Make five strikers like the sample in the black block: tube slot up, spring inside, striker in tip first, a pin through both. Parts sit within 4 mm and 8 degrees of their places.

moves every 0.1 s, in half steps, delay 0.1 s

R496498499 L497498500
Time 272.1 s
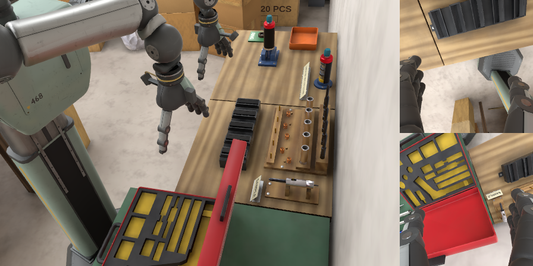C544 R470654414500600500555501584126t500425645i523574647m500574647r477574647e407569373 L489676512500600500445500416126t500576645i523426647m500426647r477426647e447576566

R496494499 L497494500
R497482500e502486504 L496482499e504484498
R497466500e503468503 L496466499e504468498
R496452499e502456504 L496452499e503458500
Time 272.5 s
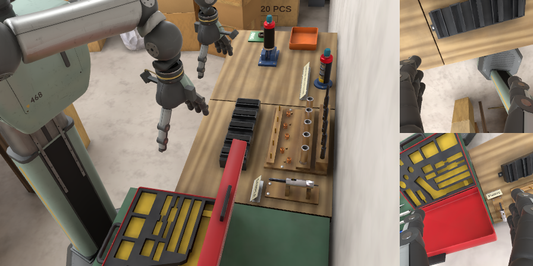C544 R470651414500600500555501584126t500425645i523574647m500574647r477574647e407565374 L489673512499600500445500416126t500576645i523426647m500426647r477426647e447572566

R496444499e501454506 L496444499e498454499
R496450499e501458506 L497448500e501456498
R496458499e502460504 L497456500e504460498
R497460500e503462503 L497460500e504460498
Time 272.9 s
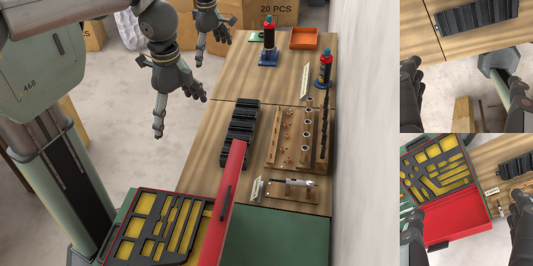C544 R469640414500600500555501584126t500425645i523574647m500574647r477574647e407555374 L489662512500600500445500416126t500576645i523426647m500426647r477426647e446562566

R498460499e503462503 L497460500e504462498
R496460499e503462503 L496458499e504462498
R496458499e503460503 L496458499e504460498
R496468499e506466502 L496468499e508466499
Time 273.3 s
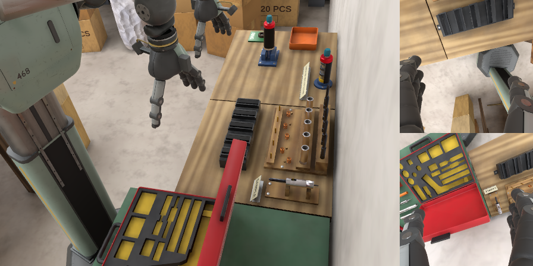C544 R470631414500600500555501584126t500425645i523574647m500574647r477574647e407546374 L489653512499600500445500416126t500576645i523426647m500426647r477426647e446553566

R496484499e506480502 L496482499e508482499
hold
hold
L497498500
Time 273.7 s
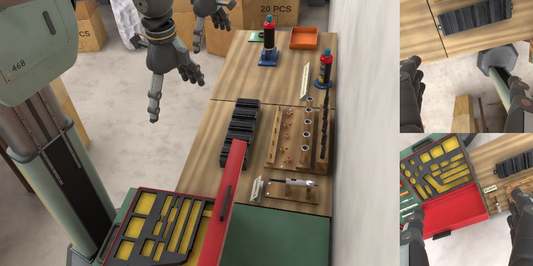C544 R470630414499600500555501584126t500425645i523574647m500574647r477574647e407544373 L489652512499600500445500416126t500576645i523426647m500426647r477426647e447551566

hold
R493496499
R467498484500506500500e479484481
R435498466500516500500e450464457
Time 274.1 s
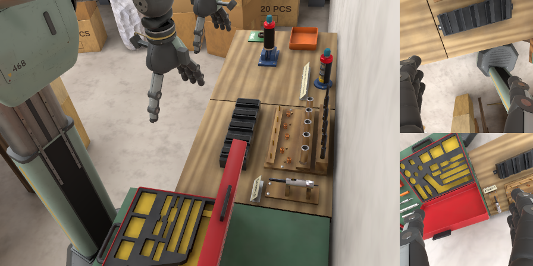C544 R468630413499600499556501583126t500425645i523574647m500574647r477574647e405542372 L489652512499600500445500416126t500576645i523426647m500426647r477426647e447551566

R414498454501520498500e438466440
R407498453500522500500e440484431
R408498454500522500500e444498432
R413500455500520500500e442502435
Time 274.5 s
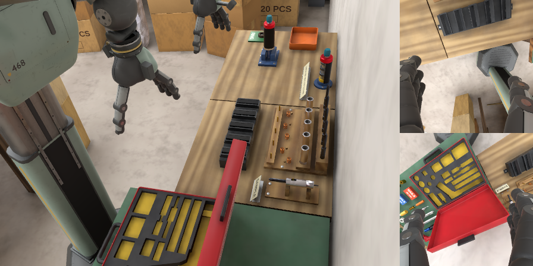C544 R449629403500600500569500573126t500425645i523574647m500574647r477574647e392538357 L489651512500600500445500416126t500576645i523426647m500426647r477426647e447551566

R415500455502520501500e438502440
R413498455500522503500
R411498454499520502500
R411498454500520500500
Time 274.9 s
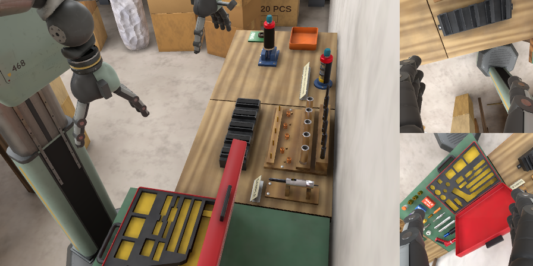C544 R429630392500600500580500560126t500425645i523574647m500574647r477574647e377539344 L489652512499600500445500416126t500576645i523426647m500426647r477426647e447551566

R413500455502520501500e414494464
R411500454500522503500e409488473
R411498457499522502500e410504469
R414498457500520500500e408520464
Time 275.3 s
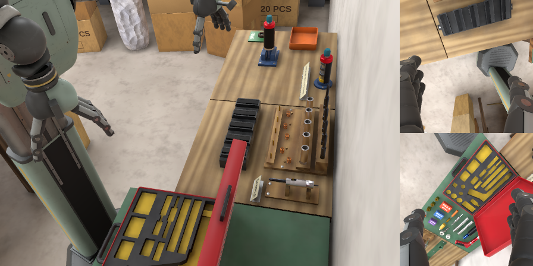C544 R410630382500600500589500546126t500425645i523574647m500574647r477574647e357539335 L489652512499600500445500416126t500576645i523426647m500426647r477426647e447551566

R417500456502518501500e417544456
R443500469500514503500e454548461
R474500484
hold
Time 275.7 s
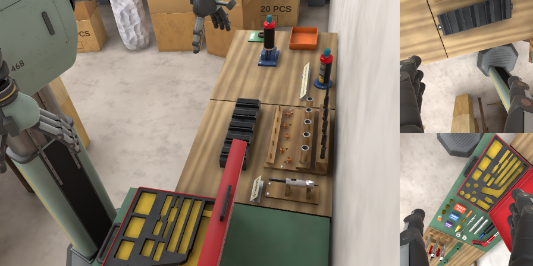C544 R401630376500600500592500539126t500425645i523574647m500574647r477574647e345547328 L489651511500600500445500416126t500576645i523426647m500426647r477426647e447551566

hold
hold
hold
L496496499
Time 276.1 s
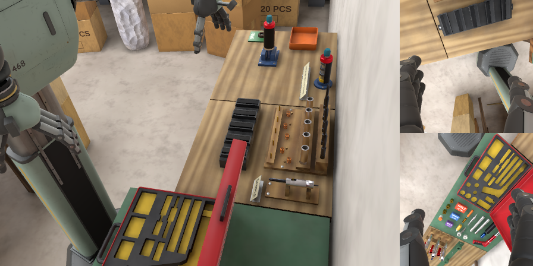C544 R401630377499600500592501539126t500425645i523574647m500574647r477574647e345546329 L489652512499600500445500416126t500576645i523426647m500426647r477426647e447551566

B500501502
B498508511
B495521526
B491535543
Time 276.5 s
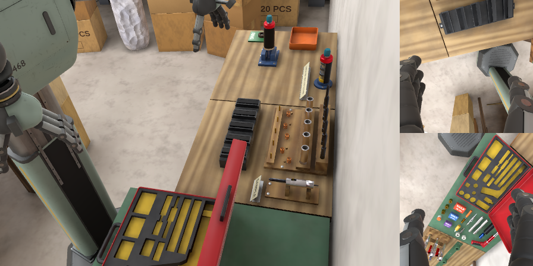C544 R406630382499600501590500544126t500425645i523574647m500574647r477574647e351546332 L488650521500600501450501414126t500576645i523426647m500426647r477426647e445551573

B488545557
B487550564
R498496512498500499500 B486552565
B487549561
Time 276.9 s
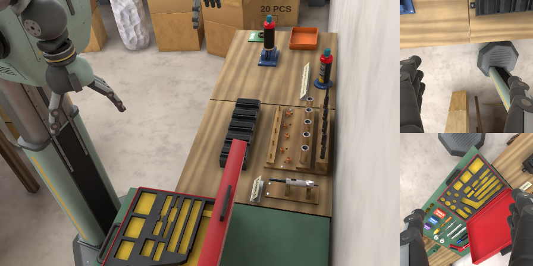C544 R426629414499600500581501558126t500425645i523574647m500574647r477574647e382546354 L483652565499600500465500406126t500576645i523426647m500426647r477426647e429551608

B489540551
B492529539
B496515521
hold
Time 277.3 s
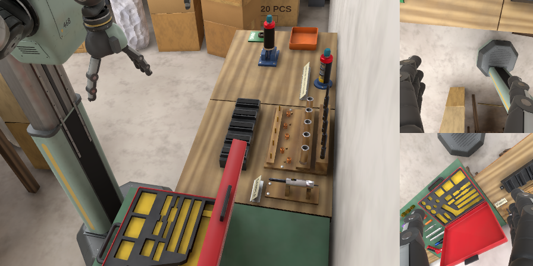C544 R435629435500600499574501568126t500425645i523574647m500574647r477574647e397547369 L473652592500600500476499403126t500576645i523426647m500426647r477426647e416551628

R500502490
hold
hold
hold
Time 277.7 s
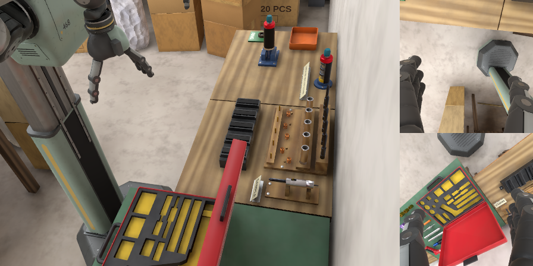C544 R435630433500600500574500567126t500425645i523574647m500574647r477574647e398547369 L474651589499600500476500403126t500576645i523426647m500426647r477426647e416551627

hold
hold
hold
hold
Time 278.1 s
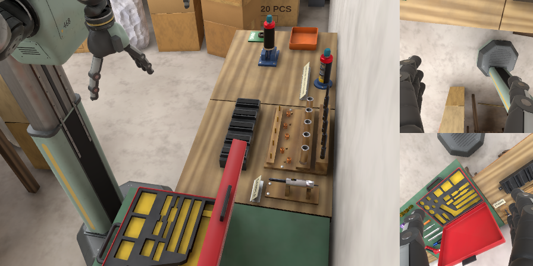C544 R435629434500600500574500568126t500425645i523574647m500574647r477574647e398546370 L473651591499600500476500403126t500576645i523426647m500426647r477426647e416551628

hold
R497508497e502508501 L497506497e502510501
R496522502e502524501 L496522502e502524501
R496538502e503538500 L496538502e503538500
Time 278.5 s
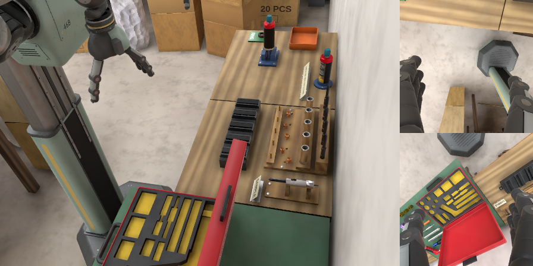C544 R435632434500600500574500567126t500425645i523574647m500574647r477574647e398549370 L473654590499600500476500403126t500576645i523426647m500426647r477426647e416553628

R497548500e506546499 L497548500e507546501
R498546499e506544499 L498546499e506544502
R497540497e502540501 L498540499e503540500
R497538497e500540500 L497536497e501540498
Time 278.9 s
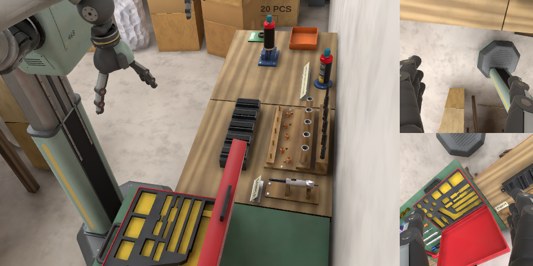C544 R435642434500600500574500567126t500425645i523574647m500574647r477574647e399558370 L474664591499600500476500403126t500576645i523426647m500426647r477426647e417562628

R496540499e500542500 L496538499e503542500
R496540499e502540501 L496538499e503542500
R498536499e500538500 L497534500e501538498
R498522499e496532502 L498522499e497532497
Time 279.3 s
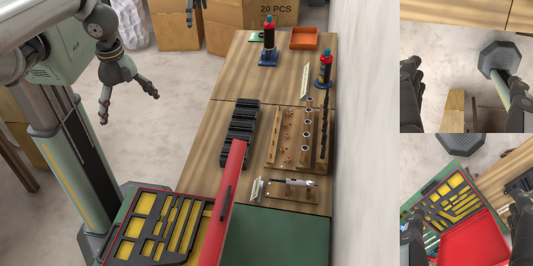C544 R435651434500600500574500567126t500425645i523574647m500574647r477574647e399567370 L473673591499600500476500403126t500576645i523426647m500426647r477426647e416571628

L498508499
hold
hold
hold
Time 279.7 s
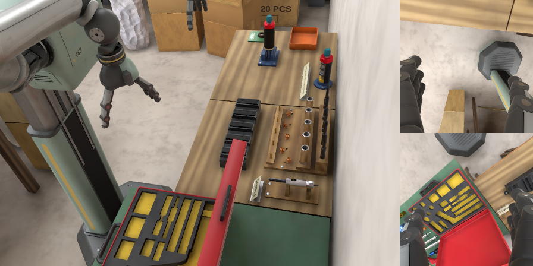C544 R435652434500600500574500567126t500425645i523574647m500574647r477574647e398569370 L473674591499600500476500403126t500576645i523426647m500426647r477426647e416573628

hold
hold
L498502499
L501506498497496497500
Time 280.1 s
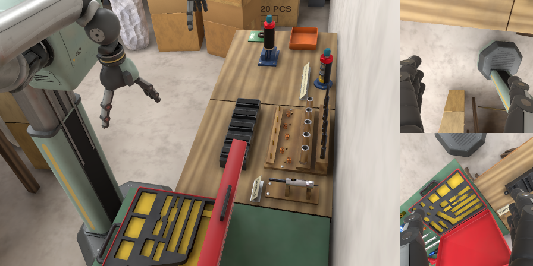C544 R435652434500600500574500567126t500425645i523574647m500574647r477574647e398569370 L474674591499600500476500403126t500576645i523426647m500426647r477426647e416573628

L505512497495494496500e498522512
R497500500 L511518496495492493500e502536517
L515524494493490492500e502542520
L519530489489486491500e501550521
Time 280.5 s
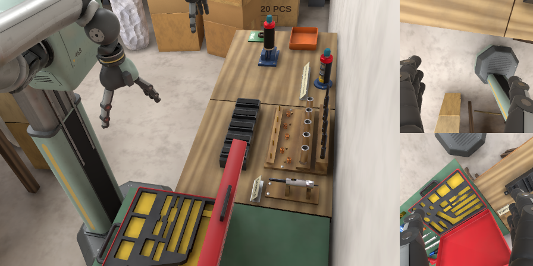C544 R435652434500600500574500567126t500425645i523574647m500574647r477574647e398569370 L476678590504600496482497402126t500576645i523426647m500426647r477426647e416580631

L524536483488484490500e505562522
L527540476488484490500e511572522
L532546467488484490500e519580518
L535552456486484489500e523586513
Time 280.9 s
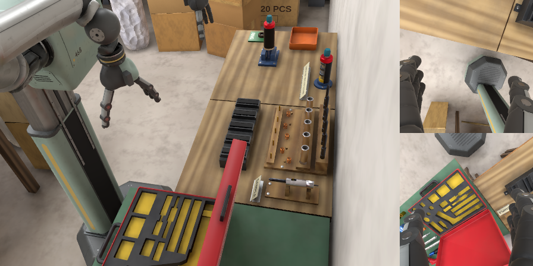C544 R435652434500600500574500567126t500425645i523574647m500574647r477574647e398569370 L484689583513598486495487401126t500576645i523426647m500426647r477426647e418595635

L538552446486486489500e532588505
L540552435488486490500e542588498
L541552420488488490500
R497500497 L541548410489490491500e559590481
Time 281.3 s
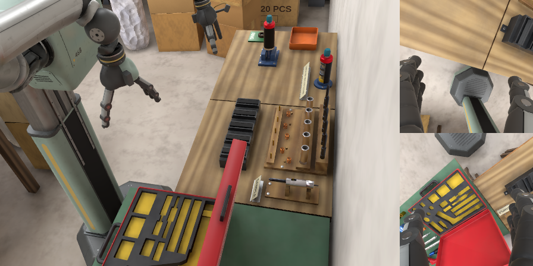C544 R435652434500600500574500567126t500425645i523574647m500574647r477574647e398569370 L492699570520596479502478402126t500576645i523426647m500426647r477426647e426614635

L542542400492494491500e569582468
L541536389494498488500e576572456
L537530384497500487500e584562444
L530520386501502486500e584542440
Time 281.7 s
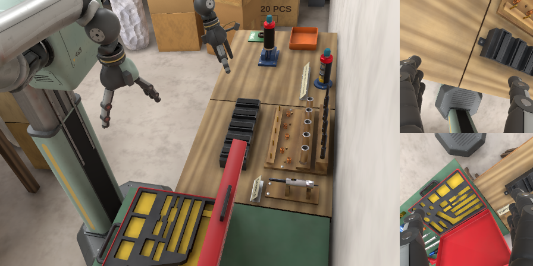C544 R435652434500600500574500567126t500425645i523574647m500574647r477574647e398569370 L502708547527593475503473404126t500576645i523426647m500426647r477426647e442630626

L530510386504506483500e585530432
L528502389505508481500e583520426
L524494396506508479500e578508422
L522488405509510476500e573494422
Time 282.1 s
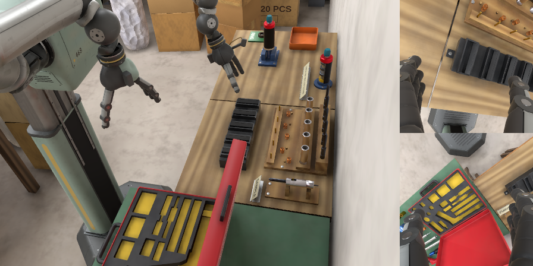C544 R435652434500600500574500567126t500425645i523574647m500574647r477574647e398569370 L509709523539589477494477403126t500576645i523426647m500426647r477426647e460634611

L523482414512510476500e569486417
L521478422512510476500e561480421
L520474431510510475500e552470426
L518474443510508475500e545466434
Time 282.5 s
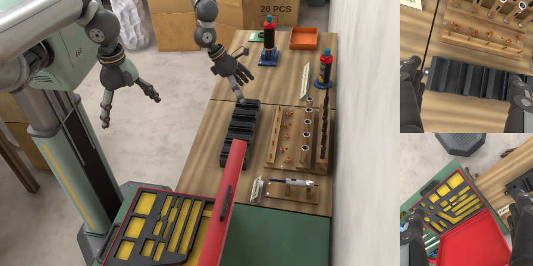C544 R435652434500600500574500567126t500425645i523574647m500574647r477574647e398569370 L515705506553583480483488402126t500576645i523426647m500426647r477426647e474629594

L518472453509508476500e535470441
L516474461508508478500e526472449
L512476469505506481500e518472455
L509480476505504484500e517478463
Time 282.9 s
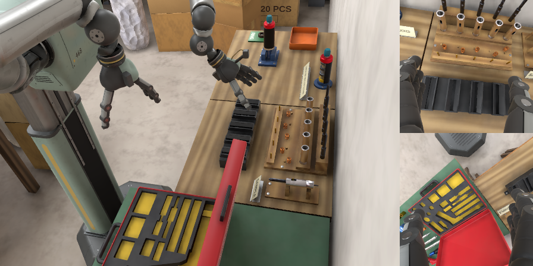C544 R435652434500600500574500567126t500425645i523574647m500574647r477574647e398569370 L519699497565574482476497403126t500576645i523426647m500426647r477426647e480623583

L507484485504504488500e510484475
L503490493e504492488
Le503496497
L497498500
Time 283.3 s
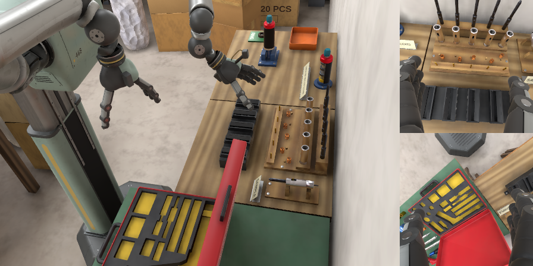C544 R435652434500600500574500567126t500425645i523574647m500574647r477574647e398569370 L520697495568571482475500403126t500576645i523426647m500426647r477426647e481620579

hold
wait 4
L495498503
hold
hold
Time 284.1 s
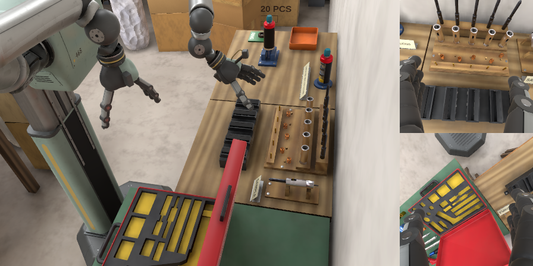C544 R435652434500600500574500567126t500425645i523574647m500574647r477574647e398569370 L520697495568571482474500403126t500576645i523426647m500426647r477426647e481620579

hold
Li500499500r500499500
Li500493497r500493497
Li500486493r500486493
Li500482490r500482490
Li500479487r500479487
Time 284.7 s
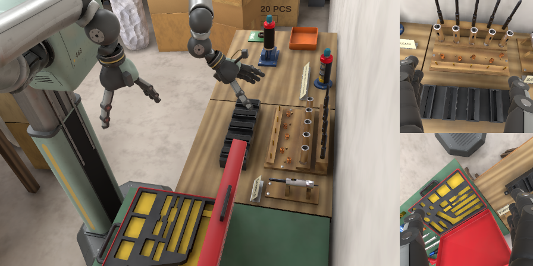C544 R435652434500600500574500567126t500425645i523574647m500574647r477574647e398569370 L520697495568571482475500403126t500576645i523414641m500426647r477414641e481620579

Li500485489r500485489
Li500490492r500490492
hold
hold
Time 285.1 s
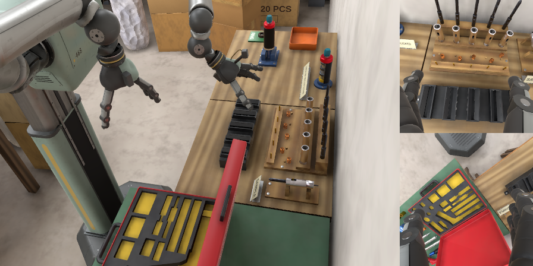C544 R435652434500600500574500567126t500425645i523574647m500574647r477574647e398569370 L520697495568571482475500403126t500576645i523399631m500426647r477399631e481620579

L512502510t500497500m500503500
L529508518501500498500t500494500m500506500
L547514530t500491500m500509500
L562518537t500490500m500510500
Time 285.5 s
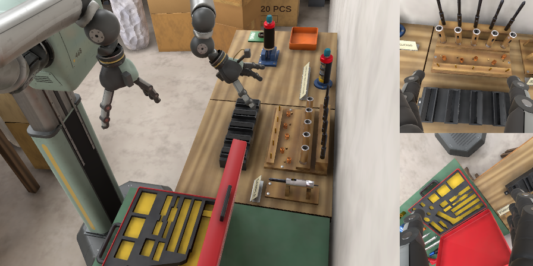C544 R435652433500600500574500567126t500425645i523574647m500574647r477574647e398569370 L524699497568571482474501403123t500572645i523398629m500431647r477398629e480621583

L575522545498500499500t500490500m500511500
L578524547t500492500m500511500
L573522546t500493500m500511500
L561518539t500494500m500511500
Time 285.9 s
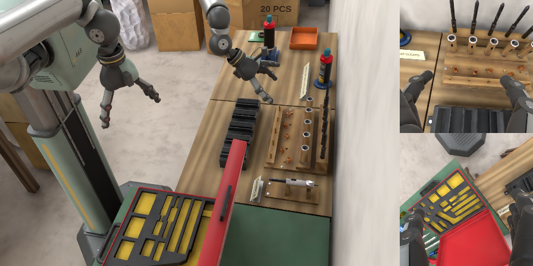C544 R435652434500600500574500567126t500425645i523574647m500574647r477574647e398569370 L541704507568571483475501403099t500561646i523398629m500444647r477398629e476622591

L544512528t500494499m500511500
L529506518t500493499m500511500
L512502510t500492499m500511500
Lt500491500m500512500
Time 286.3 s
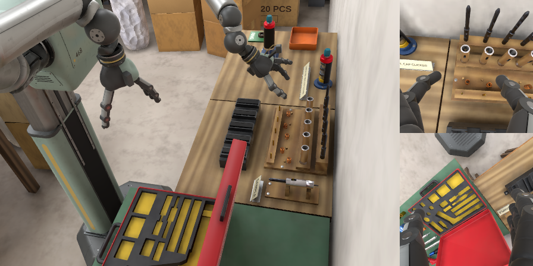C544 R435652434500600500574500567126t500425645i523574647m500574647r477574647e398569370 L550707513568571482475500403079t500554645i523398629m500457647r477398629e476622592

Lt500491500m500511500
Lt500491500m500505500
Lt500491500m500504500
Lt500491500
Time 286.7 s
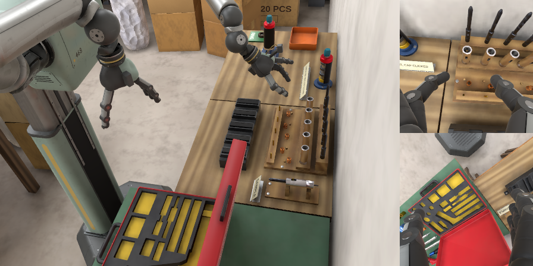C544 R435652434500600500574500567126t500425645i523574647m500574647r477574647e398569370 L550707513569571482475500403060t500544645i523398629m500467647r477398629e476622592

Lt500490500
L498498499t500498500m500505499
Lt500491498i500503503m500517495r500503503
L501502498t500498500i500499500m500502500r500499500
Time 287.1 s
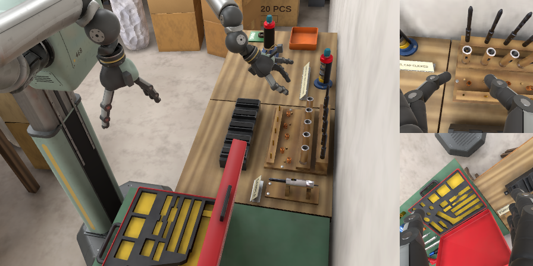C544 R435652434500600500574500567126t500425645i523574647m500574647r477574647e398569370 L550707513569571482475500403048t500537645i523398629m500471646r477398629e476622592

L510512498t500495500m500501501
L519522495t500496500
L529530493t500495500
L535534492t500495500
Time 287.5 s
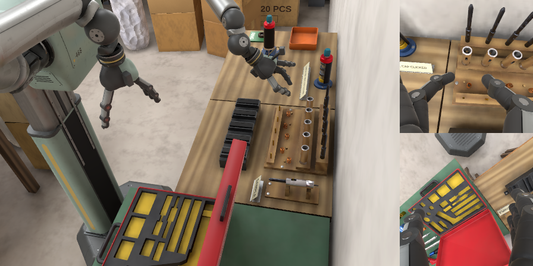C544 R435652434500600500574500567126t500425645i523574647m500574647r477574647e398569370 L553711512568571482475500403039t500532645i523399630m500474647r477399630e477625588

L538536492t500499500m500502500
L535534492t500494499i500501500m500511497r500501500
L528528494t500498500i500499499m500501500r500499499
L521524493i500497497m500498500r500497497
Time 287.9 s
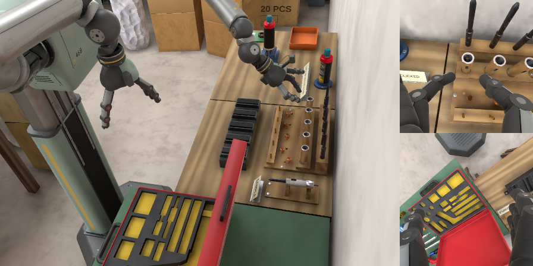C544 R435652434500600500574500567126t500425645i523574647m500574647r477574647e398569370 L562720510568571482475500403029t500527644i523401633m500480645r477401633e479629582

L518518497i500496496r500496496
L517518495
L518518497i500496496r500496496
L518516494i500496496r500496496
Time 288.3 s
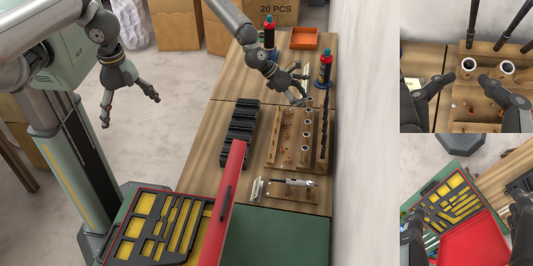C544 R435652434500600500574500567126t500425645i523574647m500574647r477574647e398569370 L566724509568571482475500403034t500527645i523401632m500476646r477401632e480632577

L517514495i500496496r500496496
L511512496
hold
hold
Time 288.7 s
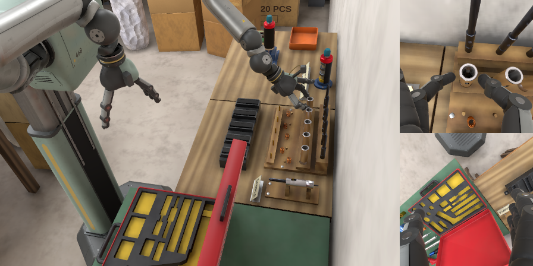C544 R435652434500600500574500567126t500425645i523574647m500574647r477574647e398569370 L569727508568571482475500403034t500527645i523401632m500475646r477401632e481634574

hold
hold
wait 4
L498498499t500498500i500496497m500502500r500496497
L498498496498502499500t500496500m500504500
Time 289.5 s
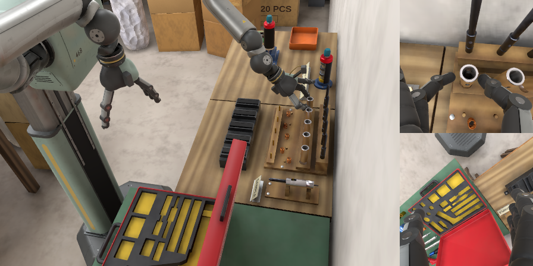C544 R435652434500600500574500567126t500425645i523574647m500574647r477574647e398569370 L569727508569571482475500403034t500527645i523401632m500475646r477401632e481634574

hold
Lt500496500m500504500
Lt500496500m500504500
Lt500496500m500504500
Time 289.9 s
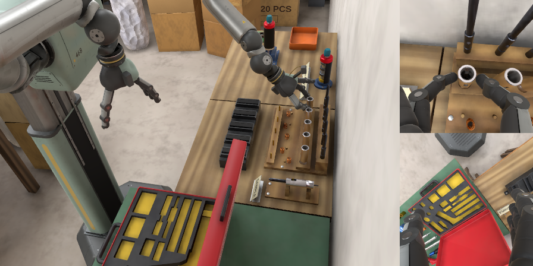C544 R435652434500600500574500567126t500425645i523574647m500574647r477574647e398569370 L569727507569570481474500403025t500523645i523398629m500480646r477398629e481634574

Lt500496500m500504500
Lt500496500m500499500
Lt500500501m500501500
Lt500495498i500502502m500510497r500502502
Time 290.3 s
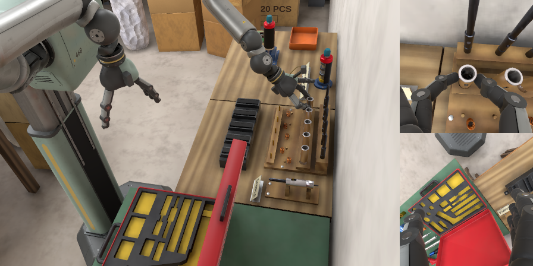C544 R435652434500600500574500567126t500425645i523574647m500574647r477574647e398569370 L569727507569570481474500403021t500520645i523397629m500481647r477397629e481634574

Lt500490496i500505505m500519493r500505505
Lt500486494i500506505m500523490r500506505
L497496500i500507505m500521491r500507505
L497484500t500486495i500506505m500521491r500506505
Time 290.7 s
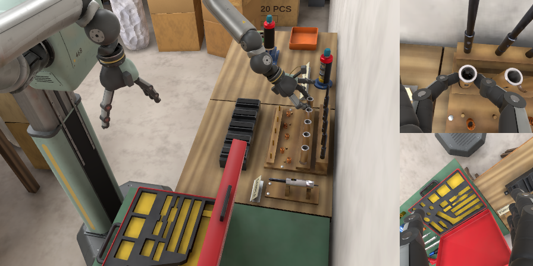C544 R435652434500600500574500567126t500425645i523574647m500574647r477574647e398569370 L569727507569570481474500403017t500519644i523403634m500484646r477403634e481634574

L497472500500498500500i500507505r500507505
L497462500i500507504r500507504
L496460502i500506504r500506504
L499462502i500507504r500507504
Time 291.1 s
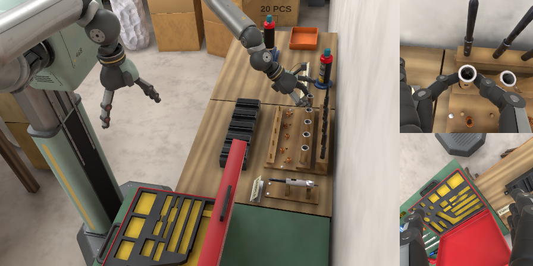C544 R435652434500600500574500567126t500425645i523574647m500574647r477574647e398569370 L569721507569570482475500403017t500519644i523411639m500484646r477411639e481631576

L497470500500500503500i500507504r500507504
L497484500
L499492502500500500500
Li500504502r500504502
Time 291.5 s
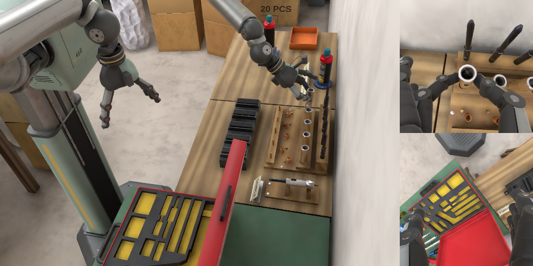C544 R435652434500600500574500567126t500425645i523574647m500574647r477574647e398569370 L569717508568571482475500403017t500519644i523418643m500484646r477418643e481628577

hold
Li500493496r500493496
Li500491495r500491495
Li500491495r500491495
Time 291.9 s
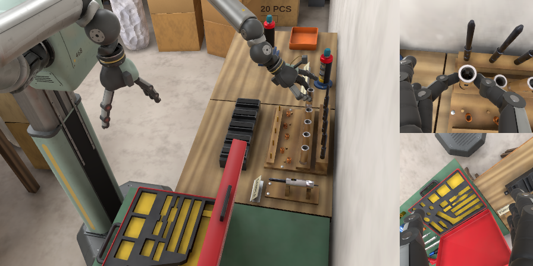C544 R435652434500600500574500567126t500425645i523574647m500574647r477574647e398569370 L569717508568571482475500403017t500519644i523415642m500484646r477415642e481628577

Li500491494r500491494
Li500492494r500492494
Li500492494r500492494
Li500492494r500492494
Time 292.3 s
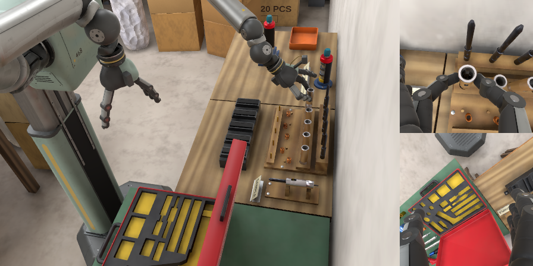C544 R435652434500600500574500567126t500425645i523574647m500574647r477574647e398569370 L569717508568571482475500403017t500519644i523405635m500484646r477405635e481628577

Li500492494r500492494
hold
hold
R505506504500492500500 L487484503492492501500
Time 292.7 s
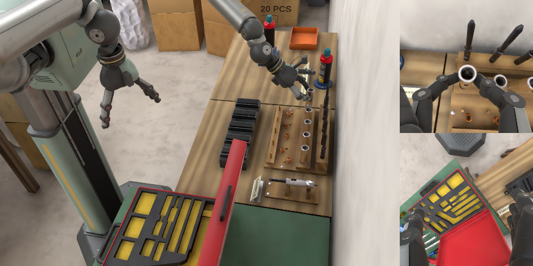C544 R435652434500600500574500567126t500425645i523574647m500574647r477574647e398569370 L569717508568571482475500403017t500519644i523397629m500484646r477397629e481628577

R511512506500484500500e514492511 L477468507485484503500
R521518509500478500500e519486518 L463454511474474507500
R527524511500470497500e529492521 L453444514464464510500
R530530514500464497500e539502519 L448450517457456512500
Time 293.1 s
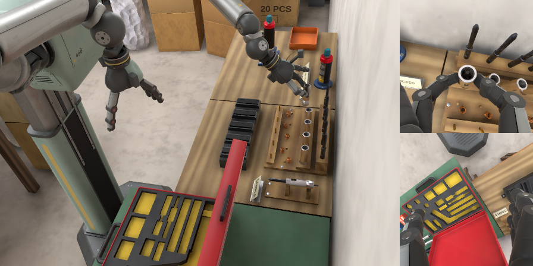C544 R439655435499600500564500577126t500425645i523574647m500574647r477574647e402567373 L563710509568571482490484402017t500519644i523397629m500484646r477397629e478627586

R534532515500462500500 L446460516452450512500
R538534513500460500500 L447476514450448514500
R538534513501460498500 L452486512449448515500e482514529
R536534513501460498500 L454492512449446515500
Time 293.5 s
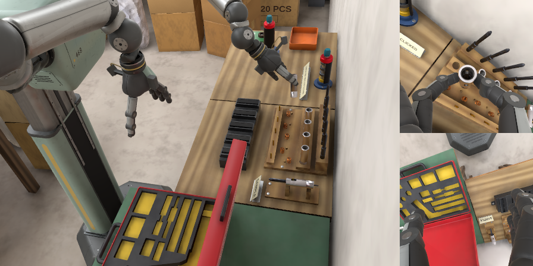C544 R448664438499600500536500593126t500425645i523574647m500574647r477574647e412569377 L551703513568571482532449420017t500519644i523397629m500484646r477397629e473629595

R536534513500460500500 L456494511447446514500
R536534513498460499500 L453498511447446514500
R536532513500462497500e537510524 L454500512450446514500
R536532513501462498500e535510523 L456500511449446515500
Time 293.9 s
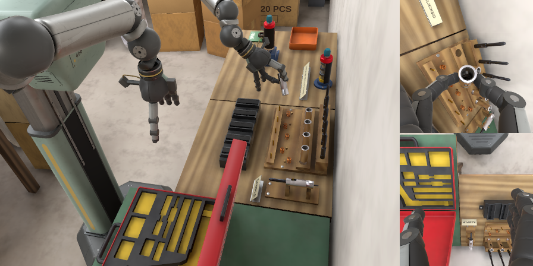C544 R455671441499600499510501599126t500425645i523574647m500574647r477574647e420572382 L543702515568571482560432458017t500519644i523397629m500483646r477397629e469634600

R534532512501462498500e537524517 L456500511450448514500
R534534512501460498500 L456500511447446514500
R536534513501460498500 L456500511450448514500
R536534513498460499500 L456498511450448514500
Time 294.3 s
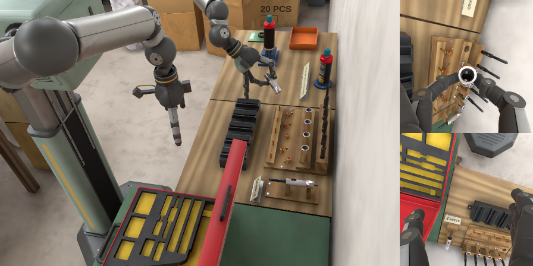C544 R463678444499600500481500598126t500425645i523574647m500574647r477574647e428576386 L534703517568571482573433512017t500519644i523397629m500483646r477397629e464638605

R534532512498460499500 L456500511450448514500
R536532513501460498500 L456504511450446514500
R536532513501462498500 L457508509450448514500
R535534510498462499500 L457516509453450514500
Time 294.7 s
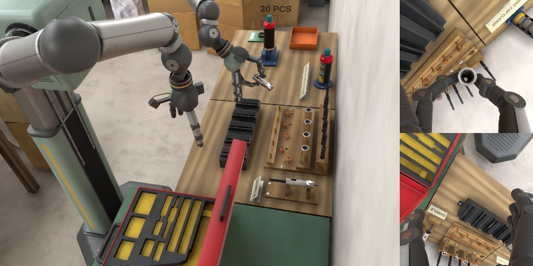C544 R472686447500600500452500588126t500425645i523574647m500574647r477574647e435580392 L525704520567572482564455562017t500519644i523397629m500483646r477397629e459642609

R534534512500460500500 L460526509456452513500
R536534513501460498500e526514534 L462540508460458511500e476514517
R536534513501460498500 L468550508467464509500
R536532513500460497500 L475554506474472507500
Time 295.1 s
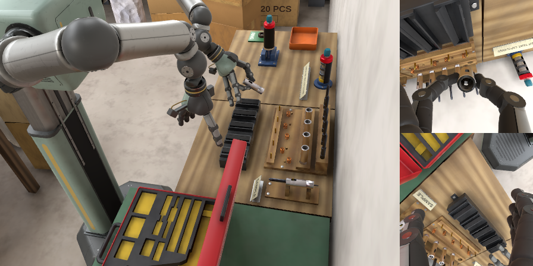C544 R480693450500600500429500570126t500425645i523574647m500574647r477574647e441583400 L517711522567572483541484590017t500519644i523397629m500484646r477397629e453646612

R535532510500462497500 L479554504479478507500
R535532510500462500500 L482544503486484504500
R534530512500462500500 L486530502490490502500
R531530512501464498500 L492516501494494501500
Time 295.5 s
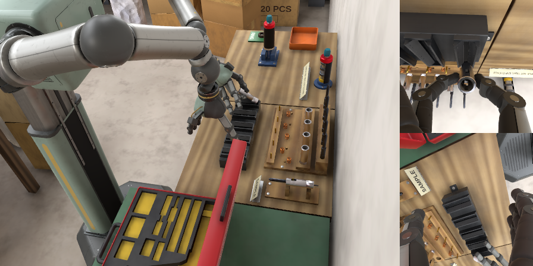C544 R488701453499600500411500546126t500425645i523574647m500574647r477574647e446588407 L513722523566573483527498596017t500519644i523397629m500484646r477397629e450650613

R527524509501470498500 L497504500
R519518505500478500500
R510512503498486499500
R504504501500492497500
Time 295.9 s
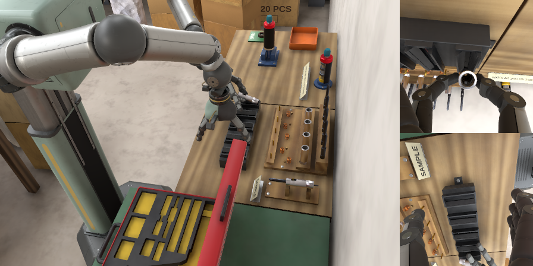C544 R494706455499600500404499527126t500425645i523574647m500574647r477574647e449591412 L512723523566573483525500597017t500519644i523397629m500483646r477397629e449650614

hold
hold
hold
R497498500
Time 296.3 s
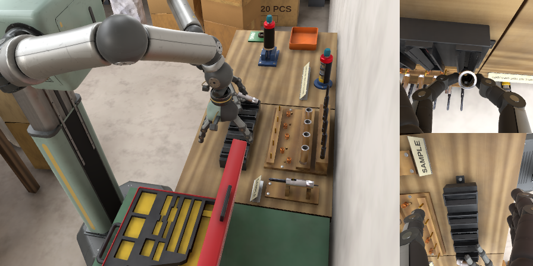C544 R494706455500600500403500525126t500425645i523574647m500574647r477574647e449591412 L512723523566573483525500597017t500519644i523397629m500484646r477397629e449650614

hold
R494498501
hold
hold
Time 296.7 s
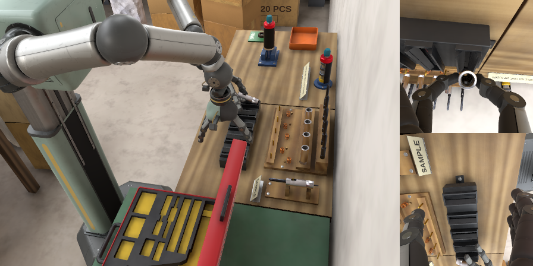C544 R494706456500600500403500525126t500425645i523574647m500574647r477574647e449591412 L512723523566573483525500597017t500519644i523397629m500484646r477397629e449650614

hold
L498502499
L498508499
L497510497
L497508497
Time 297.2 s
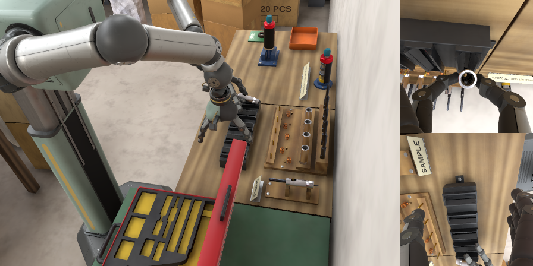C544 R494706456500600500403501525126t500425645i523574647m500574647r477574647e449590412 L512725523566573483525500597017t500519644i523397629m500484646r477397629e449650613

L497508497
L497508497
hold
L498502499
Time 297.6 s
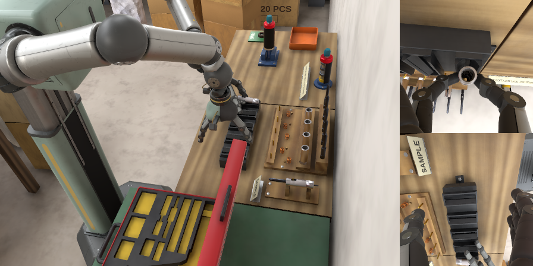C544 R494706456501600500403501525126t500425645i523574647m500574647r477574647e449590412 L512726523566573483525500597017t500519644i523397629m500484646r477397629e449651613

R498498499
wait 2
Lt500508500i500497497m500496499r500497497
Lt500507499
hold
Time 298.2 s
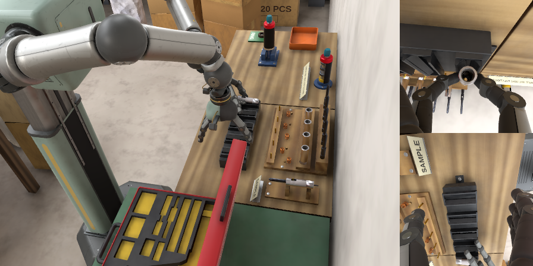C544 R494706456500600500403501525126t500425645i523574647m500574647r477574647e449591412 L512727523566573483525500597020t500521645i523397628m500483645r477396628e449651613

Lt500508499i500497497m500495500r500497497
Lt500509500m500492501
Lt500507501i500498498m500491502r500498498
Lt500504501m500491502
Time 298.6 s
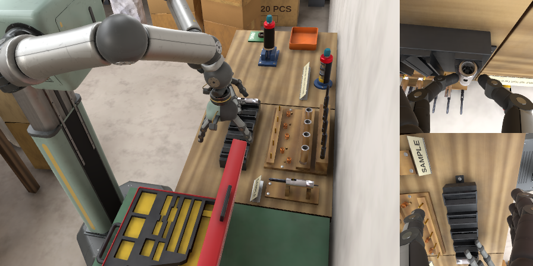C544 R494706456500600500403501525126t500425645i523574647m500574647r477574647e449590412 L512727523566573483525500597034t500530644i523394626m500478645r477394626e449651613

Lm500496502
Lm500499501
Lm500501500
hold
Lm500501500
hold
hold
hold
L497498497
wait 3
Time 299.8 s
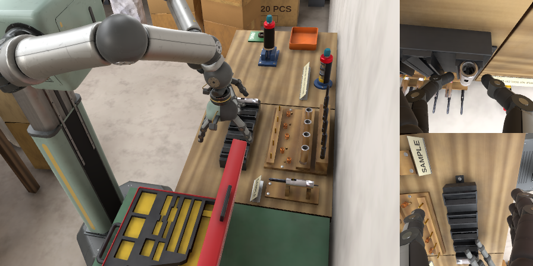C544 R494706456500600500403501525126t500425645i523574647m500574647r477574647e449590412 L512727522566573483525500597041t500532645i523394626m500473647r477394626e449651613

L496484499t500497500i500504503m500501500r500504503
L494466501t500496500
L497448500503504500500t500496500
L501436498508508499500t500499500i500501501m500503499r500501501
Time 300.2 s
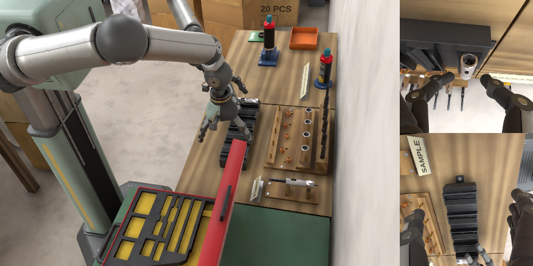C544 R494706456500600500403500525126t500425645i523574647m500574647r477574647e449590412 L512721522566573482527499596038t500530645i523398629m500474646r477398629e450649614

L518432494521522493500t500495499i500501501m500510498r500501501
L538436487534538486500t500498500i500499500m500500501r500499500
L545450482544548484500t500496499i500501501m500504499r500501501
L545460479551552485500t500500501i500499500m500495501r500499500e543478468
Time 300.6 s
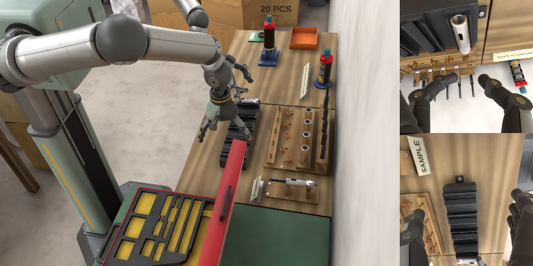C544 R494706456500600500403501525126t500425645i523574647m500574647r477574647e449590412 L519708520568571482549475584031t500527644i523397629m500478646r477397629e455645611

L538474479551552485500e539478467
L534482476551554485500
L527490476551552485500
L527492476553554486500
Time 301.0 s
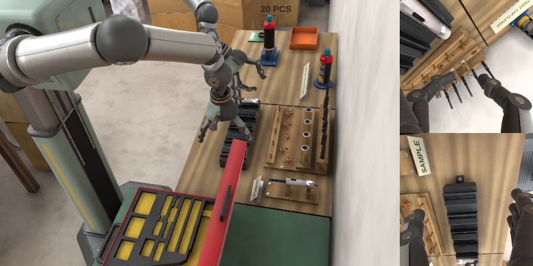C544 R494706456500600500403500525126t500425645i523574647m500574647r477574647e449590412 L527704516568571482570444544034t500527645i523397629m500475646r477397629e462641605

L526496474553554486500
L524498473553554486500
L523498475553554486500
L520498475550552486500
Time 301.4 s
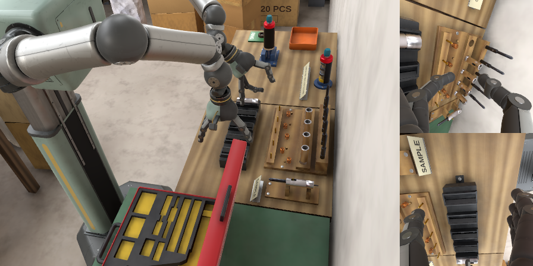C544 R494706456500600500403501525126t500425645i523574647m500574647r477574647e449590412 L533704511568571482570430489035t500527645i523397629m500475646r477397629e468638599

L521498474551554485500
L523500475553554486500e528476466
L523500475553554486500e527472463
L523500475553554486500e526472464
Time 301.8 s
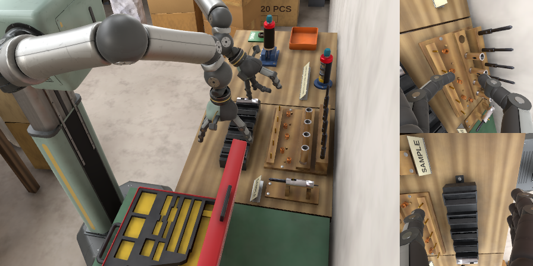C544 R494706456500600500403501525126t500425645i523574647m500574647r477574647e449590412 L539704505568571482548438438035t500527645i523397629m500475646r477397629e474633593

L524502473553554486500
L526506474550552486500
L527512476550552486500
L532518477550550486500
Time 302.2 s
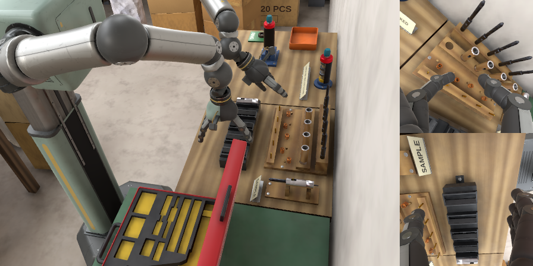C544 R494706456500600500403501525126t500425645i523574647m500574647r477574647e449590412 L545706500568571482511466406035t500527645i523397629m500475646r477397629e478628584

L536530478543544488500
L540544479534538489500
L538550484525528492500
L534548489518520494500
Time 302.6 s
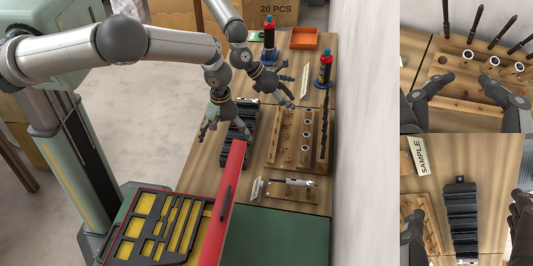C544 R494706456500600500403501525126t500425645i523574647m500574647r477574647e449590412 L554715496568571482482493402035t500527645i523397629m500475646r477397629e482627575

L529542493513512497500
L523534493507508498500
L518528494504504498500
L517522495
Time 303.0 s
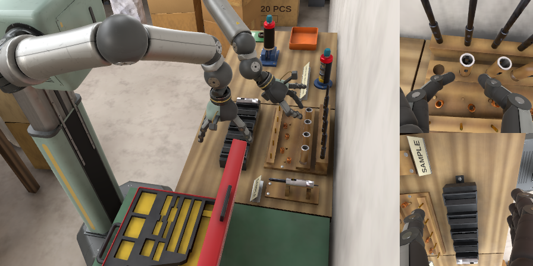C544 R494706456500600500403501525126t500425645i523574647m500574647r477574647e449590412 L560724495568571482475500403035t500527645i523397629m500475646r477397629e483631568

L516520493
L517520495
L514520496
L511514496
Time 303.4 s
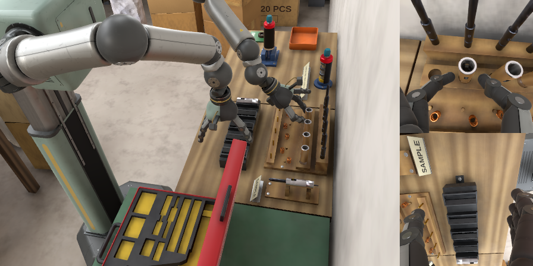C544 R494706456500600500403501525126t500425645i523574647m500574647r477574647e449590412 L565729493568571482475500403035t500527645i523397629m500475646r477397629e483634563

L505508497
hold
hold
hold
hold
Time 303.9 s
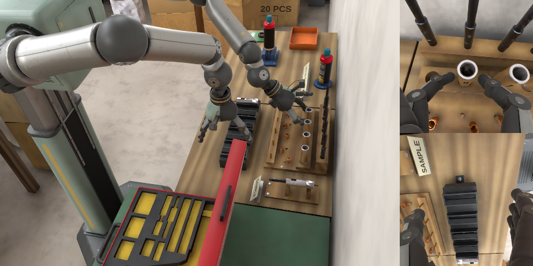C544 R494706456500600500403501525126t500425645i523574647m500574647r477574647e449590412 L565730493568571482475500403035t500527645i523397629m500475646r477397629e482635562

hold
L499498502
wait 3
Lt500492500i500500499m500504501r500500499
Lt500486497m500509498
Lt500486496i500499499r500499499
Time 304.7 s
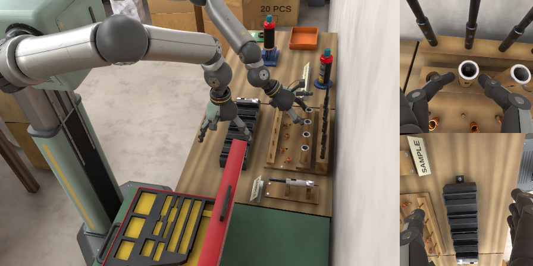C544 R494706456500600500403500525126t500425645i523574647m500574647r477574647e449590412 L565730493568571482475500403026t500522645i523398629m500478647r477398629e482635562

Lt500486496i500499500m500509498r500499500
Lt500487495i500500501m500509497r500500501
Lt500487495i500500501m500509497r500501501
Lt500487495r500500499
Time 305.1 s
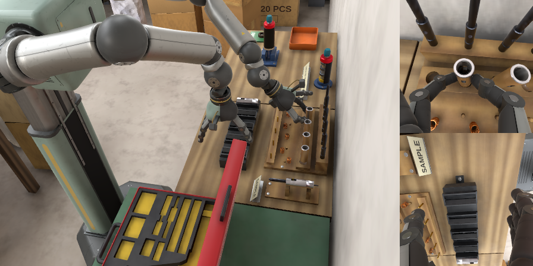C544 R494706456500600500403501525126t500425645i523574647m500574647r477574647e449590412 L565730493568571482475500403017t500514643i523396628m500479646r477396628e482635562

Lt500487495i500498498r500497497
Lr500497497
Lm500512496r500497497
hold
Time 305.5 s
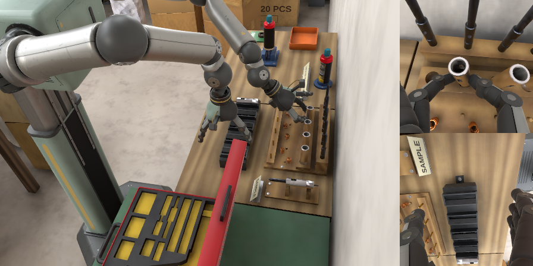C544 R494706455500600500403501525126t500425645i523574647m500574647r477574647e449590412 L565730493568571482475500403016t500511642i523395627m500477647r477397629e482635562

hold
Lt500495498m500507498
Lt500501500i500500501m500501500r500499499
Lm500499500
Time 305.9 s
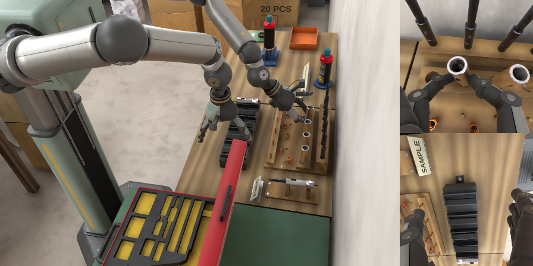C544 R494706455500600500403501525126t500425645i523574647m500574647r477574647e449590412 L565730493568571482475500403017t500511642i523395627m500476647r477398630e482635562

Lt500501500
Lt500501500m500499500
Lt500501500i500501501m500499500
Lt500506501m500496500
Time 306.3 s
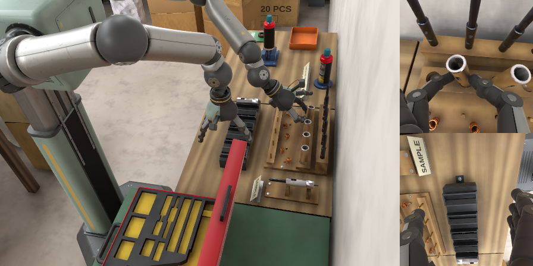C544 R494706456500600500403500525126t500425645i523574647m500574647r477574647e449590412 L565730493568571482475500403020t500513642i523396628m500475647r477398630e482635562

Lt500513502i500500501
Lr500499499
Lt500510502i500501501m500500499
Lt500506501m500502500
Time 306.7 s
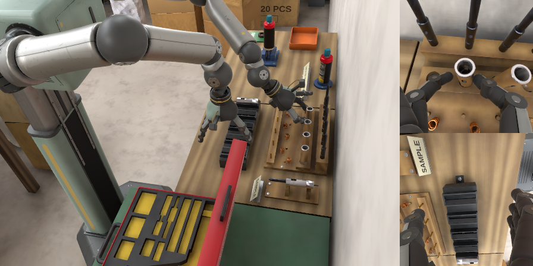C544 R494706456500600500403500525126t500425645i523574647m500574647r477574647e449590412 L565730493568571482475500403034t500523644i523397628m500471647r477399630e482635562

Lt500503501m500503500r500498498
Lt500499500m500501500r500498498
Lt500496500m500504500
Lt500495500m500505500r500498498
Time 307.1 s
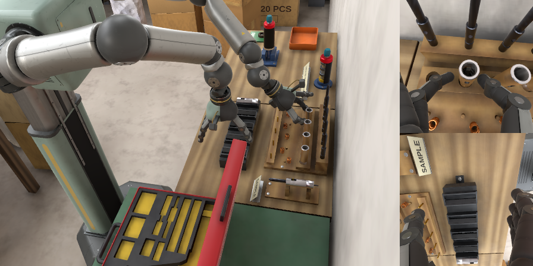C544 R494706456500600500403501525126t500425645i523574647m500574647r477574647e449590412 L565730493568571482475500403034t500525645i523399631m500474647r477399631e482635562

L497498497501502498500t500495500m500505500
Lt500496500m500505500
L496496499500500500500t500496500m500505500
L497496500t500496500m500505500
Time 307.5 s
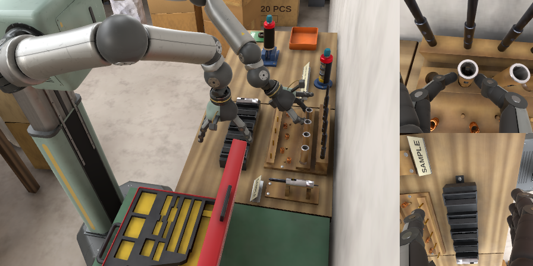C544 R494706456500600500403500525126t500425645i523574647m500574647r477574647e449590412 L565730493568571482474500403023t500520645i523399631m500480647r477400631e482635562

Lt500496500m500505500
Lt500499500m500502499
Lt500494498i500500499m500511496r500499499
Lt500488495i500503502m500520491r500502502
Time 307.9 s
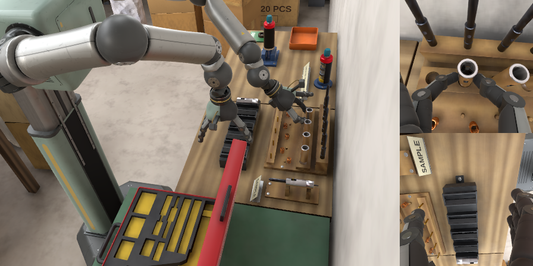C544 R494706456500600500403501525126t500425645i523574647m500574647r477574647e449590412 L565730493568571482474500403019t500519645i523400631m500482647r477400631e482635562

Lt500483493i500506505m500525489r500505504
Li500506504r500507505
Lt500483493i500504503r500507505
Li500503502r500507505
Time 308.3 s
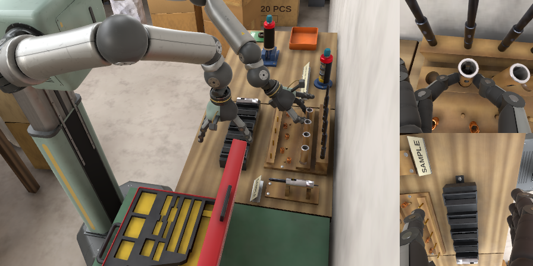C544 R494706456500600500403501525126t500425645i523574647m500574647r477574647e449590412 L565730493568571482474500403016t500517644i523410639m500484646r477407637e482635562

Li500501501r500507504
Lt500485494r500507504
Li500496497r500495496
Lr500490494
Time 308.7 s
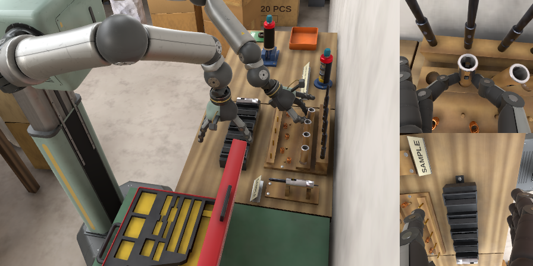C544 R494706456500600500403501525126t500425645i523574647m500574647r477574647e449590412 L565730493568571482474500403015t500517644i523411640m500484646r477413641e482635562

hold
Li500495496r500491493
Li500494495
Li500494495
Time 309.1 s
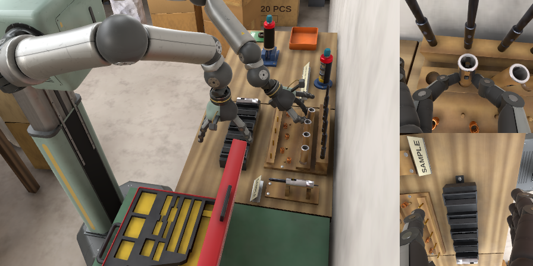C544 R494706456500600500403501525126t500425645i523574647m500574647r477574647e449590412 L565730493568571482474500403015t500517644i523404635m500484646r477401632e482635562

Li500493494r500495496
hold
hold
hold
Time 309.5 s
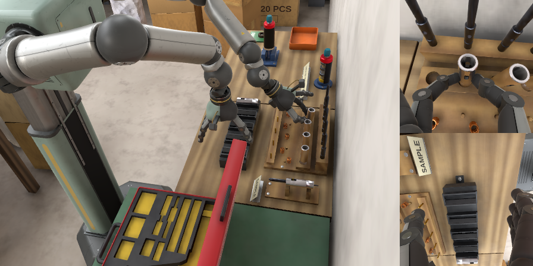C544 R494706456500600500403501525126t500425645i523574647m500574647r477574647e449590412 L565730493568571482474500403015t500517644i523399630m500484646r477397628e482635562

L497484500
L497468500
L498454499
L503448497i500498498m500511495r500499499
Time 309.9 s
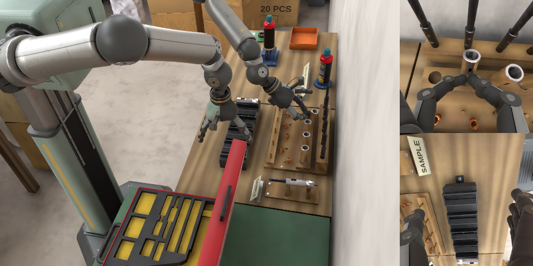C544 R494706456500600500403501525126t500425645i523574647m500574647r477574647e449590412 L565724493568571482474500403000t500509642i523399630m500497641r477396628e483632564

L496452499497498500500m500510495
L489454501493494502500
L487470503496494502500
L493486502
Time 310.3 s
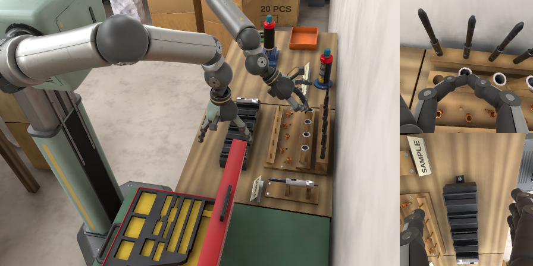C544 R494706456500600500403500525126t500425645i523574647m500574647r477574647e449590412 L563716493568571482477497403000t500509642i523397628m500496641r477396627e483627568

hold
hold
hold
hold
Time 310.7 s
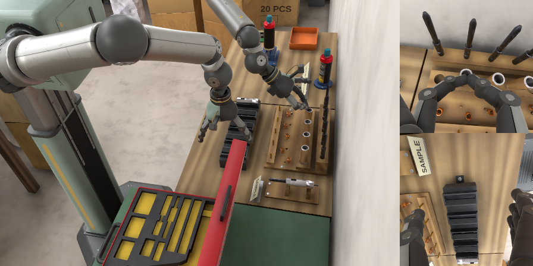C544 R494706455500600500403500525126t500425645i523574647m500574647r477574647e449590412 L564716493568571482477497403000t500509642i523397628m500496641r477396627e483627568

hold
hold
hold
hold
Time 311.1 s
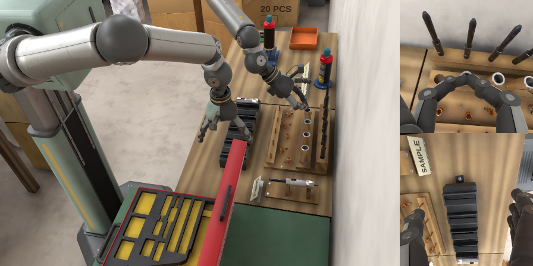C544 R494706456500600500403501525126t500425645i523574647m500574647r477574647e449590412 L564716493568571482477497403000t500509642i523397628m500496641r477396627e483627568

L496498502501502498500t500510503i500501501m500486505r500502502
L494498501504504498500t500514503m500482505
L494496501504504498500t500517503m500480505
L494496498503504500500t500514502m500485502
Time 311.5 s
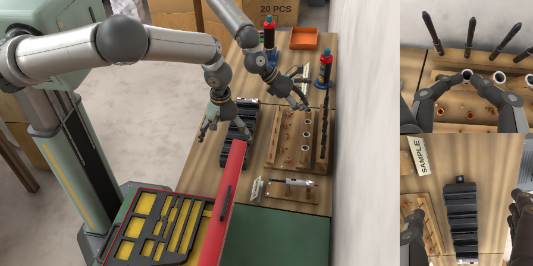C544 R494706456500600500403501525126t500425645i523574647m500574647r477574647e449590412 L563716494569571482475499403020t500519644i523398629m500482646r477397629e483627568

Lt500508501m500492501
hold
L497498500t500502500m500499500
hold
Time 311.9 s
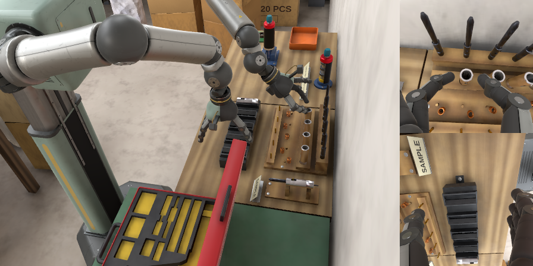C544 R494706456500600500403500525126t500425645i523574647m500574647r477574647e449590412 L563716494568571482474500403035t500527645i523398629m500474647r477397629e483627568

hold
hold
hold
hold
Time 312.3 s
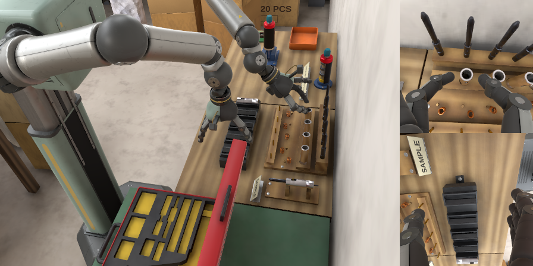C544 R494706456500600500403500525126t500425645i523574647m500574647r477574647e449590412 L563716494568571482474500403036t500528645i523398629m500474647r477397629e483627568

hold
L497498497
hold
hold
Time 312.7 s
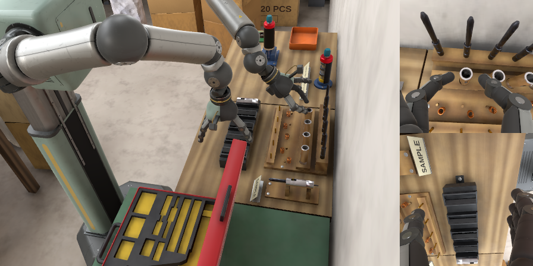C544 R494706456500600500403500525126t500425645i523574647m500574647r477574647e449590412 L563716493568571482474500403036t500528645i523398629m500474647r477397629e483627568

hold
L501510498500494500500
L504524498500488500500
L505532497501488498500
L505532497501490498500
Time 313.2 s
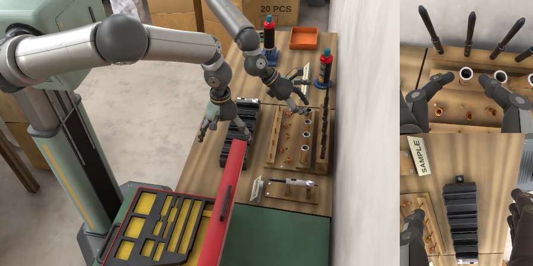C544 R494706456500600500403501525126t500425645i523574647m500574647r477574647e449590412 L564719493569571485480500402036t500528645i523398629m500474647r477397629e483630564

L505528497500492500500
L504522498
L503518500
L501516498
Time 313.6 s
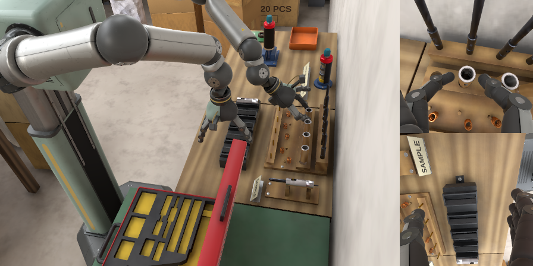C544 R494706456500600500403501525126t500425645i523574647m500574647r477574647e449590412 L566726493570571489484500401036t500528645i523398629m500474647r477397629e483634560

L500510500
hold
hold
hold
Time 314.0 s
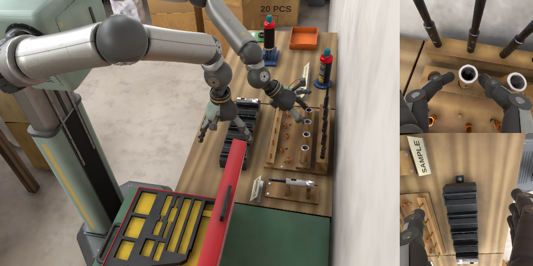C544 R494706456500600500403501525126t500425645i523574647m500574647r477574647e449590412 L566728493570571489484500401036t500528645i523398629m500474647r477397629e483635559

L498496499t500496500m500504500
L498498499501498498500t500495500m500505500
Lt500495500m500505500
Lt500495500m500505500
Lt500495500m500505500
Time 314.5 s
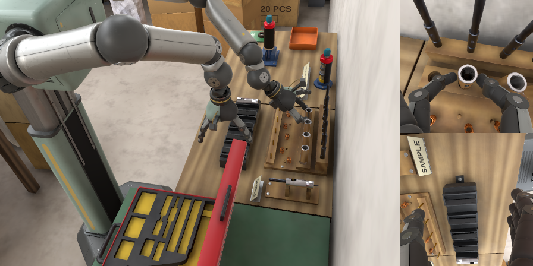C544 R494706455500600500403500525126t500425645i523574647m500574647r477574647e449590412 L566728493570570490485501401026t500523645i523398629m500479647r477397629e483635558

Lt500495500m500505500
Lt500495500m500505500
Lt500497499m500504498
Lt500492497i500502502m500513495r500502502
Lt500487495i500505504m500521491r500506505
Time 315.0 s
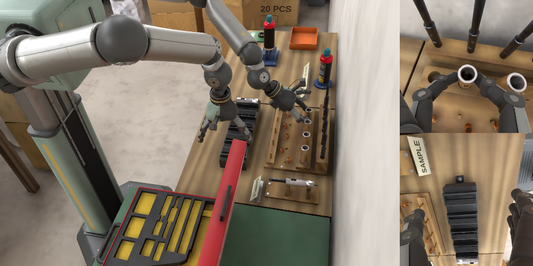C544 R494706456500600500403501525126t500425645i523574647m500574647r477574647e449590412 L566728493570570490485501401020t500520645i523398629m500482647r477398629e483635558

Lt500486494i500506505m500523490r500508506
Lt500485494i500506505r500507506
Li500506505r500506505
Li500507505r500507505
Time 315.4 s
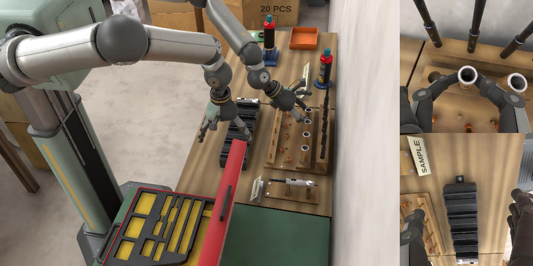C544 R494706456500600500403500525126t500425645i523574647m500574647r477574647e449590412 L566728493570570490485501401017t500519645i523404634m500483646r477405636e483635558

Li500507504
Li500507504r500503502
Li500493495r500496498
Li500492494r500496498
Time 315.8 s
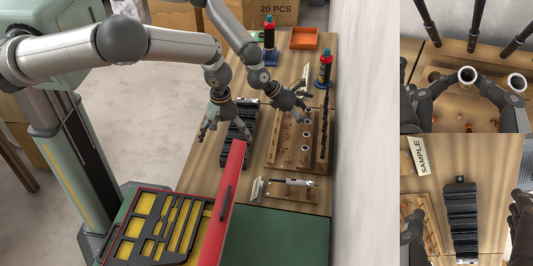C544 R494706456500600500403500525126t500425645i523574647m500574647r477574647e449590412 L566728493570570490485501401017t500519645i523412639m500483646r477414642e483635558

Li500492494r500497498
Li500493494r500497498
Li500495497r500497498
Li500497498
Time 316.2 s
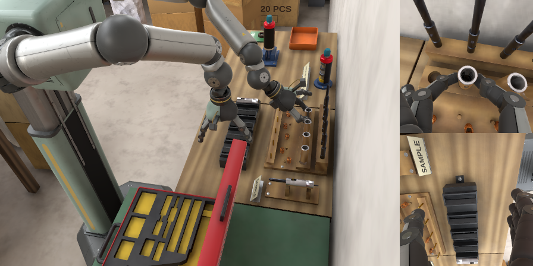C544 R494706456500600500403500525126t500425645i523574647m500574647r477574647e449590412 L566728493570570490485501401017t500519645i523400631m500483646r477409639e483635558

Li500497498r500497498
hold
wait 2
L497480500
L497464500
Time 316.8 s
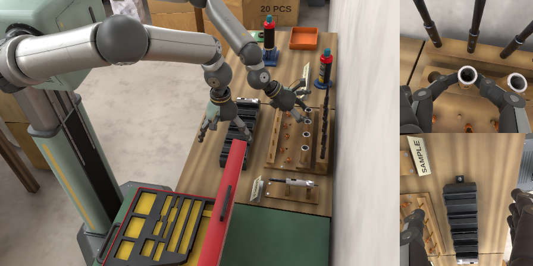C544 R494706456500600500403500525126t500425645i523574647m500574647r477574647e449590412 L566727493570571490485501401017t500519645i523397629m500483646r477406637e483635559

L497454500
L494454501
L492450501497498500500
L485452503492496501500
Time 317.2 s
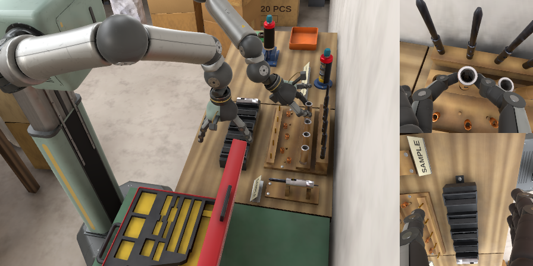C544 R494706456500600500403500525126t500425645i523574647m500574647r477574647e449590412 L565717493570570489485500401017t500518644i523397629m500484646r477406637e484629562

L471448507482490503500
L454448512474482507500
L442448515462472508500
L435454517453462511500
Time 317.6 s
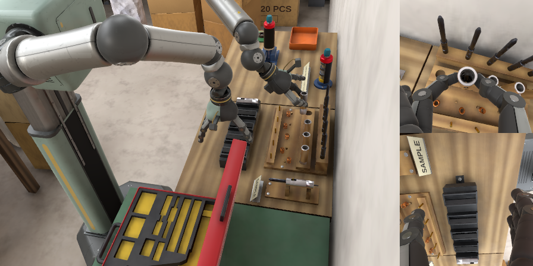C544 R494706456500600500403500525126t500425645i523574647m500574647r477574647e449590412 L557707495569571485499480402017t500518644i523397629m500484646r477406637e482627574

L436466515449454513500
L443478513446448516500
L447490511446446516500
L453496511447446514500
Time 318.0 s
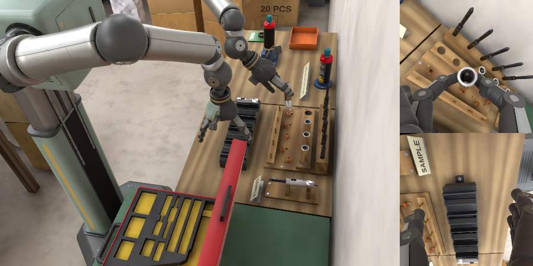C544 R494706456500600500403501525126t500425645i523574647m500574647r477574647e449590412 L546702498568571482532450420017t500518644i523397629m500484646r477406637e477632585

L455498508447446514500
L455498508447446514500
L455500508446446516500
L456500511446444516500
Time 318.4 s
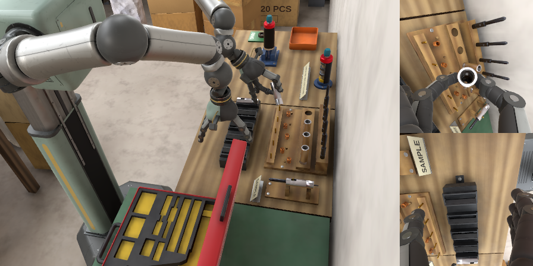C544 R494706456500600500403500525126t500425645i523574647m500574647r477574647e449590412 L536702500568571482562431464017t500518644i523397629m500484646r477406637e473640590

L457500509449444515500
L457500509449444515500
L455500508447444514500
L457500509447446514500
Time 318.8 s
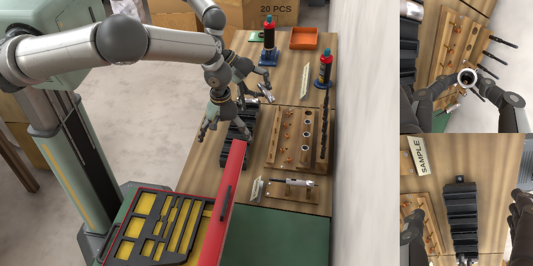C544 R494706456500600500403500525126t500425645i523574647m500574647r477574647e449590412 L527702502568572482574435520017t500518644i523397629m500484646r477406637e468647593

L455502508447444514500
L457506509449444515500
L458516507450448514500
L459526506453450514500
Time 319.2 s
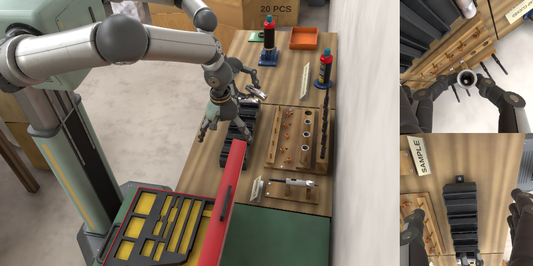C544 R494706456500600500403500525126t500425645i523574647m500574647r477574647e449590412 L519704504567572482561461569017t500518644i523397629m500484646r477406637e462655595

L464538507460456511500e469524519
L469546503464462510500e473510527
L475552506471470507500
L479552504478478505500
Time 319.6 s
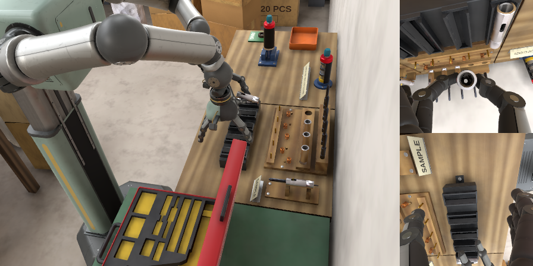C544 R494706456500600500403500525126t500425645i523574647m500574647r477574647e449590412 L512713506567572482537489592017t500518644i523397629m500484646r477406637e456659600

L485542503485484503500
L489528501489488501500
L494512501
L496502499497498500500
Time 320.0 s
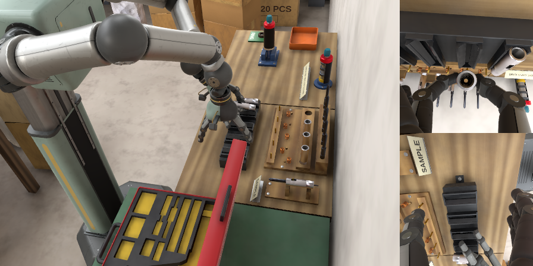C544 R494706456500600500403500525126t500425645i523574647m500574647r477574647e449590412 L509722507567572482526500597017t500518644i523397629m500484646r477406637e455658602

hold
hold
hold
hold
hold
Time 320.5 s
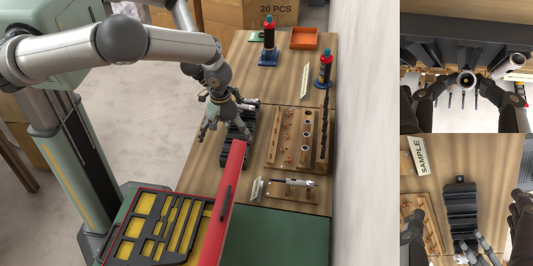C544 R494706456500600500403500525126t500425645i523574647m500574647r477574647e449590412 L509722506567572482525501597017t500518644i523397629m500484646r477406637e455658602

L497498497
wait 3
L501504498
L504510501
L504512501
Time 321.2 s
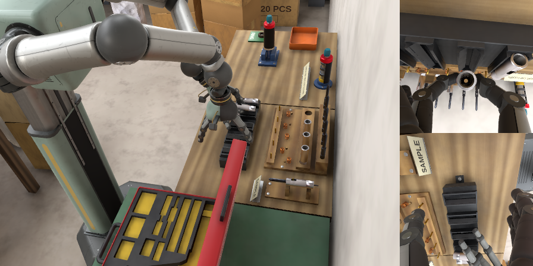C544 R494706456500600500403501525126t500425645i523574647m500574647r477574647e449590412 L509724506567572482525501597017t500518644i523397629m500484646r477406637e455658602

L503510500
L500510497
L500508497
hold
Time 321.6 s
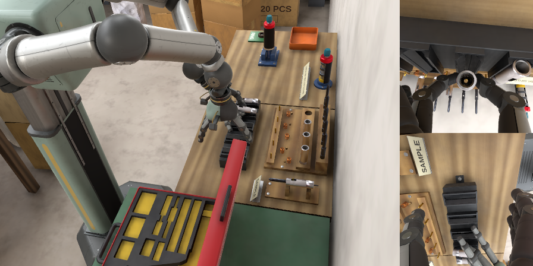C544 R494706456500600500403501525126t500425645i523574647m500574647r477574647e449590412 L510726506567572482525501597017t500518644i523397629m500484646r477406637e455658601

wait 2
Lt500493498i500499499m500511496r500498499
Lt500501500i500499500m500501500r500499500
Lm500499500
hold
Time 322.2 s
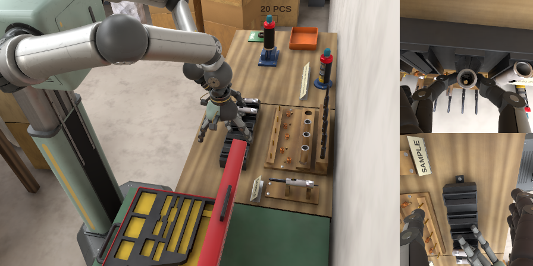C544 R494706456500600500403501525126t500425645i523574647m500574647r477574647e449590412 L510726506567572482525501597019t500520645i523396628m500483647r477406637e455658601

Lt500500499m500499500
Lt500501500r500501501
Lt500505500m500496500
Lt500508500i500499499m500493500r500496497
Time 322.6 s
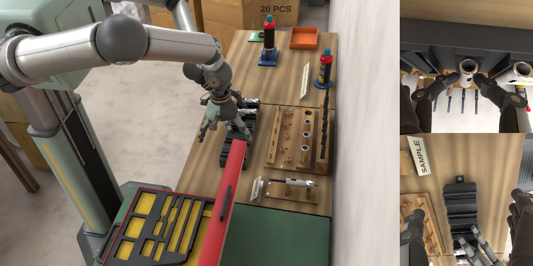C544 R494706456500600500403500525126t500425645i523574647m500574647r477574647e449590412 L510726506567572482525501597022t500521645i523398630m500481647r477406636e455658601

Lt500506500r500493495
Lr500492494
Li500499499m500498500
Lr500497497
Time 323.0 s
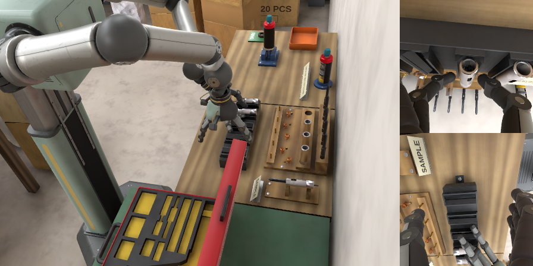C544 R494706456500600500403500525126t500425645i523574647m500574647r477574647e449590412 L510726506567572482525501597034t500527645i523398630m500475647r477400632e455658601

hold
hold
Lr500499499
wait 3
L497488500
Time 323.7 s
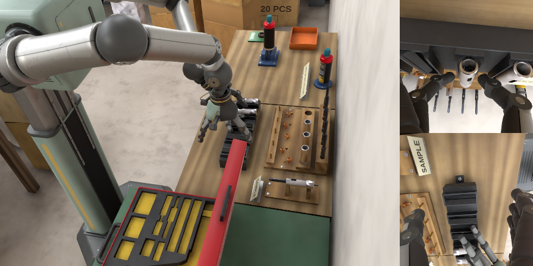C544 R494706456500600500403500525126t500425645i523574647m500574647r477574647e449590412 L510726506567572482525501597035t500527645i523399630m500474647r477398629e455658601

L496478499
L492476494
L489478488
L484486482501500498500
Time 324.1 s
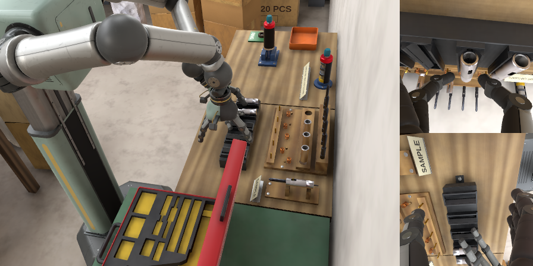C544 R494706456500600500403501525126t500425645i523574647m500574647r477574647e449590412 L510722506567572482525501597035t500527645i523399630m500474647r477398629e455659601

L481496479
L483502479
L486506486
hold
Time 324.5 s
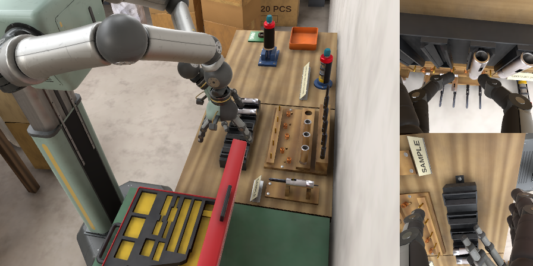C544 R494706456500600500403500525126t500425645i523574647m500574647r477574647e449590412 L506722502567572482525500597035t500527645i523399630m500474647r477398629e456661598

hold
L498498499
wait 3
L498500499
L498502499
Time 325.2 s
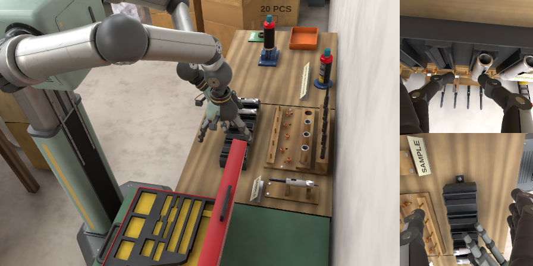C544 R494706456500600500403500525126t500425645i523574647m500574647r477574647e449590412 L506722501567572482525500597035t500527645i523399630m500474647r477398629e456661598

hold
hold
L497500500
L497502500
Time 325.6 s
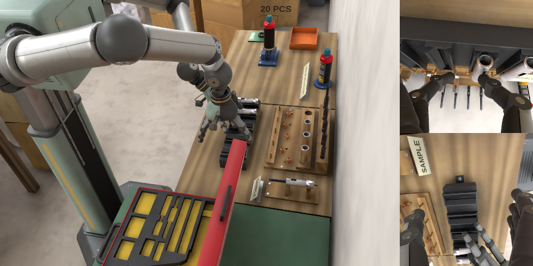C544 R494706456500600500403501525126t500425645i523574647m500574647r477574647e449590412 L506723501567572482525500597035t500527645i523399630m500474647r477398629e456661598

hold
hold
Lt500501500
L497502497
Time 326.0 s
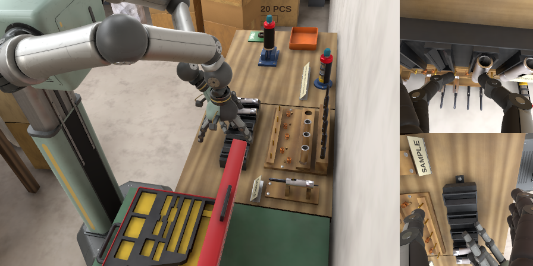C544 R494706456500600500403501525126t500425645i523574647m500574647r477574647e449590412 L506723501567572482525500597035t500527645i523399630m500474647r477398629e456660598

hold
hold
Lt500500501
L496502499
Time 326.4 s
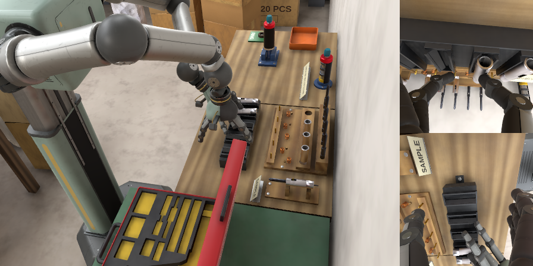C544 R494706456500600500403501525126t500425645i523574647m500574647r477574647e449590412 L506723501568572483525500597036t500528645i523399630m500474647r477398629e457660598

L494502501
hold
L493502499t500499500
L493502499
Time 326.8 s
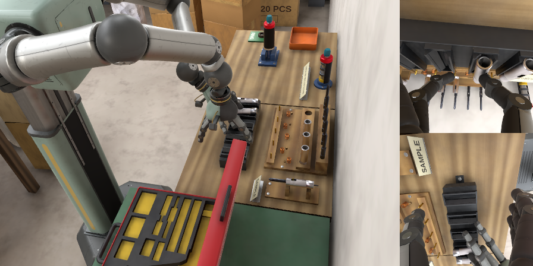C544 R494706456500600500403501525126t500425645i523574647m500574647r477574647e449590412 L506723501568572483525500597037t500529645i523399630m500474647r477398629e457660598

L493502499
Lt500498500
L494502498t500498499
hold
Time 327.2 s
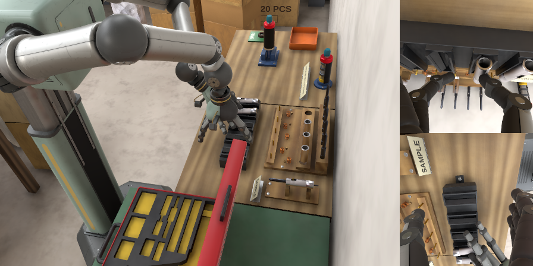C544 R494706456500600500403501525126t500425645i523574647m500574647r477574647e449590412 L505723502568572483525500597036t500528645i523399630m500474647r477398629e457660598

L495500496
hold
L497502497
L497502497
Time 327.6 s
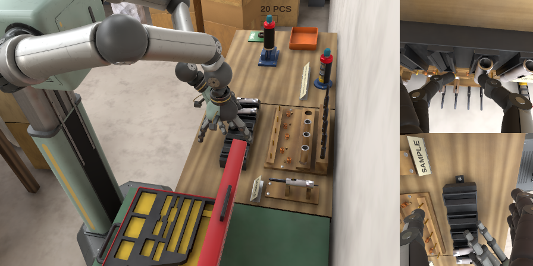C544 R494706456500600500403501525126t500425645i523574647m500574647r477574647e449590412 L505723501568572483525500597035t500527644i523399630m500474647r477398629e457660598

hold
hold
L503488497
L509480495t500500501
L528482491
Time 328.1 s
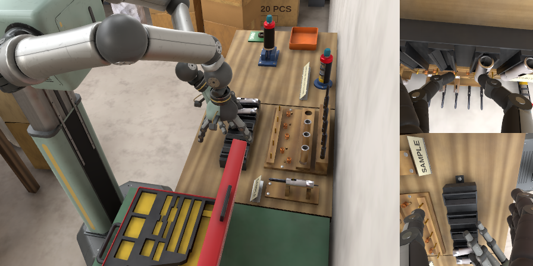C544 R494706456500600500403500525126t500425645i523574647m500574647r477574647e449590412 L507721500567572482525500597035t500527645i523399630m500474647r477398629e456662598

L541492487
L550496486
L548498485
L550498486
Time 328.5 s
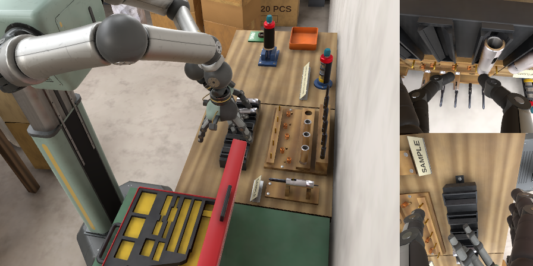C544 R494706456500600500403501525126t500425645i523574647m500574647r477574647e449590412 L516721498567572482525500597035t500527645i523399630m500474647r477398629e457664593

L544498487
L528506491
L511516496500500500500
L501514498
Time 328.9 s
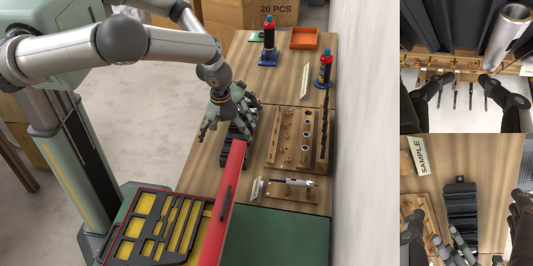C544 R494706456500600500403500525126t500425645i523574647m500574647r477574647e449590412 L523723496567572483525500597035t500527645i523399630m500474647r477398629e459665590

hold
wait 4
L499498502
hold
hold
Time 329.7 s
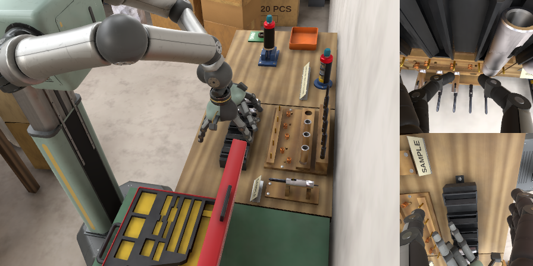C544 R494706456500600500403501525126t500425645i523574647m500574647r477574647e449590412 L523723496567572482525500597035t500527645i523399630m500474647r477398629e459664590

hold
L494498501
L493498502
L493500502
L492500501
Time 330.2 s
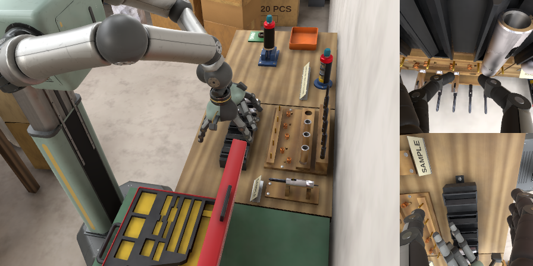C544 R494706456500600500403500525126t500425645i523574647m500574647r477574647e449590412 L523723497567572482525500597035t500527645i523399630m500474647r477398629e459664591

L492500501
L492500501t500500499
L492500501
L493498502t500501499
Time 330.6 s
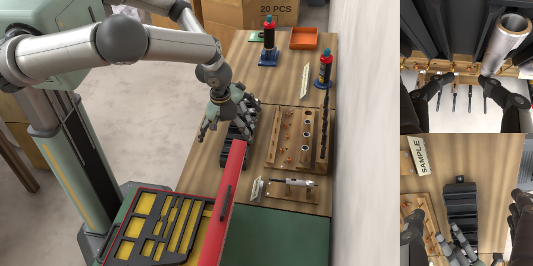C544 R494706456500600500403500525126t500425645i523574647m500574647r477574647e449590412 L521724497567572482525500597035t500527645i523399630m500474647r477398629e458664591

L494498501t500501500
hold
hold
hold
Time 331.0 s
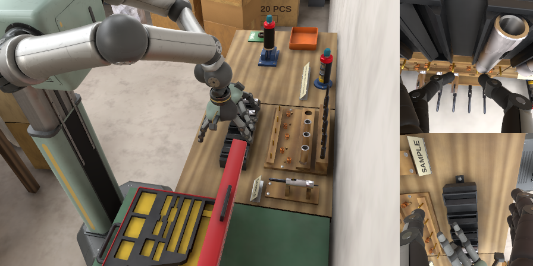C544 R494706456500600500403500525126t500425645i523574647m500574647r477574647e449590412 L521724497567572482525500597036t500528645i523399630m500474647r477398629e458664591

L493486502
L486478504500502500500
L470482509
L457492515
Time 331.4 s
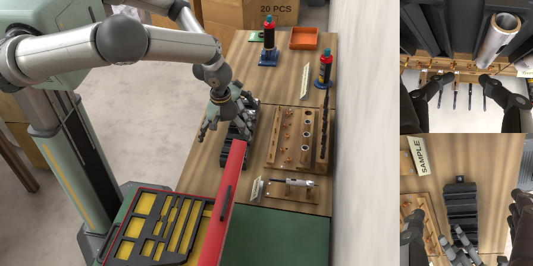C544 R494706456500600500403500525126t500425645i523574647m500574647r477574647e449590412 L518721498567572482526500596036t500528645i523399630m500474647r477398629e457664594

L451498517
L451500517
L460498514
L470498509
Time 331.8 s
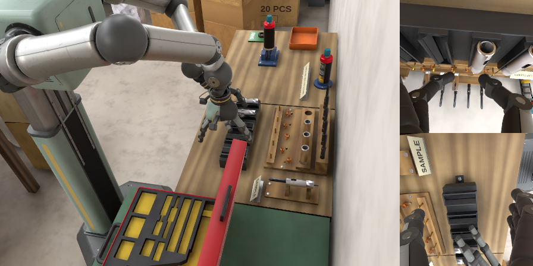C544 R494706456500600500403501525126t500425645i523574647m500574647r477574647e449590412 L508721502567572482526500597036t500528645i523399630m500474647r477398629e454663599

L483498505
hold
hold
L498500499
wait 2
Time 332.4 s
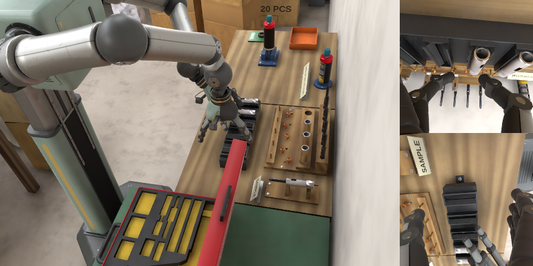C544 R494706456500600500403500525126t500425645i523574647m500574647r477574647e449590412 L506721503567572482526500597036t500528645i523399630m500474647r477398629e453662600

L496504499
L493510499500498500500
L494512501
L496510499
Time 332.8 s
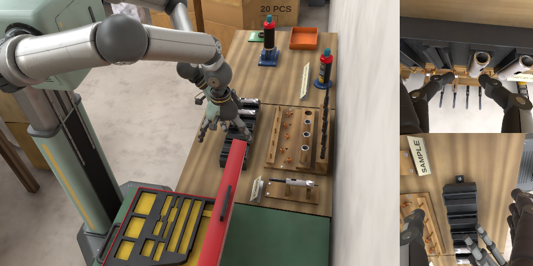C544 R494706456500600500403500525126t500425645i523574647m500574647r477574647e449590412 L506723503567572482525500597036t500528645i523399630m500474647r477398629e454662600

L497508497
L497506495
hold
hold
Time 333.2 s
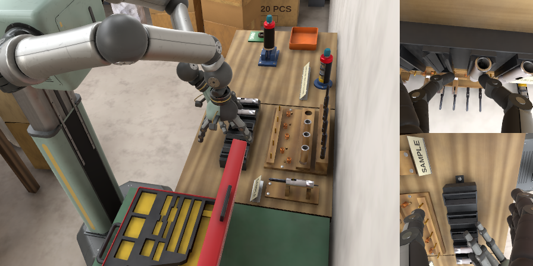C544 R494706456500600500403501525126t500425645i523574647m500574647r477574647e449590412 L506724502567572482525500597036t500528645i523399630m500474647r477398629e455661599

hold
Lt500499500
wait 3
L497500497
L495500496
L495498496
L495498493t500498500
hold
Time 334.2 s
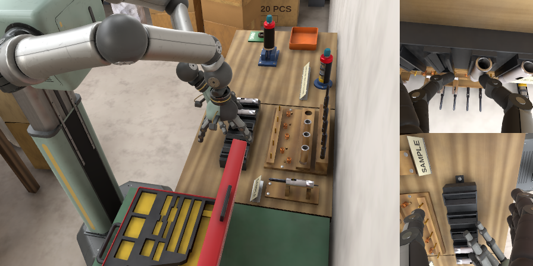C544 R494706456500600500403501525126t500425645i523574647m500574647r477574647e449590412 L505724502567572483525500597037t500529645i523399630m500474647r477398629e455662599

L495500493
L496500492500500500500
L496500492t500496500
L496500492t500495499
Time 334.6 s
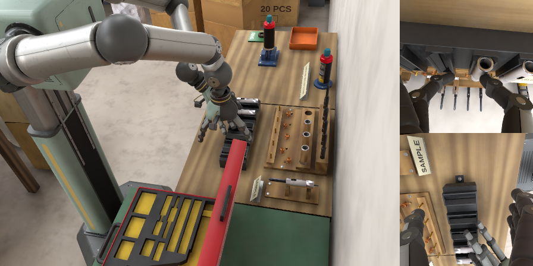C544 R494706456500600500403501525126t500425645i523574647m500574647r477574647e449590412 L505724501567572483525499597038t500530646i523399630m500474647r477398629e455662598

Lt500494499
Lt500493499
hold
Lt500492498
Lt500491498
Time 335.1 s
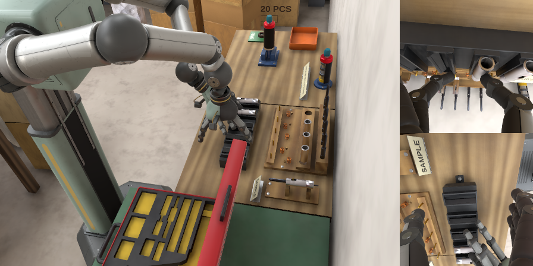C544 R494706456500600500403501525126t500425645i523574647m500574647r477574647e449590412 L505724501567572483525499597039t500531646i523399630m500474647r477398629e455663598

hold
Lt500490498
L495498493
L495490493t500490498
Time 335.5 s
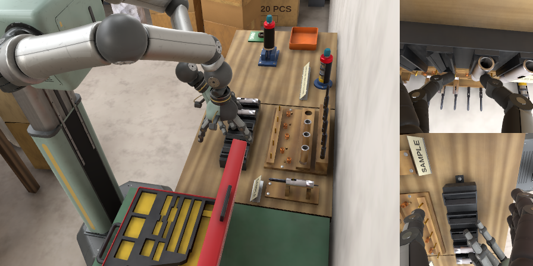C544 R494706456500600500403501525126t500425645i523574647m500574647r477574647e449590412 L505723501567572483525499597037t500529645i523399630m500474647r477398629e455663598

L497488495t500490498
L497492497t500492498
Lt500501500
Lt500506501
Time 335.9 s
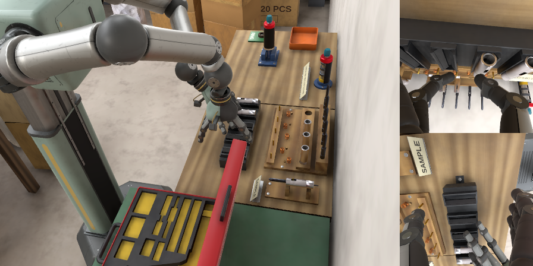C544 R494706455500600500403500525126t500425645i523574647m500574647r477574647e449590412 L505722500567572483525500597029t500521644i523399630m500474647r477398629e454664598

L498498499
L499498502
L499500507e506488505
L500502513e508482509
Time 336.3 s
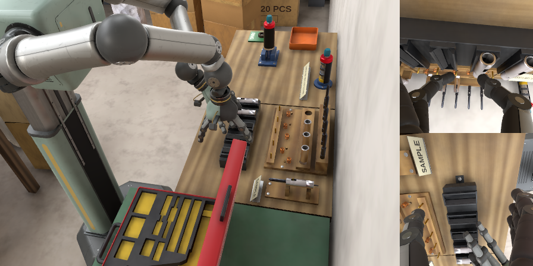C544 R494706456500600500403501525126t500425645i523574647m500574647r477574647e449590412 L505722502567572483525500597035t500527645i523399630m500474647r477398629e454663598

L503502513e505486509
L502504510e502492507
L501506506e502496504
L496506499e503500500
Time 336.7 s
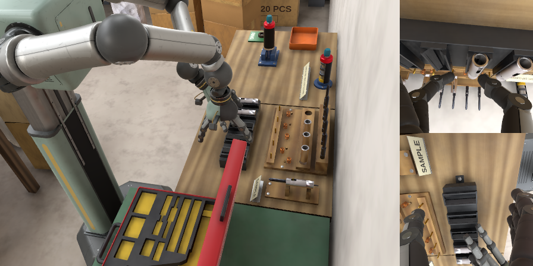C544 R494706456500600500403501525126t500425645i523574647m500574647r477574647e449590412 L506723504567572483525500597035t500527645i523399630m500474647r477398629e455660600

Le503502497
L497500495
L497500495
L497498495
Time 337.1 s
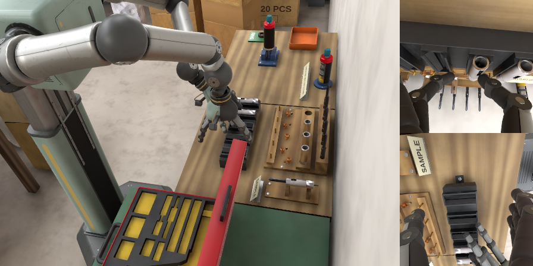C544 R494706456500600500403500525126t500425645i523574647m500574647r477574647e449590412 L505724503567572483525500597035t500527645i523399630m500474647r477398629e456660599

hold
L497498497
L497500497
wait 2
L498492499
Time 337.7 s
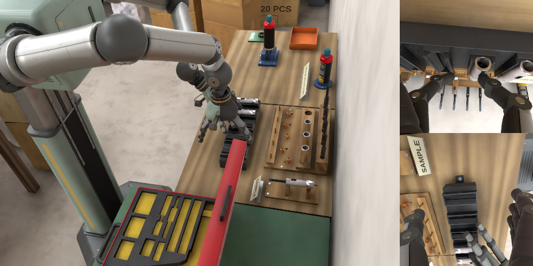C544 R494706456500600500403501525126t500425645i523574647m500574647r477574647e449590412 L505724502567572483525500597035t500527645i523399630m500474647r477398629e456660599

L497486500
L497484500
L497486500
hold
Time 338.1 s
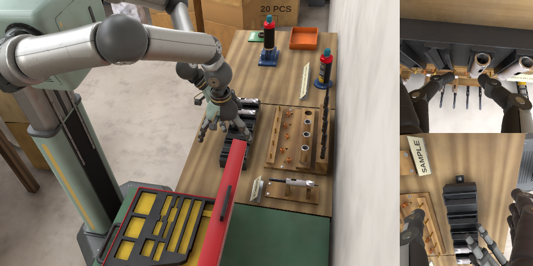C544 R494706456500600500403500525126t500425645i523574647m500574647r477574647e449590412 L505721502567572483525500597035t500527645i523399630m500474647r477398629e454662599

L498496499501500498500
hold
hold
L497506497
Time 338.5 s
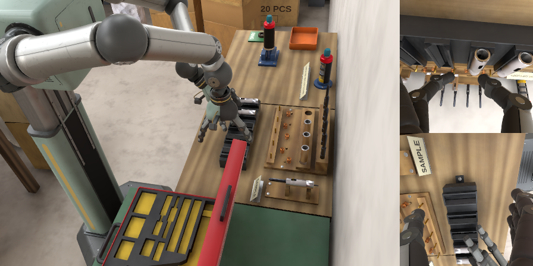C544 R494706456500600500403500525126t500425645i523574647m500574647r477574647e449590412 L505721502567572483525499597035t500527645i523399630m500474647r477398629e454662599

L495512496
L495512496497500500500
L497508497
L497506497
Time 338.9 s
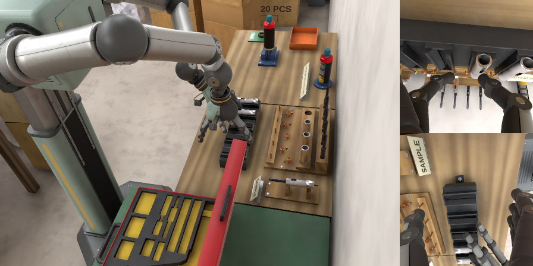C544 R494706456500600500403500525126t500425645i523574647m500574647r477574647e449590412 L505723502567572482525501597035t500527645i523399630m500474647r477398629e456660599

L497504497
L497502495
hold
L497500495
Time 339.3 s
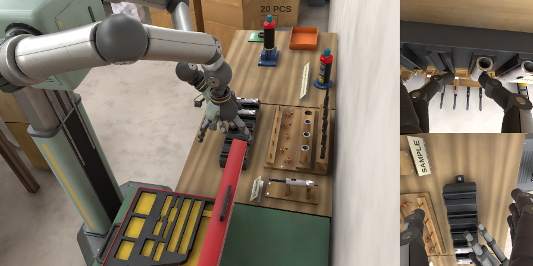C544 R494706456501600500403501525126t500425645i523574647m500574647r477574647e449590412 L505724502567572482525500597037t500529645i523399630m500474647r477398629e456660599

L495500493
L496500492t500498500
L496502492500502500500t500497500
hold
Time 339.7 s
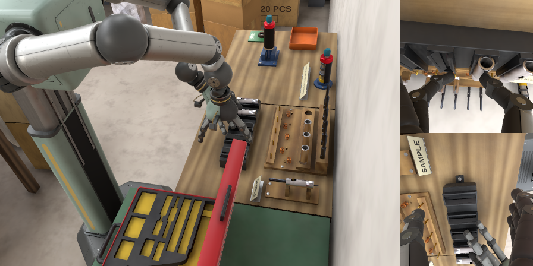C544 R494706456500600500403501525126t500425645i523574647m500574647r477574647e449590412 L505723501567572482525500597038t500530645i523399630m500474647r477398629e456661598

Lt500495500
L495502496t500495499
Lt500494499
hold
Lt500493499
hold
Lt500492498
L497498495
L495492496t500492498
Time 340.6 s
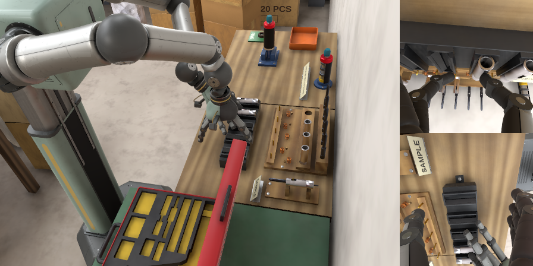C544 R494706456500600500403501525126t500425645i523574647m500574647r477574647e449590412 L505723501568572483525500597037t500529645i523399630m500474647r477398629e456661598

L495488496
L497486497t500496499
L497488500t500502501
Lt500504501
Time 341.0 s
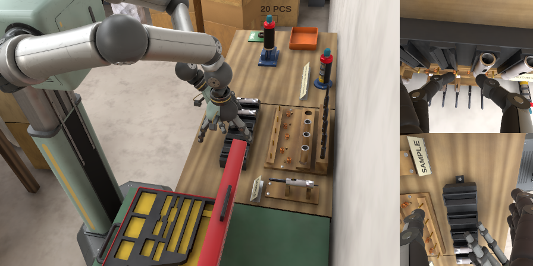C544 R494706455500600500403500525126t500425645i523574647m500574647r477574647e449590412 L505721501567572482526500597031t500523644i523399630m500474647r477398629e455662598

Lt500504501
hold
hold
R493498487e498512486 L496482499
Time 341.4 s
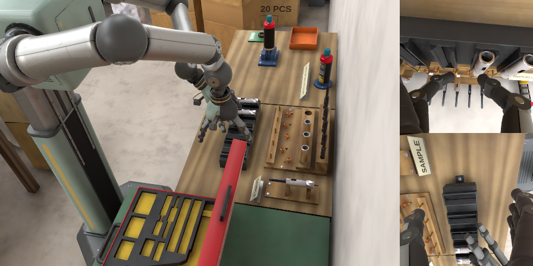C544 R494706456500600500403501525126t500425645i523574647m500574647r477574647e449590412 L505721501567572482526500597034t500527645i523399630m500474647r477398629e455662598

R490500471e494518469 L497466497503502500500
R487500456e489512463 L511452493514514496500
R484500446e483506458 L529444490528528491500e479554455
R484500443e481510454 L547446486541540487500e501540442
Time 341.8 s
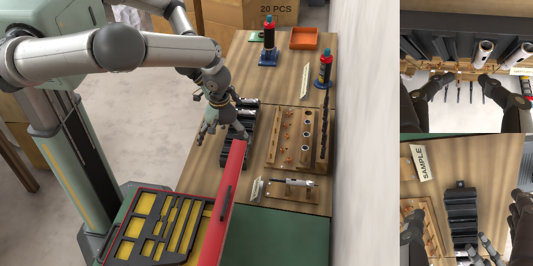C544 R492706449501600500403501525126t500425645i523574647m500574647r477574647e446592404 L507713500567571481533493594035t500527645i523399630m500474647r477398629e450670594

R485502449e482518455 L554458484550548486500e534508442
R489500460 L553466481554554484500
R493500474 L542478483553554486500
R494498488 L534486486551552485500
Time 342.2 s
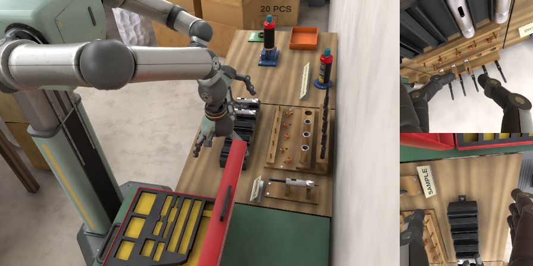C544 R490707439501600500403501525126t500425645i523574647m500574647r477574647e443594396 L518705496568571482561458567035t500527645i523399630m500474647r477398629e459667585

L530490485551552485500
L530494485553554486500
L528496484551554487500
L527498486553554486500
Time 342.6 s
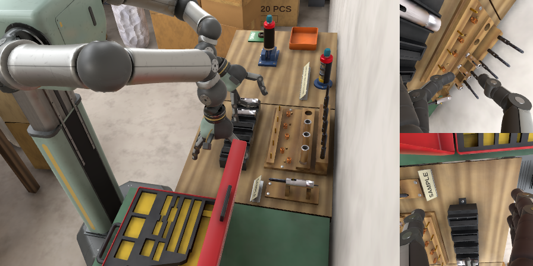C544 R490707438501600500403501525126t500425645i523574647m500574647r477574647e442594396 L525704493568571482573434517035t500527645i523399630m500474647r477398629e469656583

R498498499502500501500 L525498484551552487500
R497498500 L524498483551554487500
L524498483553554486500
L524498483553554486500
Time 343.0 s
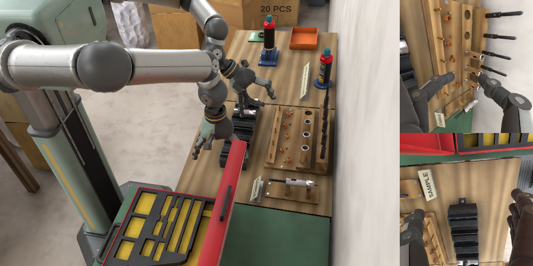C544 R490707438500600500403500525126t500425645i523574647m500574647r477574647e442594395 L531704490568571483562431462035t500527645i523399630m500474647r477398629e475646580

L524500483551554487500
L528502484553554486500
L528504484553554486500
L529508483550554486500
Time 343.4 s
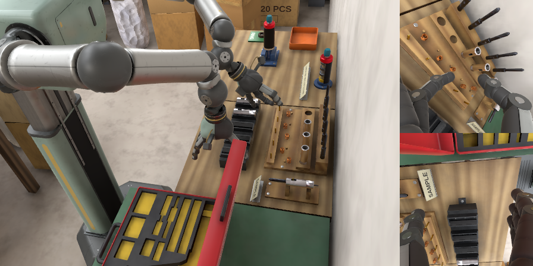C544 R490707438500600500403500525126t500425645i523574647m500574647r477574647e442594395 L538705486569571483530451418035t500527645i523399630m500474647r477398629e480637574

L534514484548552488500
L539524483546548488500
L544534484543544488500
L544542487533534491500
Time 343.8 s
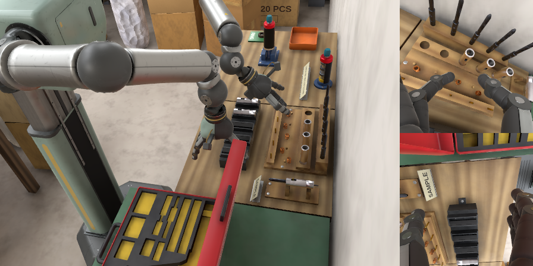C544 R490707438500600500403500525126t500425645i523574647m500574647r477574647e442594395 L546709483568571482493482402035t500527645i523399630m500474647r477398629e483631567

L541546487523524493500
L533540491514514496500
L525534494507508498500
L519524495501504498500
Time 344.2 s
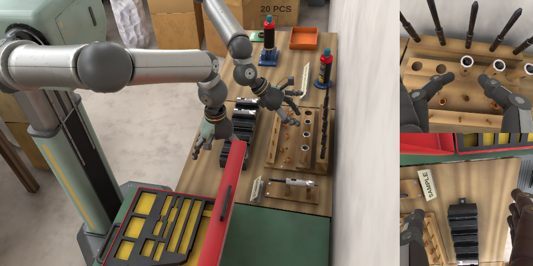C544 R490707438500600500403500525126t500425645i523574647m500574647r477574647e442594395 L555719480568571483477499403035t500527645i523399630m500474647r477398629e483633559

L517522495501502498500
L517522495
L517522495
L515520497
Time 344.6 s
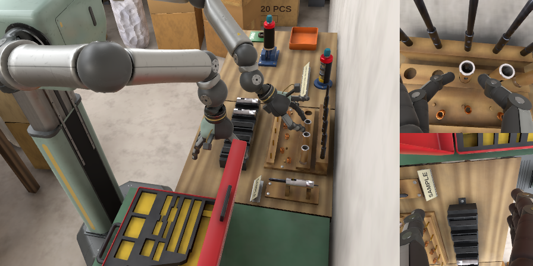C544 R490707438500600500403500525126t500425645i523574647m500574647r477574647e442594395 L560725479569571483475500403035t500527645i523399630m500474647r477398629e483635554

L514514496
L506508499
hold
L497498500
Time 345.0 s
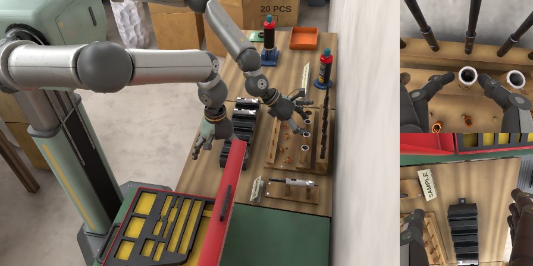C544 R490707438500600501403500525126t500425645i523574647m500574647r477574647e442594395 L562727478569571483475500403035t500527645i523399630m500474647r477398629e482637552

hold
Lt500499500m500502500
L497498500500502500500t500495500m500505500
L496498502m500505500
Lt500495500m500505500
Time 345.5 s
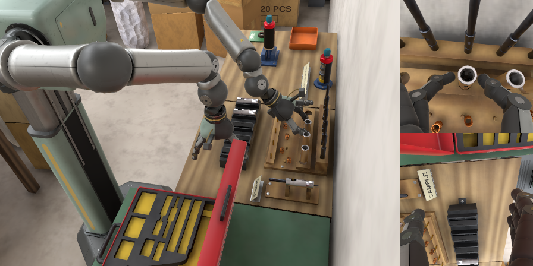C544 R490707438500600501403500525126t500425645i523574647m500574647r477574647e442594395 L562727478568571482474500403030t500525645i523399630m500477647r477398629e482637552

Lt500495500m500505500
Lt500495500m500505500
Lt500495500m500505500
Lt500498500i500499499m500504499
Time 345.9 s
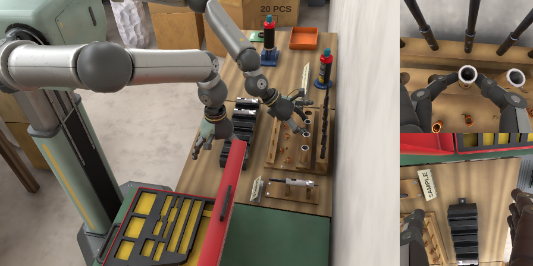C544 R490707438500600501403500525126t500425645i523574647m500574647r477574647e442594395 L562727478568571482474500403021t500520645i523399630m500481647r477398629e482637552

Lt500493497i500501501m500512495r500504503
Lt500488495i500504503m500520491r500506505
Lt500486494i500507506m500522490r500506505
Lt500485494i500507505m500522490r500506505
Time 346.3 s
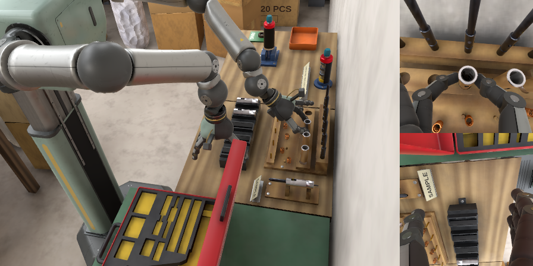C544 R490707438500600501403500525126t500425645i523574647m500574647r477574647e442594395 L562728479568571482474500403018t500519645i523402634m500483646r477402633e482637552

Li500506505r500506505
Li500507505r500507505
Li500507504r500507504
Li500497497r500495496
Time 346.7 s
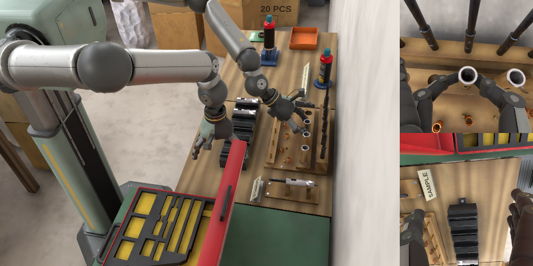C544 R490707438500600501403500525126t500425645i523574647m500574647r477574647e442594395 L562728479568571482474500403018t500519644i523411640m500483646r477410639e482637552

Li500494496r500492494
Li500492494
Li500492494r500492494
Li500497497r500493494
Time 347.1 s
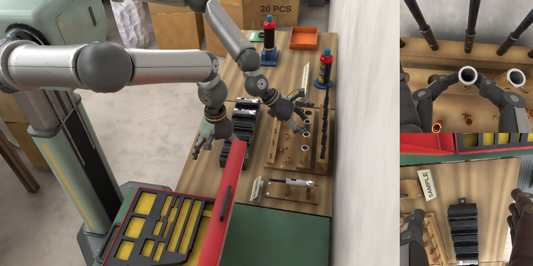C544 R490707438500600501403500525126t500425645i523574647m500574647r477574647e442594395 L562728478568571482474500403018t500519644i523405635m500483646r477402633e482637552

Li500497497
Li500497497r500497497
hold
hold
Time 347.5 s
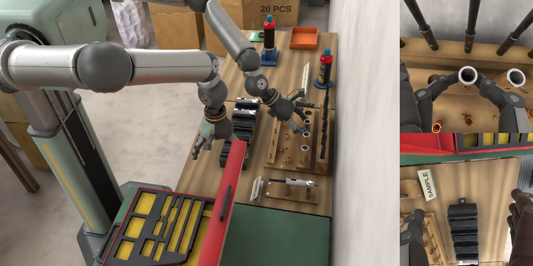C544 R490707438500600501403500525126t500425645i523574647m500574647r477574647e442594395 L562728478568571482474500403018t500519644i523405636m500483646r477398630e482637552

hold
L497482500
L497466500
L499454502
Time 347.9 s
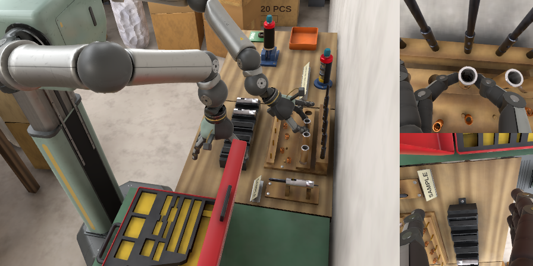C544 R490707438500600501403500525126t500425645i523574647m500574647r477574647e442594395 L562724478568571482474500403018t500519644i523405636m500483646r477397629e483635553

L496450502
L490452502496496502500
L485452503492492504500
L470452509483482505500
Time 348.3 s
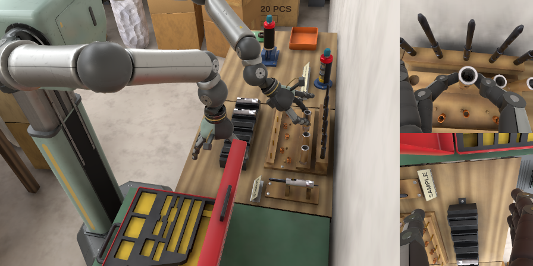C544 R490707438500600501403500525126t500425645i523574647m500574647r477574647e442594395 L561715479568571482477497403018t500519644i523405636m500483646r477397629e484630557

L454446512474472507500
L441450516463462511500
L435456517454452512500
L438470517449446513500
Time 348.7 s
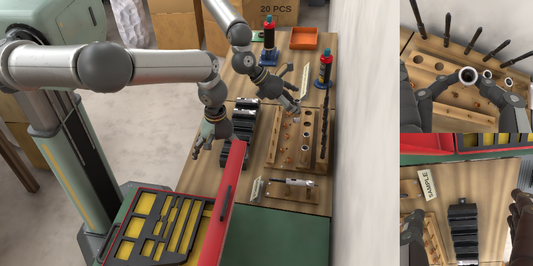C544 R490707438500600501403500525126t500425645i523574647m500574647r477574647e442594395 L549705482568571482505471405018t500519644i523405636m500483646r477397629e482632568

L446480513447446514500
L450490511446444516500
L453496508446444516500
L454498509449444515500
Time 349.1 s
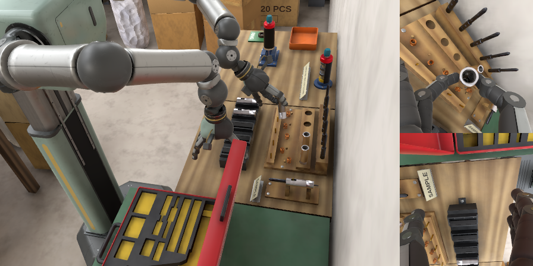C544 R490707438500600501403500525126t500425645i523574647m500574647r477574647e442594395 L538702484568571482545440434018t500519644i523405636m500483646r477397629e478641574

L455498508449446515500
L455500508447446514500
L457500509447444514500
L457500509447444514500
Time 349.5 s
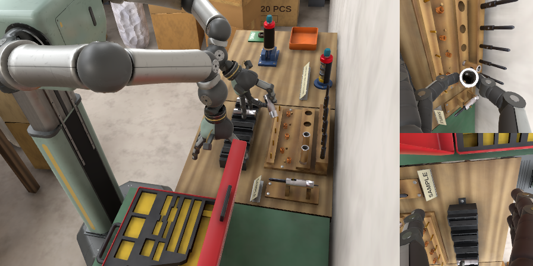C544 R490707438500600501403500525126t500425645i523574647m500574647r477574647e442594395 L528702486568571482571430492017t500519644i523405636m500483646r477397629e473652577

L457500509449444515500
L455500508449444515500
L454500506447444514500
L455504508447444514500
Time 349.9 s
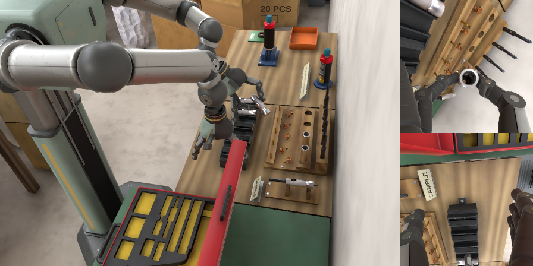C544 R490707438500600501403500525126t500425645i523574647m500574647r477574647e442594395 L520703488567572482572443540017t500519644i523405636m500483646r477397629e465665576

L455508508447444514500e434580486
L457514509452448512500e422578499
L457524509454450512500e440544526
L464534507460456511500e487492554
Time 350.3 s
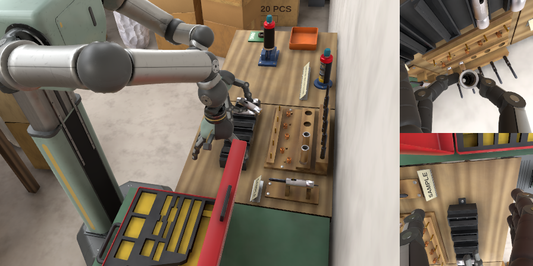C544 R490707438500600501403500525126t500425645i523574647m500574647r477574647e442594395 L511707490567572482551473582017t500519644i523405636m500483646r477397629e450680576

L469546506465464508500e524450566
L475554506472472506500e541434561
L479554507478478505500e539438541
L485542506483484505500e529454521
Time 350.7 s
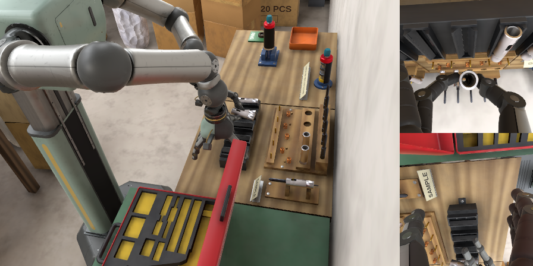C544 R490707438500600500403500525126t500425645i523574647m500574647r477574647e442594395 L506718491567572482531494595017t500519644i523405636m500483646r477397629e456669587

L488530506487488503500
L493514502
hold
hold
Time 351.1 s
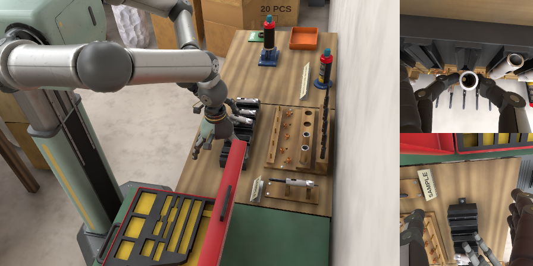C544 R490707438500600500403500525126t500425645i523574647m500574647r477574647e442594395 L504722491567572482526500597017t500519644i523405636m500483646r477397629e459665589

hold
L495502496501496508500
L494506495503490518500e438594450
L493512502505490517500e448578450
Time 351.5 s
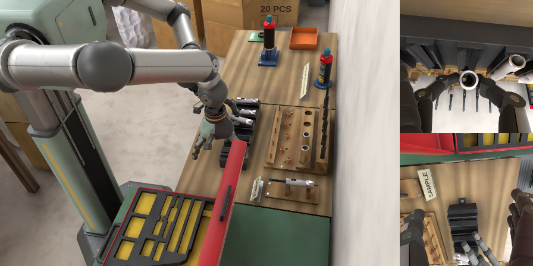C544 R490707438500600500403500525126t500425645i523574647m500574647r477574647e442594395 L504723491563576485523501597017t500519644i523405636m500483646r477397629e452674585

L497510503e475534477
L502508501502498501500e495504496
L503506500e506494499
L503502500
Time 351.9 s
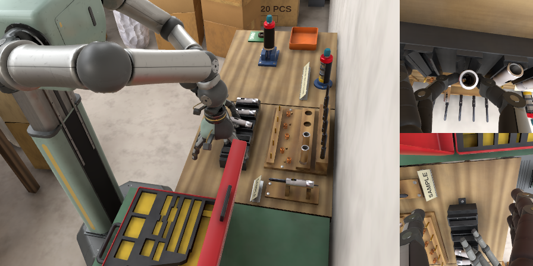C544 R490707438500600501403500525126t500425645i523574647m500574647r477574647e442594395 L504726491560579487520500598017t500519644i523405636m500483646r477397629e449678582

L504500498
hold
hold
hold
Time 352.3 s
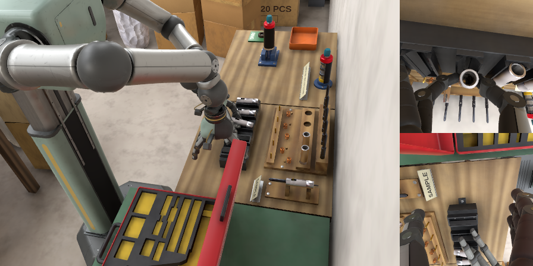C544 R490707438500600500403500525126t500425645i523574647m500574647r477574647e442594395 L505726491560579487520500598017t500519644i523405636m500484646r477397629e450678582

L498500499t500491497i500498498m500514495
Lt500498499i500499500m500504499r500499500
Lt500501500m500499500
hold
Li500499500m500498500r500501501
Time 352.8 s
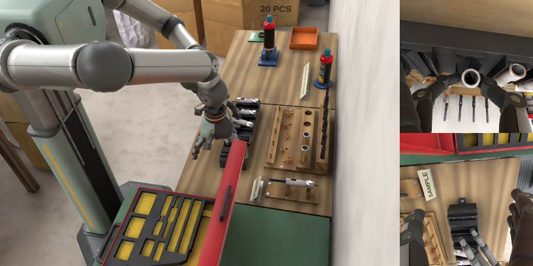C544 R490707438500600500403500525126t500425645i523574647m500574647r477574647e442594395 L505726491561579487520500598020t500522645i523406636m500484645r477397629e450678582

Lt500500499r500502502
Lt500502500m500494501
Lt500506499i500498498m500489501r500499500
Lt500506500i500494495m500487502
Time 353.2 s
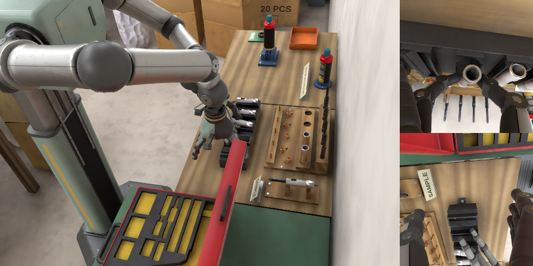C544 R490707438500600500403500525126t500425645i523574647m500574647r477574647e442594396 L505726491561579487520500598025t500524645i523406636m500481645r477398630e450678582

Lt500504500i500496496m500489502
Lm500497500
Li500496497m500501500
hold
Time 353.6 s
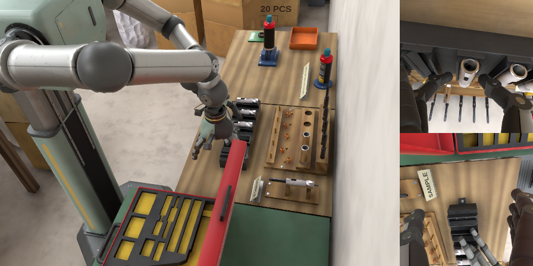C544 R490707438500600500403500525126t500425645i523574647m500574647r477574647e442594395 L505726491560579487520500598038t500527645i523405636m500472646r477398630e450678582

Li500496496m500502500
Li500496497
Li500496496
Li500496497
Li500496496
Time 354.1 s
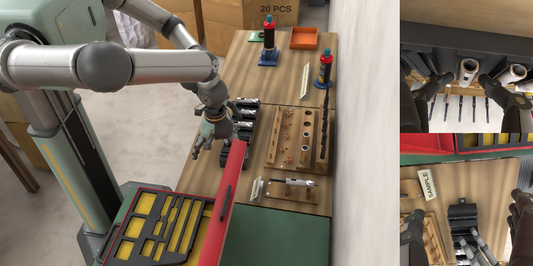C544 R490707438500600500403500525126t500425645i523574647m500574647r477574647e442594395 L505726491560579487520500598036t500527645i523402633m500474647r477398630e450678582

hold
L499494502i500497497
L497484500
L495476496
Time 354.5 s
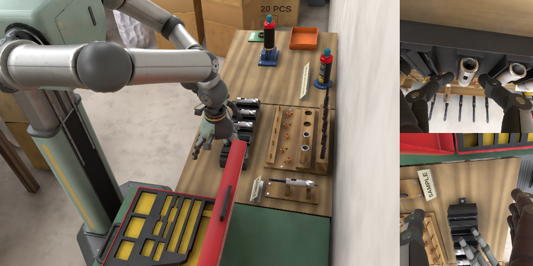C544 R490707438500600500403500525126t500425645i523574647m500574647r477574647e442594395 L505725491560579487520500598036t500527645i523398630m500474647r477398630e449679581

L490476490499502494500i500499499
L487482482499504492500
L483490476499504489500
L480500474498506490500
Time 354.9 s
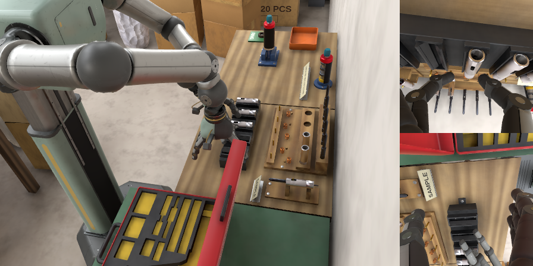C544 R490707438500600500403500525126t500425645i523574647m500574647r477574647e442594395 L502721487564575485522500597036t500527645i523398629m500474647r477398630e453676581

L483502479498506490500
L487506487498504493500
L493506497
L496508502
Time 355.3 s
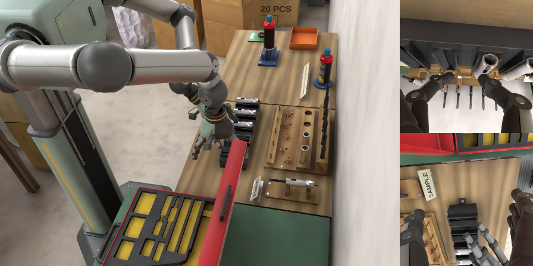C544 R490707438500600500403500525126t500425645i523574647m500574647r477574647e442594395 L500723484568572483525500597036t500527645i523398629m500474647r477398630e462666581

hold
L500502503
L499500504
L499500504
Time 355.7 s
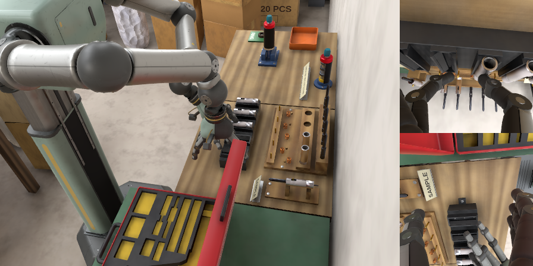C544 R490707438500600501403500525126t500425645i523574647m500574647r477574647e442594395 L501723485567572483525500597036t500527645i523398629m500474647r477398630e462666582

L499500504
L499500504
L499500504
L499500504
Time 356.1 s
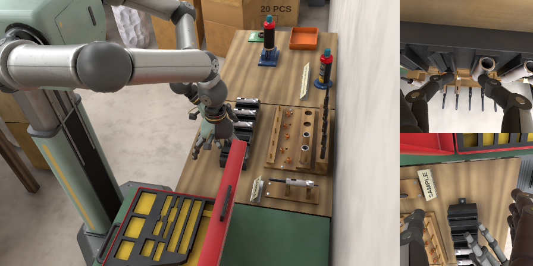C544 R490707438500600501403500525126t500425645i523574647m500574647r477574647e442594395 L501724485567572482525500597035t500526644i523398629m500474647r477398630e462665582

Lt500502501
hold
Lt500503501
hold
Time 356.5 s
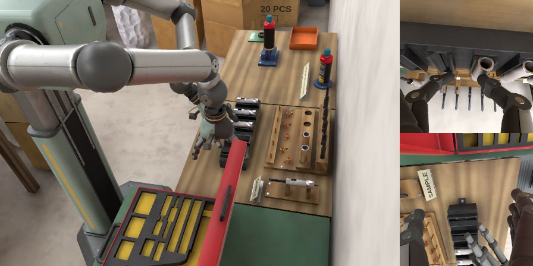C544 R490707438500600501403500525126t500425645i523574647m500574647r477574647e442594395 L501723486567572483525500597035t500526645i523398629m500474647r477398630e462665583

hold
L497494500t500504501
L497488500
L498484499
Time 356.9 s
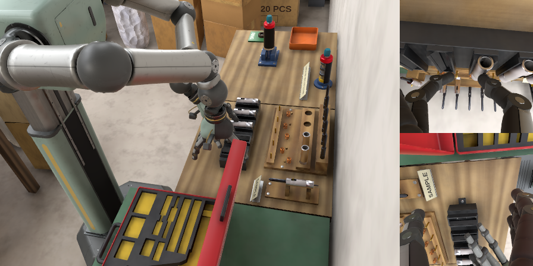C544 R490707438500600501403500525126t500425645i523574647m500574647r477574647e442594395 L501723486567572483525500597037t500529645i523398629m500474647r477398630e461666583

L498484499t500501500
Lt500499500
hold
hold
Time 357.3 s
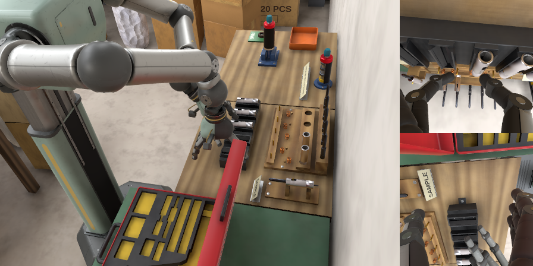C544 R490707438500600500403500525126t500425645i523574647m500574647r477574647e442594395 L501721486567572482525500597037t500529645i523398629m500474647r477398630e460668583

L501498511t500496499m500503500r500499499
L505500522t500494499m500505500
L506500528t500494500
L506500531t500495500m500505500
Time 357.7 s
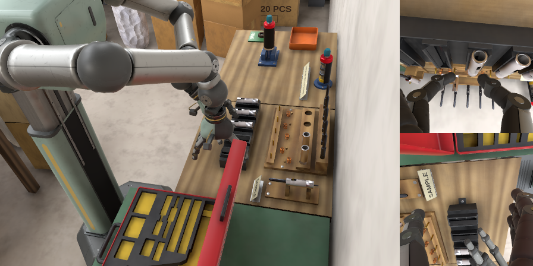C544 R490707438500600501403500525126t500425645i523574647m500574647r477574647e442594395 L502721489567572483525500597029t500525645i523398629m500478647r477399630e460665586

L505502532t500495500m500505500
L505502529t500498499m500503499r500499499
L504500527t500493498i500503503m500510497r500501500
L504500521t500499500i500500501m500501500r500499499
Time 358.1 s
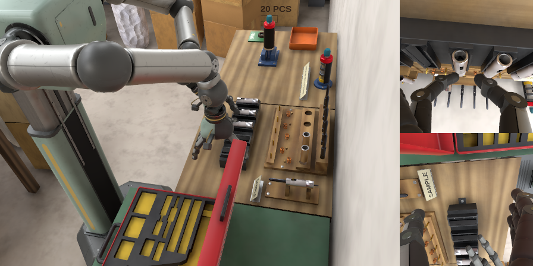C544 R490707438500600500403500525126t500425645i523574647m500574647r477574647e442594395 L503721496567572482525500597020t500520644i523398629m500483646r477400631e460661592

L502500514t500495499i500502502m500507498r500499499
Lt500501501i500499499m500497502r500496496e508490499
hold
Li500496497
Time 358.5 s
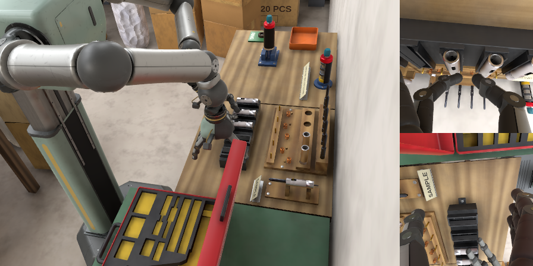C544 R490707438500600500403500525126t500425645i523574647m500574647r477574647e442594395 L504722498567572482525500597016t500518644i523400632m500485646r477401632e461658594

hold
Li500498498m500499500
L498500499
L497504497
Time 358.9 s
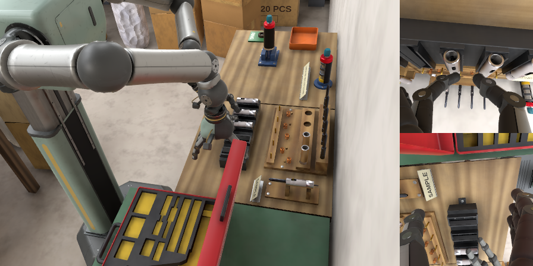C544 R490707438500600500403500525126t500425645i523574647m500574647r477574647e442594395 L504722497567572483525500597019t500519645i523398629m500483647r477401633e461659593

L495510496
L497510497
L497504497
L495502496
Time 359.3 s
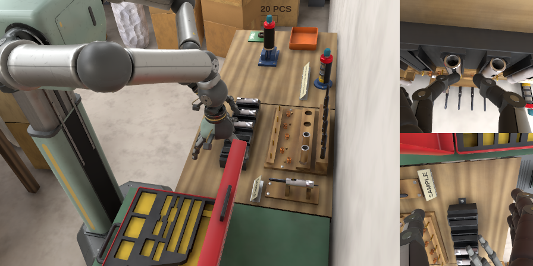C544 R490707438500600500403500525126t500425645i523574647m500574647r477574647e442594395 L503723497567572483525500597018t500519645i523398629m500483646r477401633e462658593

L497500495
L497500495500500500500
L497500495m500498501
Lm500497501
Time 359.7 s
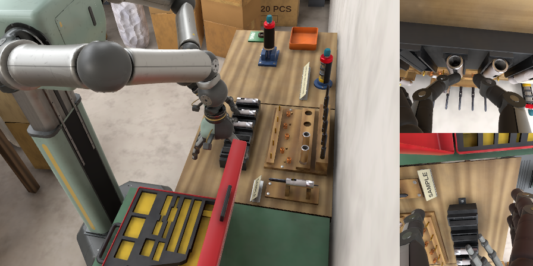C544 R490707438500600500403500525126t500425645i523574647m500574647r477574647e442594395 L503724496567572482525500597017t500519645i523398629m500484646r477401633e462658592

hold
hold
L497494500
L497488500
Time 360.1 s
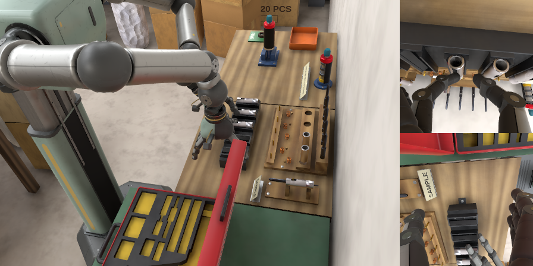C544 R490707438500600500403500525126t500425645i523574647m500574647r477574647e442594395 L503723496567572482525500597020t500519645i523398629m500482647r477401633e462659592

L499484502
L500484500m500501500
hold
hold
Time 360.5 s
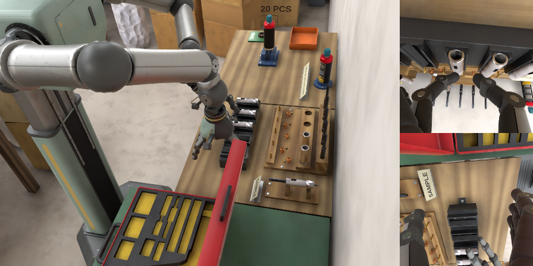C544 R490707438500600500403500525126t500425645i523574647m500574647r477574647e442594395 L503721496567572482525500597019t500519645i523398629m500482647r477401633e460661592

hold
R492498488 L494482501t500502500m500499500
R483494473 L496466499501502498500t500505500m500495500
R474492456 L509452495514516496500t500508500m500492500
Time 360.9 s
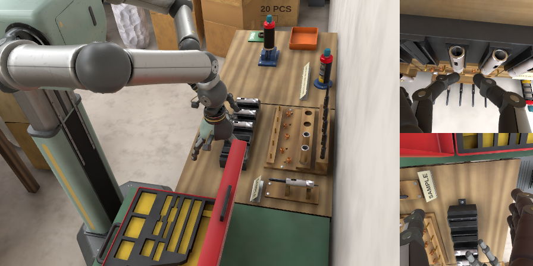C544 R489706436500600500403500525126t500425645i523574647m500574647r477574647e441593393 L503717496567572482526500597022t500521645i523398629m500481647r477401633e458664592

R467490445 L530444491529530490500
R465492441e465508451 L547448486541540487500
R469492447498502499500e465514451 L556456481548548485500e533496447
R476494460 L552466477553554486500e548468459
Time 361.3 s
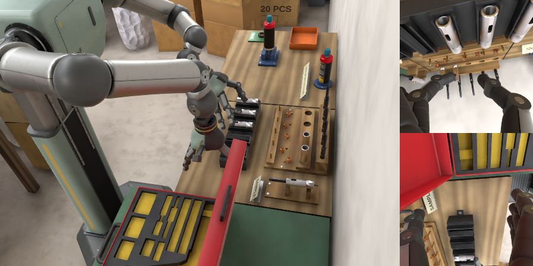C544 R482705424501600500403500526126t500425645i523574647m500574647r477574647e433594382 L512707493568571482551472581034t500527645i523398629m500475647r477401633e459669583

R483496473 L542476477553554486500
R490496490 L533484478551552485500
R494498495499500502500 L529490477553554486500
L526494474553554486500
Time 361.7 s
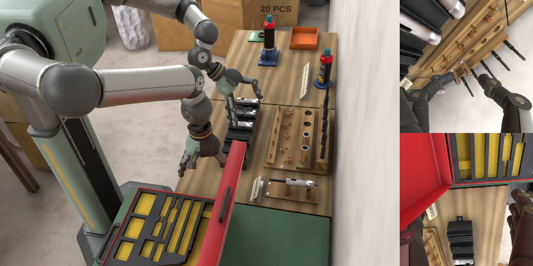C544 R480704420500600500403500525126t500424645i523574647m500574647r477574647e430594380 L522703487568571482572438531035t500527645i523398629m500474647r477401633e469658578

R496498499 L524496473553554486500
L521498474553554486500
L521498474553554486500
L521498474553554486500
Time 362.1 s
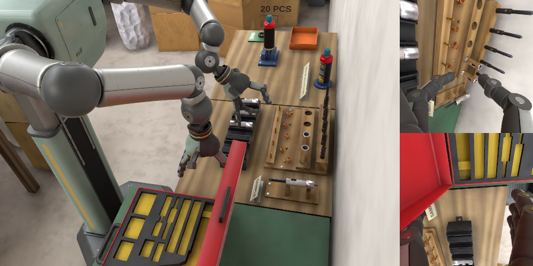C544 R480704420500600500403500525126t500424645i523574647m500574647r477574647e430593380 L527704482569571482568429482035t500527645i523398629m500474647r477401633e476648572

L521498474553554486500
L523498472553554486500
L521498474551554487500
L521500474551554487500
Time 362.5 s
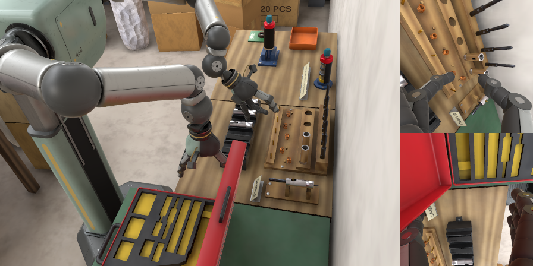C544 R480704420500600500403500525126t500424645i523574647m500574647r477574647e430593380 L532704476569571482543441432035t500527645i523398629m500474647r477401633e481637565

L524504473551554485500
L528508474550554486500
Rt500501501 L531512474550552486500
L536524475547548486500
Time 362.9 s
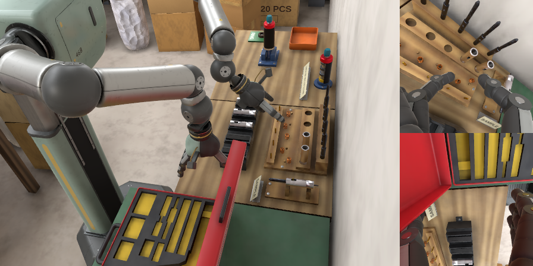C544 R480704420500600500403500525126t500423645i523574647m500574647r477574647e430593380 L540707470569570482501474403035t500527645i523398629m500474647r477401633e484629556

L542536477543544488500
L545544482532534492500
Rt500502501 L541546487522522495500
Rt500503500 L532540492514514496500r500496496
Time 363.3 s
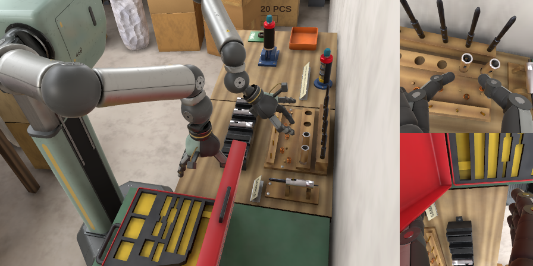C544 R480704420500600500403500525126t500424645i523574647m500574647r477574647e430593380 L550717466569571483478497402035t500527645i523398629m500474647r477401633e484627546

L525532494507510498500
L521526496504504498500
L517522495501502498500
L515522497r500496496
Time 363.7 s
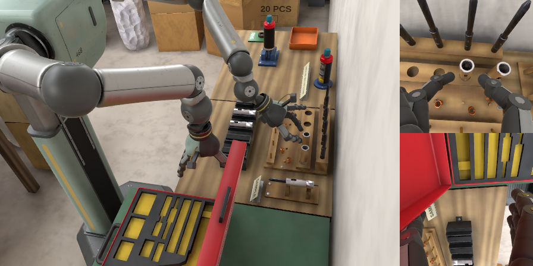C544 R480704420500600500403500525126t500426645i523574647m500574647r477574647e430593380 L554722465569570482475500403035t500527645i523398629m500474647r477402633e483630541

Rt500499500 L515522497
L515518497
Rt500499500 L513514497
Rt500499500 L507508498r500496496
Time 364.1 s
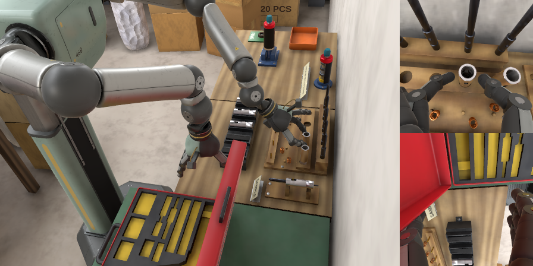C544 R480704420500600500403500525126t500425645i523574647m500574647r477574647e430593380 L558727464569570482475500403035t500527645i523398629m500474647r477402633e482634537

hold
Lr500494494
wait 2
Lr500496496
L497498503
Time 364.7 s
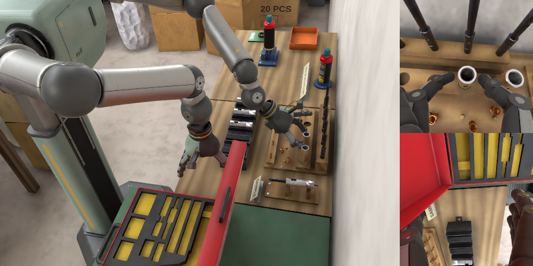C544 R480704420500600500403500525126t500424645i523574647m500574647r477574647e430593380 L558727464569570482475500403035t500527645i523398629m500474647r477401632e482634537

hold
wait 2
Lt500497500m500504500r500496496
L496498502502500501500t500495500m500506500
hold
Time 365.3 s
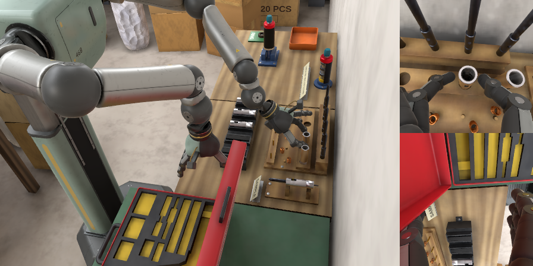C544 R480704420500600500403500525126t500424645i523574647m500574647r477574647e430593380 L558727464568571482475500403031t500525645i523398629m500477647r477402633e482634537

Lt500495500m500506500
Lt500495500m500506500
Lt500495500m500506500
Lt500499500m500502499
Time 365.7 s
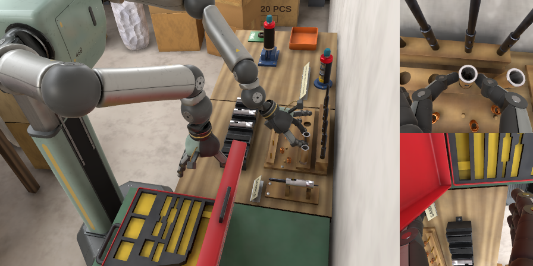C544 R480704420500600500403500525126t500424645i523574647m500574647r477574647e430593380 L558727464568571482475500403021t500521645i523398629m500482648r477402633e482634537

Lt500495498i500502501m500510496r500497497
L497498500t500489496i500506505m500518492r500499500
Rt500501501 Lt500485494i500506505m500523489r500503502
Li500506505m500522490r500505504
Lt500485494i500506505r500506505
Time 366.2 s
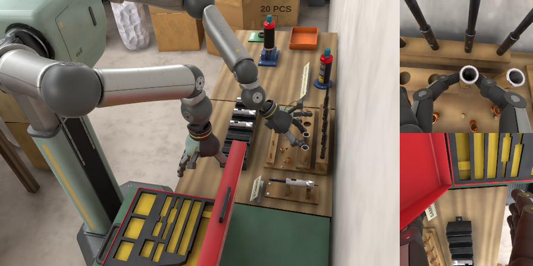C544 R480704420500600500403500525126t500424645i523574647m500574647r477574647e430593380 L558727464568571482475500403018t500520645i523404634m500484646r477404635e482634537

Li500507505m500521491r500507505
Li500507504
Li500495496r500497497
Li500492494
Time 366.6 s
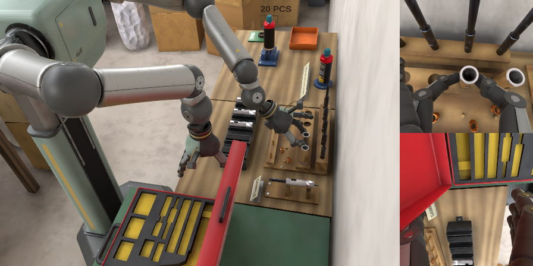C544 R480704420500600500403500525126t500424645i523574647m500574647r477574647e430593380 L558727464568571482475500403018t500520644i523411639m500484646r477411640e482634537

Lr500493495
Rt500502500 Li500492494r500492494
Li500493494r500492494
Lr500494495
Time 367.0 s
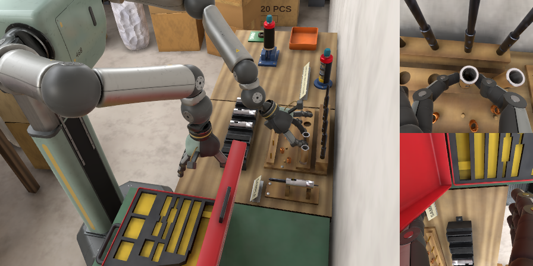C544 R480704420500600500403500525126t500425645i523574647m500574647r477574647e430593380 L558727464568571482475500403018t500520644i523400631m500484646r477402633e482634537

Lr500496496
hold
hold
Rt500499500
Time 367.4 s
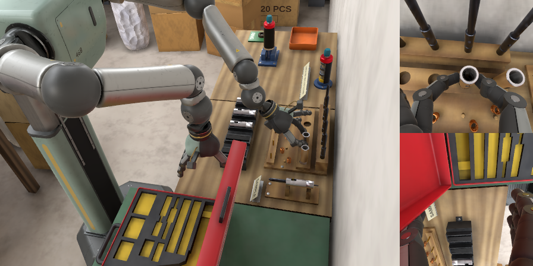C544 R480704420500600500403500525126t500425645i523574647m500574647r477574647e430593380 L558727464568571482475500403018t500520644i523396628m500484646r477401632e482634537

hold
hold
L497482500
L497466500
L499454502
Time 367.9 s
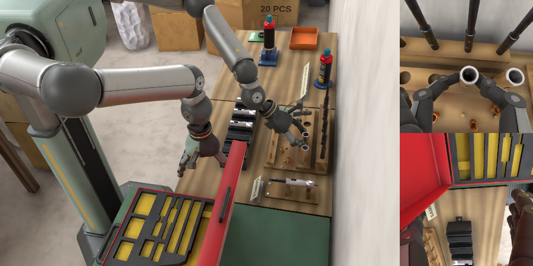C544 R480704420500600500403500525126t500424645i523574647m500574647r477574647e430593380 L558725464568571482475500403018t500520644i523396628m500484646r477401632e482632538

L495452503
L492448501496498499500
L483454505492492501500
L470452509483482505500
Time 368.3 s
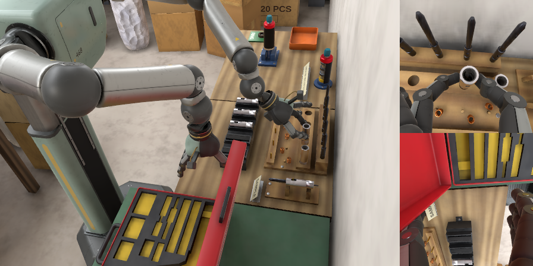C544 R480704420500600500403500525126t500424645i523574647m500574647r477574647e430593380 L557715464569570482476498403018t500520644i523396628m500484646r477401632e484626542

L454448512472472509500
L442448515461460510500
L435458517454452512500
L437472514449448515500
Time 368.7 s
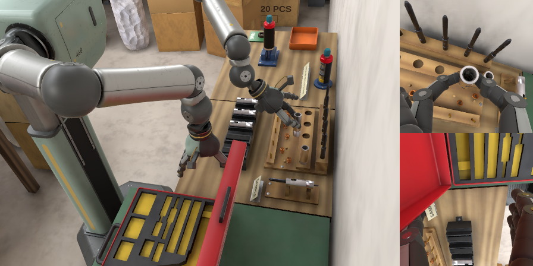C544 R480704420500600500403500525126t500424645i523574647m500574647r477574647e430593380 L547705467569570482500475403018t500520644i523396628m500484646r477401632e484627553

L446482510447446514500
L450492508447444514500
L453496508447444514500
L455498508447446514500
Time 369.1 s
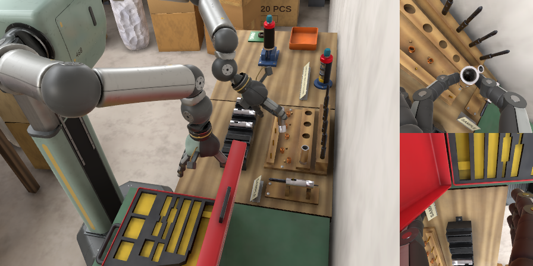C544 R480704420500600500403500525126t500424645i523574647m500574647r477574647e430593380 L536702469568571482540443428018t500520644i523396628m500484646r477401632e482637558

L454500509446444516500
L455500508449444515500
L454500506447444514500
L455500505447444514500
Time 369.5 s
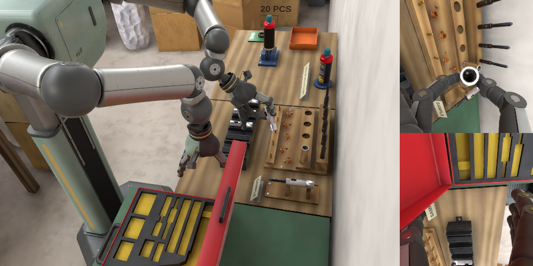C544 R480704420500600500403500525126t500424645i523574647m500574647r477574647e430593380 L526702471568571482567430477018t500520644i523396628m500484646r477401632e477651560

L454500506447444514500
L454498506447444514500
L454500506446444516500e441588484
L455502505447446514500e416604486
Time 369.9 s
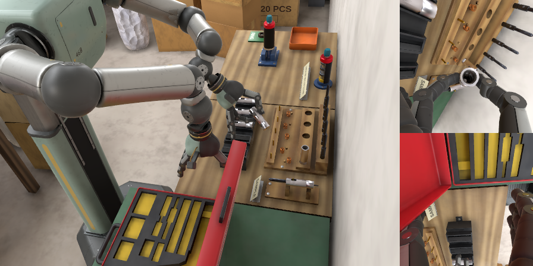C544 R480704420500600500403500525126t500424645i523574647m500574647r477574647e430593380 L516703472567572482572443541018t500520644i523396628m500484646r477401632e466668558

L455508508449446513500e409594501
L456514511452444512500e437556524
L460520509454450512500e480510541
L462534506458458510500e519478553
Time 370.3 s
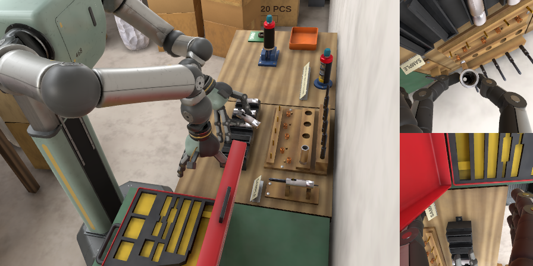C544 R480704420500600500403500525126t500424645i523574647m500574647r477574647e430593380 L508706473567572483554468578018t500520644i523396628m500484646r477401632e452682561

L467548506465464508500
L474554507472470506500
L479552507477476507500
L485542506483484505500
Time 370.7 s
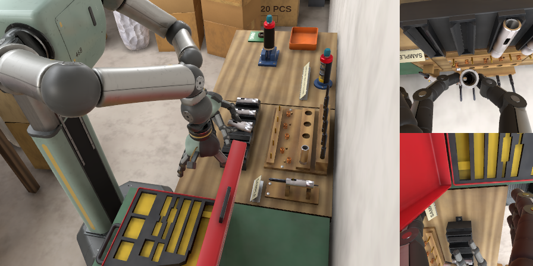C544 R480704420500600500403500525126t500424645i523574647m500574647r477574647e430594380 L502717475568571483532492594018t500520644i523396628m500484646r477401632e460673571

L487530503489490504500
L492514501493494502500
hold
hold
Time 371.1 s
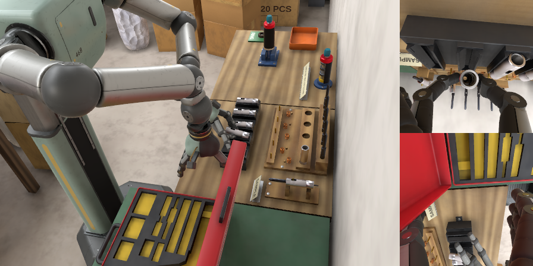C544 R480704420500600500403500525126t500424645i523574647m500574647r477574647e430594380 L500722475567572483525500597018t500520644i523396628m500484646r477401632e462670572

hold
hold
hold
hold
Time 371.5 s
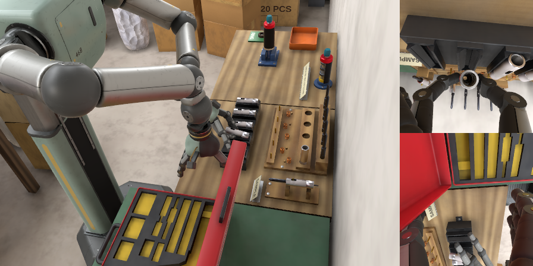C544 R480704420500600500403500525126t500424645i523574647m500574647r477574647e430594380 L500722475567572482525500597018t500520644i523396628m500484646r477401632e462670572

L497498497
hold
hold
hold
R490498510
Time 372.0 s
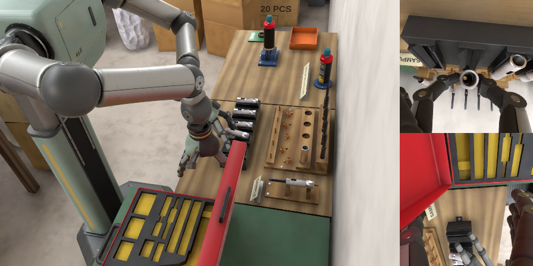C544 R480704420500600500403500525126t500424645i523574647m500574647r477574647e430594380 L500722475567572482525500597018t500520644i523396628m500484646r477401632e462670571

R478498521500504500500
R463498524
R451498520
R445498515
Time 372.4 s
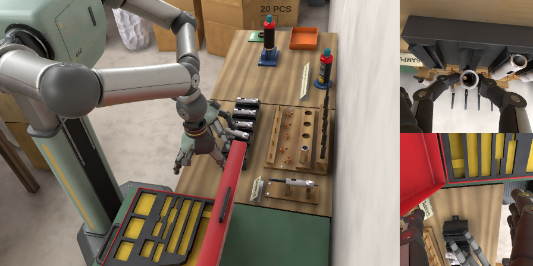C544 R474704424500600500404500526126t500424645i523574647m500574647r477574647e429594378 L500722475567572482525500597018t500520644i523396628m500484646r477401632e462670571

R447498506
R453498485
R464500466
R473500463
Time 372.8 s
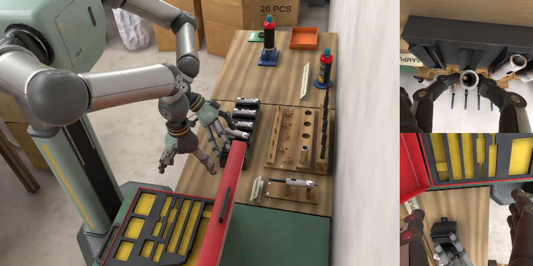C544 R464704423500600500404500526126t500424645i523574647m500574647r477574647e422594372 L500722475567572482525500597018t500520644i523396628m500484646r477401632e462670571

R483500471e471520472
R491498485
hold
R497498503500500500500
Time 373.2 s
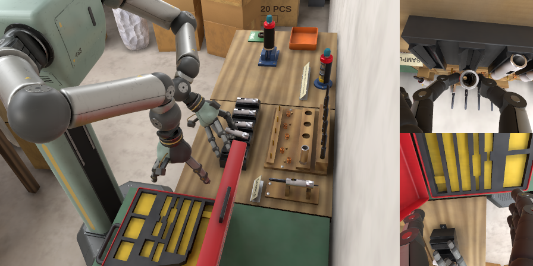C544 R461704417500600500404500526126t500424645i523574647m500574647r477574647e418596369 L500722475567572482525500597018t500520644i523396628m500484646r477401632e462670571

R497498503
hold
L497502503501498506500
L496508505503494513500
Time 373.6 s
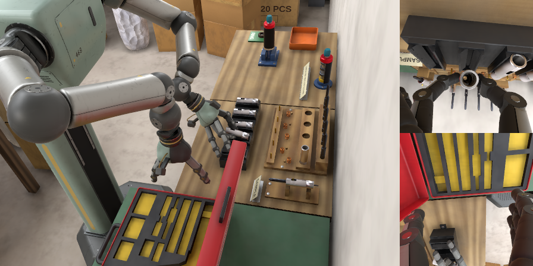C544 R461704417500600500404500526126t500424645i523574647m500574647r477574647e418596368 L500722475567572483525500597018t500520644i523396628m500484646r477401632e461672571

L496512505502494510500
L497510503
L502506501
L504506501
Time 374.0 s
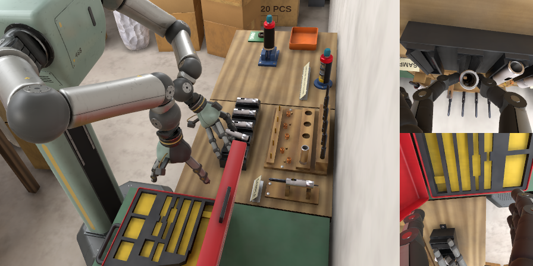C544 R461704417500600500404500526126t500424645i523574647m500574647r477574647e418596368 L499725475563576486522500598018t500520644i523396628m500484646r477401632e457676570

L506502499500500500500
L503500500
hold
hold
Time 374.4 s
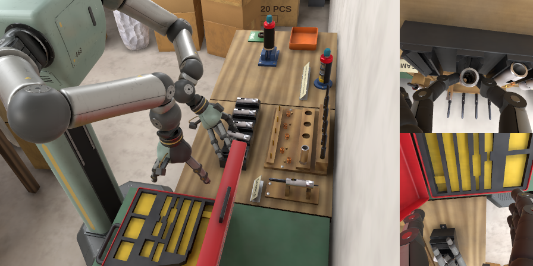C544 R461704417500600500404500526126t500424645i523574647m500574647r477574647e418596369 L501726475563576486522500598018t500520644i523396628m500484646r477401632e458676569

hold
hold
hold
L500498503
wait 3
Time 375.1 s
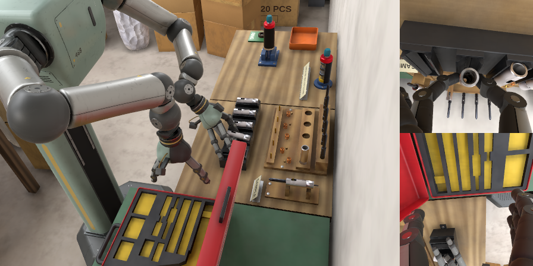C544 R461704417500600500404500526126t500424645i523574647m500574647r477574647e418596368 L501726475563576486522500598018t500520644i523396628m500484646r477401632e458676570

hold
L499498502
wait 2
Lt500493497m500511496r500498499
Lt500500501m500501500r500499500
Lt500501500m500499500
hold
Lt500501499m500500499
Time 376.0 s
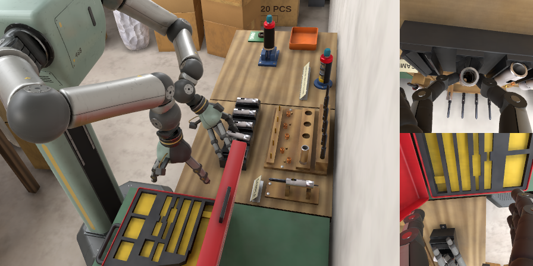C544 R461704417500600500404500526126t500424645i523574647m500574647r477574647e418596369 L501726475563576486522500598021t500521645i523396628m500482647r477401632e458676570

Lt500502500m500498500
Lt500506500i500501501m500493500r500498498
Lt500506501m500492501r500497497
Lt500505500r500496497
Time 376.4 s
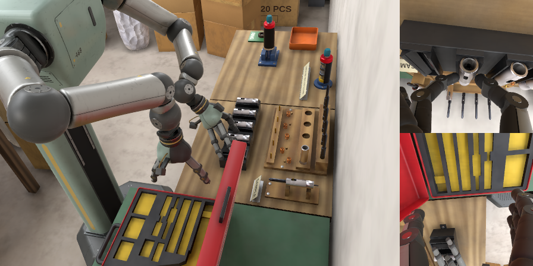C544 R461704417500600500404500526126t500424645i523574647m500574647r477574647e418596369 L501726475563576486522500598027t500524645i523396628m500479646r477402633e458676570

Lt500503500m500496500
Lm500498500
Lr500498498
hold
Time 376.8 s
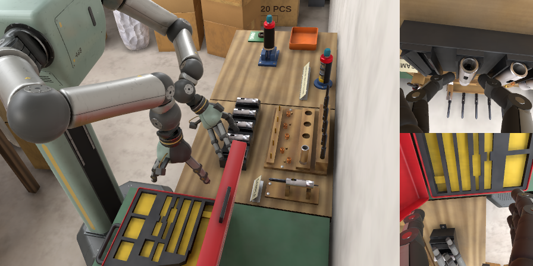C544 R461704417500600500404500526126t500424645i523574647m500574647r477574647e418596369 L501726475563576486522500598035t500528645i523397629m500474647r477398630e458676570

Lr500499499
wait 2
L499486502
L497476500
L491476492498502499500
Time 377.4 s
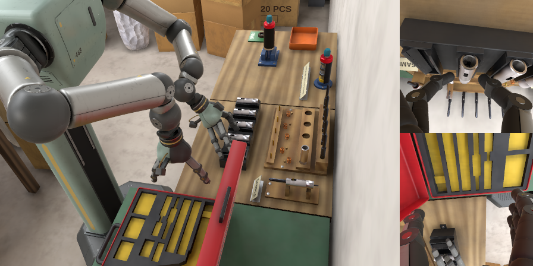C544 R461704417500600500404500526126t500424645i523574647m500574647r477574647e418596368 L501724475563576485522500597036t500528645i523397629m500474647r477398629e456678569

L487482484498502496500
L483492479499502494500
L482498475501502493500
L482502478498504493500
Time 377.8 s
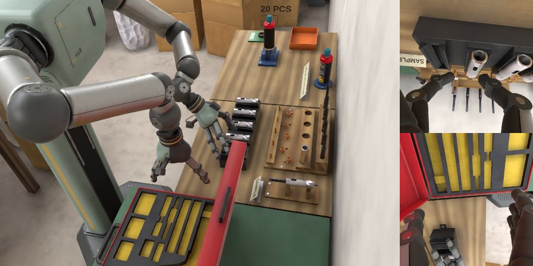C544 R461704417500600500404500526126t500424645i523574647m500574647r477574647e418596369 L498722470566574484524500597036t500528645i523397629m500474647r477398629e458676566

L485504483
L492508494500502497500
L496508502
L501504506
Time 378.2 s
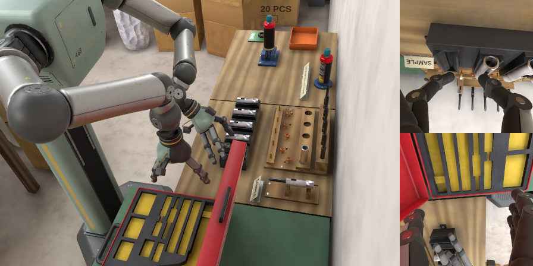C544 R461704417500600500404500526126t500424645i523574647m500574647r477574647e418596369 L496723468567572482526500597036t500528645i523397629m500474647r477398629e462672565

L501502506
hold
L498500506
hold
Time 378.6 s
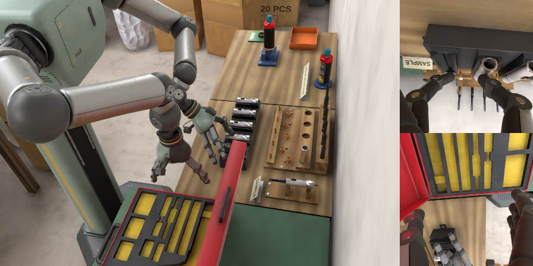C544 R461704417500600500404500526126t500424645i523574647m500574647r477574647e418596368 L496723469567572482526500597035t500527644i523397629m500474647r477398629e463671565

Lt500501501
hold
hold
L500492503t500502501
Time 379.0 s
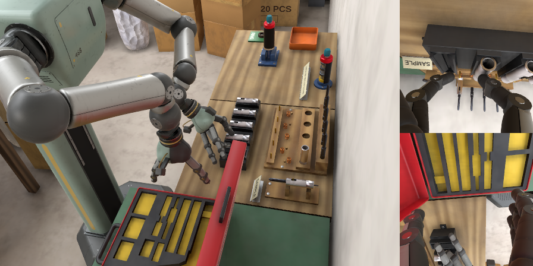C544 R461704417500600500404500526126t500424645i523574647m500574647r477574647e418596368 L496723469567572482526499597035t500527645i523397629m500474647r477398629e463671566

L500486503
L499484502t500501500
L497486500
Lt500499499
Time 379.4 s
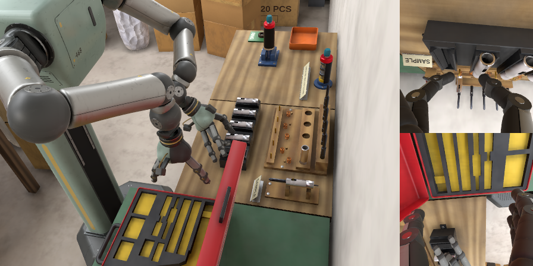C544 R461704417500600500404500526126t500424645i523574647m500574647r477574647e418597369 L496721469567572482526500597036t500528645i523397629m500474647r477398629e460674566

hold
L499498502
hold
L499496502m500501500
L496482502m500501500
L496466502501502498500m500501500
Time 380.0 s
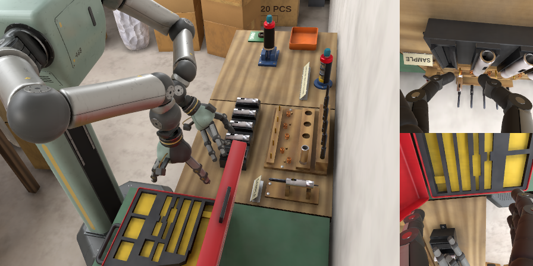C544 R461704417500600500404500526126t500424645i523574647m500574647r477574647e418596368 L496720469567572482526500597035t500527645i523397629m500475647r477398629e459675566

L511452499514514496500m500499500
L532446492528528491500m500499500
L547450489538540487500
L557456487548550485500
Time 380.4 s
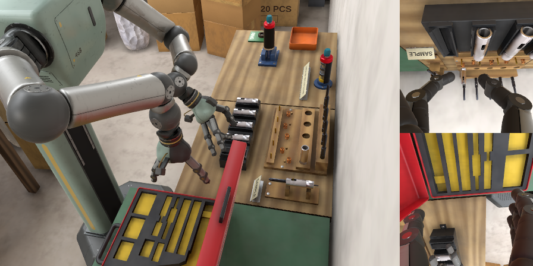C544 R461704417500600500404500526126t500424645i523574647m500574647r477574647e418596368 L501710468567572482540485591035t500527645i523397629m500474647r477398629e454681560

L553468486551554485500
L544478487551554485500
L536486490551554485500
L532490489553554486500e549448483
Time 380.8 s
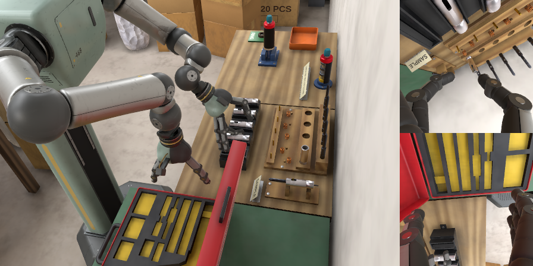C544 R461704417500600500404500526126t500424645i523574647m500574647r477574647e418596369 L512704464568571482566450556035t500527645i523397629m500474647r477398629e462673554

L529494490551552487500
L527496489551552487500
L529496490553554486500
L526498490550554486500
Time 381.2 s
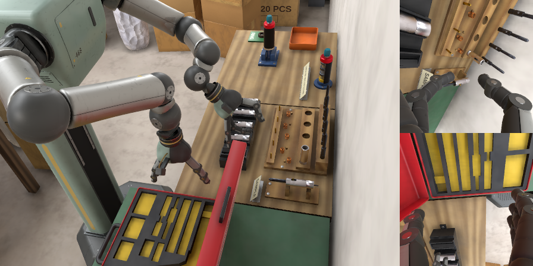C544 R461704417500600500404500526126t500424645i523574647m500574647r477574647e418597368 L519704462568571482572431503035t500527645i523397629m500474647r477398629e473660551

L526498490551554487500
L526498490551554487500
L524498489550554486500
L526500490553554486500
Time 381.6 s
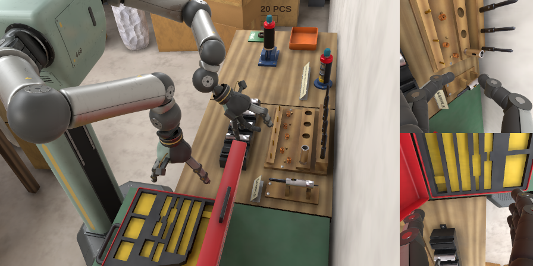C544 R461704417500600500404500526126t500424645i523574647m500574647r477574647e418597368 L526704459568571482552436443035t500527645i523397629m500474647r477398629e480645549

L527502489553554486500
L530502488551554487500
L531508487550554486500
L536514488550552486500
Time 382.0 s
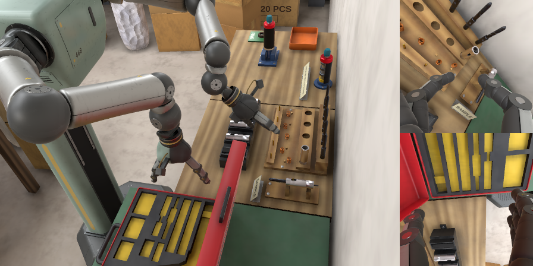C544 R461704417500600500404500526126t500424645i523574647m500574647r477574647e418596368 L532705456568571482521458412035t500527645i523397629m500474647r477398629e483633543

L540524489546548488500
L544534487542544490500
L543544488532534492500
L542548490522524495500
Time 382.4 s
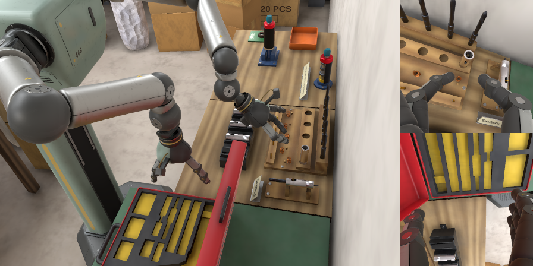C544 R461704417500600500404500526126t500424645i523574647m500574647r477574647e418596368 L542713453568571483483492402035t500527645i523397629m500474647r477398629e482628535

L533540494514514496500
L524530496505508497500
L520526498504506498500
L517522498
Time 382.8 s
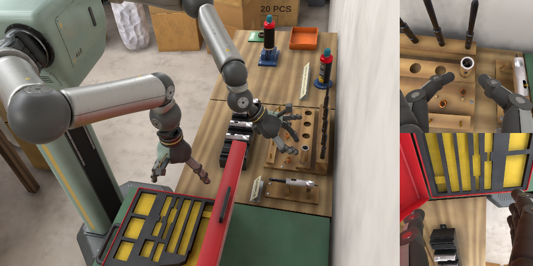C544 R461704417500600500404500526126t500424645i523574647m500574647r477574647e418596368 L549720451568571482476499403035t500527645i523397629m500474647r477398629e480631529

L518520497
L515522497
L515520497
L514516498
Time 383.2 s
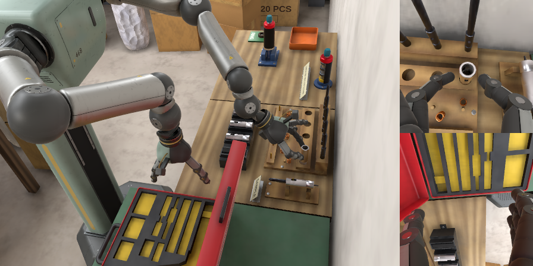C544 R461704417500600500404500526126t500424645i523574647m500574647r477574647e418596368 L553726450568571482475500403035t500527645i523397629m500474647r477398629e478635524

L507508501
hold
hold
hold
hold
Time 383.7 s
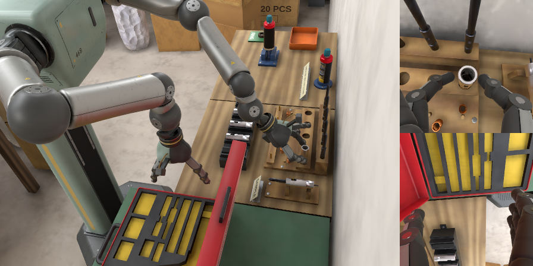C544 R461704417500600500404500526126t500424645i523574647m500574647r477574647e418596368 L555727449568571482475500403035t500527645i523397629m500474647r477398629e477636523

hold
hold
L496496505
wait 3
Lt500497500m500503500
L499498502500502500500t500496500m500505500
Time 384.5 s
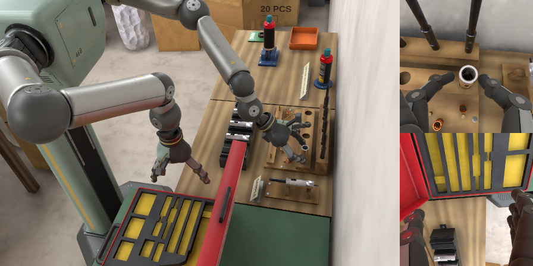C544 R461704417500600500404500526126t500424645i523574647m500574647r477574647e418596368 L554727450568571482475500403035t500527645i523397629m500474647r477398629e477636523

Lt500496500
L497498503t500496500m500505500
Lt500496500m500505500
Lt500496500m500505500
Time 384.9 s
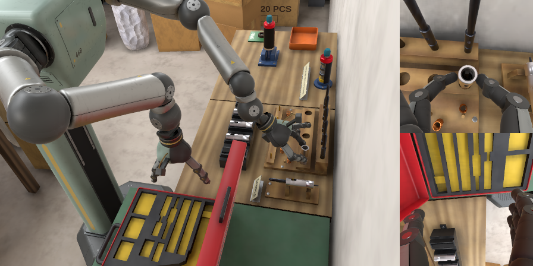C544 R461704417500600500404500526126t500424645i523574647m500574647r477574647e418596368 L554727450568571482474500403024t500522645i523397629m500480647r477398629e477636523

Lt500496500m500505500
Lt500499500m500500499
Lt500496499i500502502m500508497r500501501
Lt500490496i500506505m500517493r500506505
Lt500486494m500523490
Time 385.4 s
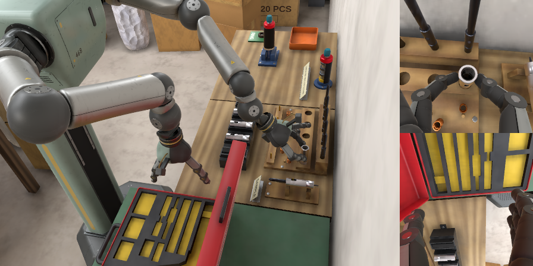C544 R461704417500600500404500526126t500424645i523574647m500574647r477574647e418596368 L554727450568571482474500403020t500521645i523398629m500483646r477398630e477636523

Li500506505m500521491r500506505
Lt500486495i500506505r500506505
Li500506505r500506505
Li500495495r500495496
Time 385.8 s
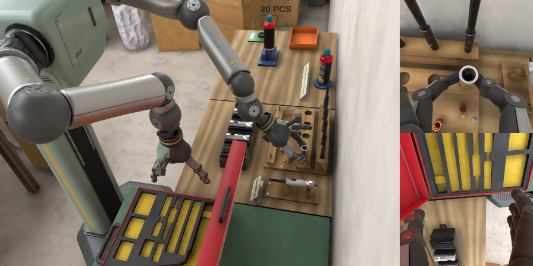C544 R461704417500600500404500526126t500424645i523574647m500574647r477574647e418596368 L554727450568571482474500403018t500519644i523405636m500484646r477405636e477636523

Li500496497r500497497
hold
Li500494495r500497497
Li500497497r500494494
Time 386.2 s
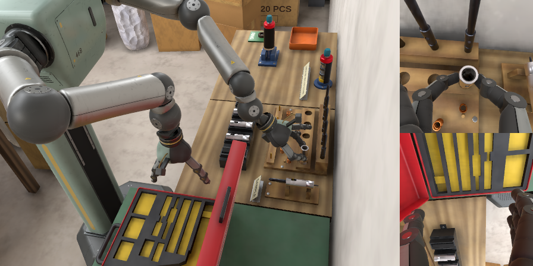C544 R461704417500600500404500526126t500424645i523574647m500574647r477574647e418596368 L554727450568571482474500403018t500519644i523401632m500484646r477403633e477636523

Li500497497r500494495
Li500497497
hold
hold
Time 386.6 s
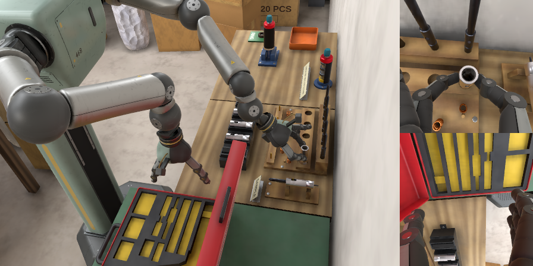C544 R461704417500600500404500526126t500424645i523574647m500574647r477574647e418596368 L554727450568571482474500403018t500519644i523400631m500484646r477397628e477636523

hold
L497482503
L497466503
L497454503
L497450503
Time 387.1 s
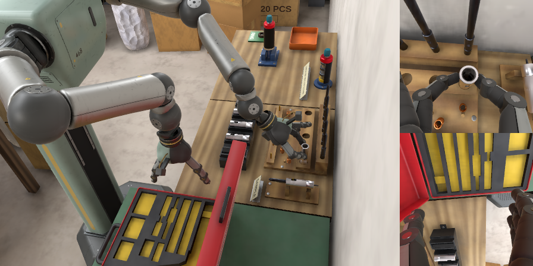C544 R461704417500600500404500526126t500424645i523574647m500574647r477574647e418596368 L554723450568571482474500403018t500519644i523399631m500484646r477397628e479632525

L492450504497496500500
L485452506492490501500
L470452509483482505500
L455446515474472507500
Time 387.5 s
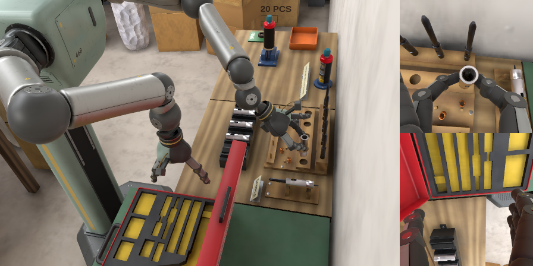C544 R461704417500600500404500526126t500424645i523574647m500574647r477574647e418596368 L552713450569571482479495402018t500519644i523399631m500484646r477397628e482627530

L442452518461460510500
L435458517453452514500
L437470514449446515500
L444480512447444514500
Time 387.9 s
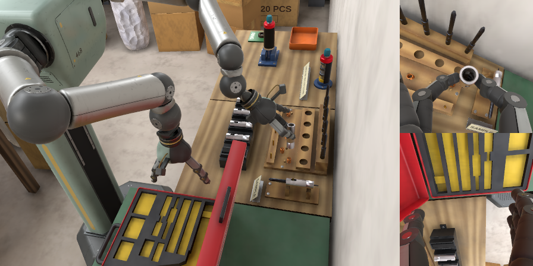C544 R461704417500600500404500526126t500424645i523574647m500574647r477574647e418596368 L540703453568571482511466407018t500519644i523399631m500484646r477397628e483631540

L450492511447444514500
L454496509447446514500
L454500506447444514500e480568512
L454500506447444514500e474572507
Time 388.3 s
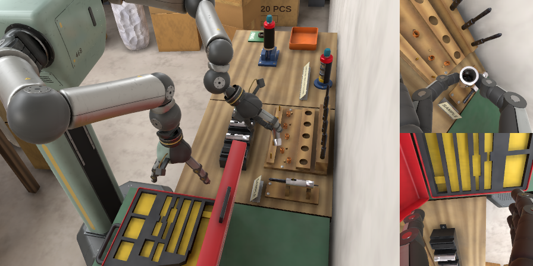C544 R461704417500600500404500526126t500424645i523574647m500574647r477574647e418596368 L528702455568571482553435445018t500519644i523399631m500484646r477397628e480643545

L455500508447444514500e471572505
L455500508447444514500
L454500506447446514500
L454500506447444514500e439594500
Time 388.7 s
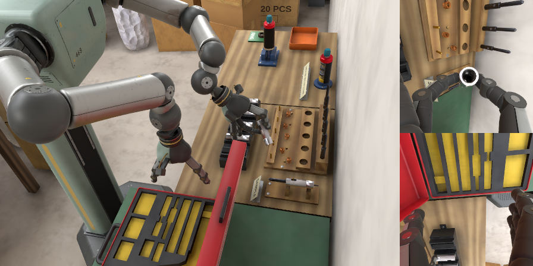C544 R461704417500600500404500526126t500424645i523574647m500574647r477574647e418596368 L520702456568571482571430491018t500519644i523399631m500484646r477397628e472660545

L455498508447444514500e430594500
L454500509447444514500e438574504
L455500508447444511500e454550512
L457506506449446513500e468534521
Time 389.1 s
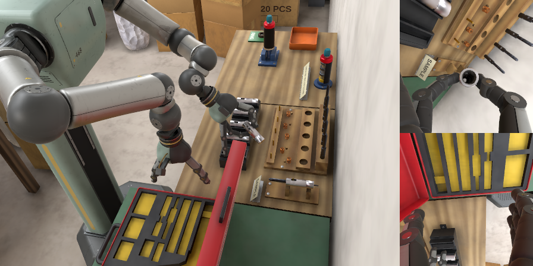C544 R461704417500600500404500526126t500424645i523574647m500574647r477574647e418597368 L511703457567572483570446547018t500519644i523399631m500484646r477397628e458677546

L458514507452448512500e483518527
L460524509452450512500e496504530
L464538510458456510500e512492533
L468548508465464508500e522482533
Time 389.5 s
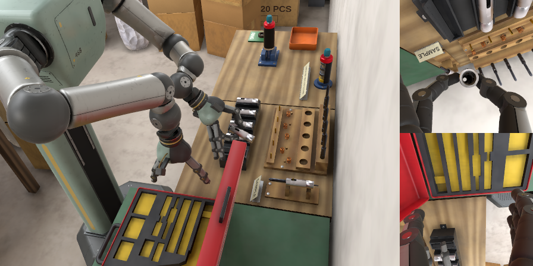C544 R461704417500600500404500526126t500424645i523574647m500574647r477574647e418597368 L502707458567572483547476585018t500519644i523399630m500484646r477397628e455680552

L474554507471472507500
L479552507478478505500
L485542506483484505500
L488530506489488504500
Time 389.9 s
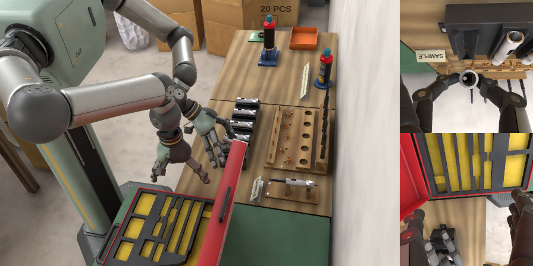C544 R461704417500600500404500526126t500424645i523574647m500574647r477574647e418597369 L497719459568572483529496596018t500519644i523399630m500484646r477397628e461675557

L492514504493494502500
hold
hold
L496504502497500507500
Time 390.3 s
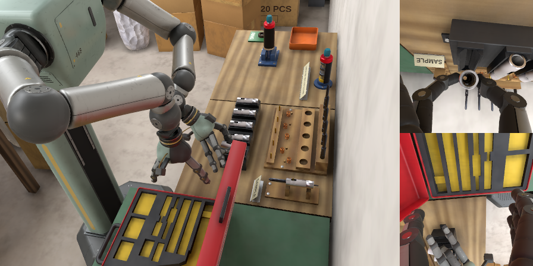C544 R461704417500600500404500526126t500424645i523574647m500574647r477574647e418597368 L496722459567572482525500597018t500519644i523399630m500484646r477397628e461674557

L496510502493498515500
L497512503494498511500
L500508503497500503500
L504504501
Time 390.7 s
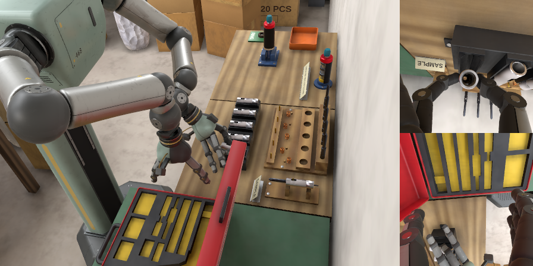C544 R461704417500600500404500526126t500424645i523574647m500574647r477574647e418597368 L495725459562576481524505597018t500519644i523399630m500484646r477397628e458677558

L506502499
L504500501
hold
hold
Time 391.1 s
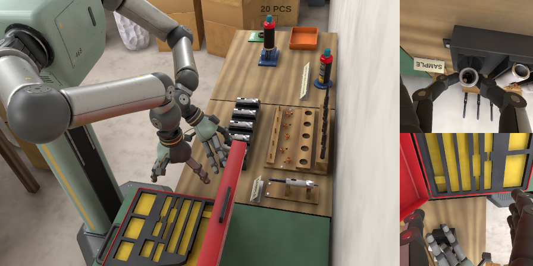C544 R461704417500600500404500526126t500424645i523574647m500574647r477574647e418597368 L496726459562576480524505597018t500519644i523398630m500484646r477397628e459677558

hold
L499498502t500493498i500498499m500511496
Lt500501500i500499500m500501500
Lm500499500
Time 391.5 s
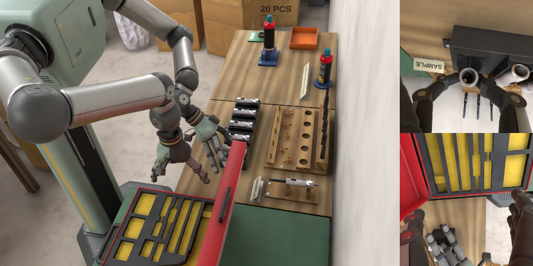C544 R461704417500600500404500526126t500424645i523574647m500574647r477574647e418597369 L497726459562576480524505597018t500520644i523398630m500484646r477397628e459677558

hold
Lt500501500i500501501m500499500
Lt500503500m500497500
Lt500507500i500499499m500492500
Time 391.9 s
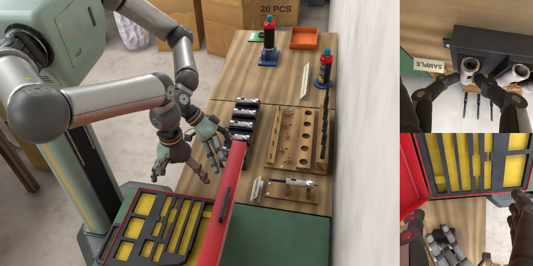C544 R461704417500600500404500526126t500424645i523574647m500574647r477574647e418597369 L497726459562576480524505597021t500521644i523399631m500482646r477397628e459677558

Lt500506500
hold
hold
Li500498498
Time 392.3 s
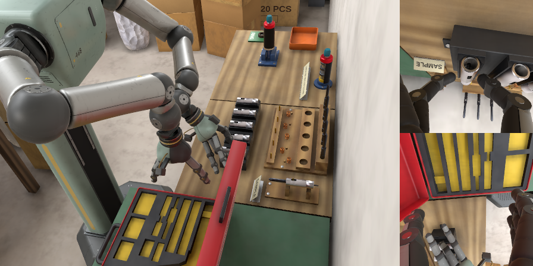C544 R461704417500600500404500526126t500424645i523574647m500574647r477574647e418597368 L497726459562576480524505597035t500527645i523399631m500475646r477397628e459677558

hold
hold
Li500497497
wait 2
L499484502t500497500i500498498m500502500
L499472504t500496500m500504500
L493476515503500497500
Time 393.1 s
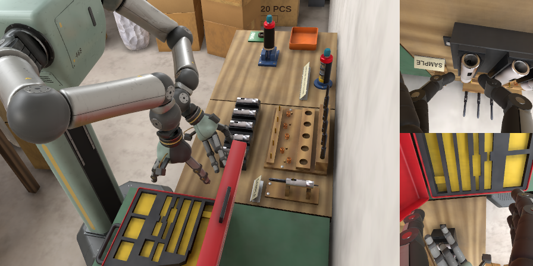C544 R461704417500600500404500526126t500424645i523574647m500574647r477574647e418597369 L497723459562576480524505597032t500526644i523400631m500476646r477397628e457678558

L490486525503502493500t500496501m500504501
L489494530505502491500t500496501m500504501
L493498528505502491500t500496500m500504500
L495500516t500497499m500505499r500501501
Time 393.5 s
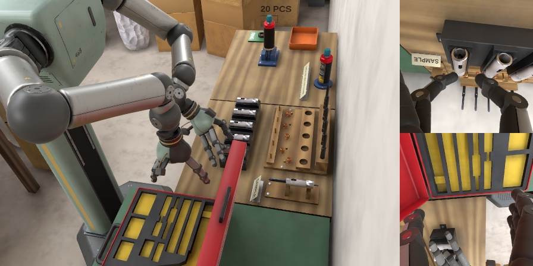C544 R461704417500600500404500526126t500424645i523574647m500574647r477574647e418597368 L495721465566573482526501597023t500521645i523400632m500481647r477397628e459675563

Lt500492497i500500499m500511496r500505504
L497500503t500498500i500497498m500502500r500501501
Lt500496499i500498498m500505498r500502502
Lt500502501i500496496m500495502r500498498
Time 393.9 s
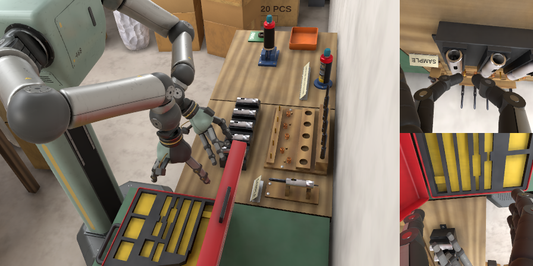C544 R461704417500600500404500526126t500424645i523574647m500574647r477574647e418597368 L495721465567572482526500597013t500517644i523401632m500487645r477399630e460675563

Li500496496
L497500500i500496496
L498504496501500498500i500496496
L498510493
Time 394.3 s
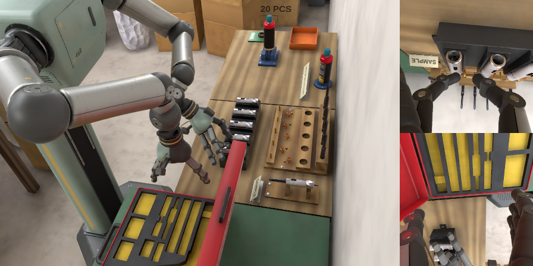C544 R461704417500600500404500526126t500424645i523574647m500574647r477574647e418597368 L495722465567572482526500597018t500519644i523402633m500483646r477398629e460675563

L499510494
L500508497
L497504500i500496496
L497504500
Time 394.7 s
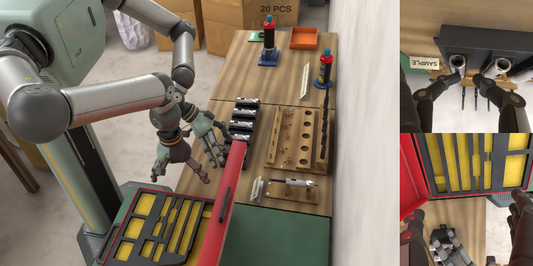C544 R461704417500600500404500526126t500424645i523574647m500574647r477574647e418597368 L495723464567572482525500597017t500519644i523402633m500484646r477398629e462673562

L497502500m500497501
hold
Li500494494
Lm500496501
Li500496496m500496502
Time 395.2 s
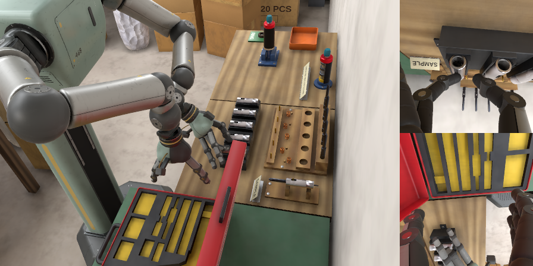C544 R461704417500600500404500526126t500424645i523574647m500574647r477574647e418597369 L495724464567572482526500597017t500519645i523401633m500484646r477398629e462673561

Li500496496m500495502
hold
L499498502i500496496
L499492502
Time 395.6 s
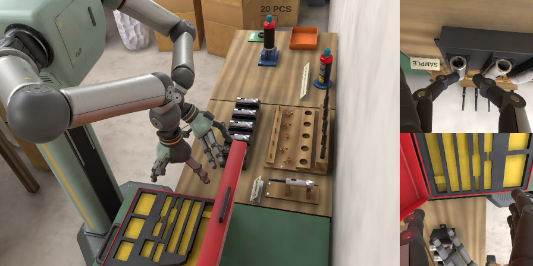C544 R461704417500600500404500526126t500424645i523574647m500574647r477574647e418597368 L494723464567572482526500597020t500519645i523402633m500481647r477398629e462673561

L499486502
L499484502m500501500
L499488502i500496496m500502499
L499492502
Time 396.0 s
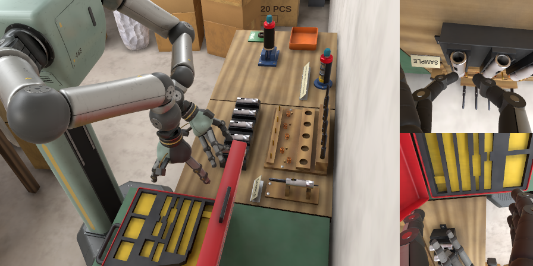C544 R461704417500600500404500526126t500424645i523574647m500574647r477574647e418597368 L495721464567572482526500597020t500519645i523402633m500481647r477398629e460675561

L499496502m500502499
hold
Li500496496
L500498497
L504498488
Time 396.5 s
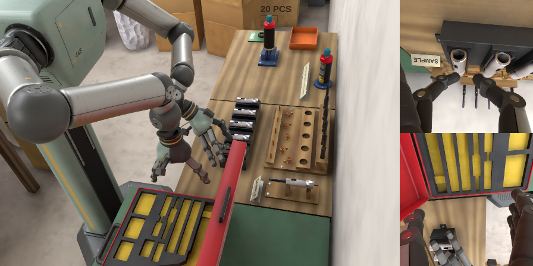C544 R461704417500600500404500526126t500424645i523574647m500574647r477574647e418597368 L495721463567572482526500597019t500519645i523402633m500482647r477398629e460675561

L509500476
L511500470i500496496
L511500470
L510500472498500499500
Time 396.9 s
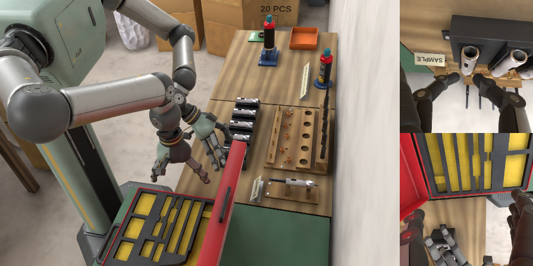C544 R461704417500600500404500526126t500424645i523574647m500574647r477574647e418597368 L497721457567572483526500597019t500519645i523403634m500482647r477398629e461674555

L509502479
L506504487i500496496
L501506496
L499508502
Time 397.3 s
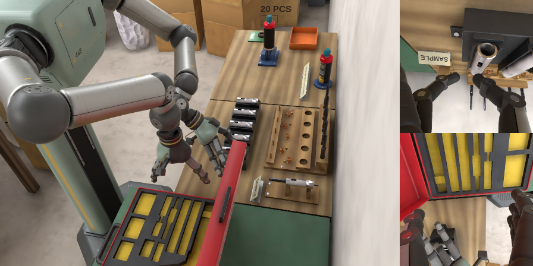C544 R461704417500600500404500526126t500424645i523574647m500574647r477574647e418597368 L499722454568572482525500597019t500519645i523403634m500482647r477398629e463673552

L499504502
Li500496497
Lt500501501
hold
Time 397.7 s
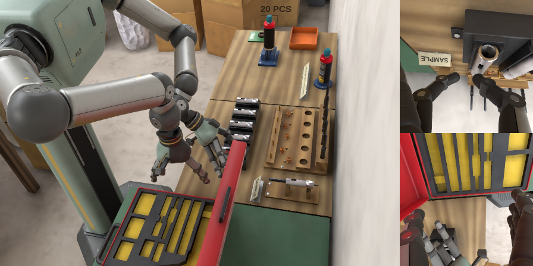C544 R461704417500600500404500526126t500424645i523574647m500574647r477574647e418597368 L499723453568571482526500597018t500518644i523402633m500482647r477398629e463672551

Li500496496
hold
Lt500502501i500496497
L499504504
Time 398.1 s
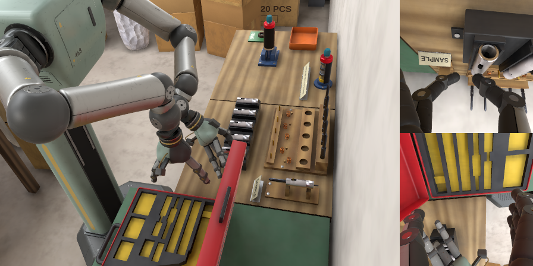C544 R461704417500600500404500526126t500424645i523574647m500574647r477574647e418597369 L499723453568571482526500597018t500518645i523401632m500482647r477398629e463672551

L499504507
L500504510t500503501i500499499
L501504511
hold
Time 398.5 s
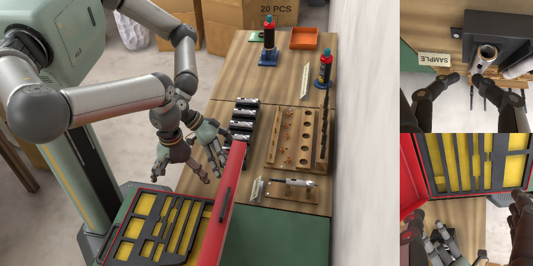C544 R461704417500600500404500526126t500424645i523574647m500574647r477574647e418597368 L499723454568571482526500597017t500517644i523397629m500482647r477398629e463672552

L501502508t500505502
hold
Lt500506502
Lt500506502
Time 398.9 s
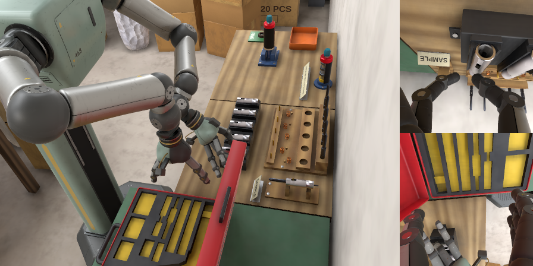C544 R461704417500600500404500526126t500424645i523574647m500574647r477574647e418597369 L499723454568571482526500597017t500517644i523398629m500482647r477398629e463672553

Lt500506502
L501504508t500506502
L501504511t500505502
L501500508t500501500
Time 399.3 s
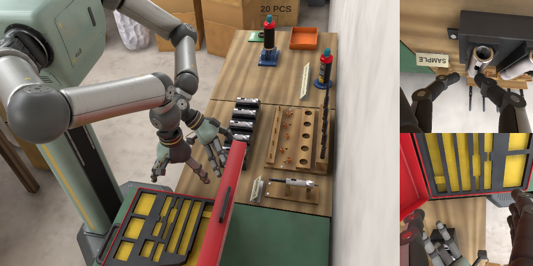C544 R461704417500600500404500526126t500424645i523574647m500574647r477574647e418597369 L499723455568572482526500597022t500523646i523398629m500482647r477398629e463672553

L501496506t500498499
L499496504t500496499
Lt500497499
hold
hold
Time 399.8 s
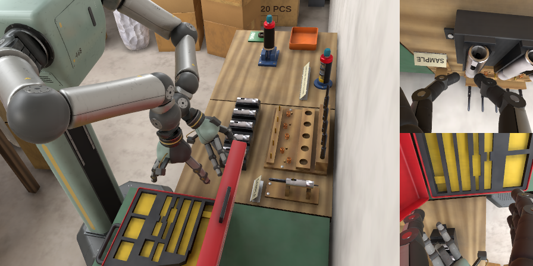C544 R461704417500600500404500526126t500424645i523574647m500574647r477574647e418597368 L499723456567572482526500597020t500520645i523398629m500482647r477398629e463672554

hold
L499498504
L499498507
L499498507
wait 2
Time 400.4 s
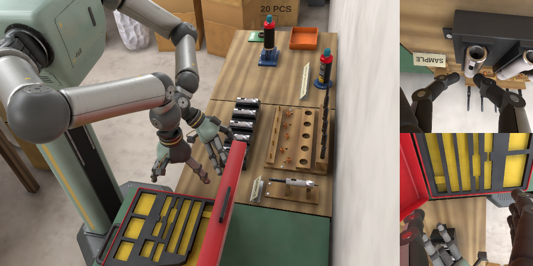C544 R461704417500600500404500526126t500424645i523574647m500574647r477574647e418597368 L500723457567572482526500597020t500520645i523398629m500482647r477398629e463672555

hold
L500492503
L499486504
L497484503
L497488503
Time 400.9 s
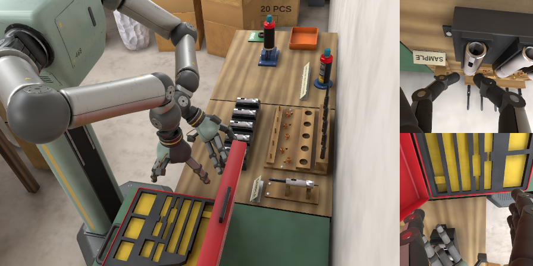C544 R461704417500600500404500526126t500424645i523574647m500574647r477574647e418597368 L500722457567572482526500597020t500520645i523398629m500482647r477398629e462673555

hold
L499496502
hold
hold
L485500496
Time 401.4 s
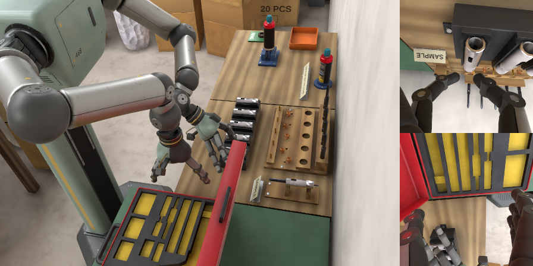C544 R461704417500600500404500526126t500424645i523574647m500574647r477574647e418597368 L500720457567572482526500597020t500520645i523398629m500482647r477398629e462674555

L473502489500498500500
L466504485
L466504485
L475506490
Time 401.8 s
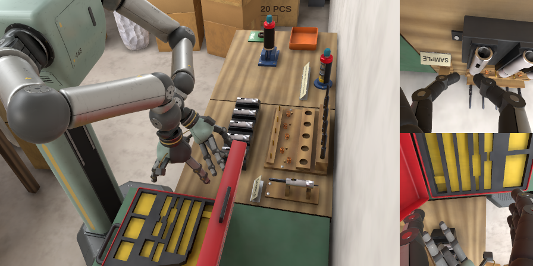C544 R461704417500600500404500526126t500424645i523574647m500574647r477574647e418597368 L494721454568572483525500597020t500520645i523398629m500482647r477398629e461675552

L484508497
L493508502
L498506506
hold
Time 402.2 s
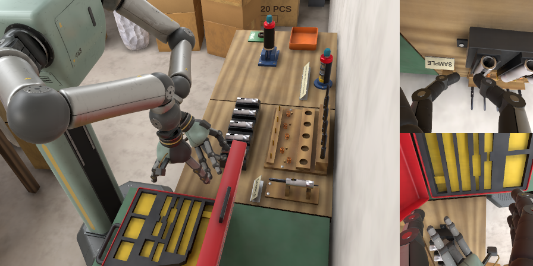C544 R461704417500600500404500526126t500424645i523574647m500574647r477574647e418597369 L492723454568572483525500597020t500520645i523398629m500482647r477398629e461675551

L501500506
L501498506
L499496507
hold
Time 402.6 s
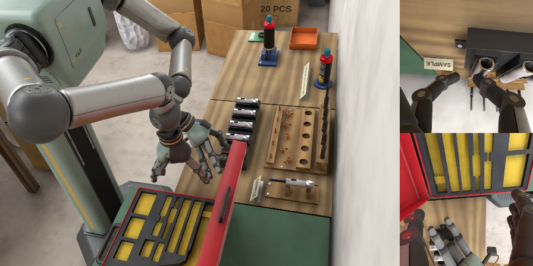C544 R461704417500600500404500526126t500424645i523574647m500574647r477574647e418597369 L492723454568572483525500597019t500519645i523398629m500482647r477398629e461675552

L499498504
hold
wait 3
L500500503
Lt500501500
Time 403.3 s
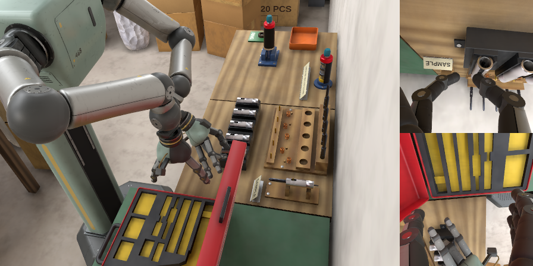C544 R461704417500600500404500526126t500424645i523574647m500574647r477574647e418597368 L492723454568572483525500597019t500519645i523398629m500482647r477398629e461675552

hold
hold
L499494502
L499486502
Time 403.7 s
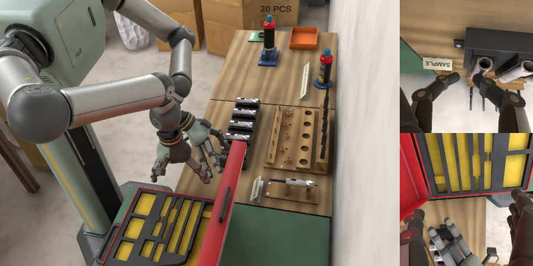C544 R461704417500600500404500526126t500424645i523574647m500574647r477574647e418597368 L492723455568572483525500597019t500519645i523398629m500482647r477398629e461675552

L497484503
L497486503
L499492502
hold
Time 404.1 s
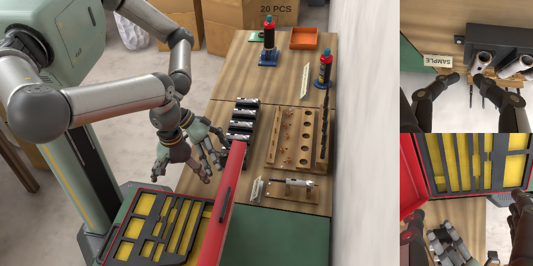C544 R461704417500600500404500526126t500424645i523574647m500574647r477574647e418597368 L492720455568572483525500597019t500519645i523398629m500482647r477398629e460676552

hold
hold
L500506503499502502500
L500512503
L499512504
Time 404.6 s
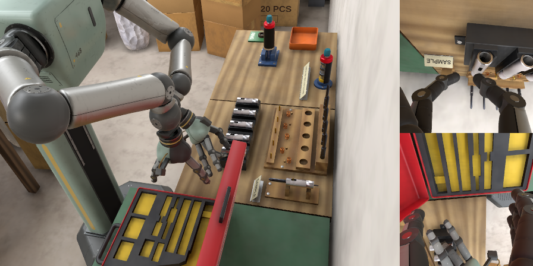C544 R461704417500600500404500526126t500424645i523574647m500574647r477574647e418597369 L492722455567572482526500597019t500519645i523398629m500482647r477398629e460675553

L499508504
L499504504
L499502504
L499500507
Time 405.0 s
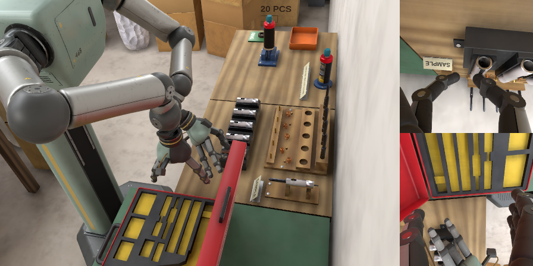C544 R461704417500600500404500526126t500424645i523574647m500574647r477574647e418597368 L492723455567572482526500597019t500519645i523398629m500482647r477398629e461675553

hold
hold
hold
hold
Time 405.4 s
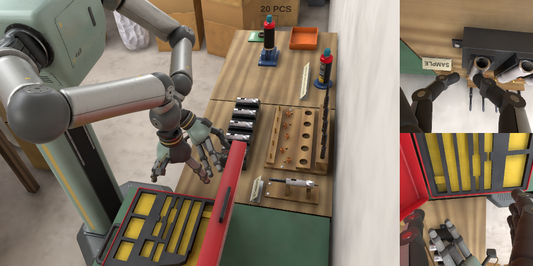C544 R461704417500600500404500526126t500424645i523574647m500574647r477574647e418597368 L493723456567572482526500597019t500519645i523398629m500482647r477398629e461675554

L497492503
L499486504
L500484503
L499486502
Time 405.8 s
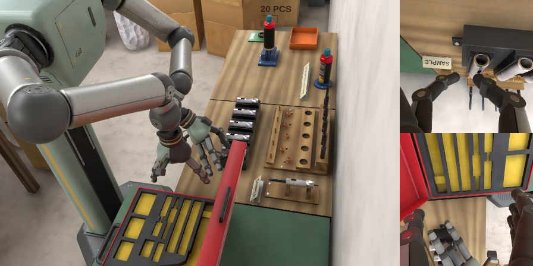C544 R461704417500600500404500526126t500424645i523574647m500574647r477574647e418597368 L493721456567572482526501597019t500519645i523398629m500482647r477398629e460676554

L499490502
hold
hold
L503484505493492502500t500502500m500498500
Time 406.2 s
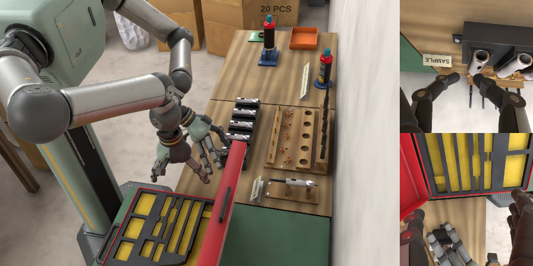C544 R461704417500600500404500526126t500424645i523574647m500574647r477574647e418597369 L493720456567572482525501597019t500519645i523398629m500482647r477398629e459676554

L512468510486484504500t500505500m500495500
L524464522475472508500t500505500m500495500
L535466536466460514500
L545478546457450519500
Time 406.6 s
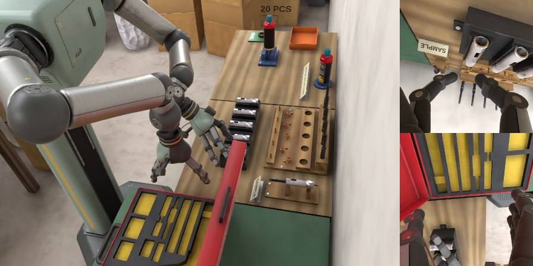C544 R461704417500600500404500526126t500424645i523574647m500574647r477574647e418597368 L498714460565574483505518598028t500524645i523398629m500478647r477398629e454681557

L551488554452442521500
L553494555454440522500
L552494557454440522500
L550496556458440520500
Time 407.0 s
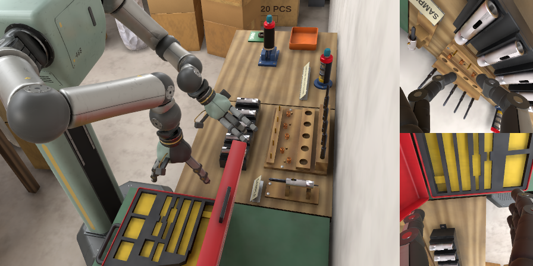C544 R461704417500600500404500526126t500424645i523574647m500574647r477574647e418597368 L509712471559579484458547578029t500524645i523398629m500477647r477398629e442689561

L551494554458438520500
L553496555460436521500
L552496557461436520500
L552496557462434518500
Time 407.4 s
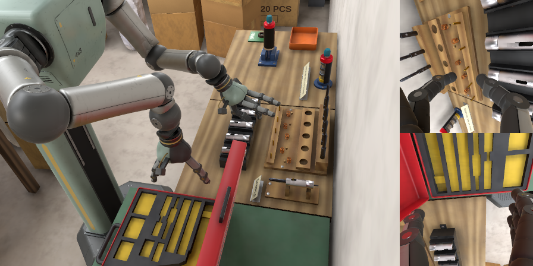C544 R461704417500600500404500526126t500424645i523574647m500574647r477574647e418597368 L521712483553584486423554532029t500524645i523398629m500477647r477398629e433694554

L551498554464434520500
L554500551467434522500
L553504545472434526500
L553510543475432528500
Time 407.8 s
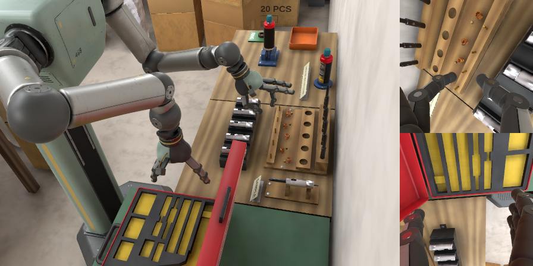C544 R461704417500600500404500526126t500424645i523574647m500574647r477574647e418597369 L532713494544589489411540477029t500524645i523398629m500477647r477398629e434693544

L554514541476432530500
L557516541481430531500
L554516538485430529500
L553518540487430528500
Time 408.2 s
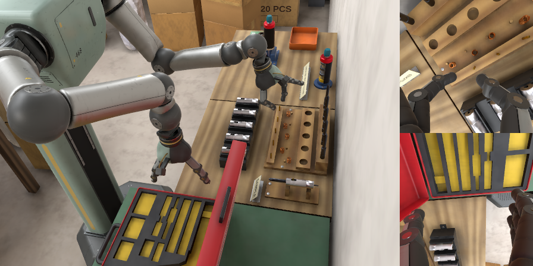C544 R461704417500600500404500526126t500424645i523574647m500574647r477574647e418597368 L544717503527596493431514429029t500524645i523398629m500477647r477398629e447685537

L548524536490432528500
L536536526495442522500
L522548515499454517500
L507544508500468510500
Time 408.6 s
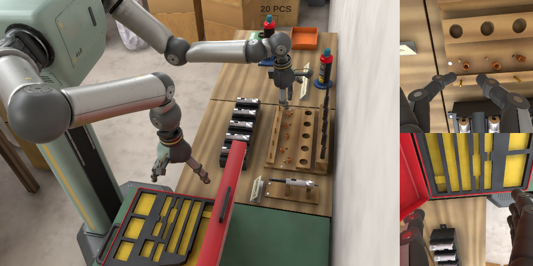C544 R461704417500600500404500526126t500424645i523574647m500574647r477574647e418597368 L552725508511599497467501406029t500524645i523398629m500477647r477398629e459673533

L500530503501482506500
L497516503
L499504502500498500500
hold
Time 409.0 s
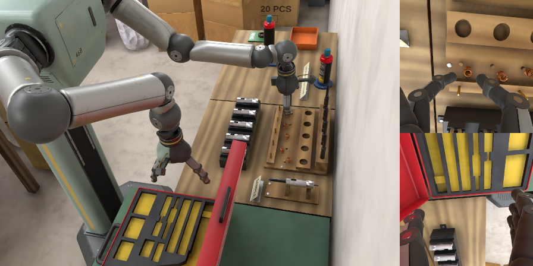C544 R461704417500600500404500526126t500424645i523574647m500574647r477574647e418596368 L553730509508600498475500403029t500524645i523398629m500477647r477398629e461671532

hold
hold
L496508502498502499500m500501500
L494520501t500496499i500501501m500507498r500501501
L496524499t500499500i500500499m500501500r500500501
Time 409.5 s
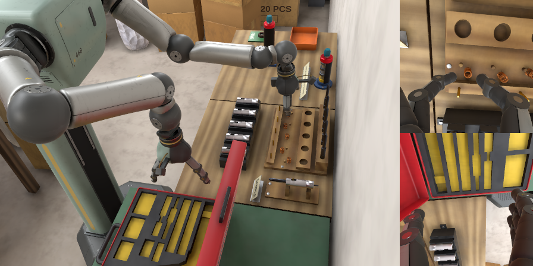C544 R461704417500600500404500526126t500424645i523574647m500574647r477574647e418597368 L552733508508600498474500403025t500523645i523398630m500480646r477398629e460672532

L497518500t500497499i500501500m500504499
L497510500t500493498i500503503m500510497r500503503
Lt500500501i500499499m500500501r500501500
Lt500496500i500501501m500505499r500502501
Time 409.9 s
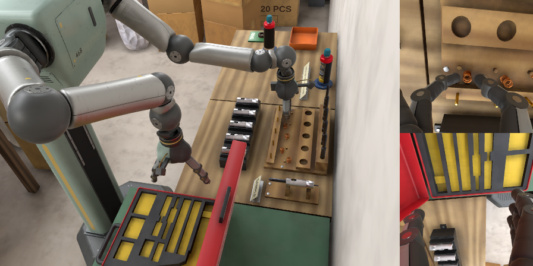C544 R461704417500600500404500526126t500424645i523574647m500574647r477574647e418597368 L552735508508600498474500403016t500520644i523398630m500486645r477399631e460671531

Lt500502501i500499499m500494502r500498498
hold
Li500497498
Lt500499500i500497497m500501500
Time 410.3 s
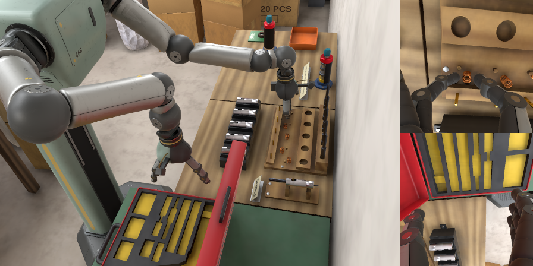C544 R461704417500600500404500526126t500424645i523574647m500574647r477574647e418597368 L552735508509600498474500403022t500521645i523400631m500481646r477397629e460671531

Lt500496500m500505500
L499500502i500498498
Lt500496500m500504500
Lt500496500m500505500
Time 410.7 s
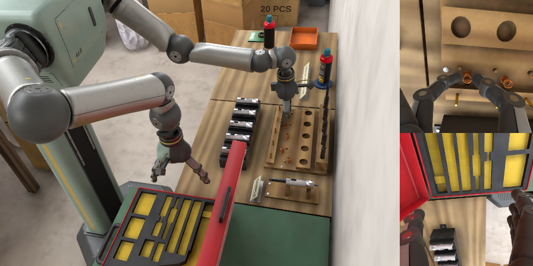C544 R461704417500600500404500526126t500424645i523574647m500574647r477574647e418597368 L553735508509600498474500403014t500517645i523398629m500486646r477397629e461671531

Lt500496500
L496498502t500499500m500502500
Lt500498499i500501501m500505498r500501501
Lt500494497i500506505m500511495r500504504
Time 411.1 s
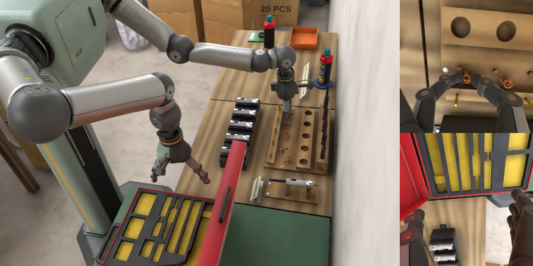C544 R461704417500600500404500526126t500424645i523574647m500574647r477574647e418597368 L552735508509600498474500403011t500516645i523398630m500487647r477398629e460671531

Lt500491496m500514493r500506505
Li500506505m500513494r500506505
Li500495496m500513495r500498498
Li500495496
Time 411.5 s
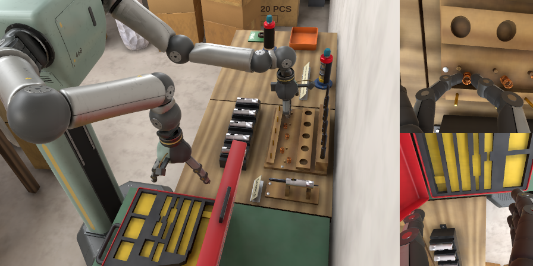C544 R461704417500600500404500526126t500424645i523574647m500574647r477574647e418597368 L552735508509600498474500403009t500515644i523402633m500488646r477403633e460671531

Li500497497
Li500498498r500496497
hold
Li500497497
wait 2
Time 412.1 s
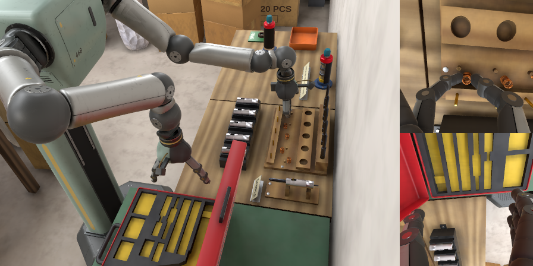C544 R461704417500600500404500526126t500424645i523574647m500574647r477574647e418597368 L552735508509600498474500403009t500515644i523396628m500488646r477396628e460671531

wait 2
Le505498507
hold
Le504498511
hold
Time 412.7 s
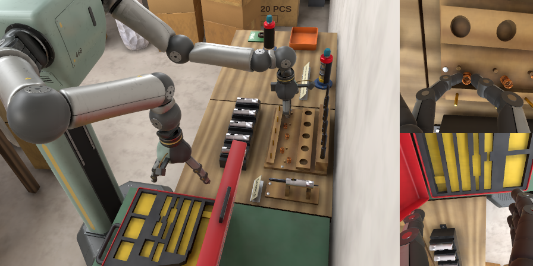C544 R461704417500600500404500526126t500424645i523574647m500574647r477574647e418596368 L552735508508600498474500403009t500515644i523396628m500488646r477396628e460672533

L497496503e507498511
L499482502e507498508
L497468503
L496450502500500497500
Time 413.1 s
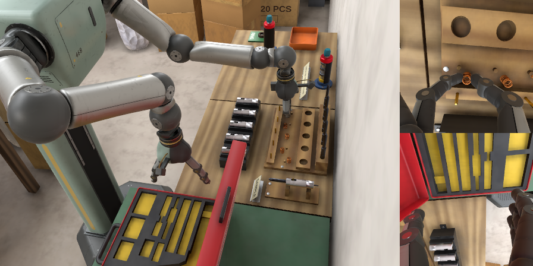C544 R461704417500600500404500526126t500424645i523574647m500574647r477574647e418597368 L552732508509600498474500403009t500515644i523396628m500488646r477396628e460673535

L489440504499500494500
L471444510496500486500
L452458518492500475500
L436470525490500464500
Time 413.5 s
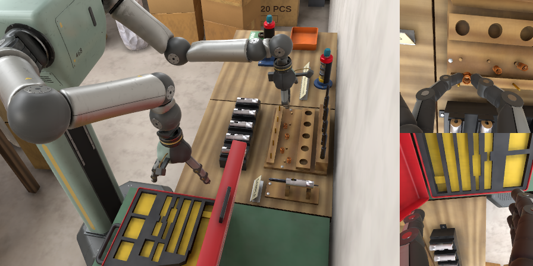C544 R461704417500600500404500526126t500424645i523574647m500574647r477574647e418597368 L549722509517599496474500403009t500515644i523396628m500488646r477396628e451682538

L427478531490498458500
L418484532488498454500
L415484532487500449500
L417488530487500449500e341542551
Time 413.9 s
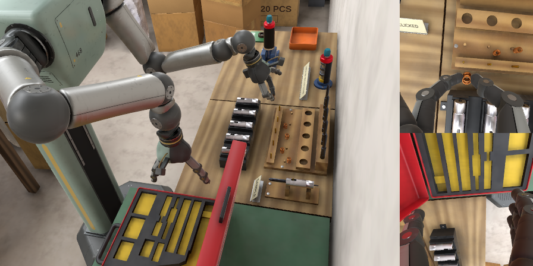C544 R461704417500600500404500526126t500424645i523574647m500574647r477574647e418597368 L531716515551585487475500403009t500515644i523396628m500488646r477396628e420698548

L418492529487500449500e338524552
L422498527487500449500e337504549
L422502527486500447500e337486546
L425504527486500447500
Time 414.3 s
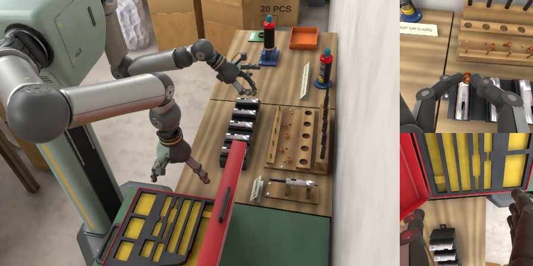C544 R461704417500600500404500526126t500424645i523574647m500574647r477574647e418597369 L517715520575563481475501403009t500515644i523396628m500488646r477396628e385700559

L427508526486500447500
L433512523488500452500
L441518519488500454500
L457530515488500457500
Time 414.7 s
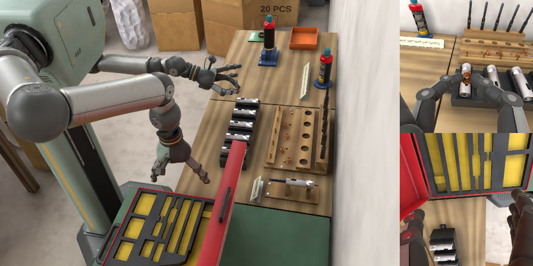C544 R461704417500600500404500526126t500424645i523574647m500574647r477574647e418597369 L503716525592530476475500403009t500515644i523396628m500488646r477396628e362692566

L467548512488500457500
L482550509492500465500
L493542505495500478500
L502530501496500486500
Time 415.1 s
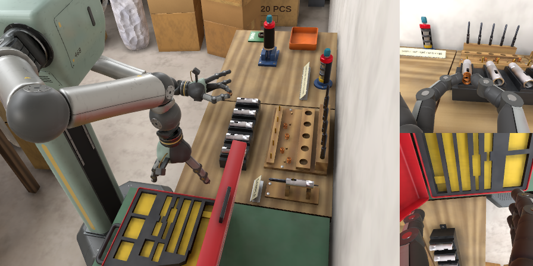C544 R461704417500600500404500526126t500424645i523574647m500574647r477574647e418597369 L497725527597502475475501403009t500515644i523396628m500488646r477396628e361692565

L504524501498500490500
L504516501
hold
hold
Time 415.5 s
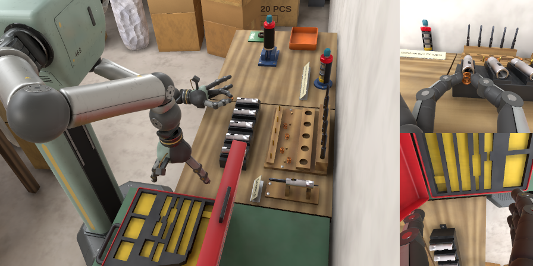C544 R461704417500600500404500526126t500424645i523574647m500574647r477574647e418597369 L499729527597496475475501403009t500515644i523396628m500488646r477396628e364693564

L497498500
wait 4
L500498500
L504498498500502503500
L508498496501502506500
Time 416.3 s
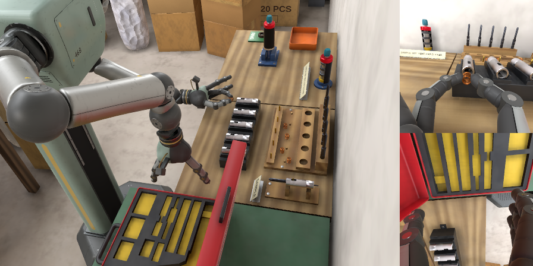C544 R461704417500600500404500526126t500424645i523574647m500574647r477574647e418597369 L499729526597497475475500403009t500515644i523396628m500488646r477396628e364693565

L508496496
L510496498499500502500
L510498498
L510500498
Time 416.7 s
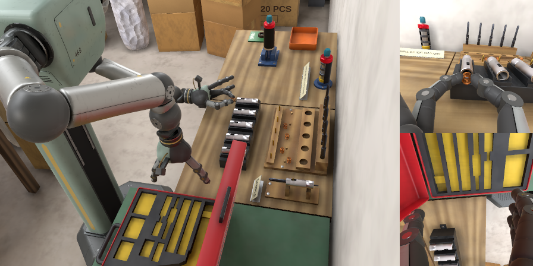C544 R461704417500600500404500526126t500424645i523574647m500574647r477574647e418597369 L501729525597499474474500403009t500515644i523396628m500488646r477396628e365694564

L510500498
L510500498
L508498499
L499498502t500495498r500499499
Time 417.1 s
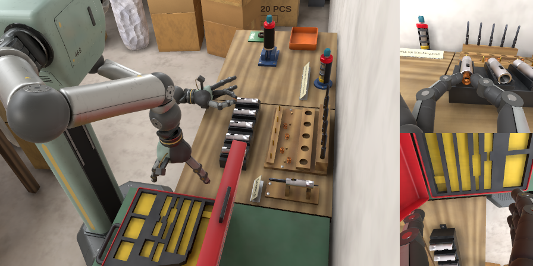C544 R461704417500600500404500526126t500424645i523574647m500574647r477574647e418597369 L503729525597500474474500403009t500514644i523396628m500488646r477396628e367695564

hold
hold
hold
hold
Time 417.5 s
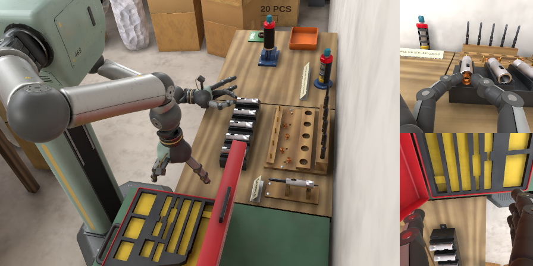C544 R461704417500600500404500526126t500424645i523574647m500574647r477574647e418597369 L503729525597500474474500403009t500515644i523396628m500488646r477395627e367694564

hold
L502500501
L506502499
hold
Lt500496499
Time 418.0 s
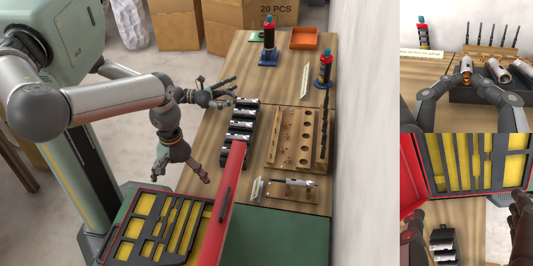C544 R461704417500600500404500526126t500424645i523574647m500574647r477574647e418597369 L503729525597499474474500403009t500515643i523396628m500488646r477395627e367695564

hold
hold
hold
hold
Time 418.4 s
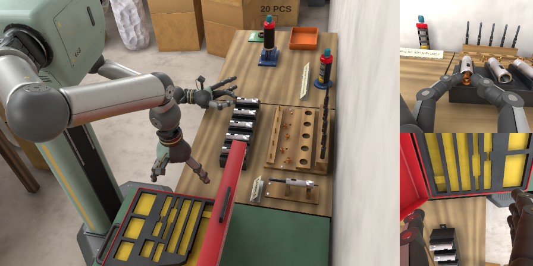C544 R461704417500600500404500526126t500424645i523574647m500574647r477574647e418597369 L503729525597500474474500403009t500515644i523396628m500488646r477395627e367695564

Lt500498500
L503498500
L503496500t500498499
Lt500497499
L503494500m500512495
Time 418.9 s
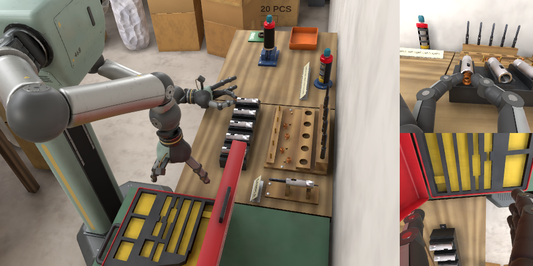C544 R461704417500600500404500526126t500424645i523574647m500574647r477574647e418597369 L503729525597500474474500403009t500516644i523396628m500489646r477395627e367695564

Lt500498500
hold
hold
L490496502
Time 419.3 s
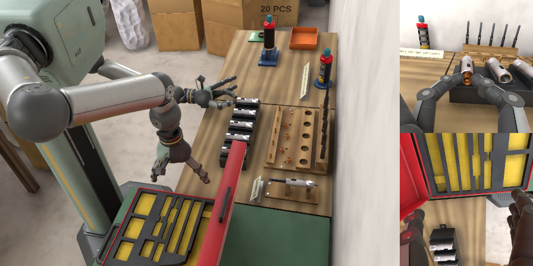C544 R461704417500600500404500526126t500424645i523574647m500574647r477574647e418597369 L503729525597500474474500403009t500516644i523396628m500489646r477395627e367694564

L478496505500504500500t500497499
L472498509502516507500m500510496
L476494511504528514500m500509496
L481492511509530528500
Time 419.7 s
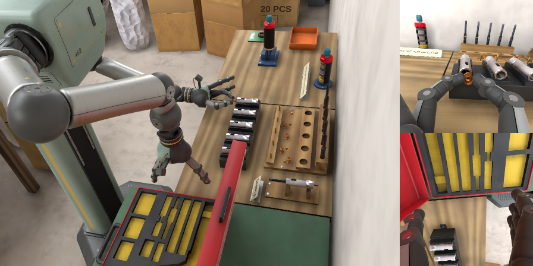C544 R461704417500600500404500526126t500424645i523574647m500574647r477574647e418597369 L499728526594503467467500406009t500518645i523396628m500491645r477395627e364692573

L485492509513524541500m500508497
L489492504515510548500t500496499
L492492501520498549500
L492494501522488549500
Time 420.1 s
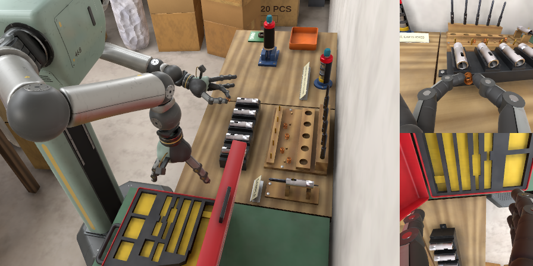C544 R461704417500600500404500526126t500424645i523574647m500574647r477574647e418597369 L496728527583534457455496411010t500518645i523396628m500491646r477395627e365688584

L493496499522482549500
L494500501522480549500
L496504499524482547500
L498506499521486550500
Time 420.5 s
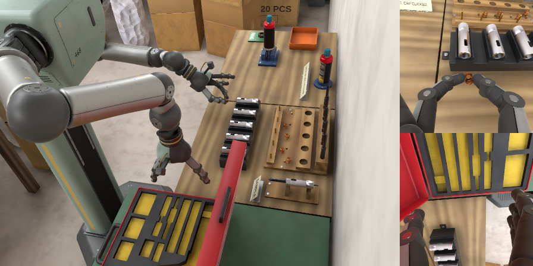C544 R461704417500600500404500526126t500424645i523574647m500574647r477574647e418597369 L494728527569568475468497405010t500518645i523396628m500491646r477395627e374694577

L499508502520490552500
L500512503519494553500
L500514500516498554500
L498516496513500551500
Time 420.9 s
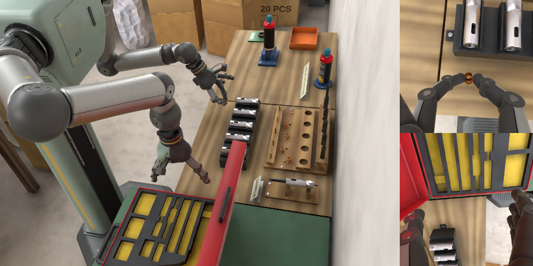C544 R461704417500600500404500526126t500424645i523574647m500574647r477574647e418597369 L494731528535593491475500403010t500518645i523396628m500491646r477395627e390701549

L498516499512500543500
L500520503508500532500
L500520503505500522500
L499512502
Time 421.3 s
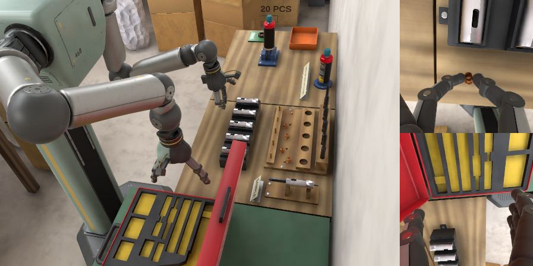C544 R461704417500600500404500526126t500424645i523574647m500574647r477574647e418597369 L494734527513599496475500403010t500518645i523396628m500491646r477395627e402700542

hold
hold
hold
L499500502
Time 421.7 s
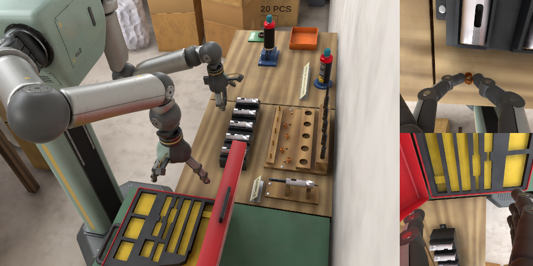C544 R461704417500600500404500526126t500424645i523574647m500574647r477574647e418597369 L494735527510599498475500403010t500518645i523396628m500491646r477395627e403700542

L499504502
L497506503
L496508502
L496508502
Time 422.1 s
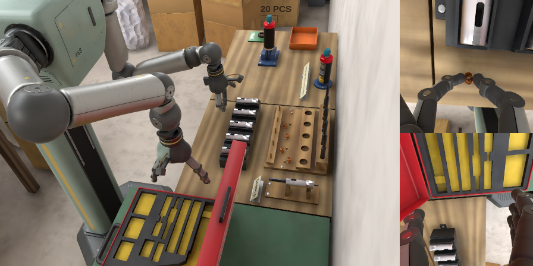C544 R461704417500600500404500526126t500424645i523574647m500574647r477574647e418597369 L494737527510599497475500403010t500518645i523396628m500491646r477395627e402700542

L496508502
L497508503
L497508503
L499508502
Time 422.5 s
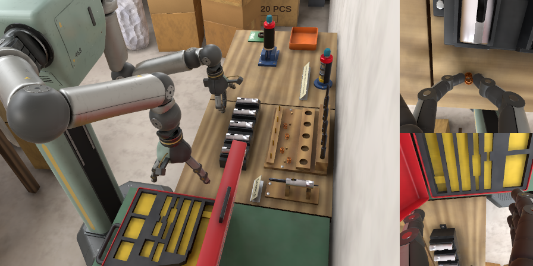C544 R461704417500600500404500526126t500424645i523574647m500574647r477574647e418597369 L493739528510599497475500403009t500518645i523396628m500491645r477395627e402701543

L499498502
L499494502
hold
hold
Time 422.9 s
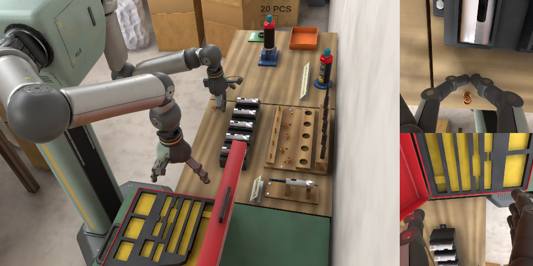C544 R461704417500600500404500526126t500424645i523574647m500574647r477574647e418597369 L493739528510599497475500403000t500515644i523396628m500498643r477395627e402701543

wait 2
L497486500t500500501i500501501m500488504r500502502
L494474501t500504501m500485504
L482474503t500507501m500483503
L468480508500500503500
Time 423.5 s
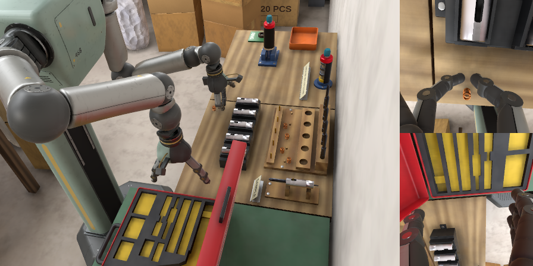C544 R461704417500600500404500526126t500424645i523574647m500574647r477574647e418597369 L491734528510599497475500403017t500519645i523397628m500483646r477397629e401700542

L460488509t500505500
L460494509500502503500
L469506506
L483514505
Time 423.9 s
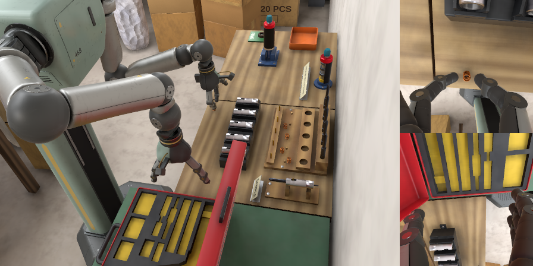C544 R461704417500600500404500526126t500424645i523574647m500574647r477574647e418597369 L484734529509600498474500403024t500522645i523397629m500480646r477397629e394700541

L493518502
L497518500
hold
L499502502
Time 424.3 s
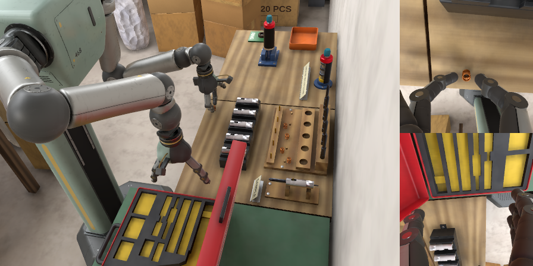C544 R461704417500600500404500526126t500424645i523574647m500574647r477574647e418597369 L483737529509600498474500403025t500522645i523397629m500480646r477397629e393700543

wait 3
Lt500497500m500503500
L500498503t500495500m500505500
hold
L499498502t500495500m500505500
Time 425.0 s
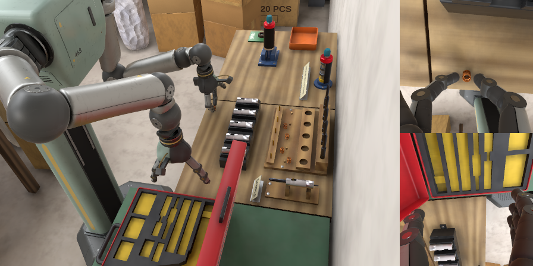C544 R461704417500600500404500526126t500424645i523574647m500574647r477574647e418597369 L484737529509600498474500403017t500518645i523397629m500484646r477397629e393700543

Lt500495500m500505500
Lt500495500m500505500
Lt500495500m500505500
Lt500498499i500501501m500504498
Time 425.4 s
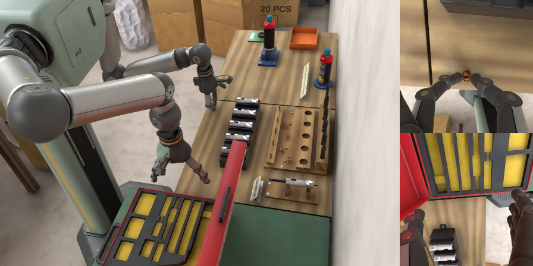C544 R461704417500600500404500526126t500424645i523574647m500574647r477574647e418597369 L483737529509600498474500403011t500515645i523397629m500486647r477397629e393700543

Lt500497498i500504503m500507497r500503503
Li500506505r500506505
Lt500495498i500506505m500508497r500507506
Li500505504
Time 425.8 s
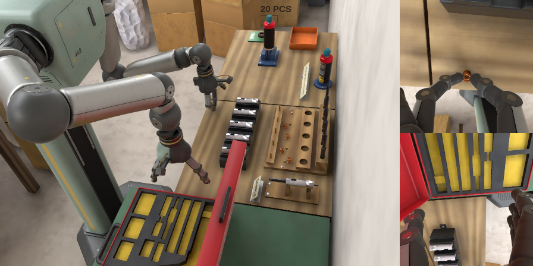C544 R461704417500600500404500526126t500424645i523574647m500574647r477574647e418597369 L483737529509600498474500403010t500515645i523402633m500487647r477402633e393700543

Li500506504r500505504
Li500506504r500503502
L499496502
L499482502500500497500i500503503
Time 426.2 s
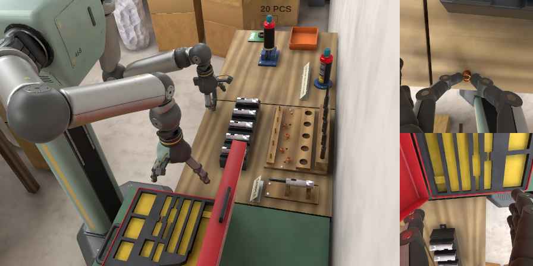C544 R461704417500600500404500526126t500424645i523574647m500574647r477574647e418597369 L483737529509600498474500403010t500515645i523408637m500487646r477407637e393700543

L499468502498500490500i500503502r500503502
L502464501493500477500i500505503r500504503
L504470501490498461500
L506480502489498453500
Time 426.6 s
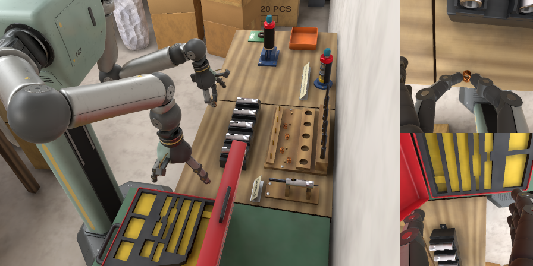C544 R461704417500600500404500526126t500424645i523574647m500574647r477574647e418597369 L485730529525597494475500403010t500515645i523413640m500487646r477410639e386700545

L509486502488500452500r500500499
L510490500488502457500
L510496498489502463500r500500499e496462684
L508500496488500467500r500503502e508454656
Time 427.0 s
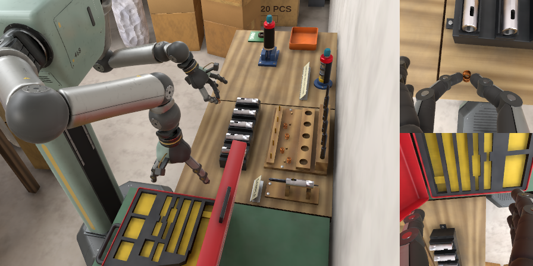C544 R461704417500600500404500526126t500424645i523574647m500574647r477574647e418597369 L488728528556582485474500403010t500515645i523413640m500487646r477411639e378695578

L507500498488500464500e502456607
L508498499489500456500
L510500500487500449500
L512502502487498446500
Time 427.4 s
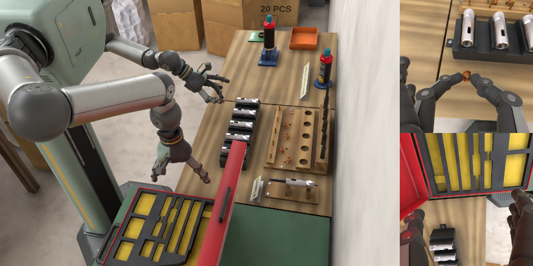C544 R461704417500600500404500526126t500424645i523574647m500574647r477574647e418597369 L490728528576562480475500403010t500515645i523413640m500487646r477413641e374687593

L513502500485500445500e471494492
L514504498485500445500e487502487
L515506497486500447500
L515504497488500454500
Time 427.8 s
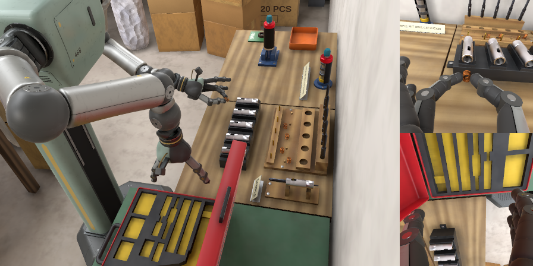C544 R461704417500600500404500526126t500424645i523574647m500574647r477574647e418597369 L494728527594525476475500403010t500515645i523413640m500487646r477414641e370687590

L514502496490500461500
L517502495493500471500
L515502494495500483500
L510498498498500493500
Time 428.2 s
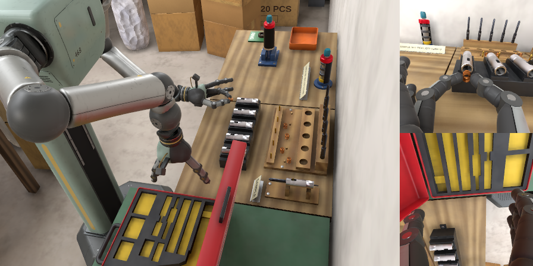C544 R461704417500600500404500526126t500424645i523574647m500574647r477574647e418597369 L498729526597503475475500403010t500515645i523413640m500487646r477414641e373691584

hold
hold
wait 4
L497498500
hold
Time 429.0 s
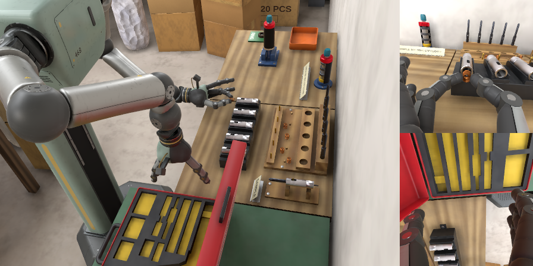C544 R461704417500600500404500526126t500424645i523574647m500574647r477574647e418597369 L498729526597502475475500403010t500515645i523413640m500487646r477414641e373691584

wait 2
L500500500500500497500
L503504500498500496500
L506506499499500494500
L508504499499500494500
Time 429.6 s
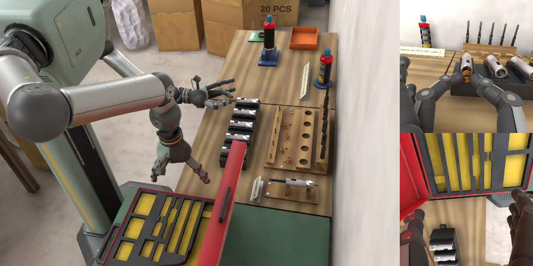C544 R461704417500600500404500526126t500424645i523574647m500574647r477574647e418597369 L499729526597500475475500403010t500515645i523413640m500487646r477414641e374692583

L510502498
L510498498
L508498499
L508500499
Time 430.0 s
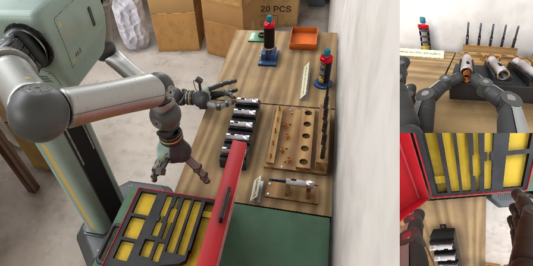C544 R461704417500600500404500526126t500424645i523574647m500574647r477574647e418597369 L501730525597498475475500403010t500515645i523413640m500487646r477414641e376693582

L510500498
L507498498
L499498502
hold
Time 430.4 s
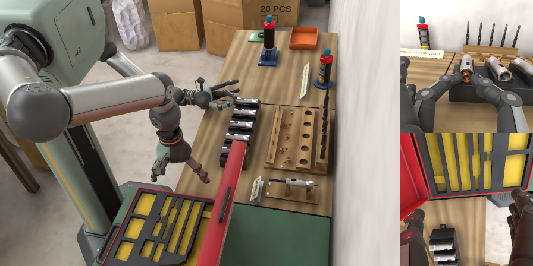C544 R461704417500600500404500526126t500424645i523574647m500574647r477574647e418597369 L502730525597498475475500403009t500515644i523413640m500487646r477414641e377694581

hold
hold
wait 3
Lt500498500m500504499
Lt500501500m500500501
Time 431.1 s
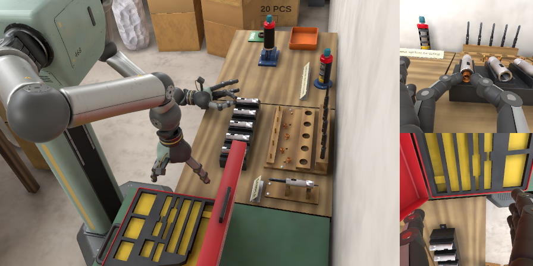C544 R461704417500600500404500526126t500424645i523574647m500574647r477574647e418597369 L502730525597498475475500403010t500515645i523413640m500487647r477414641e377694581

Lm500499500
Lt500501500
Lt500501500m500499500
Lt500502500m500498500
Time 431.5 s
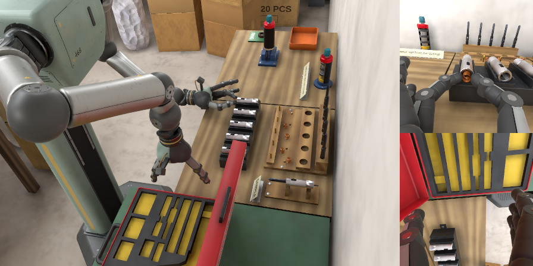C544 R461704417500600500404500526126t500424645i523574647m500574647r477574647e418597369 L502730525597498475475500403012t500516645i523413640m500486647r477414641e377694581

Lt500504500m500496500
Lt500504500
Lt500502500m500496500
hold
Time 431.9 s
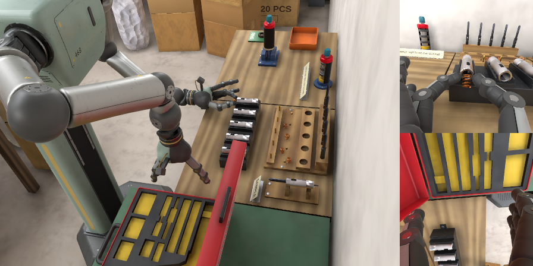C544 R461704417500600500404500526126t500424645i523574647m500574647r477574647e418597369 L502730525597498475475500403019t500519645i523413640m500483647r477414641e377694581

Lt500499500
Lm500498500
Lt500499500i500493496m500500499r500493495
Lt500501500i500490493m500501500r500488492
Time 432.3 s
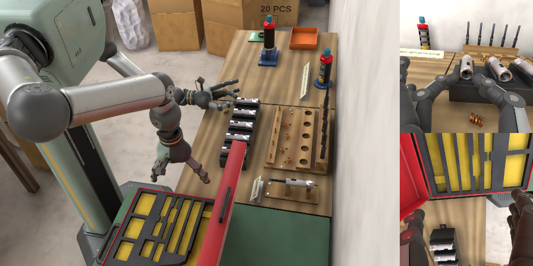C544 R461704417500600500404500526126t500424645i523574647m500574647r477574647e418597369 L502730525597498475475500403020t500519645i523412640m500481646r477413640e377694581

Li500489492r500488491
Li500490493r500491493
Li500494496r500494495
Li500496497e490502487
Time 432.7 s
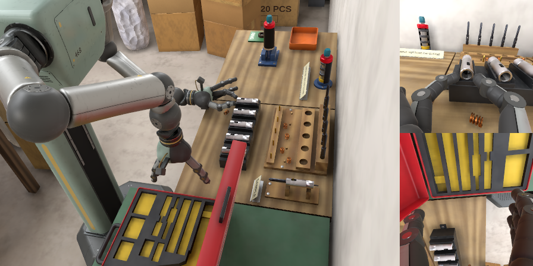C544 R461704417500600500404500526126t500424645i523574647m500574647r477574647e418597369 L502730525597498475475500403020t500520645i523399631m500482647r477400631e377694581

Le472504465
Li500499499e463504447
Li500498498e464504440
Le469504437
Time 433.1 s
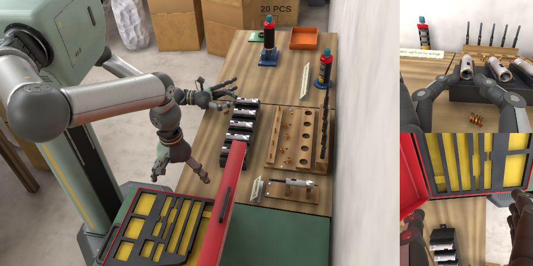C544 R461704417500600500404500526126t500424645i523574647m500574647r477574647e418597369 L502730525597498475475500403020t500520645i523399631m500482647r477398629e370694571

Le473502435
L497500503i500497497e478500431
Lt500501500m500499500e484500433
L487498503500502503500t500505500m500495500e481496459
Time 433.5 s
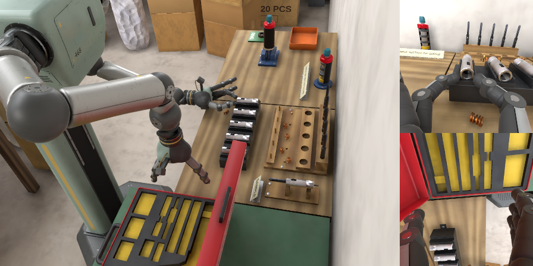C544 R461704417500600500404500526126t500424645i523574647m500574647r477574647e418597369 L502730525597499475475500403021t500520645i523399631m500482647r477398629e365694557

L477494507501502508500t500506500m500494500
L472492509505504519500
L478492505508506532500
L485492503510506542500
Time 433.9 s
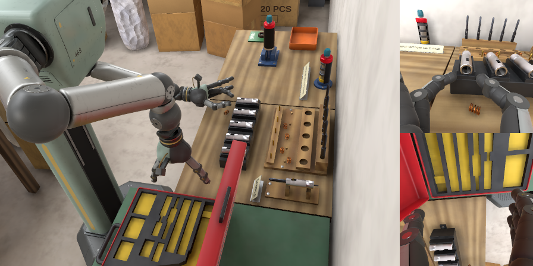C544 R461704417500600500404500526126t500424645i523574647m500574647r477574647e418597369 L498729526595513472472500404031t500525645i523399631m500476647r477398629e359692557

L489492501514504547500
L491494498514502547500
L493494497512500548500
L494496498515500548500
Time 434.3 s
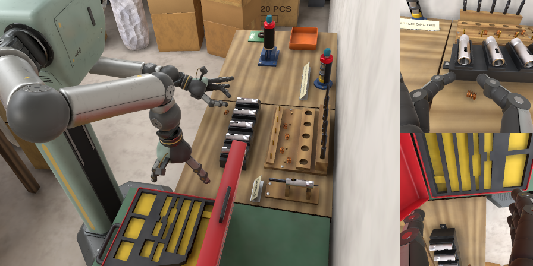C544 R461704417500600500404500526126t500424645i523574647m500574647r477574647e418597369 L495728525584547473470499404032t500526645i523399631m500476647r477398629e358691557

L497496497515498548500
L497498497515498548500
L498500496517500549500
L501502496517504549500
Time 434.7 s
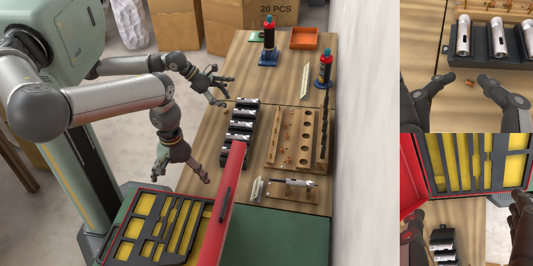C544 R461704417500600500404500526126t500424645i523574647m500574647r477574647e418597369 L495729524559579482471500404032t500526645i523399631m500476647r477398629e371697553

L504504495515506548500
L504506495516510547500
L504508495518516545500
L502510494516526538500
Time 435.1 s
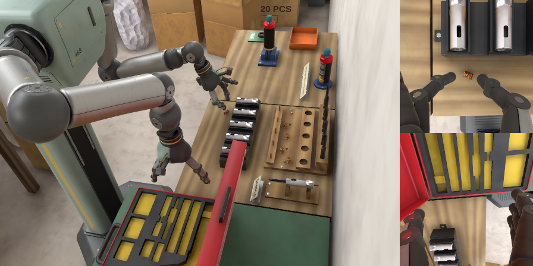C544 R461704417500600500404500526126t500424645i523574647m500574647r477574647e418597369 L495730523532594488464500407032t500526645i523399631m500476647r477398629e392701550

L501512496513534528500
L498514496509536518500
L498512499505534509500
L498508499502522504500
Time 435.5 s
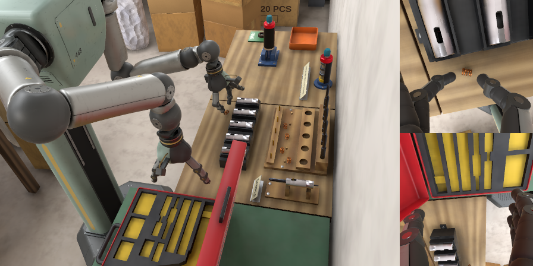C544 R461704417500600500404500526126t500424645i523574647m500574647r477574647e418597369 L495733522514598489441500419032t500526645i523399631m500476647r477398629e401701543

hold
hold
hold
L499508502
L499516504
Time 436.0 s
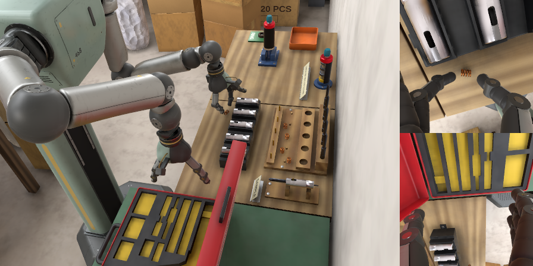C544 R461704417500600500404500526126t500424645i523574647m500574647r477574647e418597369 L495734522513598489439500421032t500526645i523399631m500476647r477398629e401700542

L499518504
L500516503
L499514502501502498500
L499510502
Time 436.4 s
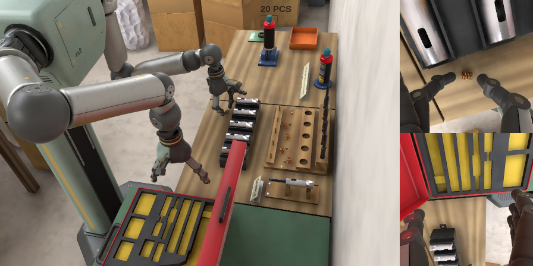C544 R461704417500600500404500526126t500424645i523574647m500574647r477574647e418597369 L495738523513599489439500421032t500526645i523399631m500476647r477398629e401701543

hold
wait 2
Lt500497500i500498498m500504500
Lt500495500m500505500
Lm500505500
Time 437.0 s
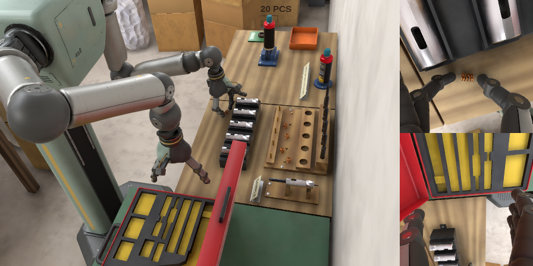C544 R461704417500600500404500526126t500424645i523574647m500574647r477574647e418597369 L495739523514599490438500422027t500524645i523400631m500479647r477398629e400701544

Lt500495500m500505500
Lt500495500m500505500
Lt500495500m500505500
Lt500495500m500505500
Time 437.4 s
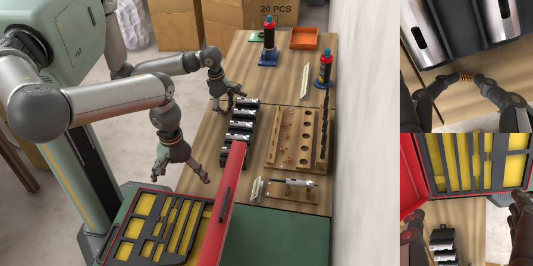C544 R461704417500600500404500526126t500424645i523574647m500574647r477574647e418597369 L495739523514598490438500422018t500519645i523400632m500483647r477398629e400701544

Lt500499500m500504499
Lt500496498i500500499m500509496r500504503
Lt500495498i500503503r500506505
Lt500494498i500505504m500509497r500506505
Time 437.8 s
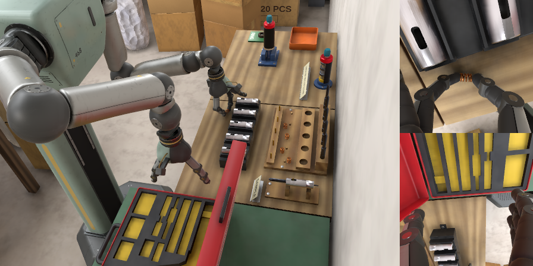C544 R461704417500600500404500526126t500424645i523574647m500574647r477574647e418597369 L495739523514598490438500422014t500518645i523402633m500486646r477400631e400701544

Li500504503m500507498r500506505
Lt500494498i500504503r500506505
Li500504503r500507505
Li500504503
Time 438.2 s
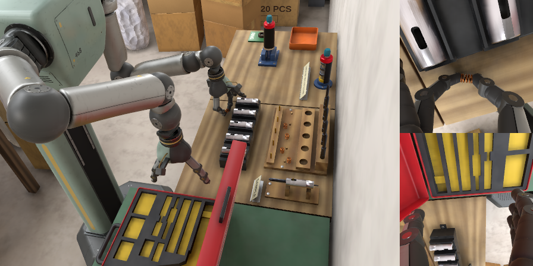C544 R461704417500600500404500526126t500424645i523574647m500574647r477574647e418597369 L495739523514598490438500422013t500517645i523407637m500486646r477406637e400701544

Lr500502501
Li500501500m500508497r500502501
Lr500503502
hold
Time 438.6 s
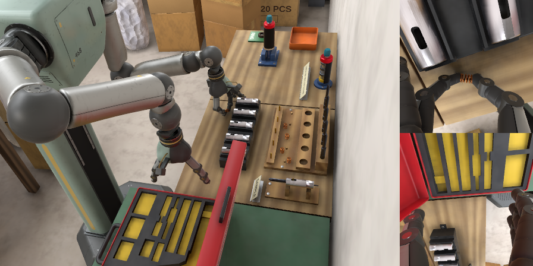C544 R461704417500600500404500526126t500424645i523574647m500574647r477574647e418597369 L495739523514598490438500422013t500517645i523410639m500486646r477412640e400701544

Li500504502r500503502
Li500506504e505500509
Le506500518
Li500505502e508502519
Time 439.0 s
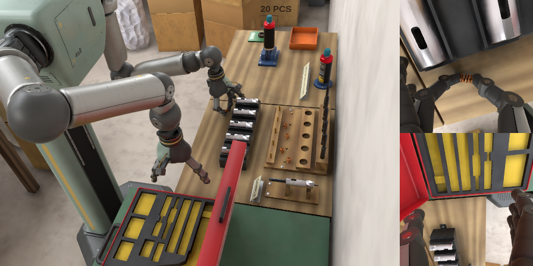C544 R461704417500600500404500526126t500424645i523574647m500574647r477574647e418596369 L495739522514598490438500422013t500517645i523414642m500486646r477414642e401701546

Li500501501e509502518
L494494508500504500500i500501500
L489488514500508500500
L482490519500514500500
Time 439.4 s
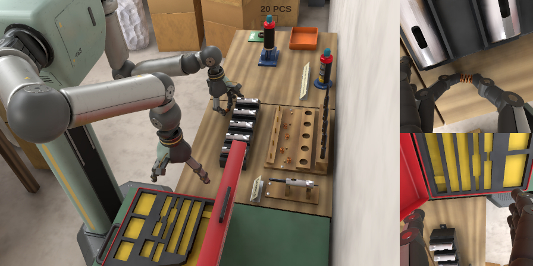C544 R461704417500600500404500526126t500424645i523574647m500574647r477574647e418597369 L495738523513599489436500423013t500517645i523416643m500486646r477414642e400701547

L477496525500520500500
L477500528500520500500
L482500526500516500500
L486504517500512500500
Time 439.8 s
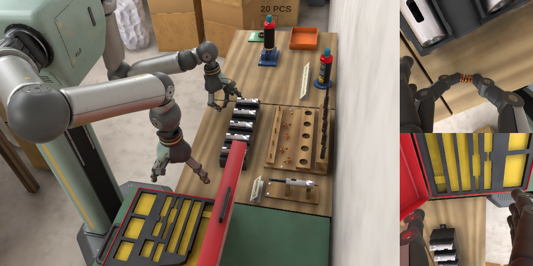C544 R461704417500600500404500526126t500424645i523574647m500574647r477574647e418597369 L491737529512598487427500432013t500517645i523417643m500486646r477414642e396701544

L492510509
L497508503
hold
hold
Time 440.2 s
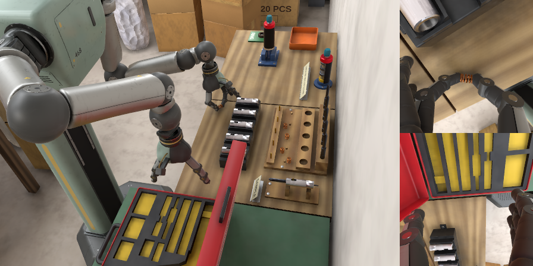C544 R461704417500600500404500526126t500424645i523574647m500574647r477574647e418597369 L489739530511598487424500435013t500517645i523417643m500486646r477414642e395701544

Lt500495499i500501500m500506498
Lt500498499m500503499
Lt500501500i500499500m500499500
Li500499500
Lt500501500m500499500
Lt500501500
Lt500503500m500498500
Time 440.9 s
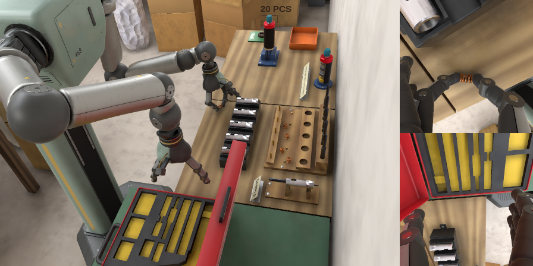C544 R461704417500600500404500526126t500424645i523574647m500574647r477574647e418597369 L489739530512598487424500435016t500518645i523417643m500484647r477414642e395701544

Lt500506500i500496498m500493500r500496498
Li500489493r500490493
Li500487491
Li500487491r500493494
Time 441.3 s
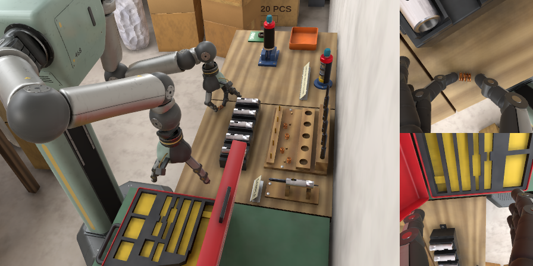C544 R461704417500600500404500526126t500424645i523574647m500574647r477574647e418597369 L489739530512598487424500435027t500523645i523408638m500478647r477407637e395701544

Li500490493r500491493
Lt500501500i500494495
Li500497497r500494495
Li500498498
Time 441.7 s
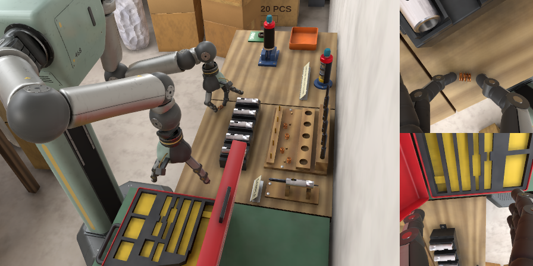C544 R461704417500600500404500526126t500424645i523574647m500574647r477574647e418597369 L489739530512598487424500435029t500524645i523401632m500478647r477398630e395701544

Li500498498
Lr500498498
Li500497497
L499490502500500503500i500497498
L499478502503500505500
L500472500505500504500i500496496
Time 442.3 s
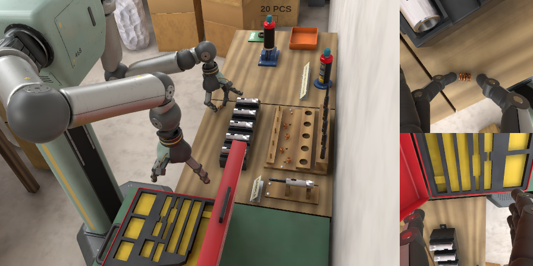C544 R461704417500600500404500526126t500424645i523574647m500574647r477574647e418597369 L489738530510599487424499435029t500525645i523401632m500478647r477399631e396701545

L499476502505502504500
L497484500503500503500i500498498
hold
L499498502
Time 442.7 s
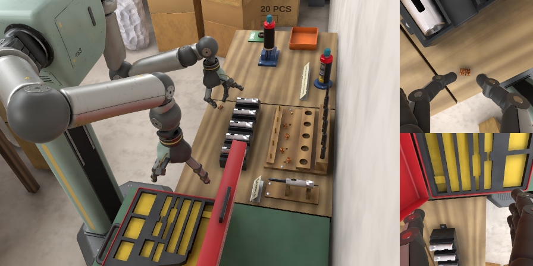C544 R461704417500600500404500526126t500424645i523574647m500574647r477574647e418597369 L489734530508599491424500435029t500525645i523398629m500478647r477399631e399701547

hold
hold
Lt500505502m500494502
Lt500520505m500480504
Lt500537504m500462503
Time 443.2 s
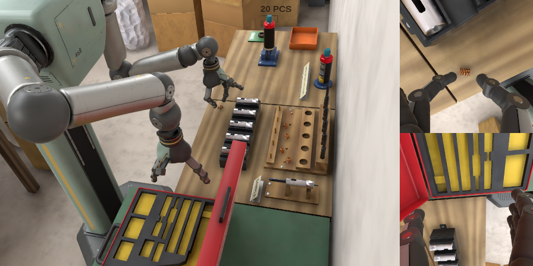C544 R461704417500600500404500526126t500424645i523574647m500574647r477574647e418597369 L489734530508599491424500435034t500526646i523397629m500475648r477399631e399701547

Lt500544499m500460499
Lm500467496
hold
Lt500513496
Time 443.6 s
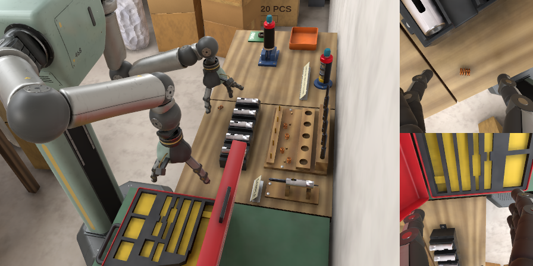C544 R461704417500600500404500526126t500424645i523574647m500574647r477574647e418597369 L489734530508599491424500435118t500568648i523397629m500432649r477399631e399701547

hold
Lt500503498m500500499r500498498
L499498502500496500500t500496499m500504499
L499498502499490502500t500492500m500507500
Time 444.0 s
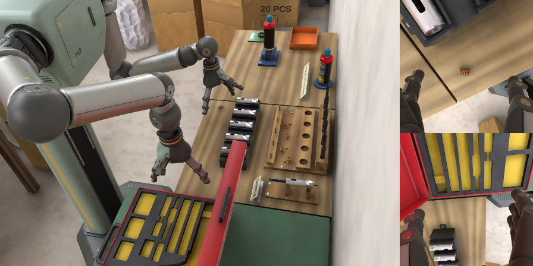C544 R461704417500600500404500526126t500424645i523574647m500574647r477574647e418597369 L489734530508599491424500435126t500575645i523397629m500428647r477399631e399701547

L497498500500482503500t500490500m500509500
L497500500500474503500t500489500m500510500
L499500502500468503500t500491500m500511500
L499498502499466504500t500493500m500510500
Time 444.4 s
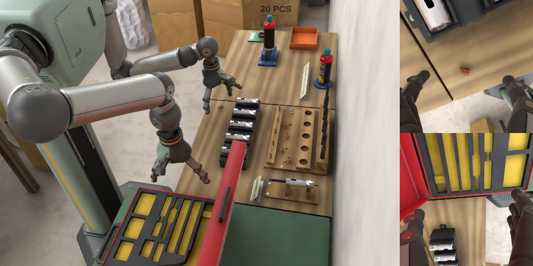C544 R461704417500600500404500526126t500424645i523574647m500574647r477574647e418597369 L489734530507599492436499423107t500563645i523397629m500439647r477400631e400701550

L498498499499464504500t500494500m500511500
L498500499500464503500t500494499m500511499
L497500500500464503500t500493500m500511498
L497498500500464503500t500492499m500511493
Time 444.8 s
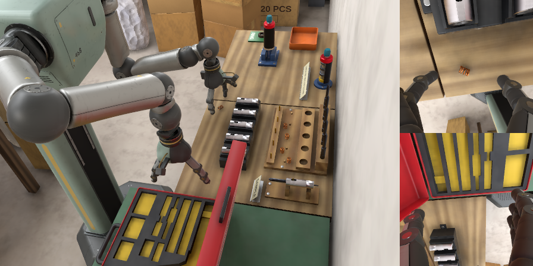C544 R461704417500600500404500526126t500424645i523574647m500574647r477574647e418597369 L489734529507600494458497409086t500556645i523397629m500452647r477400631e402701554

L497498500500464503500t500492499m500511489
L497500500500462503500t500491499m500510486
L498500499500462503500t500491496m500510490
L500498500499464502500t500491492m500510494
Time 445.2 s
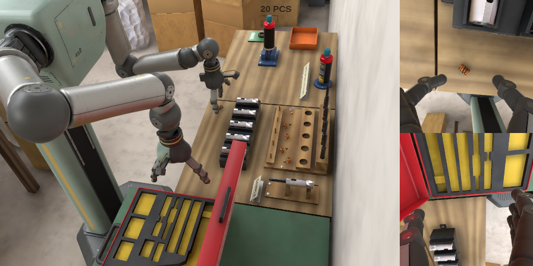C544 R461704417500600500404500526126t500424645i523574647m500574647r477574647e418597369 L489734529506600496486497401063t500548644i523397629m500467634r477400631e404701558

L500498500499464502500t500491489m500510498
L497498500500464503500t500491487m500505500
L497498500500464503500t500490490m500505500
L497500500500462503500t500491494
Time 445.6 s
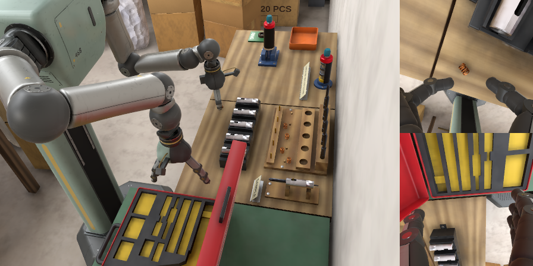C544 R461704417500600500404500526126t500424645i523574647m500574647r477574647e418597369 L489734529505600498513498401041t500535632i523397629m500476631r477400631e406700561

L498500499502464501500t500492498
L498498499502464501500t500494501
L498498499500464500500t500494501
L497498500500464500500t500496500i500502502m500503499r500499499
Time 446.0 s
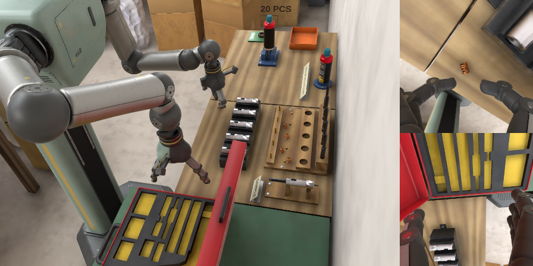C544 R461704417500600500404500526126t500424645i523574647m500574647r477574647e418597369 L489734529504600500540499408030t500527629i523397629m500479631r477400631e409700565

L497500500502468501500t500501500i500500501m500501500r500498498
L497500500502472501500t500498500
L499500502500478500500t500499500i500501500m500502500
L499498502500486500500t500498500i500500499m500499500r500496496
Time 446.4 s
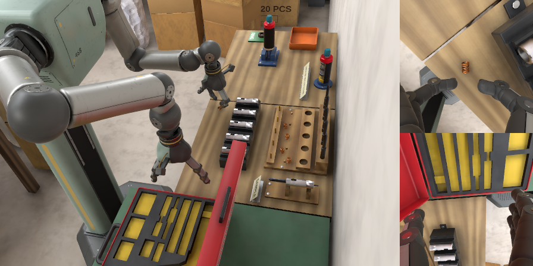C544 R461704417500600500404500526126t500424645i523574647m500574647r477574647e418597369 L488734529503600502560500420027t500525629i523398630m500480630r477401632e411699567

L497498500500494500500i500498498
hold
hold
L500498500500500500500
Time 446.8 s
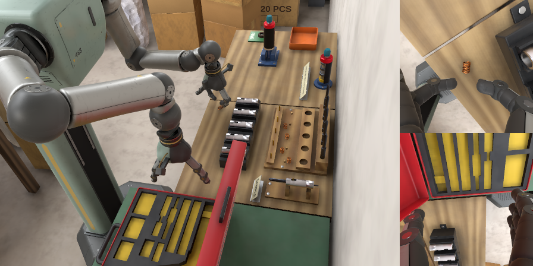C544 R461704417500600500404500526126t500424645i523574647m500574647r477574647e418597369 L488734529503600502564500423026t500523629i523400631m500479630r477400632e412699567

hold
Li500497497
hold
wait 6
L496514502
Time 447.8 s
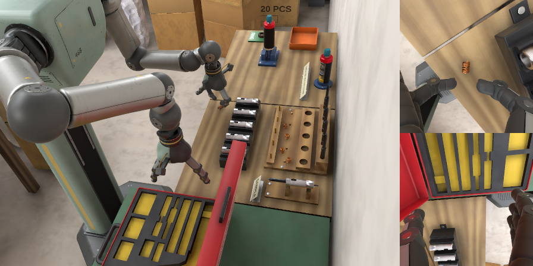C544 R461704417500600500404500526126t500424645i523574647m500574647r477574647e418597369 L489734529503600502564500423026t500523629i523400631m500479630r477400632e412699567

L495530503
L493536502
L494532501
L496524502
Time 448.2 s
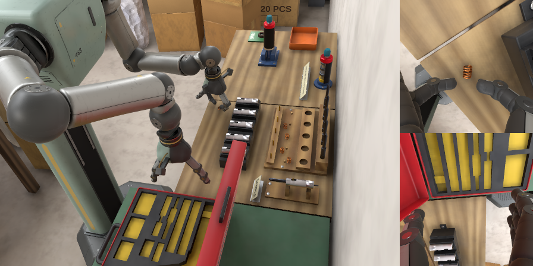C544 R461704417500600500404500526126t500424645i523574647m500574647r477574647e418597369 L488741529503600502564500423026t500523629i523400631m500479630r477400632e409700566

L499516502
L499508502
L499502502
hold
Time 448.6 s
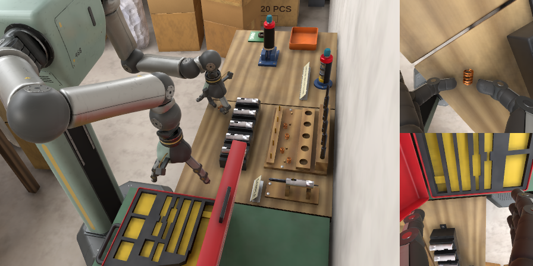C544 R461704417500600500404500526126t500424645i523574647m500574647r477574647e418597369 L488743529503600502564500423026t500523629i523400631m500479630r477400632e408700565

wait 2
L503500503
hold
L502502501
L499502502
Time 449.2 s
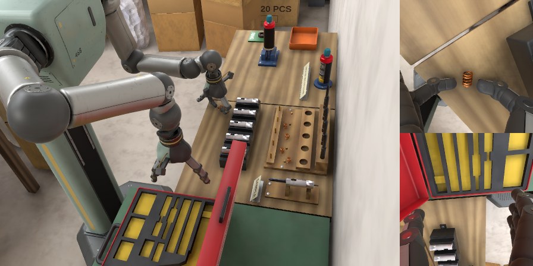C544 R461704417500600500404500526126t500424645i523574647m500574647r477574647e418597369 L488744529503600502564500423026t500523629i523400631m500479630r477400632e408700564

hold
L499500502
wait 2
Lt500497500i500498498m500503500r500497497
Lt500495500m500504500
L499502502m500504500
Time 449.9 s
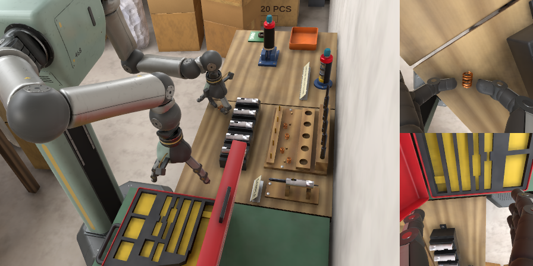C544 R461704417500600500404500526126t500424645i523574647m500574647r477574647e418597369 L488744529503600502564500423022t500521629i523400632m500481630r477401632e408700564

Lt500496500m500504500
Lm500504500
Lt500497501m500504501
Lt500497500m500504500
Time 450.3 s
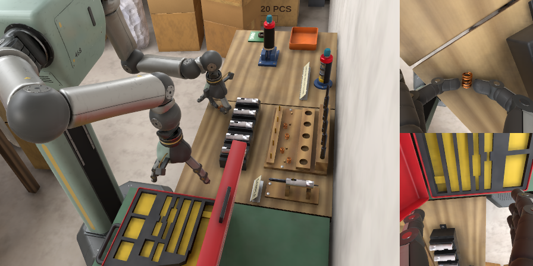C544 R461704417500600500404500526126t500424645i523574647m500574647r477574647e418597369 L489744529503600502564500423014t500518629i523400632m500485630r477401632e408700564

Lt500497500m500504500
Lt500496500m500505500
L496500502t500500499m500502499r500497497
Lt500499499i500501500m500504498r500500499
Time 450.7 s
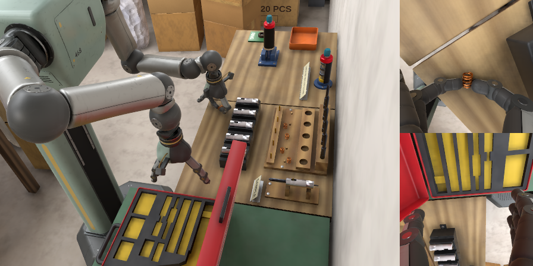C544 R461704417500600500404500526126t500424645i523574647m500574647r477574647e418597369 L488744529503600502564500423010t500516629i523400632m500488631r477401632e408700564

L499502502t500499498i500503503r500503503
Lt500497499i500505504m500505498r500504503
Li500504503r500504503
hold
Li500503502r500505503
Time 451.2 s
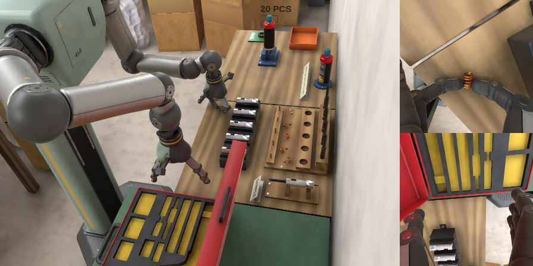C544 R461704417500600500404500526126t500424645i523574647m500574647r477574647e418597369 L488744529503600502564500423010t500516628i523408638m500488630r477410639e408700564

Li500503502
Li500504502r500504503
Li500504502r500505503
Li500505503r500504502
Li500507504r500501500
L499496502r500501500
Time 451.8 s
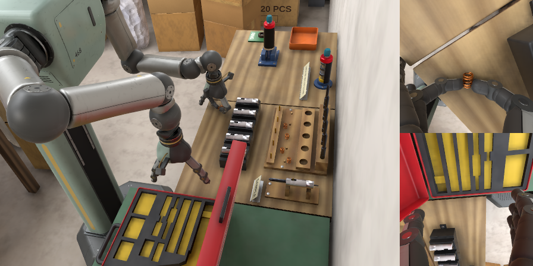C544 R461704417500600500404500526126t500424645i523574647m500574647r477574647e418597369 L488744529503600502564500423010t500516628i523409638m500489630r477415642e408700564

L499488502r500503501
L498482499i500507504r500504502
L498480499
L500484500
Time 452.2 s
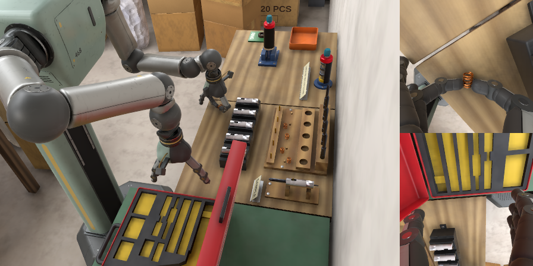C544 R461704417500600500404500526126t500424645i523574647m500574647r477574647e418597369 L488741529503600502564500423010t500516629i523415642m500489630r477417643e409700566

hold
hold
hold
L497506500
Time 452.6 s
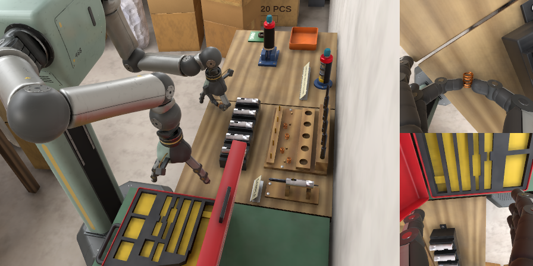C544 R461704417500600500404500526126t500424645i523574647m500574647r477574647e418597369 L488740529503600502564500423010t500516629i523417643m500489630r477418643e409700566

L499514502
L499516502
L499514502
hold
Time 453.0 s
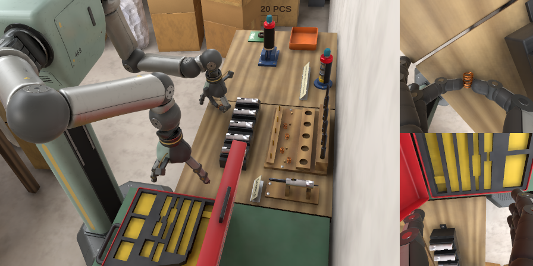C544 R461704417500600500404500526126t500424645i523574647m500574647r477574647e418597369 L488743529502600503564501423010t500516629i523412640m500489630r477418643e409700565

hold
hold
hold
Lt500499499i500503502m500502499
Lt500499500i500500501m500501500
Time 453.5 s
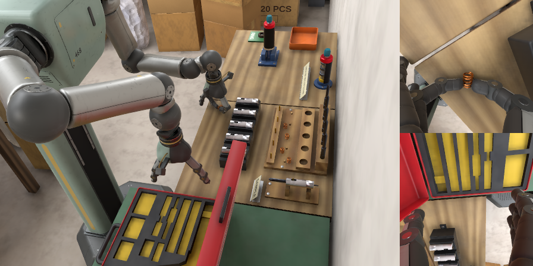C544 R461704417500600500404500526126t500424645i523574647m500574647r477574647e418597369 L488743529502600503564501423010t500516629i523412640m500488630r477418643e408700565

Lt500501500i500501500m500499500
Lt500501500i500500499
Lt500502500m500499500
Lt500502500i500502501m500499500
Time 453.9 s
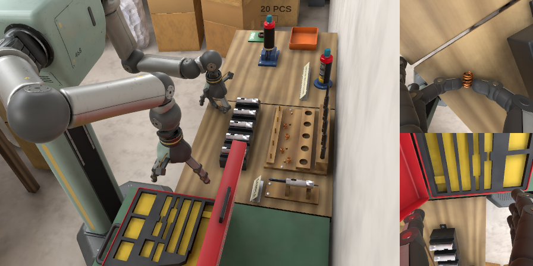C544 R461704417500600500404500526126t500424645i523574647m500574647r477574647e418597369 L488743529503600502564500423013t500518629i523410638m500487631r477418643e408700565

Lt500504500m500496500
Li500502502
Lt500502500i500503502
L499500502i500504503
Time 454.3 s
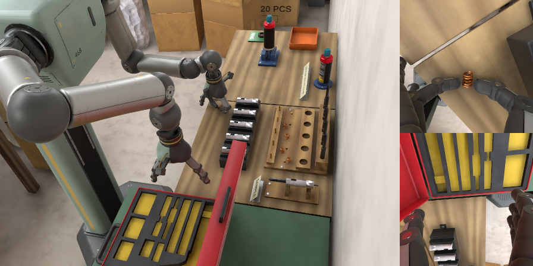C544 R461704417500600500404500526126t500424645i523574647m500574647r477574647e418597369 L488743529503600502564500423020t500520629i523410639m500483631r477418643e408700565

hold
Li500505503
Li500504502
L498500499t500499500i500504502
L497500497i500505503
L495498496
hold
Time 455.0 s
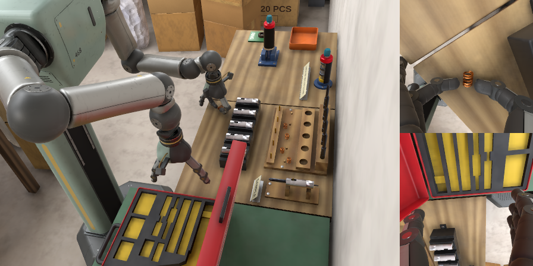C544 R461704417500600500404500526126t500424645i523574647m500574647r477574647e418597369 L488743529503600502564500423019t500520629i523412640m500483631r477418643e408700565

L497500500
L497500500
Li500504502
hold
Lt500497500i500486490m500504500r500480486
Lt500495500i500485489m500505500
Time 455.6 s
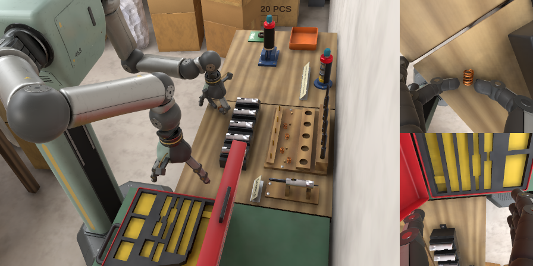C544 R461704417500600500404500526126t500424645i523574647m500574647r477574647e418597369 L487744528503600502564500423018t500519629i523411639m500484631r477414641e408700565

L498498499m500505500
Lt500496500m500505500
Lt500501500m500501500
Lt500500499i500501501m500503498r500501501
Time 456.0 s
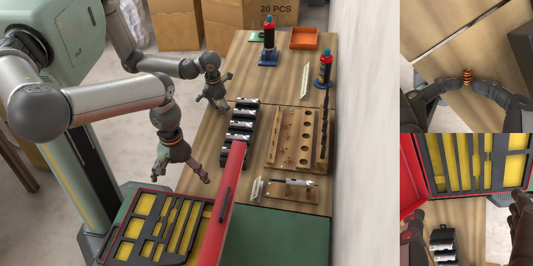C544 R461704417500600500404500526126t500424645i523574647m500574647r477574647e418597369 L487743528503600502564500423010t500516629i523398629m500488631r477398629e408700565

L499500502i500506505r500503503
Lt500498499m500504498r500504504
Li500506505r500505504
Lt500499501i500495496m500500501r500497498
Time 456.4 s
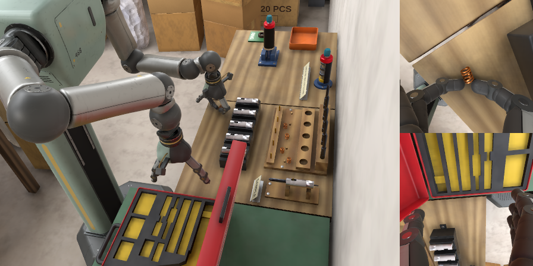C544 R461704417500600500404500526126t500424645i523574647m500574647r477574647e418597369 L488744528503600502564500423006t500515628i523403634m500491629r477401633e408700565

Lt500496501i500494495m500502502
Lt500495501m500503502
Lt500495500m500504500
Lt500495500m500504500
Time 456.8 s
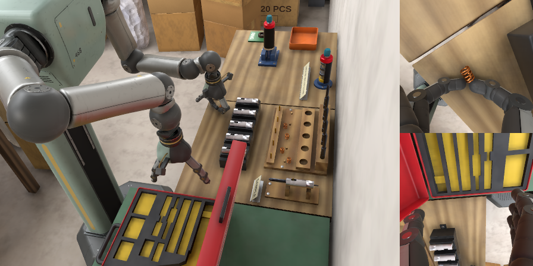C544 R461704417500600500404500526126t500424645i523574647m500574647r477574647e418597369 L487744528503600502564500423000t500511629i523398629m500493631r477398629e408700565

Lt500495500
hold
L499496502t500499499i500501501m500503498r500501501
L499490502t500499499i500504504m500504498r500504503
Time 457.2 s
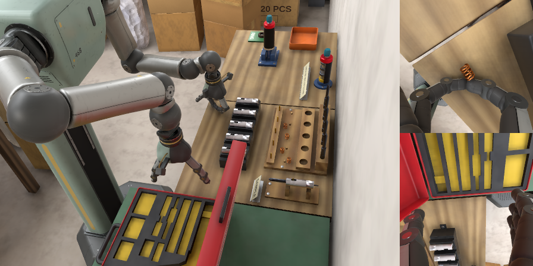C544 R461704417500600500404500526126t500424645i523574647m500574647r477574647e418597369 L488743528503600502564500423000t500508629i523397629m500495631r477398629e408700565

L497484500i500506505r500505504
L497480500t500499499i500505504r500505504
L497482500r500506505
L499490502r500506505
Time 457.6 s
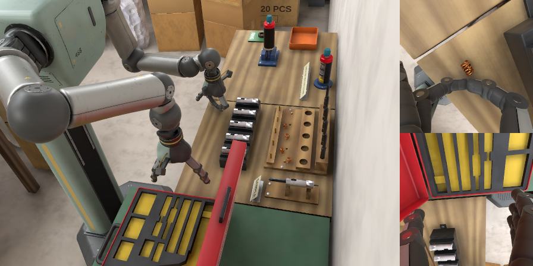C544 R461704417500600500404500526126t500424645i523574647m500574647r477574647e418597369 L487740528503600502564500423000t500509629i523406636m500496631r477403634e409699566

Li500498498r500505503
Lr500501501
Lr500500499
L498494499501502498500m500503498r500501500
L500480497502508494500t500503499m500496499r500498498
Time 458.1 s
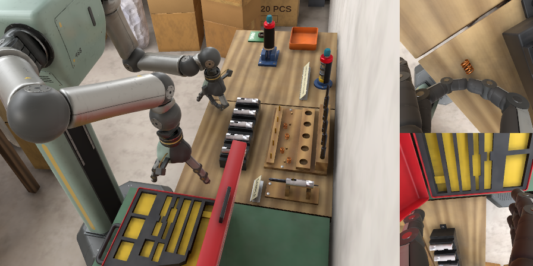C544 R461704417500600500404500526126t500424645i523574647m500574647r477574647e418597369 L487739528503600503563500423000t500509629i523409638m500495631r477408637e409699567

L501464496504516488500t500511501i500489491m500487500r500492494
L501446493508526481500t500514500i500490492m500483499r500491493
L504432488512534476500m500486500r500492494
L509426479516538474500i500493494m500493500
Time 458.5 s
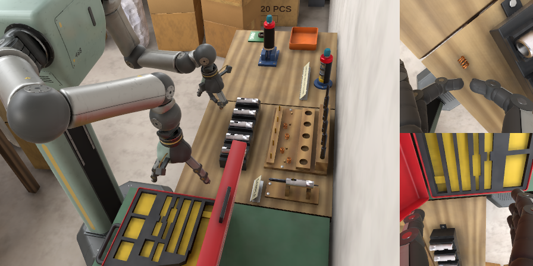C544 R461704417500600500404500526126t500424645i523574647m500574647r477574647e418597369 L488731527514599506551498414018t500518629i523402633m500483630r477401632e412697575

L518434465513538477500i500496496
L539454442508536486500
L557474420504532495500
L567484407500530500500
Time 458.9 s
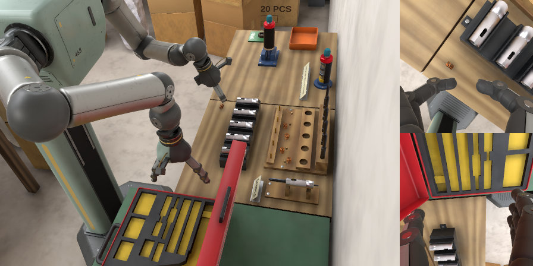C544 R461704417500600500404500526126t500424645i523574647m500574647r477574647e418597369 L497719515530595508523501403027t500523629i523398629m500479631r477397629e424695573

L572488401498530499500
L571488403498528499500
L571490406499530502500
L571496411499532504500
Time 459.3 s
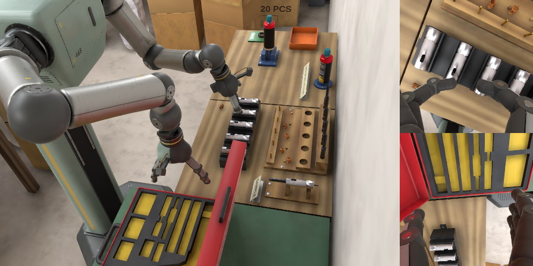C544 R461704417500600500404500526126t500424645i523574647m500574647r477574647e418597369 L511716496530595502504501400027t500523629i523398629m500479631r477397629e435693551

L572504414499532507500
L574514418500534513500
L571520424503536515500
L564522431503532515500
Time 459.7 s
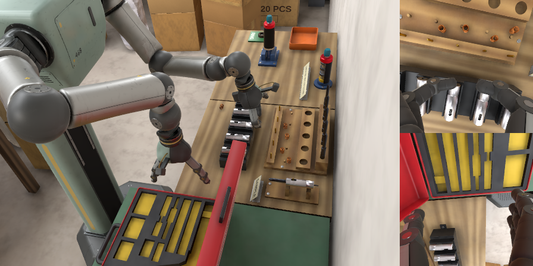C544 R461704417500600500404500526126t500424645i523574647m500574647r477574647e418597369 L527718477522597496479500402027t500523629i523397629m500479631r477397629e445683528

L555522441503528513500
L542524457502522510500
L528530474501514508500
L514536488501506506500
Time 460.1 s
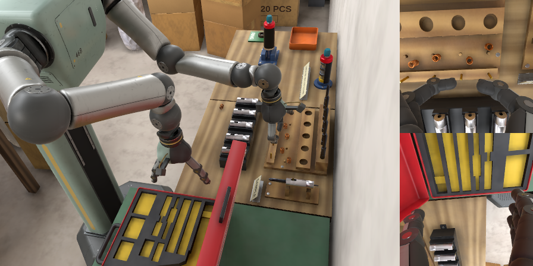C544 R461704417500600500404500526126t500424645i523574647m500574647r477574647e418596368 L539725464511599495459500409027t500523629i523397629m500479631r477397629e456668516

L507538495502504504500
L504534501
L503524503
L497512503499498502500
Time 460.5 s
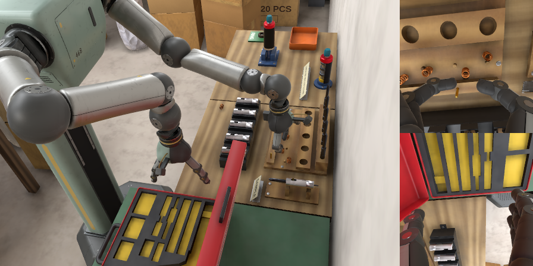C544 R461704417500600500404500526126t500424645i523574647m500574647r477574647e418596368 L541732463508600496458500409027t500523629i523397629m500479631r477397629e459662514

hold
L497496503500500500500
hold
hold
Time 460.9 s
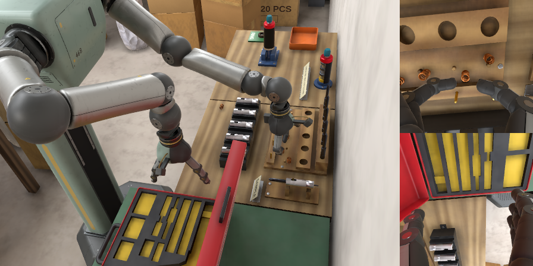C544 R461704417500600500404500526126t500424645i523574647m500574647r477574647e418596368 L541733463508600496458500409027t500523629i523397629m500479631r477397629e460661513

L496498505
hold
hold
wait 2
L496496505
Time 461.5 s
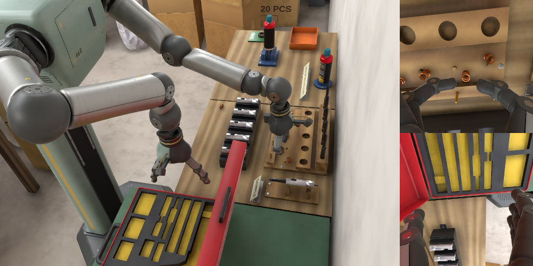C544 R461704417500600500404500526126t500424645i523574647m500574647r477574647e418596368 L541733463508600496458500409027t500523629i523397629m500479631r477397629e460662513

L495496506
hold
hold
hold
L497506503
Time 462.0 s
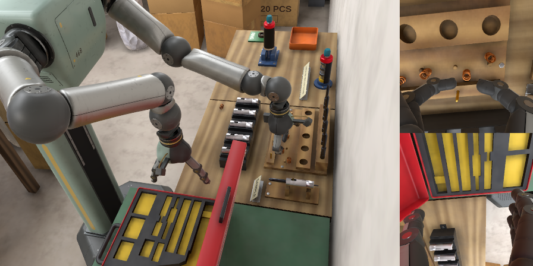C544 R461704417500600500404500526126t500424645i523574647m500574647r477574647e418596368 L540733464508600496458500409027t500523629i523397629m500479631r477397629e459662514

L497514503
L496512502
L496508502
L496508505
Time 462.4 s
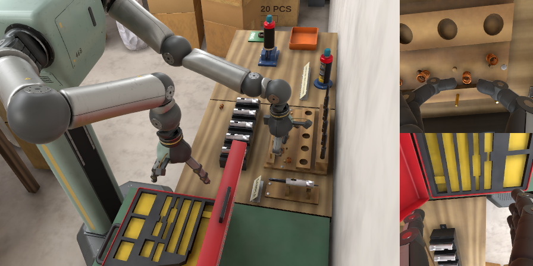C544 R461704417500600500404500526126t500424645i523574647m500574647r477574647e418596368 L540735463508600496458500409027t500523629i523397629m500479631r477397629e460661513

L496508505
hold
hold
hold
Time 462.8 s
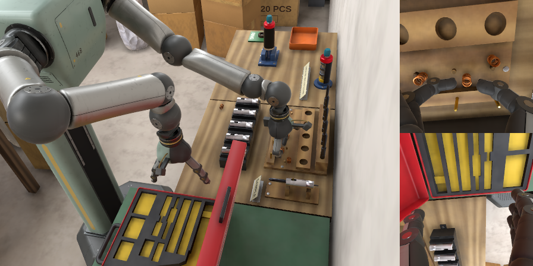C544 R461704417500600500404500526126t500424645i523574647m500574647r477574647e418596368 L540737464508600496458500409027t500523629i523397629m500479631r477397629e460661513

L495500503t500495500m500503500
Lt500493500m500505500
hold
Lm500505500
Lt500497500m500505500
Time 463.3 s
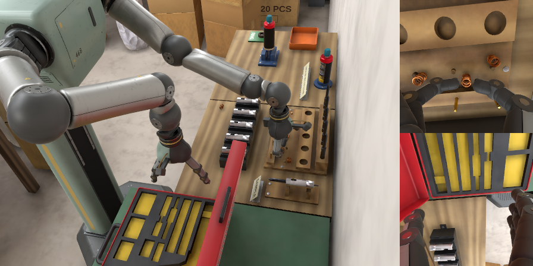C544 R461704417500600500404500526126t500424645i523574647m500574647r477574647e418596368 L540737463508600496458500409015t500517629i523397629m500484631r477397629e460661513

Lm500505500
Lt500497500m500505500
Lt500496500m500505500
Lt500500499m500501499
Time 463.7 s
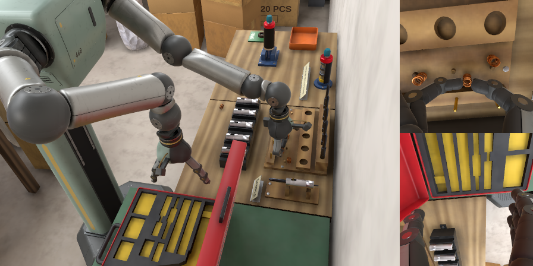C544 R461704417500600500404500526126t500424645i523574647m500574647r477574647e418596368 L540737463508600496458500409009t500515630i523397629m500488631r477397629e460661513

Lt500499498i500503503m500504497r500503502
Li500505504r500505504
Lt500497498i500506505m500505498r500506505
Li500506505m500503499r500506505
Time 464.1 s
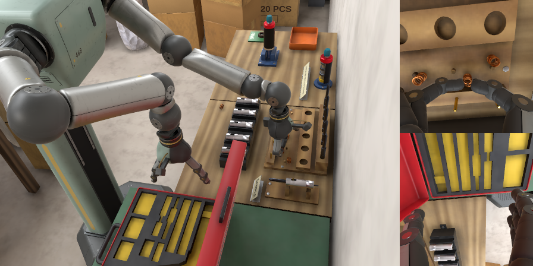C544 R461704417500600500404500526126t500424645i523574647m500574647r477574647e418596368 L540737463508600496458500409008t500515628i523402633m500489630r477402633e460661513

Li500506505r500506505
Li500497497m500503499r500498498
Li500497497r500498499
Li500497498r500499499
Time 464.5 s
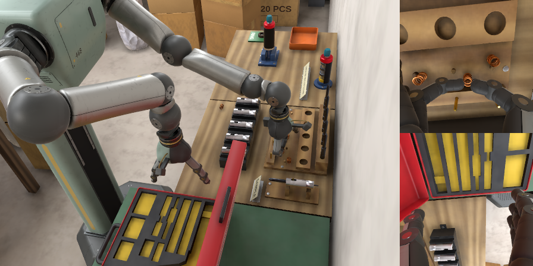C544 R461704417500600500404500526126t500424645i523574647m500574647r477574647e418596368 L540737463508600496458500409008t500515628i523403633m500489630r477404634e460661513

Li500497497r500497498
Li500497497r500498499
Li500498498
Li500498498r500499499
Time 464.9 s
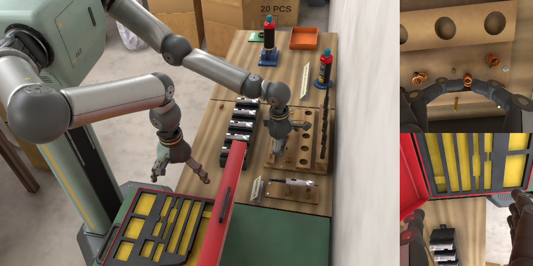C544 R461704417500600500404500526126t500424645i523574647m500574647r477574647e418597368 L540737463508600496458500409008t500515628i523399630m500489630r477401633e460661513

hold
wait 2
L496486505
L496474505
L497468503
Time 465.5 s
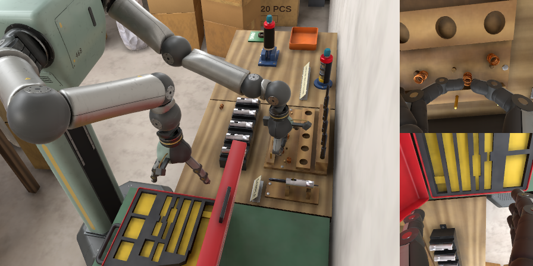C544 R461704417500600500404500526126t500424645i523574647m500574647r477574647e418597368 L540735464508600496458500409008t500515628i523399630m500489630r477401632e459663514

L497470503
L497482503
L497492503
hold
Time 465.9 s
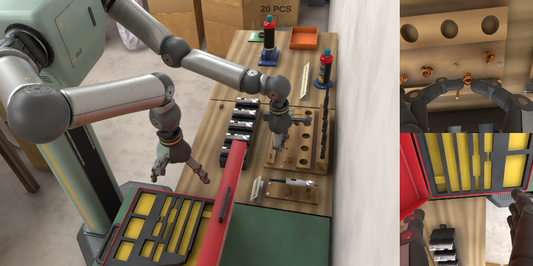C544 R461704417500600500404500526126t500424645i523574647m500574647r477574647e418596368 L540731464508600496458500409008t500515628i523399630m500489630r477401632e459663514

hold
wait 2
Le501488486
Le499482479
Le500478477
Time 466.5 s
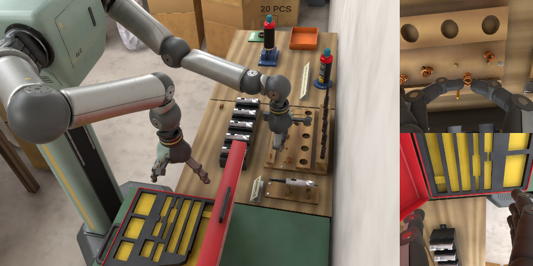C544 R461704417500600500404500526126t500424645i523574647m500574647r477574647e418597368 L540731464507600496458499409008t500515628i523399630m500489630r477401632e458662512

Le505474478
L497496503501500498500e506470477
L496486505e503482487
L493472505499500494500e491508498
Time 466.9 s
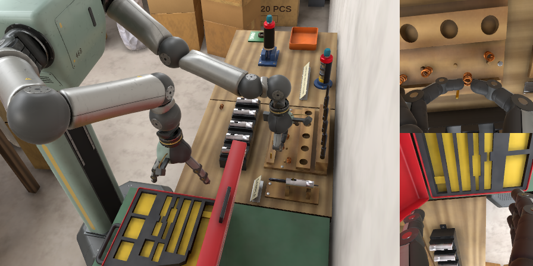C544 R461704417500600500404500526126t500424645i523574647m500574647r477574647e418596368 L540730463508600496458500409008t500515628i523399630m500489630r477401632e458659508

L486462512496498489500
L472458516494494482500
L459460516490494477500
L445468520488492470500
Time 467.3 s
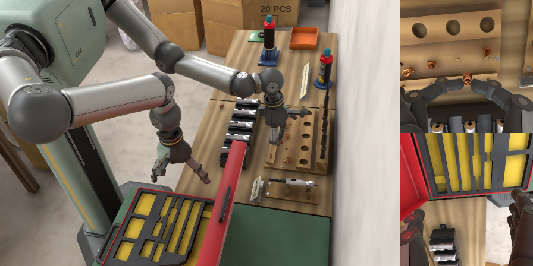C544 R461704417500600500404500526126t500424645i523574647m500574647r477574647e418596369 L536723465518598493460500408008t500515628i523399630m500489630r477401632e449673514

L436476523488488464500
L427480524486488460500
L420480526485488457500
L420484526485488455500
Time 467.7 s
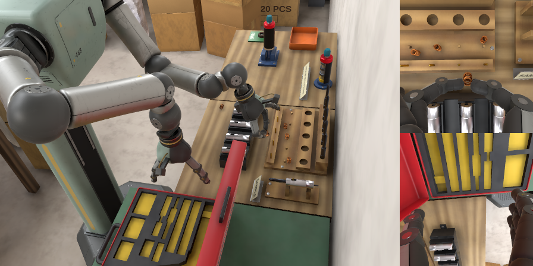C544 R461704417500600500404500526126t500424645i523574647m500574647r477574647e418596368 L523718469545588485468500405008t500515628i523399630m500489630r477401632e433691531

L422490524486488453500e415550578
L422494524488490452500e410540577
L426498522488492452500e410530577
L426502522487494449500e406520576
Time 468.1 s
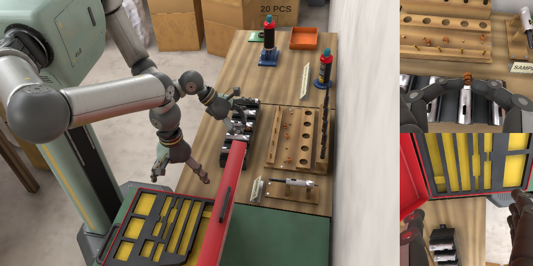C544 R461704417500600500404500526126t500424645i523574647m500574647r477574647e418597368 L506715474573566482475501403008t500515628i523399630m500489630r477401632e414700548

L427504521487494449500e412510571
L431508519489496450500e430502562
L439514515489498453500e453500549
L453530511489498456500e471498530
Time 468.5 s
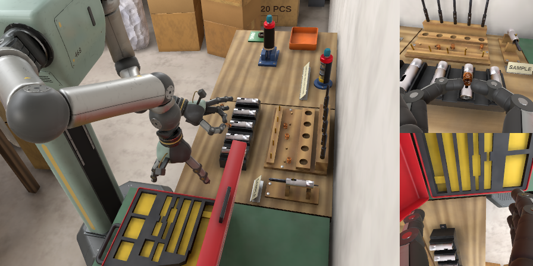C544 R461704417500600500404500526126t500424645i523574647m500574647r477574647e418597369 L492716478592534481479501402008t500515628i523399630m500489630r477401632e399701561

L467544506491498457500e482500509
L482548503492500465500
L494542501494502475500
L503532500495500483500
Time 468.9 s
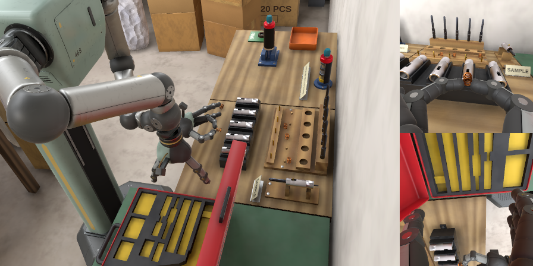C544 R461704417500600500404500526126t500424645i523574647m500574647r477574647e418597369 L486724479598507480480500402008t500515628i523399630m500489630r477401632e397701561

L506526499498500490500
L504514501
hold
hold
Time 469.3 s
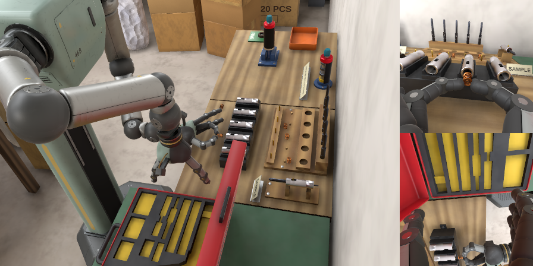C544 R461704417500600500404500526126t500424645i523574647m500574647r477574647e418597369 L487729478598500480480500402008t500515628i523399630m500489630r477401632e397701558

hold
L499498502
hold
L500498500498500499500
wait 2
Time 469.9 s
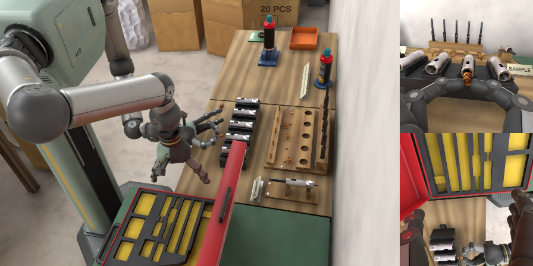C544 R461704417500600500404500526126t500424645i523574647m500574647r477574647e418597369 L488729478598500480480500402008t500515628i523399630m500489630r477401632e397701558

hold
L502500501
L506500502
L509500502501500498500
L510500500
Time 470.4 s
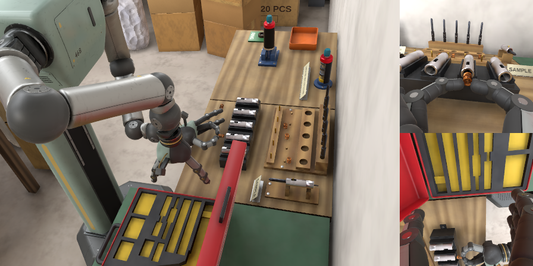C544 R461704417500600500404500526126t500424645i523574647m500574647r477574647e418597369 L489729478598499480480500402008t500515628i523399630m500489630r477401632e398701557

L510500498
L508500499
L508500499
L508498499
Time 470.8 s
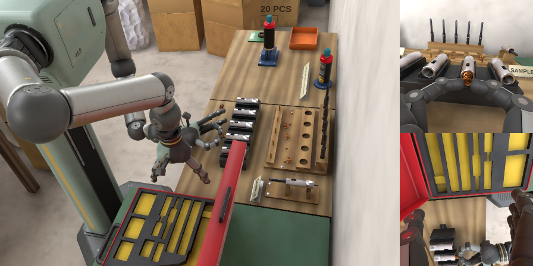C544 R461704417500600500404500526126t500424645i523574647m500574647r477574647e418597369 L491730478598499480480501402008t500515628i523399630m500489630r477401632e399701556

L508498499
L510498500
L507498501
hold
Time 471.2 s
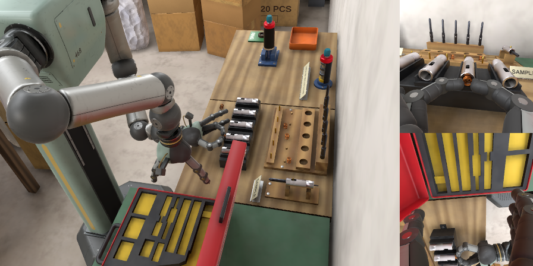C544 R461704417500600500404500526126t500424645i523574647m500574647r477574647e418597369 L493729477598499480480501402008t500515628i523399630m500489630r477401632e400701556

hold
Lt500498499i500501501m500503499r500499499
Lt500499500m500501500
Lt500501500i500499500m500499500r500500501
Li500499499
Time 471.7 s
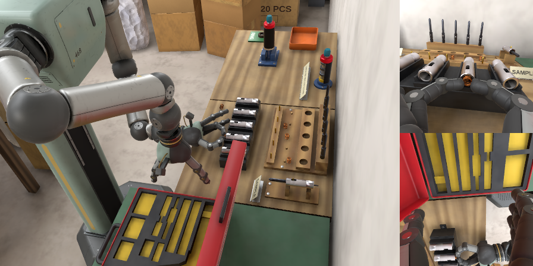C544 R461704417500600500404500526126t500424645i523574647m500574647r477574647e418597369 L493729477598499480480501402008t500515629i523399630m500489631r477400631e400701556

Lt500502500r500501501
Lt500504500m500495500r500499499
Lt500507500i500499499m500491500r500497497
Lm500491500
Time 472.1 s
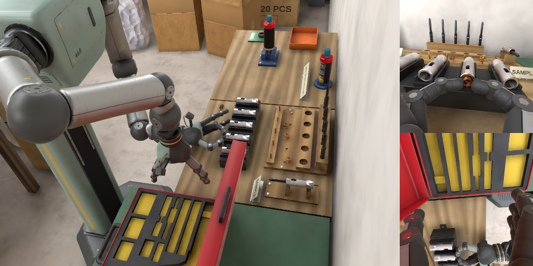C544 R461704417500600500404500526126t500424645i523574647m500574647r477574647e418597369 L493729477598499480480501402013t500517629i523399630m500487630r477401633e400701556

Li500499500r500496496
hold
Lr500496496
hold
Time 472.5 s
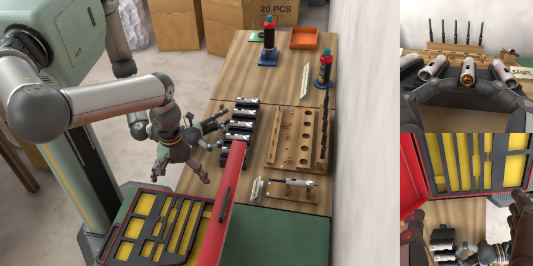C544 R461704417500600500404500526126t500424645i523574647m500574647r477574647e418597369 L493729477598499480480501402025t500522628i523397629m500479630r477401632e400701556

hold
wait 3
L493498502
L486500504
L482500506
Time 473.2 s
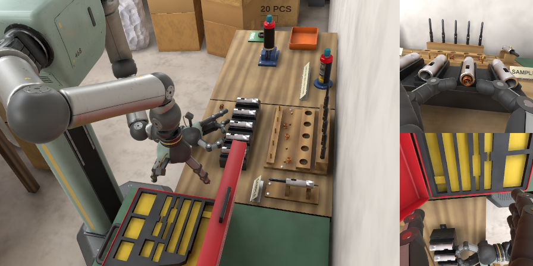C544 R461704417500600500404500526126t500424645i523574647m500574647r477574647e418597369 L492730477598499480480501402026t500523628i523398629m500479630r477401633e399701556

L488498506
L493498502
hold
hold
L491486505501504506500m500501500e507498523
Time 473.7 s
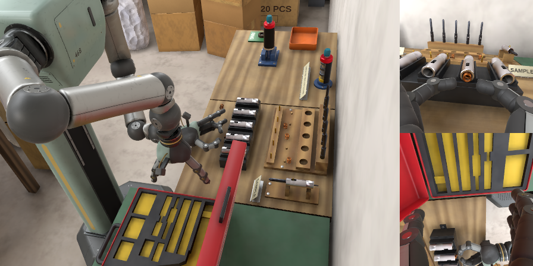C544 R461704417500600500404500526126t500424645i523574647m500574647r477574647e418597369 L490730478598499480480501402026t500523628i523398629m500479630r477401633e398701556

L482470509502506514500
L488460508504508527500
L499456504507510536500
L514454501510508542500
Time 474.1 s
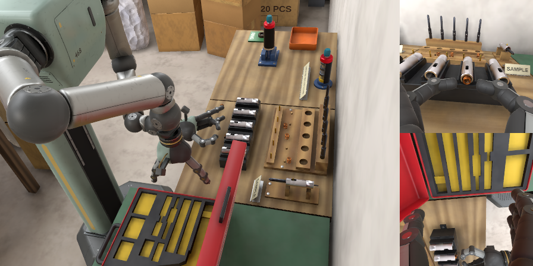C544 R461704417500600500404500526126t500424645i523574647m500574647r477574647e418597369 L488723478595518475474499403025t500523628i523398629m500480630r477401633e399700567

L526460503514504547500e528500494
L537470504515502551500e539502470
L546480506514502553500e550502453
L555486508516504554500e566498440
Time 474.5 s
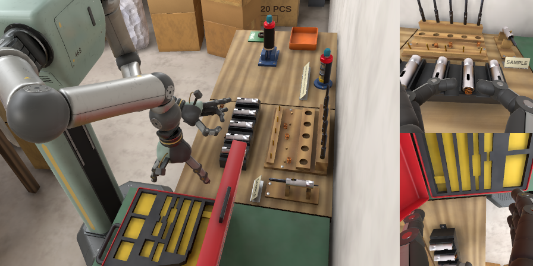C544 R461704417500600500404500526126t500424645i523574647m500574647r477574647e418597369 L495717479584548476472500404025t500523628i523398629m500480630r477401633e406700562

L558492511516506554500e585490435
L559494509516506554500e609478438
L562496509519506553500e623464443
L573496508519506553500e618452433
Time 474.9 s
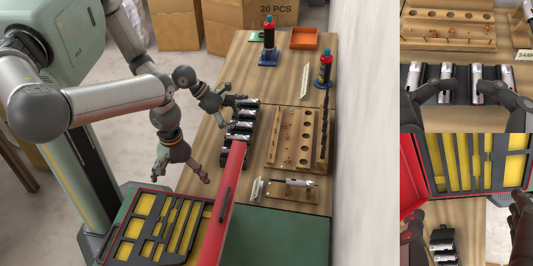C544 R461704417500600500404500526126t500424645i523574647m500574647r477574647e418597369 L507716481558579480468500405025t500523628i523398629m500480630r477401633e428696550

L582502507518506551500
L596508502515508545500
L604516499513508538500
L596522495511508527500
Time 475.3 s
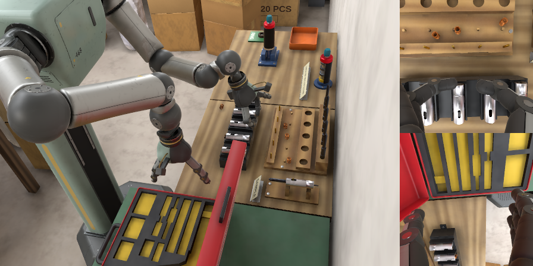C544 R461704417500600500404500526126t500424645i523574647m500574647r477574647e418596369 L527718481526596489463500407025t500523628i523398629m500480630r477401633e447683530

L586522495509508518500r500496496e557422425
L567526497504506511500
L547530499502504507500
L528536500503502505500
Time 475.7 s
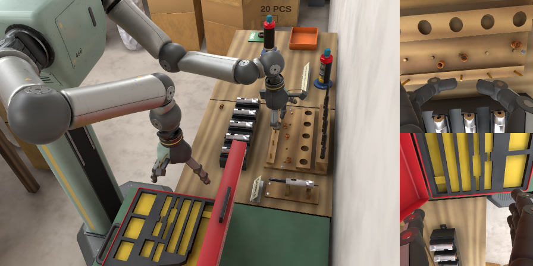C544 R461704417500600500404500526126t500424645i523574647m500574647r477574647e418597368 L544723480511599494458499409025t500523628i523398629m500480630r477402633e458667517

L516540500503500503500r500496496
L506536499502500501500
L502528501
L500514503
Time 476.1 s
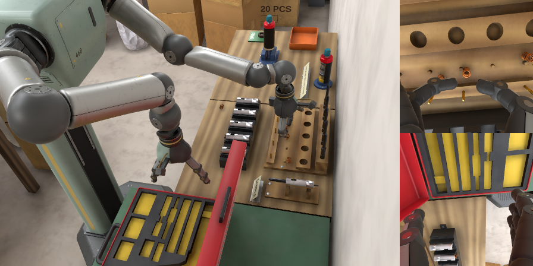C544 R461704417500600500404500526126t500424645i523574647m500574647r477574647e418597368 L547732479507600496458499409025t500523629i523398629m500480630r477402633e461661515

Lr500496496
hold
L496498505
Lr500494494
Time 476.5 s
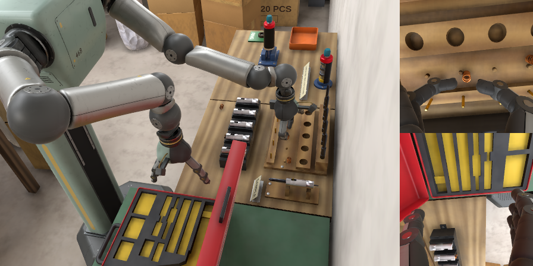C544 R461704417500600500404500526126t500424645i523574647m500574647r477574647e418597368 L547733479508600496458500409025t500523629i523398629m500480630r477402633e461661515

hold
hold
Lr500496496
L496496505
L497496507
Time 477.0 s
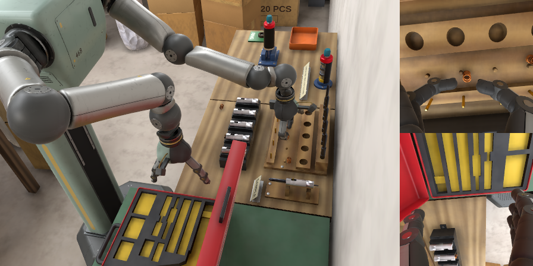C544 R461704417500600500404500526126t500424645i523574647m500574647r477574647e418597368 L547733480508600496458500409025t500523629i523398629m500480630r477401633e461661515

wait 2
Lr500496496
hold
L496502502
L494510501502498501500
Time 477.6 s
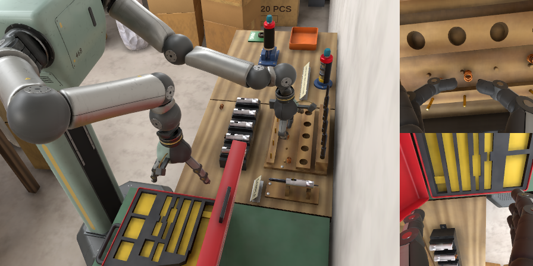C544 R461704417500600500404500526126t500424645i523574647m500574647r477574647e418597368 L547733480508600496458500409025t500523629i523398629m500480630r477402633e461661515

L494512501r500496496
L497508500
L497508503
L497508503
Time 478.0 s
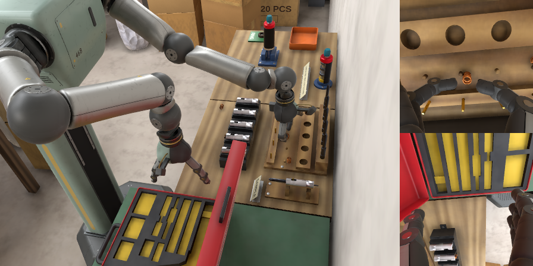C544 R461704417500600500404500526126t500424645i523574647m500574647r477574647e418597368 L547736479507600497459500409025t500523629i523398629m500480630r477402633e462660515

L497504503r500496496
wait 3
Lr500496496
hold
L495498503
hold
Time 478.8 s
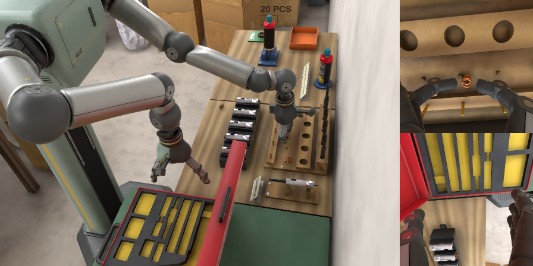C544 R461704417500600500404500526126t500424645i523574647m500574647r477574647e418597368 L547737479508600497459500409025t500523629i523398629m500480630r477403634e462659514

hold
Lr500496496
hold
Lt500498500m500501500r500495495
L496496505t500495500m500505500
L498496506
Lt500496500m500505500
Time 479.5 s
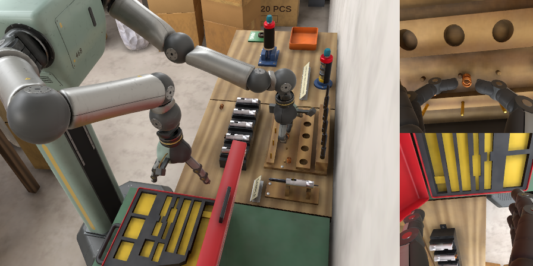C544 R461704417500600500404500526126t500424645i523574647m500574647r477574647e418597368 L547737480507600497459500409019t500520629i523398629m500483630r477402633e462660515

Lt500497500m500505500
Lt500497500m500505500
Lt500497500m500505500
Lt500496500m500505500
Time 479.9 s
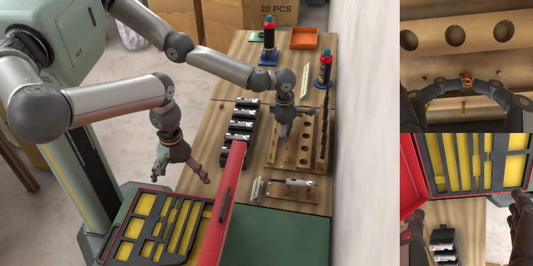C544 R461704417500600500404500526126t500424645i523574647m500574647r477574647e418597368 L547737480508600497459500409011t500517629i523398629m500488630r477402633e462660515

Lt500501500m500501500
Lt500499499i500501501m500503498r500496497
Lt500499498i500504503r500499499
Lt500497499i500506505m500504498r500502501
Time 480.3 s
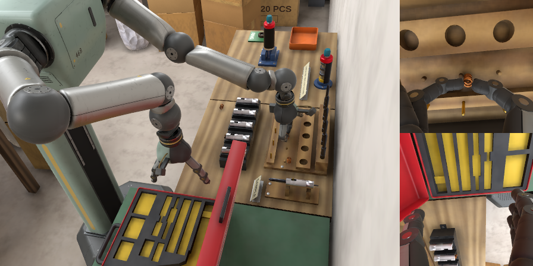C544 R461704417500600500404500526126t500424645i523574647m500574647r477574647e418597368 L547737480508600497459500409009t500516629i523399631m500490630r477401632e462660515

Lt500497499i500506505r500504503
Li500498498r500498498
Li500499499
hold
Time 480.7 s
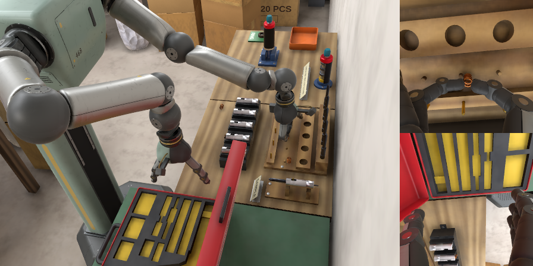C544 R461704417500600500404500526126t500424645i523574647m500574647r477574647e418597368 L547737480508600497459500409008t500516628i523402633m500490630r477401632e462659515

Li500497498r500497497
Lr500497497
hold
Li500499499r500499500
hold
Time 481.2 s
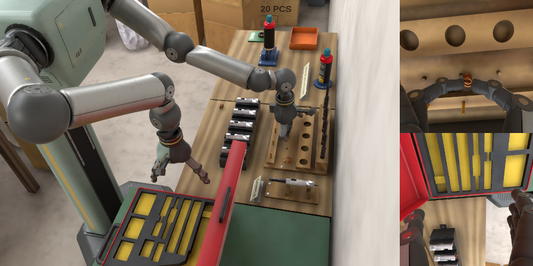C544 R461704417500600500404500526126t500424645i523574647m500574647r477574647e418597368 L547737480508600497459500409008t500516628i523399631m500490630r477398629e462659515

hold
hold
L493484505498500499500
L492468507498500496500
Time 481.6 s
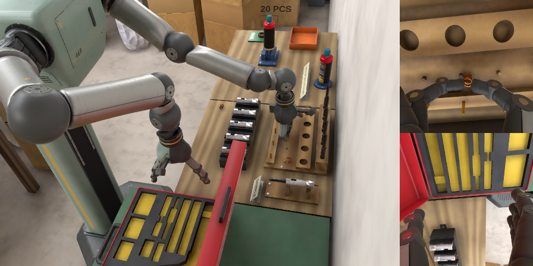C544 R461704417500600500404500526126t500424645i523574647m500574647r477574647e418597368 L547736480508600496459500409008t500516629i523398630m500490630r477398630e461661515

L489450507496500492500
L481440511494498488500
L465446515492494481500
L449458518490492474500
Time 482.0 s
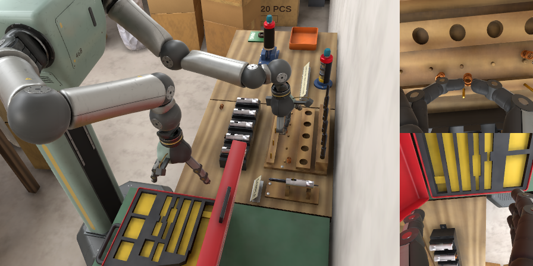C544 R461704417500600500404500526126t500424645i523574647m500574647r477574647e418597368 L544726481515599493459500409008t500516629i523398630m500490630r477398630e453673519

L434468521488490467500
L424472524486490463500
L419476524486488460500
L413478525485488455500
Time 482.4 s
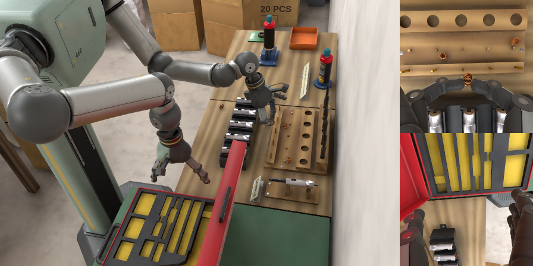C544 R461704417500600500404500526126t500424645i523574647m500574647r477574647e418597368 L530719484540591486466500406008t500516629i523398630m500490630r477398630e433692533

L416482525485488455500
L419488524488488454500
L424492524489490453500
L427496524488492452500
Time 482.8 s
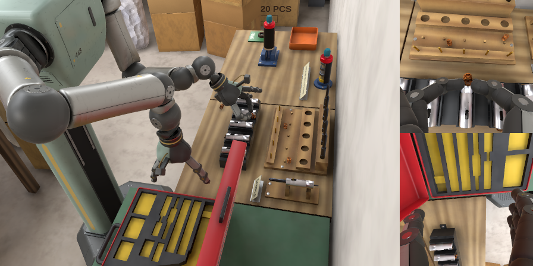C544 R461704417500600500404500526126t500424645i523574647m500574647r477574647e418597368 L511716490571568482475501403008t500516629i523398630m500490630r477398630e400700541

L431500522488494452500e351492560
L431506519489496450500e375482569
L435508517488498452500e408478573
L442514515488498454500e437480565
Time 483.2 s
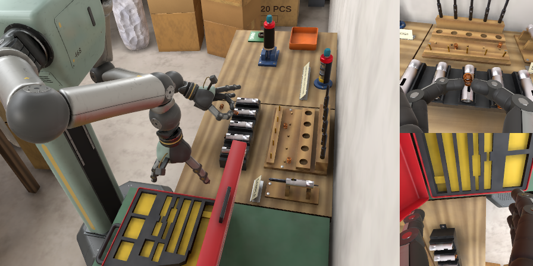C544 R461704417500600500404500526126t500424645i523574647m500574647r477574647e418597369 L499716493589542481478501402008t500516629i523398630m500490630r477398630e373697555

L454528512490498458500e465486546
L464546507490498458500e487492528
L479548504492500465500
L492544501494502475500
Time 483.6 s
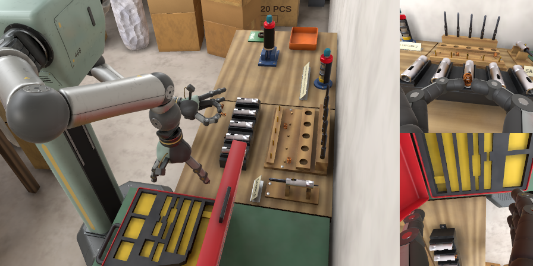C544 R461704417500600500404500526126t500424645i523574647m500574647r477574647e418597369 L490722495597512480480500402008t500516629i523398630m500490630r477398630e368695562

L503532500497500485500
L506526499499500489500
L503514500498500493500
L502506501
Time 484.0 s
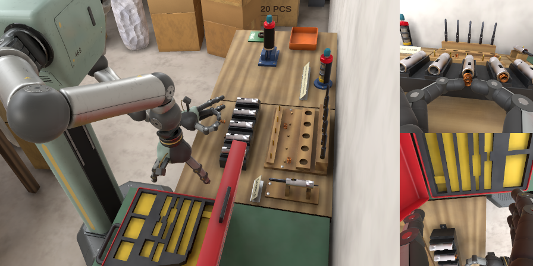C544 R461704417500600500404500526126t500424645i523574647m500574647r477574647e418597369 L491729495598500479479500402008t500516629i523398630m500490630r477398630e371697559

L499500502500500500500
hold
hold
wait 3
L503500500
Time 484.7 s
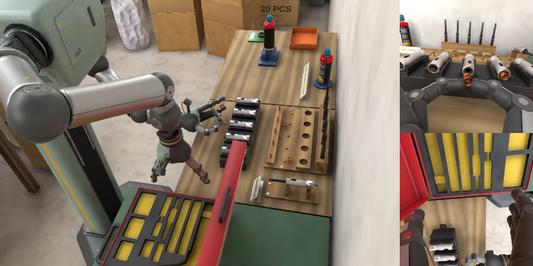C544 R461704417500600500404500526126t500424645i523574647m500574647r477574647e418597369 L491729495598500479479500402008t500516629i523398630m500490630r477398630e372697559

hold
hold
L499500502
hold
hold
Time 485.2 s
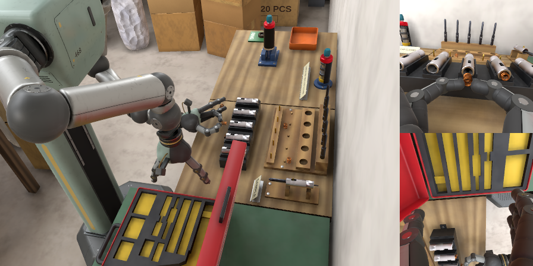C544 R461704417500600500404500526126t500424645i523574647m500574647r477574647e418597369 L491729494598500479479500402008t500516629i523398630m500490630r477398630e372697559

L504498501
L508496499
L508496499498500499500
L508498499
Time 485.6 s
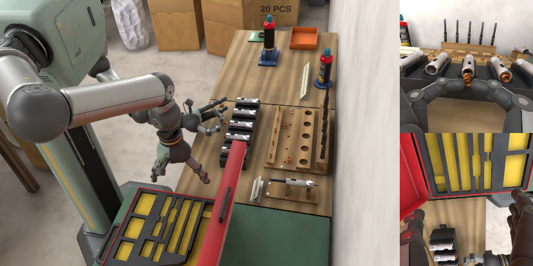C544 R461704417500600500404500526126t500424645i523574647m500574647r477574647e418597369 L493729494598500479479500402008t500516629i523398630m500490630r477398630e373697558

L508498499
L508498499
L508500499
L510500500
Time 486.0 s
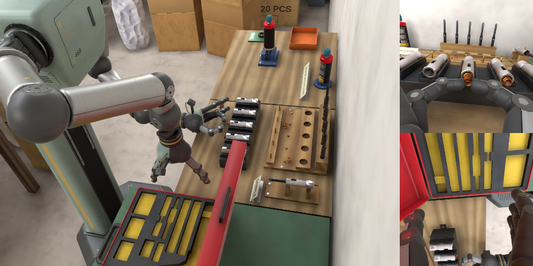C544 R461704417500600500404500526126t500424645i523574647m500574647r477574647e418597369 L495729493598499479479500402008t500516629i523398630m500490630r477398630e375698557

L510498500
L507498501
L507498501
L507498501
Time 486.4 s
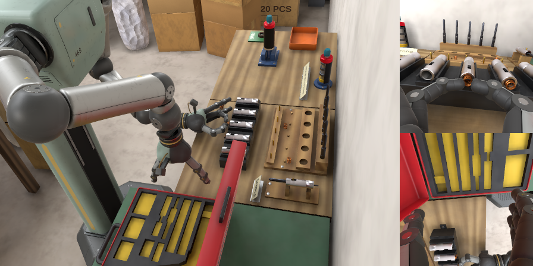C544 R461704417500600500404500526126t500424645i523574647m500574647r477574647e418597369 L497729493598499479479500402008t500516629i523398630m500490630r477398630e376698557

L504498501
hold
hold
Lt500498499i500499499m500502499r500499499
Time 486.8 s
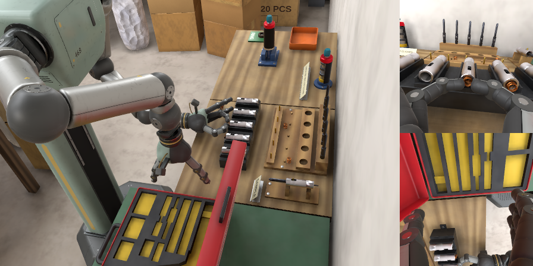C544 R461704417500600500404500526126t500424645i523574647m500574647r477574647e418597369 L498729493598499479479500402008t500515629i523398630m500490630r477398630e377698556

Lt500499500m500501500
Lt500501500i500500501m500499500r500501500
hold
L499500502t500502500i500501501m500498500r500499499
Lt500504500m500494500
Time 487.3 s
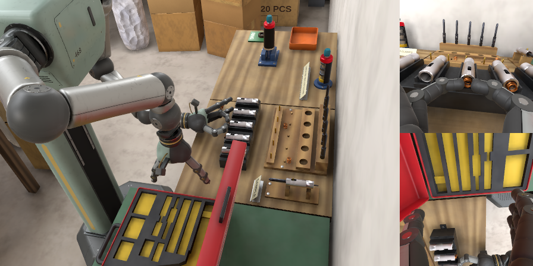C544 R461704417500600500404500526126t500424645i523574647m500574647r477574647e418597369 L498729493598499479479500402009t500516629i523398630m500489630r477402633e377698556

Lt500507500i500499499m500491500
Li500498498m500492500
Lt500503500r500496497
hold
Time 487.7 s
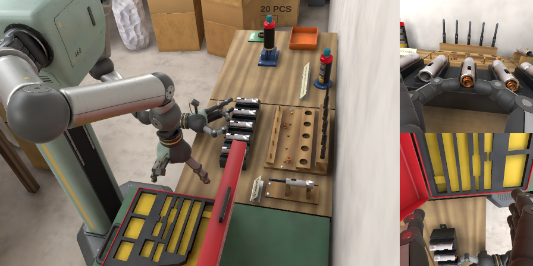C544 R461704417500600500404500526126t500424645i523574647m500574647r477574647e418597369 L498729493598499479479500402023t500522629i523400631m500481630r477400632e377698556

Li500497497
Lr500499499
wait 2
L496498502
L492498504
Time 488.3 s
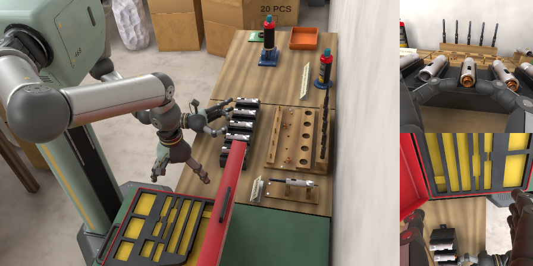C544 R461704417500600500404500526126t500424645i523574647m500574647r477574647e418597369 L498729493598499479479500402024t500522629i523400631m500480630r477397629e377698556

L489498504
L492500504
hold
hold
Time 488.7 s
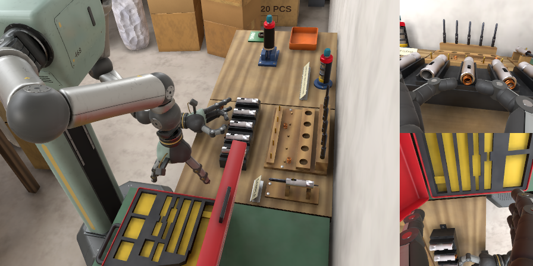C544 R461704417500600500404500526126t500424645i523574647m500574647r477574647e418597369 L496729493598499479479500402024t500522629i523400631m500480630r477397629e376698557

L499498502
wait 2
L489486504502498507500
L481472508504498514500
L484462507506500525500
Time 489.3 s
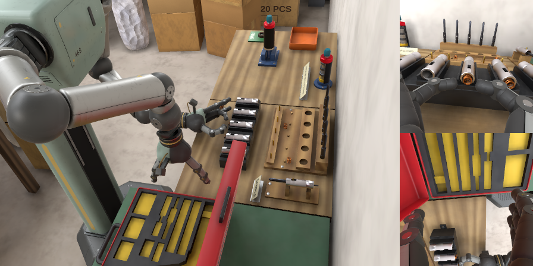C544 R461704417500600500404500526126t500424645i523574647m500574647r477574647e418597369 L495727493598503480480500402024t500522629i523400631m500480630r477397629e372697558

L492458504508502535500
L506456502510506542500
L520462503511508547500e522508489
L533472504511508550500e547516471
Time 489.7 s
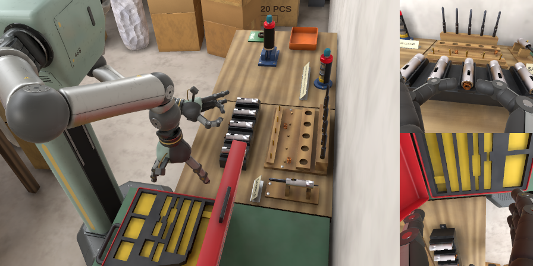C544 R461704417500600500404500526126t500424645i523574647m500574647r477574647e418597369 L495719494593530479477501403024t500522629i523400631m500480630r477397629e371697559

L542482505514508550500
L549488506515508551500
L553492507514506553500
L549496503514504550500
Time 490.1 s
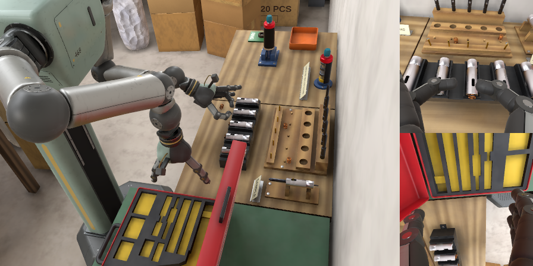C544 R461704417500600500404500526126t500424645i523574647m500574647r477574647e418597369 L504716495574563479471501404024t500522629i523400631m500480630r477397629e391700545

L544494497512506546500
L551496497513506544500
L567498505516506547500e703444538
L585504512518504548500
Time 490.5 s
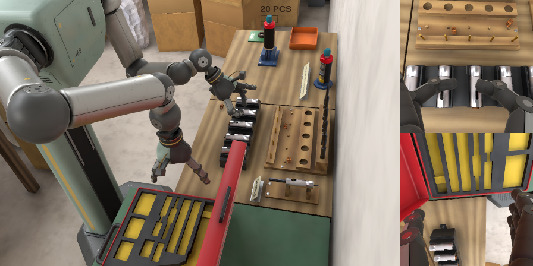C544 R461704417500600500404500526126t500424645i523574647m500574647r477574647e418596369 L515716494549586483467500406024t500522629i523400631m500480630r477397629e432694548

L596512508519506546500
L597518498514508540500
L592522494510508529500e567426400
L575528493508508519500e553430422
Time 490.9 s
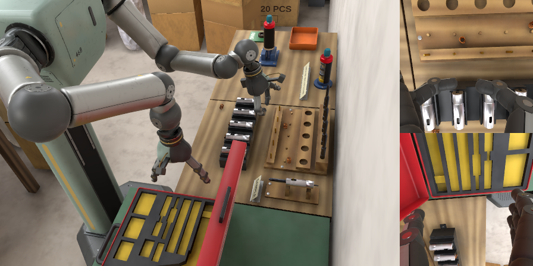C544 R461704417500600500404500526126t500424645i523574647m500574647r477574647e418596369 L535719495518598493462500408024t500522629i523400631m500480630r477397629e453679531

L555532495506506512500
L536534500505502507500
L519540502505500504500
L509540502503500503500
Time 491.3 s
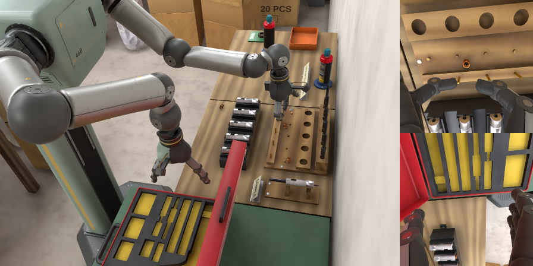C544 R461704417500600500404500526126t500424645i523574647m500574647r477574647e418597368 L547727493508600497459500409024t500522629i523400631m500480630r477397629e460668522

L504534501
L502524501500500500500
hold
hold
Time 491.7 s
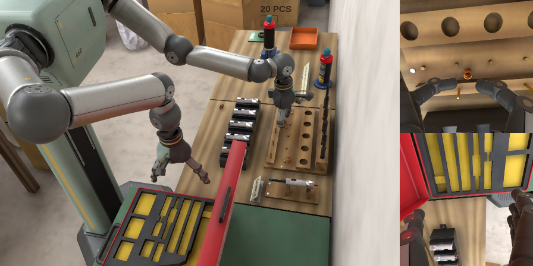C544 R461704417500600500404500526126t500424645i523574647m500574647r477574647e418597368 L548733493507600497458500409024t500522629i523400631m500480630r477397629e461665520

hold
L499498504500500500500
hold
hold
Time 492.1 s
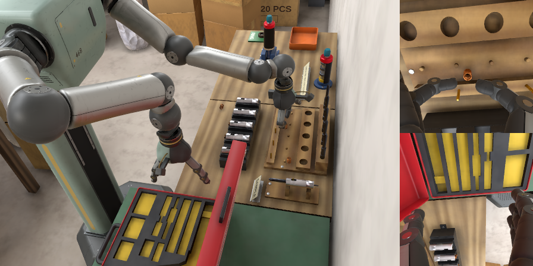C544 R461704417500600500404500526126t500424645i523574647m500574647r477574647e418597368 L548733493507600497458500409024t500522629i523400631m500480630r477397629e461665520

L496506502
L496516502
L497518500
L499512502
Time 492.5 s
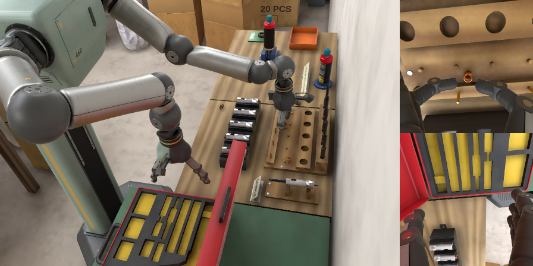C544 R461704417500600500404500526126t500424645i523574647m500574647r477574647e418597368 L548736493506600498459500409024t500522629i523400631m500480630r477397629e461665520

hold
L496500502
hold
hold
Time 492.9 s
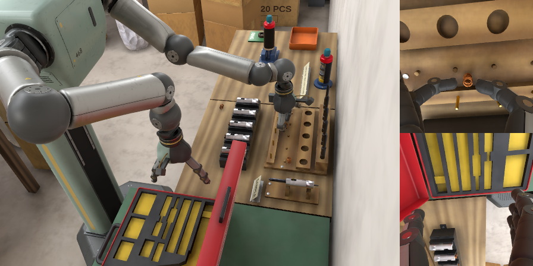C544 R461704417500600500404500526126t500424645i523574647m500574647r477574647e418597368 L548737493507600497458500409024t500522629i523400631m500480630r477397629e461665520

hold
hold
hold
L496496505
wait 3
L497500503t500496500i500498498m500503500
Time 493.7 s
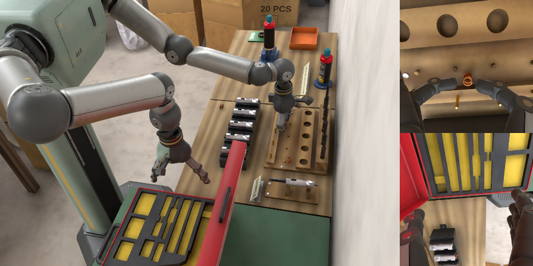C544 R461704417500600500404500526126t500424645i523574647m500574647r477574647e418597368 L548737493507600497458500409024t500522629i523400631m500480630r477397629e461665520

Lt500495500m500505500
L496500502
Lt500496500m500505500
Lm500505500
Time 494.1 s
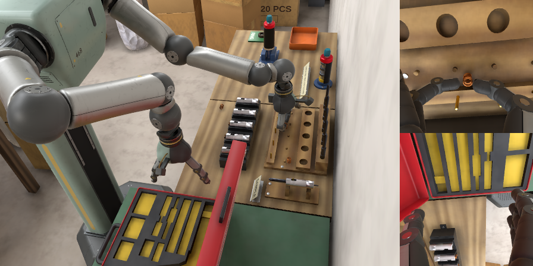C544 R461704417500600500404500526126t500424645i523574647m500574647r477574647e418597368 L547737493507600498459500409015t500518629i523401632m500485630r477397629e461665520

Lt500497500m500505500
Lt500497500m500505500
Lt500501500m500501500
Lt500499499i500498498m500503498r500502502
L497498503t500499498i500501501r500506505
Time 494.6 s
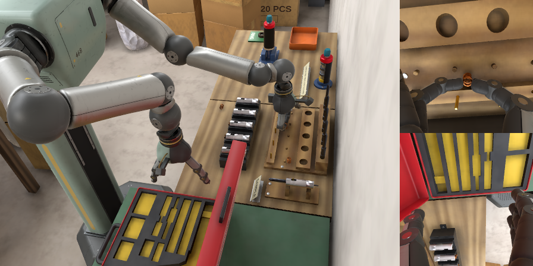C544 R461704417500600500404500526126t500424645i523574647m500574647r477574647e418597368 L547737493507600497458500409010t500516629i523401632m500488631r477398629e461665520

Lt500497498i500503502m500504498
Li500503503r500506505
Li500499499r500498499
Li500498499r500498498
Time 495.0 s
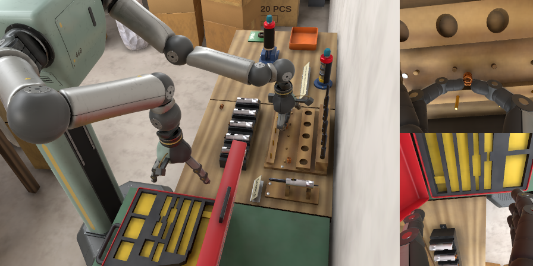C544 R461704417500600500404500526126t500424645i523574647m500574647r477574647e418597368 L548737493507600497458500409008t500515628i523403634m500489630r477402633e461665520

Lr500499499
Li500499499r500499499
Li500499499r500499499
Li500499499
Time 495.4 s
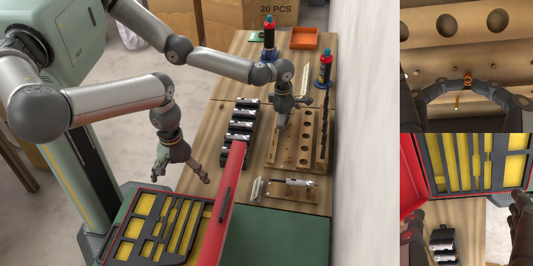C544 R461704417500600500404500526126t500424645i523574647m500574647r477574647e418597368 L548737493507600498458500409008t500515628i523404635m500489630r477406636e461665520

hold
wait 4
Le502504510
Le499512517
Le499512517
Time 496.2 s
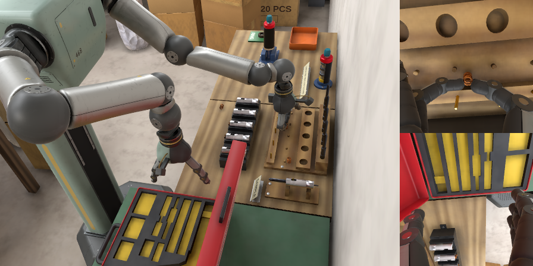C544 R461704417500600500404500526126t500424645i523574647m500574647r477574647e418596368 L548737493507600498459501409008t500515628i523405635m500489630r477406636e460667522

L497494503497500500500e499510514
L495480503497500497500e494514513
L493464505497500495500e489520514
L488448508496500492500
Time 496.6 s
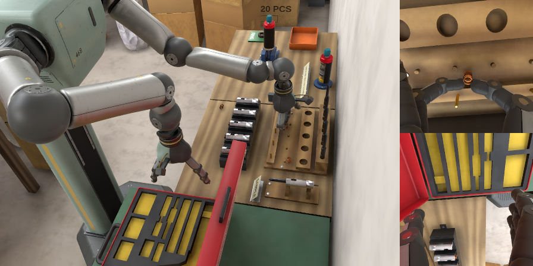C544 R461704417500600500404500526126t500424645i523574647m500574647r477574647e418596368 L547735493508600497458500409008t500515628i523405635m500490630r477406636e458672525

L478442511494498488500
L463448517489494478500
L448460523487492472500
L435468527486490463500
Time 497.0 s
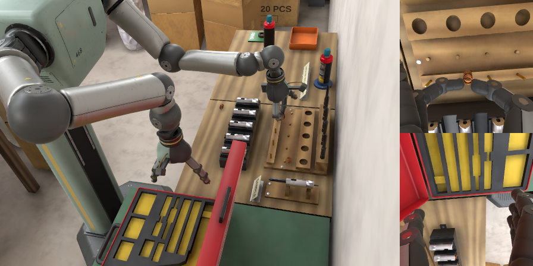C544 R461704417500600500404500526126t500424645i523574647m500574647r477574647e418597368 L542724495521597491461500408008t500515628i523405635m500490630r477406636e445685533

L429472528484488459500
L425476529484488456500
L423480528485488455500
L425486527485488455500
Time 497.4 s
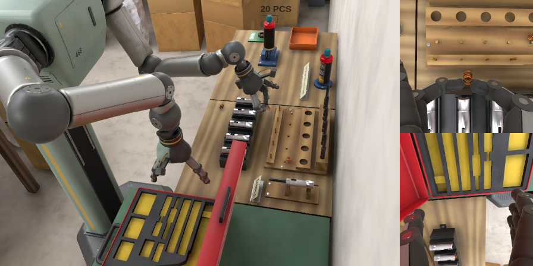C544 R461704417500600500404500526126t500424645i523574647m500574647r477574647e418597368 L525717501554583483470500405008t500515628i523405635m500490630r477406636e418698544

L427490526485490455500e336520512
L429494528486492453500
L432500527488492452500
L432504524489494450500e362476551
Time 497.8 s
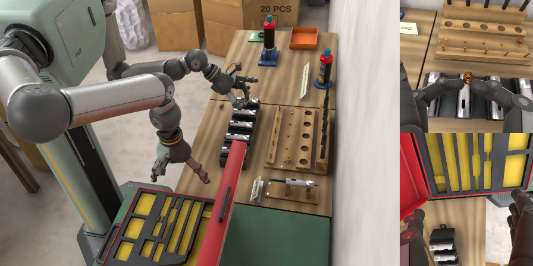C544 R461704417500600500404500526126t500424645i523574647m500574647r477574647e418597369 L512715506576562480475499403008t500515628i523405635m500490630r477406636e383700548

L433508523490494451500e385470567
L438512520488496454500e411468559
L447520519489498456500
L459538513491498457500
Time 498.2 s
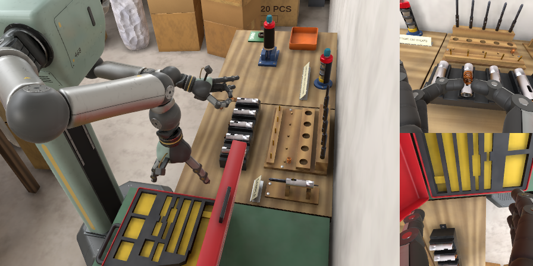C544 R461704417500600500404500526126t500424645i523574647m500574647r477574647e418597369 L499716510593531479479499402008t500515628i523405635m500490630r477406636e363693560

L471550507491498460500
L483550502494500469500
L496538502496500479500
L504530501496500486500
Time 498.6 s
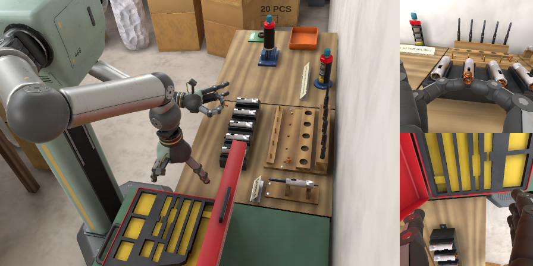C544 R461704417500600500404500526126t500424645i523574647m500574647r477574647e418597369 L494725511598506479479500402008t500515628i523405635m500490630r477406636e363693561

L506524499498500490500
hold
L499502502
hold
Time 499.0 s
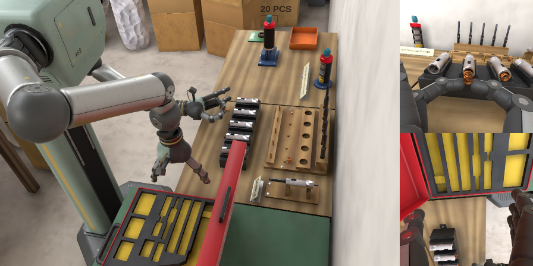C544 R461704417500600500404500526126t500424645i523574647m500574647r477574647e418597369 L495729510598499479479500402008t500515628i523405635m500490630r477406636e365694560

hold
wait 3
L502500501
hold
L500500500
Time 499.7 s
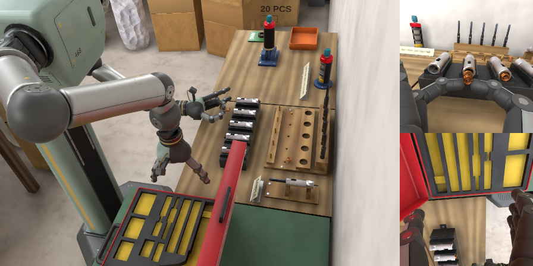C544 R461704417500600500404500526126t500424645i523574647m500574647r477574647e418597369 L496729510598500479479500402008t500515628i523405635m500490630r477406636e365694560

hold
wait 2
L503500500
L507502498
L510504498
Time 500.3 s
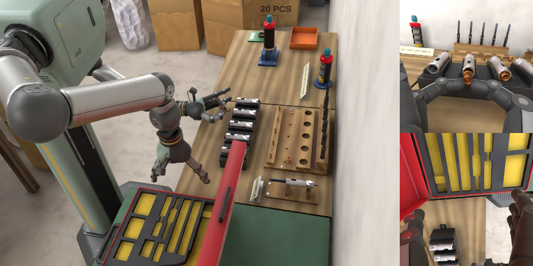C544 R461704417500600500404500526126t500424645i523574647m500574647r477574647e418597369 L496729510598500479479500402008t500515628i523405635m500490630r477406636e366695560

L510504498
L507502498
L508498499
L508498499
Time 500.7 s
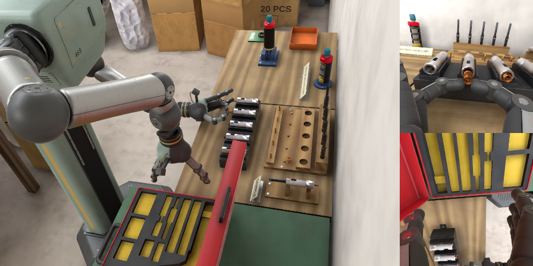C544 R461704417500600500404500526126t500424645i523574647m500574647r477574647e418597369 L498730509598500479479500402008t500515628i523405635m500490630r477406636e368696559

L508498499
L508500499
L508500499
L508500499
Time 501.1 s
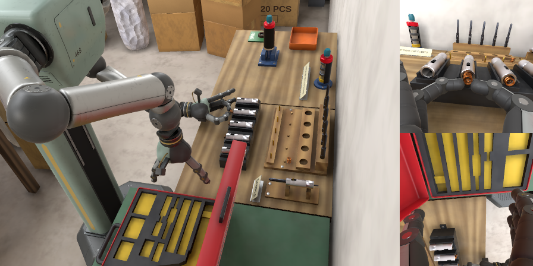C544 R461704417500600500404500526126t500424645i523574647m500574647r477574647e418597369 L501730509598499479479500402008t500515628i523405635m500490630r477406636e370696558

L508498499
hold
L502498501i500499499r500499499
L502498501500500497500r500499499
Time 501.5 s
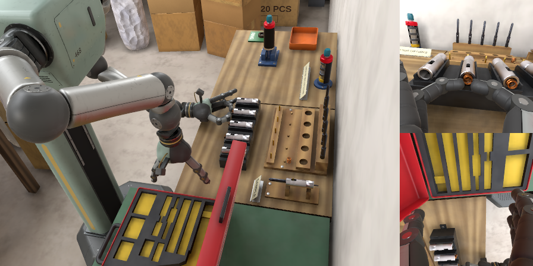C544 R461704417500600500404500526126t500424645i523574647m500574647r477574647e418597369 L502730508598500480480500402008t500515628i523405635m500490630r477405636e371697557

hold
Li500499499
Li500499499m500502499r500499499
Lt500499500i500499499m500501500r500499500
Lt500501500i500498499m500499500
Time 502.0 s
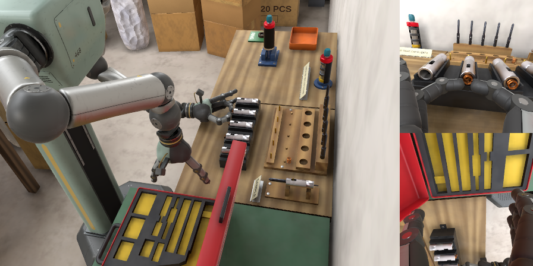C544 R461704417500600500404500526126t500424645i523574647m500574647r477574647e418597369 L502730508598499480480500402008t500515628i523409638m500490630r477406636e371697557

hold
Lt500502500m500498500r500498499
Lt500502500r500497497
Lt500504500m500496500r500502502
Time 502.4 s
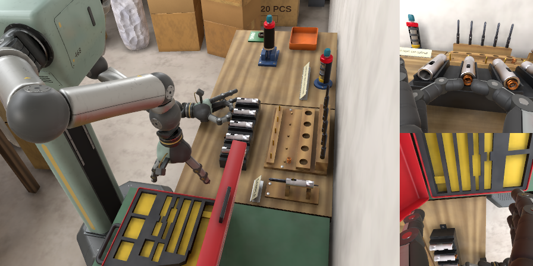C544 R461704417500600500404500526126t500424645i523574647m500574647r477574647e418597369 L502730508598499480480500402010t500516628i523407637m500488630r477403634e371697557

Lt500509501i500497498m500492500r500501500
Lt500510501i500494495r500496497
Lt500509501i500493494r500495495
L499500502t500504501i500496496r500494495
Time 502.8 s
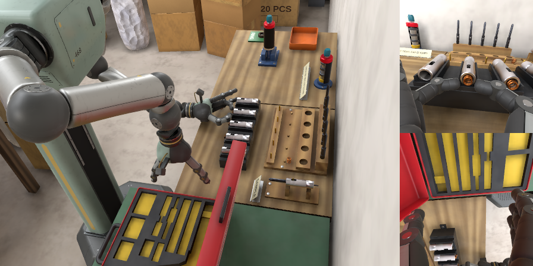C544 R461704417500600500404500526126t500424645i523574647m500574647r477574647e418597369 L502730508598499480480500402024t500523628i523404635m500481630r477402633e371697557

Lt500500501i500496497
Lt500497500i500496497m500499500
L496498502
Lt500497500i500496496
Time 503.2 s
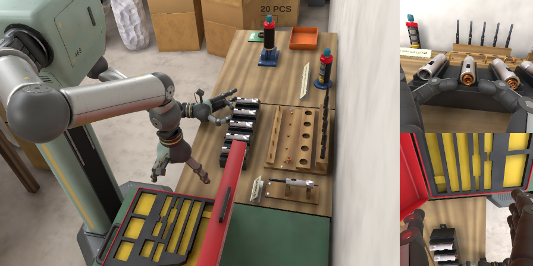C544 R461704417500600500404500526126t500424645i523574647m500574647r477574647e418597369 L502730508598499480480500402027t500525629i523401633m500480630r477397629e371697557

L492498504t500497500i500497497
L489498504
Lt500499500
hold
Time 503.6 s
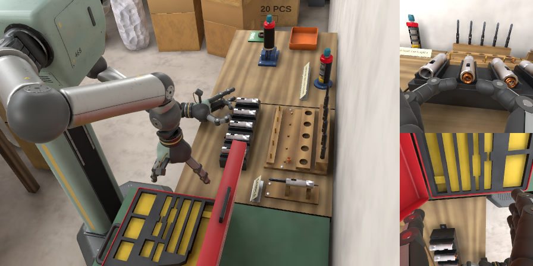C544 R461704417500600500404500526126t500424645i523574647m500574647r477574647e418597369 L501730509598499480480500402025t500522629i523398629m500479630r477397629e370696558

L499500502
hold
Le505502507
Le518504525
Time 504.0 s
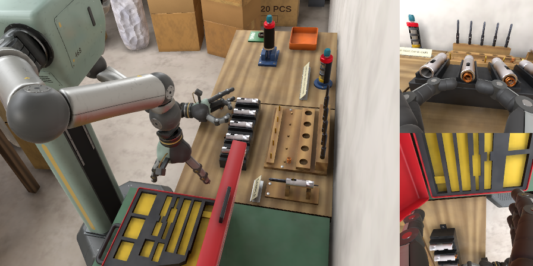C544 R461704417500600500404500526126t500424645i523574647m500574647r477574647e418597369 L501730509598499480480500402025t500522629i523398629m500479630r477397629e370696558

Le532506543
Le541506551
L499498502e547504550
Le550502546
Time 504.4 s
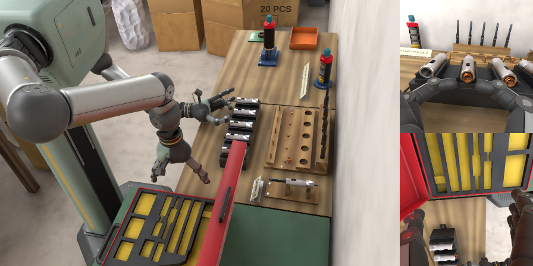C544 R461704417500600500404500526126t500424645i523574647m500574647r477574647e418597369 L501730509598499480480500402025t500522629i523398629m500479630r477397629e378697568

Le551502541
Le555500537
L500498500e558498534
Le560498530
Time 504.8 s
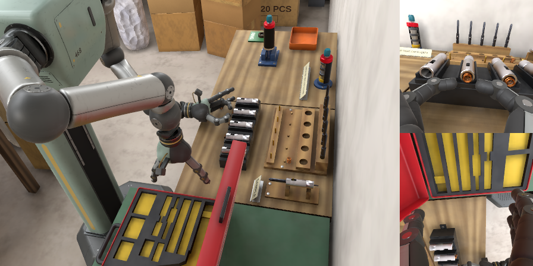C544 R461704417500600500404500526126t500424645i523574647m500574647r477574647e418597369 L500730509598499480480500402025t500522629i523398629m500479630r477397629e389697577

Le561496526
Le562494522
Le561492516
L496496502500500503500e553490517
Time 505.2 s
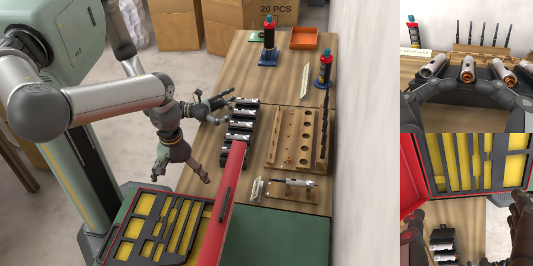C544 R461704417500600500404500526126t500424645i523574647m500574647r477574647e418597369 L501730509598499480480500402025t500522629i523398629m500479630r477397629e403696582

L489484504501500508500e528488525
L483470505503502515500
L485458506506504528500
L493450502508506538500
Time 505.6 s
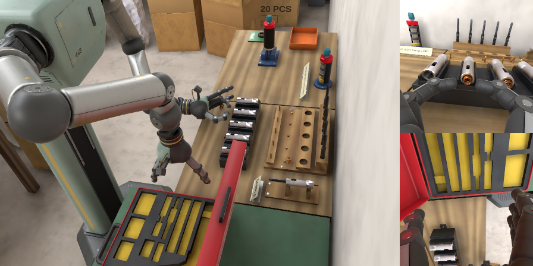C544 R461704417500600500404500526126t500424645i523574647m500574647r477574647e418597369 L498726509597508479479500402025t500522629i523398629m500479630r477397629e406692591

L503448490510506542500
L515454471511506544500e540492504
L531462445512506548500e560510461
L543470424512504548500e572522420
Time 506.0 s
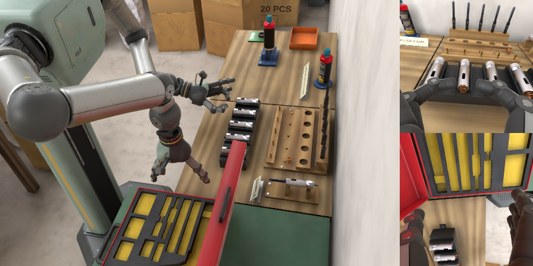C544 R461704417500600500404500526126t500424645i523574647m500574647r477574647e418597369 L501716503586544477474500403025t500522629i523398629m500479630r477397629e414690592

L549474411514504550500
L551476408515506551500
L553476409515506548500
L554480417515504545500
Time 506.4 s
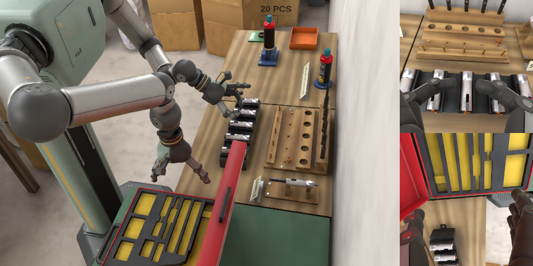C544 R461704417500600500404500526126t500424645i523574647m500574647r477574647e418597369 L512712486567571480471500404025t500522629i523398629m500479630r477397629e431694564

L555484426512506543500
L557490433511506537500
L560494438511508534500
L564496446510508529500
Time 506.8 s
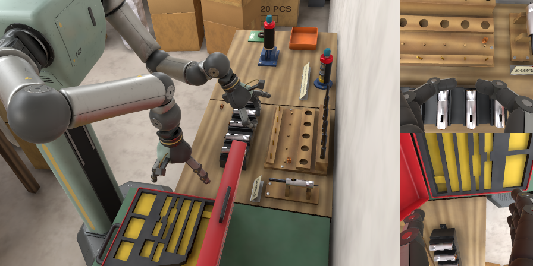C544 R461704417500600500404500526126t500424645i523574647m500574647r477574647e418596369 L524710470542589486467500406025t500522629i523398629m500479630r477397629e442687533

L565498447509508528500
L563500450510508526500
L558500454510508523500
L549500465507506516500
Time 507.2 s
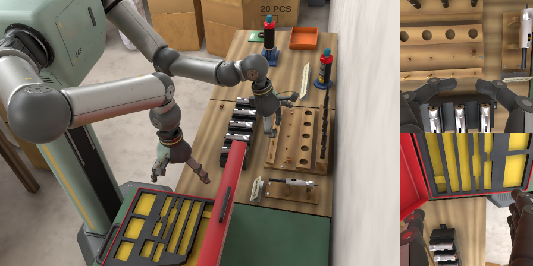C544 R461704417500600500404500526126t500424645i523574647m500574647r477574647e418596369 L538710458521597491461500408025t500522629i523398629m500479630r477397629e455666512

L536498478504504511500e549402462
L521498486504502508500e538420479
L508498496e522454489
Le508482496
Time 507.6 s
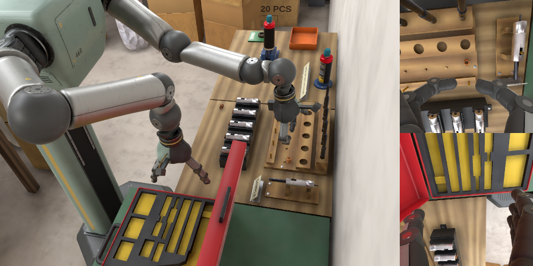C544 R461704417500600500404500526126t500424645i523574647m500574647r477574647e418597369 L544710452512599494458500409025t500522629i523398629m500479630r477397629e462650506

hold
hold
hold
hold
L497498507
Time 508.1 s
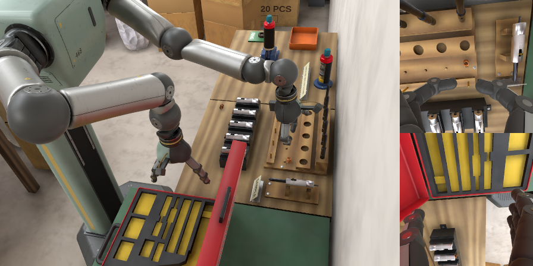C544 R461704417500600500404500526126t500424645i523574647m500574647r477574647e418596368 L545710452512599494458500409025t500522629i523398629m500479630r477397629e462651506

L497496507
hold
hold
L496498505
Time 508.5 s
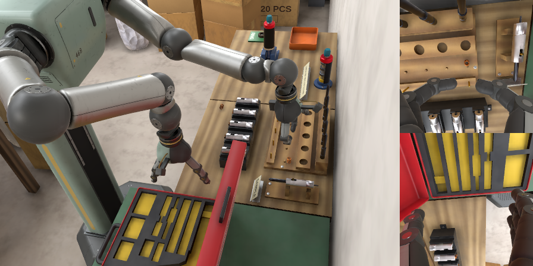C544 R461704417500600500404500526126t500424645i523574647m500574647r477574647e418596368 L545710453512599494458500409025t500522629i523398629m500479630r477397629e462651506

hold
L496500505
R497496503e502504501 L496504505e504498498
Re497508500 L496512505e504506498
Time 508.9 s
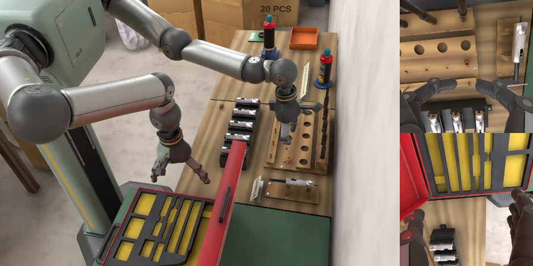C544 R461704417500600500404500526126t500424645i523574647m500574647r477574647e418597368 L545711453512599494458500409025t500522629i523398629m500479630r477397629e462652507

Re496512499 L497520503e504514498
Re494514501 L497524503e504520498
Re494516501 L497528503e503524497
Re492518501 L496532505e503528497
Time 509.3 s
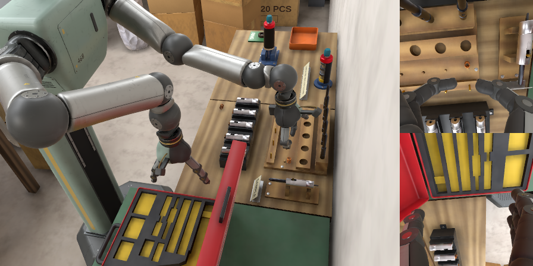C544 R461704417500600500404500526126t500424645i523574647m500574647r477574647e416599368 L545717453512599494458500409025t500522629i523398629m500479630r477397629e462658506

Re492520501 L496536505e504532498
Re492520501 L497538503e504532498
Re493522502 L497538503e504532498
Re493520502 L497532503e504528498
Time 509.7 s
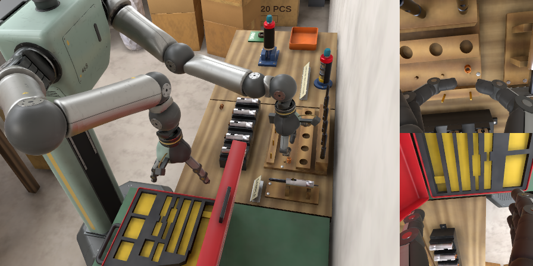C544 R461704417500600500404500526126t500424645i523574647m500574647r477574647e414604368 L545726453512599494458500409025t500522629i523398629m500479630r477397629e462666506

Re494518501 L496530505e503526500
Re496516502 L496526505e503520500
Re497514503 L495522503e503516497
R500500503 L497512503e503508497
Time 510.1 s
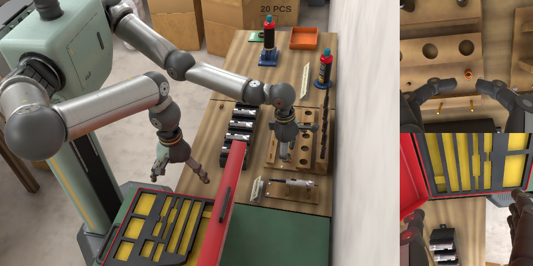C544 R461704417500600500404500526126t500424645i523574647m500574647r477574647e412607368 L544732453512599494458500409025t500522629i523398629m500479630r477397629e462673506

L497504503
L497500503
hold
hold
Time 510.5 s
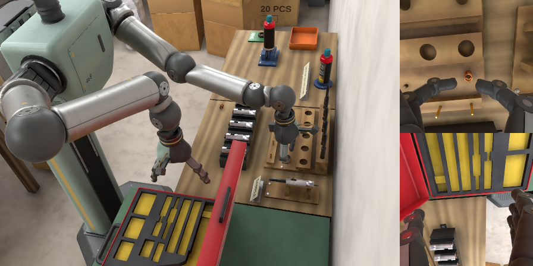C544 R461704417500600500404500526126t500424645i523574647m500574647r477574647e412608368 L545733453512599494458500409025t500522629i523398629m500479630r477397629e462674506

L496508502
L497516500
L497516500
L497512503
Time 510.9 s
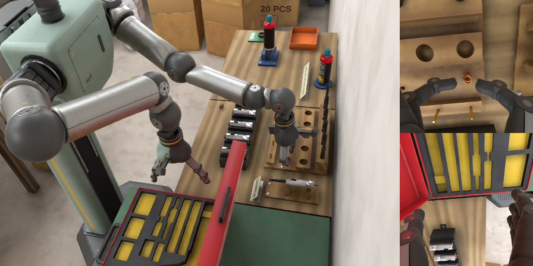C544 R461704417500600500404500526126t500424645i523574647m500574647r477574647e412608368 L545736452512599494458500409025t500522629i523398629m500479630r477397629e462673506

R497498503 L497506503
hold
hold
hold
hold
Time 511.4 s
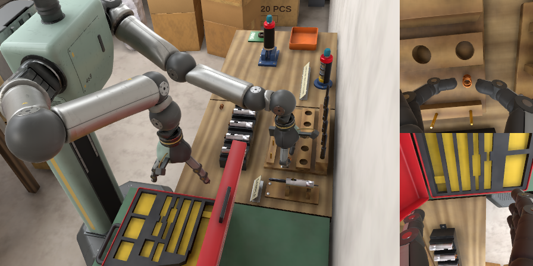C544 R461704417500600500404500526126t500424645i523574647m500574647r477574647e412608368 L545737452512599494458500409025t500522629i523398629m500479630r477397629e462672506

hold
L495496503
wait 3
Lt500497500m500503500
L499500504t500496500m500505500
Lt500496500
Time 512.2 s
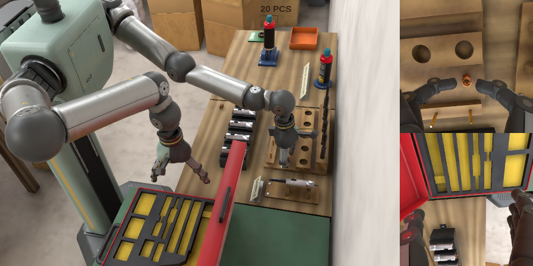C544 R461704417500600500404500526126t500424645i523574647m500574647r477574647e412608368 L544736452512599494458500409023t500521629i523398629m500481630r477397629e462672506

Lt500496500m500505500
Lt500497500m500505500
Lt500497500m500505500
Lt500496499m500505500
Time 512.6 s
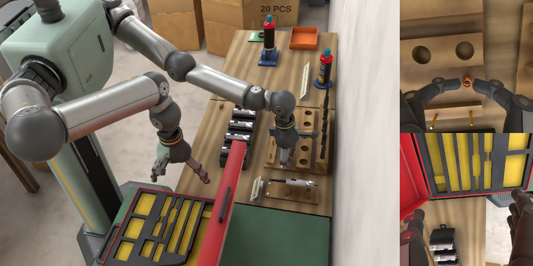C544 R461704417500600500404500526126t500424645i523574647m500574647r477574647e412608368 L545737452512599494458500409012t500517629i523398629m500487630r477397629e462672506

Lm500505500
Lt500496500m500505500
Lt500500499i500501501m500502498r500501501
L496498505t500499498i500505504m500504497r500504503
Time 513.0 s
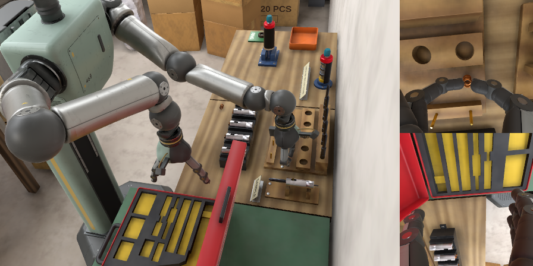C544 R461704417500600500404500526126t500424645i523574647m500574647r477574647e412608368 L545736452512599494458500409008t500515630i523398629m500489631r477397629e462672506

Li500506505r500506505
Lt500497498i500506505m500505498r500506505
Lt500496499i500497497r500498498
Li500497497r500498498
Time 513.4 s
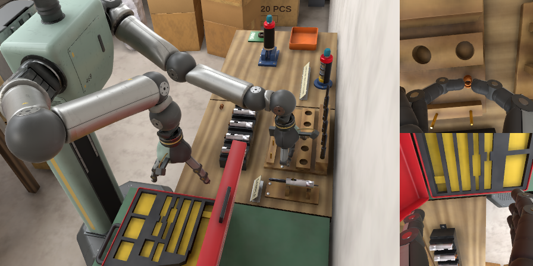C544 R461704417500600500404500526126t500424645i523574647m500574647r477574647e412608368 L545737452512599494458500409008t500516629i523403634m500490630r477403634e462672506

Lr500498498
Li500498498r500497497
Li500499500
hold
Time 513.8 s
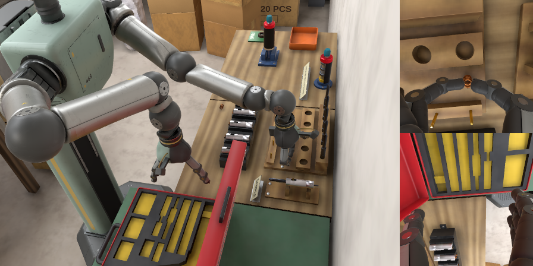C544 R461704417500600500404500526126t500424645i523574647m500574647r477574647e412608368 L545736452512599494458500409008t500515629i523399630m500490631r477399630e462672506

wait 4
Lt500498499i500499499m500503499
Lt500499500i500499500m500501500
Lt500501500m500499500
hold
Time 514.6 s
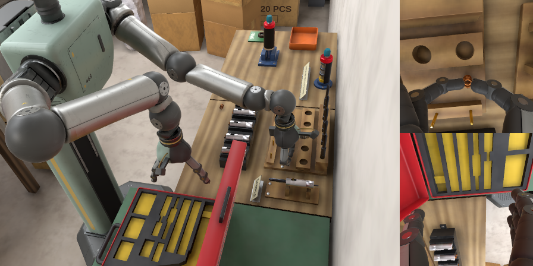C544 R461704417500600500404500526126t500424645i523574647m500574647r477574647e412608368 L545736452512599494458500409008t500515629i523399631m500490631r477398629e462672506

Lt500502500i500499500m500498500
Lt500502500m500498500
Lt500505500m500494500
Lt500505500i500499500m500493500
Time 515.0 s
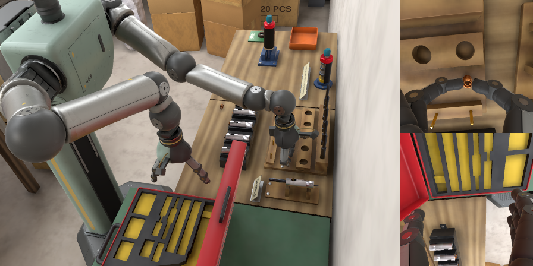C544 R461704417500600500404500526126t500424645i523574647m500574647r477574647e412608368 L545737452512599494458500409011t500517629i523399630m500488631r477398629e462672506

Lt500503500
Lm500496500
Lr500499500
Li500498498
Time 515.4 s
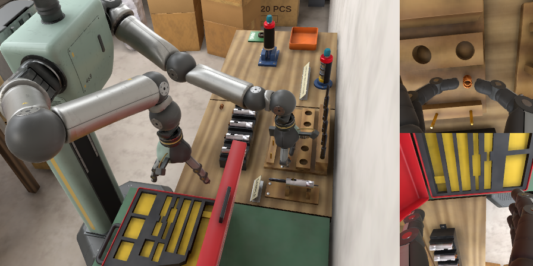C544 R461704417500600500404500526126t500424645i523574647m500574647r477574647e412608368 L545737452512599494458500409021t500521629i523399631m500481631r477398629e462672506

hold
hold
L496500505
L493502505
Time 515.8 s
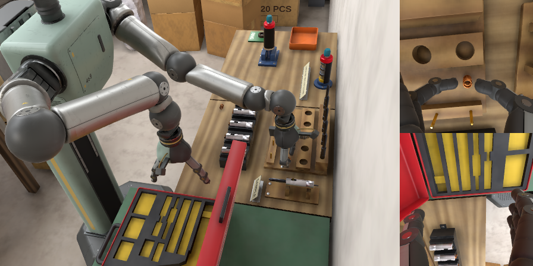C544 R461704417500600500404500526126t500424645i523574647m500574647r477574647e412608368 L545737452512599494458500409022t500521629i523399631m500481631r477397629e462672506

L493504505
hold
hold
hold
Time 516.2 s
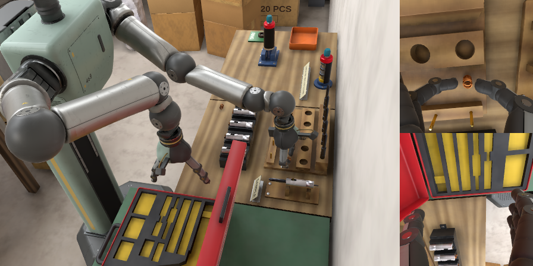C544 R461704417500600500404500526126t500424645i523574647m500574647r477574647e412608368 L544738452512599494458500409022t500521629i523399631m500481631r477397629e462673506

L493496505t500496500i500498498m500504500
Lt500494500m500505500
Lm500505500
Lm500505500
Lt500497500m500505500
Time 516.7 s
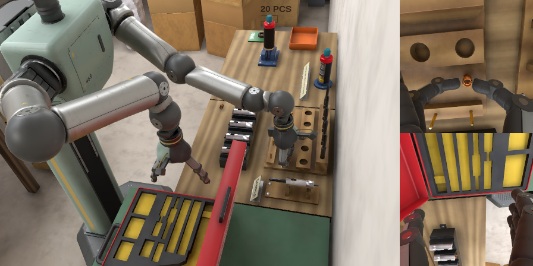C544 R461704417500600500404500526126t500424645i523574647m500574647r477574647e412608368 L544737452512599494458500409013t500516629i523400631m500485631r477397629e462674506

Lt500497500m500505500
Lt500500498i500498498m500502498r500501501
Lt500499498i500501501m500503497r500504503
Li500503503r500506505
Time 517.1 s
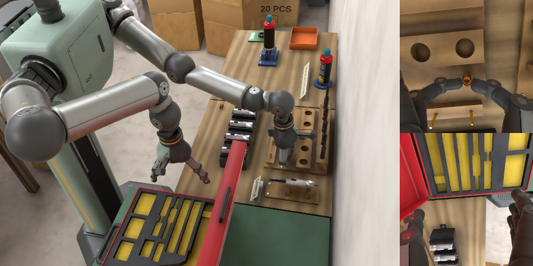C544 R461704417500600500404500526126t500424645i523574647m500574647r477574647e412608368 L544737452512599494458500409010t500515629i523400632m500488630r477398630e462674506

Lt500497499i500504503m500505499r500506505
Li500504503m500504499r500506505
Li500503502r500506505
Li500499499r500499499
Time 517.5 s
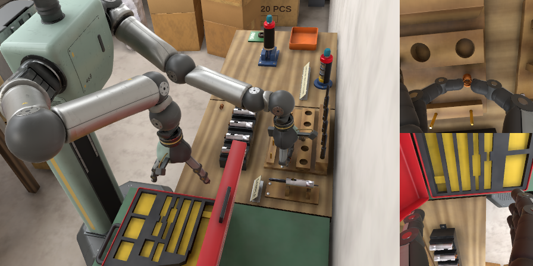C544 R461704417500600500404500526126t500424645i523574647m500574647r477574647e412608368 L544737452512599494458500409008t500515629i523405635m500489630r477405636e462674506

Li500498498r500499499
Li500497498
Li500497497
Li500497497r500499499
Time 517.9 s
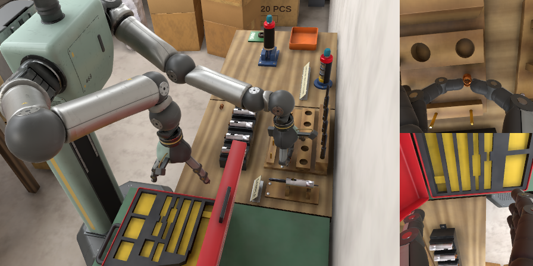C544 R461704417500600500404500526126t500424645i523574647m500574647r477574647e412608368 L544737452512599494458500409008t500515629i523402633m500489630r477408638e462674506

Li500499499
Li500499499r500499499
hold
hold
hold
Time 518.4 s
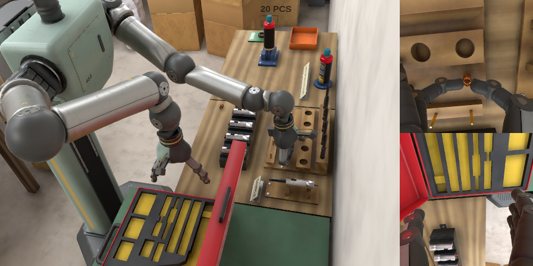C544 R461704417500600500404500526126t500424645i523574647m500574647r477574647e412608368 L544737452512599494458500409008t500515629i523405636m500489630r477411640e462674506

hold
R499500502 L496494505
Re507496501 L496488505e502486501
Re510490500 L497480503e503474500
Re512486502 L497472503e503464500
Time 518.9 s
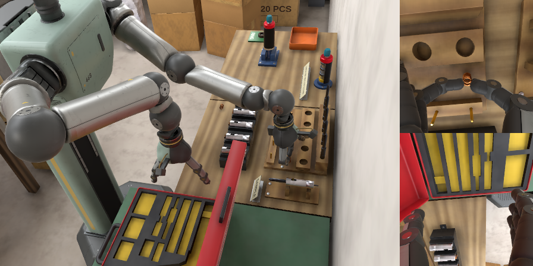C544 R461704417500600500404500526126t500424645i523574647m500574647r477574647e412606368 L544734452512599494458500409008t500515629i523405636m500489630r477411640e462673506

Re513486500 L496468505e501462498
Re513484500 L497464503e503458497
Re513486500 L496460502e503458497
Re513486500 L497458503e503458500
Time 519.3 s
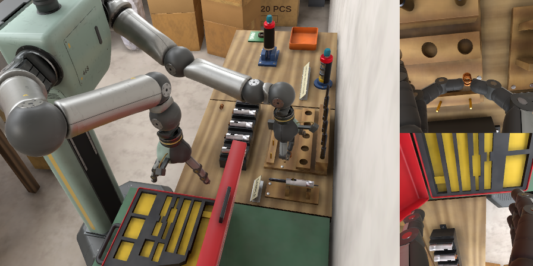C544 R461704417500600500404500526126t500424645i523574647m500574647r477574647e414603368 L544727452512599494458500409008t500515629i523405636m500489630r477411640e461666506

Re514486501 L496456505e503458500
Re514484501 L498454506e503454500
Re513482503 L497456503e503452497
Re513484503 L497462503e503454497
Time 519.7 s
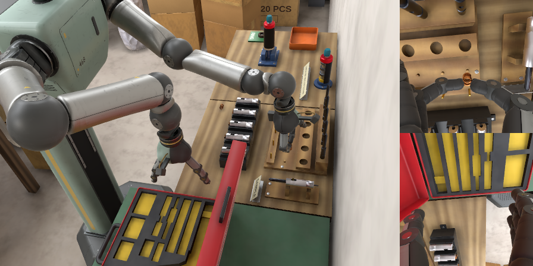C544 R461704417500600500404500526126t500424645i523574647m500574647r477574647e417599368 L544718453512599494458500409008t500515629i523405636m500489630r477411640e461658506

Re512486502 L495464503e501458498
Re513484503 L496464505e503456500
Re513484503 L496466505e504454498
Re513484503 L496470505e504452498
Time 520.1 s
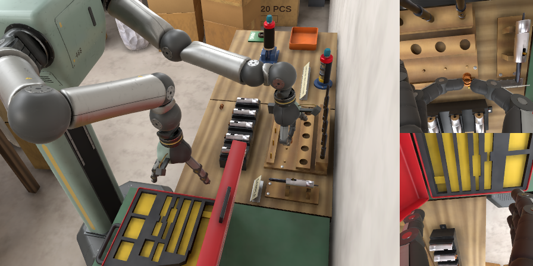C544 R461704417500600500404500526126t500424645i523574647m500574647r477574647e419595369 L544710453512599494458500409008t500515629i523405636m500489630r477411640e461650507

Re510488503 L497476503e503458497
R499496502e507492503 L497480503e504468498
Re504496501 L497488503e503478500
Le504484501
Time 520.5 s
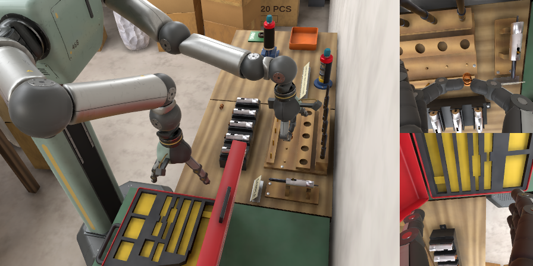C544 R461704417500600500404500526126t500424645i523574647m500574647r477574647e420593369 L544708452512599494458500409008t500515629i523405636m500489630r477411640e462645506

L496496505
hold
hold
L496496505500500497500
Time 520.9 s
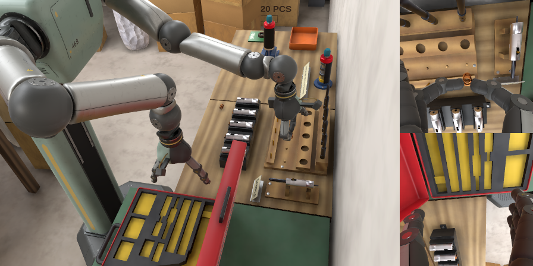C544 R461704417500600500404500526126t500424645i523574647m500574647r477574647e420593369 L544708452512599494458500409008t500515629i523405636m500489630r477411640e462645507

L491498508498498493500
L480498509496496486500
L467498512493496479500
L459498513491494472500
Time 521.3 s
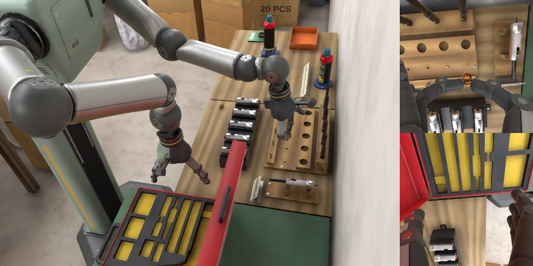C544 R461704417500600500404500526126t500424645i523574647m500574647r477574647e420593369 L540707454524597491461501408008t500515629i523405636m500489630r477411640e455658511

L449500515488492464500
L441502516484492459500
L433504516484492456500
L432502515482492455500e452558595
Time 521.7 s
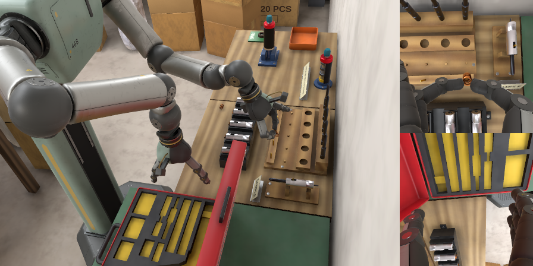C544 R461704417500600500404500526126t500424645i523574647m500574647r477574647e420593369 L529708456549586484466502406008t500515629i523405636m500489630r477411640e441678529

L426506515482492455500
L422510514482492455500
L416516515484494453500
L411522515485494455500
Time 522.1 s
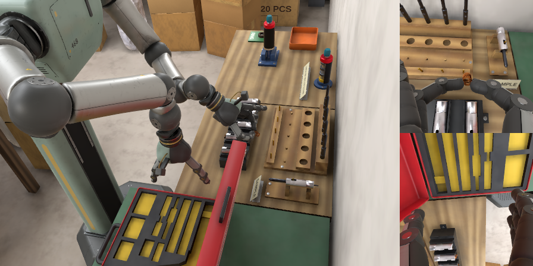C544 R461704417500600500404500526126t500424645i523574647m500574647r477574647e420593369 L512710458576561477471500404008t500515629i523405636m500489630r477411640e437684549

L407524517488492454500e446526510
L404526518488490454500e403538494
L407528517489490453500e384538488
L415530516491492457500e387528484
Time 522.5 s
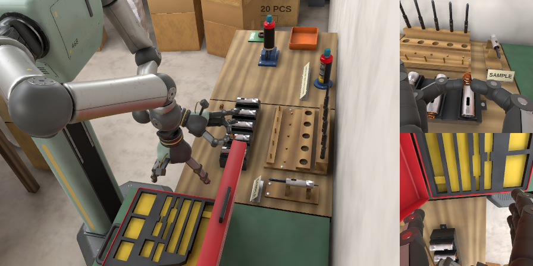C544 R461704417500600500404500526126t500424645i523574647m500574647r477574647e420593369 L493715462593531478477500403008t500515629i523405636m500489630r477411640e420691550

L433540510492494462500e404518476
L452550505494496467500e420508466
L473550501496500473500e439502464
L489540501497500482500e461498466
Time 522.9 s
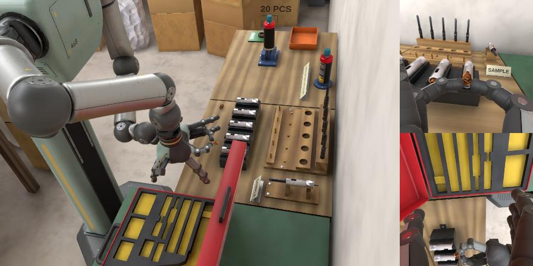C544 R461704417500600500404500526126t500424645i523574647m500574647r477574647e420593369 L482725463598505480480500402008t500515629i523405636m500489630r477411640e402693545

L500532500497500487500e478496464
L504524501498500490500e488496470
L503512500
hold
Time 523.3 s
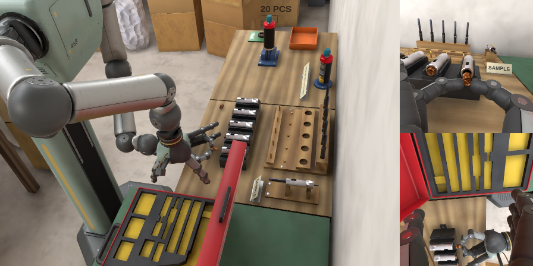C544 R461704417500600500404500526126t500424645i523574647m500574647r477574647e420593369 L483729462598499480480500402008t500515629i523405636m500489630r477411640e399693539

L500498503
hold
hold
hold
hold
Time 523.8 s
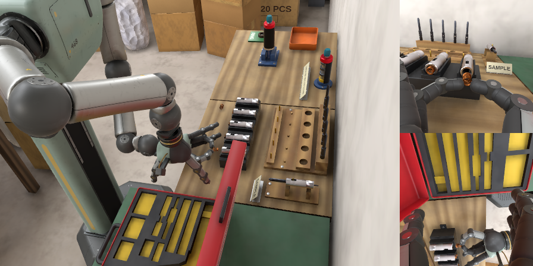C544 R461704417500600500404500526126t500424645i523574647m500574647r477574647e420593369 L483729462598499480480500402008t500515629i523405636m500489630r477411640e399693539

hold
hold
L500498500
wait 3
Li500499499r500499499
hold
hold
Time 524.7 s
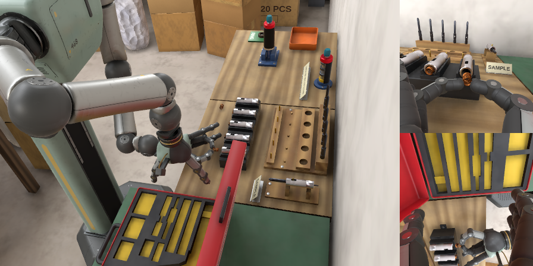C544 R461704417500600500404500526126t500424645i523574647m500574647r477574647e420593369 L483729462598499480480500402008t500515629i523406637m500489630r477413641e399693538

Li500499499r500498499
Lr500498499
Li500499499
Li500499499
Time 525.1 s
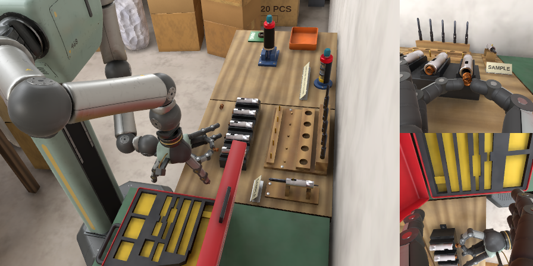C544 R461704417500600500404500526126t500424645i523574647m500574647r477574647e420593369 L483729462598499480480500402008t500515629i523411640m500489630r477413641e399693538

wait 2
L502500504498502499500
L506500505498506499500
L509498505500506500500e503502518
L512496502e497502510
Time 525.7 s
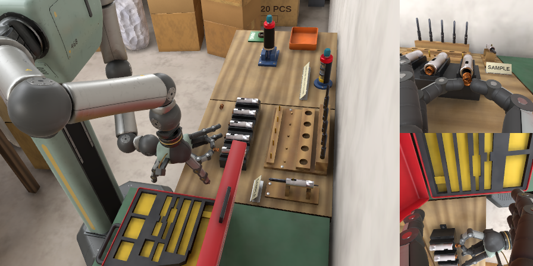C544 R461704417500600500404500526126t500424645i523574647m500574647r477574647e420593369 L484729462597499477477500403008t500515629i523412641m500489630r477413641e399693541

L510498500500502500500e497500500
L508498499
L508498499
L511500499
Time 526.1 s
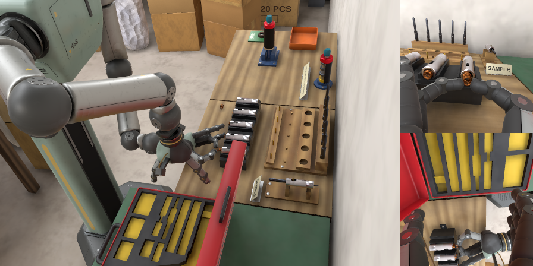C544 R461704417500600500404500526126t500424645i523574647m500574647r477574647e420593369 L486729462597499476476500403008t500515629i523412641m500489630r477413641e399693541

L511500499
L497498503i500499499r500499499
Lr500499499
hold
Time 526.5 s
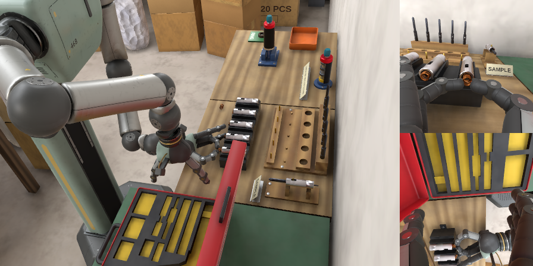C544 R461704417500600500404500526126t500424645i523574647m500574647r477574647e420593369 L487729462597499477477500403008t500515629i523414642m500489630r477412641e399693540

Li500498499r500499499
Li500498499
hold
hold
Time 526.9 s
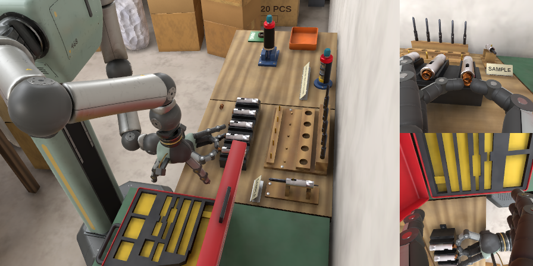C544 R461704417500600500404500526126t500424645i523574647m500574647r477574647e420593369 L487729462597499477477500403008t500515629i523414642m500489630r477414642e399693540

Le513500500
Le523500500
Le526500500
L502498501500498500500
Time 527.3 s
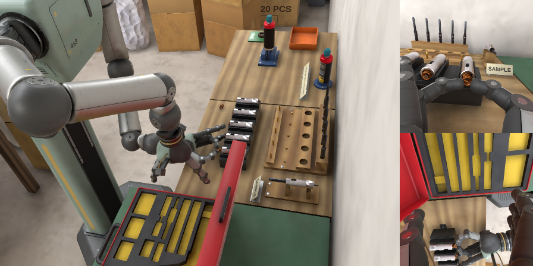C544 R461704417500600500404500526126t500424645i523574647m500574647r477574647e420593369 L487729462597499477477500403008t500515629i523414642m500489630r477414642e403693540

L503498500500494500500
L505500497498494499500
L507500498499496502500
L510500498499496502500i500499499r500498499e513496484
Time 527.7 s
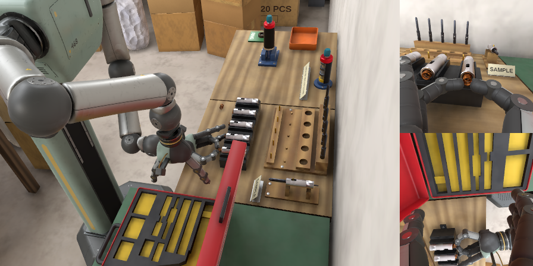C544 R461704417500600500404500526126t500424645i523574647m500574647r477574647e420593369 L488729462598499481481500402008t500515629i523414642m500489630r477414642e402692536

L511498499e518496484
L511500499
L507500501500500500500i500499499r500499499
Li500498499r500499499
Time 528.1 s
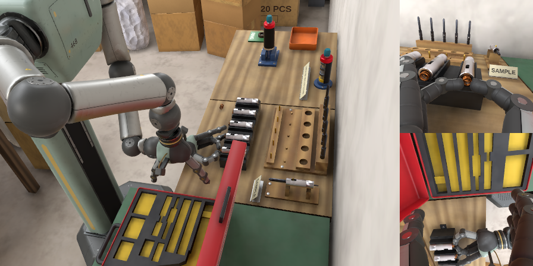C544 R461704417500600500404500526126t500424645i523574647m500574647r477574647e420593369 L489730461599499483483500401008t500514629i523417644m500489630r477410639e404691533

Li500498499r500499499
Li500499499
Lt500499499m500501499r500499500
Lt500501500i500501501m500499500
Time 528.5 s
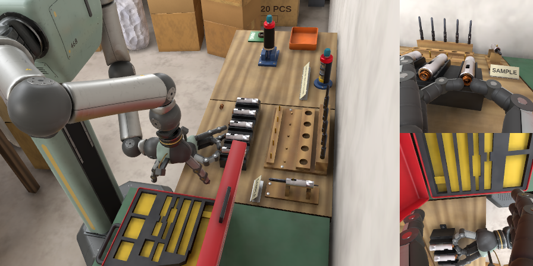C544 R461704417500600500404500526126t500424645i523574647m500574647r477574647e420593369 L489730461599500484484500401008t500514629i523417644m500489630r477410640e404691533

Li500503502
Lm500499500r500501501
Lt500502500i500501501m500498500
Lt500503500i500495497m500497500r500501501
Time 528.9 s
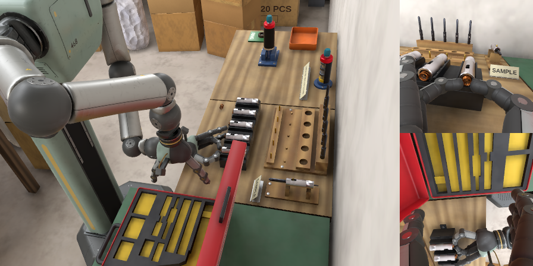C544 R461704417500600500404500526126t500424645i523574647m500574647r477574647e420593369 L489730461599500484484500401009t500515629i523419645m500488630r477408638e404691533

Lt500508500i500491495m500494500r500497498
Lt500510501i500490494m500493500
Lt500510501i500488492r500490492
Lt500508501i500486490r500492494
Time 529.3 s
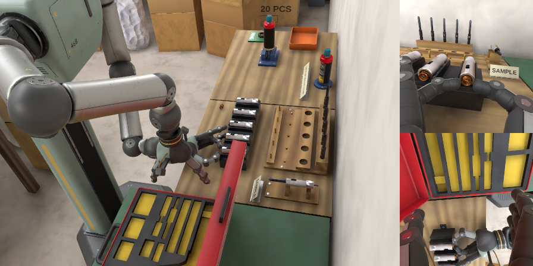C544 R461704417500600500404500526126t500424645i523574647m500574647r477574647e420593369 L489730461599499483483500401021t500521628i523411640m500482630r477406636e404691533

hold
Li500493494r500496497
Lt500498501
L495498503t500496500i500496496
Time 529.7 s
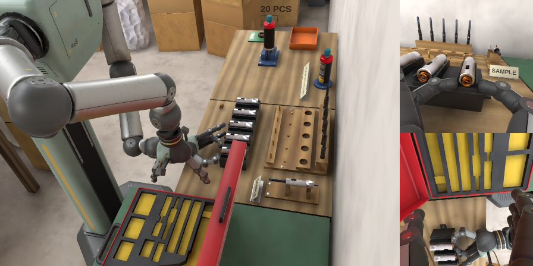C544 R461704417500600500404500526126t500424645i523574647m500574647r477574647e420593369 L490730461598499483483500402029t500527629i523402633m500480630r477398630e404691533

L492498504
L489498504t500497500
L492498504i500498498r500498498
hold
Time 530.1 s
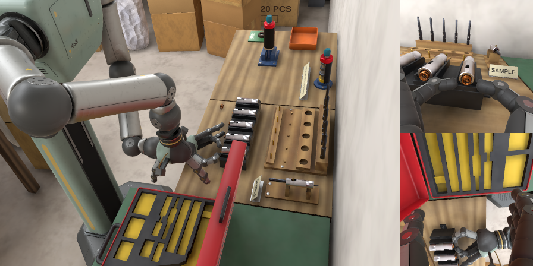C544 R461704417500600500404500526126t500424645i523574647m500574647r477574647e420593369 L488729461598499483483500402025t500523629i523402633m500480630r477399631e403691534

hold
L488488508501500506500t500498500i500495495m500501500r500498498e481506523
L482476519503500513500t500498499i500495496m500503499r500499499e470512550
L487466541503502518500t500499500i500494495m500501500r500498498
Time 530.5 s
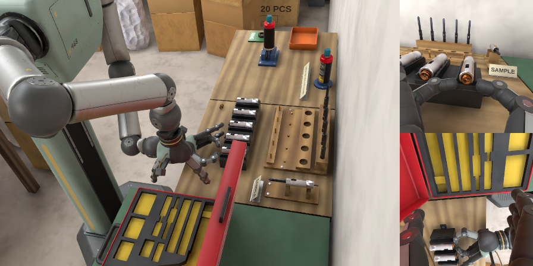C544 R461704417500600500404500526126t500424645i523574647m500574647r477574647e420593369 L487728462598503483483500402024t500522629i523403634m500480630r477399631e400693540

L498460563504506524500t500499499m500502499r500498498
L506460585506508531500t500499500m500499501r500497497
L515460597506508533500e518490625
L517468606508504535500e521482614
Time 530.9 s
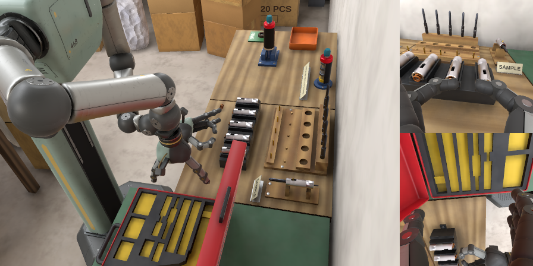C544 R461704417500600500404500526126t500424645i523574647m500574647r477574647e420593369 L487721476595523479479500402022t500521629i523398629m500482630r477400631e401693565

L518478609508498535500e518478596
L516490608507492536500e511478578
L516498608506488538500e513476567
L516502611507486539500e517474562
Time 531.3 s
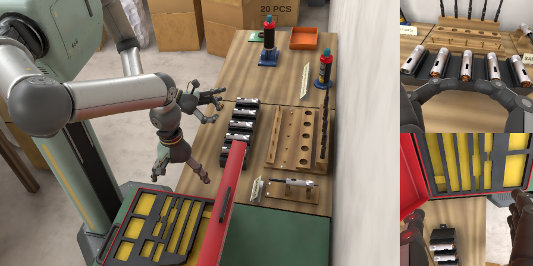C544 R461704417500600500404500526126t500424645i523574647m500574647r477574647e420593369 L490718500585549483481500402022t500521629i523397629m500481631r477400631e404688584

L516504605506486541500e522472559
L514506588505486548500e523478542
L509508566506486553500e502500501
L503508551505486558500e479528447
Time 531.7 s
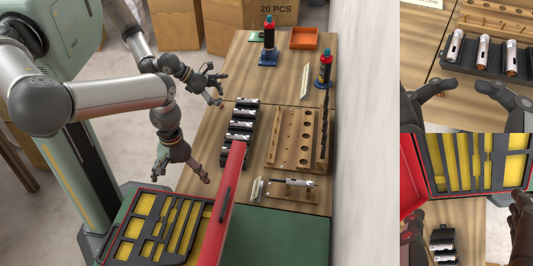C544 R461704417500600500404500526126t500424645i523574647m500574647r477574647e420593369 L493720521566575493490499400022t500521629i523397629m500481631r477400631e407684592

L499512540505484561500e491540413
L496514530501478560500e528530414
L497516523496470553500e554514433
L497520516492460542500
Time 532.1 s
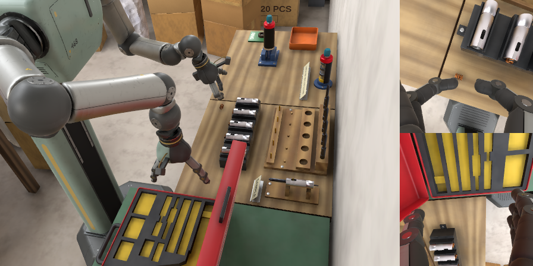C544 R461704417500600500404500526126t500424645i523574647m500574647r477574647e420593369 L492724529525597501508499400022t500521629i523397629m500481631r477400631e409690576

L496520512491450531500
L491520508491442518500
L491518505492440507500
L490520502494438501500
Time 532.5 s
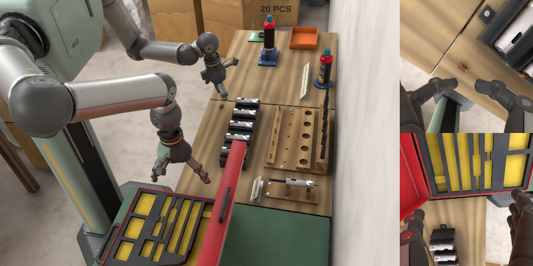C544 R461704417500600500404500526126t500424645i523574647m500574647r477574647e420593369 L491728531509600500543497410022t500521629i523397629m500481631r477400631e414690572

L493520499497436497500
L493520499499438494500
L493518499499438494500
L493518499499444494500
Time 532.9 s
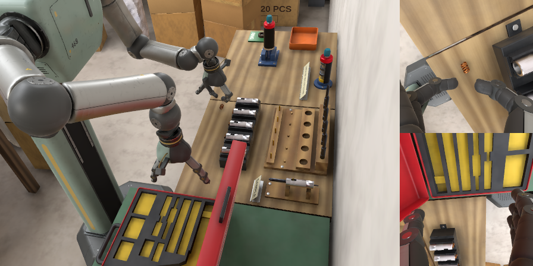C544 R461704417500600500404500526126t500424645i523574647m500574647r477574647e420593369 L490733530511599504582493444022t500521629i523397629m500481631r477400631e416689575

L494520498499450494500
L496522499500462497500
L497524500500474500500
L497518500500488500500
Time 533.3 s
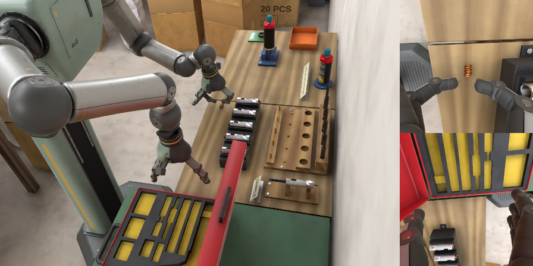C544 R461704417500600500404500526126t500424645i523574647m500574647r477574647e420593369 L489737530511599507595491469022t500521629i523397629m500481631r477400631e417689575

Le504500495
hold
hold
hold
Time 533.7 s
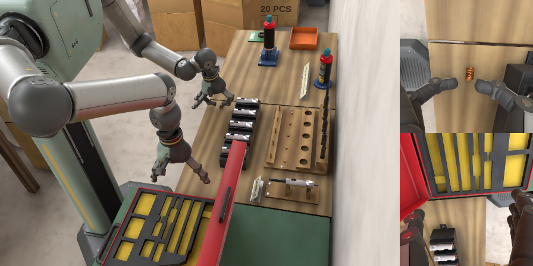C544 R461704417500600500404500526126t500424645i523574647m500574647r477574647e420593369 L489739530511599508596491472022t500521629i523397629m500481631r477400631e417689575

L500502500
L500506500
L500508500
L500510500
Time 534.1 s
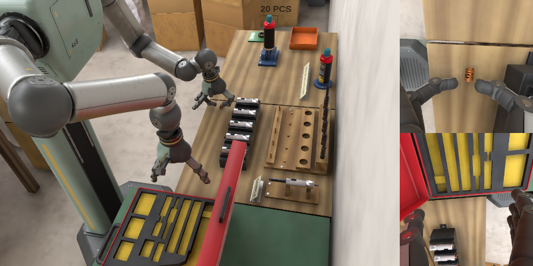C544 R461704417500600500404500526126t500424645i523574647m500574647r477574647e420593369 L489740530511599508595491472022t500521629i523397629m500481631r477400631e417689574

L500510500
L500508500
L498508499
L497508500
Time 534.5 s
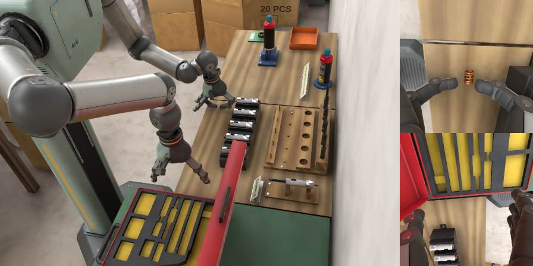C544 R461704417500600500404500526126t500424645i523574647m500574647r477574647e420593369 L490742530511599508595491472022t500521629i523397629m500481631r477400631e416690571

L499506502
L499504502
L499498502
hold
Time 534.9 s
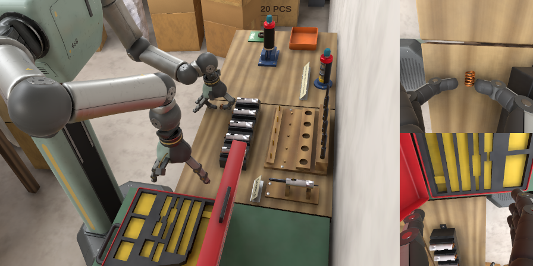C544 R461704417500600500404500526126t500424645i523574647m500574647r477574647e420593369 L490743530511599508595491472022t500521629i523397629m500481631r477400631e415690570

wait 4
Lm500501500r500498498
L500502500t500496500m500504500
L502504501t500495500m500505500
Lm500505500
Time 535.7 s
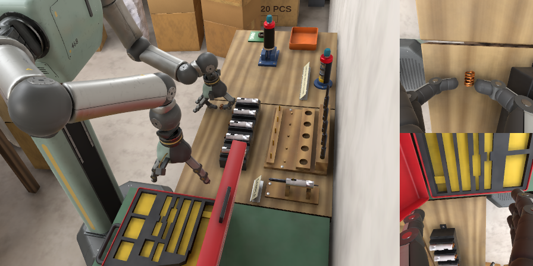C544 R461704417500600500404500526126t500424645i523574647m500574647r477574647e420593369 L490743530511599508595491472019t500519629i523397629m500483630r477400632e415690570

Lt500496500m500504501r500497497
Lt500497500m500504501
Lt500499500m500501501
Lt500500499i500501501m500502499r500497498
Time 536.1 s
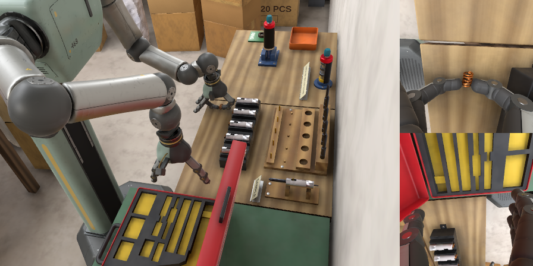C544 R461704417500600500404500526126t500424645i523574647m500574647r477574647e420593369 L490744530511599508595491472011t500516629i523397629m500487630r477401632e415690570

Lt500499498i500504503m500503498r500501500
Li500506505r500503503
Lt500497498i500507505m500504499r500506505
Li500506505r500506505
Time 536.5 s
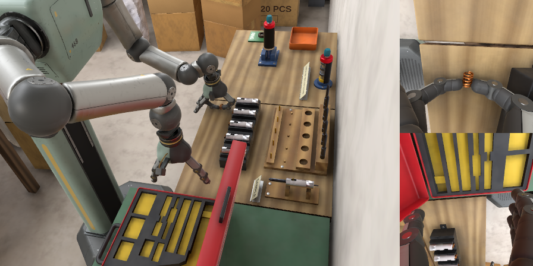C544 R461704417500600500404500526126t500424645i523574647m500574647r477574647e420593369 L490744530511599508595491472010t500516628i523402633m500488629r477402633e415690570

Lt500498499i500506505r500506504
Li500507504r500502502
L499496502i500503502r500502501
L497490500r500504502
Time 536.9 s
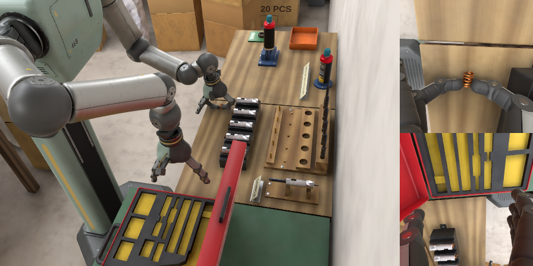C544 R461704417500600500404500526126t500424645i523574647m500574647r477574647e420593369 L490744530511599508595491472010t500515628i523410639m500488629r477408638e415690570

L496488502t500497499i500504502r500503502
L497488503i500504502m500503499r500504502
Lr500504502
Li500503502m500504499
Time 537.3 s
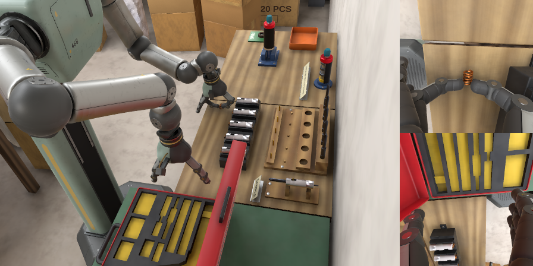C544 R461704417500600500404500526126t500424645i523574647m500574647r477574647e420593369 L490742530511599508595491472008t500515628i523413640m500489630r477412640e416690572

Lr500503501
Lm500504498r500501501
L497498500t500497499
hold
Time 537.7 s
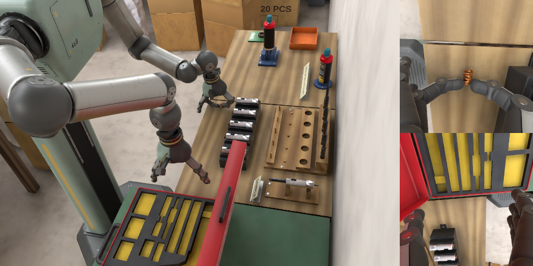C544 R461704417500600500404500526126t500424645i523574647m500574647r477574647e420593369 L490742530511599508595491472008t500515628i523415642m500489630r477415642e416690572

L497490500500506500500
L496478502500516500500
L497470503500528500500
L499470502499540502500
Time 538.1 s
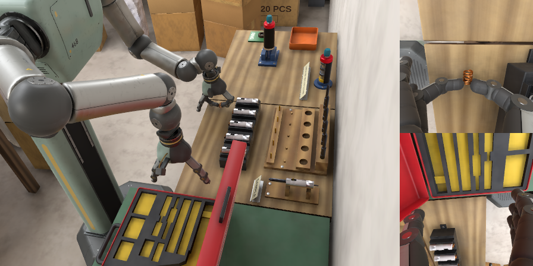C544 R461704417500600500404500526126t500424645i523574647m500574647r477574647e420593369 L489738530512599506591491461008t500515629i523416642m500489630r477415642e416689575

L504474498500548503500
L508478496502552501500
L510482498502554501500
L507486498503552503500
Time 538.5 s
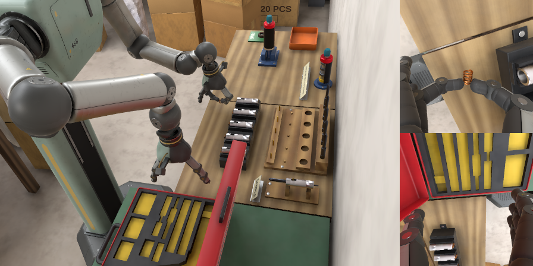C544 R461704417500600500404500526126t500424645i523574647m500574647r477574647e420593369 L491734529512599503574493433008t500515629i523416642m500489630r477415642e414690572

L508486496503552503500
L510486498503552500500
L510486498503552500500
L510488498503552500500
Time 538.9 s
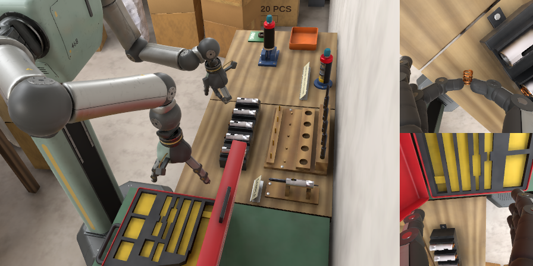C544 R461704417500600500404500526126t500424645i523574647m500574647r477574647e420593369 L493731529511599500542495410008t500515629i523416642m500489630r477415642e413691569

L512490494503554500500
L512492494504554501500
L513494493504552501500
L515498494504550498500t500497499m500505497
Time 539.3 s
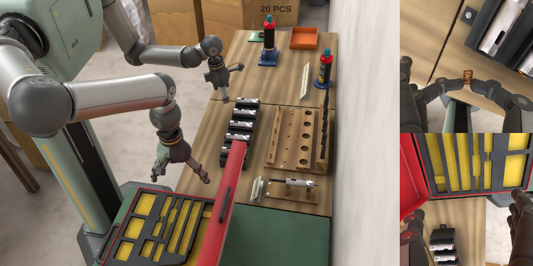C544 R461704417500600500404500526126t500424645i523574647m500574647r477574647e420593369 L496729527510599498504497400008t500515629i523416642m500489630r477415642e413692563

L515500494504544498500
L515502494503530500500
L511502496500516500500
hold
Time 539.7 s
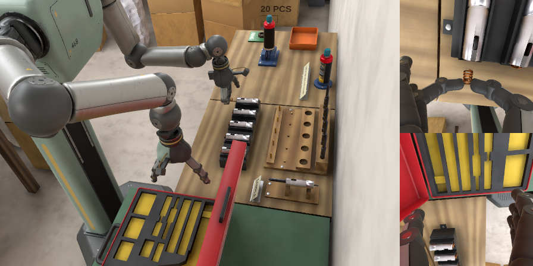C544 R461704417500600500404500526126t500424645i523574647m500574647r477574647e420593369 L500729526510599497476499403008t500515629i523416642m500489630r477415642e415692559

L499500502
hold
hold
R499504502510500498500e478520480
R498512499519500495500e455540464
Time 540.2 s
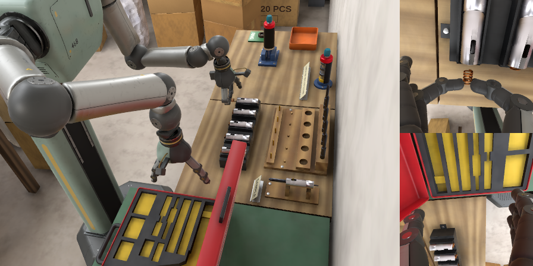C544 R461704417500600501403500526126t500424645i523574647m500574647r477574647e418595367 L500730526510599497475499403008t500515629i523416642m500489630r477415642e414692559

R495518496523498493500
R497518497526498493500
R498514499523500493500
R497510500518500494500
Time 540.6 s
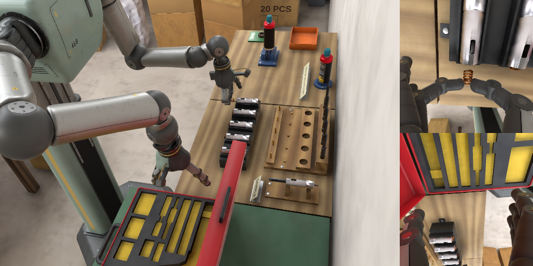C544 R461708417504598519403499526126t500424645i523574647m500574647r477574647e407602360 L500730525510599497475499403008t500515629i523416642m500489630r477415642e414692559

R497504503511500496500
R499500502504500498500
hold
hold
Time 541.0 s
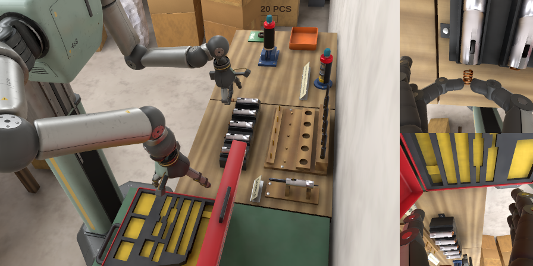C544 R461709417507597525403500525126t500424645i523574647m500574647r477574647e404603359 L500730526510599497475499403008t500515629i523416642m500489630r477415642e414692559

hold
L504498501
R497498503 L507496501503500500500
L507496501
L507498501
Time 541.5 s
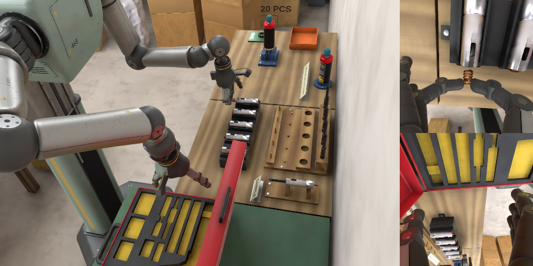C544 R461709417507597525403500526126t500424645i523574647m500574647r477574647e404603359 L501729525510599498475501403008t500515629i523416642m500489630r477415642e416692559

L507500501
L507498498
L507498498
L507498501
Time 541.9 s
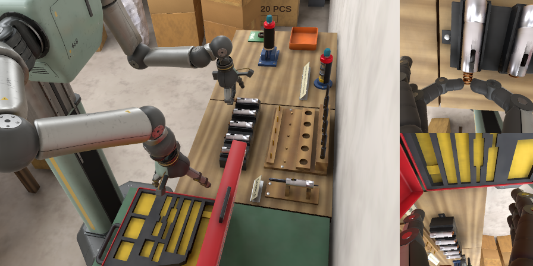C544 R461709417507597525403500526126t500424645i523574647m500574647r477574647e404603359 L503729525510599498475501403008t500515629i523416642m500489630r477415642e418691558

L507498501
L508498499
L507498498
L506498499
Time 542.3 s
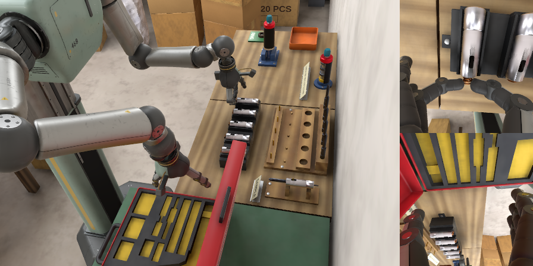C544 R461709417507597525403500526126t500424645i523574647m500574647r477574647e404603359 L505729524510599498475501403008t500515629i523416642m500489630r477415642e419691557

hold
Lt500498499m500504498
Li500498498r500498499
Li500496497m500503498r500496498
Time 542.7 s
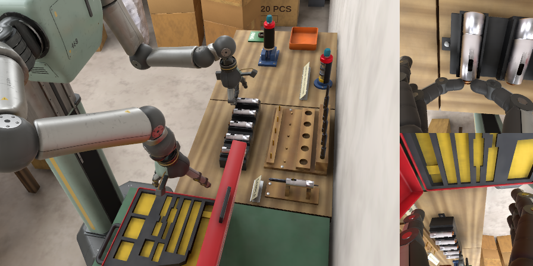C544 R461709417507597525403500526126t500424645i523574647m500574647r477574647e404603359 L505729524510599498475501403008t500515629i523416642m500489630r477415642e420691557

Lt500499500i500497498m500502499r500497498
Li500500501m500501500r500501500
Lt500501500i500503502m500499500r500503502
Li500503502
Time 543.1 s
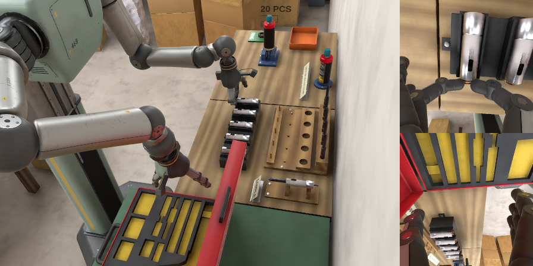C544 R461709417507597525403500526126t500424645i523574647m500574647r477574647e404603359 L505729524510599498475501403008t500515630i523413641m500489630r477414641e420691557

Lt500502500m500498500
Lt500502500m500498500
Lt500504500m500496500
Lt500508501i500494497m500493500r500494496
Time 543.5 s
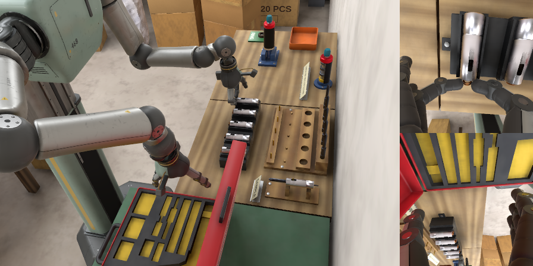C544 R461709417507597525403500526126t500424645i523574647m500574647r477574647e404603359 L505729524510599498475501403011t500516629i523415642m500488630r477415642e420691557

Lt500510501i500488492m500492500r500489492
Lt500509500i500489492r500487491
Lt500503499i500491493r500489492
L499500502t500499499i500491493r500492494
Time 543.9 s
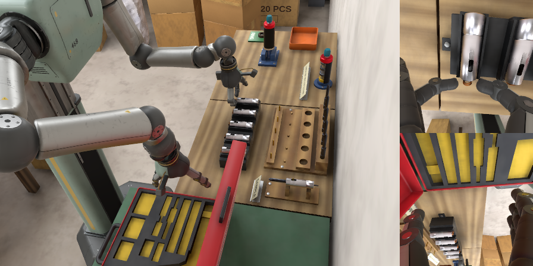C544 R461709417507597525403500526126t500424645i523574647m500574647r477574647e404603359 L506729524510599498475501403028t500526629i523406637m500480630r477402633e420691557

Li500493494r500496496
Lt500498500
L496498502i500496496r500497497
L490494502i500496496
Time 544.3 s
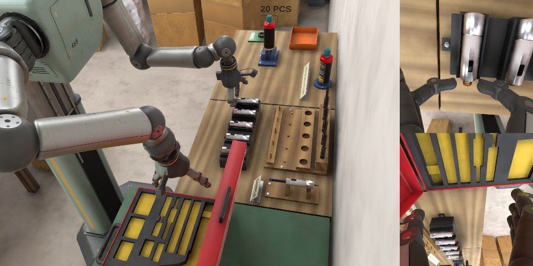C544 R461709417507597525403500526126t500424645i523574647m500574647r477574647e404603359 L506729524510599498475501403027t500524629i523402633m500479630r477402633e420691557

L486490504i500496496r500496496
Lr500496496
hold
hold
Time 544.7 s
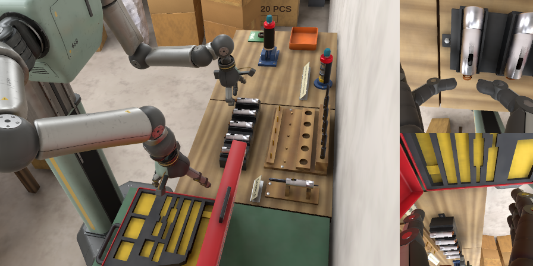C544 R461709417507597525403500526126t500424645i523574647m500574647r477574647e404603359 L504728525510599498475501403026t500523629i523402633m500479630r477401632e419691558

L495498509498500499500r500496496
L491498518i500496496
L491502524
L496506525
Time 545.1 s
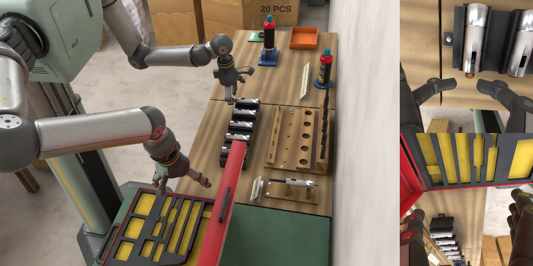C544 R461709417507597525403500526126t500424645i523574647m500574647r477574647e404603359 L503728527510599497475500403026t500523629i523402634m500479630r477401633e417692559

L498510522r500496496
L500512516
L505510507i500496496
L507506501r500496496
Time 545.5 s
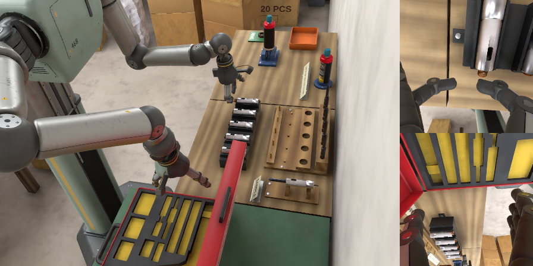C544 R461709417507597525403500526126t500424645i523574647m500574647r477574647e404603359 L503731531510599497475500403026t500523629i523403634m500479630r477401633e415692558

L508502499
L508500499
L508498499i500496497r500496496
L506498499
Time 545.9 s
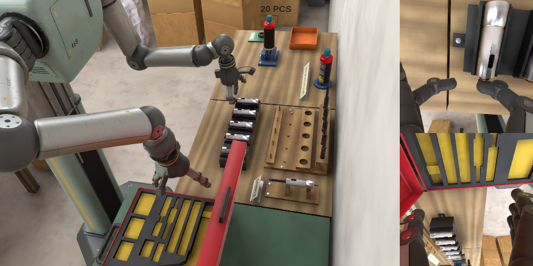C544 R461709417507597525403500526126t500424645i523574647m500574647r477574647e404603359 L505731530510599497475500403026t500523629i523403634m500479630r477402633e417692557

L503500500
Li500496496
Lr500496496
Li500496497
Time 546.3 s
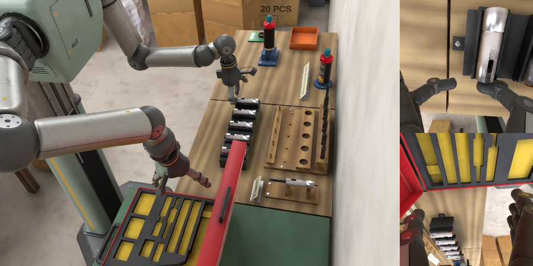C544 R461709417507597525403500526126t500424645i523574647m500574647r477574647e404603359 L506731530510599497475500403026t500523629i523401632m500479630r477402633e417691557

L499498502
Lr500494494
Li500499499e494502485
hold
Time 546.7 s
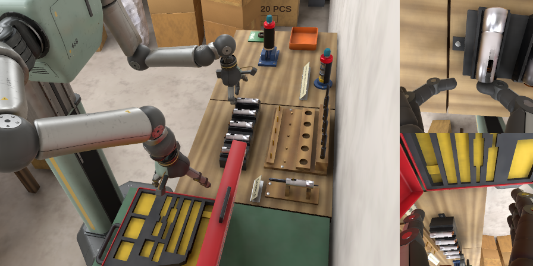C544 R461709417507597525403500526126t500424645i523574647m500574647r477574647e404603359 L506731530510599497475500403026t500523629i523397629m500479630r477401633e417692556

Lr500496496e491502480
L497494503498502499500m500499501
L493480502498500496500e489502488
L493466502498500493500
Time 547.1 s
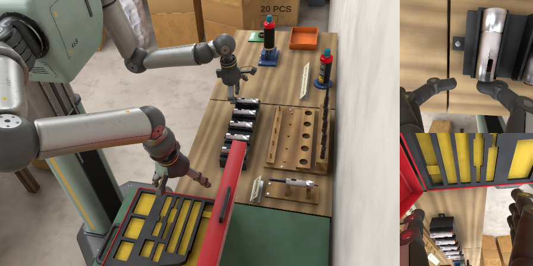C544 R461709417507597525403500526126t500424645i523574647m500574647r477574647e404603359 L506730530511599497474500403027t500523629i523398629m500479631r477401633e414692553

L496456502498500490500
L510452498495498483500r500496496
L534454486494494475500
L557460477491494467500
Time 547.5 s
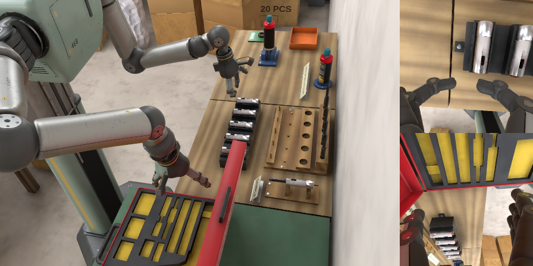C544 R461709417507597525403500526126t500424645i523574647m500574647r477574647e404603359 L509720528524597494476500403027t500523629i523398629m500478631r477402633e413692554

L575462471490494458500
L586464466489496453500r500496496
L594472466489500450500
L599482467487502449500
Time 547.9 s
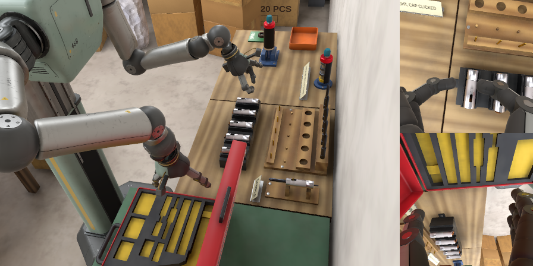C544 R461709417507597525403500526126t500424645i523574647m500574647r477574647e404603359 L528713521554583488479500402027t500523629i523398629m500478631r477402633e414692547

L596490470489504450500e498494439
L589496472489506453500r500496496e509494461
L581498476491504460500e520492475
L572500478492502468500e528492484
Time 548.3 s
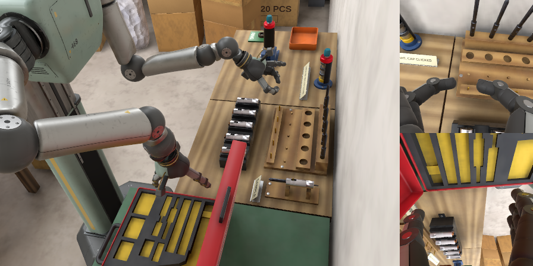C544 R461709417507597525403500526126t500424645i523574647m500574647r477574647e404603359 L549711514577560480475500403027t500523629i523398629m500478631r477402633e415691538

L562502480493502474500
L558504482493502479500r500496496
L555504483495502483500
L554506484496500486500
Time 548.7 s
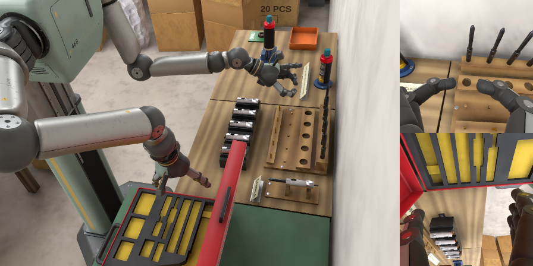C544 R461709417507597525403500526126t500424645i523574647m500574647r477574647e404603359 L564712509586545477474500403027t500523629i523398629m500478631r477403634e423688536

L553508486496500486500
L547506486497500487500r500496496
L536504490498500490500
L522500495
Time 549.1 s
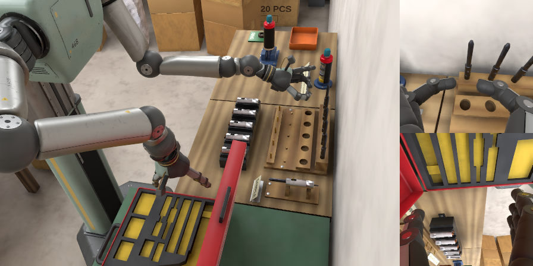C544 R461709417507597525403500526126t500424645i523574647m500574647r477574647e404603359 L573713506589538476474500403027t500523629i523398629m500478631r477403634e432685535

L508498499
Lr500496497
hold
hold
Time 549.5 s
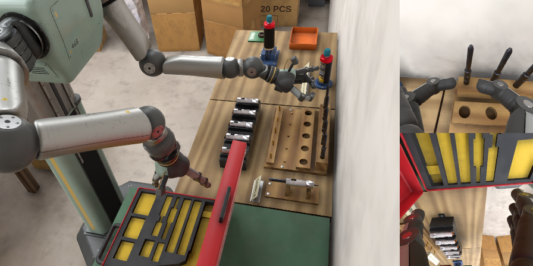C544 R461709417507597525403500526126t500424645i523574647m500574647r477574647e404603359 L574713506589538476474500403027t500523629i523398629m500478631r477402633e433685535

Lt500501501m500499501r500497497
Lt500510509m500490508
Lt500526517m500472516r500497497
Lt500542516m500457515
Lt500540509m500462508
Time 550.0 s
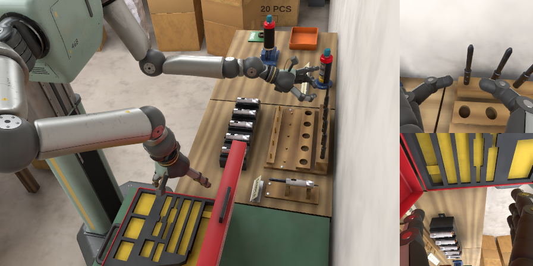C544 R461709417507597525403500526126t500424645i523574647m500574647r477574647e404603359 L574713506589538476474500403059t500537641i523398629m500461644r477402633e433685535

Lt500529501
Lt500517497m500488498
Lt500508498
Lm500496499
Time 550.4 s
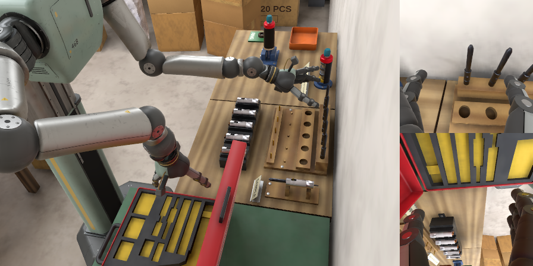C544 R461709417507597525403500526126t500424645i523574647m500574647r477574647e404603359 L574713506589538476474500403126t500574645i523398629m500428647r477401632e433685535

Lt500496500m500502500
Lt500492500m500507500
Lt500489500m500510500
Lt500490499m500511499
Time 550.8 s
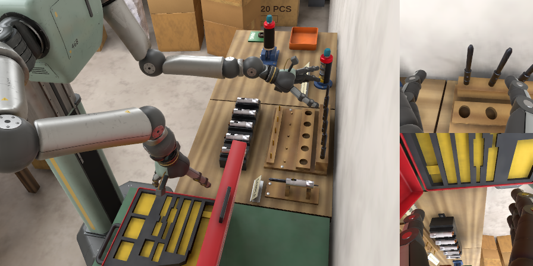C544 R461709417507597525403500526126t500424645i523574647m500574647r477574647e404603359 L574713506589538476474500403116t500567646i523398629m500434647r477401632e433685535

Lt500491499m500510499
Lt500493500m500510500
Lt500494500m500510500
Lt500494500m500511500
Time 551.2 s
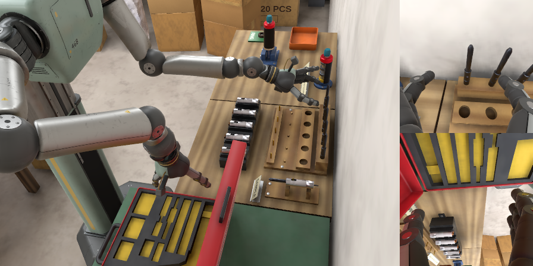C544 R461709417507597525403500526126t500424645i523574647m500574647r477574647e404603359 L574713506589538476474500403092t500558645i523398629m500448647r477401632e433685535

Lt500493500m500512500
Lt500493499m500512500
Lt500492499m500512500
Lt500492500m500512500
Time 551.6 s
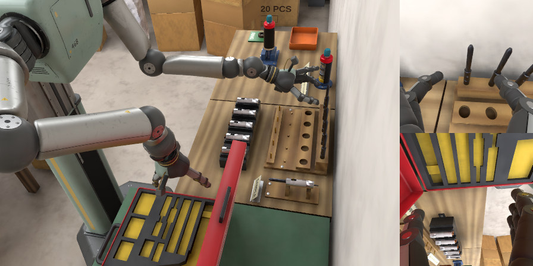C544 R461709417507597525403500526126t500424645i523574647m500574647r477574647e404603359 L574713506589538476474500403073t500551645i523398629m500460647r477401632e433685535

Lt500491500m500512500
Lt500491500m500512500
Lt500491500m500512500
Lt500491500m500505500
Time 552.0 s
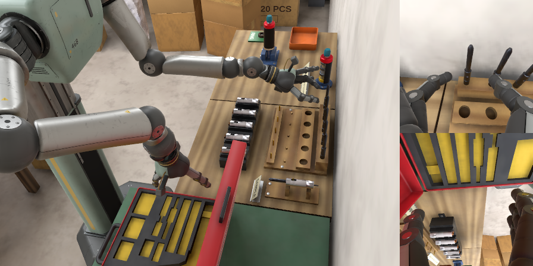C544 R461709417507597525403500526126t500424645i523574647m500574647r477574647e404603359 L574713506589538476474500403050t500542645i523398629m500474647r477401632e433685535

Lt500490500m500505500
Lt500488500
Lt500488500
Lt500494500
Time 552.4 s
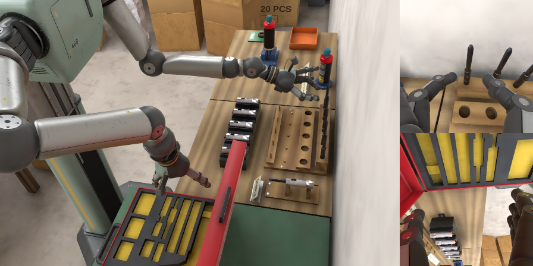C544 R461709417507597525403500526126t500424645i523574647m500574647r477574647e404603359 L574713506589538476474500403033t500529645i523398629m500479647r477401632e433685535

Lt500497499i500502502m500507498r500498498
Lt500498500i500500499m500501500r500496497
Lt500495500m500499500
Lt500497500i500501500m500502500r500497497
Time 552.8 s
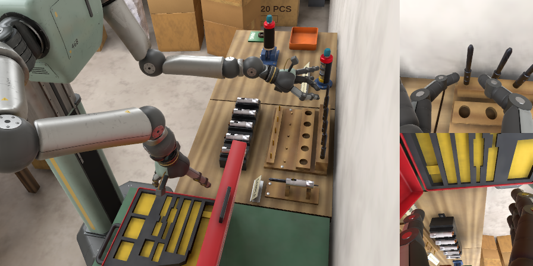C544 R461709417507597525403500526126t500424645i523574647m500574647r477574647e404603359 L574713506589538476474500403028t500526645i523400631m500481646r477399631e433685535

Lt500499500i500498498m500498500r500498498
Lt500498500
hold
hold
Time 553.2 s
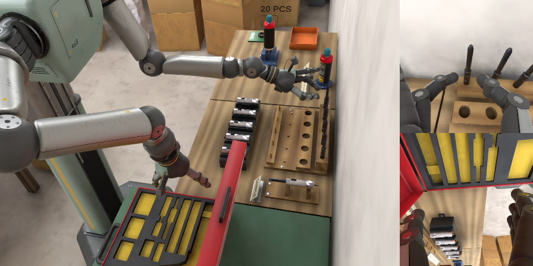C544 R461709417507597525403500526126t500424645i523574647m500574647r477574647e404603359 L574713506589538476474500403027t500524645i523401633m500479646r477398629e433685535

L513504497498500499500
L523510493
L528510491i500496496
L525510492501498498500
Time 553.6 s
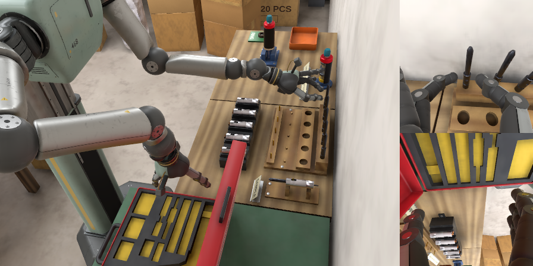C544 R461709417507597525403500526126t500424645i523574647m500574647r477574647e404603359 L579715504590537476474499403026t500523645i523401632m500479646r477397629e438682534

L521508493
L517506495500500500500
hold
L500500503
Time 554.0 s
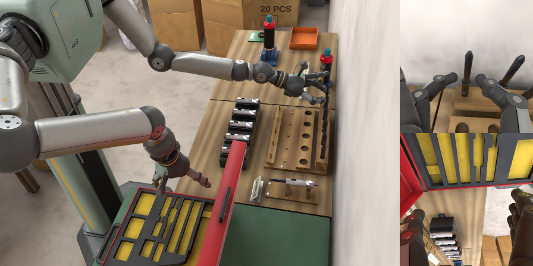C544 R461709417507597525403500526126t500424645i523574647m500574647r477574647e404603359 L583717503590537477475500403026t500523645i523401633m500479646r477397629e443679534

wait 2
Lt500497500m500503500
Lt500495500m500504500
hold
Lt500495500m500504500
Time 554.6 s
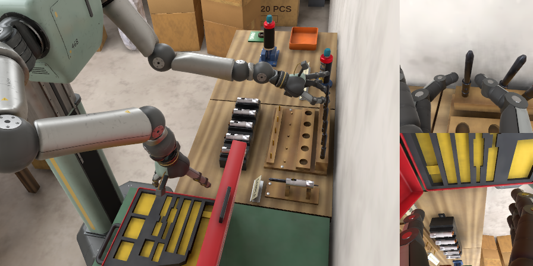C544 R461709417507597525403500526126t500424645i523574647m500574647r477574647e404603359 L583717503590537477475500403021t500520645i523401633m500482646r477397629e443679534

Lt500495500m500504500
Lt500495500m500504500
Lt500495500m500504500
Lt500495500m500504500
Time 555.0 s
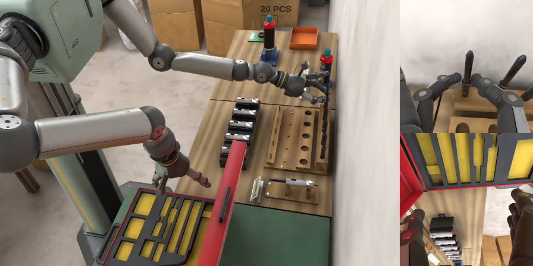C544 R461709417507597525403500526126t500424645i523574647m500574647r477574647e404603359 L583717503590537477475500403012t500515645i523401633m500486646r477397629e443679534

Lt500495500m500504500
Lt500501500m500501500
Lt500495498i500497497m500508497r500502502
Lt500489495i500501500m500517492r500506505
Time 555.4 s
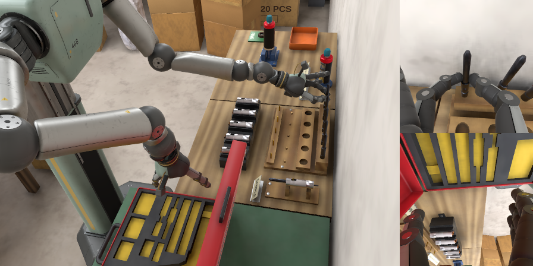C544 R461709417507597525403500526126t500424645i523574647m500574647r477574647e404603359 L583717503590537477475500403008t500513645i523401633m500488647r477397629e443679534

Lt500483492i500503503m500524487
Li500505504r500506505
Lt500489495i500505503m500516493r500506505
Lt500493497i500505503m500511496r500506505
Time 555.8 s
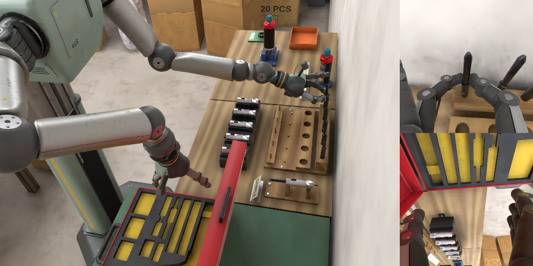C544 R461709417507597525403500526126t500424645i523574647m500574647r477574647e404603359 L583717503590537477475500403003t500511644i523406636m500490645r477403634e443679534

Li500504503r500507505
Li500507504
hold
Li500503502r500503502
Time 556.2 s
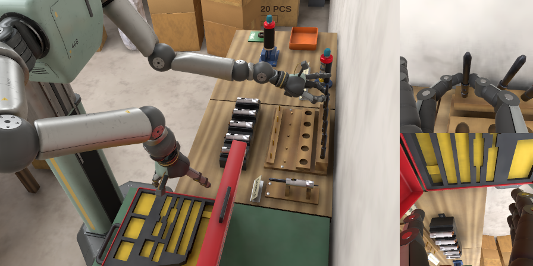C544 R461709417507597525403500526126t500424645i523574647m500574647r477574647e404603359 L583717503590537477475500403004t500511644i523413641m500489646r477411640e443679534

Li500503501r500503502
hold
hold
L499486502i500503501
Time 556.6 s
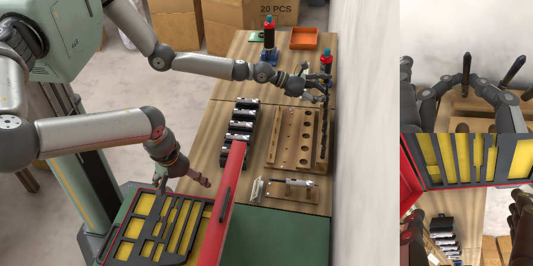C544 R461709417507597525403500526126t500424645i523574647m500574647r477574647e404603359 L583717503590537477475500403004t500511644i523418643m500489646r477414642e443679534

L499472502i500504502
L499468502
L495470503t500492497m500510495
Lt500491496m500510495
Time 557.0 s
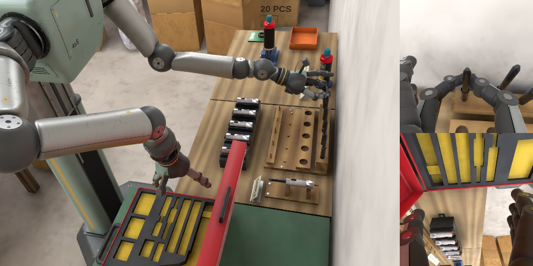C544 R461709417507597525403500526126t500424645i523574647m500574647r477574647e404603359 L583711503590537476475500403000t500507643i523422645m500496644r477414642e442680533

L493492505t500490495m500512493
Lt500489495m500514492
Lt500488494m500516491
L497496503t500488493m500517490
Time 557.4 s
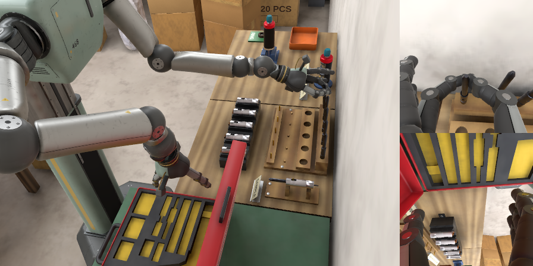C544 R461709417507597525403500526126t500424645i523574647m500574647r477574647e404603359 L583710503590537476474500403000t500505642i523422645m500498643r477414642e442679533

L495498503t500487493m500518490
Lm500517490
hold
L496498505t500487494m500523486
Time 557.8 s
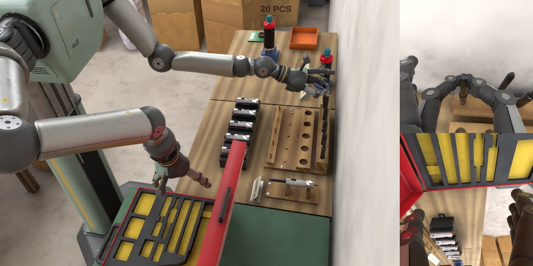C544 R461709417507597525403500526126t500424645i523574647m500574647r477574647e404603359 L583710503590537476475500403000t500504642i523422645m500495645r477414642e442679533

hold
L499498502t500488494
Lt500488493m500522486
Lt500489493
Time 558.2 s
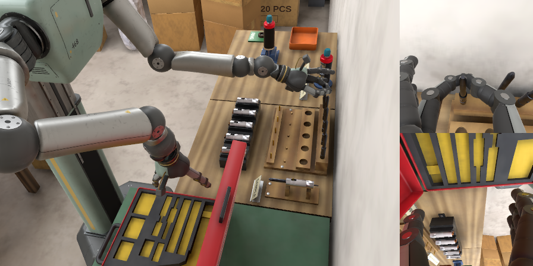C544 R461709417507597525403500526126t500424645i523574647m500574647r477574647e404603359 L583710502590537477475500403000t500503642i523422645m500495645r477414642e442679533

Lt500490493m500521486
Lt500493495i500496498m500517489r500497498
Lt500502499i500486492m500504497r500492495
Lt500510502i500484491m500493502r500491494
Lt500514502i500484490m500488503r500492494
Lt500516502i500488491m500486502r500493495
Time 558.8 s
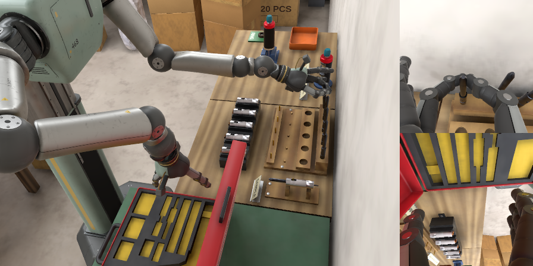C544 R461709417507597525403500526126t500424645i523574647m500574647r477574647e404603359 L583710502590537477475500403000t500509642i523409638m500491646r477407637e442679533

Lt500515501i500492493m500487501
Lt500511501i500495495m500491500
Lt500506501i500497497m500495500r500495495
Lt500502501i500498498m500499500r500495496
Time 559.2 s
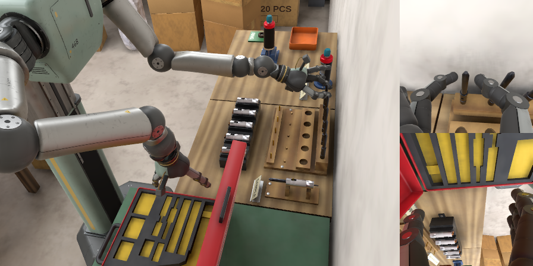C544 R461709417507597525403500526126t500424645i523574647m500574647r477574647e404603359 L583710502590537477475500403030t500525644i523399630m500477647r477401633e442679533

L497498503
Lt500499500
Lm500501499
hold
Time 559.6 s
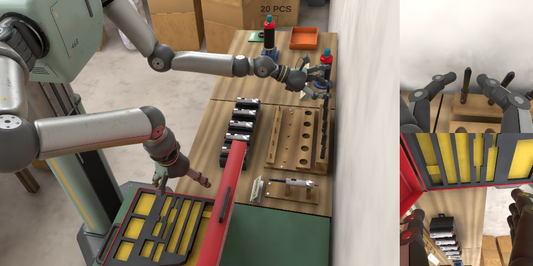C544 R461709417507597525403500526126t500424645i523574647m500574647r477574647e404603359 L583710502590537476475500403030t500525644i523398629m500477647r477397629e442679533

Lt500499500
Lm500501500
Lt500498500
hold
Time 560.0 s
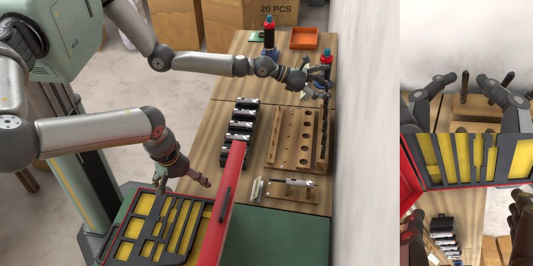C544 R461709417507597525403500526126t500424645i523574647m500574647r477574647e404603359 L583710503590537477475500403028t500524644i523398629m500478647r477397629e442679533

L497502503t500499501
L492514507
L487528510
L490534510
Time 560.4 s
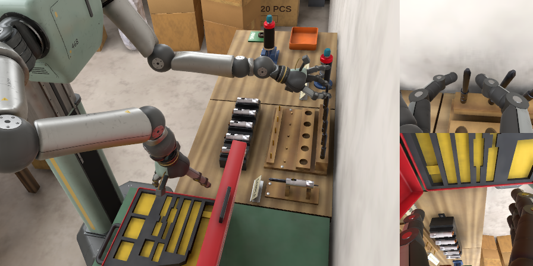C544 R461709417507597525403500526126t500424645i523574647m500574647r477574647e404603359 L583713503590537477475500403027t500523645i523398629m500479647r477397629e441680533

L495534506
L497532503
L497526500
hold
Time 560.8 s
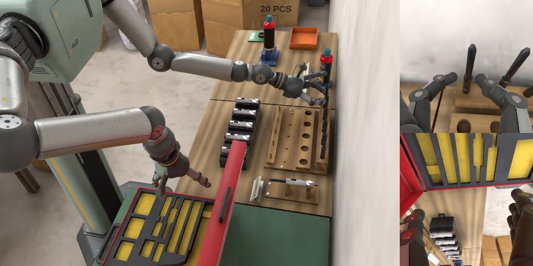C544 R461709417507597525403500526126t500424645i523574647m500574647r477574647e404603359 L582720504590537477475500403027t500523645i523398629m500479647r477397629e442680534

hold
hold
hold
L500498500t500498500m500501500
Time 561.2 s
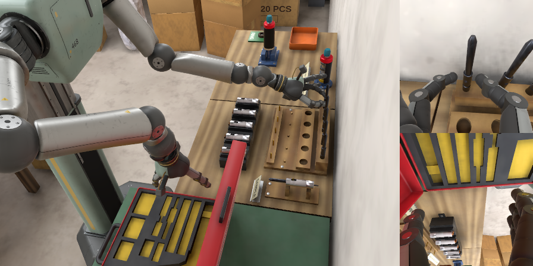C544 R461709417507597525403500526126t500424645i523574647m500574647r477574647e404603359 L582721504590537477475500403027t500523645i523398629m500479647r477397629e442680534

L503498500t500497499m500503499
L501498498t500493498i500501501m500510497r500502502
Lt500498500i500499500m500502500r500501500
Lt500496499i500500501m500505499r500501501
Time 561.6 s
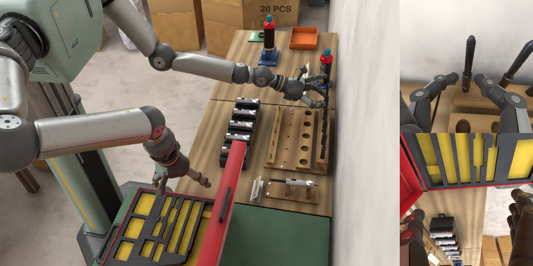C544 R461709417507597525403500526126t500424645i523574647m500574647r477574647e404603359 L582721503590537477475500403018t500519644i523398629m500484645r477398630e443679534

Lt500501501i500499500m500497502r500499499
Lt500500501m500499501
Lt500497501m500502501r500498498
Lt500495500m500504500
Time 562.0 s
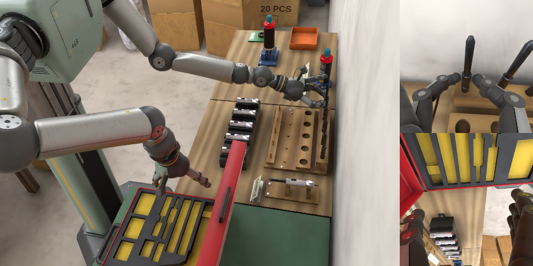C544 R461709417507597525403500526126t500424645i523574647m500574647r477574647e404603359 L582721503590537477475500403018t500519645i523398630m500483646r477399631e443679534

Lt500494500i500499499m500505500
Lt500494500m500505500
Lt500499499m500502499
Lt500496498i500501500m500507497r500499499
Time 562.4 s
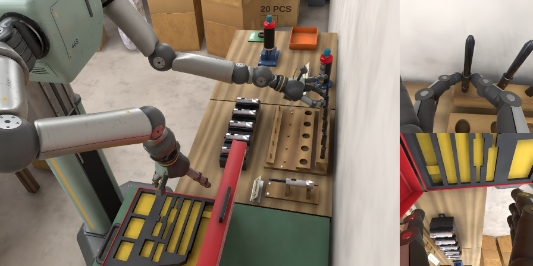C544 R461709417507597525403500526126t500424645i523574647m500574647r477574647e404603359 L582721503590537477475500403011t500515646i523399630m500486647r477400631e443679534

Lt500493496i500504503m500512494r500503502
Li500507505m500511495r500506505
Li500506504m500511496r500507505
Li500504503r500505503
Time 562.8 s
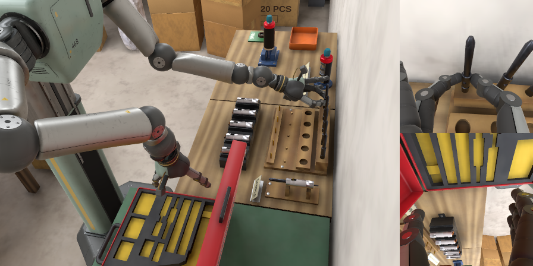C544 R461709417507597525403500526126t500424645i523574647m500574647r477574647e404603359 L582721503590537477475500403009t500514644i523409639m500487646r477407637e443679534

Lr500504502
Li500499500r500506504
Lr500507504
hold
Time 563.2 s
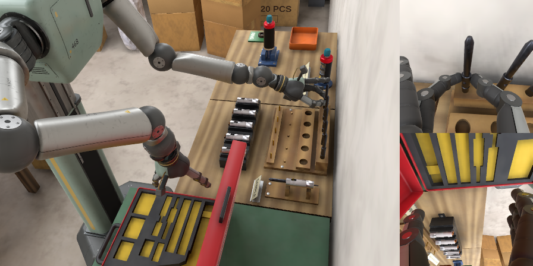C544 R461709417507597525403500526126t500424645i523574647m500574647r477574647e404603359 L582721503590537477475500403009t500514644i523411640m500487646r477412640e443679534

Li500501501r500504502
Li500503502r500504502
L497496503
L497484503i500501500r500504502
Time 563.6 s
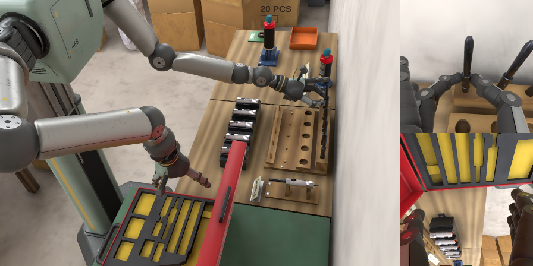C544 R461709417507597525403500526126t500424645i523574647m500574647r477574647e404603359 L582721503590537477475500403009t500514644i523412641m500487646r477418643e443679534

L499472502
L499468502i500501500
L497472503i500504502r500502501
L497482503
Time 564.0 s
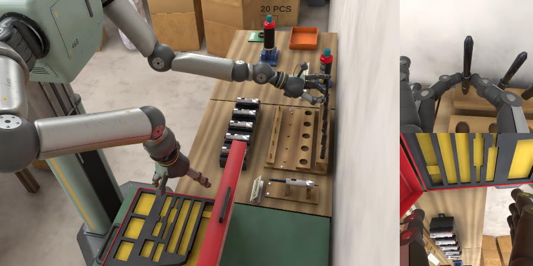C544 R461709417507597525403500526126t500424645i523574647m500574647r477574647e404603359 L582716503590537477475500403009t500514644i523414641m500487646r477421645e442680533

Lt500493498i500505502
hold
Li500504502
L499494502
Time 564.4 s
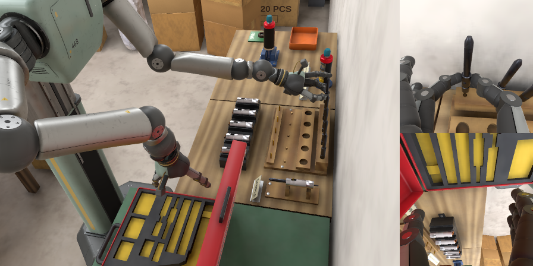C544 R461709417507597525403500526126t500424645i523574647m500574647r477574647e404603359 L582715503590537477475500403009t500514645i523420644m500487646r477422645e442680533

L499484502
L499472502
L496468502
L496470502
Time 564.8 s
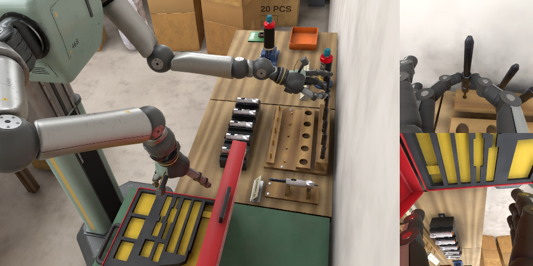C544 R461709417507597525403500526126t500424645i523574647m500574647r477574647e404603359 L582711503590537477475500403009t500514645i523422645m500487646r477422645e441680533

L497482503
hold
hold
hold
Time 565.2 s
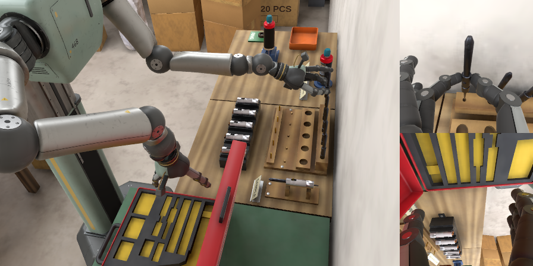C544 R461709417507597525403500526126t500424645i523574647m500574647r477574647e404603359 L582708503590537476475500403009t500514645i523422645m500487646r477422645e441680532

L482492506507504501500
L466488511517508504500
L449488515529512505500
L439486518539516503500
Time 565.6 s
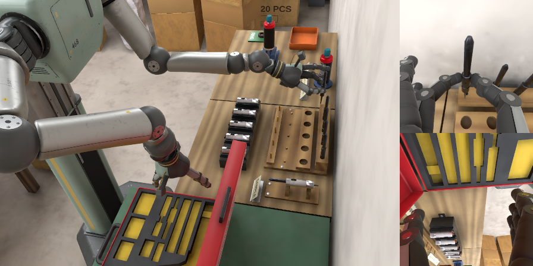C544 R461709417507597525403500526126t500424645i523574647m500574647r477574647e404603359 L576707505588542477469511405009t500514645i523422645m500487646r477422645e436683535

L438488520546522504500e472522554
L446490516550528505500
L451492517554532503500
L452494515557536502500
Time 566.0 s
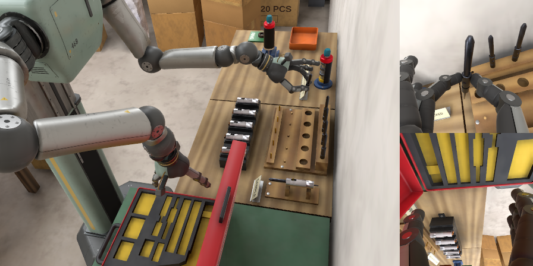C544 R461709417507597525403500526126t500424645i523574647m500574647r477574647e404603359 L564705508582553478452543424009t500514645i523422645m500487646r477422645e430688548

L452494515556540501500
L453494516556542501500
L452496515556542501500
L452496515553544501500
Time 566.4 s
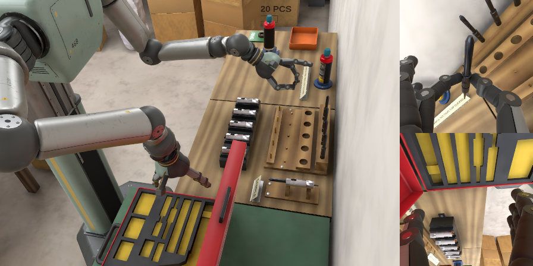C544 R461709417507597525403500526126t500424645i523574647m500574647r477574647e404603359 L552705511574564478433568471009t500514645i523422645m500487646r477422645e430687562

L451496517550546502500
L448496517549548503500
L446500516546550504500
L443502516546552504500
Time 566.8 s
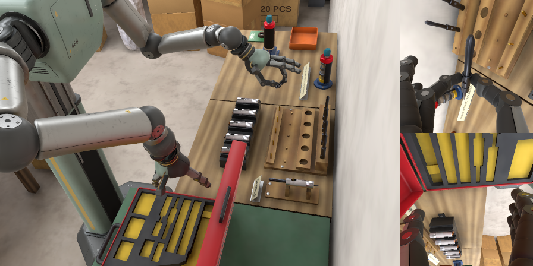C544 R461709417507597525403500526126t500424645i523574647m500574647r477574647e404603359 L540705515565573478431568523009t500514645i523422645m500488646r477422645e429687568

L441504519544554502500
L438506520542556503500
L432510520539558503500e504504475
L432510517536556500500e519492508
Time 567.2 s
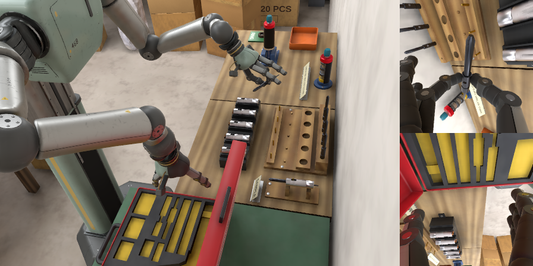C544 R461709417507597525403500526126t500424645i523574647m500574647r477574647e404603359 L527707519555580477450554568009t500514645i523422645m500488646r477422645e428688566

L441508516530550501500e538470571
L451510517523542503500e546452609
L455510518519538502500e538444605
L446512516520544503500e528444597
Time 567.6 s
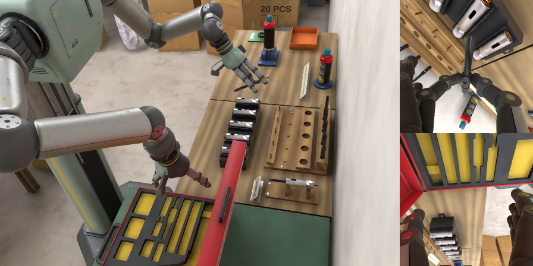C544 R461709417507597525403500526126t500424645i523574647m500574647r477574647e404603359 L516709522547585475476539589009t500514645i523422645m500488646r477422645e434680584

L434514519524554502500e520438596
L424518521522554502500e505438589
L421522521517548501500e492442583
L422526520512538502500e485444576
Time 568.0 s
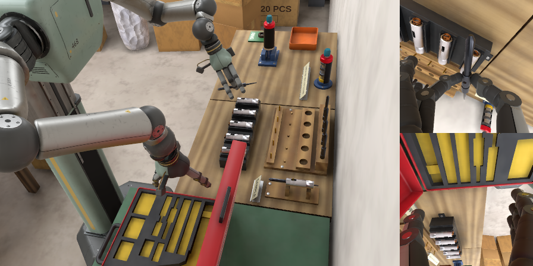C544 R461709417507597525403500526126t500424645i523574647m500574647r477574647e404603359 L502713526538588474507525596009t500514645i523422645m500487646r477422645e435667604

L425530519507528503500e482446567
L430530520505522504500e476456555
L438530517503516503500e469474539
L456530511502512501500
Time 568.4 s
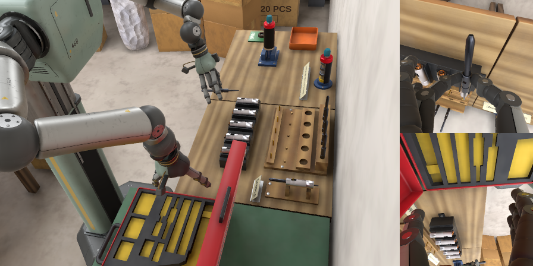C544 R461709417507597525403500526126t500424645i523574647m500574647r477574647e404603359 L487720530532591472524521595009t500514645i523422645m500488646r477422645e429658616

L478530505500508500500
L493530502
L500526500
L503518500
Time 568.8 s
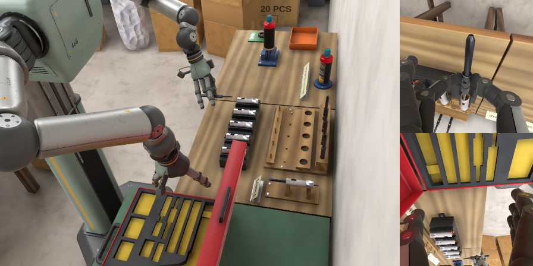C544 R461709417507597525403500526126t500424645i523574647m500574647r477574647e404603359 L484727531531591471527521594009t500514645i523422645m500488646r477422645e425658618

L500506500500500500500
hold
hold
hold
L503500500497500503500
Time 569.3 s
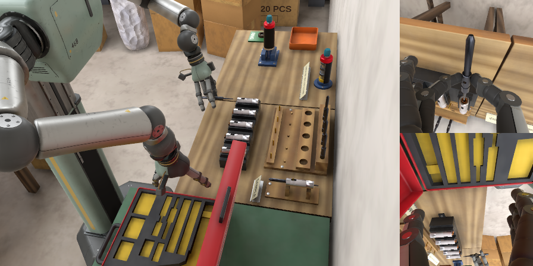C544 R461709417507597525403500526126t500424645i523574647m500574647r477574647e404603359 L484728531530591471527521594009t500514645i523422645m500488646r477422645e425659617

L504500498494500508500
L507500498492500507500
L510500498493500505500
L510500498
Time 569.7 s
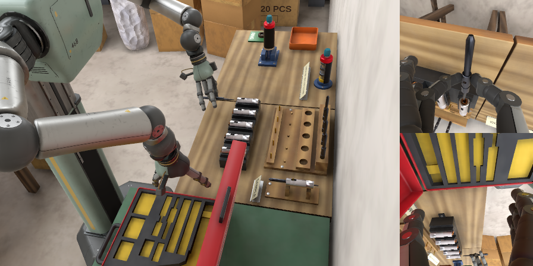C544 R461709417507597525403500526126t500424645i523574647m500574647r477574647e404603359 L486728530527591467526526593009t500514645i523422645m500488646r477422645e426659617

L510498498
L511498496
L517498495
L519498495
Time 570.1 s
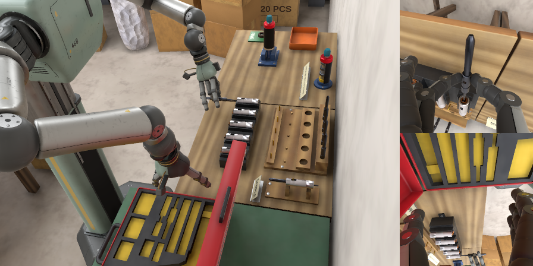C544 R461709417507597525403500526126t500424645i523574647m500574647r477574647e404603359 L489728529526591466526527593009t500514645i523422645m500488646r477422645e428660615

L519498495
L517498495
L517498495
L517498495
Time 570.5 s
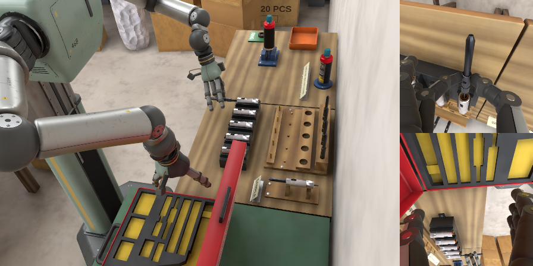C544 R461709417507597525403500526126t500424645i523574647m500574647r477574647e404603359 L493728528526591466526527593009t500514645i523422645m500488646r477422645e430661612

L517498495
L510496498
hold
hold
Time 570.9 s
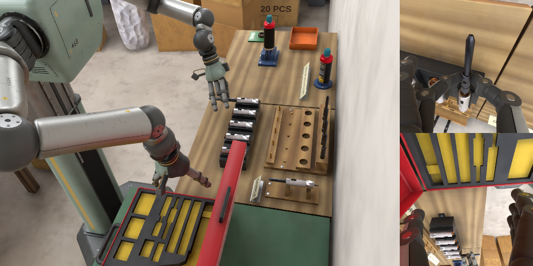C544 R461709417507597525403500526126t500424645i523574647m500574647r477574647e404603359 L496728527526591466526527593009t500514645i523422645m500488646r477422645e432662611

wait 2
L500500500
L506500499
L508500499
L510498498
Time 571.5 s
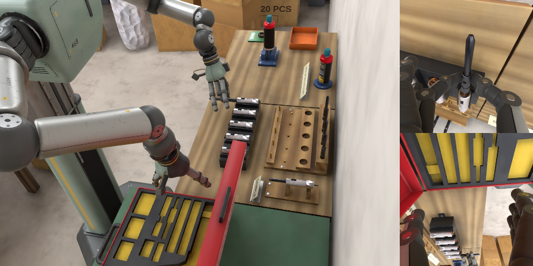C544 R461709417507597525403500526126t500424645i523574647m500574647r477574647e404603359 L497728527526591466526527593009t500514645i523422645m500488646r477422645e433662610

L510498498
L508498499
L507498498
L508498496
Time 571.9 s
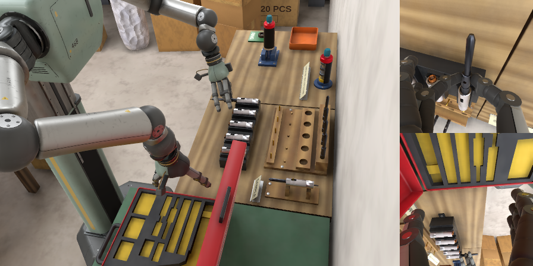C544 R461709417507597525403500526126t500424645i523574647m500574647r477574647e404603359 L499729527526591466526527593009t500514645i523422645m500488646r477422645e434663609

L510498498
L510498498
L508498499
L508498499
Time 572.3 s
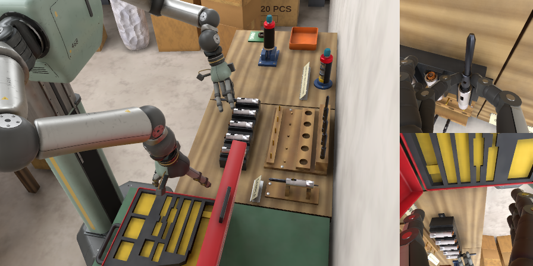C544 R461709417507597525403500526126t500424645i523574647m500574647r477574647e404603359 L502729526526591466526527593009t500514645i523422645m500488646r477422645e436663607

L508498499
L508498499
L497498500
hold
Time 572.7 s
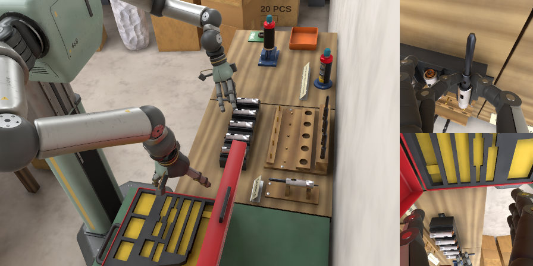C544 R461709417507597525403500526126t500424645i523574647m500574647r477574647e404603359 L503729526525591466526527593009t500514645i523422645m500487646r477422645e436663607

hold
L499498502
hold
hold
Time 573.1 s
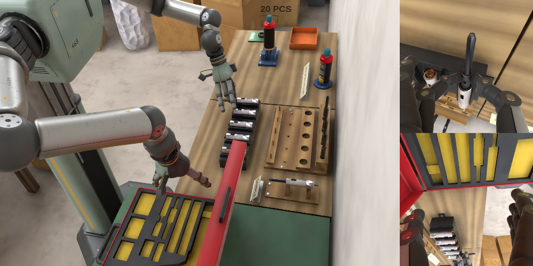C544 R461709417507597525403500526126t500424645i523574647m500574647r477574647e404603359 L503729526526591466526527593009t500514645i523422645m500487646r477422645e436663607

Lt500494497i500501500m500508497
Lt500498499i500501500m500503499
Lt500501500i500499500m500499500
Li500499500
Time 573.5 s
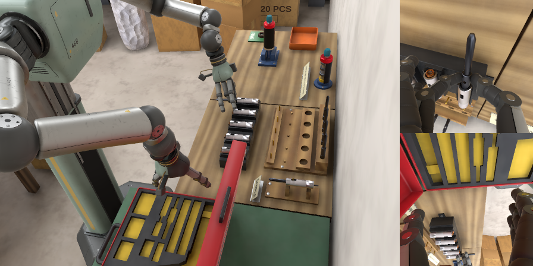C544 R461709417507597525403500526126t500424645i523574647m500574647r477574647e404603359 L503729526526591466526527593010t500514645i523423645m500487646r477422645e436663607

Lt500501500
Lt500501500m500499500
Lt500503500m500498500
Lt500505500m500496500
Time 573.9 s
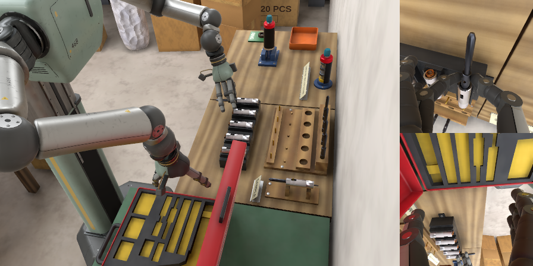C544 R461709417507597525403500526126t500424645i523574647m500574647r477574647e404603359 L503729526526591466526527593014t500516645i523421645m500485647r477422645e436663607

Lt500504500
Li500497499m500499500r500497499
Li500488493r500487492
Li500483489m500500499r500486492
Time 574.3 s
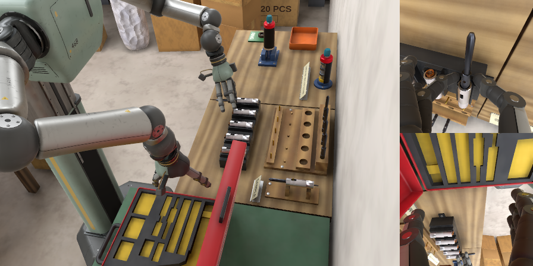C544 R461709417507597525403500526126t500424645i523574647m500574647r477574647e404603359 L503729526526591466526527593020t500520645i523418644m500482647r477418644e436663607

L497498500i500485490m500499500r500486492
L487500503i500488491m500499500r500487491
L477502507i500491493r500491493
L470502509r500496496
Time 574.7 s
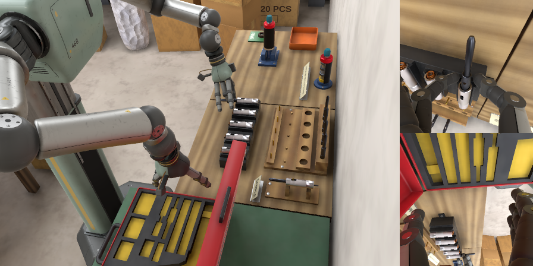C544 R461709417507597525403500526126t500424645i523574647m500574647r477574647e404603359 L501729526526591467526527593021t500520645i523401632m500482646r477402633e435663608

L467502509r500496496
L471502507
L475502506i500499499
L485500503
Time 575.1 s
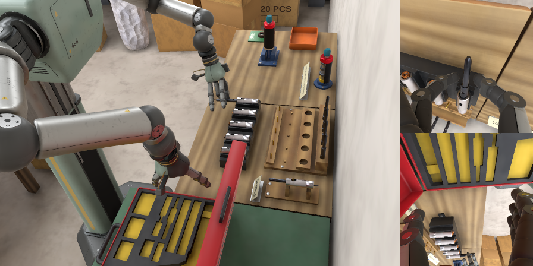C544 R461709417507597525403500526126t500424645i523574647m500574647r477574647e404603359 L495730528526591466526527593021t500520645i523398630m500482646r477398629e431662612

L493498502
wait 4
L497500500
hold
hold
hold
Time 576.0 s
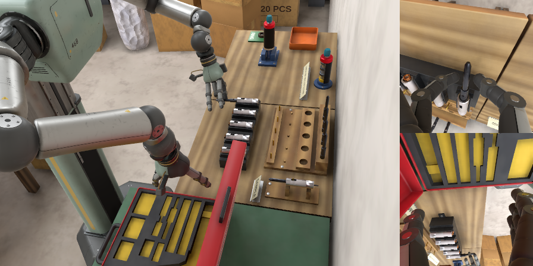C544 R461709417507597525403500526126t500424645i523574647m500574647r477574647e404603359 L494730528526591466526527593020t500520645i523397629m500482646r477398629e430662612

Lt500496500m500503500
Lt500495500m500505500
Lt500495500
Lt500495500m500505500
Lt500495500m500505500
Lt500495500m500505500
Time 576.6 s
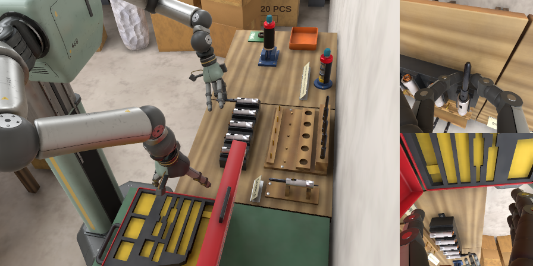C544 R461709417507597525403500526126t500424645i523574647m500574647r477574647e404603359 L494730528526591466526527593010t500515645i523397629m500487646r477398629e430662612

Lt500495500m500505500
Lt500497499i500501501m500504498r500501501
Lt500497498i500506505m500506497r500504503
Lt500495498m500508497r500505504
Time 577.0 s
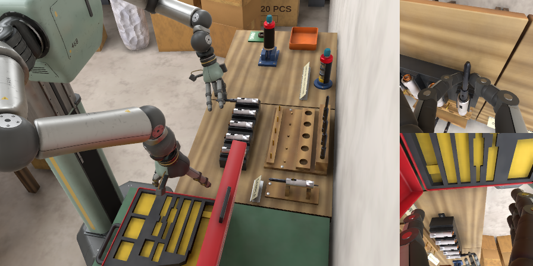C544 R461709417507597525403500526126t500424645i523574647m500574647r477574647e404603359 L494730528526591466526527593006t500512646i523398629m500489647r477398629e430662612

Li500506505r500506505
L498498499i500506505
Li500506505r500505504
Li500504503r500506504
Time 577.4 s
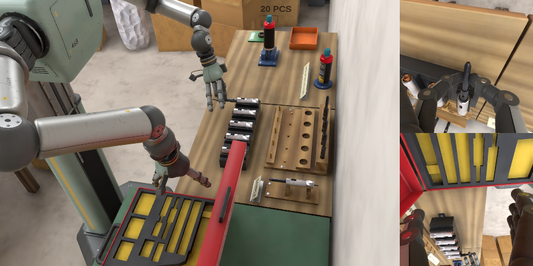C544 R461709417507597525403500526126t500424645i523574647m500574647r477574647e404603359 L494730528526591466526527593005t500512645i523405635m500489647r477404634e430662612

Li500501500r500506504
Li500498499r500505503
hold
hold
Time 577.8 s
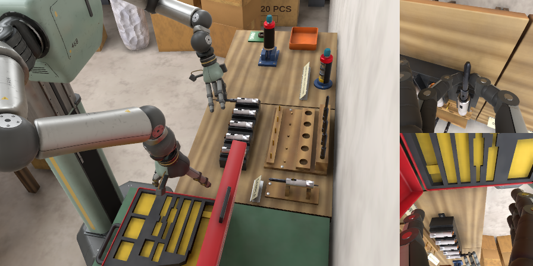C544 R461709417507597525403500526126t500424645i523574647m500574647r477574647e404603359 L494730528526591466526527593005t500512645i523409638m500489647r477411639e430662612

L500494500
L504492498
L508494499
L510496498
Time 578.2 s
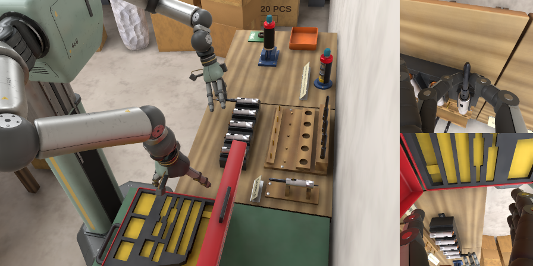C544 R461709417507597525403500526126t500424645i523574647m500574647r477574647e404603359 L495729528526591466526527593005t500512645i523407637m500489647r477411639e431662612

L510496498
L508498496
L508498496
L508498499
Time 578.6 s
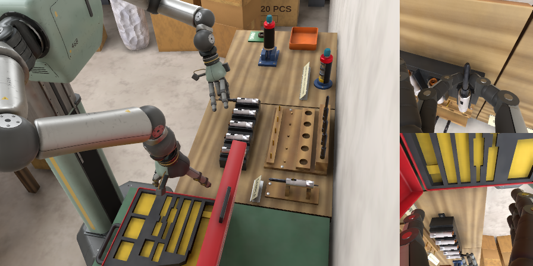C544 R461709417507597525403500526126t500424645i523574647m500574647r477574647e404603359 L497729527526591466526527593005t500512645i523407637m500489647r477411639e433662610

L508498499
L510498498
L510498498
L508498499
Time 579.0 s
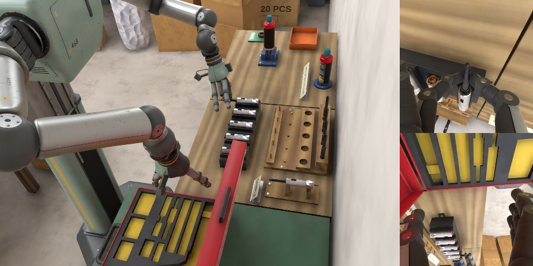C544 R461709417507597525403500526126t500424645i523574647m500574647r477574647e404603359 L499729526526591466526527593005t500512645i523407637m500489647r477411639e434663609

L510498498
L508498496
L508498496
L506498499
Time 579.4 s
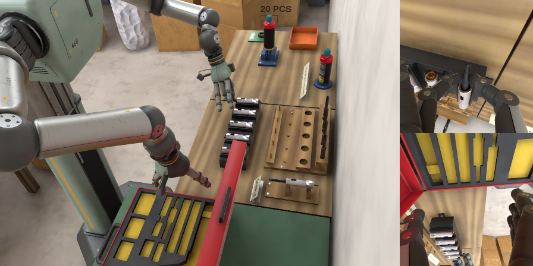C544 R461709417507597525403500526126t500424645i523574647m500574647r477574647e404603359 L502729526526591466526527593005t500512645i523407637m500489647r477411639e436663607

L503498500
hold
hold
Lt500496499m500506498
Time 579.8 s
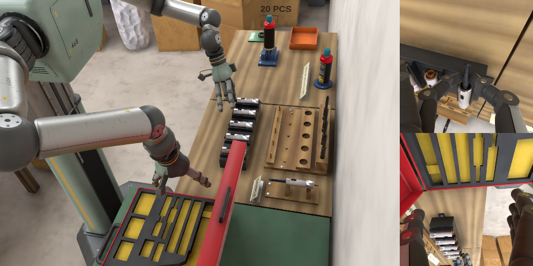C544 R461709417507597525403500526126t500424645i523574647m500574647r477574647e404603359 L502729526526591466526527593005t500512645i523407637m500489647r477411639e436663607

Lt500498499i500499500m500502499
Lt500501500m500499500
hold
Lt500501500i500500501m500499500
Lt500501500
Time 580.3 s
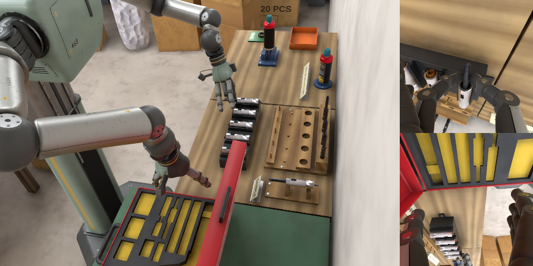C544 R461709417507597525403500526126t500424645i523574647m500574647r477574647e404603359 L503728526526591466526527593008t500513646i523407637m500488647r477411639e436663607

Lt500503500m500497500
Lt500506500i500498498m500495500r500496498
Lt500509499i500494496m500492499r500492495
Li500495496r500491493
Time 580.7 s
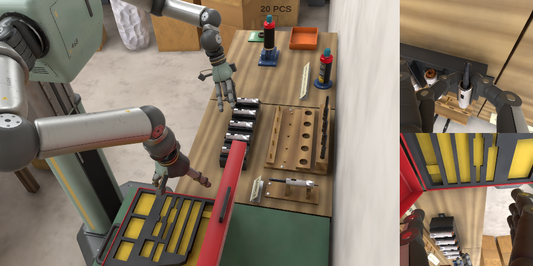C544 R461709417507597525403500526126t500424645i523574647m500574647r477574647e404603359 L503728526526591466526527593017t500518646i523408638m500483647r477407637e436663607

Li500491492r500492493
Lt500502500i500493494m500498500r500494495
Li500494495
hold
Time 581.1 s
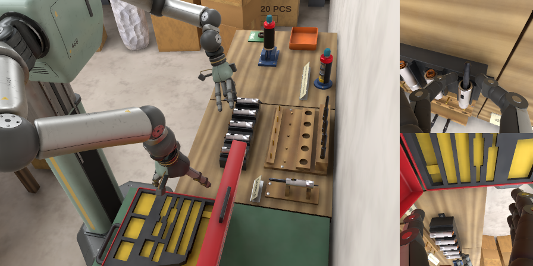C544 R461709417507597525403500526126t500424645i523574647m500574647r477574647e404603359 L503728526526591466526527593026t500523645i523398629m500479646r477398630e436663607

Lr500499499
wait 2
L496484502
L497464500500496500500r500499500
L502446494497484500500
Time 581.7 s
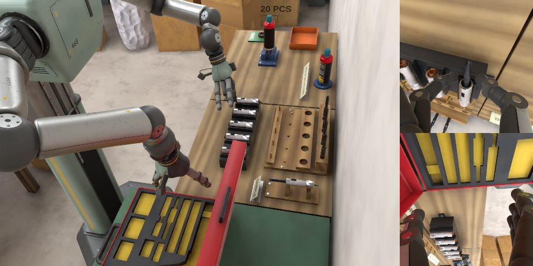C544 R461709417507597525403500526126t500424645i523574647m500574647r477574647e404603359 L502725526526591467525527593026t500523645i523398629m500479646r477398629e437662608

L511438486493470499500e526486493
L529440477490456500500e536486488
L543448473484442500500
L549464470479436501500
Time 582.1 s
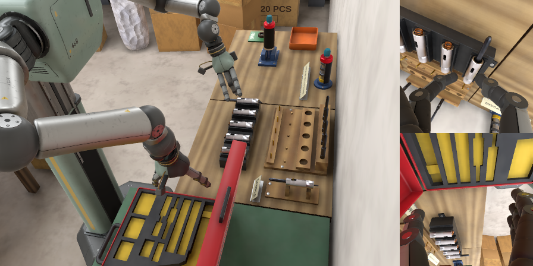C544 R461709417507597525403500526126t500424645i523574647m500574647r477574647e404603359 L509713521537588470495534594026t500523645i523398629m500479646r477397629e443660605

L551476472476436501500
L553482473473436501500
L555484473469438501500
L557486474467440499500
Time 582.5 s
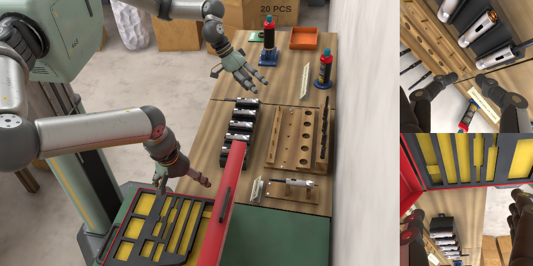C544 R461709417507597525403500526126t500424645i523574647m500574647r477574647e404603359 L521709515549583473453551572026t500523645i523398629m500479646r477397629e445666596

L554488474466440498500e486542450
L551492475463442498500
L548494475460444499500
L550496476457444496500
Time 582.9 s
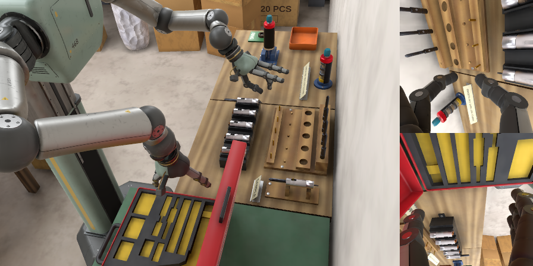C544 R461709417507597525403500526126t500424645i523574647m500574647r477574647e404603359 L534707509561576476430565529026t500523645i523398629m500479646r477397629e442674586

L546500475457446496500
L544502477454450496500
L543506475451450497500e499510476
L542508477448452497500
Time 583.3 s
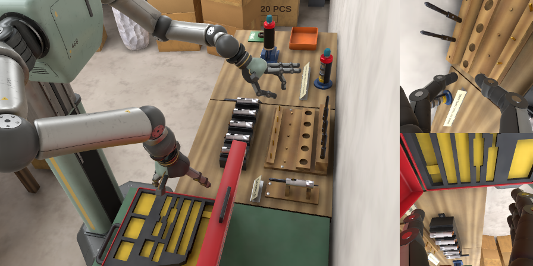C544 R461709417507597525403500526126t500424645i523574647m500574647r477574647e404603359 L544708504570567478429567478026t500523645i523398629m500479646r477397629e440678580

L540508479447454496500
L540510476444456496500
L539508477446458497500
L539510477446460497500e495516439
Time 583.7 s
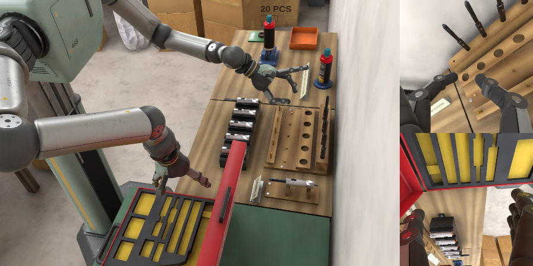C544 R461709417507597525403500526126t500424645i523574647m500574647r477574647e404603359 L553710498579558478445548432026t500523645i523398629m500479646r477397629e438682570

L538510479447464496500
L536512480451470494500
L535514482455474495500
L540516486461480494500
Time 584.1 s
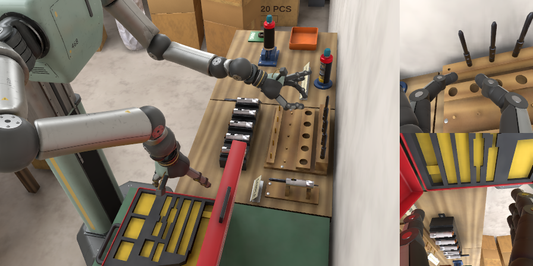C544 R461709417507597525403500526126t500424645i523574647m500574647r477574647e404603359 L562713494585547478465519408026t500523645i523398629m500479646r477397629e437684557

L541518487465484492500
L533516491473488491500
L524514496482492493500
L513506500
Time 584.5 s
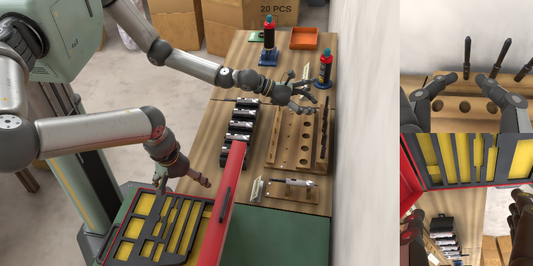C544 R461709417507597525403500526126t500424645i523574647m500574647r477574647e404603359 L570717491590538477475501403026t500523645i523398629m500479646r477397629e439683548

L504500501497500497500
hold
hold
hold
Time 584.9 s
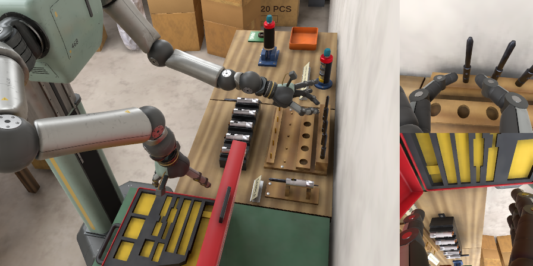C544 R461709417507597525403500526126t500424645i523574647m500574647r477574647e404603359 L571717491590537477475500403026t500523645i523398629m500479646r477397629e440683547

hold
L508502499
L518506497499500502500
L522508495
L523510493
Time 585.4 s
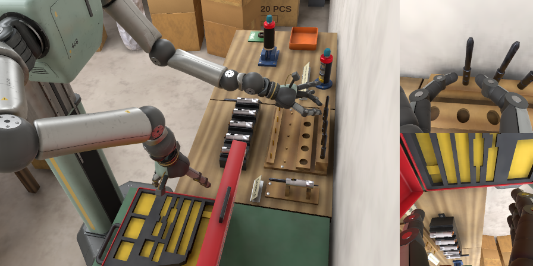C544 R461709417507597525403500526126t500424645i523574647m500574647r477574647e404603359 L574718490590537477475500403026t500523645i523398629m500479646r477397629e443681545

L522510495
L517506495
L508502499
hold
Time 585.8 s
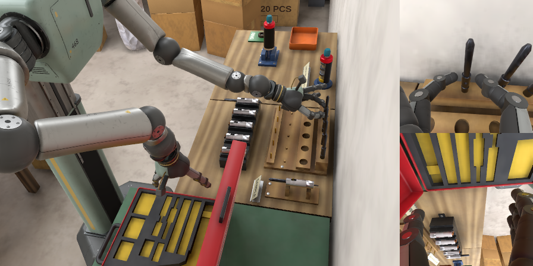C544 R461709417507597525403500526126t500424645i523574647m500574647r477574647e404603359 L578720488590538477475500403026t500523645i523398629m500479646r477397629e447678541

hold
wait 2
L499498504
L501498506
hold
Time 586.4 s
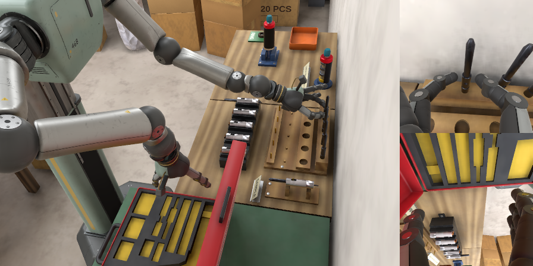C544 R461709417507597525403500526126t500424645i523574647m500574647r477574647e404603359 L579720489590538477475500403026t500523645i523398629m500479646r477397629e447678542

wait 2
Lt500496500m500503500
Lt500495500m500505500
Lt500495500
Lt500495500m500505500
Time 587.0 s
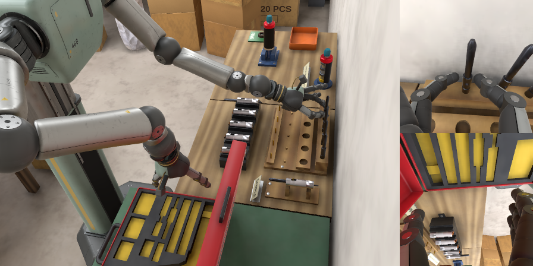C544 R461709417507597525403500526126t500424645i523574647m500574647r477574647e404603359 L579720489590538477475500403018t500519645i523398629m500483647r477397629e447678542

Lt500495500m500505500
Lt500495500m500505500
Lt500495500m500505500
Lt500498499m500504499
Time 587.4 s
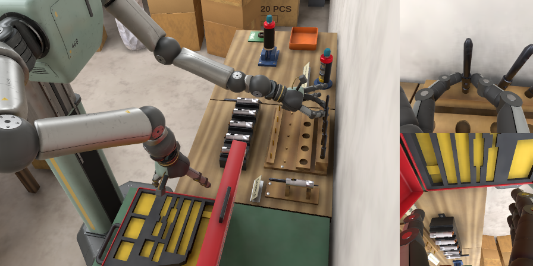C544 R461709417507597525403500526126t500424645i523574647m500574647r477574647e404603359 L579720489590538477475500403011t500515646i523398629m500486647r477397629e447678542

Lt500495497i500503502m500509496r500502502
Lt500493496i500506505m500512494r500506505
Li500506505m500511495r500507506
Lt500492497i500506505m500511496r500507505
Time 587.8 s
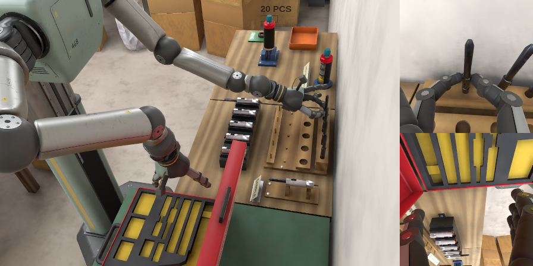C544 R461709417507597525403500526126t500424645i523574647m500574647r477574647e404603359 L579720489590538477475500403009t500515645i523402633m500488646r477402633e447678542

Li500506505r500506505
Li500507505r500507505
Li500507505r500507504
hold
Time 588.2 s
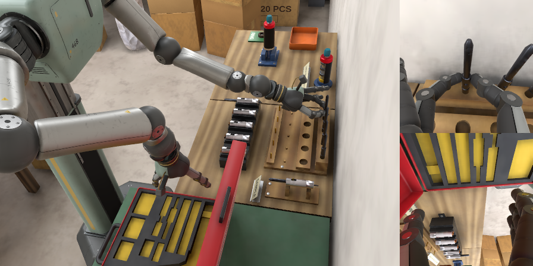C544 R461709417507597525403500526126t500424645i523574647m500574647r477574647e404603359 L579720489590538477475500403009t500514644i523410639m500487646r477410639e447678542

Li500505503r500506503
Li500498498r500495497
Li500497498r500495497
Li500495497
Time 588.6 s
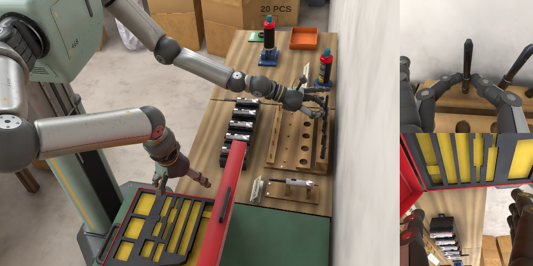C544 R461709417507597525403500526126t500424645i523574647m500574647r477574647e404603359 L579720489590538477475500403009t500514644i523411640m500487646r477410639e447678542

Li500495497r500495497
Lr500495497
Lr500495496
Li500498499r500498499
hold
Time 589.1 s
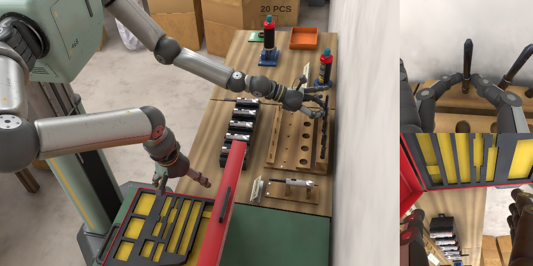C544 R461709417507597525403500526126t500424645i523574647m500574647r477574647e404603359 L579720489590538477475500403009t500514644i523406636m500487646r477405635e447678542

hold
hold
L497484503
L497472503e504498511
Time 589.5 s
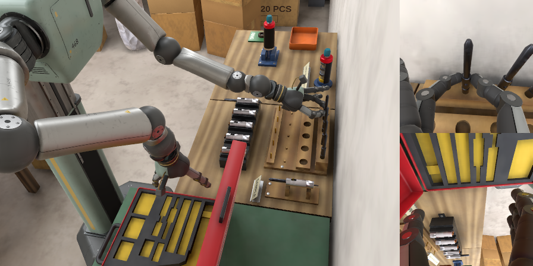C544 R461709417507597525403500526126t500424645i523574647m500574647r477574647e404603359 L579719489590538477475500403009t500514644i523407637m500487646r477403634e447678542

L497466503
L499464502
L497464500
L499464502
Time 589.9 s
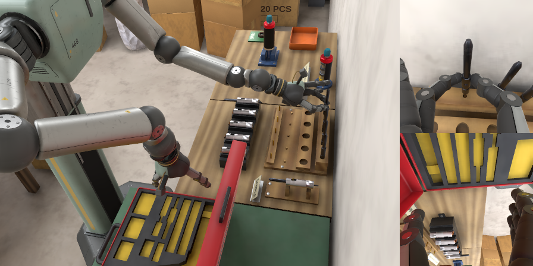C544 R461709417507597525403500526126t500424645i523574647m500574647r477574647e404603359 L579712489590538477475500403009t500514644i523407637m500487646r477403634e447678544

L497468503
L497474503
L497486503
hold
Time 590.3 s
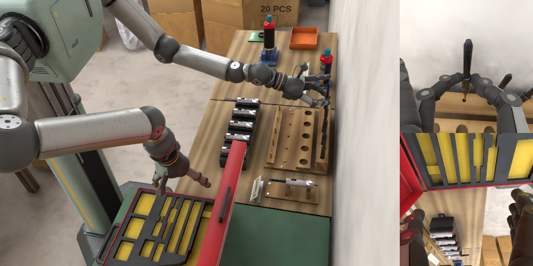C544 R461709417507597525403500526126t500424645i523574647m500574647r477574647e404603359 L578708489590538477475500403009t500514644i523407637m500487646r477403634e446679545

hold
L483496505509504502500
L467492509517508504500
L451490517527514504500
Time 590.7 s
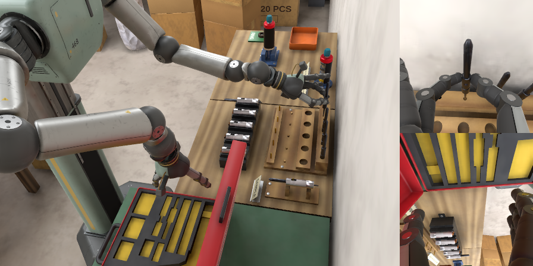C544 R461709417507597525403500526126t500424645i523574647m500574647r477574647e404603359 L575707490588541477472505404009t500514644i523407637m500487646r477403634e445680548

L441488519537518502500e486510558
L442490518544522502500
L447492514549526503500
L453494514552530503500
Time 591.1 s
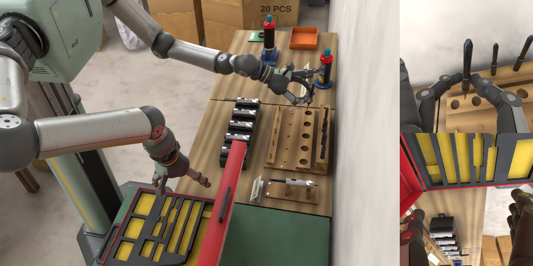C544 R461709417507597525403500526126t500424645i523574647m500574647r477574647e404603359 L562705493583551477455537419009t500514644i523407637m500487646r477403634e442681561

L453496514556534501500
L453494514556536501500
L454494512554538500500e518478548
L454494512553540501500
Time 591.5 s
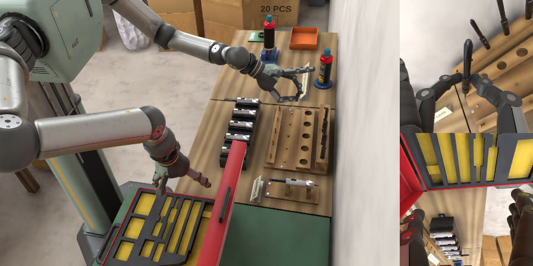C544 R461709417507597525403500526126t500424645i523574647m500574647r477574647e404603359 L553705496577559478439562450009t500514644i523407637m500487646r477403634e444678572

L453494514553540501500
L453494514550542502500
L452496512549544503500
L450498514549544503500
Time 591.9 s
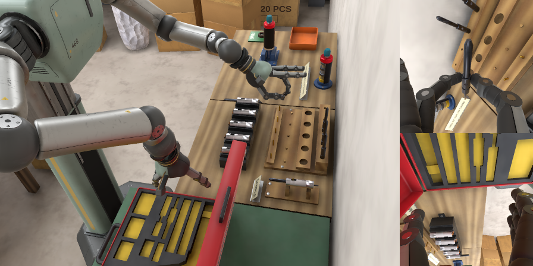C544 R461709417507597525403500526126t500424645i523574647m500574647r477574647e404603359 L541705499569570480430571504009t500514645i523407637m500487646r477403634e445675579

L447500514549546503500
L446502516544548502500
L442504515543552504500e501502493
L441508516540550504500
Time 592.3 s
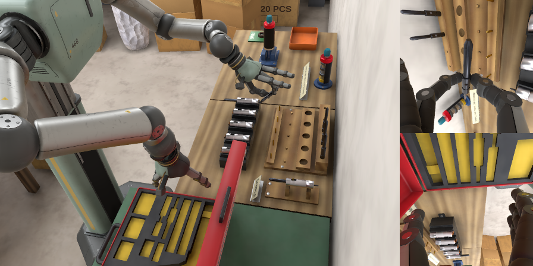C544 R461709417507597525403500526126t500424645i523574647m500574647r477574647e404603359 L531706502562576481437562547009t500514645i523407637m500487646r477403634e445675580

L438508517540552504500
L435512517539554503500
L433512516536554503500e519484505
L431514516535556505500e539460529
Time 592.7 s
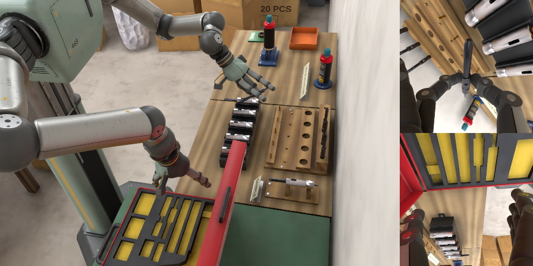C544 R461709417507597525403500526126t500424645i523574647m500574647r477574647e404603359 L517708505553583481464543583009t500514645i523407637m500487647r477403634e445674581

L435512517533556504500e552434547
L431516519532554505500e547428553
L426518522529552505500e535436546
L424522521522546505500e519448543
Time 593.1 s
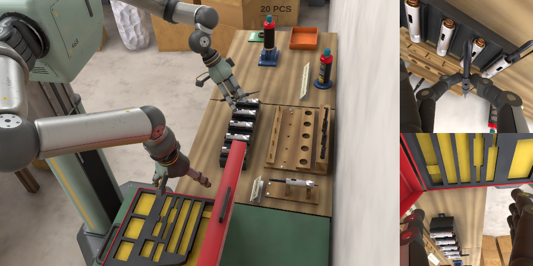C544 R461709417507597525403500526126t500424645i523574647m500574647r477574647e404603359 L503711509544588482501520598009t500514645i523407637m500487647r477403634e454661592

L425526519516536505500e511458537
L427528518511526506500e506464533
L429530518509520505500e505468529
L438528517507516503500e503472525
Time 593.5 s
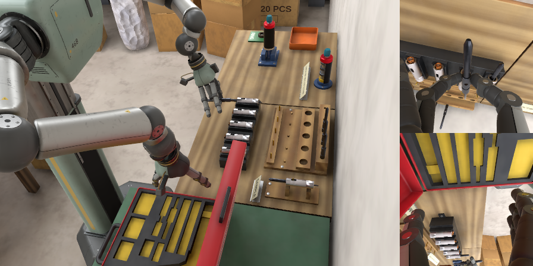C544 R461709417507597525403500526126t500424645i523574647m500574647r477574647e404603359 L487718513537591482522511597009t500514645i523407637m500487647r477403634e455653600

L447526514505514504500e497482520
L465528508503510503500e489498517
L483530505
L496530502
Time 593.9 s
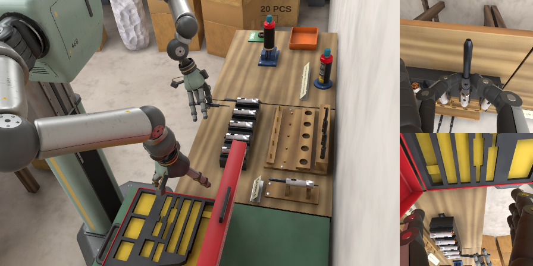C544 R461709417507597525403500526126t500424645i523574647m500574647r477574647e404603359 L479724515534592482529508595009t500514645i523407637m500487647r477403634e453651603

L502524501e483516505
L503512500
hold
hold
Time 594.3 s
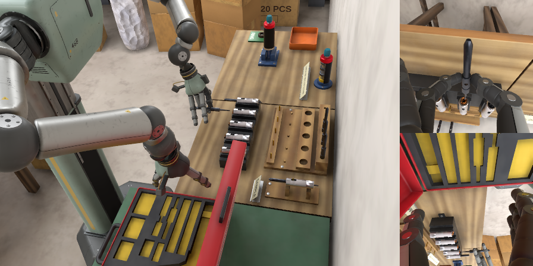C544 R461709417507597525403500526126t500424645i523574647m500574647r477574647e404603359 L480728515534592482529508595009t500514645i523407637m500487647r477403634e451653604

L497498500
hold
L501500498496502502500
L507498495493502502500
L515498494
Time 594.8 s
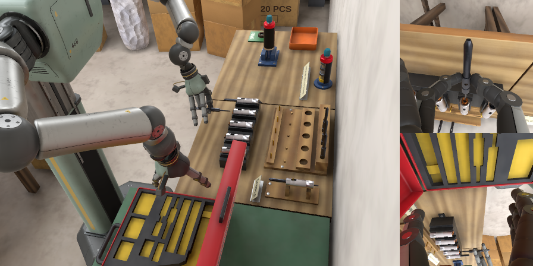C544 R461709417507597525403500526126t500424645i523574647m500574647r477574647e404603359 L480728515533592479529511595009t500514645i523407637m500487647r477403634e450653605

L521498493
L523498493
L521498493499500502500
L521498493
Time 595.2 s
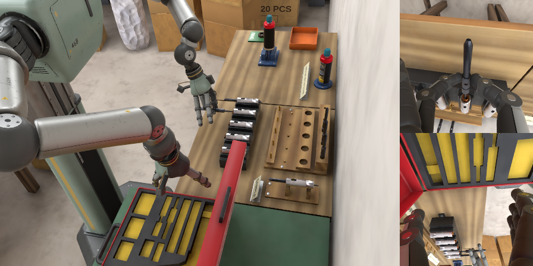C544 R461709417507597525403500526126t500424645i523574647m500574647r477574647e404603359 L485728513532592479529512595009t500514645i523407637m500487647r477403634e452653604

L522496495
L521496496
L518498497
L510498498
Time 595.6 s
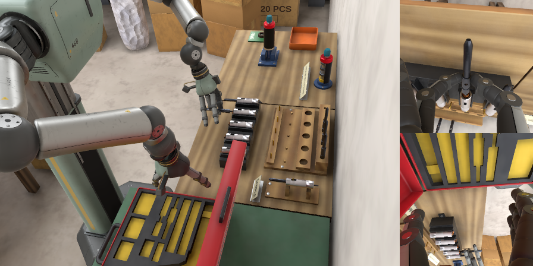C544 R461709417507597525403500526126t500424645i523574647m500574647r477574647e404603359 L490728512532592478529512595009t500514645i523407637m500487647r477403634e453653602

hold
hold
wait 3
L497500500
hold
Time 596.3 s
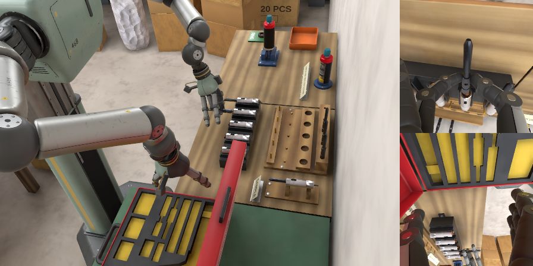C544 R461709417507597525403500526126t500424645i523574647m500574647r477574647e404603359 L491728512532592478529512595009t500514645i523407637m500487647r477403634e454653601

hold
hold
L500498500
L504498498501500498500
L508498499
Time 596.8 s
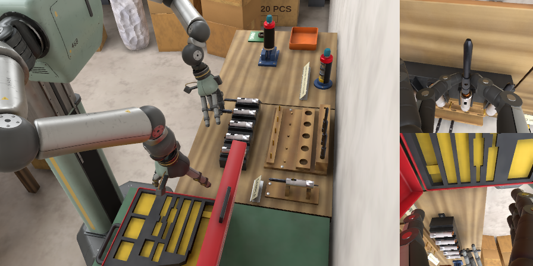C544 R461709417507597525403500526126t500424645i523574647m500574647r477574647e404603359 L491728511533592479529511595009t500514645i523407637m500487647r477403634e454653601

L508498499
L508496499
L508498499
L508498499
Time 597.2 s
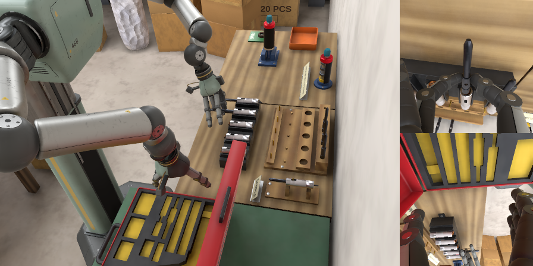C544 R461709417507597525403500526126t500424645i523574647m500574647r477574647e404603359 L494728511533592479529511595009t500514645i523407637m500487647r477403634e455653600

L507498498
L507498498
L507498498
L508498499
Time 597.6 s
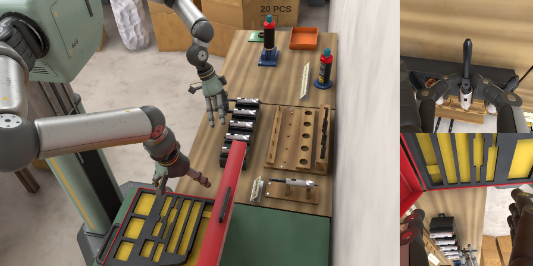C544 R461709417507597525403500526126t500424645i523574647m500574647r477574647e404603359 L495728510533592479529511595009t500514645i523407637m500487647r477403634e455653599

L508498499
L507498498
L507498498
L507498498
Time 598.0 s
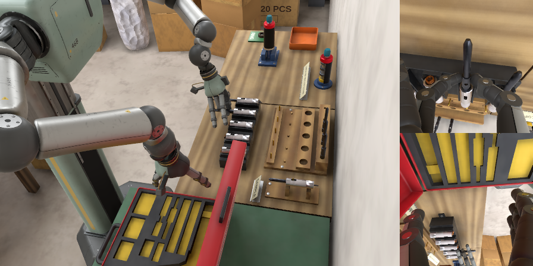C544 R461709417507597525403500526126t500424645i523574647m500574647r477574647e404603359 L497728510533592479529511595009t500514645i523407637m500487647r477403634e456653598

hold
hold
hold
Lt500496499i500499499m500506498r500499499
Lt500499500i500499500m500501500r500501500
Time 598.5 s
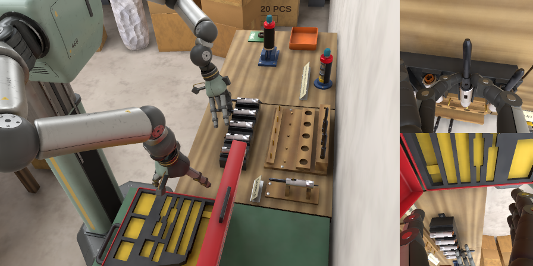C544 R461709417507597525403500526126t500424645i523574647m500574647r477574647e404603359 L498728510533592479529511595010t500515645i523407637m500487647r477403634e456653598

Lt500501500m500499500r500500501
Li500499499
Lt500501499m500499499r500499500
Lt500501500
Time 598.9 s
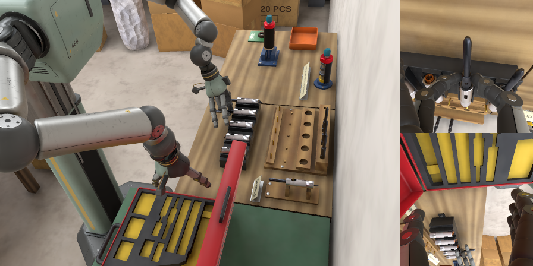C544 R461709417507597525403500526126t500424645i523574647m500574647r477574647e404603359 L498728510533592479529511595013t500516645i523407637m500486647r477403634e456653598

Lt500504500m500496500
Lt500504500m500497500
Lt500503500i500499500m500497500
Lt500501500i500495497r500498498
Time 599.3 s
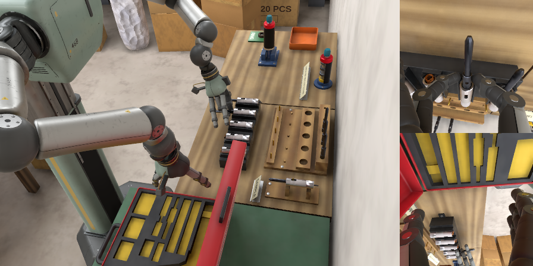C544 R461709417507597525403500526126t500424645i523574647m500574647r477574647e404603359 L498728510533592479529511595019t500520645i523406636m500483646r477403634e456653598

Li500494495r500496496
Li500494495
L492500504i500495495r500497498
L482500506i500497497
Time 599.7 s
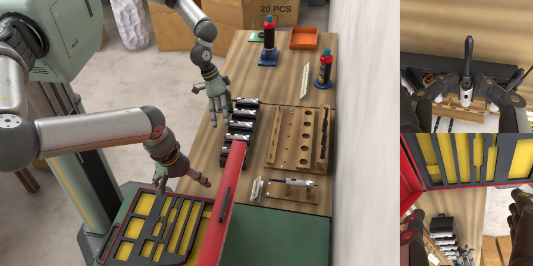C544 R461709417507597525403500526126t500424645i523574647m500574647r477574647e404603359 L498728510533592479530511595020t500520645i523400631m500482646r477403634e456653598

L472500509i500498498r500496497
L467502509502500501500r500496496
L470504509
L475502508r500497497
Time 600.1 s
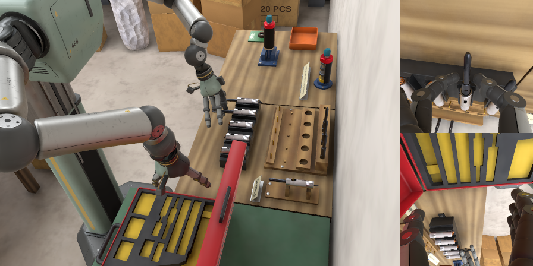C544 R461709417507597525403500526126t500424645i523574647m500574647r477574647e404603359 L492729511532592480530511595020t500520645i523398629m500482646r477401632e454654600

L482500506r500498498
L490500502
hold
hold
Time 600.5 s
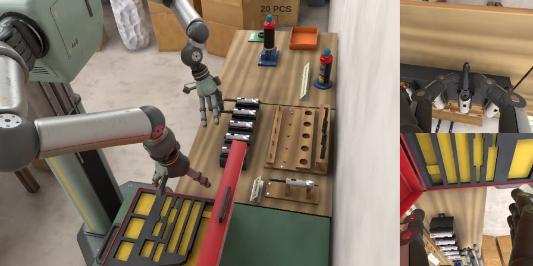C544 R461709417507597525403500526126t500424645i523574647m500574647r477574647e404603359 L490729512532592480529511595020t500520645i523398629m500482646r477402633e453654601

Lt500497500m500503500r500495496
Lt500495500m500505500
hold
Lt500495500m500505500
Lt500495500m500505500
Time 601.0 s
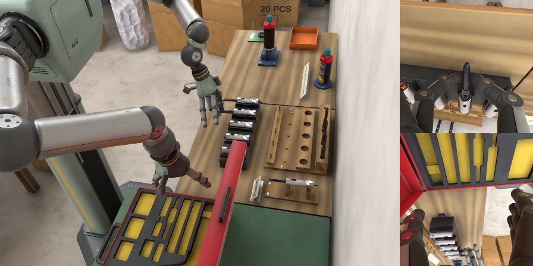C544 R461709417507597525403500526126t500424645i523574647m500574647r477574647e404603359 L490729512532592480529511595010t500515645i523398629m500487646r477399630e453654601

Lt500495500m500505500
Lt500495500m500505500
Lt500498499i500501501m500504498r500499499
Lt500497498i500505504m500506497r500502502
Li500506505r500504503
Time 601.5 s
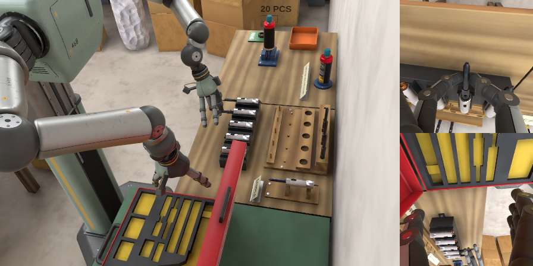C544 R461709417507597525403500526126t500424645i523574647m500574647r477574647e404603359 L490729512532592480529511595006t500513645i523399630m500489647r477399631e453654601

Lt500495498i500506505m500508497r500504504
Li500506505m500507498r500504503
Li500507505r500505504
hold
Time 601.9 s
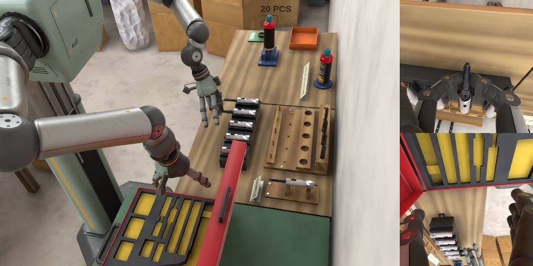C544 R461709417507597525403500526126t500424645i523574647m500574647r477574647e404603359 L490729512532592480529511595005t500512645i523405636m500489647r477404634e453654601

hold
L500496500i500503502r500501501
L502494501
L506494499r500499499
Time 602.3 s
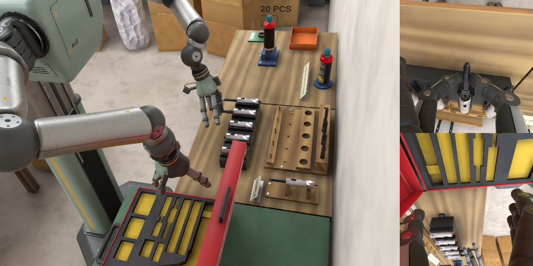C544 R461709417507597525403500526126t500424645i523574647m500574647r477574647e404603359 L490729512532592480529511595005t500512645i523410639m500489647r477407637e453654601

L507494498
L508496496
L510496498
L510498500
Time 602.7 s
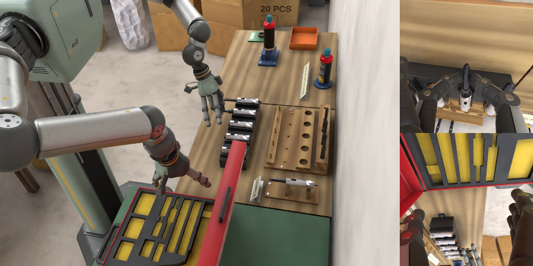C544 R461709417507597525403500526126t500424645i523574647m500574647r477574647e404603359 L492728511532592480529511595005t500512645i523411640m500489647r477409639e454654600

L508498499
L510498498
L510498498
L508498499
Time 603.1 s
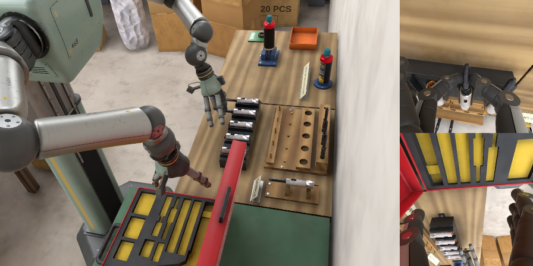C544 R461709417507597525403500526126t500424645i523574647m500574647r477574647e404603359 L494728511532592480529511595005t500512645i523411640m500489647r477410639e455654599

L507498498
L508498496
L510498498
L510498498
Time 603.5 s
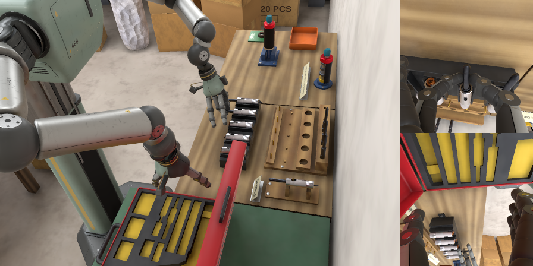C544 R461709417507597525403500526126t500424645i523574647m500574647r477574647e404603359 L496728510532592480529511595005t500512645i523411640m500489647r477410639e456654598

L508498499
L506498499
hold
hold
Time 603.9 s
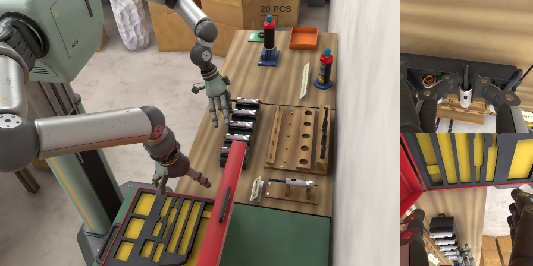C544 R461709417507597525403500526126t500424645i523574647m500574647r477574647e404603359 L498728510532593480530511595005t500512645i523411640m500489647r477410639e456654597

L502498501
hold
Lt500498500m500504499r500498498
Lt500501500m500501500r500499500
Lm500499500
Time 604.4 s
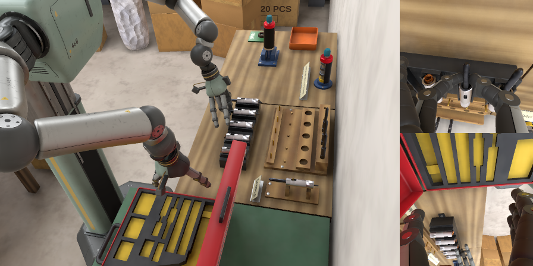C544 R461709417507597525403500526126t500424645i523574647m500574647r477574647e404603359 L498728510532592480529511595006t500513645i523411640m500489647r477411640e456654597

Lr500499499
Lt500501500m500499500
Lm500499500
L497498500t500506500i500499499m500495500r500499499
Lt500509499i500493495m500492499r500494496
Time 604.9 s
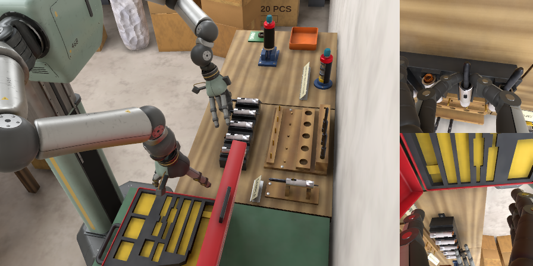C544 R461709417507597525403500526126t500424645i523574647m500574647r477574647e404603359 L498728510532592480529511595009t500514645i523411640m500487648r477410639e457654597

Lt500508500i500490493m500492499r500491493
Li500490492r500491493
Li500492494
Li500495496m500499500r500493494
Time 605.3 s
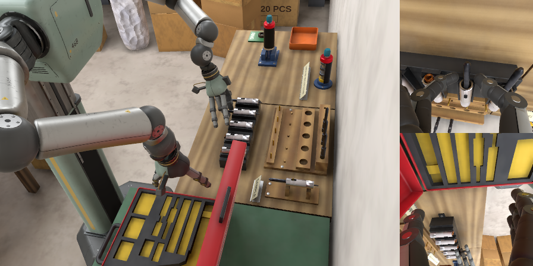C544 R461709417507597525403500526126t500424645i523574647m500574647r477574647e404603359 L498728510532592480529511595025t500522645i523401632m500479647r477403634e457654597

Lr500496497
Li500499499r500496496
L497490500
L496476502
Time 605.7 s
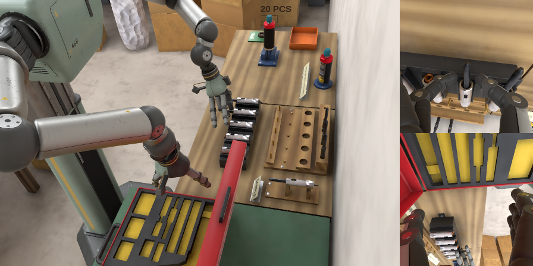C544 R461709417507597525403500526126t500424645i523574647m500574647r477574647e404603359 L498728510532592480529511595026t500522645i523399631m500479647r477399630e457653597

L500458500497494497500i500498498
L507446495493480497500
L517444485487466497500
L530446478481452498500
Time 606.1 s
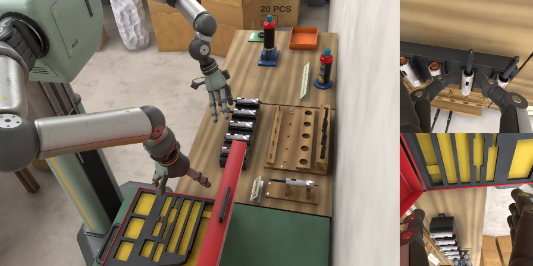C544 R461709417507597525403500526126t500424645i523574647m500574647r477574647e404603359 L500717508537590479516516597026t500522645i523399631m500479647r477398629e459652596

L540458476476444498500i500497497e520500472
L547470476471442497500
L550478476468442498500
L550484476468442498500
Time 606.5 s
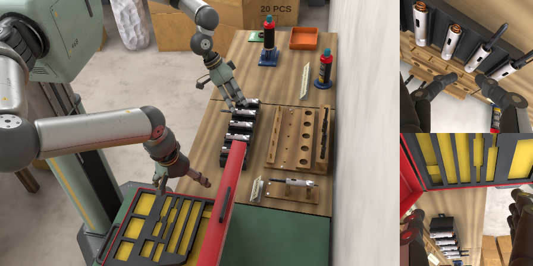C544 R461709417507597525403500526126t500424645i523574647m500574647r477574647e404603359 L511710503547586479475535590026t500522645i523399631m500479647r477398629e462653591

L550486476466444498500
L553486476463444498500
L552488477463446498500
L552488477461446497500
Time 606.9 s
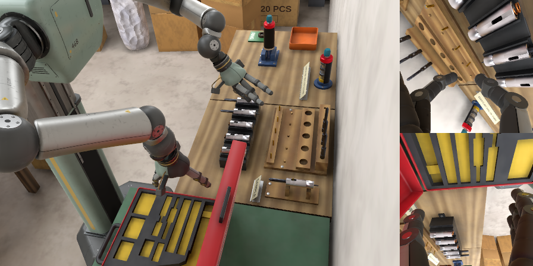C544 R461709417507597525403500526126t500424645i523574647m500574647r477574647e404603359 L523707497557580480443556560026t500522645i523399631m500479647r477398629e461658586

L549492478460448496500e493516487
L546494478457448496500e493512489
L544498477456450498500e495512491
L543500478454452496500
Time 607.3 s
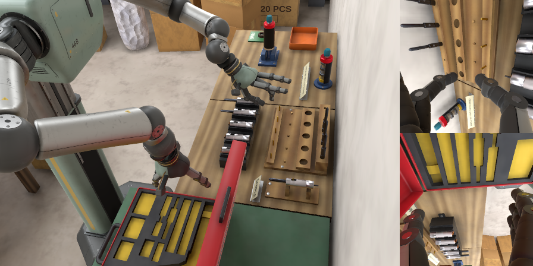C544 R461709417507597525403500526126t500424645i523574647m500574647r477574647e404603359 L532707493565574480429568520026t500522645i523399631m500479647r477398629e459662583

L540502479453456495500
L538504479451456497500
L539506480448458497500
L538508479448458497500e499514473
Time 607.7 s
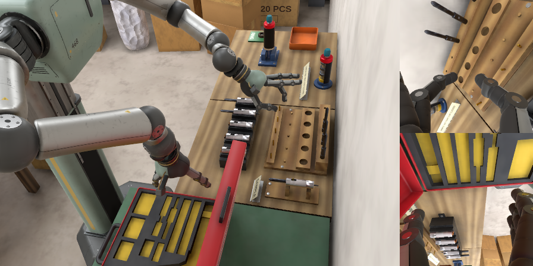C544 R461709417507597525403500526126t500424645i523574647m500574647r477574647e404603359 L542708488573566479431567471026t500522645i523399631m500479647r477398629e457665579

L536508480448460497500e499514469
L536508478446462497500
L535508479446464497500
L535508482448468497500
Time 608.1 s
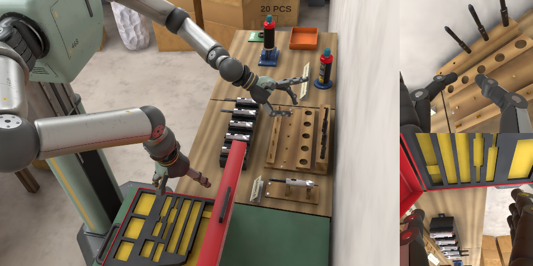C544 R461709417507597525403500526126t500424645i523574647m500574647r477574647e404603359 L551710483580556478447547429026t500522645i523399631m500479647r477398629e456669571

L534510484451472497500
L534512484454474496500e492516450
L537514486458478495500
L541518487463482491500
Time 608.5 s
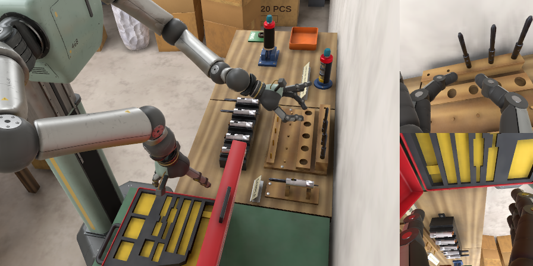C544 R461709417507597525403500526126t500424645i523574647m500574647r477574647e404603359 L559712479585547477466518408026t500522645i523399631m500479647r477398629e454673561

L536520490471488492500
L526516493479492494500
L517508498488496496500
L506502499494498498500
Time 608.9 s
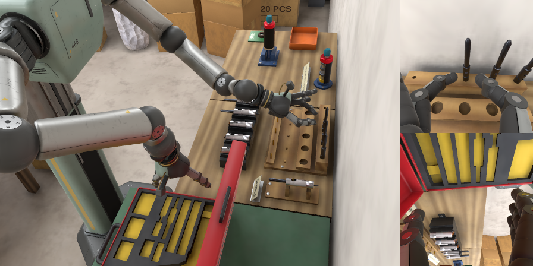C544 R461709417507597525403500526126t500424645i523574647m500574647r477574647e404603359 L566716476590538476474501403026t500522645i523399631m500479647r477398629e453675552

hold
hold
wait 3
L497498503
hold
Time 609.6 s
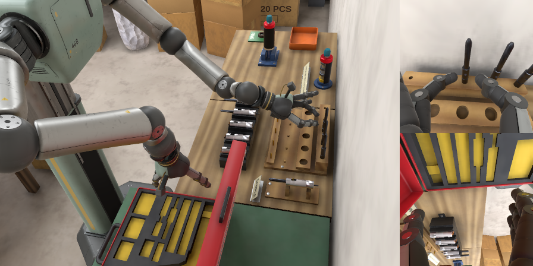C544 R461709417507597525403500526126t500424645i523574647m500574647r477574647e404603359 L567716476590537476475500403026t500522645i523399631m500479647r477398629e453675552

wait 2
L509502502
L518508499
L522510495
L525512494502500501500
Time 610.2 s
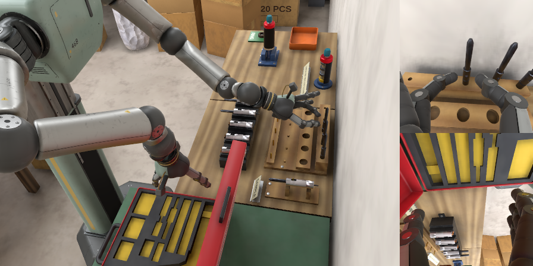C544 R461709417507597525403500526126t500424645i523574647m500574647r477574647e404603359 L570718476590537476475500403026t500522645i523399631m500479647r477398629e454673548

L521510496
L517506498
L508504499
hold
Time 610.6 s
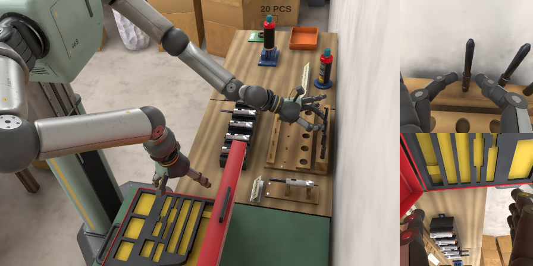C544 R461709417507597525403500526126t500424645i523574647m500574647r477574647e404603359 L574720475590538477475500403026t500522645i523399631m500479647r477398629e456671543

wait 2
Lt500498500i500498498m500502500
Lt500495500m500505500
hold
Lt500495500m500505500
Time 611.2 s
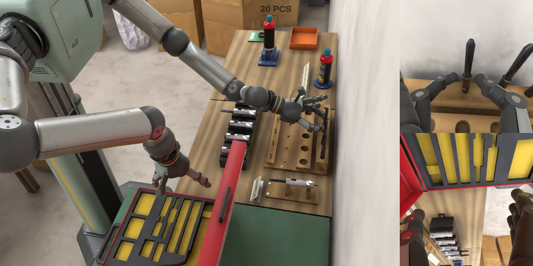C544 R461709417507597525403500526126t500424645i523574647m500574647r477574647e404603359 L575721474590538477475500403021t500520645i523400631m500482647r477398629e456671543

Lt500495500m500505500
Lt500495500m500505500
Lt500495500m500505500
Lt500499499m500502499
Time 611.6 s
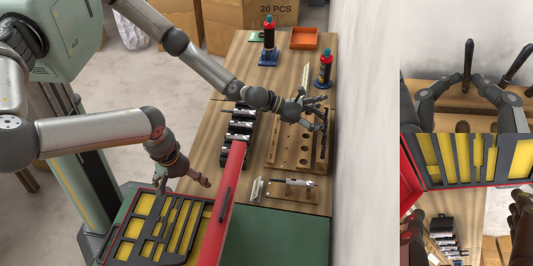C544 R461709417507597525403500526126t500424645i523574647m500574647r477574647e404603359 L575720474590538477475500403012t500515645i523400632m500486647r477398629e456671543

Lt500496498i500499499m500507497r500502502
Lt500493497i500502502m500512495r500505504
Li500506504r500506505
Lt500492497i500507505r500506505
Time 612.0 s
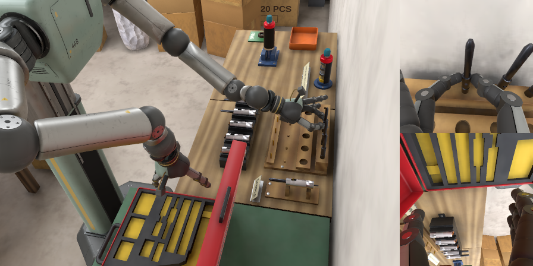C544 R461709417507597525403500526126t500424645i523574647m500574647r477574647e404603359 L575721475590538477475500403010t500515645i523402633m500487646r477401632e456671543

Li500507505r500506505
Li500507504r500507505
Li500507504r500507504
Li500507504r500507504
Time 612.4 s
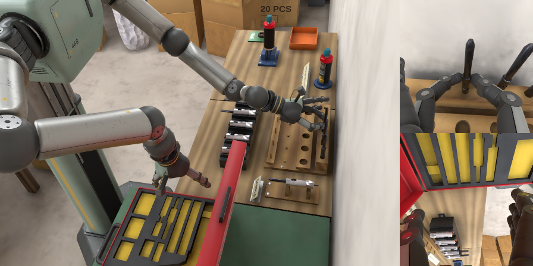C544 R461709417507597525403500526126t500424645i523574647m500574647r477574647e404603359 L575721474590538477475500403009t500515645i523411639m500488646r477408637e456671543

Li500507504r500507504
Li500495497r500495497
Li500495497r500495497
hold
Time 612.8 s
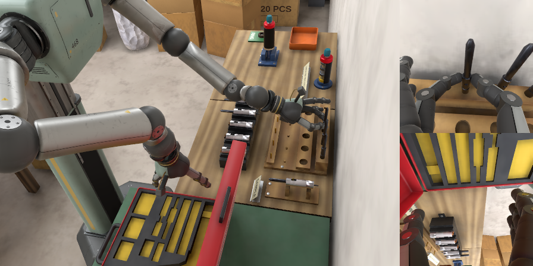C544 R461709417507597525403500526126t500424645i523574647m500574647r477574647e404603359 L575721474590538477475500403009t500515645i523414641m500488646r477411639e456671543

Li500495497r500495497
Li500495497r500495497
Li500495497r500495496
Li500495497r500497497
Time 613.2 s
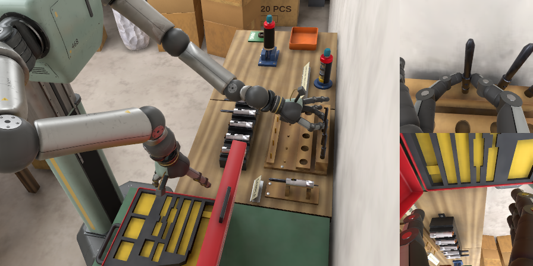C544 R461709417507597525403500526126t500424645i523574647m500574647r477574647e404603359 L575721474590538477475500403009t500515645i523407637m500488646r477404635e456671543

Li500496497r500497498
hold
hold
L497486503
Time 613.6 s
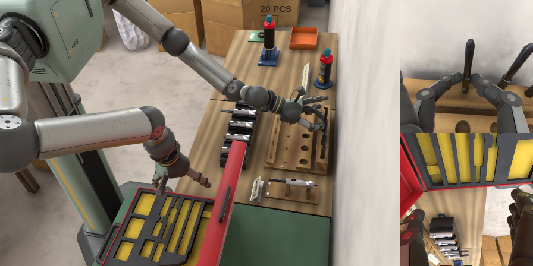C544 R461709417507597525403500526126t500424645i523574647m500574647r477574647e404603359 L575721474590538477475500403009t500515645i523403634m500488646r477401632e456671543

L497472503e509494515
L497464503
L499464504
L497464503
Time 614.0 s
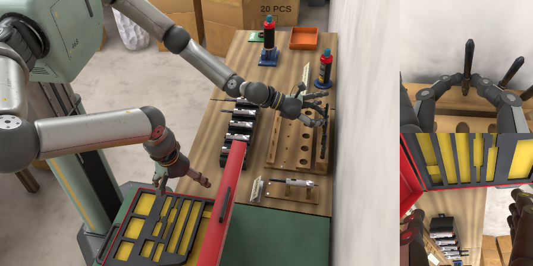C544 R461709417507597525403500526126t500424645i523574647m500574647r477574647e404603359 L574714475590538477475500403009t500515645i523403634m500488646r477401632e457671547

L497464503
L499468502
L499474502
L499484502
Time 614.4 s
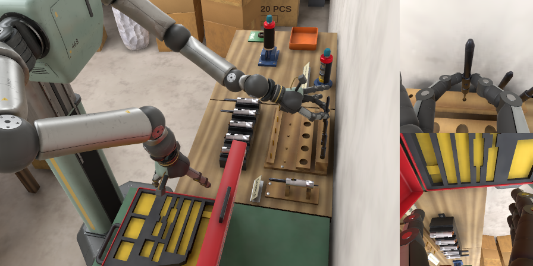C544 R461709417507597525403500526126t500424645i523574647m500574647r477574647e404603359 L574708475590538477475500403009t500515645i523403634m500488646r477401632e458670549

hold
hold
L484494507507504501500
L466492511516508503500
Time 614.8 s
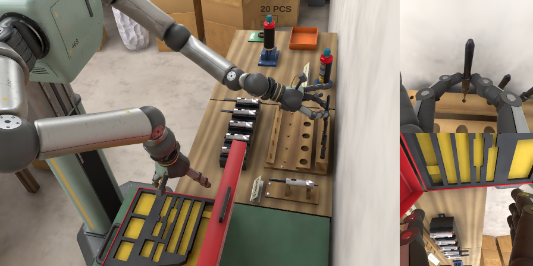C544 R461709417507597525403500526126t500424645i523574647m500574647r477574647e404603359 L572707475589539477473504404009t500515645i523403634m500488646r477401632e458671551

L448490517529514503500e501498552
L439488518540520504500
L442490518547522502500
L447494514550526502500
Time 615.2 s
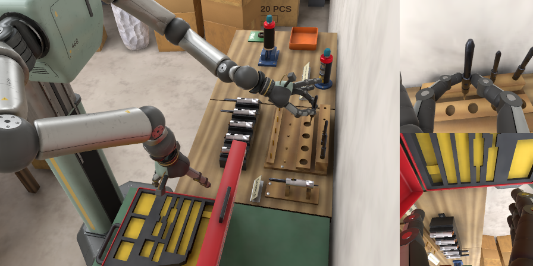C544 R461709417507597525403500526126t500424645i523574647m500574647r477574647e404603359 L562706478585547477461527412009t500515645i523403634m500488646r477401632e457670563

L453494511554530503500
L453494511558532501500e519472533
L454494512557534500500e520472529
L454494512558536501500e515476523
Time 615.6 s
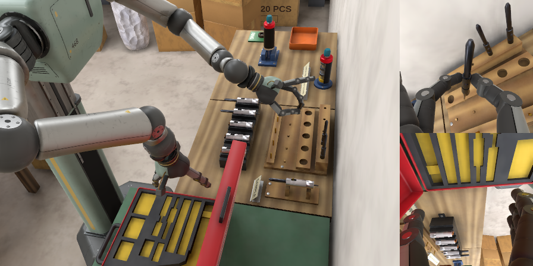C544 R461709417507597525403500526126t500424645i523574647m500574647r477574647e404603359 L551705480580557479443559442009t500515645i523403634m500488646r477401632e461664571

L454494512557538502500e512484514
L454496512554538503500e508490509
L453496511553540504500e504494501
L453496511553542504500
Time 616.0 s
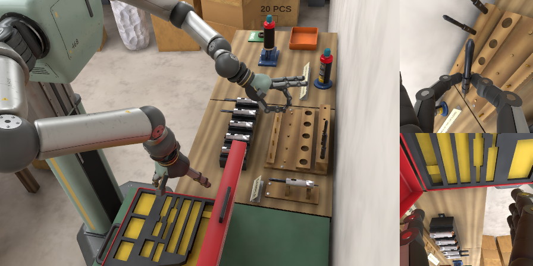C544 R461709417507597525403500526126t500424645i523574647m500574647r477574647e404603359 L541705483573566483432573489009t500515645i523403634m500488646r477401632e462661575

L450500511553542504500
L449502513550542505500
L446502513549544506500
L444504512548546508500
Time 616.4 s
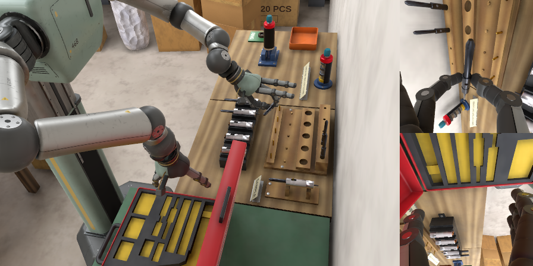C544 R461709417507597525403500526126t500424645i523574647m500574647r477574647e404603359 L531705485566574487435565539009t500515645i523403634m500488646r477401632e461664573

L440508514548548508500
L439510512546546506500
L448508510536538506500e456554434
L457506506529530505500e414580418
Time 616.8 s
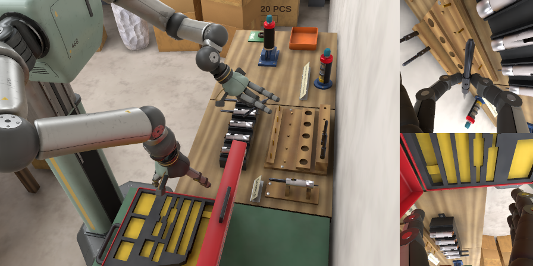C544 R461709417507597525403500526126t500424645i523574647m500574647r477574647e404603359 L518707488559580491455542579009t500515645i523403634m500488646r477401632e455672563

L462510508523526506500e396580416
L457512512526528506500e399562421
L446512513533538506500e396548424
L436512515539546509500e398536439
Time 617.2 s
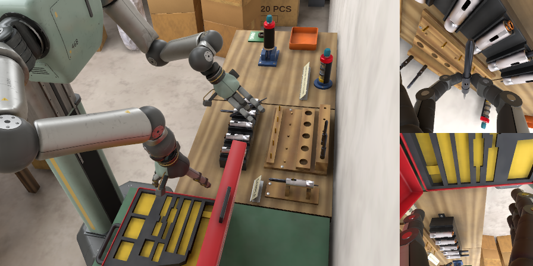C544 R461709417507597525403500526126t500424645i523574647m500574647r477574647e404603359 L510709490554584494473524593009t500515645i523403634m500488646r477401632e432687546

L428516519541548510500e409526460
L427518521538548510500e424518485
L427520521531542509500e437514508
L425526519527534509500e445514527
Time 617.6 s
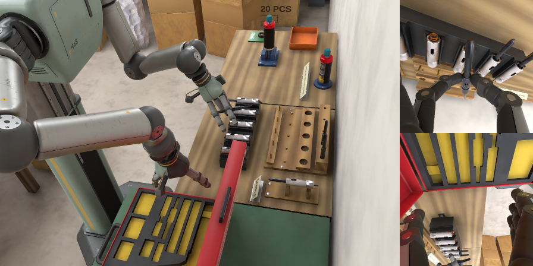C544 R461709417507597525403500526126t500424645i523574647m500574647r477574647e404603359 L494713494546589500506497600009t500515645i523403634m500488646r477401632e413692542

L428528519519526508500e455512543
L428530519515520507500e460508547
L435528517512514504500e468504549
L447528514509512505500e481502543
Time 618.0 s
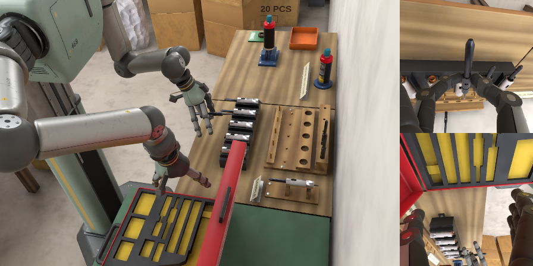C544 R461709417507597525403500526126t500424645i523574647m500574647r477574647e404603359 L478720498542591505523484596009t500515645i523403634m500488646r477401632e404694552

L468530511505508504500e496500533
L487532507503504503500e513498526
L499530502e524498522
L503522500e523498516
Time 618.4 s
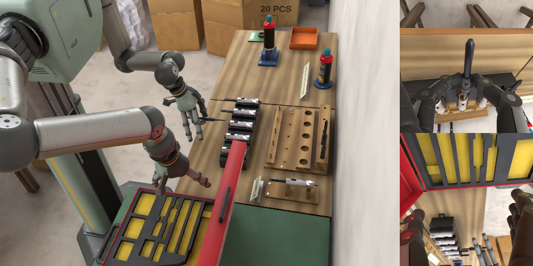C544 R461709417507597525403500526126t500424645i523574647m500574647r477574647e404603359 L475727498540591506526482595009t500515645i523403634m500488646r477401632e405693559

L502512501e513498506
hold
hold
hold
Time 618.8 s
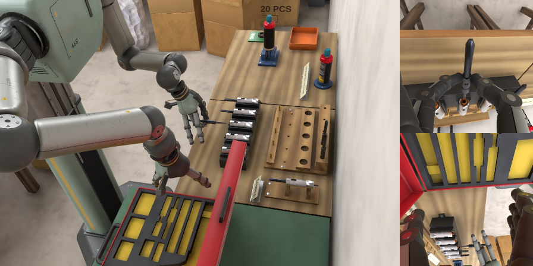C544 R461709417507597525403500526126t500424645i523574647m500574647r477574647e404603359 L475728498540591506526483595009t500515645i523403634m500488646r477401632e407693560

L504498501493502502500
L513496500487502503500
L518496499
L520496498
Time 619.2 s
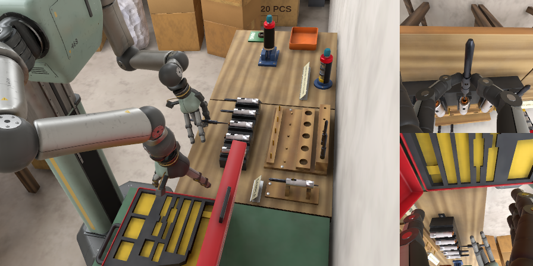C544 R461709417507597525403500526126t500424645i523574647m500574647r477574647e404603359 L478728498539592500527488595009t500515645i523403634m500488646r477401632e407693560

L521498496
L519498495
L519498495
L521496496
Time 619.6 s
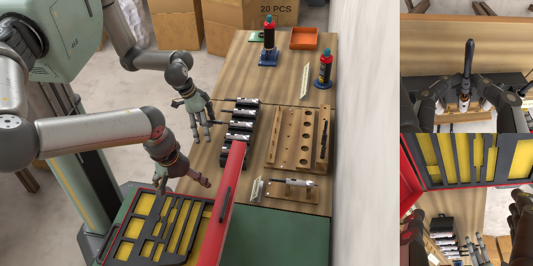C544 R461709417507597525403500526126t500424645i523574647m500574647r477574647e404603359 L483728497539592501527488595009t500515645i523403634m500488646r477401632e410693558

L521498496
L518498497
hold
hold
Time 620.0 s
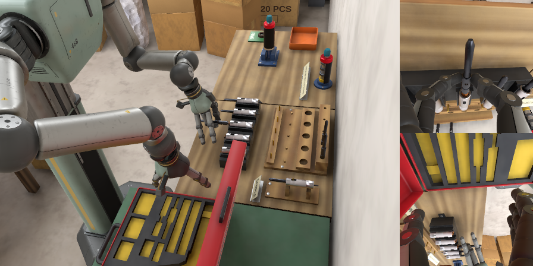C544 R461709417507597525403500526126t500424645i523574647m500574647r477574647e404603359 L486728496539592500527488595009t500515645i523403634m500488646r477401632e414692557

L497498503
hold
L500498503497500500500
L504500501496500502500
L507500501495500503500
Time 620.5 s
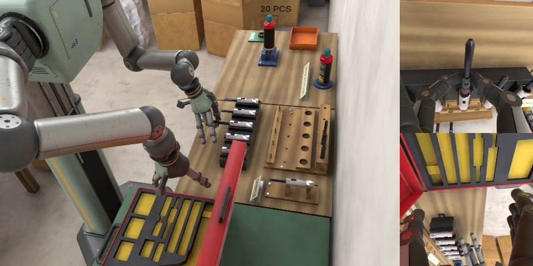C544 R461709417507597525403500526126t500424645i523574647m500574647r477574647e404603359 L487728496538592499527489596009t500515645i523403634m500488646r477401632e413692556

L508500499
L508500499
L511498499
L511496499
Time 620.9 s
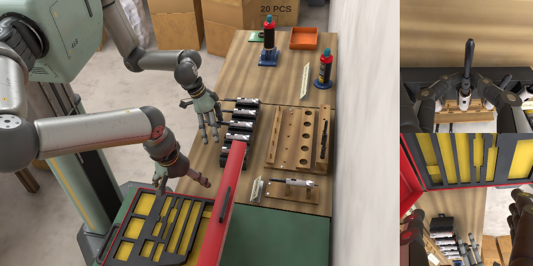C544 R461709417507597525403500526126t500424645i523574647m500574647r477574647e404603359 L489728495537593498527491596009t500515645i523403634m500488646r477401632e414692555

L511496499498500499500
L508498499
L508500499
L510498500
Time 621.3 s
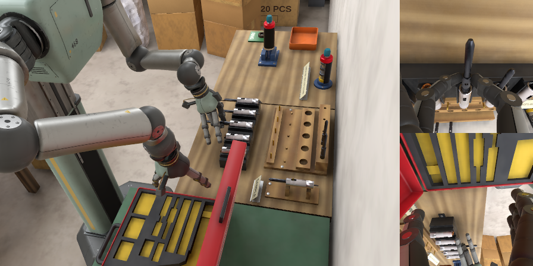C544 R461709417507597525403500526126t500424645i523574647m500574647r477574647e404603359 L492728494538593497527492596009t500515645i523403634m500488646r477401632e417692555

L510496500
L508498499
L506498499
hold
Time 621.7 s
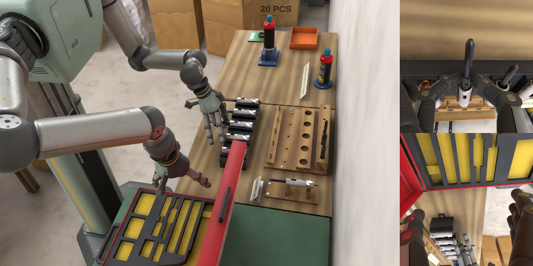C544 R461709417507597525403500526126t500424645i523574647m500574647r477574647e404603359 L494728494538593497527491596009t500515645i523403634m500488646r477401632e419691555

hold
hold
Lt500496498i500499499m500505498r500499499
Lt500500501i500501500m500501500r500501500
Lt500501500i500500501m500499500r500500501
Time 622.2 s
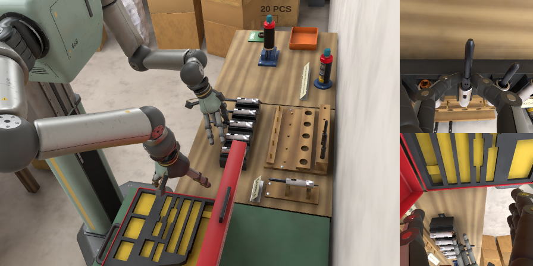C544 R461709417507597525403500526126t500424645i523574647m500574647r477574647e404603359 L494728494538593497527492596011t500516645i523403634m500487647r477402633e419691555

Lt500501500
Lt500501499i500499500m500499499r500500501
Lt500501500
Lt500504500m500496500r500499500
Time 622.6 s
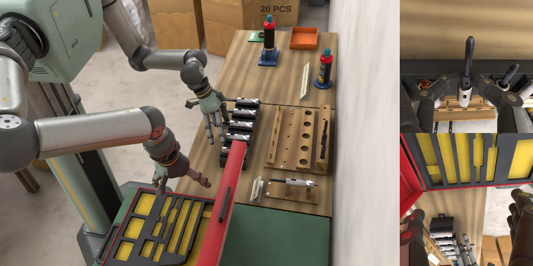C544 R461709417507597525403500526126t500424645i523574647m500574647r477574647e404603359 L494728494538593497527491596013t500517645i523402633m500485646r477401633e419691555

Lm500497500
Lt500503500i500500499
Li500497498m500499500r500497497
Li500496496m500499500r500497497
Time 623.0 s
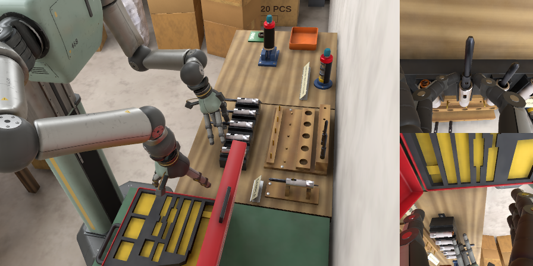C544 R461709417507597525403500526126t500424645i523574647m500574647r477574647e404603359 L494728494538593497527491596019t500520645i523404635m500483646r477401632e419691555

Li500497498
L493500505497500500500i500496497r500498498
L481502508494500501500
L473502511493500502500i500496496
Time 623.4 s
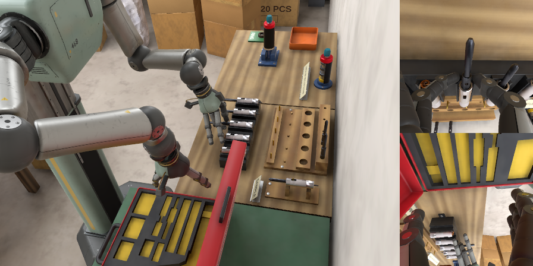C544 R461709417507597525403500526126t500424645i523574647m500574647r477574647e404603359 L492728494537593496527493596020t500520645i523401632m500482646r477398629e417692556

L470502512490500502500
L471502510490500502500i500496497
L476502511493500502500
L482500506494500501500
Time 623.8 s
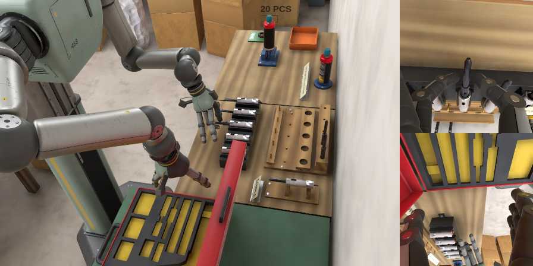C544 R461709417507597525403500526126t500424645i523574647m500574647r477574647e404603359 L486729496536593489528500596020t500520645i523398630m500482646r477398629e409693558

L492500504497500500500i500499499
hold
hold
hold
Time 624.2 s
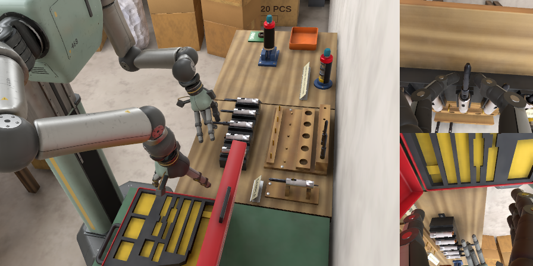C544 R461709417507597525403500526126t500424645i523574647m500574647r477574647e404603359 L485729496536593489528501596020t500520645i523398629m500482646r477398629e409693558

hold
Lt500496500m500503500
Lt500495500m500504500
Lt500495500m500504500
Lt500495500m500504500
Lt500495500m500504500
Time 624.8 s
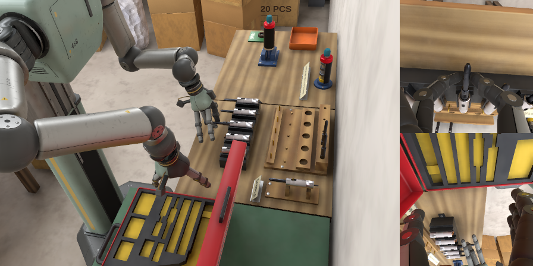C544 R461709417507597525403500526126t500424645i523574647m500574647r477574647e404603359 L485729496536593489528501596011t500515645i523398629m500486646r477398629e408693558

Lt500495500m500504500
Lt500495500m500504500
Lt500499499m500501499
Lt500497498i500503503m500506497r500502502
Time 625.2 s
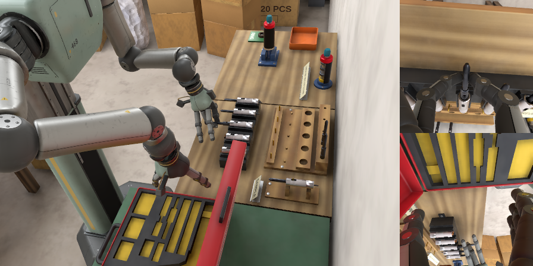C544 R461709417507597525403500526126t500424645i523574647m500574647r477574647e404603359 L485729496536593489528501596006t500512645i523398629m500488647r477398629e408693558

Lt500497498i500506505r500503503
Lt500496498i500506505r500505504
Lt500496499r500506505
Li500505504r500506505
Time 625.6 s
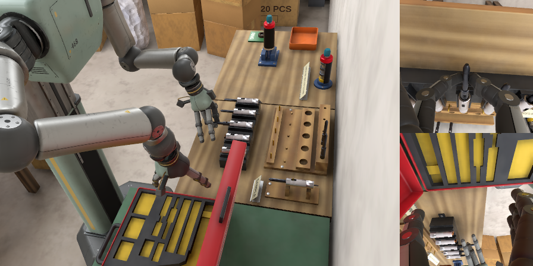C544 R461709417507597525403500526126t500424645i523574647m500574647r477574647e404603359 L485729496536593489528501596005t500512645i523403634m500488646r477403634e409693558

Li500505504r500506504
Lr500507505
Li500501501
hold
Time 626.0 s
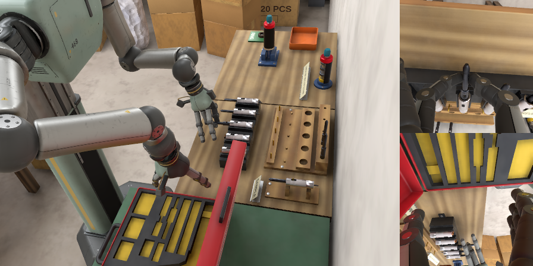C544 R461709417507597525403500526126t500424645i523574647m500574647r477574647e404603359 L485729496536593489528501596005t500512645i523407637m500488646r477409638e409693558

Li500499499r500497498
Li500499499r500497498
hold
Li500499499r500497498
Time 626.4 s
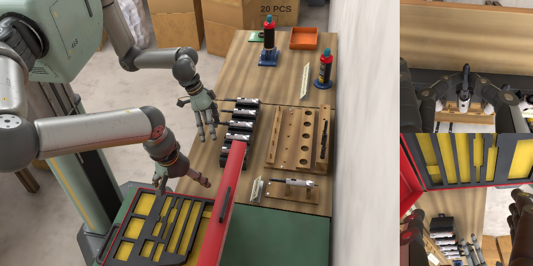C544 R461709417507597525403500526126t500424645i523574647m500574647r477574647e404603359 L485729496536593489528501596005t500512645i523409639m500488646r477408637e409693558

Li500499499r500497498
Lr500497498
Li500499499r500497498
hold
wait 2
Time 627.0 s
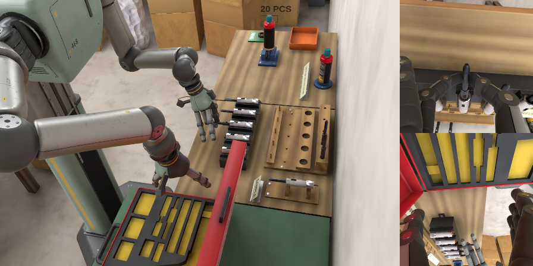C544 R461709417507597525403500526126t500424645i523574647m500574647r477574647e404603359 L485729496536593489528501596005t500512645i523414642m500488646r477403634e409693558

L499498502503500500500
L501496498510500498500
L504494498514500496500
L507494498514500496500
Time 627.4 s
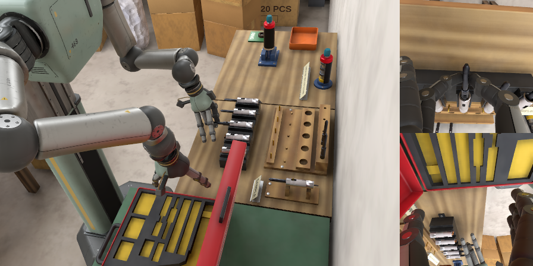C544 R461709417507597525403500526126t500424645i523574647m500574647r477574647e404603359 L486728496537593495527495596005t500512645i523414642m500488646r477403634e411693558

L507496498513500497500
L510496498
L510498498503500500500
L508498499
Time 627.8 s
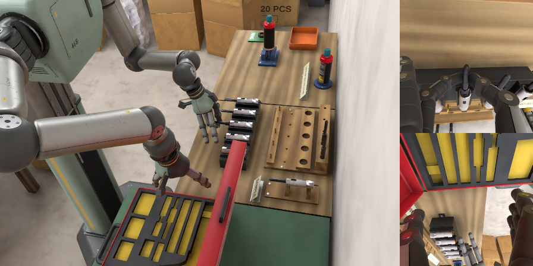C544 R461709417507597525403500526126t500424645i523574647m500574647r477574647e404603359 L489728495538592500527488595005t500512645i523414642m500488646r477403634e415692556

L508498499
L510498500
L510498500
L508498499
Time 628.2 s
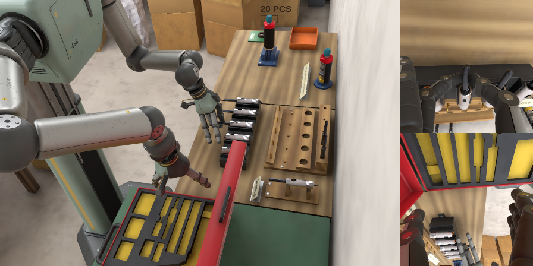C544 R461709417507597525403500526126t500424645i523574647m500574647r477574647e404603359 L491728495538592500527488595005t500512645i523414642m500488646r477403634e417692555

L508498499
L508498499
L510500500
L510500500
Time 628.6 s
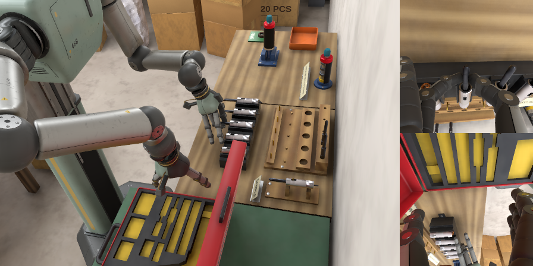C544 R461709417507597525403500526126t500424645i523574647m500574647r477574647e404603359 L493728494538592500527488595005t500512645i523414642m500488646r477403634e419691555

L507498501
hold
hold
hold
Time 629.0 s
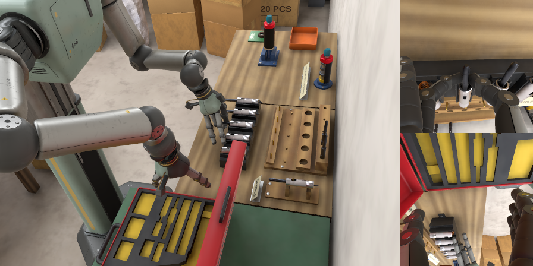C544 R461709417507597525403500526126t500424645i523574647m500574647r477574647e404603359 L494728494538592500527488595005t500511645i523414642m500489646r477403634e420691555

L499498502t500498499i500499500m500503499
Lt500499500m500501500
Lt500501500m500499500
Lt500501500m500499500
Lt500502500i500501501m500499500
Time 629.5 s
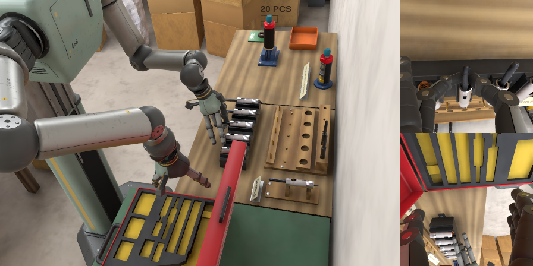C544 R461709417507597525403500526126t500424645i523574647m500574647r477574647e404603359 L494728494538592500527488595007t500512645i523414642m500488646r477403634e420691555

Lt500502500i500501500m500499500
Lt500507500i500497498m500495500r500499499
Lt500509500i500490493m500491500r500497497
Li500488491m500493500r500496496
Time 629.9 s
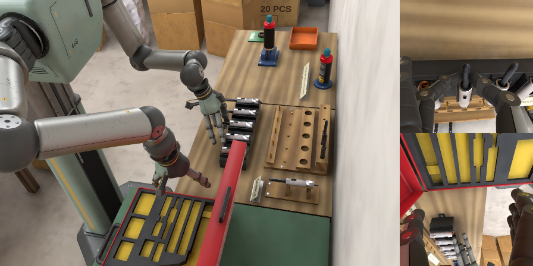C544 R461709417507597525403500526126t500424645i523574647m500574647r477574647e404603359 L494728494538592500527488595013t500516645i523413641m500485646r477403634e420691555

Li500490492r500496496
Li500492493r500497497
Li500494495r500498498
Li500496497r500498499
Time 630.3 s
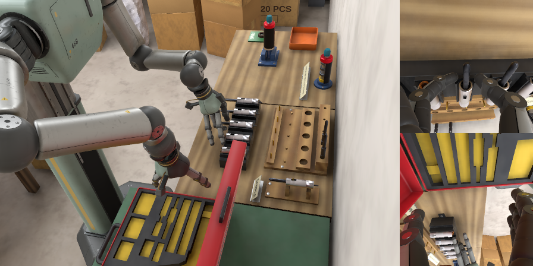C544 R461709417507597525403500526126t500424645i523574647m500574647r477574647e404603359 L494728494538592500527488595025t500522645i523400631m500479646r477399630e420691555

hold
L497490503i500499499
L496476502
L498458499495494496500e480504461
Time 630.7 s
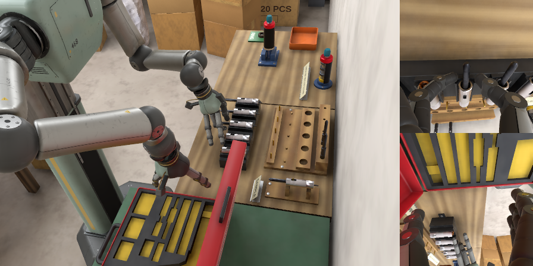C544 R461709417507597525403500526126t500424645i523574647m500574647r477574647e404603359 L494727494538592500527488595025t500522645i523398630m500479646r477397629e418692552

L507444495489482494500
L520440488479468491500
L534446484472456487500
L543458481466450488500
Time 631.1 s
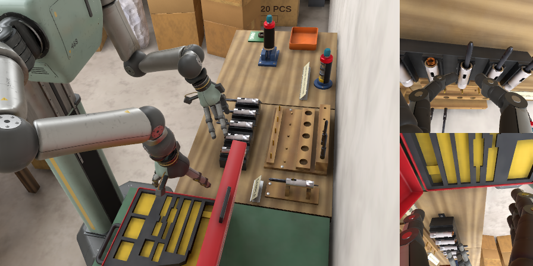C544 R461709417507597525403500526126t500424645i523574647m500574647r477574647e404603359 L497715491543590497510498599025t500522645i523398629m500479646r477397629e418691548

L549470480462446490500
L552478480459446490500
L552484480461448491500
L552486480458448492500
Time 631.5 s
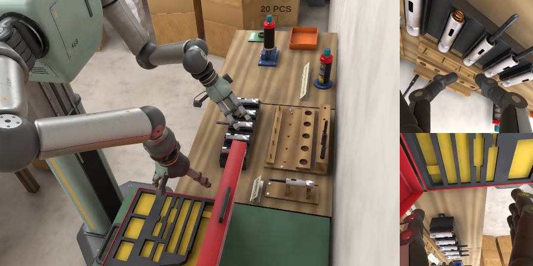C544 R461709417507597525403500526126t500424645i523574647m500574647r477574647e404603359 L508710487552585492472526592025t500522645i523398629m500479646r477397629e433687558

L552486480457448493500
L552488480454450494500
L550490479451450494500
L549492480453452495500
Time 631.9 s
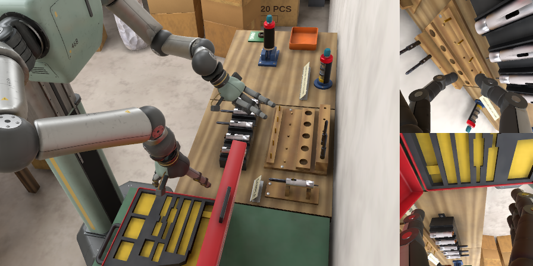C544 R461709417507597525403500526126t500424645i523574647m500574647r477574647e404603359 L520707481560579488442554562025t500522645i523398629m500479646r477397629e445679565

L546494481451454497500
L543498481450456495500
L542500483450456495500
L541502481448456497500
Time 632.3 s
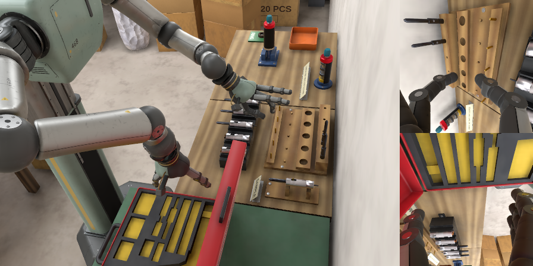C544 R461709417507597525403500526126t500424645i523574647m500574647r477574647e404603359 L532707476569571483430570509025t500522645i523398629m500479646r477397629e450675566

L539504480446458497500e508498483
L538506482446460497500
L538506484447462499500
L535508482446462500500
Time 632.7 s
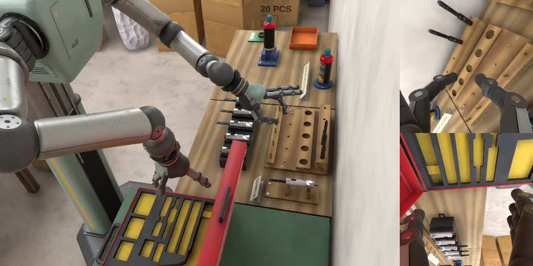C544 R461709417507597525403500526126t500424645i523574647m500574647r477574647e404603359 L540708472575563479434566465025t500522645i523398629m500479646r477397629e450676561

L535510482444462499500
L537510483443464498500
L537510483444468499500e480512451
L534510484449472500500e485508452
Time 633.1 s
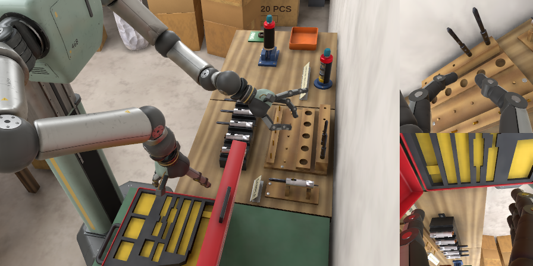C544 R461709417507597525403500526126t500424645i523574647m500574647r477574647e404603359 L550711467582552476452539421025t500522645i523398629m500479646r477397629e445680551

L534510486452476500500e486504453
L536514488456480498500
L540520489460484496500
L536520490469488493500
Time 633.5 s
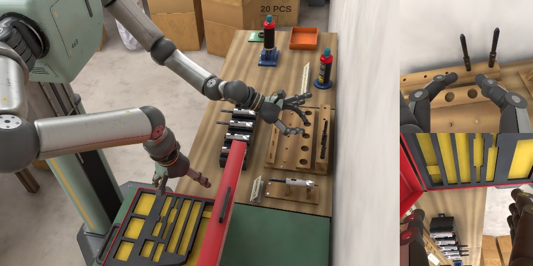C544 R461709417507597525403500526126t500424645i523574647m500574647r477574647e404603359 L557713464586544473464513407025t500522645i523398629m500479646r477397629e443680541

L529516493477492494500
L518510497485496496500
hold
hold
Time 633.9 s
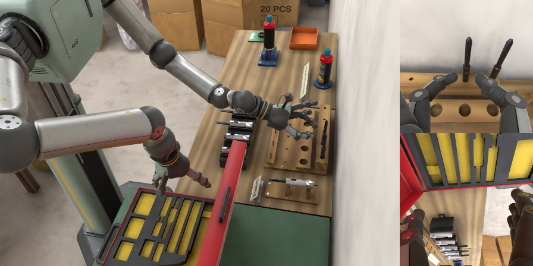C544 R461709417507597525403500526126t500424645i523574647m500574647r477574647e404603359 L563717462588537472470500405025t500522645i523398629m500479646r477397629e444679536

hold
hold
L508504499
L519508495
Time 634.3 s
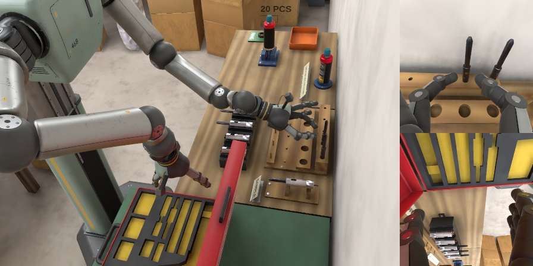C544 R461709417507597525403500526126t500424645i523574647m500574647r477574647e404603359 L563717462588537472470500405025t500522645i523398629m500479646r477397629e444678535

L525508494
L525510494
L522508495
L518506497502500501500
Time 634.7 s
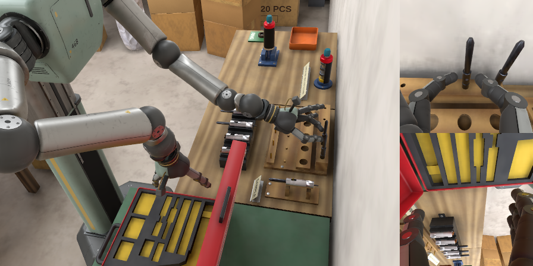C544 R461709417507597525403500526126t500424645i523574647m500574647r477574647e404603359 L569720460589537472470500405025t500522645i523398629m500479646r477397629e449674530

L508502499
hold
hold
hold
Lt500497499m500501500
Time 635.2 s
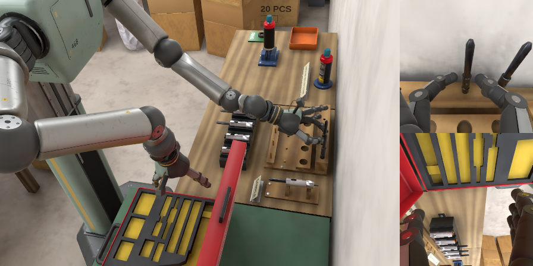C544 R461709417507597525403500526126t500424645i523574647m500574647r477574647e404603359 L571720460588538472470501405025t500522645i523398629m500479646r477397629e450672528

L497498503t500494500m500504501
hold
Lt500495500m500505500
Lt500495500m500506500
Lt500494500m500506500
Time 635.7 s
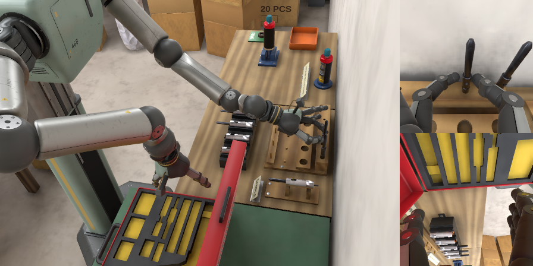C544 R461709417507597525403500526126t500424645i523574647m500574647r477574647e404603359 L571720460588538472469501405016t500517645i523398629m500483647r477397629e450672528

Lm500506500
Lt500498499m500503498
Lt500496498i500503503m500509496r500502502
Lt500493496i500506505m500513494r500506505
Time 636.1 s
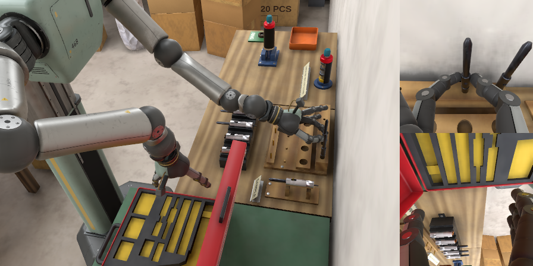C544 R461709417507597525403500526126t500424645i523574647m500574647r477574647e404603359 L571720460588538472469501405011t500514646i523398629m500486647r477397629e450672528

Li500506505m500512495r500508506
Lt500492497i500506505r500507506
Li500506505r500506505
Li500507505r500507505
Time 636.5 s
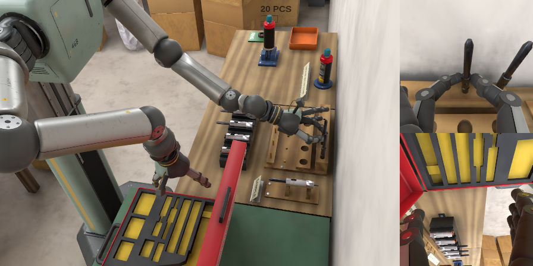C544 R461709417507597525403500526126t500424645i523574647m500574647r477574647e404603359 L571720460588538472470501405009t500514645i523405635m500487646r477405636e450672528

hold
Li500507504
Li500507504r500504502
Li500507504r500505503
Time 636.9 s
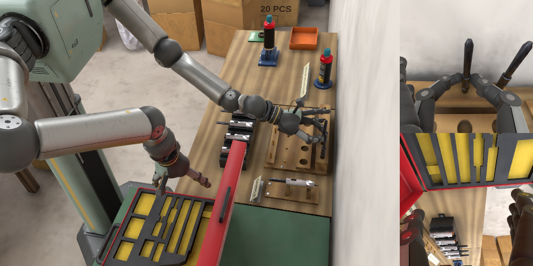C544 R461709417507597525403500526126t500424645i523574647m500574647r477574647e404603359 L571720460588538472470501405009t500514645i523412640m500487646r477411640e450672528

Li500507504r500505503
Li500506503r500505502
L497496503
hold
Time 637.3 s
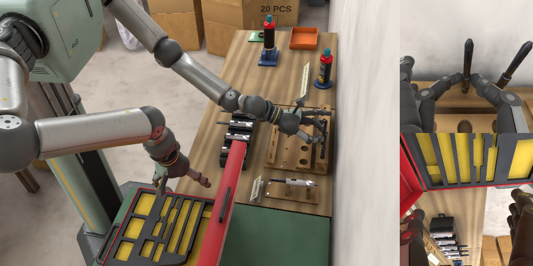C544 R461709417507597525403500526126t500424645i523574647m500574647r477574647e404603359 L571720460588538472470501405009t500514645i523420644m500487646r477418643e450672528

L497496503i500502501r500504502
hold
hold
Li500495497r500495497
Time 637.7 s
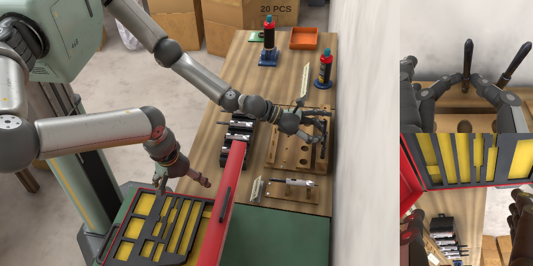C544 R461709417507597525403500526126t500424645i523574647m500574647r477574647e404603359 L571720460588538472469501405009t500514645i523422645m500487646r477422645e450672528

Lr500495497
Li500495497r500495497
Li500495497r500495497
Li500495497r500495497
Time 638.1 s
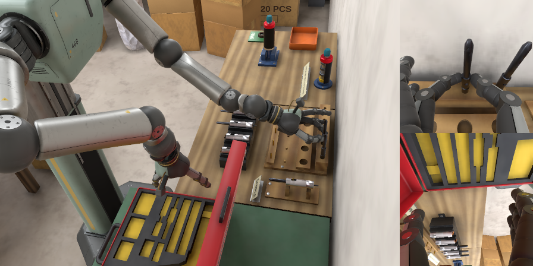C544 R461709417507597525403500526126t500424645i523574647m500574647r477574647e404603359 L571720460588538472470501405009t500514645i523417642m500487646r477417642e450672528

Li500495497r500495497
Li500495497r500495497
Li500495497r500495497
hold
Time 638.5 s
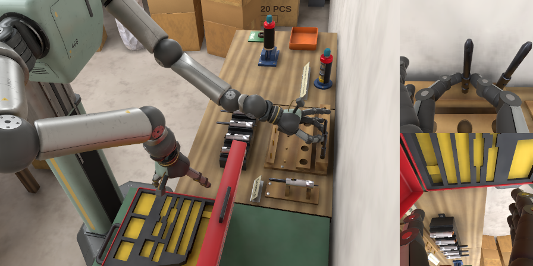C544 R461709417507597525403500526126t500424645i523574647m500574647r477574647e404603359 L571720460588538472470501405009t500514645i523411639m500487646r477411639e450672528

hold
L497486503
L497472503
L497466503
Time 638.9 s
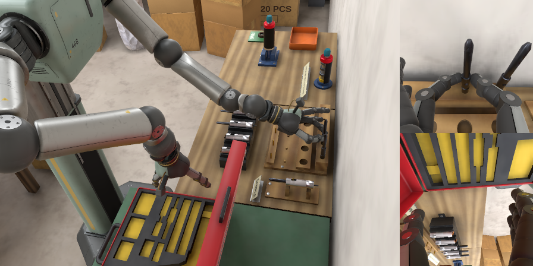C544 R461709417507597525403500526126t500424645i523574647m500574647r477574647e404603359 L571719460588538472469501405009t500514645i523409637m500487646r477409637e450673529

L497464503
L497464503e507500511
L497464503e508498512
L499468504
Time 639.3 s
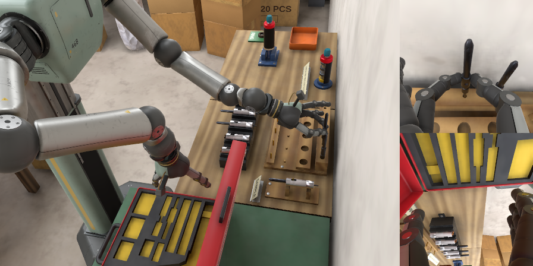C544 R461709417507597525403500526126t500424645i523574647m500574647r477574647e404603359 L570712460588538472470501405009t500514645i523409637m500487646r477409637e450674533

L499474502
L497484503
hold
hold
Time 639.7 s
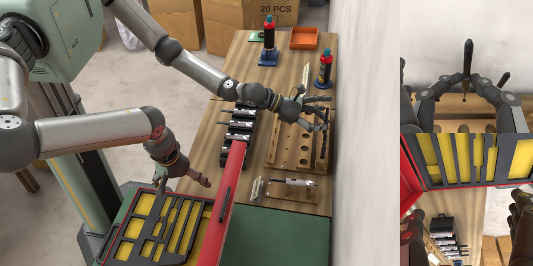C544 R461709417507597525403500526126t500424645i523574647m500574647r477574647e404603359 L570707460588538472469501405009t500514645i523409637m500487646r477409637e450674533

hold
hold
L483496505507502501500
L467494509516504503500
L452490515529508503500
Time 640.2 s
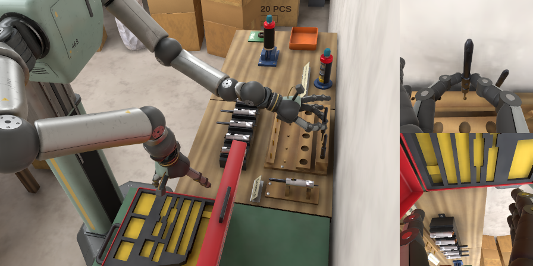C544 R461709417507597525403500526126t500424645i523574647m500574647r477574647e404603359 L567707461587540473468506405009t500514645i523409637m500487646r477409637e449676536

L442486518539512503500
L441490516544518502500e505506545
L447492514550522502500e515496545
L452494512554528500500e519490543
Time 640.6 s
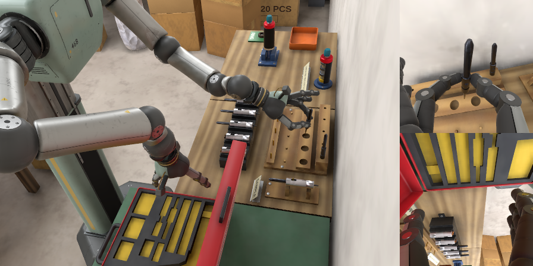C544 R461709417507597525403500526126t500424645i523574647m500574647r477574647e404603359 L555706464584550477456534417009t500514645i523409637m500487646r477409637e448678546

L453494511557532500500e521486540
L454494512556534501500e523484539
L456494511556536501500
L456494511556538501500
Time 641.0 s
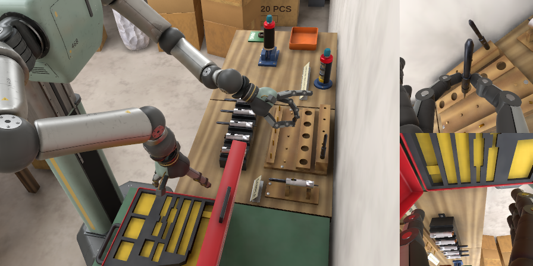C544 R461709417507597525403500526126t500424645i523574647m500574647r477574647e404603359 L545705466578559479439563452009t500514645i523409637m500487646r477409637e453674555

L453494511554540503500
L452496512552542503500
L453496511549542503500
L452498512549544503500
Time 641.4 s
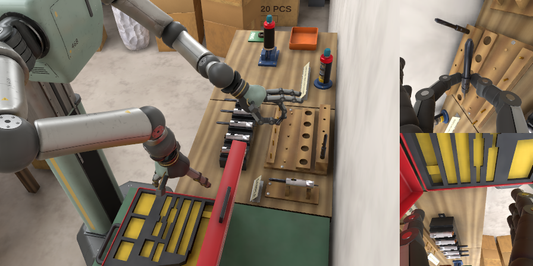C544 R461709417507597525403500526126t500424645i523574647m500574647r477574647e404603359 L535705468571568481430572500009t500514645i523409637m500487646r477409637e454673560

L447500511547544505500
L446502513546546504500
L444504512544548502500
L439508515546550504500
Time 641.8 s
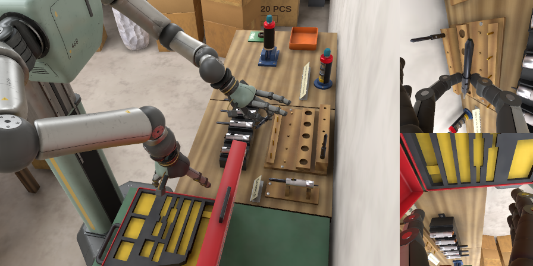C544 R461709417507597525403500526126t500424645i523574647m500574647r477574647e404603359 L523706471563576483438562548009t500514645i523409637m500487646r477409637e450677561

L436510515543550504500
L433510516542550505500
L433512516540552504500
L432512515539554506500
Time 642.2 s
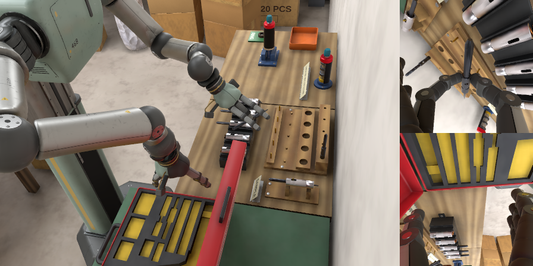C544 R461709417507597525403500526126t500424645i523574647m500574647r477574647e404603359 L509708474554583485463539584009t500514645i523409637m500487646r477409637e439684556

L433514516537552504500
L428516516536552506500
L427518518533552506500
L425522519526544506500e424520464
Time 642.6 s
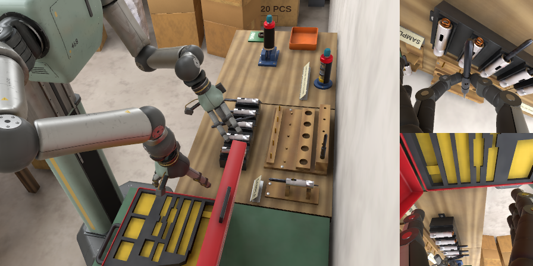C544 R461709417507597525403500526126t500424645i523574647m500574647r477574647e404603359 L494712477546588488499514599009t500514645i523409637m500487646r477409637e422690547

L425524519522534505500e431514483
L428526519516526505500e440512501
L431528519512520504500e449508513
L437528518509514505500
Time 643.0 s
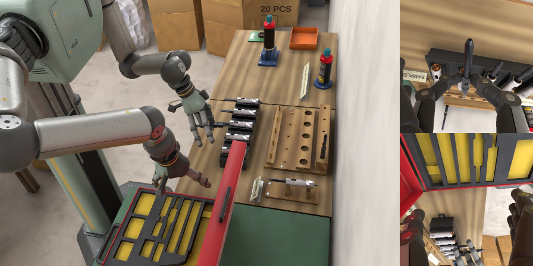C544 R461709417507597525403500526126t500424645i523574647m500574647r477574647e404603359 L477719481540591490522501598009t500514645i523409637m500487646r477409637e408693547

L446528516507512503500
L468530511503508503500
L485532506502506501500
L499526502
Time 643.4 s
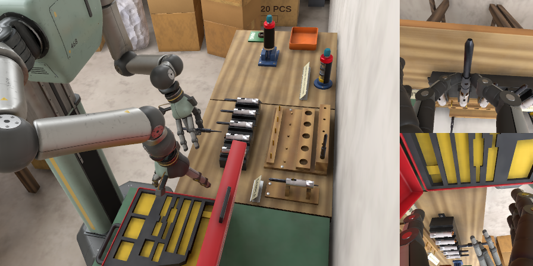C544 R461709417507597525403500526126t500424645i523574647m500574647r477574647e404603359 L471724483538592491527499596009t500514645i523409637m500487646r477409637e407693554

L502524501
L502514501
hold
hold
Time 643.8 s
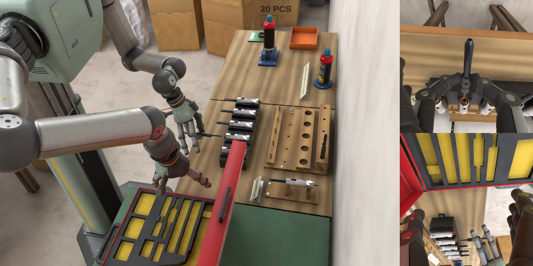C544 R461709417507597525403500526126t500424645i523574647m500574647r477574647e404603359 L471728483538592491527499596009t500514645i523409637m500487646r477409637e411693557

L507496501
L517496498500500503500
L524498496
L524498496500500500500
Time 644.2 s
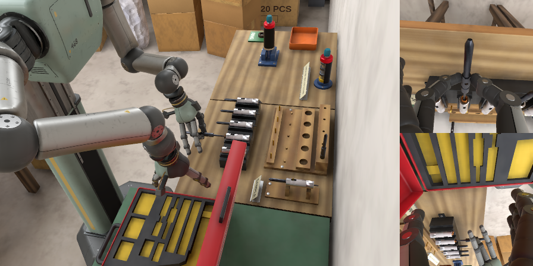C544 R461709417507597525403500526126t500424645i523574647m500574647r477574647e404603359 L474728482537593491527499596009t500514645i523409637m500487646r477409637e411693554

L527496496
L525498494
L524498496
L521498496
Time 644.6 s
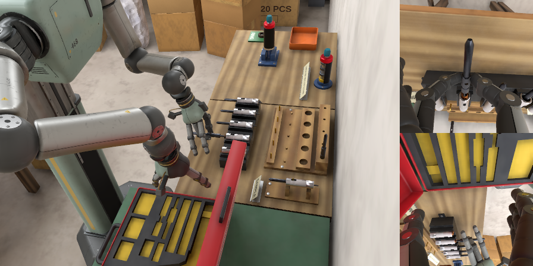C544 R461709417507597525403500526126t500424645i523574647m500574647r477574647e404603359 L480728481537592491527499596009t500514645i523409637m500487646r477409637e416692553

hold
hold
hold
hold
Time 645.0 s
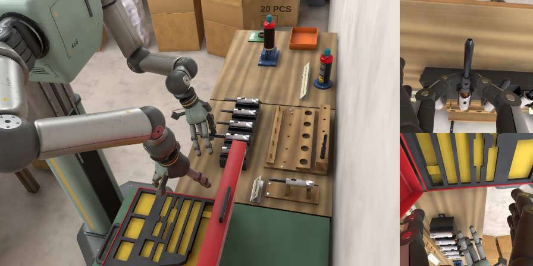C544 R461709417507597525403500526126t500424645i523574647m500574647r477574647e404603359 L482728480537592491527499596009t500514645i523409637m500487646r477409637e418692552

hold
hold
L502500501
hold
hold
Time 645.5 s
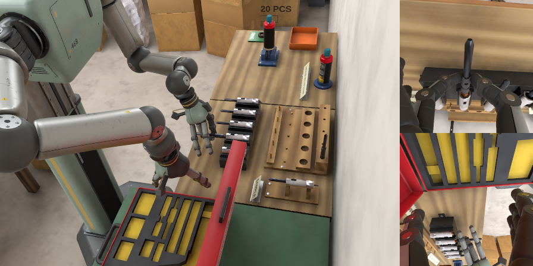C544 R461709417507597525403500526126t500424645i523574647m500574647r477574647e404603359 L482728480537592491527499596009t500514645i523409637m500487646r477409637e418691553

hold
L500498500497500500500
L503496500494502501500
L507496501496502502500
L509496502
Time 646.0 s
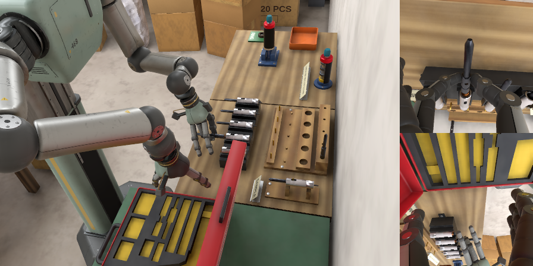C544 R461709417507597525403500526126t500424645i523574647m500574647r477574647e404603359 L483728480536592488528501596009t500514645i523409637m500487646r477409637e418691552

L508498499
L508498499
L510498500
L508498499
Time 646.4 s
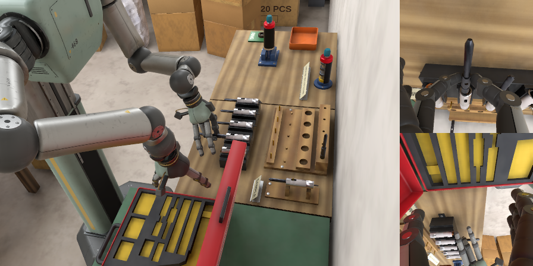C544 R461709417507597525403500526126t500424645i523574647m500574647r477574647e404603359 L485728479536593488528501596009t500514645i523409637m500487646r477409637e420691551

L508498499
L507498501
L508498499
L508498499
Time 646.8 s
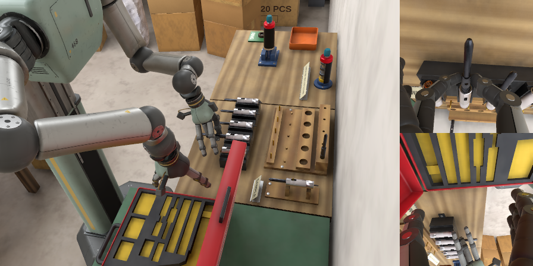C544 R461709417507597525403500526126t500424645i523574647m500574647r477574647e404603359 L487728479536593488528501596009t500514645i523409637m500487646r477409637e422691551

L508498499
L507498501497500500500
L506498502
hold
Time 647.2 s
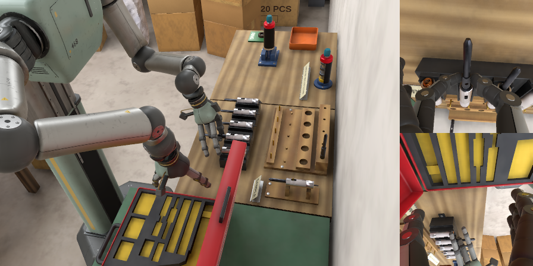C544 R461709417507597525403500526126t500424645i523574647m500574647r477574647e404603359 L489728478536593488528502596009t500514645i523409637m500487646r477409637e423690551

hold
hold
L499498502t500496499i500498498m500506498r500498498
Lt500499500i500501500m500501500r500501500
L499498502t500501500i500501500m500499500r500501500
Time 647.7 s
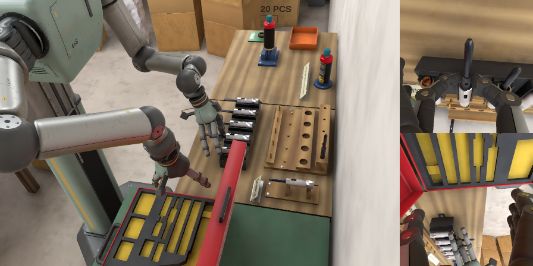C544 R461709417507597525403500526126t500424645i523574647m500574647r477574647e404603359 L490728478536593487528502596010t500514645i523408637m500487646r477408637e423690551

Li500500501r500501501
Lt500501499m500499499
Lt500501500
Lt500504500m500496500
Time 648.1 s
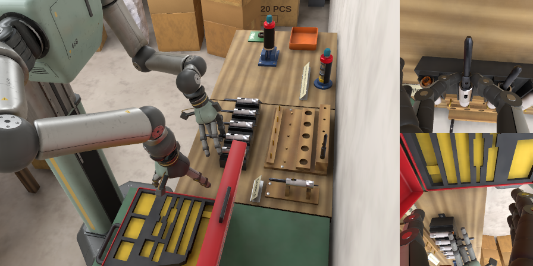C544 R461709417507597525403500526126t500424645i523574647m500574647r477574647e404603359 L490728478536593487528502596013t500516645i523408637m500485646r477409637e423690551

Lt500505500i500501500
Li500500499m500498500r500499499
Lt500502500i500495496m500499500r500494496
Li500492494r500491494
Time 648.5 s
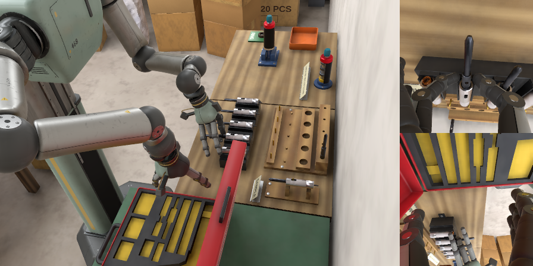C544 R461709417507597525403500526126t500424645i523574647m500574647r477574647e404603359 L490728478536593487528502596020t500520645i523408637m500482646r477408636e423690551

Li500491494r500491494
L492498504
L482500506i500496497r500497497
L474502510497500500500
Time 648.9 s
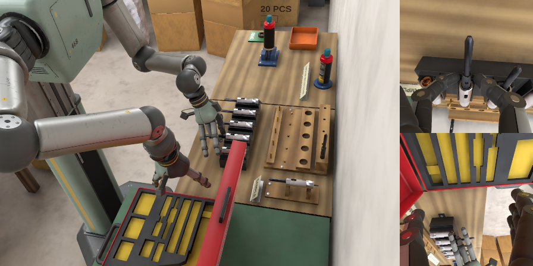C544 R461709417507597525403500526126t500424645i523574647m500574647r477574647e404603359 L489728478536593487528502596021t500520645i523399630m500482646r477399630e422690551

L470502512494500501500
L471502510
L474502510496500502500
L481502508r500499500
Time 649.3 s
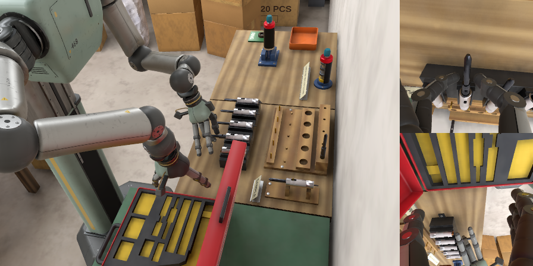C544 R461709417507597525403500526126t500424645i523574647m500574647r477574647e404603359 L483729480535592485528505596021t500520645i523398630m500482646r477398629e417692555

hold
hold
hold
Lt500496499m500503500
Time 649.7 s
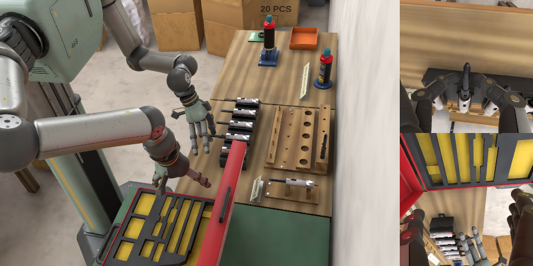C544 R461709417507597525403500526126t500424645i523574647m500574647r477574647e404603359 L481729480535592484528506596021t500520645i523398630m500482646r477397629e417692556

L499498502t500494499m500504500
Lt500494500m500504500
Lt500495500m500504500
Lt500496500m500504500
Lt500495500m500504500
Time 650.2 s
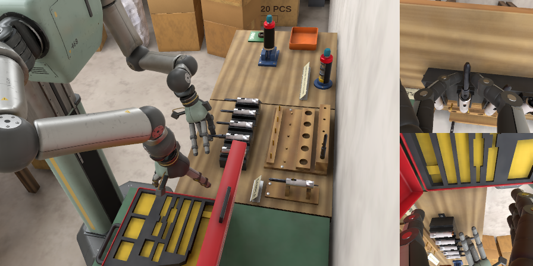C544 R461709417507597525403500526126t500424645i523574647m500574647r477574647e404603359 L481729480535592484528506596010t500514645i523398630m500487646r477397629e417692556

Lt500495500m500505500
Lt500499500m500501500
Lt500497498i500501501m500506497r500502502
Li500504503r500504504
Lt500495498i500505504m500508497r500506505
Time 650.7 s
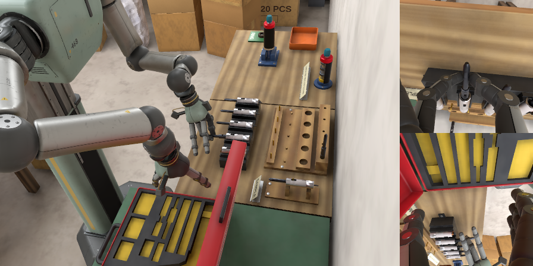C544 R461709417507597525403500526126t500424645i523574647m500574647r477574647e404603359 L481729480535592484528506596006t500513645i523398630m500489646r477398630e417692556

Li500505504m500506498
Li500506505r500504503
Li500506505r500505503
hold
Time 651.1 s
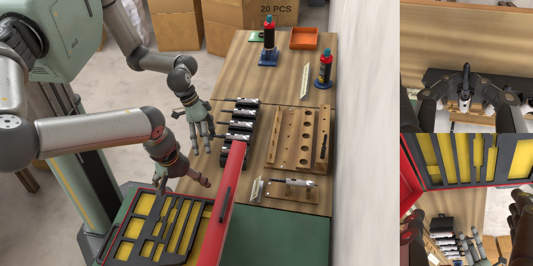C544 R461709417507597525403500526126t500424645i523574647m500574647r477574647e404603359 L481729480535592484528506596005t500512645i523404635m500489646r477404635e417692556

Li500500499m500507498r500505504
Lr500504503
L499496502
L502494501501500498500r500501501
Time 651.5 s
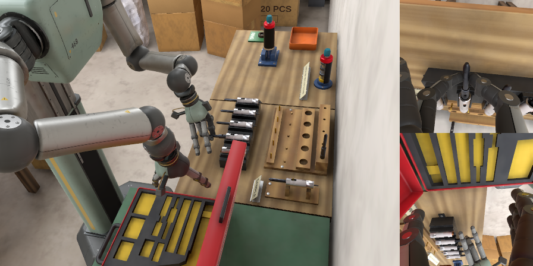C544 R461709417507597525403500526126t500424645i523574647m500574647r477574647e404603359 L481729480535592484528506596005t500512645i523409639m500489647r477409639e416692555

L504494501i500496497r500501500
L507494501
L508496499503500500500r500499499
L511498499r500501500
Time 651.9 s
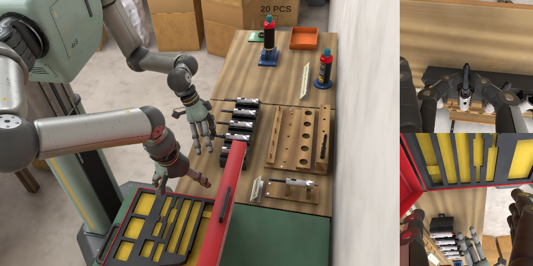C544 R461709417507597525403500526126t500424645i523574647m500574647r477574647e404603359 L482728480535592485528505596005t500512645i523409639m500489647r477411639e417692554

L510498498
L508496499
L508496499
L510498500
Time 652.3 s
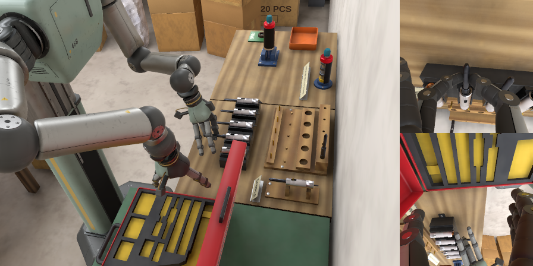C544 R461709417507597525403500526126t500424645i523574647m500574647r477574647e404603359 L485728479535592486528504596005t500512645i523408638m500489647r477412640e419691552

L510498500
L508498499
L508498499
L508498499
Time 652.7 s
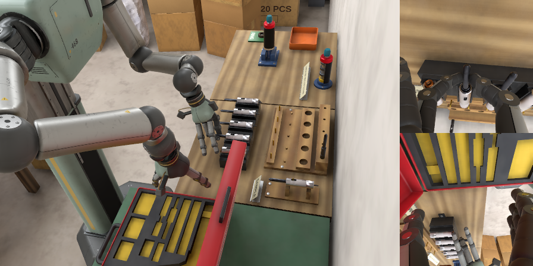C544 R461709417507597525403500526126t500424645i523574647m500574647r477574647e404603359 L487728479535592486528504596005t500512645i523408638m500489647r477412640e421691552

L510498500
L508498499
L507498501
hold
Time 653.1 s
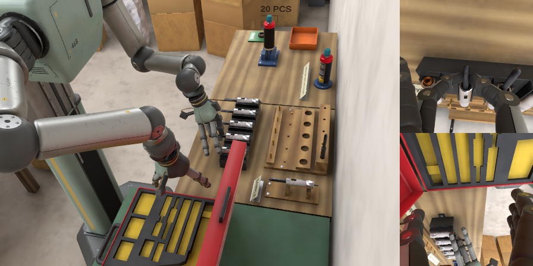C544 R461709417507597525403500526126t500424645i523574647m500574647r477574647e404603359 L489728478535592486528504596005t500512645i523408638m500489647r477412640e423690551

hold
hold
Lt500498500i500498499m500504499
Lt500501500i500499500m500501500
Lm500499500
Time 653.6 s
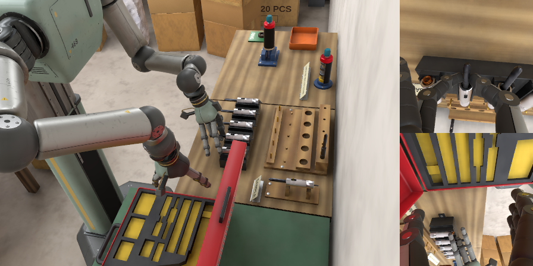C544 R461709417507597525403500526126t500424645i523574647m500574647r477574647e404603359 L490728478535592486528504596006t500512645i523408638m500489647r477412640e423690551

hold
Lt500501500m500499500
Lt500501500m500498500
Lt500505500m500495500r500499499
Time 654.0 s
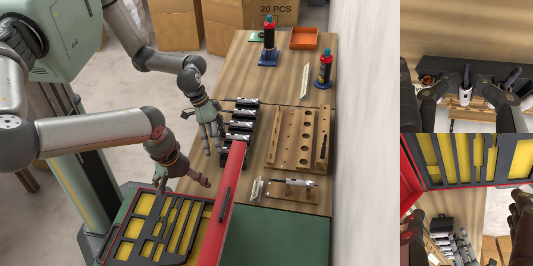C544 R461709417507597525403500526126t500424645i523574647m500574647r477574647e404603359 L490728478535592486528504596009t500514645i523409639m500488647r477412640e423690551

Lt500508500i500494495m500492500r500492495
Lt500508500i500495496r500491494
Li500496497r500492494
Li500490492m500498499r500493495
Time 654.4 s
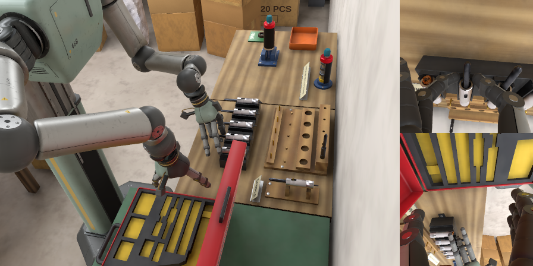C544 R461709417507597525403500526126t500424645i523574647m500574647r477574647e404603359 L490728478535592486528504596022t500521645i523408638m500481647r477405635e423690551

Lr500493495
Li500493494
Li500496496
hold
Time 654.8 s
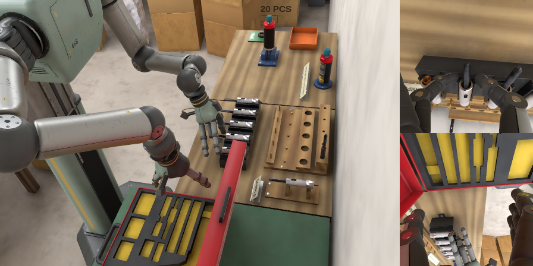C544 R461709417507597525403500526126t500424645i523574647m500574647r477574647e404603359 L490728478535592486528504596025t500523645i523399631m500479646r477397629e423690551

hold
L499490502
L496474502
L498458499496492499500
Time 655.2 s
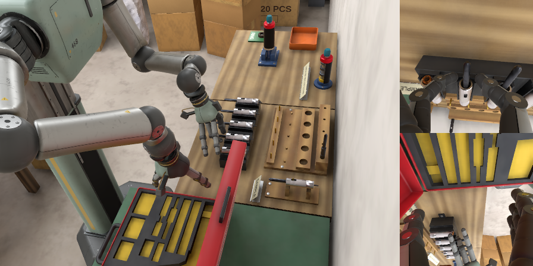C544 R461709417507597525403500526126t500424645i523574647m500574647r477574647e404603359 L490726478535592486528504596026t500523645i523398629m500479646r477397629e420691548

L509442495488476496500
L524440489482462493500e513494480
L538448484477450494500
L549460480468444495500
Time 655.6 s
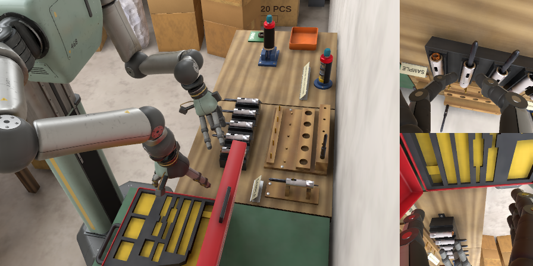C544 R461709417507597525403500526126t500424645i523574647m500574647r477574647e404603359 L495714475543589485502516599026t500523645i523398629m500479646r477398629e421690543

L555472480465442495500
L558478480464442497500
L558482480461442497500
L556486478458444497500
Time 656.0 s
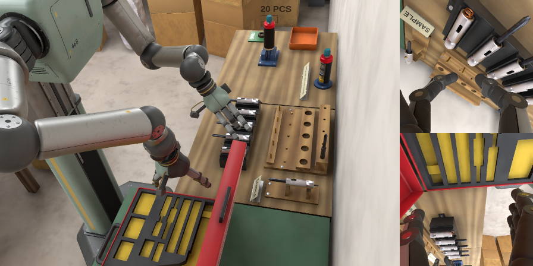C544 R461709417507597525403500526126t500424645i523574647m500574647r477574647e404603359 L506709471551584483467537587026t500523645i523398629m500479646r477398629e438684553

L558488480456444498500
L558488480454446496500
L553490481453448498500
L551494482452448500500
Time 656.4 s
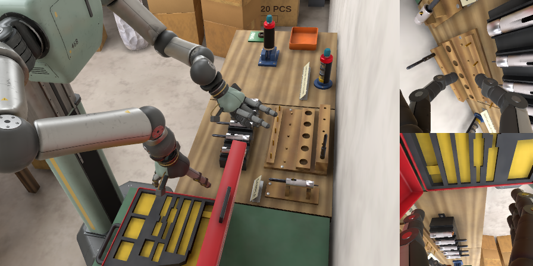C544 R461709417507597525403500526126t500424645i523574647m500574647r477574647e404603359 L519707466560577480438561549026t500523645i523398629m500479646r477398629e449677558

L548498479452452500500
L546500481450454498500
L545504482447454499500
L542506483446456500500e505496481
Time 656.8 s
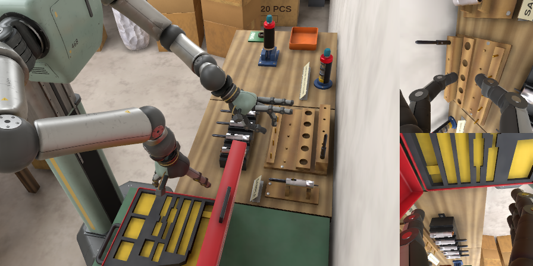C544 R461709417507597525403500526126t500424645i523574647m500574647r477574647e404603359 L530707461568570477428570499026t500523645i523398629m500479646r477398629e453675556

L541508484446456500500
L539508483445458502500
L539510483442460502500
L539510483442464502500
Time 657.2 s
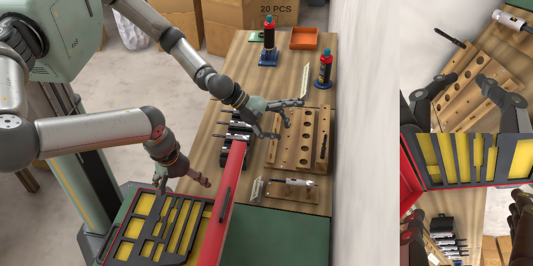C544 R461709417507597525403500526126t500424645i523574647m500574647r477574647e404603359 L541710456576559473438555444026t500523645i523398629m500479646r477398629e450676549

L538510482442466502500e478512451
L535512485445468502500e480508451
L536510488450474501500e483504451
L538514487454478499500e488498452
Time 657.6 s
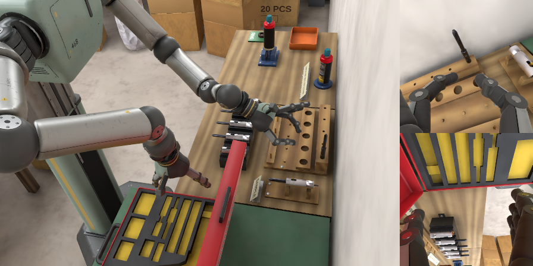C544 R461709417507597525403500526126t500424645i523574647m500574647r477574647e404603359 L548712452581550471453528416026t500523645i523398629m500479646r477398629e446679539

L541520487458482497500
L537520489465488495500
L529516493475492496500
L518510497485496496500
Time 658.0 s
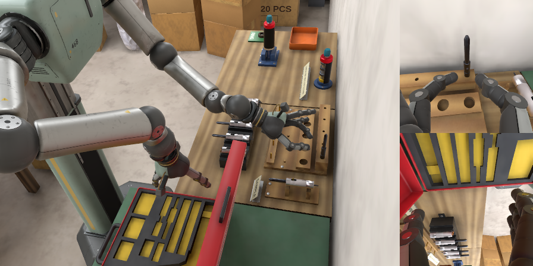C544 R461709417507597525403500526126t500424645i523574647m500574647r477574647e404603359 L558716449586539468464502407026t500523645i523398629m500479646r477398629e445677530

L507502501494498498500
hold
hold
hold
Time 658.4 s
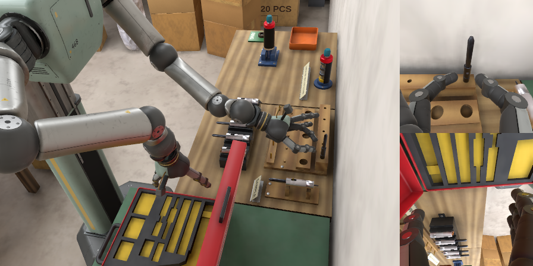C544 R461709417507597525403500526126t500424645i523574647m500574647r477574647e404603359 L559717449587537467465499406026t500523645i523398629m500479646r477398629e445676529

hold
L507502498
L518508494
L522508492
L523508490
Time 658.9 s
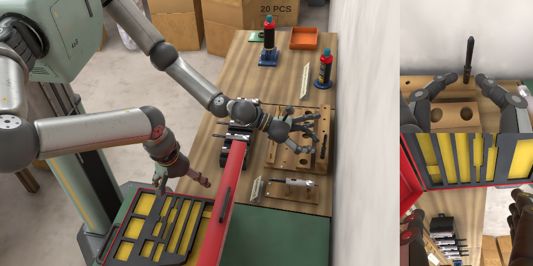C544 R461709417507597525403500526126t500424645i523574647m500574647r477574647e404603359 L562718448587537467465500406026t500523645i523398629m500479646r477398629e448672524

L522508492
L515506494
L507502498
L500498503
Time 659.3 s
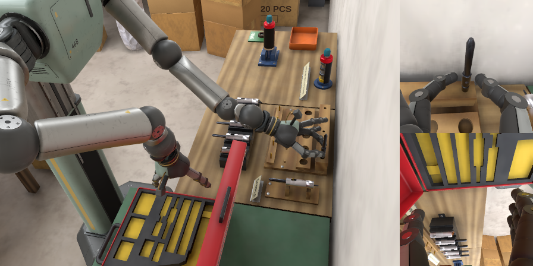C544 R461709417507597525403500526126t500424645i523574647m500574647r477574647e404603359 L567720445587537467465500406026t500523645i523398629m500479646r477398629e451667518

hold
hold
hold
hold
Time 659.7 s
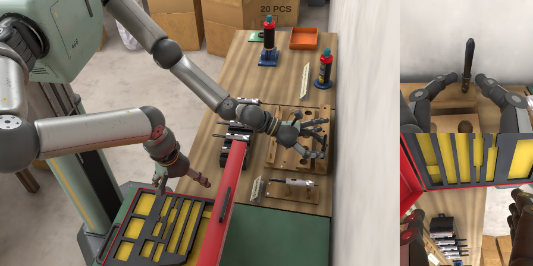C544 R461709417507597525403500526126t500424645i523574647m500574647r477574647e404603359 L567720446587537467465500406026t500523645i523398629m500479646r477398629e451667518

hold
L496494505
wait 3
Lt500496499m500503500
Lt500494499m500504500
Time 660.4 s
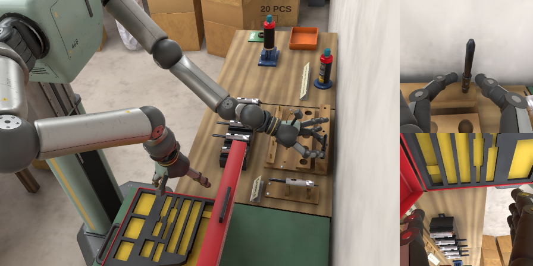C544 R461709417507597525403500526126t500424645i523574647m500574647r477574647e404603359 L567720446587537467465500406025t500522645i523398629m500480646r477398629e451667519

Lt500494500m500504500
Lt500495500m500504500
Lt500496500m500504500
Lt500495500m500504500
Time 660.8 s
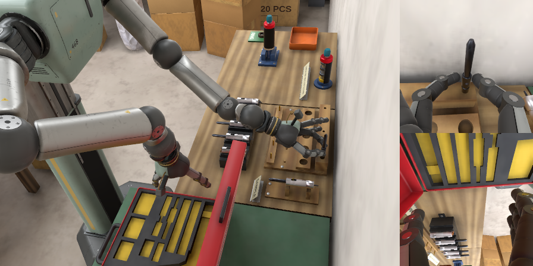C544 R461709417507597525403500526126t500424645i523574647m500574647r477574647e404603359 L567720446587537467465500406015t500517645i523398629m500484646r477398629e451667519

Lt500495500m500504500
Lt500499500m500501500
Lt500497499i500502502m500506498r500501501
Lt500494497i500505504m500511495r500504503
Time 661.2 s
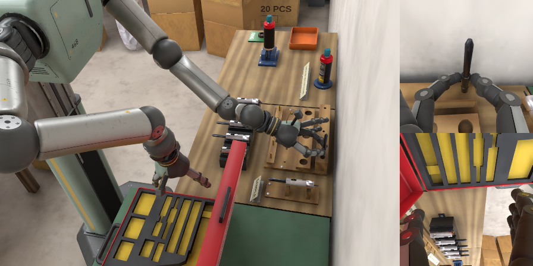C544 R461709417507597525403500526126t500424645i523574647m500574647r477574647e404603359 L567720446587537467465500406011t500515645i523398629m500485647r477398629e451667519

Li500506505m500512495r500508506
Lt500492497i500506505m500512496
Li500506505m500511496r500506505
Li500507505r500507504
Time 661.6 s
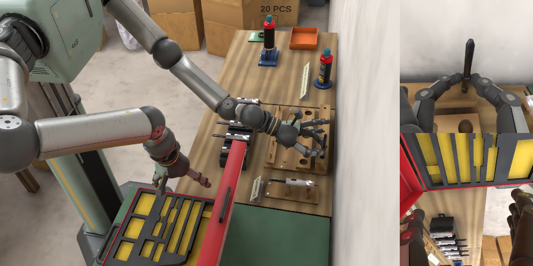C544 R461709417507597525403500526126t500424645i523574647m500574647r477574647e404603359 L567720446587537467465500406009t500514645i523405636m500487646r477406636e451667519

Li500507505r500507504
Li500507504r500507504
Li500507504r500507504
Li500495497r500495497
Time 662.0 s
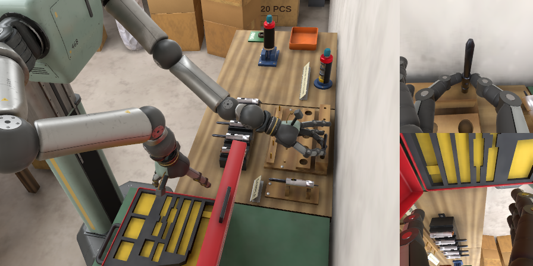C544 R461709417507597525403500526126t500424645i523574647m500574647r477574647e404603359 L567720446587537467465500406009t500514645i523413640m500487646r477413640e451667519

Li500495497r500495497
Li500495497r500495497
Li500495497r500495497
Lr500495497
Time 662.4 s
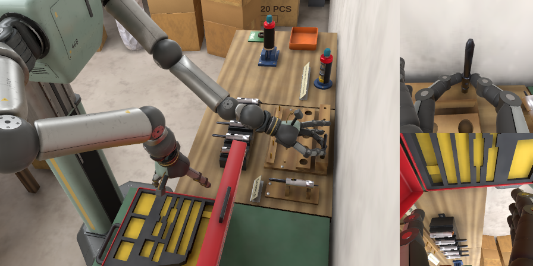C544 R461709417507597525403500526126t500424645i523574647m500574647r477574647e404603359 L567720446587537467465500406009t500514645i523407637m500487646r477408637e451667519

Li500496497r500495497
Lr500495496
hold
hold
hold
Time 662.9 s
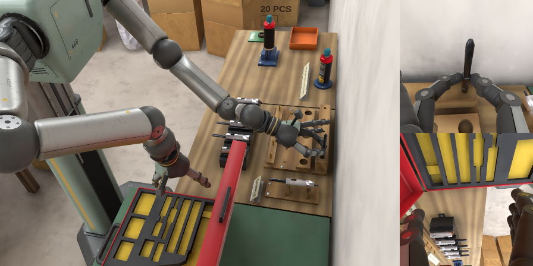C544 R461709417507597525403500526126t500424645i523574647m500574647r477574647e404603359 L567720446587537467465500406009t500514645i523403634m500487646r477402633e451667519

L497486503
L497472503
L497464503
L497464503
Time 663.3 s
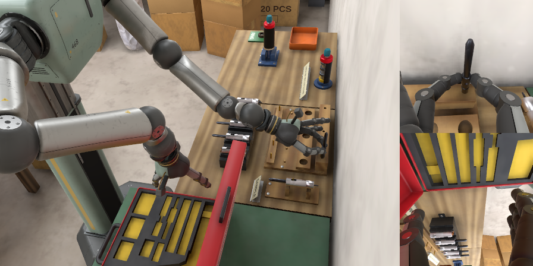C544 R461709417507597525403500526126t500424645i523574647m500574647r477574647e404603359 L566716446587538468465500406009t500514645i523403634m500487646r477401632e450669521

L497462503
L497464503e509500515
L497468503e510498513
L499472504e506496505
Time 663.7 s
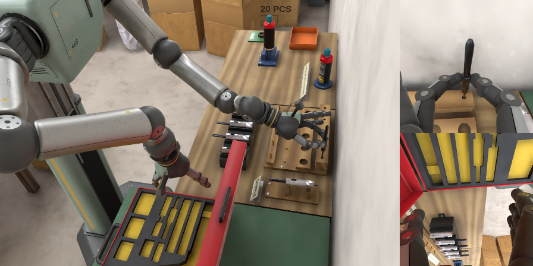C544 R461709417507597525403500526126t500424645i523574647m500574647r477574647e404603359 L566710446587537468465500406009t500514645i523403634m500487646r477401632e451670525

L497484503e503496500
Le503496497
hold
hold
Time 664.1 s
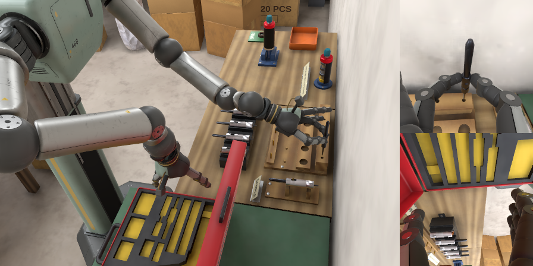C544 R461709417507597525403500526126t500424645i523574647m500574647r477574647e404603359 L566707446587537467465500406009t500514645i523403634m500487646r477401632e451670526

L485494506510502500500
L468492511519502502500
L450490514529504503500
L441488516540506501500
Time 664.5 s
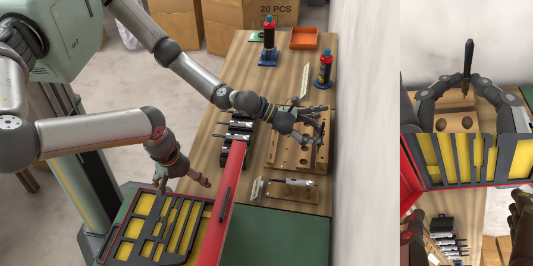C544 R461709417507597525403500526126t500424645i523574647m500574647r477574647e404603359 L559706448585544472462515409009t500514645i523403634m500487646r477401632e449673529

L442490515548512500500
L449492513551520500500
L452494512556528501500e523492539
L453494511558532501500e527488540
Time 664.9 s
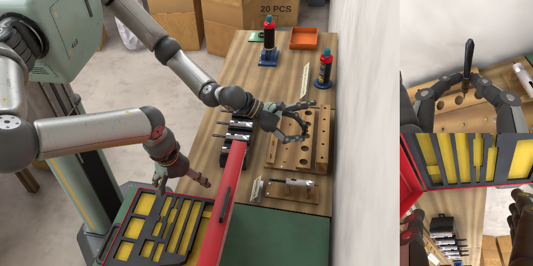C544 R461709417507597525403500526126t500424645i523574647m500574647r477574647e404603359 L547705450581554478449548429009t500514645i523403634m500487646r477401632e451674537

L454492512556534501500e525486536
L456494511556536501500
L456492511554538500500
L453494511553540501500
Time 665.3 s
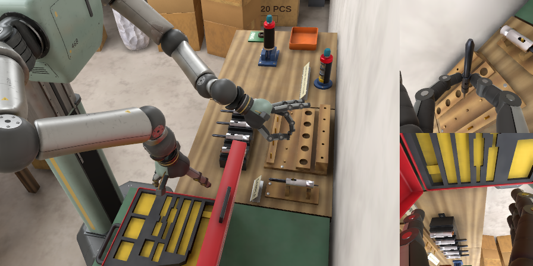C544 R461709417507597525403500526126t500424645i523574647m500574647r477574647e404603359 L539705452576562480436568464009t500514645i523403634m500487646r477401632e456671545

L453496511552542503500
L453496511552544503500
L450498511550544505500
L447498511547544505500
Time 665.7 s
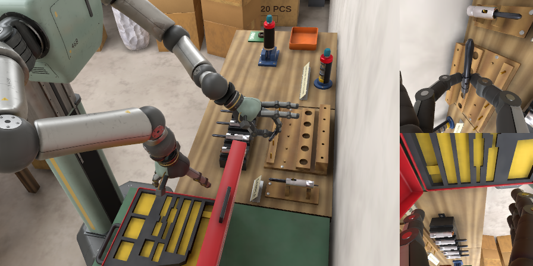C544 R461709417507597525403500526126t500424645i523574647m500574647r477574647e404603359 L527705454567572483431569520009t500514645i523403634m500487646r477401632e456672549

L444502512546546504500
L443504513546546504500
L440506514545548505500
L437510514542550505500
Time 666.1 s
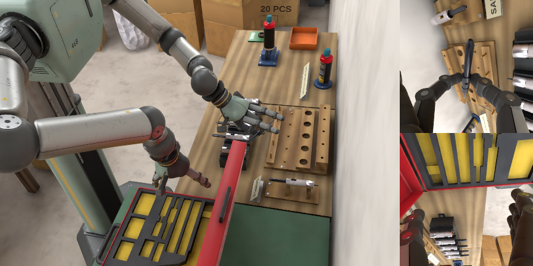C544 R461709417507597525403500526126t500424645i523574647m500574647r477574647e404603359 L516706456560578485442556559009t500514645i523403634m500487646r477401632e451676549

L433512516542552505500
L433510516541550507500
L432512515541552507500
L432514515538554507500
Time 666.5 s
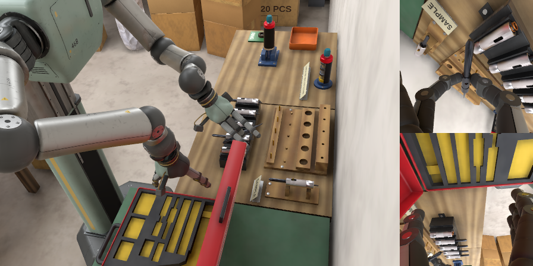C544 R461709417507597525403500526126t500424645i523574647m500574647r477574647e404603359 L502709459551585488471530591009t500514645i523403634m500487646r477401632e440682545

L431514516535552508500
L428516519532550508500
L425520519526544506500
L425524519521534506500
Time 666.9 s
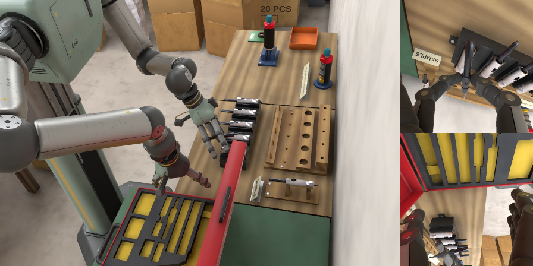C544 R461709417507597525403500526126t500424645i523574647m500574647r477574647e404603359 L486713463543590491506507600009t500514645i523403634m500487646r477401632e426688541

L430526520516524505500e446516500
L431526522512520504500
L437526518509516505500
L445526517507512503500
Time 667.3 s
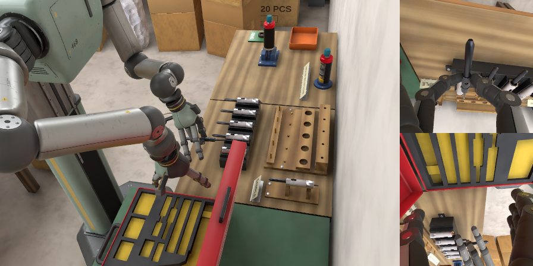C544 R461709417507597525403500526126t500424645i523574647m500574647r477574647e404603359 L471719467538592493522498597009t500514645i523403634m500487646r477401632e415692543

L466528511505508504500
L484532507503504503500
L497528503
L503522500
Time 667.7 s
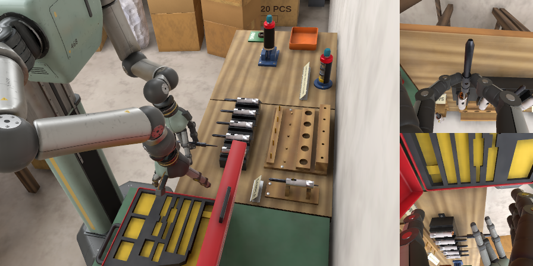C544 R461709417507597525403500526126t500424645i523574647m500574647r477574647e404603359 L467726468537593494526496596009t500514645i523403634m500487646r477401632e415692548

L500512500
hold
L499498502
hold
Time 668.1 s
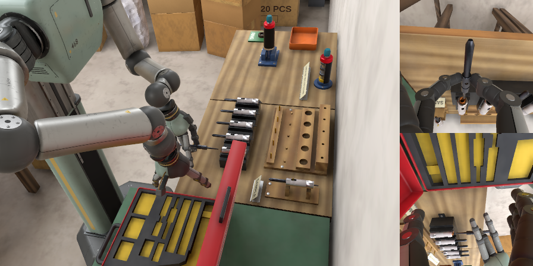C544 R461709417507597525403500526126t500424645i523574647m500574647r477574647e404603359 L467727468536593494526496596009t500514645i523403634m500487646r477401632e417692548

hold
L503500500
L508500496501502498500
L514500496
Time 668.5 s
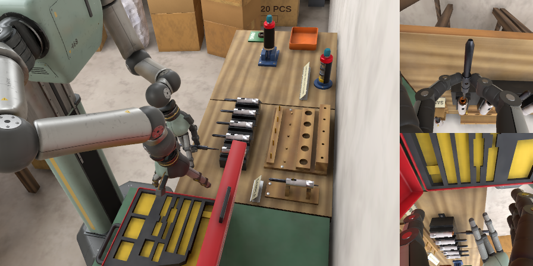C544 R461709417507597525403500526126t500424645i523574647m500574647r477574647e404603359 L468727467537593494526495596009t500514645i523403634m500487646r477401632e418691548

L518500497
L521498496
L521496496
L521498496
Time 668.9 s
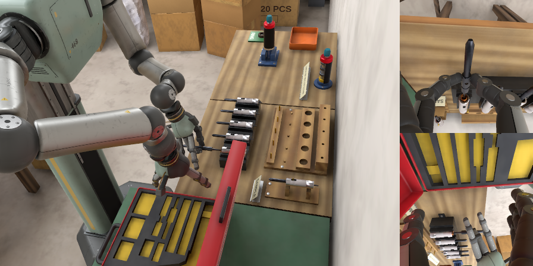C544 R461709417507597525403500526126t500424645i523574647m500574647r477574647e404603359 L473728466537593495527495596009t500514645i523403634m500487646r477401632e421690546

L522498495
L521498496
L518498497
L510498500
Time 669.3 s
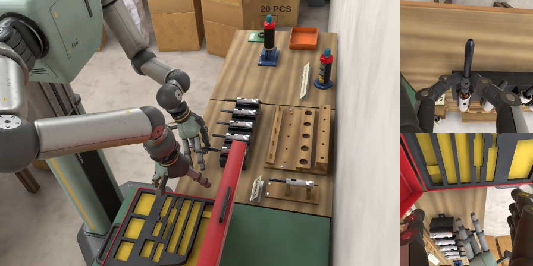C544 R461709417507597525403500526126t500424645i523574647m500574647r477574647e404603359 L477728464537593495527495596009t500514645i523403634m500487646r477401632e424689545

hold
hold
L499496502
L504496501494500501500
L507496501492500501500
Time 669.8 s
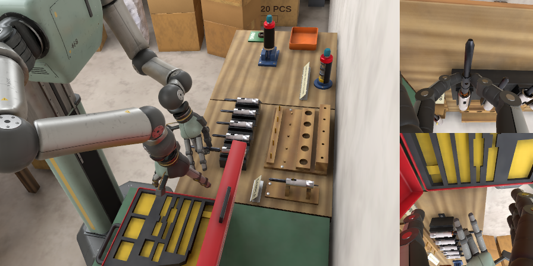C544 R461709417507597525403500526126t500424645i523574647m500574647r477574647e404603359 L478727464537593494527495596009t500514645i523403634m500487646r477401632e425689545

L510498500493500502500
L510498500
L508498499
L510498500
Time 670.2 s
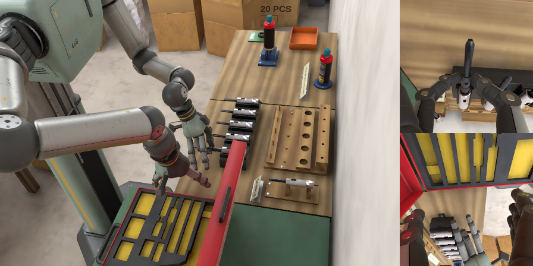C544 R461709417507597525403500526126t500424645i523574647m500574647r477574647e404603359 L480727464536593491527499596009t500514645i523403634m500487646r477401632e425689545

L511498499
L510498500
L508498499
L508496499
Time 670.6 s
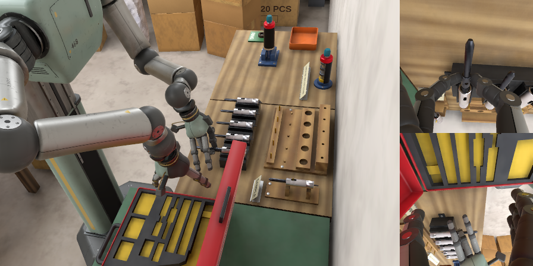C544 R461709417507597525403500526126t500424645i523574647m500574647r477574647e404603359 L483728463536593491527499596009t500514645i523403634m500487646r477401632e427689544

L510496498
L510498500
L504498501
hold
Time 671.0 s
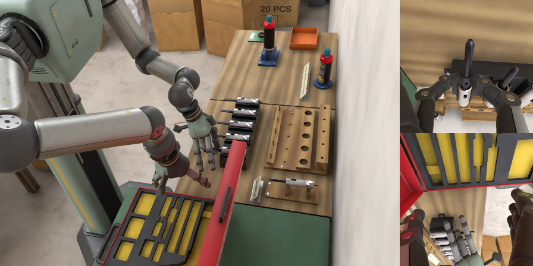C544 R461709417507597525403500526126t500424645i523574647m500574647r477574647e404603359 L485727463536593491527499596009t500514645i523403634m500487646r477401632e428688543

L499498502
hold
hold
hold
hold
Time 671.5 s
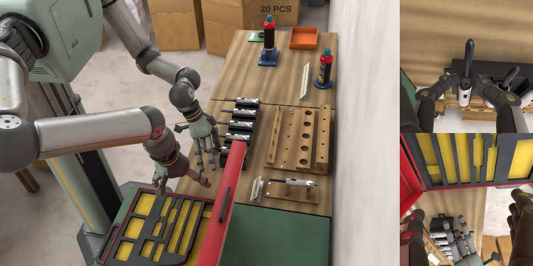C544 R461709417507597525403500526126t500424645i523574647m500574647r477574647e404603359 L485728463536593491527499596009t500514645i523403634m500487646r477401632e428688543

L499498502
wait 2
L500498503t500494498i500498498m500508497r500497497
Lt500498499i500499499m500503499r500499499
Lt500501500i500500501m500499500r500500501
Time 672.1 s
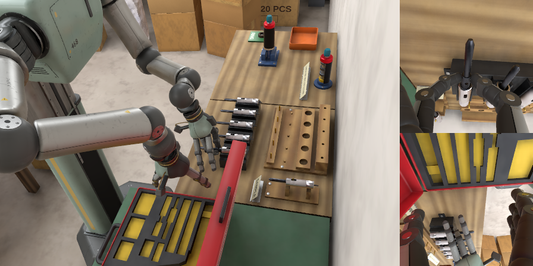C544 R461709417507597525403500526126t500424645i523574647m500574647r477574647e404603359 L485728463536593491527499596010t500514645i523402633m500487646r477400631e429688543

Li500501501
Lt500501500m500499500
Lt500501500i500501500
Lt500503500i500497498m500497500
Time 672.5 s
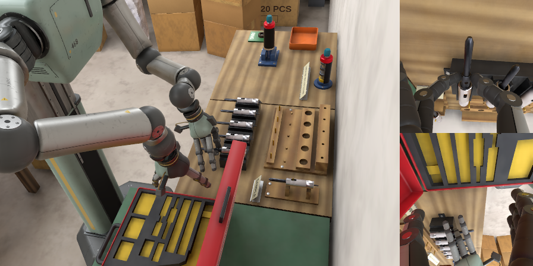C544 R461709417507597525403500526126t500424645i523574647m500574647r477574647e404603359 L485728463536593491527499596013t500516645i523406636m500485647r477401632e429688543

Lt500504500
hold
Lt500503500i500496497r500498498
Li500496497
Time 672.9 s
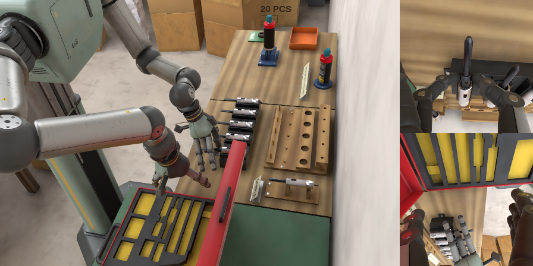C544 R461709417507597525403500526126t500424645i523574647m500574647r477574647e404603359 L485728463536593491527499596019t500519645i523403634m500482647r477401632e429688543

Li500496497r500497497
Li500496496
hold
L496500502
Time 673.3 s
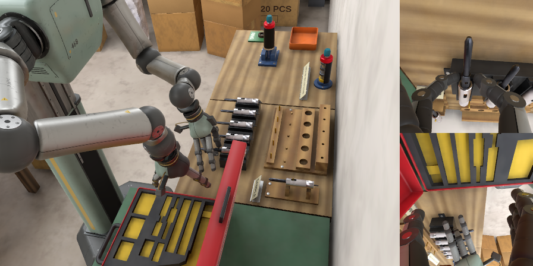C544 R461709417507597525403500526126t500424645i523574647m500574647r477574647e404603359 L485728463536593491527499596020t500520645i523399631m500482647r477398629e429688543

L488500506
L477500510497500500500i500499499
L471502510
L468504511496500502500
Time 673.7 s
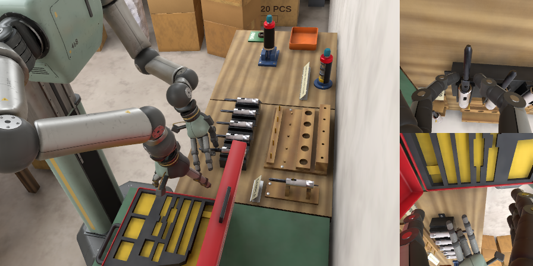C544 R461709417507597525403500526126t500424645i523574647m500574647r477574647e404603359 L481728464536593489527501596020t500520645i523398629m500482647r477398629e426689546

L474502510496500502500
L478502508497500500500
L486500504
hold
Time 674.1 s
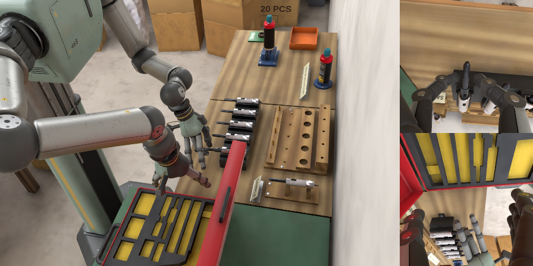C544 R461709417507597525403500526126t500424645i523574647m500574647r477574647e404603359 L477729465535593487527503596020t500520645i523398629m500482647r477398629e423690548

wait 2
Lt500496500m500504500
Lt500494500m500505500
Lm500505500
Lt500494500m500505500
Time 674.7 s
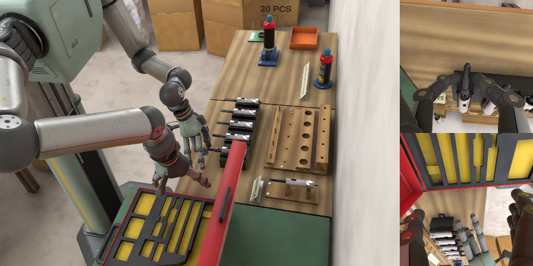C544 R461709417507597525403500526126t500424645i523574647m500574647r477574647e404603359 L477729465535593488527503596014t500517645i523398629m500485647r477398629e423690548

Lt500494500m500505500
Lt500494500m500505500
Lt500498499m500502499
Lt500496498i500503503m500507497r500503503
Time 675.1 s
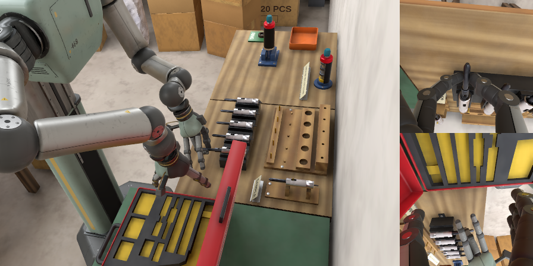C544 R461709417507597525403500526126t500424645i523574647m500574647r477574647e404603359 L477729465535593488527503596006t500512646i523398629m500488648r477398629e423690548

Li500504504r500504504
Lt500495498i500506505m500508497r500506505
Li500506505r500506505
Li500505504
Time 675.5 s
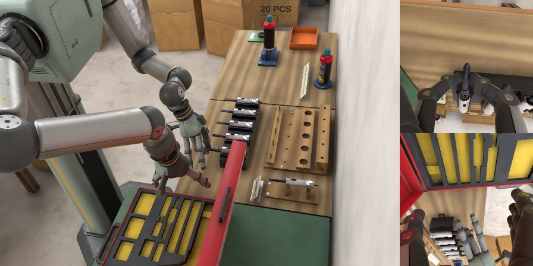C544 R461709417507597525403500526126t500424645i523574647m500574647r477574647e404603359 L477729465535593488527503596005t500512645i523402633m500489647r477402633e423690548

Li500506504r500505504
hold
hold
L500498503i500503502r500500499
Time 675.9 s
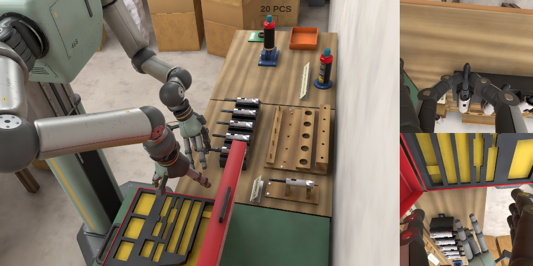C544 R461709417507597525403500526126t500424645i523574647m500574647r477574647e404603359 L477729465535593488527503596005t500512645i523409638m500489647r477407637e423690548

L502494501
L504492501r500500499
L506494499501500498500r500503502
L508496499
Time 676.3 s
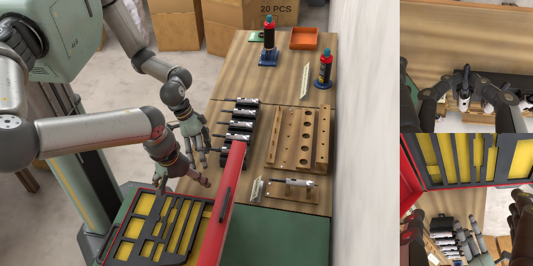C544 R461709417507597525403500526126t500424645i523574647m500574647r477574647e404603359 L478728465535593488527502596005t500512645i523411639m500489647r477408637e423690547

L511498499
L510498498500500500500
L508496499
L510496500
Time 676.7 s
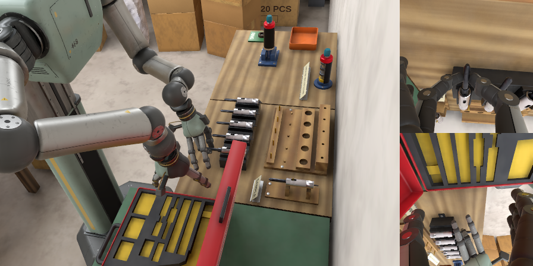C544 R461709417507597525403500526126t500424645i523574647m500574647r477574647e404603359 L480728464535593489527502596005t500512645i523411639m500489647r477411639e425689546

L510498500
L510498500
L508498499
L508498499
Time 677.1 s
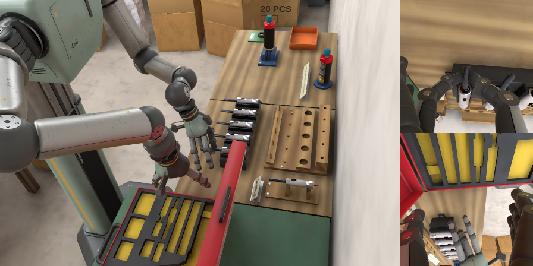C544 R461709417507597525403500526126t500424645i523574647m500574647r477574647e404603359 L483728463535593489527502596005t500512645i523411639m500489647r477411639e426689545

L508498499
L510498500
L510498500
L507498501
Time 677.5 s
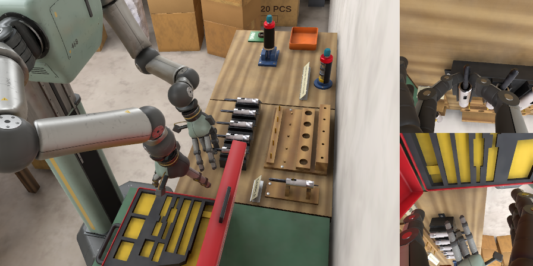C544 R461709417507597525403500526126t500424645i523574647m500574647r477574647e404603359 L485728463535593489527501596005t500512645i523411639m500489647r477411639e428688545

hold
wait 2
Lt500498499m500504499
Lt500501500m500501500
Lm500499500
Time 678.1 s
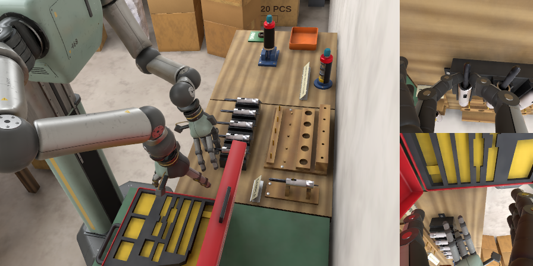C544 R461709417507597525403500526126t500424645i523574647m500574647r477574647e404603359 L485728463535593489527502596006t500512645i523411639m500489647r477411639e428688544

Lt500501500
Lt500501500m500499500
Lt500502500m500499500
Lt500505500i500499499m500495500r500499499
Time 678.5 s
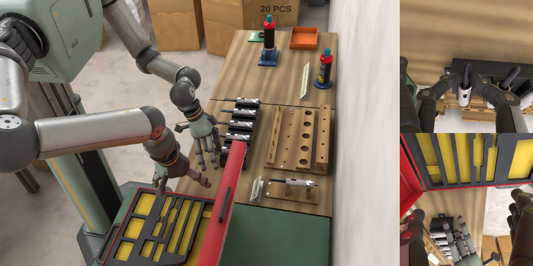C544 R461709417507597525403500526126t500424645i523574647m500574647r477574647e404603359 L485728463536593489527502596009t500514645i523411639m500487647r477411639e428688544

Lt500506500i500493495r500493495
Li500490493m500496499r500490493
Li500490493r500491493
Lt500501500i500493494r500493494
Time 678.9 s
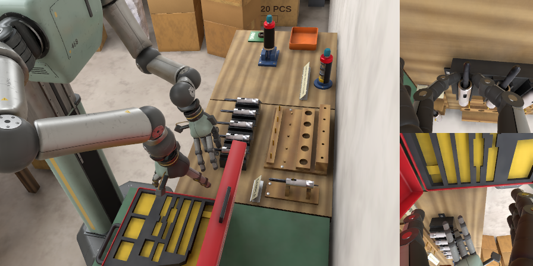C544 R461709417507597525403500526126t500424645i523574647m500574647r477574647e404603359 L485728463536593489527502596018t500519645i523404634m500483647r477404634e428688544

Li500496496r500495496
hold
Li500498498
L499490502
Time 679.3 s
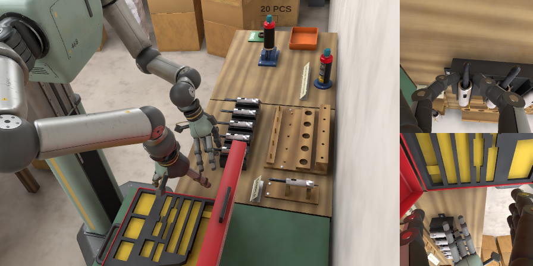C544 R461709417507597525403500526126t500424645i523574647m500574647r477574647e404603359 L485728463536593489527502596019t500519645i523399630m500482646r477398629e428688544

L496474502
L500460503496490499500
L512452502490472497500i500499500
L524454502483456496500
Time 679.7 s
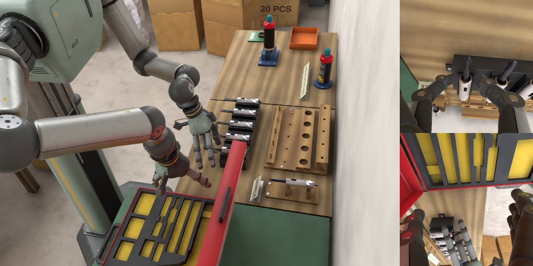C544 R461709417507597525403500526126t500424645i523574647m500574647r477574647e404603359 L486722463537592489521504598019t500519645i523398629m500482646r477398629e425689541

L533460501474442497500
L537470499468436498500
L538478497466434498500
L537484496466434498500
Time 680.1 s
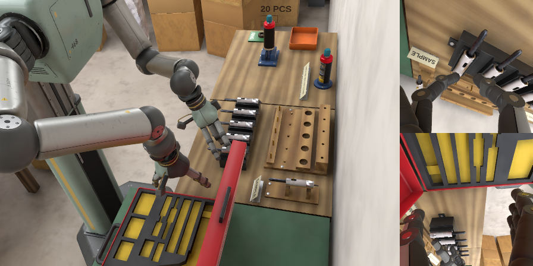C544 R461709417507597525403500526126t500424645i523574647m500574647r477574647e404603359 L493714462543589488479523595019t500519645i523397629m500482646r477398629e432687544

L534488496464436500500
L534490496462436500500
L534492496460436501500
L534494496461438504500
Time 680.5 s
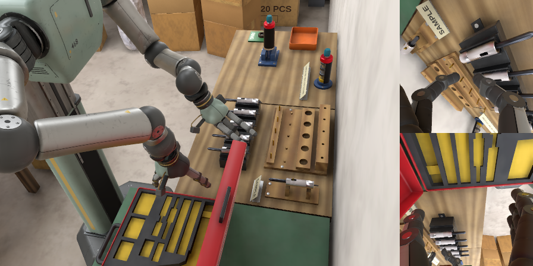C544 R461709417507597525403500526126t500424645i523574647m500574647r477574647e404603359 L502712461550586487434547559019t500519645i523397629m500482646r477398629e439683548

L534496496459438506500
L534498496461436507500
L534502496461436510500
L532502495463438511500
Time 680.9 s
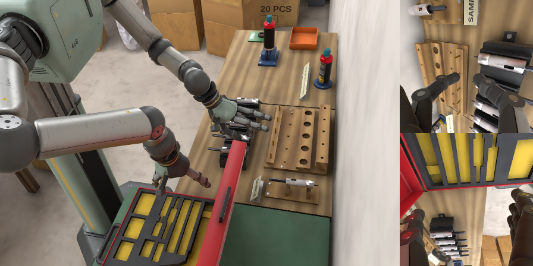C544 R461709417507597525403500526126t500424645i523574647m500574647r477574647e404603359 L509712459551585487416553514019t500519645i523397629m500482646r477398629e441682546

L535504495462436513500
L532506495463436514500
L532508495464438512500
L532510495466438514500
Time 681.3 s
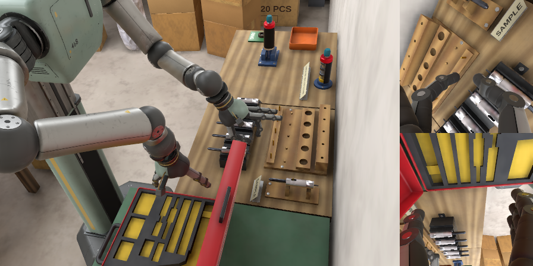C544 R461709417507597525403500526126t500424645i523574647m500574647r477574647e404603359 L516714458548587487418540459019t500519645i523397629m500482646r477398629e441682539

L532512498467438515500e503490461
L530514498470440515500
L527518499474446513500
L525524497477450512500
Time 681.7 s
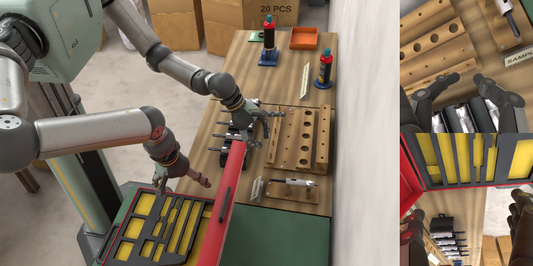C544 R461709417507597525403500526126t500424645i523574647m500574647r477574647e404603359 L524717457544589488443518420019t500519645i523397629m500482646r477398629e441680531

L524530499482456513500
L518532499486466512500
L513530500490472510500
L509520502493482505500
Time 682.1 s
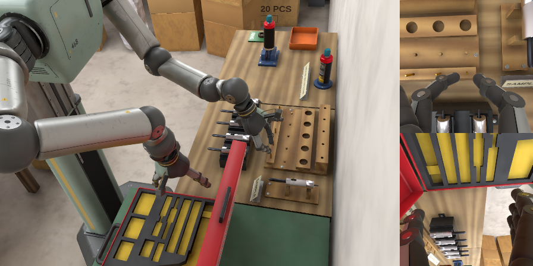C544 R461709417507597525403500526126t500424645i523574647m500574647r477574647e404603359 L529724456539592490469502405019t500519645i523397629m500482646r477398629e441677522

L503508503
hold
L497498503500500500500
hold
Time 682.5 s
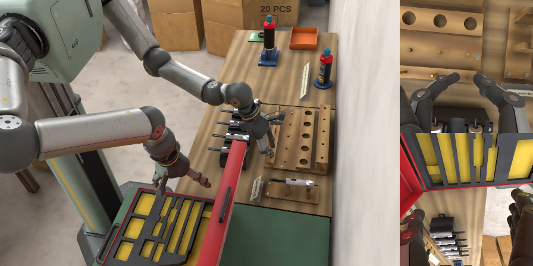C544 R461709417507597525403500526126t500424645i523574647m500574647r477574647e404603359 L529726456538592490475500403019t500519645i523397629m500482646r477398629e441676522

L499502502
L496510502
L494514501499500502500
L496514502
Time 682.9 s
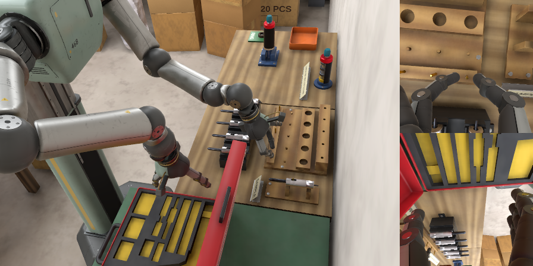C544 R461709417507597525403500526126t500424645i523574647m500574647r477574647e404603359 L529728456538592490475500403019t500519645i523397629m500482646r477398629e440676521

L496514502
L497516503
L497510503
hold
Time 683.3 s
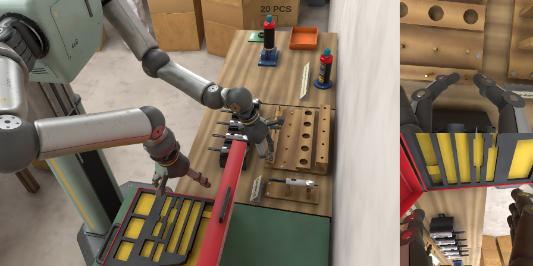C544 R461709417507597525403500526126t500424645i523574647m500574647r477574647e404603359 L529732456537592490475499403019t500519645i523397629m500482646r477398629e439676521

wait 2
Lt500495499m500503500
Lt500494499m500504500
Lm500504500
Lt500495500m500505500
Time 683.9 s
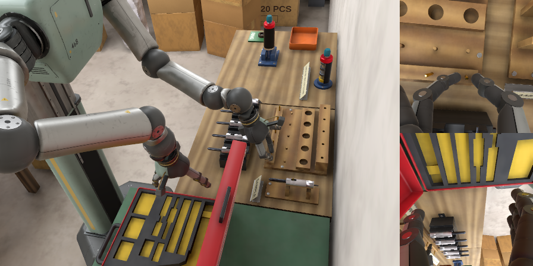C544 R461709417507597525403500526126t500424645i523574647m500574647r477574647e404603359 L529732456537592490475499403011t500515645i523397629m500486646r477398629e439677521

Lt500496500m500505500
Lt500496500m500505500
Lt500495500m500505500
Lm500505500
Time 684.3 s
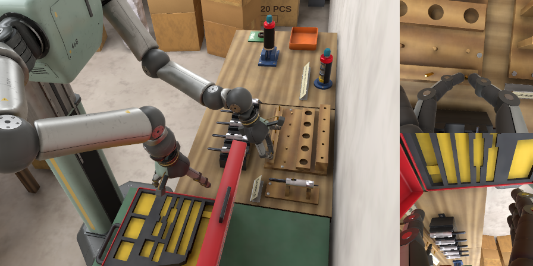C544 R461709417507597525403500526126t500424645i523574647m500574647r477574647e404603359 L529732456537592490475499403003t500511645i523397629m500490647r477398629e439677521

Lt500499500m500502499
Lt500497498i500502502m500507496r500503503
Li500505504r500506505
Lt500495498i500506505m500508497r500506505
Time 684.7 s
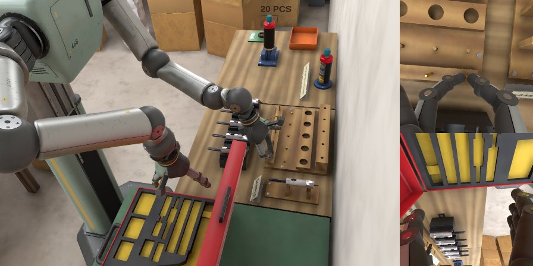C544 R461709417507597525403500526126t500424645i523574647m500574647r477574647e404603359 L529732456537592490475500403001t500510645i523399631m500492646r477400631e439677521

Li500506505m500506498r500505504
Li500506505r500506504
Li500506504m500507498r500505504
Li500503502r500505504
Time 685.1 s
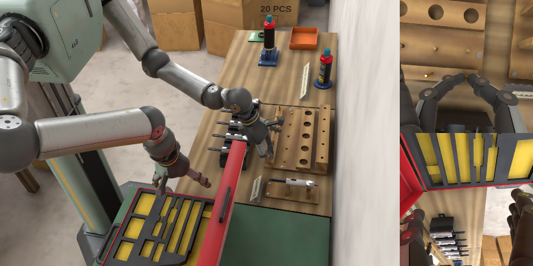C544 R461709417507597525403500526126t500424645i523574647m500574647r477574647e404603359 L529732456537592490475500403001t500510645i523408638m500491647r477407637e439677521

hold
Li500497498m500507497r500499499
Li500497498r500499499
Li500497498
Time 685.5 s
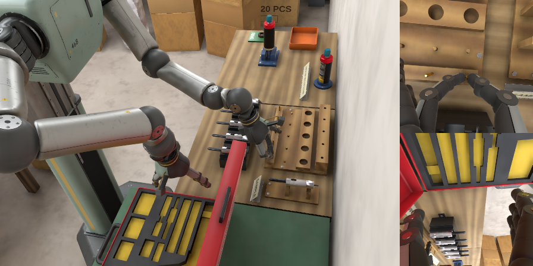C544 R461709417507597525403500526126t500424645i523574647m500574647r477574647e404603359 L529732456537592490475500403001t500510645i523406636m500492647r477409639e439677521

Lr500499499
Li500499499r500499499
Li500499499
Lr500499499
hold
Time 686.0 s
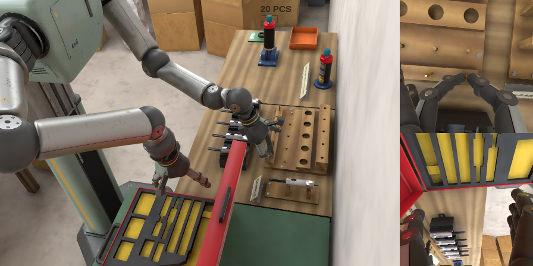C544 R461709417507597525403500526126t500424645i523574647m500574647r477574647e404603359 L529732456537592490475500403001t500510645i523404635m500492647r477414642e439677521

hold
hold
L499484502
L499468502
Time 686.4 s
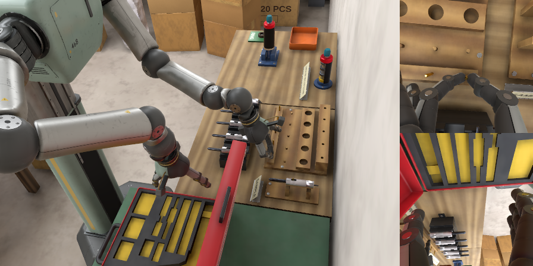C544 R461709417507597525403500526126t500424645i523574647m500574647r477574647e404603359 L529731456537592490475499403001t500510645i523403634m500492647r477416643e439677521

L497458503
L492456504
L479450504
L464448507497500500500
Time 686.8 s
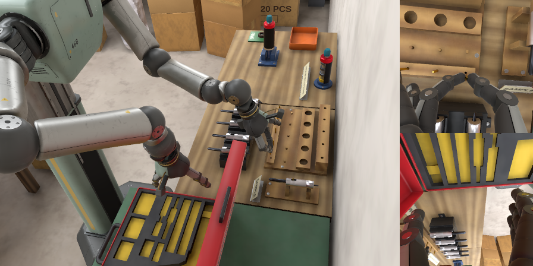C544 R461709417507597525403500526126t500424645i523574647m500574647r477574647e404603359 L527721456538592490475499403001t500510645i523403634m500492647r477416643e440677523

L444452512494502501500
L432464515493500502500
L423478515493500502500
L421492516493500502500
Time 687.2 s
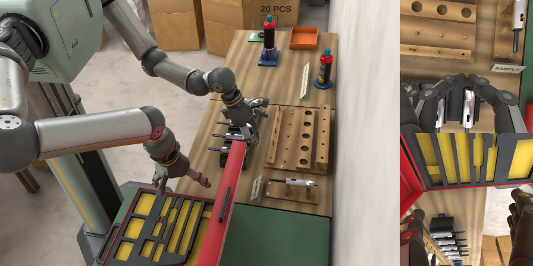C544 R461709417507597525403500526126t500424645i523574647m500574647r477574647e404603359 L513713458537592485474495403001t500510645i523403634m500492647r477416643e435683531

L422498517493500502500
L426498515495500503500
L440500514496500502500
L456504511
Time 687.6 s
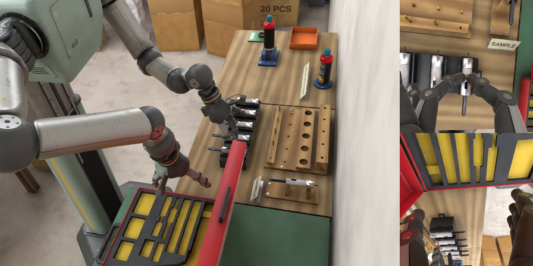C544 R461709417507597525403500526126t500424645i523574647m500574647r477574647e404603359 L498713461536592481475490404001t500510645i523403634m500492647r477416643e430687541

L467508509499500502500
L475508508
L485504506
hold
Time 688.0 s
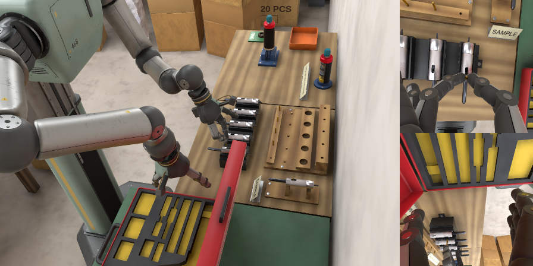C544 R461709417507597525403500526126t500424645i523574647m500574647r477574647e404603359 L492715462535592481475490404001t500510645i523403634m500492647r477416643e428688544

hold
hold
L500500500502500501500
L504502498506500502500
L507502498509500502500
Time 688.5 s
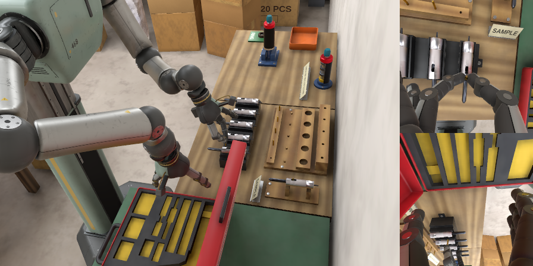C544 R461709417507597525403500526126t500424645i523574647m500574647r477574647e404603359 L493715462534592483475491404001t500510645i523403634m500492647r477416643e430687543

L508502496512502502500
L505504497
L500506500503500500500
L499506502
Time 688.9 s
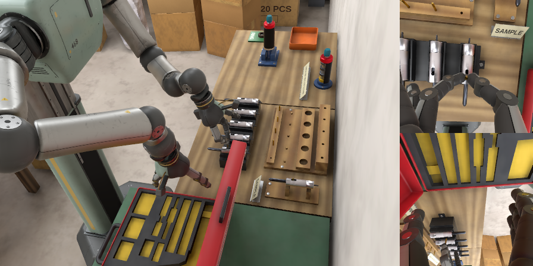C544 R461709417507597525403500526126t500424645i523574647m500574647r477574647e404603359 L494716461533593487474496404001t500510645i523403634m500492647r477416643e433686542

L499506502500500500500
hold
hold
L499500502
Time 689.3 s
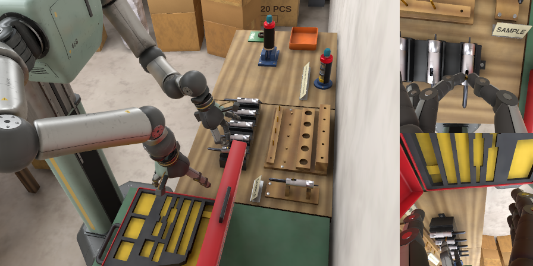C544 R461709417507597525403500526126t500424645i523574647m500574647r477574647e404603359 L494718461533593488474497403001t500510645i523403634m500492647r477416643e432686541

hold
L497498503
hold
L497500503500500497500
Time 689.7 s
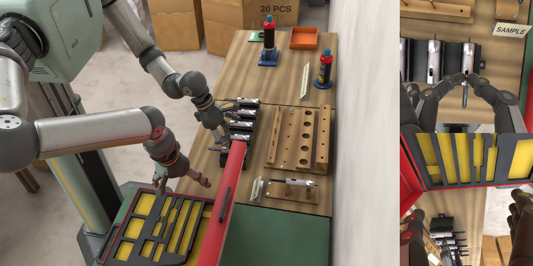C544 R461709417507597525403500526126t500424645i523574647m500574647r477574647e404603359 L494718461534593488474497403001t500510645i523403634m500492647r477416643e432686541

L496502502498500496500
L496502502
L497504503
L497506503
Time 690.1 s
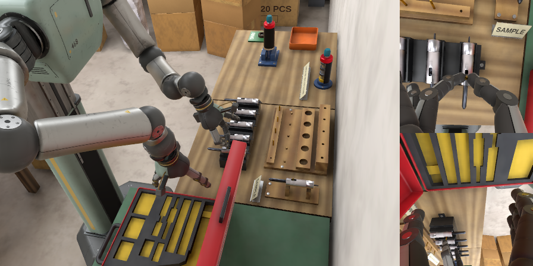C544 R461709417507597525403500526126t500424645i523574647m500574647r477574647e404603359 L494719461535593487474496403001t500510645i523403634m500492647r477416643e432686542

L499506502
L499506502
L499504502
hold
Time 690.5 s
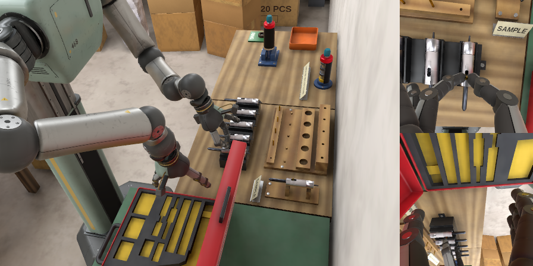C544 R461709417507597525403500526126t500424645i523574647m500574647r477574647e404603359 L494720461535593487474496404001t500510645i523403634m500492647r477416643e431687542

hold
L497500503
L499502502
L499506502
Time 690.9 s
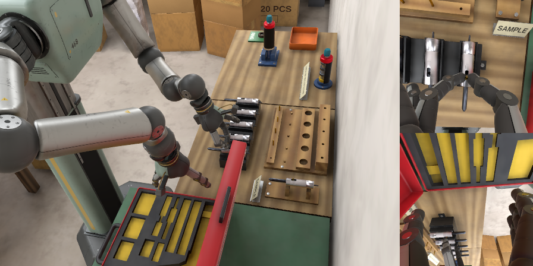C544 R461709417507597525403500526126t500424645i523574647m500574647r477574647e404603359 L494721461535593487474496403001t500510645i523403634m500492647r477416643e431687542

L499508502
L497506500
L497502500504500498500
L498500499507500498500
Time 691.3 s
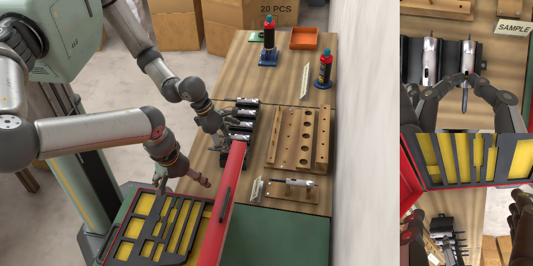C544 R461709417507597525403500526126t500424645i523574647m500574647r477574647e404603359 L494722460535593488474498403001t500510645i523403634m500492647r477416643e431687542

L498500499510500498500
L497500497510500498500
L497498497510500498500
L497498500510500498500
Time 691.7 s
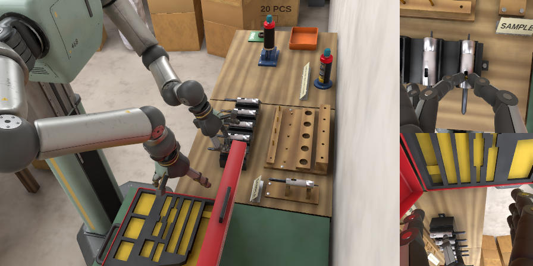C544 R461709417507597525403500526126t500424645i523574647m500574647r477574647e404603359 L494723460537593495474505404001t500510645i523403634m500491647r477416643e437684541

hold
hold
hold
Lt500497499i500499499m500505498r500499499
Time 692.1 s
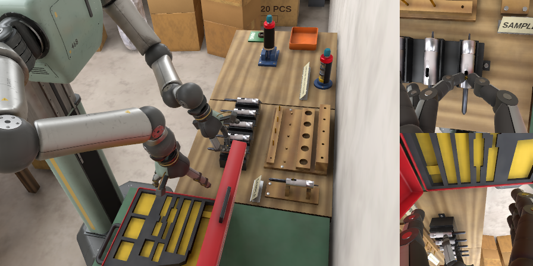C544 R461709417507597525403500526126t500424645i523574647m500574647r477574647e404603359 L493723460538593498474508404001t500510645i523403634m500491647r477416643e439683541

Lt500499499m500502499r500499500
Lt500501500i500500501m500499500
Lr500498499
L499498502t500501500i500501501m500499500
Lt500501500m500499500
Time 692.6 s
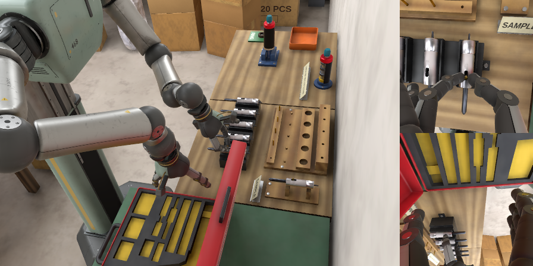C544 R461709417507597525403500526126t500424645i523574647m500574647r477574647e404603359 L494723460538593497474508404004t500511645i523403635m500490647r477416643e438683541

Lt500503500i500498498m500497500r500497498
Lt500507500i500496497m500494500r500492495
Lt500507500m500494500r500490493
Lr500486490
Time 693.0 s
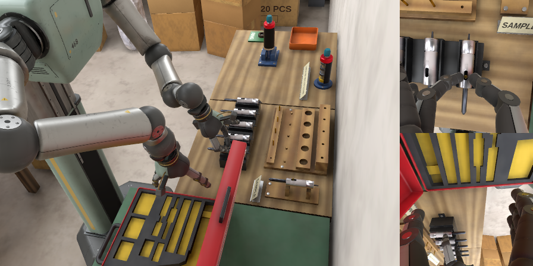C544 R461709417507597525403500526126t500424645i523574647m500574647r477574647e404603359 L494723460538593497474508404013t500516645i523403634m500485647r477411640e438683541

Li500496497
Li500496496r500493495
Li500496496r500496497
Lr500496496
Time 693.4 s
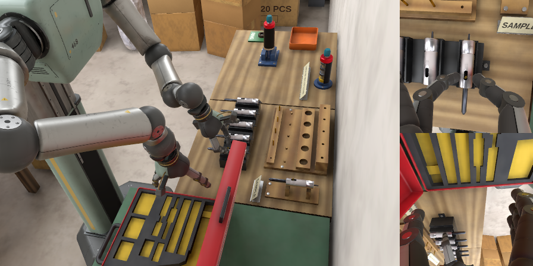C544 R461709417507597525403500526126t500424645i523574647m500574647r477574647e404603359 L494723460538593497474508404018t500519645i523400631m500483647r477402633e438683541

L499496502r500496496
L499488502r500496496
L497480503r500498498
L497478503
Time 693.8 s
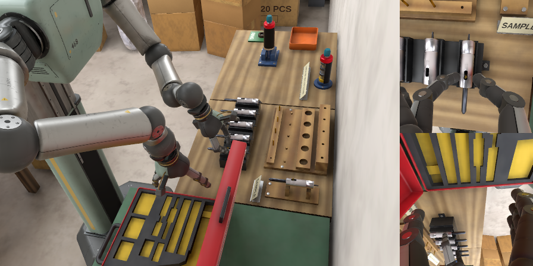C544 R461709417507597525403500526126t500424645i523574647m500574647r477574647e404603359 L494721459538593497474508404018t500519645i523398629m500483647r477402633e440683541

L499482502
L499490502r500495495
hold
hold
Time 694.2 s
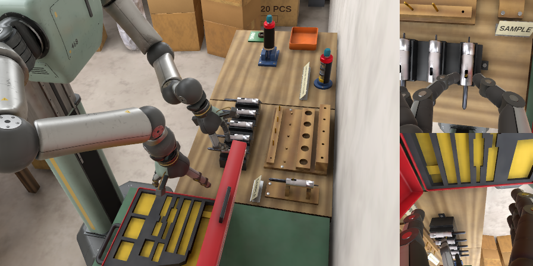C544 R461709417507597525403500526126t500424645i523574647m500574647r477574647e404603359 L494718459538593497474508404018t500519645i523397629m500483647r477403634e441682541

L514496508
L531494512498500499500
L549494516496498499500
L561494520496498499500
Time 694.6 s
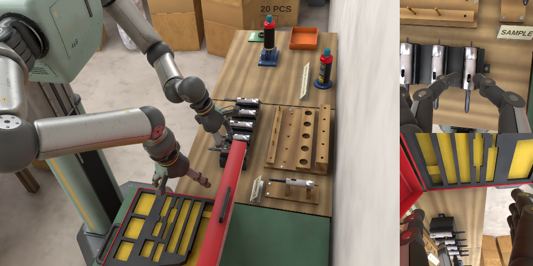C544 R461709417507597525403500526126t500424645i523574647m500574647r477574647e404603359 L498718461538592497474507404018t500519645i523397629m500483647r477402633e440682540

L571494524496500499500
L574496526494500498500
L575500525494500498500
L572506525496500499500
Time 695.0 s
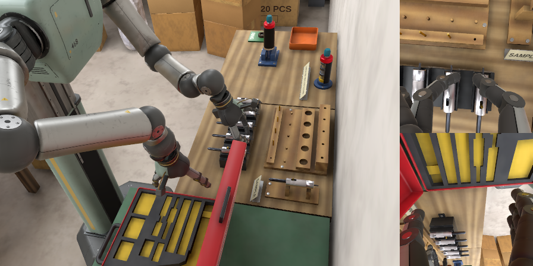C544 R461709417507597525403500526126t500424645i523574647m500574647r477574647e404603359 L514717465538592493475504403018t500519645i523397629m500483647r477402633e438682536

L571510524496500499500
L565514521496500499500e507490475
L550518517
L534520512497500500500
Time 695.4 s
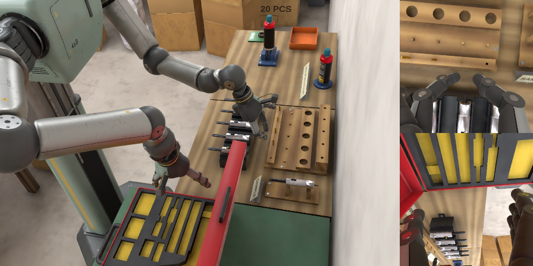C544 R461709417507597525403500526126t500424645i523574647m500574647r477574647e404603359 L529720469538592491475501403018t500519645i523397629m500483647r477402633e439681531

L518522507
L506520502
L500514503
hold
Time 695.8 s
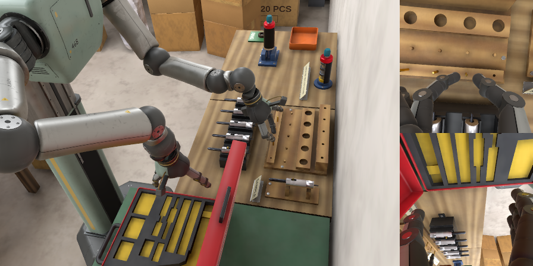C544 R461709417507597525403500526126t500424645i523574647m500574647r477574647e404603359 L533725470537592490474500403018t500519645i523397629m500483647r477402633e439680529

hold
hold
L500506503
L500516503
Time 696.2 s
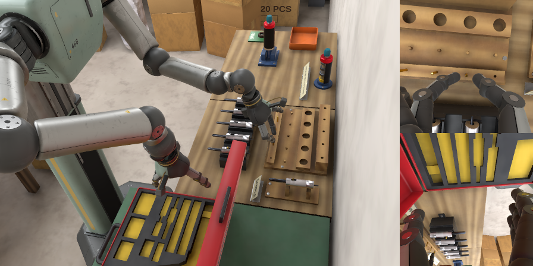C544 R461709417507597525403500526126t500424645i523574647m500574647r477574647e404603359 L533726470538592490474500403018t500519645i523397629m500483647r477402633e439680529

L499520502501498498500
L497518500
L499514502
L499514502
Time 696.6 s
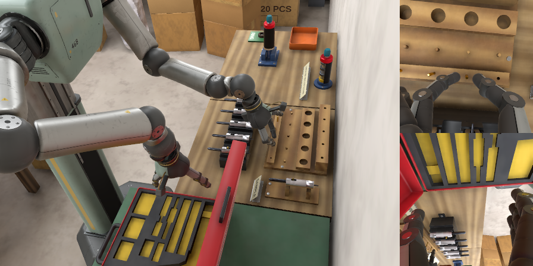C544 R461709417507597525403500526126t500424645i523574647m500574647r477574647e404603359 L533731470538592491475501403018t500519645i523397629m500483647r477402633e438680528

hold
hold
hold
Lt500496500m500505500
Lt500495500m500506500
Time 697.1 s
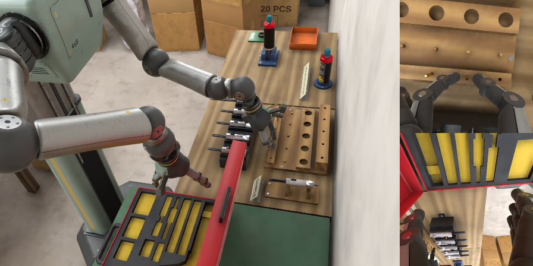C544 R461709417507597525403500526126t500424645i523574647m500574647r477574647e404603359 L533732470538592491475501403018t500519645i523397629m500483647r477402633e438680528

Lt500495500m500506500
Lt500495500m500506500
Lt500495500m500506500
Lt500495500m500506499
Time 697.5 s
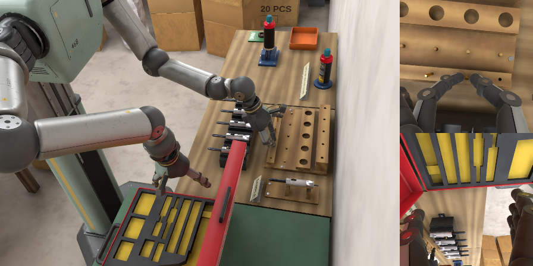C544 R461709417507597525403500526126t500424645i523574647m500574647r477574647e404603359 L533732470538592491475501403006t500513645i523397629m500490647r477402633e438680528

Lt500495500m500505499
Lt500498499i500501501m500505498r500496496
Lt500496498i500504504m500508496r500498499
Li500506505r500501501
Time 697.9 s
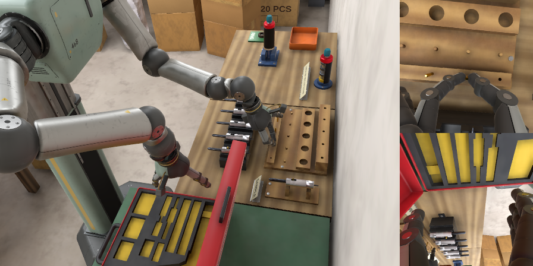C544 R461709417507597525403500526126t500424645i523574647m500574647r477574647e404603359 L533732470538592491475501403002t500511645i523398629m500492647r477402633e438680528

Lt500495498i500506505m500509497r500502502
Li500506505r500503503
Li500506505r500503502
hold
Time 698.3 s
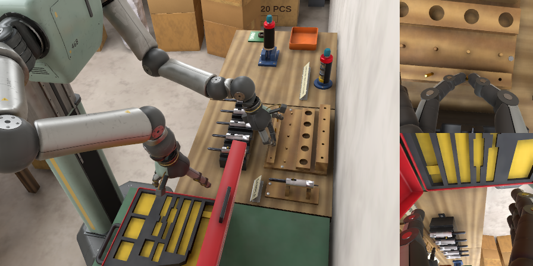C544 R461709417507597525403500526126t500424645i523574647m500574647r477574647e404603359 L533732470538592491475501403001t500511645i523404635m500493647r477404635e438680528

Li500502501r500501501
hold
hold
Li500499499r500499499
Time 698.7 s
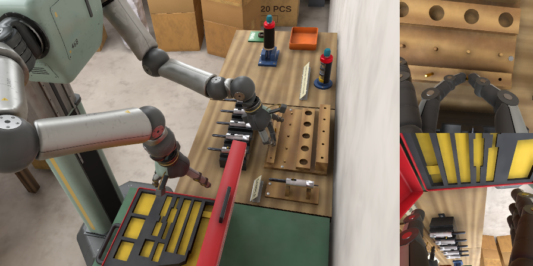C544 R461709417507597525403500526126t500424645i523574647m500574647r477574647e404603359 L533732470538592491475501403001t500511645i523410640m500493647r477408638e438680528

Li500498499r500499499
Li500498499
Li500499499r500499499
Li500499499
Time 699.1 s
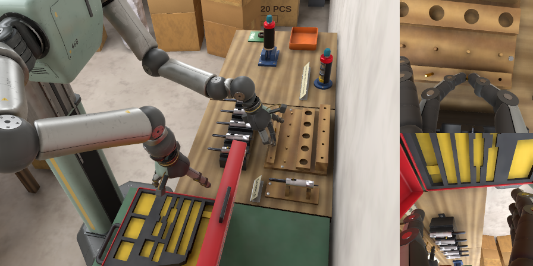C544 R461709417507597525403500526126t500424645i523574647m500574647r477574647e404603359 L533732470538592491475501403001t500511645i523411640m500493647r477410639e438680528

Li500499499r500499499
Lr500499499
hold
hold
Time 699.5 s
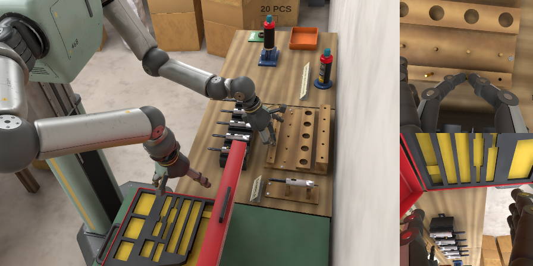C544 R461709417507597525403500526126t500424645i523574647m500574647r477574647e404603359 L533732470538592491475501403001t500511645i523410639m500493647r477414642e438680528

L499484502
L497470503
L496460505
L492456504497500500500
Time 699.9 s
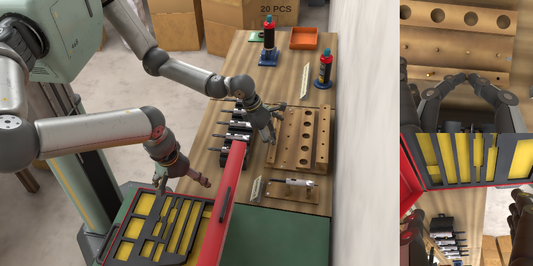C544 R461709417507597525403500526126t500424645i523574647m500574647r477574647e404603359 L533728470538592491475501403001t500511645i523410639m500493647r477414642e439680529

L479450507
L464448510496502502500
L446452513496502502500
L432462515496502502500
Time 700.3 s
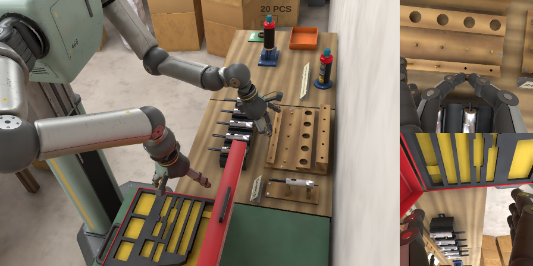C544 R461709417507597525403500526126t500424645i523574647m500574647r477574647e404603359 L525716471538592488474498403001t500511645i523410639m500493647r477414642e436683534

L422478517496500502500
L421492519496500502500
L421498519496500502500
L426500515496500502500
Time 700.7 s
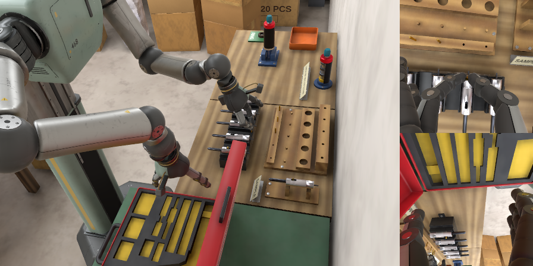C544 R461709417507597525403500526126t500424645i523574647m500574647r477574647e404603359 L511713474537592485474495404001t500511645i523410639m500493647r477414642e429688544

L440502514
L454504512499500502500
L467506509499500502500
L474508507
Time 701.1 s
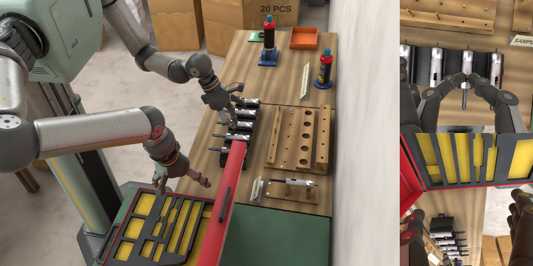C544 R461709417507597525403500526126t500424645i523574647m500574647r477574647e404603359 L499714477536592484474493404001t500511645i523410639m500493647r477414642e425690552

L486504504
hold
hold
hold
L503500503503500500500
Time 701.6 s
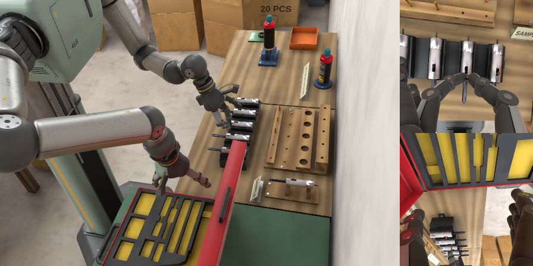C544 R461709417507597525403500526126t500424645i523574647m500574647r477574647e404603359 L496715477536592483474493404001t500511645i523410639m500493647r477414642e425690553

L507502501507500501500
L508504499508500499500
L507504501508500499500
L503506503
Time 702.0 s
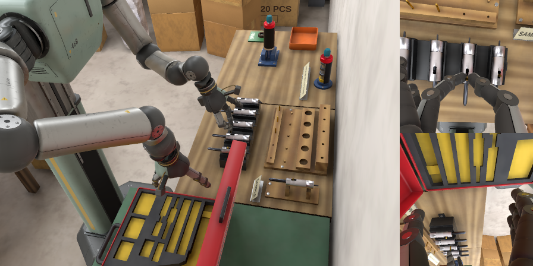C544 R461709417507597525403500526126t500424645i523574647m500574647r477574647e404603359 L498716477536592488474498403001t500511645i523410639m500493647r477414642e430688553

L500506503
L497506500
L497506500
hold
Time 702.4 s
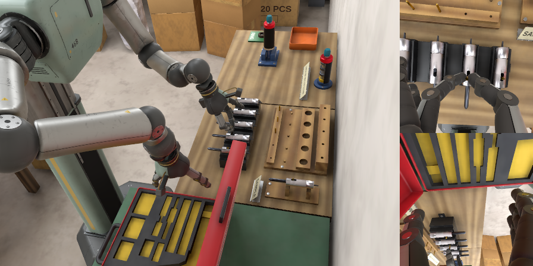C544 R461709417507597525403500526126t500424645i523574647m500574647r477574647e404603359 L498718477536593489474499403001t500511645i523410639m500493647r477414642e429688553

hold
hold
L499502502
L499506502
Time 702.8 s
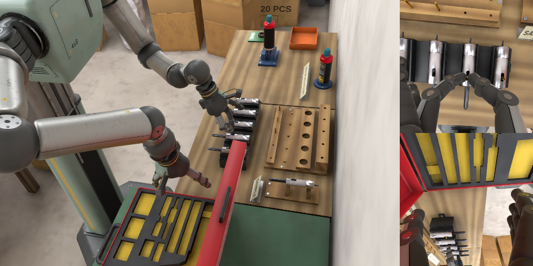C544 R461709417507597525403500526126t500424645i523574647m500574647r477574647e404603359 L499718477536593489474499403001t500511645i523410639m500493647r477414642e429688552

L499508502
L499508502
L499508502
L499508502
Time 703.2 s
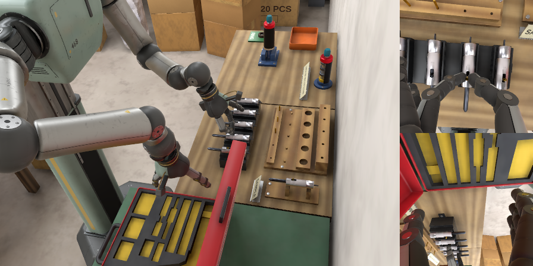C544 R461709417507597525403500526126t500424645i523574647m500574647r477574647e404603359 L499721476536593489474499403001t500511645i523410639m500493647r477414642e428689552

L499508502
L499508502
L497506500501500498500
L497504500504500498500
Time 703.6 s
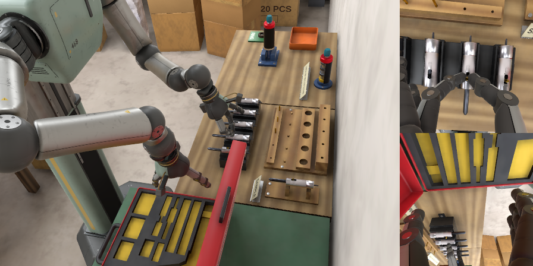C544 R461709417507597525403500526126t500424645i523574647m500574647r477574647e404603359 L498723476536593490474499403001t500511645i523410639m500493647r477414642e427689552

L498500499507500498500
L498498499510500498500
L497498497511500499500
L497498497510500498500
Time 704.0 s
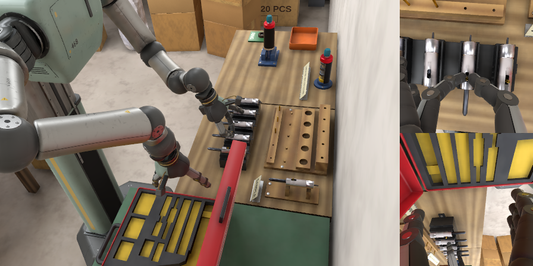C544 R461709417507597525403500526126t500424645i523574647m500574647r477574647e404603359 L498723476538592496474506404001t500511645i523410639m500493648r477414642e434686553

L497498500507500498500
L499498502500500500500
L499498502500500500500
hold
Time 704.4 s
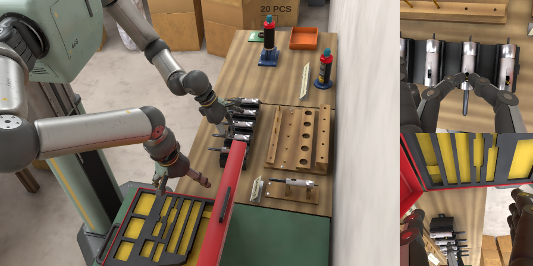C544 R461709417507597525403500526126t500424645i523574647m500574647r477574647e404603359 L498723475539592499475509404001t500511645i523410639m500493648r477414642e436685553

hold
hold
hold
Li500497498m500508497r500499499
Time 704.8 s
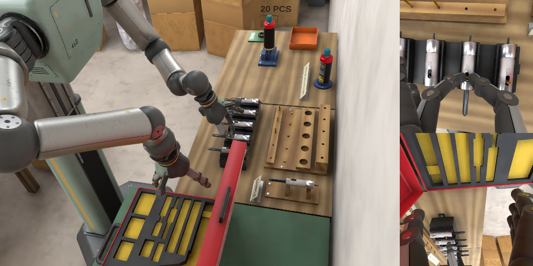C544 R461709417507597525403500526126t500424645i523574647m500574647r477574647e404603359 L498723475539592499475510404001t500511645i523410639m500493648r477414642e436685553

Lt500498499i500499499m500504498
Lt500501500i500501500m500499500r500499500
L499498502501500498500i500501501
Lt500501500
L497498503500500500500t500501500m500499500
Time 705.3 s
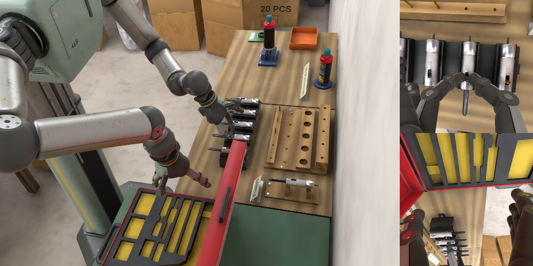C544 R461709417507597525403500526126t500424645i523574647m500574647r477574647e404603359 L498723475539592500475511404003t500512645i523409638m500491648r477415643e437685553

Lt500502500i500500499m500498500r500497498
L499498502t500505499i500498498m500494499r500496497
Lt500508500i500493495m500492499r500490493
Lt500506500i500490493r500489492
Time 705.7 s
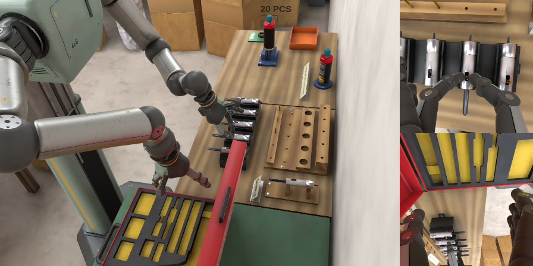C544 R461709417507597525403500526126t500424645i523574647m500574647r477574647e404603359 L498723475539592500475510404009t500515645i523409638m500488647r477412641e437685553

Lt500503500i500492493r500489492
Li500495496r500492493
Li500496496
Li500497497r500497497
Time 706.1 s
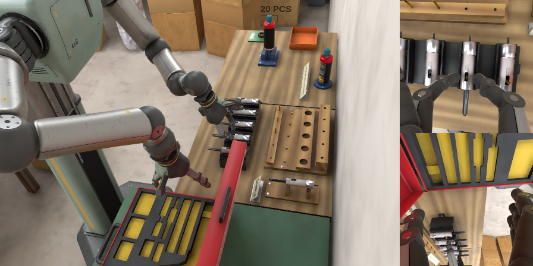C544 R461709417507597525403500526126t500424645i523574647m500574647r477574647e404603359 L498723475539592500475510404019t500519645i523401633m500483647r477400632e437685553

Li500496496r500497498
L497490503r500498498
L499478502i500496496m500501500r500496496
L512472504
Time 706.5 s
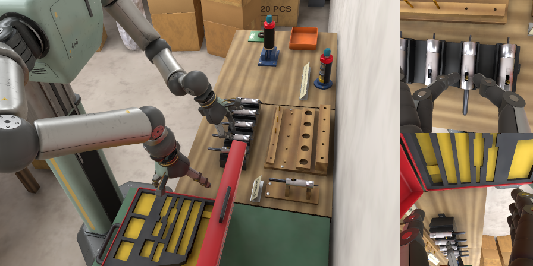C544 R461709417507597525403500526126t500424645i523574647m500574647r477574647e404603359 L498722476539592500475510404019t500519645i523401633m500483647r477400632e438684553

L528476510497500500500
L546484514r500499499
L560490518494500501500
L569494522493500499500i500496496
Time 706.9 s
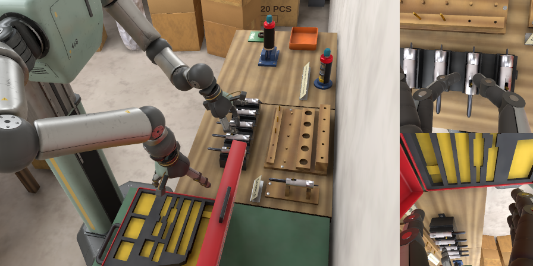C544 R461709417507597525403500526126t500424645i523574647m500574647r477574647e404603359 L506717477539592498474509404018t500519645i523402633m500483647r477397629e437685550

L572498522493500499500
L571504521
L569508520496500499500
L566512520494500501500i500496496
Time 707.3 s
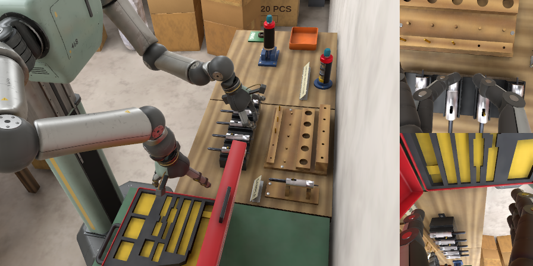C544 R461709417507597525403500526126t500424645i523574647m500574647r477574647e404603359 L522718481538592494474504403018t500519645i523402633m500483647r477397629e436685542

L562514519494500501500
L550516514
L534518509498500499500
L519520508i500496496
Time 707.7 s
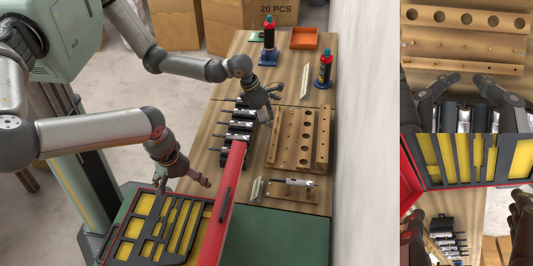C544 R461709417507597525403500526126t500424645i523574647m500574647r477574647e404603359 L534722484537592491474501403018t500519645i523402633m500483647r477397629e437682535

L509522505
L502514501
L499506502
Li500496496
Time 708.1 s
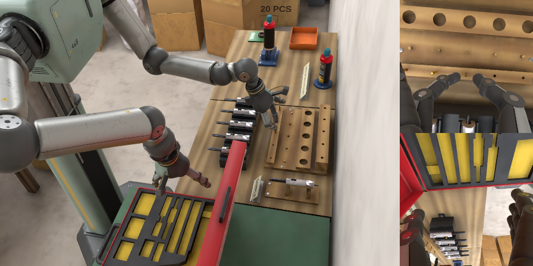C544 R461709417507597525403500526126t500424645i523574647m500574647r477574647e404603359 L536726484537592491474501403018t500519645i523403634m500483647r477397629e437682534

hold
hold
L499504504498498499500
L499512504i500496497
L499518504497500500500
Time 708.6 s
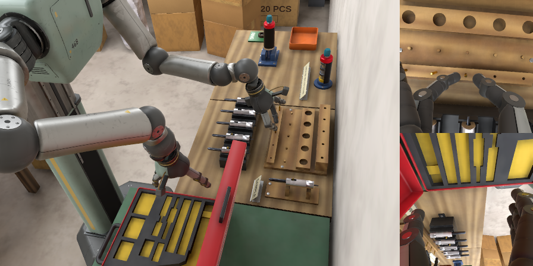C544 R461709417507597525403500526126t500424645i523574647m500574647r477574647e404603359 L537727484538592491475501403018t500519645i523403634m500483647r477397629e436683533

L500518503
L499518502i500496496
L499514502
L499510502i500496497
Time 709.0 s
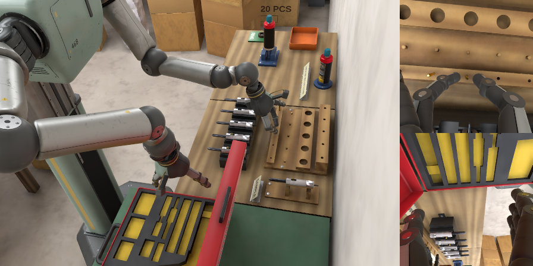C544 R461709417507597525403500526126t500424645i523574647m500574647r477574647e404603359 L537731485538592490475500403018t500519645i523401632m500483647r477397629e435683532

hold
hold
L497498503t500499500i500499499m500501500
Lt500496500m500505500
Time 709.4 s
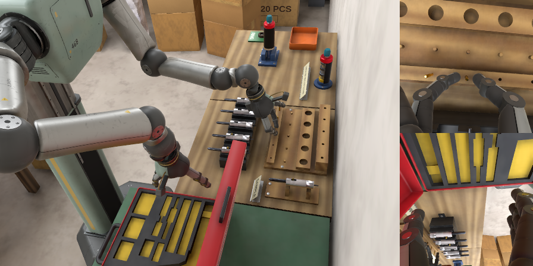C544 R461709417507597525403500526126t500424645i523574647m500574647r477574647e404603359 L537732484538592490475500403018t500519645i523397629m500483647r477397629e435683532

Lt500495500m500506500
Lt500495500m500506500
L499498502t500495500m500506500
Lt500495500m500506500
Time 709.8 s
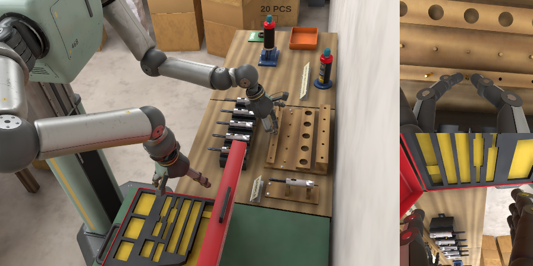C544 R461709417507597525403500526126t500424645i523574647m500574647r477574647e404603359 L537732485538592490475500403008t500514645i523398629m500489647r477397629e435683532

Lt500495500m500506500
Lt500497500m500502499
Lt500497499i500501501m500506497r500501502
Lt500496498i500506505m500508496r500504504
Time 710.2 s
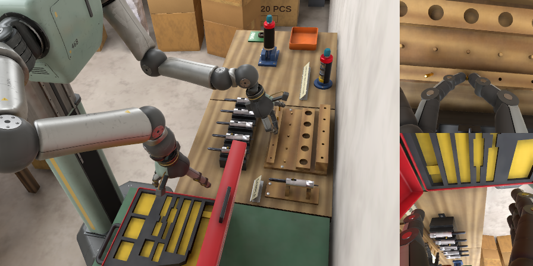C544 R461709417507597525403500526126t500424645i523574647m500574647r477574647e404603359 L537732485538592490475500403002t500512646i523398629m500492648r477397629e435683532

Lt500495498m500510496r500506505
Li500506505m500509497r500507506
Lt500495498i500506505r500505504
Li500506505
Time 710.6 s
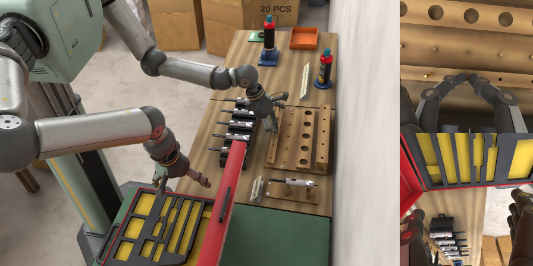C544 R461709417507597525403500526126t500424645i523574647m500574647r477574647e404603359 L537732485538592490475500403001t500511645i523404634m500493647r477405636e435683532

Li500504503
Li500501500r500501500
hold
Li500498499r500499499
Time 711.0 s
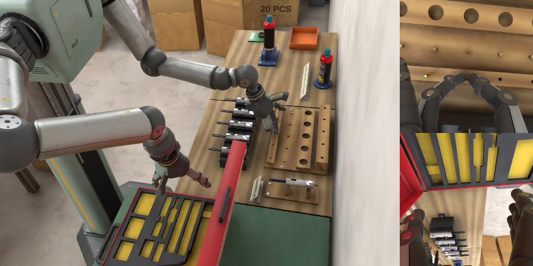C544 R461709417507597525403500526126t500424645i523574647m500574647r477574647e404603359 L537732485538592490475500403001t500511645i523410639m500493647r477407637e435683532

Li500499499m500507497r500497498
Lr500497498
Li500499499r500497498
Li500498498r500497498
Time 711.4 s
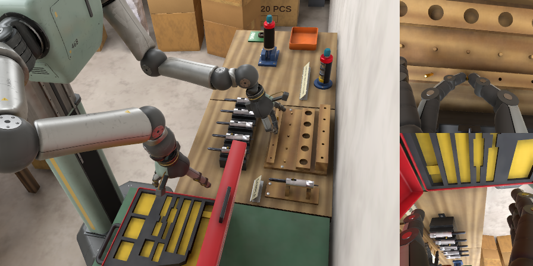C544 R461709417507597525403500526126t500424645i523574647m500574647r477574647e404603359 L537732485538592490475500403001t500511645i523410639m500493647r477404635e435683532

Li500497498
Li500497498
Li500497498r500499499
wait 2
L499484502
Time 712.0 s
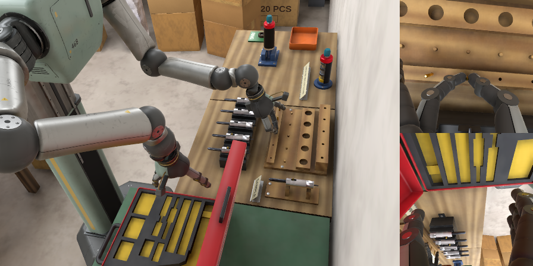C544 R461709417507597525403500526126t500424645i523574647m500574647r477574647e404603359 L537732485538592490475500403001t500511645i523406636m500493647r477403634e435683532

L497468503
L496458502
L490456502501498498500
L479450504504498498500
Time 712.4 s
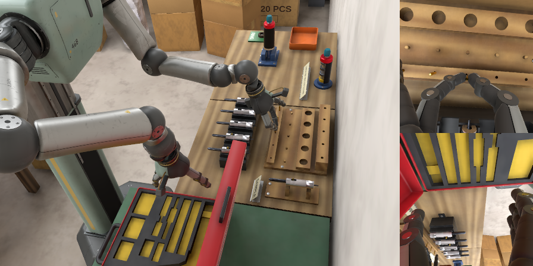C544 R461709417507597525403500526126t500424645i523574647m500574647r477574647e404603359 L536725484538592490475500403001t500511645i523406636m500493647r477403634e436683534

L464446507508500499500
L447450509511502499500
L431462509513500497500
L422480511513500497500
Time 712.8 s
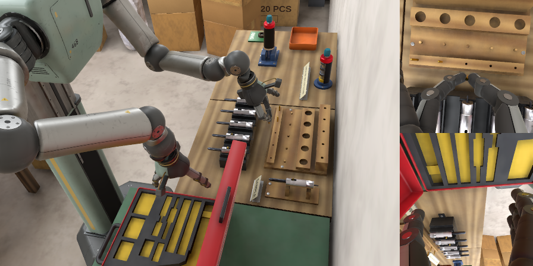C544 R461709417507597525403500526126t500424645i523574647m500574647r477574647e404603359 L527715486540592496475507403001t500511645i523405636m500493647r477403634e439683545

L418492513513500497500
L419498512511500499500
L424498511511500499500e514490553
L438500510508500499500e508492538
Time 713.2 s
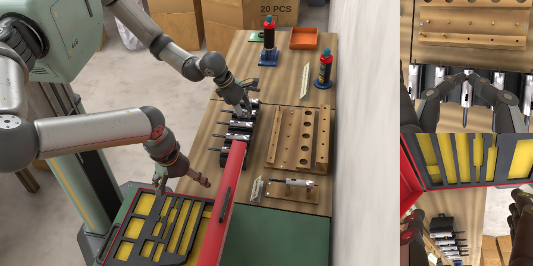C544 R461709417507597525403500526126t500424645i523574647m500574647r477574647e404603359 L510713488542591504475516404001t500511645i523405636m500493647r477403634e443681560

L453504511506500499500e506494525
L467508509e500496516
L474508507e495500509
L486504504
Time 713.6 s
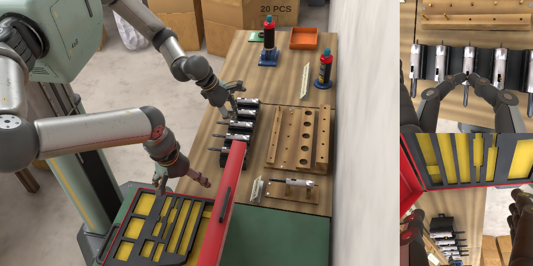C544 R461709417507597525403500526126t500424645i523574647m500574647r477574647e404603359 L501715490543590508476520405001t500511645i523405636m500493647r477403634e443680565

hold
L499500502
hold
hold
L502500504499500502500
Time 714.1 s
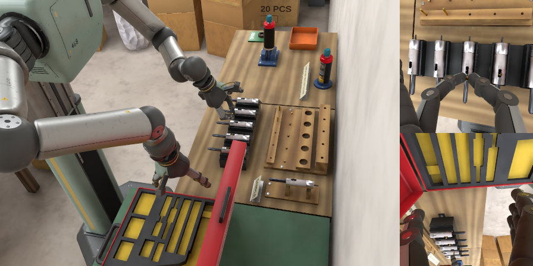C544 R461709417507597525403500526126t500424645i523574647m500574647r477574647e404603359 L500715490543590508475520405001t500511645i523405636m500493647r477403634e443680565

L506504505
L507504503497500503500
L509504505496500502500
L505506504
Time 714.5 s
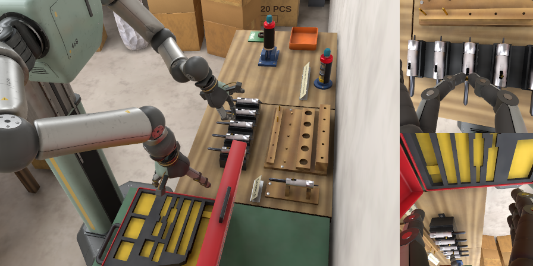C544 R461709417507597525403500526126t500424645i523574647m500574647r477574647e404603359 L501716490541591506475518405001t500511645i523405636m500493647r477403634e440682564

L500506503
L499506502
L499506502
hold
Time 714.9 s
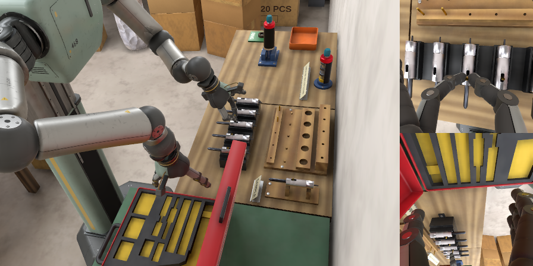C544 R461709417507597525403500526126t500424645i523574647m500574647r477574647e404603359 L502718490541591506475517405001t500511645i523405636m500493647r477403634e439683564

L499500502
hold
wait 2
L499502504
L499506504
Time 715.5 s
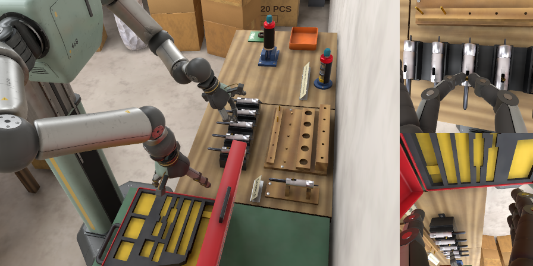C544 R461709417507597525403500526126t500424645i523574647m500574647r477574647e404603359 L502718490541591506475517405001t500511645i523405636m500493647r477403634e439683564

L499508504
L497508503
L497508503
L499508502
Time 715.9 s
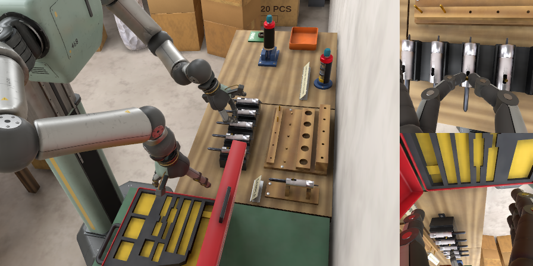C544 R461709417507597525403500526126t500424645i523574647m500574647r477574647e404603359 L502721491541591506475517405001t500511645i523405636m500493647r477403634e438683564

L499506502
L499506504
L499506504
L499506504497500500500
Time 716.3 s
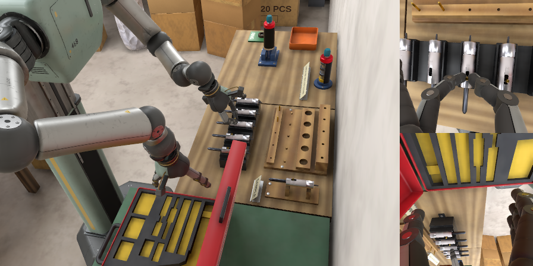C544 R461709417507597525403500526126t500424645i523574647m500574647r477574647e404603359 L502722491541591506475517405001t500511645i523405636m500493647r477403634e437684564

L499502504493500502500
L499498504490500502500
L499498504489500501500
L499498504490500502500
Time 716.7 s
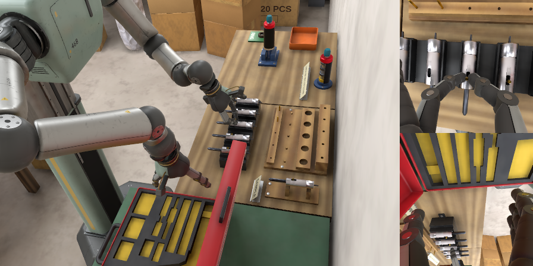C544 R461709417507597525403500526126t500424645i523574647m500574647r477574647e404603359 L502723491539592501475512404001t500511645i523405636m500493647r477403634e431687563

L499498504490500502500
L499498504492500501500
L498500506494500501500
hold
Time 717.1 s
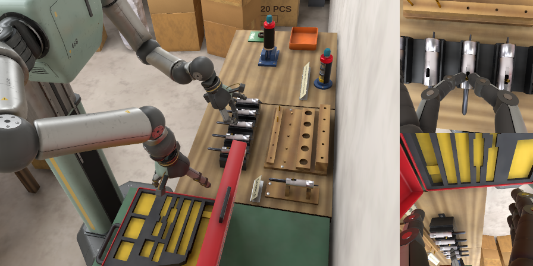C544 R461709417507597525403500526126t500424645i523574647m500574647r477574647e404603359 L502723492538592495475505403001t500511645i523405636m500493647r477403634e425689560

hold
Lt500496499i500498498m500505498r500499499
Lt500499499i500499499m500502499
Lt500501500i500500501m500499500r500499500
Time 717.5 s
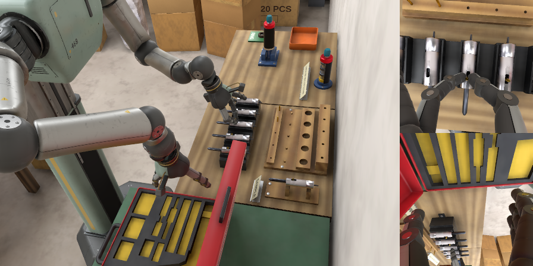C544 R461709417507597525403500526126t500424645i523574647m500574647r477574647e404603359 L502723492538592494475504403001t500511645i523405635m500493647r477404635e425689560

Lr500499499
Lt500501500m500499500
Lt500501500m500499500
Lt500503500m500497500r500501501
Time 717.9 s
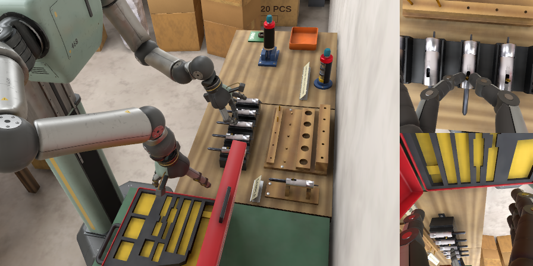C544 R461709417507597525403500526126t500424645i523574647m500574647r477574647e404603359 L502723492538592494475504403004t500513645i523406636m500491648r477403634e425689560

Lt500507499i500497498m500492499r500498498
Lt500507499i500495496m500492499r500496497
L499498502t500505500i500494495r500495496
Lt500501500i500496496m500497500
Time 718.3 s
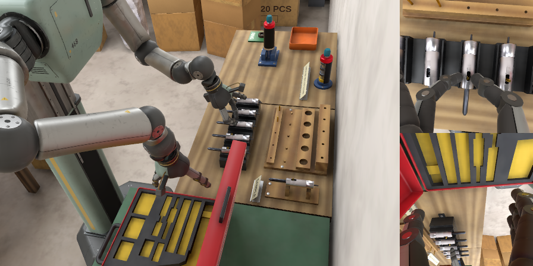C544 R461709417507597525403500526126t500424645i523574647m500574647r477574647e404603359 L502723492538592494475504403016t500518645i523402633m500485647r477401632e425689560

Lr500498498
Li500496496
Li500496496
L499496502i500493494r500497497
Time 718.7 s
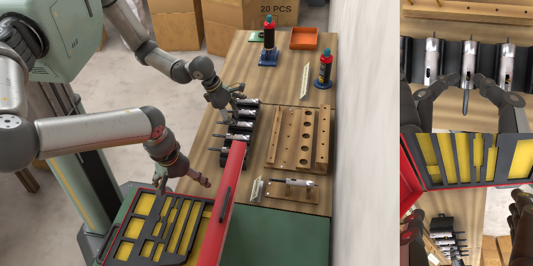C544 R461709417507597525403500526126t500424645i523574647m500574647r477574647e404603359 L502723492538592494475504403018t500519645i523402634m500483647r477400631e425689560

L499488502
L497480503i500496496
L499476502
L499480502
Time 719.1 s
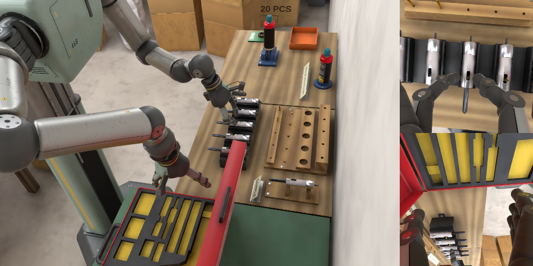C544 R461709417507597525403500526126t500424645i523574647m500574647r477574647e404603359 L502720492538592494475504403018t500519645i523398629m500483647r477400631e427689561

L497488503
hold
hold
L500498503
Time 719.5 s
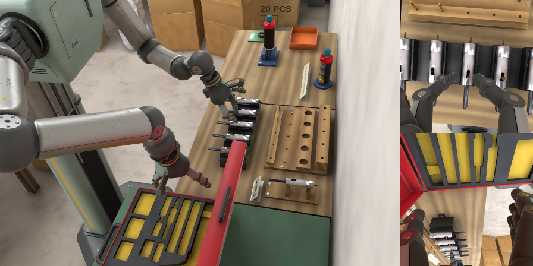C544 R461709417507597525403500526126t500424645i523574647m500574647r477574647e404603359 L502718492538592494475504403018t500519645i523398629m500483647r477400631e428688561

hold
L506498502
L519498505
L535496510497500500500
L551494513
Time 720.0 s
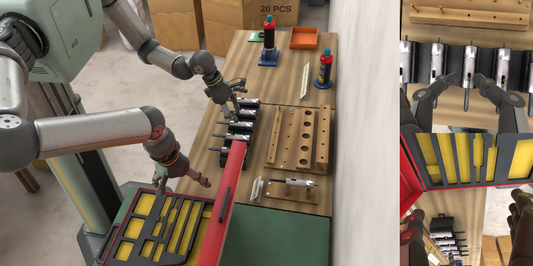C544 R461709417507597525403500526126t500424645i523574647m500574647r477574647e404603359 L505718492538592494475504403018t500519645i523398629m500483647r477400631e427689558

L564494516498500499500
L571494516497500497500
L573498518
L573506518
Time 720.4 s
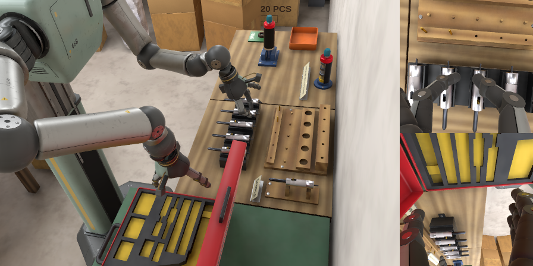C544 R461709417507597525403500526126t500424645i523574647m500574647r477574647e404603359 L522717495538592492475502403018t500519645i523398629m500483647r477400631e429688548

L573510518498500499500
L566514517497500500500
L556516514
L541520510498500499500
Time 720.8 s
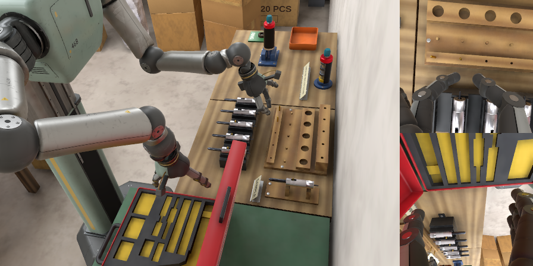C544 R461709417507597525403500526126t500424645i523574647m500574647r477574647e404603359 L535720498537592491475500403018t500519645i523398629m500483647r477400631e435684538

L525522507
L512522504
L503516503
L499508502
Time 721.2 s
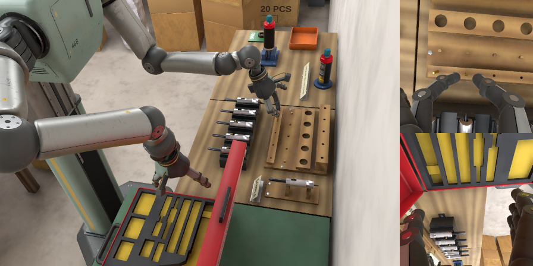C544 R461709417507597525403500526126t500424645i523574647m500574647r477574647e404603359 L541725499538592490474500403018t500519645i523398629m500483647r477400631e436683536

hold
hold
hold
L499506504
L499516504
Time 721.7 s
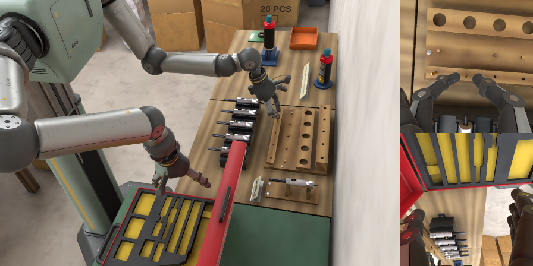C544 R461709417507597525403500526126t500424645i523574647m500574647r477574647e404603359 L541726499538592490474500403018t500519645i523398629m500483647r477400631e435684536

L499520502
L497518500
L497516503
L497514503
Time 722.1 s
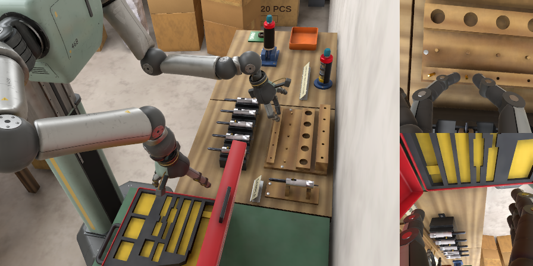C544 R461709417507597525403500526126t500424645i523574647m500574647r477574647e404603359 L541730499538592490474500403018t500519645i523398629m500483647r477400631e434684535

hold
L499502502
hold
hold
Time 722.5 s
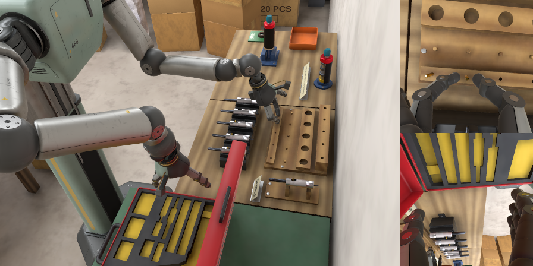C544 R461709417507597525403500526126t500424645i523574647m500574647r477574647e404603359 L541732499538592490474500403018t500519645i523398629m500483647r477400631e434684534

Lt500498500m500502500r500498498
Lt500495500m500505500
hold
Lt500495500m500505500
Lt500495500m500505500
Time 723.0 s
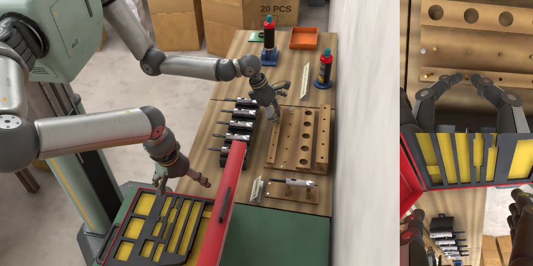C544 R461709417507597525403500526126t500424645i523574647m500574647r477574647e404603359 L541732499538592490474500403009t500514645i523398629m500488647r477400632e434684534

Lt500495500m500505500
Lt500495500m500505500
Lt500495500m500506500
Lt500498499i500501501m500505498r500498498
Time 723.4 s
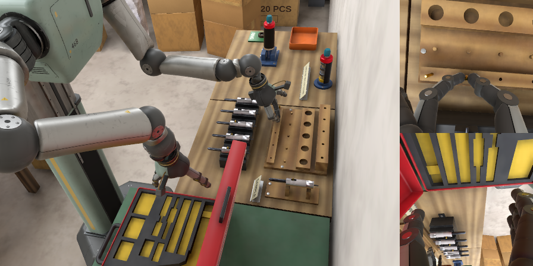C544 R461709417507597525403500526126t500424645i523574647m500574647r477574647e404603359 L541732499538592490474500403002t500510646i523398629m500491648r477400632e434684534

Lt500497498i500504503m500508496r500501500
Li500505504r500503502
Lt500493498i500506505m500509497r500503502
Li500505504r500501501
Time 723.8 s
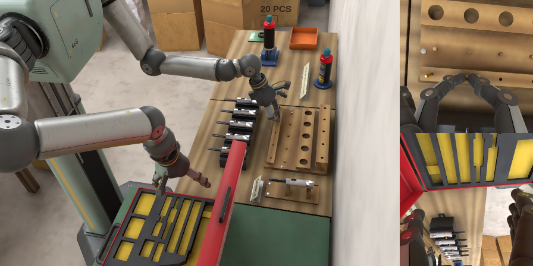C544 R461709417507597525403500526126t500424645i523574647m500574647r477574647e404603359 L541732499538592490474500403001t500511645i523402633m500492647r477407637e434684534

Li500505504r500499499
Lt500494498i500506504m500509496
Li500506504r500499499
Li500505504r500502501
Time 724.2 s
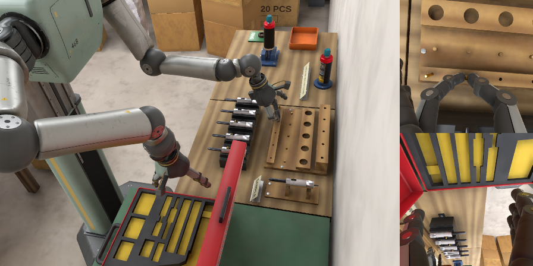C544 R461709417507597525403500526126t500424645i523574647m500574647r477574647e404603359 L541732499538592490474500403000t500510645i523409638m500492647r477406636e434684534

Li500497498r500499499
Lt500496498i500497498m500507497r500497498
Li500497498r500497498
Li500497498r500497498
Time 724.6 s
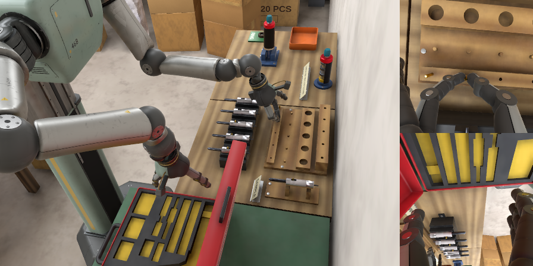C544 R461709417507597525403500526126t500424645i523574647m500574647r477574647e404603359 L541732499538592490474500403001t500510645i523404635m500491647r477403634e434684534

Li500497498
Li500497498
Li500497498r500499499
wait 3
L499484502
L497468503
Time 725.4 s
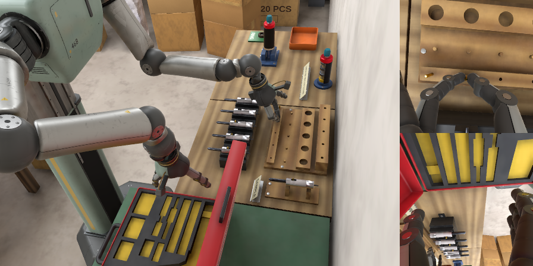C544 R461709417507597525403500526126t500424645i523574647m500574647r477574647e404603359 L541731499538592490474500403001t500510645i523402634m500491647r477402633e434684535

L496458502
L491456505
L480450509
L464446512499498502500
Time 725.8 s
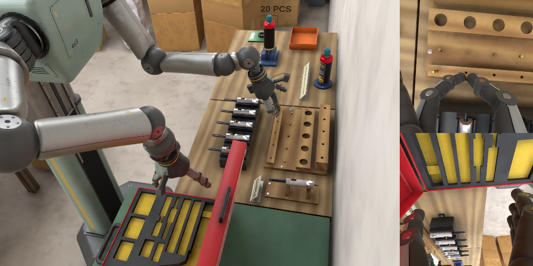C544 R461709417507597525403500526126t500424645i523574647m500574647r477574647e404603359 L539721500538592490474500403001t500510645i523402634m500491647r477402633e435684538

L449452515
L435460520
L426478522
L421492521
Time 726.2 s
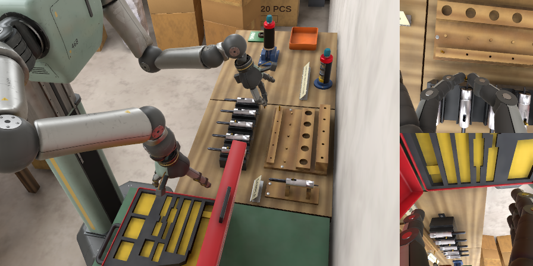C544 R461709417507597525403500526126t500424645i523574647m500574647r477574647e404603359 L526713503538592490475500403001t500510645i523402634m500491647r477402633e429688547

L421498521
L428500522
L442502518
L456504513
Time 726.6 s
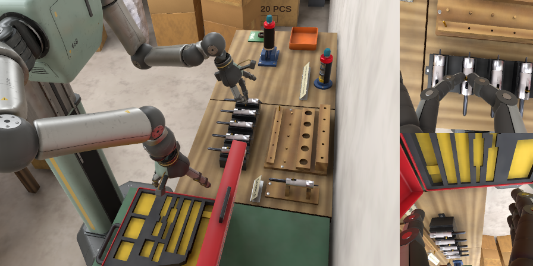C544 R461709417507597525403500526126t500424645i523574647m500574647r477574647e404603359 L510713507538592490475500403001t500510645i523402634m500491647r477402633e420691558

L467506509
L474508507
L486506504
L495502503
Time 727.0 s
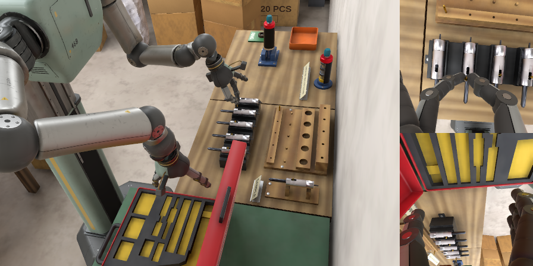C544 R461709417507597525403500526126t500424645i523574647m500574647r477574647e404603359 L505715508537592490475500403001t500510645i523402634m500491647r477402633e416691562

hold
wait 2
L503500500
L507504498
L508506499
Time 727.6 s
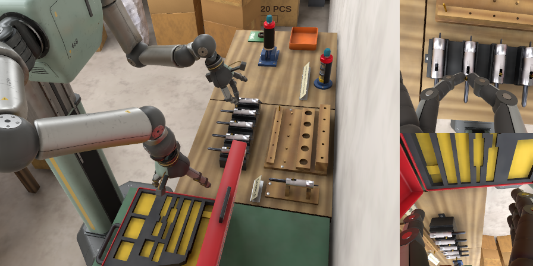C544 R461709417507597525403500526126t500424645i523574647m500574647r477574647e404603359 L505715508537592490475499403001t500510645i523402634m500491647r477402633e416692561

L507504498
L503506500
L502508501
L499508502
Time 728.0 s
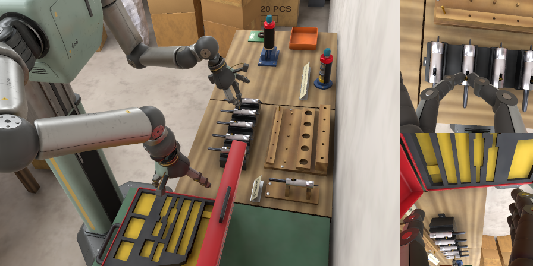C544 R461709417507597525403500526126t500424645i523574647m500574647r477574647e404603359 L507717508537592490475499403001t500510645i523402634m500491647r477402633e416692559

L499506502
hold
L499500502
hold
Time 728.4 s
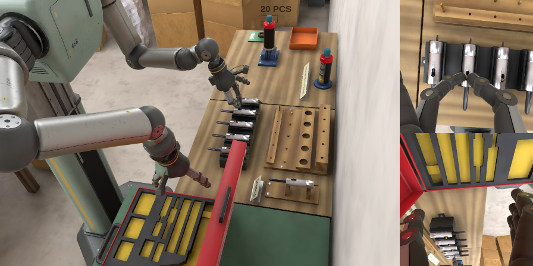C544 R461709417507597525403500526126t500424645i523574647m500574647r477574647e404603359 L507718507537592490475499403001t500510645i523402634m500491647r477402633e415692559

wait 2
L496502502
L496506502
L497508500
L499508502
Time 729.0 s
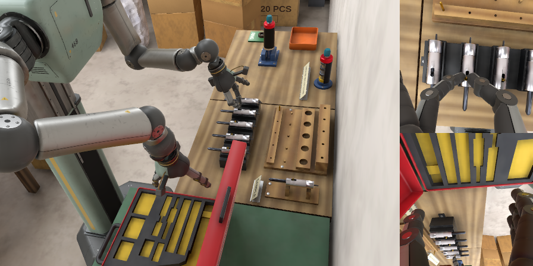C544 R461709417507597525403500526126t500424645i523574647m500574647r477574647e404603359 L507720507537592490475499403001t500510645i523402634m500491647r477402633e414692559

L499510502
L499510502
L497508500
L497508500
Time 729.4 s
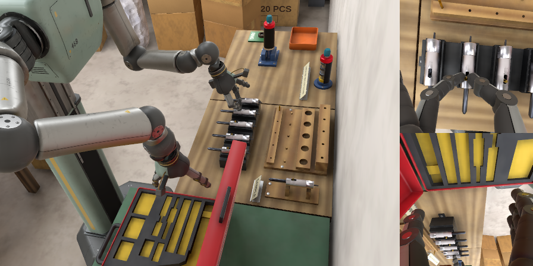C544 R461709417507597525403500526126t500424645i523574647m500574647r477574647e404603359 L507722507537592490475499403001t500510645i523402634m500491647r477402633e413692558

L497506500503502500500
L498502499506502499500
L498498499507500498500
L498500499510500498500
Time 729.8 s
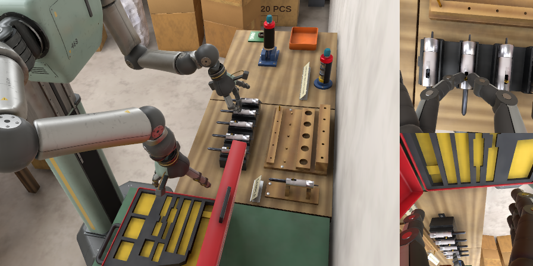C544 R461709417507597525403500526126t500424645i523574647m500574647r477574647e404603359 L507723507538592494475504403001t500510645i523402634m500491647r477402633e416692561

L498498499510500498500
L498498499510500498500
hold
L497498500
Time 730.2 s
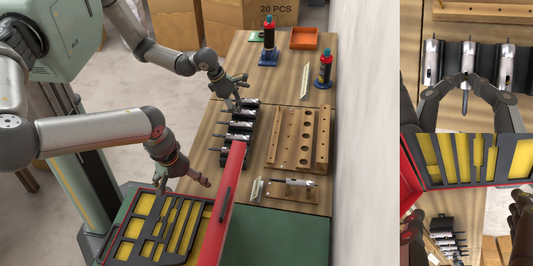C544 R461709417507597525403500526126t500424645i523574647m500574647r477574647e404603359 L507723506539592499475510404001t500510645i523402634m500491647r477402633e423689567

L496500502500500500500
hold
L499498502
Li500499499m500506498r500499499
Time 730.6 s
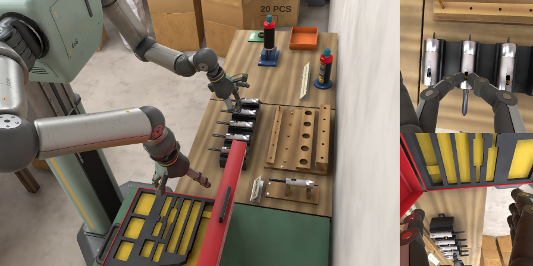C544 R461709417507597525403500526126t500424645i523574647m500574647r477574647e404603359 L507723506539592500475510404001t500510645i523402634m500491647r477402633e423689567

Lt500499499m500503499
Lt500501500i500500501m500499500r500500501
hold
Lt500501500m500499500r500501501
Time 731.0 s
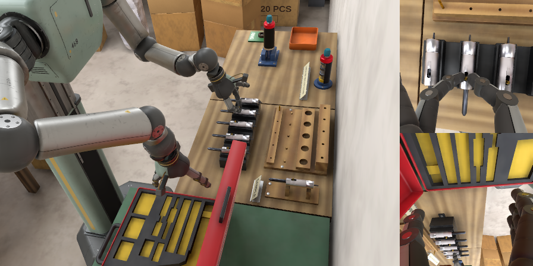C544 R461709417507597525403500526126t500424645i523574647m500574647r477574647e404603359 L507723506539592500475510404003t500511645i523402633m500490648r477401633e423689567

Lt500501500
Lt500503500m500498500r500499499
Lt500506500i500498498m500494499r500498498
Lt500507500i500496496m500493499r500496497
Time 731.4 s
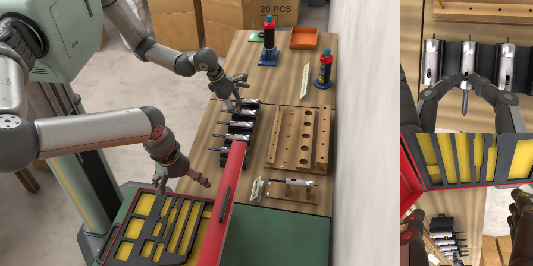C544 R461709417507597525403500526126t500424645i523574647m500574647r477574647e404603359 L507723506539592500475510404008t500513645i523404635m500488648r477404635e423689567

hold
Li500494495m500497500r500493494
Lr500496496
Li500494495r500496497
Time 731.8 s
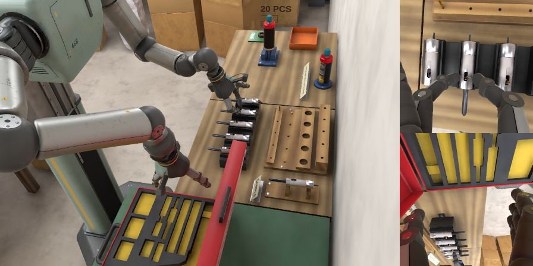C544 R461709417507597525403500526126t500424645i523574647m500574647r477574647e404603359 L507723506539592500475510404018t500518645i523400631m500483647r477399631e423689567

hold
hold
L499488502
L499474502
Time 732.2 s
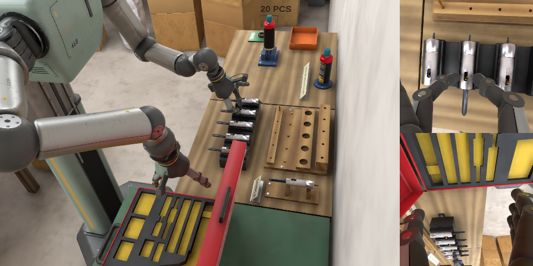C544 R461709417507597525403500526126t500424645i523574647m500574647r477574647e404603359 L507722506539592500475510404018t500519645i523398629m500483647r477398629e423689567

L512470504
L529476508497500500500
L550484512494500501500
L561492513494500501500
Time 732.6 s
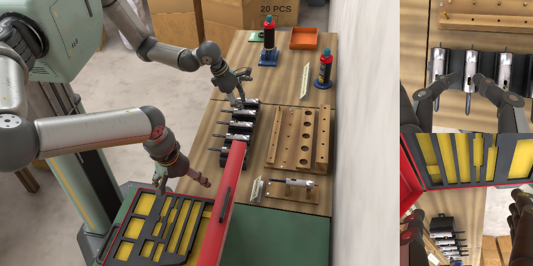C544 R461709417507597525403500526126t500424645i523574647m500574647r477574647e404603359 L513717508539592498475508404018t500519645i523397629m500483647r477398629e425689562

L567496515494500501500
L570498518494500501500
L572504519496498499500
L570510518496500499500
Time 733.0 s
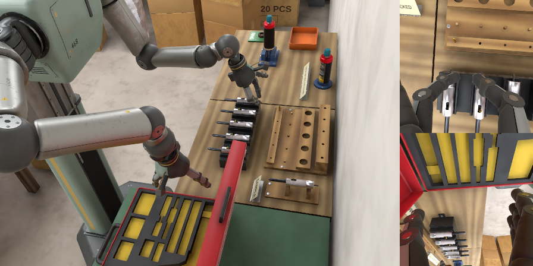C544 R461709417507597525403500526126t500424645i523574647m500574647r477574647e404603359 L528717511538592494475504403018t500519645i523397629m500483647r477398629e428688549

L567514515494500501500
L558514514494500501500
L545516511
L531520507498500499500
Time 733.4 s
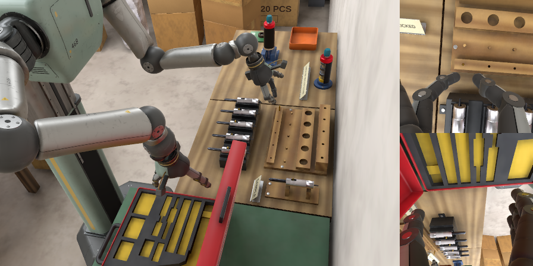C544 R461709417507597525403500526126t500424645i523574647m500574647r477574647e404603359 L542721513537592491474500403018t500519645i523397629m500483647r477398629e435685539

L517520504
L507520503
L502514501
hold
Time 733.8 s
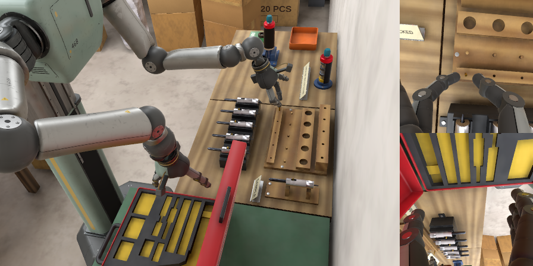C544 R461709417507597525403500526126t500424645i523574647m500574647r477574647e404603359 L544726513537592490474500403018t500519645i523397629m500483647r477398629e436684537

hold
L497506503498498499500e499502504
L499516504
L499520504
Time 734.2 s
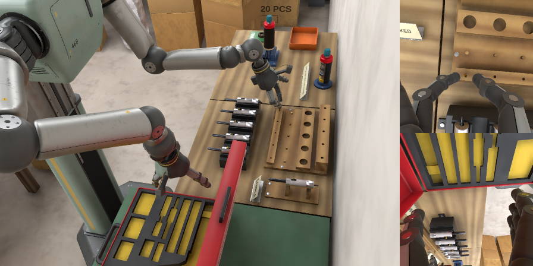C544 R461709417507597525403500526126t500424645i523574647m500574647r477574647e404603359 L544728513538592490475500403018t500519645i523397629m500483647r477398629e435684538

L499518502
L499518502
L499514502
L497508503
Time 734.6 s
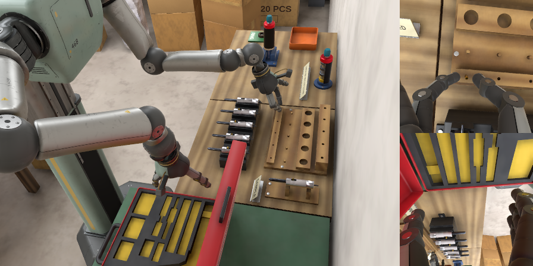C544 R461709417507597525403500526126t500424645i523574647m500574647r477574647e404603359 L544732513538592490475500403018t500519645i523397629m500483647r477398629e435684537

hold
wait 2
Lt500496500m500504500
Lt500494500m500506500
hold
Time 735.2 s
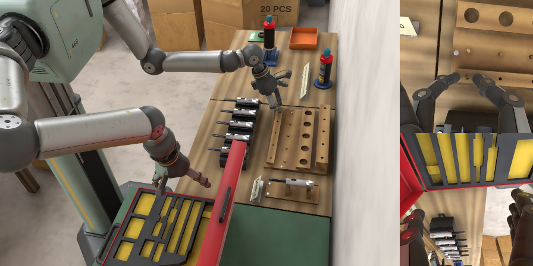C544 R461709417507597525403500526126t500424645i523574647m500574647r477574647e404603359 L544732513538592490475500403015t500517645i523397629m500484647r477398629e434684537

Lt500494500m500506500
Lt500494500m500506500
Lt500494500m500506500
Lt500494499m500506499
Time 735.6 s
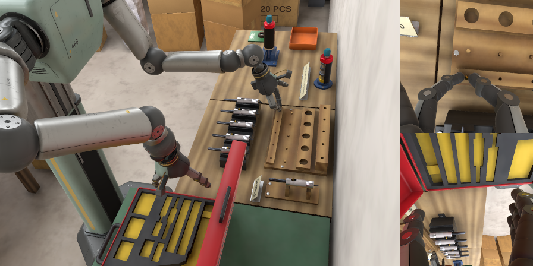C544 R461709417507597525403500526126t500424645i523574647m500574647r477574647e404603359 L544732513538592490475500403002t500511646i523397629m500491648r477398629e434684537

Lt500497498i500501501m500506497r500501501
Lt500496497i500504503m500509495r500506505
Li500506505
Li500506505m500507497r500506505
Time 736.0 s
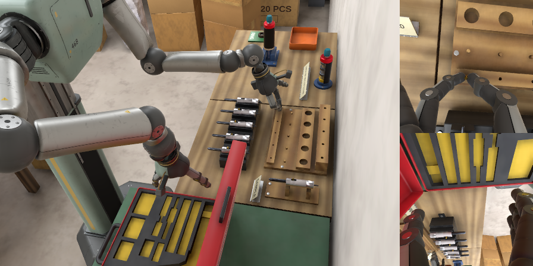C544 R461709417507597525403500526126t500424645i523574647m500574647r477574647e404603359 L544732513538592490475500403001t500510645i523400632m500492647r477400632e434684537

Li500506505r500506505
Li500506504r500506505
Li500503502r500504503
Lr500501500
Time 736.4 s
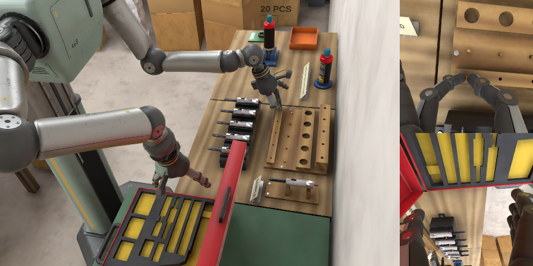C544 R461709417507597525403500526126t500424645i523574647m500574647r477574647e404603359 L544732513538592490475500403001t500510645i523408638m500492647r477407638e434684537

Li500503502r500499499
hold
Li500497498r500499499
Li500497498
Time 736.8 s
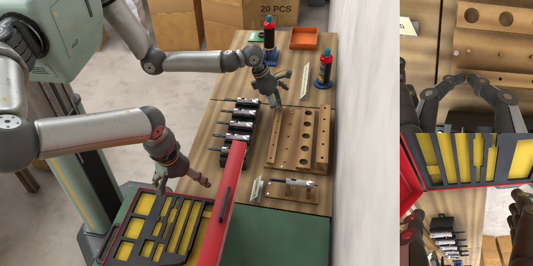C544 R461709417507597525403500526126t500424645i523574647m500574647r477574647e404603359 L544732513538592490475500403001t500510645i523410639m500492647r477410640e434684537

hold
Li500497498r500499499
Lr500498499
Lr500498499
Li500499499r500499499
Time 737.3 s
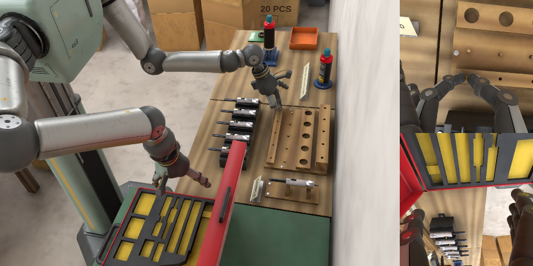C544 R461709417507597525403500526126t500424645i523574647m500574647r477574647e404603359 L544732513538592490475500403001t500510645i523404635m500492647r477414642e434684537

hold
hold
hold
L499484502
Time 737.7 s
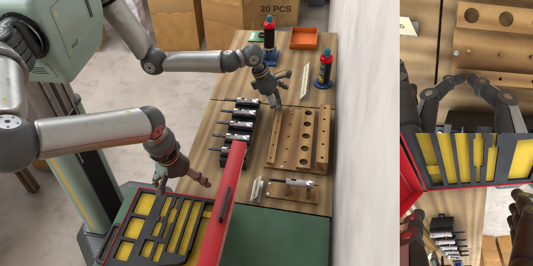C544 R461709417507597525403500526126t500424645i523574647m500574647r477574647e404603359 L544732513538592490475500403001t500510645i523406636m500492647r477414642e434684537

L499468502
L497460503
L492456504501500498500
L478450505504500498500
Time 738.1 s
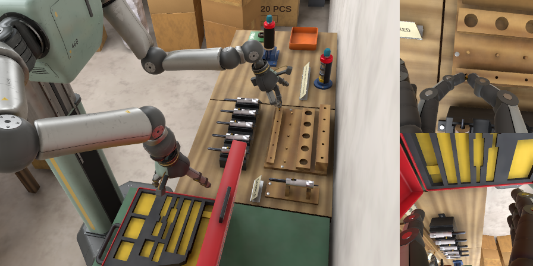C544 R461709417507597525403500526126t500424645i523574647m500574647r477574647e404603359 L544726514538592490475500403001t500510645i523406637m500492647r477414642e435684538

L464446510507500498500
L447452514510502498500
L433464516511502499500
L424478518511500499500
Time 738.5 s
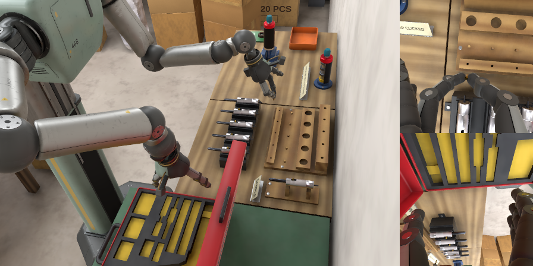C544 R461709417507597525403500526126t500424645i523574647m500574647r477574647e404603359 L533714516540591497475508404001t500510645i523406637m500492647r477414642e431687551

L420492520511500499500
L421500519511500499500
L428500516510500498500
L443502513507500498500
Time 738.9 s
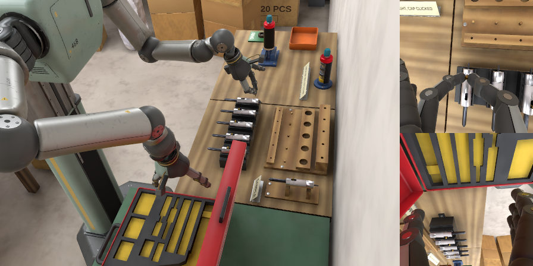C544 R461709417507597525403500526126t500424645i523574647m500574647r477574647e404603359 L518714519542591504475515404001t500510645i523406637m500492647r477414642e427687570

L454504512
L467506509502500501500
L477508507
L486506504
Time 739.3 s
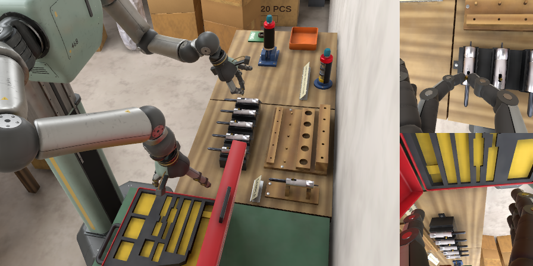C544 R461709417507597525403500526126t500424645i523574647m500574647r477574647e404603359 L510715521542590506475518405001t500510645i523406637m500492647r477414642e424686577

hold
hold
hold
L500500500
L503502500501500498500
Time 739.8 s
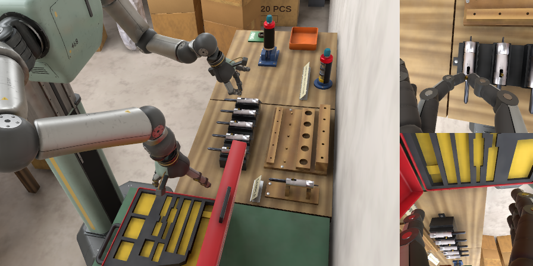C544 R461709417507597525403500526126t500424645i523574647m500574647r477574647e404603359 L509715522542591506475518405001t500510645i523406637m500492647r477414642e423686577

L506502499
L506502499503500500500
L504504498
L502506501
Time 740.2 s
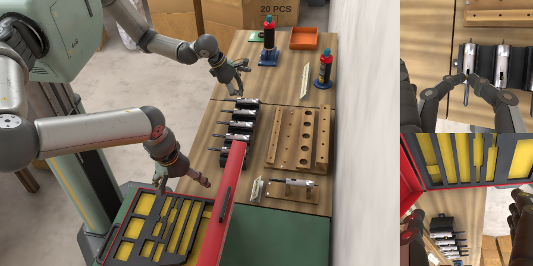C544 R461709417507597525403500526126t500424645i523574647m500574647r477574647e404603359 L510716521542590508475520405001t500510645i523406637m500492647r477414642e425686577

L499506502
L497506503
L497506503
hold
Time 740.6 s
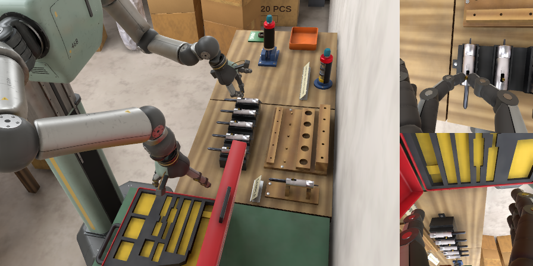C544 R461709417507597525403500526126t500424645i523574647m500574647r477574647e404603359 L510718521542590508475520405001t500510645i523406637m500492647r477414642e424686577

hold
hold
L499500502
L499504502
L499506502
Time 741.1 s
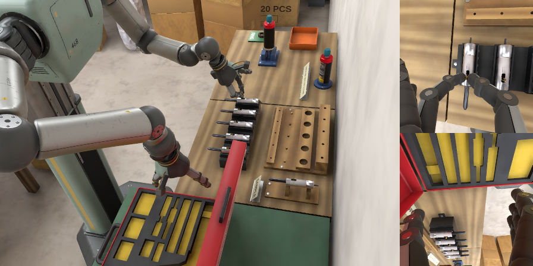C544 R461709417507597525403500526126t500424645i523574647m500574647r477574647e404603359 L510719521542590507475520405001t500510645i523406637m500492647r477414642e424687576

L499508502
L497508503
L497508503
L499508502
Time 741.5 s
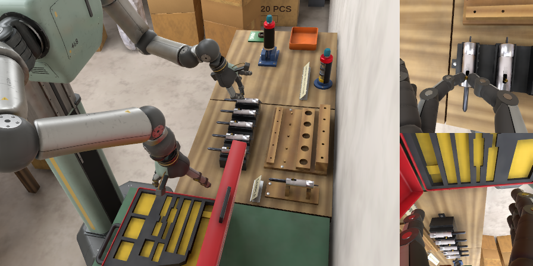C544 R461709417507597525403500526126t500424645i523574647m500574647r477574647e404603359 L510721522542590508475520405001t500510645i523406637m500492647r477414642e423687576

L499508502
L499508502
L497504503497500500500
L497502503494500501500
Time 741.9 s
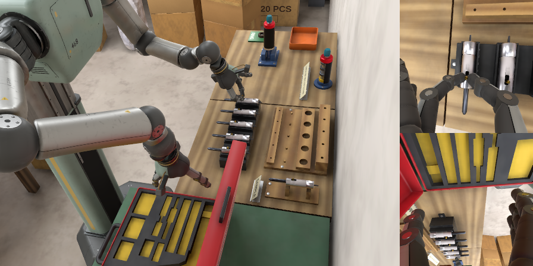C544 R461709417507597525403500526126t500424645i523574647m500574647r477574647e404603359 L510723522542590507475519405001t500510645i523406637m500492647r477414642e421688575

L499500504492500501500
L499498504489500501500
L499498504490500502500
L499498504490500502500
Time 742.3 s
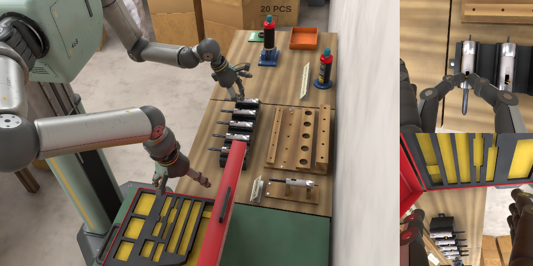C544 R461709417507597525403500526126t500424645i523574647m500574647r477574647e404603359 L511723522540591499475511404001t500510645i523406637m500492647r477414642e414691568

L501500506490500502500
L498500506493500502500
hold
hold
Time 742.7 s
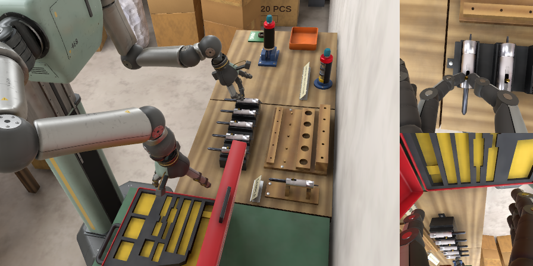C544 R461709417507597525403500526126t500424645i523574647m500574647r477574647e404603359 L510723522539592495475506403001t500510645i523406637m500492647r477414642e410693561

hold
Lt500498499i500499499m500503499r500498499
Lt500499500i500499500m500500501r500501500
Lt500501500m500499500r500501500
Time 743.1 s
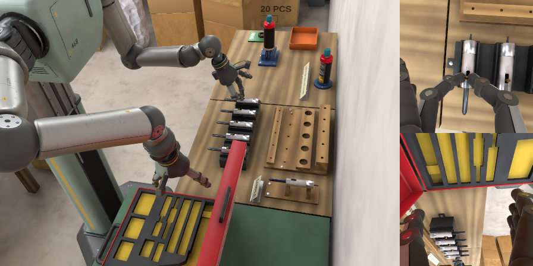C544 R461709417507597525403500526126t500424645i523574647m500574647r477574647e404603359 L511723523539592496475506403002t500511645i523407638m500491647r477413641e410693561

Li500499499
Lt500501500m500499499r500499500
Lt500502500r500499500
Lt500506500i500499500m500495500r500499500
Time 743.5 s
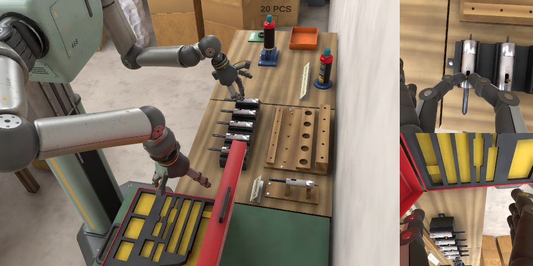C544 R461709417507597525403500526126t500424645i523574647m500574647r477574647e404603359 L511723523539592496475506403005t500513645i523406637m500490647r477413641e410693561

Lt500508500i500495496m500493500r500492495
Lt500506500i500494495r500491493
Lt500503500
Li500493494r500496497
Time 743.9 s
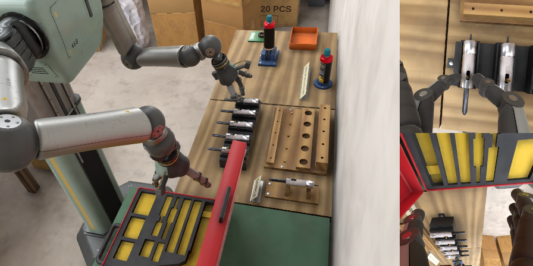C544 R461709417507597525403500526126t500424645i523574647m500574647r477574647e404603359 L511723523539592496475506403017t500519645i523404635m500484647r477408638e410693561

Li500493494r500495496
Li500496496r500489491
Li500497497
L499494502
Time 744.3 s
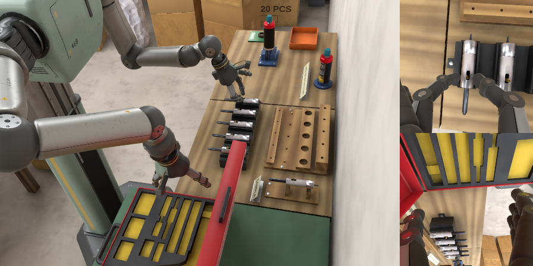C544 R461709417507597525403500526126t500424645i523574647m500574647r477574647e404603359 L511723523539592496475506403018t500519645i523399630m500483647r477400632e410693561

L499484502r500497497
L499478502
L499478502
L499482502
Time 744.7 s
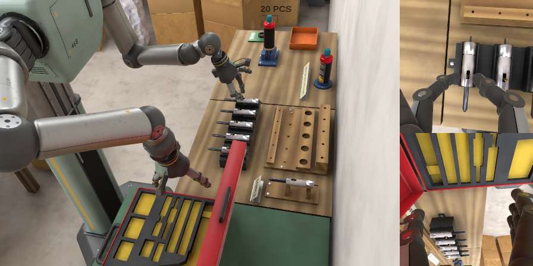C544 R461709417507597525403500526126t500424645i523574647m500574647r477574647e404603359 L511719523539592496475506403018t500519645i523398629m500483647r477398629e412692563

hold
hold
hold
L496484502t500503500m500497500
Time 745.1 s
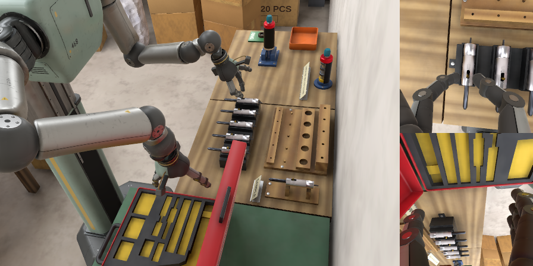C544 R461709417507597525403500526126t500424645i523574647m500574647r477574647e404603359 L510718523539592496475506403018t500519645i523398629m500483647r477398629e413692563

L495468503t500506500m500493500
L492454504498500499500t500510500m500490500
L489444504t500511500m500489500
L481438505497500500500t500512500m500488500
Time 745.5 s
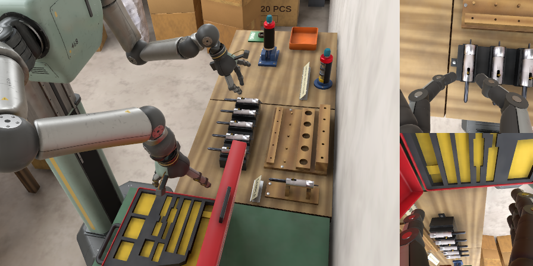C544 R461709417507597525403500526126t500424645i523574647m500574647r477574647e404603359 L509709523540592495475506403034t500526645i523398629m500474647r477398629e416691567

L469434506496500502500t500513500m500488500e510496510
L458434507495500503500t500513500m500488500
L450436508495500503500t500513500m500488500
L453444508494500501500t500513500m500488500
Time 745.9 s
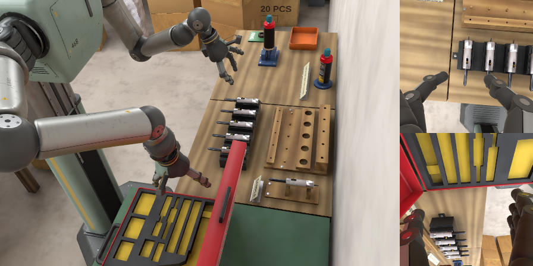C544 R461709417507597525403500526126t500424645i523574647m500574647r477574647e404603359 L501695524539592492475502403062t500540645i523398629m500461647r477398629e417690571

L460454509496500502500t500513500m500488500
L469464506496500502500t500513500m500488500
L481476505t500513499m500488499
L490488502t500513499m500488499
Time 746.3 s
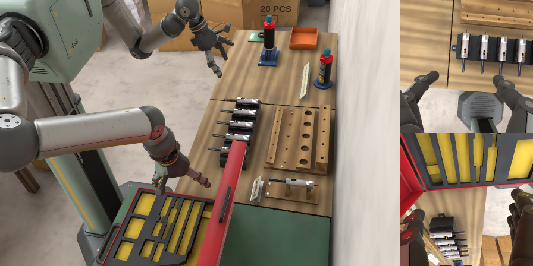C544 R461709417507597525403500526126t500424645i523574647m500574647r477574647e404603359 L494687525538592490475499403090t500554645i523398629m500446647r477398629e417689573

L496496502t500512500m500488500
Lt500513500m500488500
Lt500513500m500489500
Lt500511500m500491500
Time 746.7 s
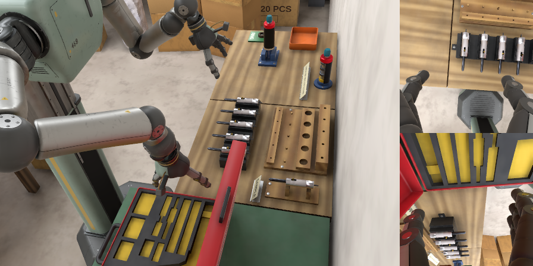C544 R461709417507597525403500526126t500424645i523574647m500574647r477574647e404603359 L494687525538592490475500403120t500569645i523398629m500431647r477398629e417689573

Lt500506500
Lt500503500
hold
hold
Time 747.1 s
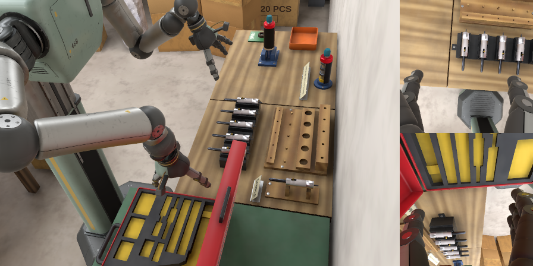C544 R461709417507597525403500526126t500424645i523574647m500574647r477574647e404603359 L494687525538592490475500403126t500575645i523398629m500426647r477398629e417689573

hold
hold
hold
hold
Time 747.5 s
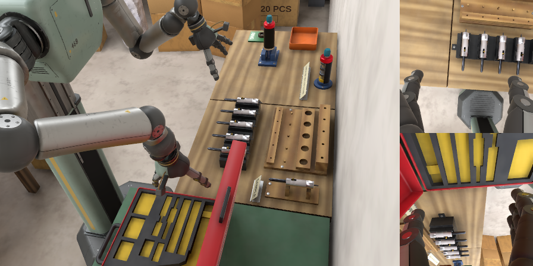C544 R461709417507597525403500526126t500424645i523574647m500574647r477574647e404603359 L494687525538592490475499403126t500576645i523398629m500426647r477398629e417689573

hold
hold
hold
hold
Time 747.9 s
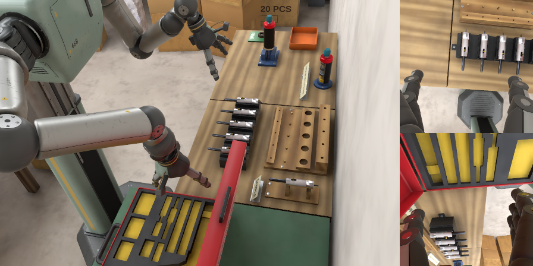C544 R461709417507597525403500526126t500424645i523574647m500574647r477574647e404603359 L494687525538592490475499403126t500576645i523398629m500426647r477398629e417689573

done
